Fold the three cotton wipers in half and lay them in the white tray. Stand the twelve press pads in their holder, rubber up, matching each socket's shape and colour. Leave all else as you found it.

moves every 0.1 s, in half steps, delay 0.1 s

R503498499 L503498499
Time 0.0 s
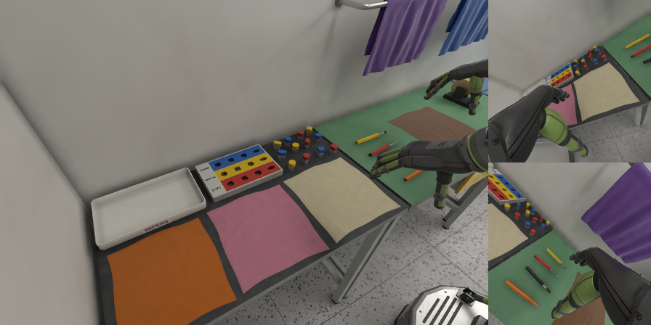C543 R647595417501600500437501578096t515488623i521606624m504606625r487607622l472604602e730576421 L581596337500600500564500423096t515512623i521394624m504394625r487393622l472396602e594590255

B501502499
B503509497
R502498501 B506518495
B509526492
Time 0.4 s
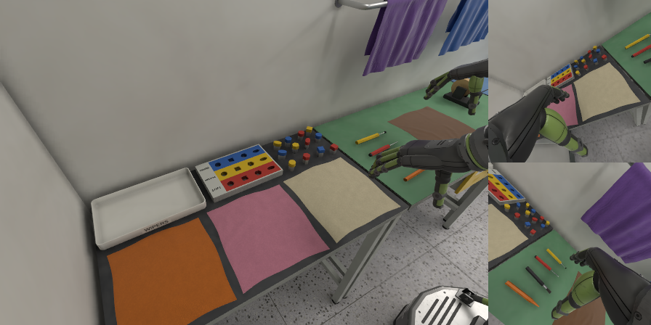C543 R647595417501600500438501578096t515488623i521606624m504606625r487607622l472604602e729576420 L579595337500600500563500423096t515512623i521394624m504394625r487393622l472396602e592590255

L495500496 B511534489
B514541487
B516547485
B518553483
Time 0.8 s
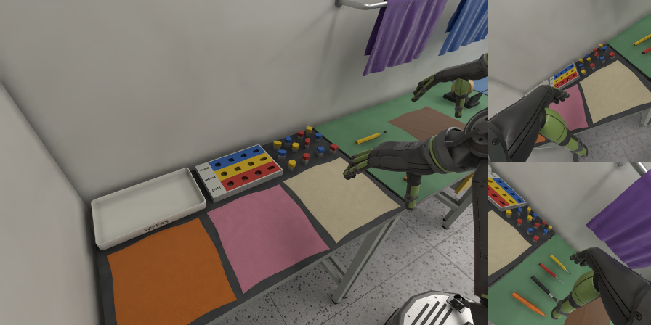C543 R634595413501600500440501580096t515488623i521606624m504606625r487607622l472604602e718576415 L565595336500600500561500421096t515512623i521394624m504394625r487393622l472396602e577590254

B519556482
B520559481
B521560481
B521561481
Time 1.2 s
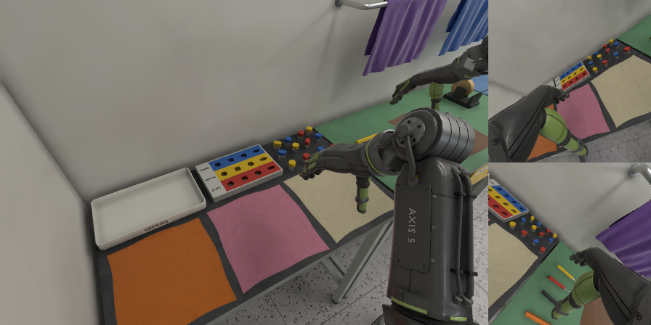C543 R618595409501600500444501583096t515488623i521606624m504606625r487607622l472604602e700576406 L544595335500600500557500418096t515512623i521394624m504394625r487393622l472396602e550590253

B520559481
B519557481
B518553483
B517549485
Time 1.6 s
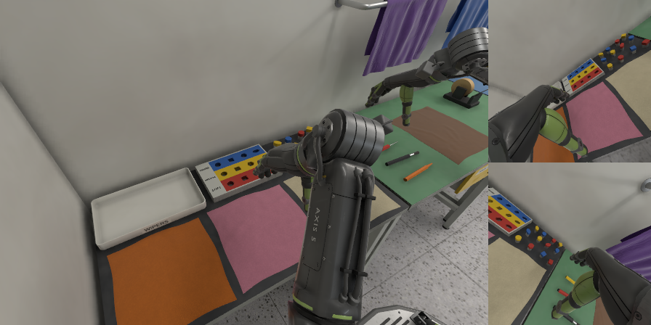C543 R596595405501600500450501587096t515488623i521606624m504606625r487607622l472604602e681576398 L518596336500600500551500414096t515512623i521394624m504394625r487393622l472396602e522590254

B515543486
B512536488
B509529491
B506520494
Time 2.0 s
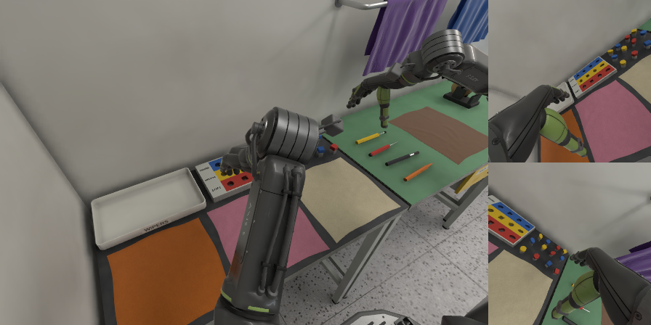C543 R582595404501600500453501588096t515488623i521606624m504606625r487607622l472604602e666576392 L502596338500600500548500412096t515512623i521394624m504394625r487393622l472396602e501590256

B504511496
hold
hold
hold
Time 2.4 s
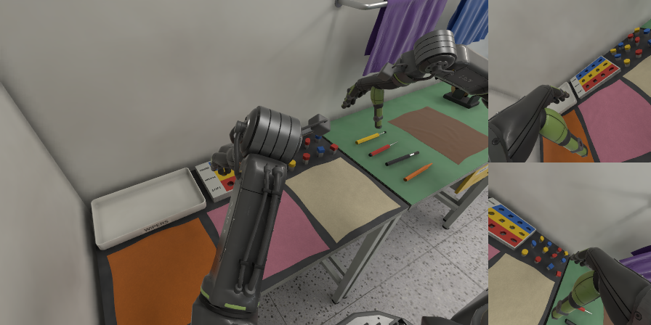C543 R579595403501600500454501589096t515488623i521606624m504606625r487607622l472604602e662576391 L498595338500600500547500412096t515512623i521394624m504394625r487393622l472396602e495590256

hold
hold
R501496498 L501496498
R504486499e500488500 L504484499e499488502
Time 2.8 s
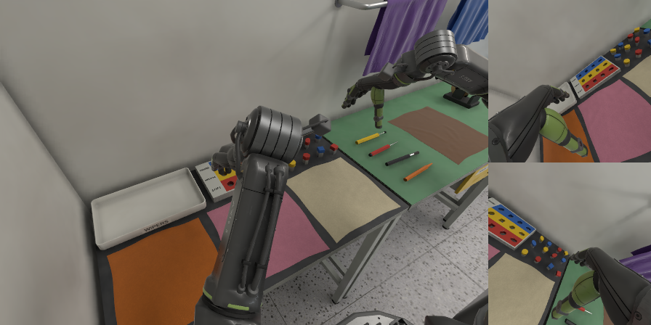C543 R580595403501600500454501589096t515488623i521606624m504606625r487607622l472604602e661576391 L498595338500600500547500412096t515512623i521394624m504394625r487393622l472396602e495590256

R506468502e500472500 L506466502e499472504
R504454501e498460499 L504452499e500464506
R503452499e498456499 L503450499e501460504
R503452499e498456499 L503452499e499456502
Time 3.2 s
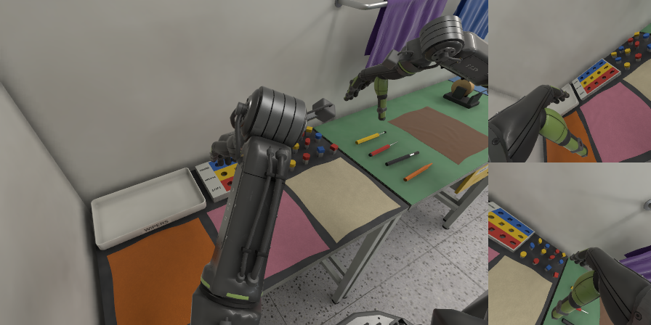C543 R580587404501600500454501589096t515488623i521606624m504606625r487607622l472604602e661570391 L499588338500600500547500412096t515512623i521394624m504394625r487393622l472396602e495585257

R503458499e498460499 L503458499e499460502
R503466497e500468500 L504466499e500468500
R503466497e500468500 L504466499e500468500
R503466499e500468500 L504464499e500468500
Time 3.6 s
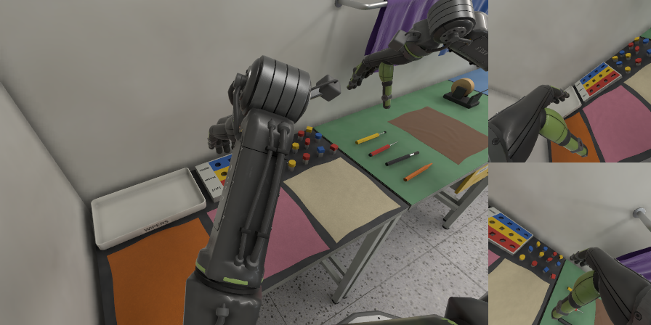C543 R580580404501600500454501589096t515488623i521606624m504606625r487607622l472604602e661562391 L498581338500600500547500412096t515512623i521394624m504394625r487393622l472396602e495576257

R504472501e500472500 L503472499e501468496
Re502482501 L502486501e500478492
R503496499 L503496499
hold
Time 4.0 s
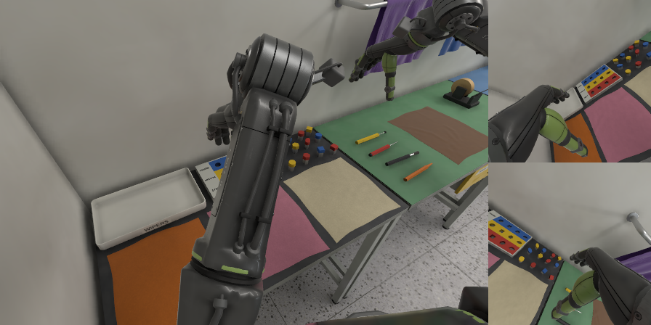C543 R580575404501600500454501589096t515488623i521606624m504606625r487607622l472604602e661556391 L498575338500600500547500412096t515512623i521394624m504394625r487393622l472396602e495570256

hold
hold
R509508497500498500500t500505501i500495501m500494500r500494500l500496502 L517502507t500495501i500505501m500506500r500506500l500504502
R514520494500496500500t500512501i500488501m500488500r500488500l500491505 L532512518500502500500t500489501i500512501m500512500r500512500l500509505
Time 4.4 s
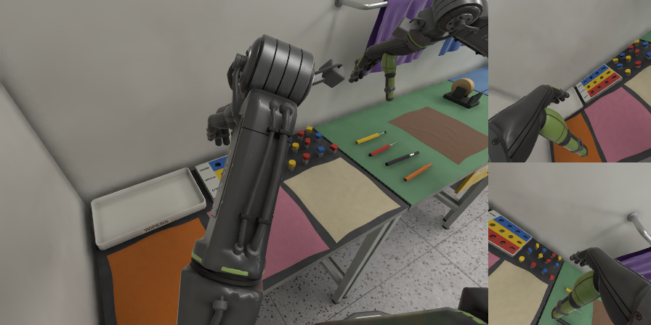C543 R580575403501600500454501589096t515488623i521605624m504606625r487606622l472604602e661556391 L499575338500600500547500412096t515512623i521395624m504394625r487393622l472396602e495570256

R519538491500494500500t500512501i500486501m500488500r500488500l500493504 L552526529t500488501i500514501m500512500r500512500
R523550486499492502500t500512500i500489500m500488500r500488500l501494503 L566536537500504500500t500487500i500511500m500512500r500512500l501506503
R526560485499490502500t500512500i500489500m500488500r500488500l501490503 L573544542t500488500i500511500m500512500r500512500l501509503
R526564485499490502500t500512500i500489500m500488500r500488500l500489502 L575552542500504500500t500488500i500511500m500512500r500512500l500510502
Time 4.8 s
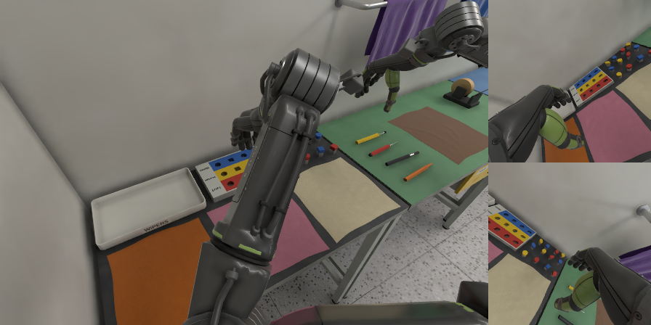C543 R584584401500600500450501586070t515504624i521589626m504590625r488590622l472594607e667561391 L510582345500600500545500411071t515496624i521411626m504410625r488410622l472406607e495573263

R526566485500490500500t500504500i500499500m500499500r500495500 L575556540t500495500i500501500m500501500r500506500l500508501
R526568485500492500500t501514499i500494500m500497500r500496500l500495500 L572558539500504500500t500486499i500506500m500503500r500504500l500506500
R523568486500492500500t500501500i500498500m500499500 L566562537t500499500i500502500m500501500
R521568488500492500500t500512499i500491499m500494499 L561564534502502501500t501488499i500509499m500506499
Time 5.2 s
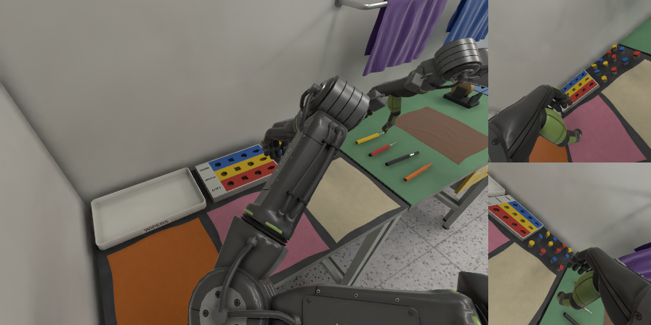C543 R589600398500600500444500583050t516517624i521581626m504583625r488581622l472583609e675569391 L525595355500600500543499410050t515483624i521419626m504417625r488419622l473417609e497580274

R519568487499492502500t499497500i500500499m500497500 L557568531502502501500t500503500i500501500m500503500
R516568488499494502500i500501500 L556570530i500499500
R514568490500494500500 L550570528500502500500
R512570489 L544572526
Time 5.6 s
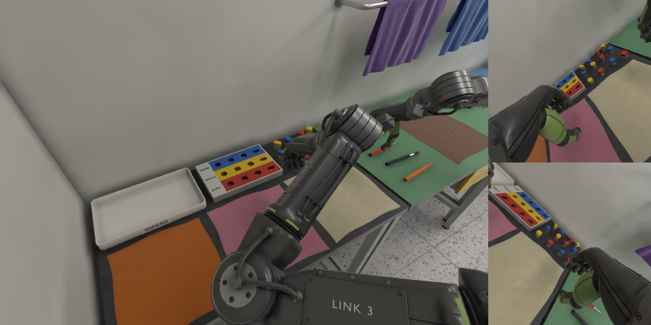C543 R592615396500600500439500580048t515516624i521579625m504579625r488580622l473582609e682577389 L538611362500600500542500409048t515484624i521422626m504421625r488420622l473418609e502589283

R509570490500496500500 L541574523
R509570492499496502500 L538576520
R509570492501496503500 L534578517
R506568494 L529578515
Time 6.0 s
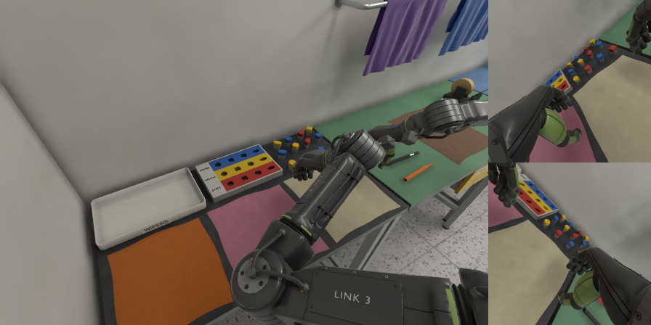C543 R594631395500600499437500577049t514515624i521579625m504579625r488580622l473582609e686585387 L546628367500600500541500409049t515485624i521421625m504421625r488420622l473418609e508598288

R504558495500498500500 L522570511e520528498
R502546494e504528487 L517558507
R499532496 L510542503
R501520496 L506526500
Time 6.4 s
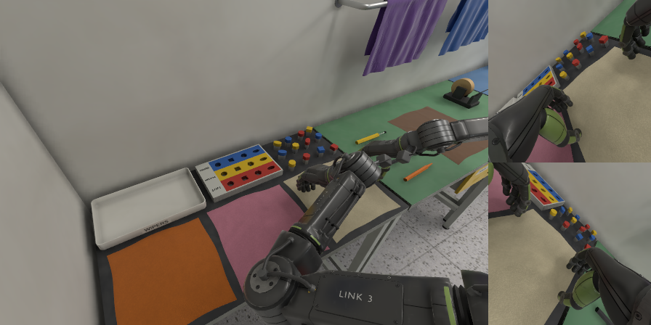C543 R595642394500600500436500577049t514515624i521579625m504579625r488580622l473582609e688591384 L550641370500600500541500409049t515485624i521421625m504421625r488420622l473418609e512605288

R501506498 L502510501
hold
R501498498 L501498498
hold
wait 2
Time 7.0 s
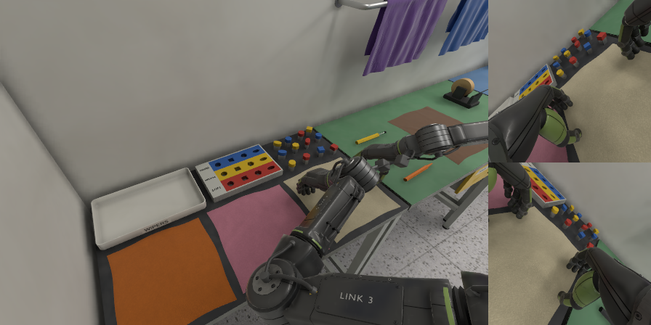C543 R595645393500600500436500577049t514515624i521579625m504579625r488580622l473582609e688593383 L551645370500600500541500409049t515485624i521421625m504421625r488420622l473418609e513607288

R501496498 L501496498
hold
R503496499 L501496498
hold
R501496498
hold
R499502497 L501502498
R497510497 L501510498
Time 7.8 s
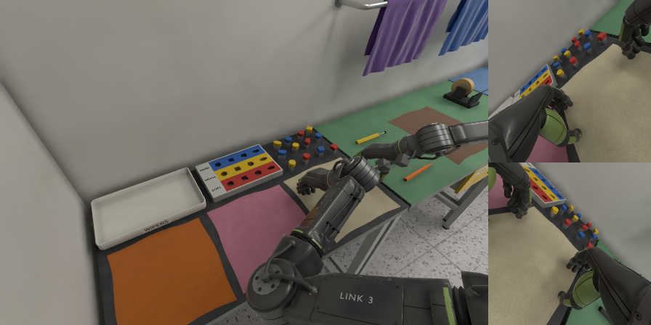C543 R595645394500600500436500577049t514515624i521579625m504579625r488580622l473582609e688592383 L551645370500600500541500409049t515485624i521421625m504421625r488420622l473418609e513606288

R497514497 L501514498
R499514497 L503514499
R501510498 L503512499
R503508499 L501508498
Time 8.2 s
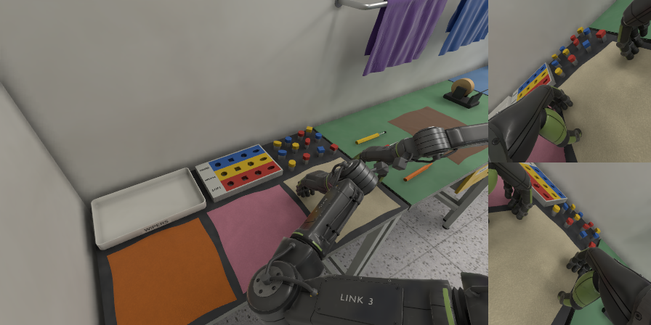C543 R595648393500600500436500577049t514515624i521579625m504579625r488580622l473582609e687594383 L551648370500600500541500409049t515485624i521421625m504421625r488420622l473418609e514608287

R503506499 L501504498
R501504498 L501504498
R501504498 L501506498
R501504498 L501506498
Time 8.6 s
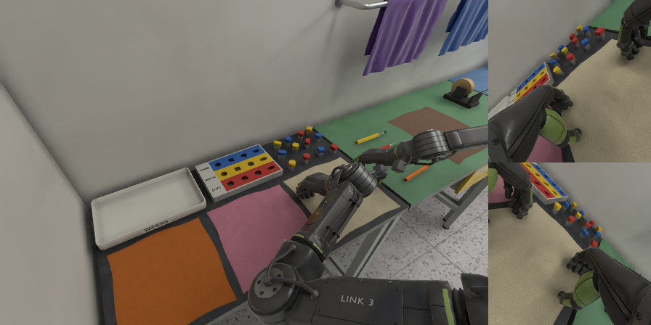C543 R595650393500600500436500577049t514515624i521579625m504579625r488580622l473582609e687595383 L551650370500600500541500409049t515485624i521421625m504421625r488420622l473418609e514608287

R501506498 L501506498
Rt501500500 Li500499500
L501506498
Lt500501500
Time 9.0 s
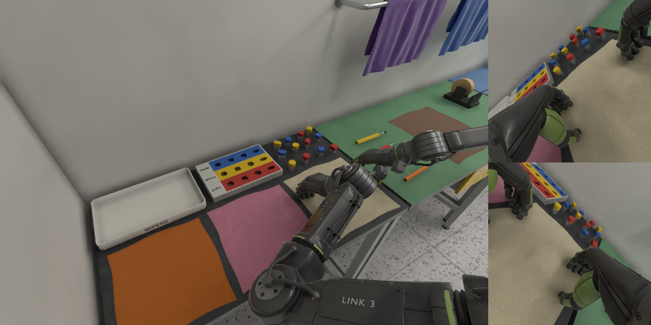C543 R595650393500600500436500577049t514514624i521579625m504579625r488580622l473582609e687595383 L551650370500600501541501409049t515485624i521421625m504421625r488420622l473418609e514608287

hold
Rt501500501
Li500498500m500499500
Lm500498501
Rt502500500m500501500 Lt500501501
Rt501505500i500495500m500495500r500495500l500495500 Lt500495500i500504500m500504500r500505500l500505500
hold
Ri500495500r500495500l500495500 Li500505500m500505500r500505500l500505500
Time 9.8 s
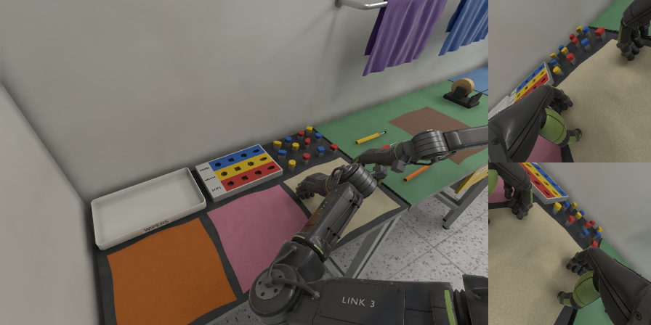C543 R595650393500600500436500577047t514514625i521576626m504578625r488577622l473579609e687595383 L551650370500600500541501409048t515485624i521423625m504422625r488422622l473421609e514608287

Ri500495500m500495500r500495500l500495500 Lt500495500i500505500r500505500l500505500
Ri500495500m500495500r500495500l500495500 Lt500495500m500505500r500505500l500505500
R503504499t501506500i500495500m500495500r500495500l500495500 L502506494t501500500i500505500m501500500r500505500l500505500
Ri500494500m500494500r500495500l500495500 Li500505500m500499500r500505500l500505500
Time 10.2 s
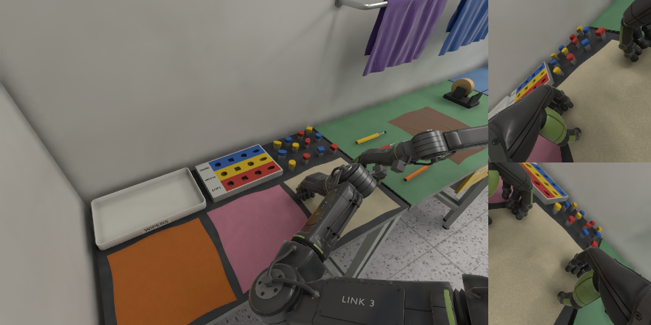C543 R595650393500600500436500576043t514514625i521570626m504575626r488571622l472573609e687595383 L551650370500600501541501409044t515483625i521426625m504424625r488429622l473427609e514608287

Rt501507500i500494500m500494500r500495500l500495500 Li500505500r500505500l500505500
Rt501502500i500494500m500494500r500495500l500495500 Li500506500r500505500l500505500
Ri500494500m500499499r500495500l500495500 Lt501488499i500507499m500503500r500498500l500497500
R503506497t500501499i500494500r500495500l500495500 Lt501476495i500513497m500507499l500496500
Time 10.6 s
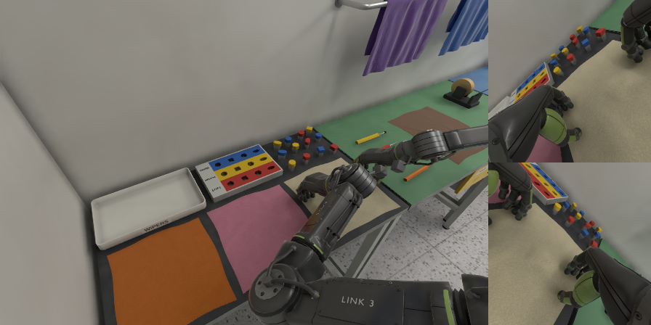C543 R594650394500600500436500576036t515516625i521564626m504572626r488565622l472567609e687595383 L551650370500600501541501409044t515483624i521426626m504423625r488434622l472433609e514608287

Ri500494499r500495500l500495500 Lt502467491i500519495m500510498r500498500l500498500
Ri500494500r500495500l500495500 Lt502475491i499519495m500510498r500503500l500503500
Ri500493499r500494500l500495500 Li499514496m500508498r500505500l500505500
Rt501514498i500493497m500497499r500500499l501500500 L501504496t501492497i500511497m500506499r500506500l500506500
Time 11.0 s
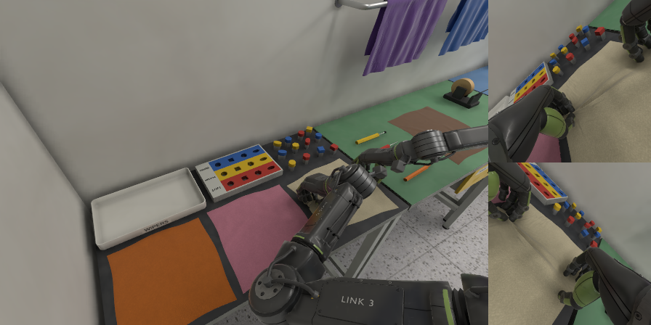C543 R594650394499600500436499577033t515516624i521559626m504571625r488558622l472560609e687595383 L551650370500600500541501409002t517454618i521439623m504435623r488434622l472432609e514609287

Rt502526494i499487494m500493498r500501500l500501500 Lt501491497i500512497m500505500r500505500l500505500
R504506495t503533490i499483493m500491498l500501500 Lt501490496i500513496r500504500l500504500
Rt503527491m500492498r500499500l500499500 L501506496t501489496i499514496m500504500r500504500l500504500
R501502498i499489496m500494499r500497500l500497500 Lt501488495i499515496m500505499
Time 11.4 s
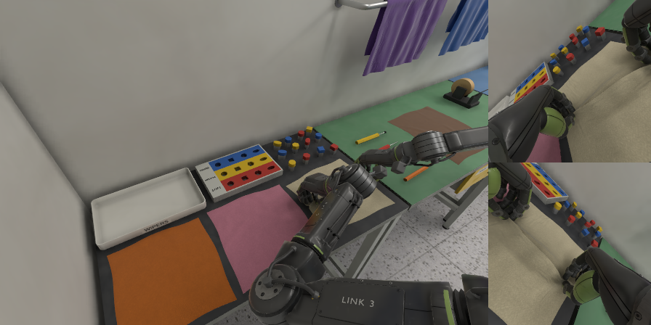C543 R595651393500600500436500577005t515537620i522549623m504565623r488558622l472560609e687595382 L551650370500600501541501409000t517454619i521440624m504439623r488440622l472438609e514609287

R501504496t503518493i497487495m500494499r500495500l500496500 Lt501487494i499515495r500503500l500503500
Rt503518493i497486495m500495500r500495500l500495500 Lt501486493i499516494m501505498r500503500l500503500
Rt503518493m500496500r500496500l500496500 Lt501485493i499517494m501505498r500503500
R501506496t504520493i496485494m500496500r500496500l500496500 L500506494
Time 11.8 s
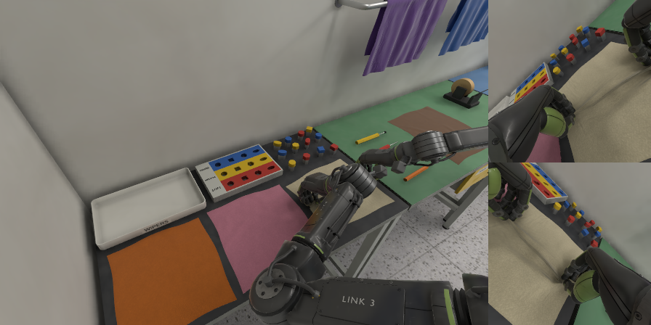C543 R594650393499600500435499576000t512539620i520549624m504557622r488553622l472555609e687595382 L551650371500600501541501409000t517454619i520441625m504441623r488444622l472442609e514609287

Rt507521492i500482492m500496499r500496500l500496500
Rt507522491i500481491m501496499r500496500l501496500 Lt502484493i500517494m500505499r500501500l500501500
Rt506523490m501496499 Lm500506498r500501500
Rt506523490m500496499 Lt501483492i499518493r500502500l500502500
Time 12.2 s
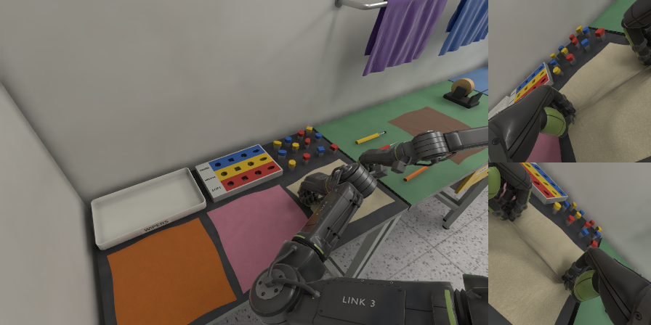C543 R595650394499600500436499577000t512540621i521547625m504554622r487548622l472550609e687595382 L551650371500600501541501409000t517454620i521442625m504442624r488446622l472443609e514608287

Ri497483492m500496499l500499500 Lt501482492m500506498
Rt506523490m500495499 Lm500506498l501502500
R499504496 L500506494i499519493r500501500
R501504496t506524489 Lt502482491m501507498r500502500l500502500
R501506496m500495498 Li499520492m501507497
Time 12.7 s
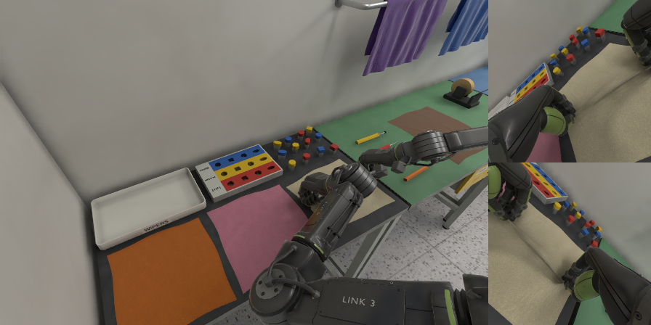C543 R595650394499600500436500577000t512540622i522547624m504553624r487547622l472549609e687595382 L551650370500600501541501409000t517453621i521441626m504443624r488447622l473446609e514608287

Lt502485492i498519492r500502500l500502500
L499506497i497517493m500503499
hold
hold
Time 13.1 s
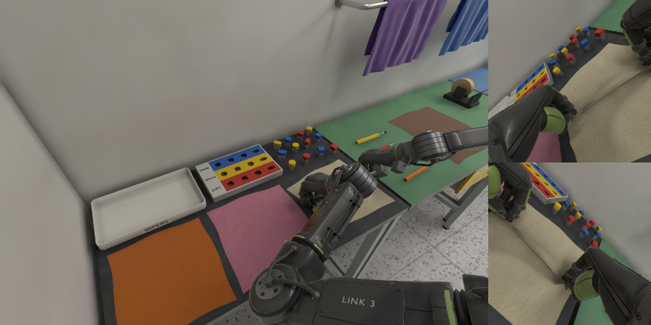C543 R595650394499600500436499577000t512540622i522547624m504553624r487547622l472549609e687595382 L551650370500600500541501409000t516449619i521445625m504448623r488450622l472448609e514608287

R501504496 Lt504486493i501519492m500503499
hold
R501506496 L499506496r500501500
Lt505485492m501503498l500501500
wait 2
R501500498t505520492i498487494m501497499r500502500l499503500
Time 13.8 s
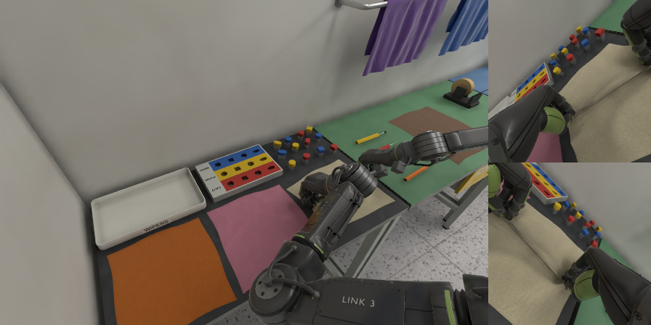C543 R595650393499600500436499577000t512540622i522547624m504553624r487547622l472549609e687595382 L551649370500600500541500409000t513449619i518444626m504448623r488451622l472449609e514608287

R501502496t504504499i499503500m500507501r500507500l498511501
R501500498t503485502i500520501m500516501r499523501l499523501
R503498499499502497500t504478503i501525501m500519502r499524500l501522500
R500496500t503478502i501525500m500514501r500517500
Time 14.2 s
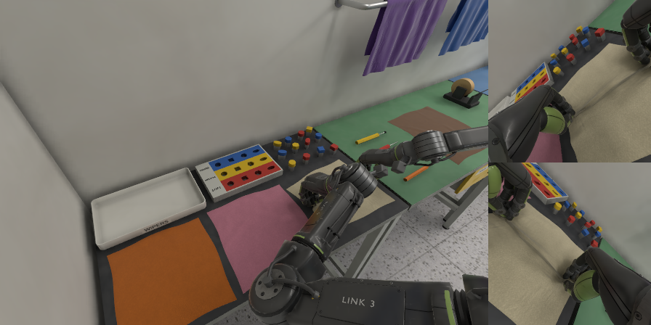C543 R595650393500600500436500577011t514534623i521556625m504564624r487563623l471566611e687595383 L551649370500600500541500409000t513449619i518444626m504448623r488451622l472449609e514608287

R497492501i501520499m500510501r501508499l501507499
R497492503500502500500t500495500i500513498m500507500
R495494503498502499500t500501500i500502500m500502500
R496494501499502497500i500496501m500499500
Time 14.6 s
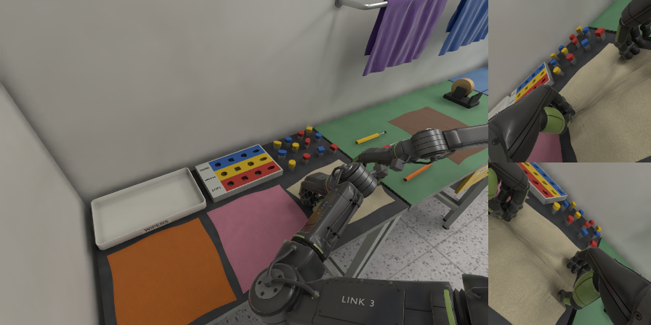C543 R595649394500600499437501577045t515517624i521580624m504576625r487575622l472576610e686594383 L551649370500600500541500409000t513449619i518444626m504448623r488451622l472449609e514608287

R496494501i500494501m500498500
R496498501m500498500
R497498501
hold
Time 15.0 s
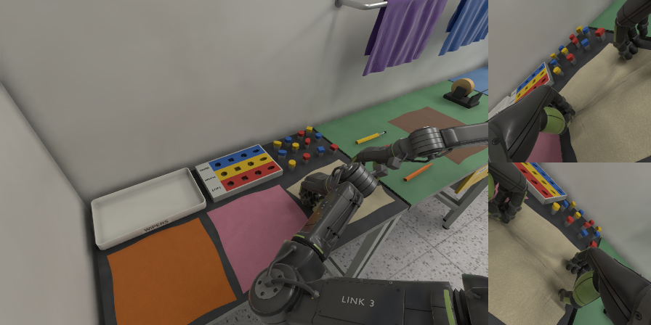C543 R594649394502600498438502578040t515519624i521575625m504575625r488575622l472576609e685594383 L551649370500600500541500409000t513449619i518444626m504448623r488451622l472449609e514608287

R500498500500502500500
hold
hold
R501500498
R504502493500498500500
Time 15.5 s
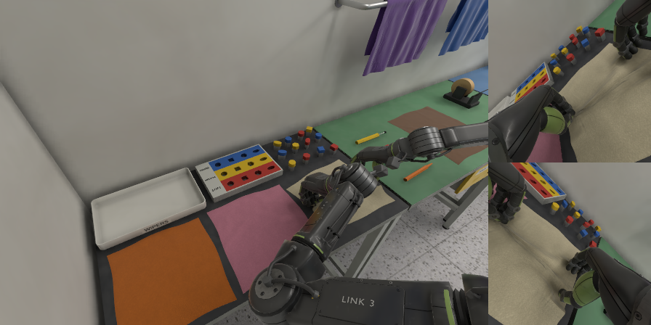C543 R593649394502600498438502579040t515519624i521575625m504574625r488575622l472576609e684594383 L551649370500600500541500409000t513449619i518444626m504448623r488451622l472449609e514608287

R507506490499496502500
R506508494
R501506496500498500500
R501506496
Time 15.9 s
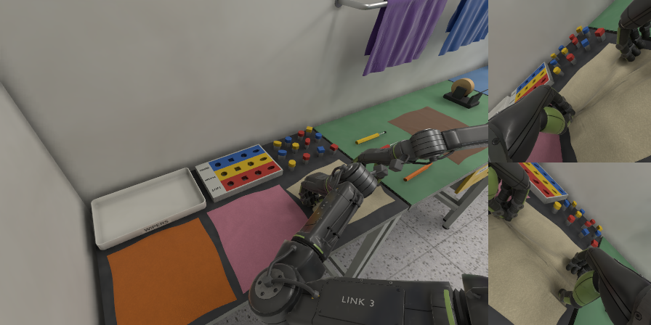C543 R594650393501600498437502577040t515519624i521575625m504574625r488575622l472576609e686595383 L551649370500600500541500409000t513449619i518444626m504448623r488451622l472449609e514608287

R501506496
hold
Ri500500501
R501506496m500501501
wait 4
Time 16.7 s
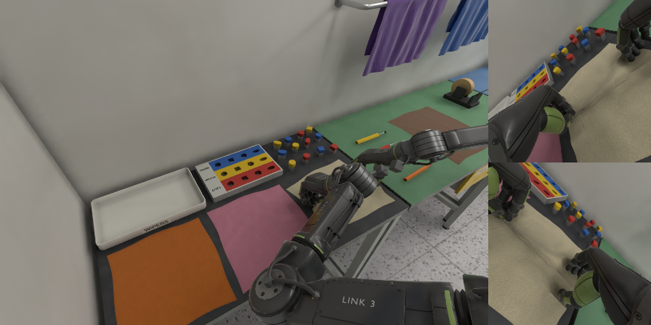C543 R594650393500600499436501577039t515519624i521574626m504574625r488575622l472576609e686595383 L551649370500600500541500409000t513449619i518444626m504448623r488451622l472449609e514608287

hold
R501508496500500500500
hold
R501506496
Ri500501500m500502501
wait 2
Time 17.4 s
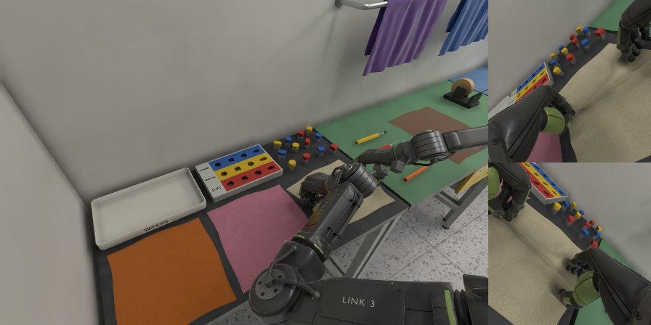C543 R594650393500600500437500577039t515519624i521574626m504574625r488575622l472576609e686595383 L551649370500600500541500409000t513449619i518444626m504448623r488451622l472449609e514608287

hold
Rt500504500i500495500m500495500r500495500l500496500
hold
Rt500504500i500494500m500495500r500495500l500496500
Rt500504501i500493500m500494500r500495500l500495500
Rt500504500i500493499r500495500l500495500
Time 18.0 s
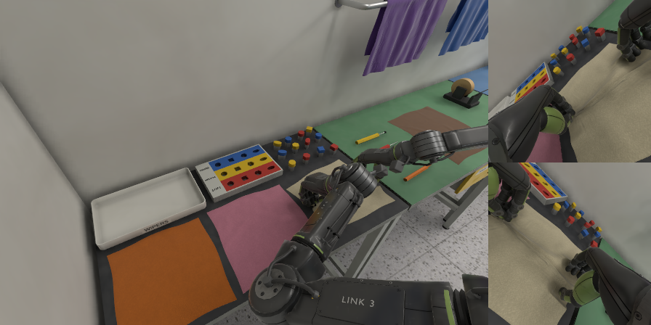C543 R594650394500600500437500577035t515522624i521572626m504572626r488570622l472572609e686595383 L551649370500600500541500409000t513449619i518444626m504448623r488451622l472449609e514608287

Rt500505500i500496499m500494500r500495500l501494500
Rt500506499m500494499r500495500l501494500
Rt500506500m500498500r500495500l500494500
Rt500506500m500499499r500495500l500494500
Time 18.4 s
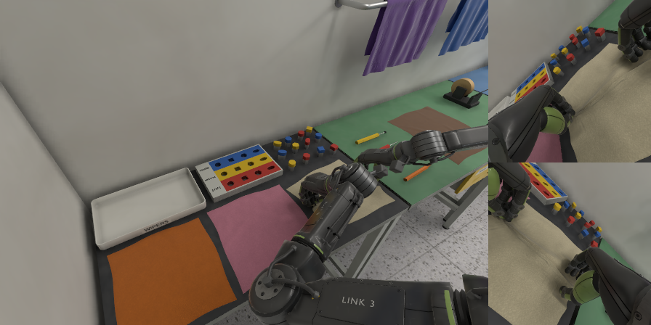C543 R594650393500600500436500577026t515526624i521567625m504568626r488563622l473564610e686595383 L551649370500600500541500409000t513449619i518444626m504448623r488451622l472449609e514608287

Rt500505500r500495500l500494500
Rt500506499r500495500l500494500
Rt500506499r500495500l500494500
Rt501506500r500495500l500494500 Lm500504499
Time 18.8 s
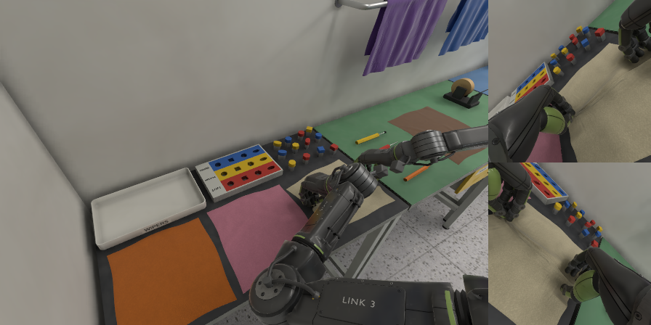C543 R594650393500600499436501577023t514530625i521567625m504568625r488557622l472557610e686595383 L551649370500600500541500409000t513449619i518444626m504448623r488451622l472449609e514608287

Rt501509498i500496500m500498500r500507500l500509500
Rt502521493i500490497m500494498r500508500
Rt504532486i500484495m501491497r500506500l501508499 Lt505484492
R500504500t504527488i500486496m501492498r500501500
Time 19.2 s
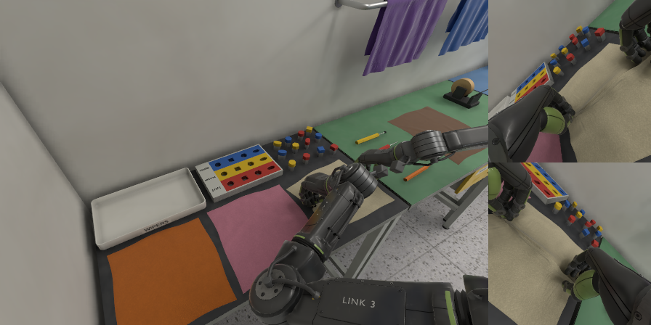C543 R594650393500600499436501577004t516543621i521560624m504565624r488561622l472563610e686595383 L551649370500600500541500409000t513449619i518445626m504449623r488451622l472449609e514608287

Rt502515492i499490497r500499500
R501504498t502516492m500496499l500499500
Rt502517492i499488496m500496499r500498500l500498500
Rr500498500
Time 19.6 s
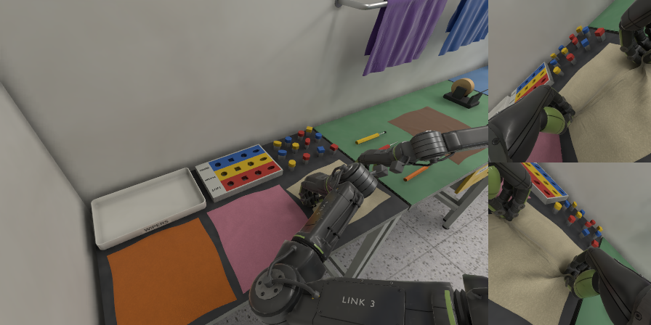C543 R594650393500600499436501577000t516547620i521560624m505560623r488561622l473563609e686595383 L551649370500600500541500409000t513449619i518444626m504449623r488451622l472449609e514608287

Rm500496499r500498500l500498500 Li501520492
Rt503518491i499487496m500495499r500498500
Lr500501500l500501500
Rm500495498l500499500 Lt503484492i494511495m501504499
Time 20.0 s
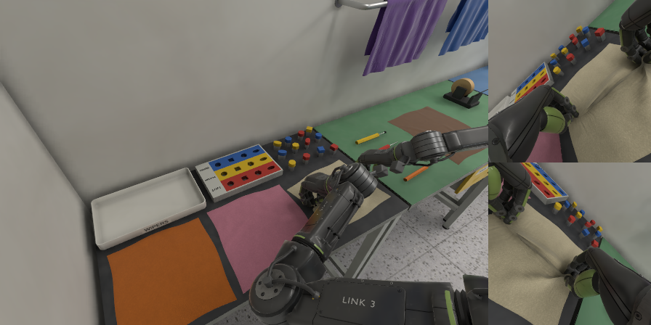C543 R594650393500600499436500577000t516547620i520560624m504559624r488558622l473560609e686595383 L551649370500600500541500409000t515448619i526454623m504450623r488451622l472449609e514608287

Rt503519490i500486495r500499500l500498500 Lr500501500l500501500
Rm500495498 Li496511495r500501500
Li499513494m500504498l500501500
hold
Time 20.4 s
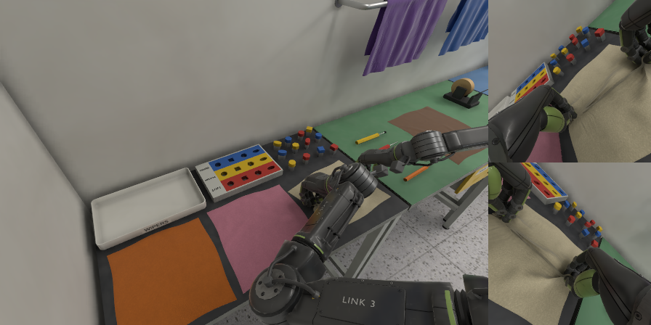C543 R594650393500600499436500577000t516547621i521559624m504559624r488557622l472558609e686595383 L551649370500600500541500409000t513445618i522452624m504450624r488452622l472450609e514608287

R501506498
Lt505487493
R501504498 L499502497
R501500498 L499498497
R501494498r500499500 L499494497
R501488498 L499488497r500501500
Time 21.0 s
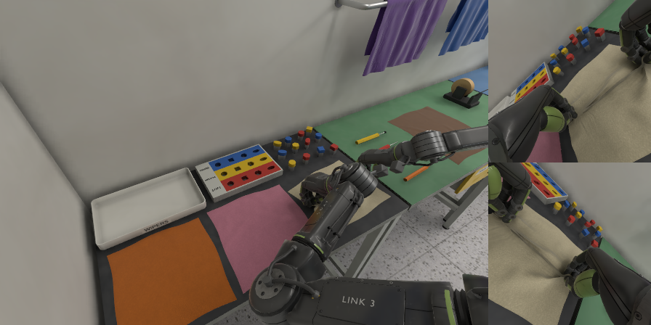C543 R594650393500600499436501577000t516547621i521559624m504559624r488557622l472558609e686595383 L551649370500600500541500409000t514445618i521452624m503449624r488452622l472451609e514608287

R501482498 L499482497
R501480498 L501478498
R501480498 L501478498
R501480498 L501480498
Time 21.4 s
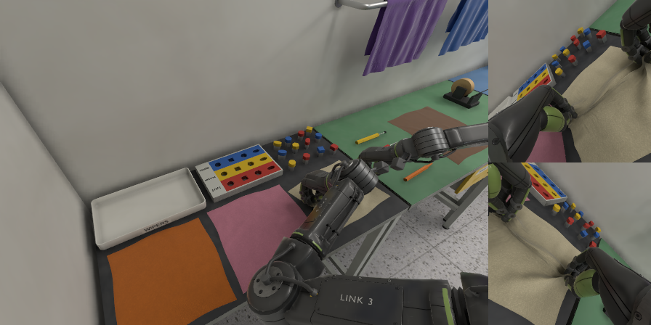C543 R594647393500600499437501577000t516547621i521559625m504559624r488556622l472558609e686594383 L551646370500600500541500409000t514445618i521452624m503449624r488453622l472451609e514607287

R503486499 L501486498
hold
R501498498 Lr500496500l500496500
R501498498
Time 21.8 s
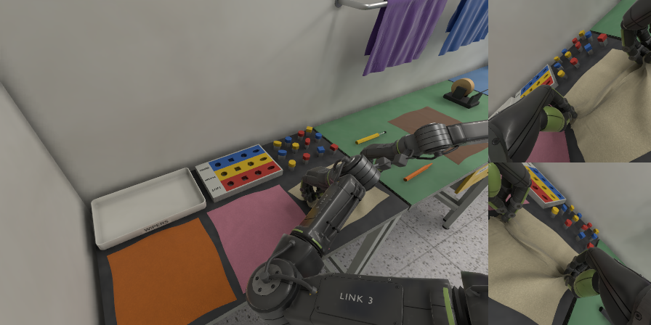C543 R594645393500600499436501577000t516547621i521559625m504559624r488556622l472558609e687593384 L551644370500600500541500409000t514445618i521452624m503449624r488453622l472451609e513607288

L501498498t504489494i498512494
Lt503495496i499509497m500503499
Lt501502499i500502500m500498500r499495500l499496501
Lt500520503i502487503m499486502r499484501l499485501
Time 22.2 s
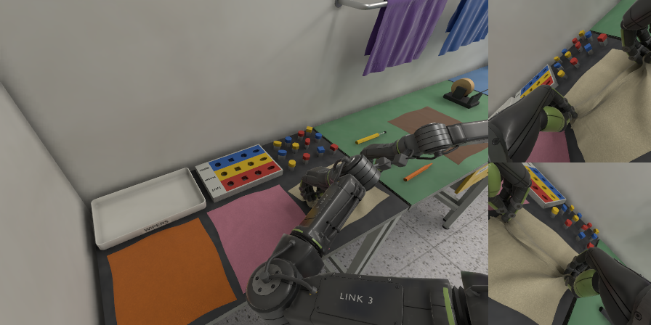C543 R594645393500600499436501577000t516547621i521559625m504559624r488556622l472558609e687593384 L551644370500600500541500409000t514445618i522452625m503449624r488449622l472447609e513607288

L501500498t499533504i502475503m499480502r500480500l499478500
Li502473503m499480503r501480500l501482499
Lt500524502i501480500m501487500r501488499l501490499
Lt500511501i499489498m501491500r500494499l501494499
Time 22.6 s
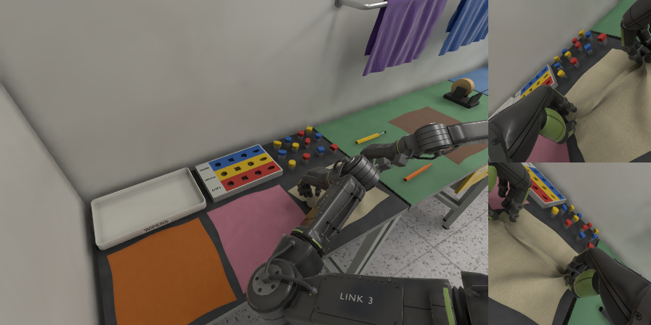C543 R594645393500600499436501577000t516547621i521559625m504559624r488556622l472558609e687593384 L551644370500600500541500409025t513473622i524434629m502431626r487429622l471426610e513607288

Lt501505501i498495498m501495500
Li498497498r500499500
Lt501500501
Li499500499
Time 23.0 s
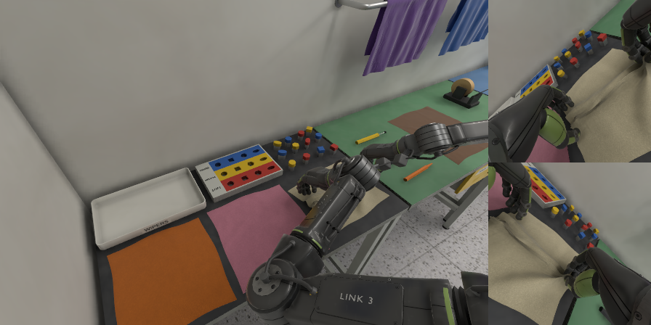C543 R594645393500600499436501577000t516547621i521559625m504559624r488556622l472558609e687593384 L551644370500600500541500409045t514484623i523423627m503423626r487423621l472421609e513607288

hold
Lt501500501
L503498499
L503500499i499500499
L503502499
L503502499
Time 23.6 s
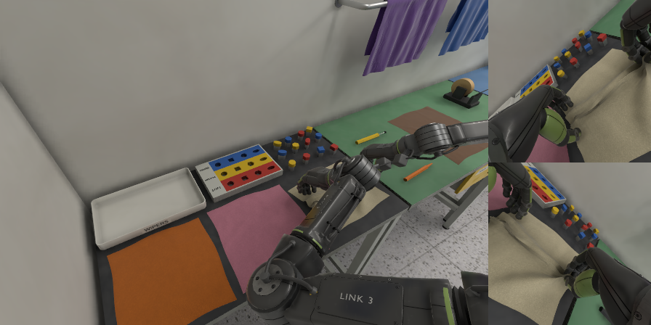C543 R594645393500600499436501577000t516547621i521559625m504559624r488556622l472558609e687593384 L551644370500600500541500409046t515484624i521423626m503423626r488423621l472420609e514607288

L503502497
L503502497
L503502499
L503502499
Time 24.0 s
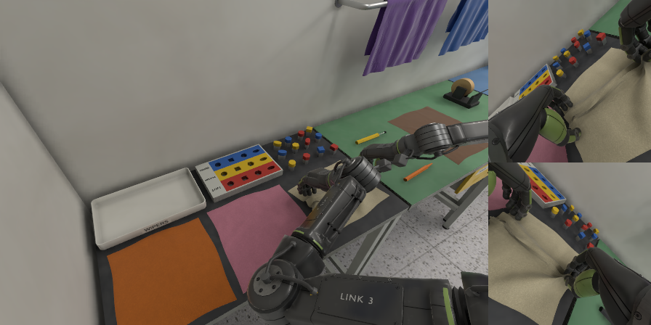C543 R594645393500600499436501577000t516547621i521559625m504559624r488556622l472558609e687593384 L551645370500600500541500409046t515484624i521423625m503423626r488423621l472420609e514607288

L503502499
hold
L501500498
hold
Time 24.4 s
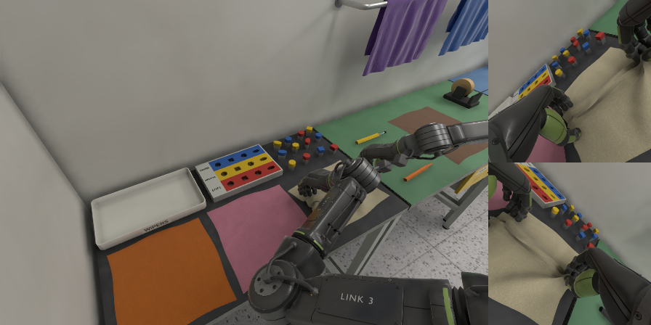C543 R594645393500600499436501577000t516547621i521559625m504559624r488556622l472558609e687593384 L552646370500600500541500409046t515484624i521423625m503423626r488423621l472420609e514608288

hold
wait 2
L501502496
L504512495502500501500
L504518493
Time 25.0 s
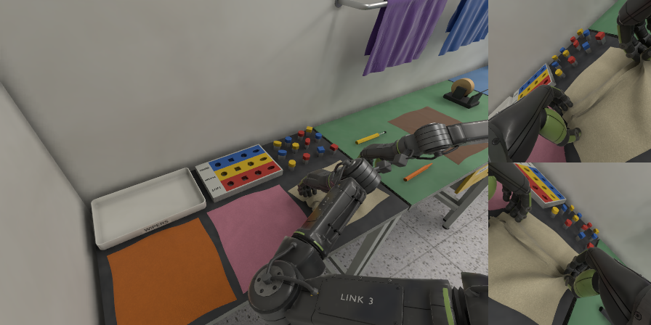C543 R594645393500600499436501577000t516547621i521559625m504559624r488556622l472558609e687593384 L552646370500600500541500409046t515484624i521423625m503423626r488423621l472420609e514608287

L504514495
L501508496
L501504498
L501504498
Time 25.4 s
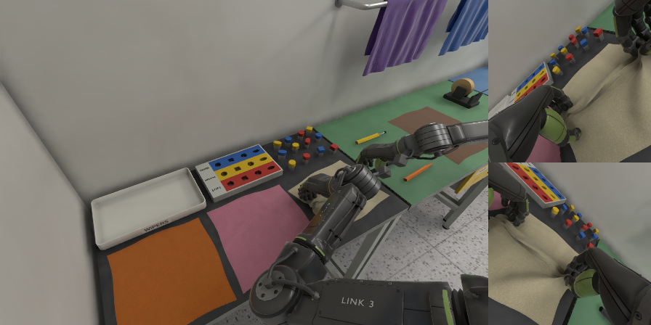C543 R594645393500600499436501577000t516547621i521559625m504559624r488556622l472558609e687593384 L552649369500600500541501409046t515484624i521423625m503423626r488423621l472420609e515609286

L501504498m501500500
L501506498m501499500
Lt500499500
L501504498
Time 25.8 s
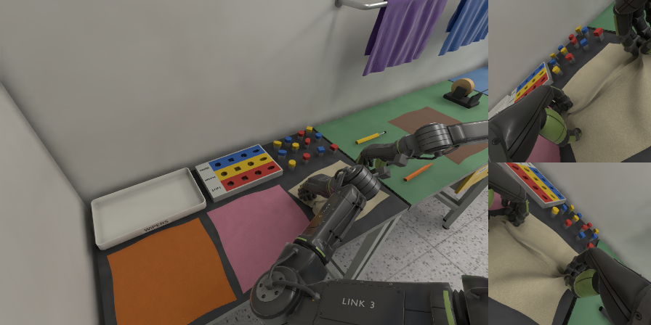C543 R594645393500600499436501577000t516547621i521559625m504559624r488556622l472558609e687593384 L552650369499600501541501409046t515484624i521423625m504424625r488423621l472420609e515609286

hold
Lm500499500
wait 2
Lt501498500
L501502498
L501502498499502497500
Li501500501
L503504499500500500500t500498500
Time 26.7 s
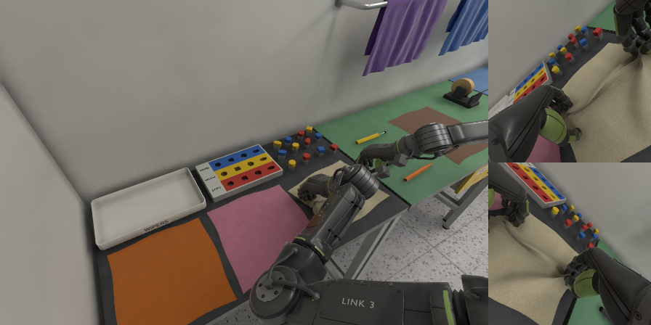C543 R594645393500600499436501577000t516547621i521559625m504559624r488556622l472558609e687593384 L552650369500600500541500409046t515484624i521423625m504423625r488423621l472420609e515609286

L503504497m500498501
L503504497m500499501
hold
Lt500500499
hold
Lt500501500i500499500
hold
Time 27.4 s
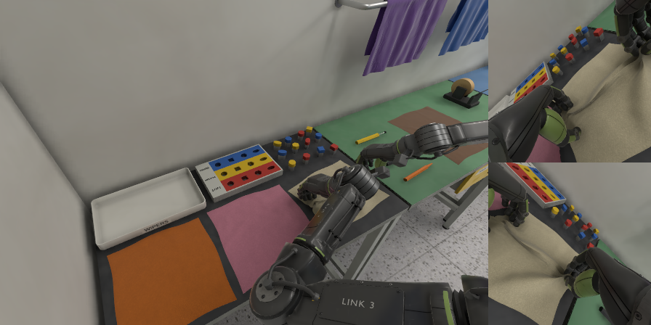C543 R594645393500600499436501577000t516547621i521559625m504559624r488556622l472558609e687593384 L552650369500600501541500409044t515482624i521424626m504423625r488423621l472420609e515609286

Lt500496501i500506500m500505500r500505500l500506500
hold
L503504497500500500500t500495500i500507500m500505500r500505500l500506500
L504504495t500495500i500508500m500506500r500505500l500506500
Lt500494500i500508500m500505500r500505500l500506500
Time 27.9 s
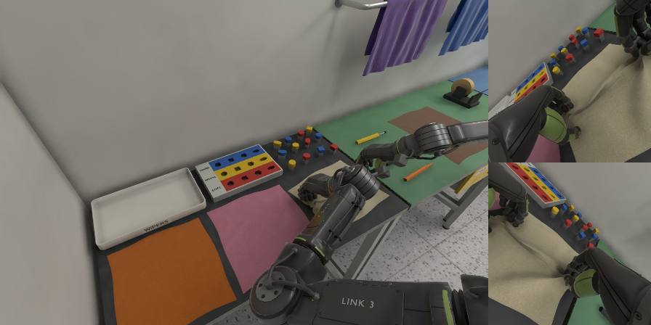C543 R594645393500600499436501577000t516547621i521559625m504559624r488556622l472558609e687593384 L552650369500600501541501409039t515481625i521427626m504427625r488428621l472426609e515609286

Lt500494500i500504499m500505500r500505500l500505500
Lt500494500m500506500r500505500l501505500
Lt500494500m500506500r500505500l501505500
Lt500493500m500506500r500505500l500505500
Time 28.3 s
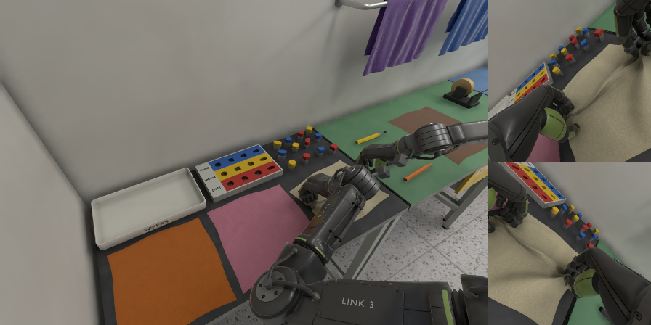C543 R594645393500600499436501577000t516547621i521559625m504559624r488556622l472558609e687593384 L552650369500600501541501409027t515475625i521431626m504434626r488435621l473434609e515609286

Lt500493500m500506500r500505500l500504500
Lt500492499m500506499r500505500l500504500
Lt500490499m500506499r500505500l500504500
Lt501495499m500506500r500505500l500504500
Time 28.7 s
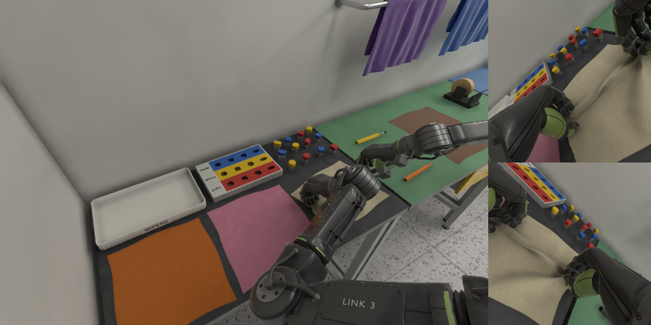C543 R595645393500600499437501577000t516547621i521559625m504559624r488556622l472558609e687593384 L553650369500600501541501409021t514472626i521432625m504440626r488441622l473439609e515609286

L498502499m500505500r500505500l500504500
Lm500506500r500505500l500504500
Lt500498499m500506499r500505500l500505500
Lm500506499r500505500l500505500
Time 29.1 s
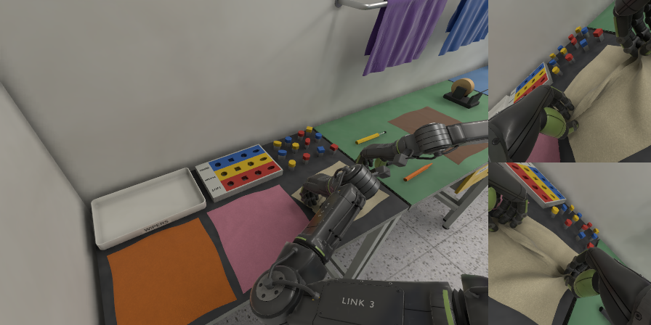C543 R594645393500600499436501577000t516547621i521559625m504559624r488556622l472558609e687593384 L552650369500600501541501409014t515468625i521432625m504447626r488448622l472445609e515609286

L502504494t500495499i500502500m500501499r500497500l500497500
Lt500490497i500504499m500501498
Lt501486496i500507498m500503498
L501504496t501487496
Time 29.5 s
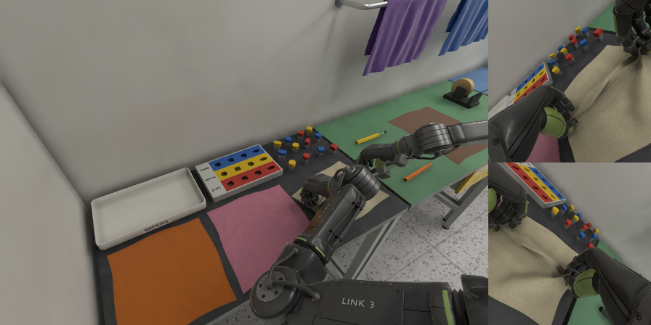C543 R594645393500600499436501577000t516547621i521559625m504559624r488556622l472558609e687593384 L552650369500600501541501409007t516463623i521435625m504448625r488446622l472444609e515609286

hold
hold
Ll500501500
L499506496i500502500
hold
L499504496
Lr500501500
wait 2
R501492498 L499498496498500499500
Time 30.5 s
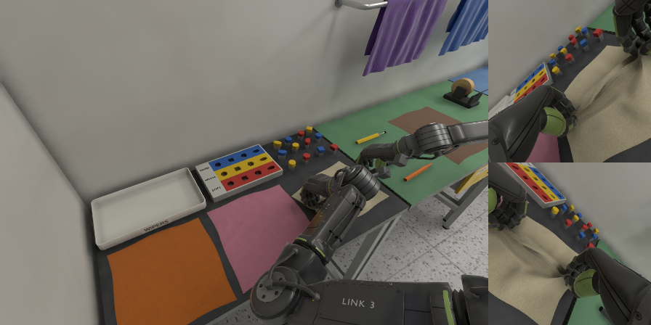C543 R594645393500600499436501577000t516547621i521559625m504559624r488556622l472558609e687593384 L552650369500600501541501409001t517459622i521438624m504448625r488446622l472444609e515610286

R501484498502500501500 L499488496
R503474499504500501500 L499476497498500499500m501505498
R503468497 L498464499t499494498
R503462497503500503500 L498454499
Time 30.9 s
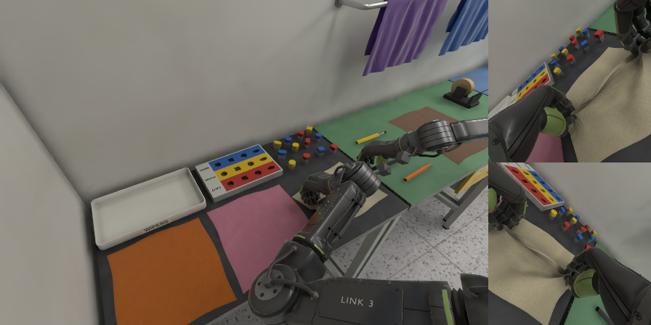C543 R595641393500600501436499577000t516547621i521559625m504559624r488556622l472558609e687591384 L552647369500600500541500409000t517458622i521438624m504448625r488447622l472444609e514609286

R503458499 L498452499m500505498
R503458497503500503500 L498450499
R503458497504500501500 L499450497i500503499l500501500
R503458497504500501500 L499452497501500503500
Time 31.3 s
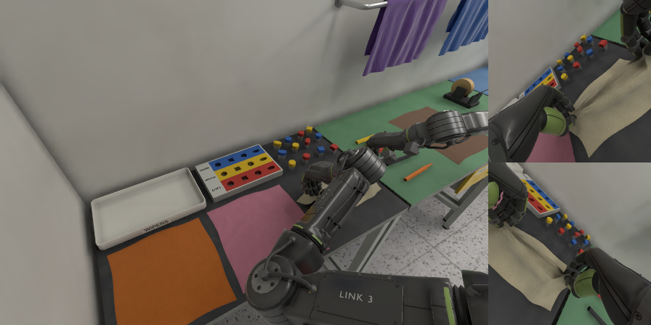C543 R595633393498600503437496577000t516547621i521559625m504559624r488556622l472558609e688588385 L551636369500600500541500409000t517458622i521438624m504448626r488447622l472444609e513605289

R503458497503500503500 L498452499501498503500
R503458499 L498452499504498501500
R503458499502500501500 L499452497504498501500e492478512
R501458496504498501500 L497452497505498504500
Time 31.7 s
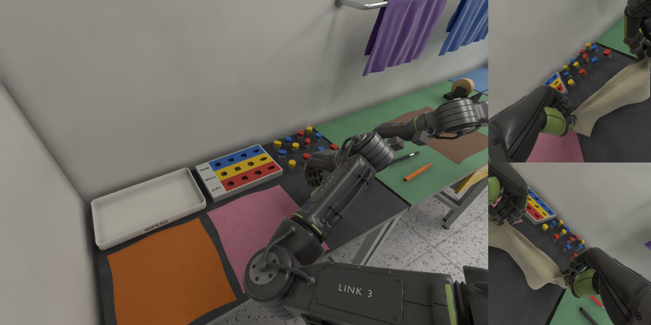C543 R595624393496600505437494577000t516547621i521559625m504559624r488556622l472558609e688584386 L551626369499600502542502409000t517458622i521438624m504448626r488447622l472445609e512602292

R501458496t503519490 L497452497505498504500
R503464497 L499460497506498502500
R503472499502500501500 L501468498504498501500
R501480498 L499476497504498501500
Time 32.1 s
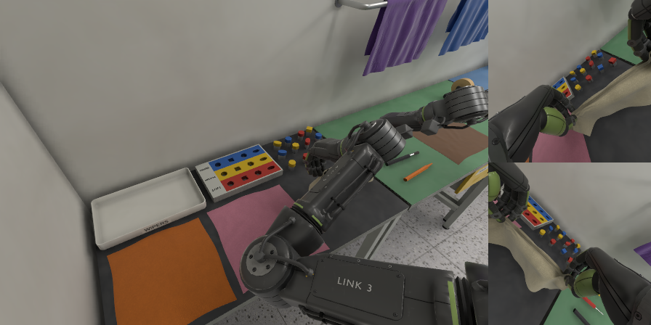C543 R595616392495600506436492576000t516547621i521560625m504559624r488556622l472558609e688581387 L551617369497600506543506410000t518458622i521438624m504448626r488447622l472445609e511598294

R501486498 L499484497
R501492498500498500500
hold
hold
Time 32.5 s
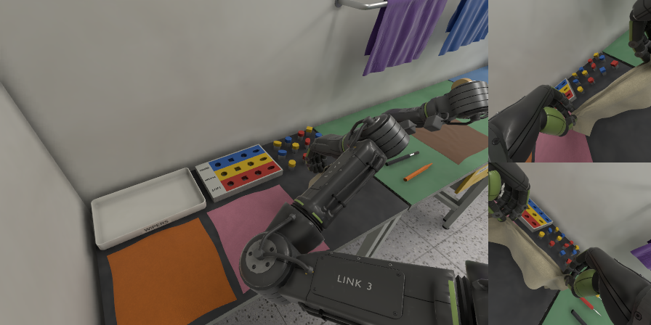C543 R595614392495600507435491576000t516547621i521560625m504559624r488556622l472558609e688579388 L550615369497600507544508411000t518458622i521439624m504448626r488447622l472445609e511597295

hold
hold
hold
hold
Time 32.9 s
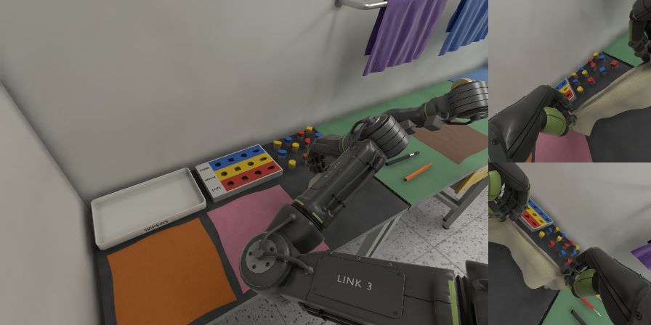C543 R595614393495600507435492576000t516547621i521560625m504559624r488556622l472558609e688579388 L550615369497600507544508410000t518458622i521439624m504448626r488447622l472445609e511597295

hold
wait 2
R492498500501500503500 L490496499501500503500
R479498500503502503500 L478496504503500503500
R465496499505502504500 L462496507506500502500
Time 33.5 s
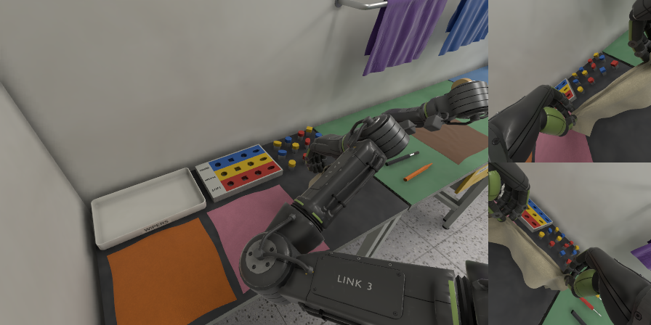C543 R595614393494600507435491576000t516547621i521560625m504559624r488556622l472558609e688579388 L550615369496600507544508410000t518458622i521439624m504448626r488447622l472445609e511597295

R453494502507502504500 L449496509508500502500
R444494504508502507500m500495498 L440494511511500506500
R440496504508502509500 L436494511511502506500
R438496504508502507500 L435494513511502506500
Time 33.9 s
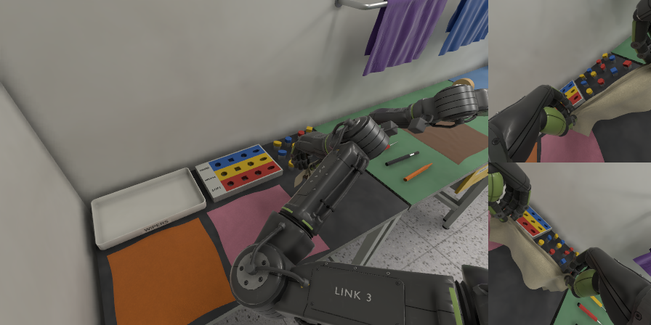C543 R585613394491599512437485576000t516547621i521560625m504559624r488556622l472558609e678581389 L539614372494599513543514411000t518458622i521438624m504448626r488447622l472445609e507596288

R438494504510502507500 L435494513511500504500e481486460
R440494504510502509500 L435494513511500504500
R440494504510500509500 L435492513511502506500
R441496502510500507500 L437494514511502506500
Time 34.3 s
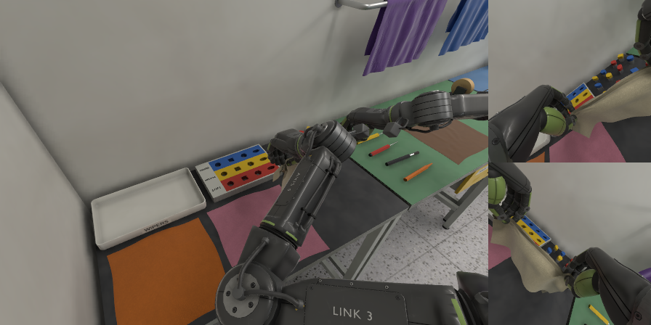C543 R571613395486597518439477576000t516547621i521560625m504559624r488556622l472558609e666582389 L524613375490597520542522412000t518458622i521438624m504448626r488447622l472445609e503593280

R441494502508502507500 L437494514511500506500
R440494504508502509500 L435494513513500506500
R440496504508502509500 L437492514513500506500
R449496503508502507500 L448494513510500503500
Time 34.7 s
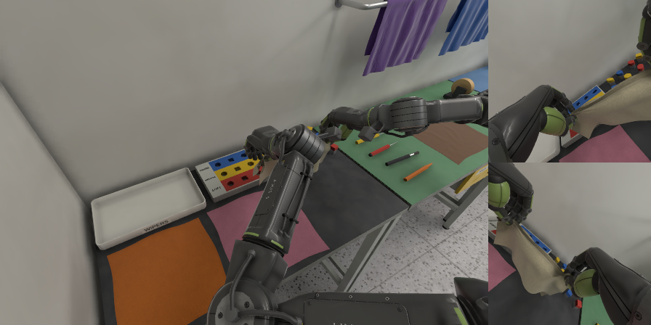C543 R557612397481595524441469575000t516547621i521560625m504559624r488556622l472558609e655583387 L509612379487595528540531414000t517457622i521438624m504447626r488447622l472445609e501592274

R461496503506502506500e464482495 L459494510508502502500
R477496501505500504500e477476499 L473494506505500504500
R487496500503500503500e485482500 L487496502503500503500
R496498501e492490500 L496496501
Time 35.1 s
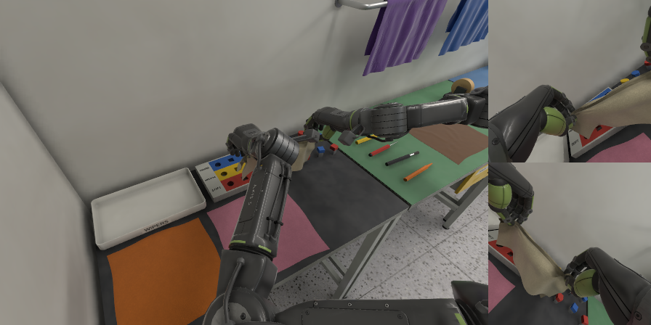C543 R547612398478593529443463574000t516547621i521560625m504559624r488556622l472558609e647580386 L499611381485593533539537415000t517457622i521438624m504447626r488447622l472445609e500591271

hold
hold
hold
hold
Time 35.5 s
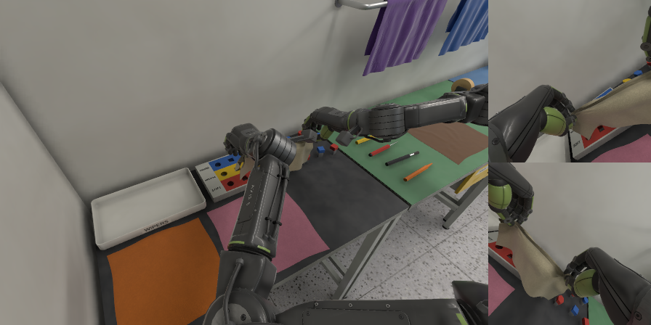C543 R546612398477593530444462574000t516547621i521560625m504559624r488556622l472558609e646578386 L498611382484593534538537415000t517458622i521439624m504448626r488447622l472445609e500591271

hold
L504498499
R504498499
hold
L504496499
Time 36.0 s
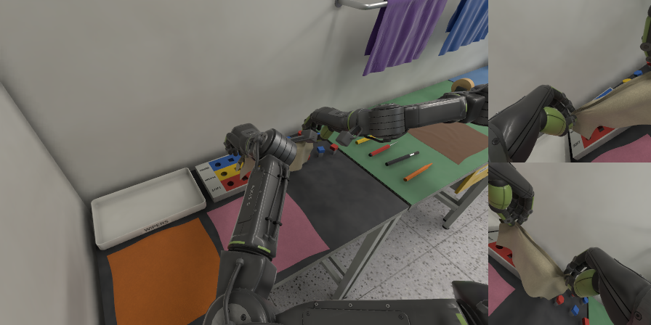C543 R546612398477593530444463574000t516547621i521560625m504559624r488556622l472558609e646579386 L498611382484593534538537415000t517458622i521439624m504448626r488447622l472445609e500591271

hold
hold
hold
hold
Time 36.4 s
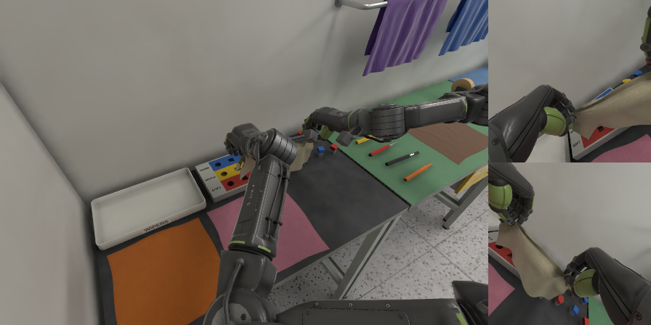C543 R546612398477593530444463574000t516547621i521560625m504559624r488556622l472558609e646579386 L499611382484593534538537415000t517458622i521439624m504448626r488447622l472445609e500591271

hold
Le503508503
Le515532507
L504498499e526552512
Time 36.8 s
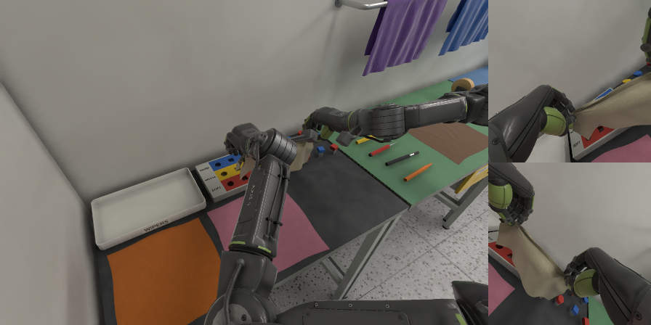C543 R546612398477593530444463574000t516547621i521560625m504559624r488556622l472558609e646579386 L499611382484593534538537416000t517458622i521439624m504448626r488447622l472445609e500591271

Le531558514
L502498501502500501500e536560518
L502496501e541558521
Le546556527
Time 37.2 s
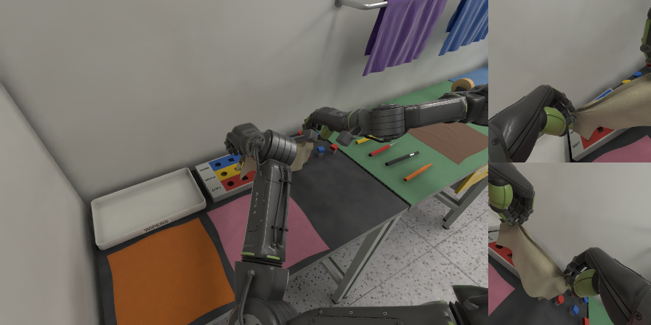C543 R546612398477593530444463574000t516547621i521560625m504559624r488556622l472558609e646579386 L499611382485593535538538416000t517458622i521439624m504448626r488447622l472445609e507603274

L503496499e549554530
Le554552534
R503496499 Le559548539
Le562542543
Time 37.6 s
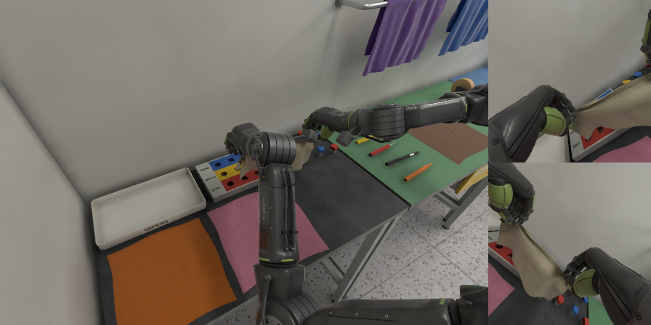C543 R546612398477593530444463574000t516547621i521560625m504559624r488556622l472558609e646579386 L499611382485593534538538416000t517458622i521439624m504448626r488447622l472445609e517615280

L502496501e564536543
Le548524534
L503498499
hold
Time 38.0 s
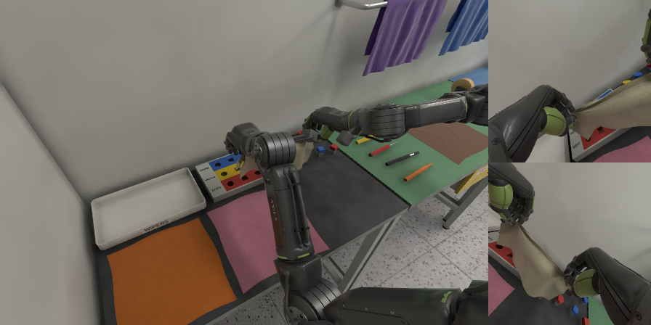C543 R546612398477593529444463574000t516547621i521560625m504559624r488556622l472558609e646579386 L499611382485593534538538416000t517458622i521439624m504448626r488447622l472445609e530623288

hold
hold
hold
hold
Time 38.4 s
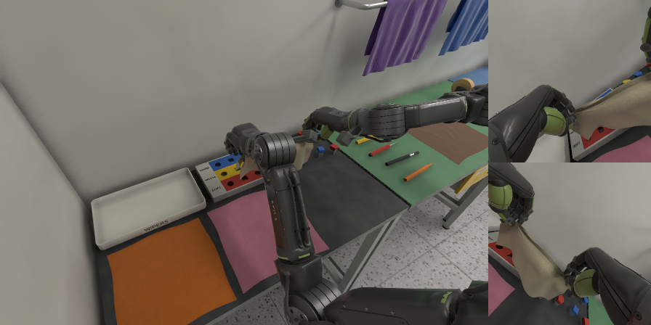C543 R546612398477593530444463574000t516547621i521560625m504559624r488556622l472558609e646579386 L499612382484593534538538416000t517458622i521439624m504448626r488447622l472445609e530623288

hold
hold
Re499486502
Re498458508
R503498499e496444507
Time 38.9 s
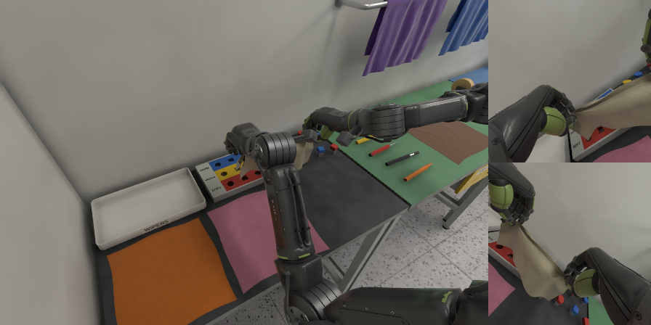C543 R546612398477593530444462574000t516547621i521560625m504559624r488556622l472558609e646577386 L499611382484593534538538416000t517458622i521439624m504448626r488447622l472445609e530623288

Re494440505
Re491432503
R504500499e492442500
Re494464498
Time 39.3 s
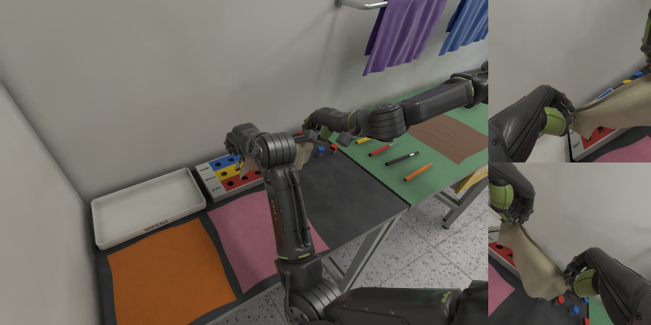C543 R546612398477593530444462574000t516547621i521560625m504559624r488556622l472558609e644564387 L499612382484593534538537416000t517458622i521439624m504448626r488447622l472445609e530623288

Le503496503
hold
hold
hold
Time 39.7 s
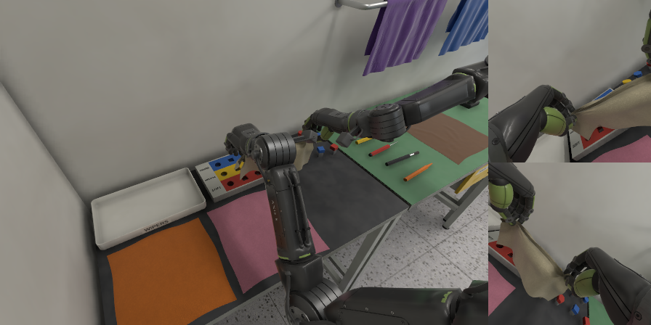C543 R546612398477593530444462574000t516547621i521560625m504559624r488556622l472558609e644560387 L499612382485593534538537416000t517458622i521439624m504448626r488447622l472445609e531623288

hold
hold
hold
hold
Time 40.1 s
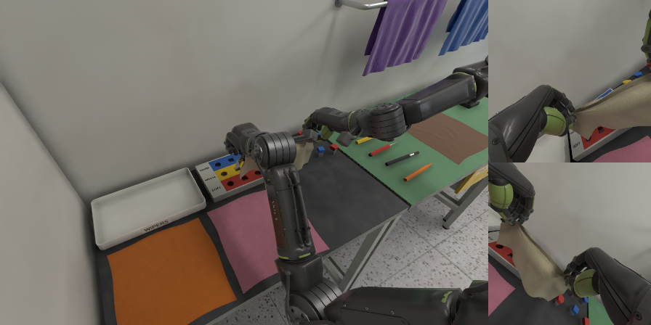C543 R546612398477593530444462574000t516547621i521560625m504559624r488556622l472558609e644560387 L499611382484593534538538416000t517458622i521439624m504448626r488447622l472445609e531623288

B501504501
B503513504
B506524508
B510535512
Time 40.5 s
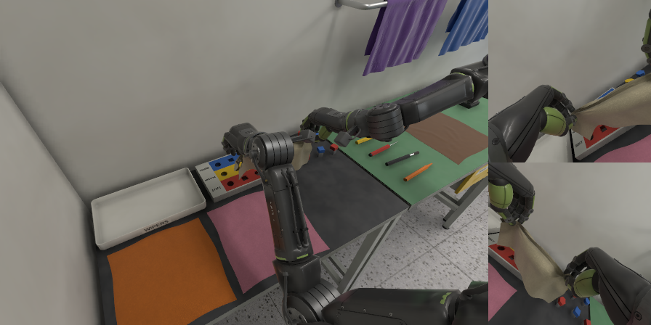C543 R543611397476593529444462573000t516547621i521560625m504559624r488556622l472558609e641560386 L496611380484593534539538416000t517458622i521439624m504448626r488447622l472445609e528623287

B512544516
B513551518
B514555519
B515557519
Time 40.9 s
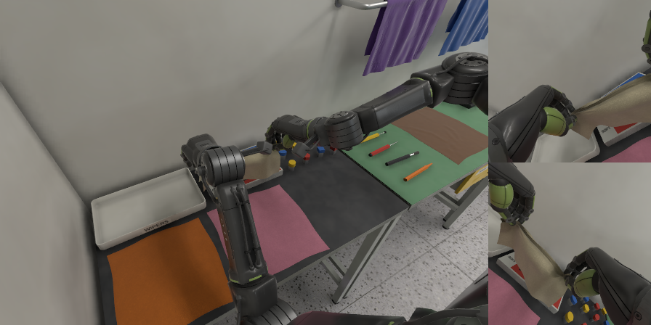C543 R516612387475593528440462570000t516547621i521560625m504559624r488556622l472558609e618560382 L469612369482593533543537418000t517458622i521439624m504448626r488447622l472445609e510623278

B515557519
B514554519
B512549517
B510541514
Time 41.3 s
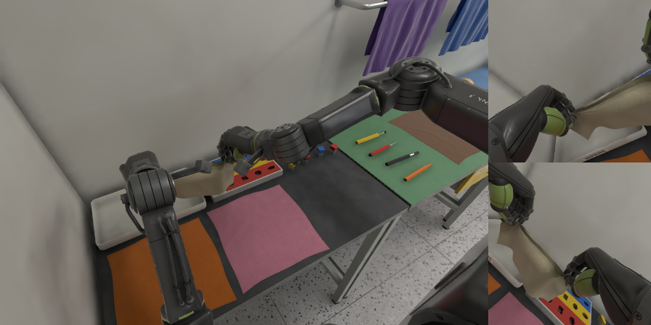C543 R485612375474593527436462567000t516547621i521560625m504559624r488556622l472558609e587560376 L440612353481593532548537421000t517458622i521439624m504448626r488447622l472445609e485623266

B508532511
B506522508
B503511504
hold
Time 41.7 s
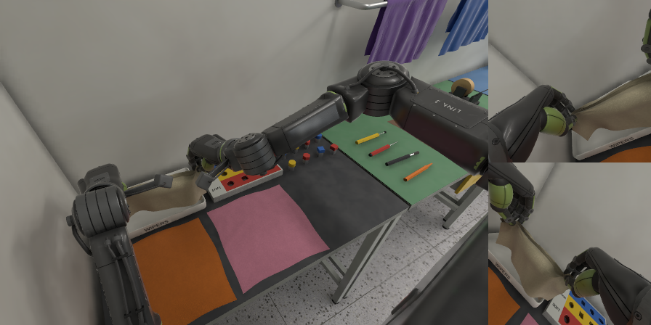C543 R470612367473593526434462565000t516547621i521560625m504559624r488556622l472558609e570560371 L425612344480593532550538422000t517458622i521439624m504448626r488447622l472445609e471623257

hold
hold
hold
hold
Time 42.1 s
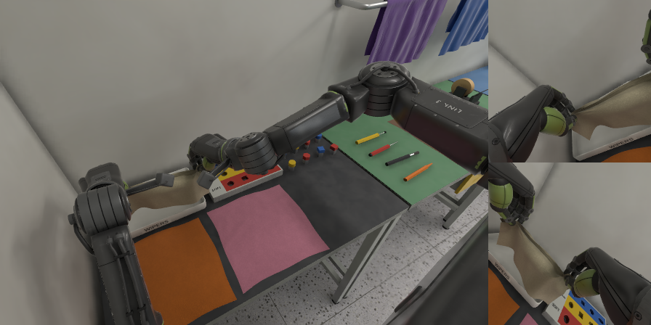C543 R471611368472593526434462565000t516547621i521560625m504559624r488556622l472558609e569560371 L426611345479593532550538422000t517458622i521439624m504448626r488447622l472445609e471623257

hold
hold
hold
hold
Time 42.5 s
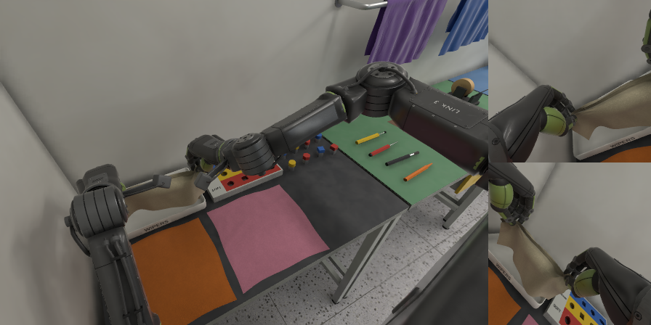C543 R470612367473593526434462565000t516547621i521560625m504559624r488556622l472558609e568560371 L425612344480593532550538422000t517458622i521439624m504448626r488447622l472445609e470623257

hold
hold
hold
hold
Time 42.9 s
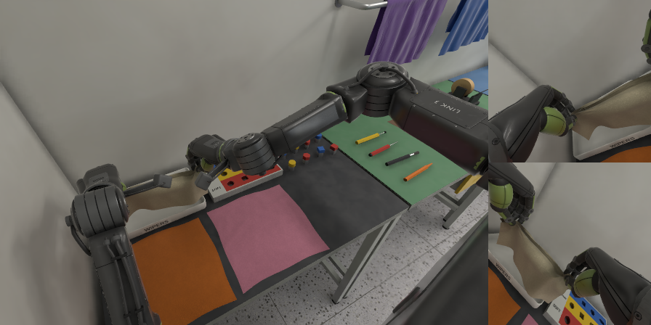C543 R470612367473593526434462565000t516547621i521560625m504559624r488556622l472558609e568560371 L425611345480593532550538422000t517458622i521439624m504448626r488447622l472445609e470623257

R503498499
hold
hold
hold
hold
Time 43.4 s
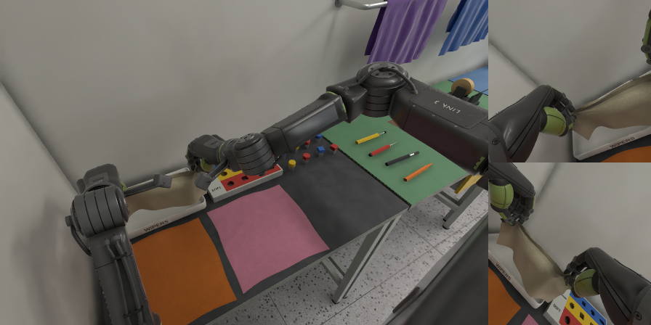C543 R470612367473593526434462565000t516547621i521560625m504559624r488556622l472558609e568560371 L425611345480593532550538422000t517458622i521439624m504448626r488447622l472445609e470623257

hold
hold
R495498503 L493498502
R483498507 L483498507
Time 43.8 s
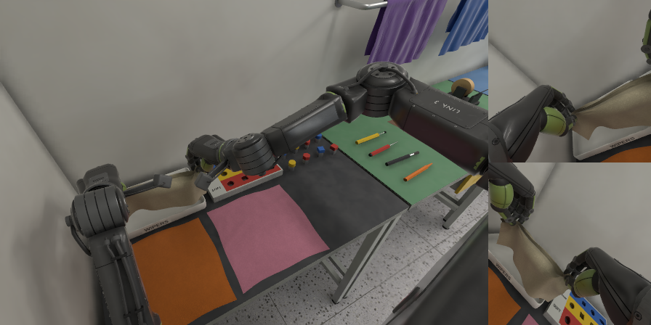C543 R470612367473593526434462565000t516547621i521560625m504559624r488556622l472558609e568560371 L425611345480593532550538422000t517458622i521439624m504448626r488447622l472445609e470623257

R471498512 L469498511
R461498517502500501500 L461500517502498501500
R455500522503498503500 L457500522504498501500
R456502526 L456500526503500503500
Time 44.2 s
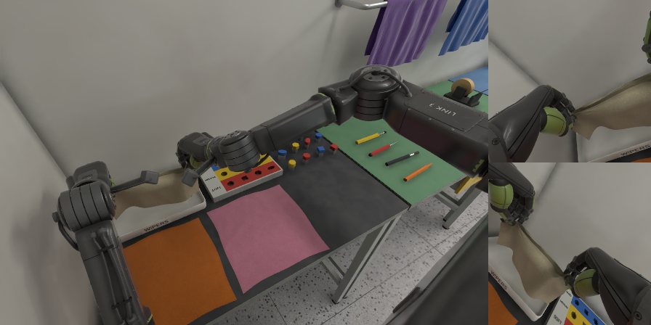C543 R462612371473592527434462564000t516547621i521560625m504559624r488556622l472558609e564561368 L417612348479592532551538423000t517458622i521439624m504448626r488447622l472445609e468621259

R461504532503500503500 L459502529503500503500
R466504535 L466504533503500503500
R473506538503500503500 L473506538503500503500
R477510541503500505500 L477508541505500504500
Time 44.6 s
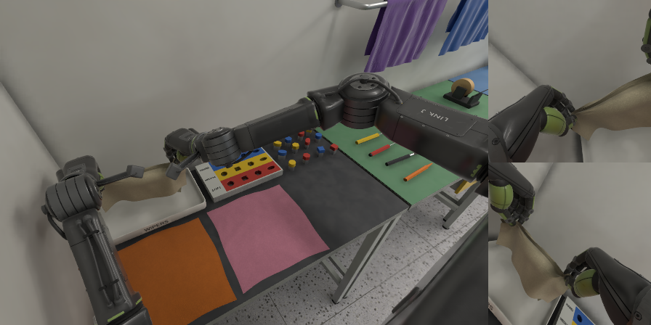C543 R453613378471592528434460563000t516547621i521560625m504559624r488556622l472558609e558563364 L408613355478592534550540423000t517458622i521439624m504448626r488447622l472445609e465616263

R476514543505500506500 L478514543505498504500
R476518543505500506500 L478518543505498504500
R478520543505500506500e483538480 L479520541507500504500
R479520541505500506500e480546477 L479520540505500504500
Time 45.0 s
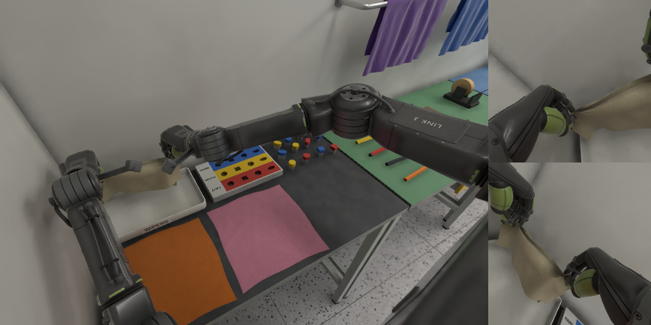C543 R448617386469590530435457563000t516547621i521560625m504559624r488556622l472558609e554567361 L403617363476590536549543425000t517458622i521439624m504448626r488447622l472445609e465612269

R485518535 L483516534503500503500
R489514528503500503500 L487512527503500503500
R494506519 L494504519
R499504510 L498504512
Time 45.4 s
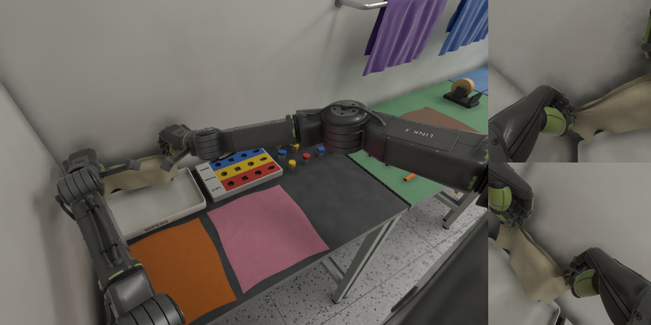C543 R443622395467589532436454561000t516548621i521560625m504559624r488556622l472558609e551573357 L398622372475589539548546426000t517458622i521439624m504448626r488447622l472445609e465608275

R501498504
hold
hold
hold
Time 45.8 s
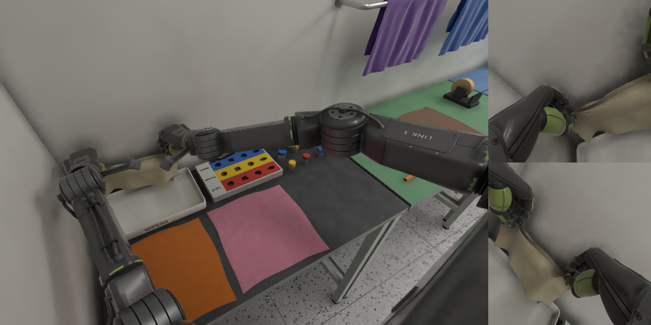C543 R442622396466588532436453561000t516548621i521560625m504559624r488556622l472558609e550574356 L398622373475588539548547426000t517458622i521439624m504448626r488447622l472445609e465607276

Rt503519490
hold
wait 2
R504502499 L503502499
R505508497 L503506499
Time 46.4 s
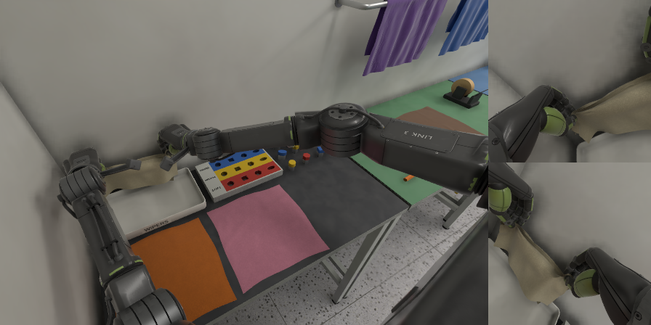C543 R442622396466588532436453561000t516548621i521560625m504559624r488556622l472558609e550574356 L398622373475588539548547426000t517458622i521439624m504448626r488447622l472445609e465607276

R504516495 L503514497
R504518493 L506516494502498501500
R507518490501500503500 L507516490
R512514487 L511514487500500500500
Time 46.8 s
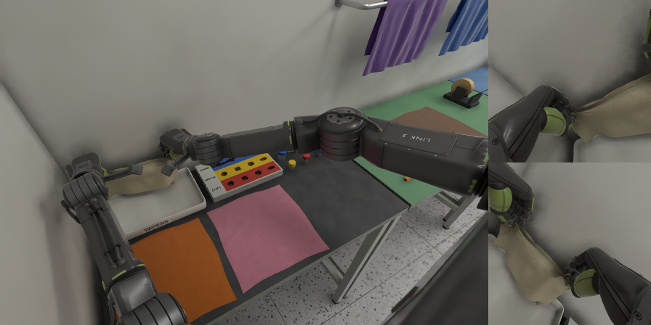C543 R443626395466588532436453561000t516548621i521560625m504559624r488556622l472558609e549576355 L398626372474588540549547427000t517458622i521439624m504448626r488447622l472445609e466609275

R516512482500500500500 L512512483
R515512478 L514510477498500499500
R517512474499500497500 L517510474
R517510474 L517510474498500499500
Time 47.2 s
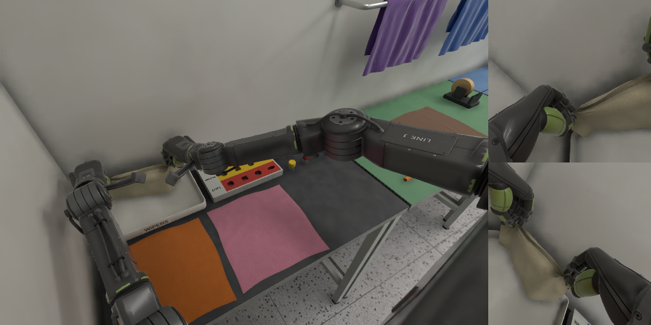C543 R445629391466588533436453561000t516548621i521560625m504559624r488556622l472558609e552578357 L400629368474589539549546426000t517458622i521439624m504448626r488447622l472445609e467613272

R516508476496500499500 L516510476
R515510478496500499500e511514504 L514508477498500499500
R515510479499500497500e512516502 L514510477496500499500
R515510478499500497500 L513510479497500497500
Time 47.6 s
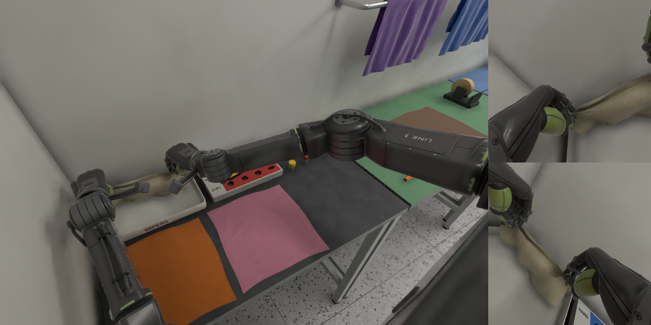C543 R448632386467589531436455562000t516548621i521560625m504559624r488556622l472558609e554579358 L403632363475589538549545426000t517458622i521439624m504448626r488447622l472445609e469617267

R514510477497500497500 L515512479497500497500
R514510477497500497500 L515510478496500499500
R515512478497500497500 L514510477496500499500
R515512479497500497500 L513512479497500497500
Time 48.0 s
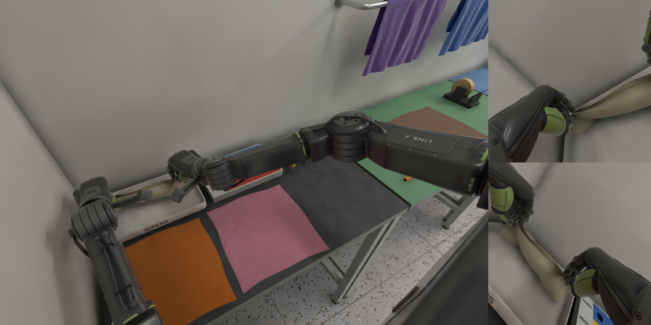C543 R450635381469590530435457563000t516548621i521560625m504559624r488556622l472558609e556581359 L405634358476590535550543425000t517458622i521439624m504448626r488447622l472445609e470620263

R513512479497500497500 L515512479497500497500
R513512479497500497500 L513512479495500496500
R513512479495498496500 L513510479495500496500
R515514479495500496500 L513512479494502498500
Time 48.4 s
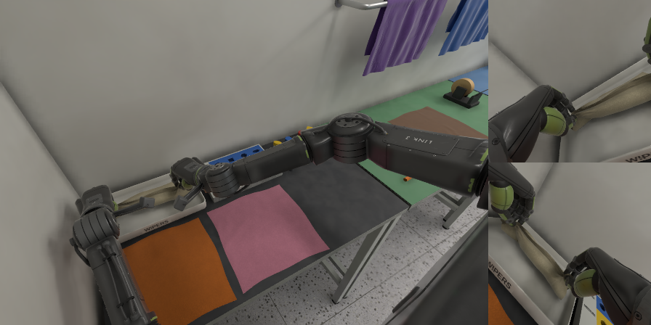C543 R453638377471592528434460564000t516548621i521560625m504559624r488556622l472558609e557582360 L408638354478592533551539423000t517458622i521439624m504448626r488447622l472445609e471623259

R515514479497500495500 L512514481494502498500
R512512481497500495500 L512512481495500496500
R510510482495500496500 L512510483
R511508487497500497500 L509506486497500497500
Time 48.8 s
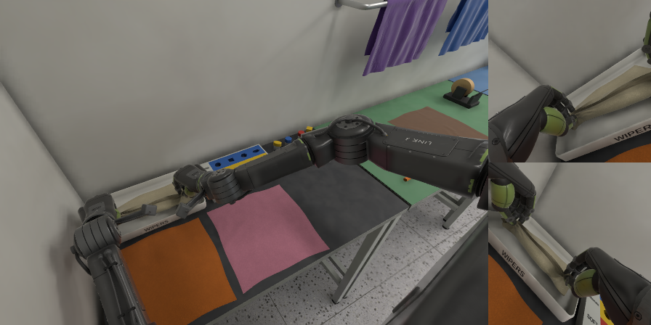C543 R455642372475594524432465565000t516548621i521560625m504559624r488556622l472558609e557583360 L411642349481594529552535422000t517458622i521439624m504448626r488447622l472445609e472624255

R509504492499500497500 L507504492
R506502495 L506502495498500499500
R503500497 L505500497
hold
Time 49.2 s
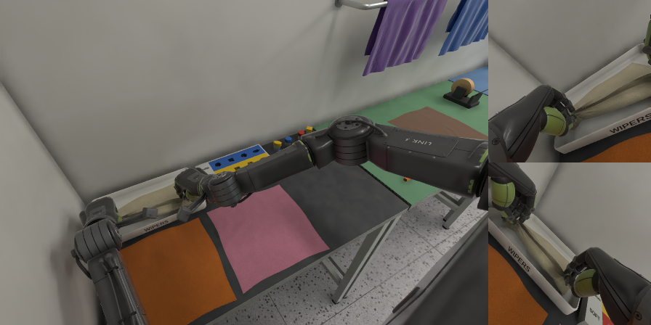C543 R456643370476594523432467565000t516548621i521560625m504559624r488556622l472558609e557584360 L412643347482594528552533421000t517458622i521439624m504448626r488447622l472445609e472625254

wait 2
Rt501509496i499492497m500499499r500504500l500504501 Lt498500500i500499500m500499499r500496500l500495501
Rt500489502i499503500m500507501r500511500l500509501 Lt498512502i500493501m500489500r500489500l499490501
Rt499476503i500512500m500513501l498514500 Lt498520502i500490501m500486500r500485500l500482500
Rt499473504i500513501m500512501r500512500l500511500 Lt499518501i500491501m500483500r500490500l501487499
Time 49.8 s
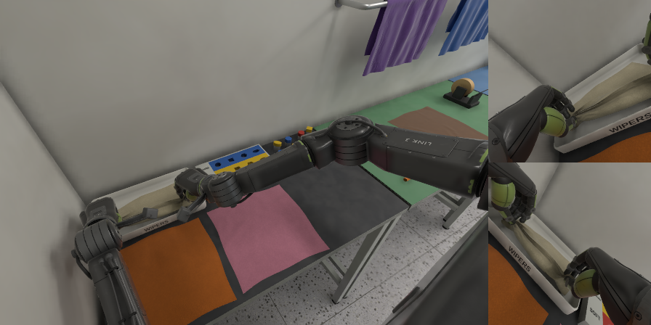C543 R456643370476594523432467565004t516543621i521561624m504563624r488563622l472565610e557584360 L412643347482594527552533421011t516464624i521434625m504441625r487439622l471438610e472625254

Rt499483502l501508499 Lr500491500l501492499
Ri500503500 Ll501496500
Ll500498500
hold
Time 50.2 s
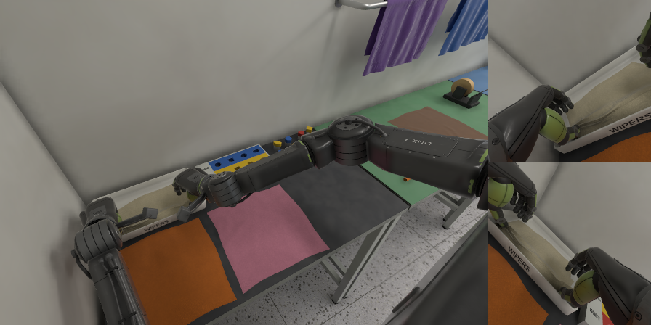C543 R456643370476594523432467565034t515523624i521572625m504573625r488572622l473575609e557584360 L412643347482594527552533421035t515478624i521428625m504428625r487428622l473425609e472625254

Rt500497500 L503498499
hold
Rt500496500
Rt500496501
Rt500495501
hold
hold
Rt501495500
Rt501494500
Rt501494501
hold
Rt500494501
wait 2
R506494495 L504490499
R506486494498500499500 L505482497
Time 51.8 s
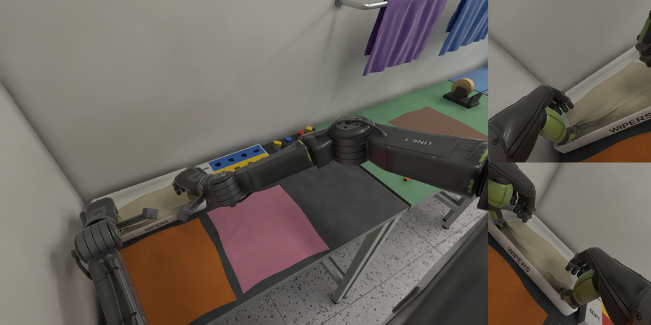C543 R456643370476594523432467565035t515522624i521572625m504573625r488573622l473575609e557584360 L412643347482594527552533421036t515478624i521428625m504428625r487427622l472425609e472625254

R506474494 L506474495498500499500
R508468496497500497500 L506468495496500499500
R506464500495500494500t500501500 L506464500494500498500
R505462504494498494500t500504499 L506462502493500496500
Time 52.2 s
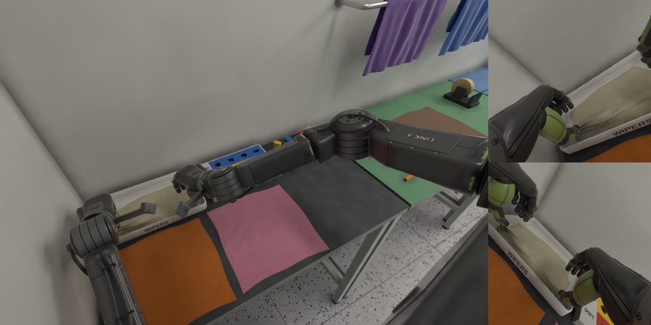C543 R457639369477595521431469566040t515517625i521572625m504573625r488573622l473575609e558581361 L412639346483595526552531421036t515478624i521428625m504428625r487427622l472425609e471624254

R503462503492498493500 L505462504491500495500
R503464505492498491500 L505464506490500493500
R503468505492496491500t500501500 L505468506490500493500
R503474505494496492500 L503474505489500494500
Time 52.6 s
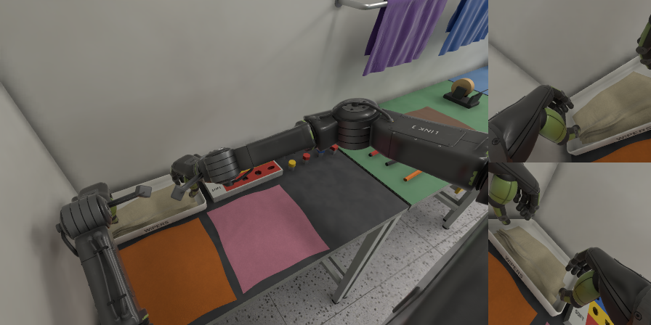C543 R457631370483597515428477566036t515521624i521572625m504573625r488573622l473575609e558575363 L413630347487597519554523419036t515478624i521428625m504428625r487427622l472425609e468620258

R503484505495498494500 L503482505493500496500
R503488503497498497500 L503488503497500497500
L504494501
hold
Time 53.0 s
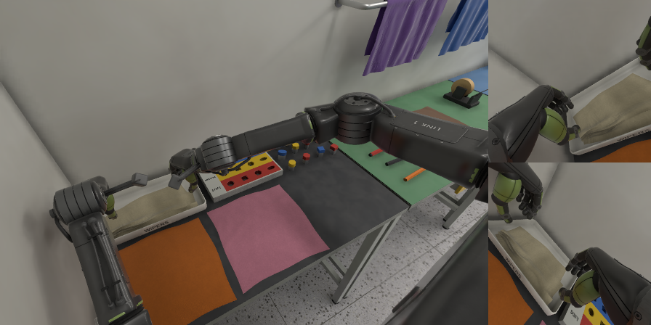C543 R458628371487598512426483565036t515521624i521572625m504573625r488573622l473575609e558572363 L413628348490598515554518418036t515478624i521428625m504428625r487427622l472425609e465617262

hold
hold
R506498500500502500500 L506496500500502500500 B501500501
R511498497 L511496499 B504499504
R516498495500502500500 L513498498500502500500 B507498506
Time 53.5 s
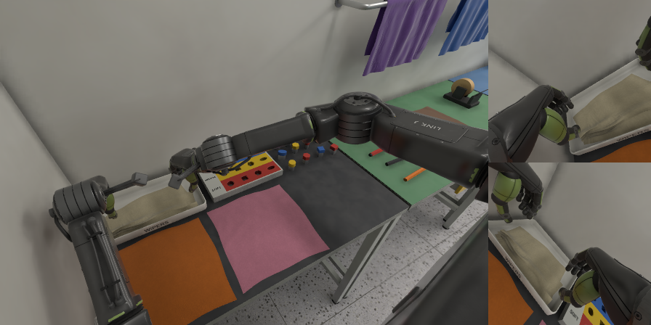C543 R458628371487598512427483566036t515521624i521572625m504573625r488573622l473575609e558572363 L413627348490598515554518418036t515478624i521428625m504428625r487427622l472425609e465616262

R520498496498504499500 L518500502498504499500 B509497508
R524498497498504499500 L522498503 B511496510
R528498492500504500500 L525496500499504502500 B513496512
R532498491500506500500 L526498498499506502500 B514496512
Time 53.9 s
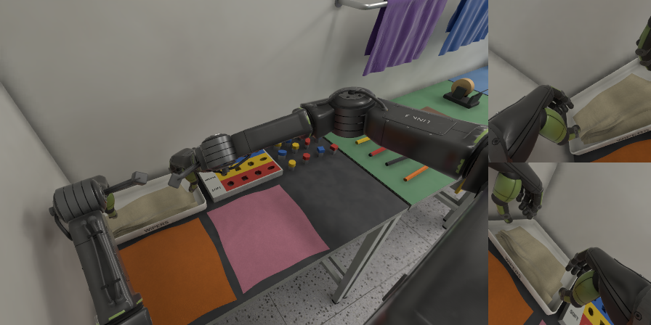C543 R458628371487599511427483566036t515521624i521572625m504573625r488573622l473575609e556572369 L413627348491599514554517418036t515478624i521428625m504428625r487427622l472425609e465617263

R530498491500506500500 L526498498500506500500 B514496512
R530498491500504500500 L526496498500506500500 B513496513
R530498491500504500500 L525496500 B513496512
R528496492500504500500 L523498499500504500500 B512497511
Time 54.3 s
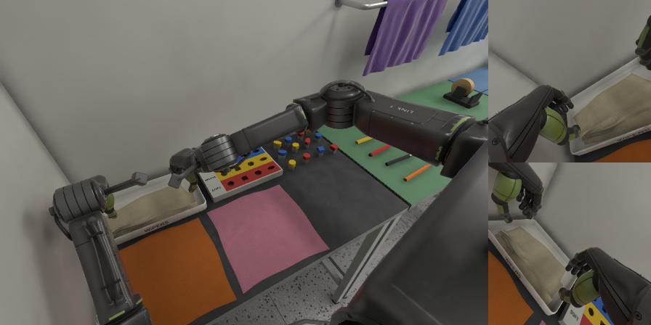C543 R458628371487599511427483566036t515521624i521572625m504573625r488573622l473575609e554572377 L413627348490599514554517417036t515478624i521428625m504428625r487427622l472425609e464619264

R523498495500504500500 L519498500 B510497509
R516498495 L513498498500502500500 B508497507
R514498496500502500500 L511496497500502500500 B505498505
L509496499 B502500502
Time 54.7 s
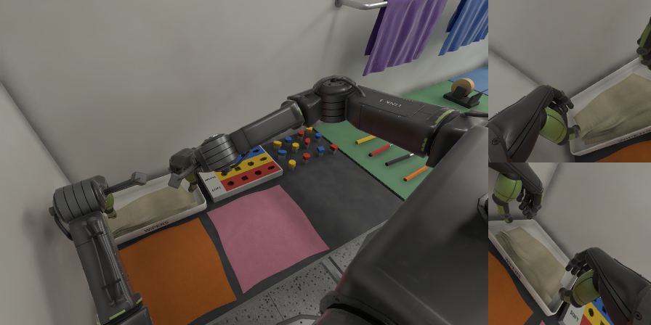C543 R457628371487598511426483565036t515521624i521572625m504573625r488573622l473575609e551572382 L413628348490599514554517418036t515478624i521428625m504428625r487427622l472425609e464620264

hold
hold
hold
R502498501
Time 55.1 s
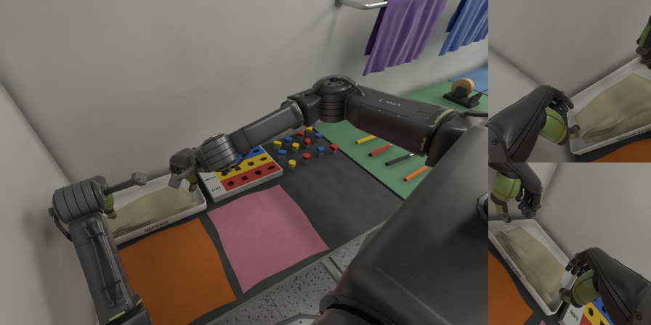C543 R457628371487598511427483566036t515521624i521572625m504573625r488573622l473575609e551572383 L413627348490599514554517418036t515478624i521428625m504428625r487427622l472425609e463621264

hold
hold
hold
hold
Le510504514
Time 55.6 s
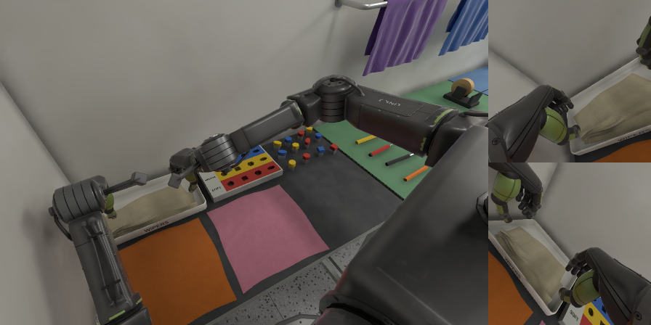C543 R457628371487598511427483566036t515521624i521572625m504573625r488573622l473575609e551572383 L413627348490599514554517418036t515478624i521428625m504428625r487427622l472425609e463621264

Le517508520
hold
hold
hold
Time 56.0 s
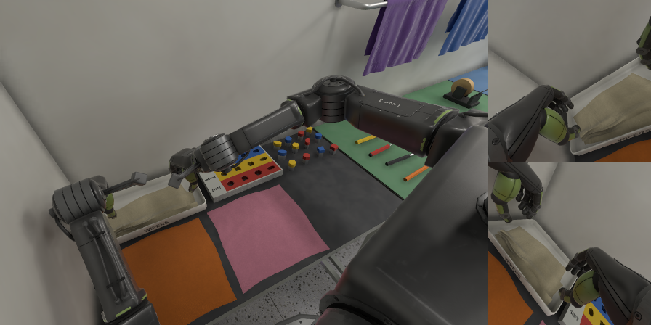C543 R457628371487598511427483566036t515521624i521572625m504573625r488573622l473575609e551572383 L413627348490599514554517418036t515478624i521428625m504428625r487427622l472425609e466622267

R496498505498498499500 L499500504496500499500t500504500i500497500m500497500r500497500l500497500
R488498513497498497500 L496502507495498496500
R477502520497496495500 L493508515492498493500
R472506523495494494500 L490516518488496492500
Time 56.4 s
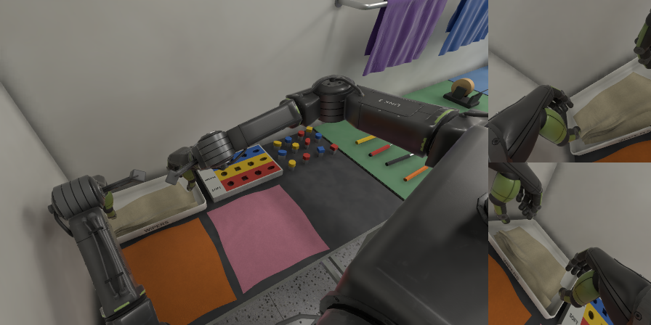C543 R455628373488599510426485565036t515521624i521572625m504573625r488573622l473575609e550572383 L412628349492599511555514418041t515481624i521425625m504425625r487425622l472423609e465621268

R469510526494494494500 L488524517484496491500
R468514528494494492500 L489530515483498488500
R471518526494494492500 L489536513485498489500
R474520523494496494500 L491540510487498489500
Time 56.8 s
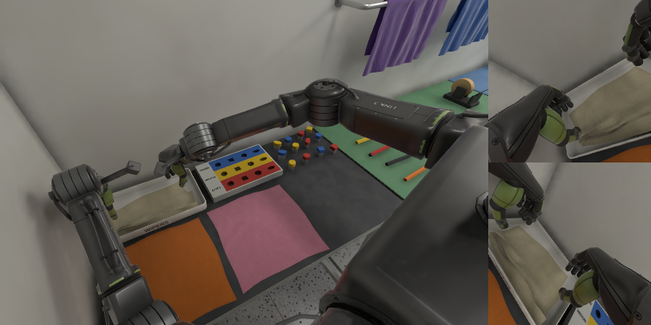C543 R448631378494600505422493562036t515521624i521572625m504573625r488573622l473575609e546572379 L409635352501600499557499418042t515482624i521425625m504425625r487424622l472422609e462615275

R481522519494496494500 L496538507486500491500
R487520515495496494500 L497534503489500494500
R493516510 L499524502493500496500
R498510506498500499500 L502514501
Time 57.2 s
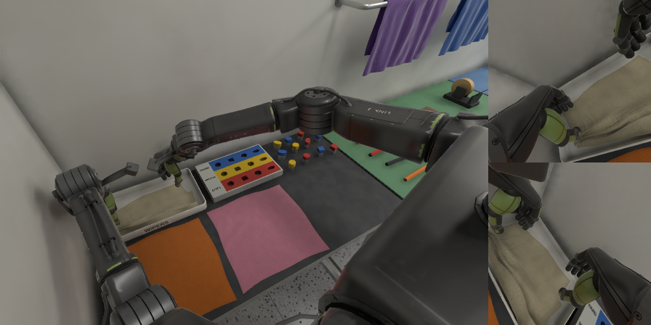C543 R444636382499600500420500560036t515521624i521572625m504573625r488573622l473575609e541574374 L408644353507599490557487419042t515482624i521425625m504425625r487424622l472422609e461611279

R502504501 L502506501498500499500
hold
hold
hold
L503500499
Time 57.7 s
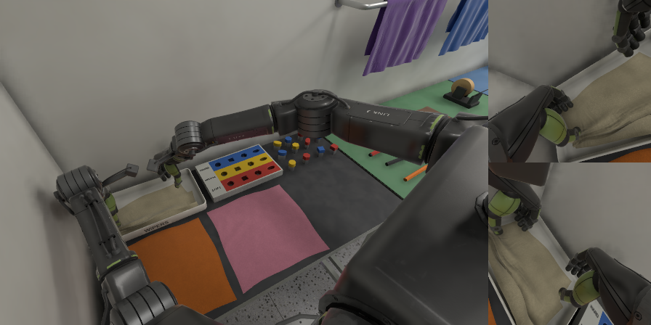C543 R444638382500600499420500560036t515521624i521572625m504573625r488573622l473575609e540575373 L408645353508599488557486419042t515482624i521425625m504425625r487424622l472422609e461611280

L502506501
L502508501
L504506501
hold
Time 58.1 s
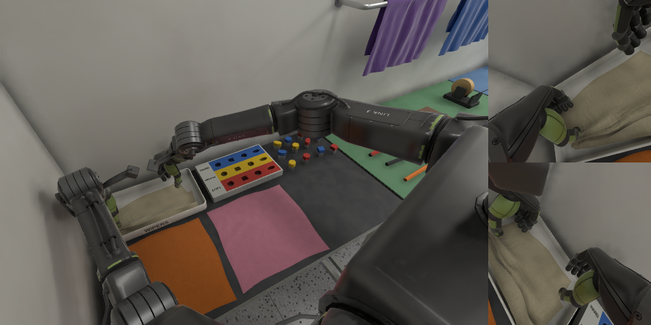C543 R444638382500600499420500560036t515521624i521572625m504573625r488573622l473575609e540575373 L407647354508599488557486419042t515482624i521425625m504425625r487424622l472422609e461611280

L503500499
L503500499
L503502499
L503502499
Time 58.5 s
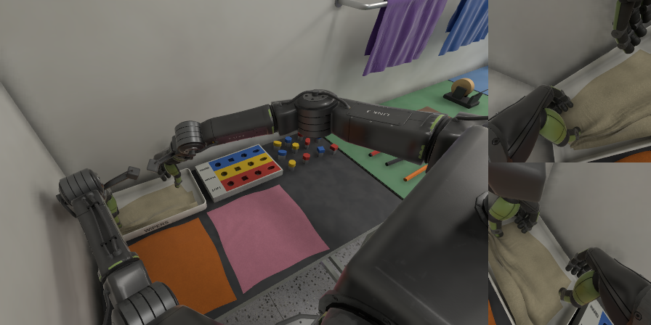C543 R444638383500600499420500560036t515521624i521572625m504573625r488573622l473575609e540575373 L407648354508599488557486419042t515482624i521425625m504425625r487424622l472422609e461611280

L504502499
L502502501
L501502503
L501502504
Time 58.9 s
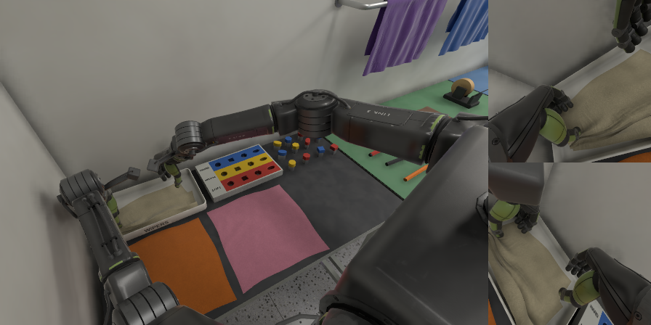C543 R444638382500600500420500560036t515521624i521572625m504573625r488573622l473575609e540575373 L407648354508599489557486419042t515482624i521425625m504426625r487424622l473423609e462611280

L498502508
L497502510m500498501
L496502511l500499500
L497502510i500497501m500497501
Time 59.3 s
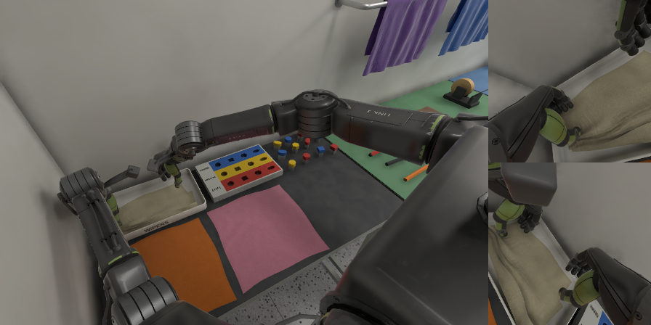C543 R444638382500600500420500560036t515521624i521572625m504573625r488573622l473575609e540575373 L407648355508599489557486419041t515482624i521426625m504426625r487424622l473423609e461609282

L497502510
L497502510
L497502510m500497501
L497502510i500497500
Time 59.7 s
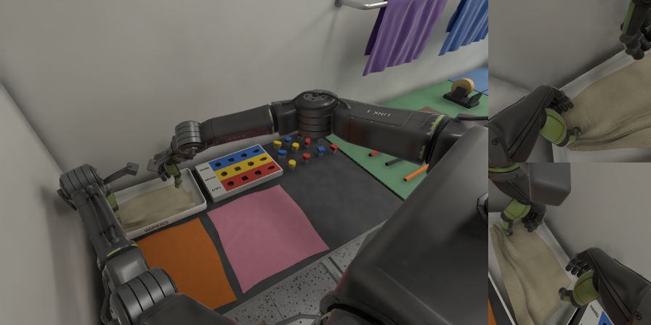C543 R444638382500600500420500560036t515521624i521572625m504573625r488573622l473575609e540575373 L405648358508599489557486419042t515482624i521426626m504425625r487424622l473422609e461607285

L497502510i500496500l499500500
L497502510
L497502510m500497501
L498502508
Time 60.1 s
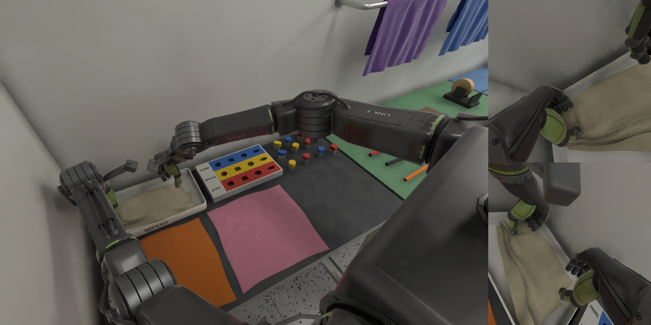C543 R444638382500600500420500560036t515521624i521572625m504573625r488573622l473575609e540575373 L404648361508599489557486419043t515482624i521424625m504425625r487424622l473422609e460604287

hold
hold
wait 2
R503510499
R501520498501502498500
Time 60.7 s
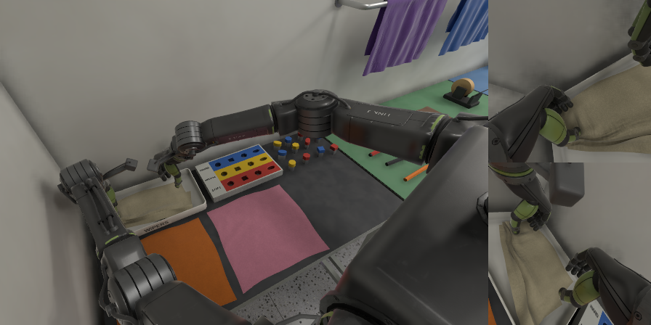C543 R444638382500600500420500560036t515521624i521572625m504573625r488573622l473575609e540575373 L403648362508599489557486419043t515482624i521424625m504425625r487424622l473422609e460602288

R501526496
R501526496 Li501499501
R503528497502502501500 Lm500497501
R503524497
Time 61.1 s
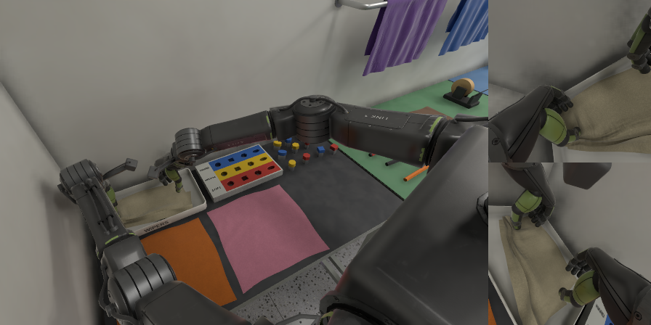C543 R444643382501600500420501561036t515521624i521572625m504573625r488573622l473575609e538578371 L403648362508599489557486419043t515482624i521424625m504425625r487424622l473422609e460602288

hold
R503502499 Li500498500
hold
hold
R502502501 L503504497502500501500t500498500i500503499m500501500r500507500l500507500
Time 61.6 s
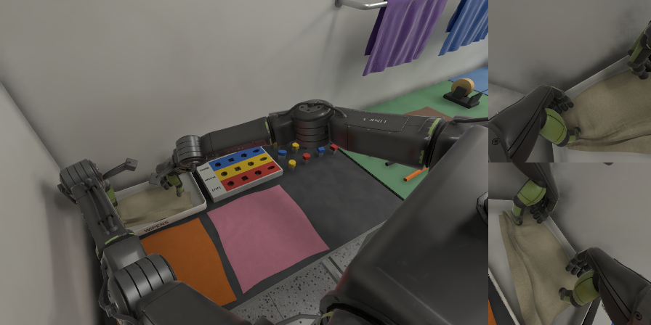C543 R444647382500600501421500561036t515521624i521572625m504573625r488573622l473575609e538580370 L403648362508599489557487419043t515482624i521424626m504424626r487424622l473422609e460602288

R502508501 L503504497503502503500t500493499i500506499m500502499
R503510499 L503504497505502504500t501488499i499508499m500503499r500505500
R503506499 L503504497507502504500t501489498i499507499m500503499
R503502499 L503504497507502504500t500492499i500505499m500503500r500502500l500502500
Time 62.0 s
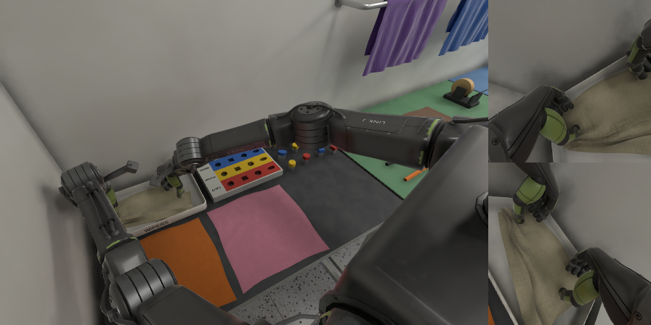C543 R443648382501600500421500561036t515521624i521572625m504573625r488573622l473575609e538581369 L403649362505600492556490418032t515476623i521430625m504427624r487431622l473429609e461605287

R504504499 L503504499507502504500t499508502i501494501m500499502r500496500l500496500
R502498501 L503496499498500499500t499510502i501492501r500495500
Li500491502
R502498501 Lm500498501
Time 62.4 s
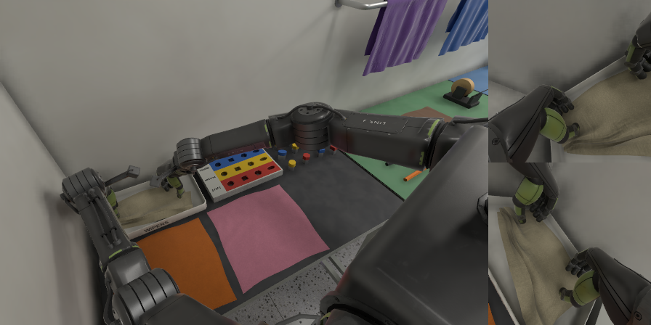C543 R443649382501600500421500561036t515522624i521572625m504573625r488573622l473575609e538581369 L403649362503600495556494417033t515476624i521429625m504428625r487428622l473426609e461607285

Li499500500
Li500501499m500497500
L503500499i500502499
R504500499 L503502499504500501500
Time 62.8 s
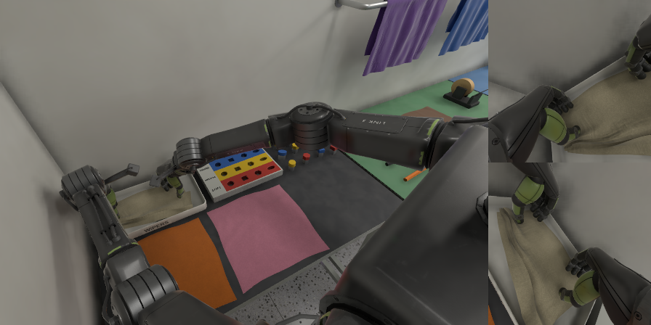C543 R443649382501600500421500561036t515521624i521572625m504573625r488573622l473575609e538581369 L403649362504600494556493417037t515479624i521426625m504428625r487427622l473425609e461606285

R504502499t500500501 L504502501507502504500m499498501
L504502499507502504500
R503504499 L503502499506502502500
L502504501504500501500
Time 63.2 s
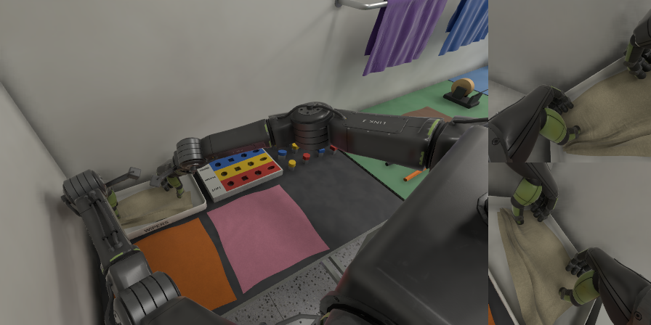C543 R443648382500600501421500561035t515522625i521572625m504573625r488573622l473575609e538581369 L403649362501600498555498417037t515479624i521427625m503427625r487427622l473425609e462609284

Rt500499500 Lm500497501
hold
Lm501497502
hold
Lm500497502
Rt500498500
L504506499m500496501
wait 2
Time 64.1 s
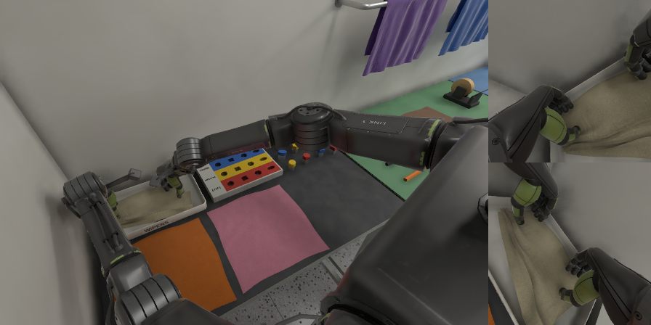C543 R443649382501600500421500561036t515522624i521572625m504573625r488573622l473575609e537581369 L403649362500600500555500417037t515480624i521427625m504428625r487427622l473425609e462609283

hold
R502504501499500497500
R502504501497500495500
Lm500496502
R504504499
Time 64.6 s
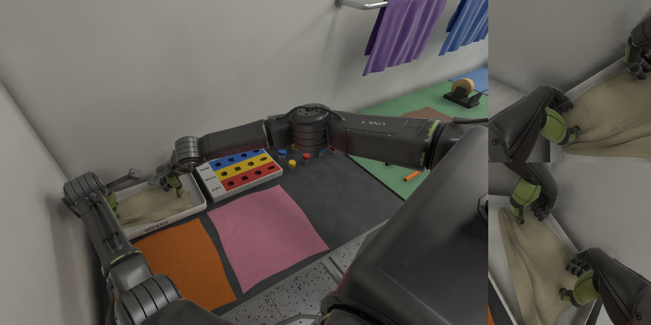C543 R443649382503600499421503561036t515521624i521572625m504573625r488573622l473575609e536581368 L403649362500600500555500417037t515480624i521427625m504428625r487427622l473425609e462609283

hold
Ri500500501 Lm500495502
R504506499 Lt500499500
Rt501499500m501500501
R504506499
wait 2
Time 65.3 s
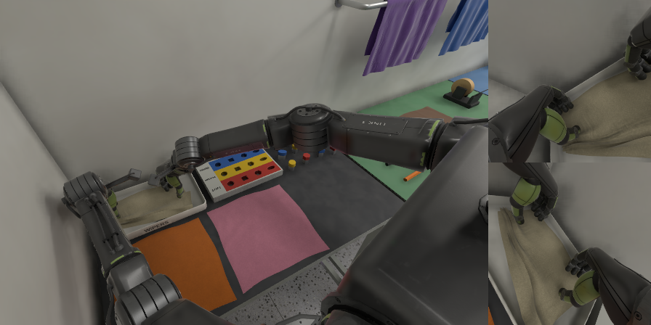C543 R443649382502600500421502561036t515521624i521572626m505572626r488573622l473575609e536581368 L403649362500600500555500417037t515479624i521427625m504427625r487427622l473425609e462609283

Rt500504500i500494500m499494500r500495500l500495500 Lt500495500i500504500m500503500r500505500l500505500
Rt500505500 L505504497m500505500
Ri500493500m500494500r500495500l500495500 L506504494i500504500m500505500r500506500l500505500
Rt500505500i500494500m500494500r500495500l500495500 L507504492t500496500i500504500m500505500r500506500l500505500
R505504497i500494500m500494500r500495500 L507504492m500504500r500506500l500505500
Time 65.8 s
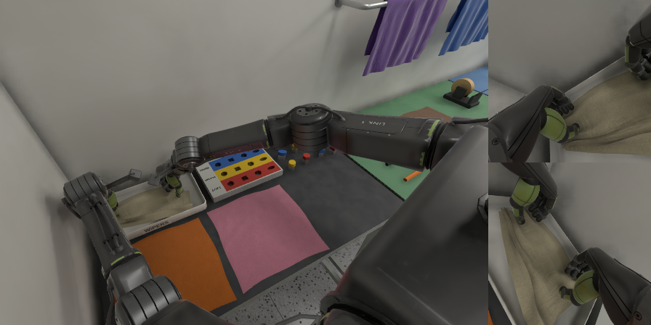C543 R443649382502600499421502561026t515524624i521565626m504566626r488567622l473570609e536581368 L403649362500600500555500417027t515474624i521432625m504432625r487433622l473431609e462610283

Rt500505500i500494500m500494500r500495500l500495500 L506504494t500497500i500504500m500504500r500506500l500505500
Rt500505500i500494500m500494500r500495500l500496500 L504504493t500496500i500504500m500504500r500506500l500505500
Rt500505500i500494500m500494500r500495500l500496500 L505504491i500504500m500504500r500506500l500505500
Rt500505500i500493500m500494500r500494500l500496500 L507506492t500496500i500504500m500504500r500506500l500505500
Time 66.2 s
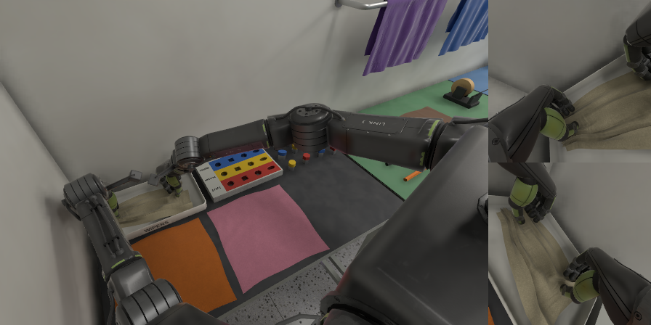C543 R443649382502600499421502561013t515529625i521558626m504558626r488560622l473564609e536581368 L404649361500600500555500417019t515470624i521436625m504437625r487441622l473437609e462611282

Rt500506500i500493500m500494500r500494500l500496500 L507506492t500496500i500504500m500504500r500506500l500505500
Rt500506500i500493499m500494500r500494500l500496500 L505506491t500496500i500505500m500504500r500506500l500505500
Rt500507499i500494498m500493499r500494500l500496500 L505506491t500496500i500505500m500504500r500506500l500505500
Rt500508499m500494499r500494500l500496500 L504504493t500496500i500505500m500504500r500506499l500505500
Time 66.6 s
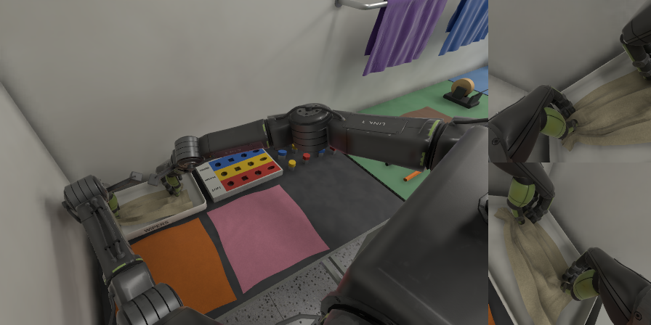C543 R443649382503600499421503561001t515534625i521550625m504551626r487553622l472559609e536581367 L405649360500600500555500417010t515466624i521440625m504442625r487448622l473444609e463612281

Rr500495499l500496500 Lt500495500i500506500m500504500l500505500
Rt500507498i499497499m500498499l500492500 L502506494t500494500i500506500m500504501l500505500
Rt501513496i499493498m501496498 Lt500494499i500507499m500504500
Rt501516494i499491496m501495497 Lt500493500i500508499m500505500
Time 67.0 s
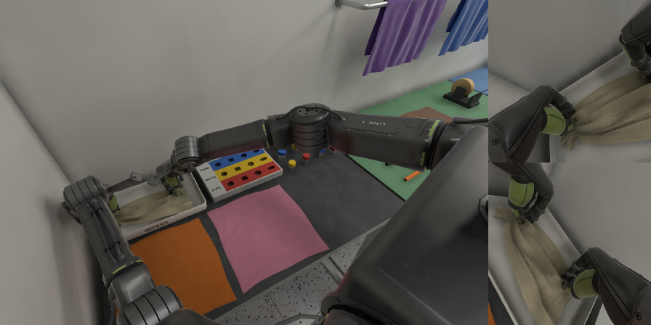C543 R443649382503600499421503561000t515536625i521550625m503548626r487547621l472551609e536581367 L405649359500600500555500417002t515463625i521445626m504446626r487453621l473450609e463613280

L503506497t500492499i500508498m500506499
Rt501517495 Lt500497499i500502499m500505500
L503506497t500492497i499505498m500502499
Lt501486495i499508497m500503498
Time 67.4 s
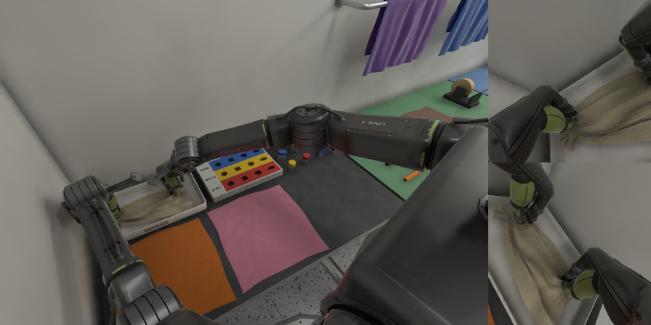C543 R443649382503600499421503561000t515535625i522548625m504548626r487547621l472549609e536581367 L405649359500600500555500417000t515463626i522447626m504450626r487453621l473451609e463613280

Lt501481494i499510497m500503498
Li499511496m500504498
hold
hold
R504500499 L501500498
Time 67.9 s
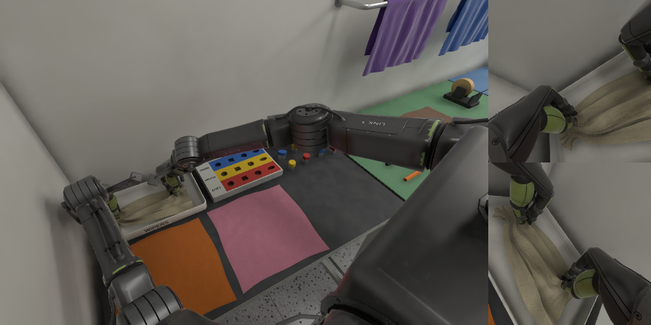C543 R443649382503600499421503561000t515535625i522548625m504548626r487547621l472549609e536581367 L405649359500600500555500417000t515461626i522448626m504449626r487453621l473451609e463613280

R504496499 L501496498
R504490501i498492497 L503490499
R504484501 L503484497t501482494
R504478499t501517494 L503478497
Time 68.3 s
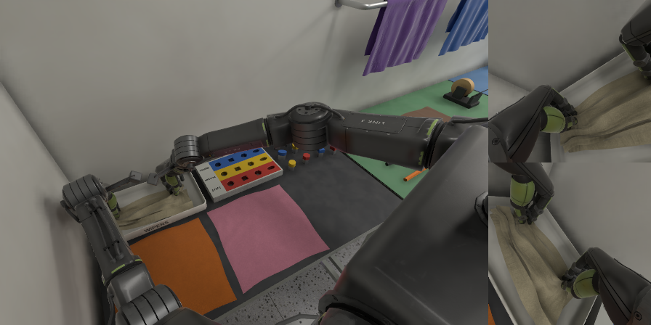C543 R443648382503600499421503561000t515536625i521548625m504548626r487547621l472549609e537580368 L405648359501600499555499417000t515460625i522448626m504449626r487453621l473451609e463613280

R505474497 L503472499
R504474499 L503472499
R504474501 L503474499
R503474499 L502474501
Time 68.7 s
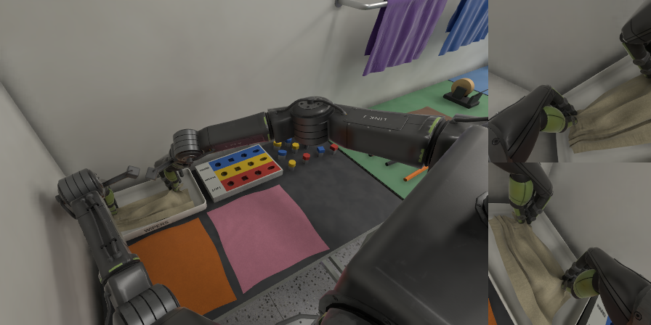C543 R443643382503600499421503561000t515536625i521549625m504548626r487547621l472549609e537578370 L405643358501600500555499417000t515460625i522447626m504449626r487453621l473451609e462612280

R503478499 L502476501
R504486499 L503486499
L504494499
hold
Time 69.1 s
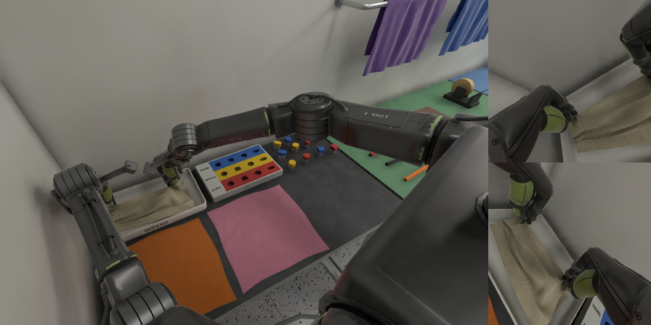C543 R443639382503600499421503561000t515536625i521549625m504548626r487547621l472549609e538576371 L405640359501600500555499417000t515460625i522447626m504449626r487453621l473451609e461611280

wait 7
L503496499
R504490499501500503500 L503490499
R504482499501500504500 L503482499501502503500
R504472501503500505500 L502470501503502503500
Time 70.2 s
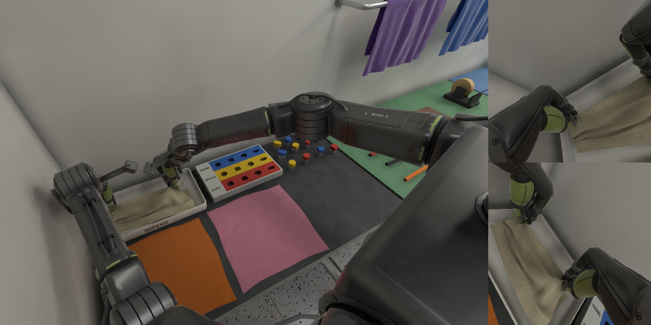C543 R443639382502600499421502561000t515536625i521549625m504548626r487547621l472549609e538575371 L405639359501600500555499417000t515460625i522447626m504449626r487453621l473451609e461611280

R504464499504500508500 L502462501505500504500
R504458499504500508500 L503456499507500504500
R506454500506500508500 L503454499507500504500
R505454497506500508500 L502452501506500506500
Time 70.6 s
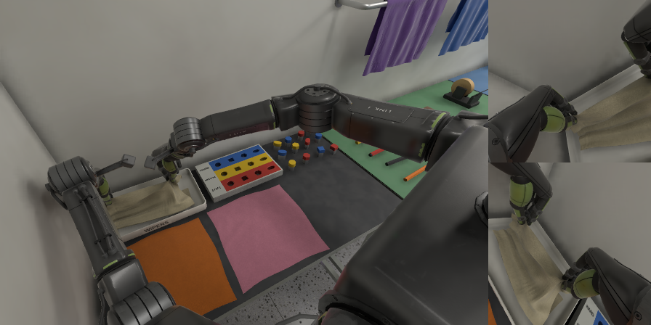C543 R443633382498600502421497561000t515536625i521549625m504548626r487547621l472549609e540572374 L405633359499600503555503416000t515460625i522447626m504449626r487453621l473451609e460610280

R504454501506500508500 L502452501506500506500
R504454501506500508500 L502452501507500504500
R504454501506500508500 L502452501509500505500
R504454501506500508500 L502452501508500507500
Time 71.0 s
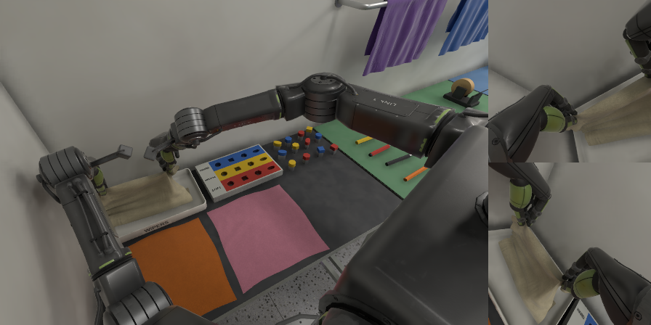C543 R443622382491599507421489561000t515536625i521549625m504548626r487547621l472549609e543567377 L404622359494599509554510417000t515460625i522447626m504449626r487453621l473451609e459609280

R502456501506500508500 L502454501508500507500
R504462501504500508500 L502460501507500504500
R504470501503500505500 L504468499505500504500
R501476503503500503500 L504476501505500504500
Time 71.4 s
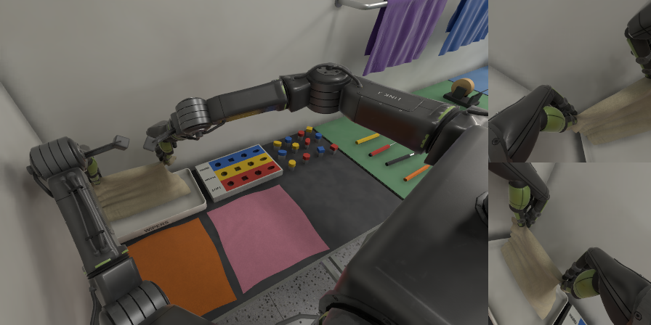C543 R443613383485598511422482560000t515536625i521549625m504548626r487547621l472549609e545563379 L404613360490598515554518418000t515460625i522448626m504449626r487453621l473451609e458608280

R502484501 L502484501
hold
hold
hold
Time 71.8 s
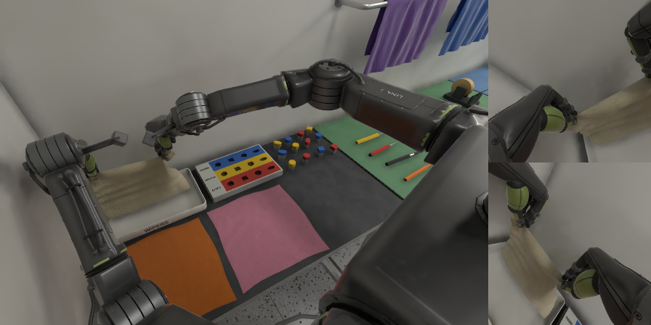C543 R443610383484598512423480560000t515536625i521549625m504548626r487547621l472549609e545561380 L404610360489598517554520418000t515460625i522448626m504449626r487453621l473451609e458608280

R504498499501500503500
hold
R504498499500500500500
hold
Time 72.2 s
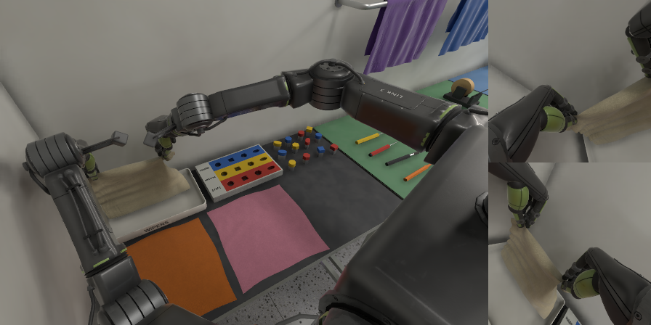C543 R443610383483598513423479560000t515536625i521549625m504548626r487547621l472549609e546562380 L404610360489598517554520418000t515460625i522448626m504449626r487453621l473451609e458608280

hold
R502496501
R502494501 L502494501502500501500
R502490501501500503500 L501488503
R501482504503500503500 L501482504503500503500
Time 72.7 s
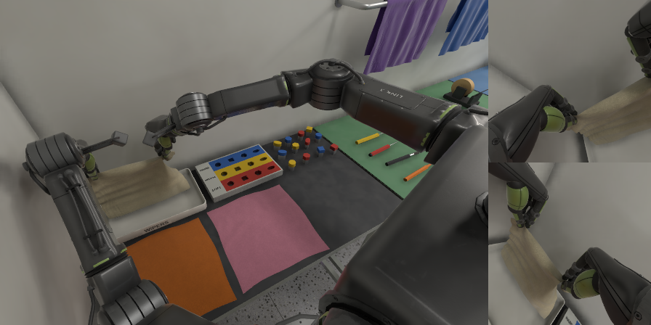C543 R443610383483598512423479560000t515536625i521549625m504548626r487547621l472549609e545561380 L404610360489598517554521418000t515460625i522448626m504449626r487453621l473451609e458608280

R500474508505500506500 L500474506505500504500
R499466510504500508500 L500468508507500504500
R499462510506500508500 L497462510507500504500
R497462510506500506500 L497460510509500505500
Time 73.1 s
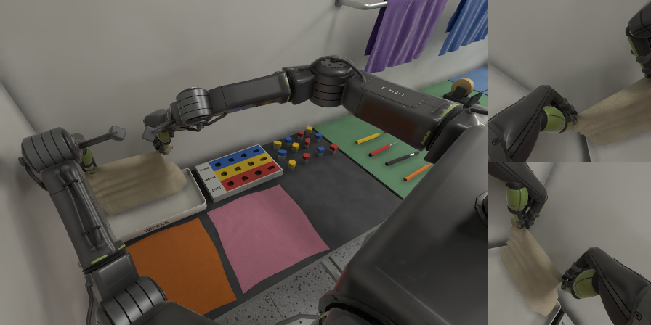C543 R442606384480597515423475559000t515536625i521549625m504548626r487547621l472549609e546559380 L403606362487597520553524419000t515460625i522448626m504449626r487453621l473451609e458606281

R497462510506500506500 L497460510508500507500
R497464510506500508500 L497464510506500506500
R500470508504500508500 L500470508507500504500
R500476506503500505500 L500476506
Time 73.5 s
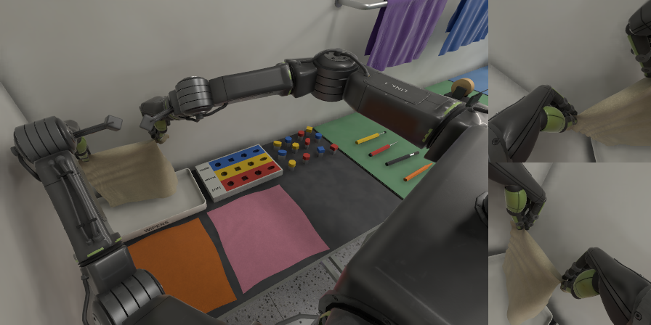C543 R440597387475595520425468558000t515536625i521549625m504548625r487547621l472549609e547556381 L402597364483595526552531420000t515460625i522448626m504449626r487453621l473451609e457603283

R501482504503500503500 L501482504504500501500
R502490501
R503496499 L503494499
L503496499
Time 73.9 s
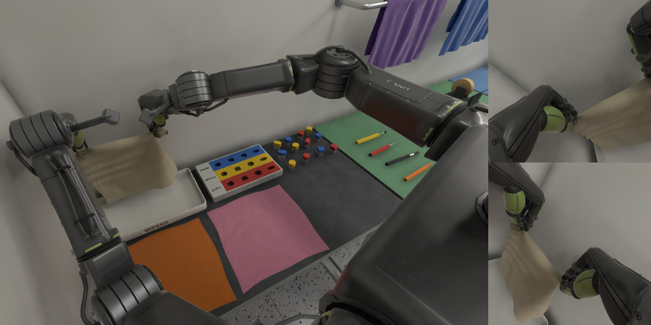C543 R440594388472594521426465557000t515536625i521549625m504548625r487547621l472549609e547555381 L401594366482594529551534421000t515460625i522448626m504449626r487453621l473451609e456602283

hold
hold
hold
hold
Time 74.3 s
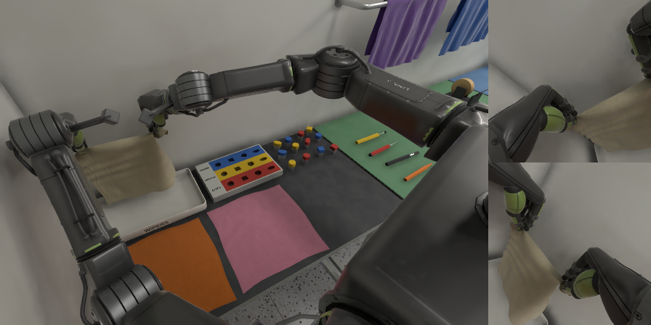C543 R440594388472594522426465557000t515536625i521549625m504548625r487547621l472549609e547555381 L401594366482594529552534421000t515460625i522448626m504449626r487453621l473451609e456602283

hold
hold
hold
hold
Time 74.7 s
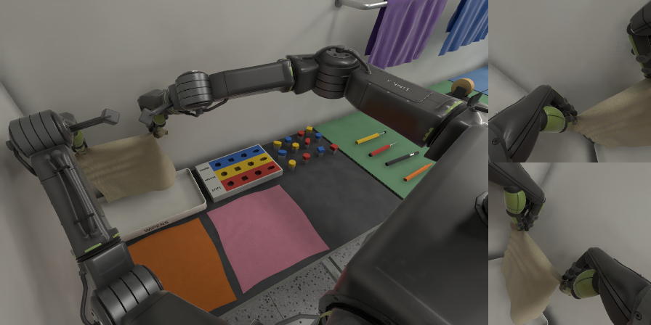C543 R440594388472594522426465557000t515536625i521549625m504548625r487547621l472549609e547555381 L401594366482594529552534421000t515460625i522448626m504449626r487453621l473451609e456602283

hold
hold
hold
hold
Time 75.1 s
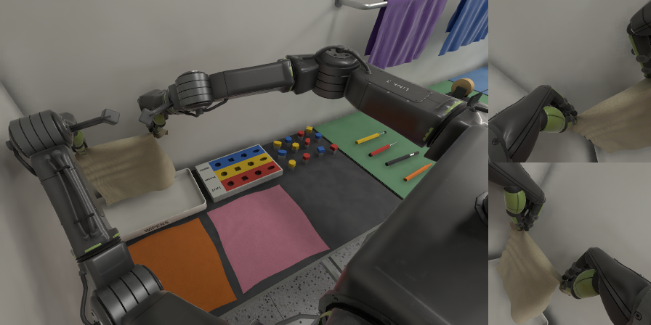C543 R440594388472594521426465557000t515536625i521549625m504548625r487547621l472549609e547555381 L401594366482594529552534421000t515460625i522448626m504449626r487453621l473451609e456602283

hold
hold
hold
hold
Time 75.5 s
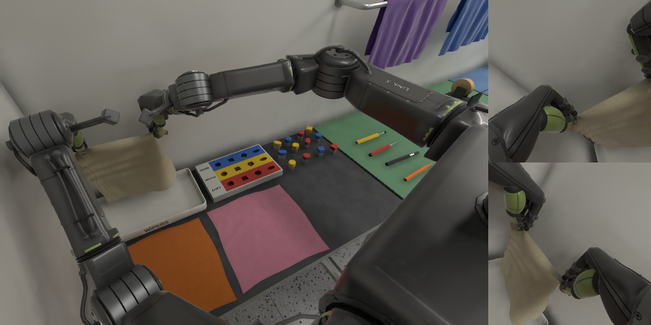C543 R440594388472594521426465557000t515536625i521549625m504548625r487547621l472549609e547555381 L401594366482594529552534421000t515460625i522448626m504449626r487453621l473451609e456602283

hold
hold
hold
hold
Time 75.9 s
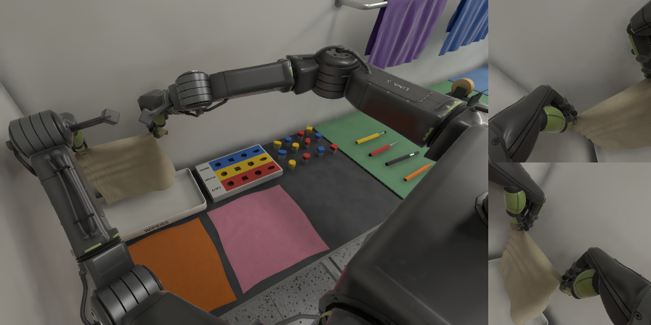C543 R440594388472594521426465557000t515536625i521549625m504548625r487547621l472549609e547555381 L401594366482594529552534421000t515460625i522448626m504449626r487453621l473451609e456602283

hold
R504502501501500503500 L502500501501500503500
R503506503 L502506501503500503500
R502514507503500505500 L501512504505500504500
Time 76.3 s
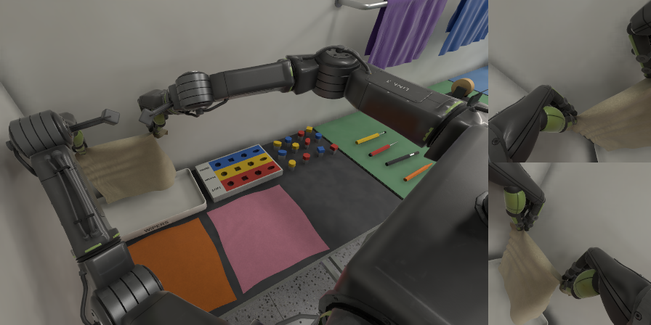C543 R440594388472593522426464557000t515536625i521549625m504548625r487547621l472549609e547555381 L401594366481594529551535422000t515460625i522448626m504449626r487453621l473451609e456602283

R500518513506500508500 L500516508506500506500
R497520518508498509500 L498518514508500507500
R493518521506500508500 L495518517510500507500
R497516516504500508500 L493516517509500505500
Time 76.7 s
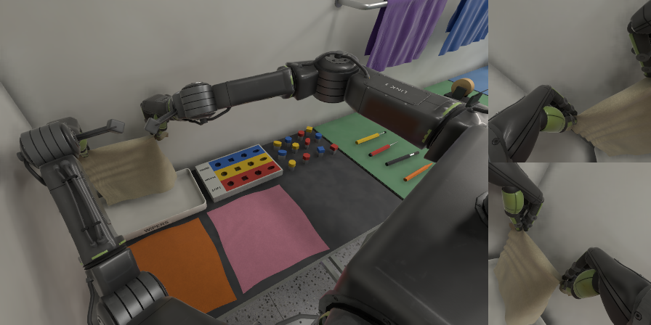C543 R439598391468591525427459555000t515536625i521549625m504548625r487547621l472549609e548559382 L400598368478591534550540423000t515460625i522448626m504449626r487453621l473451609e458606282

R501516504503500505500 L496516511505500504500
R506516494 L505518497
R512518481499500497500 L511518485498498499500
R516520476497500495500 L514516477497498497500
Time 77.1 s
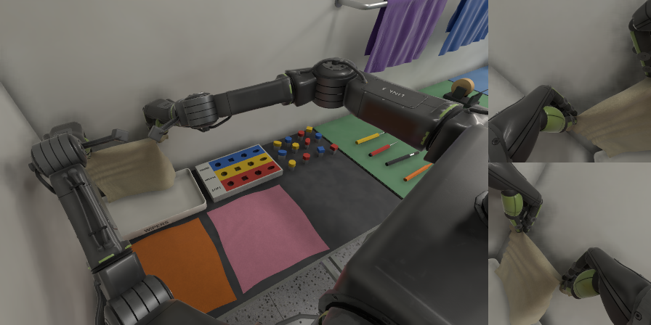C543 R438602393464589527429455555000t515536625i521549625m504548625r487547621l472549609e548562382 L399602370475589537548545425000t515460625i522448626m504449626r487453621l473451609e460609281

R516518476495500496500 L514518475495500496500
R515518478495500496500 L514520475
R515518479497500495500 L514518477494500498500
R513518479497500495500 L513518479495500496500
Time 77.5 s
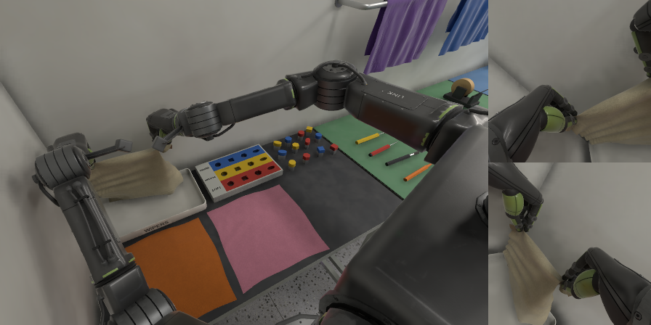C543 R441607388467591524428459556000t515536625i521549625m504548625r487547621l472549609e549563382 L401607365477591535550542424000t515460625i522448626m504449626r487453621l473451609e461613277

R513518479495500494500 L515518479495500496500
R514518477495500494500 L515518479495500496500
R515516478497500495500 L513516479495500496500
R515518479497500495500 L514516477495500496500
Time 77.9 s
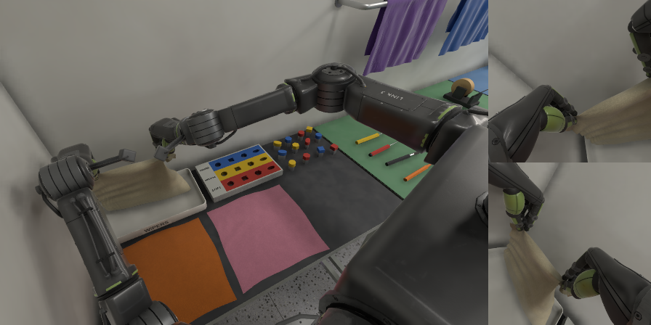C543 R443611383471593522426463557000t515536625i521549625m504548625r487547621l472549609e548565382 L404611361479593532551538423000t515460625i522448626m504449626r487453621l473451609e462616274

R515518479495500496500 L515518478494500498500
R513518479495500496500e499518497 L515518479494502498500
R513516479497500495500 L513518479495502496500
R513518479497500495500 L513516479495500496500
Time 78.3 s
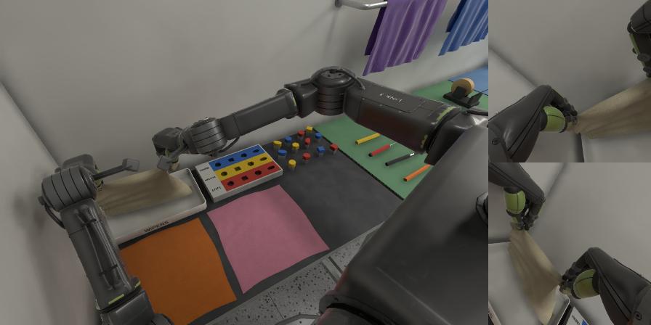C543 R446616378474595519425468558000t515536625i521549625m504548625r487547621l472549609e549567382 L407616355481594527551533421000t515460625i522448626m504449626r487453621l473451609e463618270

R515518479497500495500 L513520479495500496500
R515516479495500494500 L513518479495500496500
R515518479495500494500 L514518477495500496500
R515518479495500496500 L514516477494500498500
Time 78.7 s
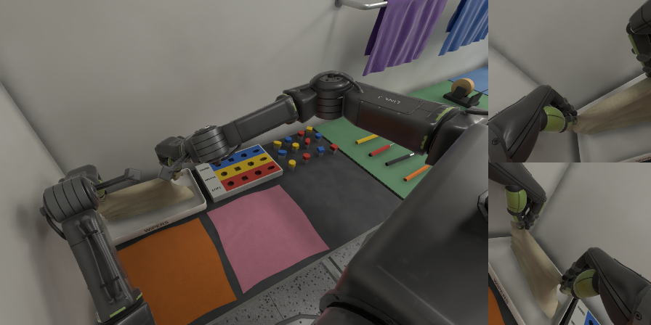C543 R448620373478596517424472559000t515536625i521549625m504548625r487547621l472549609e548569381 L409620351484596524552529420000t515460625i522448626m504449626r487453621l473451609e465620266

R513518479495500496500 L513518479492500498500
R513518479497500495500 L513518479493500496500
R515518479497500495500 L515518479495500496500
R515518479495500494500 L513516479495500496500e507514492
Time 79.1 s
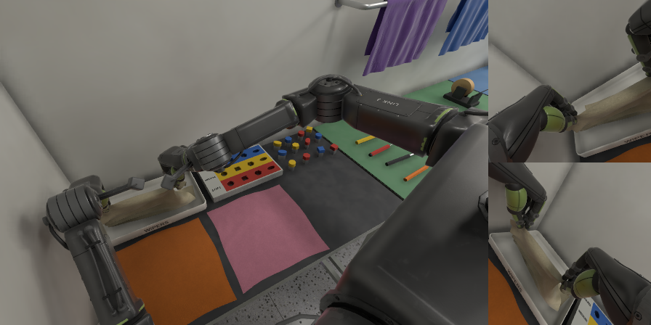C543 R451625369481597514423477559000t515536625i521549625m504548625r487547621l472549609e548571381 L412625346487597519553524419000t515460625i522448626m504449626r487453621l473451609e466622263

R513516479495500494500 L513516479495500496500
R512514481497500495500 L512514483495500496500
R511510487497500497500 L509510486
R507508492 L507508490496500499500
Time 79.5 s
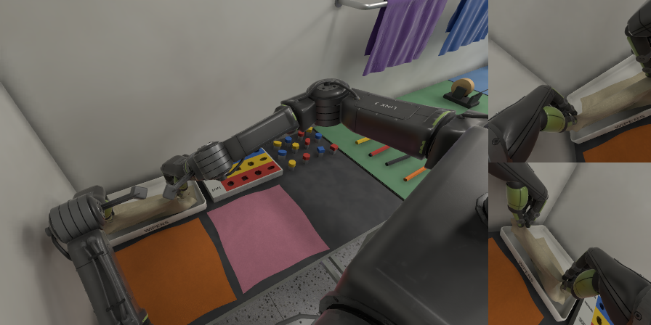C543 R453629364485598512422481560000t515536625i521549625m504548625r487547621l472549609e547573380 L414629341489598516554519418000t515460625i522448626m504449626r487453621l473451609e467625260

R506504495 L506504494
R505500497
hold
hold
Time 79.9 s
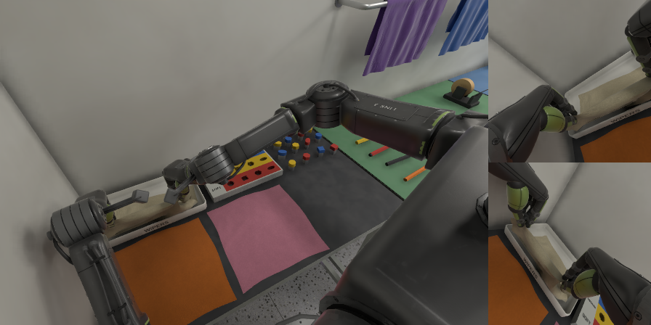C543 R454631363486598510422482560000t515536625i521549625m504548625r487547621l472549609e547573380 L415631340490598515554518418000t515460625i522448626m504449626r487453621l473451609e468626259

R501498503499500497500 L501498503
R500500506 L500500508498500499500
R499504510499500497500 L498504514497500497500
R500508513497500495500 L496506520495500496500
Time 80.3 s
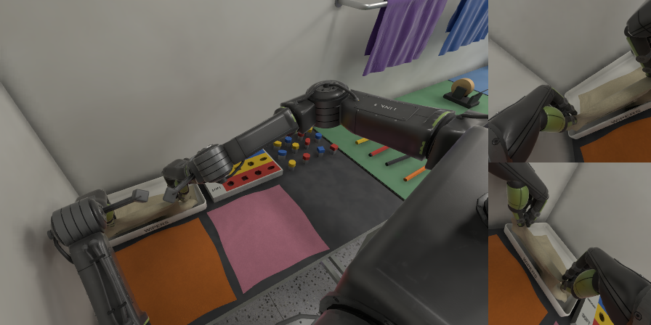C543 R454631363487599510422484560000t515536625i521549625m504548625r487547621l472549609e547573380 L415631341490599514554517418000t515460625i522448626m504449626r487453621l473451609e468625260

R500510515495500494500 L497508522495500496500
R497510516495500494500 L495508523495500496500
R497512516497500495500 L495510523495500496500
R498512514497500497500 L495510523496500499500
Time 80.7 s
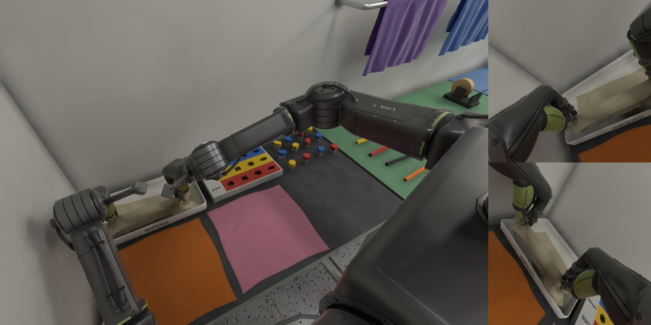C543 R453633367491599507421489561000t515536625i521549625m504548625r487547621l472549609e546574379 L413633345494599510554512417000t515460625i522447626m504449626r487453621l473451609e466623265

R500512513497498497500 L495510523496500499500
R500514513497498497500 L495510523
R500516513497498497500 L495510523498498499500
R500516513499498497500 L495512522496498499500
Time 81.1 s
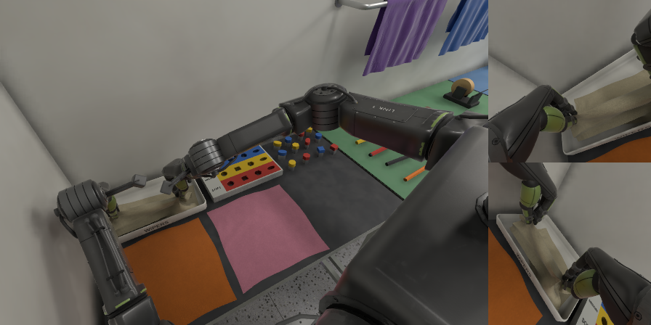C543 R452637369494600504421492560000t515536625i521549625m504548625r487547621l472549609e546575379 L412636350495600507554509417000t515460625i522447626m504448626r487453621l473451609e465620269

R500514513497498495500 L495512522496498499500
R501516511497498495500 L495514522497498497500
R501516511495498494500 L496516520495496496500
R501516509495498494500 L497516518493496496500
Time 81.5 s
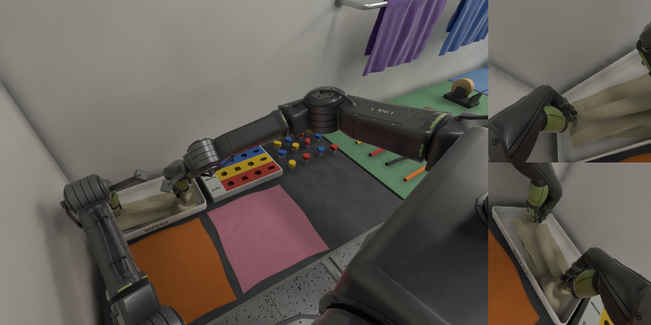C543 R452641372497600502419496559000t515536625i521549625m504548625r487547621l472549609e546576378 L410640355497600504556505417000t515460625i522447626m504448626r487453621l473451609e465618274

R502516507 L498518514
R504518501 L501520509496498499500
R507516498500500500500 L504518501
R506510495 L504514495500500500500
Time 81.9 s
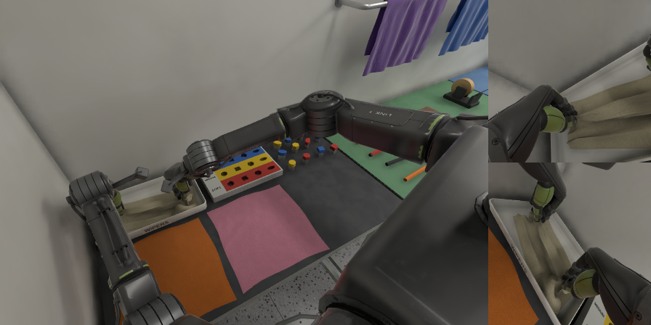C543 R452645373500600500419500559000t515536625i521549625m504548625r487547621l472549609e545578377 L409645358500600500558500418000t515460625i522447626m504448626r487453621l473451609e465616278

R505506497 L504510493
R505504497 L502504494
L503502499
L503500499
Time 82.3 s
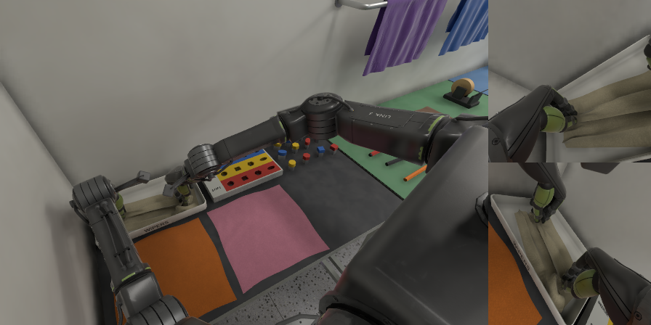C543 R452647373500600500419500559000t515536625i521549625m504548625r487547621l472549609e545579377 L410647357500600500558500418000t515460625i522447626m504448626r487453621l473451609e465617277

hold
hold
R502496501 L500494500
R501492503 L499492502
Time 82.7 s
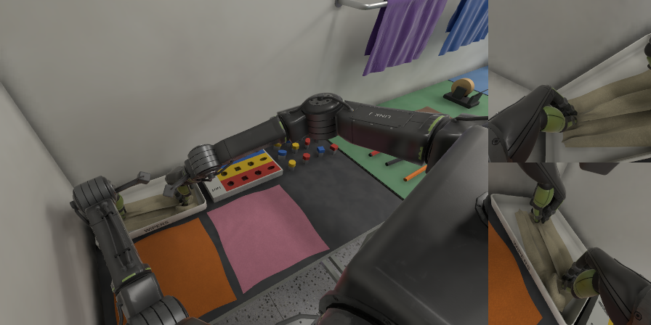C543 R452647373500600500419500559000t515536625i521549625m504548625r487547621l472549609e545580377 L410648357500600500558500418000t515460625i522447626m504448626r487453621l473451609e465617277

R499488504 L499488504501500503500
R498484506501498503500 L498484506
R498484508 L497482510503500503500
R497486510501500503500 L497484510e491488503
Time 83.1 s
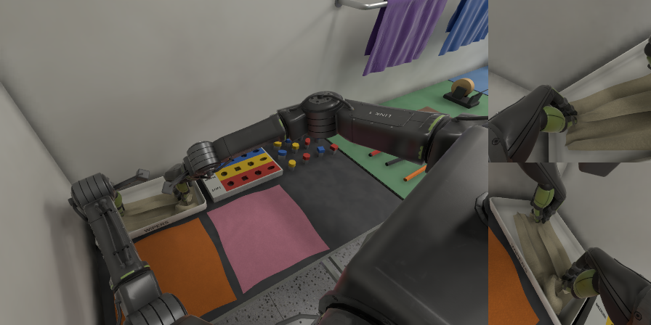C543 R451645374499600501418499558000t515536625i521549625m504548625r487547621l472549609e545579377 L409645358499600501558501418000t515460625i522447626m504448626r487453621l473451609e465616278

R494490511503500503500 L496488511504500501500e485486500
R494492511503500503500 L496492511e487486502
R495496515501500503500 L496498513501500503500e493488508
R495496517501500504500 L493496517503500503500
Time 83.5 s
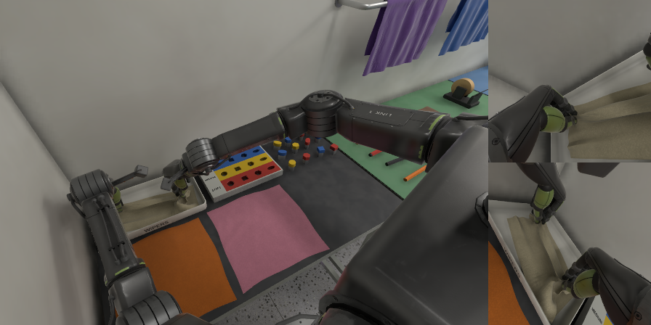C543 R449644376498600502419497558000t515536625i521549625m504548625r487547621l472549609e545578377 L408644361498600503558503418000t515460625i522447626m504448626r487453621l473451609e463614278

R495498517 L494496519503500503500
R495498517503500503500 L495498517503500503500
R496498511 L496498513
R498500508 L498498506502500501500
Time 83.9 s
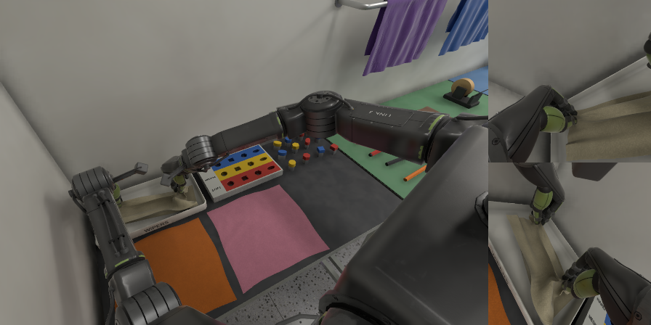C543 R448644380495600504419494558000t515536625i521549625m504548625r487547621l472549609e544578377 L405644365496600505558506418000t515460625i522447626m504448626r487453621l473451609e462612281

R502504501 L502502501
R505508497 L503508497
R506510495 L506510494
R506510495 L506510494
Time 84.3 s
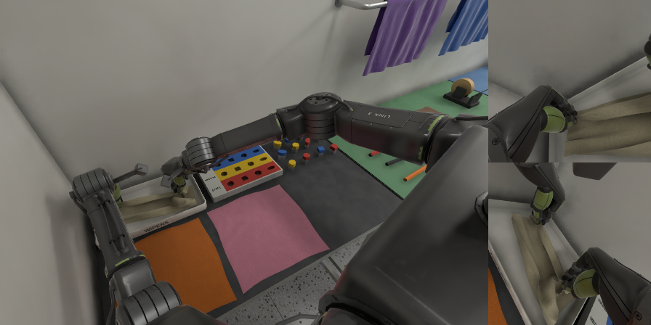C543 R447645381495600504419494558000t515536625i521549625m504548625r487547621l472549609e544579376 L405646365496600506557507418000t515460625i522447626m504448626r487453621l473451609e462612281

R506506494 L504506493
R506504495 L504502495
hold
hold
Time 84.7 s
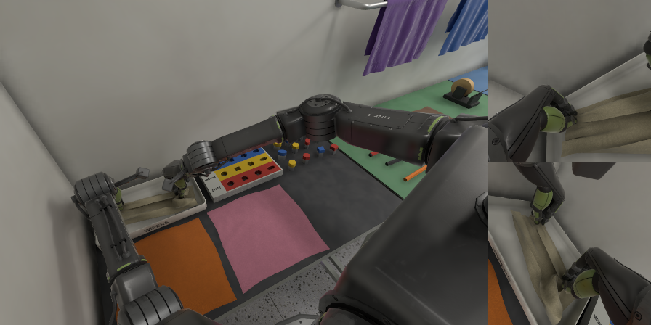C543 R448647380495600504419494558000t515536625i521549625m504548625r487547621l472549609e544580376 L406647364496600506558507418000t515460625i522447626m504448626r487453621l473451609e463613280

R503498499499500502500
hold
hold
hold
R502498501497500495500 L502500501496500499500
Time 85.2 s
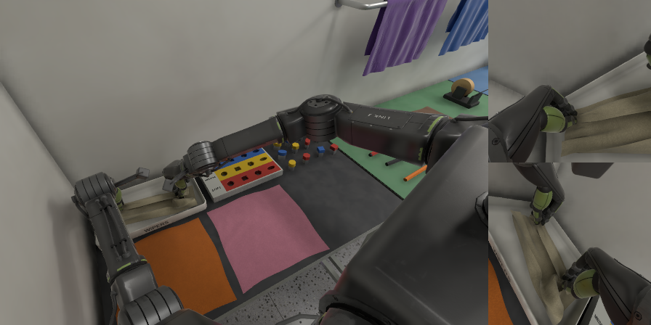C543 R448647380495600504419493558000t515536625i521549625m504548625r487547621l472549609e544580376 L406647364496600506558507418000t515460625i522447626m504448626r487453621l473451609e463613280

R502500501494500492500 L502500501491500495500
R502500501494500492500 L502500501490500493500
R502502501494500492500 L502500501492500493500
L502500501
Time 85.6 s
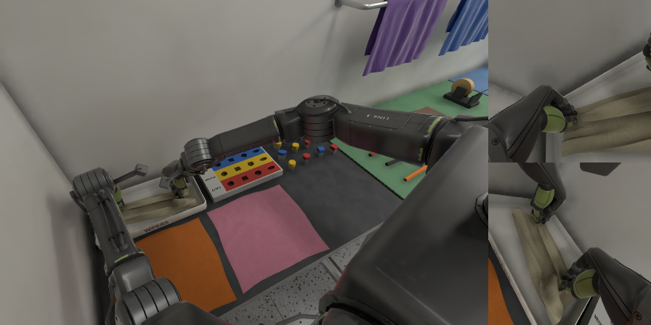C543 R448648380500600500419500558000t515536625i521549625m504548625r487547621l472549609e543580375 L406648364500600500558500418000t515460625i522447626m504448626r487453621l473451609e462610282

R503500499 L503500499
R504502499500500500500 L503500499
hold
R502502501 L503500499
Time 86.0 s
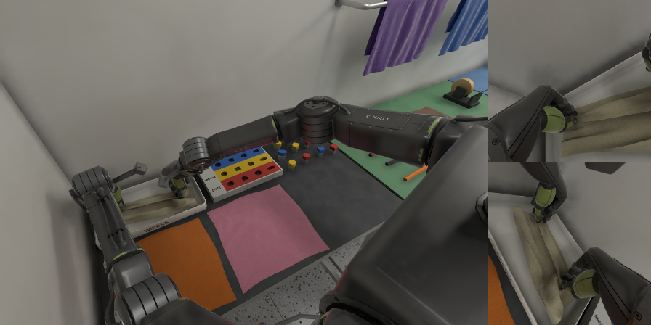C543 R448648379501600499419502558000t515536625i521549625m504548625r487547621l472549609e542580374 L406648364501600499558498418000t515460625i522447626m504448626r487453621l473451609e462609283

L503500499
R499502502 L500500500
R498502506 L498500499
R496502507 L497500501
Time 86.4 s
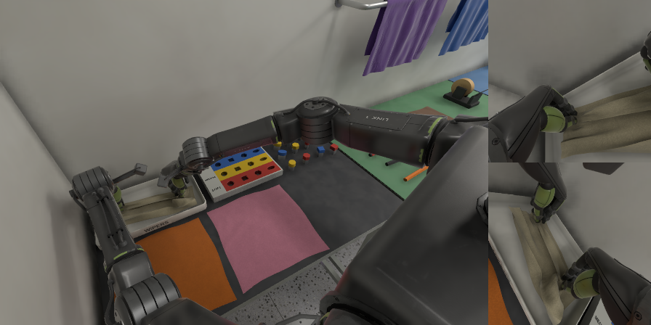C543 R447648380501600499419502558000t515536625i521549625m504547625r487547621l472549609e541580373 L406649364501600499558498418000t515460625i522447626m504448626r487453621l473451609e462609283

R493500508 L497500501
R493502508 L497500501
R495502509 L496500501
R496500507
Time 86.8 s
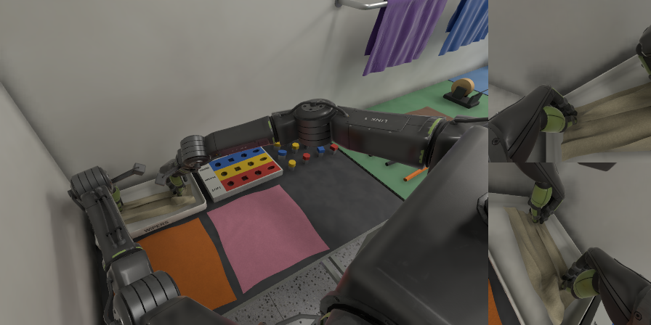C543 R446648382502600499419502558000t515536625i521549625m504547625r487547621l472549609e540580372 L405649365501600499558498418000t515460625i522447626m504448626r487453621l473451609e461608284

R494502506 L497500501
R494502506 L497500501
R494500506 L498502499
R493500508 L498502499
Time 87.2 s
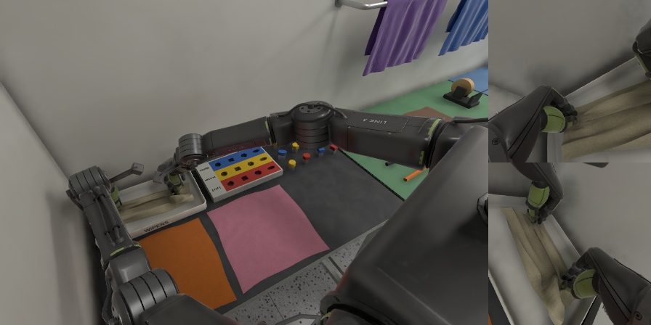C543 R444648383502600499419502558000t515536625i521549625m504547625r487547621l472549609e538581370 L404649365501600499558498418000t515460625i522447626m504448626r487453621l473451609e461607285

R493502508 L498500499
R496502507 L497500501
R496500507 L497500501
hold
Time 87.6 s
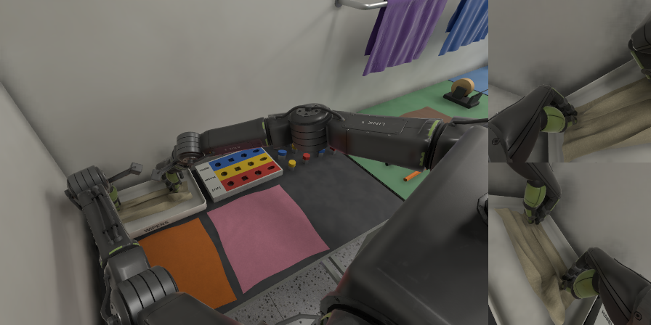C543 R442648385502600499419502558000t515536625i521549625m504547625r487547621l472549609e536581367 L403649365501600499558498418000t515460625i522447626m504448626r487453621l473451609e461606285

hold
hold
Rt501513496i500495498m500499499r500503501l499503501 L503502497t501487495i498507497m500502498r500497501l498497501
R505500497t501498499i501510502m500512501r499512502l497513503 L504502495t500504499i499492500m500489500r499489502l496485502
R508500496t500481500i501527502m500530503r498529502l498526502 L506500494t500522500i499480501m500475500r498473502l498472501
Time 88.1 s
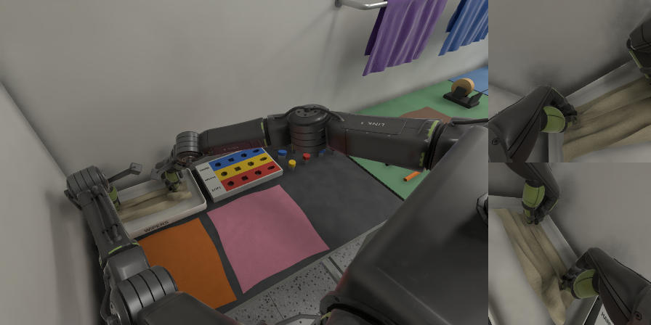C543 R442648385502600499419502558000t515536625i521549625m504547625r487548621l472549609e536581367 L403649365501600499558499418000t515459625i522447626m504448626r487452621l472450610e460606285

R509500497t500475500i500532500m500529501r500530501l501530499 L506500494t501528500i500476500m500471500r499473500l501472499
R510502495t500477500i499530498m500523499r502520498l503521498 L506500494t500524500i499480499m501477500r501482499l502482498
R508504496t500489499i499521495m500518497r501510498 L506502495t500512499i500481497m501485499r502491499l502490498
R507502498i499513496m500514498r501508498l501505499 L506500495i500485497m501489499r501493499
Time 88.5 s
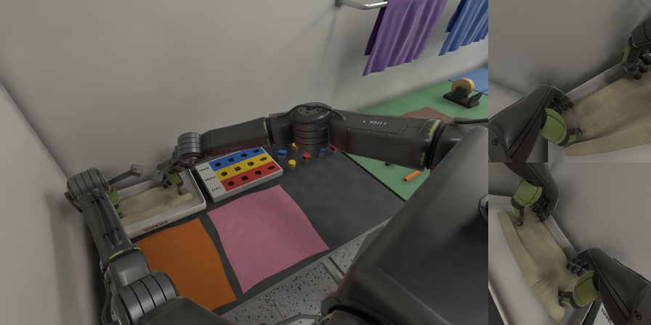C543 R443648384501600499419502558050t515514625i521581625m504578625r488578622l472582610e537581368 L404649363501600499558499418050t515486625i521423626m504420625r487423622l471418610e461608284

R507500498t500496500m501511499r500508499l501504499 L506498495i500489498m500491500
R509498499i500503500r500508500 L506498495i500501501m500493500
R509498497t500495500i501496503m500504501l500501500 L506498495i500506502m500495501
R509498497i501493503m500500502l500499500 L506498495t500497500i500505502m500496501r500503500l500503500
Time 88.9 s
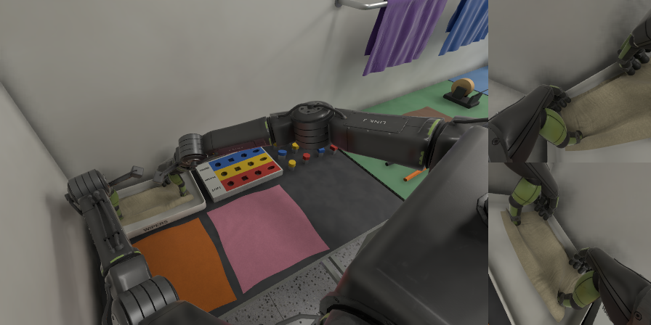C543 R444649383502600499419502558062t515512624i520590622m505589623r488584621l473586609e538581370 L404649363501600499558499418061t515489624i521412624m504413624r487417622l472415609e461609282

R508498496t500503500m499500502r499498500l500497500 L506498494t500493500i500504501m500501501
R508500496t501509500i500493501m499498501r499495500 L508498494t501489499i500506500m500504500
R510500495t501515499i500492500m499496500 L508500494t501487498i500508499m500505500
R510500495t501512499m500496500r500497500 L506500494t500492499m500504500r500502500l500502500
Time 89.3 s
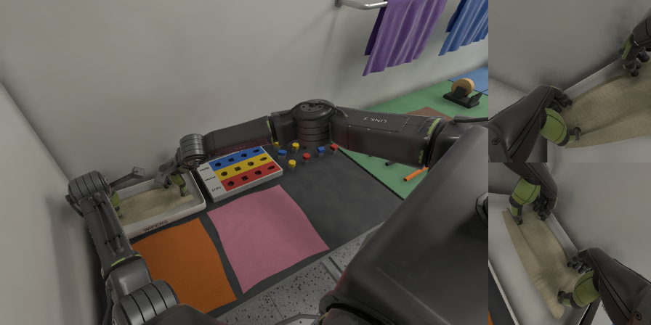C543 R445648383501600499419501558056t515515624i521584625m504588625r487584621l473583609e539580371 L405649362501600499558499418052t515482624i521417626m504414625r487420622l472418609e461610281

R510500495i500494500m500496500r500496500l500497500 L506498494t500497500i500504500m500504501r500504500l500504500
R508500494t500501500m500496500r500495500l500495500 L506498494t500501501m500503501r500504500l500504500
R508500494t499499500r500495500l500495500 L506500494t500502501r500504500l500504500
R510500495t499498501r500496500l500496500 L506500494m500502500r500503500
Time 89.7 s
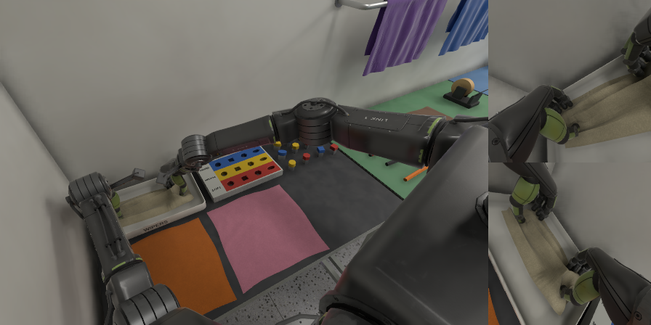C543 R446648382501600499419502558039t516526623i521577625m504582625r487578621l473579609e540580372 L406649360501600499558499418040t516476624i521423625m504420625r487424622l473422609e462612280

R510502495t499498501m500499501 L506500494t500501500l500502500
R508502496r500498500 L506500495t500501500r500502500l500502500
Rt500499500m500499500l500499500
Rm500498500r500498500l500498500 Lt500501500
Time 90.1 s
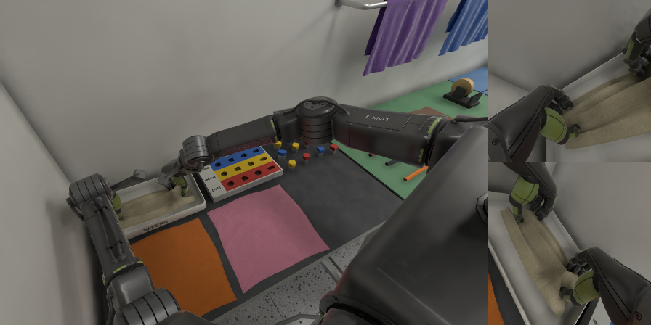C543 R447648382501600499419501558040t515523624i521577625m504581625r487574621l473576609e541580373 L407649360501600499558499418040t515477624i521423625m504421625r487427622l473425609e462613279

Rt500499500
Lt500501500
hold
Rt500499500
R505502497500500500500 L503500499499500502500
R505502497501500503500 L503502497501500503500t500501500
hold
R504504499
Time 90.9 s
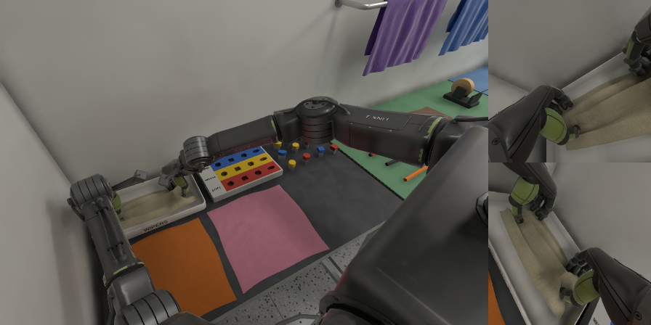C543 R447648381501600500419501558041t515522624i521577625m504580625r487572621l473574609e542580374 L407649360500600499558500418041t515478624i521423625m505421625r487427622l473425609e462613278

hold
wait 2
R505504497t500497500i500501500m500502500r500503501l500502500 L503502499t500502501i500498501m499498501r500498500l500498501
R506504495t500487501i500510501m500509501r500512502l500509500 L503502497t500512502i500490501m499491501r500488501l500490500
R508504496t500476501i500516501m500517501r500518502l500518498 L504502495t500522501i500484501m500483501r500480501l500482498
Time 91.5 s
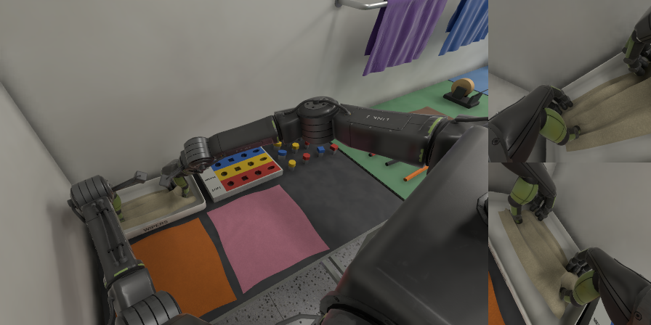C543 R447649381500600500419500558043t515521624i521577625m504581625r487575622l473576609e542580374 L407649359499600500557500418044t515481625i521422626m504421625r487426622l473423610e462614278

R508504496t500476500i500520500m500517500r500521499l500519497 L504502495t500523499i500482499m500482500l500482496
R507504498t500479498i500517498m500514499r500515498 L504504495t500520497i500485498m500484499r500485499
R508504496t499484497i500512498m500507499 L504502495t500516497
R510502495t499489497i500504499m500501500l500503498 L506500494t499511498i500498500m500494500
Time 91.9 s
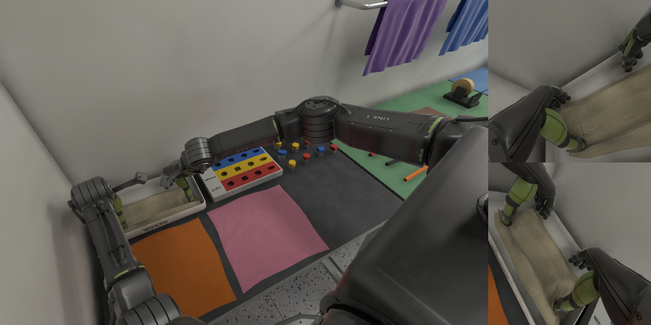C543 R448649381500600500419500558089t516496625i521600625m504600625r487598622l473597606e542580374 L407649359500600500558500418088t516505624i521401625m504402625r487403622l473404606e463614277

Rt499493498i500498500r500501500
R508500496500500500500t499497499i500497501r500501500 L506500495t499504499
R508502496 L504500495t499499500
R508502496t499502500m500498500 L504500495t500493502i500502500m500501500r500505500l500501501
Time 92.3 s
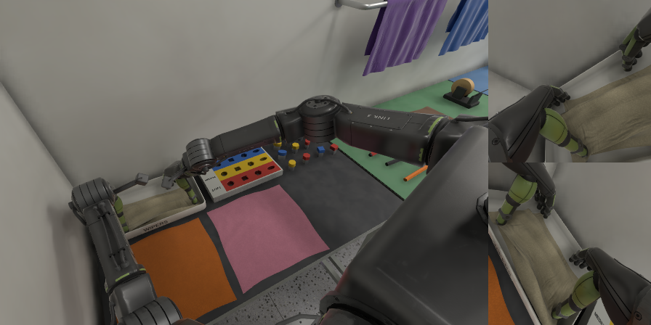C543 R449649380500600500419500558096t515488623i521600625m504601625r487599622l473596606e543580375 L408649358500600500558500418096t515513623i521400625m504398625r487401622l473403606e463615276

R508502496t499503501i500499500 L506502495t500488503i500505501m500504500
R508502496t499503501 L506502495t500484503i500507501m500506500
R508502496t499503501m500497501 L506502495
R507504498t499503501 L504502495t500490501r500501500l500501501
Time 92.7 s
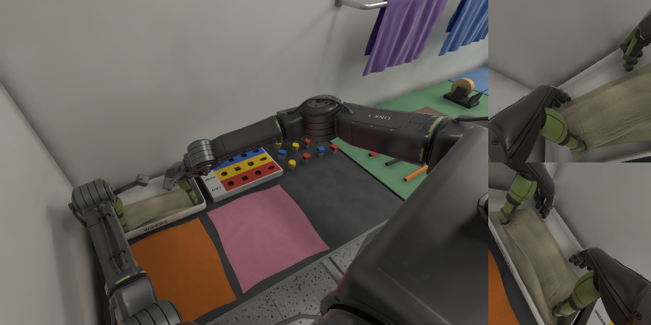C543 R450649379500600500419500558093t515491624i521599625m504600625r487600621l473596606e544580376 L409649357500600500558500418085t515504625i521406626m504402625r487405622l473404607e463616275

R507504498 L503504497t500495501r500502500l500502501
Rt500502501 L503504497t500499500i500499500r500503500
Lt500500499l500502501
L503504499t500501499i500498499
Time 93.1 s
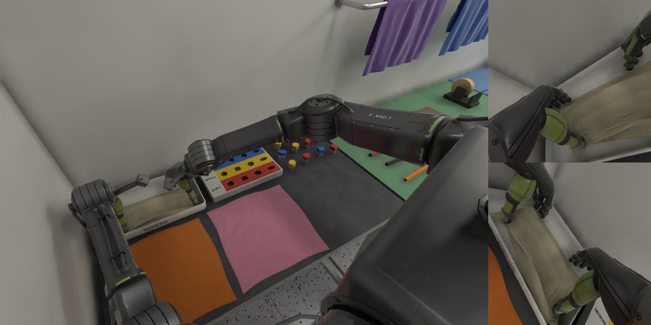C543 R451649379500600500419500558090t515494625i521599625m504599626r487600621l473596606e544580376 L409649356500600499558499418080t515500626i521407626m504403625r487408622l473406608e463616275

Lt500502499
Lt500501500i500500499m500501500r500502500l500501500
R505496497t499501499 L504494499m500502500l500502501
R505482497m501500500 L504478499502500501500r500502500
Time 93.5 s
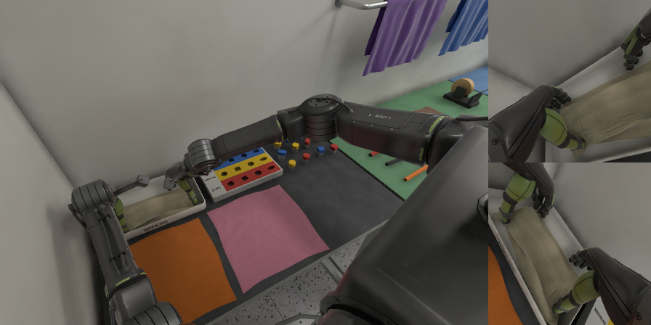C543 R451649379501600500419501558089t515494625i521599625m504598626r487600621l473596606e544580376 L409649356500600499558499418081t515501625i521407625m504403625r487409622l473408608e463616275

R503468499501502503500m500501500 L504464501
R503458499503502503500t500499500 L504458501504500501500t500504499i500494500m500496500r500490500l499492496
R504458495503506503500 L506458500504500501500l499492497
R504462493503510505500t501499500 L508458500505500504500t500503500l499493497
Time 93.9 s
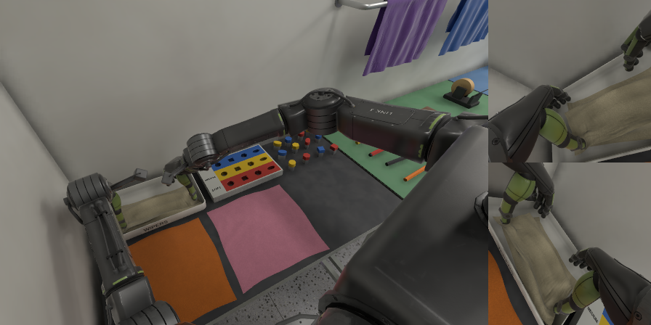C543 R451642379499600501420499559089t514495624i521599625m504599626r487600621l473596606e545577378 L409643356500600501558501418086t515503624i521403625m504403625r487405622l472405607e462616275

R502472494503510505500 L508468500
R503486499 L504484499501500503500
hold
hold
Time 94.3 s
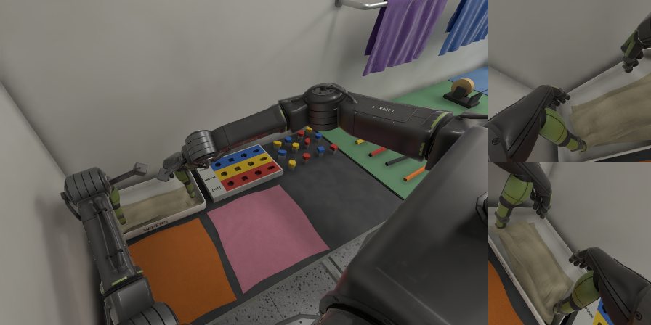C543 R451638378497600502423496564089t515494624i521599625m504599626r487600621l473596606e545574378 L410638356498600503558504418090t515505625i521401625m504401625r487400622l472400605e462615274

hold
R513492498t500513500i500488500m500489500r500488500l499488503 L508498500t500489500i500512500m500512500r500511500l501509504
R528484496502502501500l499488503 L514498502500502500500
R544476495503504503500t500512500i500489500m500489500r500488500l499487501 L523498505t500499500i500501500m499500500r500506500l500505502
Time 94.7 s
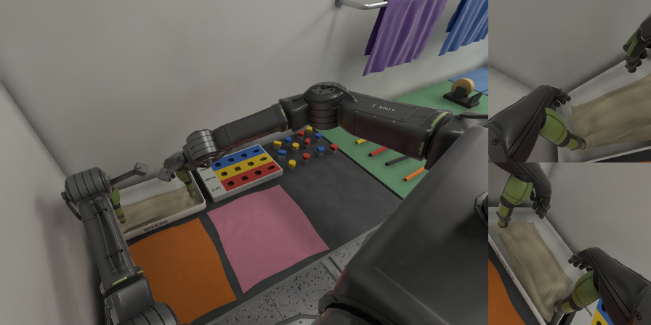C543 R452637378497600503423496564075t515502625i521592626m504593626r487593622l473588610e546574379 L411638357498600503558504418076t515499625i521408625m504408625r487407622l472405607e462616274

R556474495t500511500i500489500m500488500r500488500l499494499 L528496505498504499500t500495500i500503500m500501500r500503500l500503501
R566476496501502503500t500512500i500489500m500488500r500488500 L532498506t500499500i500503500
R573478496501504503500t500511500i500489500m500487500r500488500l500494499 L534498506499504497500t500493500i500506500m500505500
R576486497500504500500t500509500i500495500m500494500r500495500l500497500 L536500507499504497500t500491500i500506500m500504500
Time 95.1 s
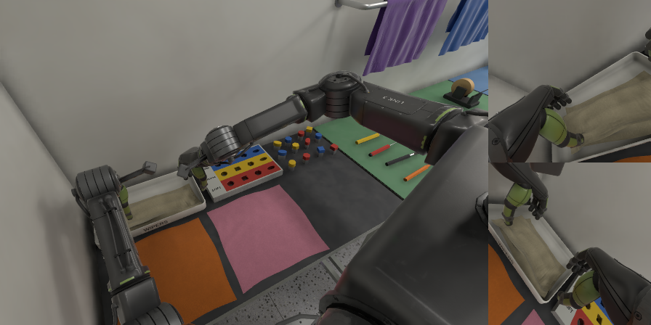C543 R464632377495600505425493566046t515516624i521578626m504578626r487577622l472578610e555571386 L416638358498600502556503417068t515495625i521413625m504411625r487412622l473412609e464617274

R576494499499504497500t500502500i500494500m500495500r500495500l500496500 L533498508498504499500t500500499i500499500m500501500
R576498499499504497500t500503500 L533500508498504499500
R578500499499504497500t500502499i500497499m500497499 L535500509500504500500i500497500
R579500502499504497500t500502500i500499500m500499500 L537502509500504500500
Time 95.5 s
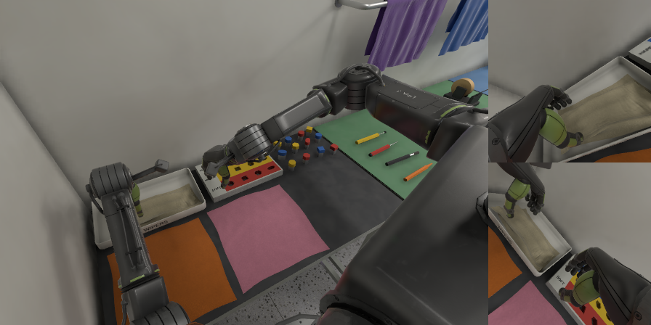C543 R481631377495600505427493568034t515522624i521571626m504571626r487571622l472573609e567569392 L423638360499600501553501415065t515493624i521413625m504412625r487412622l473412610e466618275

R579498504499504497500 L539506510498504499500e504502501
R576498505499504497500 L535508509498504499500e493496496
R575500507499504497500 L527510506e497498497
R575504507498504499500 L520512504
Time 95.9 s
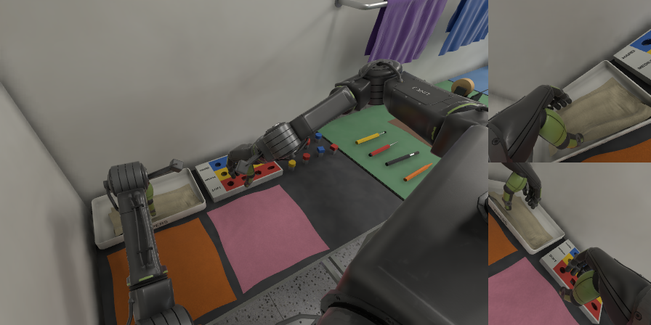C543 R498631378496600504429495570032t515523624i521570626m504570626r487571622l472573609e581568396 L431640362499600500551501414066t515494624i521413625m504412625r487412622l473412610e467619275

R573508508498504499500 L514516502
R563508507499504497500 L508518500
R549508505 L504520499
R534506504 L503514499
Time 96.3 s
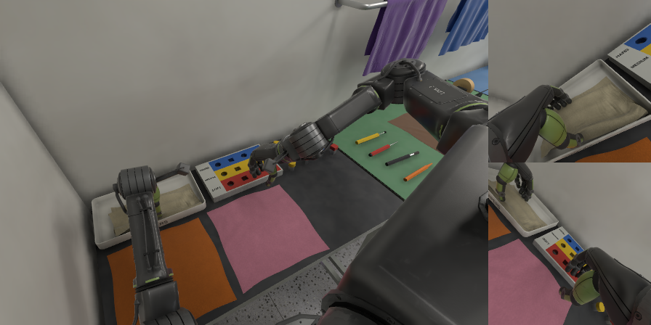C543 R512633380497600503431496572032t515523624i521570626m504570626r487571622l472573609e595569397 L433644363500600500551501414066t515494624i521413625m504412625r487412622l473412610e468621274

R520502502 L501508498
R510498501 L501504498
R503498499
hold
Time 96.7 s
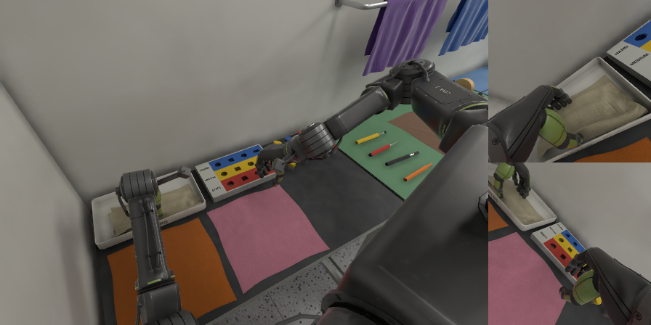C543 R516634380497600503431496572032t515523624i521570626m504570626r487571622l472573609e600569397 L434646363500600500551501414066t515494624i521413625m504412625r487412622l473412610e469621274

hold
hold
R501498498500502500500
L499498497
L497498495
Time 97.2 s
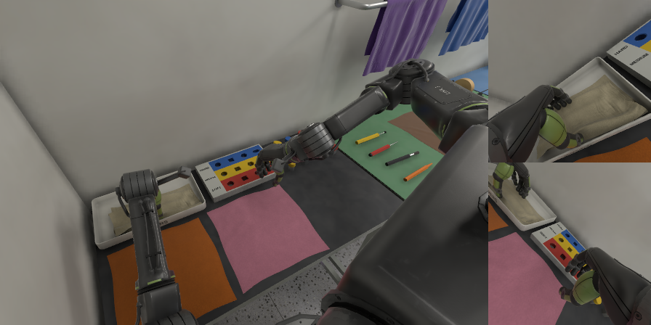C543 R516634380498600503432496573032t515523624i521570626m504570626r487571622l472573609e600569397 L434646363500600500551501414066t515494624i521413625m504412625r487412622l473412610e469621274

hold
hold
hold
L500502500497502497500
L499510502493502496500
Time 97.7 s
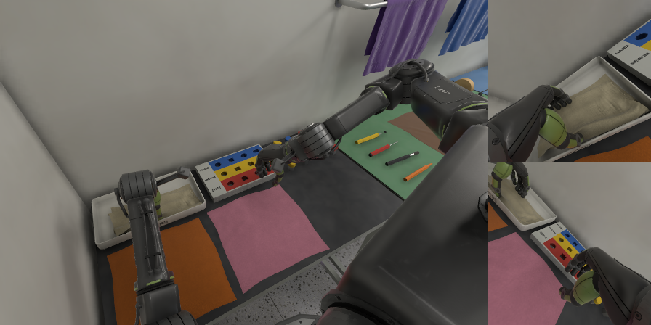C543 R516634380498600503432496573032t515523624i521570626m504570626r487571622l472573609e600569397 L433646363500600501551501414066t515494624i521413625m504412625r487412622l473412610e469621273

L499510502
L500506500498500499500
L499504497
L499502497
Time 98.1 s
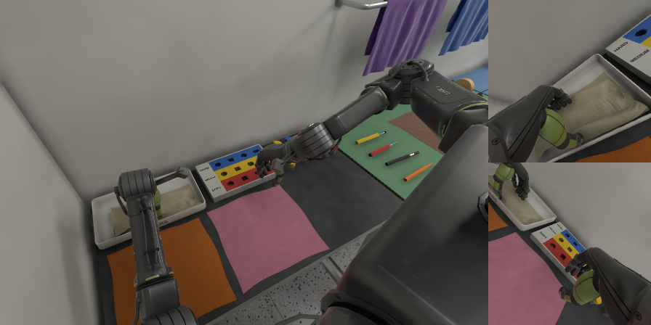C543 R516634381498600503432496573032t515523624i521570626m504570626r487571622l472573609e600569397 L433648363502600497550497413066t515494624i521413625m504412625r487412622l473412610e469620275

L501502498m500501500
L501502496
L501502496
R501498498
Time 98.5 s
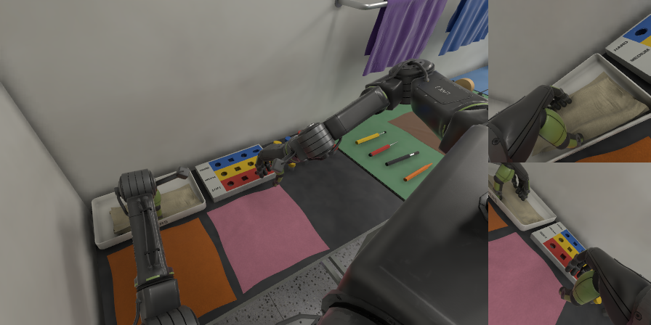C543 R516634380497600503432496573032t515523624i521570626m504570626r487571622l472573609e600569397 L433649363502600497550497413066t515494624i521413625m504412625r487412622l473412610e469621275

L499504497
L498504499m500500501
L496502501
L493504502i500499500m499500501
L491504503m499499501
L491504503
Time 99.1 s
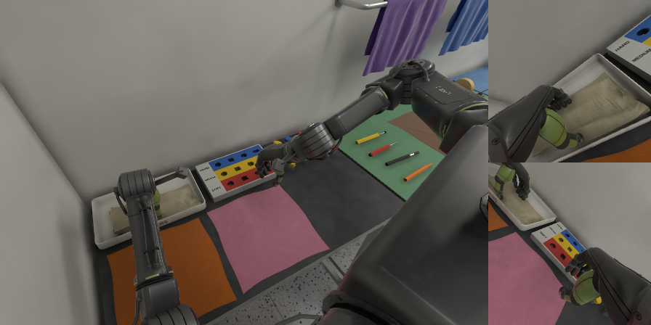C543 R516634380497600503432496573032t515523624i521570626m504570626r487571622l472573609e600569397 L432649364501600498550497413065t515494624i521413625m504414625r487412622l473412610e468620276

L492504504
L492504504m500497501
L492504504m500496501
L492504504
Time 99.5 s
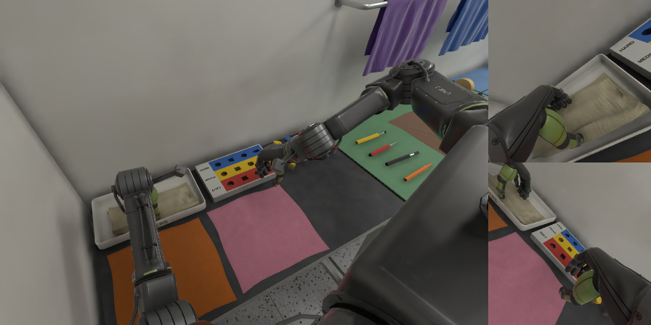C543 R516634380497600503432496573032t515523624i521570626m504570626r487571622l472573609e600569397 L431649365501600498550497413065t515494624i521413625m504415625r487412622l473412609e468619277

L492504504i500499500m500495501
L492504506
L492504504
L495504503
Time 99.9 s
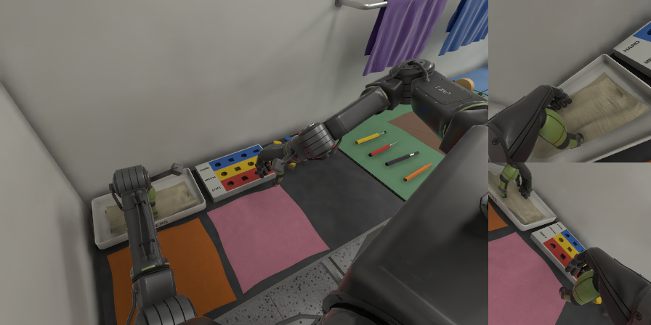C543 R516634380497600503432496573032t515523624i521570626m504570626r487571622l472573609e600569397 L428649367501600498550497413066t515494624i521413625m504414625r487412622l473412609e467617279

Lm499496500
Li501499500
hold
L501502498m500497501
Li500501500
hold
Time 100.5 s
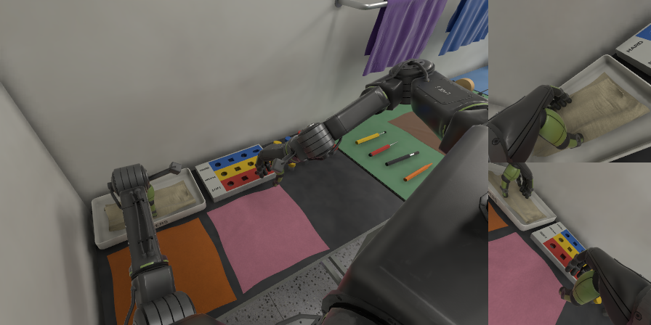C543 R516634380497600503432496573032t515523624i521570626m504570626r487571622l472573609e600569397 L427649367501600497550497413067t515494624i522412625m504412625r487412622l473412609e467617279

L501504496502500501500
L503506497
Lm500498501
hold
hold
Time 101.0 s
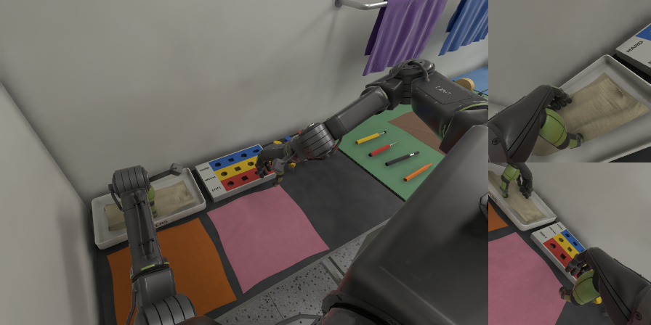C543 R516634380497600503432496573032t515523624i521570626m504570626r487571622l472573609e600569397 L427649367500600499550499413067t515494624i521412625m504412625r487412622l473412609e467617279

L501506498m500499500
hold
hold
Lm500499501
hold
Li499501500
L503506497501500498500m500499501
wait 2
L501506496498500499500
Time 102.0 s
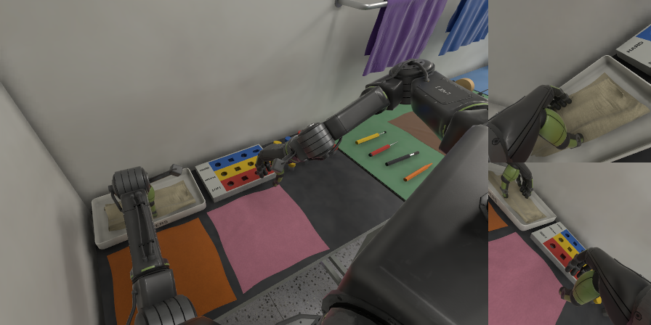C543 R516634380497600503432496573032t515523624i521570626m504570626r487571622l472573609e600569397 L427649367500600500550500413067t515494624i521413625m504412625r487412622l473412609e467618278

hold
Lm500500501
hold
Li501500500
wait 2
Lt500511500i500489500m501487500r500489500l500493497
L504506495t500513501i499487501m501481500r500486500l499487495
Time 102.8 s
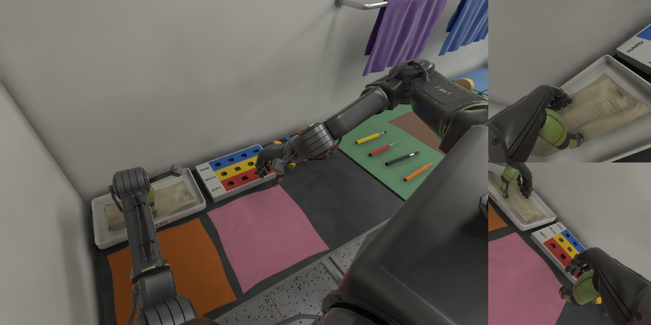C543 R516634380497600503432496573032t515523624i521570626m504570626r487571622l472573609e600569397 L427649367500600500550500413067t515494624i521412625m504412625r487412622l473412609e467618278

Lt500512500i499488500m500480499
L504506495i500494499m500486499
hold
L502504494m500497500
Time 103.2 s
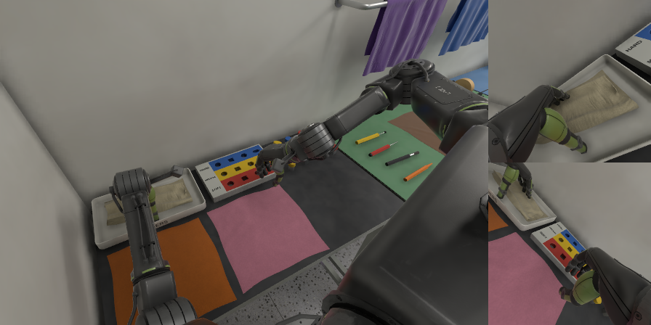C543 R516634380497600503432496573032t515523624i521570626m504570626r487571622l472573609e600569397 L428649367500600500550500413096t515508624i521397625m504393625r487398622l472401605e468618278

L502506494m499500500
L504506495m499502500
L504506493m499503500
Li501500500m499505501
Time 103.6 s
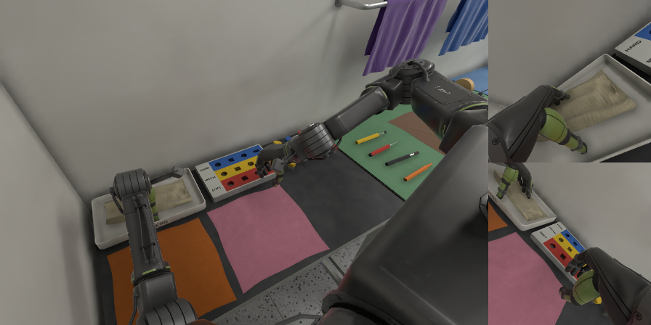C543 R516634380497600503432496573032t515523624i521570626m504570626r487571622l472573609e600569397 L428649367500600500550501413096t515509624i521398625m504391624r487398622l472400605e468619277

L502506492m500505501
Lm500506501
Li501500499m500507501
Lm499507501
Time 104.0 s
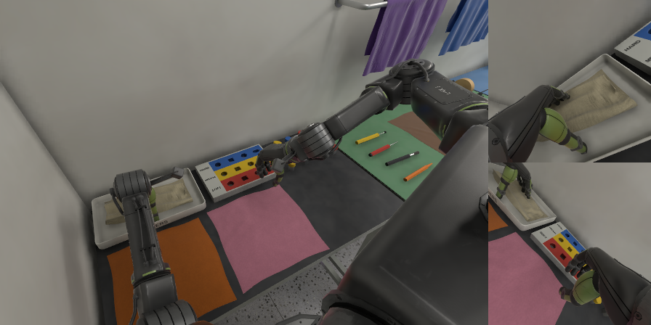C543 R516634380497600503432496573032t515523624i521570626m504570626r487571622l472573609e600569397 L428649366499600501550501413096t515509624i521398625m504394624r487398622l472400605e468619277

Li500500499m499507501
Li500498498
Li500496497m500505501
Li501494497m500505501
Li501494497
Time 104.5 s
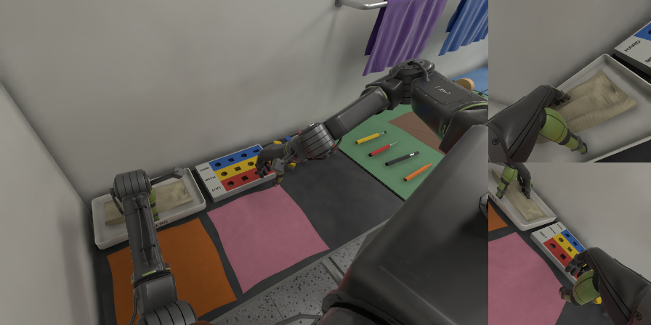C543 R516634380497600503432496573032t515523624i521570626m504570626r487571622l472573609e600569397 L428649366499600501550501413095t515509624i521399626m504397625r487398622l472400605e468619277

Li500498500
Li499503502
Lm500505502
L501496498500500500500t500490500i500509501m500507501r500509500l500505502
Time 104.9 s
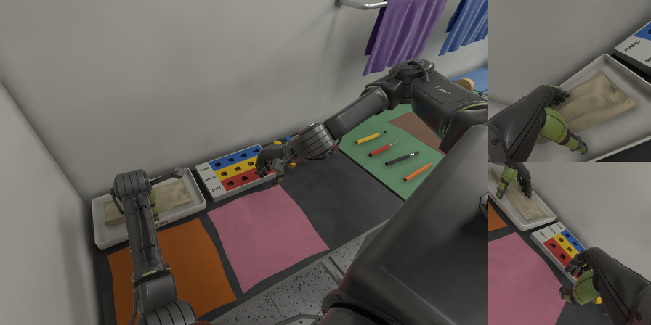C543 R516634380497600503432496573032t515523624i521570626m504570626r487571622l472573609e600569397 L428649366499600501550501413096t515509624i521395624m504398625r487398622l472400605e468619277

L501492496499500497500m500506500e492492500
L502482494497498497500t500496500r500504500l500504502e485488502
L502466494t500498500i500505500m500505500r500502500
L508454494502500501500t500497500i500502500m500501500r500503500l499500500
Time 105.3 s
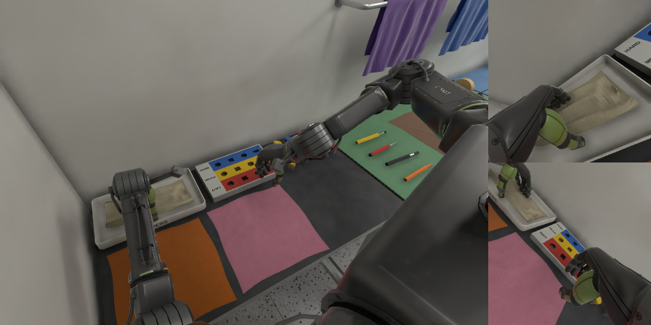C543 R516634380498600503432496573032t515523624i521570626m504570626r487571622l472573609e600569397 L428648366500600500550500414081t515500624i521404625m504404625r487406622l473408608e466618276

L513446492504502501500t500492500i500503500m500501500
L519446487504502501500t500499500m500501500r500505500l500503501
L524450484503502503500t500502500m500503500r500499500l500498499
L529458482503504503500l500498499
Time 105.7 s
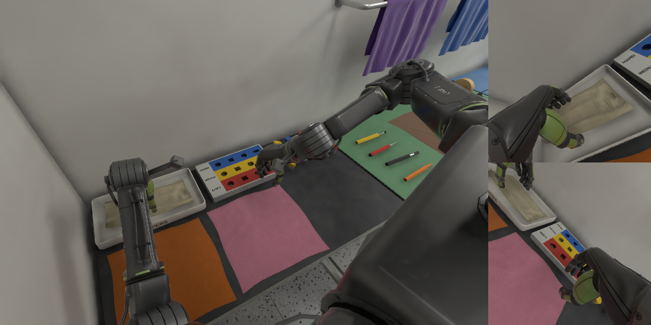C543 R516634380497600503432496573032t515523624i521570626m504570626r487571622l472573609e600569397 L430639365499600502550502413074t515495625i521407625m504406625r487409622l472408608e465617275

L536464480
L538470478502502501500l500501500
L535478482l500502501
L526486485500502500500
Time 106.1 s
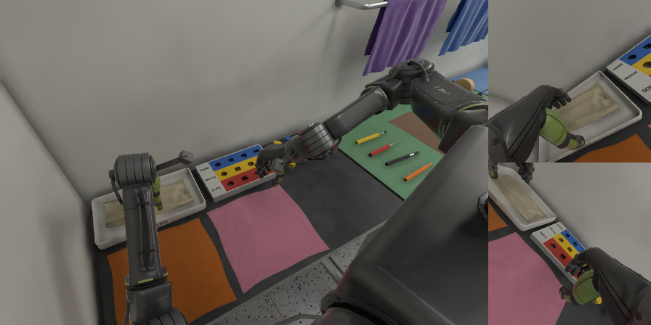C543 R516634380498600503432496573032t515523624i521570626m504570626r487571622l472573609e600569397 L438629361497600504548505412075t515498625i521408625m504408625r487408622l472407607e465619273

L518492489
L511496493l500498499
Ll500498499
L503496499
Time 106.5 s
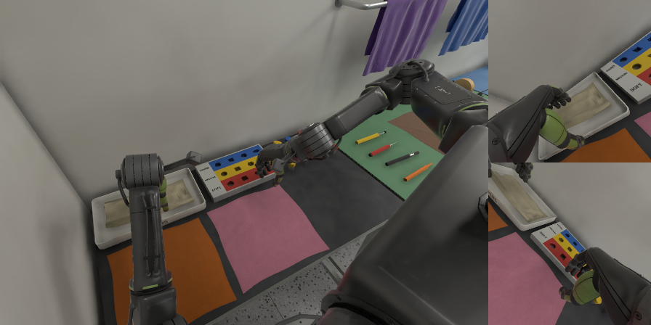C543 R516634380498600503432496573032t515523624i521570626m504570626r487571622l472573609e600569397 L442628359497600504547505412075t515498625i521408625m504408625r487408622l472408608e466620272

Ll500501501
hold
R497496497t500505500i500494500m500494500r500495500l500495500 L497498497t500489500i500513500m500512500r500511500l500517502
R489496496 L492498498l500515501
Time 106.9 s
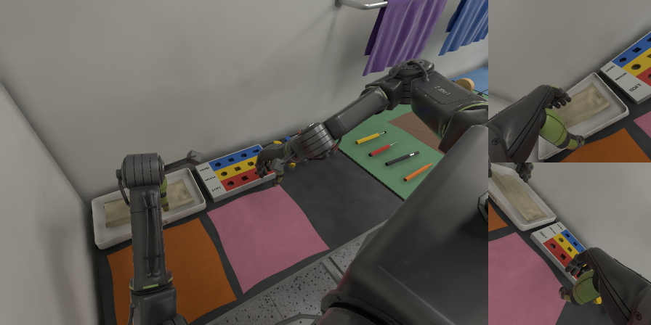C543 R516634380498600503432496573032t515523624i521570626m504570626r487571622l472573609e600569397 L442627359497600504547505412075t515498625i521408625m504408625r487408622l472407608e466620272

R477494495t500505500i500494500m500494500r500495500l500495500 L484498497t500490500i500512500m500512500r500511499l500512500
R464492493t500505500i500496500m500496500r500495500l500495500 L476500497501498498500t500490500i500512500m500512500r500512500l500510500
R454490492t500502500i500499500m500499500 L472502495501496498500t500491500i500512500m500512500r500512500l500512500
R449492490t500504499i500496499m500497499 L470502497t500490500i500512500m500512500r500512500l500511500
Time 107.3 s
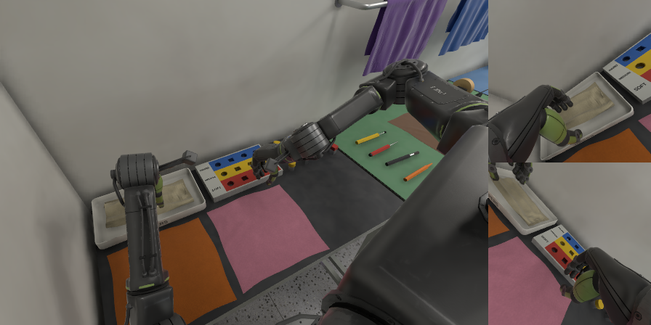C543 R511633380497600503432496573018t515529625i521563626m504563626r487564622l472566610e595569397 L439628359498600504548505412046t515485625i521425625m504424625r487423622l473426609e465619272

R448492492t499500500i500499500m500499500 L468502496500498500500t500489500i500505500r500511500l500505500
R448494492498498499500t500504499i500497499m500498499 L466502496500498500500t500489500i500505500m500505500r500506500l500502500
R448494492t501508498i500496499m500498499 L468502496500498500500t500498499r500504500
R448496492t500501500i500501500m500500499 L470502497500498500500t500495498i500507499m500504499
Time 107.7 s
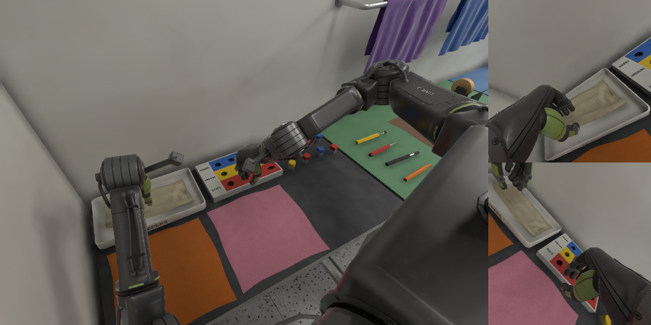C543 R500632378498600502431497573014t515532624i521561625m504561625r487562622l472564609e584569397 L432629358498600504550504413021t515472625i521435626m504436625r487437622l473436609e463618271

R447496494m500501501 L470504497500498500500t500497499i500501499m500501499
R447496494m500501501 L470506497500498500500t500492499i500502499m500501499
R445498493 L470506497500498500500t501489498i500503499m500501500
R443500495 L470506497500498500500t501490497i500504499m500502499
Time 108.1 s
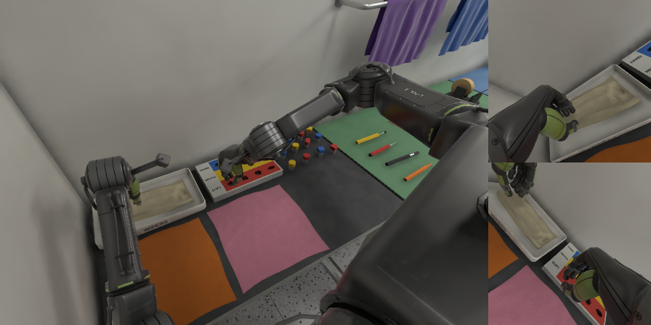C543 R488631377498600502431498573012t515533624i521561625m504561626r487562622l472564609e573569394 L425630358499600504551504414013t515467623i521440624m504438624r487438622l473436609e461616271

R441500494t500499500 L470506497500498500500t500503501i500498501m500499501
R439502493 L470506497t499508503m500499501
R439504495500498500500 L468508496499498502500
R439504495 L466510496499498502500
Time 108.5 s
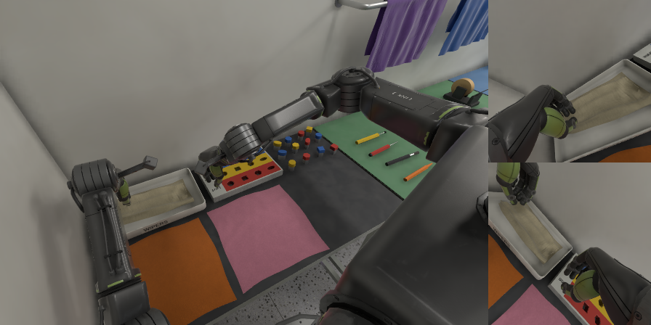C543 R474632376498600502431498573013t515532624i521561625m504561626r487562622l472564609e561570389 L418632357499600503552503414010t516464623i521440625m504439625r487438622l473436609e459614271

R440506496 L468512496500498500500
R447508496 L470514497
R453510498 L473516498
R459510498 L480516498
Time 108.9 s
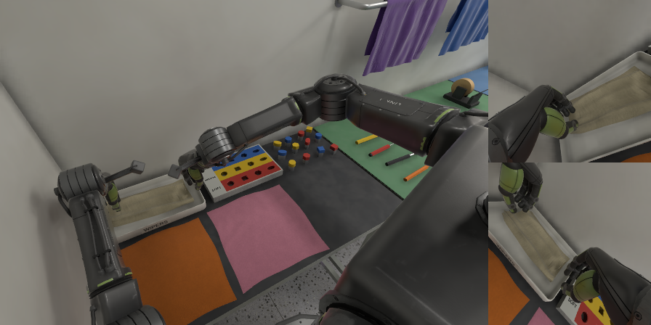C543 R461634375499600501431498572014t515532624i521561625m504561626r487562622l472564609e551572383 L410635356499600503553503415014t515467625i521439625m504439625r487438622l473436609e458612272

R467514498499498502500 L488518498500498500500
R475522499 L494522498
R483528501 L498524499
R491532501 L500522500
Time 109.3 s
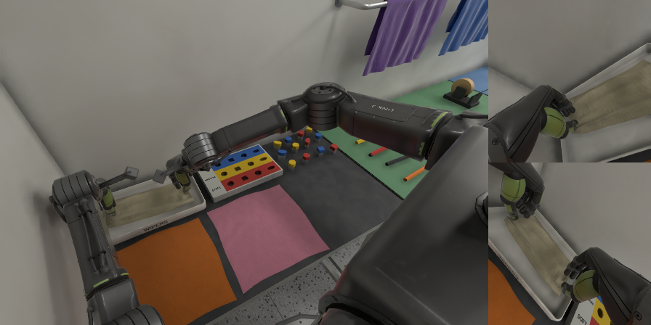C543 R453637375499600501430498571014t515532624i521561625m504561626r487562622l472564609e544574378 L406639356500600503553503415014t515467625i521439625m504439625r487438622l473436609e458612272

R496528499 L500516500
R500520500 L503510499
R502510501 L503506499
R503504499
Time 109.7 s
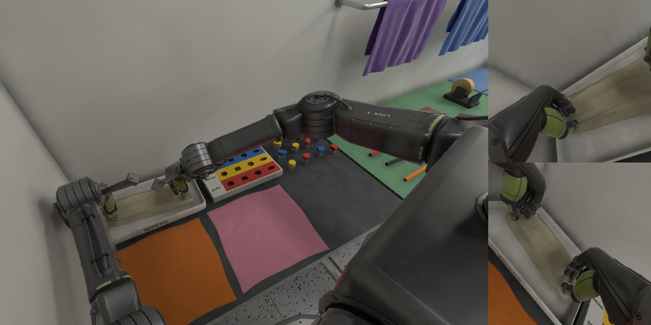C543 R451644375498600501430498571014t515532624i521561625m504561626r487562622l472564609e542578375 L406645356499600503553503415014t515467625i521439625m504439625r487438622l473436609e458613272

hold
hold
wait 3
L504496501
hold
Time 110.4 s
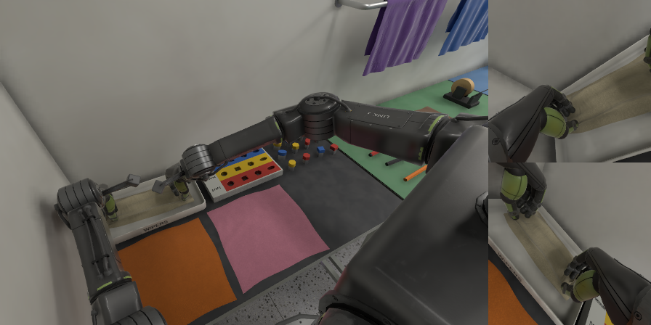C543 R451645375498600501430498571014t515532624i521561625m504561626r487562622l472564609e542578375 L406645356499600503553503415014t515467625i521439625m504439625r487438622l473436609e458613272

L504496499
hold
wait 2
R502504501 L502504501
R502510501 L502510501
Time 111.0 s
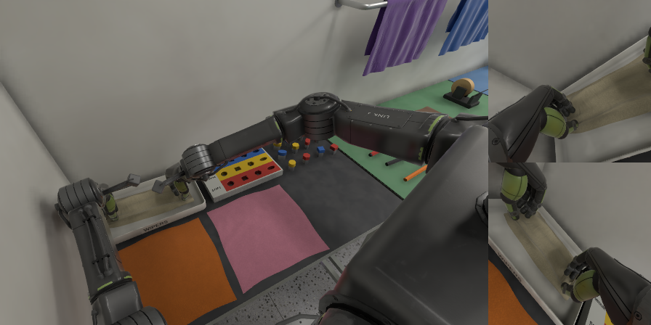C543 R451645375498600501430498571014t515532624i521561625m504561626r487562622l472564609e542578375 L406645356499600503553503415014t515467625i521439625m504439625r487438622l473436609e459613272

R503512499 L504512499
R504510499 L504508499
R504506499 L502506501
R504504501
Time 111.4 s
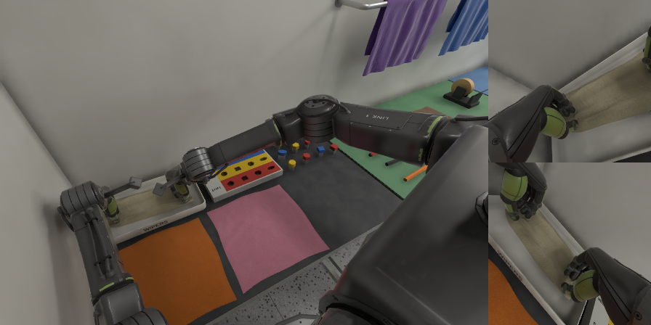C543 R451648375498600501430498571014t515532624i521561625m504561626r487562622l472564609e542580374 L406648356499600503553503415014t515467625i521439625m504439625r487438622l473436609e459614272

R502504501 L504498501
R503504499 L504500499
L503502499
Rm500501500 L502504501
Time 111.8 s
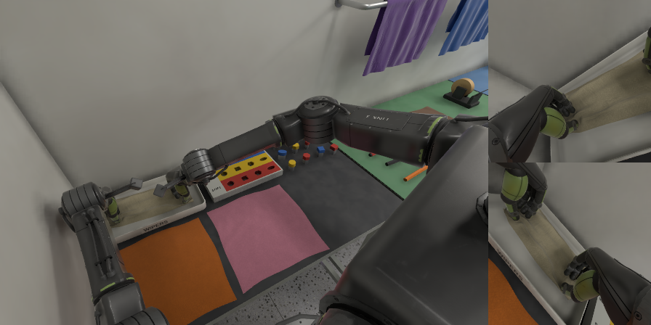C543 R451649375498600501430498571013t515532624i521561625m504561625r487562622l472564609e542580374 L406648356499600503553503415014t515467625i521439625m504439625r487438622l473436609e459614272

Rt500500501 L502504501t500501500
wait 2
Lt500501500
hold
Rt501499500
Rt501493500i500505500m500505500r500505500l500505500 Lt500507500i500494500m500494500r500494500l500494500
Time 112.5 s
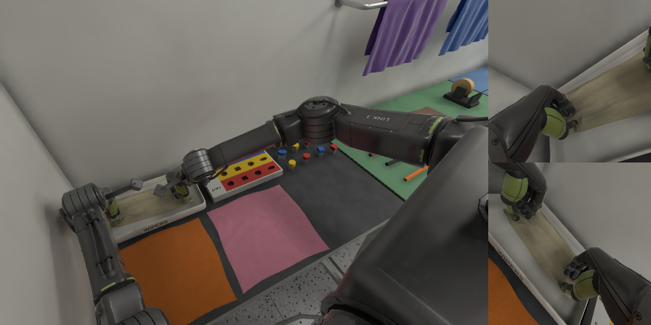C543 R451648375498600501430498571013t515533625i521561625m504562625r487562622l472564609e542580374 L406649356499600503553503415014t515468624i521439625m504439625r487438622l473436609e459614272

R502504501t501478500i500517500m500513500r500513500l499516500 Lt500521499i500482500m500484500r500484500l499485500
R501504503t501473499i500518500m500518500r500518500l499515500 Lt500528499i500480500l500482500
Rt500474499l501511499 Lt500527498m500486500r500489500
R502504501t500482498l501505499 Lt500519498r500492500l500493499
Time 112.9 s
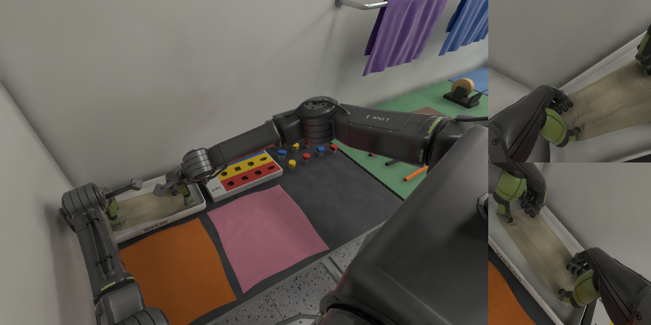C543 R450649376498600501430498571048t516514624i521578625m504576625r487577622l471579610e542580374 L406649356499600503553503415050t515487624i521421625m504424625r487423622l472419610e459614272

R502502501l501503500 L505504497t500511499m500495500
R502502501t499502501i500498500m500499500r500494500l500495500 Lt500499501i500502500m500502500r500505500l500507500
R502502501t499511501i500495500m500498500 L503502497t500489502i500505500m500504500
R502502501t500517501i500493500m500497500 Lt500484502i500507500m500505500
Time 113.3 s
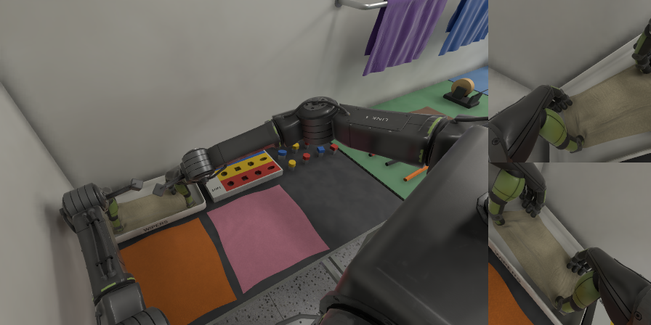C543 R450649376498600501430498571059t516505623i521580625m504578625r487579622l472581609e542580373 L406649356499600503553503415063t515498623i521419625m504420625r487419622l472417609e459614272

R501504503t500516500 Lt500484501
R499504504t500511499i500495499m500496500r500497500l500497500 L503504499t500489500i500505500m500504500r500504500l500503500
Ri500496499m500495500r500494500l500494500 Li500504500m500504500r500506500l500506500
R499504502t499502500i500497500r500493500l500493500 Li500504500m500505500r500507500l500507500
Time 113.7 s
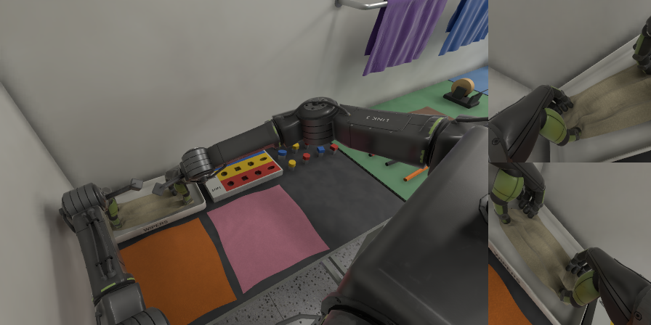C543 R450649376498600501430498571036t516522623i521572625m504574625r487573622l472575609e541580373 L406649356499600503553503415041t515482624i521427625m504426625r487427622l473425609e459614272

R501502503t499499500m500497500 Lt500498500m500504500r500506500l500506500
R501502503t500499501r500496500l500496500 Lt500499500i500502500m500504500r500505500l500505500
Rm500498500 L503504497
R501504503t500499500 Li500501500m500502500r500503500l500503500
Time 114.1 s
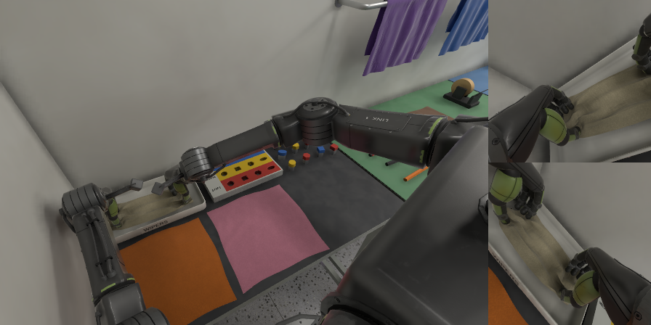C543 R449649377498600501430498571033t516522624i521570625m504570625r487566622l472568609e541580373 L406649356499600503553503415036t515481624i521430625m504432625r487435622l473433609e459614272

R501504503t500499500r500498500l500498500 Li500501500
L503502499m500501500l500502500
Li500501500m500501500r500501500
hold
Li500501500m500501500r500501500l500501500
hold
R504502501 Lt500499500r500501500
R504496501 L503498499i500501500m500501500
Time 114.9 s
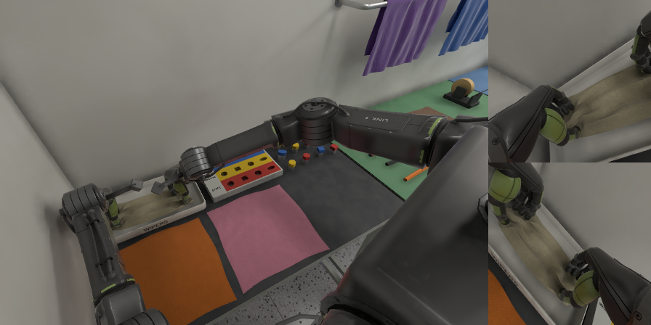C543 R449649377498600501430498571034t516520624i521570625m504569625r487564622l472566609e541580373 L406649356499600503553503415033t515481624i521432625m504434625r487438622l473436609e459614272

R502488501 L503492499499500502500l500501500
R502476501502502501500 L504484499r500501500
R504466499 L504476499i500501500
R509464499t499493501i500511501m500511501r500516500l500515501 L504470499t500499500
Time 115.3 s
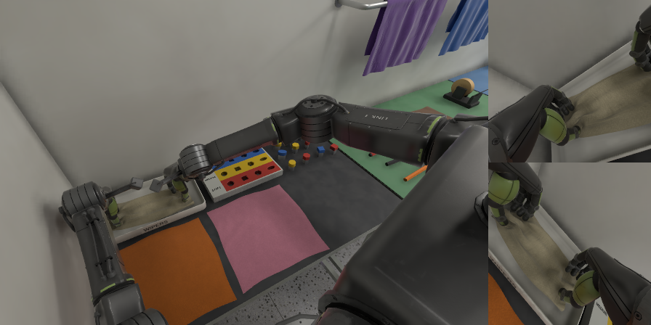C543 R449646377499600502430498572033t516520624i521570625m504569625r487564622l472566609e541579373 L406647356499600502553503415031t515480624i521433625m504435625r487439622l473437609e459614271

R517466499 L504466499t500501500i500493500m500491500r500489500l500488500
R527468502502500501500i500508500l501513499 L506468500t500509500i500487500m500483500r500482500l500484501
R535470503t500498500r500505500 L509470499499500502500i500486500l500486500
R535476503r500502500 L511474499r500491500l500490499
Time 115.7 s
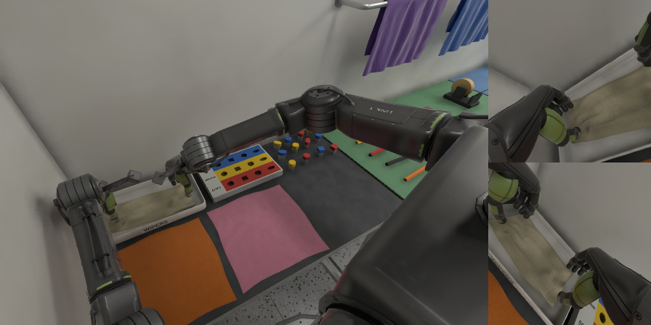C543 R453639378498600503431496572051t515514625i521580626m504580626r487579622l472582609e544575377 L407641356499600503553503415047t515484624i521423625m504423625r487426622l473424610e458613272

R531482501 L511478499r500494499l500493499
R525488501 L509484499
R516494501500500500500 L505490497r500497500
R510496501
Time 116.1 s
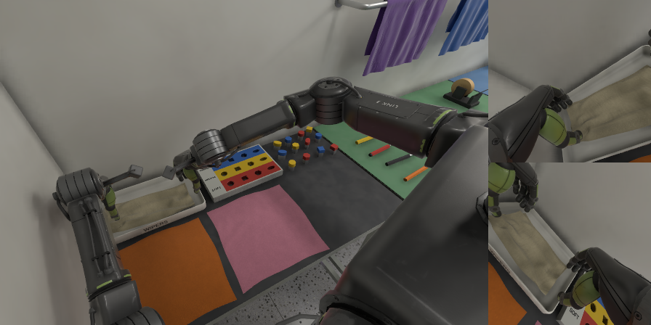C543 R458636378498600503431496572051t515514625i521580625m504580626r487581622l473583609e549572382 L408637355498600502553503415056t515489624i521418625m504418625r487418621l473416609e458612271

R504498499 L502496501
L504496501502500501500
hold
hold
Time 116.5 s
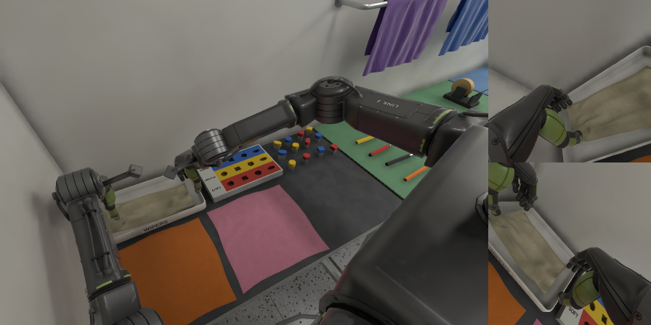C543 R459636378498600503431496572051t515514625i521580625m504580626r487581622l473583609e550572382 L409637356498600503553504416056t515489624i521418625m504418625r487417622l473415609e458612271

R515494498t500505500i500495500m500494500r500495500l500494500 L515494500t500494500i500505500m500505500r500505500l500505500
R528490498 L529490501
R546484500t500505500i500495500r500495500 L548486500500502500500t500495500i500505500m500505500r500505500l500505500
R561482500t500505499m500499499 L561482500t500496500i500504500m500504500r500505500l500504500
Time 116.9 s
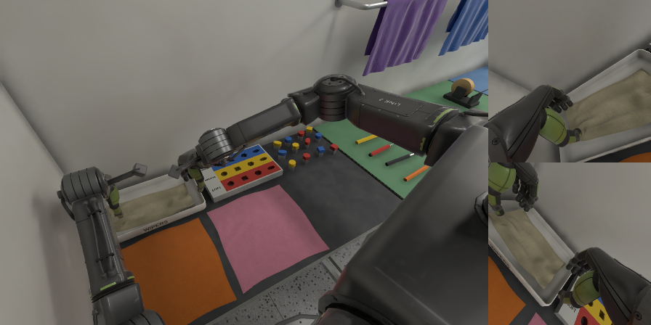C543 R463635378498600503431496572042t515518625i521576626m504575626r487577622l473577609e552571384 L412636356498600503553504415047t515484624i521422625m504422625r487421622l473420609e459614271

R569482501t500500499i500499500 L573480502498502499500t500497500i500502500m500501500
R573486500500502500500t500499500 L579484502i500502500m500501500
R577490501 L581492502500502500500t500497500i500502500m500501500
R579496504500502500500m500500501 L584498501501504498500t500501500i501500500m500499500
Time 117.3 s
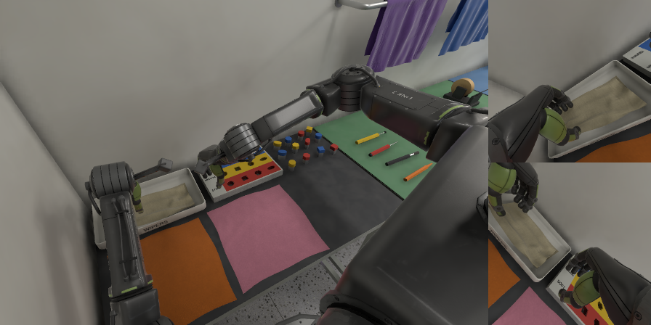C543 R475632378497600503431496572040t515519624i521574626m504574625r487575622l473577609e563569390 L426633356498600503552504415041t515481624i521425625m504425625r487425622l473423609e462618270

R579500504498502499500t500501500 L584500501499504497500t500496500i500502500m500501500
R579502504498502499500 L582500500t500501500i500499500
R579504504498504499500 L584502501498502499500i499500500m500501500
R578504506499504497500 L584502501498504499500i500499500
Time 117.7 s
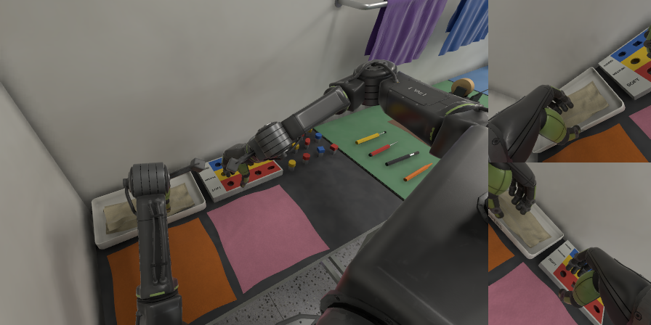C543 R494632379497600503432496574040t515519624i521574626m504574626r487575622l473577609e577568395 L446633357498600503551503414039t515479624i521426625m504426625r487425622l473423609e468623270

R576506505499504497500 L579504502498504499500e510506501
R575508502 L580506500498504499500e504502499
R573512502499504497500 L578508499499504497500e508504502
R571514501 L580512500499504497500e505502504
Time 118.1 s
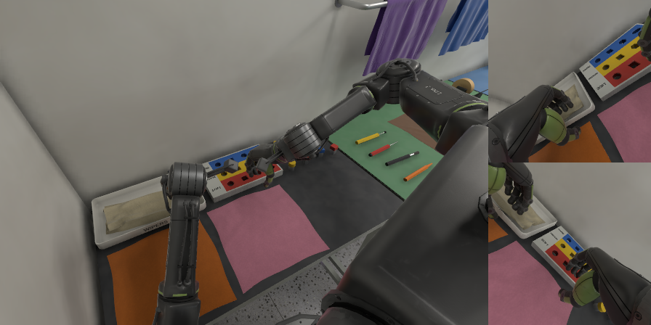C543 R511634380498600502434497575040t515519624i521574626m504574626r487575622l473577609e592569397 L464634357499600502548502412040t515481624i521425625m504426625r487425622l473423609e472625270

R569526501499504497500 L577522501496506499500e508504502
R563538501497504497500 L571534501496506499500e513506500
R540542500 L546540500499504497500e513510492
R515540498 L517538499e509510486
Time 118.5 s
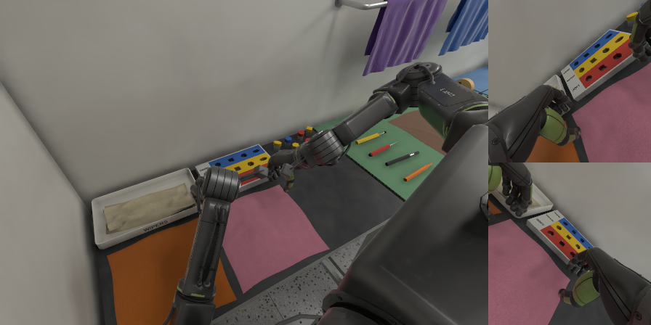C543 R525640381499600500437499577040t515519624i521574626m504574626r487575622l473577609e605571397 L480640358500600500545500411040t515481624i521425625m504426625r487425622l473423609e474626270

R501532498 L501532496
R497520497 L499522497
R499508497 L501512498
hold
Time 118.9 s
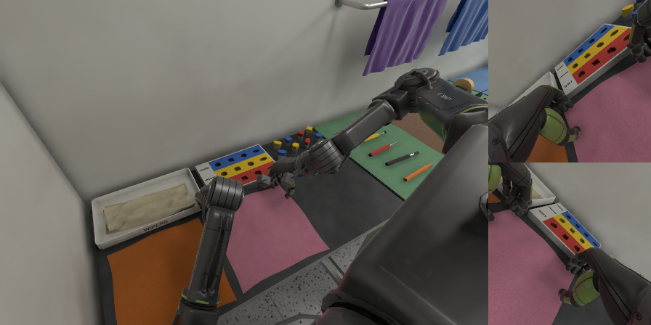C543 R526647381500600500437500577040t515519624i521574626m504574626r487575622l473577609e606574396 L480647358500600500545500410040t515481624i521425625m504426625r487425622l473423609e476628268

hold
hold
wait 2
R497498497 L497498497
hold
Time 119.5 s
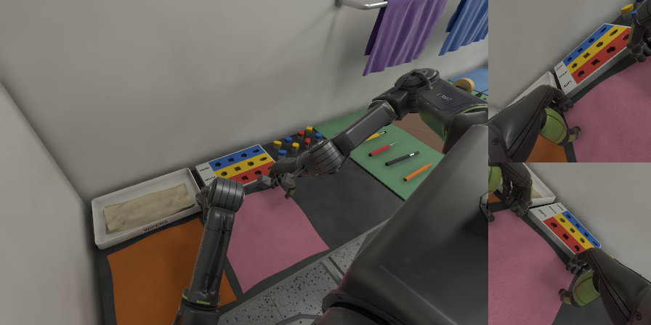C543 R526647381500600500437500577040t515519624i521574626m504574626r487575622l473577609e606574396 L481647358500600500544500410040t515481624i521425625m504426625r487425622l473423609e476628267

R497498495 L497498497
hold
hold
hold
R501500498 L501502496
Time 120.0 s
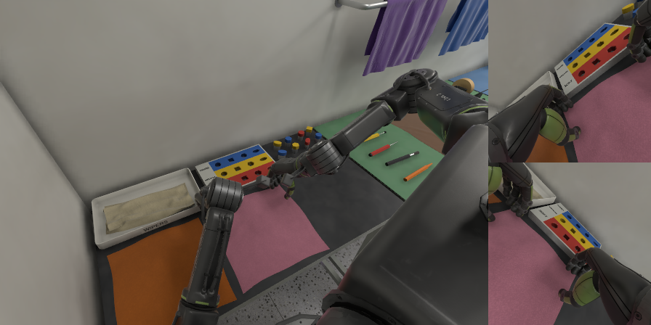C543 R525647380500600500437500577040t515519624i521574626m504574626r487575622l473577609e606574396 L480647358500600500544500410040t515481624i521425625m504426625r487425622l473423609e476628267

R501508498 L501508496
R501514498 L501512498
R499512497 L499512497
R499508497 L499510497
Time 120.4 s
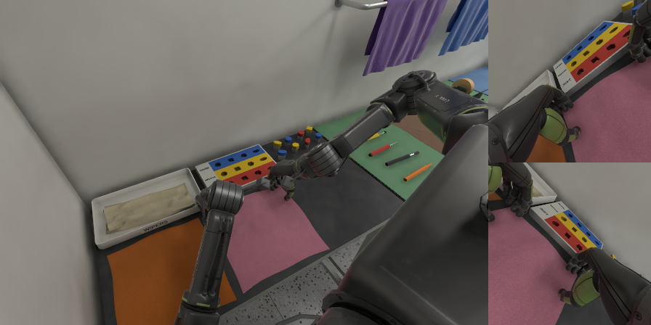C543 R526649380500600500436500577040t515519624i521574626m504574626r487575622l473577609e605575396 L480649358500600500544500410040t515481624i521425625m504426625r487425622l473423609e476629266

R501506498 L501508498
R501506498m500501500 L501506498
hold
R501504498
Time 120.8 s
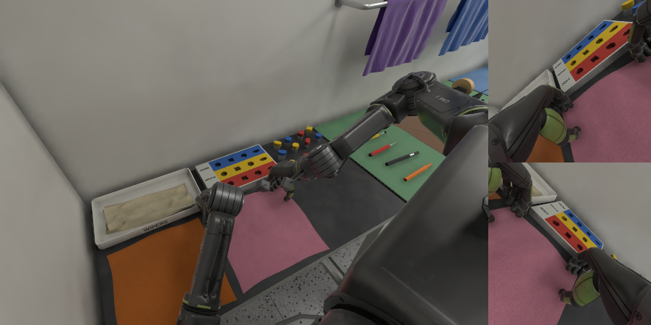C543 R525650380499600501437499577039t515519624i521574625m504574625r487575622l473577609e605576396 L480650358500600500544500410040t515481624i521426625m504426625r487425622l473423609e477629266

Lm500499501
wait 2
Lt500499501
Rm500501500 L501504498
hold
Lt500499500
Rm500501501
Lm500498500
Lt500499499
R501502498t500505500i500495500m500495500r500494500l500494500 Lt500493499i500505500m500505500r500506500l499505500
Lt500494500m500504500
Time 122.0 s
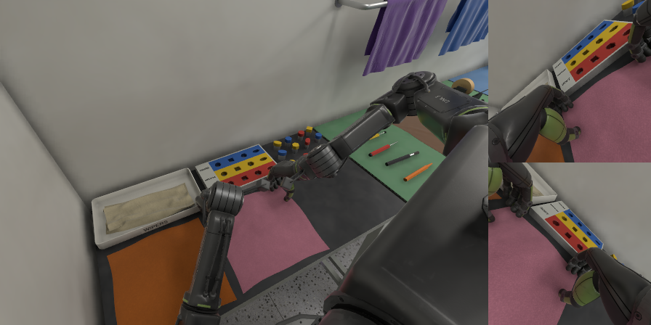C543 R525650380499600500437499577039t515519624i521574625m504574625r487575622l473577609e605576396 L480650358500600500544500410040t515481625i521426625m504426625r487425622l473423609e477629266

R501504498i500494500m500495500r500494500l500494500 Lm500505500r500506500l500505500
Rt500505500i500495500m500494500r500494500l500495500 L502504494t500496500i500505500m500505500r500506500l500505500
Ri500495500m500499500r500494500l500495500 Lt500495500i500505500m500505500r500506500l500505500
Rt500506500i500494500r500494500l500495500 Lt500494500i500505500m500505500r500506500l500505500
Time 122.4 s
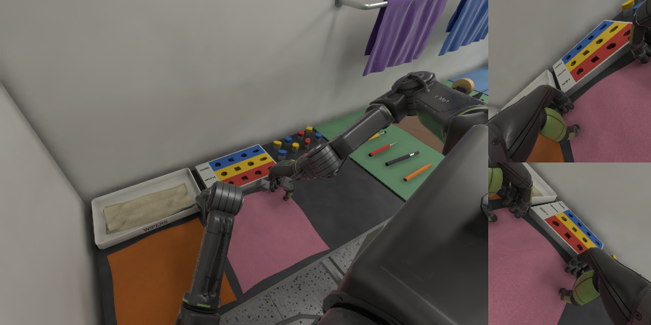C543 R525650381499600501436499577033t515521625i521568626m504572626r487567622l473569609e605576396 L480650358500600500544500410031t515476625i521430625m504430625r487433622l472430609e477629266

Rt500506500i500494500r500494500l500495500 Lt500493500i500506500m500506500r500506500l500505500
Rt500506500i500494500r500494500l500495500 Lt500492500i500506500m500506500r500506500l500505500
Rt500507500i500494500r500494500l500495500 Lt501497499i500506500m500506500r500506500l500505500
R501504498t500508499i500494499r500494500l500495500 Li500507500m500506500r500506500l500505500
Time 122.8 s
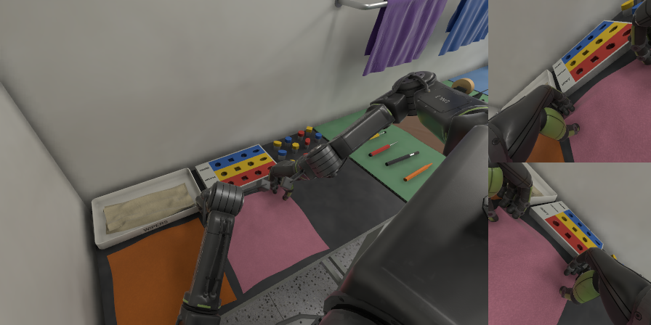C543 R525650380499600500436499577026t515525625i521560626m504573626r487559622l472563609e605576396 L480650358500600500544500410023t514474626i521435626m504436626r487441622l472436609e477629266

Rt501503499i500494499r500494500l500495500 Li500507500m500506500r500506500l500505500
R500502500i500495500r500494500l500495500 Li500508499m500506499r500506499l500505500
Ri500496500r500494499l500495500 Li500504499m500506499r500506499l500505500
Ri500495500r500495499l500495500 Lm500506500l500505500
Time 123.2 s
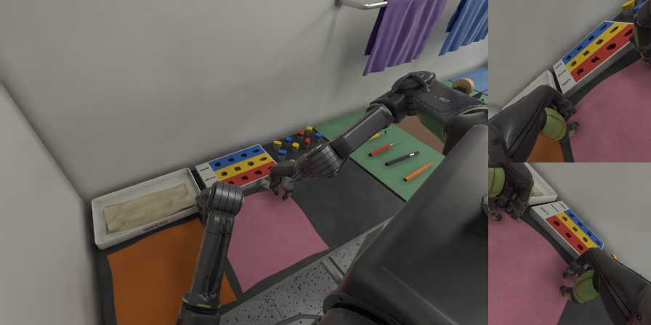C543 R525650380500600500436500577021t514526625i521553625m504572626r487552622l472556609e605576396 L480650358500600501544501410015t515472624i521441627m504443626r487449622l472443609e477629266

R503502499i500495499l500495500 Lm500505500l500505500
Rt500504500i500498500r500503500l500498500 Lm500506500l500505500
R503504499t501509498i500499499m500498499r500508500l501506500 L502504494t500497500i500504499m500502499r500499500l500502500
Rt501514497i499497499m500496499l501506500 Lt500491498i500506498m500503498r500500501l500501500
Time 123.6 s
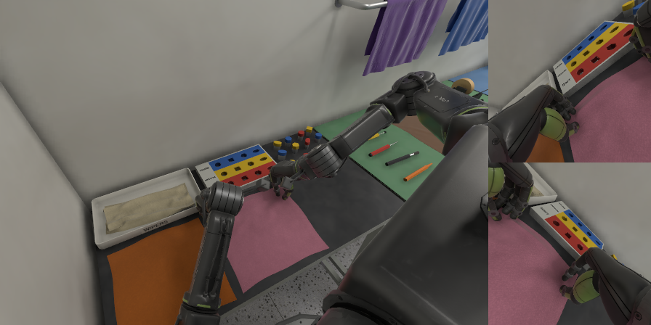C543 R525650380499600500436499577018t515527625i521548625m504572626r487548621l472551609e605576396 L480650358500600501544501410012t515472624i521443626m504448626r487453621l472449609e477629266

Rt501518496i499494498m500494499r500503500l500504500 Lt500493500i500506500m500502499r500501500l500501500
R500502500l499500500 Lt500495500m500501500
R501502498r500499500l500499500 Lt500497501i500505499
Ri500494498m500496500r500498500l500498500 Lt499496500i500505498m500499500
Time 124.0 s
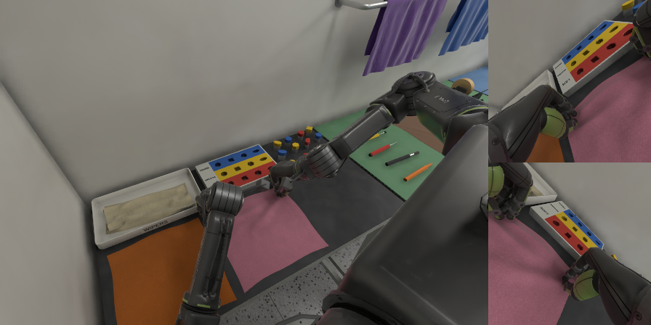C543 R525650381499600500436499577005t515538623i520547625m504568625r487554621l472556609e605576396 L480650358500600500544500410000t516464624i521448626m504450625r487453621l472451609e477629266

R504504495t502508497 L502504494t499495500
Ri500493497 L499504496t500495500
Rt502509497m500496499r500499500l500499500 Lt500494500
Lt500493499
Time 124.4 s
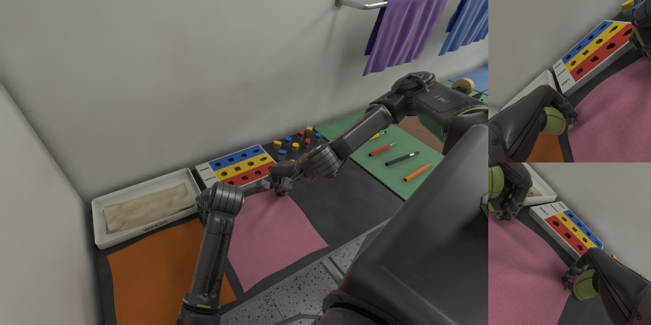C543 R525650381499600501436499577003t515538623i521546624m504567625r487552621l472554609e605576396 L480650358500600500544500410000t515462625i522451625m504449625r487453621l472451609e477629266

R503506497 Lt500492499
Li499500500
Rl500499500 Lt500490496i499503499m501502499
L499504497t501486495i499506498m501504499
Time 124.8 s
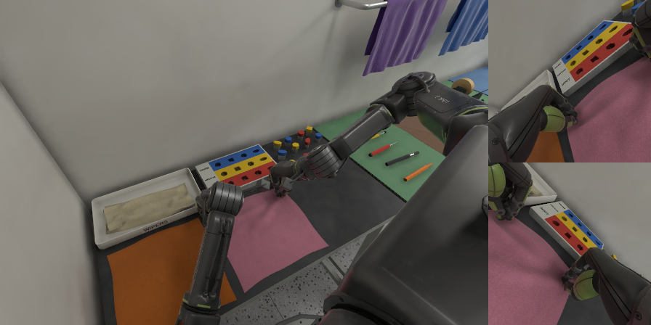C543 R525650381499600501436499577002t515538623i522545624m504565624r487552621l472553609e605576396 L480650358500600500544500410000t515459626i521449626m504449625r487453621l472451609e477629266

Lt501484494i499508497
Lm500503499
hold
L499504497
hold
hold
hold
hold
hold
hold
R503504497
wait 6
R503506497
hold
R503504497
hold
L499506497
L499504497
hold
hold
hold
hold
R503500497 L499500497
R503494497 L499494497
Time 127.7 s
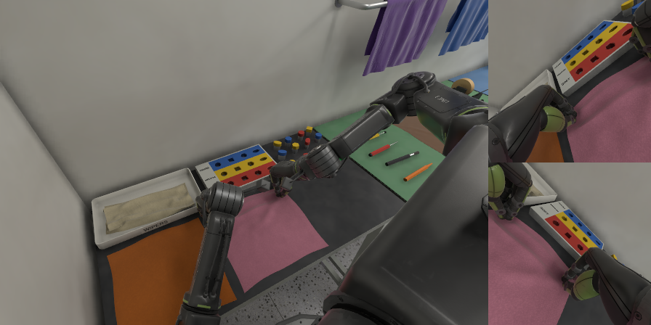C543 R525650381499600501436499577002t515538623i522545624m504565624r487552621l472553609e605576396 L480650358500600500544500410000t514457624i521449626m504452624r487453621l472451609e477629266

R501488496m500498500r500499500 L499486497
R501478496t502510497 L501478496
R502472494i498495498 L502472494
R502468492 L502468492
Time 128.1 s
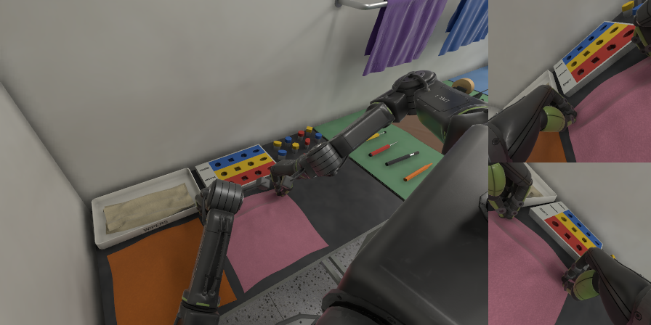C543 R526648380500600500437500577001t514538623i522545624m504563624r487551621l472553609e606575396 L480648358500600500544500410000t515456624i521448626m504451625r487453621l472451609e476629267

R502474492t501502501i500501500m500497501r500496500l500496500 L502474494
L501486496
R501496498t501503501i500501501m500497501r500499500l501498500
Rt501506500i500504501m500496500r500503500l501503500 Lt501494498i500505498m500500499r500496500l500496500
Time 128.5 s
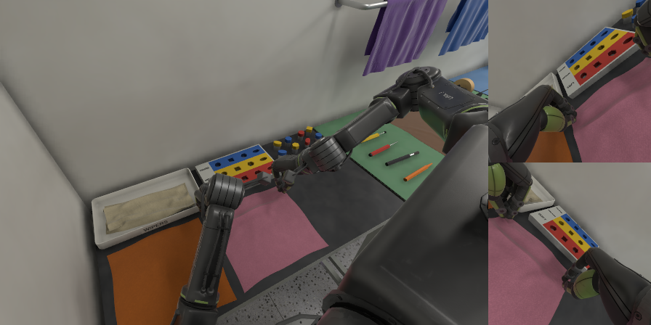C543 R526643379500600500437500577001t514537625i521546624m504560625r487548621l472550609e606573396 L480643357500600500544500410000t515456624i521448626m504451625r487453621l472451609e475628268

Rm500495500
Rm500495500 Lt501496499i499504499m500499500
Rm500495500 Lt501497499i499504499
Rm500497500 Lt500498499i499503499
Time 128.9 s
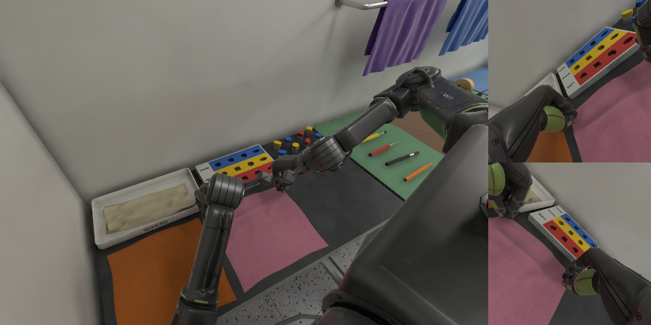C543 R526643380500600500437500577000t514541625i521552626m504556625r487550621l473552609e606573396 L480643357500600500544500410000t515456624i522448626m504450624r487450621l472448609e476628268

Rt501506498i499496498m500500499 Lt500498499i500503499
hold
Ri500496499m500501500
Ri500496499
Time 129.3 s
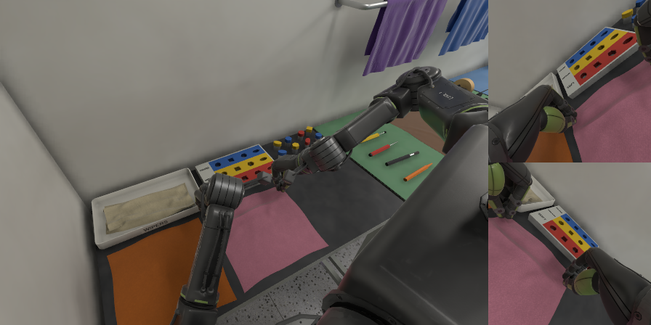C543 R526643380500600500437500577000t514543624i521552625m504553625r487551621l473553609e606573396 L480643357500600500544500410000t514459625i521450626m504450625r487449621l472447609e476628268

hold
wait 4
Rt501504499 Lt500497498
Li500500499
Lm500501500
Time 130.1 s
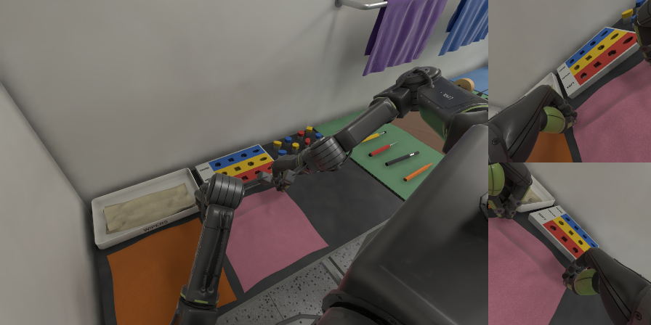C543 R526643379500600500437500577000t514543624i521552626m504554625r487551621l473553609e606573396 L480643357500600500544500410000t514459625i521450626m504450625r487449621l472447609e476628268

Rt501503499i500497499 Lt501495498
Rt501497500i500503501m500505501r500506501l499506501 Lt501501500i501494501m500495501r500494501l499495501
R499500496t500484501i501513502m500515501r500515501l498515501 L501498496t500514501i502484503m500487502r500483501l498487501
Rt501480501i501523500m500519500r500524501l500524500 L502500494t500523500i502473501m500476501r500480500l499479500
R499502496t500477500i499521499r501517500l500516500 L502502492t500521500i500477501m500482500r501486499l500484500
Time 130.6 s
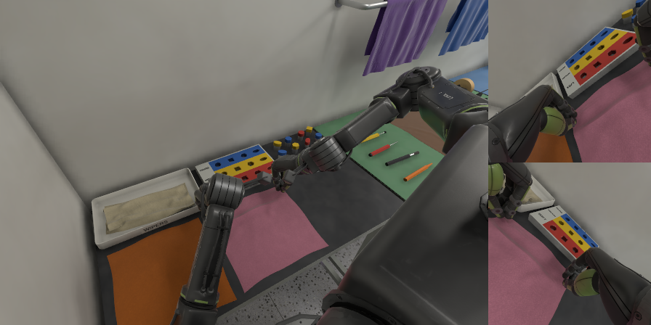C543 R526644379500600500437500577005t515538625i522557627m504560626r487557622l472560610e606573396 L481643357500600500544500410002t514463624i522447626m504445626r487442622l471441610e476628268

R499504496t500486499i499513498m500511499r501509499l501510499 L504502493i499485498m500488499r501490500l501490499
R499504496m500506500r500506499l501506499 L504502493i499493498m500494499r500493500l501493499
R499504497 L502504492t501501500i499497499l501495499
R499504497 L502504492i500499499m500498500
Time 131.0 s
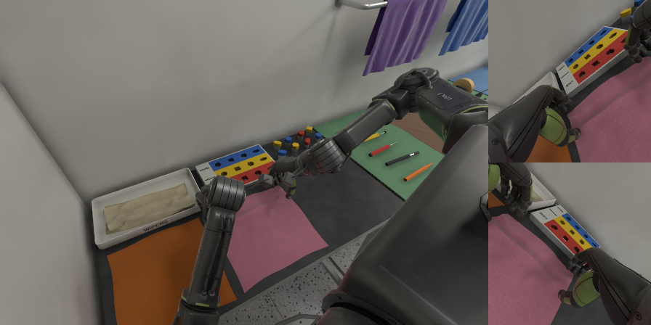C543 R526645379500600500437500577045t515517624i521577626m504577625r488575622l472578610e606574396 L481644356500600500544500410045t514484624i522423626m504425625r488425622l472423610e476628267

R499504496 L502504494t501499500i500501499
R501504496 L501504496
R501504498 L501506496
R499504497 L502506494
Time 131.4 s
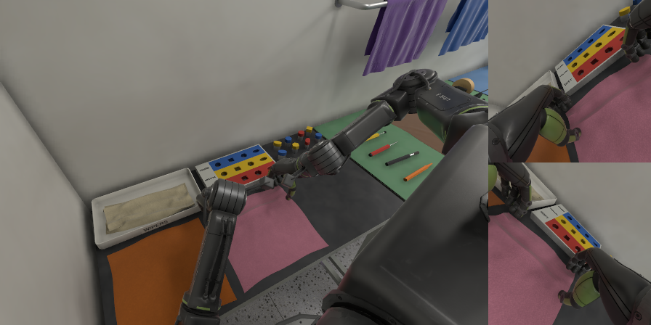C543 R526646379500600500437500577046t515516624i521577625m504578625r487579622l473580609e605575396 L482645355500600500544500410045t515483624i521423625m504423625r487423622l473420609e476629266

R499504497 L502506494
R501504498 L501506496
R501504498 L501506496
L501504496
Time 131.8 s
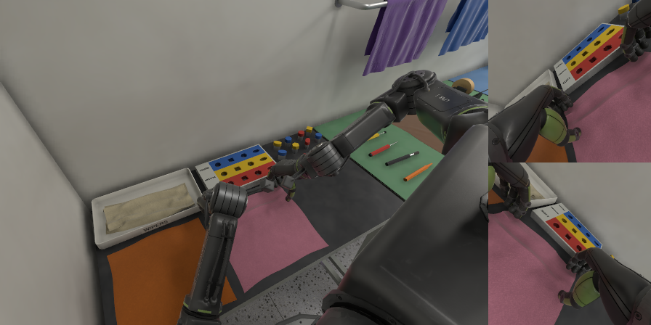C543 R526647379500600500437500577046t515516624i521577625m504578625r487579622l473580609e605575396 L482647355500600500544500410045t515483624i521423625m504423625r487423622l473420609e477629265

R499500497
R499500497 L501500498
hold
hold
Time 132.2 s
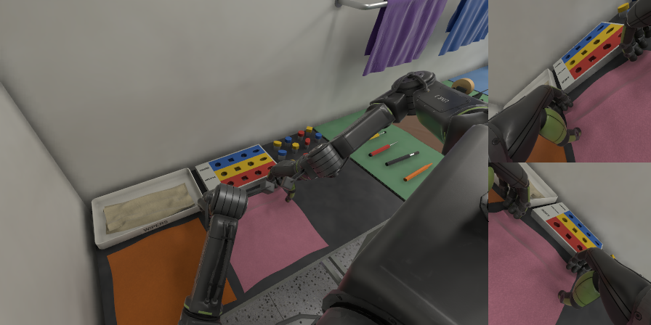C543 R525648379500600500437500577046t515516624i521577625m504578625r487579622l473580609e605576396 L482648354500600500544500410045t515483624i521423625m504423625r487423622l473420609e477630264

hold
R501500496 L501500496
R502504494 L502504494
R502510494 L502508494
R501512496 L502512494
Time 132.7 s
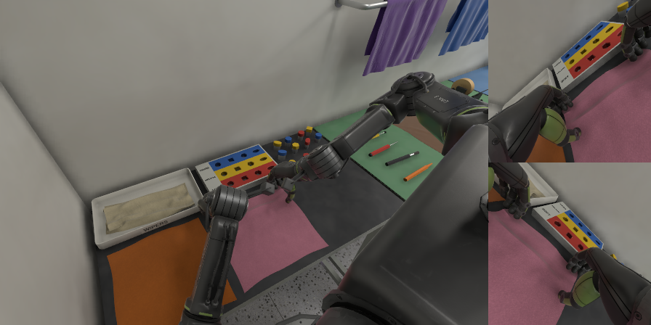C543 R526649378500600500437500577046t515516624i521577625m504578625r487579622l473580609e605576396 L482649354500600500544500410045t515483624i521423625m504423625r487423622l473420609e477630263

R501510496 L502512494
R501510496 L499508496
R501508496i500501500
R501506496t501500500 L499508497t500501500
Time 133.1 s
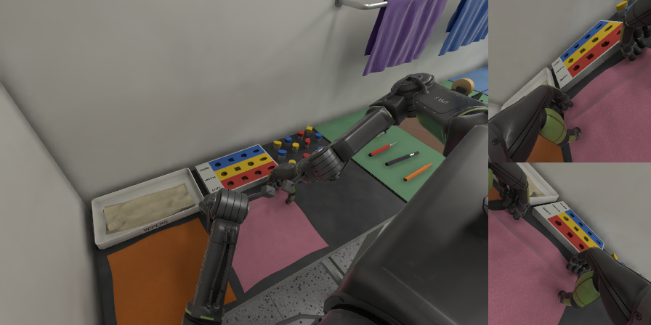C543 R526650378499600501437499577046t514516624i521577625m504578625r487579622l473580609e605577396 L483650354500600501544501410045t515483624i521423625m504422625r487423622l473420609e477630262

hold
hold
R501504496t501499501 L501506496m500501501
Rt502499501 Li499500501
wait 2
L499506496i500499500
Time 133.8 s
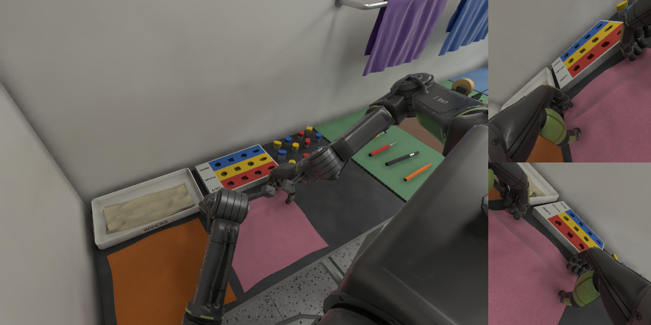C543 R526650378500600500437499577046t514517625i521578625m504578625r487579622l473580609e605577396 L483650354500600501544501410045t515483624i521424626m504423625r487423622l473420609e478630262

Rt502498500
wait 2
Rt501510500i500489500m500490500r500489500l500489500 Lt500490500i500511500m500511500r500511500l500511500
Rt501512500i500488500m500488500r500488500l500488500 Lt500488500i500512500m500512500r500512500l500513500
R501506496499500497500i500489500m500491500r500489500l500489500 Lt500489500i500507500m500501500r500505500l500507500
Rt501509498i500498499m500498499r500496500l500496500 Lt500497500i500504500r500504500l500503500
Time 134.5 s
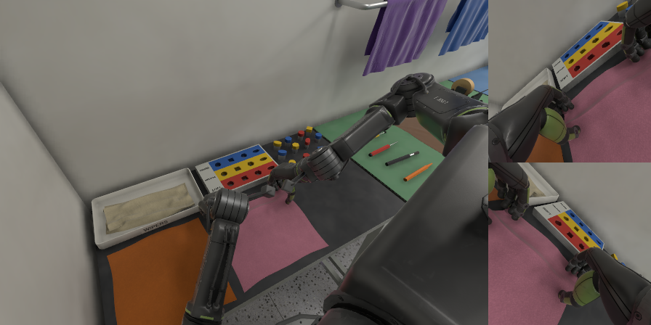C543 R526650378500600500436499577038t514518625i521569626m504573626r487570622l473571609e605577396 L482650354499600501544501410032t515476624i521432626m504426626r487432622l472430609e477630262

R501504498t502516497i500495499m500496499r500497500l500497500 Lm500504499r500505500l500504500
Rt502521495i499492498m500494499r500497500l500498500 Lt501495498i500506498m500507499
Lt501488496i499510497m500508498l500503500
R503504497i500495499m500493499r500497500l500497500 Lt501485496i499510497m500508498
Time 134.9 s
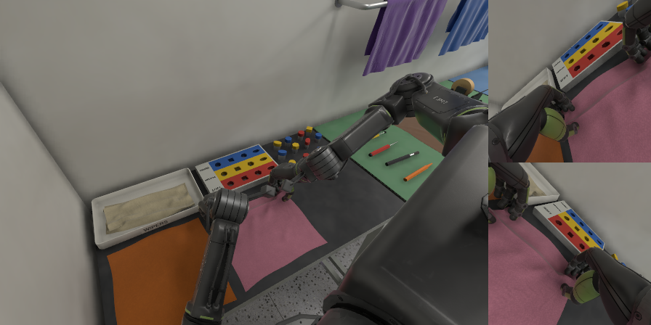C543 R526650378500600500436500577017t516534622i521562624m504570625r487564622l473566609e604577396 L482650354500600501544501410026t515471624i521435626m504427626r487437622l472435609e477630262

Rt500504499i500497499r500497500l500497500 Ll500501500
R504506495m501494499l500497500 Lr500501500l500501500
Rt500500501r500498500l500497500 L502506494i500502500m500506500r500502500l500502500
Rt500498501i500500501r500498500 Lt500499500r500502500l500502500
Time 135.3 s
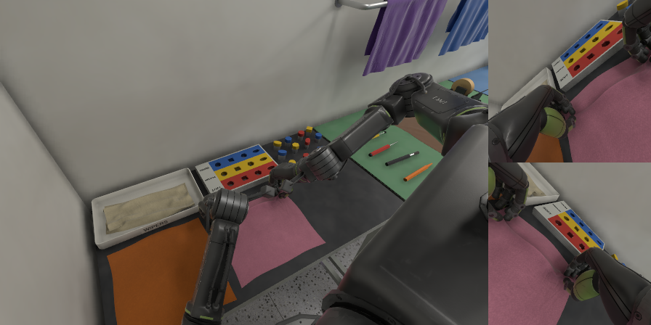C543 R525650378500600501436500577004t516542620i521557623m504566625r487561622l473563609e604577396 L482650354500600501544501410006t516458620i520444623m504431624r487438622l473436609e477630262

R504506493t500497501i500501501m500496500 Lt500501501r500502500l500502500
Rt499495502r500498500l500499500 Lt500503501i500500501r500502500l500502500
Rt499494502i500502501m500497501l500499500 Lt500505502r500502500l500502500
Rt499495502 Lt500506502i501499501m500504500r500502500
Rt500496501i500502501l500499500 Lt500505501i501498500l500501500
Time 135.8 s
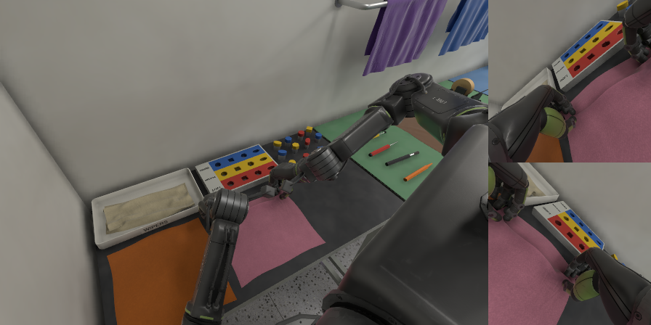C543 R525650379500600501436499577009t516537622i521558624m504565625r487558622l472560609e604577396 L482650354499600501544501410008t516461622i520444624m504432625r487441622l473439609e477630262

Rt500497501r500499500 Lt499504501l500501500
Rt500497501l500499500 L502508494i500498501m500503500
Rt500501500i500499500m500496500 Lt500499500i500501500m501504500
R504506493498500499500t501506498i500496499m500495499 L502506494498500499500t501493498i499504499m501505499
R504504493t501512496i500493498m500493499 Lt501488497i499506498m501507499
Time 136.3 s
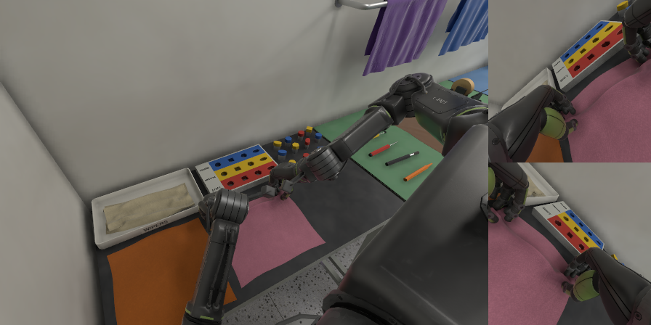C543 R525650379500600501436499577012t515535623i521559625m504565625r487557622l472559609e604577396 L482650354499600501544501410013t515466623i521443625m504432625r487443622l473441609e478630262

Rl500499500 L502504494t501490497
Rr500499500 Li500504499r500501500
Ri500496499m500494499l500499500 Lt500494498m500506499l500501500
Rr500498500l500499500 Li500505499m500506499r500502500l500502500
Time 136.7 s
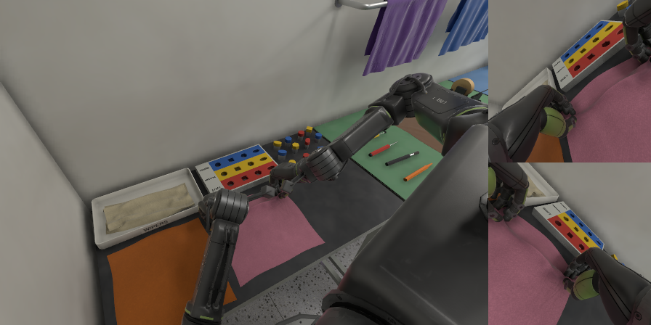C543 R525650379499600501436499577002t516542621i521555624m504562625r487557622l472558609e604577396 L482650354499600501544501410005t516459622i520445624m504434625r487443622l473441609e477630262

Rt500506498l500499500 Lt500493497
Ri500495498l500499500 Li500506498
Rm500495498r500499500l500499500 L502504494m500506499r500501500l500501500
hold
Lt500493498m500506498
L502504494
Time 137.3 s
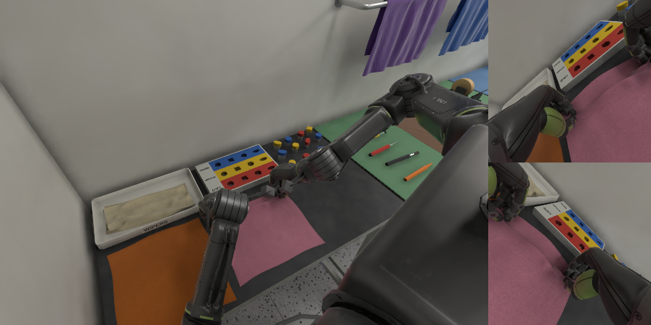C543 R525650378500600501436499577000t516542621i521555624m504560624r487554622l472556609e604577396 L482650354499600501544501410003t516459622i521445625m504436625r487445622l473443609e477630262

hold
L501502496t500493498i499507498m500502500r500501500l500501500
Lm500502500
R503504497 Lt500493497i499508497r500501500
Lt501492497i500509497m500502500r500502500l500502500
hold
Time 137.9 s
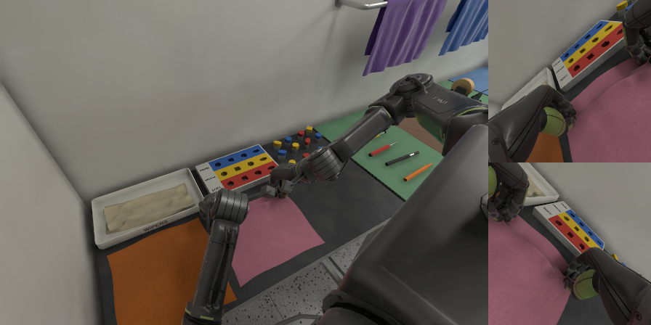C543 R525650378500600501436499577000t516542621i521555624m504559624r487554622l472556609e604577396 L483650354500600501544501410000t516458622i521445625m504442624r487446622l473444609e477630262

hold
Lt500491497
R503502497 L501502496i499509497
R503498497 L501498496
R503492497 L501492496i499510497m500501500r500501500
R503486497 L501486498l499501500
R501478496t501506498 L501480498t501490496
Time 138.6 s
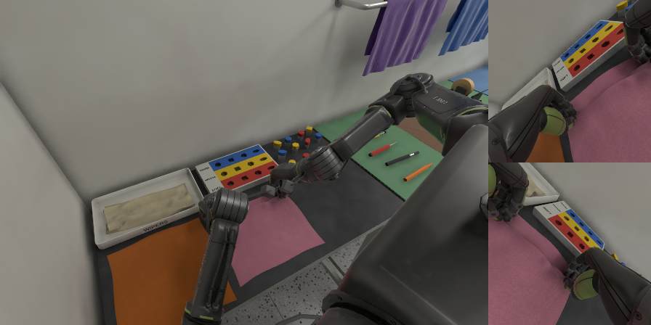C543 R526650378500600500436500577000t516542621i521555624m504558624r487554622l472556609e605577396 L483650353500600500544500410000t516458622i521445626m504443624r487448622l473446609e477630262

R501474498l500499500 L501474498i499510496m500502499r500501500l500501500
R501470498 L501468498
R499464497i499494498 L501464498
R501460498 L499460497
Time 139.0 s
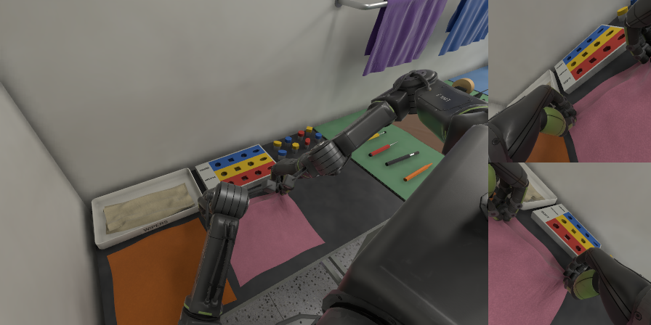C543 R526645378500600500436500577000t516543621i521556624m504557623r487554622l472556609e606575396 L483645354500600500544500410000t516458622i521446626m504445624r487449622l473447609e477629265

R501456498r500499500 L499458497
R501454498t501507498 L501454498
R499452497 L501452496e484482524
R501462498m500498500 L499460497e477480520
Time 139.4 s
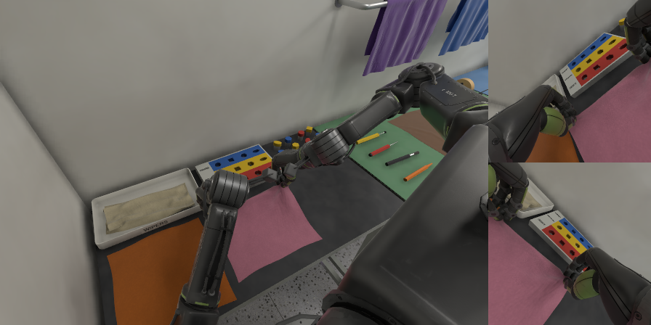C543 R526636378500600500437500577000t516543621i521556624m504557623r487553622l472555609e607570397 L483636354500600500544500410000t516458622i521446626m504445623r487450622l473447609e475627269

R501480498i500493498l500499500 L499480497e486488510
hold
Rr500499500
Rt501508497i499492498m501498500
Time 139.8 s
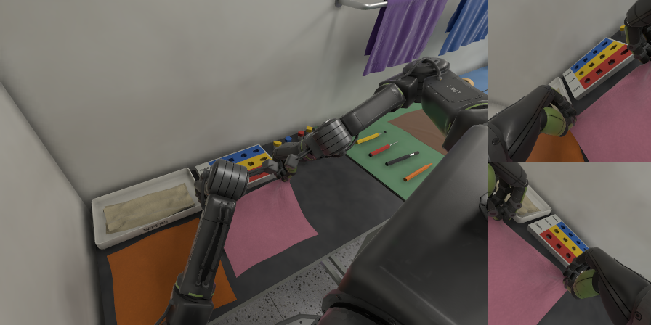C543 R526631378500600500437500577000t516543622i521556625m504556624r487553622l472555609e607568397 L483631353500600500544500410000t516458622i521446626m504445623r487450622l473447609e472625272

Rl500499500
Ri499492497m500498500r500499500
Rt501510497l500499500
Rr500499500
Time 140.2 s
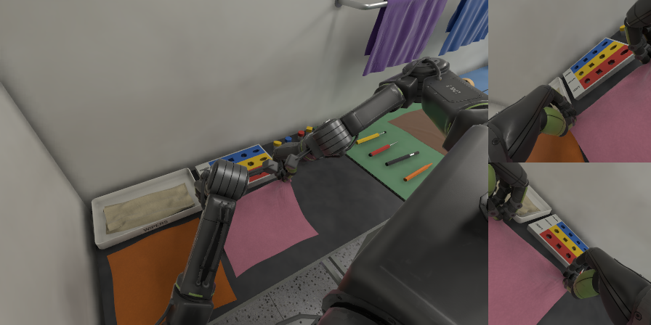C543 R526631378500600500437500577000t516542622i521555625m505555624r487552622l472554609e607568397 L483631354500600500544500410000t516458622i521446626m504445623r487450622l473447609e472625272

Ri500492497m500498499r500499500l500499500
Ri500491497r500499500
hold
hold
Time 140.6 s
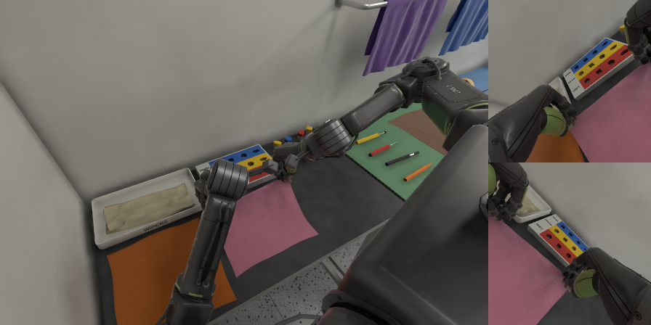C543 R526631378500600500437500577000t516543623i521556625m504554624r487551622l472553609e607568397 L483631354500600500544500410000t516458622i521446626m504445623r487450622l473447609e472625272

Rt501510496r500499500l500499500
Ri499491497
hold
hold
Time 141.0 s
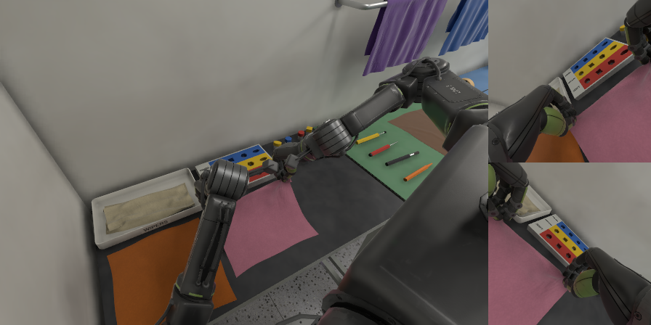C543 R526631378500600500437500577000t516543623i522555626m504554624r487550622l472552609e607568397 L483631354500600500544500410000t516458622i521446626m504445623r487450622l473447609e472625272

Rm500497499
hold
R499496497i499490496 L501496498
R498488499502500501500 L500490500502500501500
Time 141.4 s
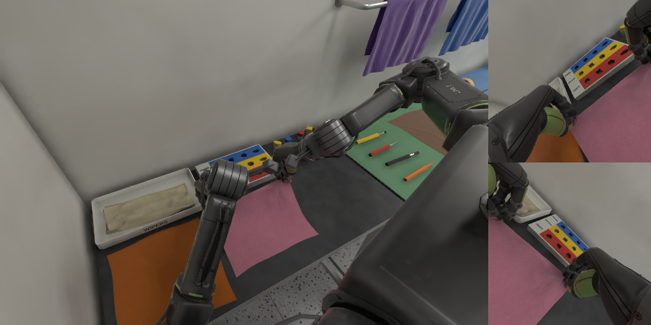C543 R526631378500600500437500577000t516543623i522555626m504554624r487550622l472552609e607568397 L483631354500600500544500410000t516458622i521446626m504445623r487450622l473447609e472625272

R497480501503500503500 L497480501504500501500
R497470503505500504500 L495468503505500504500
R496460505507500504500 L497460503507500504500
R494452506508500507500 L494454505509500505500e477478514
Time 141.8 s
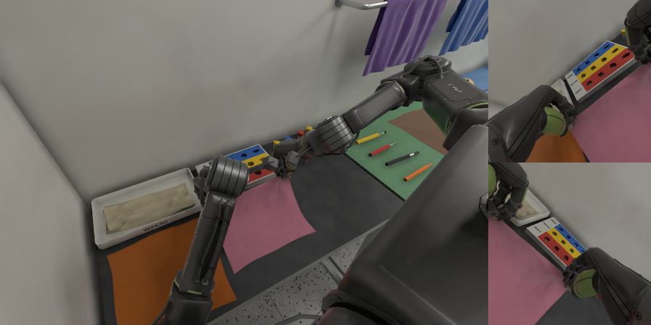C543 R525627379498600502437497577000t516543623i522555626m504553624r487550622l472552609e608566397 L482627354499600503544503410000t516458622i521446626m504445623r487450622l473447609e472624273

R494452506510500507500 L493452508511498506500e467468513
R493452508510498507500 L491452508511498506500e474472515
R491452510508498507500 L491452510510500503500
R491452510508498507500 L491454510510500503500
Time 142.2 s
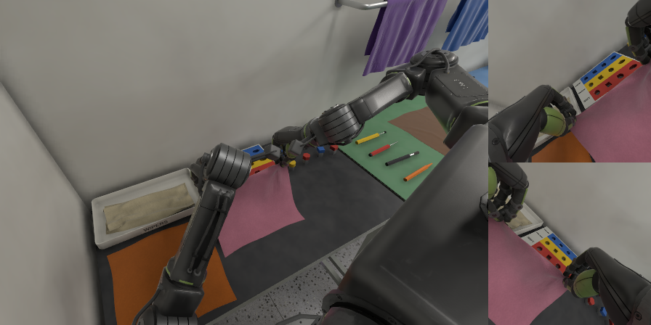C543 R524618381494599508437490577000t516543623i522555625m504553624r487550622l472552609e609563397 L481618357495599509545510411000t516458622i521446626m504445623r487450622l473447609e467618276

R489454509508498507500 L491454510509500505500
R485456508506500506500 L487456508509498505500
R481456507506500506500 L481456507509498505500
R477456505508498507500e485478500 L475458505509500505500
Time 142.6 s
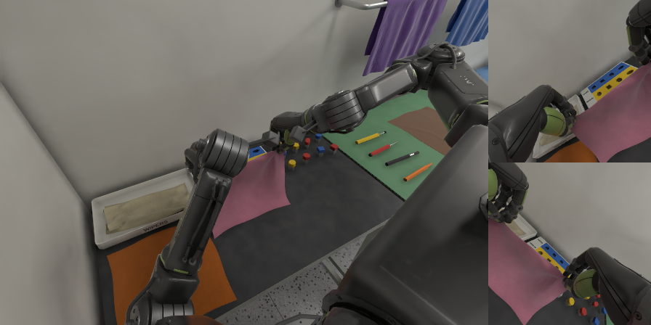C543 R521608384488598514437481575000t516543623i522555625m504553624r487550622l472552609e609559397 L478607360491598516545519413000t516458622i521446626m504445623r487450622l473447609e465614280

R472458504508498507500 L472458504509500505500
R468460502508498507500 L469458505509498505500
R468462502508498507500 L467460504509498505500
R472466502506498506500 L470468501508500502500
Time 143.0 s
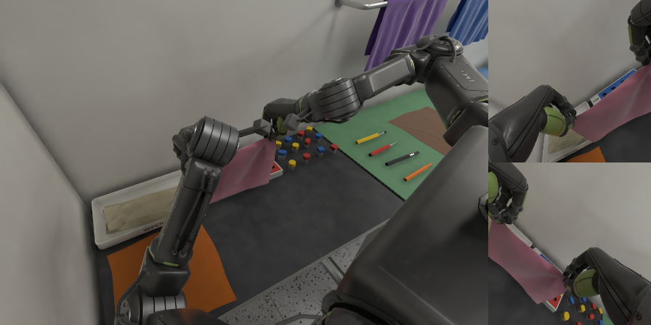C543 R515599386483597520437474573000t516543623i522555625m504553624r487550622l472552609e606555397 L472598362488597523545526414000t516458622i521446626m504445623r487450622l473447609e462611282

R477474501505498504500 L475476499506500502500
R484482499503498503500 L484482499
R490488499 L490488499503498503500
L496494499
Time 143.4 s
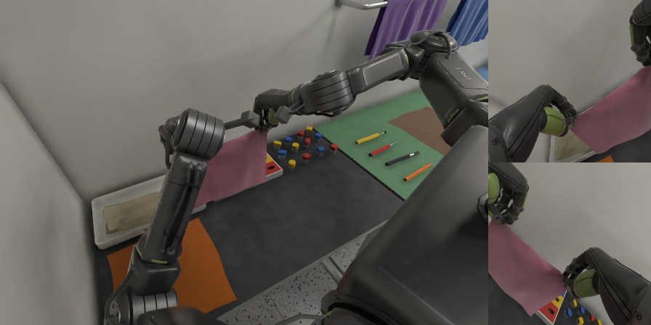C543 R510594387480595523437470571000t516543623i522555625m504553624r487550622l472552609e602553397 L467593362486595526544530416000t516458622i521446626m504445623r487450622l473447609e460608282

hold
hold
hold
hold
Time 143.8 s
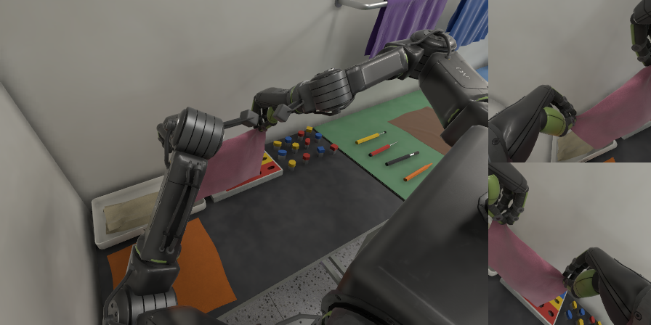C543 R509593387479595523437469571000t516543623i522555625m504553624r487550622l472552609e601553397 L466593363485595527545531416000t516458622i521446626m504445623r487450622l473447609e459608281

hold
R503498497 L503498497
hold
hold
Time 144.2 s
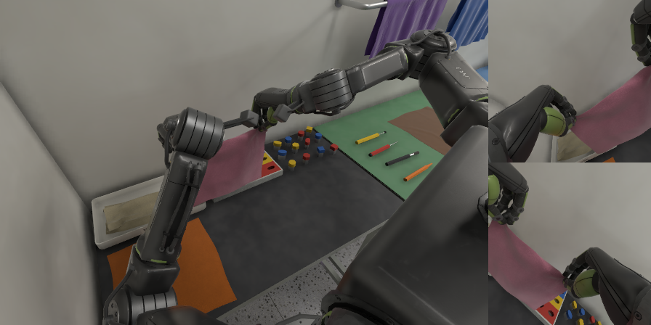C543 R509593387479595523437469571000t516543623i522555625m504553624r487550622l472552609e602553397 L466593363485595527545531416000t516458622i521446626m504445623r487450622l473447609e459608281

hold
R499498497
hold
hold
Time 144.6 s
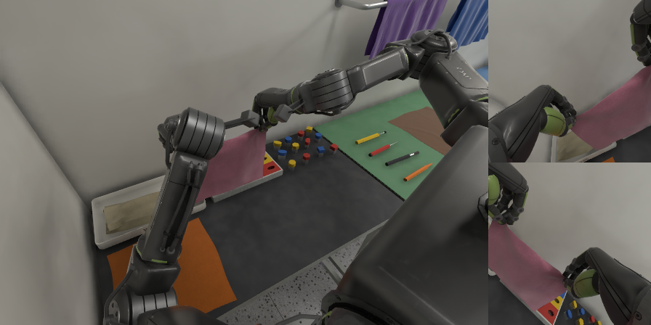C543 R509593387479595523437469571000t516543623i522555625m504553624r487550622l472552609e602553397 L466593363485595527545531416000t516458622i521446626m504445623r487450622l473447609e460608281

hold
Le515512505
Le536524513
Le547530519
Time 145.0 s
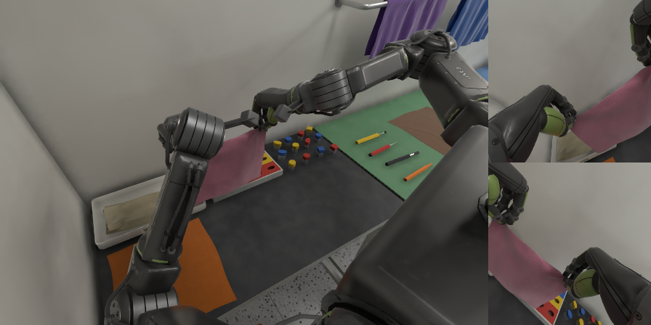C543 R509593387479595523437469571000t516543623i522555625m504553624r487550622l472552609e602553397 L466593363485595527545531416000t516458622i521446626m504445623r487450622l473447609e461609282

Le537522516
L499498497500500500500
L499498497
hold
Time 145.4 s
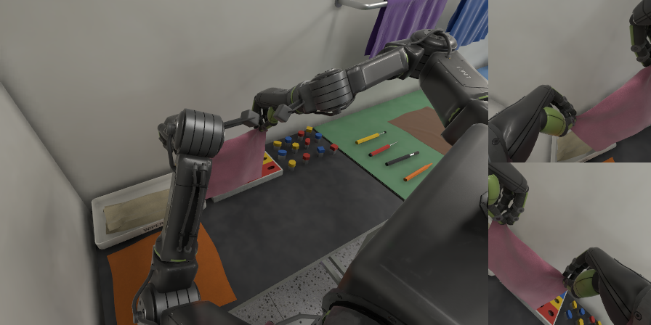C543 R509593387479595523437469571000t516543623i522555625m504553624r487550622l472552609e601552397 L466593363485595527545531416000t516458622i521446626m504445623r487450622l473447609e468613285

hold
hold
hold
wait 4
Le511506506
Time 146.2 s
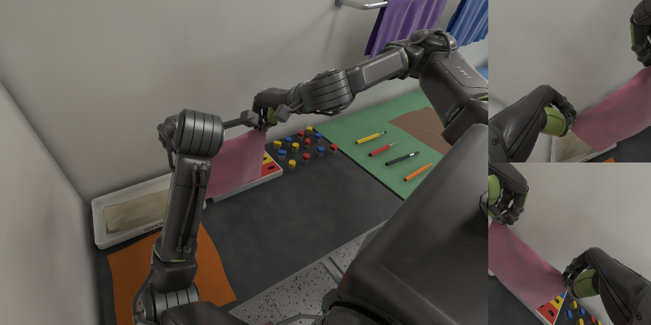C543 R509593387479595523437469571000t516543623i522555625m504553624r487550622l472552609e601552397 L466593363485595527545531416000t516458622i521446626m504445623r487450622l473447609e468613285

Le533516517
Le549522524
L501496498e557522524
Le552516522
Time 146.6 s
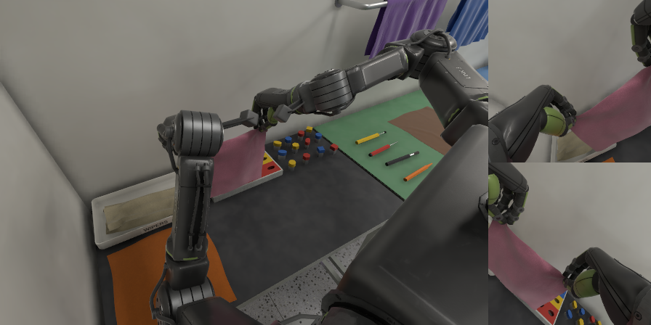C543 R509593387479595523437469571000t516543623i522555625m504553624r487550622l472552609e602553397 L466593363485595527545531416000t516458622i521446626m504445624r487450622l473447609e474616288

hold
hold
hold
hold
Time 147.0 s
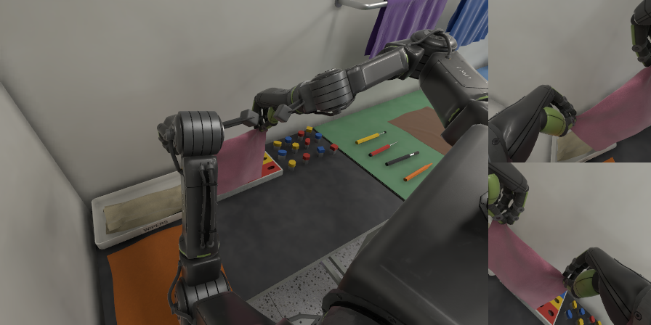C543 R509593387479595523437469571000t516543623i522555625m504553624r487550622l472552609e601553397 L466593363485595527545531416000t516458622i521446626m504445624r487450622l473447609e480618291

hold
R494494498 L494494498502500501500
R486488498502498501500 L486490498e480492496
R476480497 L475484499502500501500e463484491
R467476498504498501500 L465478497504498501500e454478488
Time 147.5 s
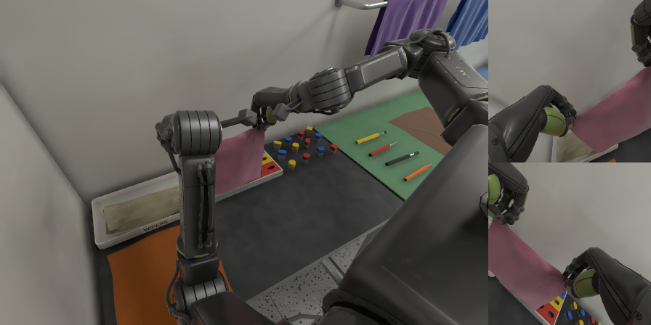C543 R508592387479595523436469570000t516543623i522555625m504553624r487550622l472552609e600552397 L465592363485595528545531416000t516458622i521446626m504445623r487450622l473447609e479618290

R459476498503498503500 L458476499e448474484
R456480499503498503500 L456482499504498501500e450476480
R454486498503498503500 L454486500504498501500e453478475
R454492498 L454492500504498501500e456480472
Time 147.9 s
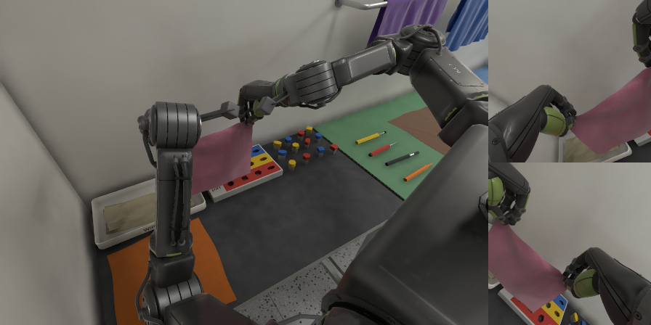C543 R499587387477594525436466569000t516543623i522555625m504553624r487550622l472552609e593550397 L456588363484594529545534418000t516458622i521446626m504445623r487450622l473447609e468612287

R454494500502498501500 L452494500e468484475
R452496500502498501500 L453494498
R452496500503500503500 L452494500502500501500
R452496500 L452496500504500501500
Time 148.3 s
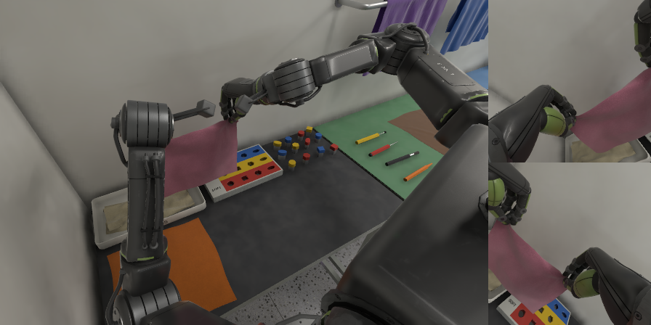C543 R489586388476594525435465567000t516543623i522555625m504553624r487550622l472552609e584549396 L445587364483594531546535418000t516458622i521446626m504445624r487450622l473447609e461609282

R452496500 L450496499
R452496500501498503500 L452496500502498501500
R452496500 L451496501
R451496501 L451496501501498503500
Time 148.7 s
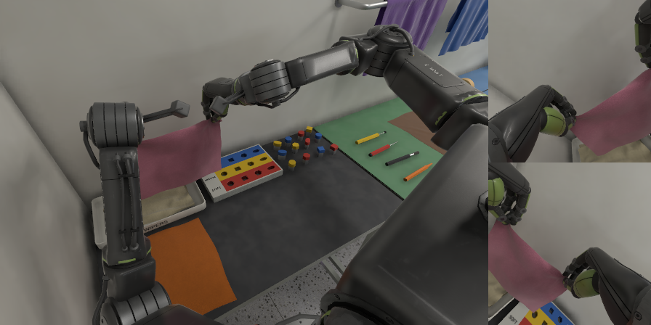C543 R478586388475593526435464567000t516543623i522555625m504553624r487550622l472552609e575549394 L434586364482593532546536419000t515458622i521446626m504445624r487450622l473447609e458607280

R453498502501500503500 L451498501
R453498502501498503500 L453498502504498501500
R455500503501498503500 L455500503
R455504503503498503500 L455502503
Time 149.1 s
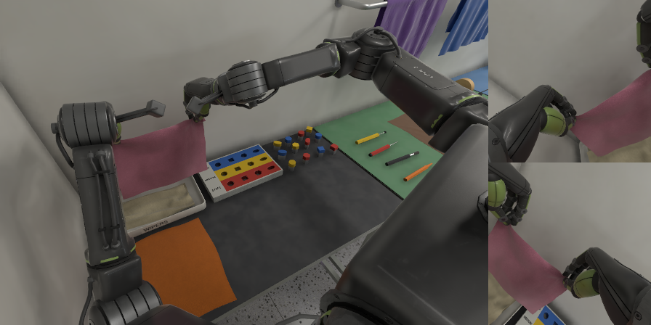C543 R467586389474593527435463566000t516543623i522555625m504553624r487550622l472552609e566550391 L423586365481593533547538420000t515458622i521446626m504445624r487450622l473447609e456605279

R455508503 L453506504501498503500
R455508505501498503500 L455508505503498503500
R455510505501498503500 L455510505503498503500
R456512505501498503500 L456510505504496501500
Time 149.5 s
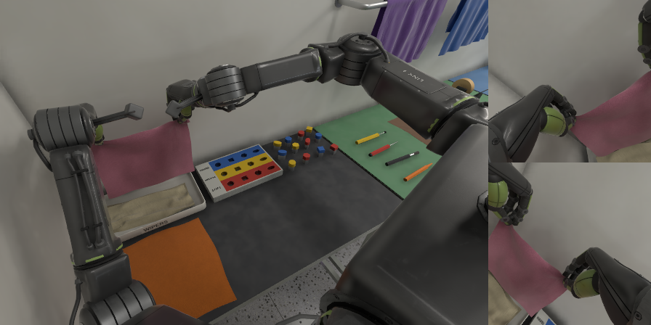C543 R457588390473592528435461565000t516543623i522555625m504553624r487550622l472552609e558551388 L414588366480592533547539421000t515458622i521446626m504445624r487450622l473447609e454603278

R463510503501498503500 L463510505
R474506504501498503500 L471508506501498503500
R482504503501498503500 L482504503
R491502503 L491502501
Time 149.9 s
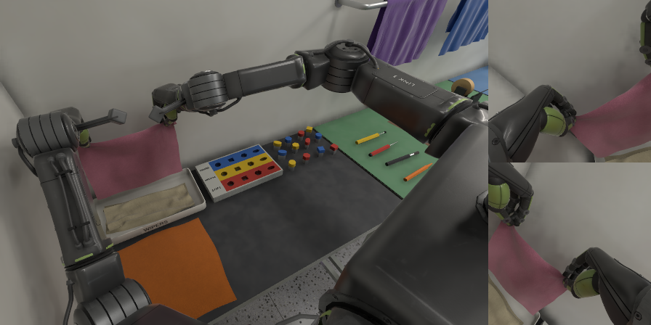C543 R447591391472592528434460564000t516543623i522555625m504553624r487550622l472552609e552554384 L404591367479591535548541422000t515458622i521446626m504445624r487450622l473447609e453601278

R497500501
hold
hold
hold
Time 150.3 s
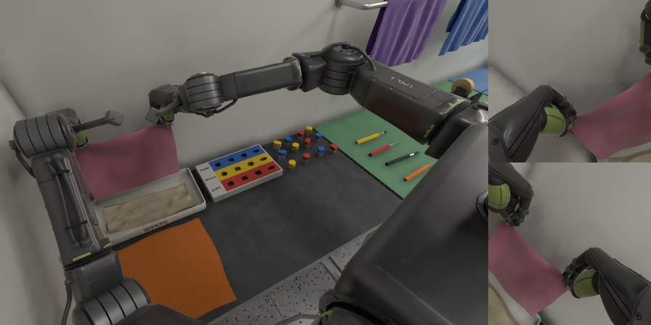C543 R445591391471591528434460563000t516543623i522555625m504553624r487550622l472552609e551554383 L402591367478591535548541423000t515458622i521446626m504445624r487450622l473447609e453601278

hold
hold
R506496502 L506496502
hold
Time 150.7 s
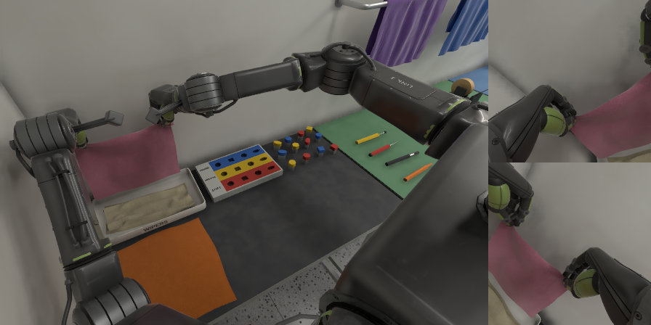C543 R445591391471591528434459563000t516543623i522555625m504553624r487550622l472552609e551554383 L402591367478591535548541423000t515458622i521446626m504445624r487450622l473447609e453601278

hold
hold
hold
hold
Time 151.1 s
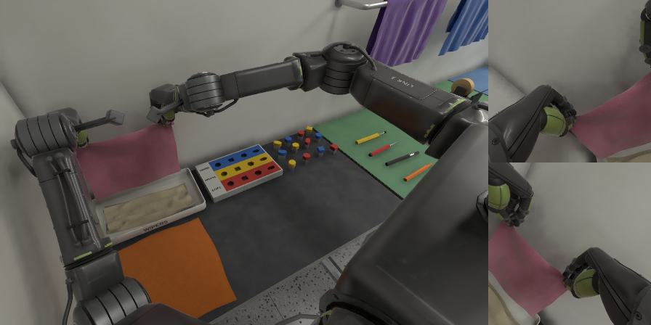C543 R446591392471591528434459563000t516543623i522555625m504553624r487550622l472552609e551554384 L402591368478591535548541423000t515458622i521446626m504445624r487450622l473447609e453601278

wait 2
R504502499 L504500501
R506506502 L506506502
R507512504 L507512504
R507516504 L506516506500498500500
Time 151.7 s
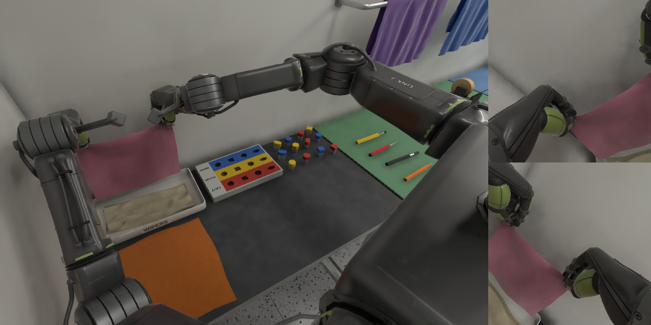C543 R446592392471591528434459563000t516543623i522555625m504553624r487550622l472552609e551555384 L403593368479591535548541423000t515458622i521446626m504445624r487450622l473447609e453602278

R506520506 L506518508
R506520508 L506520508
R503522509 L504520508
R501522509502500501500 L501522509
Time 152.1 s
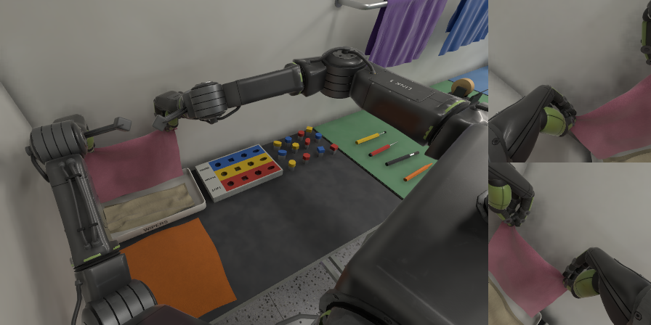C543 R447596393471591528434459563000t516543623i522555625m504553624r487550622l472552609e552557385 L403597370478591534549541423000t515458622i521446626m504445624r487450622l473447609e454604278

R500522508 L497520510502500501500
R498520508501500503500 L498520508503500503500
R500520506501500503500 L499520504
R502520501 L503520499
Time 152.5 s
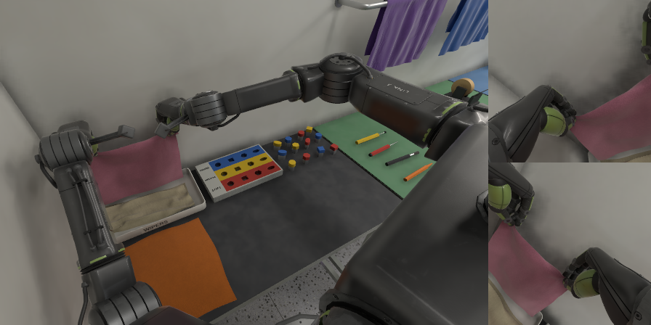C543 R446602395470591529434458563000t516543623i522555625m504553624r487550622l472552609e552560384 L402602372477591536548542423000t515458622i521446626m504445624r487450622l473447609e456605278

R506518494 L507518492
R511518487498500499500 L511516487499500497500
R511518485 L511518485
R511518485499500497500 L511516485498500499500
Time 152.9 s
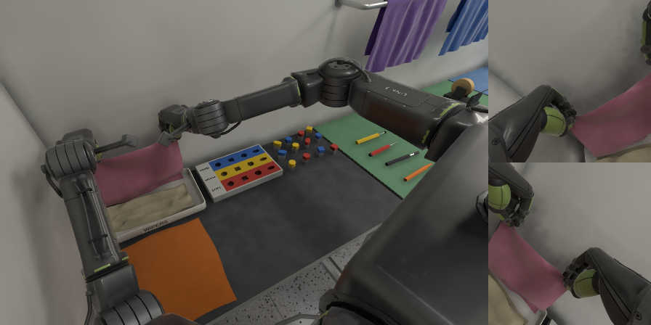C543 R447607394470591529434459563000t516543623i522555625m504553624r487550622l472552609e552563385 L403607370478591535549541423000t515458622i521446626m504445624r487450622l473447609e457608276

R511518485499500497500 L509516484498500499500
R511516485 L509516484496500499500
R509516484499500497500 L511516485
R510516482497500497500 L511516485496500499500
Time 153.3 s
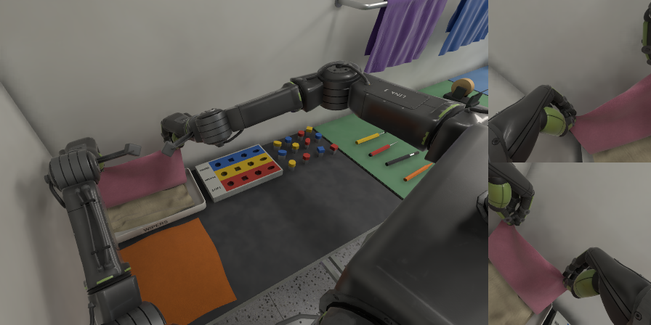C543 R449611391471592528434460563000t516543623i522555625m504553624r487550622l472552609e552564385 L405611367479592533549539422000t515458622i521446626m504445624r487450622l473447609e458611273

R512514483 L510514482
R512514483498500499500 L510514482499500497500
R512514483499500497500 L512514483499500497500
R512514483497500497500 L512514483496500499500
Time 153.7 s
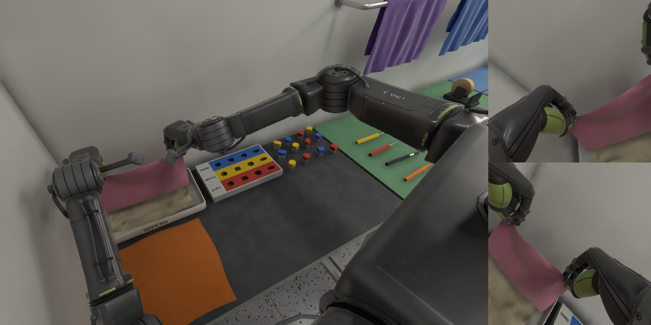C543 R450615387473593526433462564000t516543623i522555625m504553624r487550622l472552609e552566385 L407615363480593532550538422000t515458622i521446626m504445624r487450622l473447609e459614269

R510514480 L512514483496500499500
R512514481499500497500 L510512482
R512514483499500497500 L510514480499500497500
R510514482 L510512482497500497500
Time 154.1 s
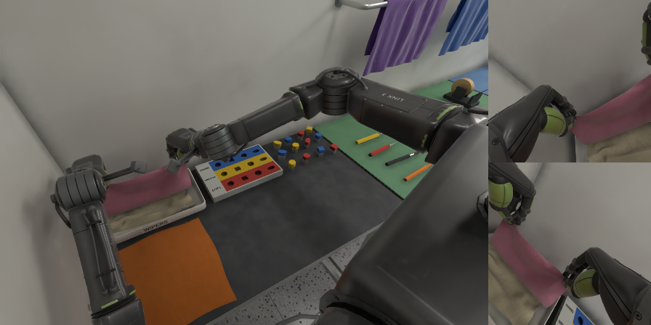C543 R453619383475593525432464564000t516543623i522555625m504553624r487550622l472552609e552568384 L409619359481593530550536421000t515458622i521446626m504445624r487450622l473447609e460617266

R510514482498500499500 L512514483
R510512482497500497500 L512512483498500499500
R512512483 L512514483498500499500
R512514481498500499500 L512512483498500499500
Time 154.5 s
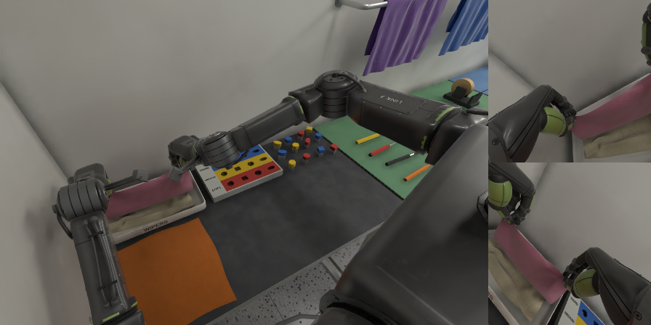C543 R454622379476594524432467565000t516543623i522555625m504553624r487550622l472552609e552569384 L411622355482594528551533421000t515458622i521446626m504445624r487450622l473447609e461619262

R512514481498500499500 L512514483496500499500
R510514482499500497500 L510514482
R510514482499500497500 L510512482498500499500
R512514481497500497500 L512512481497500497500
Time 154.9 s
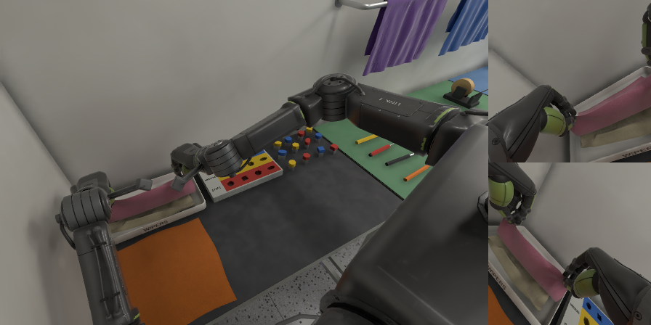C543 R456626375477595522431468565000t516543623i522555625m504553624r487550622l472552609e551571383 L412626351483595527551532420000t515458622i521446626m504445624r487450622l473447609e462621258

R512512481 L512512481
R512512483498500499500 L510514482498500499500
R510512482498500499500 L510512482498500499500
R510512482499500497500 L512512483496500499500
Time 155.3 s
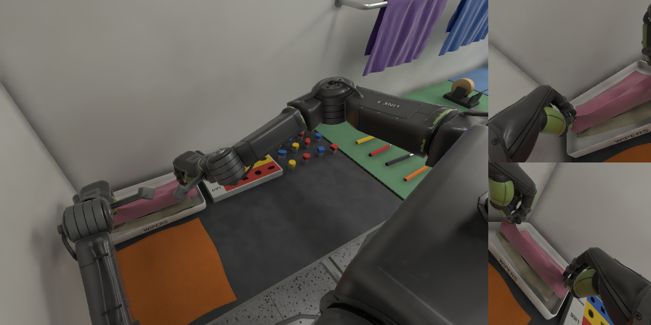C543 R458629371479595521431470566000t516543623i522555625m504553624r487550622l472552609e551573383 L414629347484595525551530420000t515458622i521446626m504445624r487450622l473447609e464623254

R509510484499500497500 L509510484
R508508488 L508508488498500499500
R507504492498500499500 L507504492
R506502494 L506500495
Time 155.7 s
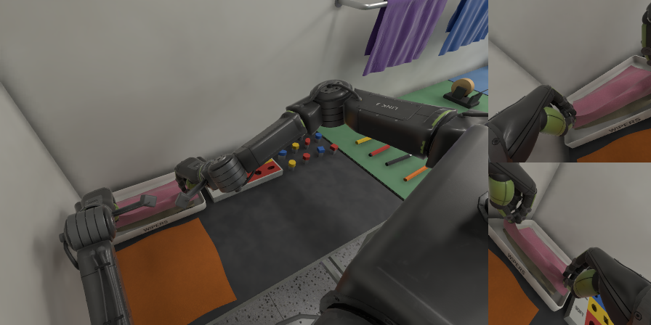C543 R459632368480596520430472566000t516543623i522555625m504553624r487550622l472552609e550574382 L416632344485596523552528419000t515458622i521446626m504445624r487450622l473447609e465624251

L503498497
hold
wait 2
R501498503 L501498503
R498496508 L498498508
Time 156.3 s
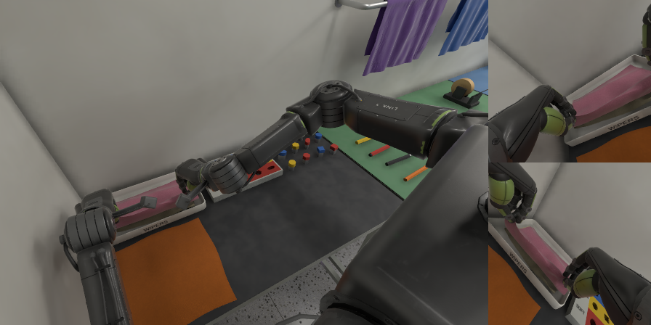C543 R460632367480596520430472566000t516543623i522555625m504553624r487550622l472552609e550575382 L416632343485596523552528419000t515458622i521446626m504445624r487450622l473447609e465624250

R494496513 L496496513500502500500
R491496516 L493494517
R490496520 L490494520
R489494522 L489496522
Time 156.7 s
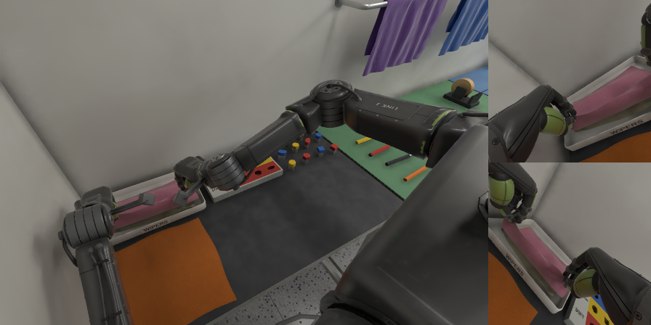C543 R458632370480596519430472566000t516543623i522555625m504553624r487550622l472552609e550574382 L414632346485596523551528419000t515458622i521446626m504445624r487450622l473447609e464623253

R489496522 L489496522
R489498522 L489496522
R486498523 L488498524500500500500
R486498525 L486500525
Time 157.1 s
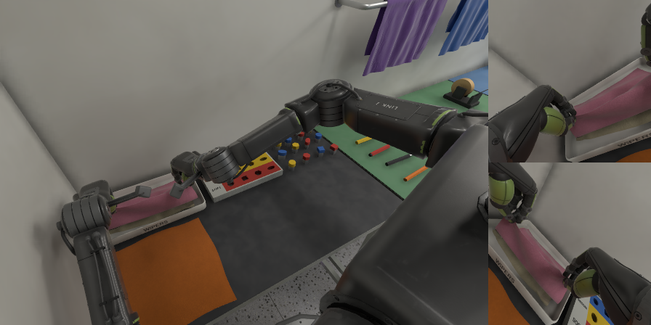C543 R455632374480596519430472566000t516543623i522555625m504553624r487550622l472552609e550574382 L411632351486596523551527419000t515458622i521446626m504445623r487450622l473447609e462621258

R485502527 L485502527
R488504526 L488502526
R492506518 L493504517
R496506511 L497506510
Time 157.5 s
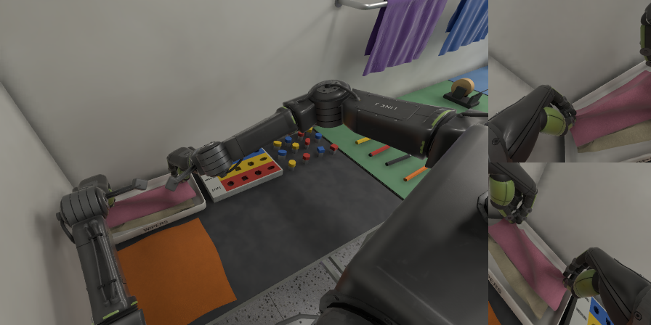C543 R451633380480596519430472566000t516543623i522555625m504553624r487550622l472552609e549574381 L408633356486596523551527418000t515458622i521446626m504445623r487450622l473447609e461619263

R503512499498500499500 L503512499498500499500
R507518492496500499500 L507516492
R509520486497500497500 L509520486496500499500
R511518487497502497500 L509518486494500498500
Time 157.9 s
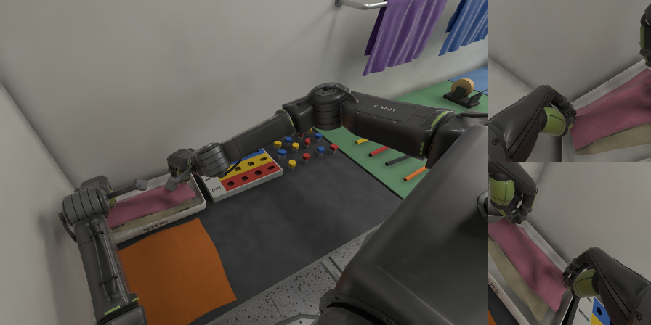C543 R451636381481597518430474567000t516543623i522555625m504553624r487550622l472552609e548575380 L408636357487597522551526418000t515458622i521446626m504445623r487450622l473447609e462619264

R511516487495502494500 L509516486493500496500
R509514486494500494500 L511514487493500496500
R509512486494498494500 L511512487493500496500
R511510487494500494500 L510510488491500495500
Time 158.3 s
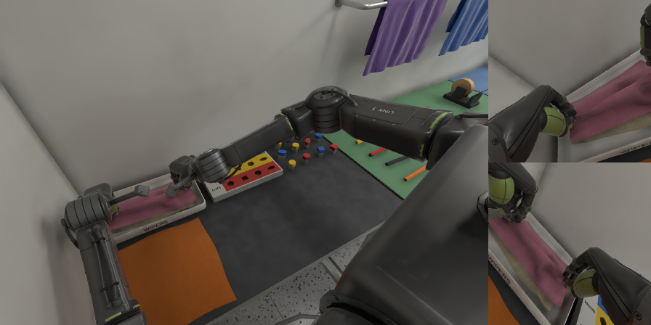C543 R453640378485598515430479568000t516543623i522555625m504553624r487550622l472552609e548577379 L409640354489598518552521417000t515458622i521446626m504445623r487450622l473447609e462620262

R510508488494500494500 L510508488491500495500
R507508490492500493500 L507506490491500495500
R507508492494500494500 L507506490493500496500
R507506490494500494500 L507506492493500496500
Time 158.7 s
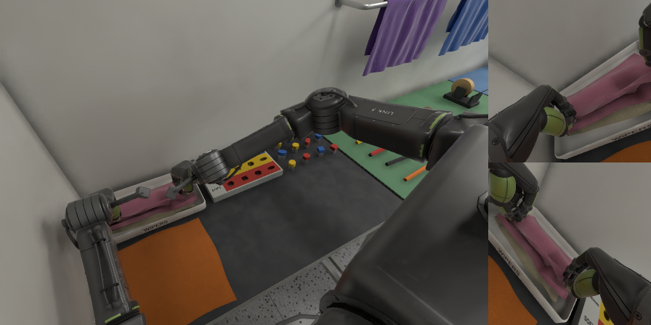C543 R454643375490599510429486569000t516543623i522555625m504553624r487550622l472552609e547578379 L411643351493599511553513416000t515458622i521446626m504445623r487450622l473447609e462620262

R507506492494500492500 L507508492492500493500
R504504493494500494500 L506506494491500495500
R504504493495500494500 L506502495493500496500
R506502495495500494500 L506500495
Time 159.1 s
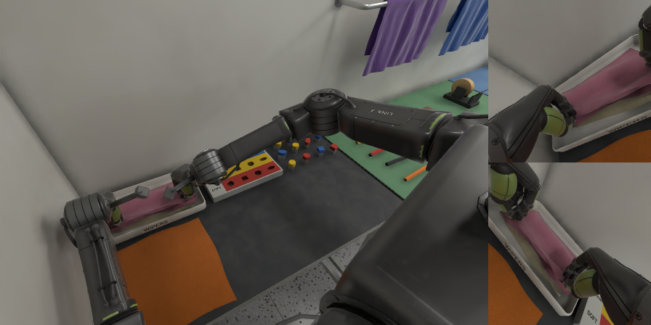C543 R455645373495600505428493569000t516543623i522555625m504553624r487550622l472552609e546578378 L412645349497600506553506415000t515458622i521446626m504445623r487450622l473447609e461619262

R505500497 L503500497498500499500
L503500497496500499500
hold
hold
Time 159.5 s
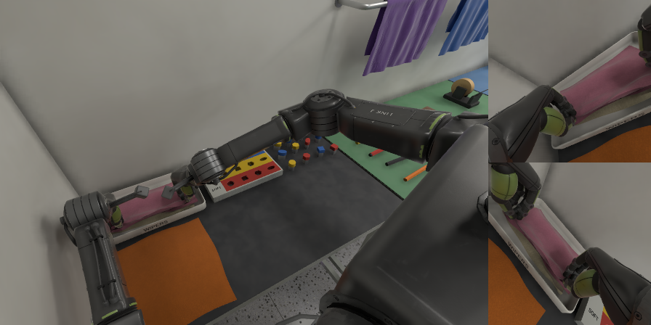C543 R456645372497600503428496569000t516543623i522555625m504553624r487550622l472552609e546578378 L412645348499600503553503415000t515458622i521446626m504445623r487450622l473447609e461618263

hold
R501498503 L501498503
R499498504 L499498504
R498498508 L498496508
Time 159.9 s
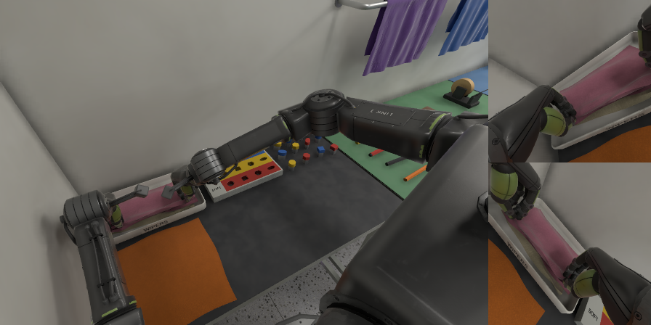C543 R455645372498600503428496569000t516543623i522555625m504553624r487550622l472552609e546578378 L412646348499600503553503415000t515458622i521446626m504445623r487450622l473447609e461618263

R496498511 L496496511
R494498513 L494496513
R494498513 L494496513
R494498513 L494496513
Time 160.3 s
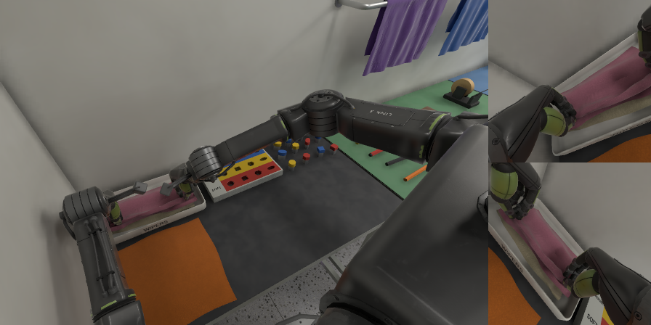C543 R454645375498600503428496569000t516543623i522555625m504553624r487550622l472552609e545578377 L410645351499600502553503415000t515458622i521446626m504445623r487450622l473447609e460617265

R494498513 L494496513
R494498513 L494496513
R496496513 L496498513
R496496511 L496498513
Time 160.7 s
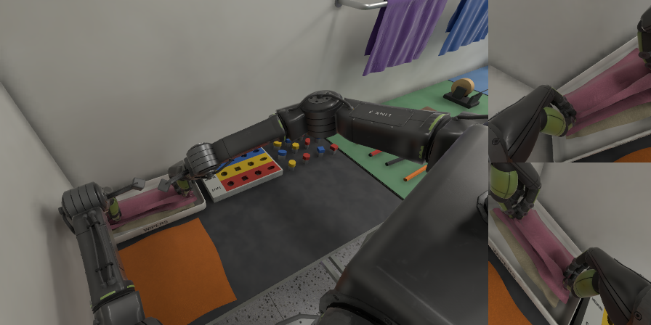C543 R452645378498600503428497569000t516543623i522555625m504553624r487550622l472552609e544578376 L409645354499600502553503415000t515458622i521446626m504445623r487450622l473447609e459615268

R494496511 L496496511
R497498510 L497496510
R500498508 L498496508
R501498504
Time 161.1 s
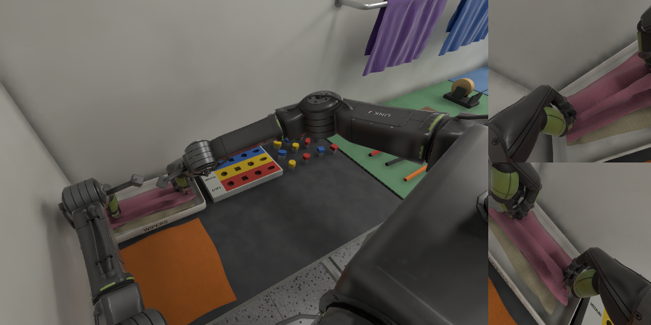C543 R451645380498600503428496569000t516543623i522555625m504553624r487550622l472552609e544578376 L407645356499600502553503415000t515458622i521446626m504445623r487450622l473447609e459613271

L502498501
hold
hold
R505496497 L506496495
R507496492 L507494492
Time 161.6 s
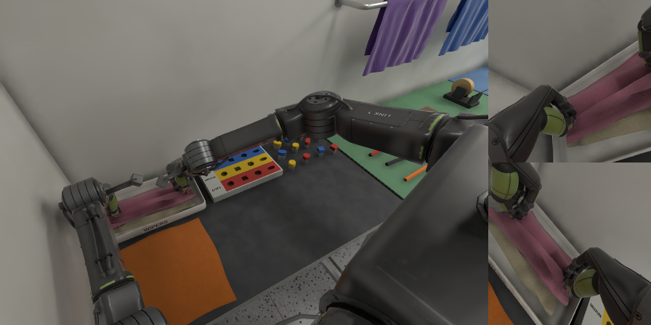C543 R450645380498600503428496569000t516543623i522555625m504553624r487550622l472552609e543578376 L407645357499600502553503415000t515458622i521446626m504445623r487450622l473447609e459613272

R510494488 L508494488
R511494487 L509494486
R511496487 L511496487
R511498487 L511498487
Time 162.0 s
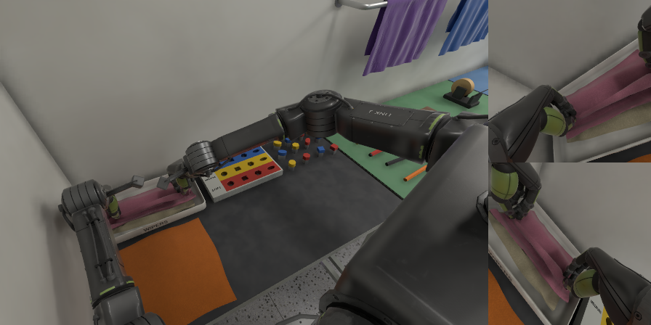C543 R452645378497600503428496569000t516543623i522555625m504553624r487550622l472552609e544577376 L408645354499600503553503415000t515458622i521446626m504445623r487450622l473447609e459614270

R508498488 L508498488
R507498490 L507498492
L506498495
hold
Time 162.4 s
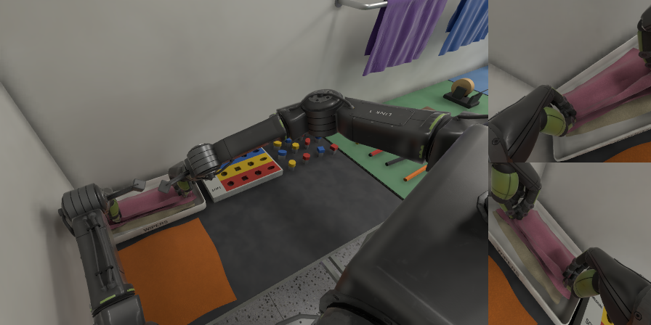C543 R453645376497600503428496569000t516543623i522555625m504553624r487550622l472552609e545577377 L410645352499600503553503415000t515458622i521446626m504445623r487450622l473447609e460616267

hold
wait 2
L501496498
hold
L502496501
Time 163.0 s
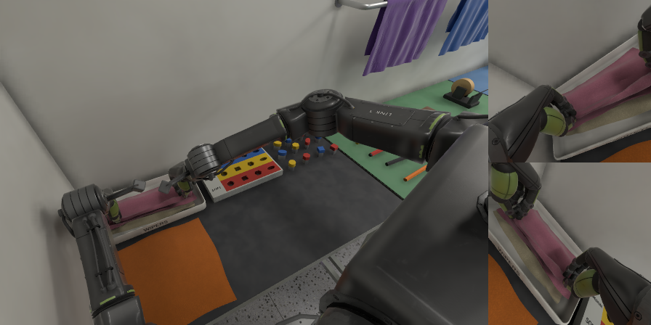C543 R453645376498600503428496569000t516543623i522555625m504553624r487550622l472552609e545577377 L410645352499600502553503415000t515458622i521446626m504445623r487450622l473447609e460616267

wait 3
Rt500508497i499493498m501500500r500502500l500502500 Lt501492497i500507497m500499500r500498500l499499500
Rt500497500i499502499m500507501r500508500l498509501 Lt500503500i500498499m500493501r500492500l499493501
Rt499485502i499512500m500512501r500520501l500517500 Lt500515502i500487501m500487502r500483500l499486501
Rt499481502i500514500m500512501r500515500 Lt500519502i500484500m500487501l500484500
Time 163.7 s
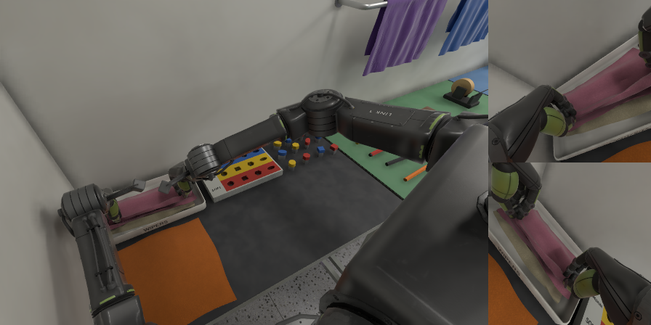C543 R453645376498600503428496569001t515541623i521556625m504558625r487555622l471558610e545577377 L410645352499600503553503415002t515459622i521445625m504440624r487444622l472443610e460616267

Ri500512500m500510500r501508499
Rm500506500r500505499l501506500 Lr500494500l501493499
Ri500502500r500504500
hold
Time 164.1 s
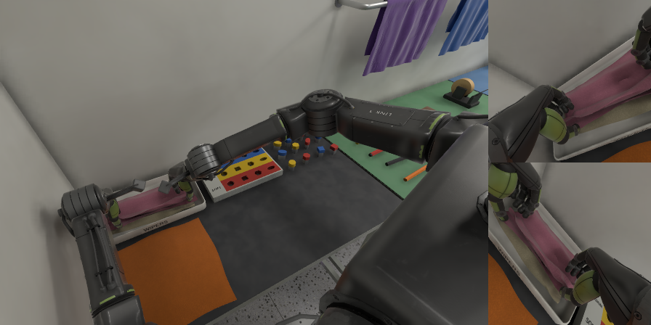C543 R453645376498600503428496569031t515524625i521570625m504570625r488569621l472571609e545577377 L410645352499600502553503415032t515476624i521430625m504430625r487431622l473428609e460616267

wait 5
R502496501 L502496501
hold
R501496503 L501496503
L501496503
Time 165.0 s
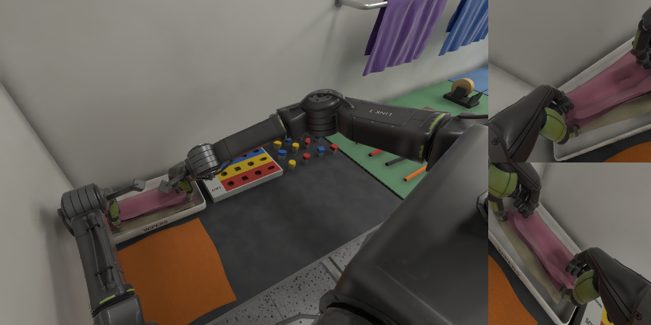C543 R453645376498600503428496569032t515523625i521570625m504570625r488571622l473572610e545577377 L409645352499600502553503415033t515477624i521430625m504429625r487429622l473427609e460616267

R501496503
L502496501
R502496501 L501494503
R502496501
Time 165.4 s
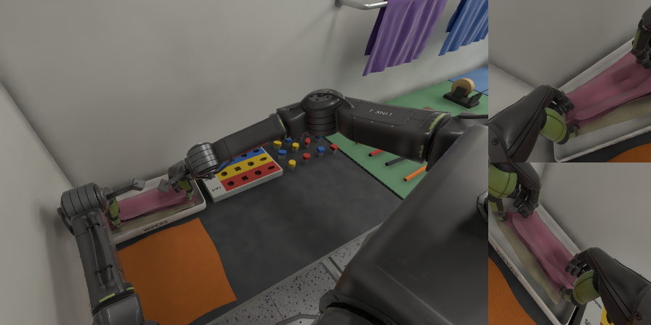C543 R453644376498600503428496569032t515523625i521570625m504570625r488571622l473572610e545577377 L409645353499600502553503415033t515477624i521430625m504429625r487429622l473427609e459615268

hold
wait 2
R505498497498500499500t500506500i500495500m500495500r500495500l500496500
R508498496 L504498501
R512498495497502497500i500495500m500495500r500495500l500495500e502508501 L505498504498500499500
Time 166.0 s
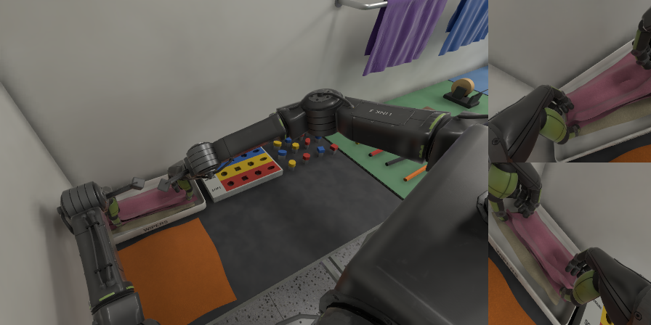C543 R453644376498600502428497569029t515525625i521569625m504569625r488570622l473571610e545577377 L409644353499600502553503415033t515477624i521430625m504429625r487429622l473427609e459615268

R513498493497502497500t501505499i500498500m500499500r500495500l500494500 L507498504496500499500
R510500495t500500499i499500500r500498500l500497500 L505500504
R508500496499500497500i500499500m500499500r500501500l500501500 L504502501
R507504498t500498500m500499500r500502500 L504504501
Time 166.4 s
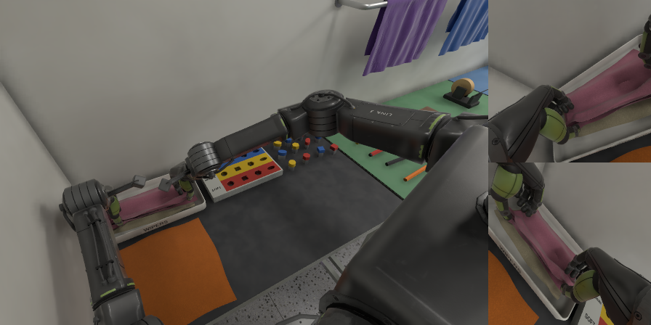C543 R454644375499600500429499570019t515531624i521565625m504565625r488563622l472565610e545578378 L410645354499600501553501415033t515477624i521430625m504429625r487429622l473427609e459615269

R503504499 L504506499
R502504501 L504504499
R503502499 L502500501
L502498501
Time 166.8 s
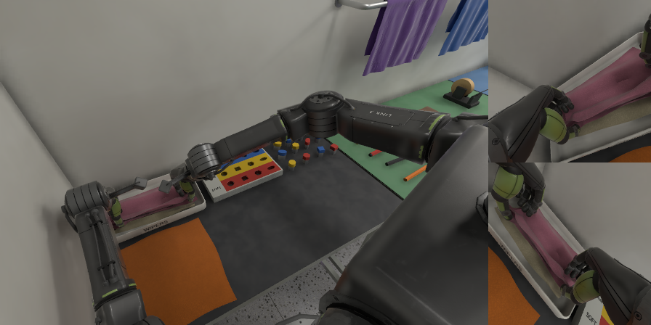C543 R455646375501600500429500570020t515529624i521564625m504564625r487565622l472567610e545578377 L410646354500600501553501415033t515477624i521430625m504429625r487429622l473427609e460615269

hold
hold
R502500501 L503498499
hold
R504502499 L503500499
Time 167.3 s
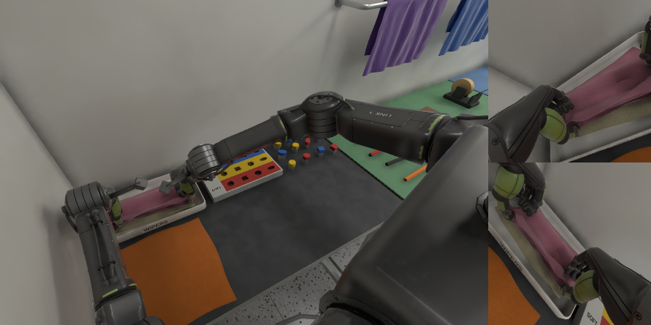C543 R455646375501600500429500570020t515529624i521564625m504564625r487565622l472567610e545579377 L410647354500600501553501415033t515477624i521430625m504429625r487429622l473427609e460615269

R504502499 L502500501
R504502501 L502502501
R502502501
R503502499 L504502499
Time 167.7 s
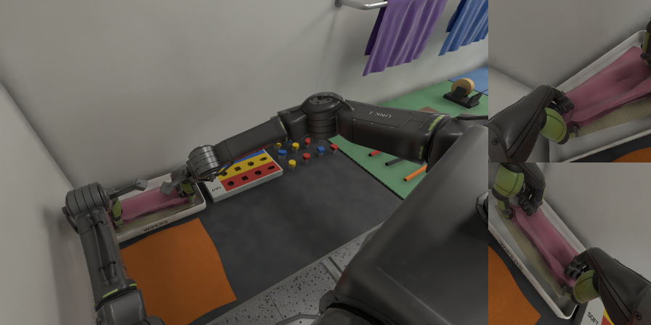C543 R455647375501600500429500570020t515529624i521564625m504564625r487565622l472567610e545579377 L410647354500600501553501415033t515477624i521430625m504429625r487429622l473427609e460615269

R503502499
R503502499 L503500499
R503502499i500501500 L503500499
L503502499
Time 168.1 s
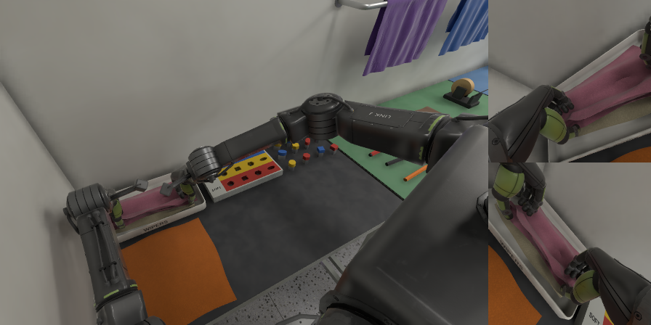C543 R455648375501600500429500570020t515529624i521564625m504564625r487565622l472567610e545580377 L410648354499600501553501415033t515477624i521430625m504429625r487429622l473427609e460616269

R503502499 L502502501
hold
Rm500501501
Rt500502500i500499500r500494500l500494500
Rt501507499i500497499m500499500 Lm500500501
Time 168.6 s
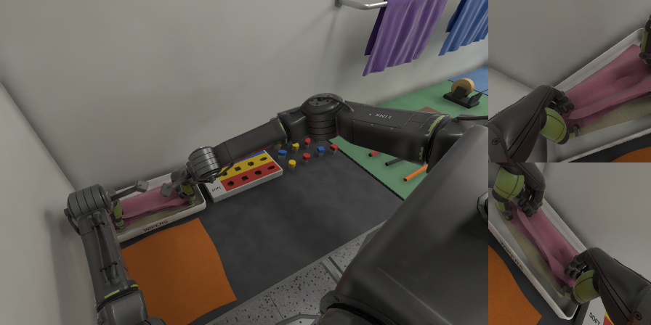C543 R455648375500600500429500570020t515529624i521564625m504564625r487565622l472567610e545580377 L410649354499600501553501415032t515477624i521430625m504430625r487429622l473427609e460616269

Ri500497499 Li499500500
R504502499m500499500r500498500 L503500499m499500501
Rt500501500i500499500l500498500
Rt499498500r500499500
Ri500500501r500499500 Lm500499500
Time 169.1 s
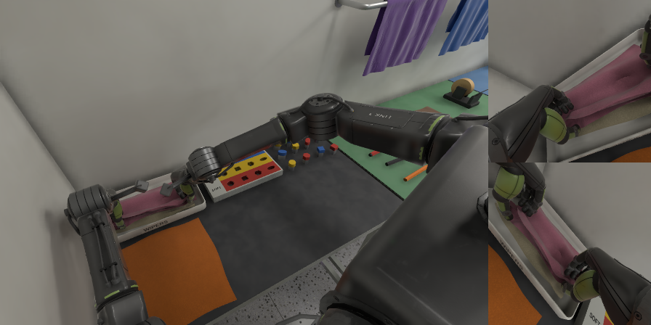C543 R455648375500600500428500570012t516534623i521561624m504562624r487559622l473561610e545580377 L410649354499600501553501415032t515477624i520430625m504430625r487429622l473427609e460616269

Rt499498501r500499500 L503500499498500499500
R504502499501502503500t500498501 L502502501
R504504499503502505500i500501500r500499500l499498499 L502502501498500499500
R504504499503500503500m500499501 Li501500501
R504502499501500503500i500501500r500499500 L503502499496500499500m500498501
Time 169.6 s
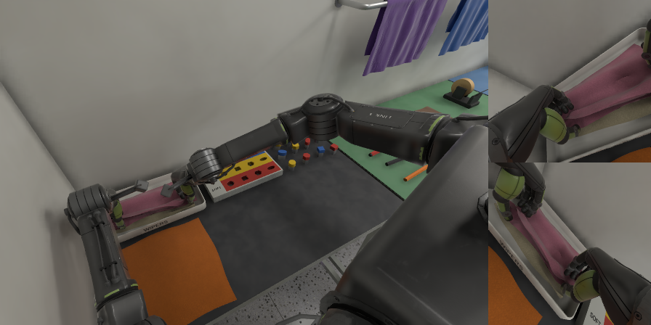C543 R455648375498600502429498570014t515532624i521561625m504562624r487558622l473560609e545580377 L410649354500600500553500415032t515477624i520430625m504430625r487429622l473427609e460616269

R504504499501500503500
hold
hold
hold
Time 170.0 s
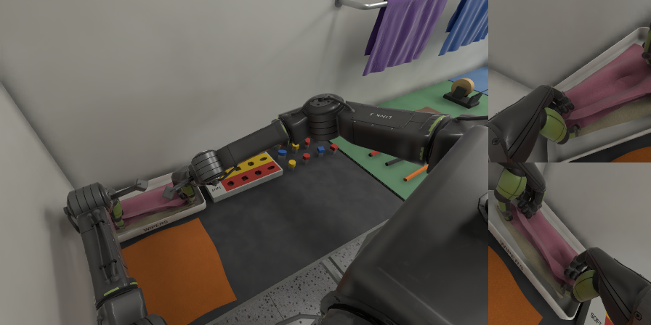C543 R455648375497600503429495570014t515531624i521561625m504561625r488557622l473559609e546580377 L410649354500600499553499415032t515477624i521430626m504430625r487429622l473427609e460615270

L502502501
hold
Li500499499
hold
hold
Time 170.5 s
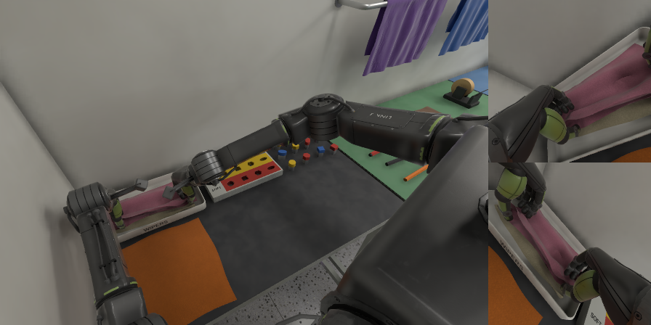C543 R455648375497600503429496570014t515531624i521561625m504561625r488557622l473559609e546580377 L410649354500600499553499415032t515477624i521430625m504430625r487429622l473427609e460615270

hold
Rm500501500 Lt500507500i500491500m501489500r500492500l500492500
R501504503t500494501i500506501m500507501r500507501l498504501 L502502501t500516500i500480500m501480500r500484500l500487501
R501502504t500485501i500516501m500514501r500516501l498517502 L501502503t500514500i500479499m501477499r500488500
R501502504498500499500t500481500i500520500m500519501r500520500l499521501 L498502506i499483499m500482499r500492500
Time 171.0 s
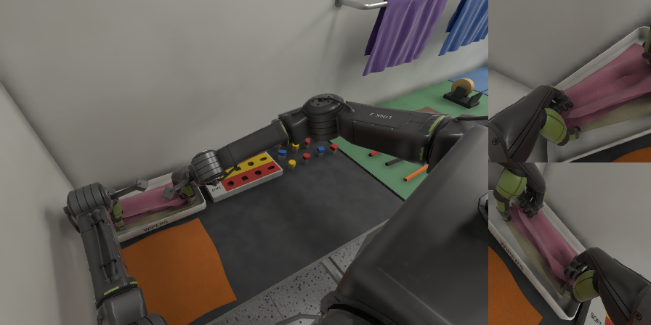C543 R455648375497600503429496570016t515531624i521562625m504562624r487558622l473560609e546580377 L410649354500600499553499415048t515484624i521421625m505421625r487421622l473419610e460615270

R499502504t499481500i500517500m500518500l500516500 L498502506l500497499
R499504504499500497500t499484499m500514499r500510499l501511498 L498500506i500497500
R499502504t499486499i500502500m500510500r500507499 L499500504i500501500m499498501
R499502504t499488499 L499500504i500503501m499500502
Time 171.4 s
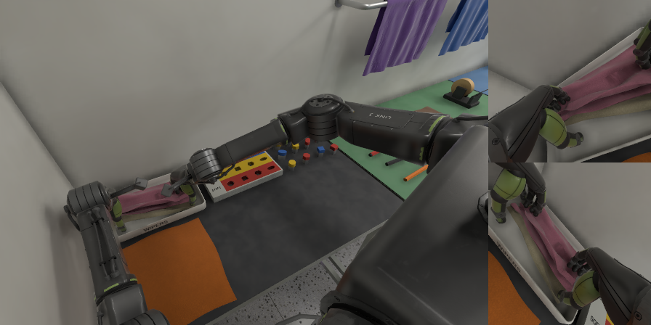C543 R454648376498600502429497570052t516515624i521583626m504582625r487579622l472582610e545580376 L409649355500600499553499415072t515492624i521405624m505406624r487413622l473412609e460614271

R499502504 L498502506i500504501m499502502
R499502504 L498502506i500505501m499502502
R499502504498500499500t499496500m500502501 L499502504i500504500m499502501
R496504505t499498501 Li500504500m499501501
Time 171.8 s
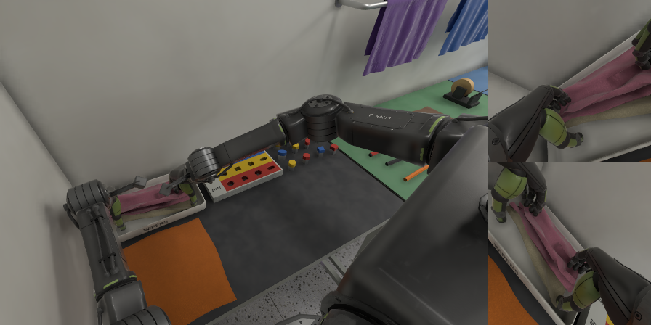C543 R453648377498600502429497570062t515507623i521583625m504585625r487583621l472586609e544580376 L408649356500600499553500415068t515493624i521410625m505410625r487413622l473411609e459613273

R496504505t499499501m500502501 L502504501
R499504504t500501501m500502501 Lm499500501
R499504504499500497500t500502500
Rt501503500 Lm499501500
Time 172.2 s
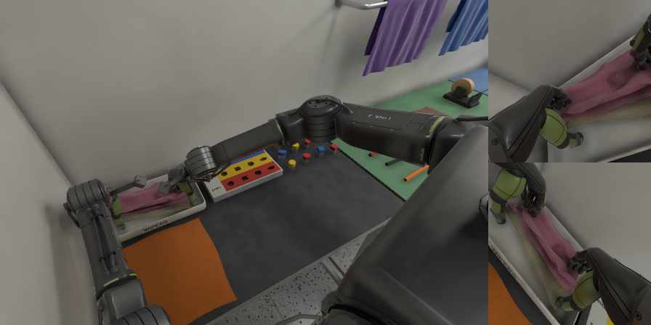C543 R452648378498600501429498570062t514505624i521582625m504584625r487583621l472586609e543580375 L408649357500600499553500415065t515493624i521413625m504412625r487413622l473411609e459613273

R501502503t501504500
Rt501504500m500502502
hold
Rt500502500 Li501501500
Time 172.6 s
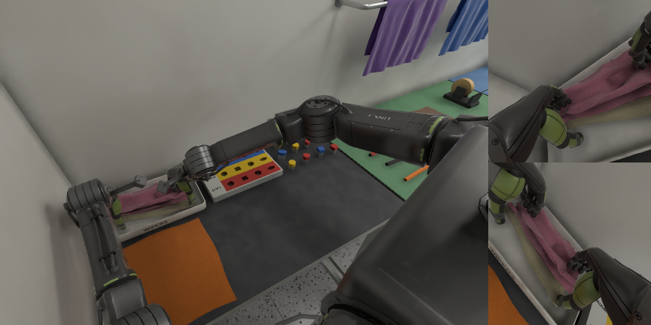C543 R452648378499600501429498570058t515509624i521582625m504583625r487583621l472586609e543580375 L408649357500600499553500415064t515493624i521413625m504413625r487413622l473411609e459613273

hold
L503502497t500495500i500506500m500505500r500505500l500505500
L504502495
L507502492t500495500i500506500m500505500r500505500l500505500
R504502499 L507502492t500495500i500505500m500505500r500505500l500504500
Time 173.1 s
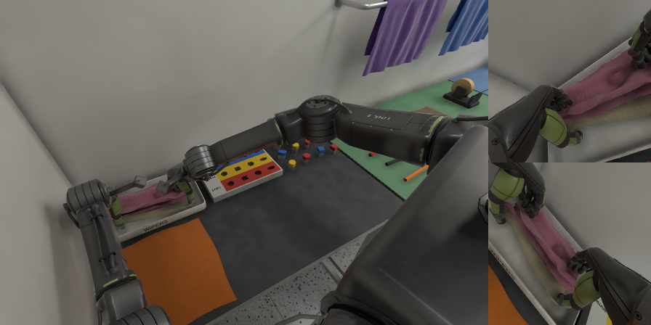C543 R451648378499600502429498570057t515511624i521582625m504583626r487583621l472586609e543580375 L408649356500600499553500415056t515488624i521418625m504417625r487417622l473416609e459613273

L507502492m500505500
L509502492t500499500i500501500m500500501r500505500l500504500
Rm500502500 L509502492t500494500i500504500m500501500r500505500l500504500
L507502492t500498500i500502500l500504500
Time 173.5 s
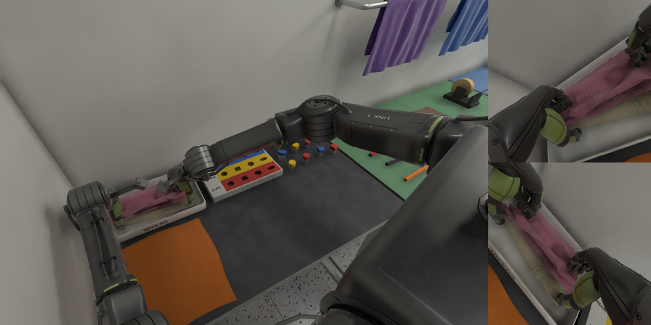C543 R452648378499600502429498570057t515511624i521583625m504583626r487583621l472586609e543580375 L409649355500600499553500415050t515485624i521421625m504420625r487423622l473421609e460614271

Rm500501500 L507502492t500492499i500505500m500503500
L507502492t500502500i500501500r500497500l500497500
L507502492
L506502494
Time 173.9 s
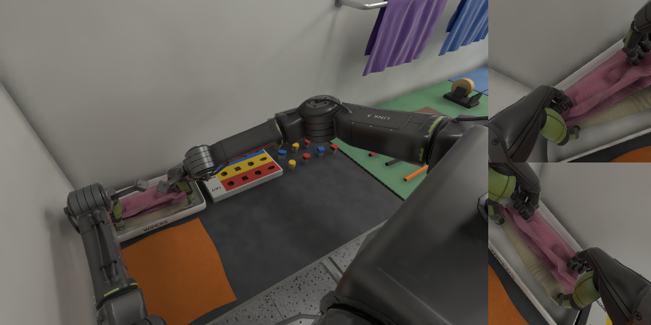C543 R452648378499600501429498570057t515511624i521582625m504584625r487583621l472586609e543580375 L410649353500600499553500415043t515481624i521423625m504423625r487424622l473422609e460615270

Lm501500501
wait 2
Rm500500501
R504500501 L504502499
R504494501 L504496499
R502488501 L504490499i500501500
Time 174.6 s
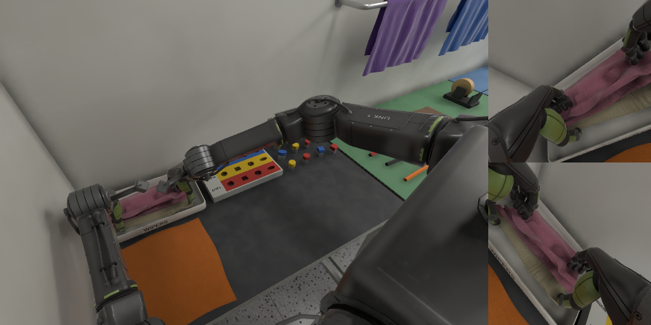C543 R452648378499600501429498570057t515511624i521582625m504583625r487583621l472586609e543580375 L410649353500600499553500415046t515484624i521422625m504423625r487422622l473420609e460616269

R503482499 L504482499
R503476499 L503474499m499500500
R504474499m500499499 L503472499
R504478501 L502478501
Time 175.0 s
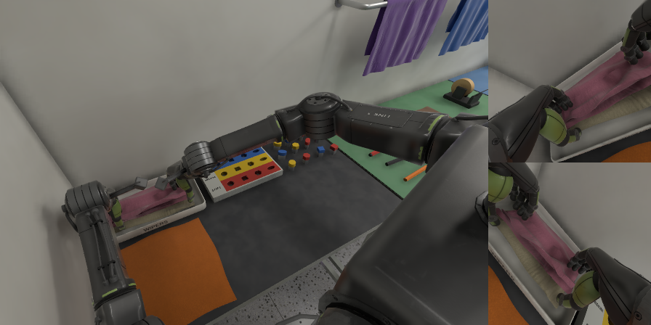C543 R452645378499600501429499570057t515511624i521583625m504584626r487583621l472586609e543578376 L410646353500600499553499415046t515484624i521423625m504423626r487422622l473420609e459615269

R504488501 L504488501
hold
R503498499
hold
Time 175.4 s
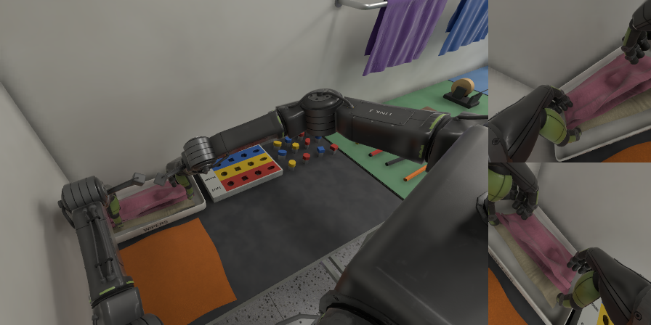C543 R452643378499600501429499570056t515511624i521583625m504583625r487583621l472586609e544577376 L410643353500600499553499415046t515484624i521423625m504423626r487422622l473420609e459614270

hold
Rt500501500i500499500m500499500r500499500l500498500 Lt500499500i500501500m500502499r500502500l499501500
Rt500512500i500488500m500488500r500488500l500487500 Lt500488500i500512500m500512499r500512500l499512500
Rl500487500 L502496501t500495500i500502500m500502500r500506500l500506500
R502498501t500511500i500488500m500488500r500488500l500488500 Lt500497500i500503500m500503500r500504499
R500496500t500509500m500495500r500495500 L501496503502500501500t500497500i500505500m500505500r500504499l500504500
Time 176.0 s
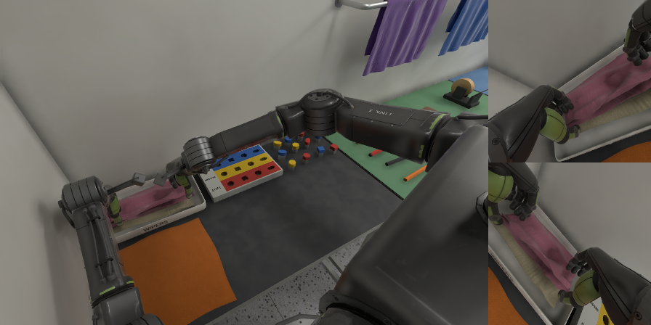C543 R452643378499600501429499570038t515520625i521573626m504573625r487574621l472575609e544577376 L410643353500600499553499415032t515476624i521430625m504430625r487431622l472428609e459614270

Rt500503500i500495500m500495500r500495500l500496500 L499496502i500505500m500505500r500504500
R502496501500502500500t500504500 L500496500t500496500i500504500m500504500l500504500
R502496501t500503499i500496499 L502494501t500496499i500503499
Rt500501500i500499500 L501496503t500491498i500506499m501503499
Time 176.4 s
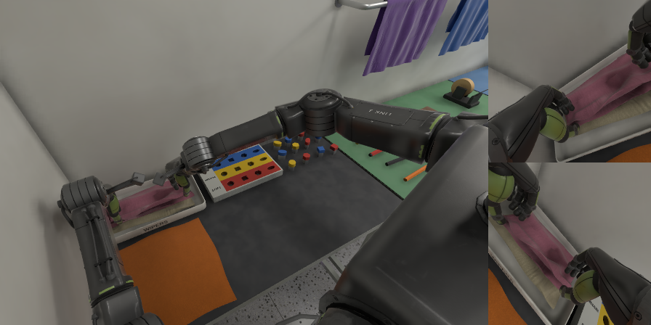C543 R451642378500600501429499571024t515526625i521566626m504566625r487567621l473568609e543577376 L410643353500600500553499415026t515474624i521433626m504433625r487434622l472432609e459614270

R500496500t500501500 L501496503t500498500i500502500m500501500
R500498500498502499500 L499496502t500495499i500503500m500502500
L500494500502498501500t500504501i500497500m500499500
R503496499 L502496501i500497500m500499500
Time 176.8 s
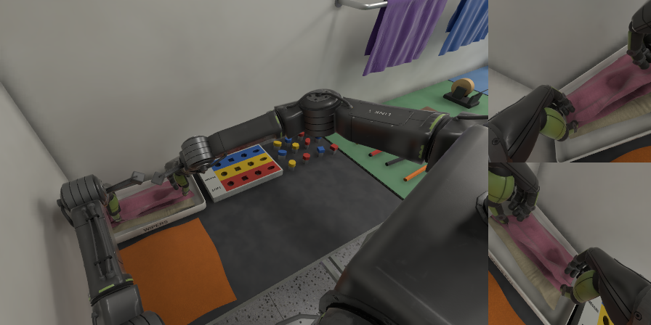C543 R451642378500600500430500571021t515529624i521565626m504565625r487566621l473568609e543577375 L409643354500600499553499415017t515469624i521437625m504435625r487434622l473432609e459613270

L502496501
hold
hold
hold
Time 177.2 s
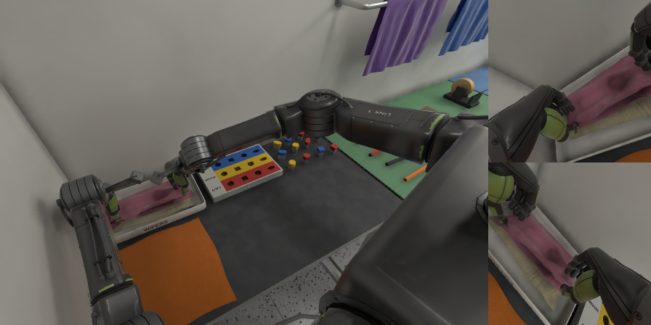C543 R451642378500600500430500572021t515529624i521565626m504565625r487566621l473568609e543576375 L409642354500600500554500416022t515472624i521435625m504435625r487434622l473432609e459614270

R502500501500498500500 L506500500498502499500
R504500501500496500500 L508502500
R504504499500494500500 L508506500498500499500
R504506499499494502500 L510508501496500499500
R504510499500496500500t500499500 L508512500
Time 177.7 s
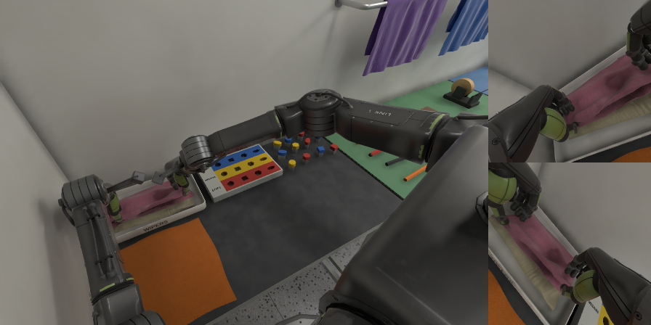C543 R451642378500600500429500570021t515529624i521565626m504565625r487566621l473568609e543577376 L410643354501600499553499415022t515472624i521435625m504435625r487434622l473432609e459614271

R504514501 L504512499
R503516499 L503514499
R503514499 L502510501
R504508501 L502506501
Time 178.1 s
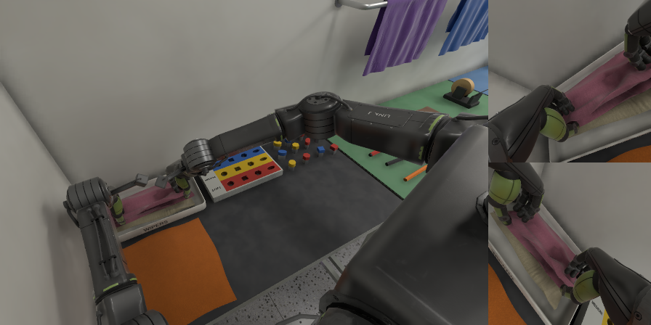C543 R451645378500600500427500568022t515528624i521565626m504565625r487566621l473568609e543578375 L411646354501600498553497415022t515472624i521435625m504435625r487434622l473432609e460614271

R504504501 L503502499
L503500499
hold
R503498499
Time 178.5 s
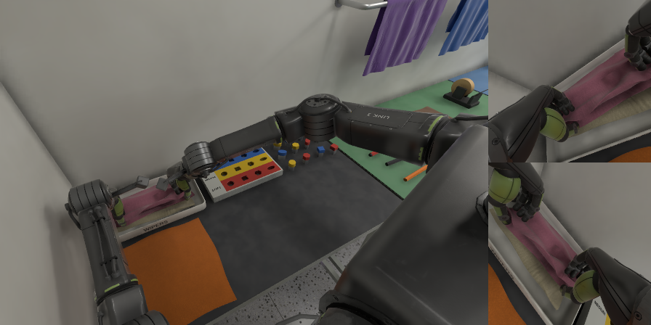C543 R451648378500600500427500568022t515528624i521565626m504565625r487566621l473568609e543579375 L411648354501600498553497415022t515472624i521435625m504435625r487434622l473432609e460615271

hold
Rt500505500i500494500m500495500r500495500l500495500 Lt500495500i500504500m500504500r500505500l500505500
hold
Rt500505500i500494500m500495500r500495500l500495500 Li500504500m500505500r500506500l500505500
Rt500505500i500494500m500495500r500495500l500495500 Lt500496500i500504500m500505500r500506500l500505500
Ri500494500m500495500r500495500l500495500 Lt500496500i500504500m500505500r500506500l500505500
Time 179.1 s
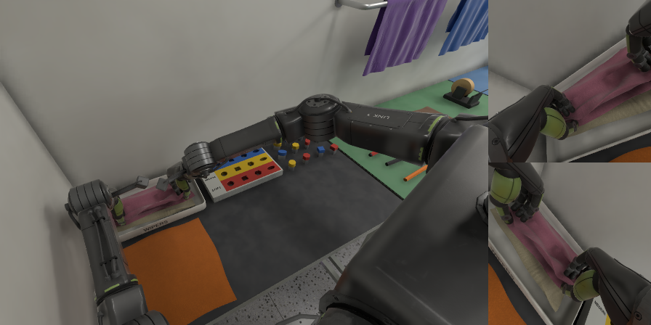C543 R451648378500600500427500568012t515532624i521559626m504561625r487561621l473563609e543579375 L411648354501600498553497415014t515468624i521438625m504439625r487439622l473437609e460615271

Rt500505500i500493500m500495500r500495500l500495500 Lt500496500i500504500m500505500r500506500l500505500
Rt500505500i500493499m500495500r500495500l500495500 Lt499495500i500505500m500505500r500506500l500505500
Rt499506500i500492498m500494500r500495500l500495500 Lt499495500i500505500m500505500r500506500l500505500
Rt499507499m500494499r500495500l500495500 Lt500494500i500505500m500506500r500506500l500506500
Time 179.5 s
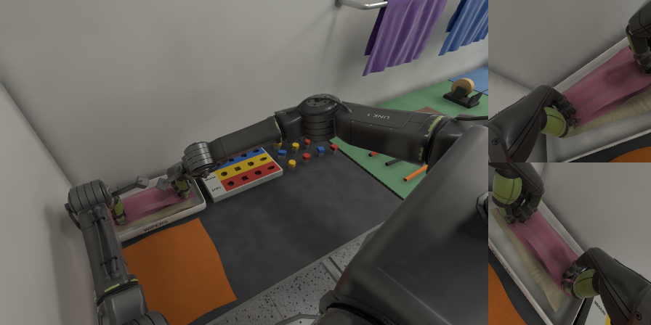C543 R451648378500600500427500568004t516536625i521554626m504556626r487556622l473557609e543579375 L411648354501600498553498415007t516465625i521442625m504444626r487446622l473443609e460615271

Rt499508499m500494499r500495500l500495500 Lt500493499i500505500m500507499l500506500
Rt500507498i499496499m500498499r500495500l500495500 Lt500491499i500506500m500508499
Rt500513496i499493498m500497498l500497500 Lt500496499i500506498m501504498
Rt501519493i499490496m501495497 Lt500490497m501505497
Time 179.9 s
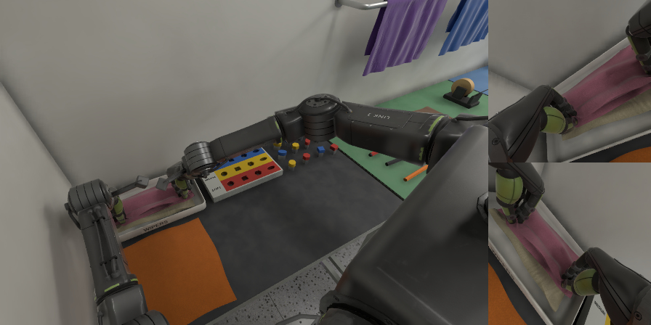C543 R451647378500600500427500568000t516537626i522551626m504552626r487549622l472550609e543579375 L411648354501600498553498415000t515462626i521447626m503448627r487452622l472450610e460615271

Rt501520493i499489496 Lt501483495i499507498m501507497
Lt501478493i499508497m501508497
Rm500495498
Lt501480493
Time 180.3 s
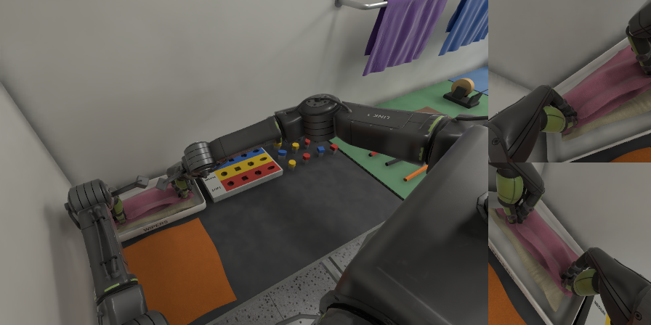C543 R451647378500600500427500568000t516539625i523551626m505551625r487547622l472549609e543579375 L411648354501600498553498415000t516461626i521448626m504450627r487453622l473451609e460615271

hold
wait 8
R503496499 L504498499
R503492499 L504492499
R503484499 L503486497
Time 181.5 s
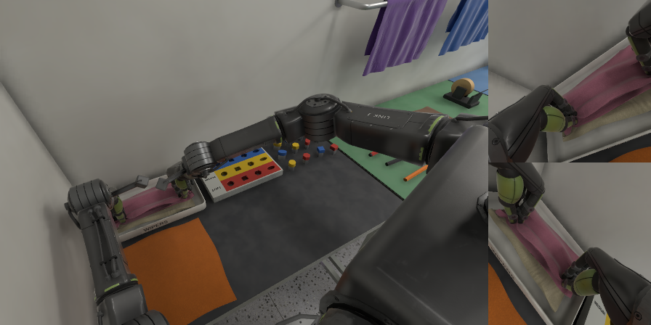C543 R451647378500600500427500568000t516539625i523550626m504551626r487547622l472549609e543579375 L411648354501600498553497415000t516461626i522448626m505450627r487453622l473451609e460614271

R504478499 L503480497
R505474497 L503474497
R505472497 L506472495
R506472495 L506470495
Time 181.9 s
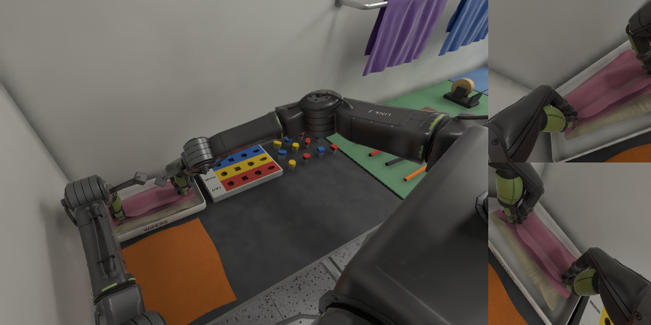C543 R451643378500600500427500568000t515539625i523550626m504550625r487547622l472549609e543577376 L411644354501600498553497415000t516461626i522448626m505450627r487453622l473451609e459614271

R506472494 L506470494
R504474493 L506474495
R504478495 L504480495
L503486497
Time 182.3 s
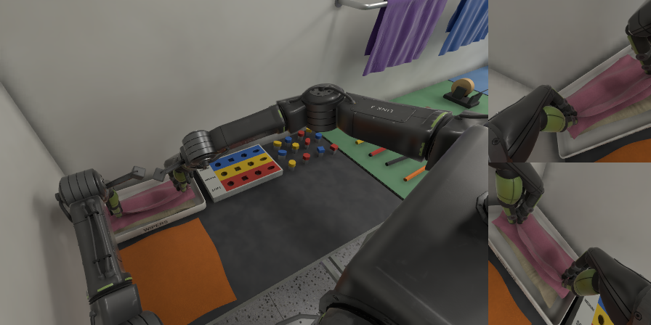C543 R452638377500600500427500568000t515539625i523550626m504550625r487547622l472549609e544574377 L412638353501600498553498415000t516461626i522448626m505450627r487453622l473451609e458613270

R504494499
hold
hold
hold
R501498504 L501498503
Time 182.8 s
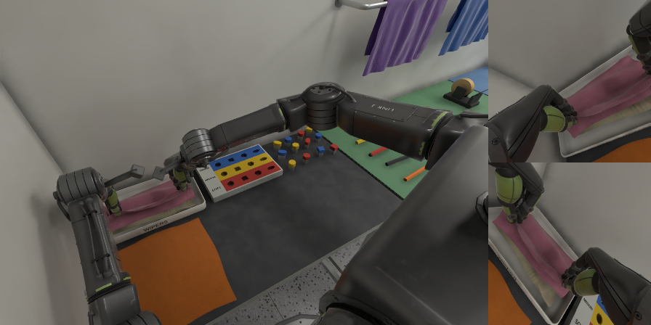C543 R452637376500600500427500568000t515539625i523550626m504550625r487547622l472549609e544573378 L412637352501600498553498415000t516461626i522448626m505450627r487453622l473451609e458613270

R498498508499498502500 L500498508502500501500
R496500511 L496498511
R497502516 L493500515503500503500
R497502518 L493502517
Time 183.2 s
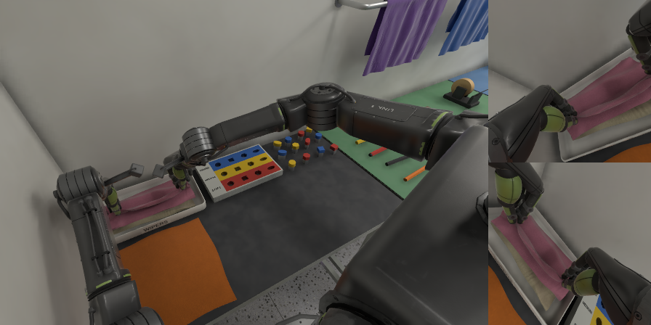C543 R451637379500600500426500568000t515539625i523550626m504550625r487547622l472549609e544574378 L411638354501600499553499415000t516461626i522448626m505450627r487453622l473451609e458612271

R495504517502500501500 L492504518
R494510519 L491508516
R495514517 L491512516
R496516513 L493514515
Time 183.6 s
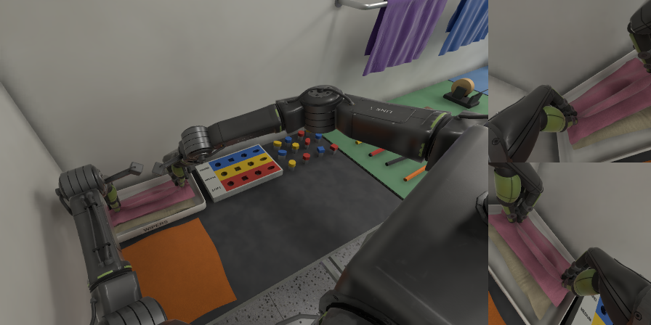C543 R449639383500600500426500568000t515539625i523550626m504550625r487547622l472549609e543575376 L408640358500600499553499415000t516461626i522448626m505450627r487453622l473451609e458610274

R496516511 L496514511
R500514508 L500514506
R501512504 L501512504
R501508503 L501508503
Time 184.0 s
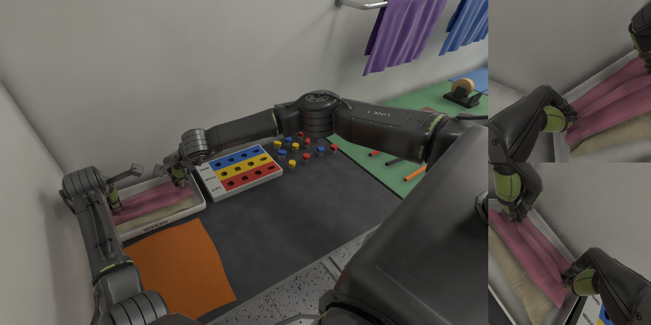C543 R448643385500600500426500568000t515539625i523550626m504550625r487547622l472549609e542577375 L407644361500600499553499415000t516461626i522448626m505450627r487453622l473451609e458609277

R502504501 L501504503
hold
hold
R504498501
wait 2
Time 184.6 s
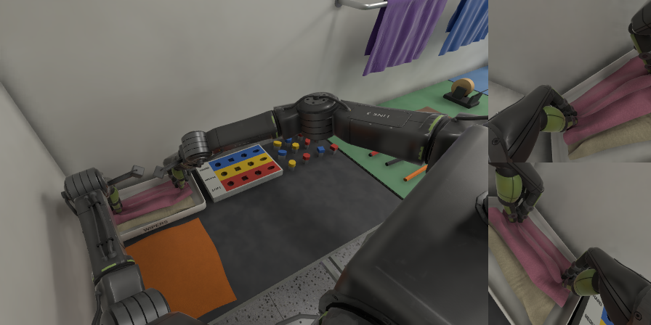C543 R448644385500600501426499568000t515539625i523550626m504550625r487547622l472549609e542578374 L407645361500600500553500415000t516461626i522448626m505450627r487453622l473451609e459610277

hold
R501498503 L501496503m500506497
R499498504t501512496i498496498m500501499r500505500l499505501 L499496504t500488495i499504498m499500498r500495500l499495500
R497496503t500499498i499509501m500509500r500510500l499512501 L498496506t499502498i499491501m499489500r500488500l499490501
R496496505t500490499i500515500m500511500r499518500l499519501 L498498506t499512499i499487500m500488500r500481500l499483500
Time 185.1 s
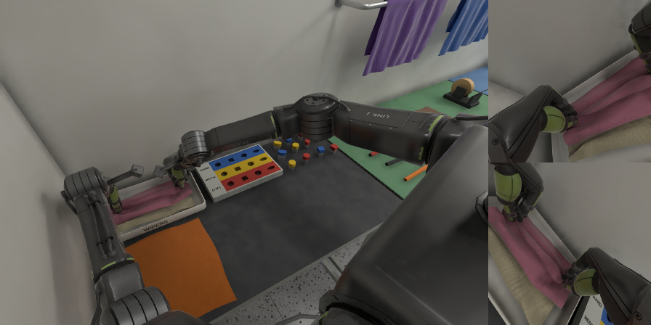C543 R447645386500600500426499568000t515538625i522550626m504552625r487549621l472552610e541578374 L406645362500600500553500415000t516460625i521447626m504449626r487450622l472448609e458609278

R496496505t501488499i499516500m500512500r500514500l500512500 L498498506t499515500i500486499m500485500
R497498503t500490500i499512499m500509500l501505499 L498496506t500511500i500491499m500491499l501493499
R497498503t500496500i500505499m500505500r501504500l501503499 L498496506i500496499r500497500l501495500
R496496505 L500496508
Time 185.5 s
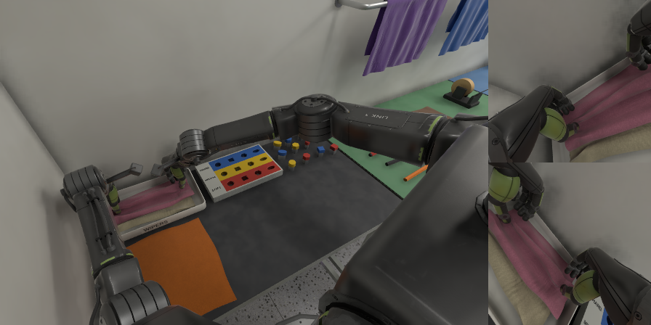C543 R446645387500600500426499568023t515527624i521567626m504566625r487565621l472566610e540578373 L405645363500600500553499415026t515473624i521433625m504433625r487433622l472434609e458608280

R498492506 L500492506l500497500
R499486502 L501488503
R502482501 L502482501
R503480499 L502478501
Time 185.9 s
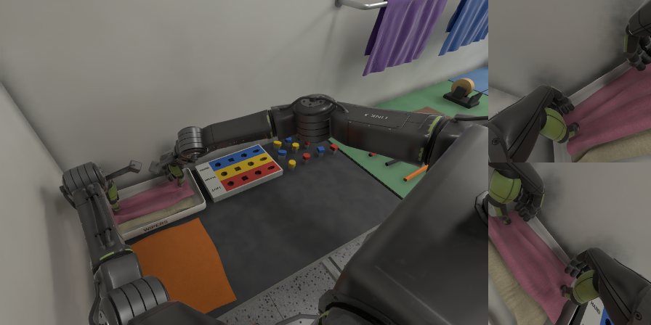C543 R445643388500600500426499568024t515527624i521567625m504566625r488567622l473569609e539577372 L404644364500600499553499415027t515474624i521432625m504432625r487432622l473430609e458606281

R504486499 L503484499
hold
hold
hold
R508494496 L506494495
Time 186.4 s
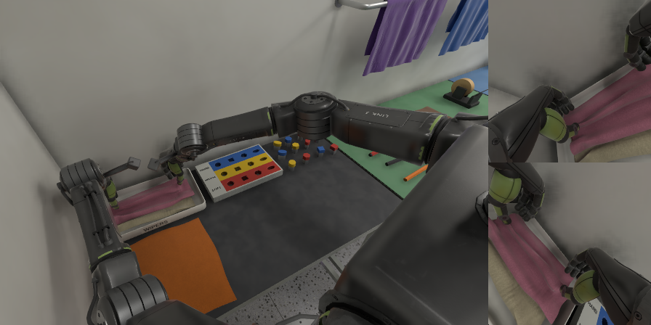C543 R445641388500600500426499568024t515527624i521567625m504567625r488567622l473569609e539576372 L404641364500600500553500415027t515474624i521432625m504432625r487432622l473430609e457605281

R514492490498502499500 L510490488
R518490483 L512488481
R520490475500504500500 L514490475
R522496469500504500500 L518496470
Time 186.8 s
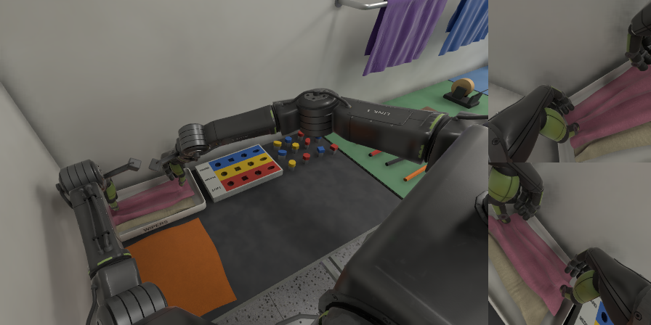C543 R447640385500600500427500569024t515527624i521567625m504567625r488567622l473569609e541575374 L406640361500600500553500415027t515474624i521432625m504432625r487432622l473430609e457607279

R523502467 L518500468
R520506471500502500500 L515504471
R515508478 L513506479499500497500
R511508485 L509506484
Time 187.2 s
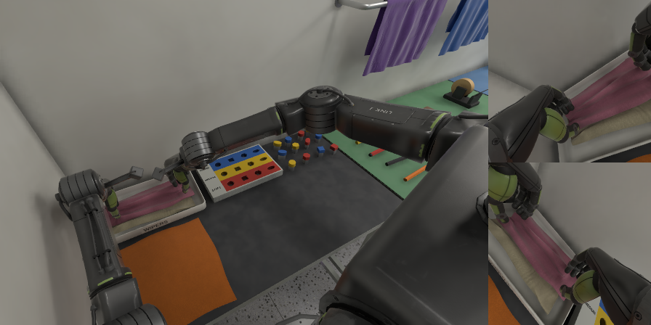C543 R451641379499600500429500570024t515527624i521567625m504567625r488567622l473569609e543575376 L409641355500600500553500415027t515474624i521432625m504432625r487432622l473430609e458612272

R507506490 L507504490
R506502494
hold
hold
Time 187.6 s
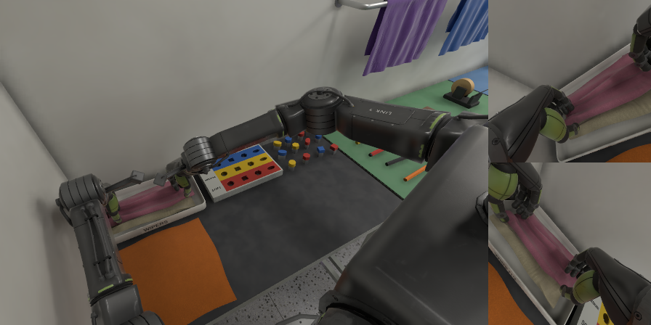C543 R452642377500600500429500570024t515527624i521567625m504567625r488567622l473569609e544576377 L410642353501600499553499415027t515474624i521432625m504432625r487432622l473430609e459614270

hold
R503498499 L502500501498500499500
R504500495 L500502500
R506506494 L500506500496500499500
R506508494 L500508500
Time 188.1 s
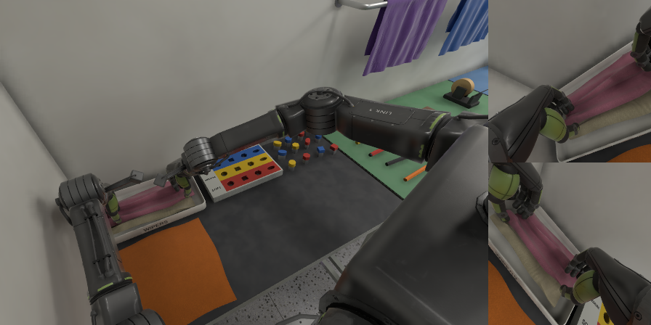C543 R452643376500600500429500570024t515527624i521567625m504567625r488567622l473569609e544576377 L409643353502600498553497415027t515474624i521432625m504432625r487432622l473430609e458613271

R505510497 L502512501496500499500
R505512497 L502512501
R504514499 L502510501
R503510499 L503508499
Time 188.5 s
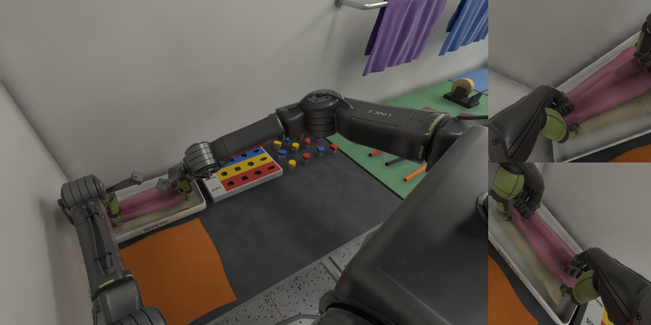C543 R453646376500600500429500570024t515527624i521567625m504567625r488567622l473569609e544577376 L409646354503600496553495415027t515474624i521432625m504432625r487432622l473430609e458613272

R503506499 L503506499498500499500
R502502501
R504500501
hold
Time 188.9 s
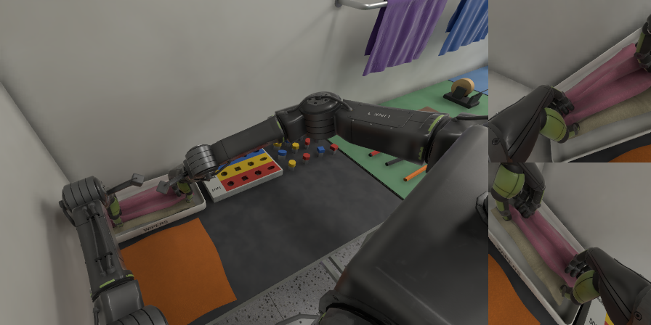C543 R453647376500600500429500570024t515527624i521567625m504567625r488567622l473569609e544578376 L409647353503600495553494415027t515474624i521432625m504432625r487432622l473430609e459613272

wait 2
Rt500505500i500496500m500495500r500495500l500495500 L503498499t500496500i500504500m500505500r500506500l500505500
hold
Rt500505500i500495500m500495500r500495500l500494500 Lt500496500i500504500m500505500r500506500l500505500
Rt500504500i500495500m500495500r500495500l500494500 Lt500496500i500504500m500505500r500506500l500506500
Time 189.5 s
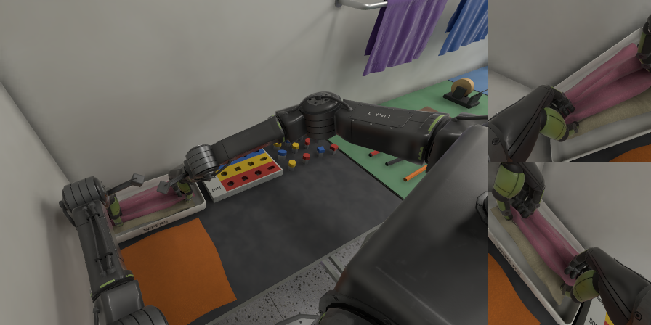C543 R453647376500600500429500570017t515531624i521564625m504563625r488563622l472565609e544578376 L409647353503600495553494415021t515471624i521435625m504436625r487437622l472434609e459613272

Rt500504500i500495500m500495500r500495500l500494500 Li500504500m500505500r500506500l500506500
Rt500504500i500495500m500495500r500495500l500494500 Lt500497500i500504500m500505500r500506499l500506500
Rt500504500i500495500m500495500r500495500l500494500 Lt500496500i500504500m500505500r500506499l500506500
Rt500504500i500495500m500495500r500495500l500494500 Li500504500m500505500r500506500l500506500
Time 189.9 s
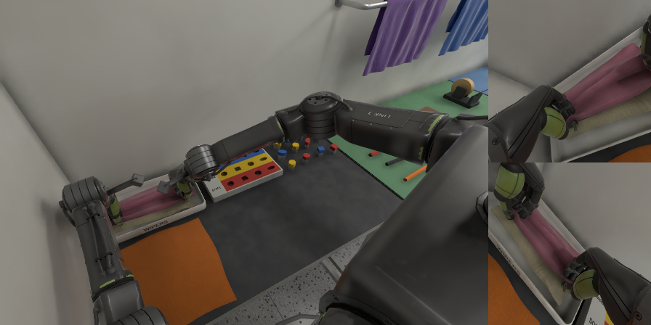C543 R453647376500600500429500570006t515536624i521557625m504556625r488557622l472557610e544578376 L409647353503600495553494415010t516467624i521440625m504443625r487445622l472442609e459613272

Rt499505500i500495500m500495500r500495500l500494500 Lt499496500i500504500m500505500r500505500l500506500
Rt499505500i500494500m500494500r500495500l500495500 Lt499496500i500504500m500505500r500505500l500506500
Rt499506500i500494499m500494500r500495500 Lt500496500i500505500m500506500
Rt499508499i499493498r500496500 Lt500495500i500505500m500505500
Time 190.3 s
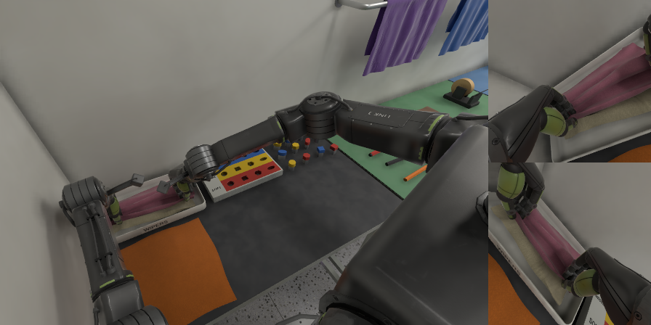C543 R453647376500600500429500570000t516538625i522553626m504552626r488551622l472551610e544578376 L409647353503600495553494415001t515462624i521445625m504448626r487451622l472448610e459613272

Rt500510497i499494498m500496498 Lt500495500i500506500
Rt500516495i498491497m501494497 Lt500493500i500506499
Rt501521493i498488496m501492496 Lt500493498i500504498m501504498
Rt501520493 Lt501487495i499507497m501505497
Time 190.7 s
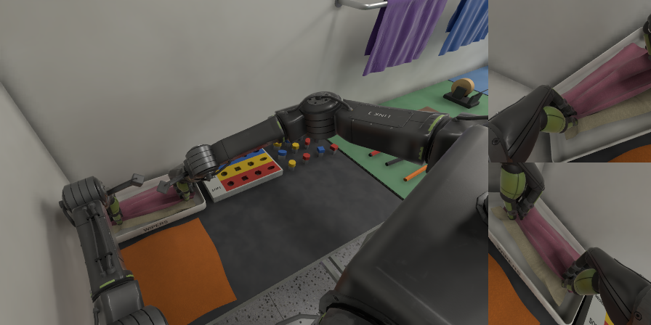C543 R453647376500600500429500570000t515538626i521552626m504551627r488547622l472549610e544578376 L409647353503600495553494415000t515462626i521448626m503451627r487453622l472451610e459613272

Lt501482493i499510496m501506497
Lt501481493i499511496m501506497
hold
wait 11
R503494499 L504494499
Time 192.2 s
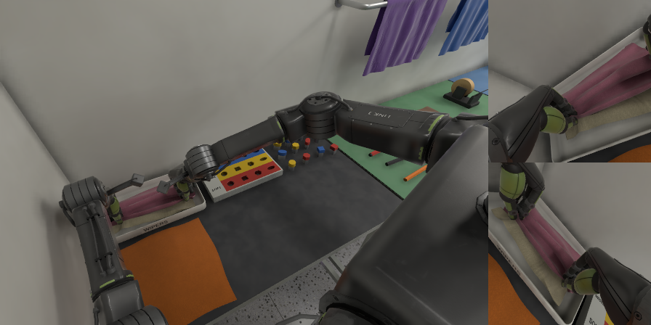C543 R453647376500600500429500570000t516539626i520552626m504550627r488547622l472549610e544578376 L409647353503600495553494415000t516461625i522448626m505451626r487453622l472451610e459613272

R503490499 L504488499
R502484501 L502484501
R501480503 L501478503
R501476503 L501476503
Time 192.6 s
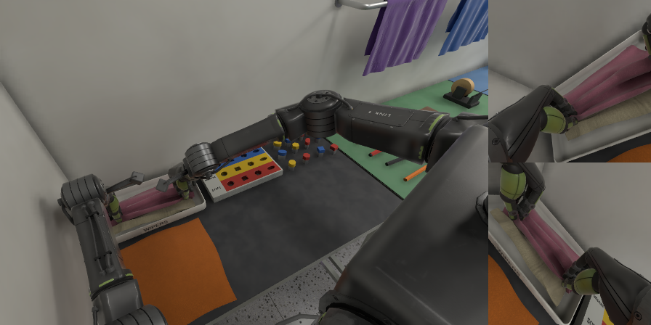C543 R453645376500600500429500570000t516539626i520552626m504549627r488547622l472549610e544578376 L409645354503600495553494416000t516461625i522448626m505451626r487453622l472451610e458612272

R501474503 L501472504
R501472504 L499470504
R500470506 L501470504
R501474504 L501474504
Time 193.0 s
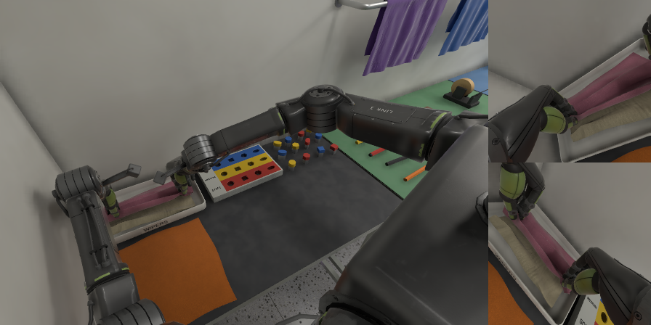C543 R452640377500600500429500570000t516539626i520552626m504549627r488547622l472549610e544575377 L409640354503600495553494416000t516461625i522448626m505451626r487453622l472451610e457610274

R499478502 L501478504
hold
R502494501 L502494501
hold
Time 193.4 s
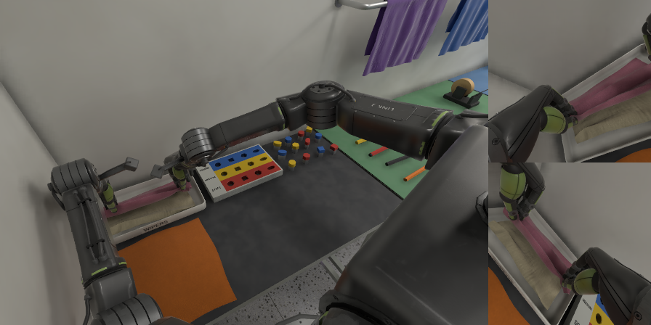C543 R452637377500600500429500570000t516539626i520552626m504549627r488547622l472549610e544572377 L408637355503600495553494416000t516461625i522448626m505451626r487453622l472451610e456608275

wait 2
R502492501 L502492501502500501500
R501486504502500501500 L501486503505500504500
R499478510505500504500 L501480504508500507500
R498472512506500506500 L498476506511498506500
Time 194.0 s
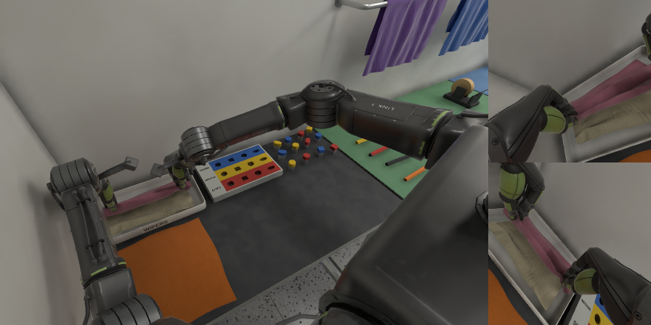C543 R452635378500600500429499570000t516539626i520552626m504549627r488547622l472549610e544572378 L408635356502600497553496415000t516461625i522448626m505451626r487453622l472451610e456609275

R496466513508500509500 L497470510511498506500
R495464517508502509500e503494503 L496468511512500508500
R495466517508502509500 L496466513512502508500
R495466517508500509500 L496468513512500508500
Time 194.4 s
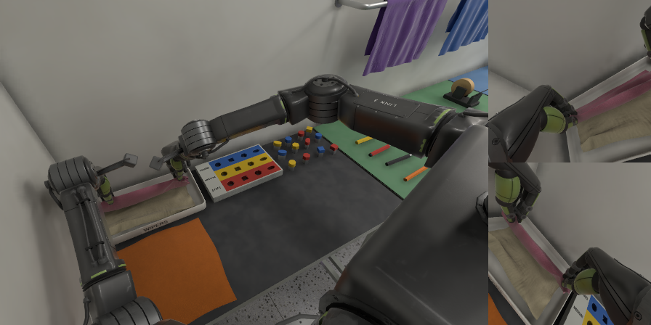C543 R450629381494600506429492570000t516539626i520552626m504549627r488547622l472549610e545569379 L407630358497600505554506416000t516461625i522448626m505451626r487453622l472451610e456609274

R495466517510500509500 L495464515514500509500
R495464517510500509500 L495464517514500509500
R495464517510500509500 L492462518512500508500
R495466517509500511500 L494462519512500508500
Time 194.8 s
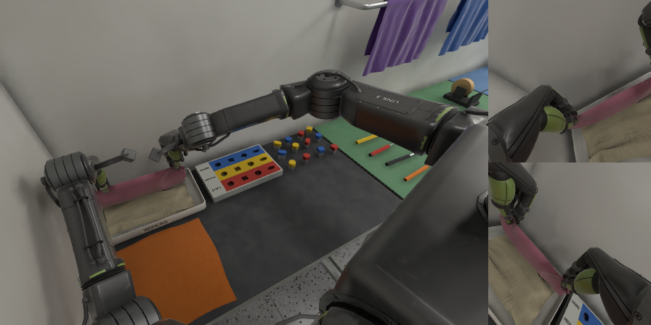C543 R448622386488598513430482570000t516539626i520552626m504549627r488547622l472549610e546567380 L405623362491598515553518417000t516461625i522448626m505451626r487453622l472451610e456609274

R495466517510500509500 L494460519512500508500
R495466517508500509500 L494460519512500508500
R496468513506500506500 L496466513509500505500
R500474508505500504500 L497472510505500504500
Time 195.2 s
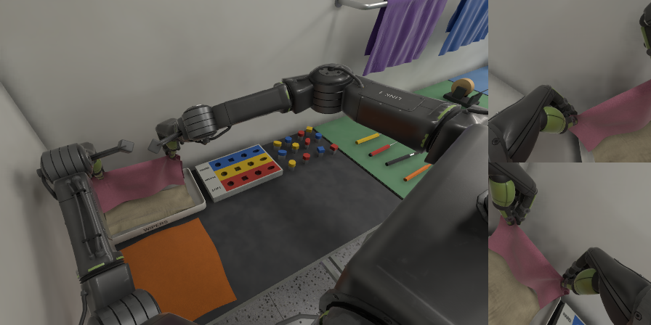C543 R446615389482597519432474568000t516539626i520552626m504549627r488547622l472549610e547564381 L403616366486596523551527419000t516461625i522448626m505451626r487453622l472451610e456607276

R501482504503500503500 L498478506503500503500
R501488503 L501486503
R502492501 L502492501
hold
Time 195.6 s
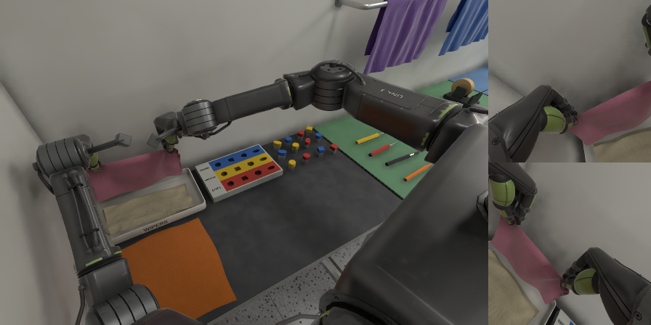C543 R445611391479595521432470567000t516539626i520552626m504549627r488547622l472549610e547562381 L401611368484595526551531420000t516461625i522448626m505451626r487453622l472451610e455605277

hold
hold
hold
hold
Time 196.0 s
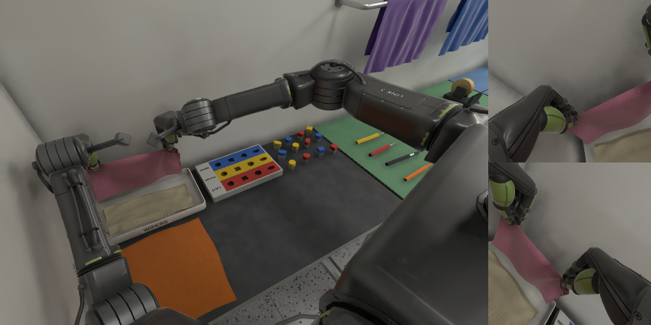C543 R445611391479595521432470567000t516539626i520552626m504549627r488547622l472549610e547562381 L401610368484595526551531420000t516461625i522448626m505451626r487453622l472451610e455605277

hold
hold
hold
hold
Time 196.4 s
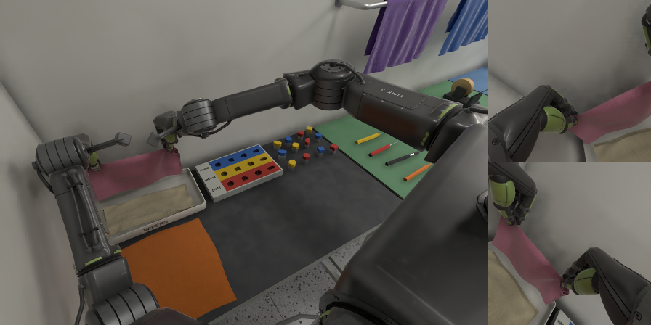C543 R445611391479595521432470567000t516539626i520552626m504549627r488547622l472549610e547562381 L401610368484595526551531420000t516461625i522448626m505451626r487453622l472451610e455605277

hold
hold
hold
hold
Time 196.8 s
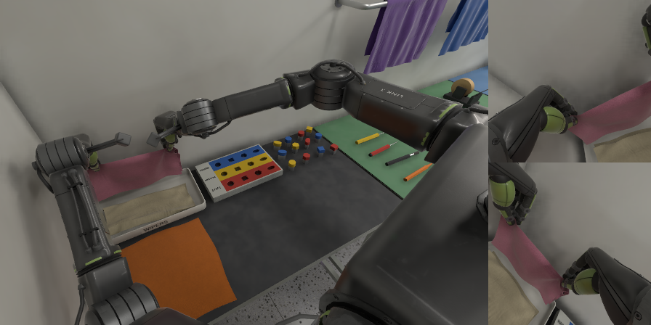C543 R445611391479595521432470567000t516539626i520552626m504549627r488547622l472549610e547562381 L401610368484595526551531420000t516461625i522448626m505451626r487453622l472451610e455605277

R503502503501500503500 L504502501502500501500
R503506505 L503506503
R502512507501500503500 L504512508503500503500
R500516508503500505500 L501516509
R500522508505500506500 L501522511504500501500
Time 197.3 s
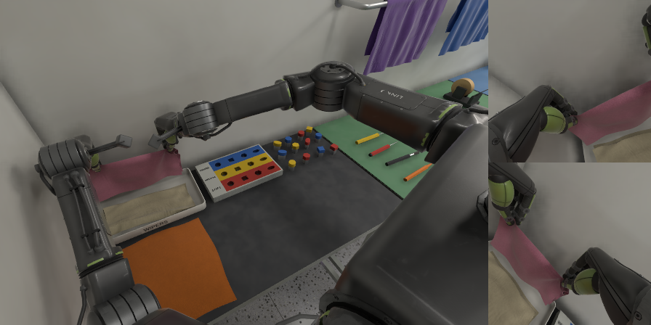C543 R445612392478595522433469567000t516539626i520552626m504549627r488547622l472549610e547564381 L401612369483595528550533420000t516461625i522448626m505451626r487453622l472451610e456606277

R499524510 L499522510504500501500
R497524510503498503500 L499524510503500503500
R498524508503500503500 L499524510503500503500
R502524501 L501524503
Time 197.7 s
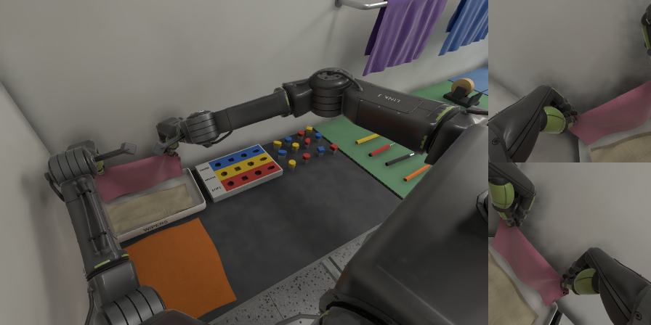C543 R443618395475594525433465566000t516539626i520552626m504549627r488547622l472549610e547567381 L400618372481594530550535421000t516461625i522448626m505451626r487453622l472451610e457608278

R506520494498500499500 L506520494500500500500
R511520487497500497500 L509518486496498499500
R514520483495500496500 L512520483495500496500
R512518481495500496500 L512520481495500496500
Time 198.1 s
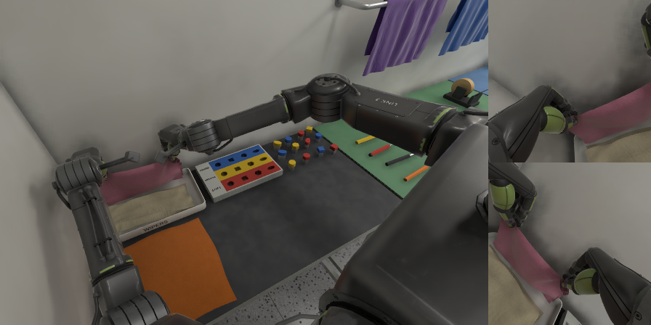C543 R444623394476594524433466566000t516539626i520552626m504549627r488547622l472549610e547570380 L401623371482594529550534421000t516461625i522448626m505451626r487453622l472451610e459610276

R512518483495500496500 L512518481495500496500
R512518483495500494500 L512518483495500496500
R514518483495500494500 L510516482494500498500
R512518481495500494500 L512516481494500498500
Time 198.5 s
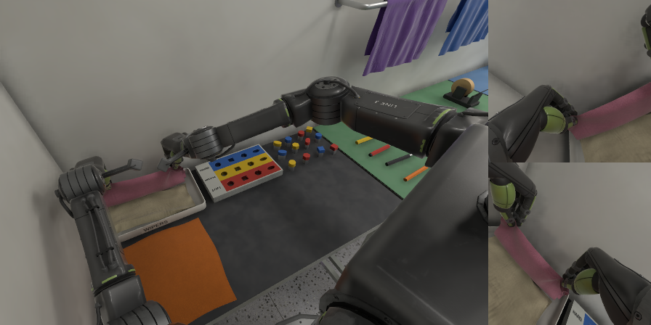C543 R446628390479596520432471567000t516539626i520552626m504549627r488547622l472549610e547572380 L403628367484595526551530420000t516461625i522448626m505451626r487453622l472451610e459613273

R512518481495500496500 L514518481493500496500
R512516481495500496500 L512516483493500496500
R514516483495500494500 L512516483493500496500
R512516483495500494500 L512516481495500496500
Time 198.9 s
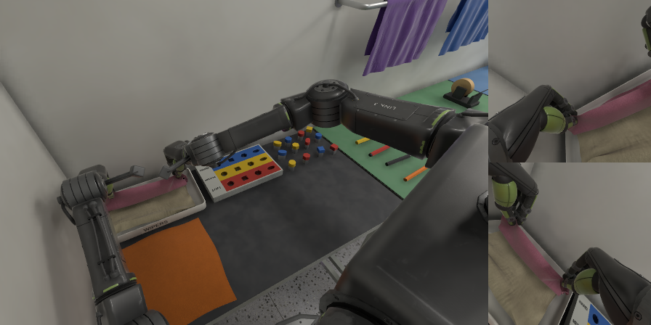C543 R448632385482597517431475568000t516539626i520552626m504549627r488547622l472549610e547573380 L405632363487597521552525418000t516461625i522448626m505451626r487453622l472451610e460615271

R512516481495500494500 L512516481495500496500
R512516481495500494500 L512516481493500496500
R513518479494500494500 L512518481493500496500
R512518481493500496500 L512518481493500496500
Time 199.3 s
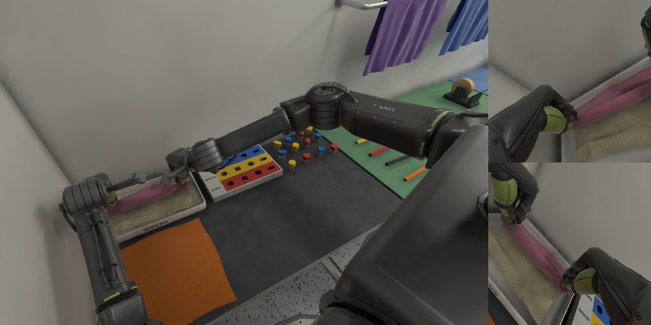C543 R450636382486598514430480569000t516539626i520552626m504549627r488547622l472549610e547575379 L407636359489598517553520417000t516461625i522448626m505451626r487453622l472451610e461616268

R512516481495500496500 L514516481493500496500
R512516481495500494500 L514516481493500496500
R512516481494500494500 L512516483493500496500
R512514483494500494500 L510514482493500496500
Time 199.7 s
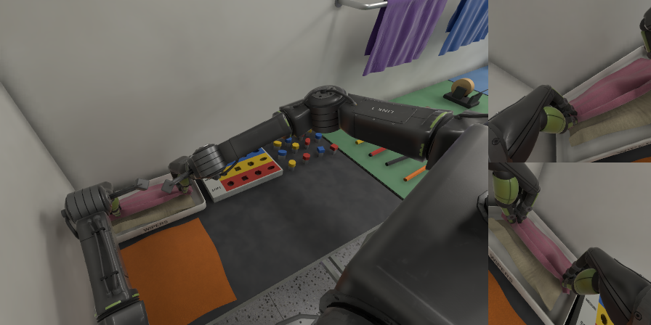C543 R453641377490599509430487570000t516539626i520552626m504549627r488547622l472549610e546576379 L410641354493599511553513416000t516461625i522448626m505451626r487453622l472451610e461618265

R512512483494500494500 L512512483491500495500
R512512481494500494500 L512512483491500495500
R510510482494500494500 L512512483491500495500
R509508486494500494500 L511510485493500496500
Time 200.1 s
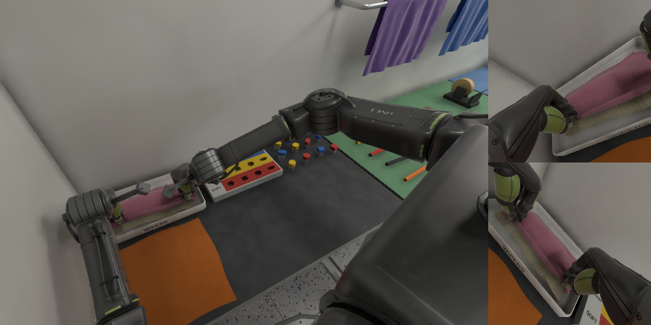C543 R455644373495600504429493570000t516539626i520552626m504549627r488547622l472549610e546578378 L412644350497600506554507416000t516461625i522448626m505451626r487453622l472451610e461619264

R507506490495500494500 L507504490495502496500
R508504494497500497500 L506502494494502498500
R506500495497500497500 L505500497496500499500
hold
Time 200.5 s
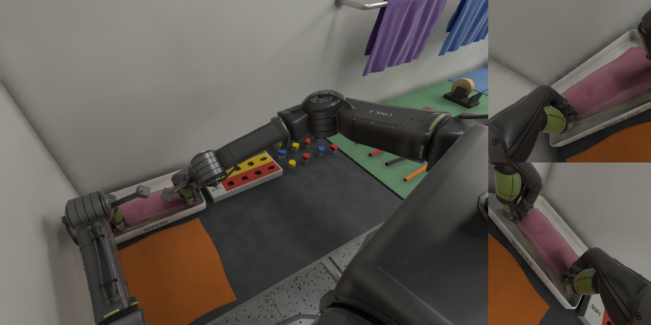C543 R456646370499600501429499570000t516539626i520552626m504549627r488547622l472549610e545578377 L413646347499600501553501415000t516461625i522448626m505451626r487453622l472451610e461619263

L503498499
R502498501
hold
hold
hold
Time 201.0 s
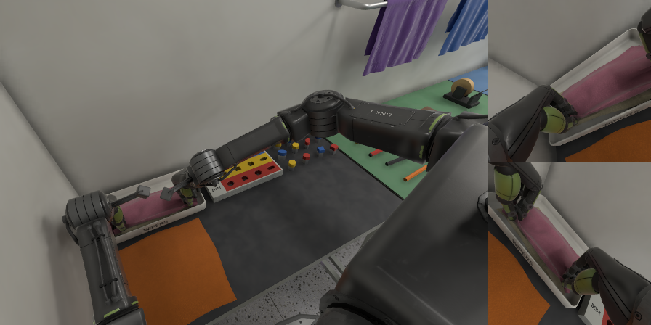C543 R457646370500600500429500571000t516539626i520552626m504549627r488547622l472549610e545578377 L413647347500600500553500416000t516461625i522448626m505451626r487453622l472451610e461619263

R502498501t501517494i500490497m500496497r500501500l500501500 L502496501t500484494i498508497m500505497r500499500l500499500
R501498503t500507497i501498499m500503499r499507500l499505500 L501496503t500494497i499501499m499497499r500493501l499493500
R499498502t500495498i501509500m500512499r499517502l498516501 Lt499505499i499490501m499486501r500488500l500491500
R499498502t499491499i500512501m500513500r500511500l499517501 L501498503t499509499i500488500m500489500r500486500l499486500
R499498502t500490499i500511499m500511500r501507499l501511500 L501498503t499510500i500488500m500490499l500492500
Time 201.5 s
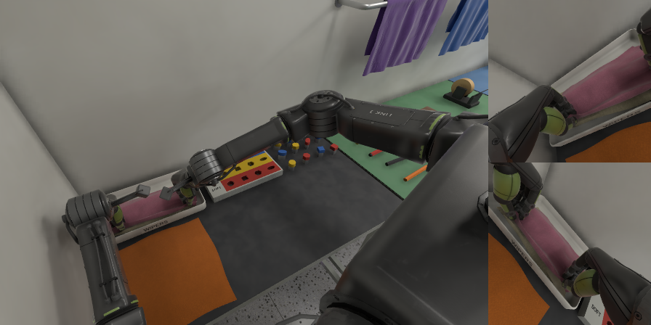C543 R456646370500600500429500570002t515538624i521555626m504556625r487559623l471560610e545578377 L413646348500600500553500416004t515462624i521443626m504443627r487444622l472443610e461618263

Rt500494500i500506499m500505500r501504499l501503499 Li500496499l500493500
R502496501i500501499l501500499 L502496501t500502500
Rr500502500 L502494501
R502490501 L502490501
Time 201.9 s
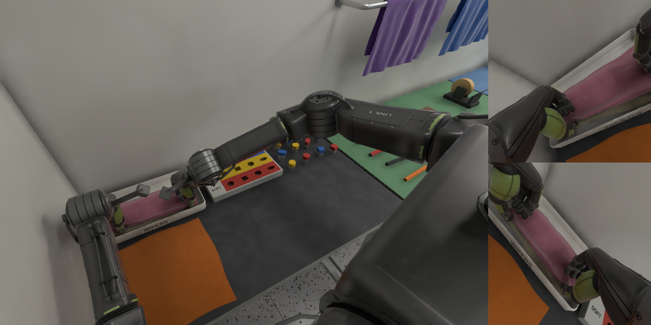C543 R456646371500600500429500570018t515530624i521563625m504564625r488564622l472566610e545578377 L413646348500600500553500416019t515470624i521436625m504436625r487437622l472434610e461618264

R502484501 L503484499
R504478501 L503476499
R504472499 L503472499
R503468499 L502468501
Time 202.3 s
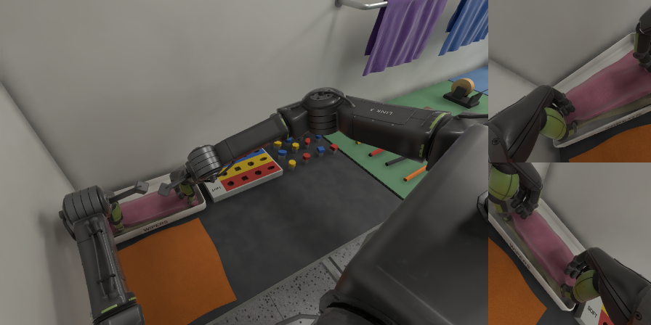C543 R456643371500600500429500571018t515530624i521563625m504564625r488564622l473566609e545577377 L413643348500600500554500416019t515470624i521436625m504436625r487437622l472434610e460617264

R502466501 L502466501
R504470501 L503468499
R504476499 L503474499
R503484499 L503484499
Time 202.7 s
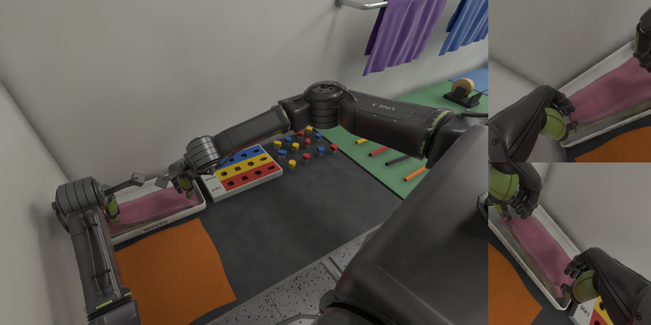C543 R456637371500600500429500571018t515530624i521563625m504564625r488564622l473566609e545573379 L413637348500600500554500416019t515470624i521436625m504436625r487437622l472434610e459616265

hold
hold
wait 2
L504496501e507504511
Le521514526
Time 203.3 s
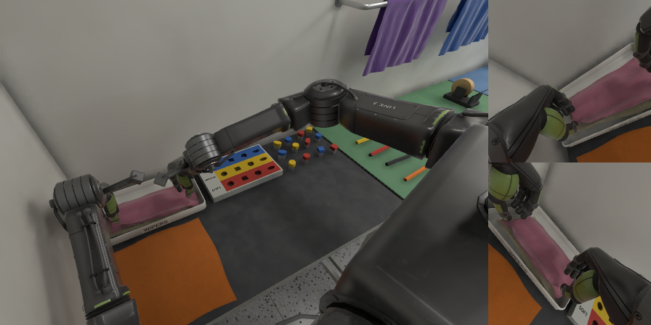C543 R456636371500600500429500571018t515530624i521563625m504564625r488564622l473566609e545572379 L413636348500600500554500416019t515470624i521436625m504436625r487437622l472434610e458615265

Le535520536
L502496501e539518542
Le541514544
Le539510542
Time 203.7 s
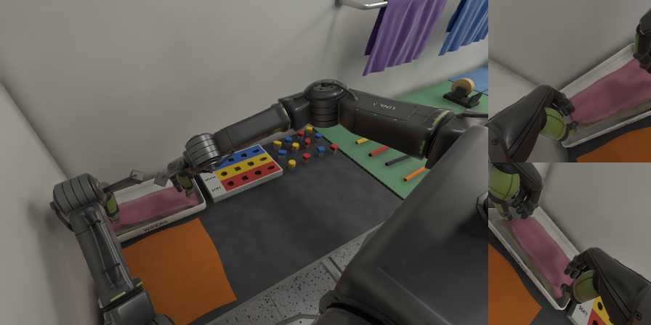C543 R456636371500600500429500571018t515530624i521563625m504564625r488564622l473566609e545572379 L413635348500600501554500416019t515470624i521436625m504436625r487437622l472434610e465619272

L503498499
L503498499
hold
hold
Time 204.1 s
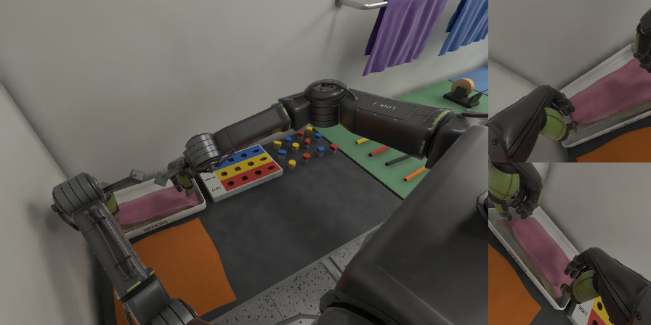C543 R456636371500600500429500571018t515530624i521563625m504564625r488564622l473566609e545572379 L413636348500600500553500415019t515470624i521436625m504436625r487437622l472434610e470620277

hold
R512494481501498503500t500494500i500507500m500506500r500506500l500506500 L512492481t500506500i500494500m500494500r501493500l500494500
R521492460t500485500i500516500m500516500r500516500l500513500 L521490459t500516500i500484500m500486500r501488500l500485500e498518460
R524492451500498500500t500486500m500514500l500513500 L524492449i500486500m500486500l500487500e499520451
R522494448500496500500l500509499e499508497 L524494449500498500500r500490500l500492499e504520459
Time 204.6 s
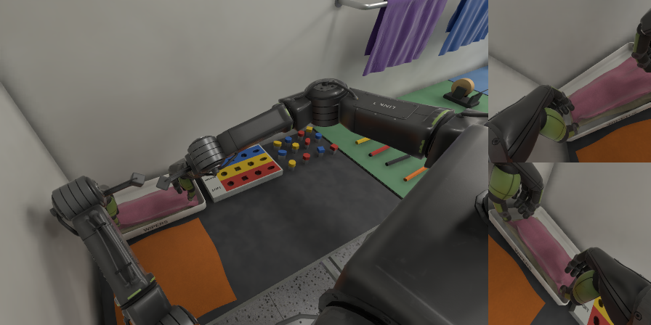C543 R457635368499600500429499570026t515526624i521567625m504567625r488568622l473570610e546572379 L414635345500600500554500416026t515473624i521433625m504433625r487433622l472430610e470622273

R522498450 L523498453
R523502453l500502500 L523502453
R521504454500498500500 L521504452l500499500
R520506456 L521506454
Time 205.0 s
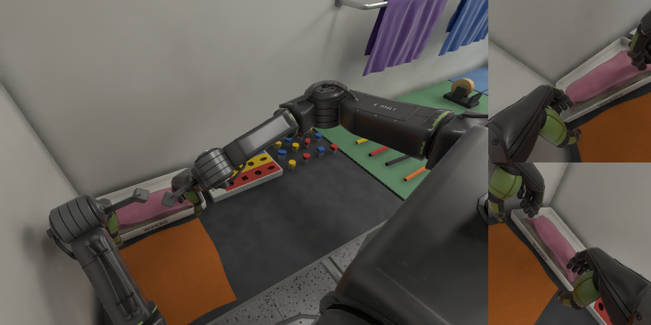C543 R462635356499600500427499569049t515515624i521579625m504579625r488580622l473582609e546573379 L420635333500600501554501416050t515486624i521421625m504421625r488420622l472419609e472627264

R513504471 L515504473
L507500492
L502498501
hold
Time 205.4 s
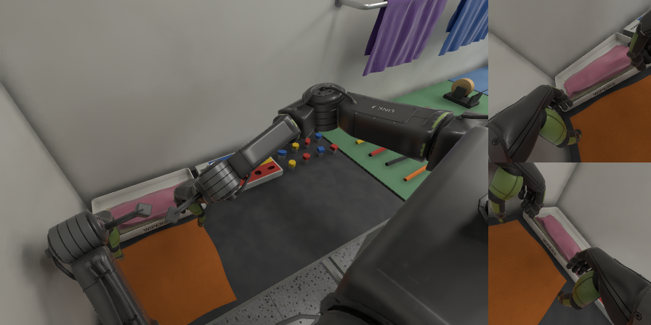C543 R464636349499600501427499568049t515514624i521579625m504579625r488580622l473582609e545574378 L422636327500600501554501416050t515486624i521421625m504421625r488420622l472418609e474629259

hold
hold
R507498492 L507498492
R512498483 L510498482
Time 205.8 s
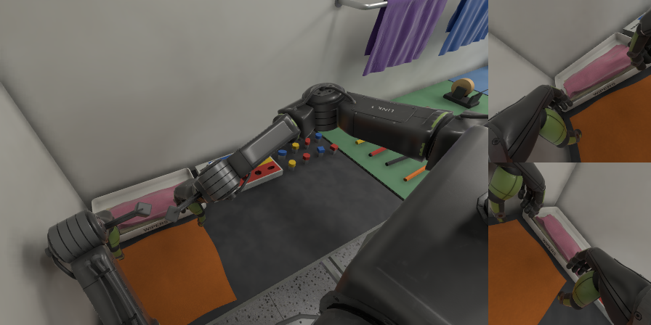C543 R464636350499600501427499568049t515514624i521579625m504579625r488580622l473582609e545574378 L422636327500600500554500416050t515486624i521421625m504421625r488420622l472418609e474629259

R515500473499498497500 L515500473500498500500
R517504466 L517504466
R521508460 L521508460
R523512459 L521512459
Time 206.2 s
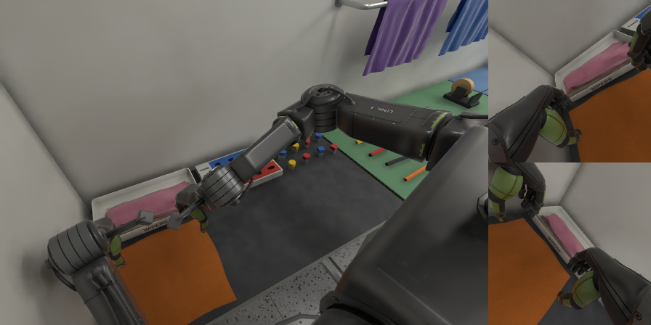C543 R467637344500600500426500567049t515514624i521579625m504579625r488580622l473582609e543574377 L425637322500600500555500417050t515486624i521421625m504421625r488420622l472418609e476631254

R521514460 L521514460
R521516460 L522516463
R522520465 L522520465
R520524469 L518524468
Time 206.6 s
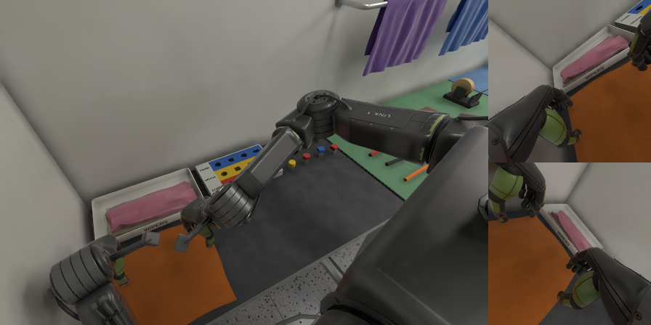C543 R471640336500600500426500567049t515514624i521579625m504579625r488580622l473582609e541577374 L429640313500600501555501417050t515486624i521421625m504421625r488420622l472418609e481634246

R517524474 L515524473
R513522479 L513522479
R511516487 L511516487
R507510492 L506510494
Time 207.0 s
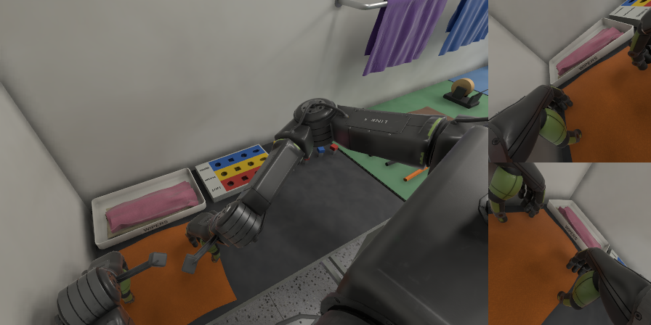C543 R474646330500600500426500567049t515514624i521579625m504579625r488580622l473582609e540581372 L432646307500600500555500416050t515486624i521421625m504421625r488420622l472418609e487636239

hold
hold
hold
R502502501 L504500499
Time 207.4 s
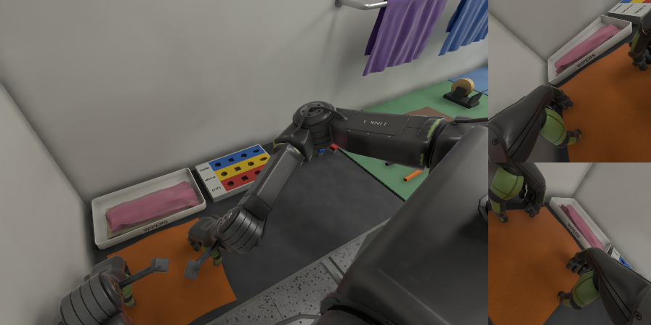C543 R475647329500600500426500567049t515514624i521579625m504579625r488580622l473582609e540582371 L432647306500600500555500417050t515486624i521421625m504421625r488420622l472418609e488637238

R499508502 L505506497
R498512499 L503512497
R498514499 L503514497
R500512500 L503512499
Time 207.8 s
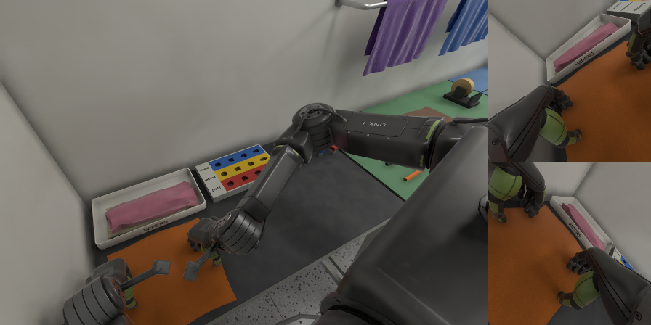C543 R474649329500600500426500567049t515514624i521579625m504579625r488580622l473582609e540583370 L433649306500600500555500416050t515486624i521421625m504421625r488420622l472418609e489637237

R503510499 L502506501
Ri500501500 L502506501
R502508501m501501500
R502506501i500501500 Lt501499501
Rm501501501 Lm501499501
R502504501 Li500499500
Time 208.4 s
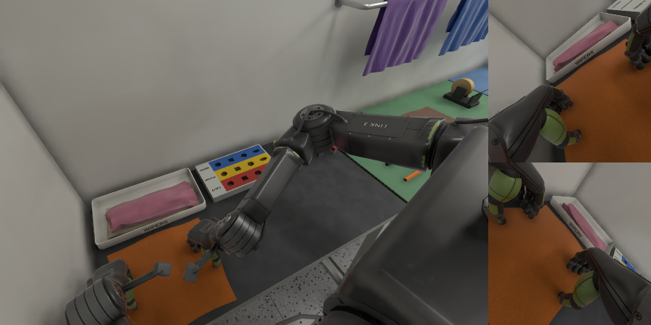C543 R474650329500600500426500567049t515514624i521579625m504579625r488580622l473582609e539583370 L433650306499600500555501417050t515486624i521421625m504421625r488420622l472418609e490637237

L502504501
Ri500502501
R502506501498500499500t501501501m501502501
hold
Ri501502500 Lm500499500
hold
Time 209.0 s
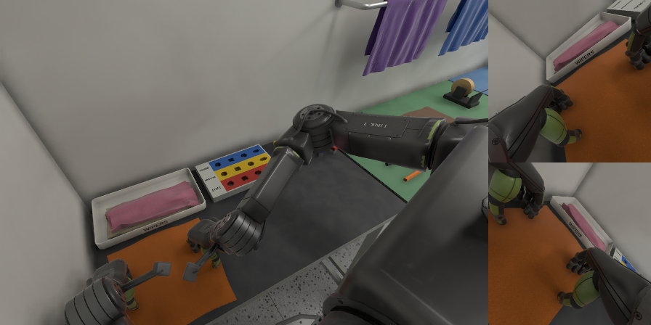C543 R474650329500600500426500568049t515514625i521579626m504579625r488580622l473582609e540583370 L433650305500600500555500417050t515486625i521420625m504421625r488420622l472418609e490637237

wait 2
R502506501t501501500m500502501 Lt501499499
L502504501498500499500
R502504501
Rt501501499i500500499m500503500 Lt500499500
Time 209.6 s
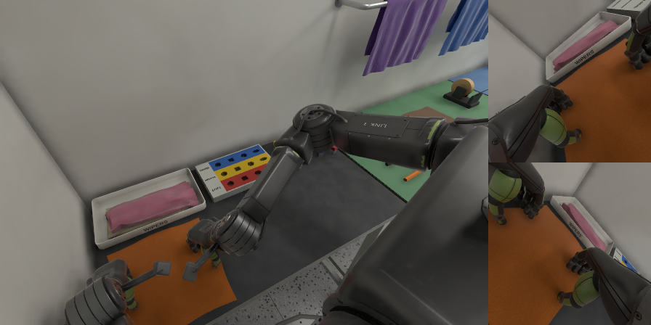C543 R474650329500600500426500568050t515514625i521580626m504579625r488580622l473582609e540583370 L433650305500600499555500417050t515485624i521420625m504421625r488420622l472418609e490637237

Lt500500501
Ri499499500
R502504501m500503501 Lt499501500
L502506501i500501500
Ri500499500 Lm499499501
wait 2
Rt500512500i500488500m500489501r500488500l500489500 Lt500488500i500512500m500511500r500512500l500512500
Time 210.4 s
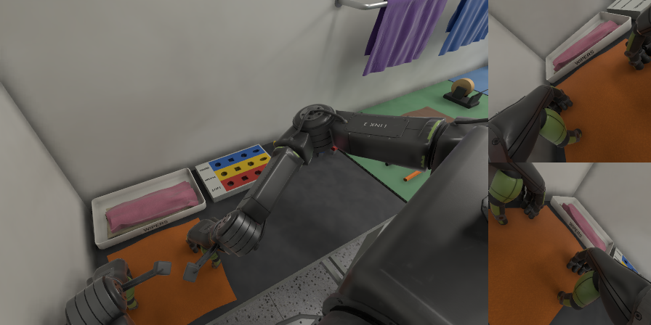C543 R474650329500600500426500567050t515515624i521580625m504579625r488580622l473582609e540583370 L433650306499600500555500417049t515486624i521421625m504421625r488420622l472418609e490637237

R504506501 L503504499t500494500i500503500m500501500r500506500l500507500
Rt500503500i500496500m500495500r500496500l500495500 Lt501487498i500506499m500504499r500505500l500505500
R507506498t500505499i500499499m500495499r500497500l500496500 Lt501482496i500507498m500508498r500503500l500503500
Rt501512498i500495499m500493499r500497500l500496500
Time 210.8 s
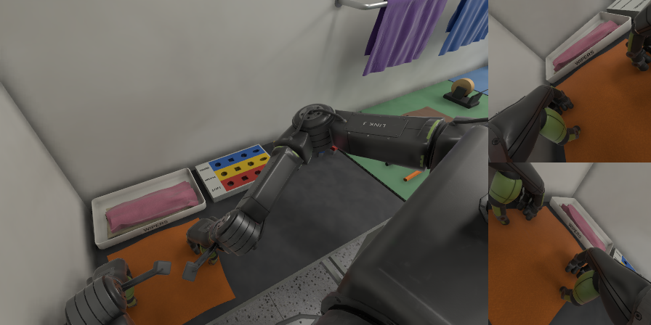C543 R473650329499600500426499567035t515523624i521571625m504576626r488571622l473573609e539583370 L432650306500600500555500416036t515477624i521428625m504423625r488428622l472426609e490637237

Rt501516496i500492498m500492498 Li500507499r500503500l500503500
L505504497t501494499i500506500m500506500r500504500l500503500
R507506498t501507498i500495499m500492499r500498500l500498500 Lt501495499i500506499m500504500l500504500
Rr500498500 Lt500496499i500507499m500504500r500504500l500504500
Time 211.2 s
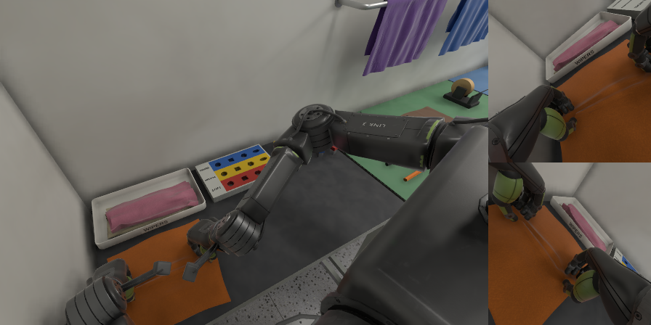C543 R473650329500600500426500567013t516539620i521564623m504571624r488567622l473569609e540583370 L432650306499600500555500417015t516463621i521433624m504432624r488433622l472431609e490637237

R503498499500500500500t499490504i500505502m500501501r500499500 L503498499500500500500t500496500i500507499m500504500r500504500l500504500
Rt499496502i500502501m500499500r500499500l500499500 Lt500497500i500507499m500504500
Rt500505499i500497499m500497499r500498500l500499500 L503498499t500497499i500505499m500504499r500503500l500503500
Rt501512496i500493498m500495499l500498500 Lt500496499i500504500m500504500r500503500l500504500
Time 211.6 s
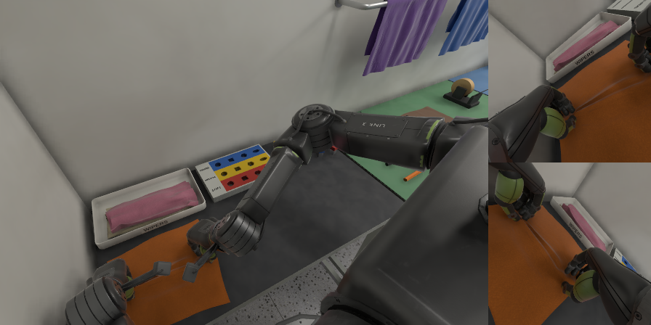C543 R473650329499600500426499567018t516534623i521565625m504570625r488565622l473567609e539583370 L432650306499600500555500417006t516459621i521440623m504436624r488437622l472435609e490637237

Rt501509497 Lr500503500
Rt500501500i500499500r500499500 Lt500500501i500502500r500503500
Rt499495502i500502501r500498500l500498500 Lt500502501i500501500r500503500l500503500
Rt499493503i500503502m500501501 Lt499505502i500499500
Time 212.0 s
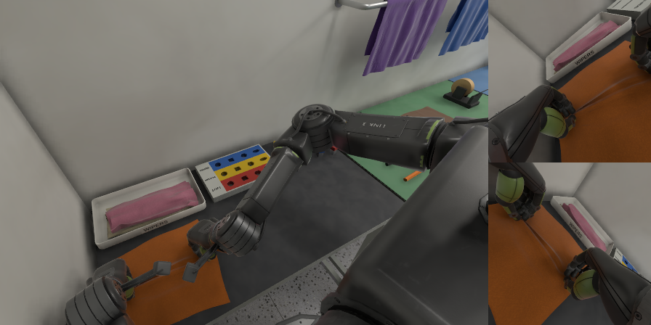C543 R473650329500600500426500567002t517545620i521559623m504566624r488563622l473565609e539583370 L433650306500600500555500417002t516457621i521442624m504440624r488441622l472439609e490637237

Rt499493503i500503502 Lt499506502i500498501m500500501r500502500
Rt500494502r500499500 Lt499505502
Rm500500501r500499500l499499500 L502498501t500504502l500501500
Rr500498500l499498500 Lr500501500
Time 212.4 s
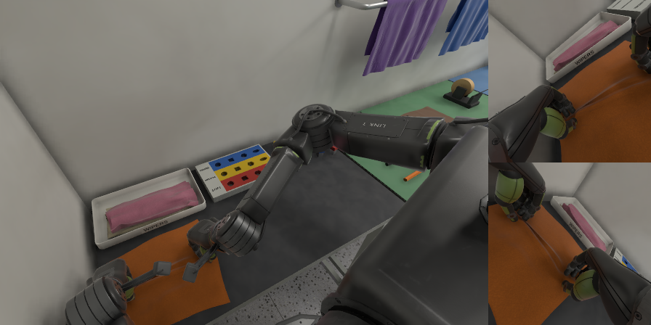C543 R474650329500600500426500567012t515536623i521561625m504567625r488561622l473564609e539583370 L433650306499600500555500417009t515464623i521440625m504440625r488443622l472441609e490637237

Rt500498501 Ll500501500
Lr500502499l500501500
Ll500501500
R502502501 L502500501r500501500
R502504501 L502502501
hold
L503504499
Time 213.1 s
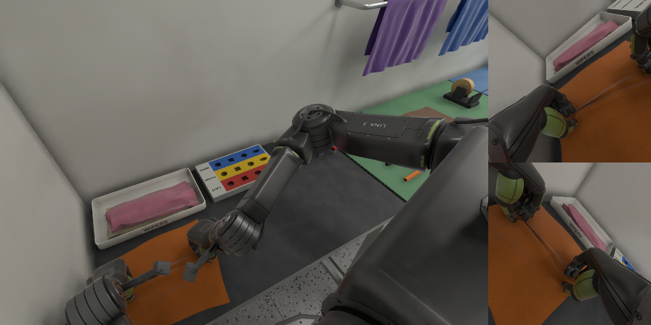C543 R473650329499600500426500567013t516535624i521562625m504565625r488560622l472562609e539583370 L432650306499600500555500417010t515465624i521440625m504440625r488445622l473443609e490637237

hold
hold
L502504501t500502500
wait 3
Rt500503499i500499500m500499500 Lt500496499i500502500m500501500
Rt500509498i500496499m500498500 Lt501491498i500505499m500502500
Rt501514495i500493498m500497499 Lt501486496i499507498m500504499
Rm500497499r500499500l500499500 L503502499l500501500
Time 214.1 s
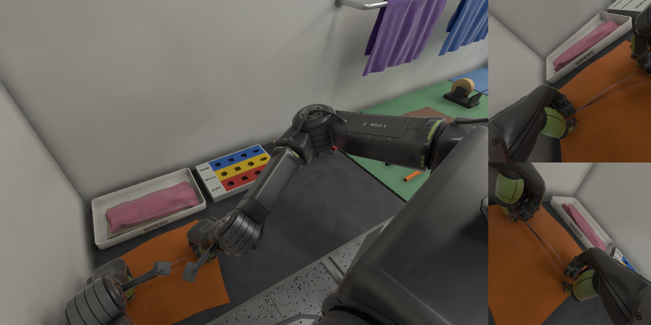C543 R473650329499600500426500567013t515535624i521561625m504565625r488560622l472562609e539583370 L432650306499600500555501417008t515464623i521441625m504441625r488445622l473443609e490637237

Rm500497499 Lt501492497i500507498r500501500
Ri499496499 Lt501492497m501503499l500501500
Rt500503499l500499500 Li500507498l500501500
R505504497 Lt501491497r500501500
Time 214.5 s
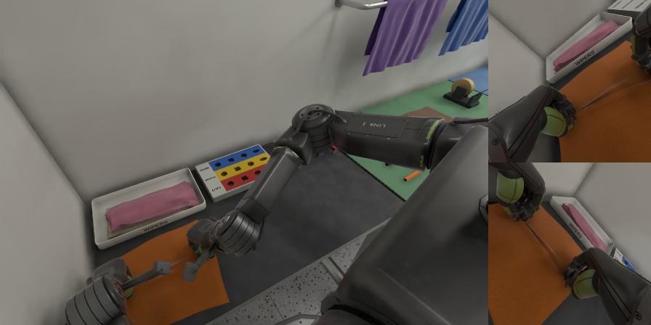C543 R473650329499600500426499567000t516547620i521558624m504562624r488559622l472561609e539583370 L432650306499600500555501417000t516458622i521443625m504443624r488446622l473444609e490637237

Rr500499500
Ll500501500
Rt501502500 Lm500503499
Rl500499500
Ri500495499 Li499508498
Rm500498500r500499500 L505504497r500501500
Rt500502499l500499500
Rt500503499 Lt501490496m500503499l500501500
Ri500494498r500499500l500499500 L503502497
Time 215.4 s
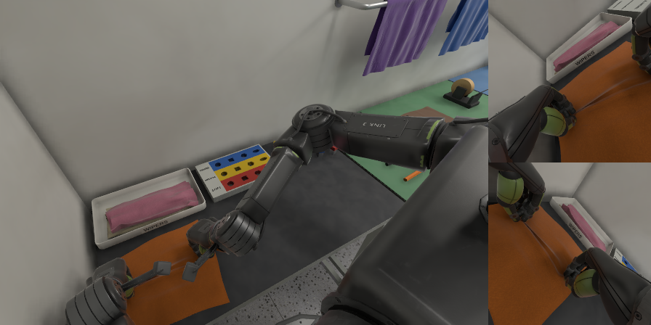C543 R473650329499600500426499567000t515548620i521557625m504559624r488557622l472558609e539583370 L432650306499600501555501417000t516458623i521443625m504444624r488448622l473446609e490637237

R507504498
Rm500499500
R505504497t501503499 Li499508497
Rr500499500l500499500
Rt501503499
hold
Ri499493498
R505502497m500499500 L503500499
R505498497e504512499 L503498499
R504494499r500499500e506512502 L503494499
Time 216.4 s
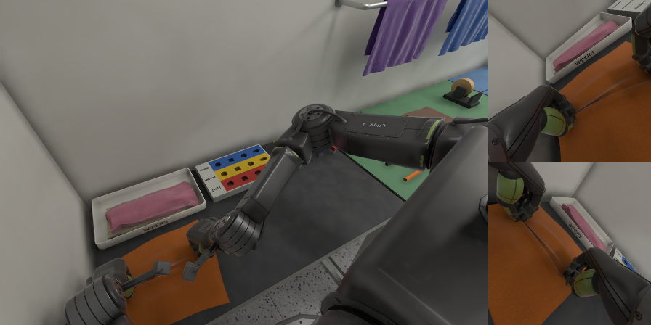C543 R473650329499600500426499567000t515549620i521557625m504558624r488555622l472557609e539583370 L432650306499600500555500417000t515458622i520443625m504444624r488448622l473446609e490637237

R504488499t501504499l500499500 L503488499
R502482501 L502480501
R502478501 L502476501
R501478503t500494504i500497501m500498502r500495500l500494500 L501478503
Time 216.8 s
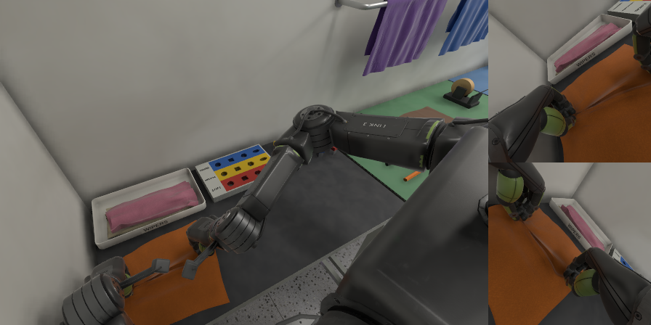C543 R473647329500600500426500567000t515549621i521557625m504558624r488554622l473556609e540584371 L432648306500600500555500417000t515458622i520443625m504444624r488448622l473446609e489637238

L501486503
R502494501t500496503i500494500m500497501r500497500
Rm500495500l500501500
Rt501503499i500496499m500499500r500501500
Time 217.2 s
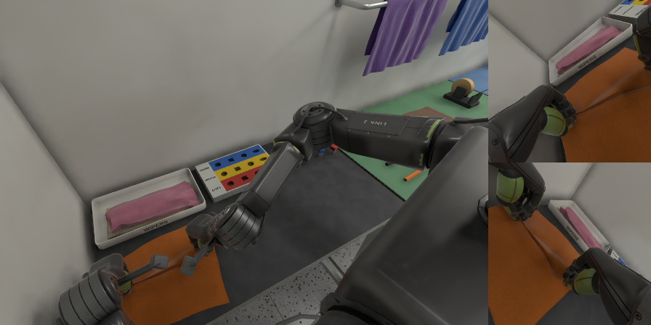C543 R473645329500600500426500567000t514543625i521554626m504556626r488550622l472551609e540582371 L432646306500600500555500417000t515458622i520443625m504444624r488448622l473446609e487637239

Rt501502499i500498499m500501500r499503500l500503500
Rt501492500i500509501m500510500r499511501l498509501
R501500496t501484500i501518500m500517500r500515501l499516501
Rt500477500i500520499m500513499r501517500l500518500e501512496
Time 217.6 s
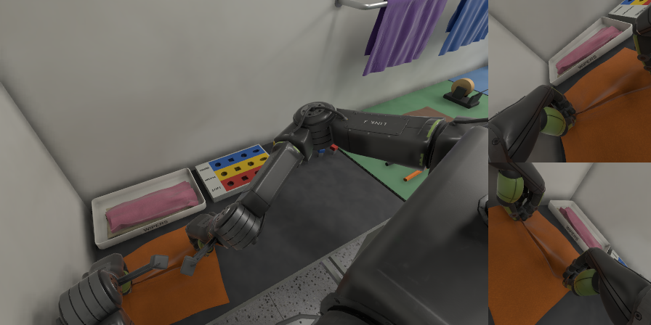C543 R473645329500600500426500567004t515539625i521558627m504560625r487557622l471558610e540582371 L432646306500600500555500417000t515458622i520443625m504444624r488448622l473446609e487636239

R501500496500498500500i500514499m500512500
R501500496m500507500r500509499l501508499e504520495
R499500496r500506499l501506499e506524495
R501502496e504522495
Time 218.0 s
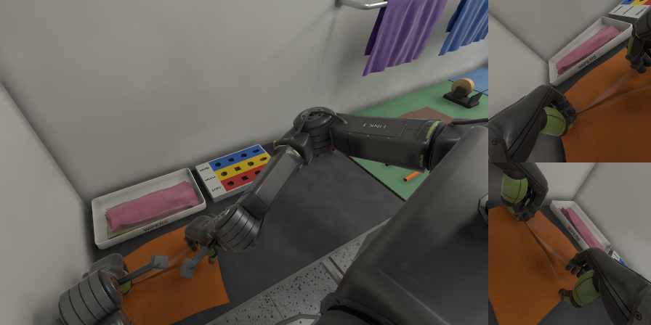C543 R473646328500600500425500567040t515519624i521575626m504574625r488573622l472575610e541585370 L432646306500600500555500417000t515458622i520443625m504444624r488448622l473446609e487636239

R503502497r500502500l500502500e504518495
R501502496e504518495
R501502498e504516495
R503504499
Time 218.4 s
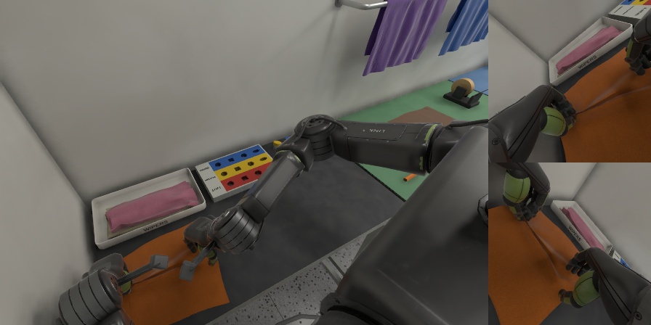C543 R473647328500600500425500567041t515518624i521575626m504575625r488576621l473578609e541589369 L432646306500600500555500417000t515458622i520443625m504444624r488448622l473446609e487637239

R503502499
R503502499
R503502499
hold
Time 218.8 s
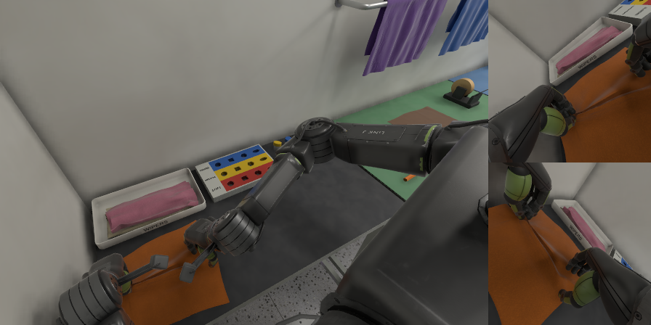C543 R473648327500600500425500567041t515518624i521575626m504575625r488576621l473578609e542591369 L432646306500600500555500417000t515458622i520443625m504444624r488448622l473446609e487636239

R502500501
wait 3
R503500499
R503506499
R503510499
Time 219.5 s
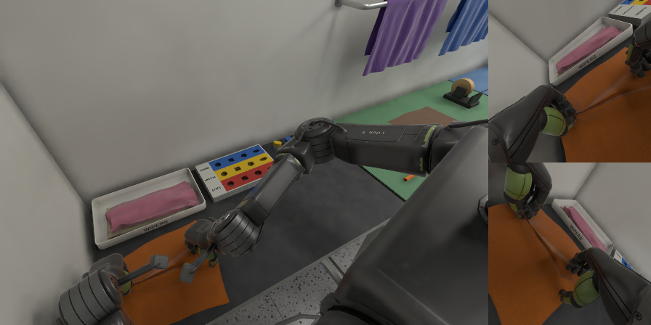C543 R473648328500600500425500567041t515518624i521575626m504575625r488576621l473578609e542591369 L432646306500600500555500417000t515458622i520443625m504444624r488448622l473446609e487636239

R503510499
R502510501
R504510501t501500500
hold
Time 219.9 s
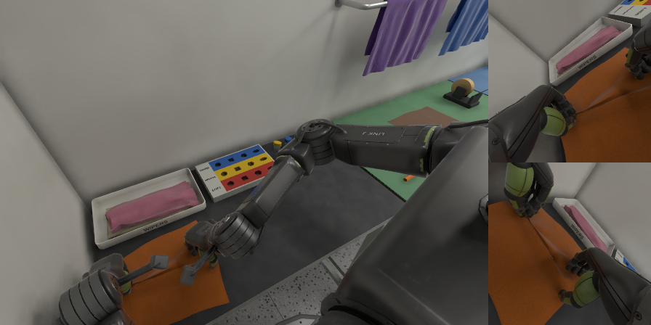C543 R472650327499600500425500567042t514518624i521575626m504575625r488576621l473578609e542592368 L432645306499600500555500417000t515458622i520443625m504444624r488448622l473446609e487636239

R504508499
R504506499
hold
Rt502501500m501501500
R504504499
Ri500501499
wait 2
Rm499500501
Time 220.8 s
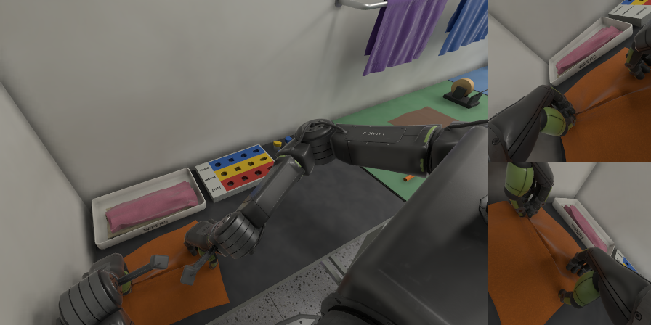C543 R473650327500600500425500567042t515518624i521576625m505576625r488576621l473578609e542592368 L432646306500600500555500417000t515458622i520443625m504444624r488448622l473446609e487636239

Ri500500501
Rt501510501i500491501m500490501r500490500l500491500
Rt501512500i500489500m500488500r500488500l500489500
R504506499t501513500i500488500m500494500r500489500l500490500
Rt501511497i500494499m500493498l500494500
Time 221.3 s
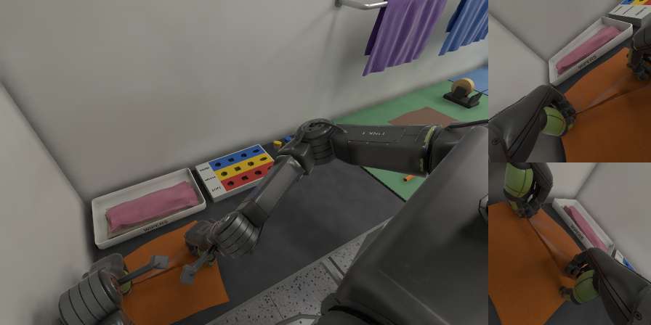C543 R472650328499600500425499567028t515526625i521567625m504572626r488566622l473569610e542591369 L432646306500600500555500417000t515458622i520443625m504444624r488448622l473446609e487636239

Rt502521493i499490497m500490497r500496500l500495500
Rt503531487i499486494m500487496
Rt502522491i499489496r500498500
Rt501513494m500492498r500498500l500498500
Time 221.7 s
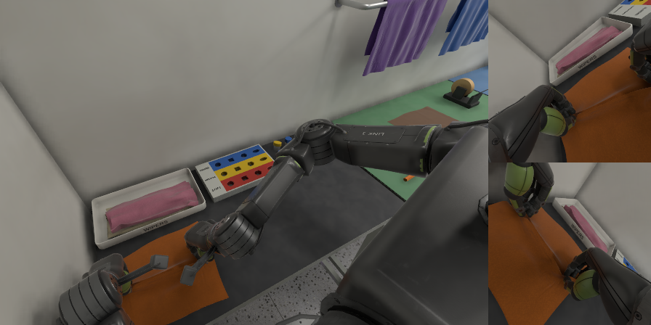C543 R472650328500600500425499567001t517545619i520558623m504563623r488561622l473563610e542592368 L432646306500600500555500417000t515458622i520443625m504444624r488448622l473446609e487636239

R504504499t501511495r500498500
Rt501509497i500492498m501495500r500497500l500497500
Rt500506499i500493499m501496500
R504506499t500503500i500495499r500498500l500498500
Rt500500501i500496500m500497500r500498500l500498500
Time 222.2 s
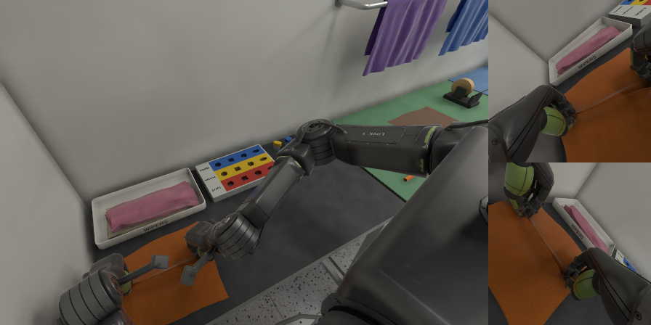C543 R472650328499600500425499567000t517544621i520558624m504561624r488558622l473560610e542592368 L432646306500600500555500417000t515458622i520443625m504444624r488448622l473446609e487636239

Rt499498501i500498500r500498500l500498500
Rt499496501i500499500m500498500r500498500
R505506497t499496501r500498500l500498500
Rt499496501i500501500
Rt499497502m500500501
Rt500497501i500502501
Rt500496501
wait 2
Rt500501500i501500500m500499500
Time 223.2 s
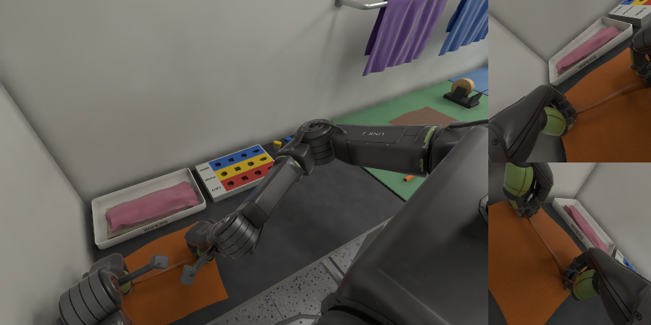C543 R472650328499600501425499567005t516538623i520557624m504560625r488554622l473556610e542592368 L432646306500600500555500417000t515458622i520443625m504444624r488448622l473446609e487636239

R505504497t500506498i500497499m500497499
Rt501512496i500494498m500496499
Rt501512496m500495499
R507502498
Ri500494498r500499500
Rl500499500
hold
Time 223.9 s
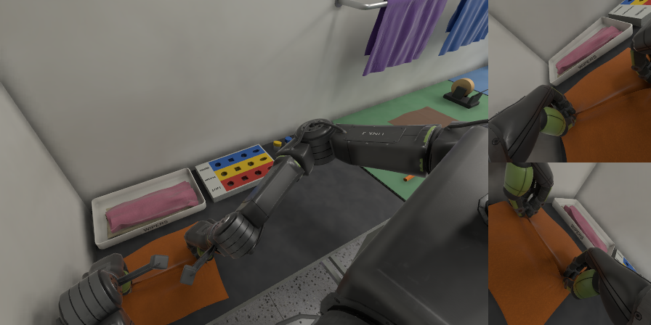C543 R472650328499600500425499567001t516542622i521556624m504559625r488554622l473556610e542592368 L432646306500600500555500417000t515458622i520443625m504444624r488448622l473446609e487636239

R505504497m500495499
hold
Rt501510496i499493498
Rr500499500
hold
hold
R507502498m501495498l499499500
Rt501511496
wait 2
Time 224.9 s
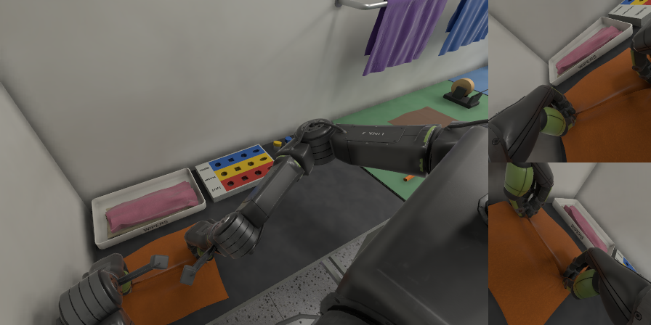C543 R472650328499600500425499567000t516542623i521556625m505558625r488553622l472554610e542592368 L432646306500600500555500417000t515458622i520443625m504444624r488448622l473446609e487636239

R505500497i500492497
R505496497r500499500
R504492499 L503496499
R504486501 L503492499
R504480501m500496499 L502490501
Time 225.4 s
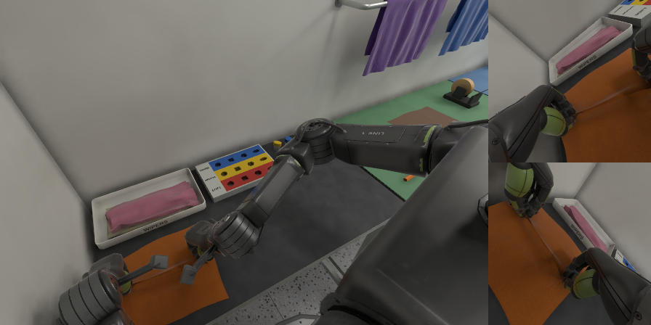C543 R473649327500600500425500567000t516542623i522556625m505557624r488552622l472554610e542591369 L432645306500600500555500417000t515458622i520443625m504444624r488448622l473446609e487636239

R502478501 L501488503
R501476503 L502488501
R503474503m500496498 L502484501
R503476503l500499500 L501482503
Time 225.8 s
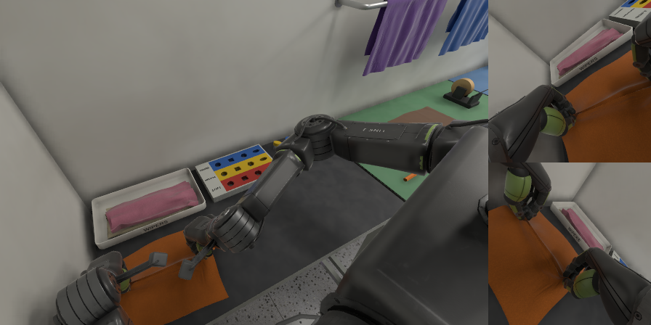C543 R473645328500600500425500567000t516542623i522556625m505557625r488552622l472554610e541589369 L432643306500600500555500417000t515458622i520443625m504444624r488448622l473446609e486636239

R501476503 L501480504
R501476504 L501480503
R501480504 L501480503
R501488503 L501486503
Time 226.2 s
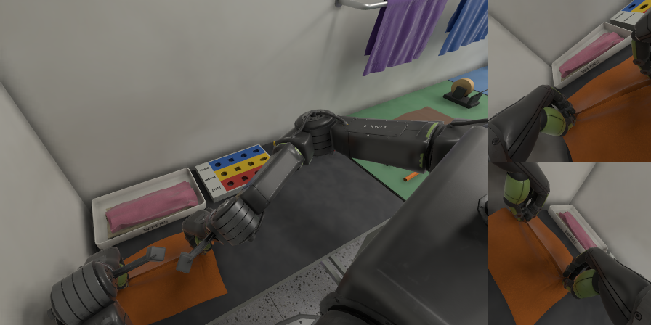C543 R472640329500600500425500567000t516542623i522556625m504557625r488552622l472553610e541586371 L432640307500600500555500417000t515458622i520443625m504444624r488448622l473446609e484635241

hold
L503498499
R504498499
hold
hold
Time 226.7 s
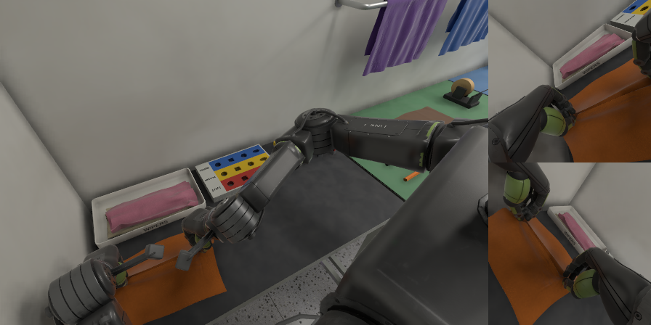C543 R472639329500600500425500567000t516542623i522556625m504557625r488552622l472553610e541586371 L432639307500600500555500417000t515458622i520443625m504444624r488448622l473446609e483635241

R502498501
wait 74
R502490501501500503500 L502490501502500501500
R501482503503500503500 L501480503503500503500
R502472507505500506500 L498470506505500504500
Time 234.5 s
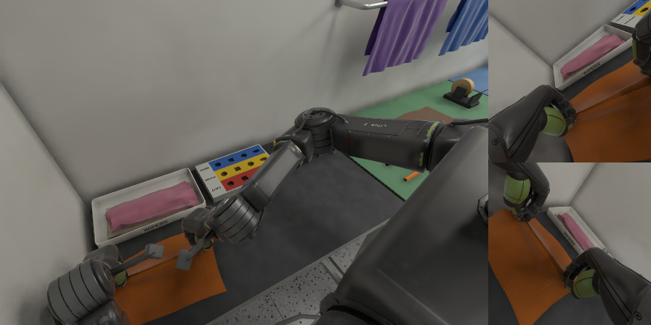C543 R472639329499600500425499567000t516542623i522556625m504557625r488552622l472553610e541585371 L432638307500600500555501417000t515458622i520443625m504444624r488448622l473446609e483635242

R501464509506500506500 L498464508509502505500
R498458512508500509500 L494458511510502507500
R496454513508500509500 L494454513510500507500
R497456518508500509500e497458510 L493454517510500507500
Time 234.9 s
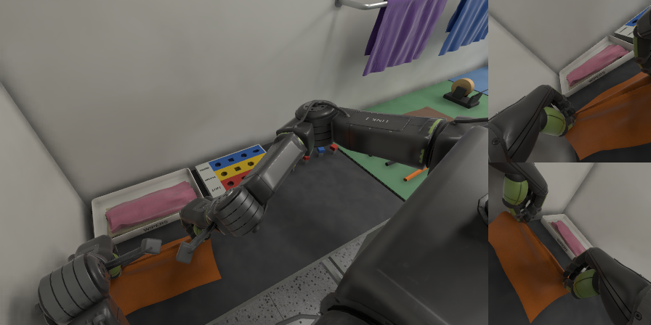C543 R471630331493600506426491566000t516542623i522556625m504557625r488552622l472553610e541581372 L430630310495600507554509416000t515458622i520443625m504444624r488448622l473446609e480634243

R496456520510500509500e497454510 L492456518510500507500
R493456521510500509500 L492456520510500507500
R493458523510500509500 L491456522510500507500
R492460527508500509500 L490460524510500507500
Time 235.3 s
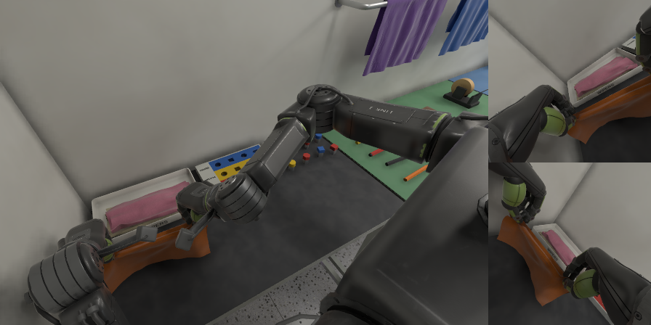C543 R469621336487598512427482565000t516542623i522556625m504557625r488552622l472553610e541573374 L428621314490598515554518418000t515458622i520443625m504444624r488448622l473446609e477632247

R489464528508500509500 L490464526511500506500
R489466530508500509500 L489466530509500505500
R488470532506500508500 L488470532509500505500
R485472533506500508500 L485474533508500507500
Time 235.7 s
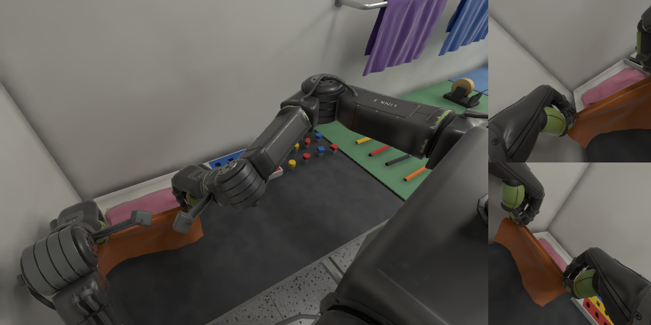C543 R466614342481596518428474564000t516542623i522556625m504557625r488552622l472553610e542568377 L424613321486597522553526419000t515458622i520443625m504444624r488448622l473446609e473630252

R485474535505500506500 L485474535506500506500e492490533
R484476537505500506500 L484474539507500504500
R483478541505500506500 L483478541505500504500
R482484543505500506500 L483484541505500504500
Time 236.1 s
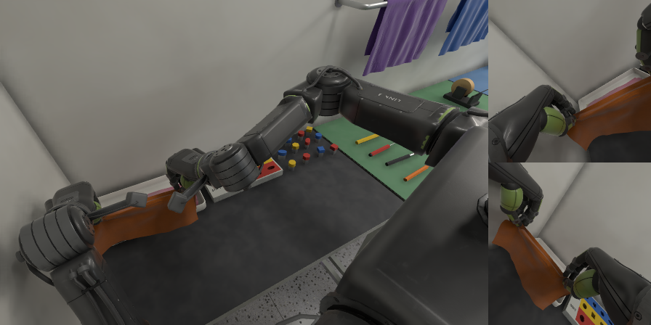C543 R462608351476595521429468563000t516542623i522556625m504557625r488552622l472553610e545565379 L420608329483595527552532420000t515458622i520443625m504444624r488448622l473446609e471628259

R483486541 L483486541
R483492541 L483490541
R480494542 L483494541
R480496542 L483498541
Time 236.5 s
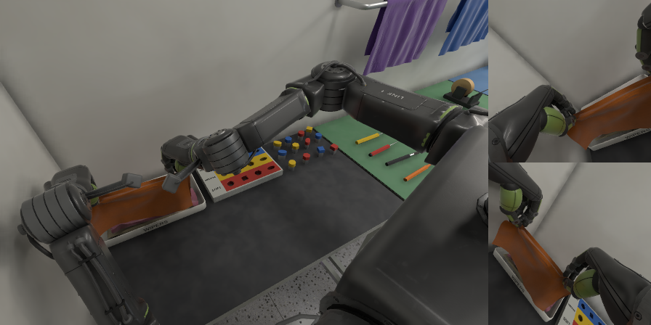C543 R457607360475594523430466563000t516542623i522556625m504557625r488552622l472553610e547563381 L416606339482594528551533421000t515458622i520443625m504444624r488448622l473446609e468624265

R482496543i499492497 L481498540
R482498543 L480496542
R482498543 L482496543
R482498543 L482496543
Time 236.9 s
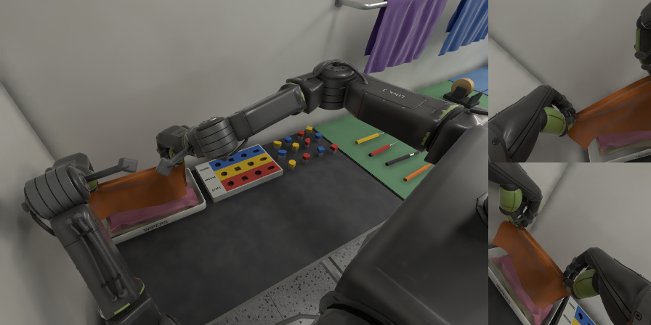C543 R452606369475594523430466563000t516542623i521556625m504557625r488552622l472553610e548563382 L411606348482594528551534421000t515458622i520443625m504444624r488448622l473446609e466620271

R480498542e502512501 L482496543
R480498542e498510499 L482496543e487476521
R483500541 L482500543e479474512
R483502541500500500500 L481502540498498499500e480472517
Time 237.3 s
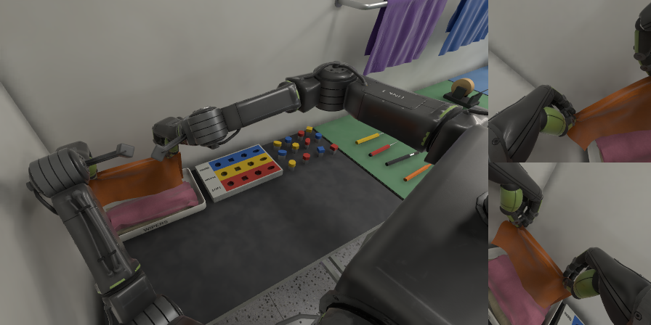C543 R447607379475594522430466563000t516542623i521556625m504557625r488552622l472553610e549564382 L406607357482594528551533421000t515458622i520443625m504444624r488448622l473446609e464615277

R481504540499500497500 L482504538
R485504535 L487502536498500499500
R489504528498500499500 L491502529
R494502519 L494500519500500500500
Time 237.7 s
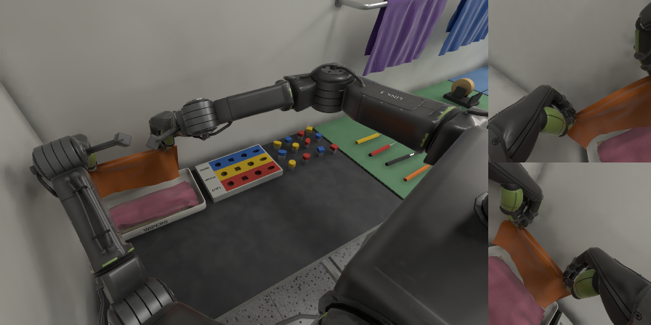C543 R443608387477595522429468563000t516542623i521556625m504557625r488552622l472553610e547564381 L402608366483595526552531420000t515458622i520443625m504444624r488448622l473446609e461610281

R497500510 L497500510e491486503
R501498504500500500500 L499498504500500500500
R502498501
L504498499
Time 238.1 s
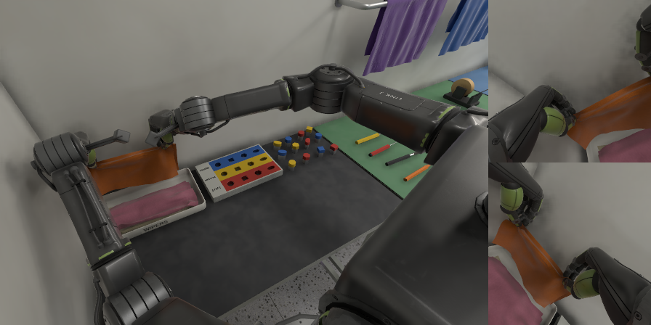C543 R442609389477595521429469563000t516542623i521556625m504557625r488552622l472553610e547564381 L401608368483595526552531420000t515458622i520443625m504444624r488448622l473446609e459607282

hold
hold
hold
hold
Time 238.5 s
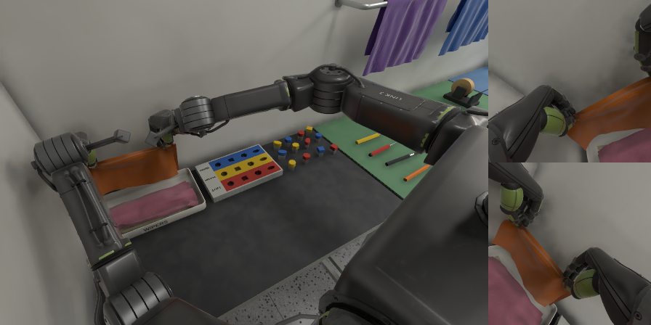C543 R442609389477595521429469563000t516542623i521556625m504557625r488552622l472553610e547565381 L401609368483595526552531420000t515458622i520443625m504444624r488448622l473446609e459607282

L504498499
hold
hold
hold
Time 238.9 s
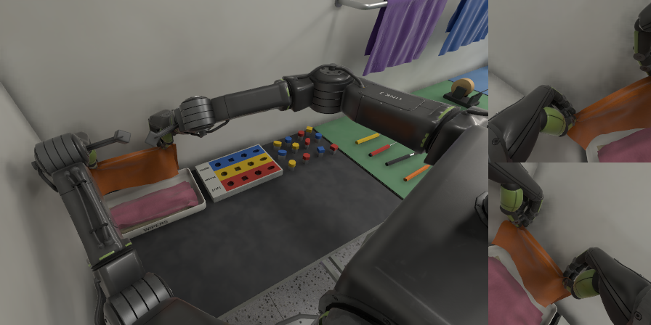C543 R442609389477595521429469563000t516542623i521556625m504557625r488552622l472553610e547565381 L401609368483595526552531420000t515458622i520443625m504444624r488448622l473446609e459607282

hold
hold
hold
hold
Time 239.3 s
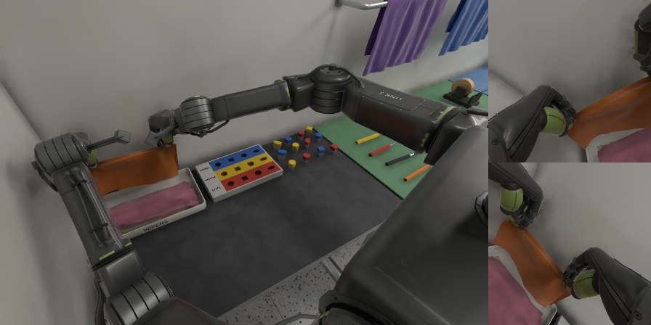C543 R442609389477595521429469563000t516542623i521556625m504557625r488552622l472553610e547565381 L401609368483595526552531420000t515458622i520443625m504444624r488448622l473446609e459607282

hold
R504502501 L502500501
R503506503 L501506503
R502514507501500503500 L502514507502500501500
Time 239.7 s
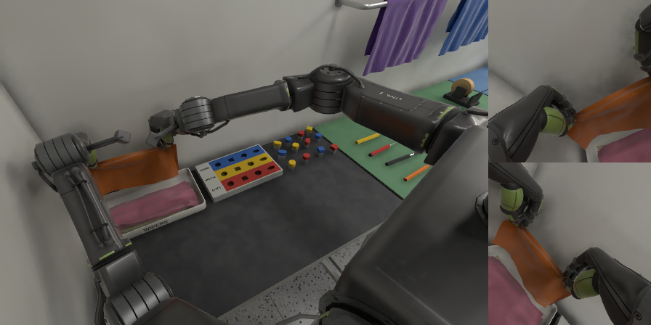C543 R442609390477595521429469563000t516542623i521556625m504557625r488552622l472553610e547565381 L401609368483595526552531420000t515458622i520443625m504444624r488448622l473446609e459607282

R501518509 L501518509503500503500
R501522509501500503500 L501522509503500503500
R501524509503500505500 L501522511504500501500e499504491
R503526509 L501526509504500501500e492502487
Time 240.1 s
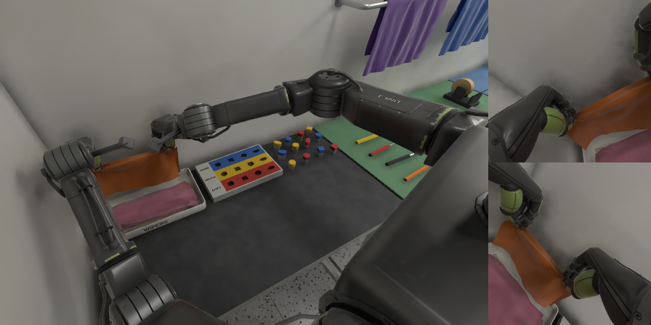C543 R442614392475594522429467563000t516542623i521556625m504557625r488552622l472553610e547567381 L401614370482594528551533421000t515458622i520443625m504444624r488448622l473446609e461609282

R501526509503500503500 L500526506503498503500e497504491
R502526507 L502526507
R503526505 L503524505502500501500
R505522497 L505524497
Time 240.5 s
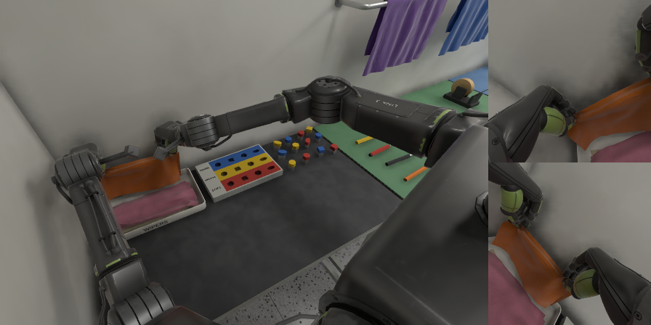C543 R442620394474594524430465562000t516542623i521556625m504557625r488552622l472553610e547571381 L400620372480594529552535422000t515458622i520443625m504444624r488448622l473446609e460610280

R508522488498500499500 L507520490498500499500
R512518483497500497500 L512518483496500499500
R514518481495500494500 L513518479495500496500
R513518479495500494500 L513518479495500496500
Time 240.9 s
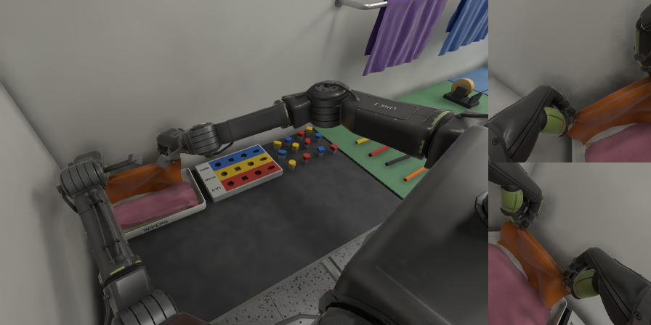C543 R443625391475594522429467563000t516542623i521556625m504557625r488552622l472553610e547574380 L402626369482594528552533421000t515458622i520443625m504444624r488448622l473446609e462613278

R513518479495500496500 L512516481495500496500
R512516481495500496500 L512516481493500496500
R514516481495502494500 L512514481493500496500
R513516479495500494500 L514516481493500496500
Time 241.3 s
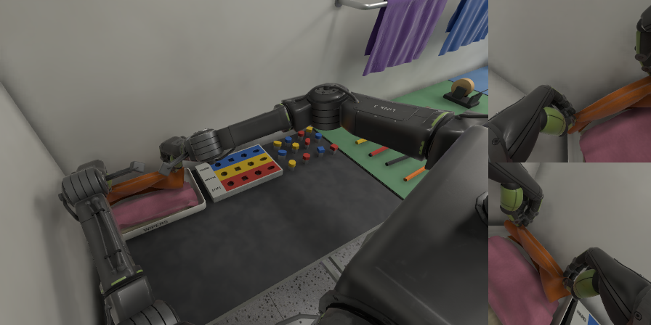C543 R446630387479596519429472564000t516542623i521556625m504557625r488552622l472553610e548575380 L404629365485596524553528420000t515458622i520443625m504444624r488448622l473446609e462615275

R513516479495500494500 L513516479493500496500
R512514481494500494500 L513516479493500496500
R513514479494500494500 L512514481493500496500
R513516479495500494500 L512516481493500496500
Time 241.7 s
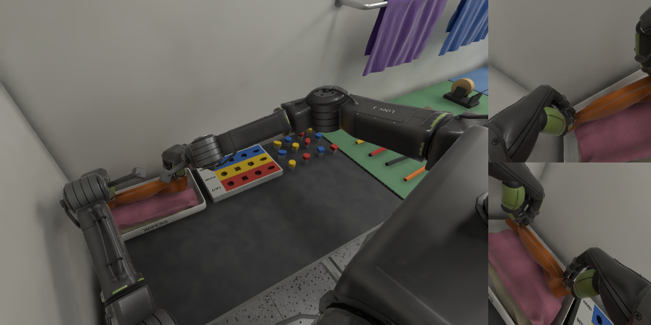C543 R448634382483597515427478565000t516542623i521556625m504557625r488552622l472553610e547576380 L407634360488597519554522419000t515458622i520443625m504444624r488448622l473446609e463617272

R513518479495500494500 L512516481493502496500
R512518481494500494500 L513516479493502496500
R514516481494500492500 L513516479493500496500
R514516481494500492500 L513516479491500495500
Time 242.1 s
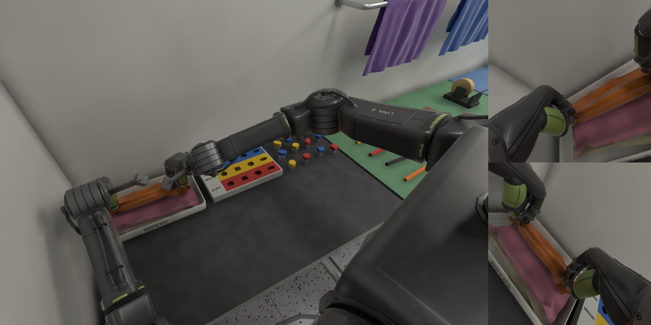C543 R450638378488599511427484566000t516542623i521556625m504557625r488552622l472553610e547578379 L409638356491599514554516417000t515458622i520443625m504444624r488448622l473446609e463619269

R512514481494500494500 L512516481491500495500
R512514481494500494500 L512514483491500495500
R512512481494500494500 L512512483491500495500
R512512483494500492500 L512512483491500495500
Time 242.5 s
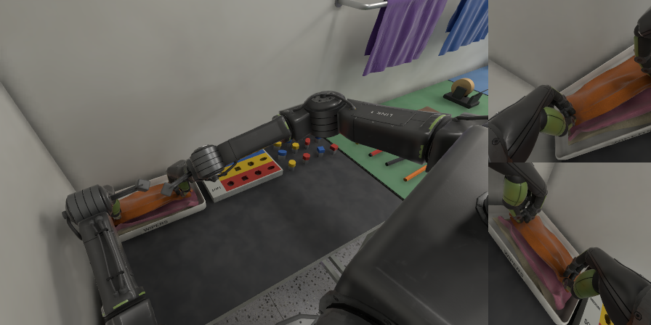C543 R453642373493600506426491567000t516542623i521556625m504557625r488552622l472553610e546579378 L411642352495600507554509417000t515458622i520443625m504444624r488448622l473446609e464620267

R509510484494500492500 L511512485493500496500
R508508488494500494500 L510508488493500496500
R507506492495500496500 L507504492493500496500
R506504494497500497500 L506502494
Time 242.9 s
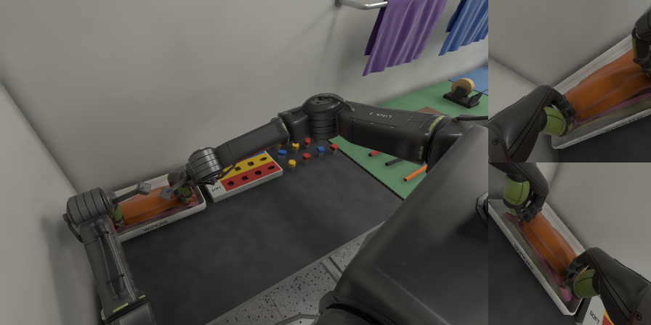C543 R454644370498600501426498567000t516542623i521556625m504557625r488552622l472553610e546580377 L413645348499600502555502416000t515458622i520443625m504444624r488448622l473446609e464620266

R506500495497500497500 L506500495499500497500
hold
hold
hold
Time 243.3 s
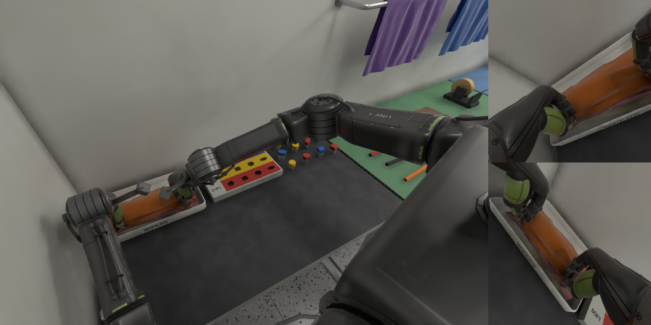C543 R455645369500600500426500567000t516542623i521556625m504557625r488552622l472553610e545580377 L414645348500600500555500416000t515458622i520443625m504444624r488448622l473446609e464620266

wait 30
R502498501m500496499 L502498501
R501498503t500506497i499496498m500499499r500503500l500504500 L499498502t501496499i500504499m500499500r500497500l499497500
Rt499495500i500504500m500505500r500507500l500509500 Lt500506501i501497500m500494501r500492500l500494500
R499498502t499488502i500509501m500508501r500512500l500512500 L501496503t500513502i501492500m500491501r500491500l500491500
R499498502t499486502i500510501m500508501r500510500 L501496503t499514502i500491501r500492499l500493500
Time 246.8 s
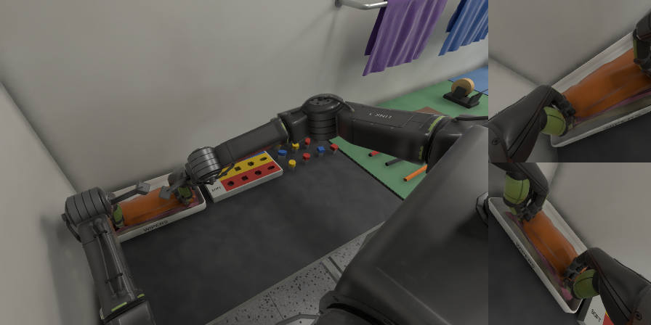C543 R455645369500600500426500567001t516541622i521557624m504558624r488555622l472558610e545580377 L413645348500600500555500416001t516459623i521443625m504442625r488444622l472443609e463620266

Rt499491501i500506500r500507500l500506500 L501496503r500493500l500492500
R502496501m500501500 Lt500503500i500498500
R502494501 L502496501
R502490501 L502490501
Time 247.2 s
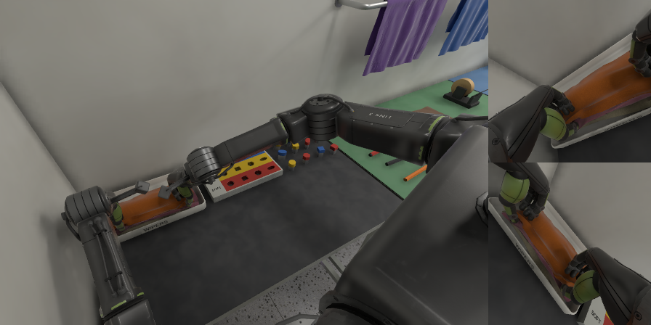C543 R454645370500600500426500567022t515529624i521566625m504566625r488565622l472567610e545580377 L413645348500600500555500416022t515472624i521434626m504435625r488435621l473434609e463620267

R503486499 L503484499
R503478499 L503478499
R504472499 L503472499
R504468501 L503466499
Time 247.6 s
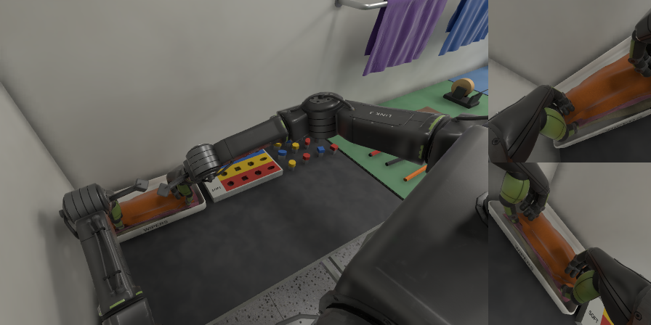C543 R454642370500600500426500567022t515528624i521566625m504565625r488566622l472568610e545579377 L413643348500600500555500416022t515471624i521435625m504435625r488434622l473432609e463619267

R502466501 L502464501
R502468501 L502468501
R502470501 L503470499
R504476499 L503476499
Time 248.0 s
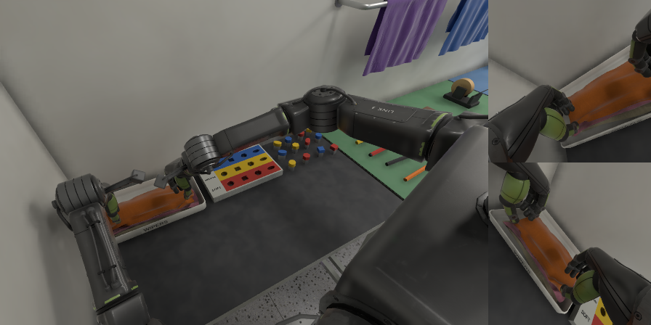C543 R454636370500600500426500567022t515528624i521566625m504565625r488566622l472568610e545575378 L413636349500600500555500416022t515471624i521435625m504435625r488434622l473432609e461617269

R504482499 L503482499
L504490499
hold
hold
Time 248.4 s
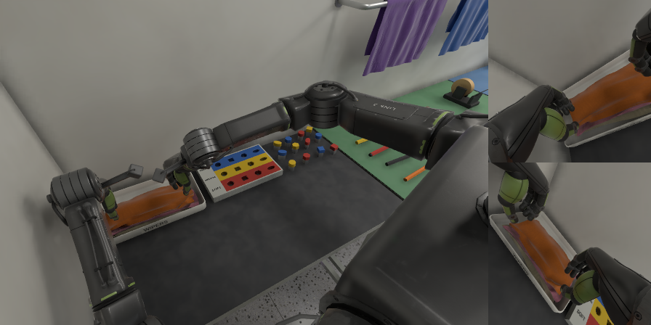C543 R454632370500600500426500567022t515528624i521566625m504565625r488566622l472568610e545573379 L413632348500600500555500416022t515471624i521435625m504435625r488434622l473432609e460616269

R503496499
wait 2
Rt500499501i500502501m500501500
Rt500491502i501511503m500507501r500495497l500499499
Rt500477502i501522502m500520502r501481485l503487494
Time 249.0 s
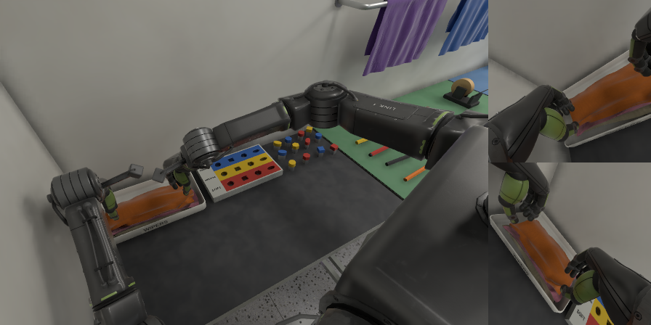C543 R454632370500600500426500567024t514527625i521568626m504566625r488566622l472568610e545573379 L413632349500600500555500416022t515471624i521435625m504435625r488434622l473432609e460616269

Rt500467499i502532499m501529502r502474465l506475480
Rt501472497i502525497m502530499r502481456l506475463
Rt501482497i501515497m502521498r501495467l502486460
Ri501507498m501511498r500501482l501498474
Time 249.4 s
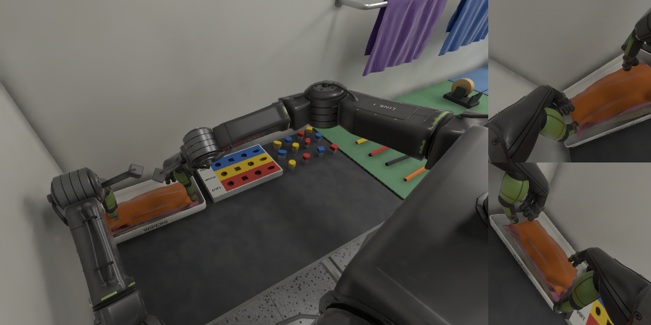C543 R454632370500600500426500567085t515496625i523599626m505595628r490539585l478541587e545573379 L413632349500600500555500416022t515471624i521435625m504435625r488434622l473432609e460616269

Rr500502494l500501489
Rt500499500r500501496l500501497
Rr500500498
R509496505t500511501i500488501m500489499l501500499 L503494499499500502500t500512500i500488500m500488500r500490500l500488500
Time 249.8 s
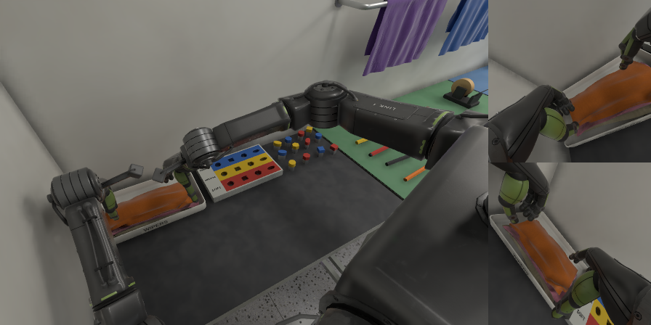C543 R454632370500600500426500567096t515488623i524606624m506606626r490541567l478539560e545573379 L413632349500600500555500416022t515471624i521435625m504435625r488434622l473432609e460616269

R521494513502502501500t500513501e513508511 L505492497t500524500i500477500m500480500r500482501l498477499
R538490525502506501500t500514501i500488500m500488500e529506522 L508488494503500503500t500533500i500468500m500467500r500472501l499471495
R556486536500508500500i500489500m500487501e542496532 L511484491505500504500t500526499i500474499m500473500r500474500l500478494
R568482544500508500500i500488500m500488500 L514480488505500504500t500516499i500486499m500480499r500482499l501487494
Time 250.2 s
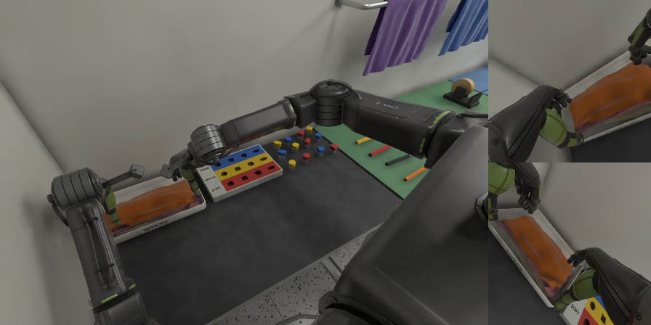C543 R460631374500600500428500569074t515503627i524591625m506593625r490540566l479539559e549574381 L414631348499600502555502416079t515500625i521405626m504407626r488409623l471405607e460616268

R576482551500510500500t500503498i500488500m500488500 L517480486505500504500t500509498i500494499r500489498
R581484555500510500500t500509500i500488500m500488500 L517482486505500504500i500497499r500494499
R583488555500510500500t500511500i500493500m500489500 L515484486505500504500
R582492553498510499500t500511500i500495500m500495500 L515482486505500504500
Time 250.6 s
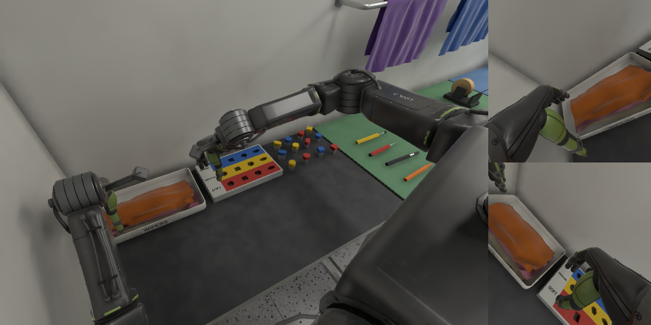C543 R476628385499600501433499574051t515510625i524576625m506576626r490540566l479539559e564571390 L417627345496600506555507417096t515512623i521396625m504394625r488394622l473399604e461619265

R580494552499508497500t500510500i500497500m500497500 L517484485505500504500l499496498
R581496555501508498500t500501500i500497500m500497500r500500499 L517484485505500504500
R581498555500508500500t500506499i499494499m500495499r500501498l500500498 L517486485505500504500
R583500555500508500500t500502500i500498500m500499500r500501500l500499500 L518486483505500504500
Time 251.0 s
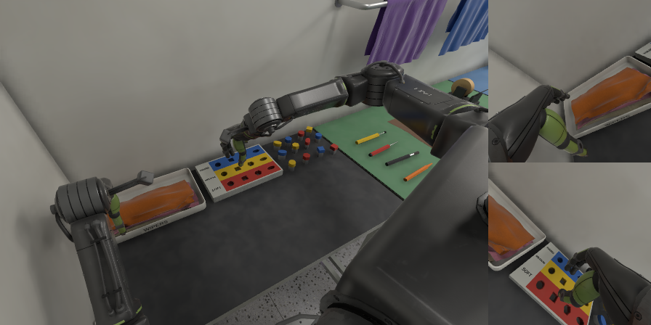C543 R494627397500600501438499578037t515519625i524571625m506571625r490540566l479539559e581570396 L420624342493599510554512417096t515512623i521397625m504394625r488394622l472396602e462621261

R582500553500506500500t500509498i500497499m500498499r500500499l500500499 L520488483505500504500
R582500553500506500500t500501500i500503500m500503500r500500501l500500501 L520488483505500504500
R581500555500508500500 L518490483506500502500
R581500555501508498500m500502501r500500501 L518490483506500502500
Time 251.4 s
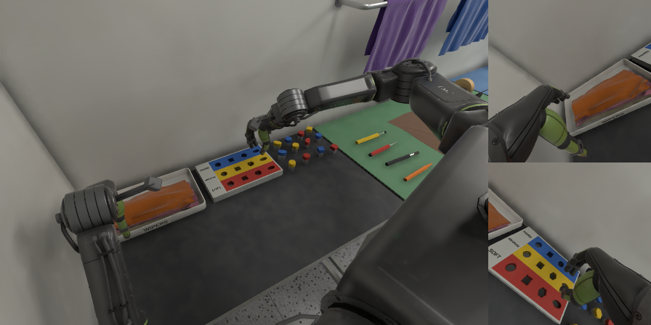C543 R511627409499600500442499581030t515524624i524570625m506570625r490540566l479539559e600569397 L424622339490599514554517418096t515512623i521397625m504394625r488394622l472395602e464623257

R582500553501506498500 L519490481505500504500
R580502552500506500500 L519490481505500504500
R582502553500506500500 L519492481
R582502553500506500500 L518494483504500501500
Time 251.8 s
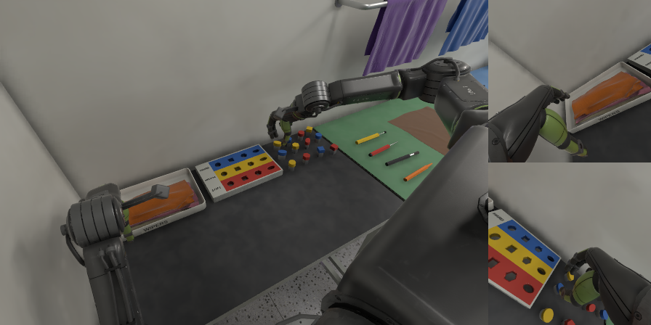C543 R529628421500600500446499584033t515523624i523571625m506571626r490540566l478539559e617568395 L427620335487598518554522418096t515512623i521397625m504394625r488394622l472395602e467626253

R580500552500506500500 L518496483505500504500
R579502550500504500500 L519496481
R579506550500504500500 L519494481504500501500
R577514549500504500500 L519496481504500501500
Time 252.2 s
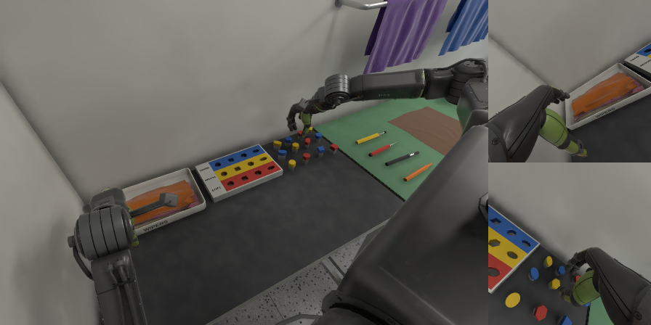C543 R545629431500600500449500586033t515523624i523571625m506571626r490540566l478539559e631567390 L431619332486597520553525419096t515512623i521397625m504394625r488394622l472395602e469628249

R577524549500504500500 L519496481503500503500
R570528543500504500500 L518496483503500503500
R559526533 L515498486504500501500
R543520524503502499500 L510500488
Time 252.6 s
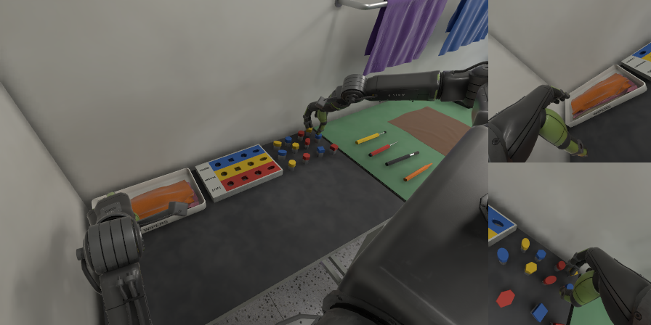C543 R563635443500600499452500588033t515523624i523571625m506571626r490540566l478539559e639567385 L435618329484596523553528420096t515512623i521396625m504394625r488394622l472395602e472630245

R527512515503502499500 L505498491
R514506509 L502498494
hold
hold
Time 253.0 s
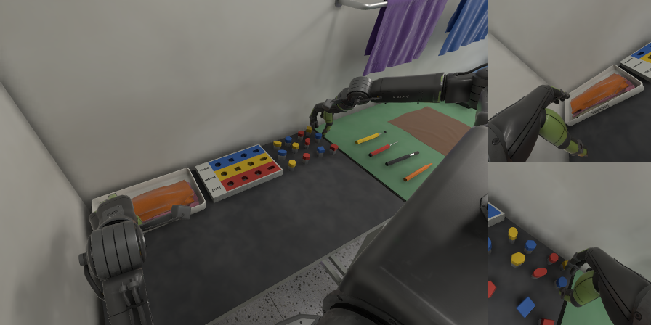C543 R568638447500600500452500588033t515523624i523571625m506571626r490540566l478539559e641567384 L437619328484596524553529420096t515512623i521396625m504394625r488394622l472395602e473630243

hold
L501498496502500501500
hold
R497496495
R495496494
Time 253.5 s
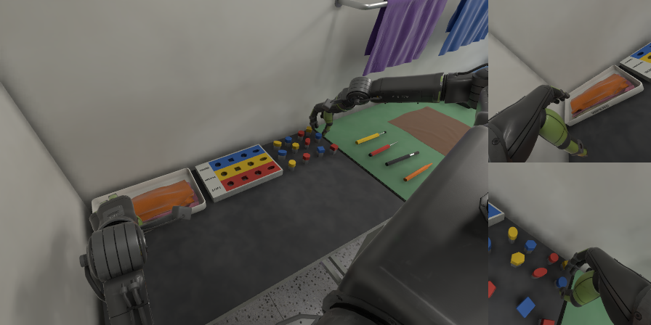C543 R568638447500600500452500588033t515523624i523571625m506571626r490540566l478539559e641567384 L437619328483596524553529420096t515512623i521396625m504394625r488394622l472395602e473630243

hold
hold
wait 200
R501496498500502500500t500501500m500498499
R501496498500504500500t500503500
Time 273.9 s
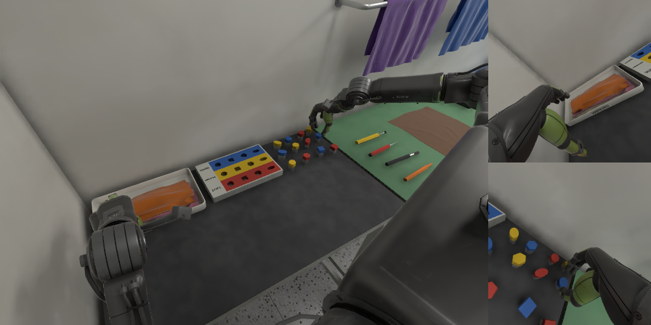C543 R568638446500600500453500588033t515523624i523571625m506571626r490540566l478539559e640567384 L437619328483596524553529420096t515512623i521396625m504394625r488394622l472395602e473630243

R501496496502508501500t500508499i500497500m500496499r500500498l500500499
R501498496501516503500t500502500i500500501m500499500r500500499l501500500
R503498497503522503500t500506499i500497500m500497500r500500499l501500499
R501498496504526501500t500496501i500499500m500501501r500500501l500500501
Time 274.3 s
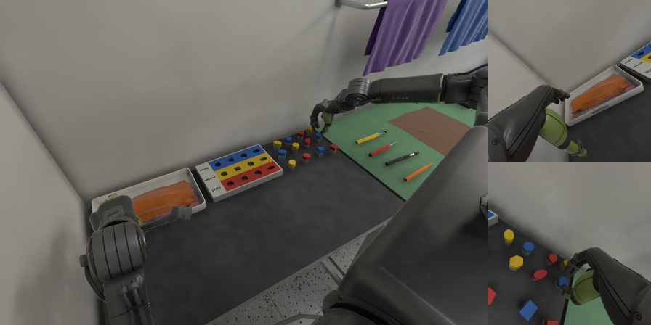C543 R568638446499600501459499591026t515528624i523570625m506568625r490540565l479539559e641567384 L437619328483596524553529420096t515512623i521396625m504394625r488394622l472395602e473630243

R501498496504528501500l500500501
R501498498504528501500e486496510
R501498498504528499500m500501500
R501498496504528499500
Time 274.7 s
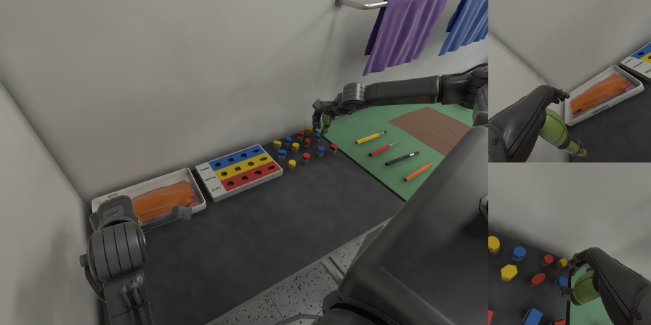C543 R569638446499600504481495598029t515525625i523569625m506569625r490540566l479539560e639567385 L437619328483596524553529420096t515512623i521396625m504394625r488394622l472395602e473630243

R502500494504530501500
R501500496504530501500
R499500497504530499500
R499502497504530499500
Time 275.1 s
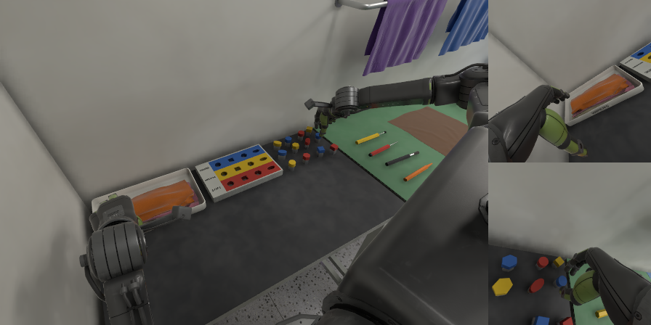C543 R569638446500600508503492600029t515524625i523569625m506569625r490540566l479539560e636568387 L437619328483596524553529420096t515512623i521396625m504394625r488394622l472395602e473631243

R499506497504528499500
R499512497503522499500
R499516497501514498500
R501518498501508498500
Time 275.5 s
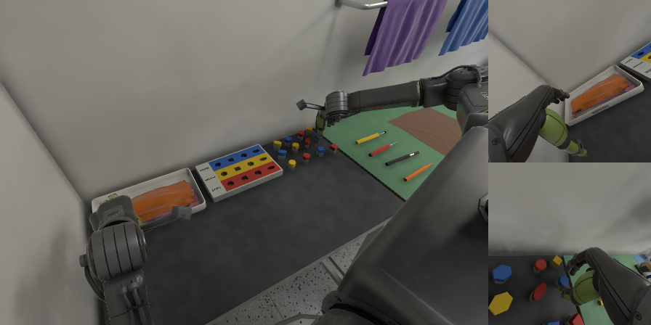C543 R569641446502599510522490597029t515524625i523569625m506569625r490540566l479539560e631570389 L437619328483596524553529420096t515512623i521396625m504394625r488394622l472395602e473631243

R501518498
R501512496
hold
hold
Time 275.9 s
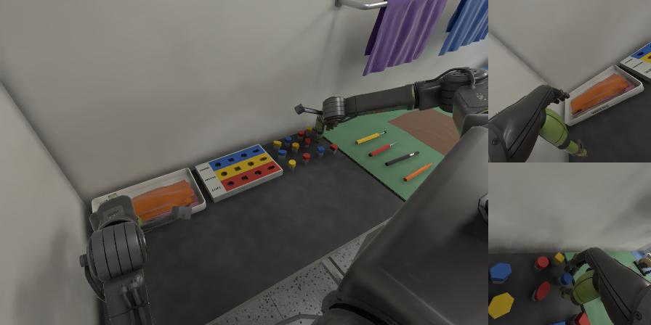C543 R569644446503599510524490597029t515524625i523569625m506569625r490540566l479539560e629572390 L437619328483596524553529420096t515512623i521396625m504394625r488394622l472395602e473631243

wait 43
R498496499t500506500i500496500m500495500
R497494501
Rt500506500i500495500m500495500
Rt500505500i500495500m500495500
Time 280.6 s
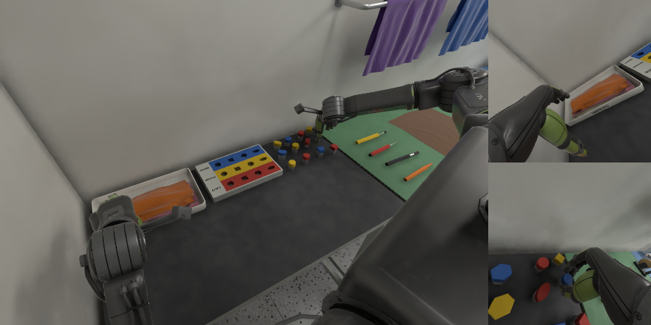C543 R568644446503599510524490597021t515529625i523565625m506565625r490540566l479539560e628572390 L437619328483596524553529420096t515512623i521396625m504394625r488394622l472395602e473631243

Rt500501500i500495500m500499500
Rt500504499i500499500m500498499
Rt501512497i499497499m500496498r500500498l500500498
Rt501518495i499494498m500493497r500500497l501500497
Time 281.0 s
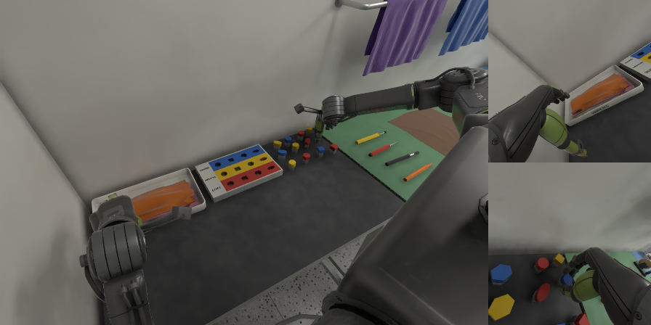C543 R568644446503599510524490597018t515530625i524563626m506564626r490540566l479539560e628572390 L437619328483596524553529420096t515512623i521396625m504394625r488394622l472395602e473631243

Rt501516495r500500497
Rt501516495i499492498m500491497r500500497l501501497
Ri499491497r500500497
Rt501516494r500500497l500500498
Rt501517494m499490496r500500497l500500498
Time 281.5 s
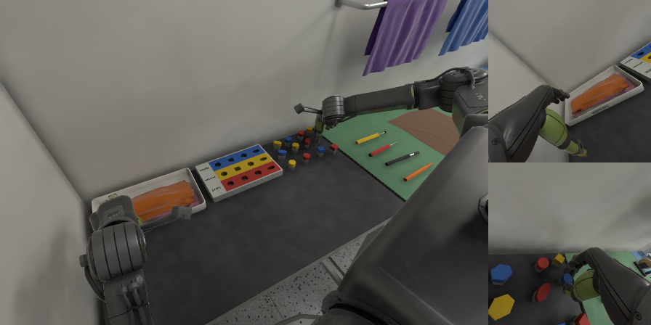C543 R568644446503599510524490597016t516532625i524562625m507563626r490540561l479540555e628572390 L437619328483596524553529420096t515512623i521396625m504394625r488394622l472395602e473631243

Rt501518494l500500498
Rr500501497l500501498
Rl500501498
hold
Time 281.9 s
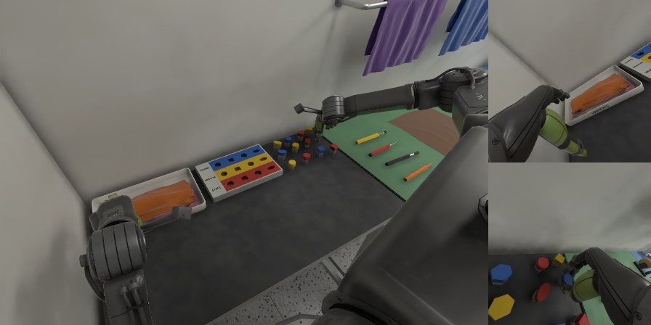C543 R568644446503599510524490597015t516532624i524562625m506563625r490541558l479540552e628572390 L437619328483596524553529420096t515512623i521396625m504394625r488394622l472395602e473631243

Rr499501499l500501499
hold
hold
Rr500502499
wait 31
Rt502518494i498491497
hold
hold
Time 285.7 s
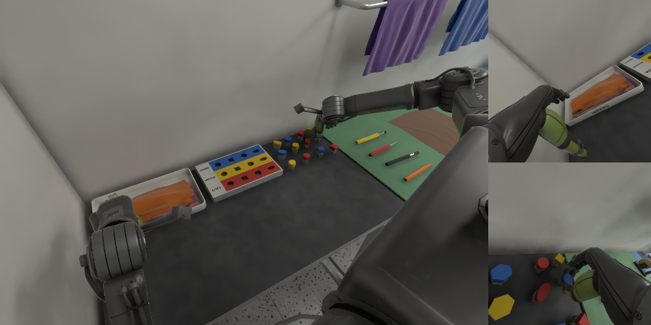C543 R568644446503599510524490597015t516532624i524562625m506563625r490543556l478542551e628572390 L437619328483596524553529420096t515512623i521396625m504394625r488394622l472395602e473631243

hold
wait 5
R499482497
R497466497
R492450493
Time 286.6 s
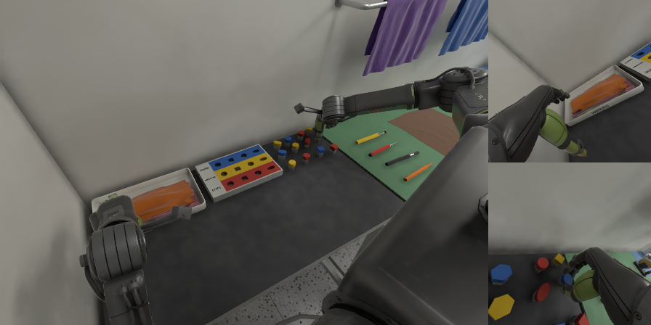C543 R568643446503599510524490597015t516531624i524562625m506563625r490543556l478542551e629571390 L437619328483596524553529420096t515512623i521396625m504394625r488394622l472395602e473631243

R482442490
R462454482500498500500
R441474473500494500500
R430484470500494500500
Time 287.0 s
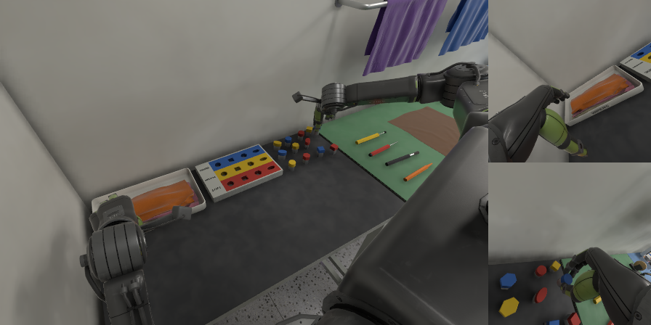C543 R565633445502599510524490597015t516532624i524562625m506563625r490543556l478542551e628569391 L437618328483596524553529420096t515512623i521396625m504394625r488394622l472395602e473631243

R426488468500494500500
R423490465500494500500
R419492464500492500500
R417494464500492500500
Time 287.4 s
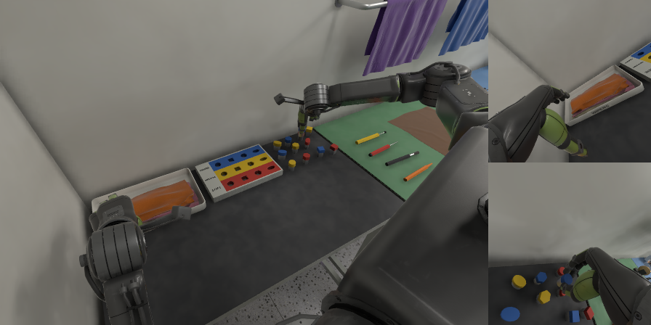C543 R548631438502599510518490598015t516532624i524562625m506563625r490543556l478542551e617570395 L437619328483596524553529420096t515512623i521396625m504394625r488394622l472395602e473631243

R417494464500492500500
R417494464500492500500
R419496464500494500500
R419498464502494501500
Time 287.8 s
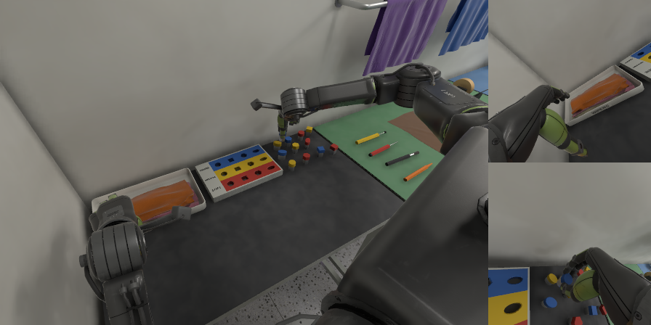C543 R532630432501599510513490599015t516531624i524562625m506563625r490543556l478542551e602572397 L437619328483596524553529420096t515512623i521396625m504394625r488394622l472395602e473631243

R420498467502494501500
R420498467500494500500 L501498498
R421498465500494500500
R421498465500492500500
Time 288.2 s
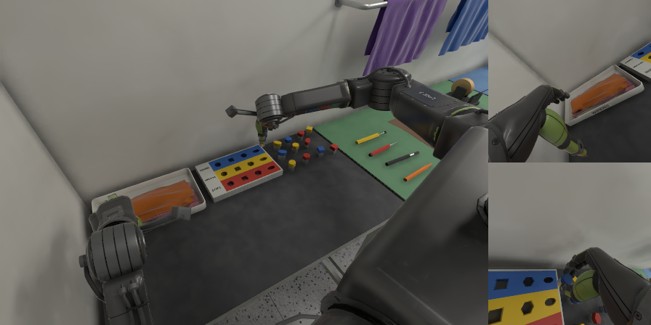C543 R511630424501599510508490599015t516531624i524562625m506563625r490543556l478542551e585573396 L436619327483596524553529420096t515512623i521396625m504394625r488394622l472395602e473631243

R421500465500492500500
R423500465501494503500t500518494i498491497
R425502466501494503500
R426504468
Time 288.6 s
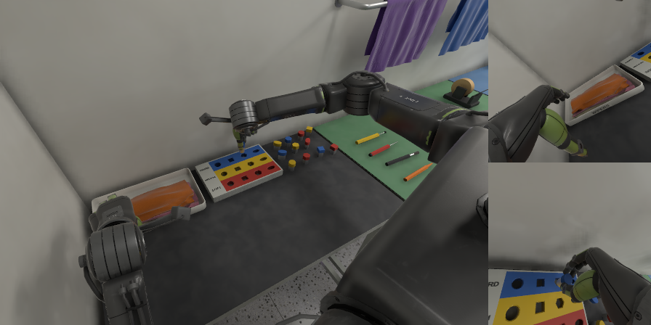C543 R494630416500599510503490599015t516531624i524562625m506563625r490543556l478542551e569574392 L436619327483596524553529420096t515512623i521396625m504394625r488394622l472395602e473631243

R430506470500496500500
R443514476
R460522481
R480524490
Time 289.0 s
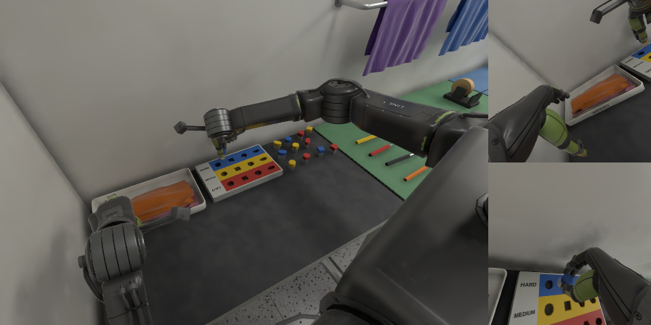C543 R478633410500599510500490599015t515532624i524562625m506563625r490543556l478542551e555575385 L436619327483596524553529420096t515512623i521396625m504394625r488394622l472395602e473631243

R495518496501498503500
R500510500
R502502501500500500500
R503498499
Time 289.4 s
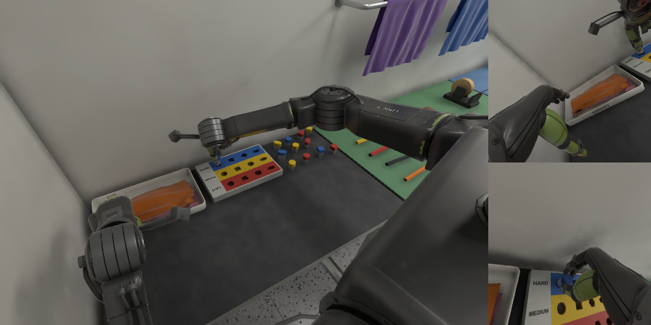C543 R475637409500599511499489599015t515532624i524562625m506563625r490543556l478542551e552578383 L436619327484596524553529420096t515512623i521396625m504394625r488394622l472395602e473631243

hold
hold
hold
R506496502
R508498502
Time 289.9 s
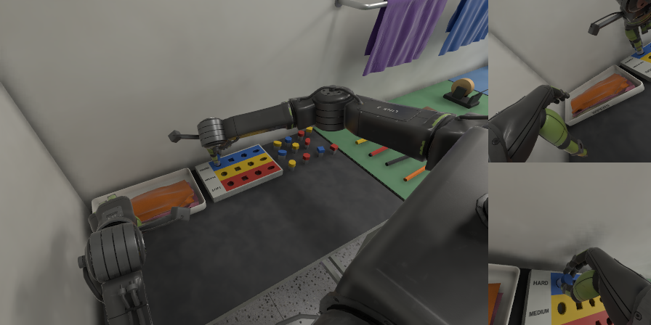C543 R475637409500599511500489599015t515532624i524562625m506563625r490543556l478542551e551578382 L436619327484596524553529420096t515512623i521396625m504394625r488394622l472395602e473631243

R506498502
hold
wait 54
R500498500499500497500
R498500499
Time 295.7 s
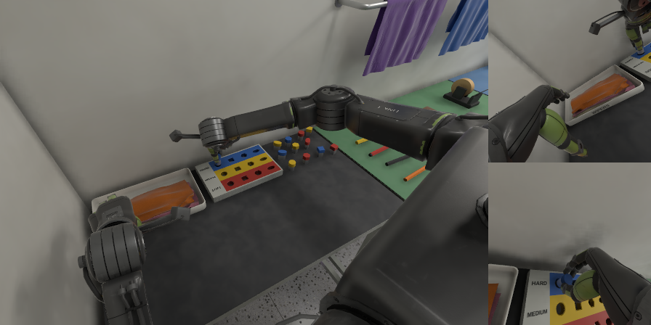C543 R476637409500599511500489599015t515532624i524562625m506563625r490543556l478542551e552578383 L436619327484596524553529420096t515512623i521396625m504394625r488394622l472395602e473631243

R498500499499500497500
R502502501
R502502501t502517495i498490497
R502502501
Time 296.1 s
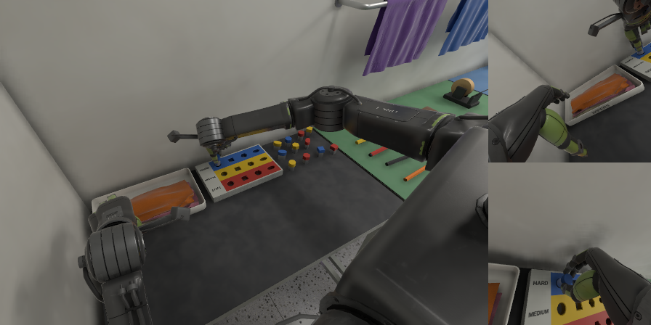C543 R475638409502600510499490600015t515532624i524562625m506563625r490543556l478542551e551578382 L436619327484596524553529420096t515512623i521396625m504394625r488394622l472395602e473631243

R503502499
R503502499
R503502499
R502502501
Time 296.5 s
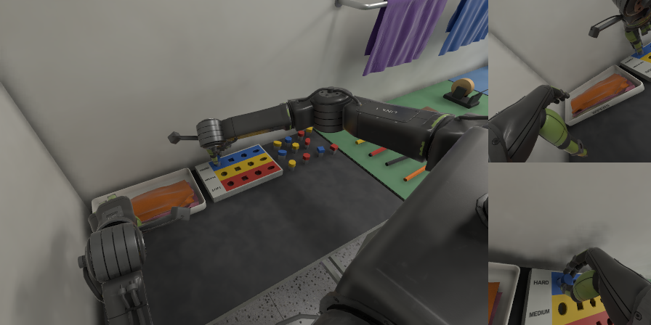C543 R475639409502600510499490600016t516531625i523562625m506562625r490543556l478542551e550578382 L436619327484596524553529420096t515512623i521396625m504394625r488394622l472395602e473631243

R502502501
R503504499
R503506499
R503506499
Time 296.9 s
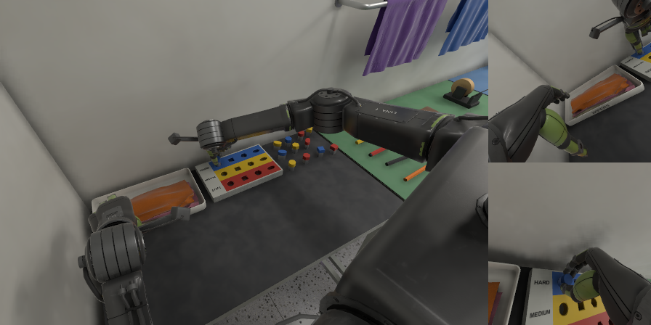C543 R475640409502600510499490600016t516531625i523562625m506562625r490543556l478542551e550579381 L436619327484596524553529420096t515512623i521396625m504394625r488394622l472395602e473631243

R503504499t501518494
R503502499
R503502499
hold
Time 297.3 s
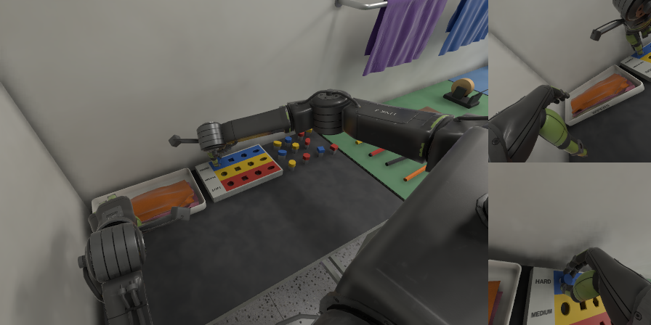C543 R475641409502599510499490600016t516531625i523562625m506562625r490543556l478542551e550580381 L436619327484596524553529420096t515512623i521396625m504394625r488394622l472395602e473631243

R503500499
R503502499
hold
R502502501
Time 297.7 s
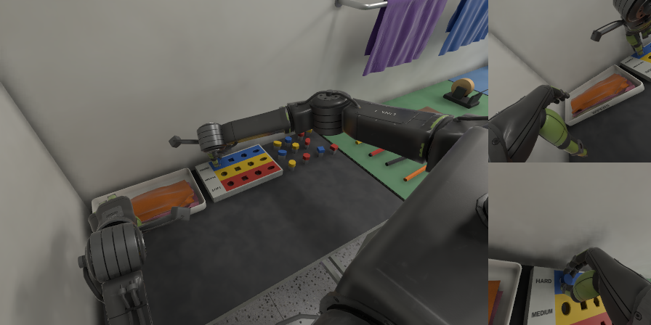C543 R475642409502599510499490600015t516531625i523562625m506562625r490543556l478542551e550580381 L436619327484596524553529420096t515512623i521396625m504394625r488394622l472395602e473631243

hold
R503498499
hold
hold
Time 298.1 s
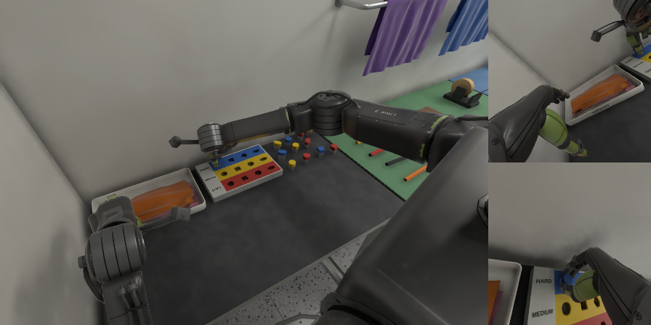C543 R475642409502599510499490600015t515531625i523562625m506562625r490543556l478542551e550580381 L436619327484596524553529420096t515512623i521396625m504394625r488394622l472395602e473631243

hold
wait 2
Rt500518495
hold
hold
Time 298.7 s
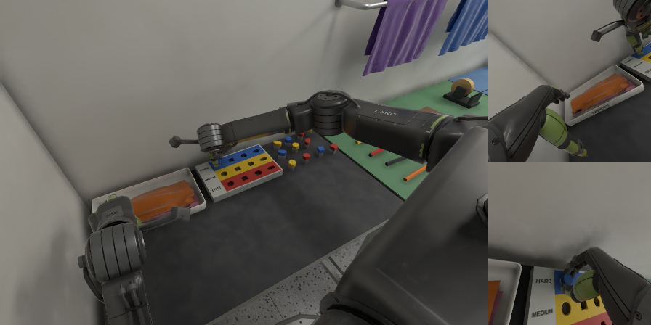C543 R475642409502599510499490600015t515531625i523562625m506562625r490543556l478542551e550580381 L436619327484596524553529420096t515512623i521396625m504394625r488394622l472395602e473631243

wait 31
Rt500512497i499494498m500494498
Rt500503500i500499500m500499500
Rt500499500i500502500m500502500
Rt500497500i500504500m500503500
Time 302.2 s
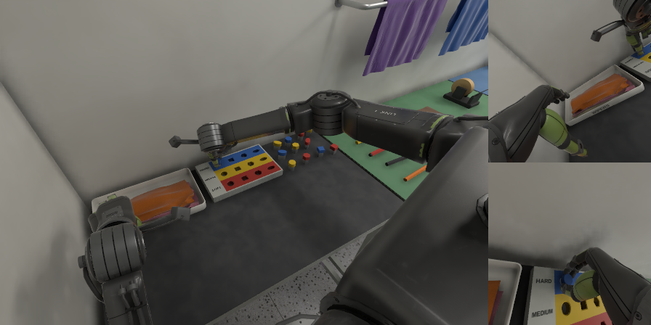C543 R475642409502599510499490600017t515530625i523562625m506563626r490543556l478542551e550580381 L436619327484596524553529420096t515512623i521396625m504394625r488394622l472395602e473631243

Rt500493500i500506500m500506500r500499501l500500501
Rt500493499i500507500m500507500r500498503l500500503
Rt500496499i500503500m500504500r500497504l500499503
Rt500500499m501500500r500498506l501498505
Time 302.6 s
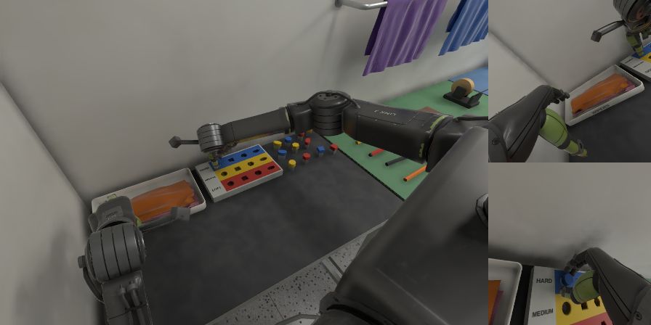C543 R475642409502600510499490600029t515524625i523568625m506569626r490542557l478541552e550580381 L436619327484596524553529420096t515512623i521396625m504394625r488394622l472395602e473631243

Rr500499504l501499503
Rm500499500l500500503
Rr500500502l500500502
Rr500500502
R502496501r500500502
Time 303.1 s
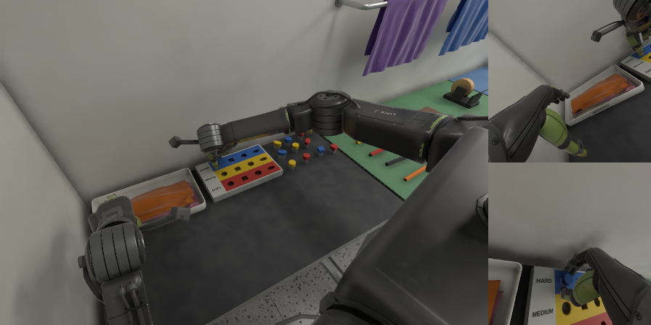C543 R475642409502600510499490600030t515524624i523569625m506569626r490540564l478540558e550580381 L436619327484596524553529420096t515512623i521396625m504394625r488394622l472395602e473631243

R502490501r500500502l501500501
R503482499
R504476499l500499501
R506470500l500499501
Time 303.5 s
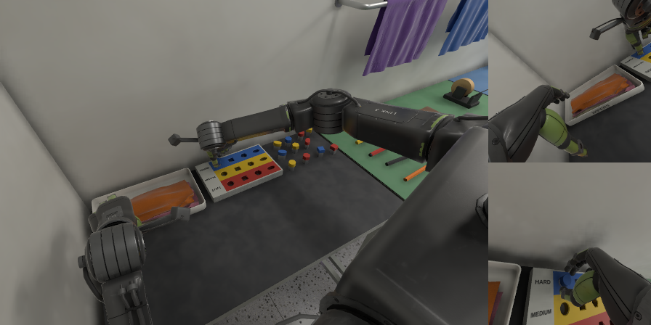C543 R475640409502600510499490600030t515524624i523569625m506569626r490540566l479540559e550579381 L436619327484596524553529420096t515512623i521396625m504394625r488394622l472395602e473631243

R517466499
R532468499
R548478500
R561486500497500501500
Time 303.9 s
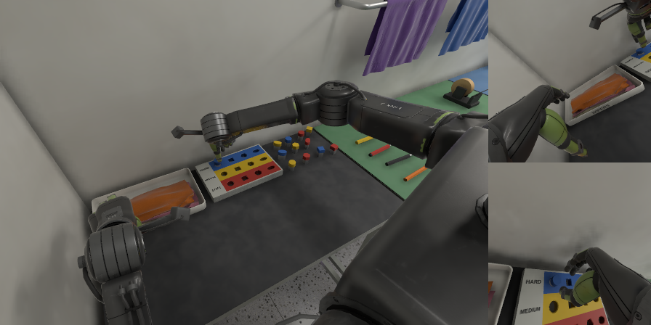C543 R479634409502599510499490600030t515524624i523569625m506569626r490540566l479539560e554576384 L436619327484596524553529420096t515512623i521396625m504394625r488394622l472395602e473631243

R570490499
R578492499
R585494497497500501500
R590496499496500501500
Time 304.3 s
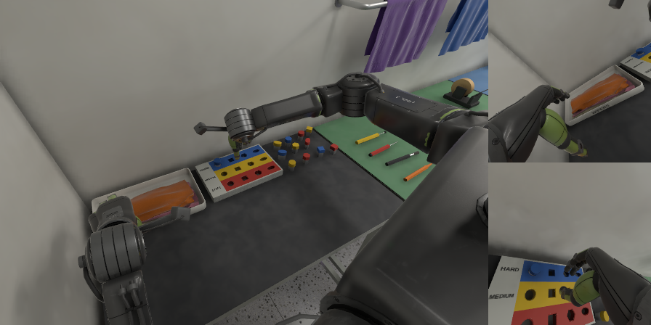C543 R495632409501600509499491600030t515524624i523569625m506569626r490540566l479539560e568574392 L436619327484596524553529420096t515512623i521396625m504394625r488394622l472395602e473631243

R595498498
R595500498496500499500
R591502497
R589504498497500501500
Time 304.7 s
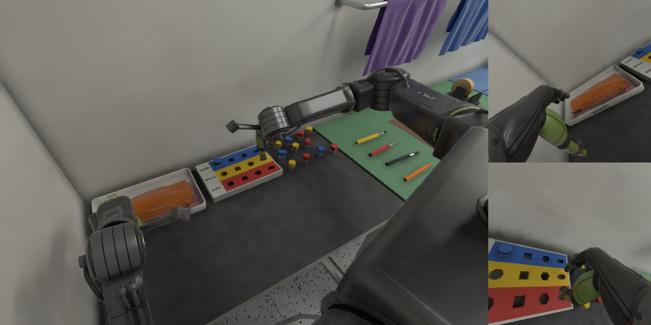C543 R515632409500600507499493600030t515524624i523569625m506569626r490540566l479539560e587573397 L436619327484596524553529420096t515512623i521396625m504394625r488394622l472395602e473631243

R580504498
R574506498498500499500
R563512499
R553520498
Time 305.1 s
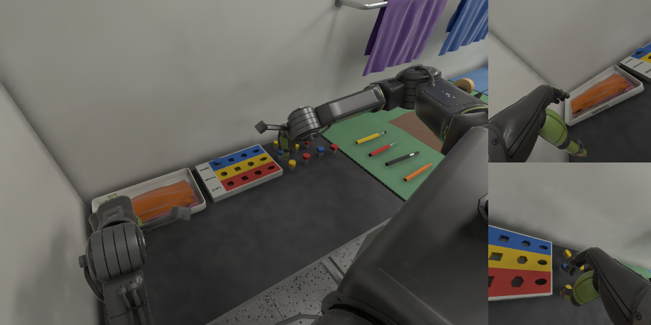C543 R530633408499600506499494600030t515524624i523569625m506569626r490540566l479539560e605572397 L437619327483596524553529420096t515512623i521396625m504394625r488394622l472395602e473631243

R534528498
R520532498
R509532499
R501526498
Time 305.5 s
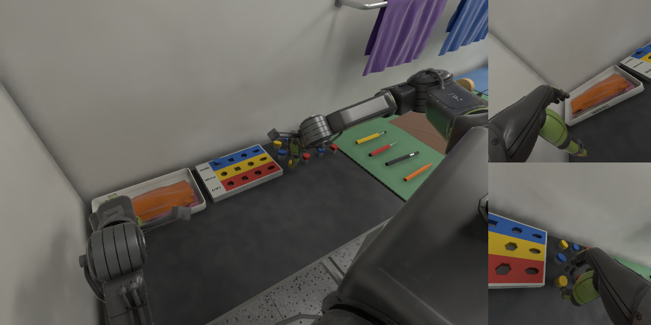C543 R539639408500600505499495600030t515524624i523569625m506569626r490540566l479539560e612574395 L437619328483596524553529420096t515512623i521396625m504394625r488394622l472395602e473631243

R499518497
R501510498
R501504498
hold
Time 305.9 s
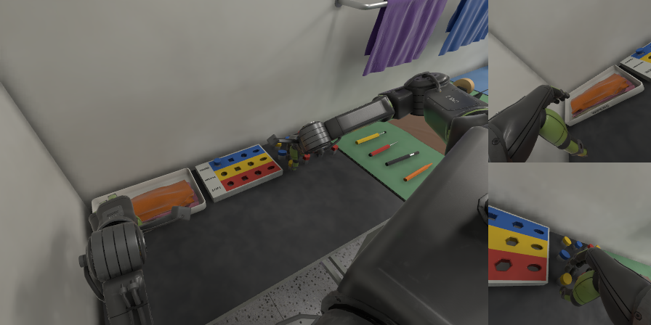C543 R539644408500600505499495600030t515524624i523569625m506569626r490540566l479539560e611576395 L436619328483596524553529420096t515512623i521396625m504394625r488394622l472395602e473631243

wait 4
R499498497
hold
hold
hold
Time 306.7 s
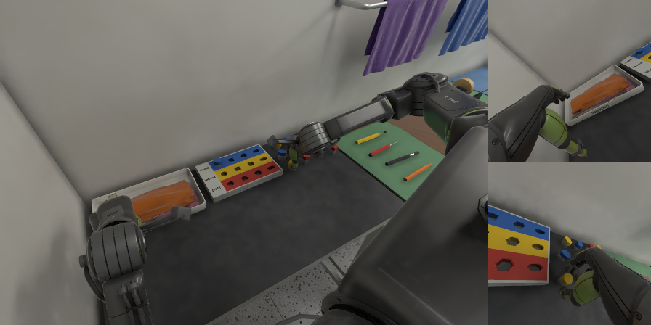C543 R538644408500600505499495600030t515524624i523569625m506569626r490540566l479539560e611576395 L437619328483596524553529420096t515512623i521396625m504394625r488394622l472395602e473631243

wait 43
Rt500502500i500498500m500497500
Rt500504500i500495500m500494500
Rt500504500
Rt500504500i500495500m500494499
Rt500504500i500495500m500494499
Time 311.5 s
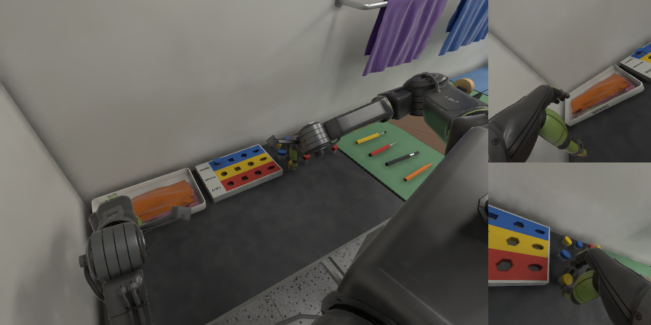C543 R538644408500600505499495600022t515527624i523565625m506564626r490540566l479539560e611576395 L437619328483596524553529420096t515512623i521396625m504394625r488394622l472395602e473631243

Rt500499500i500495500m500497500
Rt500502500i500499500m500499500
R501498498t501510497i500497498m500497498r500500498l500501498
Rt502517495i499495498m500494497r500500497l501500497
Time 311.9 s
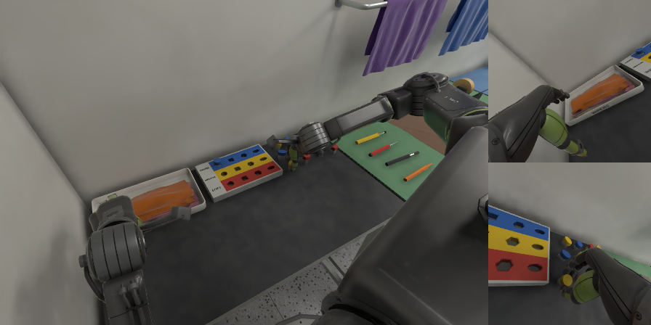C543 R538644408500600505499495600019t515527625i524562626m506562626r490540566l479539560e611576395 L437619328483596524553529420096t515512623i521396625m504394625r488394622l472395602e473631243

Rt502518495i499493498m500493497r500500497l501500497
Ri498491497m500492496r500500497l501501497
Rt501515496r500500497l501501497
Rm499491497r500500497
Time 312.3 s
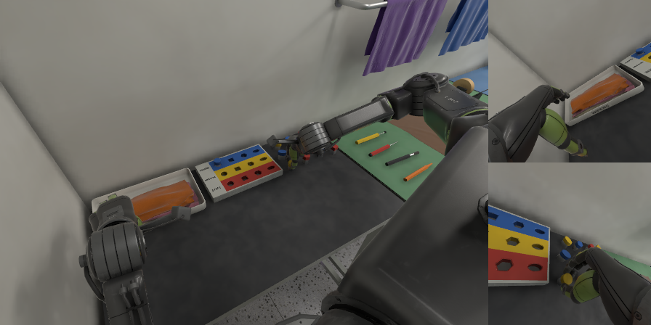C543 R538644408500600505499495600016t516530624i524562625m507561625r490540562l479540556e611576395 L437619328483596524553529420096t515512623i521396625m504394625r488394622l472395602e473631243

Rt501516495m499492497r500500497l500500498
hold
Rr500501497l500500498
hold
hold
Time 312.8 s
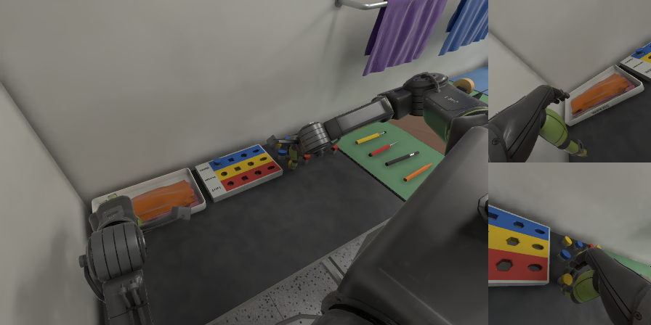C543 R538644408500600505499495600016t515530624i523562625m506561625r490540558l479540553e611576395 L437619328483596524553529420096t515512623i521396625m504394625r488394622l472395602e473631243

Rr500501499l500501499
hold
hold
Rr499502499l500501499
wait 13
Rt500516495
hold
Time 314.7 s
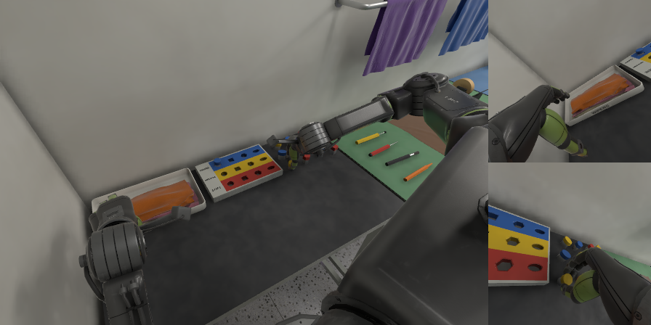C543 R538644408500600505499495600016t515530624i523562625m506561625r490543556l478542551e611576395 L437619328483596524553529420096t515512623i521396625m504394625r488394622l472395602e473631243

hold
hold
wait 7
R501490498
R501484498
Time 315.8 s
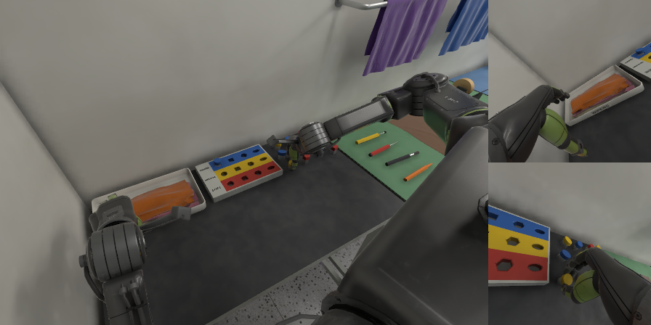C543 R538644408500600505499495600016t515530624i523562625m506561625r490543556l478542551e611576395 L437619328483596524553529420096t515512623i521396625m504394625r488394622l472395602e473631243

R501476498
R501468498
R496460499
R489458496500502500500
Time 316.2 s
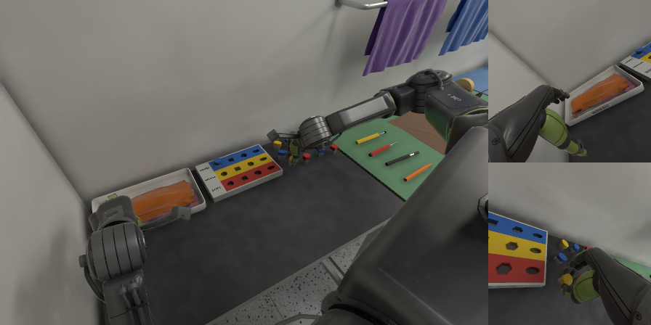C543 R538639408500600505499495600016t515530624i523562625m506561625r490543556l478542551e612575395 L437619328483596524553529420096t515512623i521396625m504394625r488394622l472395602e473631243

R471462493498504499500
R453468489498506499500
R437476488498508499500
R424484487498512499500
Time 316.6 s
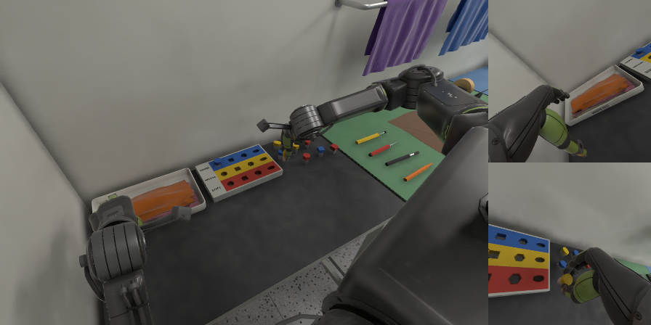C543 R531631407500600504503496600016t515530624i523562625m506561625r490543556l478542551e606572397 L437619328483596524553529420096t515512623i521396625m504394625r488394622l472395602e473631243

R417490484496516499500
R413492483496518501500
R411494483496518501500
R411498483496516501500e396494478
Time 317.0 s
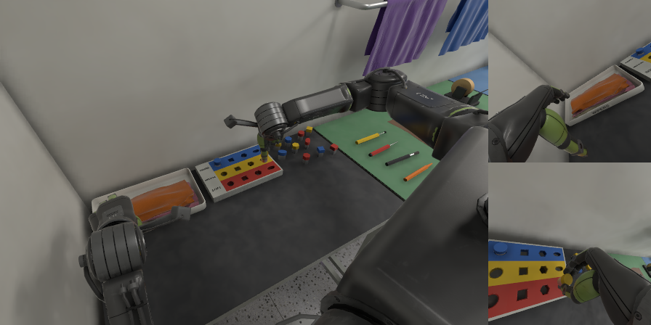C543 R512630404501600501515499599016t515530624i523562625m506561625r490543556l478542551e585574396 L436619328483596524553529420096t515512623i521396625m504394625r488394622l472395602e473631243

R417500484498514499500e406488473
R424500487498514499500e412492468
R433502487497512501500
R441506488497508501500
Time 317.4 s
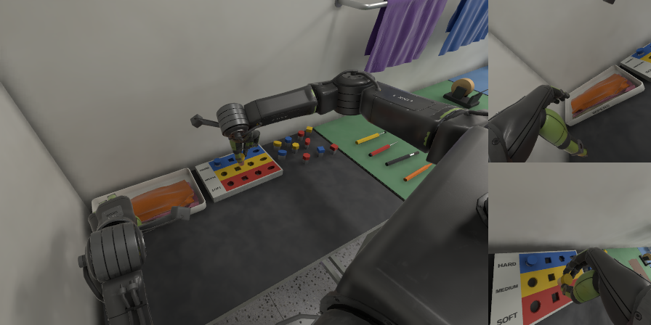C543 R494630401502600498526501597016t515530624i523562625m506561625r490543556l478542551e564572390 L436619327483596524553529420096t515512623i521396625m504394625r488394622l472395602e473630243

R450508491
R461516492500502500500
R475520494
R484520497
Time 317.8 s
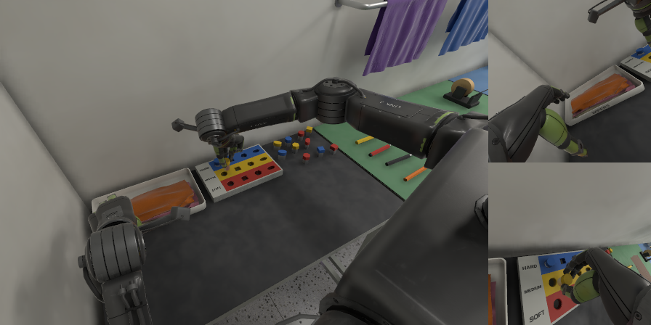C543 R483633398502600497529502596016t515530624i523562625m506561625r490543556l478542551e552574384 L436619327483596524553529420096t515512623i521396625m504394625r488394622l472395602e473631243

R494518500
R498514499
R503506499
hold
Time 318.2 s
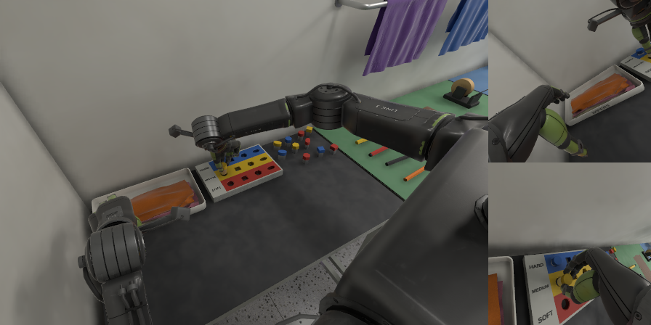C543 R481637398502600497529502596016t515530624i523562625m506561625r490543556l478542551e549576381 L436619327484596524553529420096t515512623i521396625m504394625r488394622l472395602e473631243

hold
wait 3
R504498501
hold
hold
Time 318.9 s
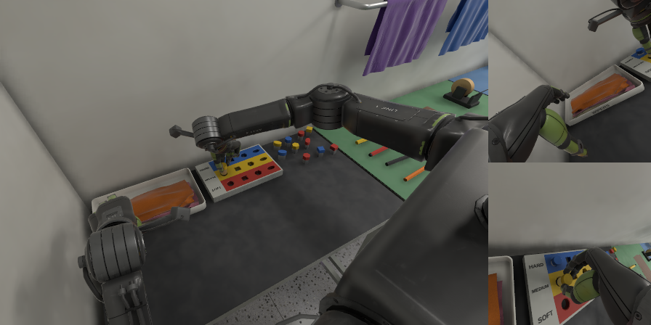C543 R481637398502600497529502596016t515530624i523562625m506561625r490543556l478542551e549576381 L436619327484596524553529420096t515512623i521396625m504394625r488394622l472395602e473631243

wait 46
R504498499501502503500
R504500499503502503500
R502500501505500504500
R502500501
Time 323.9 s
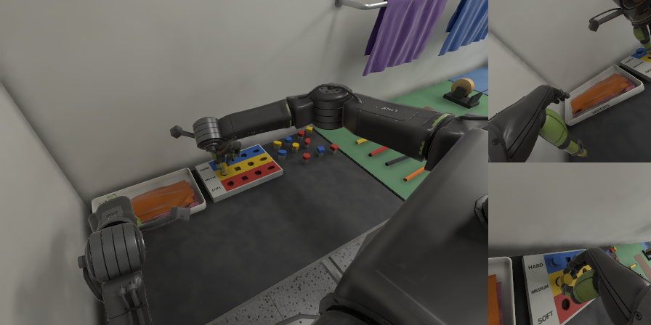C543 R482638398500600499529501596016t515530624i523562625m506561625r490543556l478542551e550576382 L436619327484596524553529420096t515512623i521396625m504394625r488394622l472395602e473631243

R503502499
R503502499
R503502499
R502502501t502516495
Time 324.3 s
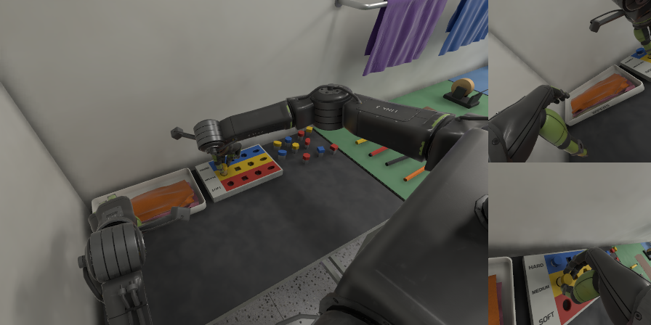C543 R482638399499600500529500596016t515530624i523562625m506561625r490543556l478542551e550576382 L436619327484596524553529420096t515512623i521396625m504394625r488394622l472395602e473631243

R502502501
R503502499
R503504499
R503506499
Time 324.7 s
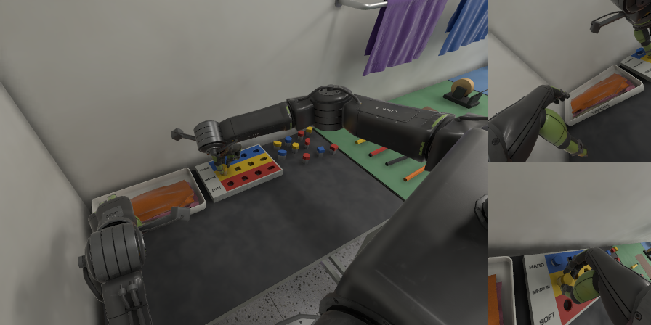C543 R482640399499600500529500596016t515530624i523562625m506561625r490543556l478542551e550577382 L436619327484596524553529420096t515512623i521396625m504394625r488394622l472395602e473631243

R502506501
R502504501
R504504499
R504504499
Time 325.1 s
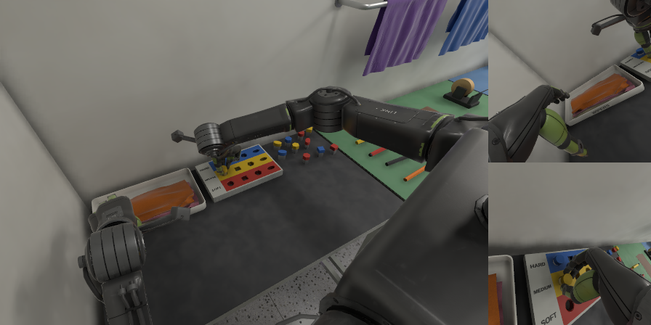C543 R481641399499600500529500596016t515530624i523562625m506561625r490543556l478542551e550578381 L436619327484596524553529420096t515512623i521396625m504394625r488394622l472395602e473631243

hold
R502500501
R503502499
hold
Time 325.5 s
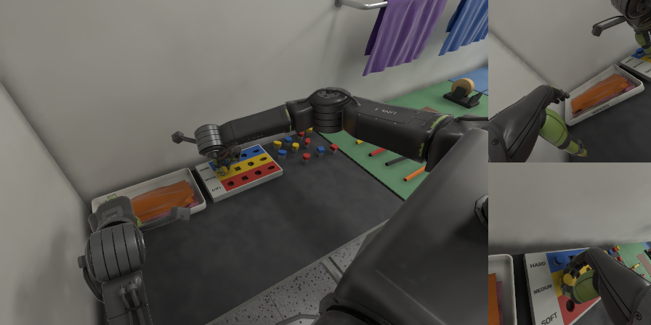C543 R482642399499600500529500596016t515530624i523562625m506561625r490543556l478542551e550578381 L436619327484596524553529420096t515512623i521396625m504394625r488394622l472395602e473631243

hold
R502498501
hold
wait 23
Rt500516495i499492498
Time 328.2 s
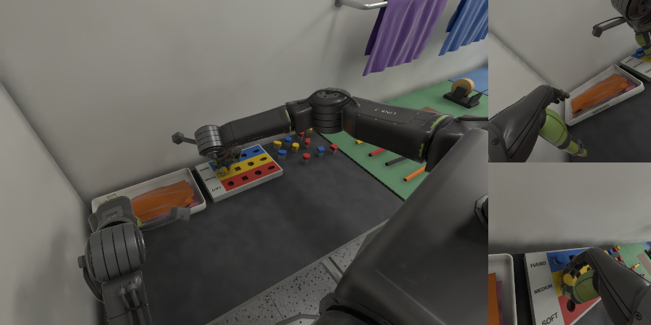C543 R482642399499600500529500596016t515530624i523562625m506561625r490543556l478542551e550578381 L436619327484596524553529420096t515512623i521396625m504394625r488394622l472395602e473631243

hold
hold
hold
hold
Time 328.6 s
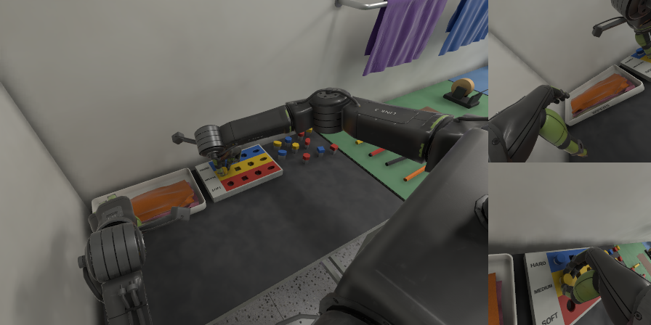C543 R482642399499600500529500596016t514530624i523562625m506561625r490543556l478542551e550578381 L436619327484596524553529420096t515512623i521396625m504394625r488394622l472395602e473631243

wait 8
Rt501510497i499495498m500495498
Rt500502500i500499500m500499500
Rt500498500i500502500m500502500
Rt500497500i500504500m500504500
Rt500495500i500507500m500507500r500499501l500499501
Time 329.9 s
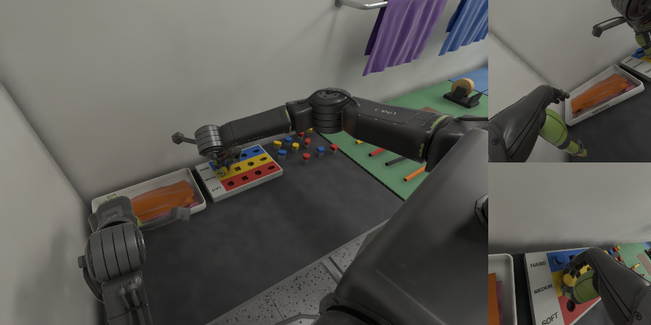C543 R482642399499600500529500596019t514529624i524563626m506562626r490543556l478542551e550578381 L436619327484596524553529420096t515512623i521396625m504394625r488394622l472395602e473631243

Rt500495500i500506500m500507500r500499502
Rt501498500i500503500m500504500r500498506l500499504
Rr500499504l501497505
Rl501499506
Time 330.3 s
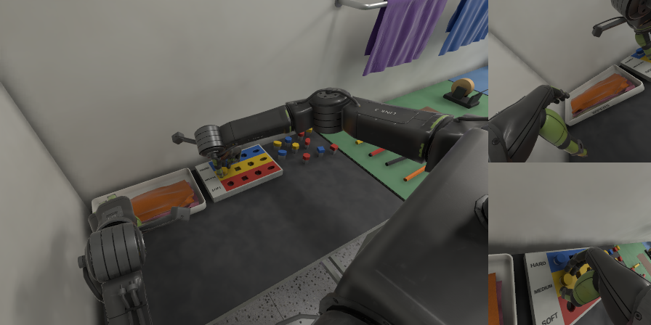C543 R482642399499600500529500596030t514524624i524569626m506570625r490541558l478541552e550578381 L436619327484596524553529420096t515512623i521396625m504394625r488394622l472395602e473631243

Rr500498503
Rm501500500r500498503l500501503
Rr500499503l500500502
R503496499
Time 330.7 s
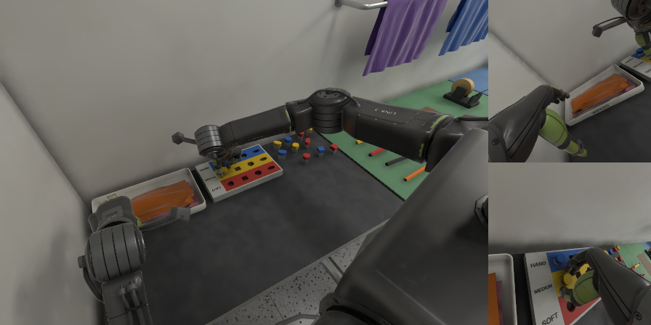C543 R482642399499600500529500596030t515524624i524569626m506570625r490540562l478540558e550578381 L436619327484596524553529420096t515512623i521396625m504394625r488394622l472395602e473631243

R503490499r500501501
R503480499r500501501
R504472501r500501501
R507468504
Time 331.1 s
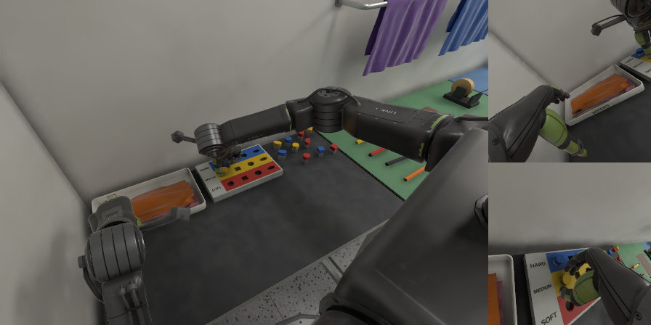C543 R481641398499600500529500596030t515524624i524569626m507570625r490540565l478539560e550577381 L436619327484596524553529420096t515512623i521396625m504394625r488394622l472395602e473631243

R516468509r500500501
R530470518500498500500
R543480530500496500500
R553488538502494501500l501500500
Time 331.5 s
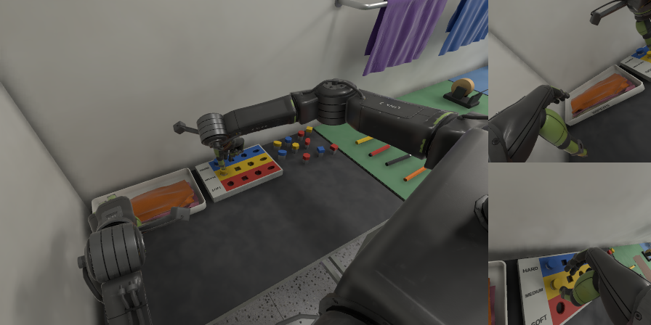C543 R485634401499600500529500596030t515524624i524569626m507570625r490540566l478539560e553574385 L436619327484596524553529420096t515512623i521396625m504394625r488394622l472395602e473631243

R560492542503490499500
R565492546503488499500
R572494550502488501500
R577494554502488501500e586498527
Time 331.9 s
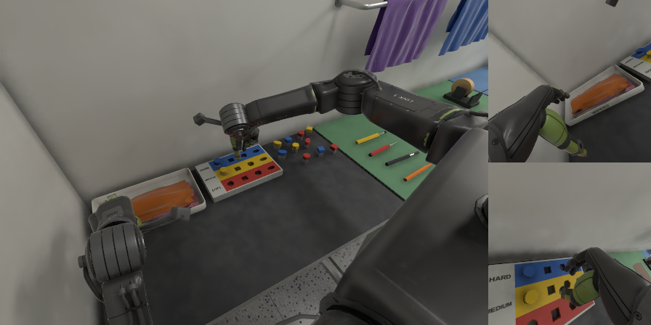C543 R497632410500600502522498598030t515524624i524569626m507570625r490540566l479539560e567571392 L436619327484596524553529420096t515512623i521396625m504394625r488394622l472395602e473631243

R579496554503486499500
R577498554503486499500
R577498554503488499500
R577496556502488501500
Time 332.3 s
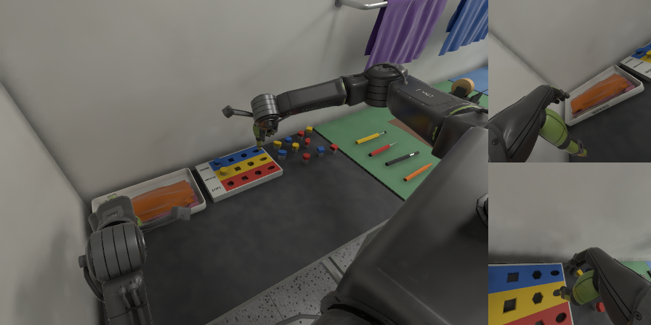C543 R514632422500600503512497599030t515524624i524569626m507570625r490540566l479539560e587570397 L436619327484596524553529420096t515512623i521396625m504394625r488394622l472395602e473631243

R577498556504488501500
R577500554504488499500
R578502552503488499500
R574502552502490501500
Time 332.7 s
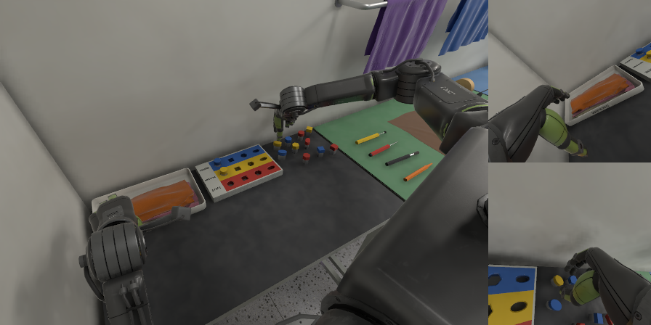C543 R531632434500600505503495600030t515524624i524569626m507570625r490540566l479539560e605569397 L437619327484596524553529420096t515512623i521396625m504394625r488394622l472395602e473631243

R569504549502492501500
R562504543503494499500
R554508536503496499500
R545514531502496501500
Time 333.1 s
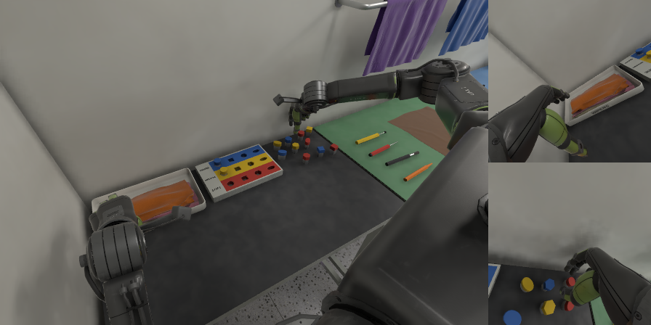C543 R546633445500600506496494600030t515524624i524569626m507570625r490540566l479539560e618568394 L437619328483596524553529420096t515512623i521396625m504394625r488394622l472395602e473631243

R529526520
R516532509500500500500
R506530502
R501526498
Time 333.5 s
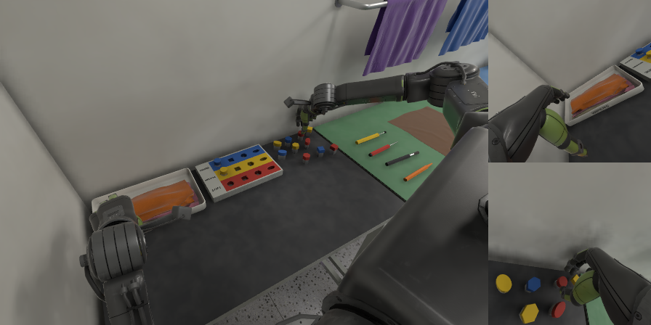C543 R552638450500600507494493600030t515524624i524569626m507570625r490540566l479539560e622570393 L437619328483596524553529420096t515512623i521396625m504394625r488394622l472395602e473631243

R499518497
R501512498
hold
hold
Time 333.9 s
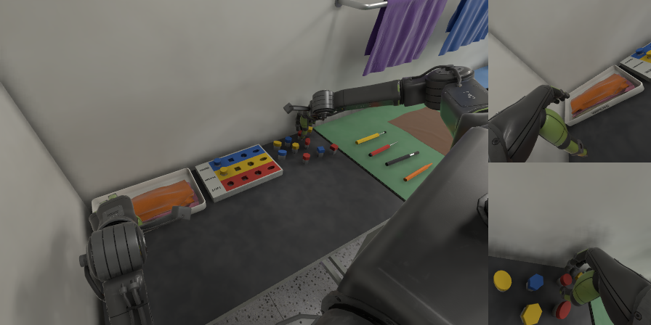C543 R553644451500600507495493600030t515524624i524569626m507570625r490540566l479539560e621571393 L437619328483596524553529420096t515512623i521396625m504394625r488394622l472395602e473631243

hold
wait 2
R497496495
hold
R497496497
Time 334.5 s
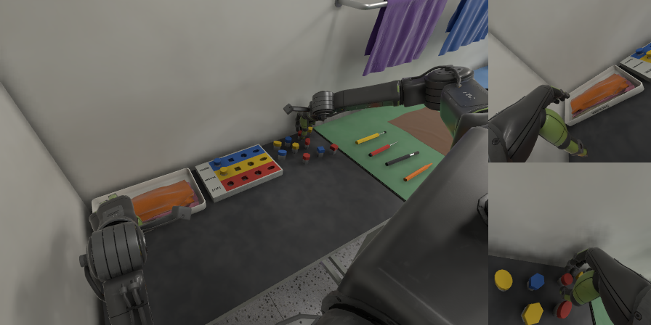C543 R553644450500600507495493600030t515524624i524569626m507570625r490540566l479539560e621572393 L437619328483596524553529420096t515512623i521396625m504394625r488394622l472395602e473631243

hold
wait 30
R503496499t500502500i500497500m500497500
Rt500504500i500495500m500495500
R503496499t500504500i500495500m500495500
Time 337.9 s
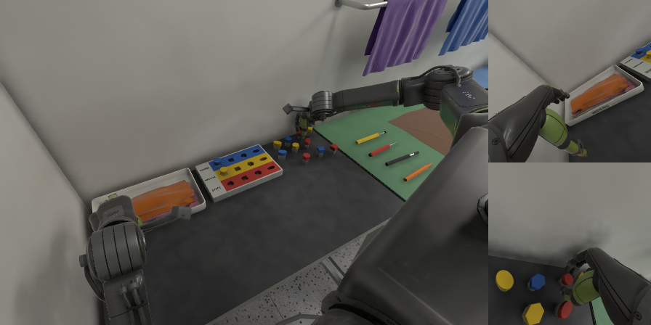C543 R553644450500600507495493600029t515525624i524569626m507569625r490540566l479539560e621571393 L437619328483596524553529420096t515512623i521396625m504394625r488394622l472395602e473631243

Rt500504500i500494500m500495500
R501498498t500504500i500494500m500495500
Rt500499500i500494500m500494500
Rt500504499i500498499m499498499
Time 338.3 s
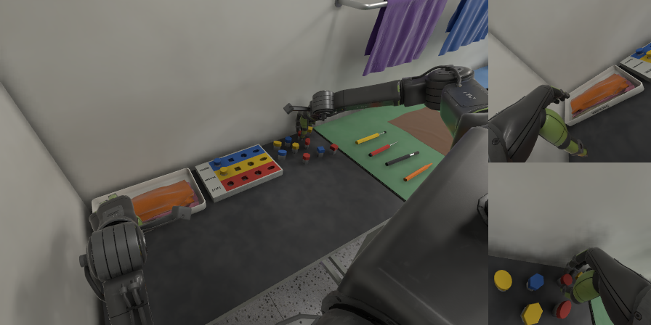C543 R553644451500600507495493600019t515528624i524562626m507563626r490540566l479539560e621571393 L437619328483596524553529420096t515512623i521396625m504394625r488394622l472395602e473631243

Rt501511497i499496498m499497498r500500498l500500498
Rt502519494i499495497m499495496r500500497
Ri499493498m500493497r500500497l501500497
Rt501516495i498491497m500492497r500500497
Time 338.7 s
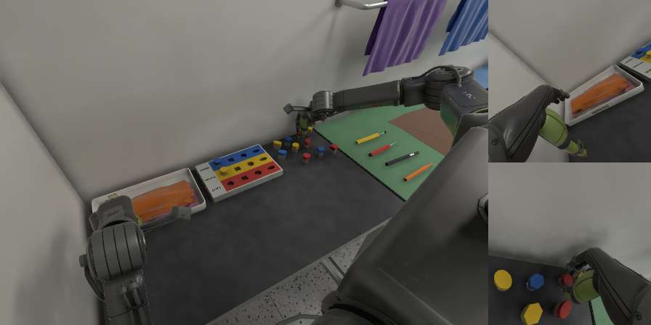C543 R553644450500600507495493600017t515529624i524561625m506562625r490540565l479539559e621571393 L437619328483596524553529420096t515512623i521396625m504394625r488394622l472395602e473631243

Rt501515496r500500497l501500498
Rr500500497l500500498
Rr500500497l500500498
hold
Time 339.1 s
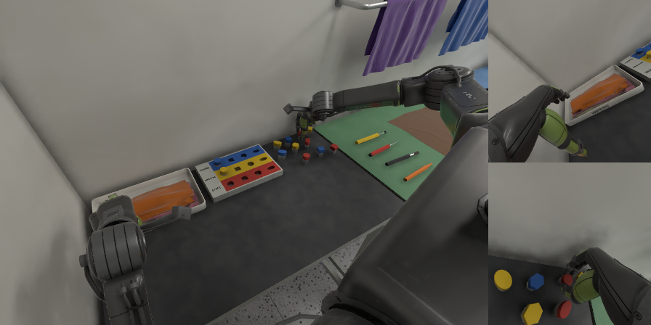C543 R553644450500600507495493600016t515530624i523561625m506562625r490540561l479540556e621571393 L437619328483596524553529420096t515512623i521396625m504394625r488394622l472395602e473631243

Rr500501497l500501498
hold
hold
Rr500501499l500501498
hold
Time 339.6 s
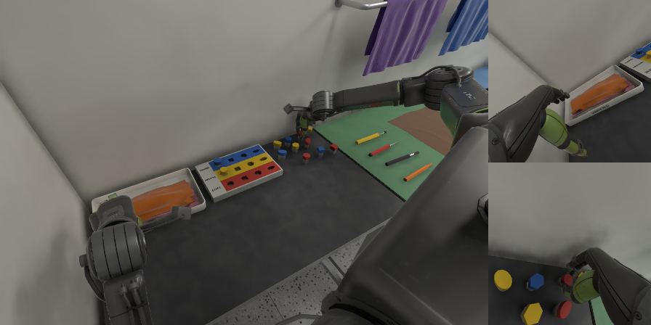C543 R553644450500600507495493600016t515530624i523561625m506562625r490541557l478541552e621571393 L437619328483596524553529420096t515512623i521396625m504394625r488394622l472395602e473631243

hold
Rt500516495r499501499
hold
hold
hold
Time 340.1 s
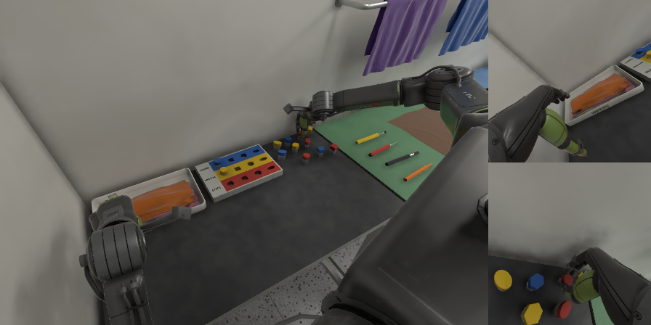C543 R553644450500600507495493600016t515530624i523561625m506562625r490542556l478541551e621571393 L437619328483596524553529420096t515512623i521396625m504394625r488394622l472395602e473631243

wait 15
R499490497
R499484497
R501476498
R501470496
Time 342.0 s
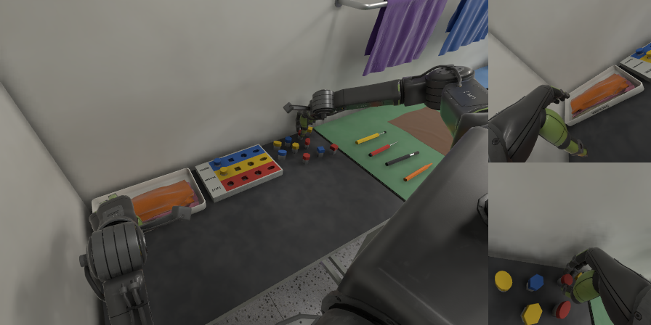C543 R553643450500600507494493600016t515531624i523561625m506562625r490542556l478541551e621571393 L437619328483596524553529420096t515512623i521396625m504394625r488394622l472395602e473631243

R499462496
R494460492
R483460482500502500500
R472466470500504500500e486486506
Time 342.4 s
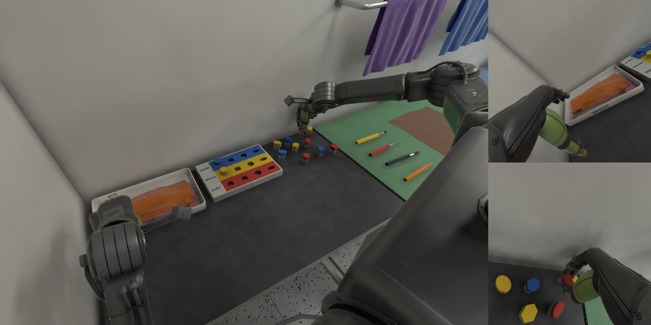C543 R552636450500600507495493600016t515531624i523561625m506562625r490542556l478541551e623569393 L437619328483596524553529420096t515512623i521396625m504394625r488394622l472395602e473631243

R458476460500506500500e472488510
R450486451498508499500
R444490445498508499500
R441490442499510497500
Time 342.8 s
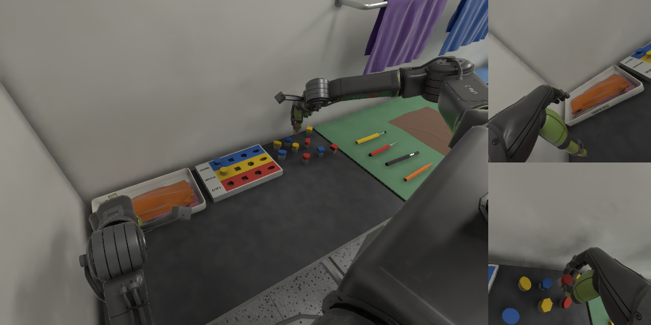C543 R544631442500600506499494600016t515531624i523561625m506562625r490542556l478541551e617567395 L437619328483596524553529420096t515512623i521396625m504394625r488394622l472395602e473630243

R438492437499512497500
R436494436498512499500
R434496435498512499500t502516495r500501500
R434496435498512499500
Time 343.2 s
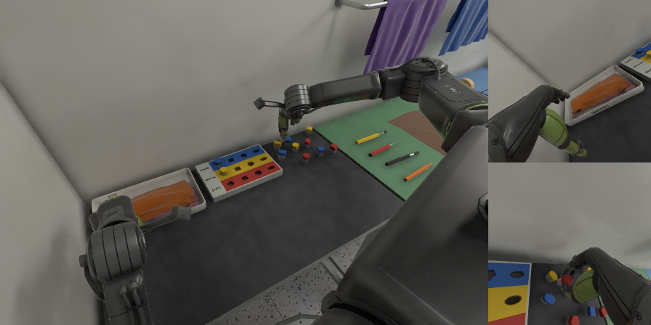C543 R530630429501600505507495600016t515531624i523561625m506562625r490542556l478541551e604568397 L437619328483596524553529420096t515512623i521396625m504394625r488394622l472395602e473630243

R436498436498510499500
R436498436498510499500
R434498435498510499500
R436500436498510499500
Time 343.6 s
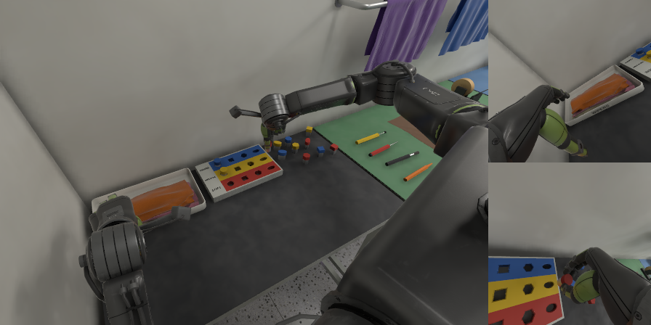C543 R516629415502600504516496599016t515530624i523561625m506562625r490543556l478541551e587570397 L436619328483596524553529420096t515512623i521396625m504394625r488394622l472395602e473630243

R438500438499510497500
R441500440498510499500e417492476
R446502445500508500500e424482474
R450500451500506500500e433482473
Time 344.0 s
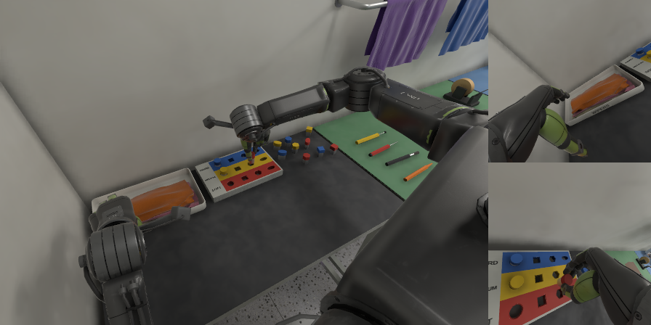C543 R502630402503600503523497597016t515530624i523561625m506562625r490543556l478541551e568571392 L436619327483596524553529420096t515512623i521396625m504394625r488394622l472395602e473631243

R456500455498504499500e440484471
R462504461498504499500e446498471
R468508467500504500500e458506474
R477518474e469512480
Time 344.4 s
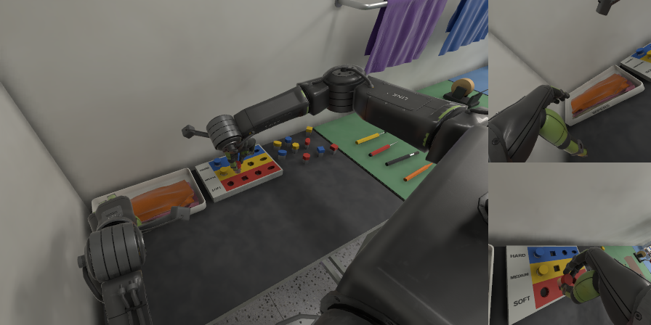C543 R493630393504600502527497596016t515530624i523561625m506562625r490543556l478541551e555568386 L436618327483596524553529420096t515512623i521396625m504394625r488394622l472395602e473630243

R485518483499502502500
R491518489
R495516494
R501512498
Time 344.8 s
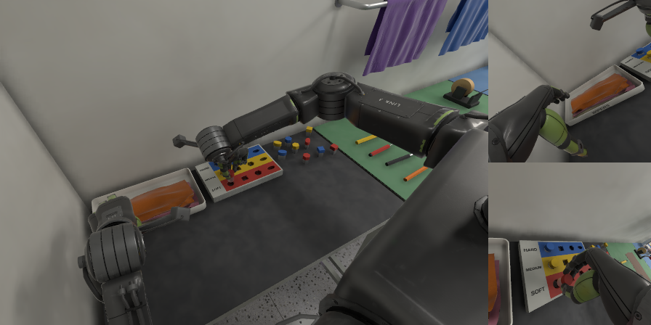C543 R487635388503600502529497596016t515530624i523561625m506562625r490543556l478541551e550570383 L436619327484596524553529420096t515512623i521396625m504394625r488394622l472395602e473631244

R503506499
hold
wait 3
R504498501
R506500502
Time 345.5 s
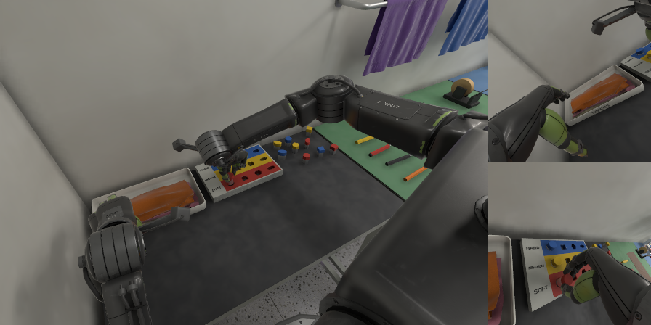C543 R487637387503600502529497596016t515530624i523561625m506562625r490543556l478541551e549571382 L436619327484596524553529420096t515512623i521396625m504394625r488394622l472395602e473631243

hold
hold
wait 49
R503498499503500499500
R503500499
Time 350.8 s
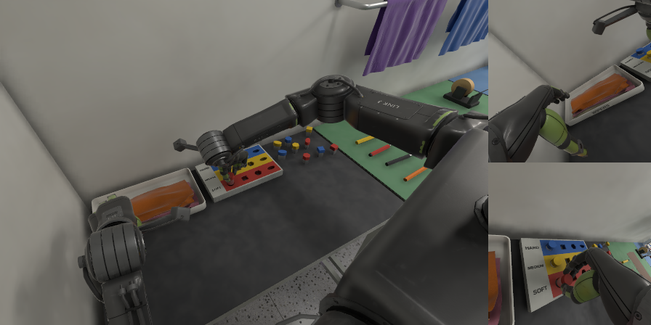C543 R487637388503600502529497596016t515530624i523561625m506562625r490543556l478541551e550572383 L436619327484596524553529420096t515512623i521396625m504394625r488394622l472395602e473631243

R503500499502500501500
R503502499
R502502501
R502502501
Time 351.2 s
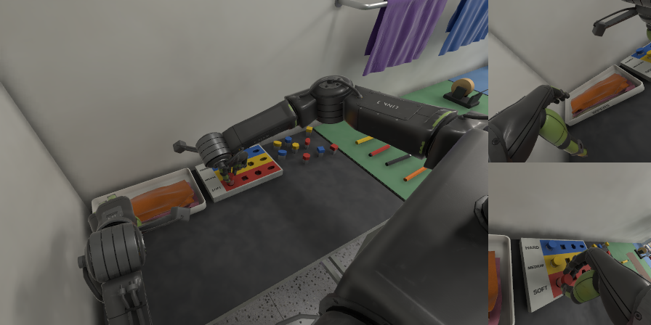C543 R487638387504600503529496596016t515530624i523561625m506562625r490543556l478541551e549572382 L436619327484596524553529420096t515512623i521396625m504394625r488394622l472395602e473631243

R503502499
R503502499
R502502501
R502504501
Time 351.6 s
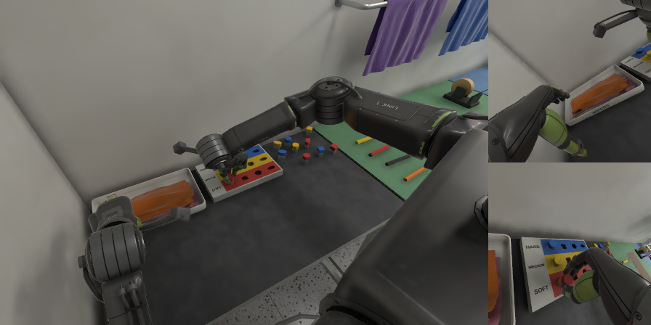C543 R487639388504600503529496596016t515531624i523561625m506562625r490543556l478541551e549572382 L436619327484596524553529420096t515512623i521396625m504394625r488394622l472395602e473631243

R504506499
R504506499
R502506501
R502506501
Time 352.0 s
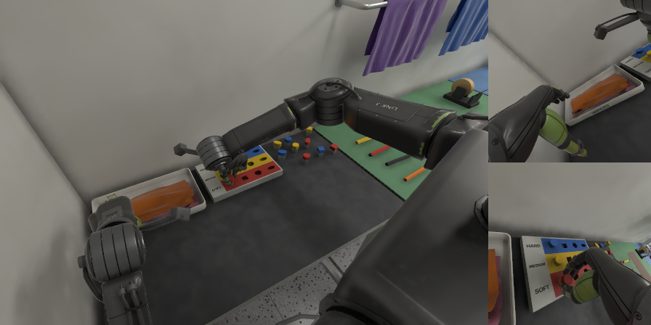C543 R487640387504600503529496596016t515531624i523561625m506562625r490543556l478541551e549573382 L436619327484596524553529420096t515512623i521396625m504394625r488394622l472395602e473631243

hold
R503502499
hold
R502502501
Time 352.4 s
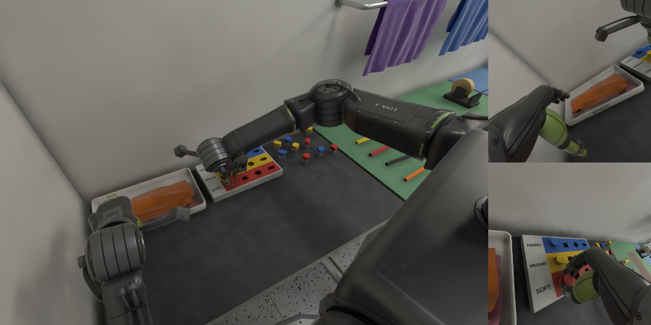C543 R487641388504600503529496596016t515530624i523561625m506562625r490543556l478541551e549574382 L436619327484596524553529420096t515512623i521396625m504394625r488394622l472395602e473631243

hold
R504500499
hold
hold
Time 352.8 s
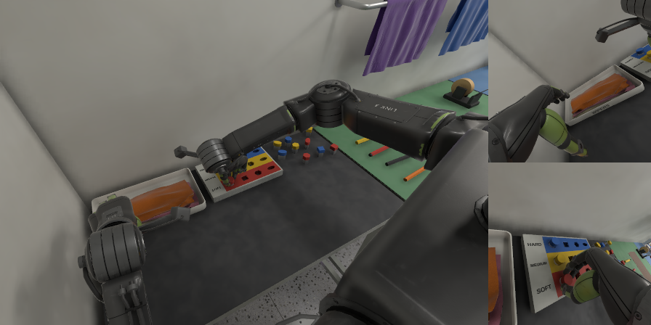C543 R487642388504600503529496596016t515531624i523561625m506562625r490543556l478541551e549574381 L436619327484596524553529420096t515512623i521396625m504394625r488394622l472395602e473631243

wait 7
Rt500516495m500491496
hold
hold
hold
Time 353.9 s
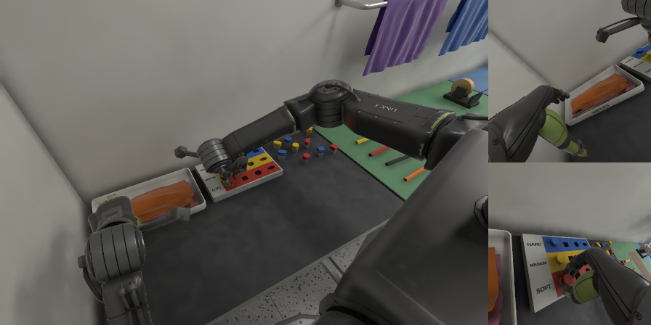C543 R487642388504600503529496596016t515530624i523561625m506562625r490543556l478541551e549574382 L436619327484596524553529420096t515512623i521396625m504394625r488394622l472395602e473631243

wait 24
Rt501511497i499494498m500494497
Rt500503499i500498499m500498499
Rt500499500i500501500m500501500
Rt500497500i500504500m500503500
Rt500496500i500505500m500505500
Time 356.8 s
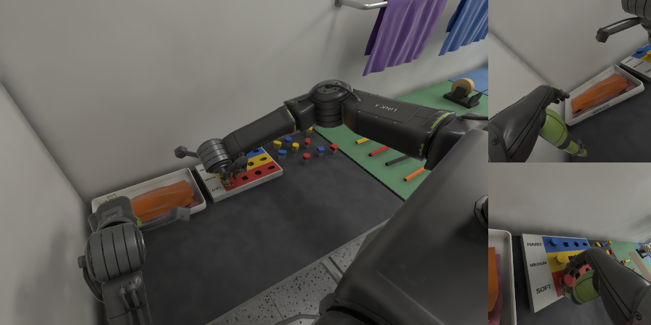C543 R487642388504600503529496596019t515529624i524562625m506563625r490543556l478541551e549574382 L436619327484596524553529420096t515512623i521396625m504394625r488394622l472395602e473631243

hold
Ri500503500m500503500r500499502l500499501
Ri500502500r500499504l501497503
Rm500501500l501498505
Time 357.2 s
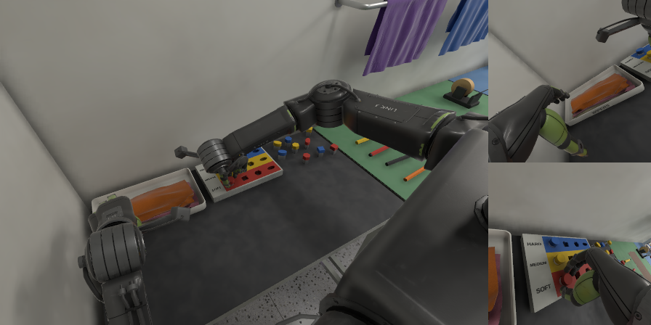C543 R487642388504600503529496596027t515525624i524567625m506568625r490542557l478541552e549574381 L436619327484596524553529420096t515512623i521396625m504394625r488394622l472395602e473631243

Ri500501500r500499506
Rr500499505l500500502
Rr500499505l500501503
R502496501r500500502
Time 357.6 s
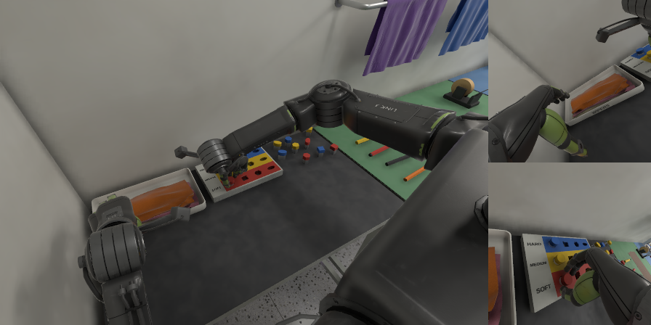C543 R487642388504600503529496596028t515525624i524568625m506569625r490541563l479539556e549574381 L436619327484596524553529420096t515512623i521396625m504394625r488394622l472395602e473631243

R502492501r500500501l500500502
R503484499
R503476499l501500501
R504472501l501500501
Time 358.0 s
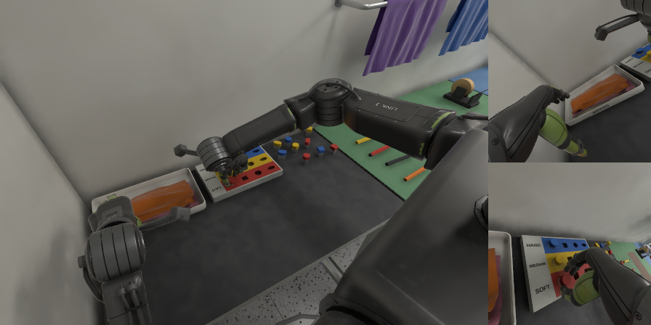C543 R487640387504600503529496596028t515525624i524569625m506569625r490540566l478539559e549573382 L436619327484596524553529420096t515512623i521396625m504394625r488394622l472395602e473631243

R513468506500498500500
R526468510500496500500
R541476517500492500500
R552486522500486500500
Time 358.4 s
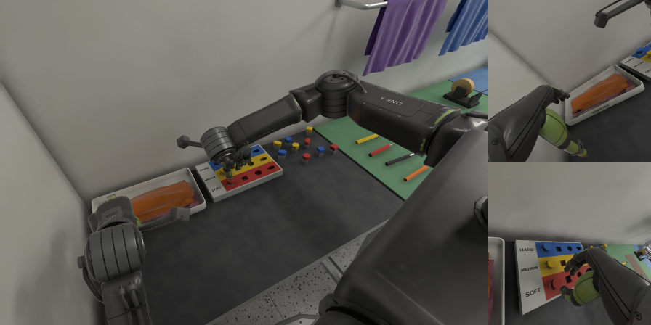C543 R491634389504600504527496596028t515525624i524569625m506569625r490540566l479539559e552569384 L436619327484596524553529420096t515512623i521396625m504394625r488394622l472395602e473631243

R561492525498482499500
R566492529498480499500
R573494533497474501500
R580496533497470501500
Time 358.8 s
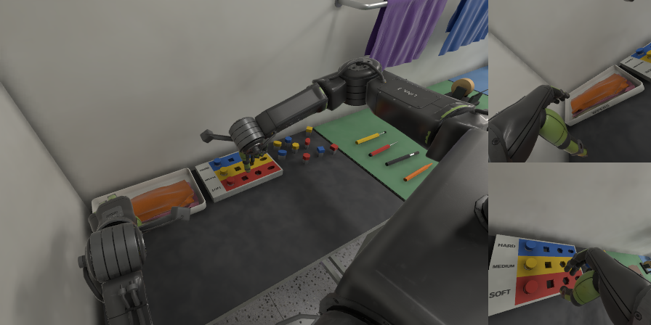C543 R504632395503600503512496599028t515525624i524569625m506569625r490540566l479539559e566566392 L436619327484596524553529420096t515512623i521396625m504394625r488394622l472395602e473631243

R583494535499470502500
R585494537500470500500
R585496537498468499500
R583496536497468501500
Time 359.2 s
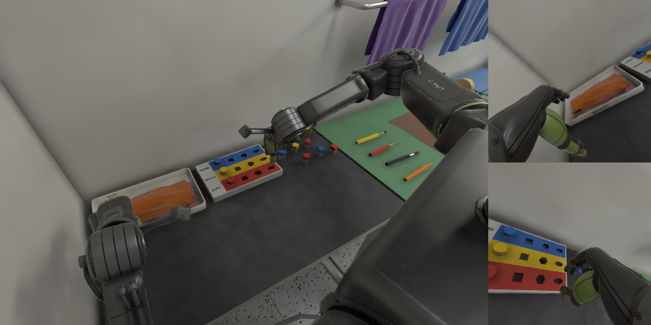C543 R522632403502600503489497599028t515525624i524569625m506569625r490540566l479539559e591563398 L436619327484596524553529420096t515512623i521396625m504394625r488394622l472395602e473631243

R585498537497470501500
R583498536500472500500
R583498536500474500500
R583500536498474499500
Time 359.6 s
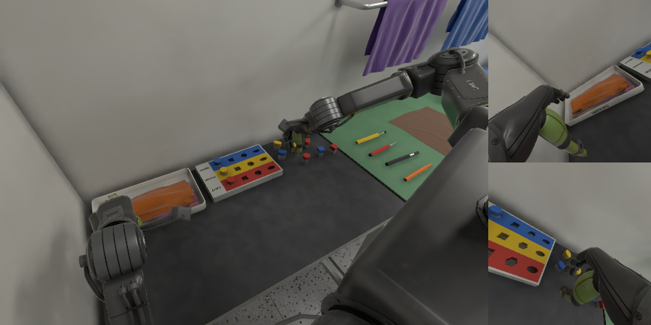C543 R540632412501600502467499594028t515525624i524569625m506569625r490540566l479539559e618562395 L437619328483596524553529420096t515512623i521396625m504394625r488394622l472395602e473631243

R582500538497472501500
R582500538499472502500
R581502536500474500500
R578504533500478500500
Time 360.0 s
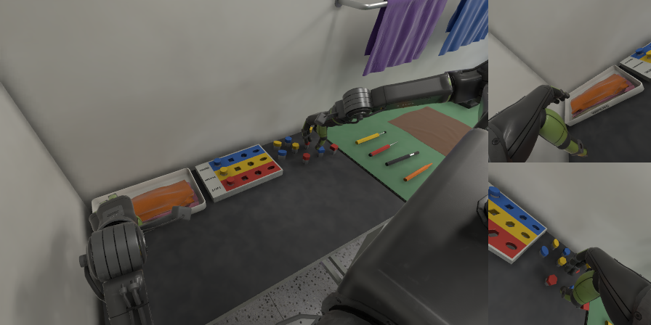C543 R558632420500600501448500586028t515525624i524569625m506569625r490540566l479539559e641563384 L437619328483596524553529420096t515512623i521396625m504394625r488394622l472395602e473631244

R570504530500480500500
R564504529500484500500
R557508526500490500500
R546514521500494500500
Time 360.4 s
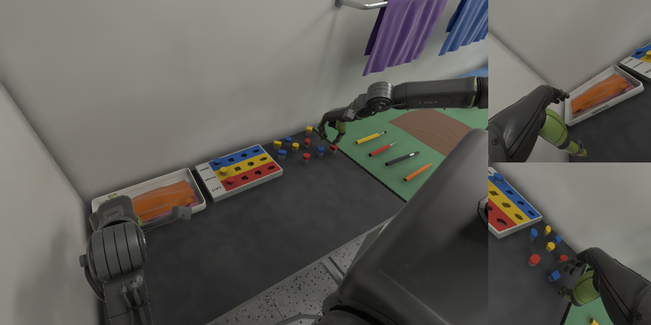C543 R573634427500600500437500578028t515525624i524569625m506569625r490540566l479539559e652564374 L437619328483596524553529420096t515512623i521396625m504394625r488394622l472395602e473631244

R532524512500496500500
R517532505
R506532500
R499526497
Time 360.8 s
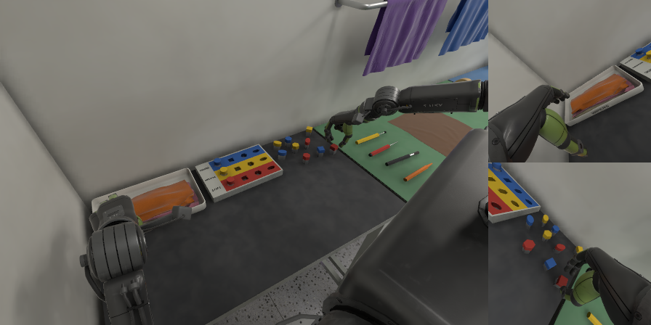C543 R579640430500600500435500576028t515525624i524569625m506569625r490540566l479539559e655565372 L437619328483596524553529420096t515512623i521396625m504394625r488394622l472395602e473631244

R499518497
R499512497
hold
hold
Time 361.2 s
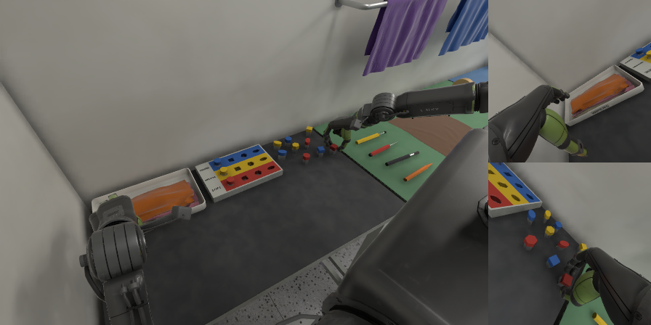C543 R579644430500600499435500576028t515525624i524569625m506569625r490540566l479539559e653565373 L437619328483596524553529420096t515512623i521396625m504394625r488394622l472395602e473631244

hold
hold
hold
R497496497
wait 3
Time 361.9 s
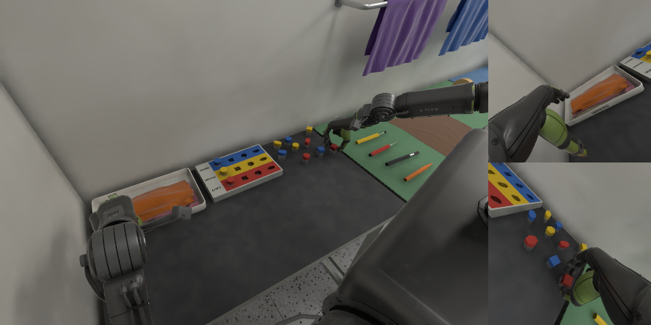C543 R579644430500600500435500576028t515525624i524569625m506569625r490540566l479539559e653565373 L437619328483596524553529420096t515512623i521396625m504394625r488394622l472395602e473631244

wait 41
Rt500501500i500499500m500498500
R501496496t500504500i500496500m500495500
hold
Rt500503500i500496500m500495500
Rt500503500i500496500m500495500
Ri500496500m500495500
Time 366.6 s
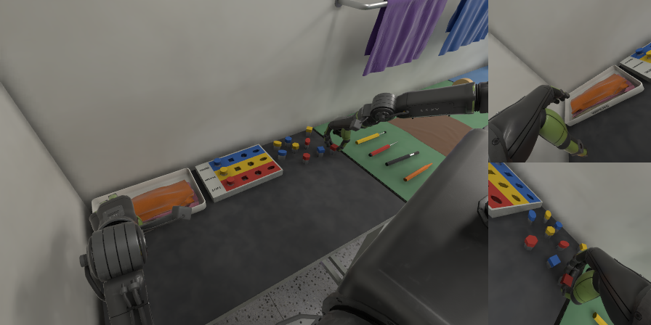C543 R579644429500600500435500576020t515529624i524564625m506564625r490540566l479539559e653565373 L437619328483596524553529420096t515512623i521396625m504394625r488394622l472395602e473631244

Rt500498500i500495500m500501500
Rt501504499i500499500m500498499
Rt501512497i499497498m500495497r500500498l500500498
Rt502518495i499495498m499492497r500500497
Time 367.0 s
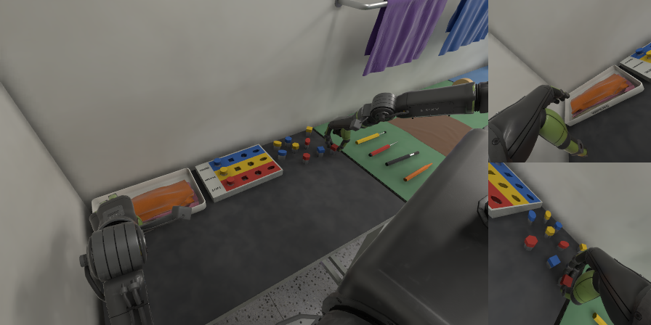C543 R579644429500600500435500576019t515527624i524561626m507562626r490540566l479539559e653565373 L437619328483596524553529420096t515512623i521396625m504394625r488394622l472395602e473631244

Ri499493497r500500497l501500497
Ri499492498m499491497r500500497
Rr500500497l501501498
Rr500500497l500500498
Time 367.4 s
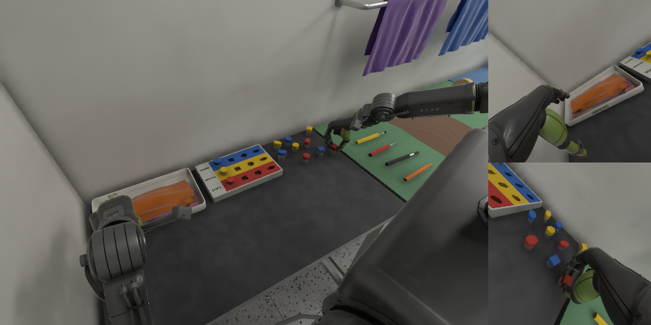C543 R579644429500600500435500576016t515530624i524562625m506561625r490540562l479539556e653565373 L437619328483596524553529420096t515512623i521396625m504394625r488394622l472395602e473631244

Rr500500497l500500498
hold
Rt501516495r500501497l500501498
hold
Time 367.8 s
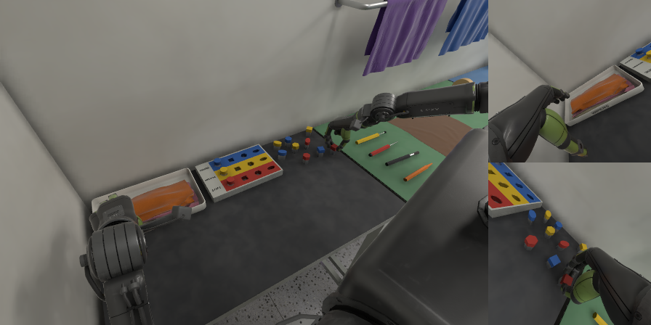C543 R579644429500600500435500576016t515530624i524562625m506561625r490540559l479540554e653565373 L437619328483596524553529420096t515512623i521396625m504394625r488394622l472395602e473631244

hold
Rr500501499l500501499
hold
hold
Rr499501499
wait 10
Rt500516495r500501500l500500499
hold
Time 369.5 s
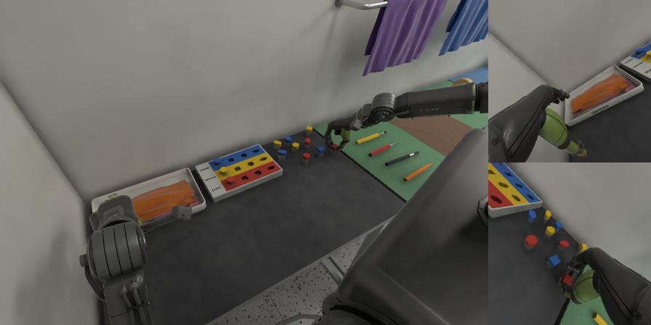C543 R579644429500600500435500576016t515530624i524562625m506561625r490542556l478542551e653565373 L437619328483596524553529420096t515512623i521396625m504394625r488394622l472395602e473631244

hold
hold
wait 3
R499492496
R499484496
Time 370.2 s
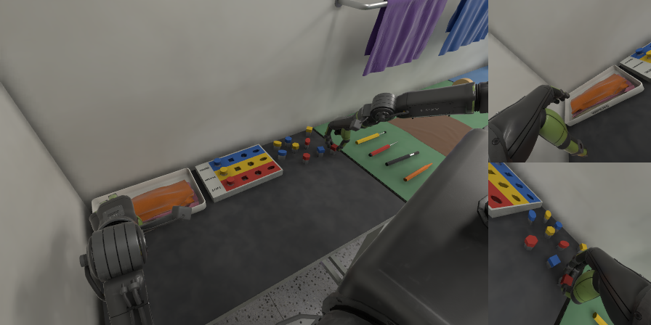C543 R579644429500600500435500576016t514530624i524562625m506561626r490543556l478542551e653565373 L437619328483596524553529420096t515512623i521396625m504394625r488394622l472395602e473631244

R499474497
R499468497
R495462496
R490456493
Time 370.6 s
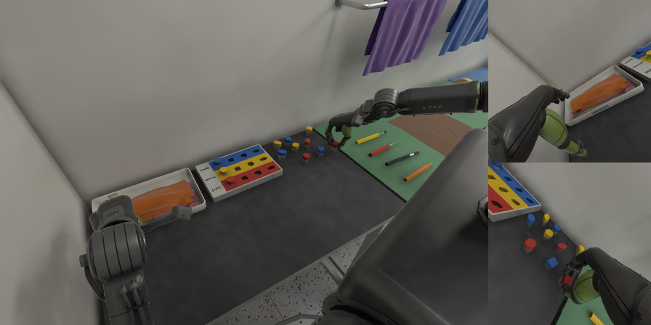C543 R579640429500600500436500576016t514530624i524562625m506561626r490543556l478542551e654565372 L437619328483596524553529420096t515512623i521396625m504394625r488394622l472395602e473631244

R473460485
R455470477
R439480473501502498500
R430486468503506499500e463492537
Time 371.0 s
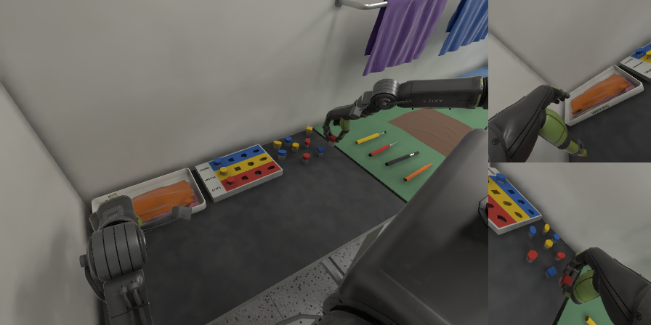C543 R575633427500600500436500576016t514530624i524562625m506561626r490543556l478542551e654564373 L437618328483596524553529420096t515512623i521396625m504394625r488394622l472395602e473631244

R423490463502506501500e455488544
R418492462500506500500e443488549
R414494460501506498500e433492552
R413494458501506498500e424492548
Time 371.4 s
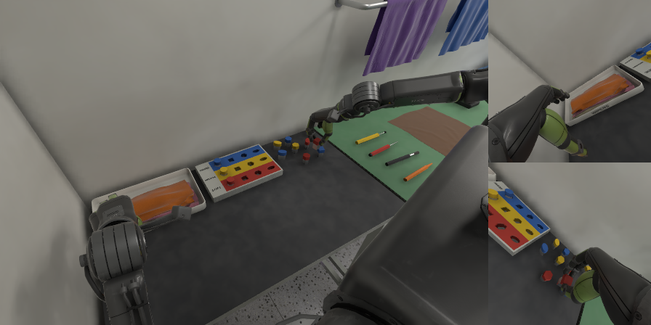C543 R557630420500600500439500579016t514530624i524562625m506561626r490543556l478542551e644562382 L437619328483596524553529420096t515512623i521396625m504394625r488394622l472395602e473630243

R413496458500506500500e416492547
R415496458502506501500e412492541
R415498458502506501500
R415498458501504498500
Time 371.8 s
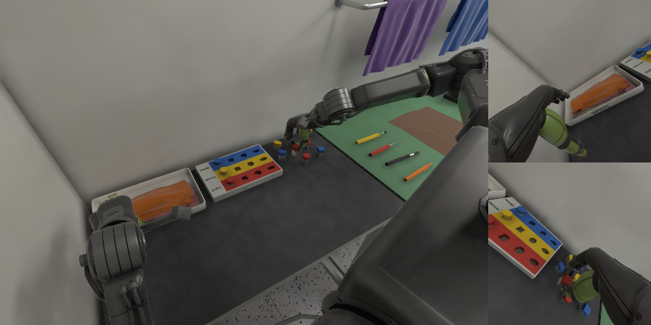C543 R538630411501600501443500582016t514530624i524562625m506561626r490543556l478542551e626561392 L437619328483596524553529420096t515512623i521396625m504394625r488394622l472395602e473631243

R414498460501504498500
R416500461502506501500
R423502463
R431502466500504500500
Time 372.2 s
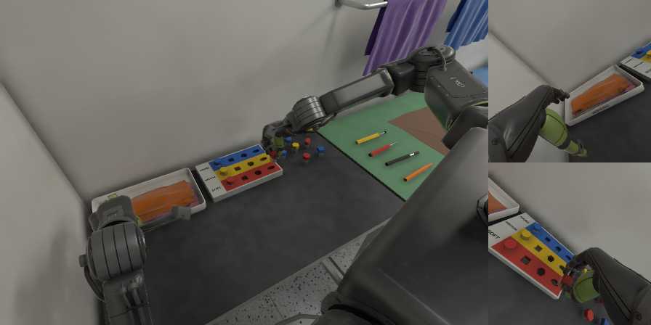C543 R521630404502600502445499584016t514530624i524562625m506561626r490543556l478542551e604561397 L436619328483596524553529420096t515512623i521396625m504394625r488394622l472395602e473631243

R438502470500504500500
R444502472
R453508477
R462514482500502500500
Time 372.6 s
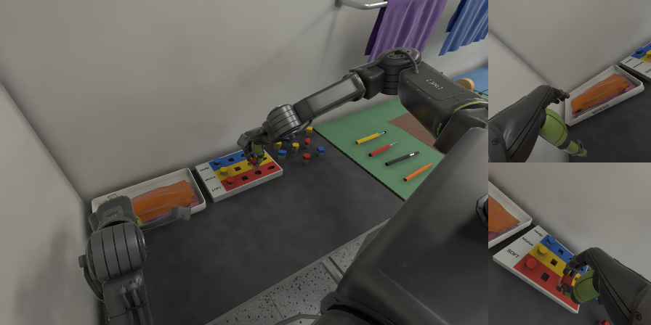C543 R506631397502600502448499585016t514530624i524562625m506561626r490543556l478542551e587562397 L436619327483596524553529420096t515512623i521396625m504394625r488394622l472395602e473631243

R474518488
R486520491
R494518494t501515496i498492497m500491496
R499512497
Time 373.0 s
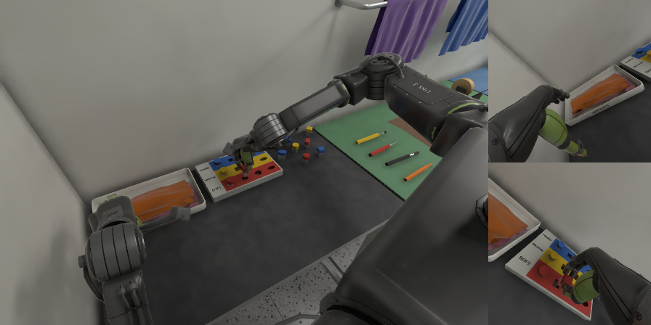C543 R498635394502600502449499586016t514530624i524562625m506561626r490543556l478542551e580565396 L436619327484596524553529420096t515512623i521396625m504394625r488394622l472395602e473631243

R501506498
hold
hold
hold
hold
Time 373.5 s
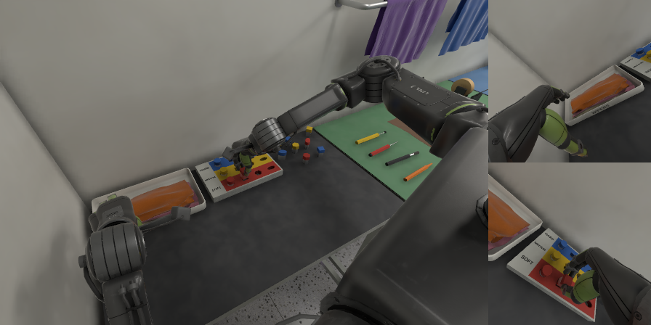C543 R497637393502600502449499586016t514530624i523561625m506561625r490543556l478542551e579566396 L436619327484596524553529420096t515512623i521396625m504394625r488394622l472395602e473631243

hold
R504498501
hold
hold
R503498499
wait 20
Rt502517495i499494498
hold
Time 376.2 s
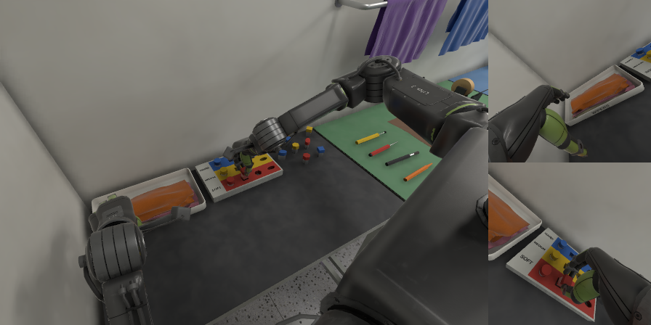C543 R498637394502600502449499586016t514530624i523561625m506561625r490543556l478542551e579566396 L436619327483596524553529420096t515512623i521396625m504394625r488394622l472395602e473631243

hold
hold
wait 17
Rt500516495
hold
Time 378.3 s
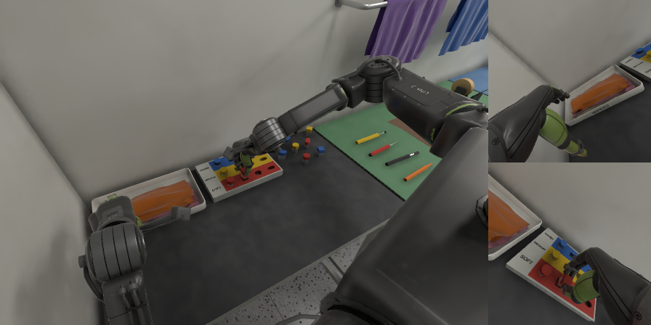C543 R498637394502600502449499586016t515530624i523561625m506561625r490543556l478542551e579566396 L436619327484596524553529420096t515512623i521396625m504394625r488394622l472395602e473631243

hold
hold
R503498499500502500500
R502498501496504499500
R500500500494506498500
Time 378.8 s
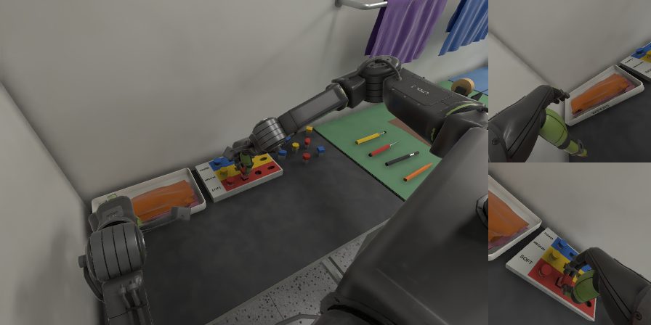C543 R498637394502600502450500586016t514530624i523561625m506561625r490543556l478542551e579566396 L436619327483596524553529420096t515512623i521396625m504394625r488394622l472395602e473631243

R500502500
hold
R503502499
R503502499
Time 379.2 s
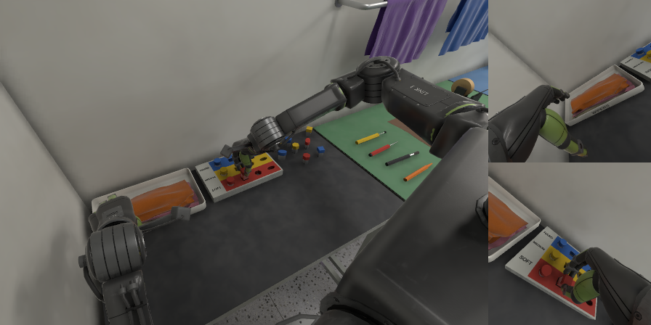C543 R498638394503600499452502588016t514530624i523561625m506561625r490543556l478542551e579567396 L436619327484596524553529420096t515512623i521396625m504394625r488394622l472395602e473631243

R501502498
R501502498
R503502499
R502502501
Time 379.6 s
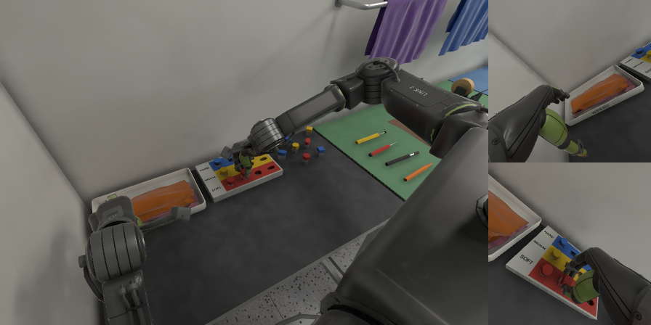C543 R498639394503600499452502588016t514530624i523561625m506561625r490543556l478542551e578567396 L436619327484596524553529420096t515512623i521396625m504394625r488394622l472395602e473631243

R502504501
R503506499
R503506499
R501506498
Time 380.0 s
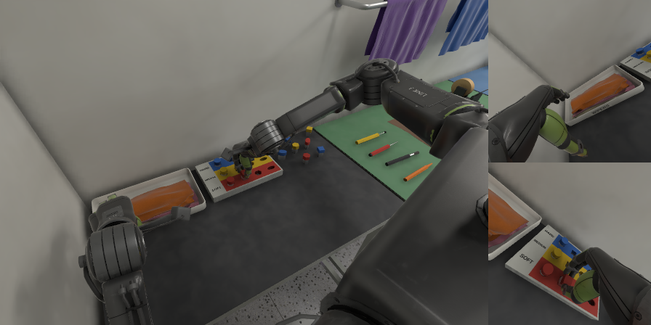C543 R498640394503600499452502588016t514530624i523561625m506561625r490543556l478542551e578568396 L436619327484596524553529420096t515512623i521396625m504394625r488394622l472395602e473631243

R501504498
R503502499
R503500499
R503500499
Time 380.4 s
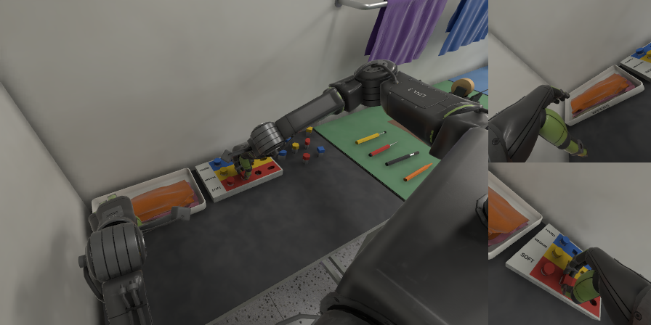C543 R498642394503600499452502588016t514530624i523561625m506561625r490543556l478542551e578569396 L436619327484596524553529420096t515512623i521396625m504394625r488394622l472395602e473631243

R501502498
hold
hold
hold
hold
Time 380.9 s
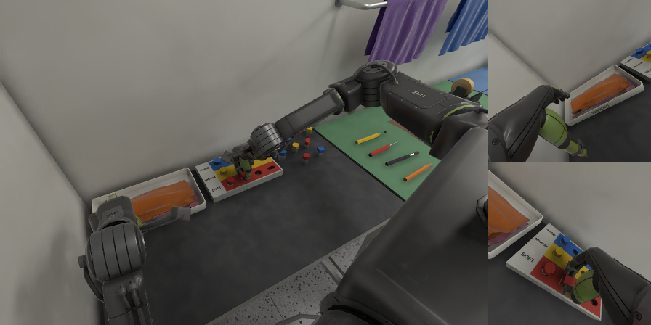C543 R498642394503600499452502588016t514530624i523561625m506561625r490543556l478542551e578569395 L436619327483596524553529420096t515512623i521396625m504394625r488394622l472395602e473631243

hold
hold
hold
Rt502516495i500494498
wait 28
Rt502510497i499496499m500494498
Rt500502500i500499500m500499500
Rt500498500i500502500m500502500
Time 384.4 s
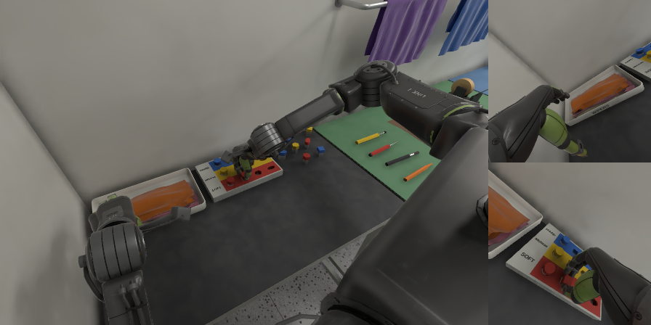C543 R498642394503600499452502588016t515530624i524562625m507561626r490543556l478542551e578569395 L436619327483596524553529420096t515512623i521396625m504394625r488394622l472395602e473631243

Rt500496500i500504500m500504500
Rt500495500i500506500m500507500r500499501l500499501
R502498501m500506500r500500503l501497503
Rt500499500r500498506l500499504
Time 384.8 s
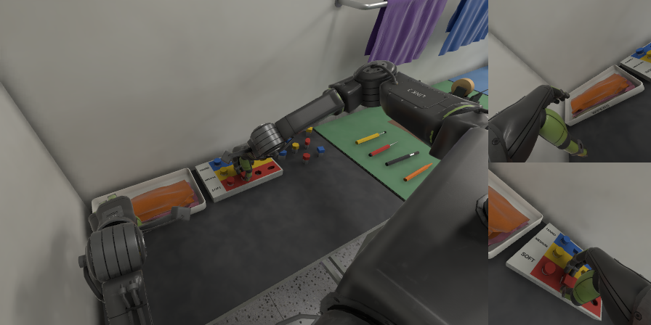C543 R498642394503600499452502587024t514526624i524566625m507566626r490543556l478541551e578569395 L436619327484596524553529420096t515512623i521396625m504394625r488394622l472395602e473631243

Rr500499503l501499503
Rr500497504l501500505
Rr500498504
Rl500500503
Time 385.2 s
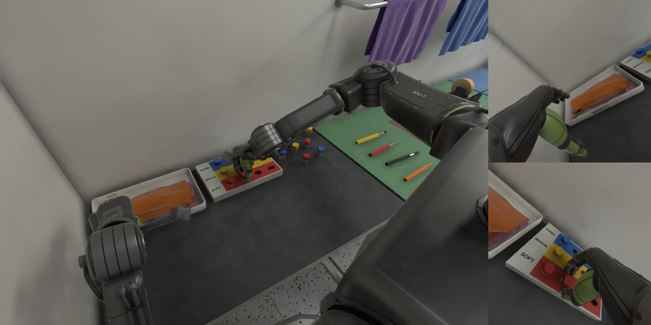C543 R498642394503600499452502588029t514525624i524568625m507569626r490540562l479539557e578569395 L436619327483596524553529420096t515512623i521396625m504394625r488394622l472395602e473631243

Rl500500502
R503496499r500501501
R503490499t501500500r500501501
R501482498
R501476498
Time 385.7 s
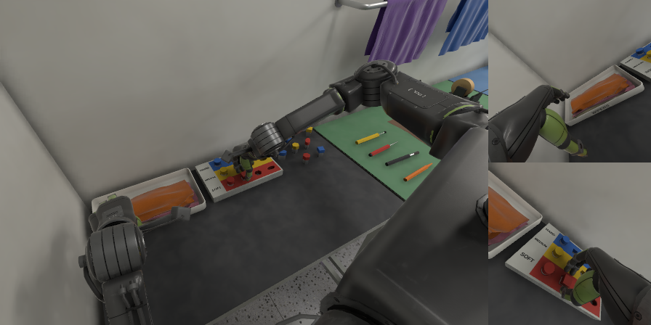C543 R498641394503600499452502588029t515525624i524568625m507569626r490540565l478539559e578569396 L436619327484596524553529420096t515512623i521396625m504394625r488394622l472395602e473631243

R506472502e506480502
R512468510500502500500e511476504 Le500498500
R521468519500506500500
R535482528500510500500
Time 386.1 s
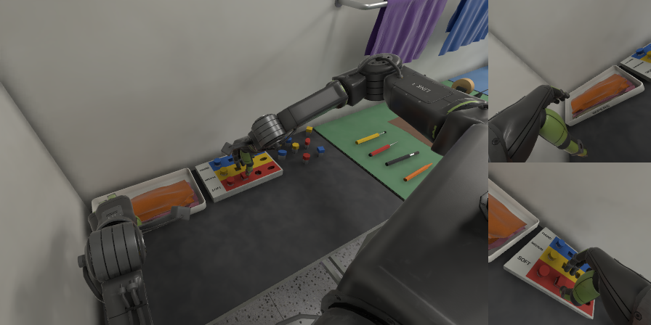C543 R498636394503600499452502588029t515525624i524568625m507569626r490540566l478539560e580564396 L436618327483596524553529420096t515512623i521396625m504394625r488394622l472395602e473630243

R541484538502512501500
R546492546502516501500
R551492552502522501500
R558494556502526501500
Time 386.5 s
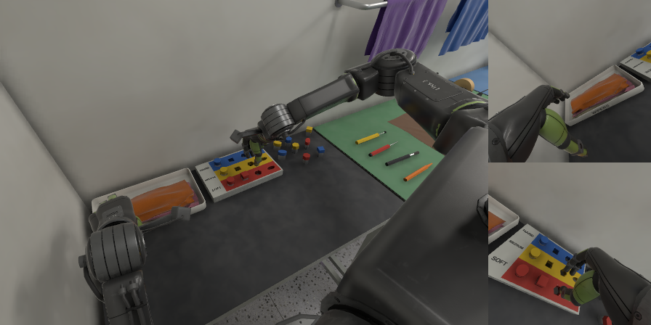C543 R505633401502600500459501591029t515525624i524568625m507569626r490540566l478539560e588563397 L436619327483596524553529420096t515512623i521396625m504394625r488394622l472395602e473631243

R561494559502528501500
R564494562502530501500
R564496562502532501500
R564498562504530501500
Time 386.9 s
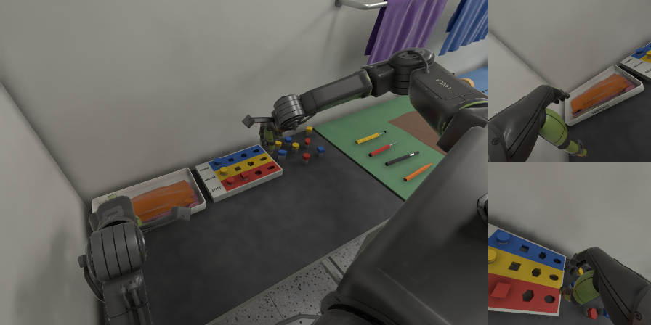C543 R520632416502600501480500598029t515525624i524568625m507569626r490540566l478539560e598563398 L436619327483596524553529420096t515512623i521396625m504394625r488394622l472395602e473631243

R564498562504528501500
R566498563503528499500
R564498562503528499500
R564500562502526501500
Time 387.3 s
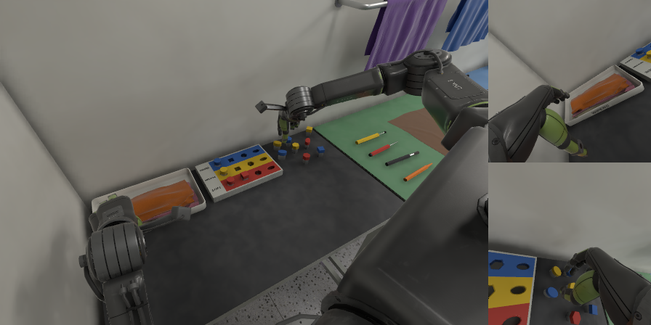C543 R534632430501600502503498600029t515525624i524568625m507569626r490540566l478539560e607563397 L437619328483596524553529420096t515512623i521396625m504394625r488394622l472395602e473631243

R564502562504526501500e526496496
R562502562504526501500
R557502558502522501500
R555504553502518501500
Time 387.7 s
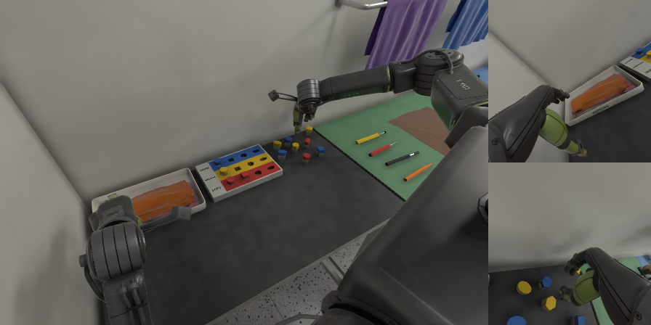C543 R548632444501600504523496597029t515525624i524568625m507569626r490540566l478539560e612563396 L437619328483596524553529420096t515512623i521396625m504394625r488394622l472395602e473630243

R548506547502514501500
R542510540502510501500
R534516532503506499500
R521526519
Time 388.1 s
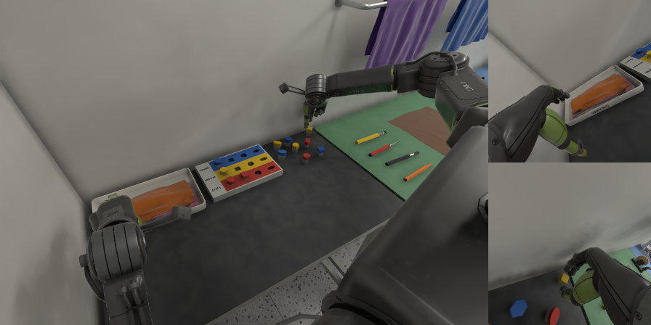C543 R559635455501600504533496594029t515525624i524568625m507569626r490540566l478539560e615564395 L437619328483596524553529420096t515512623i521396625m504394625r488394622l472395602e473631243

R510532507500502500500
R504530501
R501522498
R499516496
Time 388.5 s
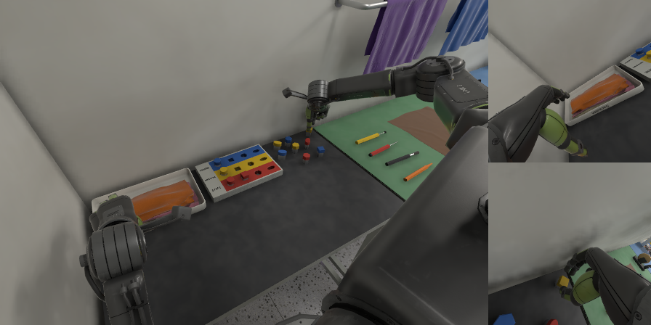C543 R562641458502600504535496594029t515525624i524568625m507569626r490540566l478539560e615567395 L437619328483596524553529420096t515512623i521396625m504394625r488394622l472395602e473631243

R499510497
hold
hold
hold
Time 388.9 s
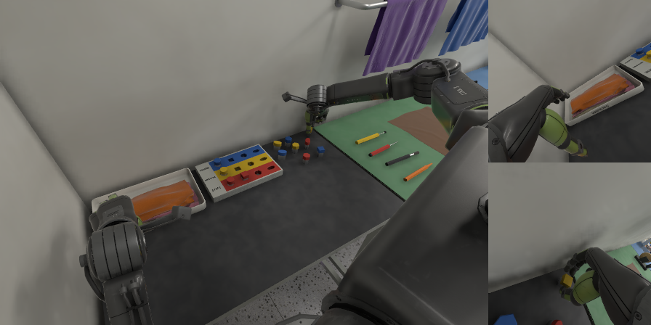C543 R562644458502600504535495594029t515525624i524568625m507569626r490540566l478539560e614568396 L437619328483596524553529420096t515512623i521396625m504394625r488394622l472395602e473631243

hold
hold
R499496496
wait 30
Rt500504500i500496500m500494500
Ri500495500
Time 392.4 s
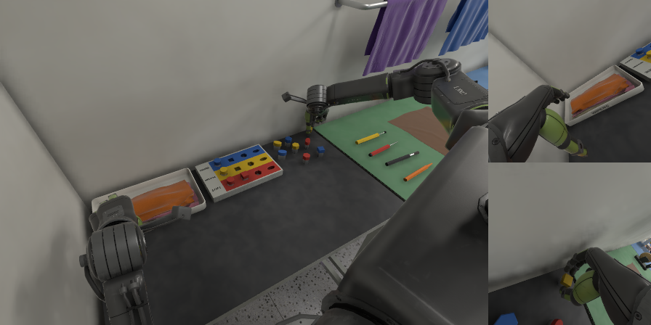C543 R562644458502600504535495594028t515525624i524568625m507569626r490540566l478539560e614568396 L437619328483596524553529420096t515512623i521396625m504394625r488394622l472395602e473631243

Rt500504500i500495500m500494499
Rt500504500i500495500m500494499
Ri500495500m500495500
Rt499500500i500499500m499500500
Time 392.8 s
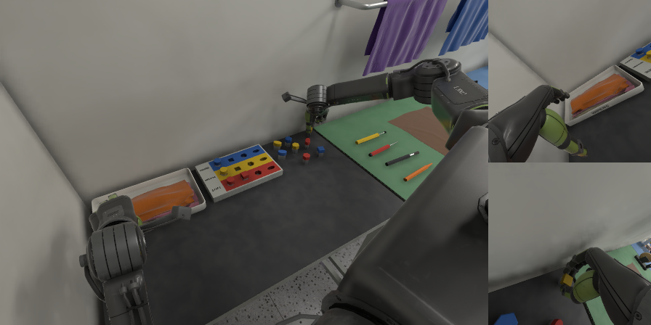C543 R562644458502600504535495594018t515529625i524562626m507562625r490540566l478539560e614568396 L437619328483596524553529420096t515512623i521396625m504394625r488394622l472395602e473631243

Rt500507498i499498499m499498499
Rt501514496i499495498m500495497r500500497l501500497
Rt502518494i499492497m500492496
Rt502516495r500500497
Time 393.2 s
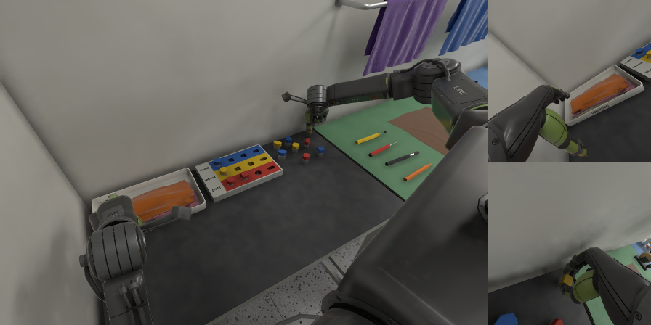C543 R562644458502600504535495594016t515530624i524562625m506562625r490540564l479539558e614568396 L437619328483596524553529420096t515512623i521396625m504394625r488394622l472395602e473631243

Rt502516495i498492498m499492497r500500497l501500498
Rl501500498
Rr500500497l500500498
Rt501516495i499491497r500501497l500500498
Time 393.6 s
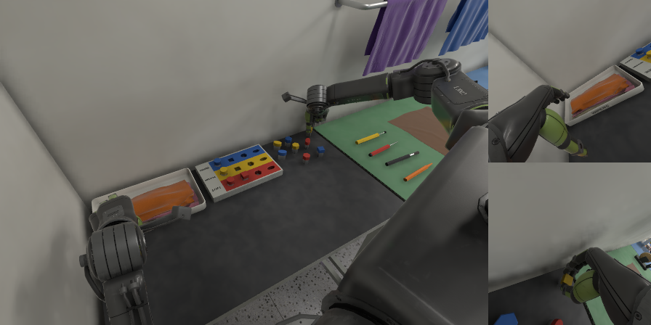C543 R562644458502600504535495594016t515530624i523562626m506561625r490540561l479539555e614568396 L437619328483596524553529420096t515512623i521396625m504394625r488394622l472395602e473631243

hold
Rr500501498l500501498
hold
hold
Rr500501499l500501499
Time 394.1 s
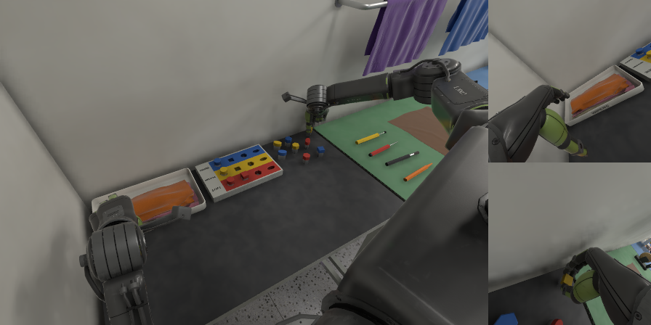C543 R562644458502600504535495594016t515530624i524561625m506561625r490541557l478541552e614568396 L437619328483596524553529420096t515512623i521396625m504394625r488394622l472395602e473631243

hold
hold
Rr499501499l500501499
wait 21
R499490497
R499482497
R501474498
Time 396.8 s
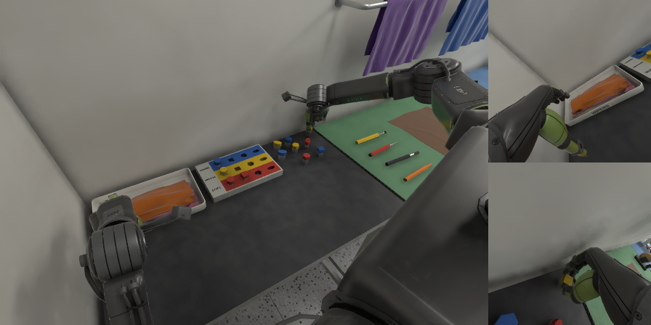C543 R562643458502600504535495594016t515530624i524561625m506561625r490542556l478542551e614568396 L437619328483596524553529420096t515512623i521396625m504394625r488394622l472395602e473631243

R501468496
R495460494
R490456491500498500500
R477460480500492500500
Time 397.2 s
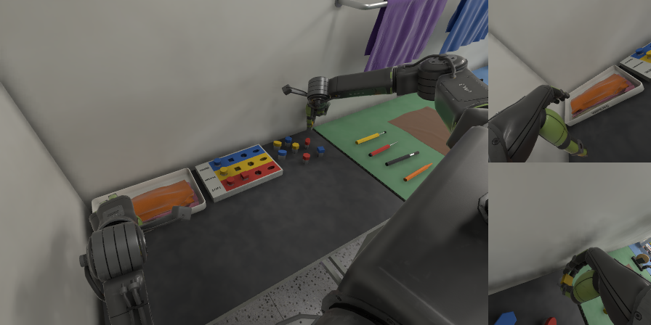C543 R561636457502600504535495594016t515530624i524561625m506561625r490542556l478542551e615566395 L437619328483596524553529420096t515512623i521396625m504394625r488394622l472395602e473631243

R463470470501488498500
R450480459501484498500
R442486452500478500500e484490505
R435488446500474500500e480490504
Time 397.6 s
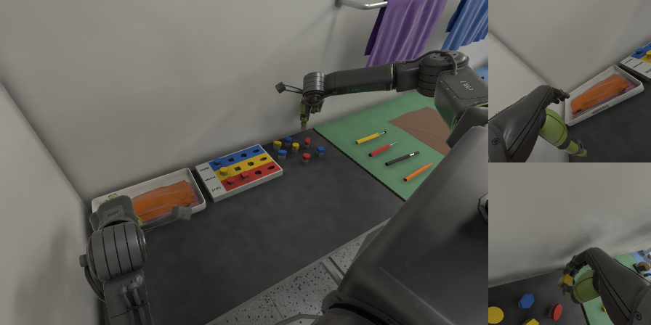C543 R552631450502600505525495597016t515530624i524561625m506561625r490542556l478542551e614563396 L437619328483596524553529420096t515512623i521396625m504394625r488394622l472395602e473631243

R430490442500472500500e475494505
R426492441500470500500e472496504
R426496441500468500500
R427496439501468498500
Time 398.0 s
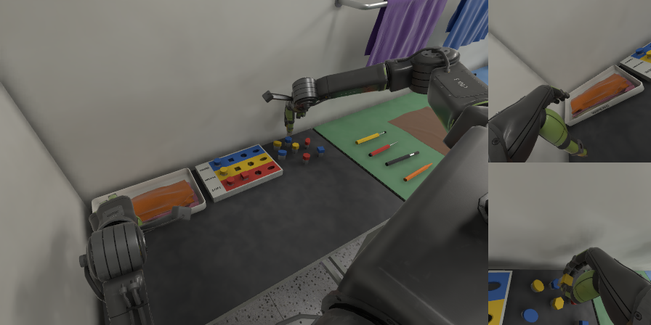C543 R537630439501600505503495600016t515530624i524561625m506561625r490542556l478542551e609562397 L437619328483596524553529420096t515512623i521396625m504394625r488394622l472395602e473630243

R425496439500470500500
R424498441500472500500
R426500441500472500500
R429500440500472500500
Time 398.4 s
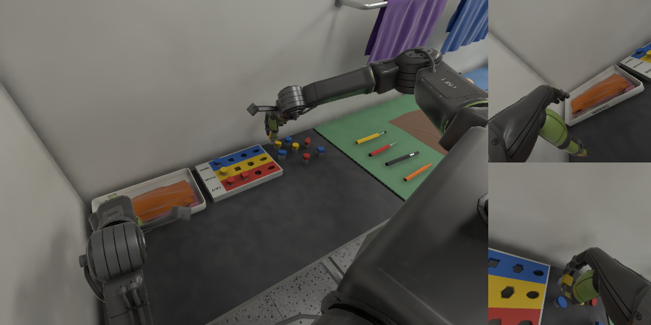C543 R520630426501600505481495598016t515530624i524561625m506561625r490542556l478542551e600562398 L437619328483596524553529420096t515512623i521396625m504394625r488394622l472395602e473631243

R430500442500474500500
R435500448500478500500
R440500452500480500500
R447502456500482500500e451496495
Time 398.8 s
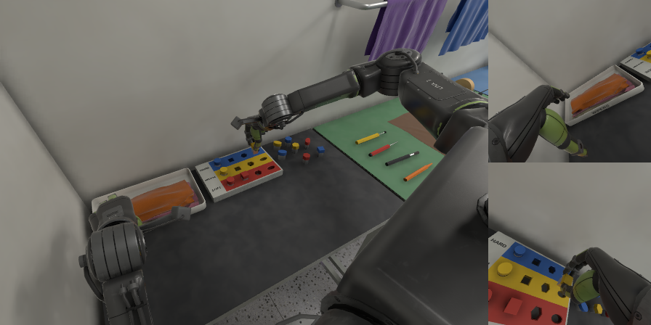C543 R505630414500600505463495593016t515530624i524561625m506561625r490542556l478542551e589563398 L436619327483596524553529420096t515512623i521396625m504394625r488394622l472395602e473631243

R452504460500486500500
R460508467501490503500
R469514473499494502500
R481518481500496500500
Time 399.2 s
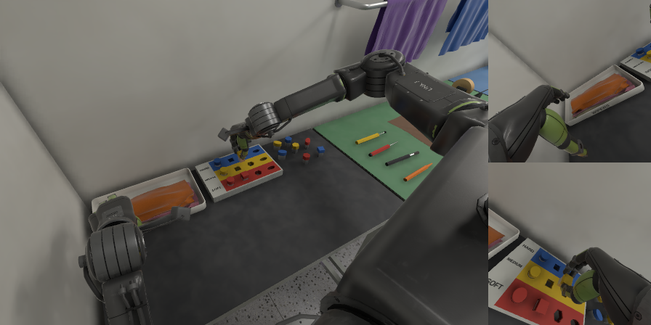C543 R494632406499600506454495589016t515530624i524561625m506561625r490542556l478542551e580563396 L436619327483596524553529420096t515512623i521396625m504394625r488394622l472395602e473631243

R489520488
R495518494
R499514497
R501506498
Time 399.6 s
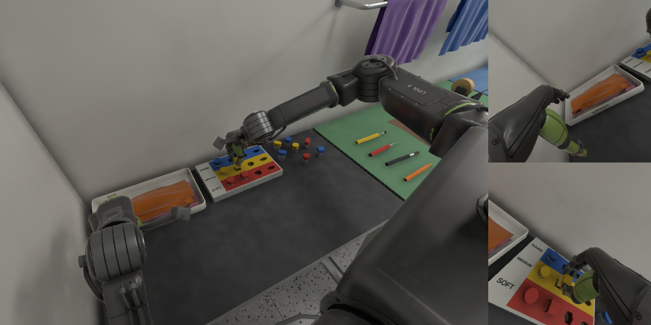C543 R492637404500600506453495588016t515530624i524561625m506561625r490542556l478542551e576566395 L436619327484596524553529420096t515512623i521396625m504394625r488394622l472395602e473631243

hold
hold
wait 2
R504498501
hold
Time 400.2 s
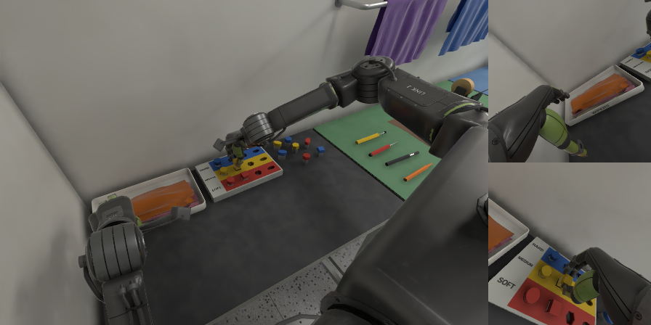C543 R492637404499600506453495588016t515530624i524561625m506561625r490542556l478542551e576566395 L436619327484596524553529420096t515512623i521396625m504394625r488394622l472395602e473631243

hold
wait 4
Rt500516496i498491497r500501500
hold
hold
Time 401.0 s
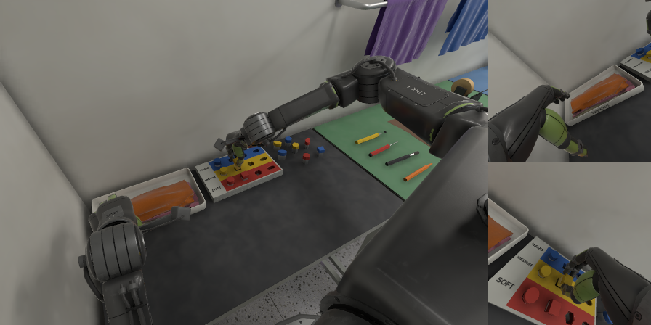C543 R492637405499600506453495588016t514530624i523561625m506561625r490543556l478542551e576566395 L436619327484596524553529420096t515512623i521396625m504394625r488394622l472395602e473631243

hold
hold
hold
hold
hold
hold
Rt502516495
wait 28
Rt503516495
hold
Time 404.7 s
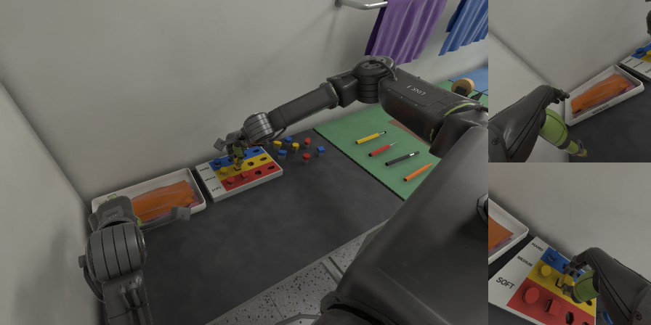C543 R492637405499600506453495588016t514530624i523561625m506561625r490543556l478542551e576566395 L436619327484596524553529420096t515512623i521396625m504394625r488394622l472395602e473631243

hold
hold
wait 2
R502500501496500501500
R502502501
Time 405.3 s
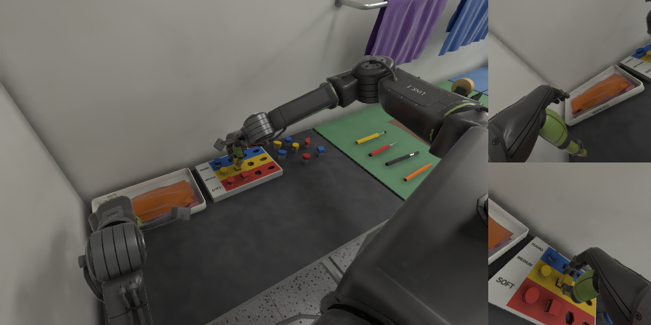C543 R492637405499600506453495588016t515530624i523561625m506561625r490543556l478542551e576566395 L436619327484596524553529420096t515512623i521396625m504394625r488394622l472395602e473631243

R502502501497502501500
hold
R501500498
R501502498
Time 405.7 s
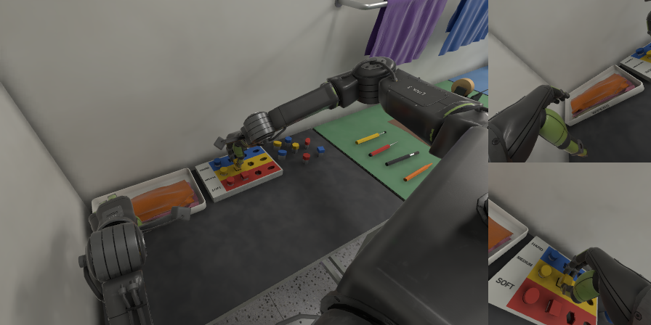C543 R492638405499600503454497589016t515530624i523561625m506561625r490543556l478542551e576567395 L436619327483596524553529420096t515512623i521396625m504394625r488394622l472395602e473631243

R503504499
R503504499
hold
R500502500
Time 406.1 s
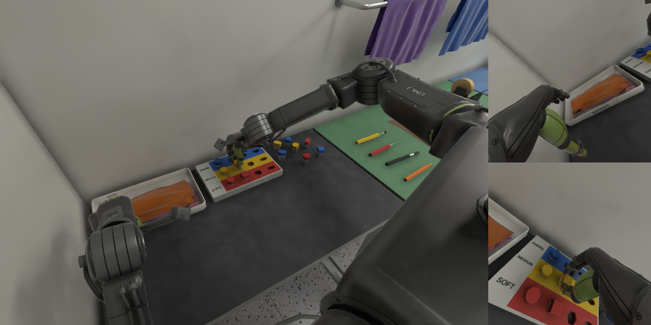C543 R492639405499600503454497589016t515530624i523561625m506561625r490543556l478542551e576567395 L436619327484596524553529420096t515512623i521396625m504394625r488394622l472395602e473631243

R500504500
R503506499
R503506499
R503506499
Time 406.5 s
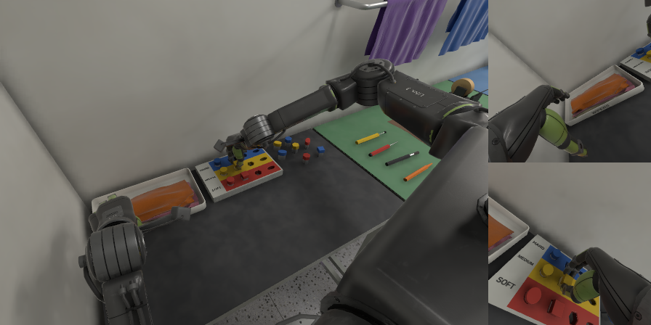C543 R492641405499600503454497589016t515530624i523561625m506561625r490543556l478542551e576568395 L436619327483596524553529420096t515512623i521396625m504394625r488394622l472395602e473631243

Rt501516495
R503502499
hold
R500500500
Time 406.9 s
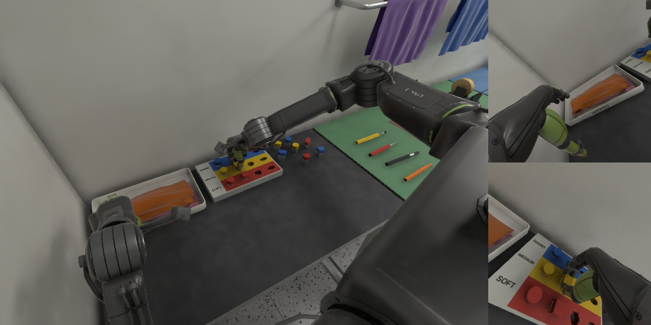C543 R492642405499600503454496589016t515530624i523561625m506561625r490543556l478542551e576569395 L436619327484596524553529420096t515512623i521396625m504394625r488394622l472395602e473631243

R500500500
hold
hold
hold
R503500499
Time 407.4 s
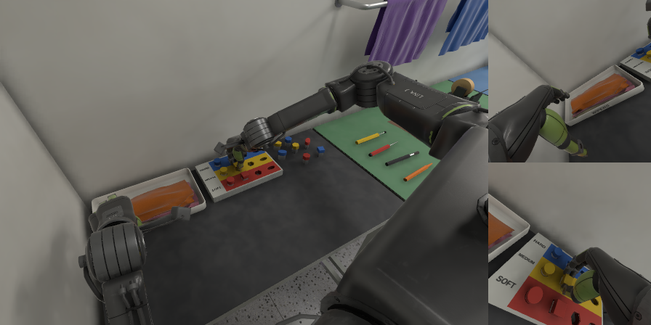C543 R492642405499600503454496589016t515530624i523561625m506561625r490543556l478542551e576569395 L436619327483596524553529420096t515512623i521396625m504394625r488394622l472395602e473631243

hold
hold
hold
hold
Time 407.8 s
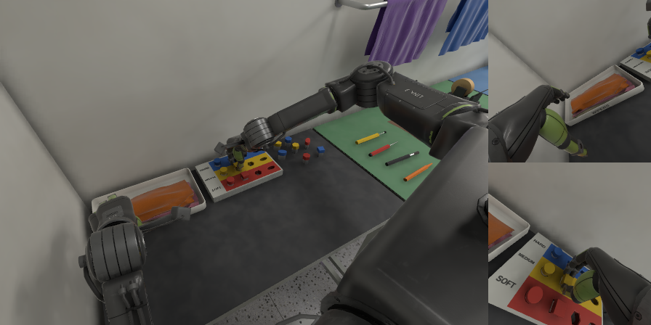C543 R492642405499600503454496589016t515530624i523561625m506561625r490543556l478542551e576569395 L436619327483596524553529420096t515512623i521396625m504394625r488394622l472395602e473631243

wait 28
Rt501516495i500492497
Rt500508498i500496499m500496499
Rt500499500i499500500m500501500
Rt500498500i499503500m500502500
Rt500496500i499504500m500504500
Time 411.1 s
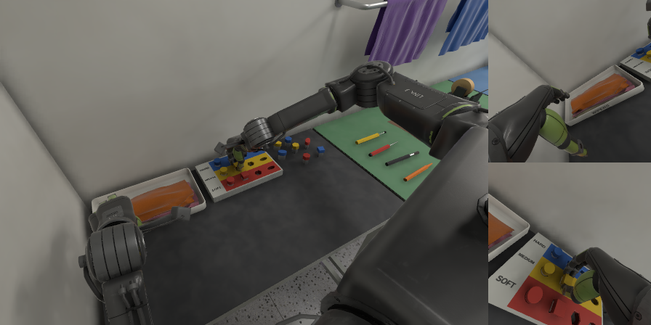C543 R492642405499600503454496589018t514529624i523562625m506562625r490543556l478542551e576569395 L436619327483596524553529420096t515512623i521396625m504394625r488394622l472395602e473631243

Rt500495500i500506500m500506500r500498502l500499502
Rt501497500i501505500r500497504
Rr500498507l501498505
Rl501499503
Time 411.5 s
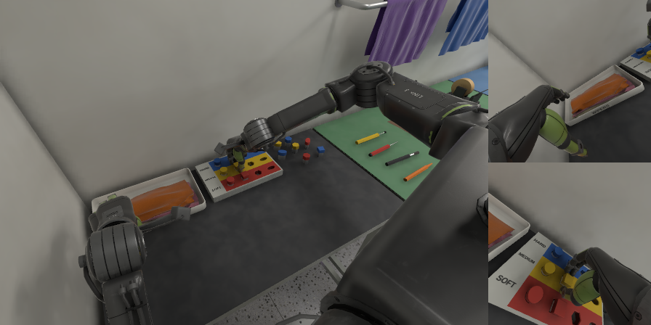C543 R492643405499600503454497589028t515525624i523568625m506568625r490541559l478541553e576569395 L436619327484596524553529420096t515512623i521396625m504394625r488394622l472395602e473631243

Rr500499503l501498503
Rr500500502l501499503
Rr500500502
Rr500500502
R503494499l500500502
R503488499r500500501
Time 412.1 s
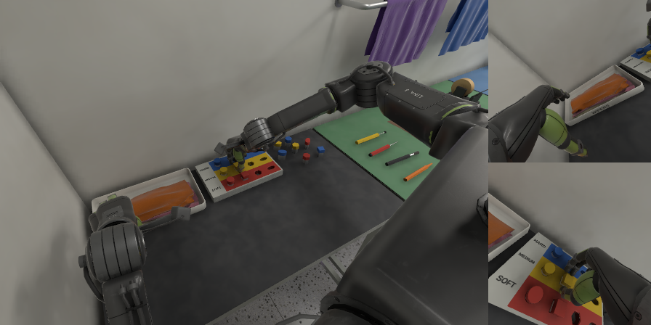C543 R492643405499600503454497589029t515524624i523569625m506569625r490540565l479539558e576569395 L436619327484596524553529420096t515512623i521396625m504394625r488394622l472395602e473631243

R502480501
R501474498
R506470500
R516468503
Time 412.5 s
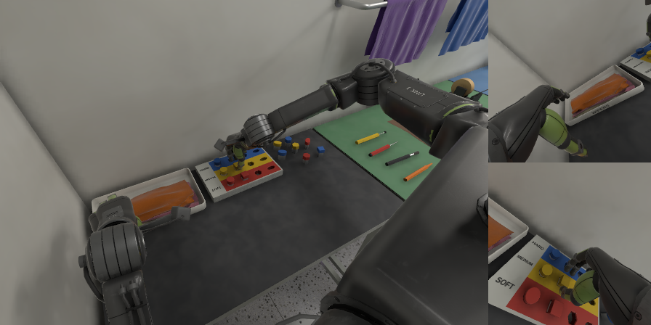C543 R492639405499600503454496589029t515524624i523569625m506569625r490540566l479539560e576567395 L436619327483596524553529420096t515512623i521396625m504394625r488394622l472395602e473631243

R531472508
R545480510502502501500
R556488515502506501500
R564492518502508501500
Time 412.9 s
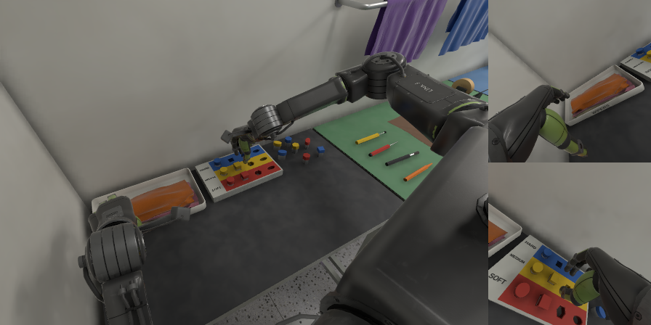C543 R498634406499600504454496589029t515524624i523569625m506569625r490540566l479539560e583564397 L436619327484596524553529420096t515512623i521396625m504394625r488394622l472395602e473631243

R572492518504510501500
R578494520504510501500
R581496521504512501500
R585496523506512502500
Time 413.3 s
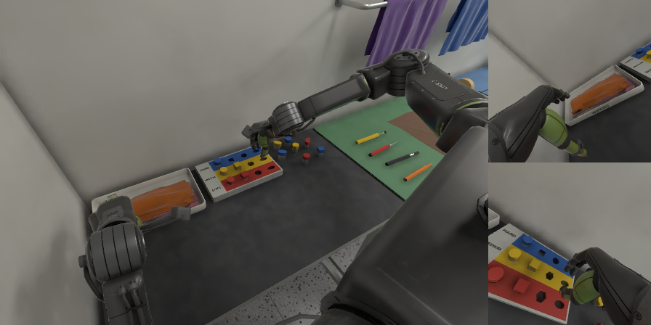C543 R511632410498600506460493591029t515524624i523569625m506569625r490540566l479539560e597563398 L436619327484596524553529420096t515512623i521396625m504394625r488394622l472395602e473631243

R587496523506512502500
R587498523504512501500
R585500523504510501500
R585500523504510501500
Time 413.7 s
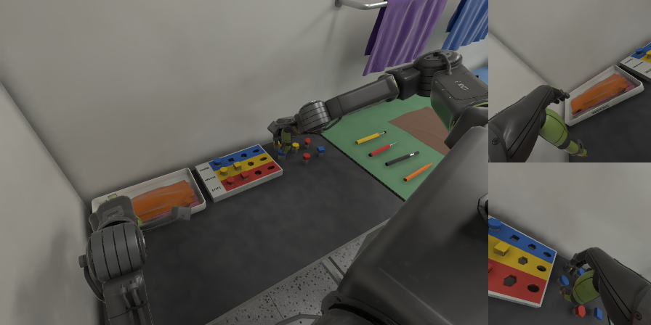C543 R529632416497599510468489594029t515524624i523569625m506569625r490540566l479539560e614564396 L437619327484596524553529420096t515512623i521396625m504394625r488394622l472395602e473631243

R583502522504510501500
R581504521504510501500
R576504520504510501500
R570504518502508501500
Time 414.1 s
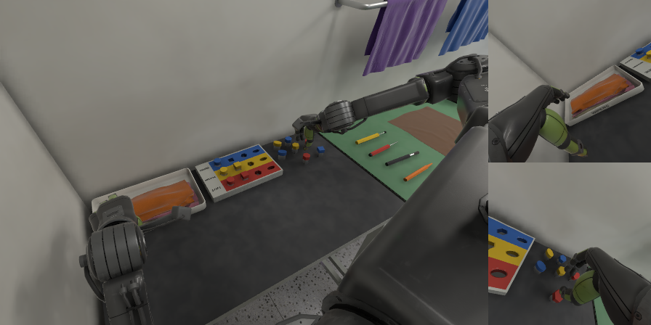C543 R550633422497599514477486596029t515524624i523569625m506569625r490540566l479539560e631564390 L437619328483596524553529420096t515512623i521396625m504394625r488394622l472395602e473631243

R560508515502504501500
R553512512502502501500
R537520509
R522528505500502500500
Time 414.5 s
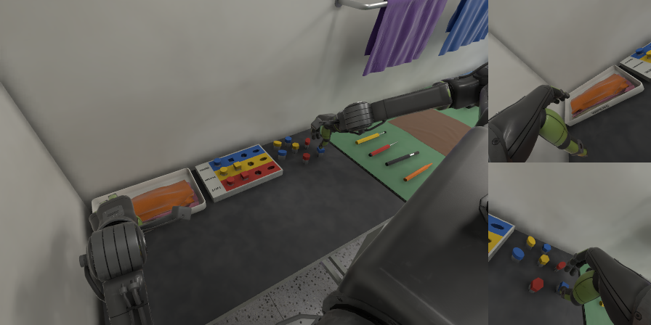C543 R562635425497599515480485597029t515524624i523569625m506569625r490540566l479539560e642565383 L437619328483596524553529420096t515512623i521396625m504394625r488394622l472395602e473630243

R508532500
R501528498
R499520497
R501514498
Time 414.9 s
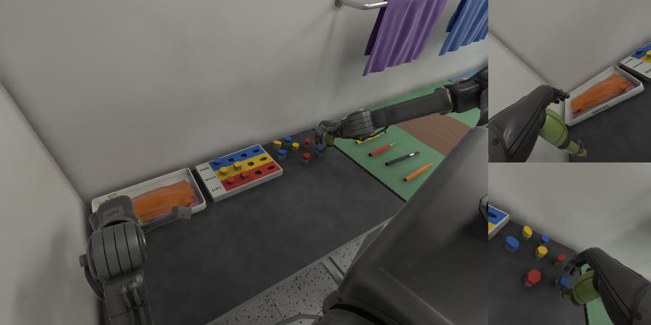C543 R567642426497599515481485597029t515524624i523569625m506569625r490540566l479539560e642566383 L437619328483596524553529420096t515512623i521396625m504394625r488394622l472395602e473630243

R501508498
hold
hold
hold
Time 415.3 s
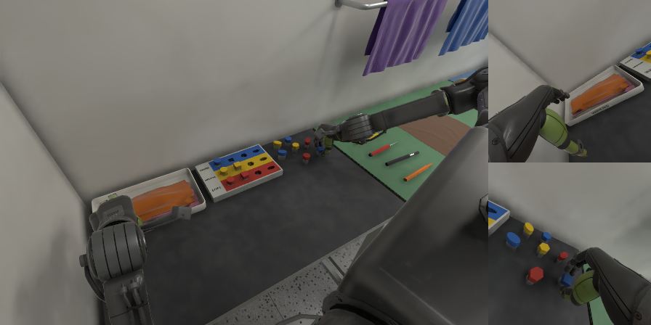C543 R567644426497599515481485597029t515524624i523569625m506569625r490540566l479539560e641567383 L437619328483596524553529420096t515512623i521396625m504394625r488394622l472395602e473630243

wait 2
R497496495e494494505
hold
R499496497
hold
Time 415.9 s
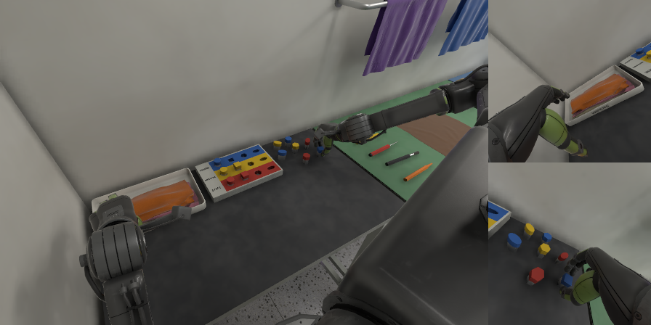C543 R566644426497599515481485597029t515524624i523569625m506569625r490540566l479539560e640566384 L437619328483596524553529420096t515512623i521396625m504394625r488394622l472395602e473630243

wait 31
Rt500505500i500495500m500495500
hold
Rt500505500i500495500m500495500
Rt500504500i500495500m500495500
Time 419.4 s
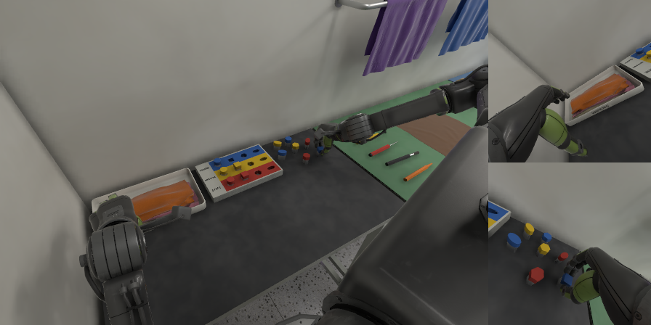C543 R566644426497599515481485597021t515529624i524565625m506564625r490540566l479539560e641566384 L437619328483596524553529420096t515512623i521396625m504394625r488394622l472395602e473630243

Rt500502500i500495500m500495500
Rt500503499i500499499m500498499
Rt501511497i499497499m500497498r500500498l500501498
Rt501517495i499494498m500494497r500500497l501500497
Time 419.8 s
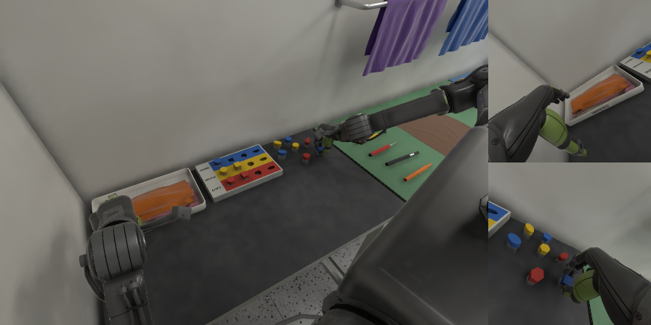C543 R566644426497599515481485597018t515529625i524562625m506562626r490540566l479539560e641566384 L437619328483596524553529420096t515512623i521396625m504394625r488394622l472395602e473630243

Rt501518495i499493498m500493497r500500497l501500497
Ri499491497m500491496r500500497l501501497
Rr500500497l501500498
Rr500500497l500500498
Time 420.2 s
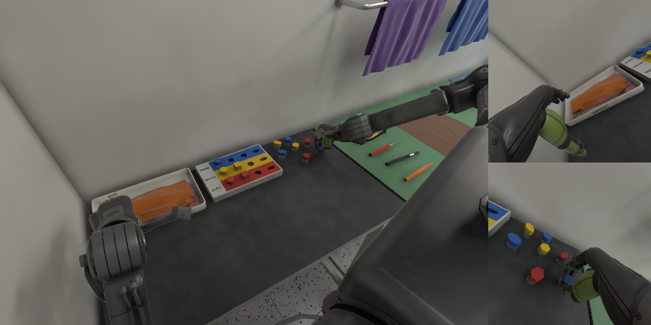C543 R566644426497599515481485597016t515531624i524562625m506562625r490540563l479539556e641566384 L437619328483596524553529420096t515512623i521396625m504394625r488394622l472395602e473630243

Rr500500497l500500498
hold
Rm499492497r500501497l500501498
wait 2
Rr500501499l500501499
hold
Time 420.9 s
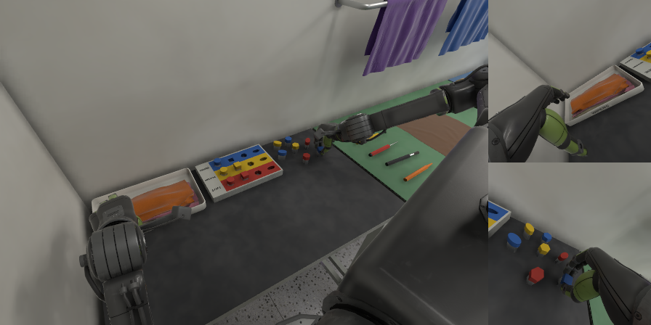C543 R566644426497599515481485597016t515531624i524562625m506562625r490541557l478541552e641566384 L437619328483596524553529420096t515512623i521396625m504394625r488394622l472395602e473630243

hold
Rr499501499
hold
Rt502517495r500502499
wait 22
R501492498
R501484498
R499476497
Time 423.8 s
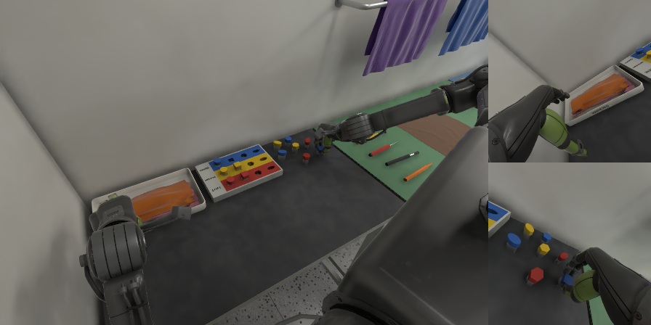C543 R566643426497599515481485597016t515531624i524562625m506562625r490543556l478541551e641566384 L437619328483596524553529420096t515512623i521396625m504394625r488394622l472395602e473630243

R499470496
R497464497
R492460498
R478460495500498500500
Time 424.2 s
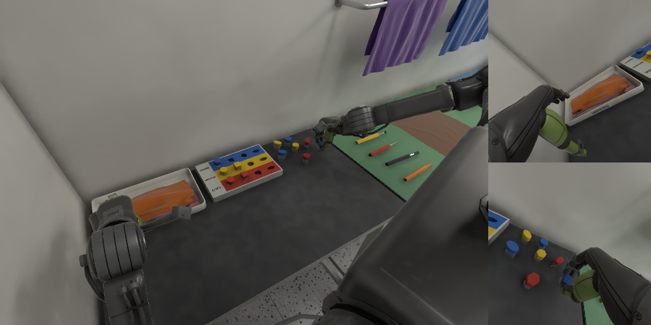C543 R566637426497599515481485597016t515531624i524562625m506562625r490543556l478541551e642565383 L437619328483596524553529420096t515512623i521396625m504394625r488394622l472395602e473630243

R461466492501496498500
R444476491501494498500
R432486489498492499500
R424490487498492499500
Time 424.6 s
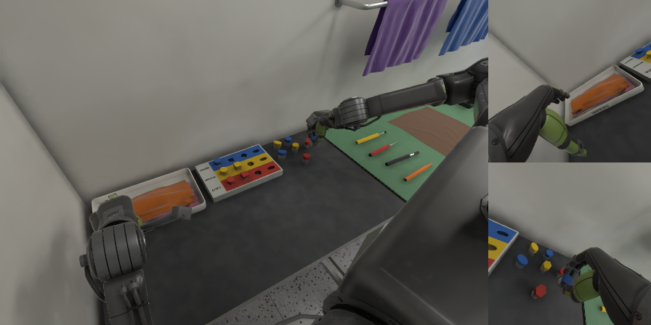C543 R556631425497599515478485596016t515531624i524562625m506562625r490543556l478541551e638564386 L437619328483596524553529420096t515512623i521396625m504394625r488394622l472395602e473630243

R419490485500490500500e428492536
R414492486500488500500t502518494
R412492487501488498500
R412496485499490497500
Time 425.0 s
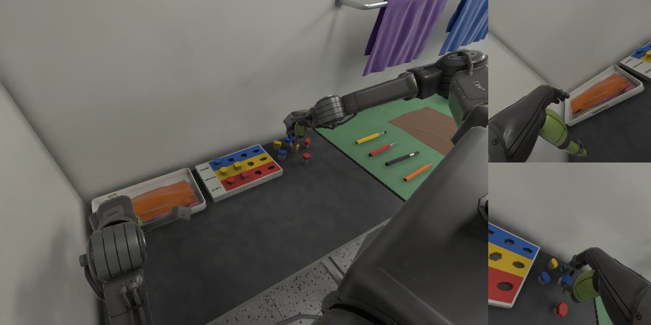C543 R538630423496599514470486594016t515531624i524562625m506562625r490543556l478541551e623562393 L437619328483596524553529420096t515512623i521396625m504394625r488394622l472395602e473631243

R412496485498490499500
R412498485498490499500
R412498487500488500500
R414498486500490500500
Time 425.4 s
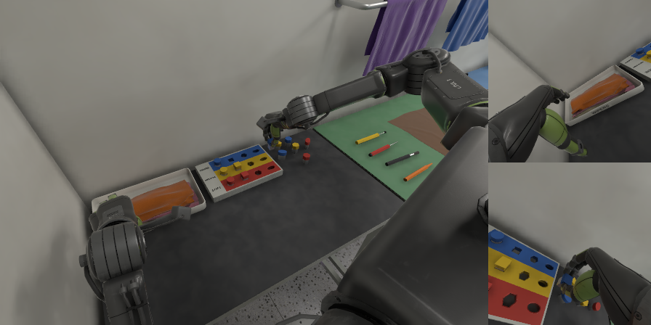C543 R518630420497599512463488592016t515531624i524562625m506562625r490543556l478541551e605562397 L436619328483596524553529420096t515512623i521396625m504394625r488394622l472395602e473631243

R418498487500490500500
R424500487500492500500
R430502489500494500500e435498494
R438502489500494500500
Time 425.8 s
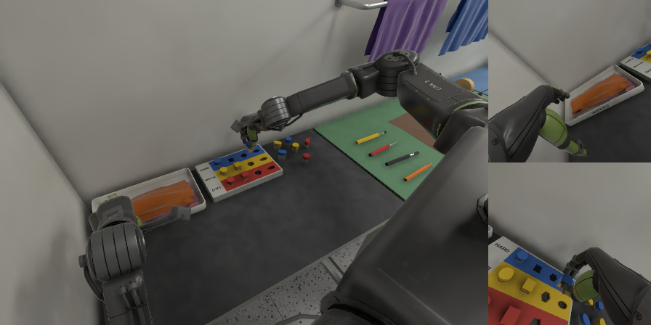C543 R501630417497599511457489589016t515531624i524562625m506562625r490543556l478541551e589563397 L436619327483596524553529420096t515512623i521396625m504394625r488394622l472395602e473631243

R446502491500494500500
R456508493
R464514493499498502500
R477518495
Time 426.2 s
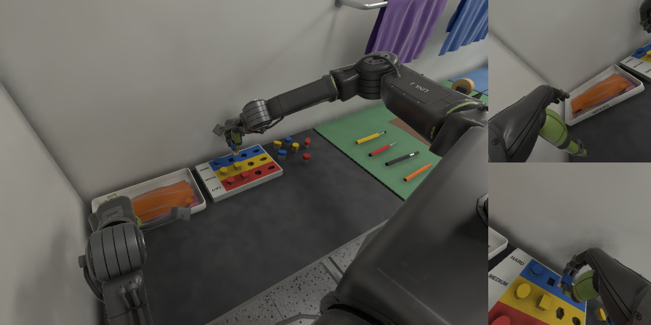C543 R490632416497599511454489588016t515531624i524562625m506562625r490543556l478541551e577564396 L436619327483596524553529420096t515512623i521396625m504394625r488394622l472395602e473631243

R486520498
R494518498
R499512497
hold
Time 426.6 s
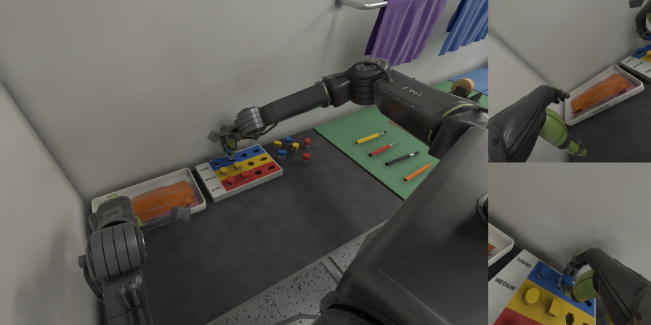C543 R486637415496599510453489588016t515531624i524562625m506562625r490543556l478541551e573567394 L436619327483596524553529420096t515512623i521396625m504394625r488394622l472395602e473631243

hold
hold
R502498501
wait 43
R503500499
R504502499499498502500
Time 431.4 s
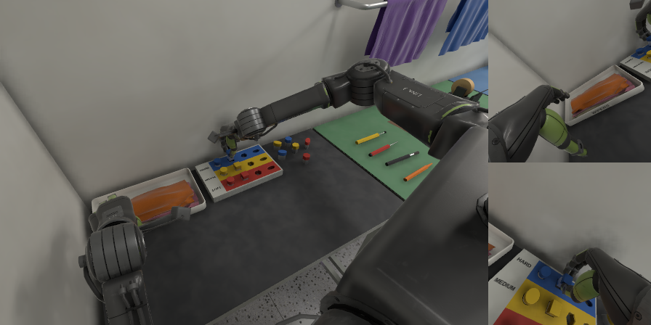C543 R486637415496599510453489588016t515531624i524562625m506562625r490543556l478541551e573567394 L436619327484596524553529420096t515512623i521396625m504394625r488394622l472395602e473631243

hold
R504500499
R503502499
R503504499498500499500
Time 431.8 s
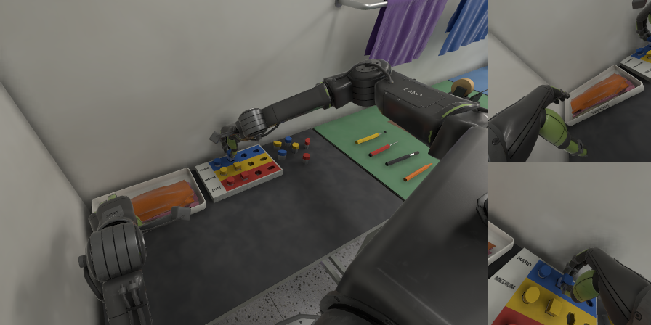C543 R486638416495599510453489587016t515531624i524562625m506562625r490543556l478541551e574568394 L436619327483596524553529420096t515512623i521396625m504394625r488394622l472395602e473631243

hold
R501502498
R501502498
R503502499
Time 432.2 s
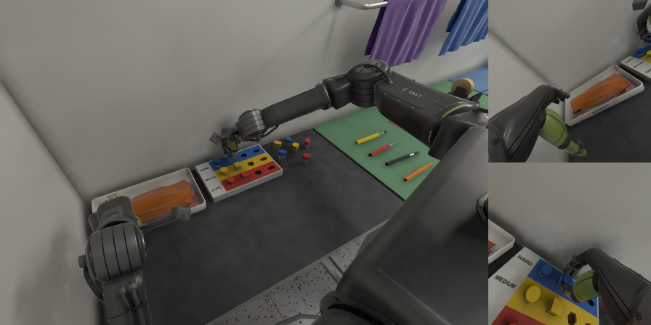C543 R486639416496599509453490587016t515531624i524562625m506562625r490543556l478541551e574568394 L436619327484596524553529420096t515512623i521396625m504394625r488394622l472395602e473631243

R503502499
R503506499
R501506498
R501506498
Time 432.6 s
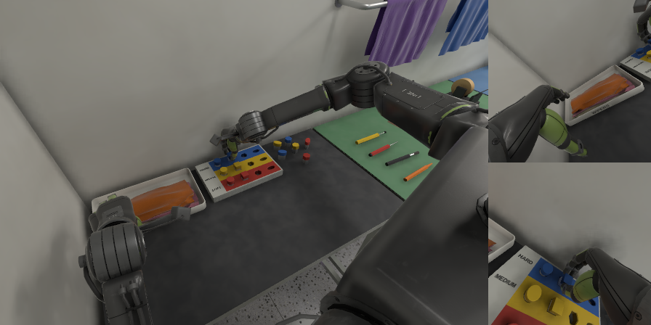C543 R486641415496599509453490587016t515531624i524562625m506562625r490543556l478541551e573569394 L436619327483596524553529420096t515512623i521396625m504394625r488394622l472395602e473631243

R503504499
R502502501
R502502501
R503502499
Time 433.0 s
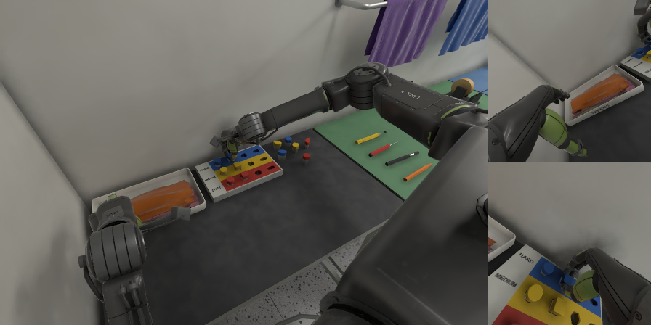C543 R486642416495599509453490587016t515531624i524562625m506562625r490543556l478541551e573570394 L436619327484596524553529420096t515512623i521396625m504394625r488394622l472395602e473631243

hold
R503500499
hold
hold
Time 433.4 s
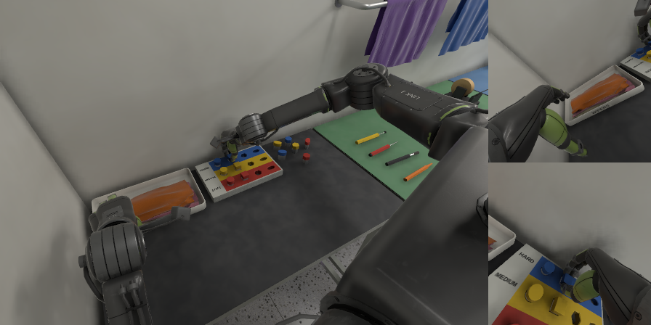C543 R486642416495599509453490587016t515531624i524562625m506562625r490543556l478541551e573570394 L436619327483596524553529420096t515512623i521396625m504394625r488394622l472395602e473631243

hold
hold
hold
hold
Rt503518494
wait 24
Ri498491497m500493498
hold
hold
hold
hold
Rt501511497i499494498m500495498
Rt500502500i500499500m500499500
Rt500498500i500502500m500502500
Rt500497500i500504500m500504500
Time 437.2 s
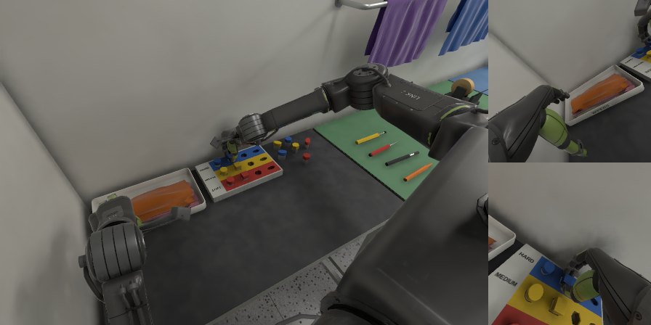C543 R486642416495599509453490587018t515530625i523563625m507563626r490543556l478541551e573570394 L436619327483596524553529420096t515512623i521396625m504394625r488394622l472395602e473631243

Rt500494500i500507500m500507500r500499501l500499501
Rt500494500m500506500r500499502l500499504
Rt500496500i500503500r500498506l500499503
Rm500501500r500499504l501499506
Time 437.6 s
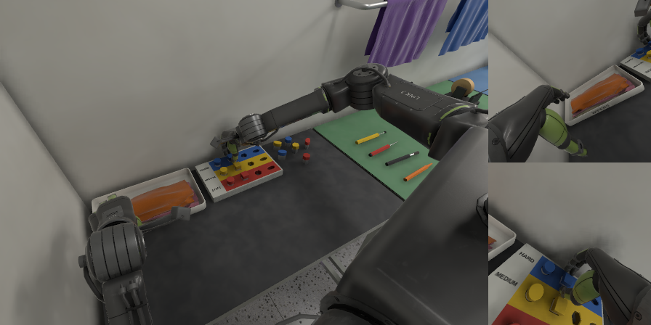C543 R486643415496599509453490587030t515524625i523570625m507570626r490542558l478540554e573570394 L436619327484596524553529420096t515512623i521396625m504394625r488394622l472395602e473631243

Rr500497504
Rr500498503l501499504
Rr500499503
hold
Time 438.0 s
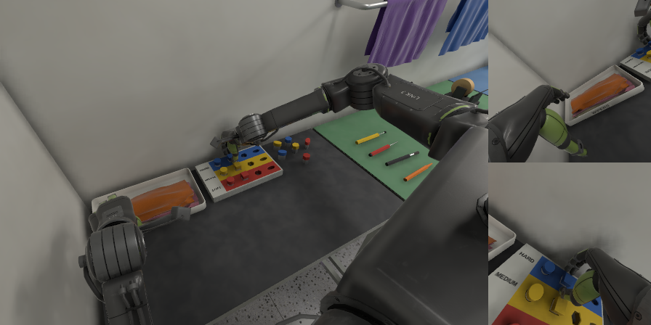C543 R486642415496599509453490587031t515523625i523570625m507571626r490539564l479539559e573570394 L436619327484596524553529420096t515512623i521396625m504394625r488394622l472395602e473631243

R500496500r500500502
R503490499r500501502
R503482499
R503474499
R506468500
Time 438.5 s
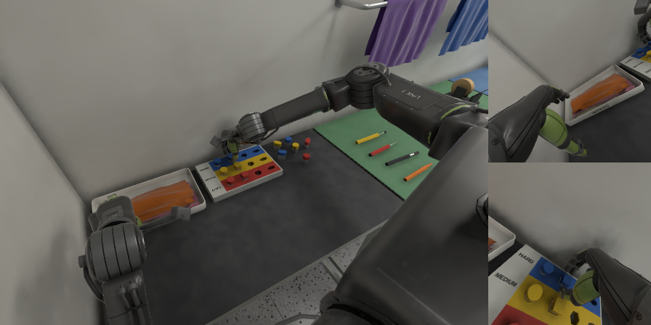C543 R487641416496599509453490587032t515523625i523570625m507571626r490540566l479539559e573569394 L436619327484596524553529420096t515512623i521396625m504394625r488394622l472395602e473631243

R517466499
R534470500500502500500
R550478501498504499500
R561486500498506499500
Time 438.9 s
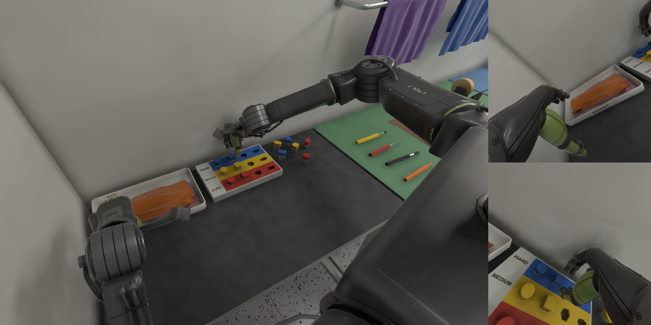C543 R490634416495599509453490588032t515523625i523570625m507571626r490540566l479539559e578566396 L436619327484596524553529420096t515512623i521396625m504394625r488394622l472395602e473631243

R571490501496510499500
R579492502496512499500
R587494504494514498500
R591496503494516498500
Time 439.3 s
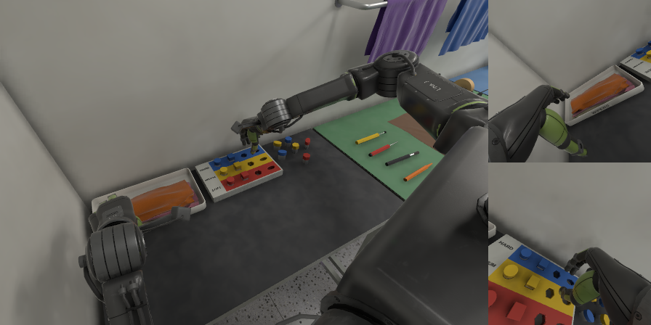C543 R505632416496600508459492591032t515523625i523570625m507571626r490540566l479539559e591564398 L436619327484596524553529420096t515512623i521396625m504394625r488394622l472395602e473631243

R594498502494516498500
R594500500495514496500
R592500502495512496500
R587502502494512498500
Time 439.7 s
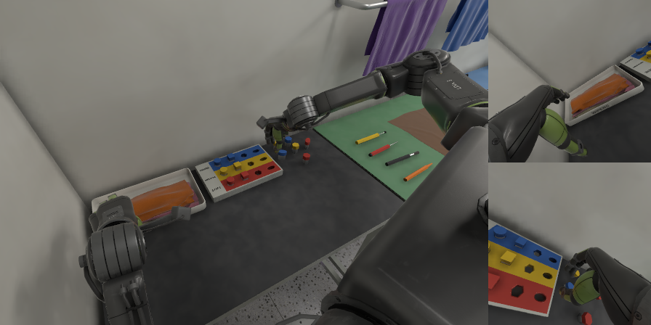C543 R525632417498600504470496595032t515523625i523570625m507571626r490540566l479539559e608563397 L437619327484596524553529420096t515512623i521396625m504394625r488394622l472395602e473631243

R581504502496512499500
R575508501496508499500
R565512499499506497500
R552518500
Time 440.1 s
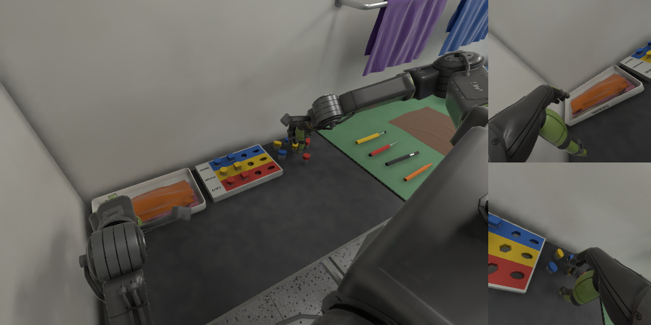C543 R543633417499600501477499597032t515523625i523570625m507571626r490540566l479539559e623563393 L437619328483596524553529420096t515512623i521396625m504394625r488394622l472395602e473631243

R534526498
R519532500
R508532500e495502503
R501526498
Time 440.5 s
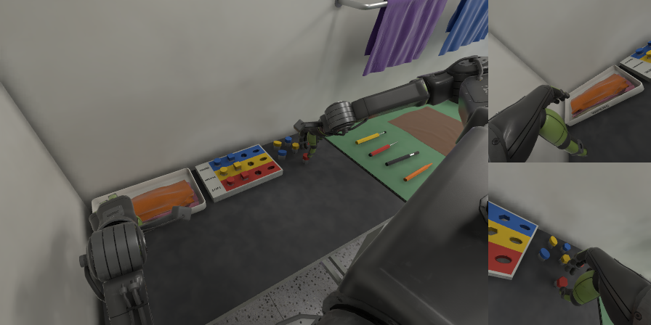C543 R552639417500600501479499598032t515523625i523570625m507571626r490540566l479539559e630565390 L437619328483596524553529420096t515512623i521396625m504394625r488394622l472395602e473631243

R499516497
R501510496
R501504496
hold
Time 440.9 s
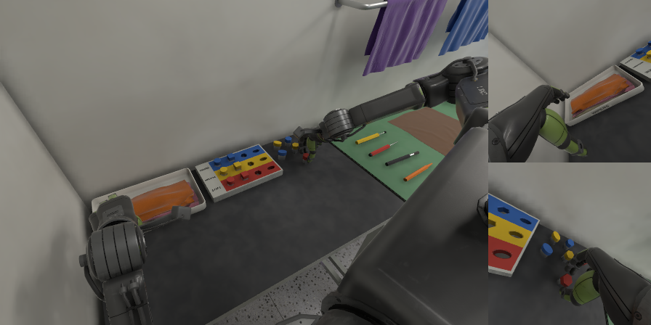C543 R552644417500600501479499598032t515523625i523570625m507571626r490540566l479539559e628566391 L437619328483596524553529420096t515512623i521396625m504394625r488394622l472395602e473631243

hold
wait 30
R498496499t500506500i500495500m500494500
hold
Rt500505500i500495500m500494499
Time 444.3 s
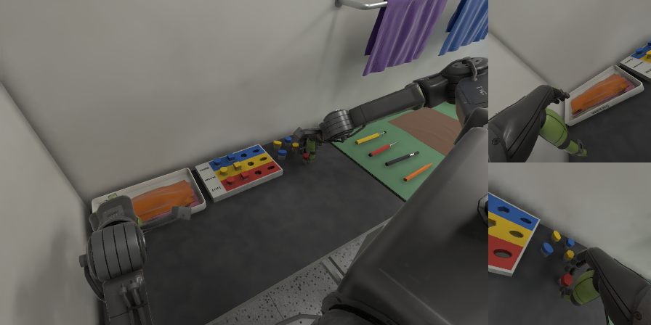C543 R552644417500600501479499598031t515524625i523570625m507570626r490540566l479539559e628566391 L437619328483596524553529420096t515512623i521396625m504394625r488394622l472395602e473631243

Rt500505500i500495500m500494499
Rt499500500i500495500m500499500
Ri500495500
Rt500508498i500498499m500497499r500500499
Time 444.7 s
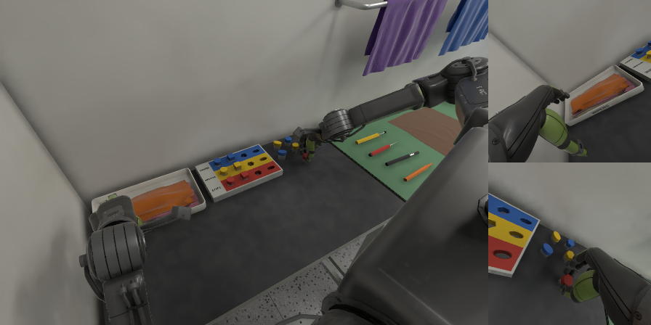C543 R552644418500600501479499598019t515529625i523563626m507564626r490540566l479539559e628566391 L437619328483596524553529420096t515512623i521396625m504394625r488394622l472395602e473631243

Rt502515496i499497498m499493497r500500497l500500498
Rt501514496i499496498l501500497
Ri499495498m500492497r500500497
Rm500492497r500500497l501500497
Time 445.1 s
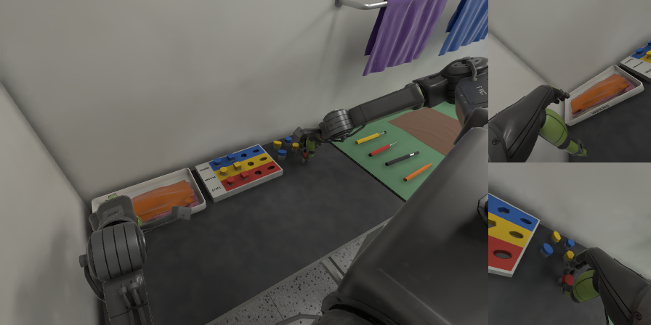C543 R552644418500600501479499598015t516532624i523561625m506564626r491540564l479539558e628566391 L437619328483596524553529420096t515512623i521396625m504394625r488394622l472395602e473631243

hold
Rt499511497r500500497l500500498
Rr499500497l500500498
hold
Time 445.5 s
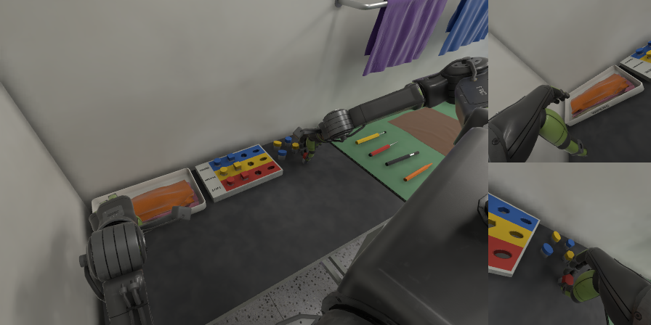C543 R552644418500600501479499598015t516531624i523561624m506563625r491540561l480539555e628566391 L437619328483596524553529420096t515512623i521396625m504394625r488394622l472395602e473631243

Ri500496499r500501498l500501498
hold
hold
Rr499501499l500501499
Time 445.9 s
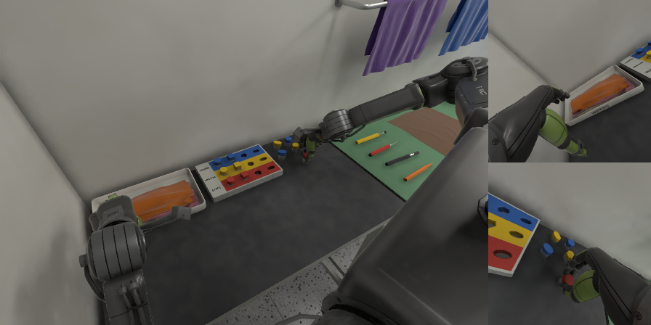C543 R552644418500600501479499598015t515531624i524560624m506563626r490540558l479540553e628566391 L437619328483596524553529420096t515512623i521396625m504394625r488394622l472395602e473631243

hold
Rt499512496m500491496r500501499l500501499
Ri499496499r500501499l500501499
Rt499513496
Rr500501499
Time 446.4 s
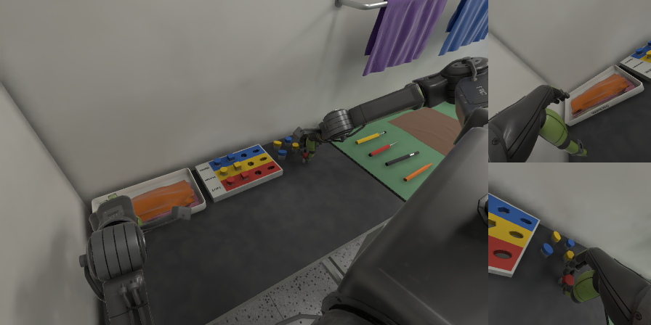C543 R552644418500600501479499598015t515531624i524560624m506563625r490542556l478542551e628566391 L437619328483596524553529420096t515512623i521396625m504394625r488394622l472395602e473631243

Rt500514496
Ri499496499
Rm499490496
hold
hold
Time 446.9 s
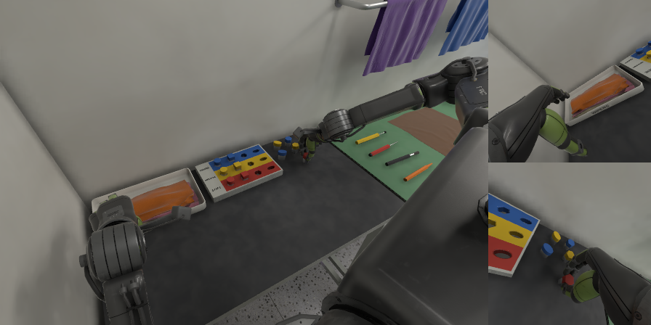C543 R552644418500600501479499598015t515531624i523560625m506563625r490543556l478542551e628566391 L437619328483596524553529420096t515512623i521396625m504394625r488394622l472395602e473631243

Rt500515496m500490496
Rt500515495i499495498
hold
Rt500516495
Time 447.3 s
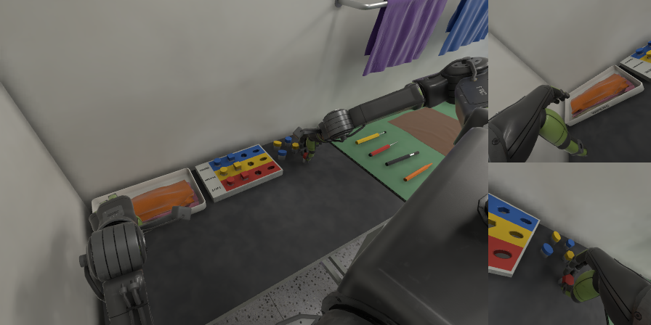C543 R552644418500600501479499598015t515532624i523560625m506563625r490543556l478542551e628566391 L437619328483596524553529420096t515512623i521396625m504394625r488394622l472395602e473631243

hold
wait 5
R501492498
R501484498
R499478497
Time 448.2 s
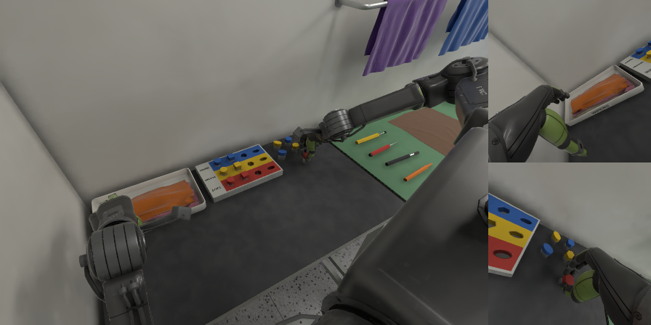C543 R552644418500600501479499598014t515532624i523560624m506563625r490543556l478542551e628566391 L437619328483596524553529420096t515512623i521396625m504394625r488394622l472395602e473631243

R499472497
R499466497
R495460496
R482460490500498500500t499515495m500489495
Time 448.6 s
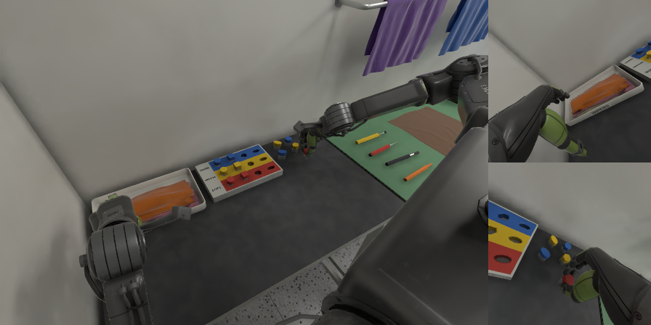C543 R551638417500600501479499598014t515532624i523560624m506563625r490543556l478542551e629564390 L437619328483596524553529420096t515512623i521396625m504394625r488394622l472395602e473631243

R469464484500496500500
R455474477500488500500
R444482472502480501500
R437488468502476501500
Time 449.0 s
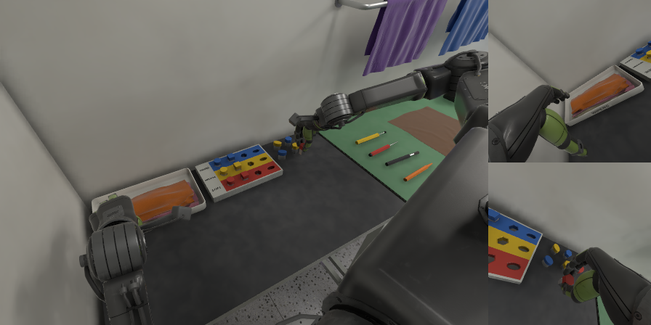C543 R545631415500600501475499597014t514532624i523560624m506563625r490543556l478542551e626562392 L437619328483596524553529420096t515512623i521396625m504394625r488394622l472395602e473631243

R435490467502472501500
R433492466504472501500
R431496466504472501500e443496514
R434500469502474501500e448494511
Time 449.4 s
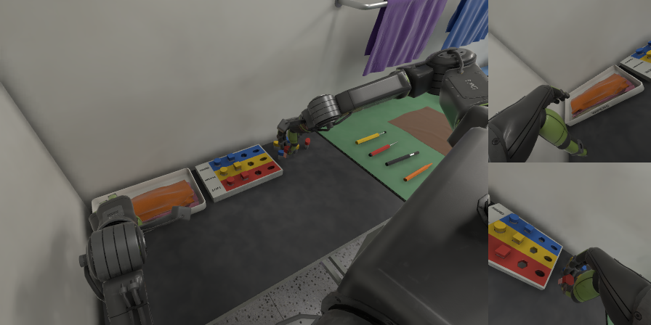C543 R532630409500600502458498591014t514532624i523560624m506563625r490543556l478542551e616562395 L437619328483596524553529420096t515512623i521396625m504394625r488394622l472395602e473631243

R440504471502476501500e447498509
R446506472502482501500
R453504477501488503500
R462510482501492503500
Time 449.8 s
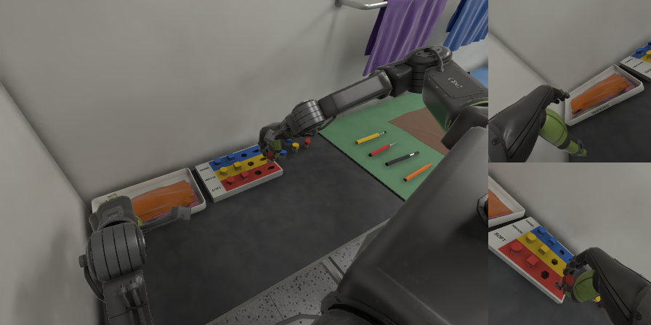C543 R517631402499600504441496581014t514532624i523560624m506563625r490543556l478542551e604561397 L436619328483596524553529420096t515512623i521396625m504394625r488394622l472395602e473631243

R469516484
R479520487500498500500
R488518492
R495516496
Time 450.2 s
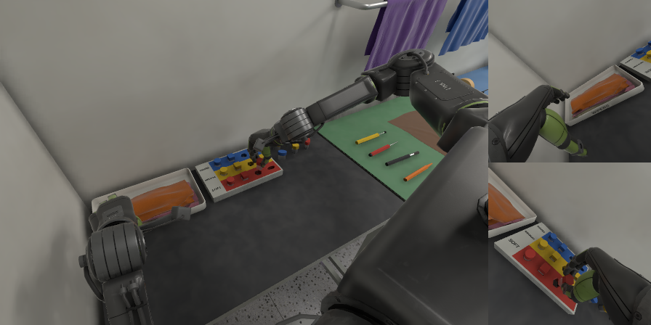C543 R510634399498600504438496578014t514532624i523560624m506563625r490543556l478542551e597564398 L436619327483596524553529420096t515512623i521396625m504394625r488394622l472395602e473631243

R499510497
R501504498
hold
hold
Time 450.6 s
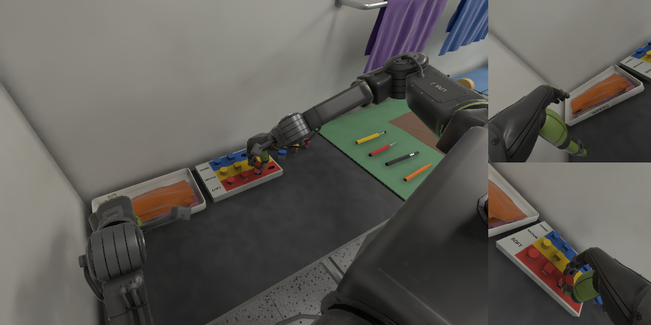C543 R509637399498600504438496578014t514532624i523560624m506563625r490543556l478542551e595565398 L436619327483596524553529420096t515512623i521396625m504394625r488394622l472395602e473631243

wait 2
R503498499t500516495i500496499
R504498501
hold
R503498499
hold
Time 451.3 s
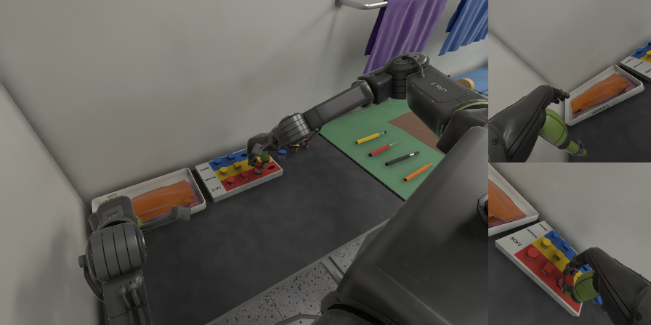C543 R509637399498600504438496578014t514532624i524559624m506563625r490543556l478542551e596565398 L436619327483596524553529420096t515512623i521396625m504394625r488394622l472395602e473631243

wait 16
Rt501516495m500488494
hold
hold
hold
hold
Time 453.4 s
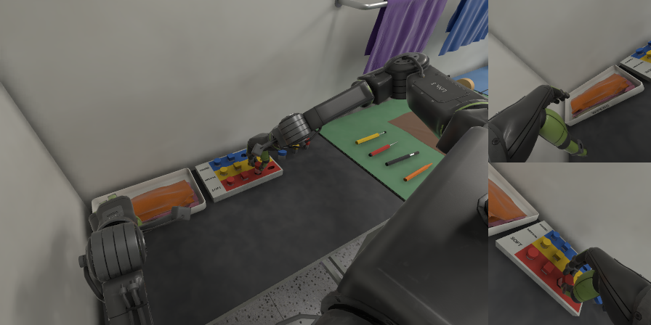C543 R509637399498600504438496578014t515531624i524559624m507563625r490543556l478542551e596565398 L436619327483596524553529420096t515512623i521396625m504394625r488394622l472395602e473631243

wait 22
R501500498
R500502500503500497500
R500502500
R501502498
hold
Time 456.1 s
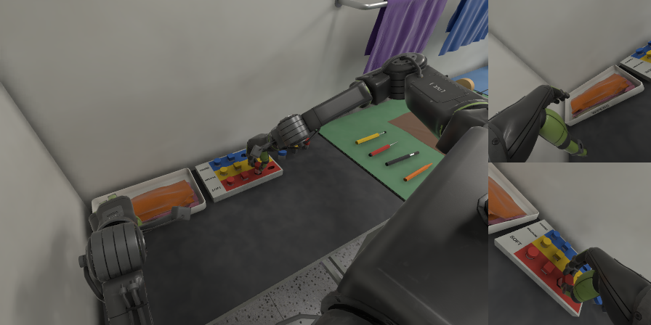C543 R509638399500600506438495578014t515531624i524559624m507563625r490543556l478542551e595565398 L436619327483596524553529420096t515512623i521396625m504394625r488394622l472395602e473631243

R501502498
R501502498
R501504498
hold
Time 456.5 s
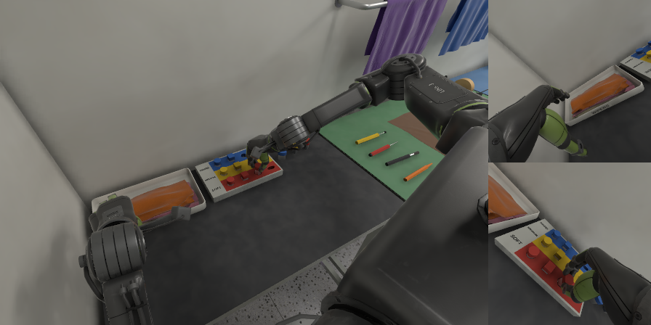C543 R509639399500600506438495578014t515531624i524559624m507563625r490543556l478542551e594566398 L436619327483596524553529420096t515512623i521396625m504394625r488394622l472395602e473631243

R501502498
R503504499
R503506499
R501504498
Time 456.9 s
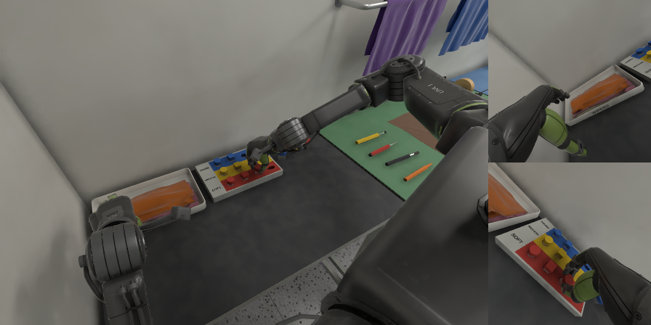C543 R509640399500600505438496578014t515531624i524559624m507563625r490543556l478542551e594567398 L436619327483596524553529420096t515512623i521396625m504394625r488394622l472395602e473631243

R501504498
R500504500
R503504499
R503502499
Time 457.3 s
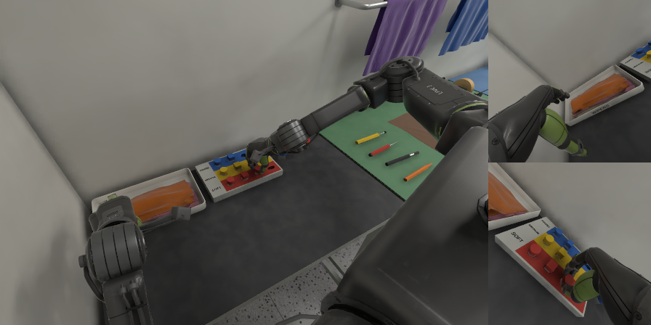C543 R509642399500600506438495578014t515531624i524559624m507563625r490543556l478542551e594567398 L436619327483596524553529420096t515512623i521396625m504394625r488394622l472395602e473631243

R503502499
hold
R501500498
hold
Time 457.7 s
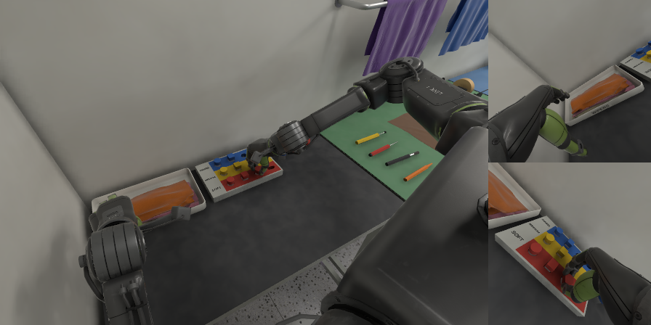C543 R509642399500600506438495578014t515531624i524559624m507563625r490543556l478542551e594568398 L436619327483596524553529420096t515512623i521396625m504394625r488394622l472395602e473631243

hold
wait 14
Rt502517494i499497499m499488495
hold
hold
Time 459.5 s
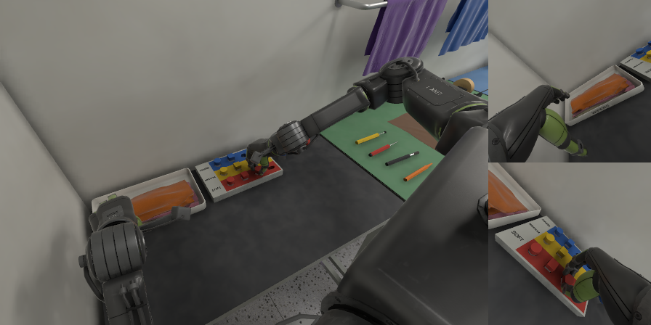C543 R509642399500600506438495578014t515532624i524559625m507563625r490543556l478542551e594568398 L436619327483596524553529420096t515512623i521396625m504394625r488394622l472395602e473631243

hold
hold
Rt500516495
hold
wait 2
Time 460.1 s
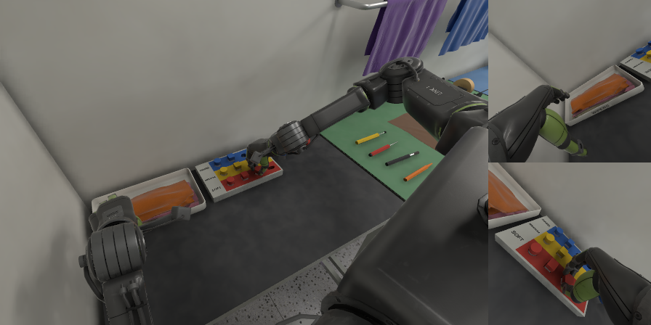C543 R509642399500600506438495578014t516532624i524560625m507563625r490543556l478542551e594568398 L436619327483596524553529420096t515512623i521396625m504394625r488394622l472395602e473631243

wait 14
Rt500511497i499498500m499492497
Rt500503499i500499500m500497499
Rt500499500i500501500m500501500
Rt500497500i500503500m500503500
Rt500495500i500507500m500505500
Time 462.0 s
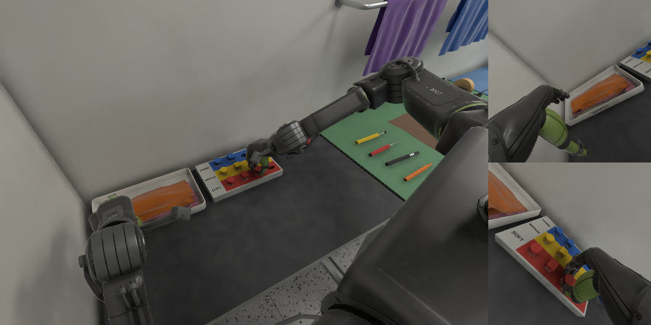C543 R509642399500600506438495578016t515531624i524560625m507564625r490543556l478542551e594568398 L436619327483596524553529420096t515512623i521396625m504394625r488394622l472395602e473631243

Rt500494500i500507500m500505500r500497503l500499501
Rt500496500r500498506l500498505
Rm500501500r500499504l500499504
Ri500501500m500499500r500500506l501499506
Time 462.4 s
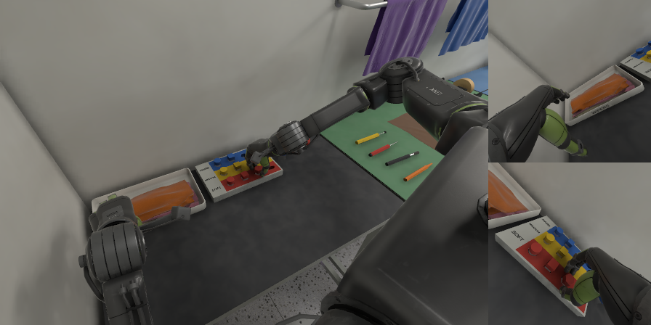C543 R509643399500600506438496578029t515525624i524568625m507570625r490540559l478540552e594568398 L436619327483596524553529420096t515512623i521396625m504394625r488394622l472395602e473631243

hold
Rr500500504l501499503
Rl500500502
Rl500500501
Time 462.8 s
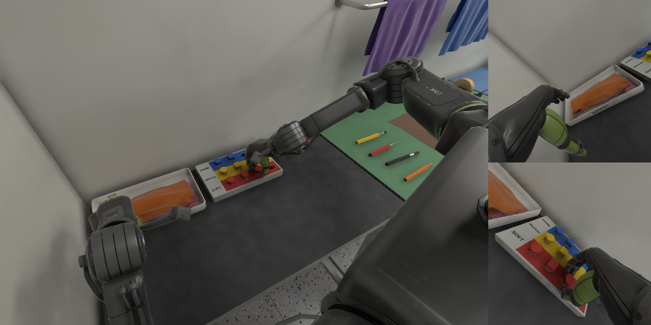C543 R509643399500600506438495578029t515524624i524569625m507569625r490540564l479539558e594568398 L436619327483596524553529420096t515512623i521396625m504394625r488394622l472395602e473631243

R501492498
R501484498
R502474501
R504470501
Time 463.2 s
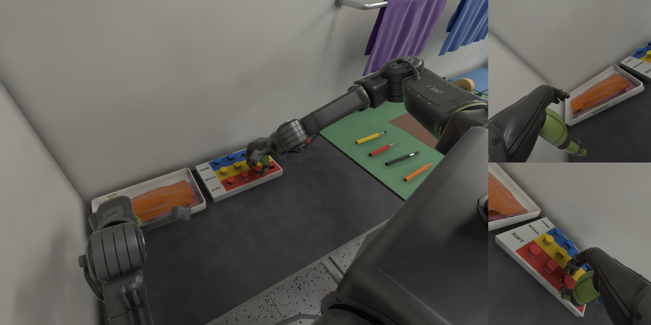C543 R509641399500600505438496578029t515524624i524569625m507569625r490540565l479539559e594567398 L436619327483596524553529420096t515512623i521396625m504394625r488394622l472395602e473631243

R510466507500502500500
R520468517500506500500
R528476525500512500500
R533486527500520500500
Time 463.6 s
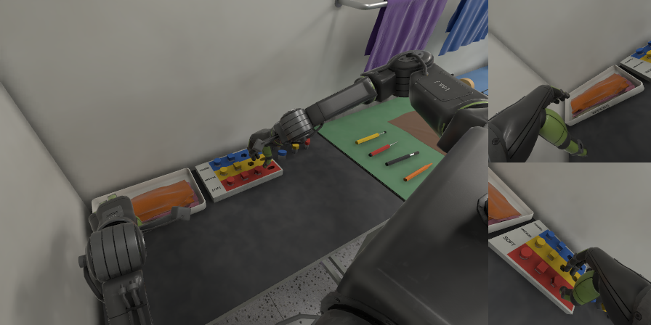C543 R512634402500600506440495580029t515524624i524569625m507569625r490540565l479539559e597564398 L436619327483596524553529420096t515512623i521396625m504394625r488394622l472395602e473631243

R531492527499524502500
R528494524499526502500
R524494522500530500500
R525494520500532500500e494496500
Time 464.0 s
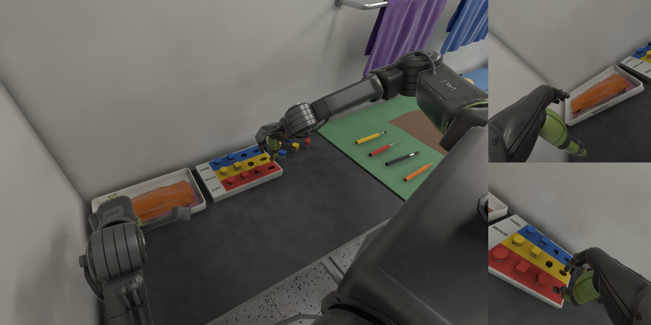C543 R518633407500600505454495589029t515524624i524569625m507569625r490540565l479539559e602564398 L437619328483596524553529420096t515512623i521396625m504394625r488394622l472395602e473631243

R523496520500534500500e493492502
R523496520500534500500e492502500
R524496522500534500500e494504500
R528498524502534501500
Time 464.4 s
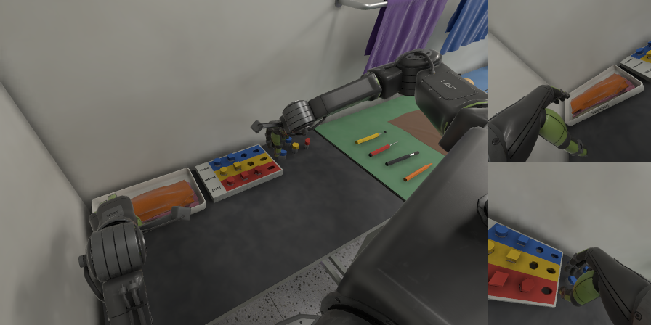C543 R523632412501600505481495598029t515524624i524569625m507569625r490540565l479539559e601563398 L436619327483596524553529420096t515512623i521396625m504394625r488394622l472395602e473631243

R530498524502534501500
R530498526500534500500
R530498526500534500500
R528500525500534500500
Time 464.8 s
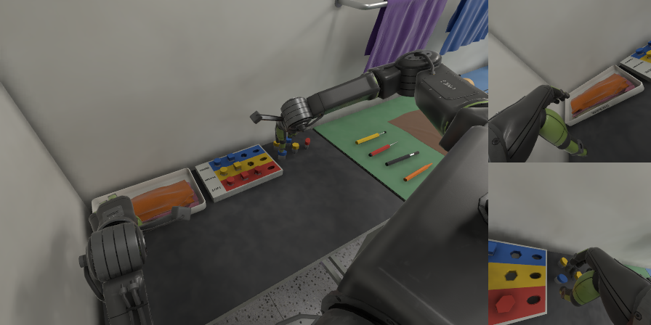C543 R530632418501600505507495600029t515524624i524569625m507569625r490540565l479539559e601564398 L437619327483596524553529420096t515512623i521396625m504394625r488394622l472395602e473630243

R528502524500534500500
R528502524500532500500
R531502527501530503500
R535504530502528501500
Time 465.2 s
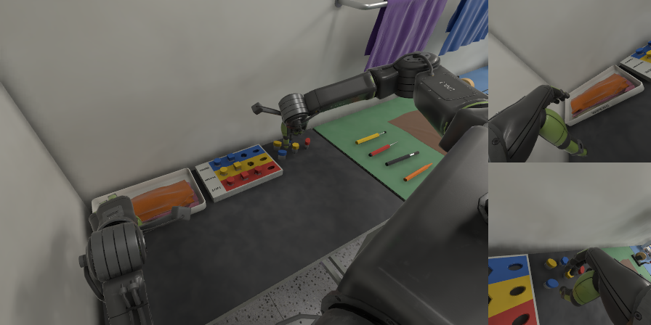C543 R536633424502600504531495595029t515524624i524569625m507569625r490540565l479539559e601565398 L436619328483596524553529420096t515512623i521396625m504394625r488394622l472395602e473630243

R536510532500520500500
R536516532500514500500
R528524524500508500500
R515532511
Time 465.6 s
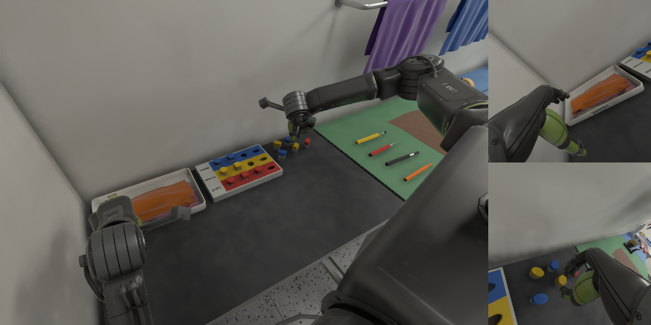C543 R543636431502600504544495589029t515524624i524569625m507569625r490540565l479539559e604566397 L437619328483596524553529420096t515512623i521396625m504394625r488394622l472395602e473630243

R507532504
R502526501
R501518498
R499512497
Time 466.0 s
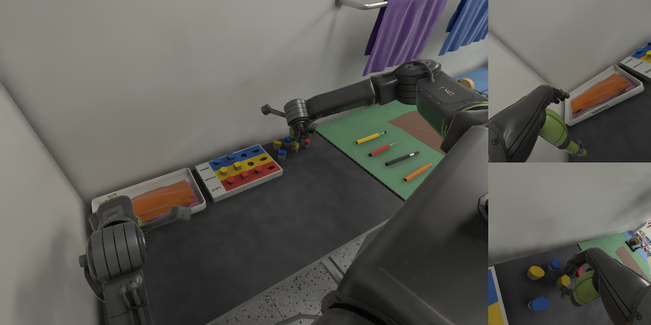C543 R545643432502600504545495589029t515524624i524569625m507569625r490540565l479539559e604569397 L437619328483596524553529420096t515512623i521396625m504394625r488394622l472395602e473630243

hold
hold
hold
hold
R501498498
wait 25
R501496498t500504500i500496500m500495500
hold
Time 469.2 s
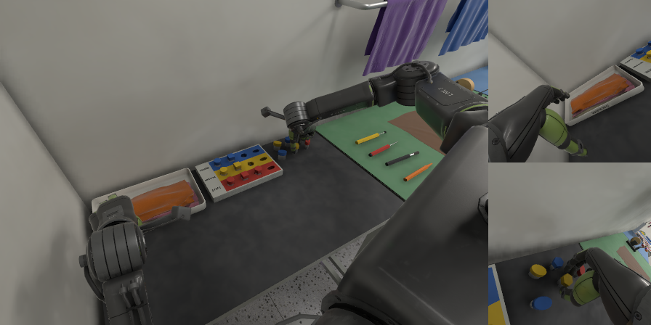C543 R545644432502600504545495589029t515524624i524569625m507569625r490540566l479539559e603570397 L437619328483596524553529420096t515512623i521396625m504394625r488394622l472395602e473630243

Rt500504500m500495500
Rt500503500i500496500m500495500
Rt500503500m500498500
Rt500498500i500496500m500500499
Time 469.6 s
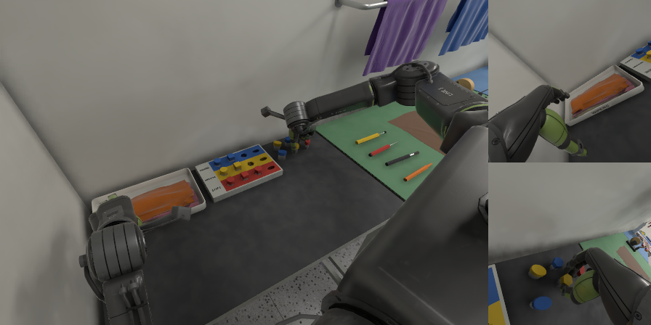C543 R545644432502600504545495589020t515528624i524564625m507563626r490540566l479539559e603570397 L437619328483596524553529420096t515512623i521396625m504394625r488394622l472395602e473630243

Rt500502499i499500500m500498499
Rt500510498i499498499m499494498r500500499l500500499
Rt501514497i499496499m499493498r500500497l501500497
hold
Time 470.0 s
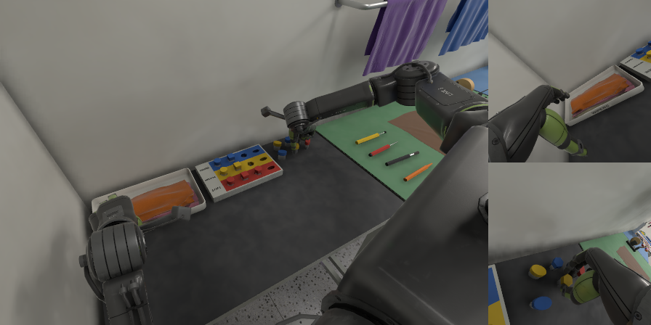C543 R545644432502600504545495589018t516529624i523563625m506562625r490540565l479539559e603570397 L437619328483596524553529420096t515512623i521396625m504394625r488394622l472395602e473630243

Rt500511497i500495498m500493497r500500497l501501497
Rr500500497
Rl500500498
Ri499496499r500500497l500500498
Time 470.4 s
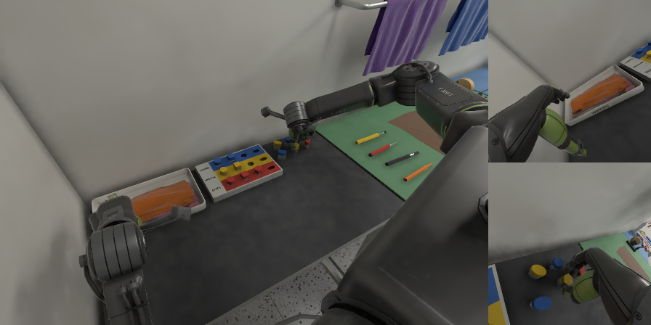C543 R545644432502600504545495589016t516530624i524561624m506562625r490540561l479540555e603570397 L437619328483596524553529420096t515512623i521396625m504394625r488394622l472395602e473630243

hold
Rt499510497r500501497l500501498
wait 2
Rr499501499l500501499
hold
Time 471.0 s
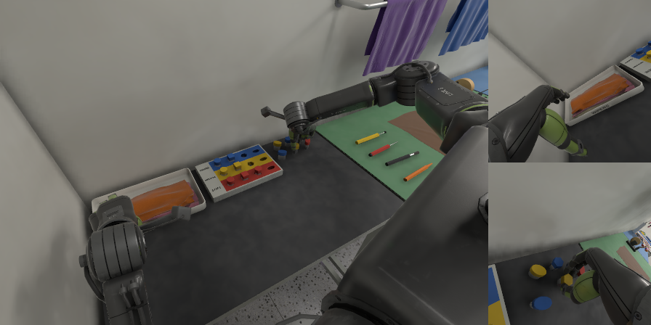C543 R545644432502600504545495589017t516530624i524561625m506562625r490542557l478541552e603570397 L437619328483596524553529420096t515512623i521396625m504394625r488394622l472395602e473630243

hold
Ri499497499r500501499l500500499
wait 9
Rt498510497
hold
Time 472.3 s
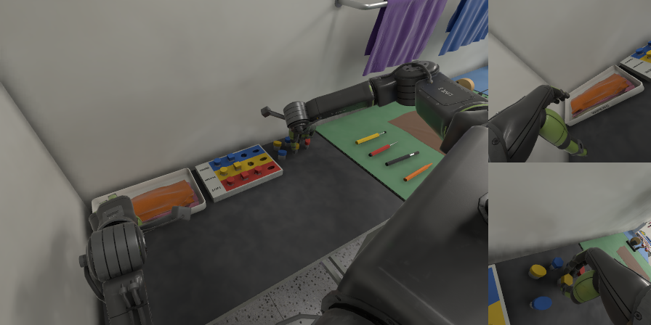C543 R545644432502600504545495589017t516530624i523562625m506562625r490543556l478542551e603570397 L437619328483596524553529420096t515512623i521396625m504394625r488394622l472395602e473630243

hold
hold
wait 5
R501496498
R501490498
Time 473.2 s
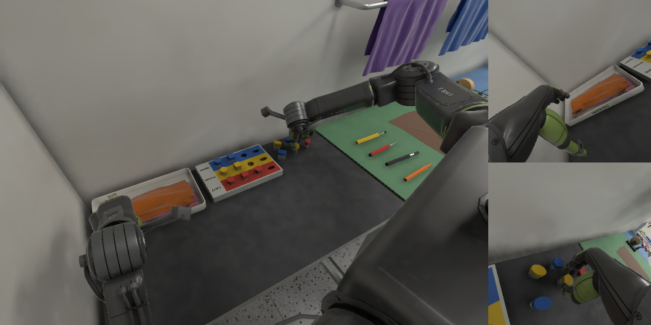C543 R545644432502600504545495589017t515530624i523562625m506562625r490543556l478542551e603570397 L437619328483596524553529420096t515512623i521396625m504394625r488394622l472395602e473630243

R501484498
R499476497
R499468497
R495460496
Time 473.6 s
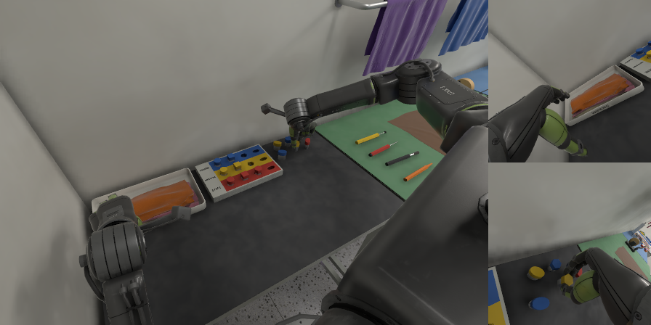C543 R544640432502600504545495589017t515530624i523562625m506562625r490543556l478542551e604569397 L437619328483596524553529420096t515512623i521396625m504394625r488394622l472395602e473630243

R490458493
R476460484
R460468475
R444476470501496498500
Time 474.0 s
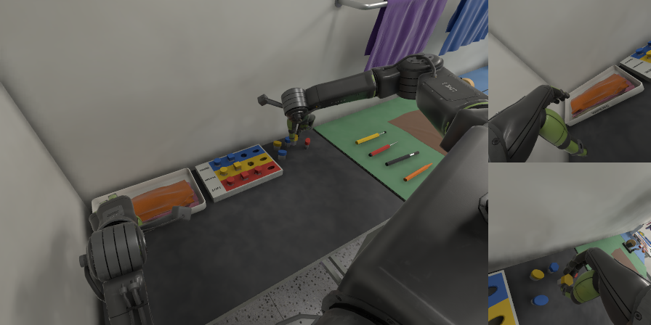C543 R540632430502600504545495589017t515530624i523562625m506562625r490543556l478542551e603566397 L437619328483596524553529420096t515512623i521396625m504394625r488394622l472395602e473630243

R434482464499494496500
R427490460499494496500e425496498
R425494458499496497500e420494494
R427498458499496497500e428498490
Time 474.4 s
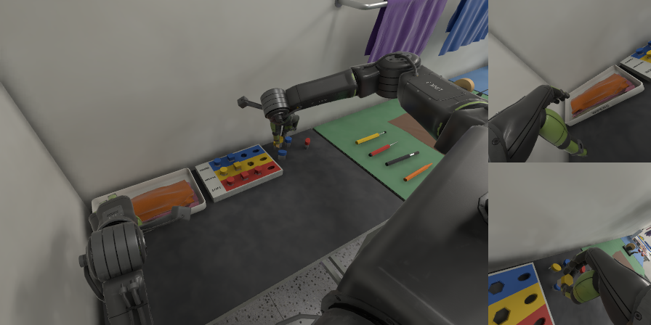C543 R525630422504600504541495591017t515530624i523561624m506562625r490543556l478542551e590565397 L436619328483596524553529420096t515512623i521396625m504394625r488394622l472395602e473630243

R432500462501496498500e429506486
R439502466501496498500e436508484
R447506469500496500500
R456512474500498500500
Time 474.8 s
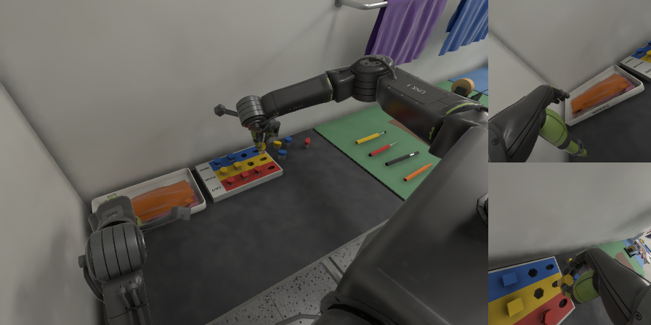C543 R512630415506600504539494592017t515530624i523561624m506562625r490543556l478542551e574565395 L436619327483596524553529420096t515512623i521396625m504394625r488394622l472395602e473630243

R466516481i500497500m500492497
R477520486
R486520491
R494518494
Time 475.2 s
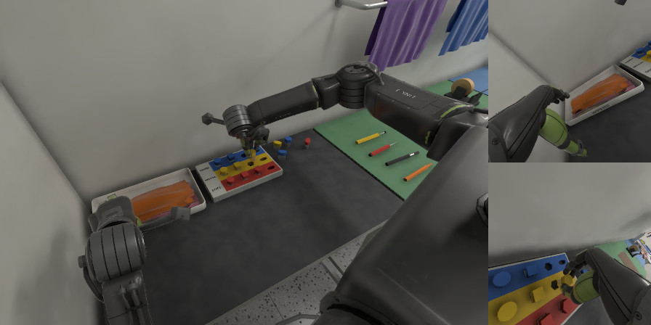C543 R504635411506600504538494592017t515530624i524561625m506562625r490543556l478542551e566568392 L436619327484596524553529420096t515512623i521396625m504394625r488394622l472395602e473630243

R499512497
R503506499
hold
hold
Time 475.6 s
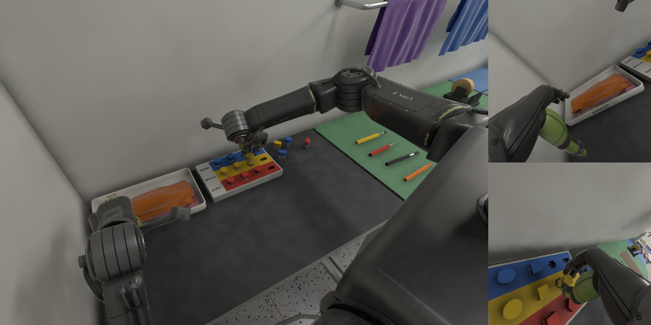C543 R503637410506600504538494592017t515530624i524561625m506562625r490543556l478542551e564570391 L436619327484596524553529420096t515512623i521396625m504394625r488394622l472395602e473630243

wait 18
Rt500510498i499497499
hold
hold
hold
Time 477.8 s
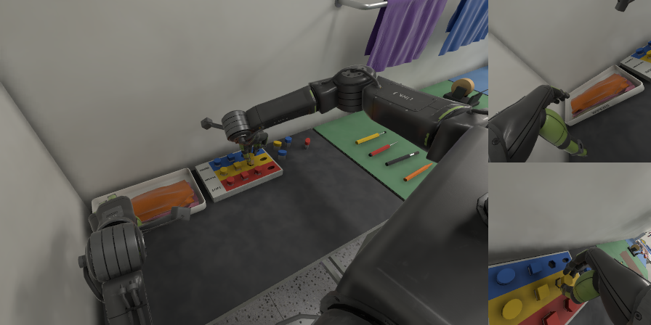C543 R503637410506600504538494592017t515529624i524561625m506562625r490543556l478542551e564570391 L436619327484596524553529420096t515512623i521396625m504394625r488394622l472395602e473630243

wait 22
R502498501501502503500
R502500501504506508500
R504502501505508510500
R504502499
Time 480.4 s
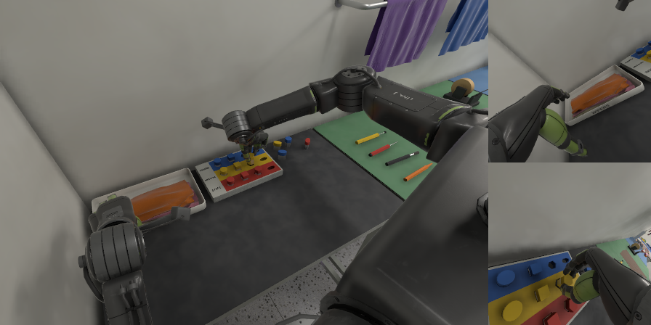C543 R503637411505600505539494592017t515529624i524561625m506562625r490543556l478542551e565570391 L436619327484596524553529420096t515512623i521396625m504394625r488394622l472395602e473630243

R503502499
R503502499
R502502501
R500502500
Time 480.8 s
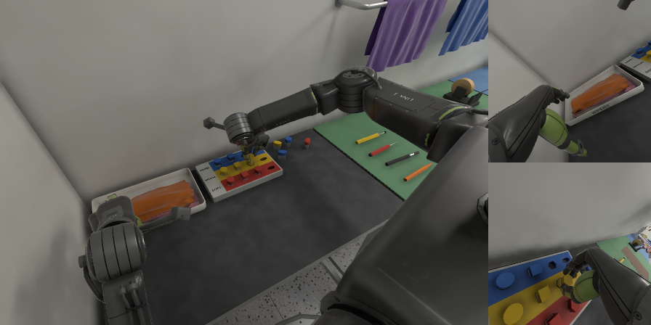C543 R503638411501600507542494591017t515529624i524561625m506562625r490543556l478542551e565571391 L436619327484596524553529420096t515512623i521396625m504394625r488394622l472395602e473630243

R501502498
R503504499
R503504499
R503504499
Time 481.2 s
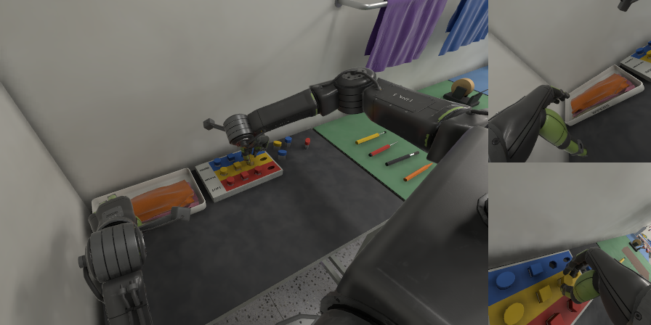C543 R503639411501600506542494591017t515529624i524561625m506562625r490543556l478542551e565571391 L436619327484596524553529420096t515512623i521396625m504394625r488394622l472395602e473630243

R503504499
R502506501
R500506500
R501504498
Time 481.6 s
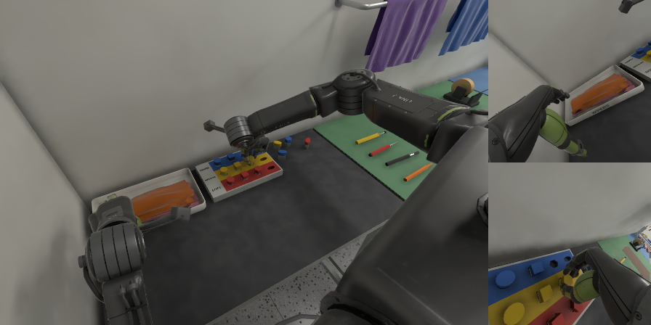C543 R503641411501600507542494591017t515529624i524561625m506562625r490543556l478542551e565572391 L436619327484596524553529420096t515512623i521396625m504394625r488394622l472395602e473630243

R503502499
hold
R503500499
R503500499
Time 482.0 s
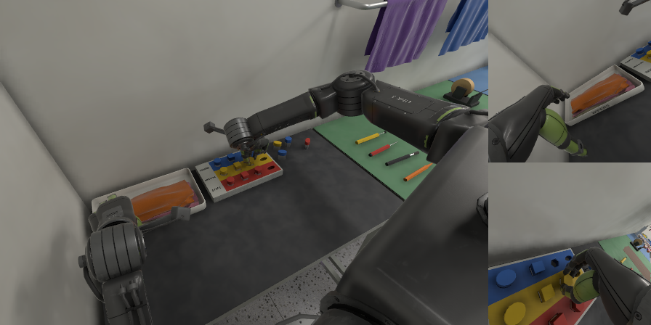C543 R503642411501600507542494591017t515529624i524561625m506562625r490543556l478542551e565572391 L436619327484596524553529420096t515512623i521396625m504394625r488394622l472395602e473630243

R502500501
hold
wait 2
Rt500513496m500491496
Rt501515495i499496498
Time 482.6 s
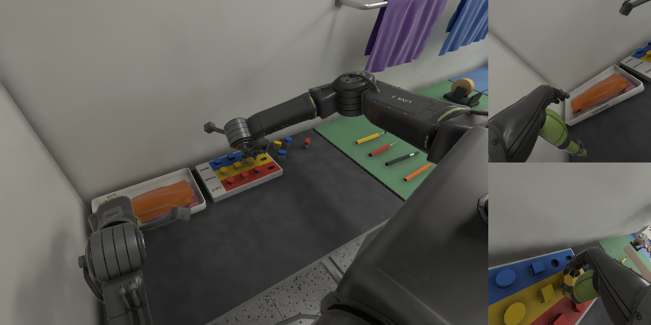C543 R503642411501600507542494591017t515529624i524561625m506562625r490543556l478542551e565573391 L436619327484596524553529420096t515512623i521396625m504394625r488394622l472395602e473630243

Rt501516495i499495498m500490496
Rt500510497i499497499m499492497r500501500
hold
hold
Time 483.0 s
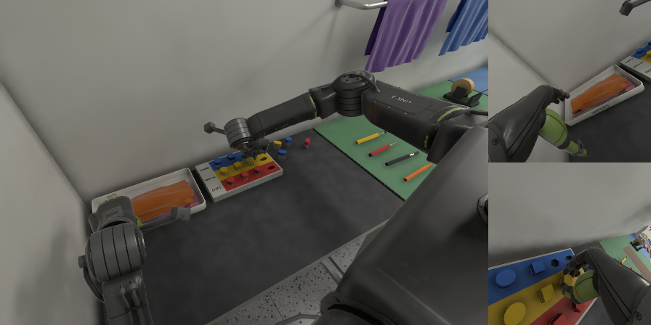C543 R503642411501600506542494591016t515530624i524561625m507562625r490543556l478542551e565573391 L436619327484596524553529420096t515512623i521396625m504394625r488394622l472395602e473630243

Rm500492497
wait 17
Rt499510497
hold
hold
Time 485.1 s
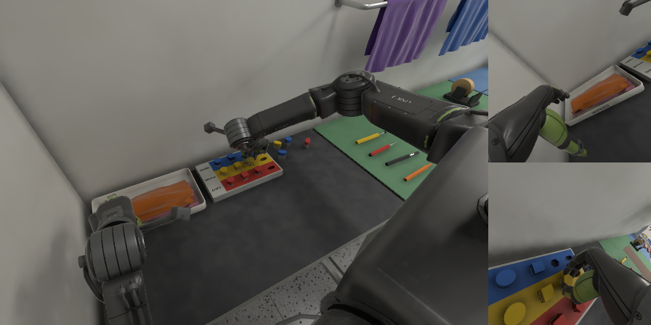C543 R503642411501600507542494591017t515529624i523561625m506562625r490543556l478542551e565573391 L436619327484596524553529420096t515512623i521396625m504394625r488394622l472395602e473630243

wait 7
Rt499506499i500499500m500495498
Rt500501500i500499500m500499500
Rt500498500i500502500m500502500
Rt500497500i500504500m500504500
Rt500496500i500505500m500505500
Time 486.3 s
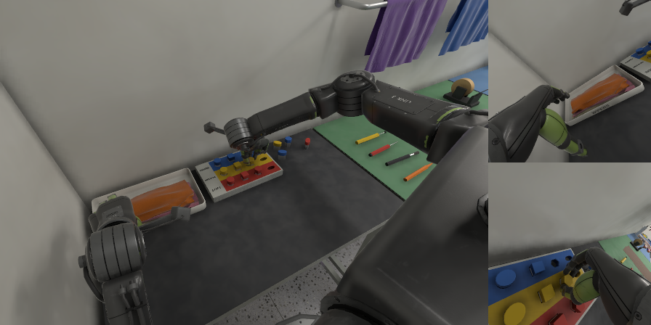C543 R503642411501600507542494591020t515528624i523562625m506564625r490543556l478542551e565573391 L436619327484596524553529420096t515512623i521396625m504394625r488394622l472395602e473630243

hold
Ri500504500m500504500r500498503l500499504
Rr500499503l500499503
Rr500498506l501498505
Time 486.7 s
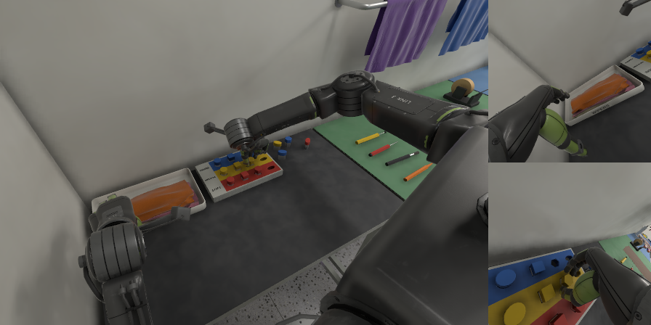C543 R503642411501600507542494591029t515524624i523568625m506569625r490542558l478541553e565573391 L436619327484596524553529420096t515512623i521396625m504394625r488394622l472395602e473630243

Ri500501500r500499504l500500503
Rl500501503
Rr500500502l500500502
R503496499r500500502
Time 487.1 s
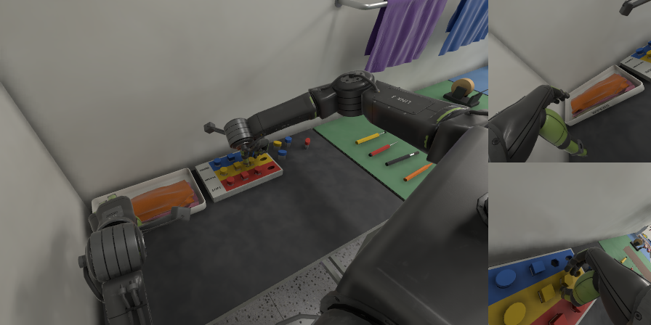C543 R503642411501600507542494591030t515524624i523569625m506570625r490541562l478541557e565573391 L436619327484596524553529420096t515512623i521396625m504394625r488394622l472395602e473630243

R503490499r500500502
R503482499r500500502l501500501
R503474499
R506470502r500499501l500500501
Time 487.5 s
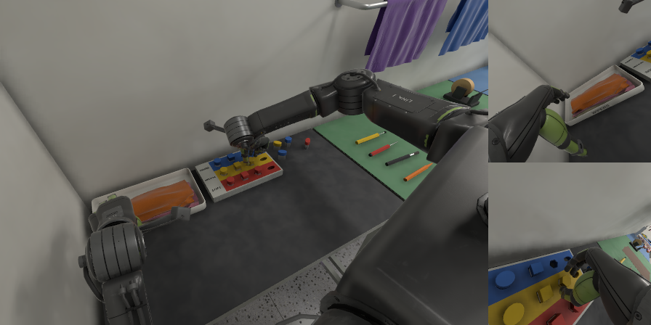C543 R503640411501600507542493591030t515524624i523569625m506570625r490541565l479540558e565572391 L436619327484596524553529420096t515512623i521396625m504394625r488394622l472395602e473630243

R513466511l500499501
R525468520500496500500
R537478528503488499500
R544486535503482499500
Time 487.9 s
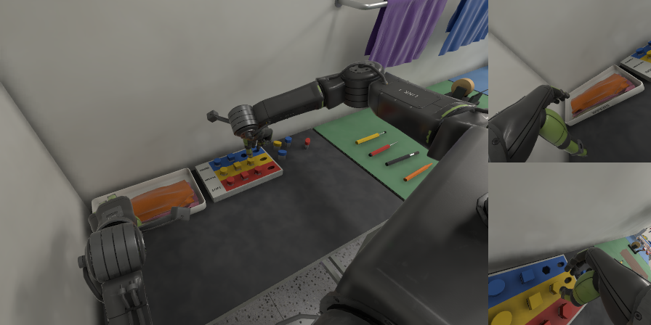C543 R507633414501600507540493592030t515524624i523569625m506570625r490540566l479539560e569568393 L436619327484596524553529420096t515512623i521396625m504394625r488394622l472395602e473630243

R546490535503476499500
R546492535503472499500
R549496538503470499500
R552496541504468499500
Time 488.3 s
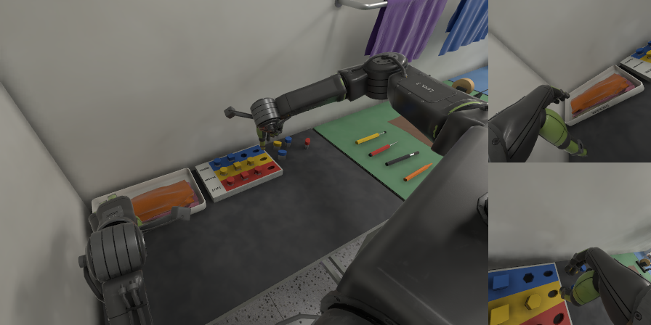C543 R516632422501600509522491597030t515524624i523569625m506570625r490540566l479539560e582565397 L436619327484596524553529420096t515512623i521396625m504394625r488394622l472395602e473630243

R557498545504466499500
R559502546503468499500
R557504545503470499500
R552508541502474501500
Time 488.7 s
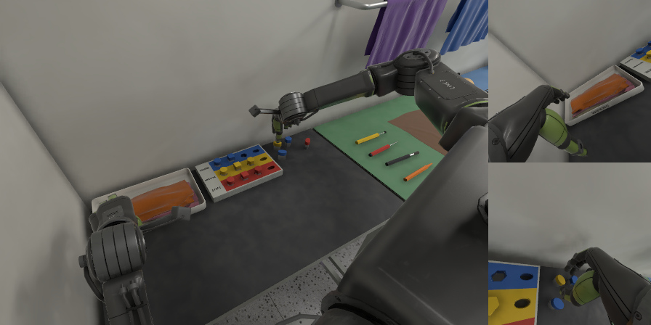C543 R529633432500599511497489599030t515524624i523569625m506570625r490540566l479539560e601563398 L437619327483596524553529420096t515512623i521396625m504394625r488394622l472395602e473630243

R547512538502482501500
R540520532502490501500
R527528521
R515532511
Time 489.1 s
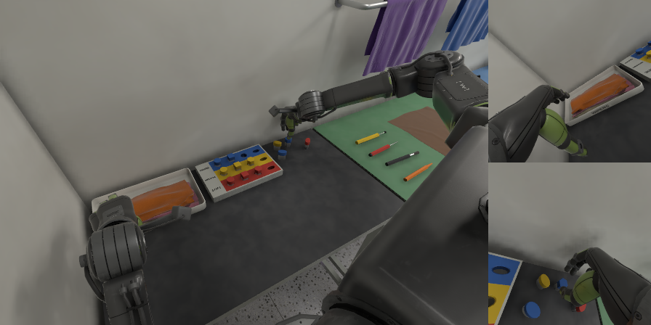C543 R538637440498599512485488598030t515524624i523569625m506570625r490540566l479539560e613564396 L437619328483596524553529420096t515512623i521396625m504394625r488394622l472395602e473630243

R504530501
R501526498
R499518497
R501510496
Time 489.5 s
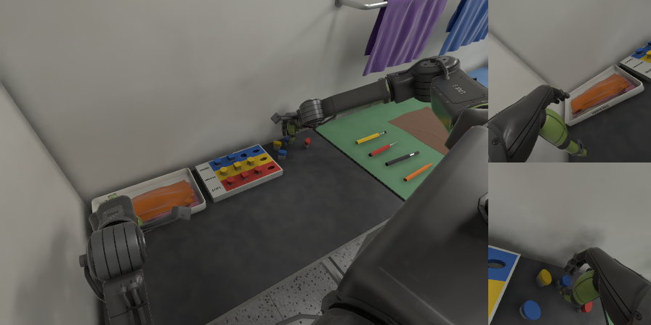C543 R539643441498599512485488598030t515524624i523569625m506570625r490540566l479539560e613567396 L437619328483596524553529420096t515512623i521396625m504394625r488394622l472395602e473630243

hold
R501498498
hold
hold
R501498498
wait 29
R501496498t500504500i500496500m500495500
R501494498
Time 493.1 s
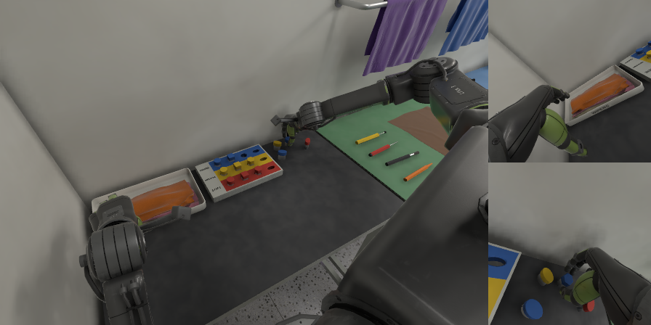C543 R539644441498599512485488598030t515524624i523569625m506570625r490540566l479539560e612568396 L437619328483596524553529420096t515512623i521396625m504394625r488394622l472395602e473630243

Rt500504500m500495500
Rt500504500i500496500m500495500
Rt500504500m500495500
Rt500499500i500496500m500500499
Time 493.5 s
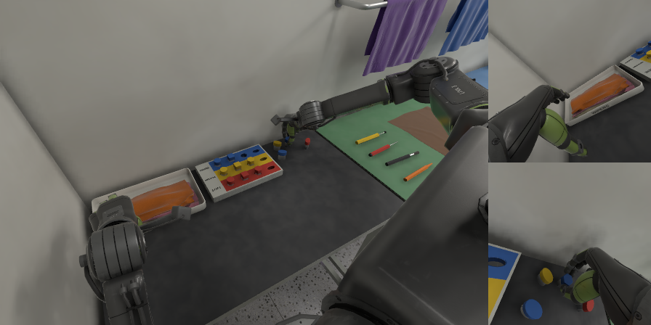C543 R539644441498599512485488598022t515528624i523565625m506565625r490540566l479539560e613567396 L437619328483596524553529420096t515512623i521396625m504394625r488394622l472395602e473630243

Rt500503499i500499500m500498499
Rt501510497i500498499m500495498r500501498l500500498
Rt501517495i499495498m500492497r500500497l501500497
Rt501518495i499493498m500492497r500500497
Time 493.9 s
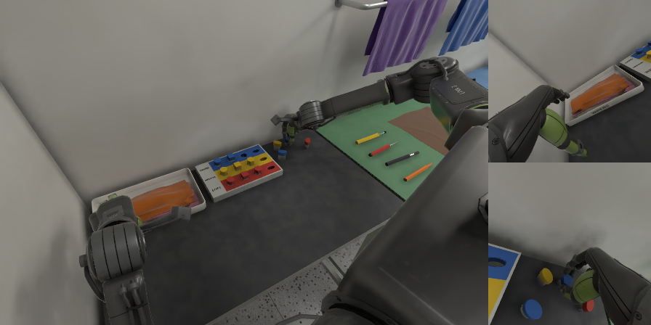C543 R539644441498599512485488598019t515529624i524563625m506563625r490540565l478539559e613567396 L437619328483596524553529420096t515512623i521396625m504394625r488394622l472395602e473630243

Rt501516495m500491497r500500497l501501497
Rt500513496i499494498m499492497r500500497
Rt500510498i499496499m499493498r500500497l500500498
Rr500500497l500500498
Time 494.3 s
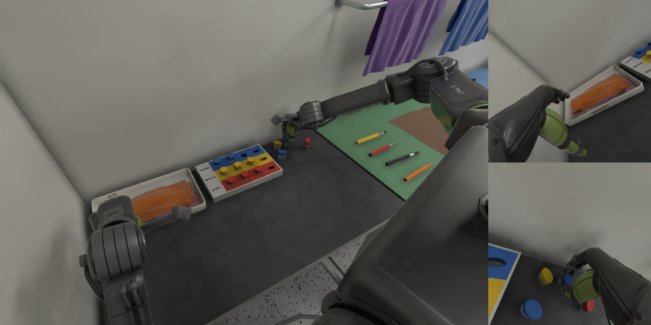C543 R539644441498599512485488598017t516531624i524562625m506563625r490540561l479540555e613567396 L437619328483596524553529420096t515512623i521396625m504394625r488394622l472395602e473630243

Rt500510497l500500498
Rr500501498l500501498
hold
hold
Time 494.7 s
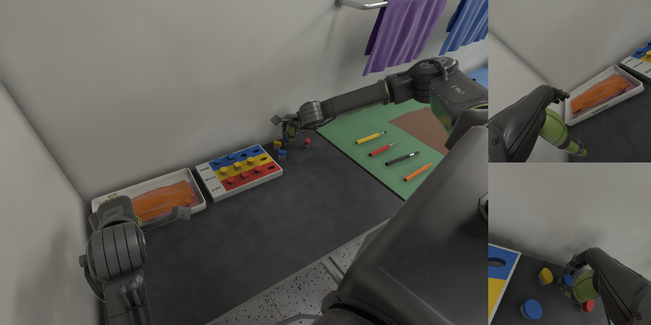C543 R539644441498599512485488598017t516530624i524563625m506563626r491540558l479540553e613567396 L437619328483596524553529420096t515512623i521396625m504394625r488394622l472395602e473630243

Rt499510497r499501499l500501499
hold
hold
Rr500501499
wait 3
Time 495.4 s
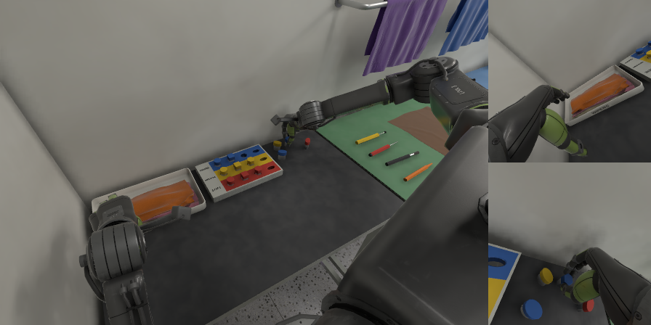C543 R539644441498599512485488598017t516530624i524562625m506563626r490542556l478541551e613567396 L437619328483596524553529420096t515512623i521396625m504394625r488394622l472395602e473630243

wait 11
Rt498510498m501493497r500501499
hold
hold
hold
hold
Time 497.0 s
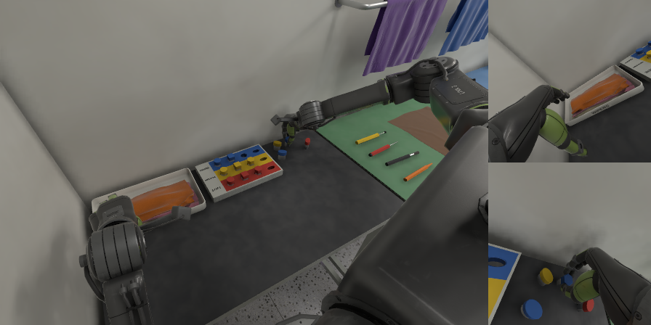C543 R539644441498599512485488598017t515530624i524562625m507563625r490543556l478541551e613567396 L437619328483596524553529420096t515512623i521396625m504394625r488394622l472395602e473630243

hold
hold
R501492498
R501484498
R501476498
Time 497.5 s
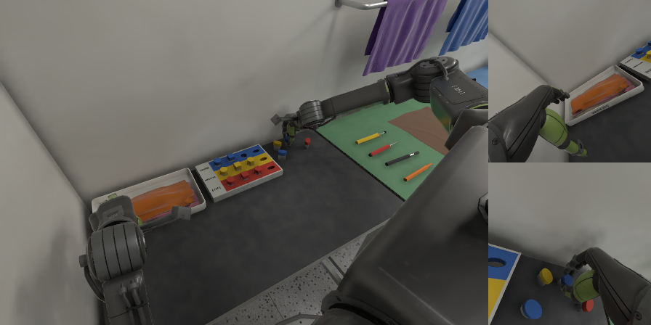C543 R539643441498599512485488598017t515530625i524562625m507563625r490543556l478541551e613567396 L437619328483596524553529420096t515512623i521396625m504394625r488394622l472395602e473630243

R499470497
R495462496
R491458495
R479460487501504498500t500511497
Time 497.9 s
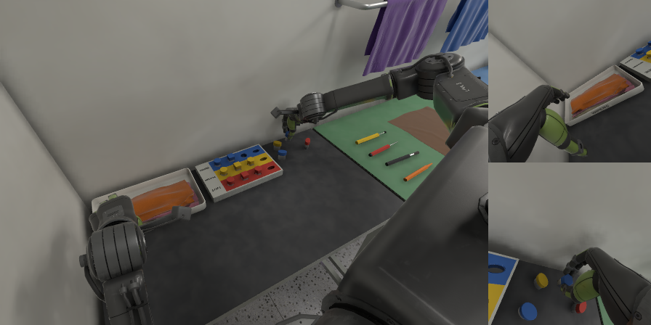C543 R539638441498599512485488598017t515530625i524562625m507563625r490543556l478541551e614565396 L437619328483596524553529420096t515512623i521396625m504394625r488394622l472395602e473630243

R464466480501508498500
R450476474501516498500t501512496
R444482472499524497500t500511497
R442488471499528496500e412494508
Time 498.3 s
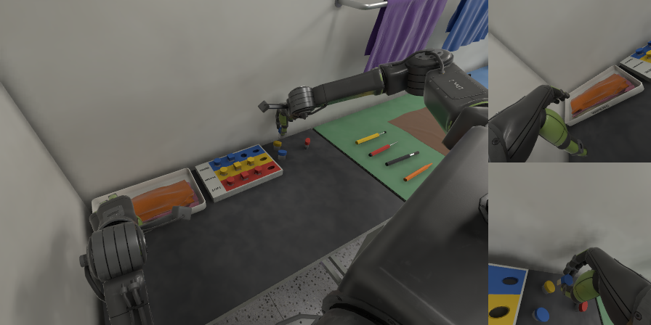C543 R530631437500599512494488599017t515530624i524562625m507563625r490543556l478541551e607563397 L437619328483596524553529420096t515512623i521396625m504394625r488394622l472395602e473630243

R442492471499530496500e403496501
R440494471501532496500t500511497
R436496469501532496500
R438500470501528496500
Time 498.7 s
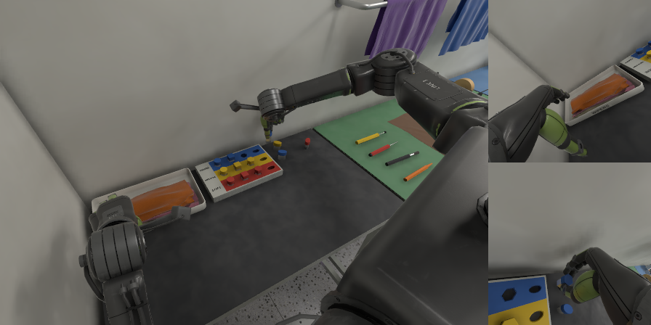C543 R517630431506599512517488598017t515530624i524562625m507563625r490543556l478541551e587563397 L436619328483596524553529420096t515512623i521396625m504394625r488394622l472395602e473631243

R444502470499526496500
R448504473499522497500
R451506476501516498500
R460512479501510498500
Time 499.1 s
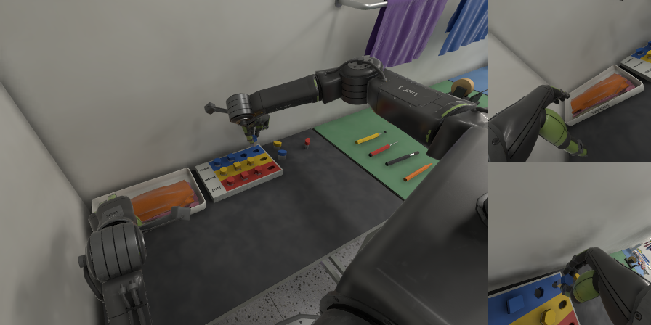C543 R504630425510599510534487593017t515530624i524562625m507563625r490543556l478541551e567565392 L436619327483596524553529420096t515512623i521396625m504394625r488394622l472395602e473631243

R468516482500506500500
R478518489
R488520492
R495518496
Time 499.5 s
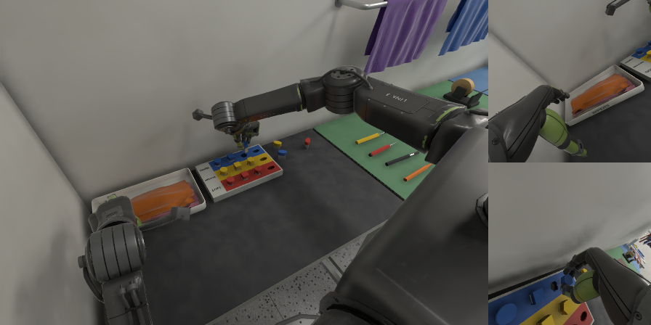C543 R498634422511599509538487592017t515530624i524562625m507563625r490543556l478541551e557569387 L436619327484596524553529420096t515512623i521396625m504394625r488394622l472395602e473631243

R498512499
hold
hold
hold
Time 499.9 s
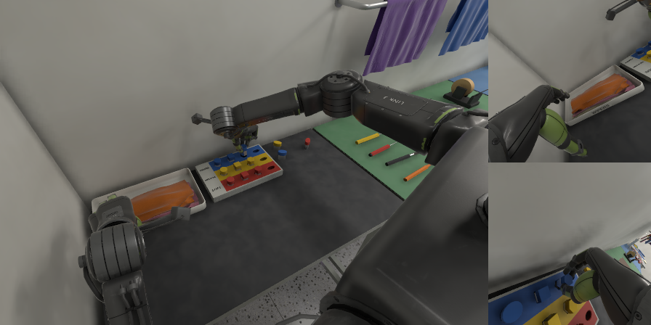C543 R497637422511599509538487592017t515530624i524562625m507563625r490543556l478541551e556571386 L436619327484596524553529420096t515512623i521396625m504394625r488394622l472395602e473631243

R503498499
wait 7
Rt501511497m499494497
hold
hold
hold
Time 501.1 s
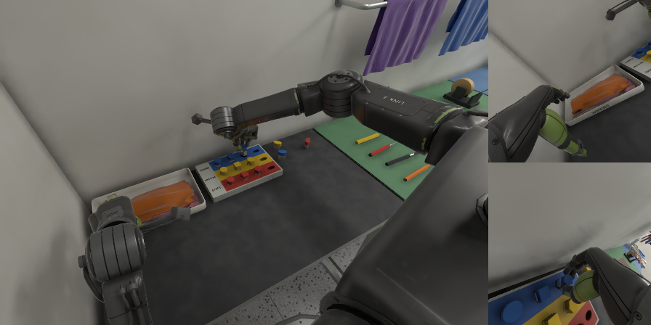C543 R497637422511599509538487592017t516530624i524562625m506563625r490543556l478541551e556571386 L436619327484596524553529420096t515512623i521396625m504394625r488394622l472395602e473631243

hold
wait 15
Rt499511497m500495499
hold
hold
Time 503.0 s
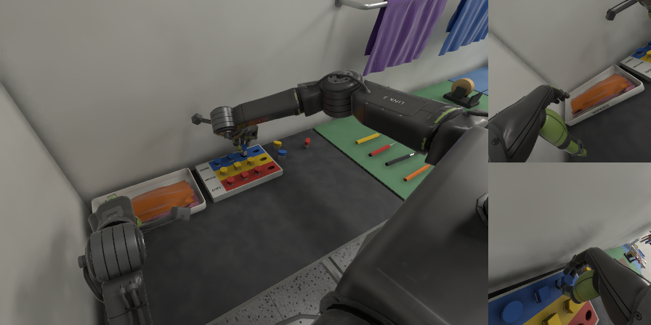C543 R497637422511599509538487592017t516530624i523562625m506563625r490543556l478541551e556571386 L436619327484596524553529420096t515512623i521396625m504394625r488394622l472395602e473631243

hold
hold
Rm500493497
hold
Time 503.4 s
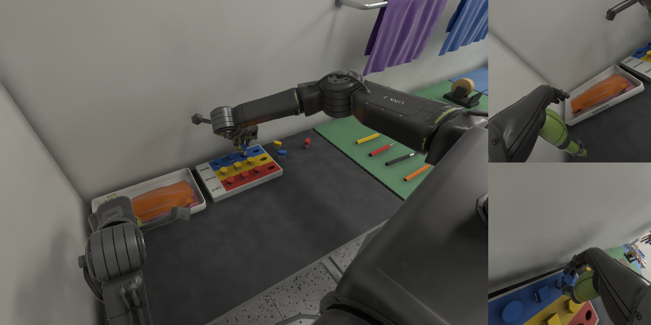C543 R497637422511599509538487592017t515530624i524562625m506563626r490543556l478541551e556571386 L436619327484596524553529420096t515512623i521396625m504394625r488394622l472395602e473631243

hold
hold
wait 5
R503498499499502502500
R504500499500504508500
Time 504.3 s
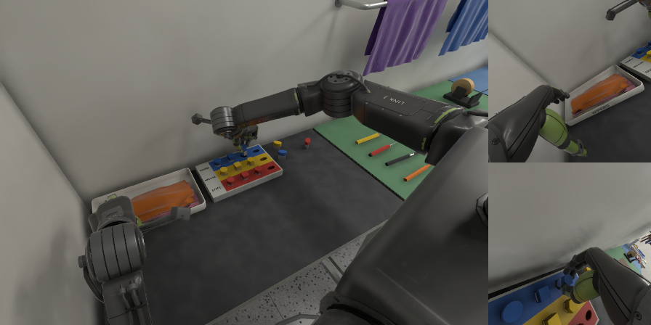C543 R497637422511599509538487592017t515530624i524562625m506563625r490543556l478541551e556571386 L436619327484596524553529420096t515512623i521396625m504394625r488394622l472395602e473631243

R507500498501504511500
R506500500500502506500
R503502499
R503502499
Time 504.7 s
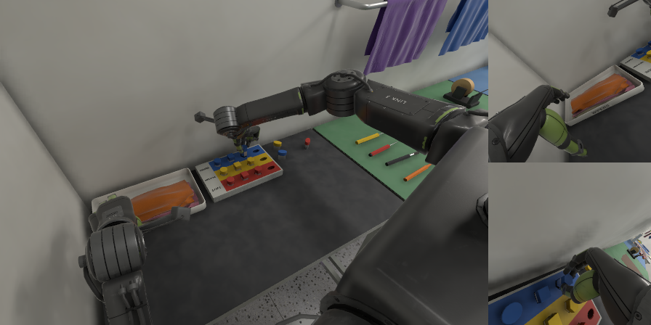C543 R498638422506599509541489591017t515530624i524562625m506563625r490543556l478541551e558571388 L436619327483596524553529420096t515512623i521396625m504394625r488394622l472395602e473631243

R501502498
R502502501
R502502501
R503502499
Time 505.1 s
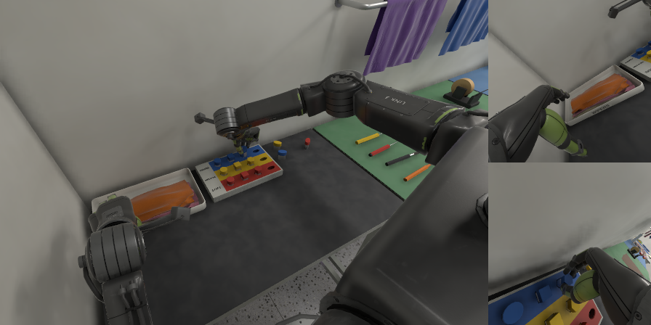C543 R497639422506599509541489591017t515530624i524562625m506563625r490543556l478541551e558571388 L436619327484596524553529420096t515512623i521396625m504394625r488394622l472395602e473631243

R503504499
R503508499t500512497
R503498499t500514496i499495499
R504496499t500515495i499495498m500492497
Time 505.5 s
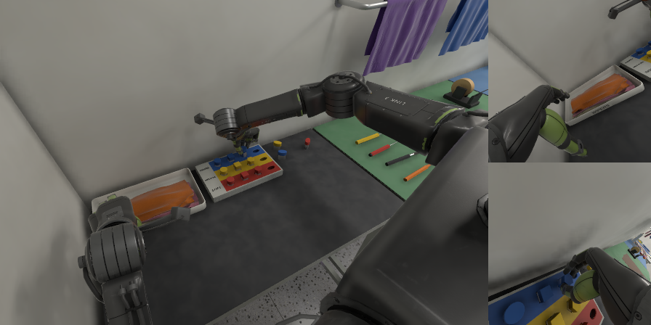C543 R497639421506599509540489591016t515530624i524562625m506563625r490543556l478541551e557572387 L436619327484596524553529420096t515512623i521396625m504394625r488394622l472395602e473631243

hold
hold
hold
hold
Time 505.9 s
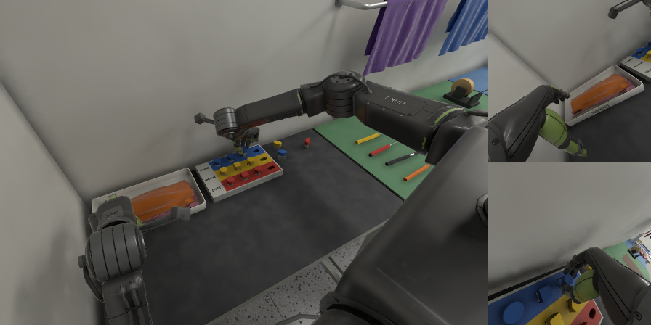C543 R497639421506599509540489591016t515531624i523562625m506563625r490543556l478541551e558571387 L436619327484596524553529420096t515512623i521396625m504394625r488394622l472395602e473631243

Rt499512496m499492497
Rt499510497i500497499m499494498
hold
hold
hold
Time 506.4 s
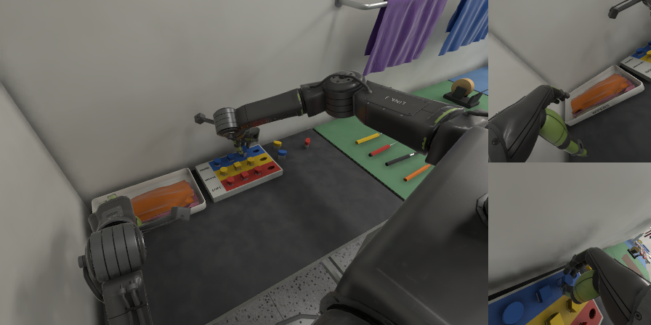C543 R497639421506599509541489591016t515531624i524562624m506563626r490543556l478541551e558571387 L436619327484596524553529420096t515512623i521396625m504394625r488394622l472395602e473631243

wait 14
Rm501493497
hold
hold
hold
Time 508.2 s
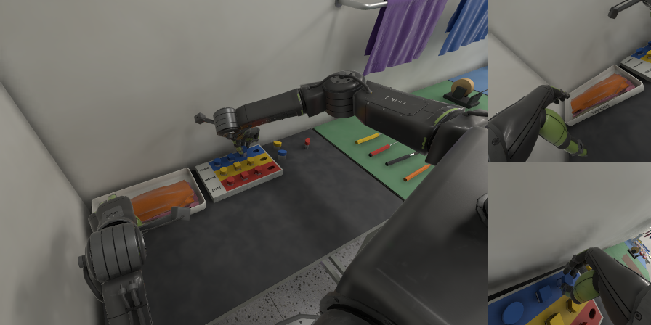C543 R497639421506599509541489591016t515531624i524562624m507563625r490543556l478541551e558571387 L436619327484596524553529420096t515512623i521396625m504394625r488394622l472395602e473631243

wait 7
Rt501510497
hold
hold
hold
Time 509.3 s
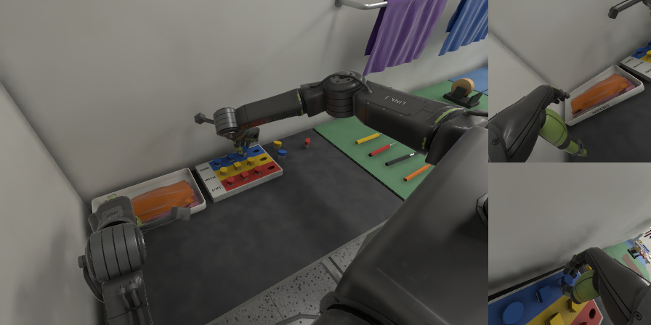C543 R497639421506599509541489591016t516531624i524562624m507563625r490543556l478541551e558571387 L436619327484596524553529420096t515512623i521396625m504394625r488394622l472395602e473631243

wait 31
Rt499510498m499492497
hold
hold
hold
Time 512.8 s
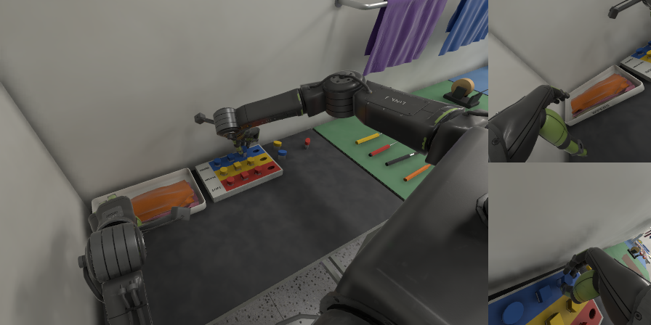C543 R497639421506599509540489591016t516530624i524562624m506563625r490543556l478541551e558571387 L436619327484596524553529420096t515512623i521396625m504394625r488394622l472395602e473631243

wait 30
Rt499511497i499498500
hold
hold
hold
hold
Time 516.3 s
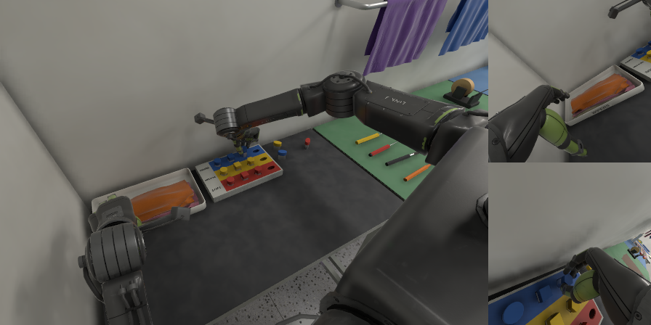C543 R497639421506599509540489591017t515530624i524562625m506563625r490543556l478541551e558571387 L436619327484596524553529420096t515512623i521396625m504394625r488394622l472395602e473631243

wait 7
R503498499
hold
R503500499
hold
R503502499
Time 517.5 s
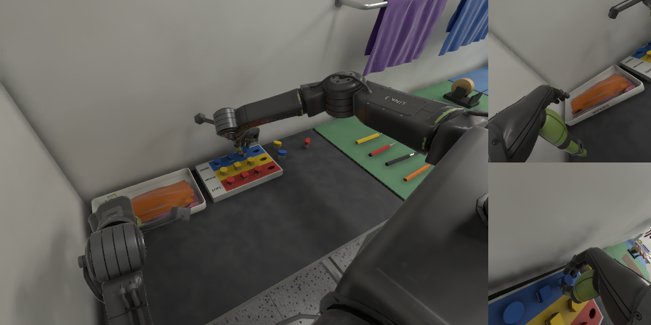C543 R497639421506599509541489591017t515530624i524562625m506563625r490543556l478541551e558571387 L436619327484596524553529420096t515512623i521396625m504394625r488394622l472395602e473631243

R503502499
R503502499
R503502499
R503504499
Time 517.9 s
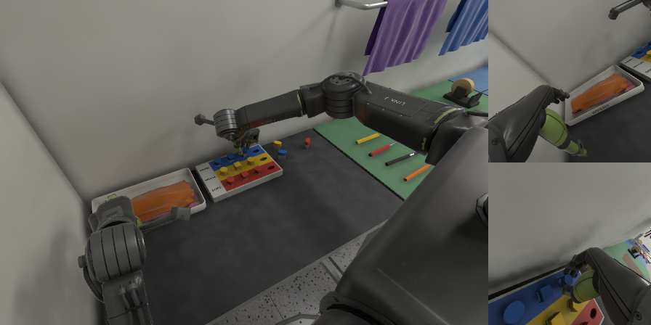C543 R497640421506599509540489591016t515530624i524562625m506563625r490543556l478541551e558572387 L436619327484596524553529420096t515512623i521396625m504394625r488394622l472395602e473631243

R502504501
R502504501
R503504499
hold
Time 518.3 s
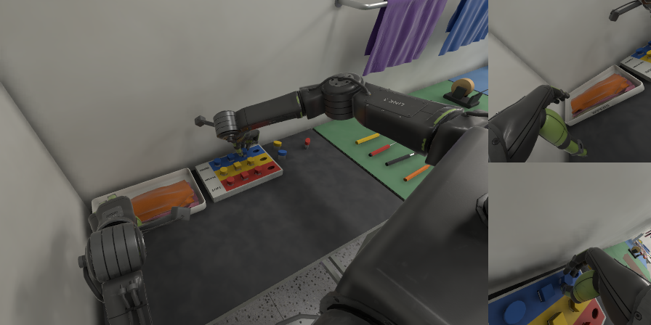C543 R497641421506599509540489591016t515530624i524562625m506563625r490543556l478541551e557573387 L436619327484596524553529420096t515512623i521396625m504394625r488394622l472395602e473631243

R503502499
hold
R502502501
hold
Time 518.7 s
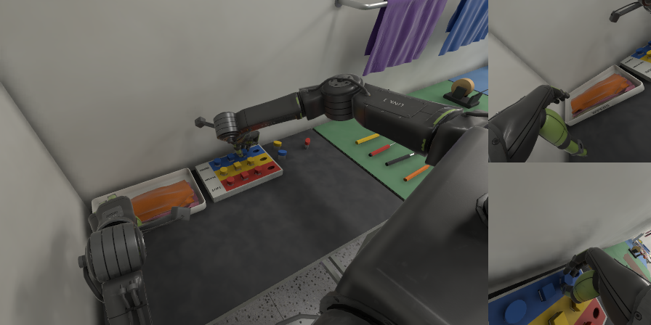C543 R497642421506599509540489591016t515530624i524562625m506563625r490543556l478541551e557573387 L436619327484596524553529420096t515512623i521396625m504394625r488394622l472395602e473631243

R503500499
hold
hold
hold
hold
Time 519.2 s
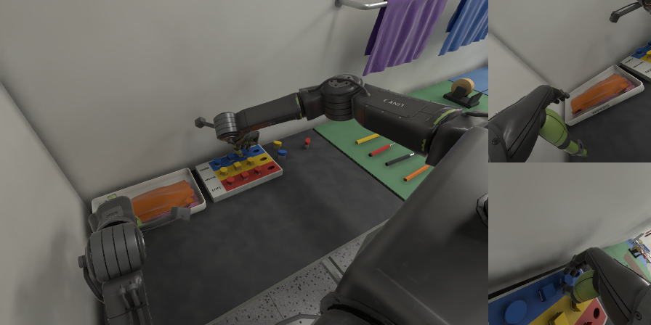C543 R497642421506599509540489591016t515531624i524562625m506563625r490543556l478541551e557573387 L436619327484596524553529420096t515512623i521396625m504394625r488394622l472395602e473631243

Rt499513496i499497499m500491496
Rt499514496i499496499
hold
Rt499510497i500498499m500492497
Rt499512496i499497499m500491496
Rt499514496i499496499
Rt499511497i499497500m500492497
Rt499509497
Rt499511497i500497499
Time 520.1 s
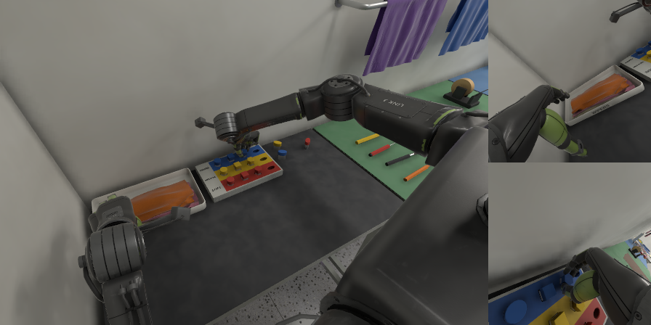C543 R497642421506599509541489591016t515531624i523562625m506563625r490543556l478541551e557573387 L436619327484596524553529420096t515512623i521396625m504394625r488394622l472395602e473631243

Rt499513496i499496498m500491496
hold
Rt499510497i499498499m500492497
hold
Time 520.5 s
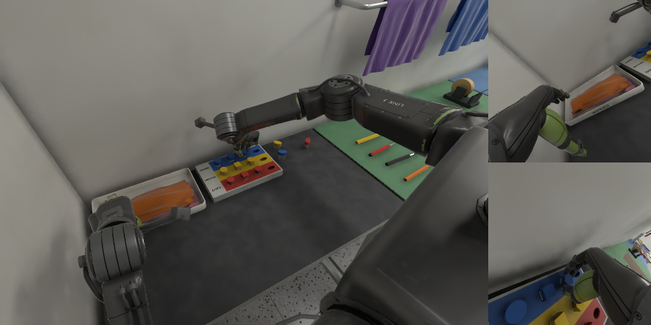C543 R497642421506599509541489591016t515531624i523562625m507563625r490543556l478541551e557573387 L436619327484596524553529420096t515512623i521396625m504394625r488394622l472395602e473631243

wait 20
Rt500506499i500499500m499495498
Rt500501500i500499500m500499500
Rt500498500i500502500m500502500
Rt500496500i500504500m501504500
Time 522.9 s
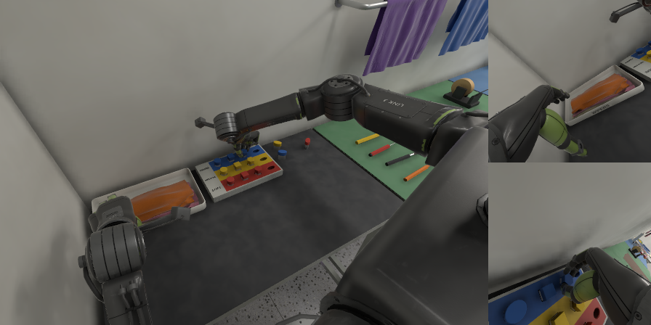C543 R497642421506599509540489591018t515530624i523562625m507564626r490543556l478541551e557573387 L436619327484596524553529420096t515512623i521396625m504394625r488394622l472395602e473631243

Ri500504500
hold
Rt500499500m500502500r500499502l500499502
Rt500499500i500501500m499502500r500497503l500499504
Ri500502500m499501500r500498506l500499503
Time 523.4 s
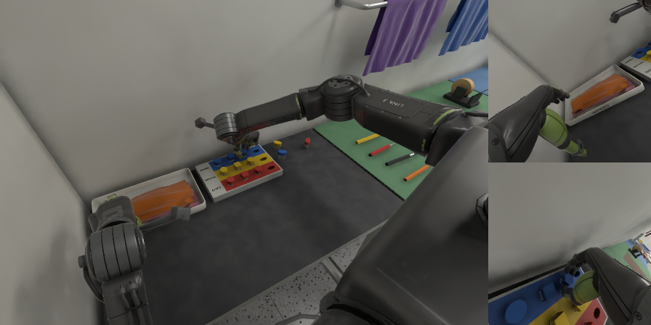C543 R497642421506599509540489591025t515526624i523567625m507568626r490543556l478541552e557573387 L436619327484596524553529420096t515512623i521396625m504394625r488394622l472395602e473631243

Rt500499500r500499504l501499505
hold
Rr500500502l501499504
R503496499r500500502l500500502
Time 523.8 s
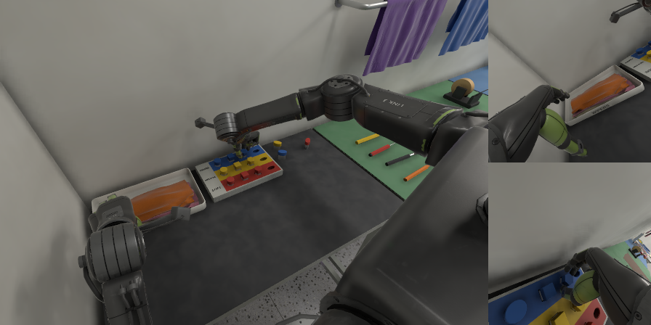C543 R497642421506599509540489591028t515526624i523568625m506569626r490540561l478540557e557573387 L436619327484596524553529420096t515512623i521396625m504394625r488394622l472395602e473631243

R503490499r500500502
R504482501r500500502
R504474501r500500502
R506468500r500500502
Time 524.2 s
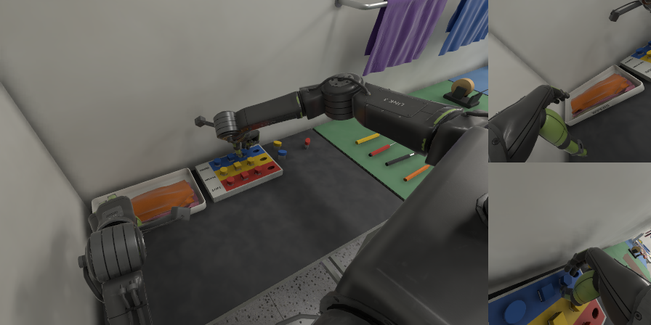C543 R497641421506599509540489591028t515525624i523569625m506569626r490540564l478539559e557572387 L436619327484596524553529420096t515512623i521396625m504394625r488394622l472395602e473631243

R516466501500498500500
R529470507500492500500
R543480511497486501500
R550488514497480501500
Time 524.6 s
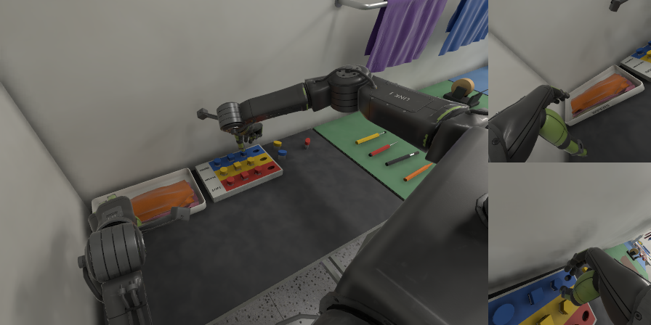C543 R500634422506599509538489592028t515525624i523569625m506569626r490540566l478539559e562568390 L436619327484596524553529420096t515512623i521396625m504394625r488394622l472395602e473631243

R548492513498476499500
R544492512498472499500
R541494509496470499500
R541494509496468499500
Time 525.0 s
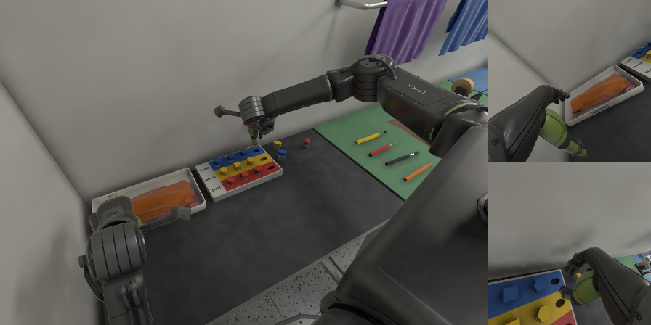C543 R510633425504600508521491597028t515525624i523569625m506569626r490540566l478539559e577565395 L436619327484596524553529420096t515512623i521396625m504394625r488394622l472395602e473631243

R541494511496466501500
R541496511497466501500
R539496508497466501500
R541496511496466501500
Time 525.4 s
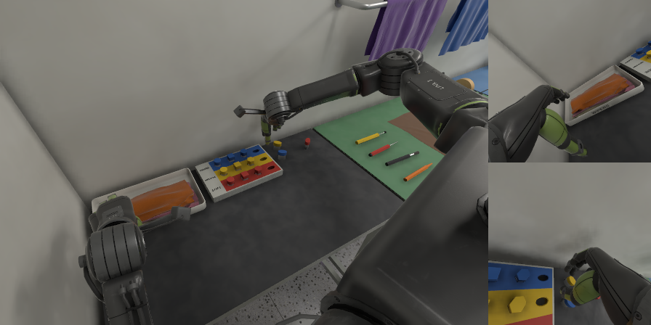C543 R519632428502600507496493600028t515525624i523569625m506569626r490540566l478539559e593563398 L436619327484596524553529420096t515512623i521396625m504394625r488394622l472395602e473631243

R544496512496466499500
R547498511498466499500
R547498511497466501500
R546498512497466501500
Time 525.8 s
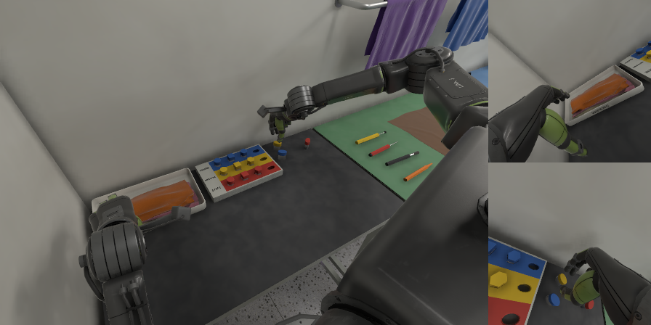C543 R528632430501600505471496596028t515525624i523569625m506569626r490540566l478539559e608562397 L437619328484596524553529420096t515512623i521396625m504394625r488394622l472395602e473631243

R546500512496466501500
R547500511496466499500
R546500512498468499500
R548502513497468501500
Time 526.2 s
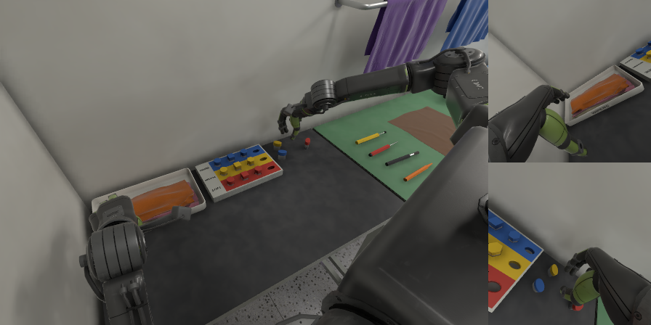C543 R538632433501600502447499585028t515525624i523569625m506569626r490540566l478539559e623561393 L437619328483596524553529420096t515512623i521396625m504394625r488394622l472395602e473631243

R552504514497470501500
R553506512498474499500
R553510512500482500500
R546516512500488500500
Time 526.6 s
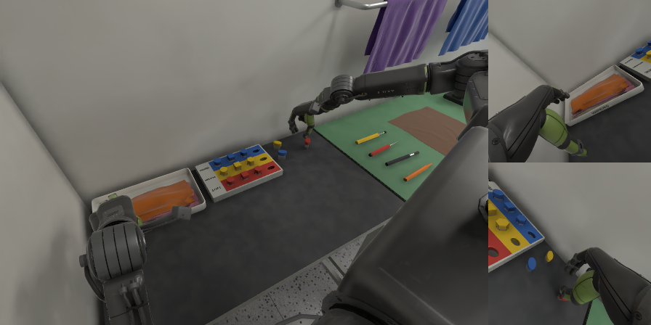C543 R549634436500600500430500571028t515525624i523569625m506569626r490540566l478539559e633562389 L437619328483596524553529420096t515512623i521396625m504394625r488394622l472395602e473631243

R533526508
R518532503500498500500
R507532498
R499526496
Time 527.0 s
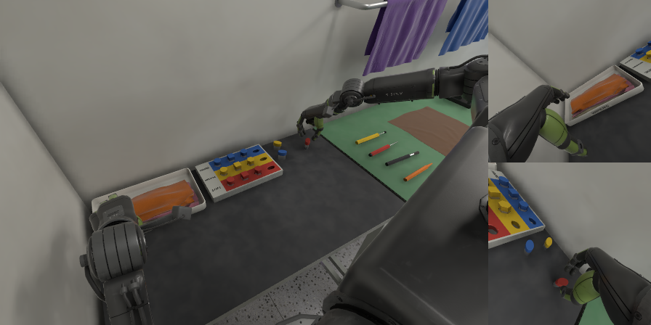C543 R557639438500600500426500567028t515525624i523569625m506569626r490540566l478539559e636563387 L437619328483596524553529420096t515512623i521396625m504394625r488394622l472395602e473631243

R499518496
R501510498500500500500
hold
hold
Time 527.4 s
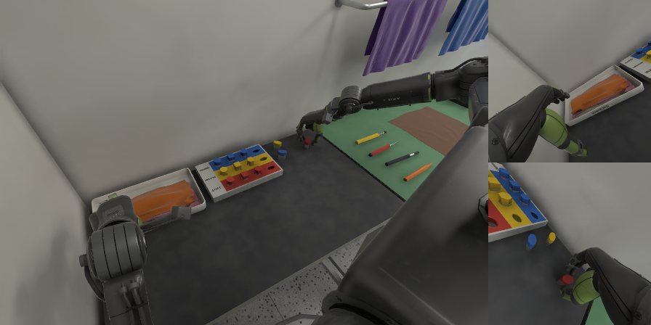C543 R557644438500600500426500567028t515525624i523569625m506569626r490540566l478539559e635565387 L437619328483596524553529420096t515512623i521396625m504394625r488394622l472395602e473631243

hold
hold
hold
R497496497
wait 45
R499496496t500504501i500497501m500494500
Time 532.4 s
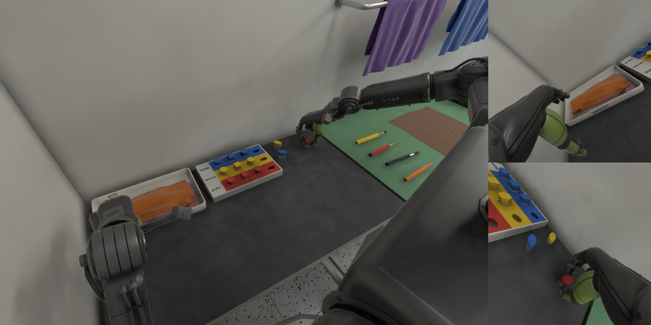C543 R557644438500600500426500567028t515525624i523569625m506569626r490540566l478539559e635565388 L437619328483596524553529420096t515512623i521396625m504394625r488394622l472395602e473631243

hold
Rt500505500i500496500m500494500
R501496498t500507500i500494500m500494500
Ri500494500m500494500
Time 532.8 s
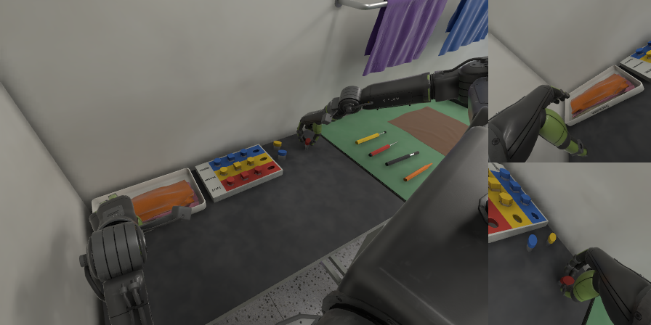C543 R557644438500600500426500567019t515530625i523565626m506563626r490540566l478539559e635565388 L437619328483596524553529420096t515512623i521396625m504394625r488394622l472395602e473631243

Rt500501499i500494500m500499499
Ri500494500
Ri500494500
hold
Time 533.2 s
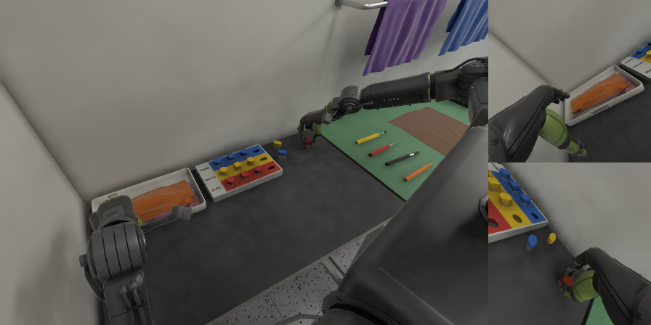C543 R557644438500600500426500567015t515530625i524558626m506562626r490540566l478539559e635564387 L437619328483596524553529420096t515512623i521396625m504394625r488394622l472395602e473631243

Rt500508499i500498499m500497499r500500499
Rt501515496i499495497m500494498r500500497l500500498
Rt502520494i498493496m499491497l501500497
Rt502518494i498492496m499491496r500500497
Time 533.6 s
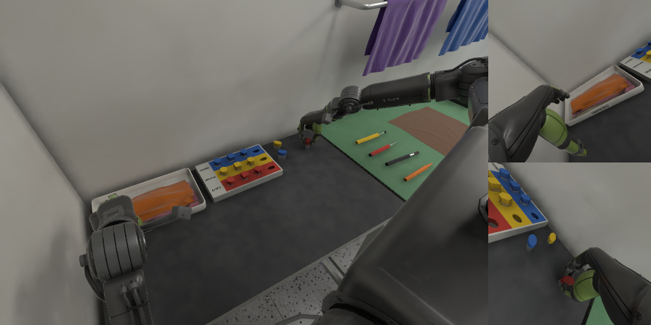C543 R557644438500600500426500567012t515532624i524556626m507562625r490540564l478539558e635564387 L437619328483596524553529420096t515512623i521396625m504394625r488394622l472395602e473631243

Ri498491497m499490496r500500497l501501498
Rm500491496r500500497l500500498
Rr500500497l500500498
hold
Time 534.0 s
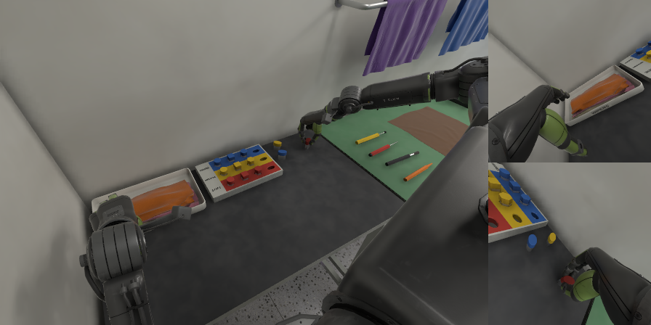C543 R557644438500600500426500567011t516532624i524556626m506561625r490540561l479540555e635564387 L437619328483596524553529420096t515512623i521396625m504394625r488394622l472395602e473631243

Rr500501497l500501498
hold
hold
Rr499501498l500501498
hold
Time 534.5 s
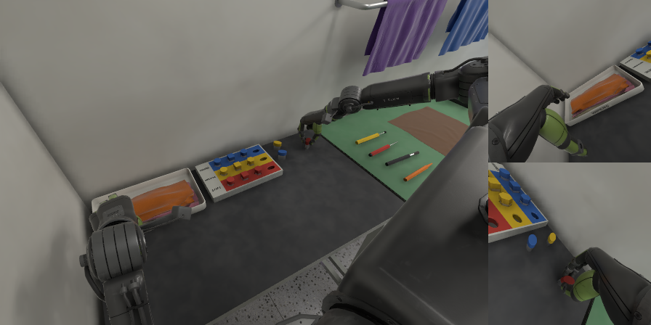C543 R557644438500600500426500567011t516532624i524556626m506561625r490541557l478541552e635564387 L437619328483596524553529420096t515512623i521396625m504394625r488394622l472395602e473631243

hold
Rr500502499
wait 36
R501490496
R501484496
R499476497
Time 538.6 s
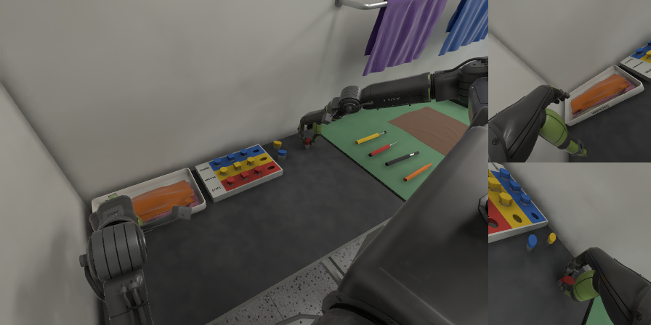C543 R557644438500600500426500567011t516532624i524556626m506561625r490543555l478542551e635564387 L437619328483596524553529420096t515512623i521396625m504394625r488394622l472395602e473631243

R499468497
R495460494
R490456491
R479460479500504500500e499488502
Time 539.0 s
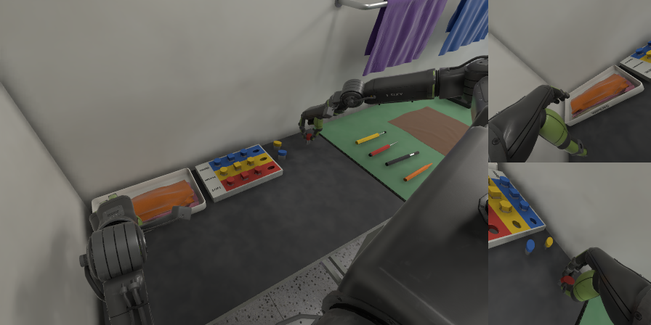C543 R556638438500600500426500567011t516532624i524556626m506561625r490543555l478542551e637563386 L437619328483596524553529420096t515512623i521396625m504394625r488394622l472395602e473631243

R468468467501510498500e490488505
R458478460501518498500e477492512
R453484456501526498500e472494516
R450488453500530500500e460496521
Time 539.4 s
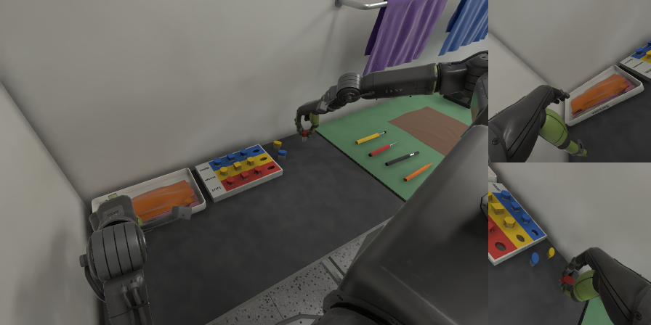C543 R550631432500600500431500572011t516532624i524556626m506561625r490543555l478542551e635561387 L437619328483596524553529420096t515512623i521396625m504394625r488394622l472395602e473630243

R448490452500532500500e446494525
R447496450501534498500
R445498449501534498500
R447500450501530498500
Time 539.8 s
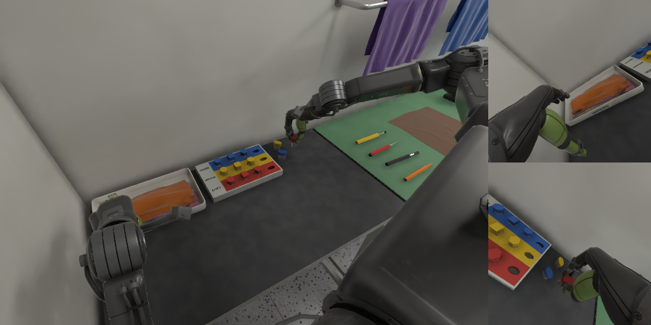C543 R540630423501600500447500585011t516532624i524556626m506561625r490543555l478542551e624560392 L437618328483596524553529420096t515512623i521396625m504394625r488394622l472395602e473630243

R450502453500528500500
R453504456500524500500
R456506459500518500500
R463510465501512498500
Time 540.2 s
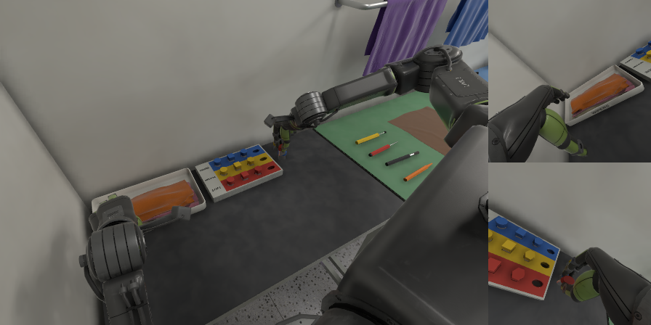C543 R527630412502600500470500595011t516532624i524556626m506561625r490543555l478542551e608561397 L436619328483596524553529420096t515512623i521396625m504394625r488394622l472395602e473630243

R472516470501506498500
R481518479500504500500
R489520488
R494518492t501517495m499490496
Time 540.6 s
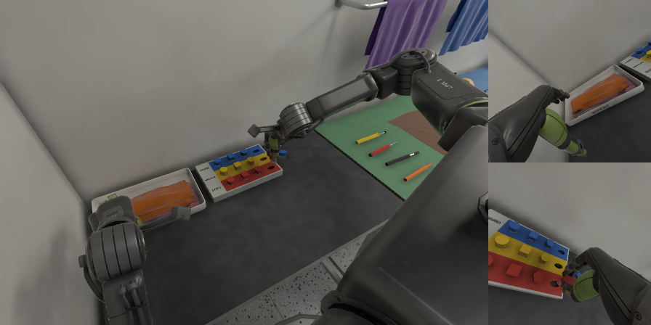C543 R521633406503600501475500597011t516532624i524556626m506561625r490543555l478542551e598563398 L436619327483596524553529420096t515512623i521396625m504394625r488394622l472395602e473630243

R497512495e491498501
R501506498e496496501 Le497502503
hold
hold
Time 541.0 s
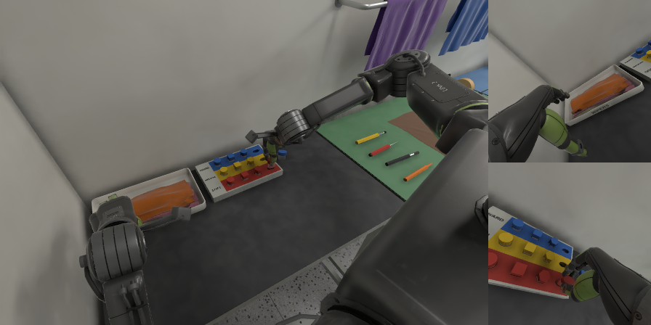C543 R520637405502600501476500597011t515532625i524556625m506560625r490543555l478542551e596564398 L437619327484596524553529420096t515512623i521396625m504394625r488394622l472395602e473631243

hold
R501498498
hold
hold
R503498499
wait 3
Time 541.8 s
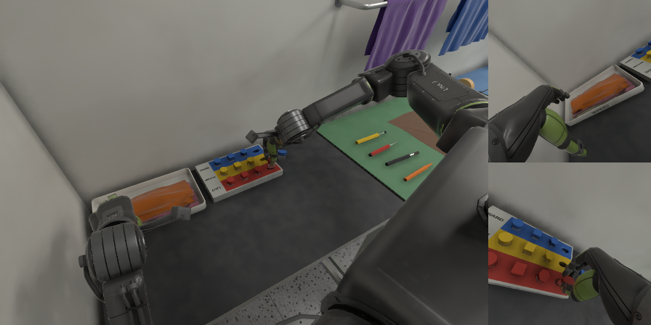C543 R520637405502600501476500597011t515532625i524556625m506560625r490543555l478542551e596564398 L436619327483596524553529420096t515512623i521396625m504394625r488394622l472395602e473631243

hold
hold
hold
hold
hold
hold
hold
hold
hold
hold
hold
hold
hold
hold
hold
hold
hold
hold
hold
Rt500517494
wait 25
R501500498502498501500
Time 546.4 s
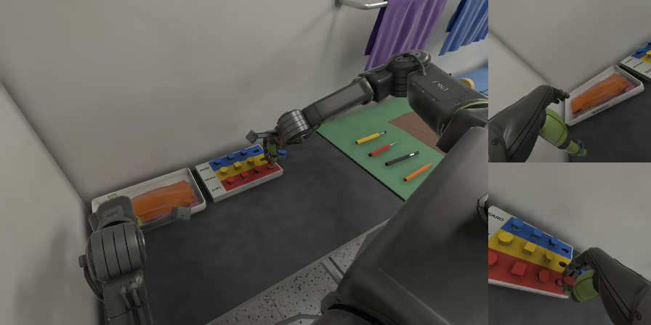C543 R520637405502600501476500597011t515532624i524556625m506560625r490543555l478542551e596564398 L436619327483596524553529420096t515512623i521396625m504394625r488394622l472395602e473631243

R499502497
R501502498502498501500
R500500500
R500502500
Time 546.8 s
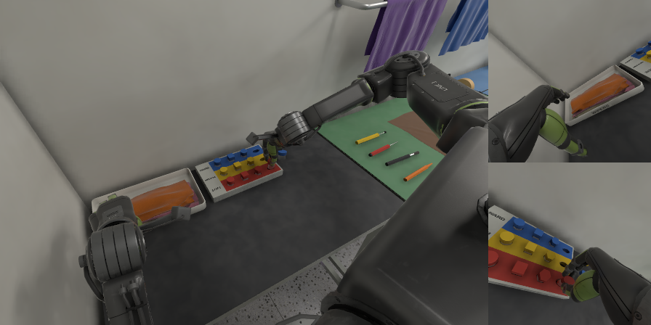C543 R520638405502600502475499597011t515532624i524556625m506560625r490543555l478542551e596564398 L436619327483596524553529420096t515512623i521396625m504394625r488394622l472395602e473631243

R501502498
R501502498
R501502498
R501502498
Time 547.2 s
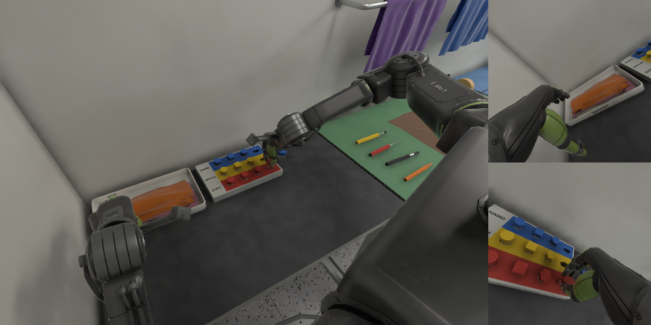C543 R519639405502600502475499597011t515532624i524556625m506560625r490543555l478542551e595565398 L436619327483596524553529420096t515512623i521396625m504394625r488394622l472395602e473631243

R503504499
R503506499
R501506498
R501506498
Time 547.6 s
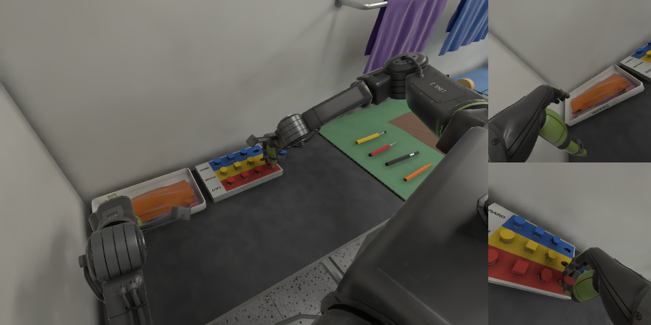C543 R519640405502600502475499597011t515532624i524556625m506560625r490543555l478542551e595565398 L436619328483596524553529420096t515512623i521396625m504394625r488394622l472395602e473631243

R503506499
R503504499
R503502499
R501502498
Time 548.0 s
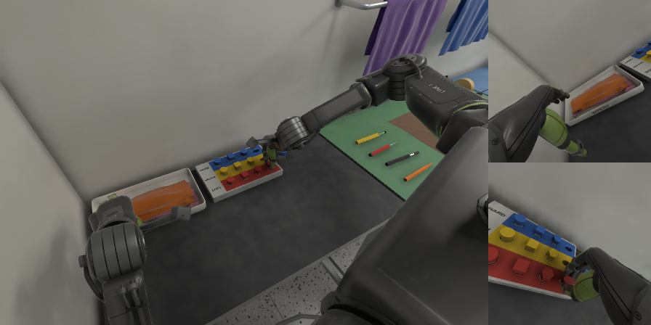C543 R520642405502600502475499597011t515532624i524556625m506561625r490543555l478542551e595566398 L436619327483596524553529420096t515512623i521396625m504394625r488394622l472395602e473631243

hold
R501500498
R503500499
hold
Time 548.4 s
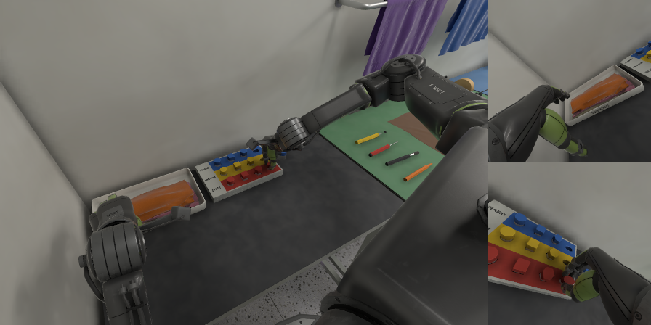C543 R519642405502600502475499597011t515532624i524556625m506560625r490543555l478542551e595567398 L436619327483596524553529420096t515512623i521396625m504394625r488394622l472395602e473631243

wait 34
Rt501514496i498493497m500491496
Rt500506499i499497499m500496499
Rt500499500i500501500m500501500
Rt500498500i500503500m500503500
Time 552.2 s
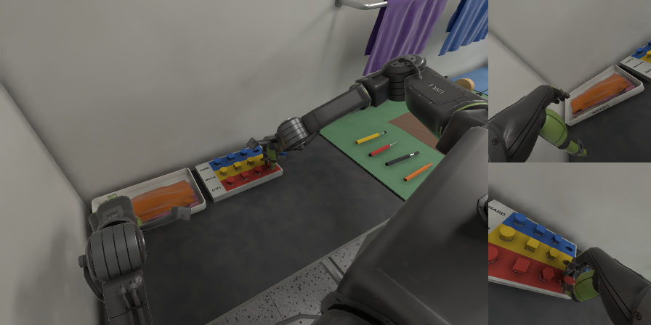C543 R520642405502600502475499597012t515531625i523556625m506561625r490543555l478542551e595567398 L436619327483596524553529420096t515512623i521396625m504394625r488394622l472395602e473631243

R501500498t500496500i500505500m500505500
Rt500493500i500512500m500508500r500498504l500499503
Rt500496500i500510500m500504500
Rt500499500i500505500r500498507l501498506
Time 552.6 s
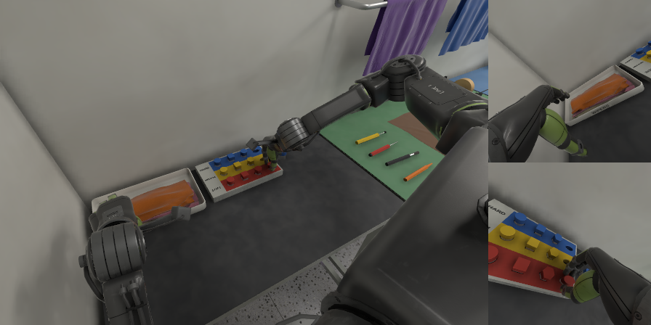C543 R520643405502600502475499597022t515527625i523563625m506566625r490543556l478541552e595567398 L436619327483596524553529420096t515512623i521396625m504394625r488394622l472395602e473631243

Rr500500504
Rr500500504l500500503
Rl500500502
Rr500500502
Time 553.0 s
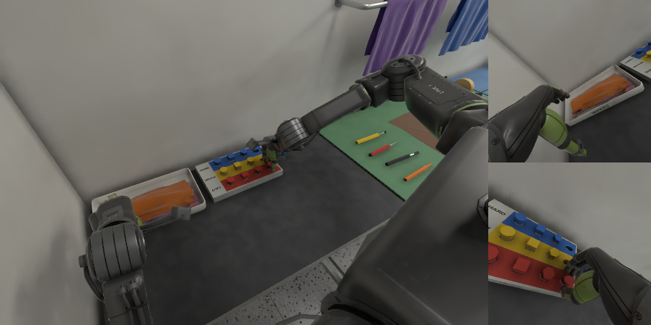C543 R519642405502600502475499597027t515526625i523568625m506568625r490541564l478540558e595567398 L436619327483596524553529420096t515512623i521396625m504394625r488394622l472395602e473631243

hold
R501492498r500499501l501500501
R501486498r500499501
R503478499
R502472501
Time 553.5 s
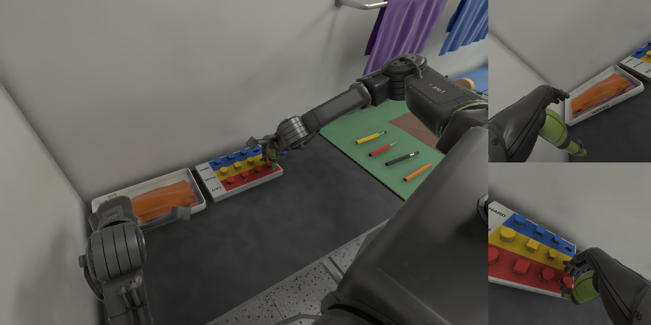C543 R519641405502600502475499597027t515526625i523568625m506568625r490540566l479539559e595566398 L436619327483596524553529420096t515512623i521396625m504394625r488394622l472395602e473631243

R505466510
R508466521500502500500
R511474531501510503500
R511482537501518503500
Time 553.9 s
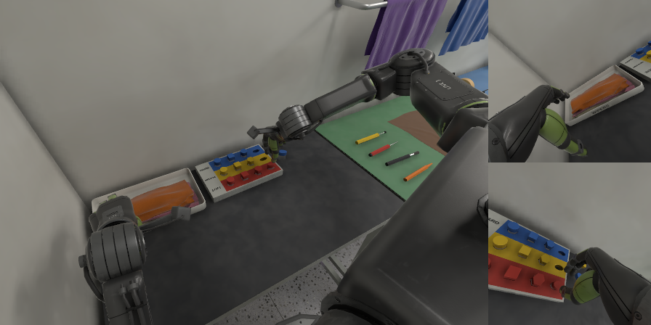C543 R521634409502600502476498597027t515526625i523568625m506568625r490540566l479539559e597563398 L436619327483596524553529420096t515512623i521396625m504394625r488394622l472395602e473631243

R512488535502524501500
R509490530502526501500
R508494528502530501500
R511496533502534501500
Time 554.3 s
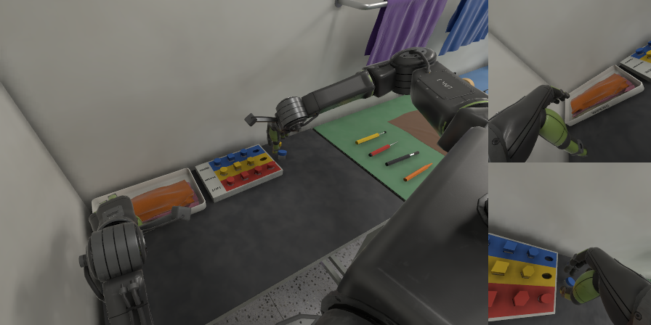C543 R523632416501600503494497600027t515526625i523568625m506568625r490540566l479539559e598562398 L436619328483596524553529420096t515512623i521396625m504394625r488394622l472395602e473631243

R512498535502534501500
R512498535502532501500
R511502537504532501500
R512506535502530501500
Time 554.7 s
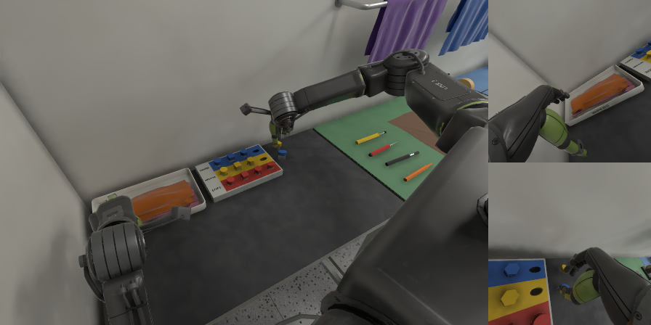C543 R525632424501600504520496598027t515526625i523568625m506568625r490540566l479539559e594563398 L436619328483596524553529420096t515512623i521396625m504394625r488394622l472395602e473631243

R513510538502524501500
R513514544502516501500
R511524537502510501500
R507532523
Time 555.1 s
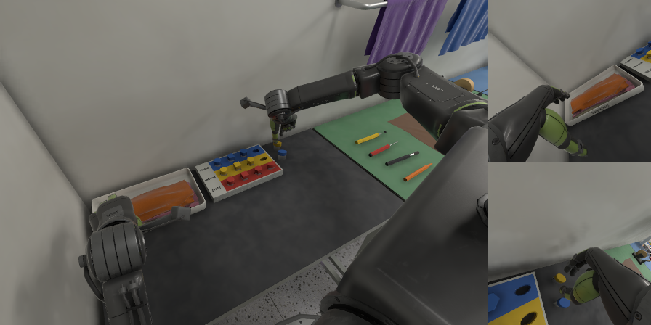C543 R528635434501600505535495593027t515526625i523568625m506568625r490540566l479539559e591565398 L436619327483596524553529420096t515512623i521396625m504394625r488394622l472395602e473631243

R503532509
R501528503
R503522499
R503514499
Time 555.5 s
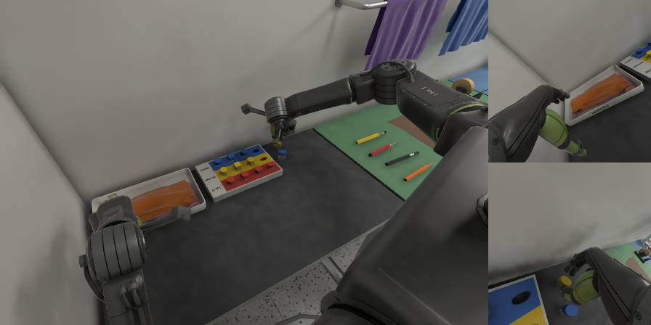C543 R528643436501600505536495593027t515526625i523568625m506568625r490540566l479539559e590569397 L436619328483596524553529420096t515512623i521396625m504394625r488394622l472395602e473631243

R501506498
R501502498
R501498498
hold
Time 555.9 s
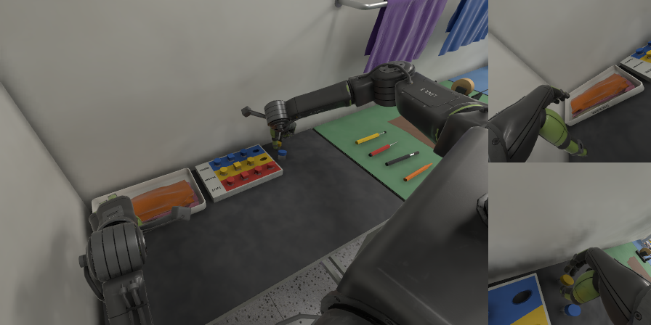C543 R528644436501600505536495593027t515526625i523568625m506568625r490540566l479539559e590570397 L436619327483596524553529420096t515512623i521396625m504394625r488394622l472395602e473631243

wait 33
R501496498t500506500i500495500m500495500
hold
Rt500506500i500494500m500495500
R500496500t500505500i500494500m500495500
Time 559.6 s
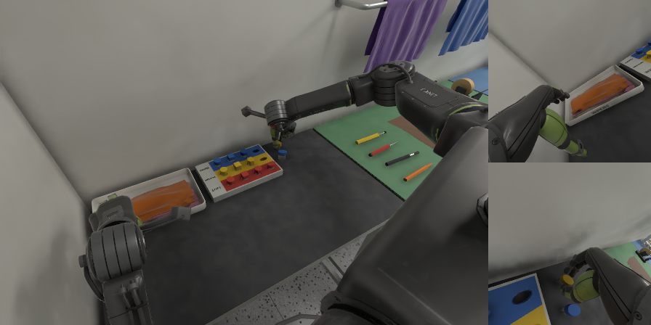C543 R528644436501600505536495593019t515530625i523564626m506564625r490540566l479539559e590570397 L436619328483596524553529420096t515512623i521396625m504394625r488394622l472395602e473631243

Rt500505500i500494500m500495500
Rt500502499i500498499m500499499
Rt501509497i499497498m500497498l500500499
Rt501515495i499495498m500495497r500500497l500500497
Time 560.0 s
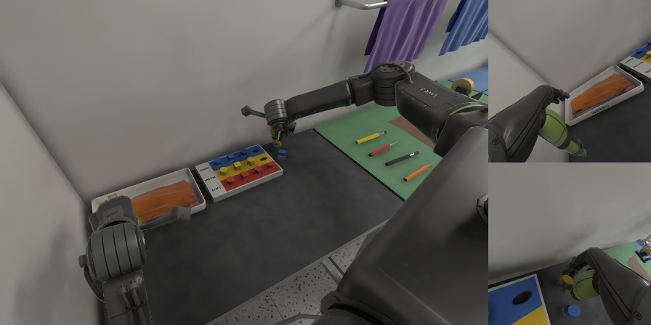C543 R528644436501600505536495593013t515531625i524560626m506561626r490540566l479539559e590570397 L436619328483596524553529420096t515512623i521396625m504394625r488394622l472395602e473631243

Rt502519494i499492498m500492497
Ri499491497r500500497l501500497
Rr500500497
Rl500500498
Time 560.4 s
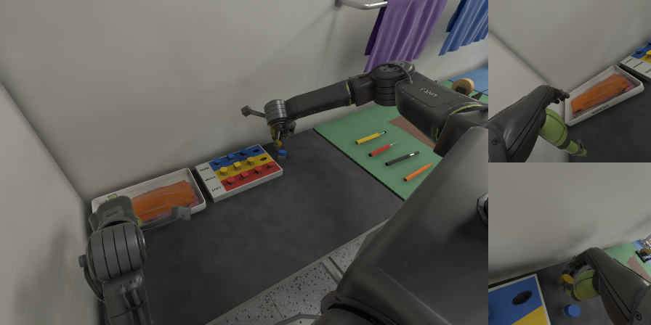C543 R528644436501600505536495593011t515534624i524560626m506561625r490540563l479539556e590570397 L436619328483596524553529420096t515512623i521396625m504394625r488394622l472395602e473631243

Rr500500497l500500498
hold
Rr500501497l500501498
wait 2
Rr499501499l500501499
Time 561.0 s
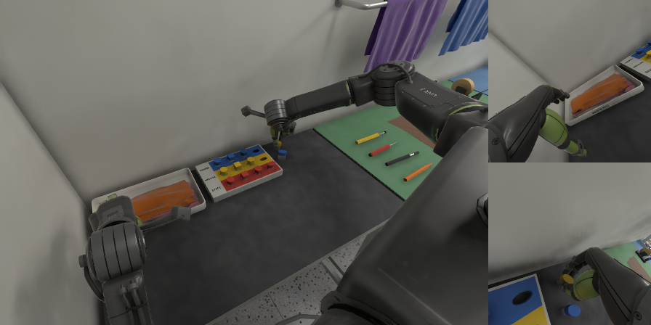C543 R528644436501600505536495593011t515534624i524559625m506561625r490541557l479540552e590570397 L436619328483596524553529420096t515512623i521396625m504394625r488394622l472395602e473631243

hold
hold
Rm499491496r500501499l500501499
hold
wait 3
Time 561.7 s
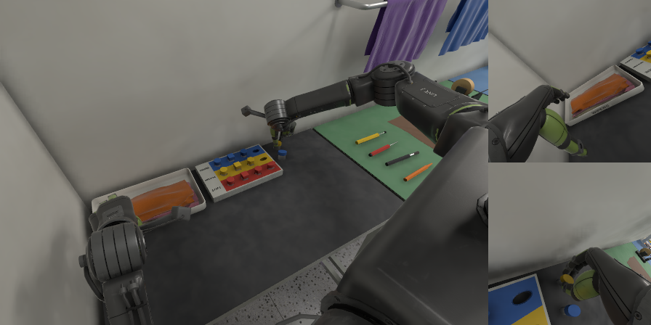C543 R528644436501600505536495593011t515534624i524559625m506561625r490542556l478542551e590570397 L436619328483596524553529420096t515512623i521396625m504394625r488394622l472395602e473631243

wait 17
R501492498
R501484498
R501476498
R501472496
R500464494
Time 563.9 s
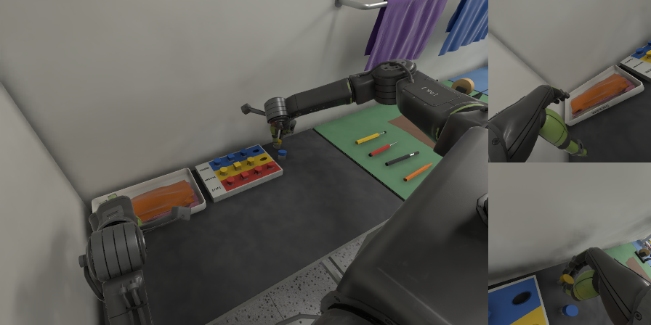C543 R528641436501600505536495593011t515534624i524559625m506561625r490542556l478542551e590569397 L436619328483596524553529420096t515512623i521396625m504394625r488394622l472395602e473631243

R497460491500498500500
R491462482500494500500
R483466474500490500500
R482474471501484498500
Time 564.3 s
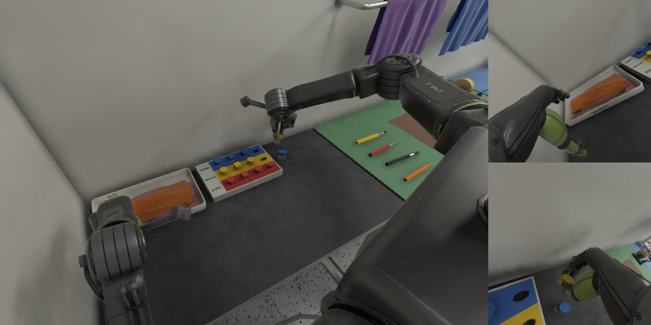C543 R527634434501600505534495594011t515534624i524559625m506561625r490542556l478542551e591565398 L437619328483596524553529420096t515512623i521396625m504394625r488394622l472395602e473631243

R484482476501476498500
R489490482500472500500
R492492485500470500500
R494494486502468501500
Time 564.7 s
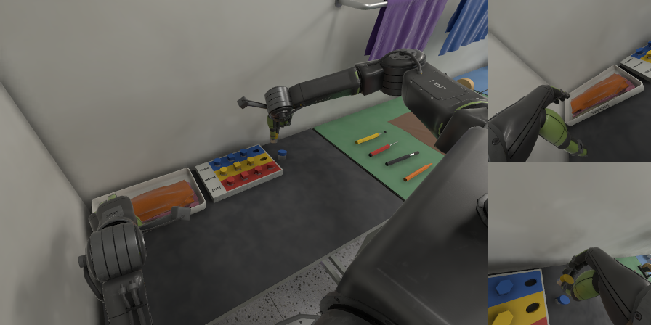C543 R523630429501600506518494598011t515534624i524559625m506561625r490542556l478542551e593563398 L436619327484596524553529420096t515512623i521396625m504394625r488394622l472395602e473631243

R494494486502466501500
R493496483501468498500e519492500
R491496482503468499500e519492500
R492498485502468501500e517496499
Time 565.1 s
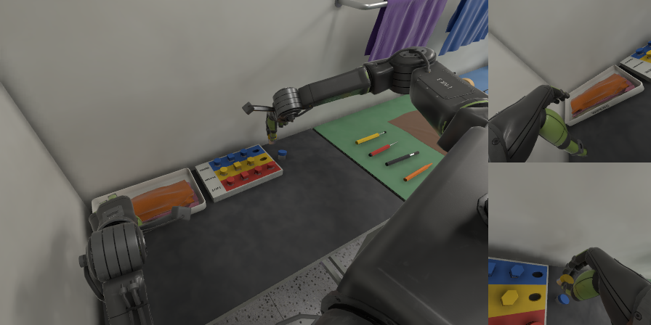C543 R522629426500600507494493600011t515534624i524559625m506561625r490542556l478542551e597562398 L437619328483596524553529420096t515512623i521396625m504394625r488394622l472395602e473630243

R493500487500470500500e517500499
R493500487500472500500e517500499
R492502485500474500500e517500499
R490504480502476501500e504502499
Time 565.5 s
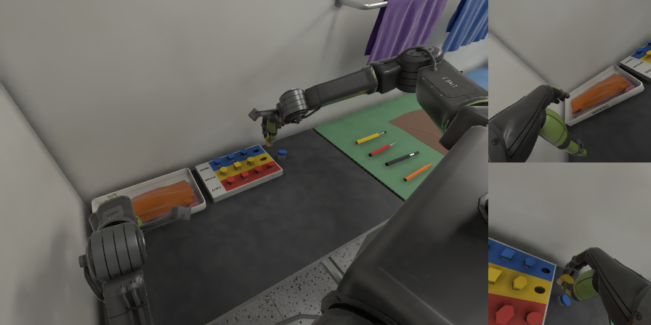C543 R520630424499600507471493596011t515534624i524559625m506561625r490542556l478542551e601561398 L437619328483596524553529420096t515512623i521396625m504394625r488394622l472395602e473630243

R486506477502480501500e500502500
R485512474500486500500
R485518474500492500500i498491497m500492497r500501499
R486522479
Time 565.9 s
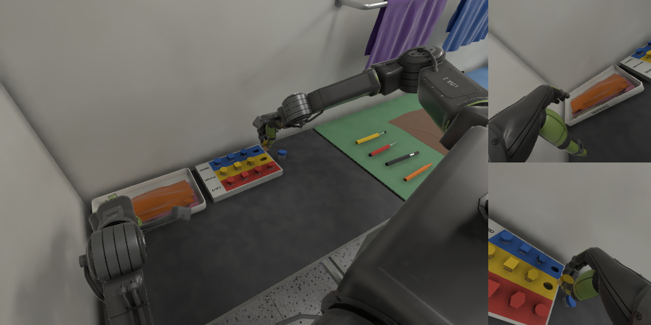C543 R517632419498600508457492590011t515534624i524559625m506561625r490542556l478542551e602562398 L437619327483596524553529420096t515512623i521396625m504394625r488394622l472395602e473630243

R490520484
R497516491
R501512496
R501506498
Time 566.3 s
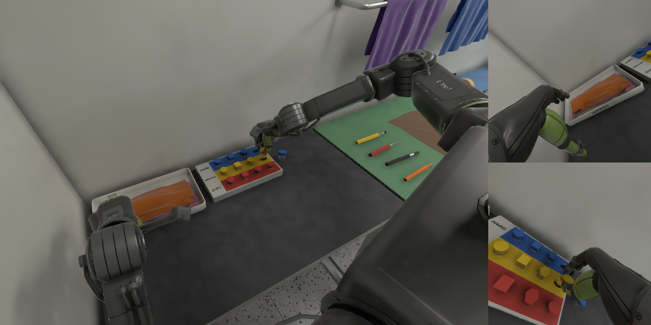C543 R514636416498600508456492590011t515534624i524559625m506561625r490543555l478542551e599564398 L436619328483596524553529420096t515512623i521396625m504394625r488394622l472395602e473630243

hold
hold
hold
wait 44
R502498501499502497500
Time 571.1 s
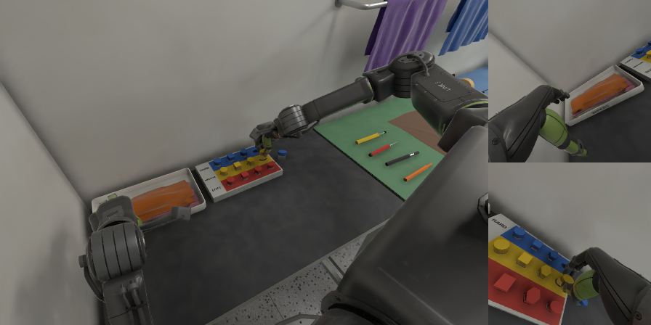C543 R514638416498600508456492590011t515534624i524559625m506561625r490543555l478542551e598565398 L436619327483596524553529420096t515512623i521396625m504394625r488394622l472395602e473630243

R502500501
R501502498
hold
R501502498
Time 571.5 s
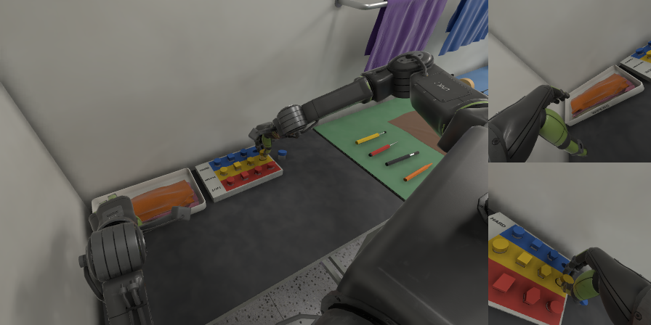C543 R514638416499600507457493590011t515534624i524559625m506561625r490543555l478542551e598565398 L436619328483596524553529420096t515512623i521396625m504394625r488394622l472395602e473630243

R501502498
R501502498
R501502498
R503504499
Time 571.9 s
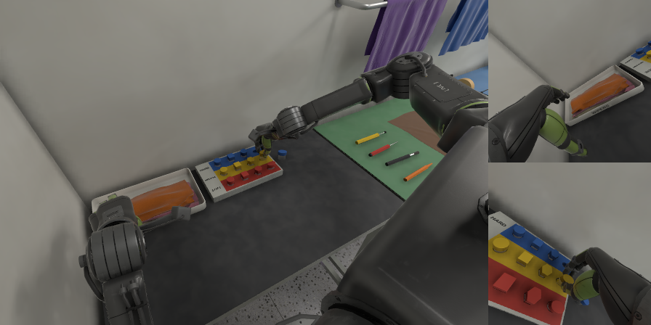C543 R514639416499600507457493590011t515534624i524560625m506561625r490543555l478542551e598565398 L436619327483596524553529420096t515512623i521396625m504394625r488394622l472395602e473630243

R503506499
R503506499
R501506498
R501506498
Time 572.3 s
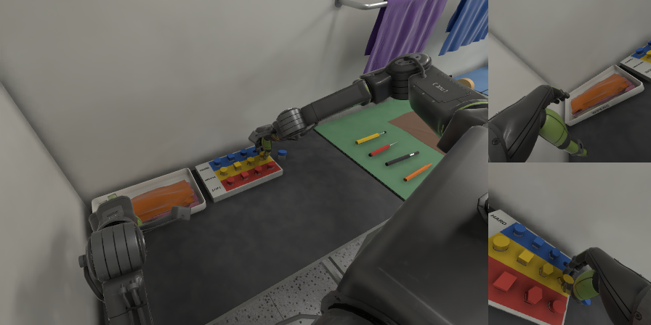C543 R514640416499600507457493590011t515534624i524559625m506561625r490543555l478542551e597566398 L436619328483596524553529420096t515512623i521396625m504394625r488394622l472395602e473630243

R503504499
R503502499
hold
R501500498
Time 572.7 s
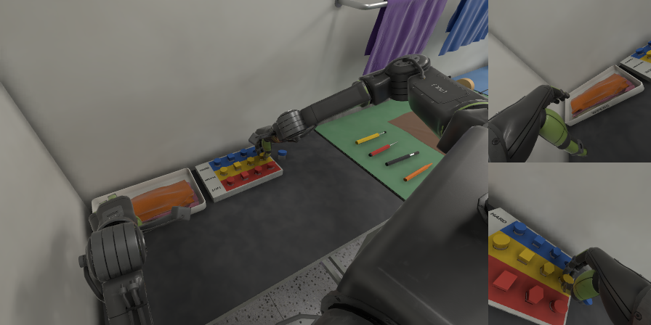C543 R514642416499600507457493590011t515534624i524560625m506561625r490543555l478542551e597566398 L436619327483596524553529420096t515512623i521396625m504394625r488394622l472395602e473630243

R501502498
hold
hold
hold
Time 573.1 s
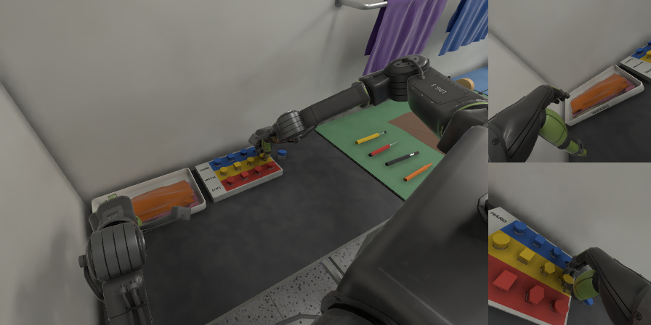C543 R514642416499600507457493590011t515534624i524559625m506561625r490543555l478542551e597567398 L436619327483596524553529420096t515512623i521396625m504394625r488394622l472395602e473630243

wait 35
Rt501509497i499495498m500496498
Rt501500500i500499500m500499500
Rt500498500i500502500m500502500
Rt500496500i500504500m500504500
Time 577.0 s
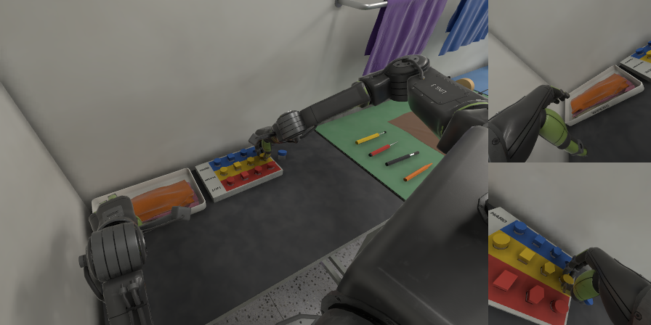C543 R514642416499600507457493590013t515532625i524560625m506561626r490543555l478542551e597567398 L436619327483596524553529420096t515512623i521396625m504394625r488394622l472395602e473630243

Rt500492500i500508500m500508500r500499502l500499501
Rt500493500r500498506l501498505
Rt500496500m500503500r500499504l500499503
Rr500497504l501498505
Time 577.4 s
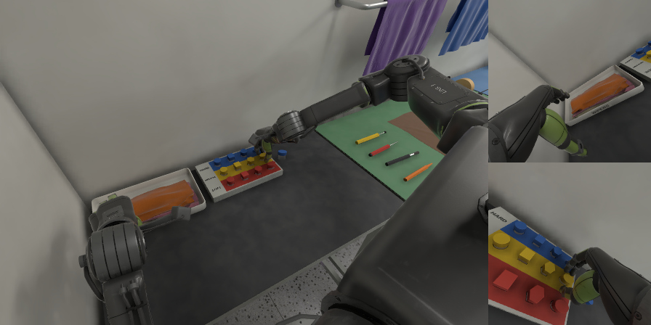C543 R514642416499600507457493590028t515525625i524568625m506569626r490541559l478540554e597567398 L436619327483596524553529420096t515512623i521396625m504394625r488394622l472395602e473630243

Rt500501500r500499505l501499504
hold
Rr500501503l500500502
hold
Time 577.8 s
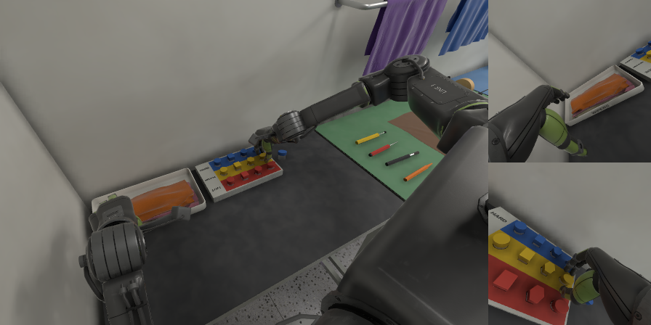C543 R514642416499600507457493590028t515525625i524568625m506569625r490540565l479539559e597567398 L436619327483596524553529420096t515512623i521396625m504394625r488394622l472395602e473630243

R501494498r500500501l500500501
R501488498
R503482499
R503476499
R506470502
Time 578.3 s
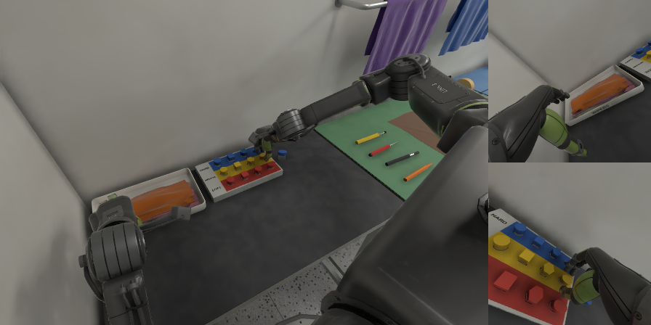C543 R514640416499600507457493590028t515526625i524568625m506569625r490540566l479539559e597566398 L436619327483596524553529420096t515512623i521396625m504394625r488394622l472395602e473630243

R515468505
R523470507500506500500
R525478508502514501500
R521486507502520501500
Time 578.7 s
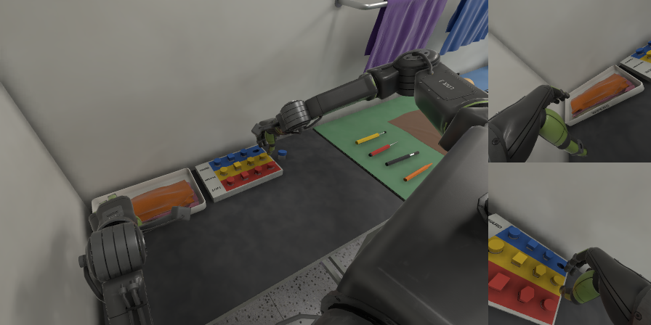C543 R517634417499600507459493591028t515526625i524568625m506569625r490540566l479539559e601563398 L436619327483596524553529420096t515512623i521396625m504394625r488394622l472395602e473630243

R515490505500522500500
R510492501500526500500
R508494500502530501500
R508496500502530501500
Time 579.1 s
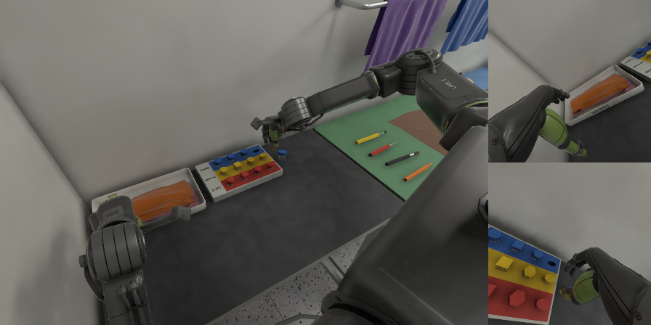C543 R521632418500600508474492596028t515526625i524568625m506569625r490540566l479539559e601563398 L437619328483596524553529420096t515512623i521396625m504394625r488394622l472395602e473630243

R510496503502532501500
R511498504502534501500
R512498502502534501500e475498500
R512500502502532501500
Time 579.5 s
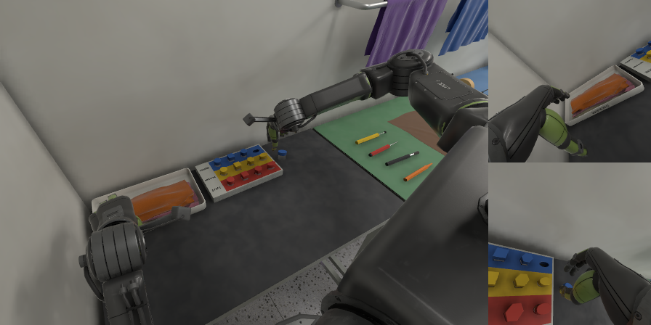C543 R523632419501600509499491600028t515526625i524568625m506569625r490540566l479539559e596564398 L436619327483596524553529420096t515512623i521396625m504394625r488394622l472395602e473630243

R510500503502530501500
R511502504500528500500
R512504502500528500500
R517508505502524501500
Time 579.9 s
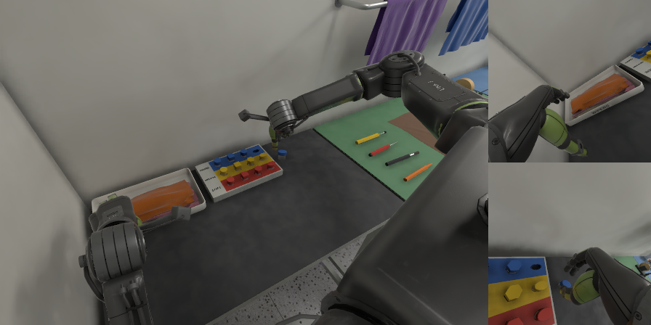C543 R525632420502599510519490598028t515526625i524568625m506569625r490540566l479539559e592564398 L436619327483596524553529420096t515512623i521396625m504394625r488394622l472395602e473630243

R527516508502516501500
R531524510500510500500
R522530505
R511532504
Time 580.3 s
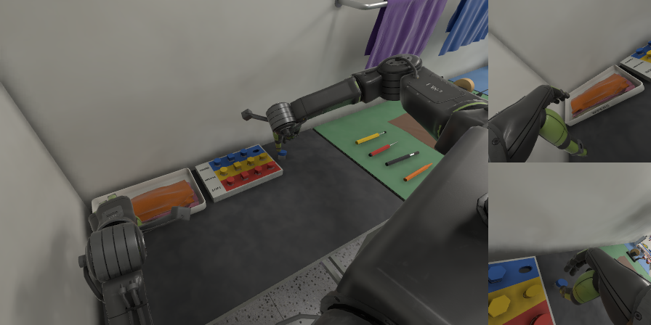C543 R530636422504599510535490593028t515526625i524568625m506569625r490540566l479539559e592567398 L436619327483596524553529420096t515512623i521396625m504394625r488394622l472395602e473630243

R504528501
R501522498
R501516498
R501508498
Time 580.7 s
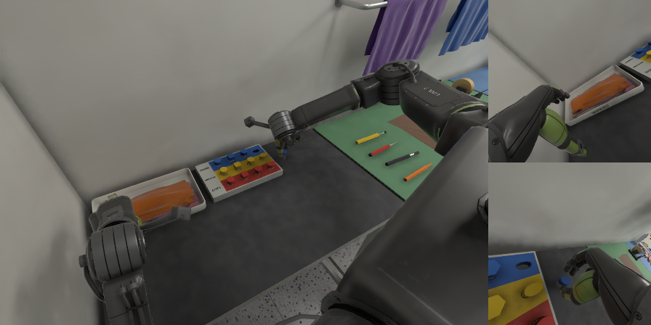C543 R531642423504599510535490593028t515526625i524568625m506569625r490540566l479539559e592570397 L436619328483596524553529420096t515512623i521396625m504394625r488394622l472395602e473630243

hold
R501498498
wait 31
Rt500506500i500495500m500495500
hold
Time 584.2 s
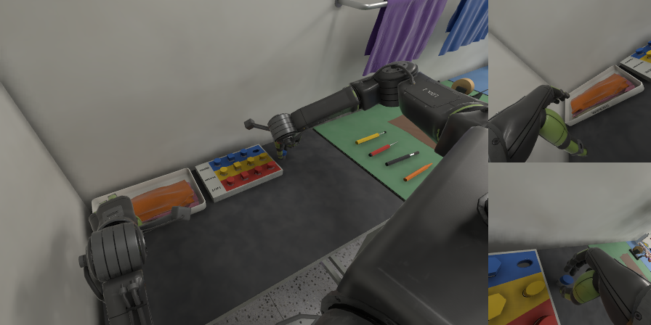C543 R531644423504599510535490593028t515526625i524568625m506569625r490540566l479539559e592570397 L436619327483596524553529420096t515512623i521396625m504394625r488394622l472395602e473630243

Rt500506500i500494500m500495500
Rt500505500i500494500m500495500
Rt500505500i500494500m500495500
Rt500500499i499494500m500500499
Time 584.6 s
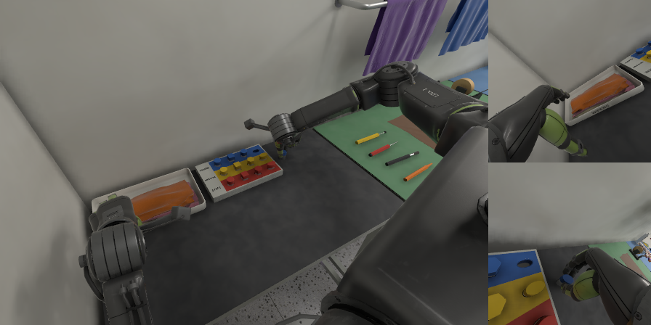C543 R531644423504599510535490593014t515532625i524561626m506563626r490540566l479539559e592570397 L436619327483596524553529420096t515512623i521396625m504394625r488394622l472395602e473630243

Rt500505498i499498499m500498498
Rt501512496i499496498m500495498r500500498l500500498
Rt502518494i499494497m500492497r500500497
Rt501514496i499494498m500494498r500500497l501500497
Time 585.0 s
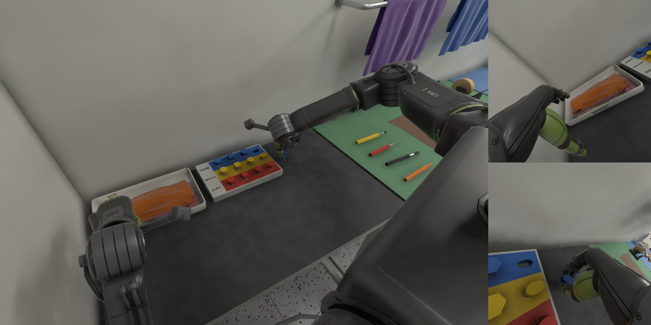C543 R531644423504599510535490593012t515533624i524559625m506562625r490540565l478539558e592570397 L436619328483596524553529420096t515512623i521396625m504394625r488394622l472395602e473630243

Rm500494498r500500497
Rr500500497l501501498
Rm500493498r500500497l501501498
Rt501514496r500500497l500500498
Ri498493498m499493497l500500498
Rr500501497l500500498
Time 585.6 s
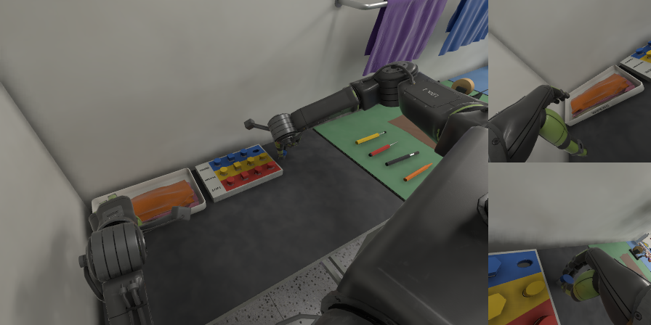C543 R531644423504599510535490593011t515534624i524559625m507562626r490540560l479540554e592570397 L436619327483596524553529420096t515512623i521396625m504394625r488394622l472395602e473630243

Rl500501498
Rt501515495i499492497m500493497
Rr499501499l500501499
Rt501516495l500501499
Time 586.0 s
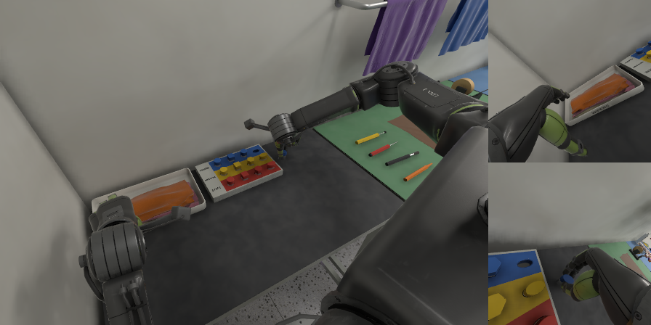C543 R531644423504599510535490593011t515534624i523559626m506561625r491541557l479541552e592570397 L436619327483596524553529420096t515512623i521396625m504394625r488394622l472395602e473630243

Rr499502499
hold
Rt501517494m500492497
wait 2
Ri498492497
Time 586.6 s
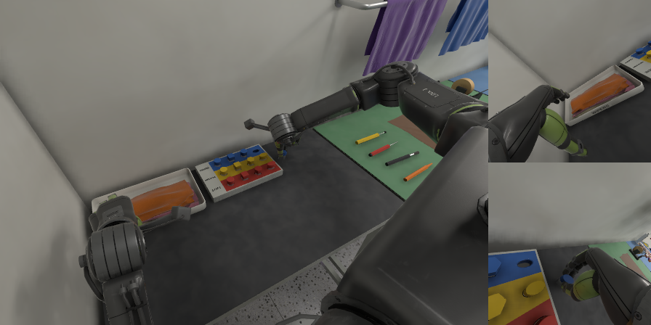C543 R531644423504599510535490593011t515534624i524559625m506561625r490543556l478542551e592570397 L436619327483596524553529420096t515512623i521396625m504394625r488394622l472395602e473630243

hold
hold
hold
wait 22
R500492500
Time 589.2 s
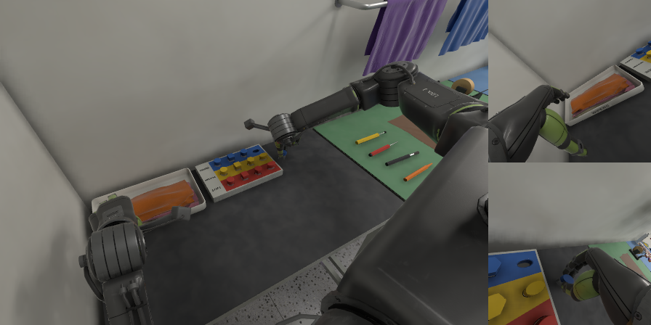C543 R531644423504599510535490593011t515534624i523559625m506561625r490543556l478542551e592570397 L436619327483596524553529420096t515512623i521396625m504394625r488394622l472395602e473630243

R500484500
R501476498
R501472498
R498466499
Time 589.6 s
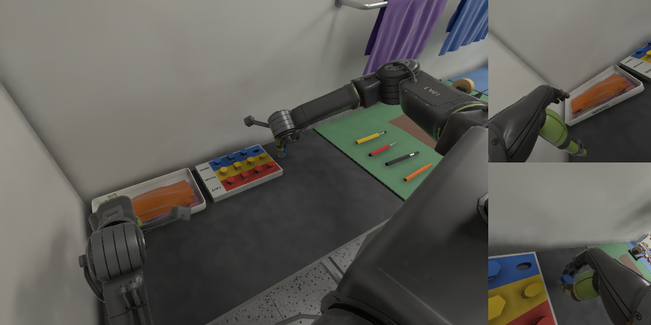C543 R531641423504599510535490593011t515534624i523559625m506561625r490543556l478542551e592569397 L436619328483596524553529420096t515512623i521396625m504394625r488394622l472395602e473630243

R494460500
R480460502501496498500
R469464505501490498500
R469474505499482497500
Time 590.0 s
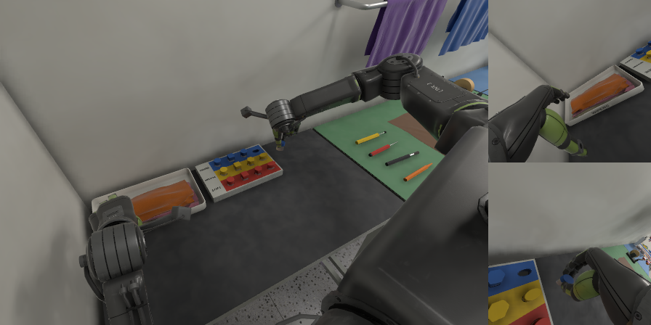C543 R529634423504599510534489594011t515534624i523559625m506561625r490543556l478542551e592566398 L437619327483596524553529420096t515512623i521396625m504394625r488394622l472395602e473630243

R474484502499476497500
R480488502501472496500
R485492502501470496500
R485494502499468497500t500517494i499492497
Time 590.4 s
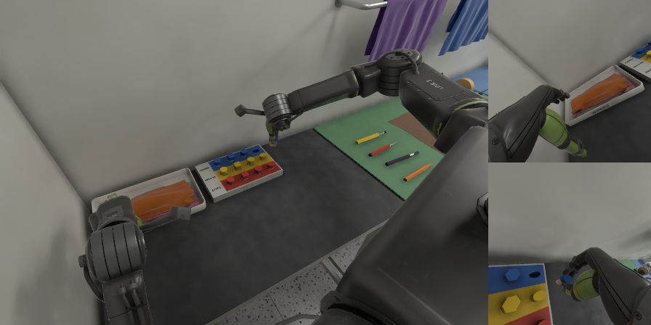C543 R522630424505599510515489598011t515534624i523559625m506561625r490543556l478542551e590563398 L436619327483596524553529420096t515512623i521396625m504394625r488394622l472395602e473630243

R483496501499468497500
R485496502501468496500
R485498502501470496500
R487500502499472497500
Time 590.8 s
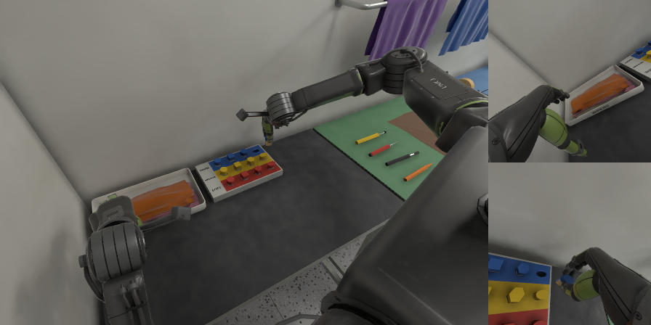C543 R519629425505599511490489599011t515534624i524559625m506561625r490543556l478542551e592562398 L436619327483596524553529420096t515512623i521396625m504394625r488394622l472395602e473630243

R487502502499474497500
R483504501501476498500
R477506501500480500500
R472512504498486499500
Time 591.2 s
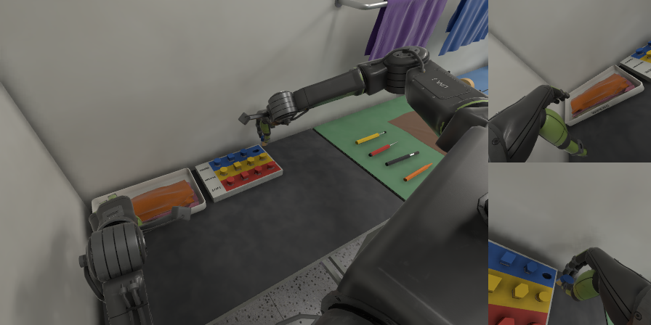C543 R515631426505599511471491595011t515534624i524559625m506561625r490543556l478542551e594562398 L437619327483596524553529420096t515512623i521396625m504394625r488394622l472395602e473630243

R469516505
R476520503500498500500
R485520500
R494516500
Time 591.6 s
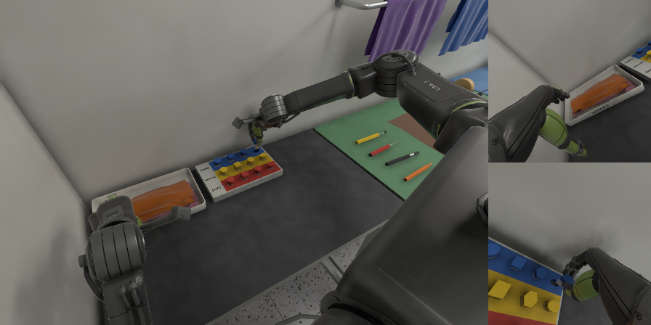C543 R509634427505599511467492594011t515534624i524559625m506561625r490543556l478542551e589564397 L436619328483596524553529420096t515512623i521396625m504394625r488394622l472395602e473630243

R498510499
hold
hold
hold
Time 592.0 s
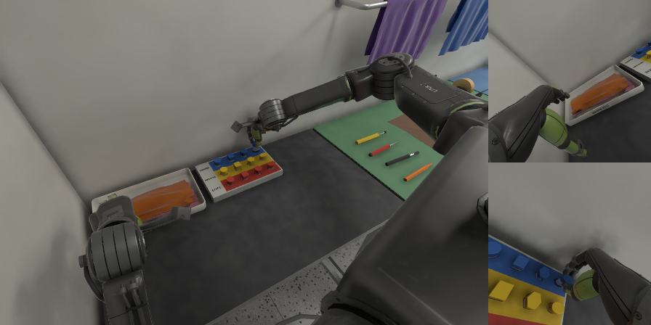C543 R508637427505599511467491594011t515534624i524559625m506561625r490543556l478542551e587565397 L436619327483596524553529420096t515512623i521396625m504394625r488394622l472395602e473631243

hold
hold
hold
Ri499493498m499491496
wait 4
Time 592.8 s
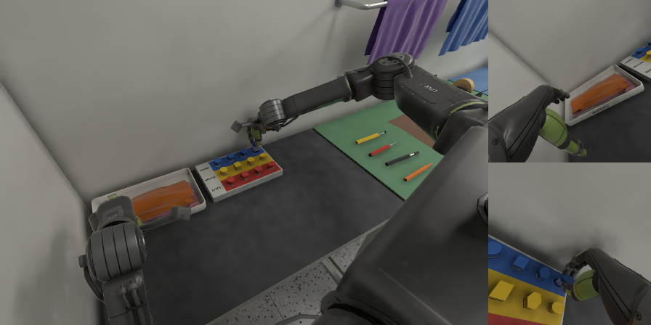C543 R508637427505599511467491594011t515534624i524559625m506561625r490543556l478542551e587565397 L436619327483596524553529420096t515512623i521396625m504394625r488394622l472395602e473630243

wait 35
R503500499501500504500
R503502497501500511500
Rt501516495i498492497
R501500498
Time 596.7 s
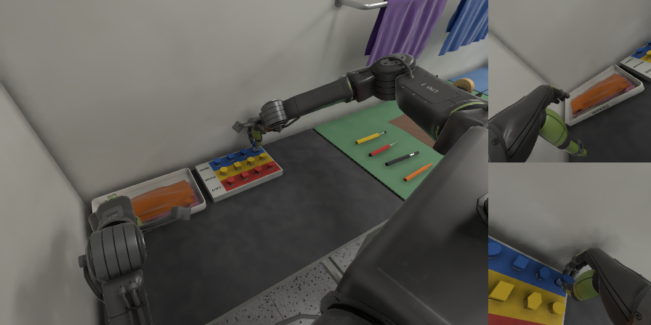C543 R509638427502599511467490594011t515534624i524559625m506561625r490543556l478542551e589566397 L436619327484596524553529420096t515512623i521396625m504394625r488394622l472395602e473630243

R500502500
R501502498
R501502498
R501502498
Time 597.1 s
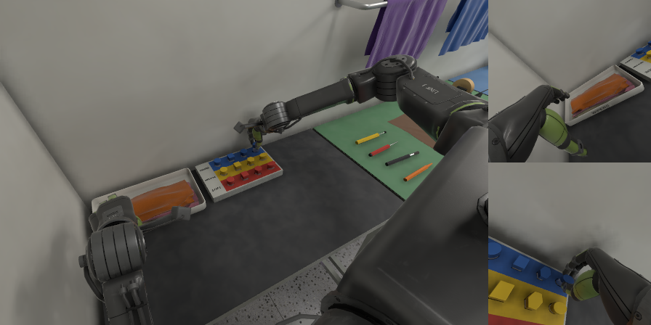C543 R509639427501599511467490594011t515534624i524559625m506561625r490543556l478542551e589567397 L436619327483596524553529420096t515512623i521396625m504394625r488394622l472395602e473630243

R501502498
R503504499
R503506499
R503506499
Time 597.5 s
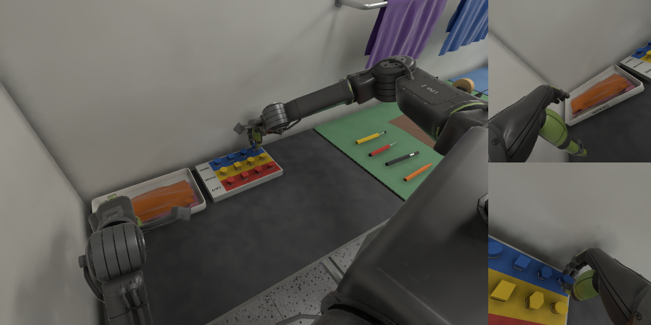C543 R508640427501599511467490594011t515534624i524559625m506561625r490543556l478542551e589567397 L436619327483596524553529420096t515512623i521396625m504394625r488394622l472395602e473630243

R501506498
R501504498
R503504499
hold
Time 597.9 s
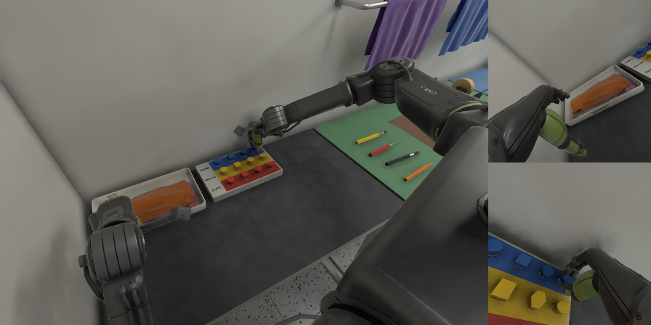C543 R508641427501599511467490594011t515534624i524559625m506561625r490543556l478542551e589568397 L436619327483596524553529420096t515512623i521396625m504394625r488394622l472395602e473630243

R503500499t501517494m500493497
R501502498
hold
hold
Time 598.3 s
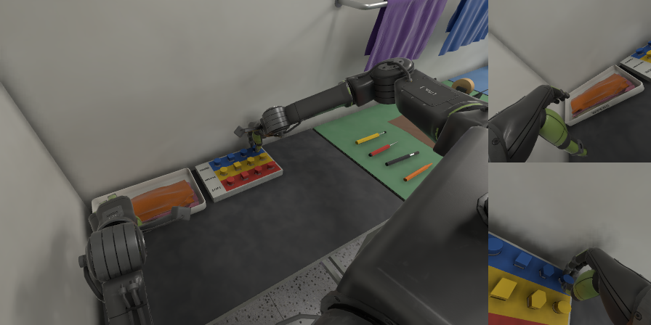C543 R508642427501599511467490594011t515534624i524559625m506561625r490543556l478542551e588568397 L436619327483596524553529420096t515512623i521396625m504394625r488394622l472395602e473630243

hold
hold
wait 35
R503500499t500509498i499495499m500496499
Rt500501500i500499500m500499500
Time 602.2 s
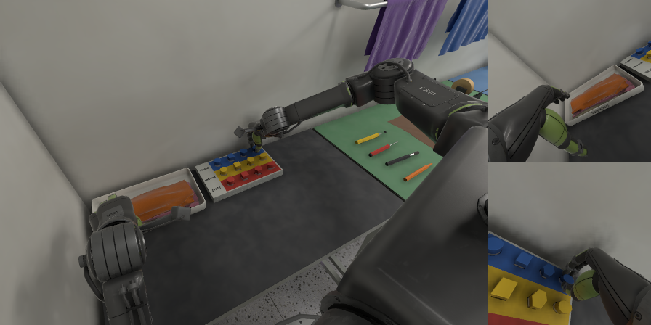C543 R508642427501599511467490594011t515534624i524559625m506561625r490543556l478542551e588568397 L436619327483596524553529420096t515512623i521396625m504394625r488394622l472395602e473630243

Rt500498500i500502500m500502500
Rt500496500i500504500m500504500
Rt500494500i500507500m500506500r500499502l500499501
R500498500t500494500i500506500m500505500r500499504l501498503
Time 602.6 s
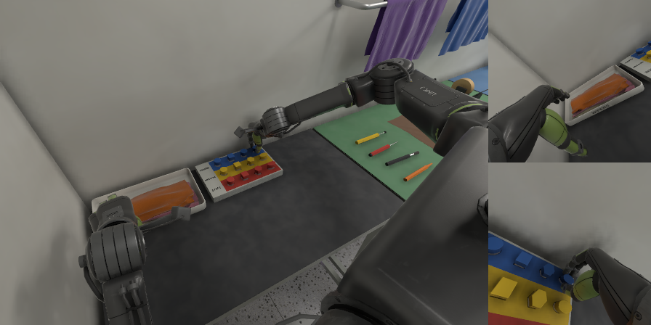C543 R509642427501599511467490594016t515531625i524562625m506564625r490543556l478542551e589569397 L436619327483596524553529420096t515512623i521396625m504394625r488394622l472395602e473630243

Rt500497500m500502500l501497504
Rr500499506l501499505
hold
Rm501499500r500499505l500500503
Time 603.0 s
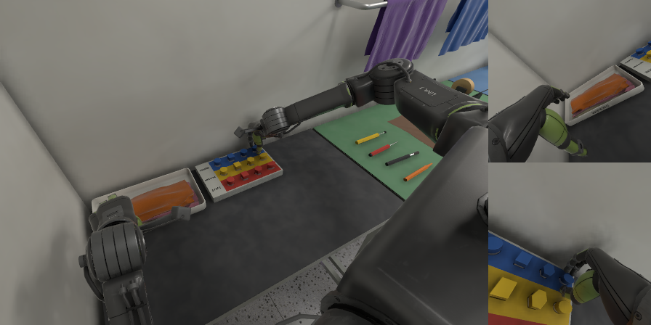C543 R509643427501599511467490594026t515526625i524567625m506568625r490541560l479539555e588569397 L436619327483596524553529420096t515512623i521396625m504394625r488394622l472395602e473630243

Rr500500502
Rr500500502l500500502
R501494498
R501488498
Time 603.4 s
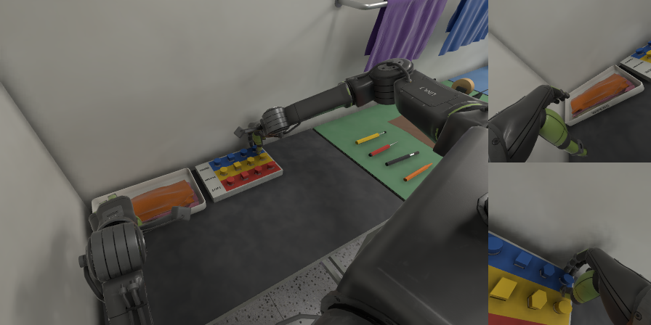C543 R508642427501599511467490594026t515526625i524568625m507567625r490541566l478539559e588569397 L436619327483596524553529420096t515512623i521396625m504394625r488394622l472395602e473630243

R503482499
R503476499
R504470495
R509464486
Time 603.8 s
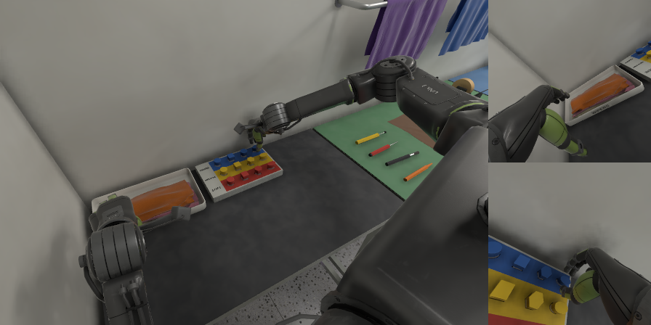C543 R509639427501599511467490594026t515526625i524568625m507567625r490541566l478539559e589567397 L436619327483596524553529420096t515512623i521396625m504394625r488394622l472395602e473630243

R514462477500498500500
R517462467497494501500
R520462458495490503500e534474500 Le499500502
R526462451494486505500
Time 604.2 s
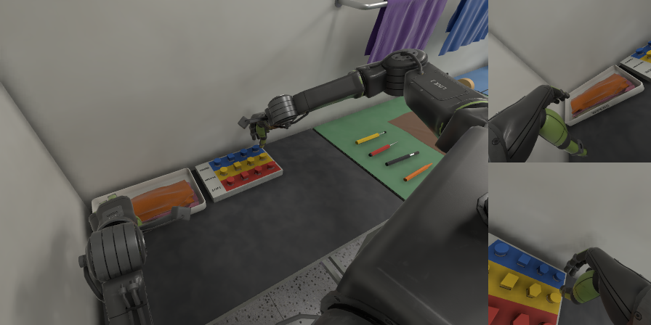C543 R511631421499599510464490593026t515526625i524568625m507567625r490541566l478539560e593563398 L436619327484596524553529420096t515512623i521396625m504394625r488394622l472395602e473630243

R527466448494484505500
R526472450496488501500
R525478453498492499500
R523482459500494500500
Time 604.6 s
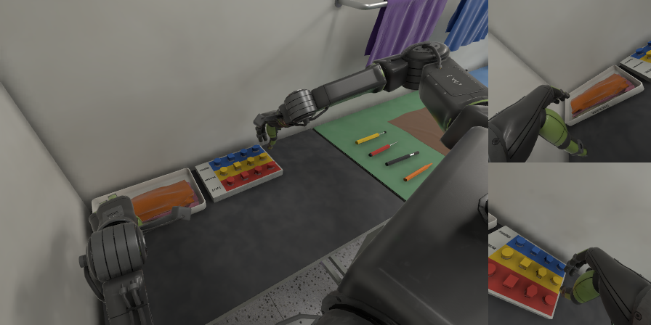C543 R516625412496600507456492590026t515526625i524568625m507567625r490541566l478539560e603559397 L437619327483596524553529420096t515512623i521396625m504394625r488394622l472395602e473631243

R520486464500496500500
R516490469498496499500
R512492476
R509494484
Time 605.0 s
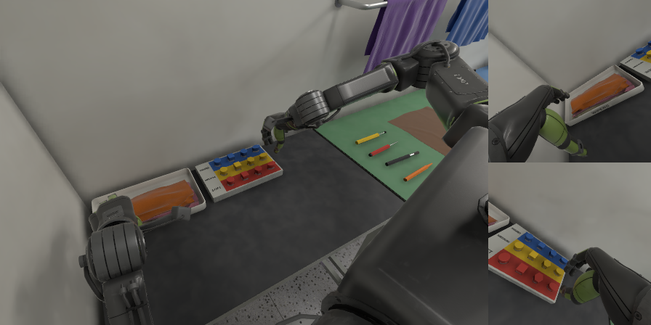C543 R520622404496600507453492588026t515526625i524568625m507567625r490541566l478539560e607558397 L436619327483596524553529420096t515512623i521396625m504394625r488394622l472395602e473631243

R506496489
hold
R501498496
hold
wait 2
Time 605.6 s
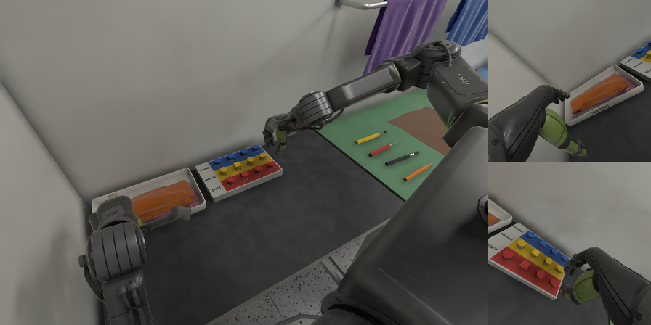C543 R521622402496600506453493588026t515526625i524568625m507567625r490541566l478539560e608558397 L436619327483596524553529420096t515512623i521396625m504394625r488394622l472395602e473631243

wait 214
R503496497t500495500i500505500m500505500
R504494495t500483500i500517500m500517500
R507490492t500472500i500528500m500528500
R508488488501500498500t501471499i499529499m500528501
R509486486499500497500t501480499m500522500
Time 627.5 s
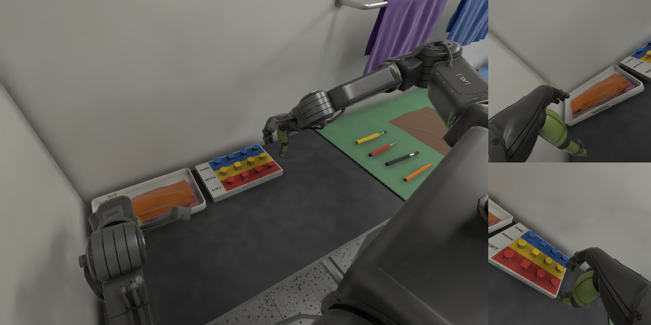C543 R522621401496600506453493588059t515510625i524585626m507584626r490541566l478539560e608558397 L436619328483596524553529420096t515512623i521396625m504394625r488394622l472395602e473631243

R509486486t500488498
R511488485i500504499
R511488485498500499500m499501499
R511488485
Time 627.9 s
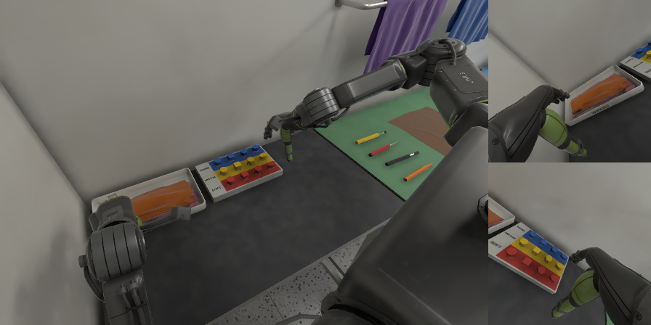C543 R524618398497600505452494588096t515488623i523604625m507606626r490541566l478539560e609557396 L436619327483596524553529420096t515512623i521396625m504394625r488394622l472395602e473631243

R511488487
R511488485499500497500
R511488485
R509490484
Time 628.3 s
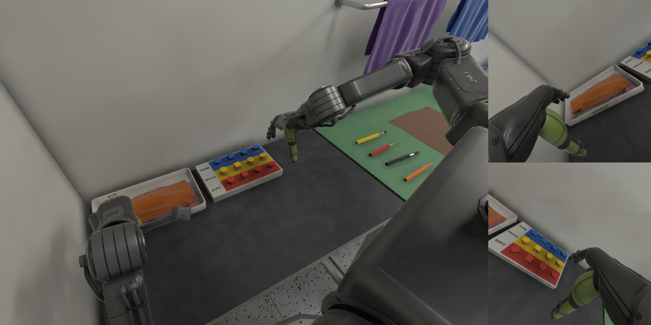C543 R526616395498600504452495588096t515488623i523606624m506606625r490541566l478539560e611556396 L437619328483596524553529420096t515512623i521396625m504394625r488394622l472395602e473631243

R509490484498500499500
R512490483
R512490483498500499500
R512492483
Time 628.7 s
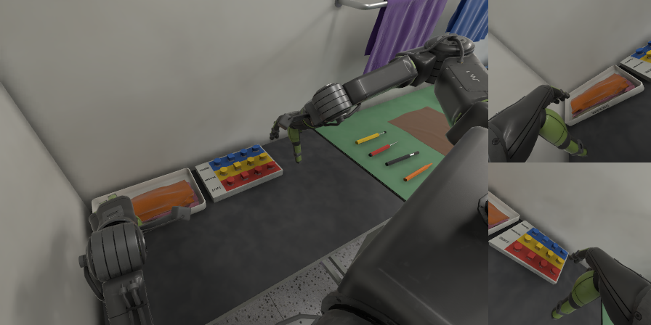C543 R528614392499600503452496588096t515488623i523606624m506606625r490541566l478539560e612555396 L436619327483596524553529420096t515512623i521396625m504394625r488394622l472395602e473631243

R511492485
R511492485499500497500
R512492483
R512492483498500499500e505490497
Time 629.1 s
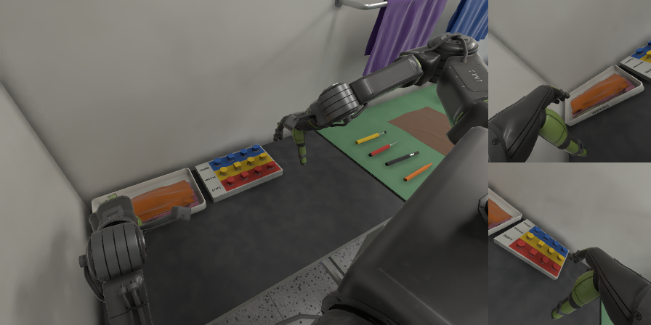C543 R531613389499600502452498588096t515488623i523606624m506606625r490541566l478539560e613554395 L437619327483596524553529420096t515512623i521396625m504394625r488394622l472395602e473631243

R512492483498500499500
R511494485
R508494488
R505496491498500499500
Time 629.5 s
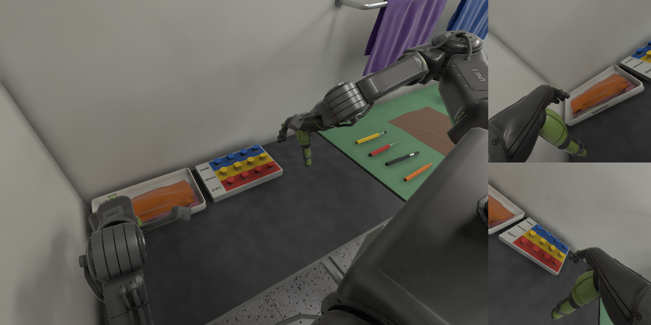C543 R533612385500600501452499588096t515488623i523606624m506606625r490541566l478539560e614553395 L437619327483596524553529420096t515512623i521396625m504394625r488394622l472395602e473631243

hold
R501498496
hold
hold
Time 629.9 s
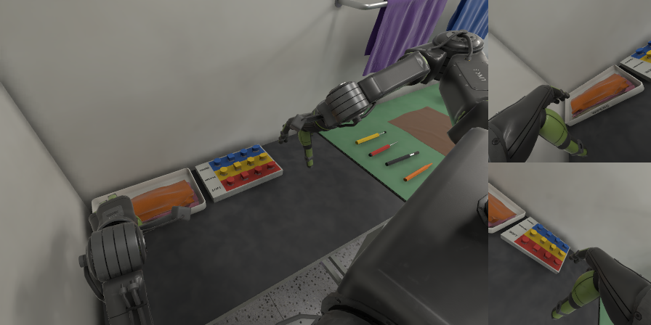C543 R534611384500600500452500588096t515488623i523606624m506606625r490541566l478539560e614553395 L436619328483596524553529420096t515512623i521396625m504394625r488394622l472395602e473631243

hold
hold
hold
hold
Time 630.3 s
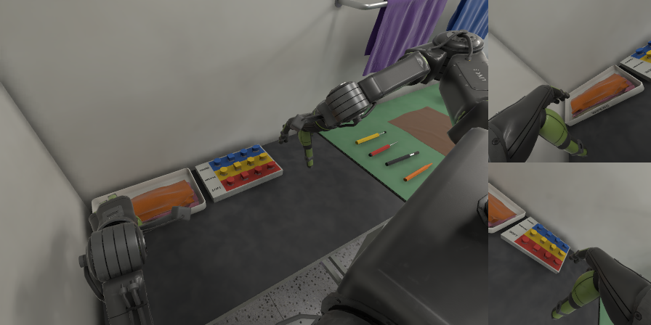C543 R534611384500600500452500588096t515488623i523606624m506606625r490541566l478539560e614553395 L436619327483596524553529420096t515512623i521396625m504394625r488394622l472395602e473631243

hold
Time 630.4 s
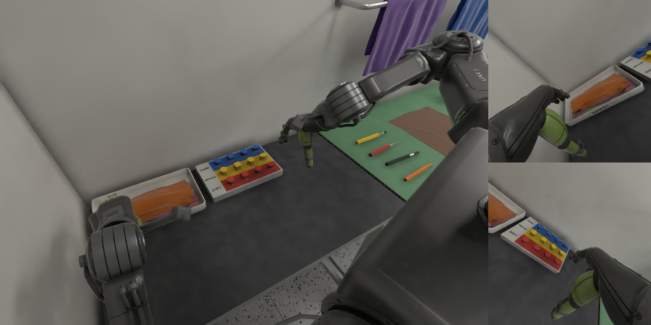C543 R534611384500600500452500588096t515488623i523606624m506606625r490541566l478539560e614553395 L436619327483596524553529420096t515512623i521396625m504394625r488394622l472395602e473631243

hold
hold
hold
hold
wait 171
done
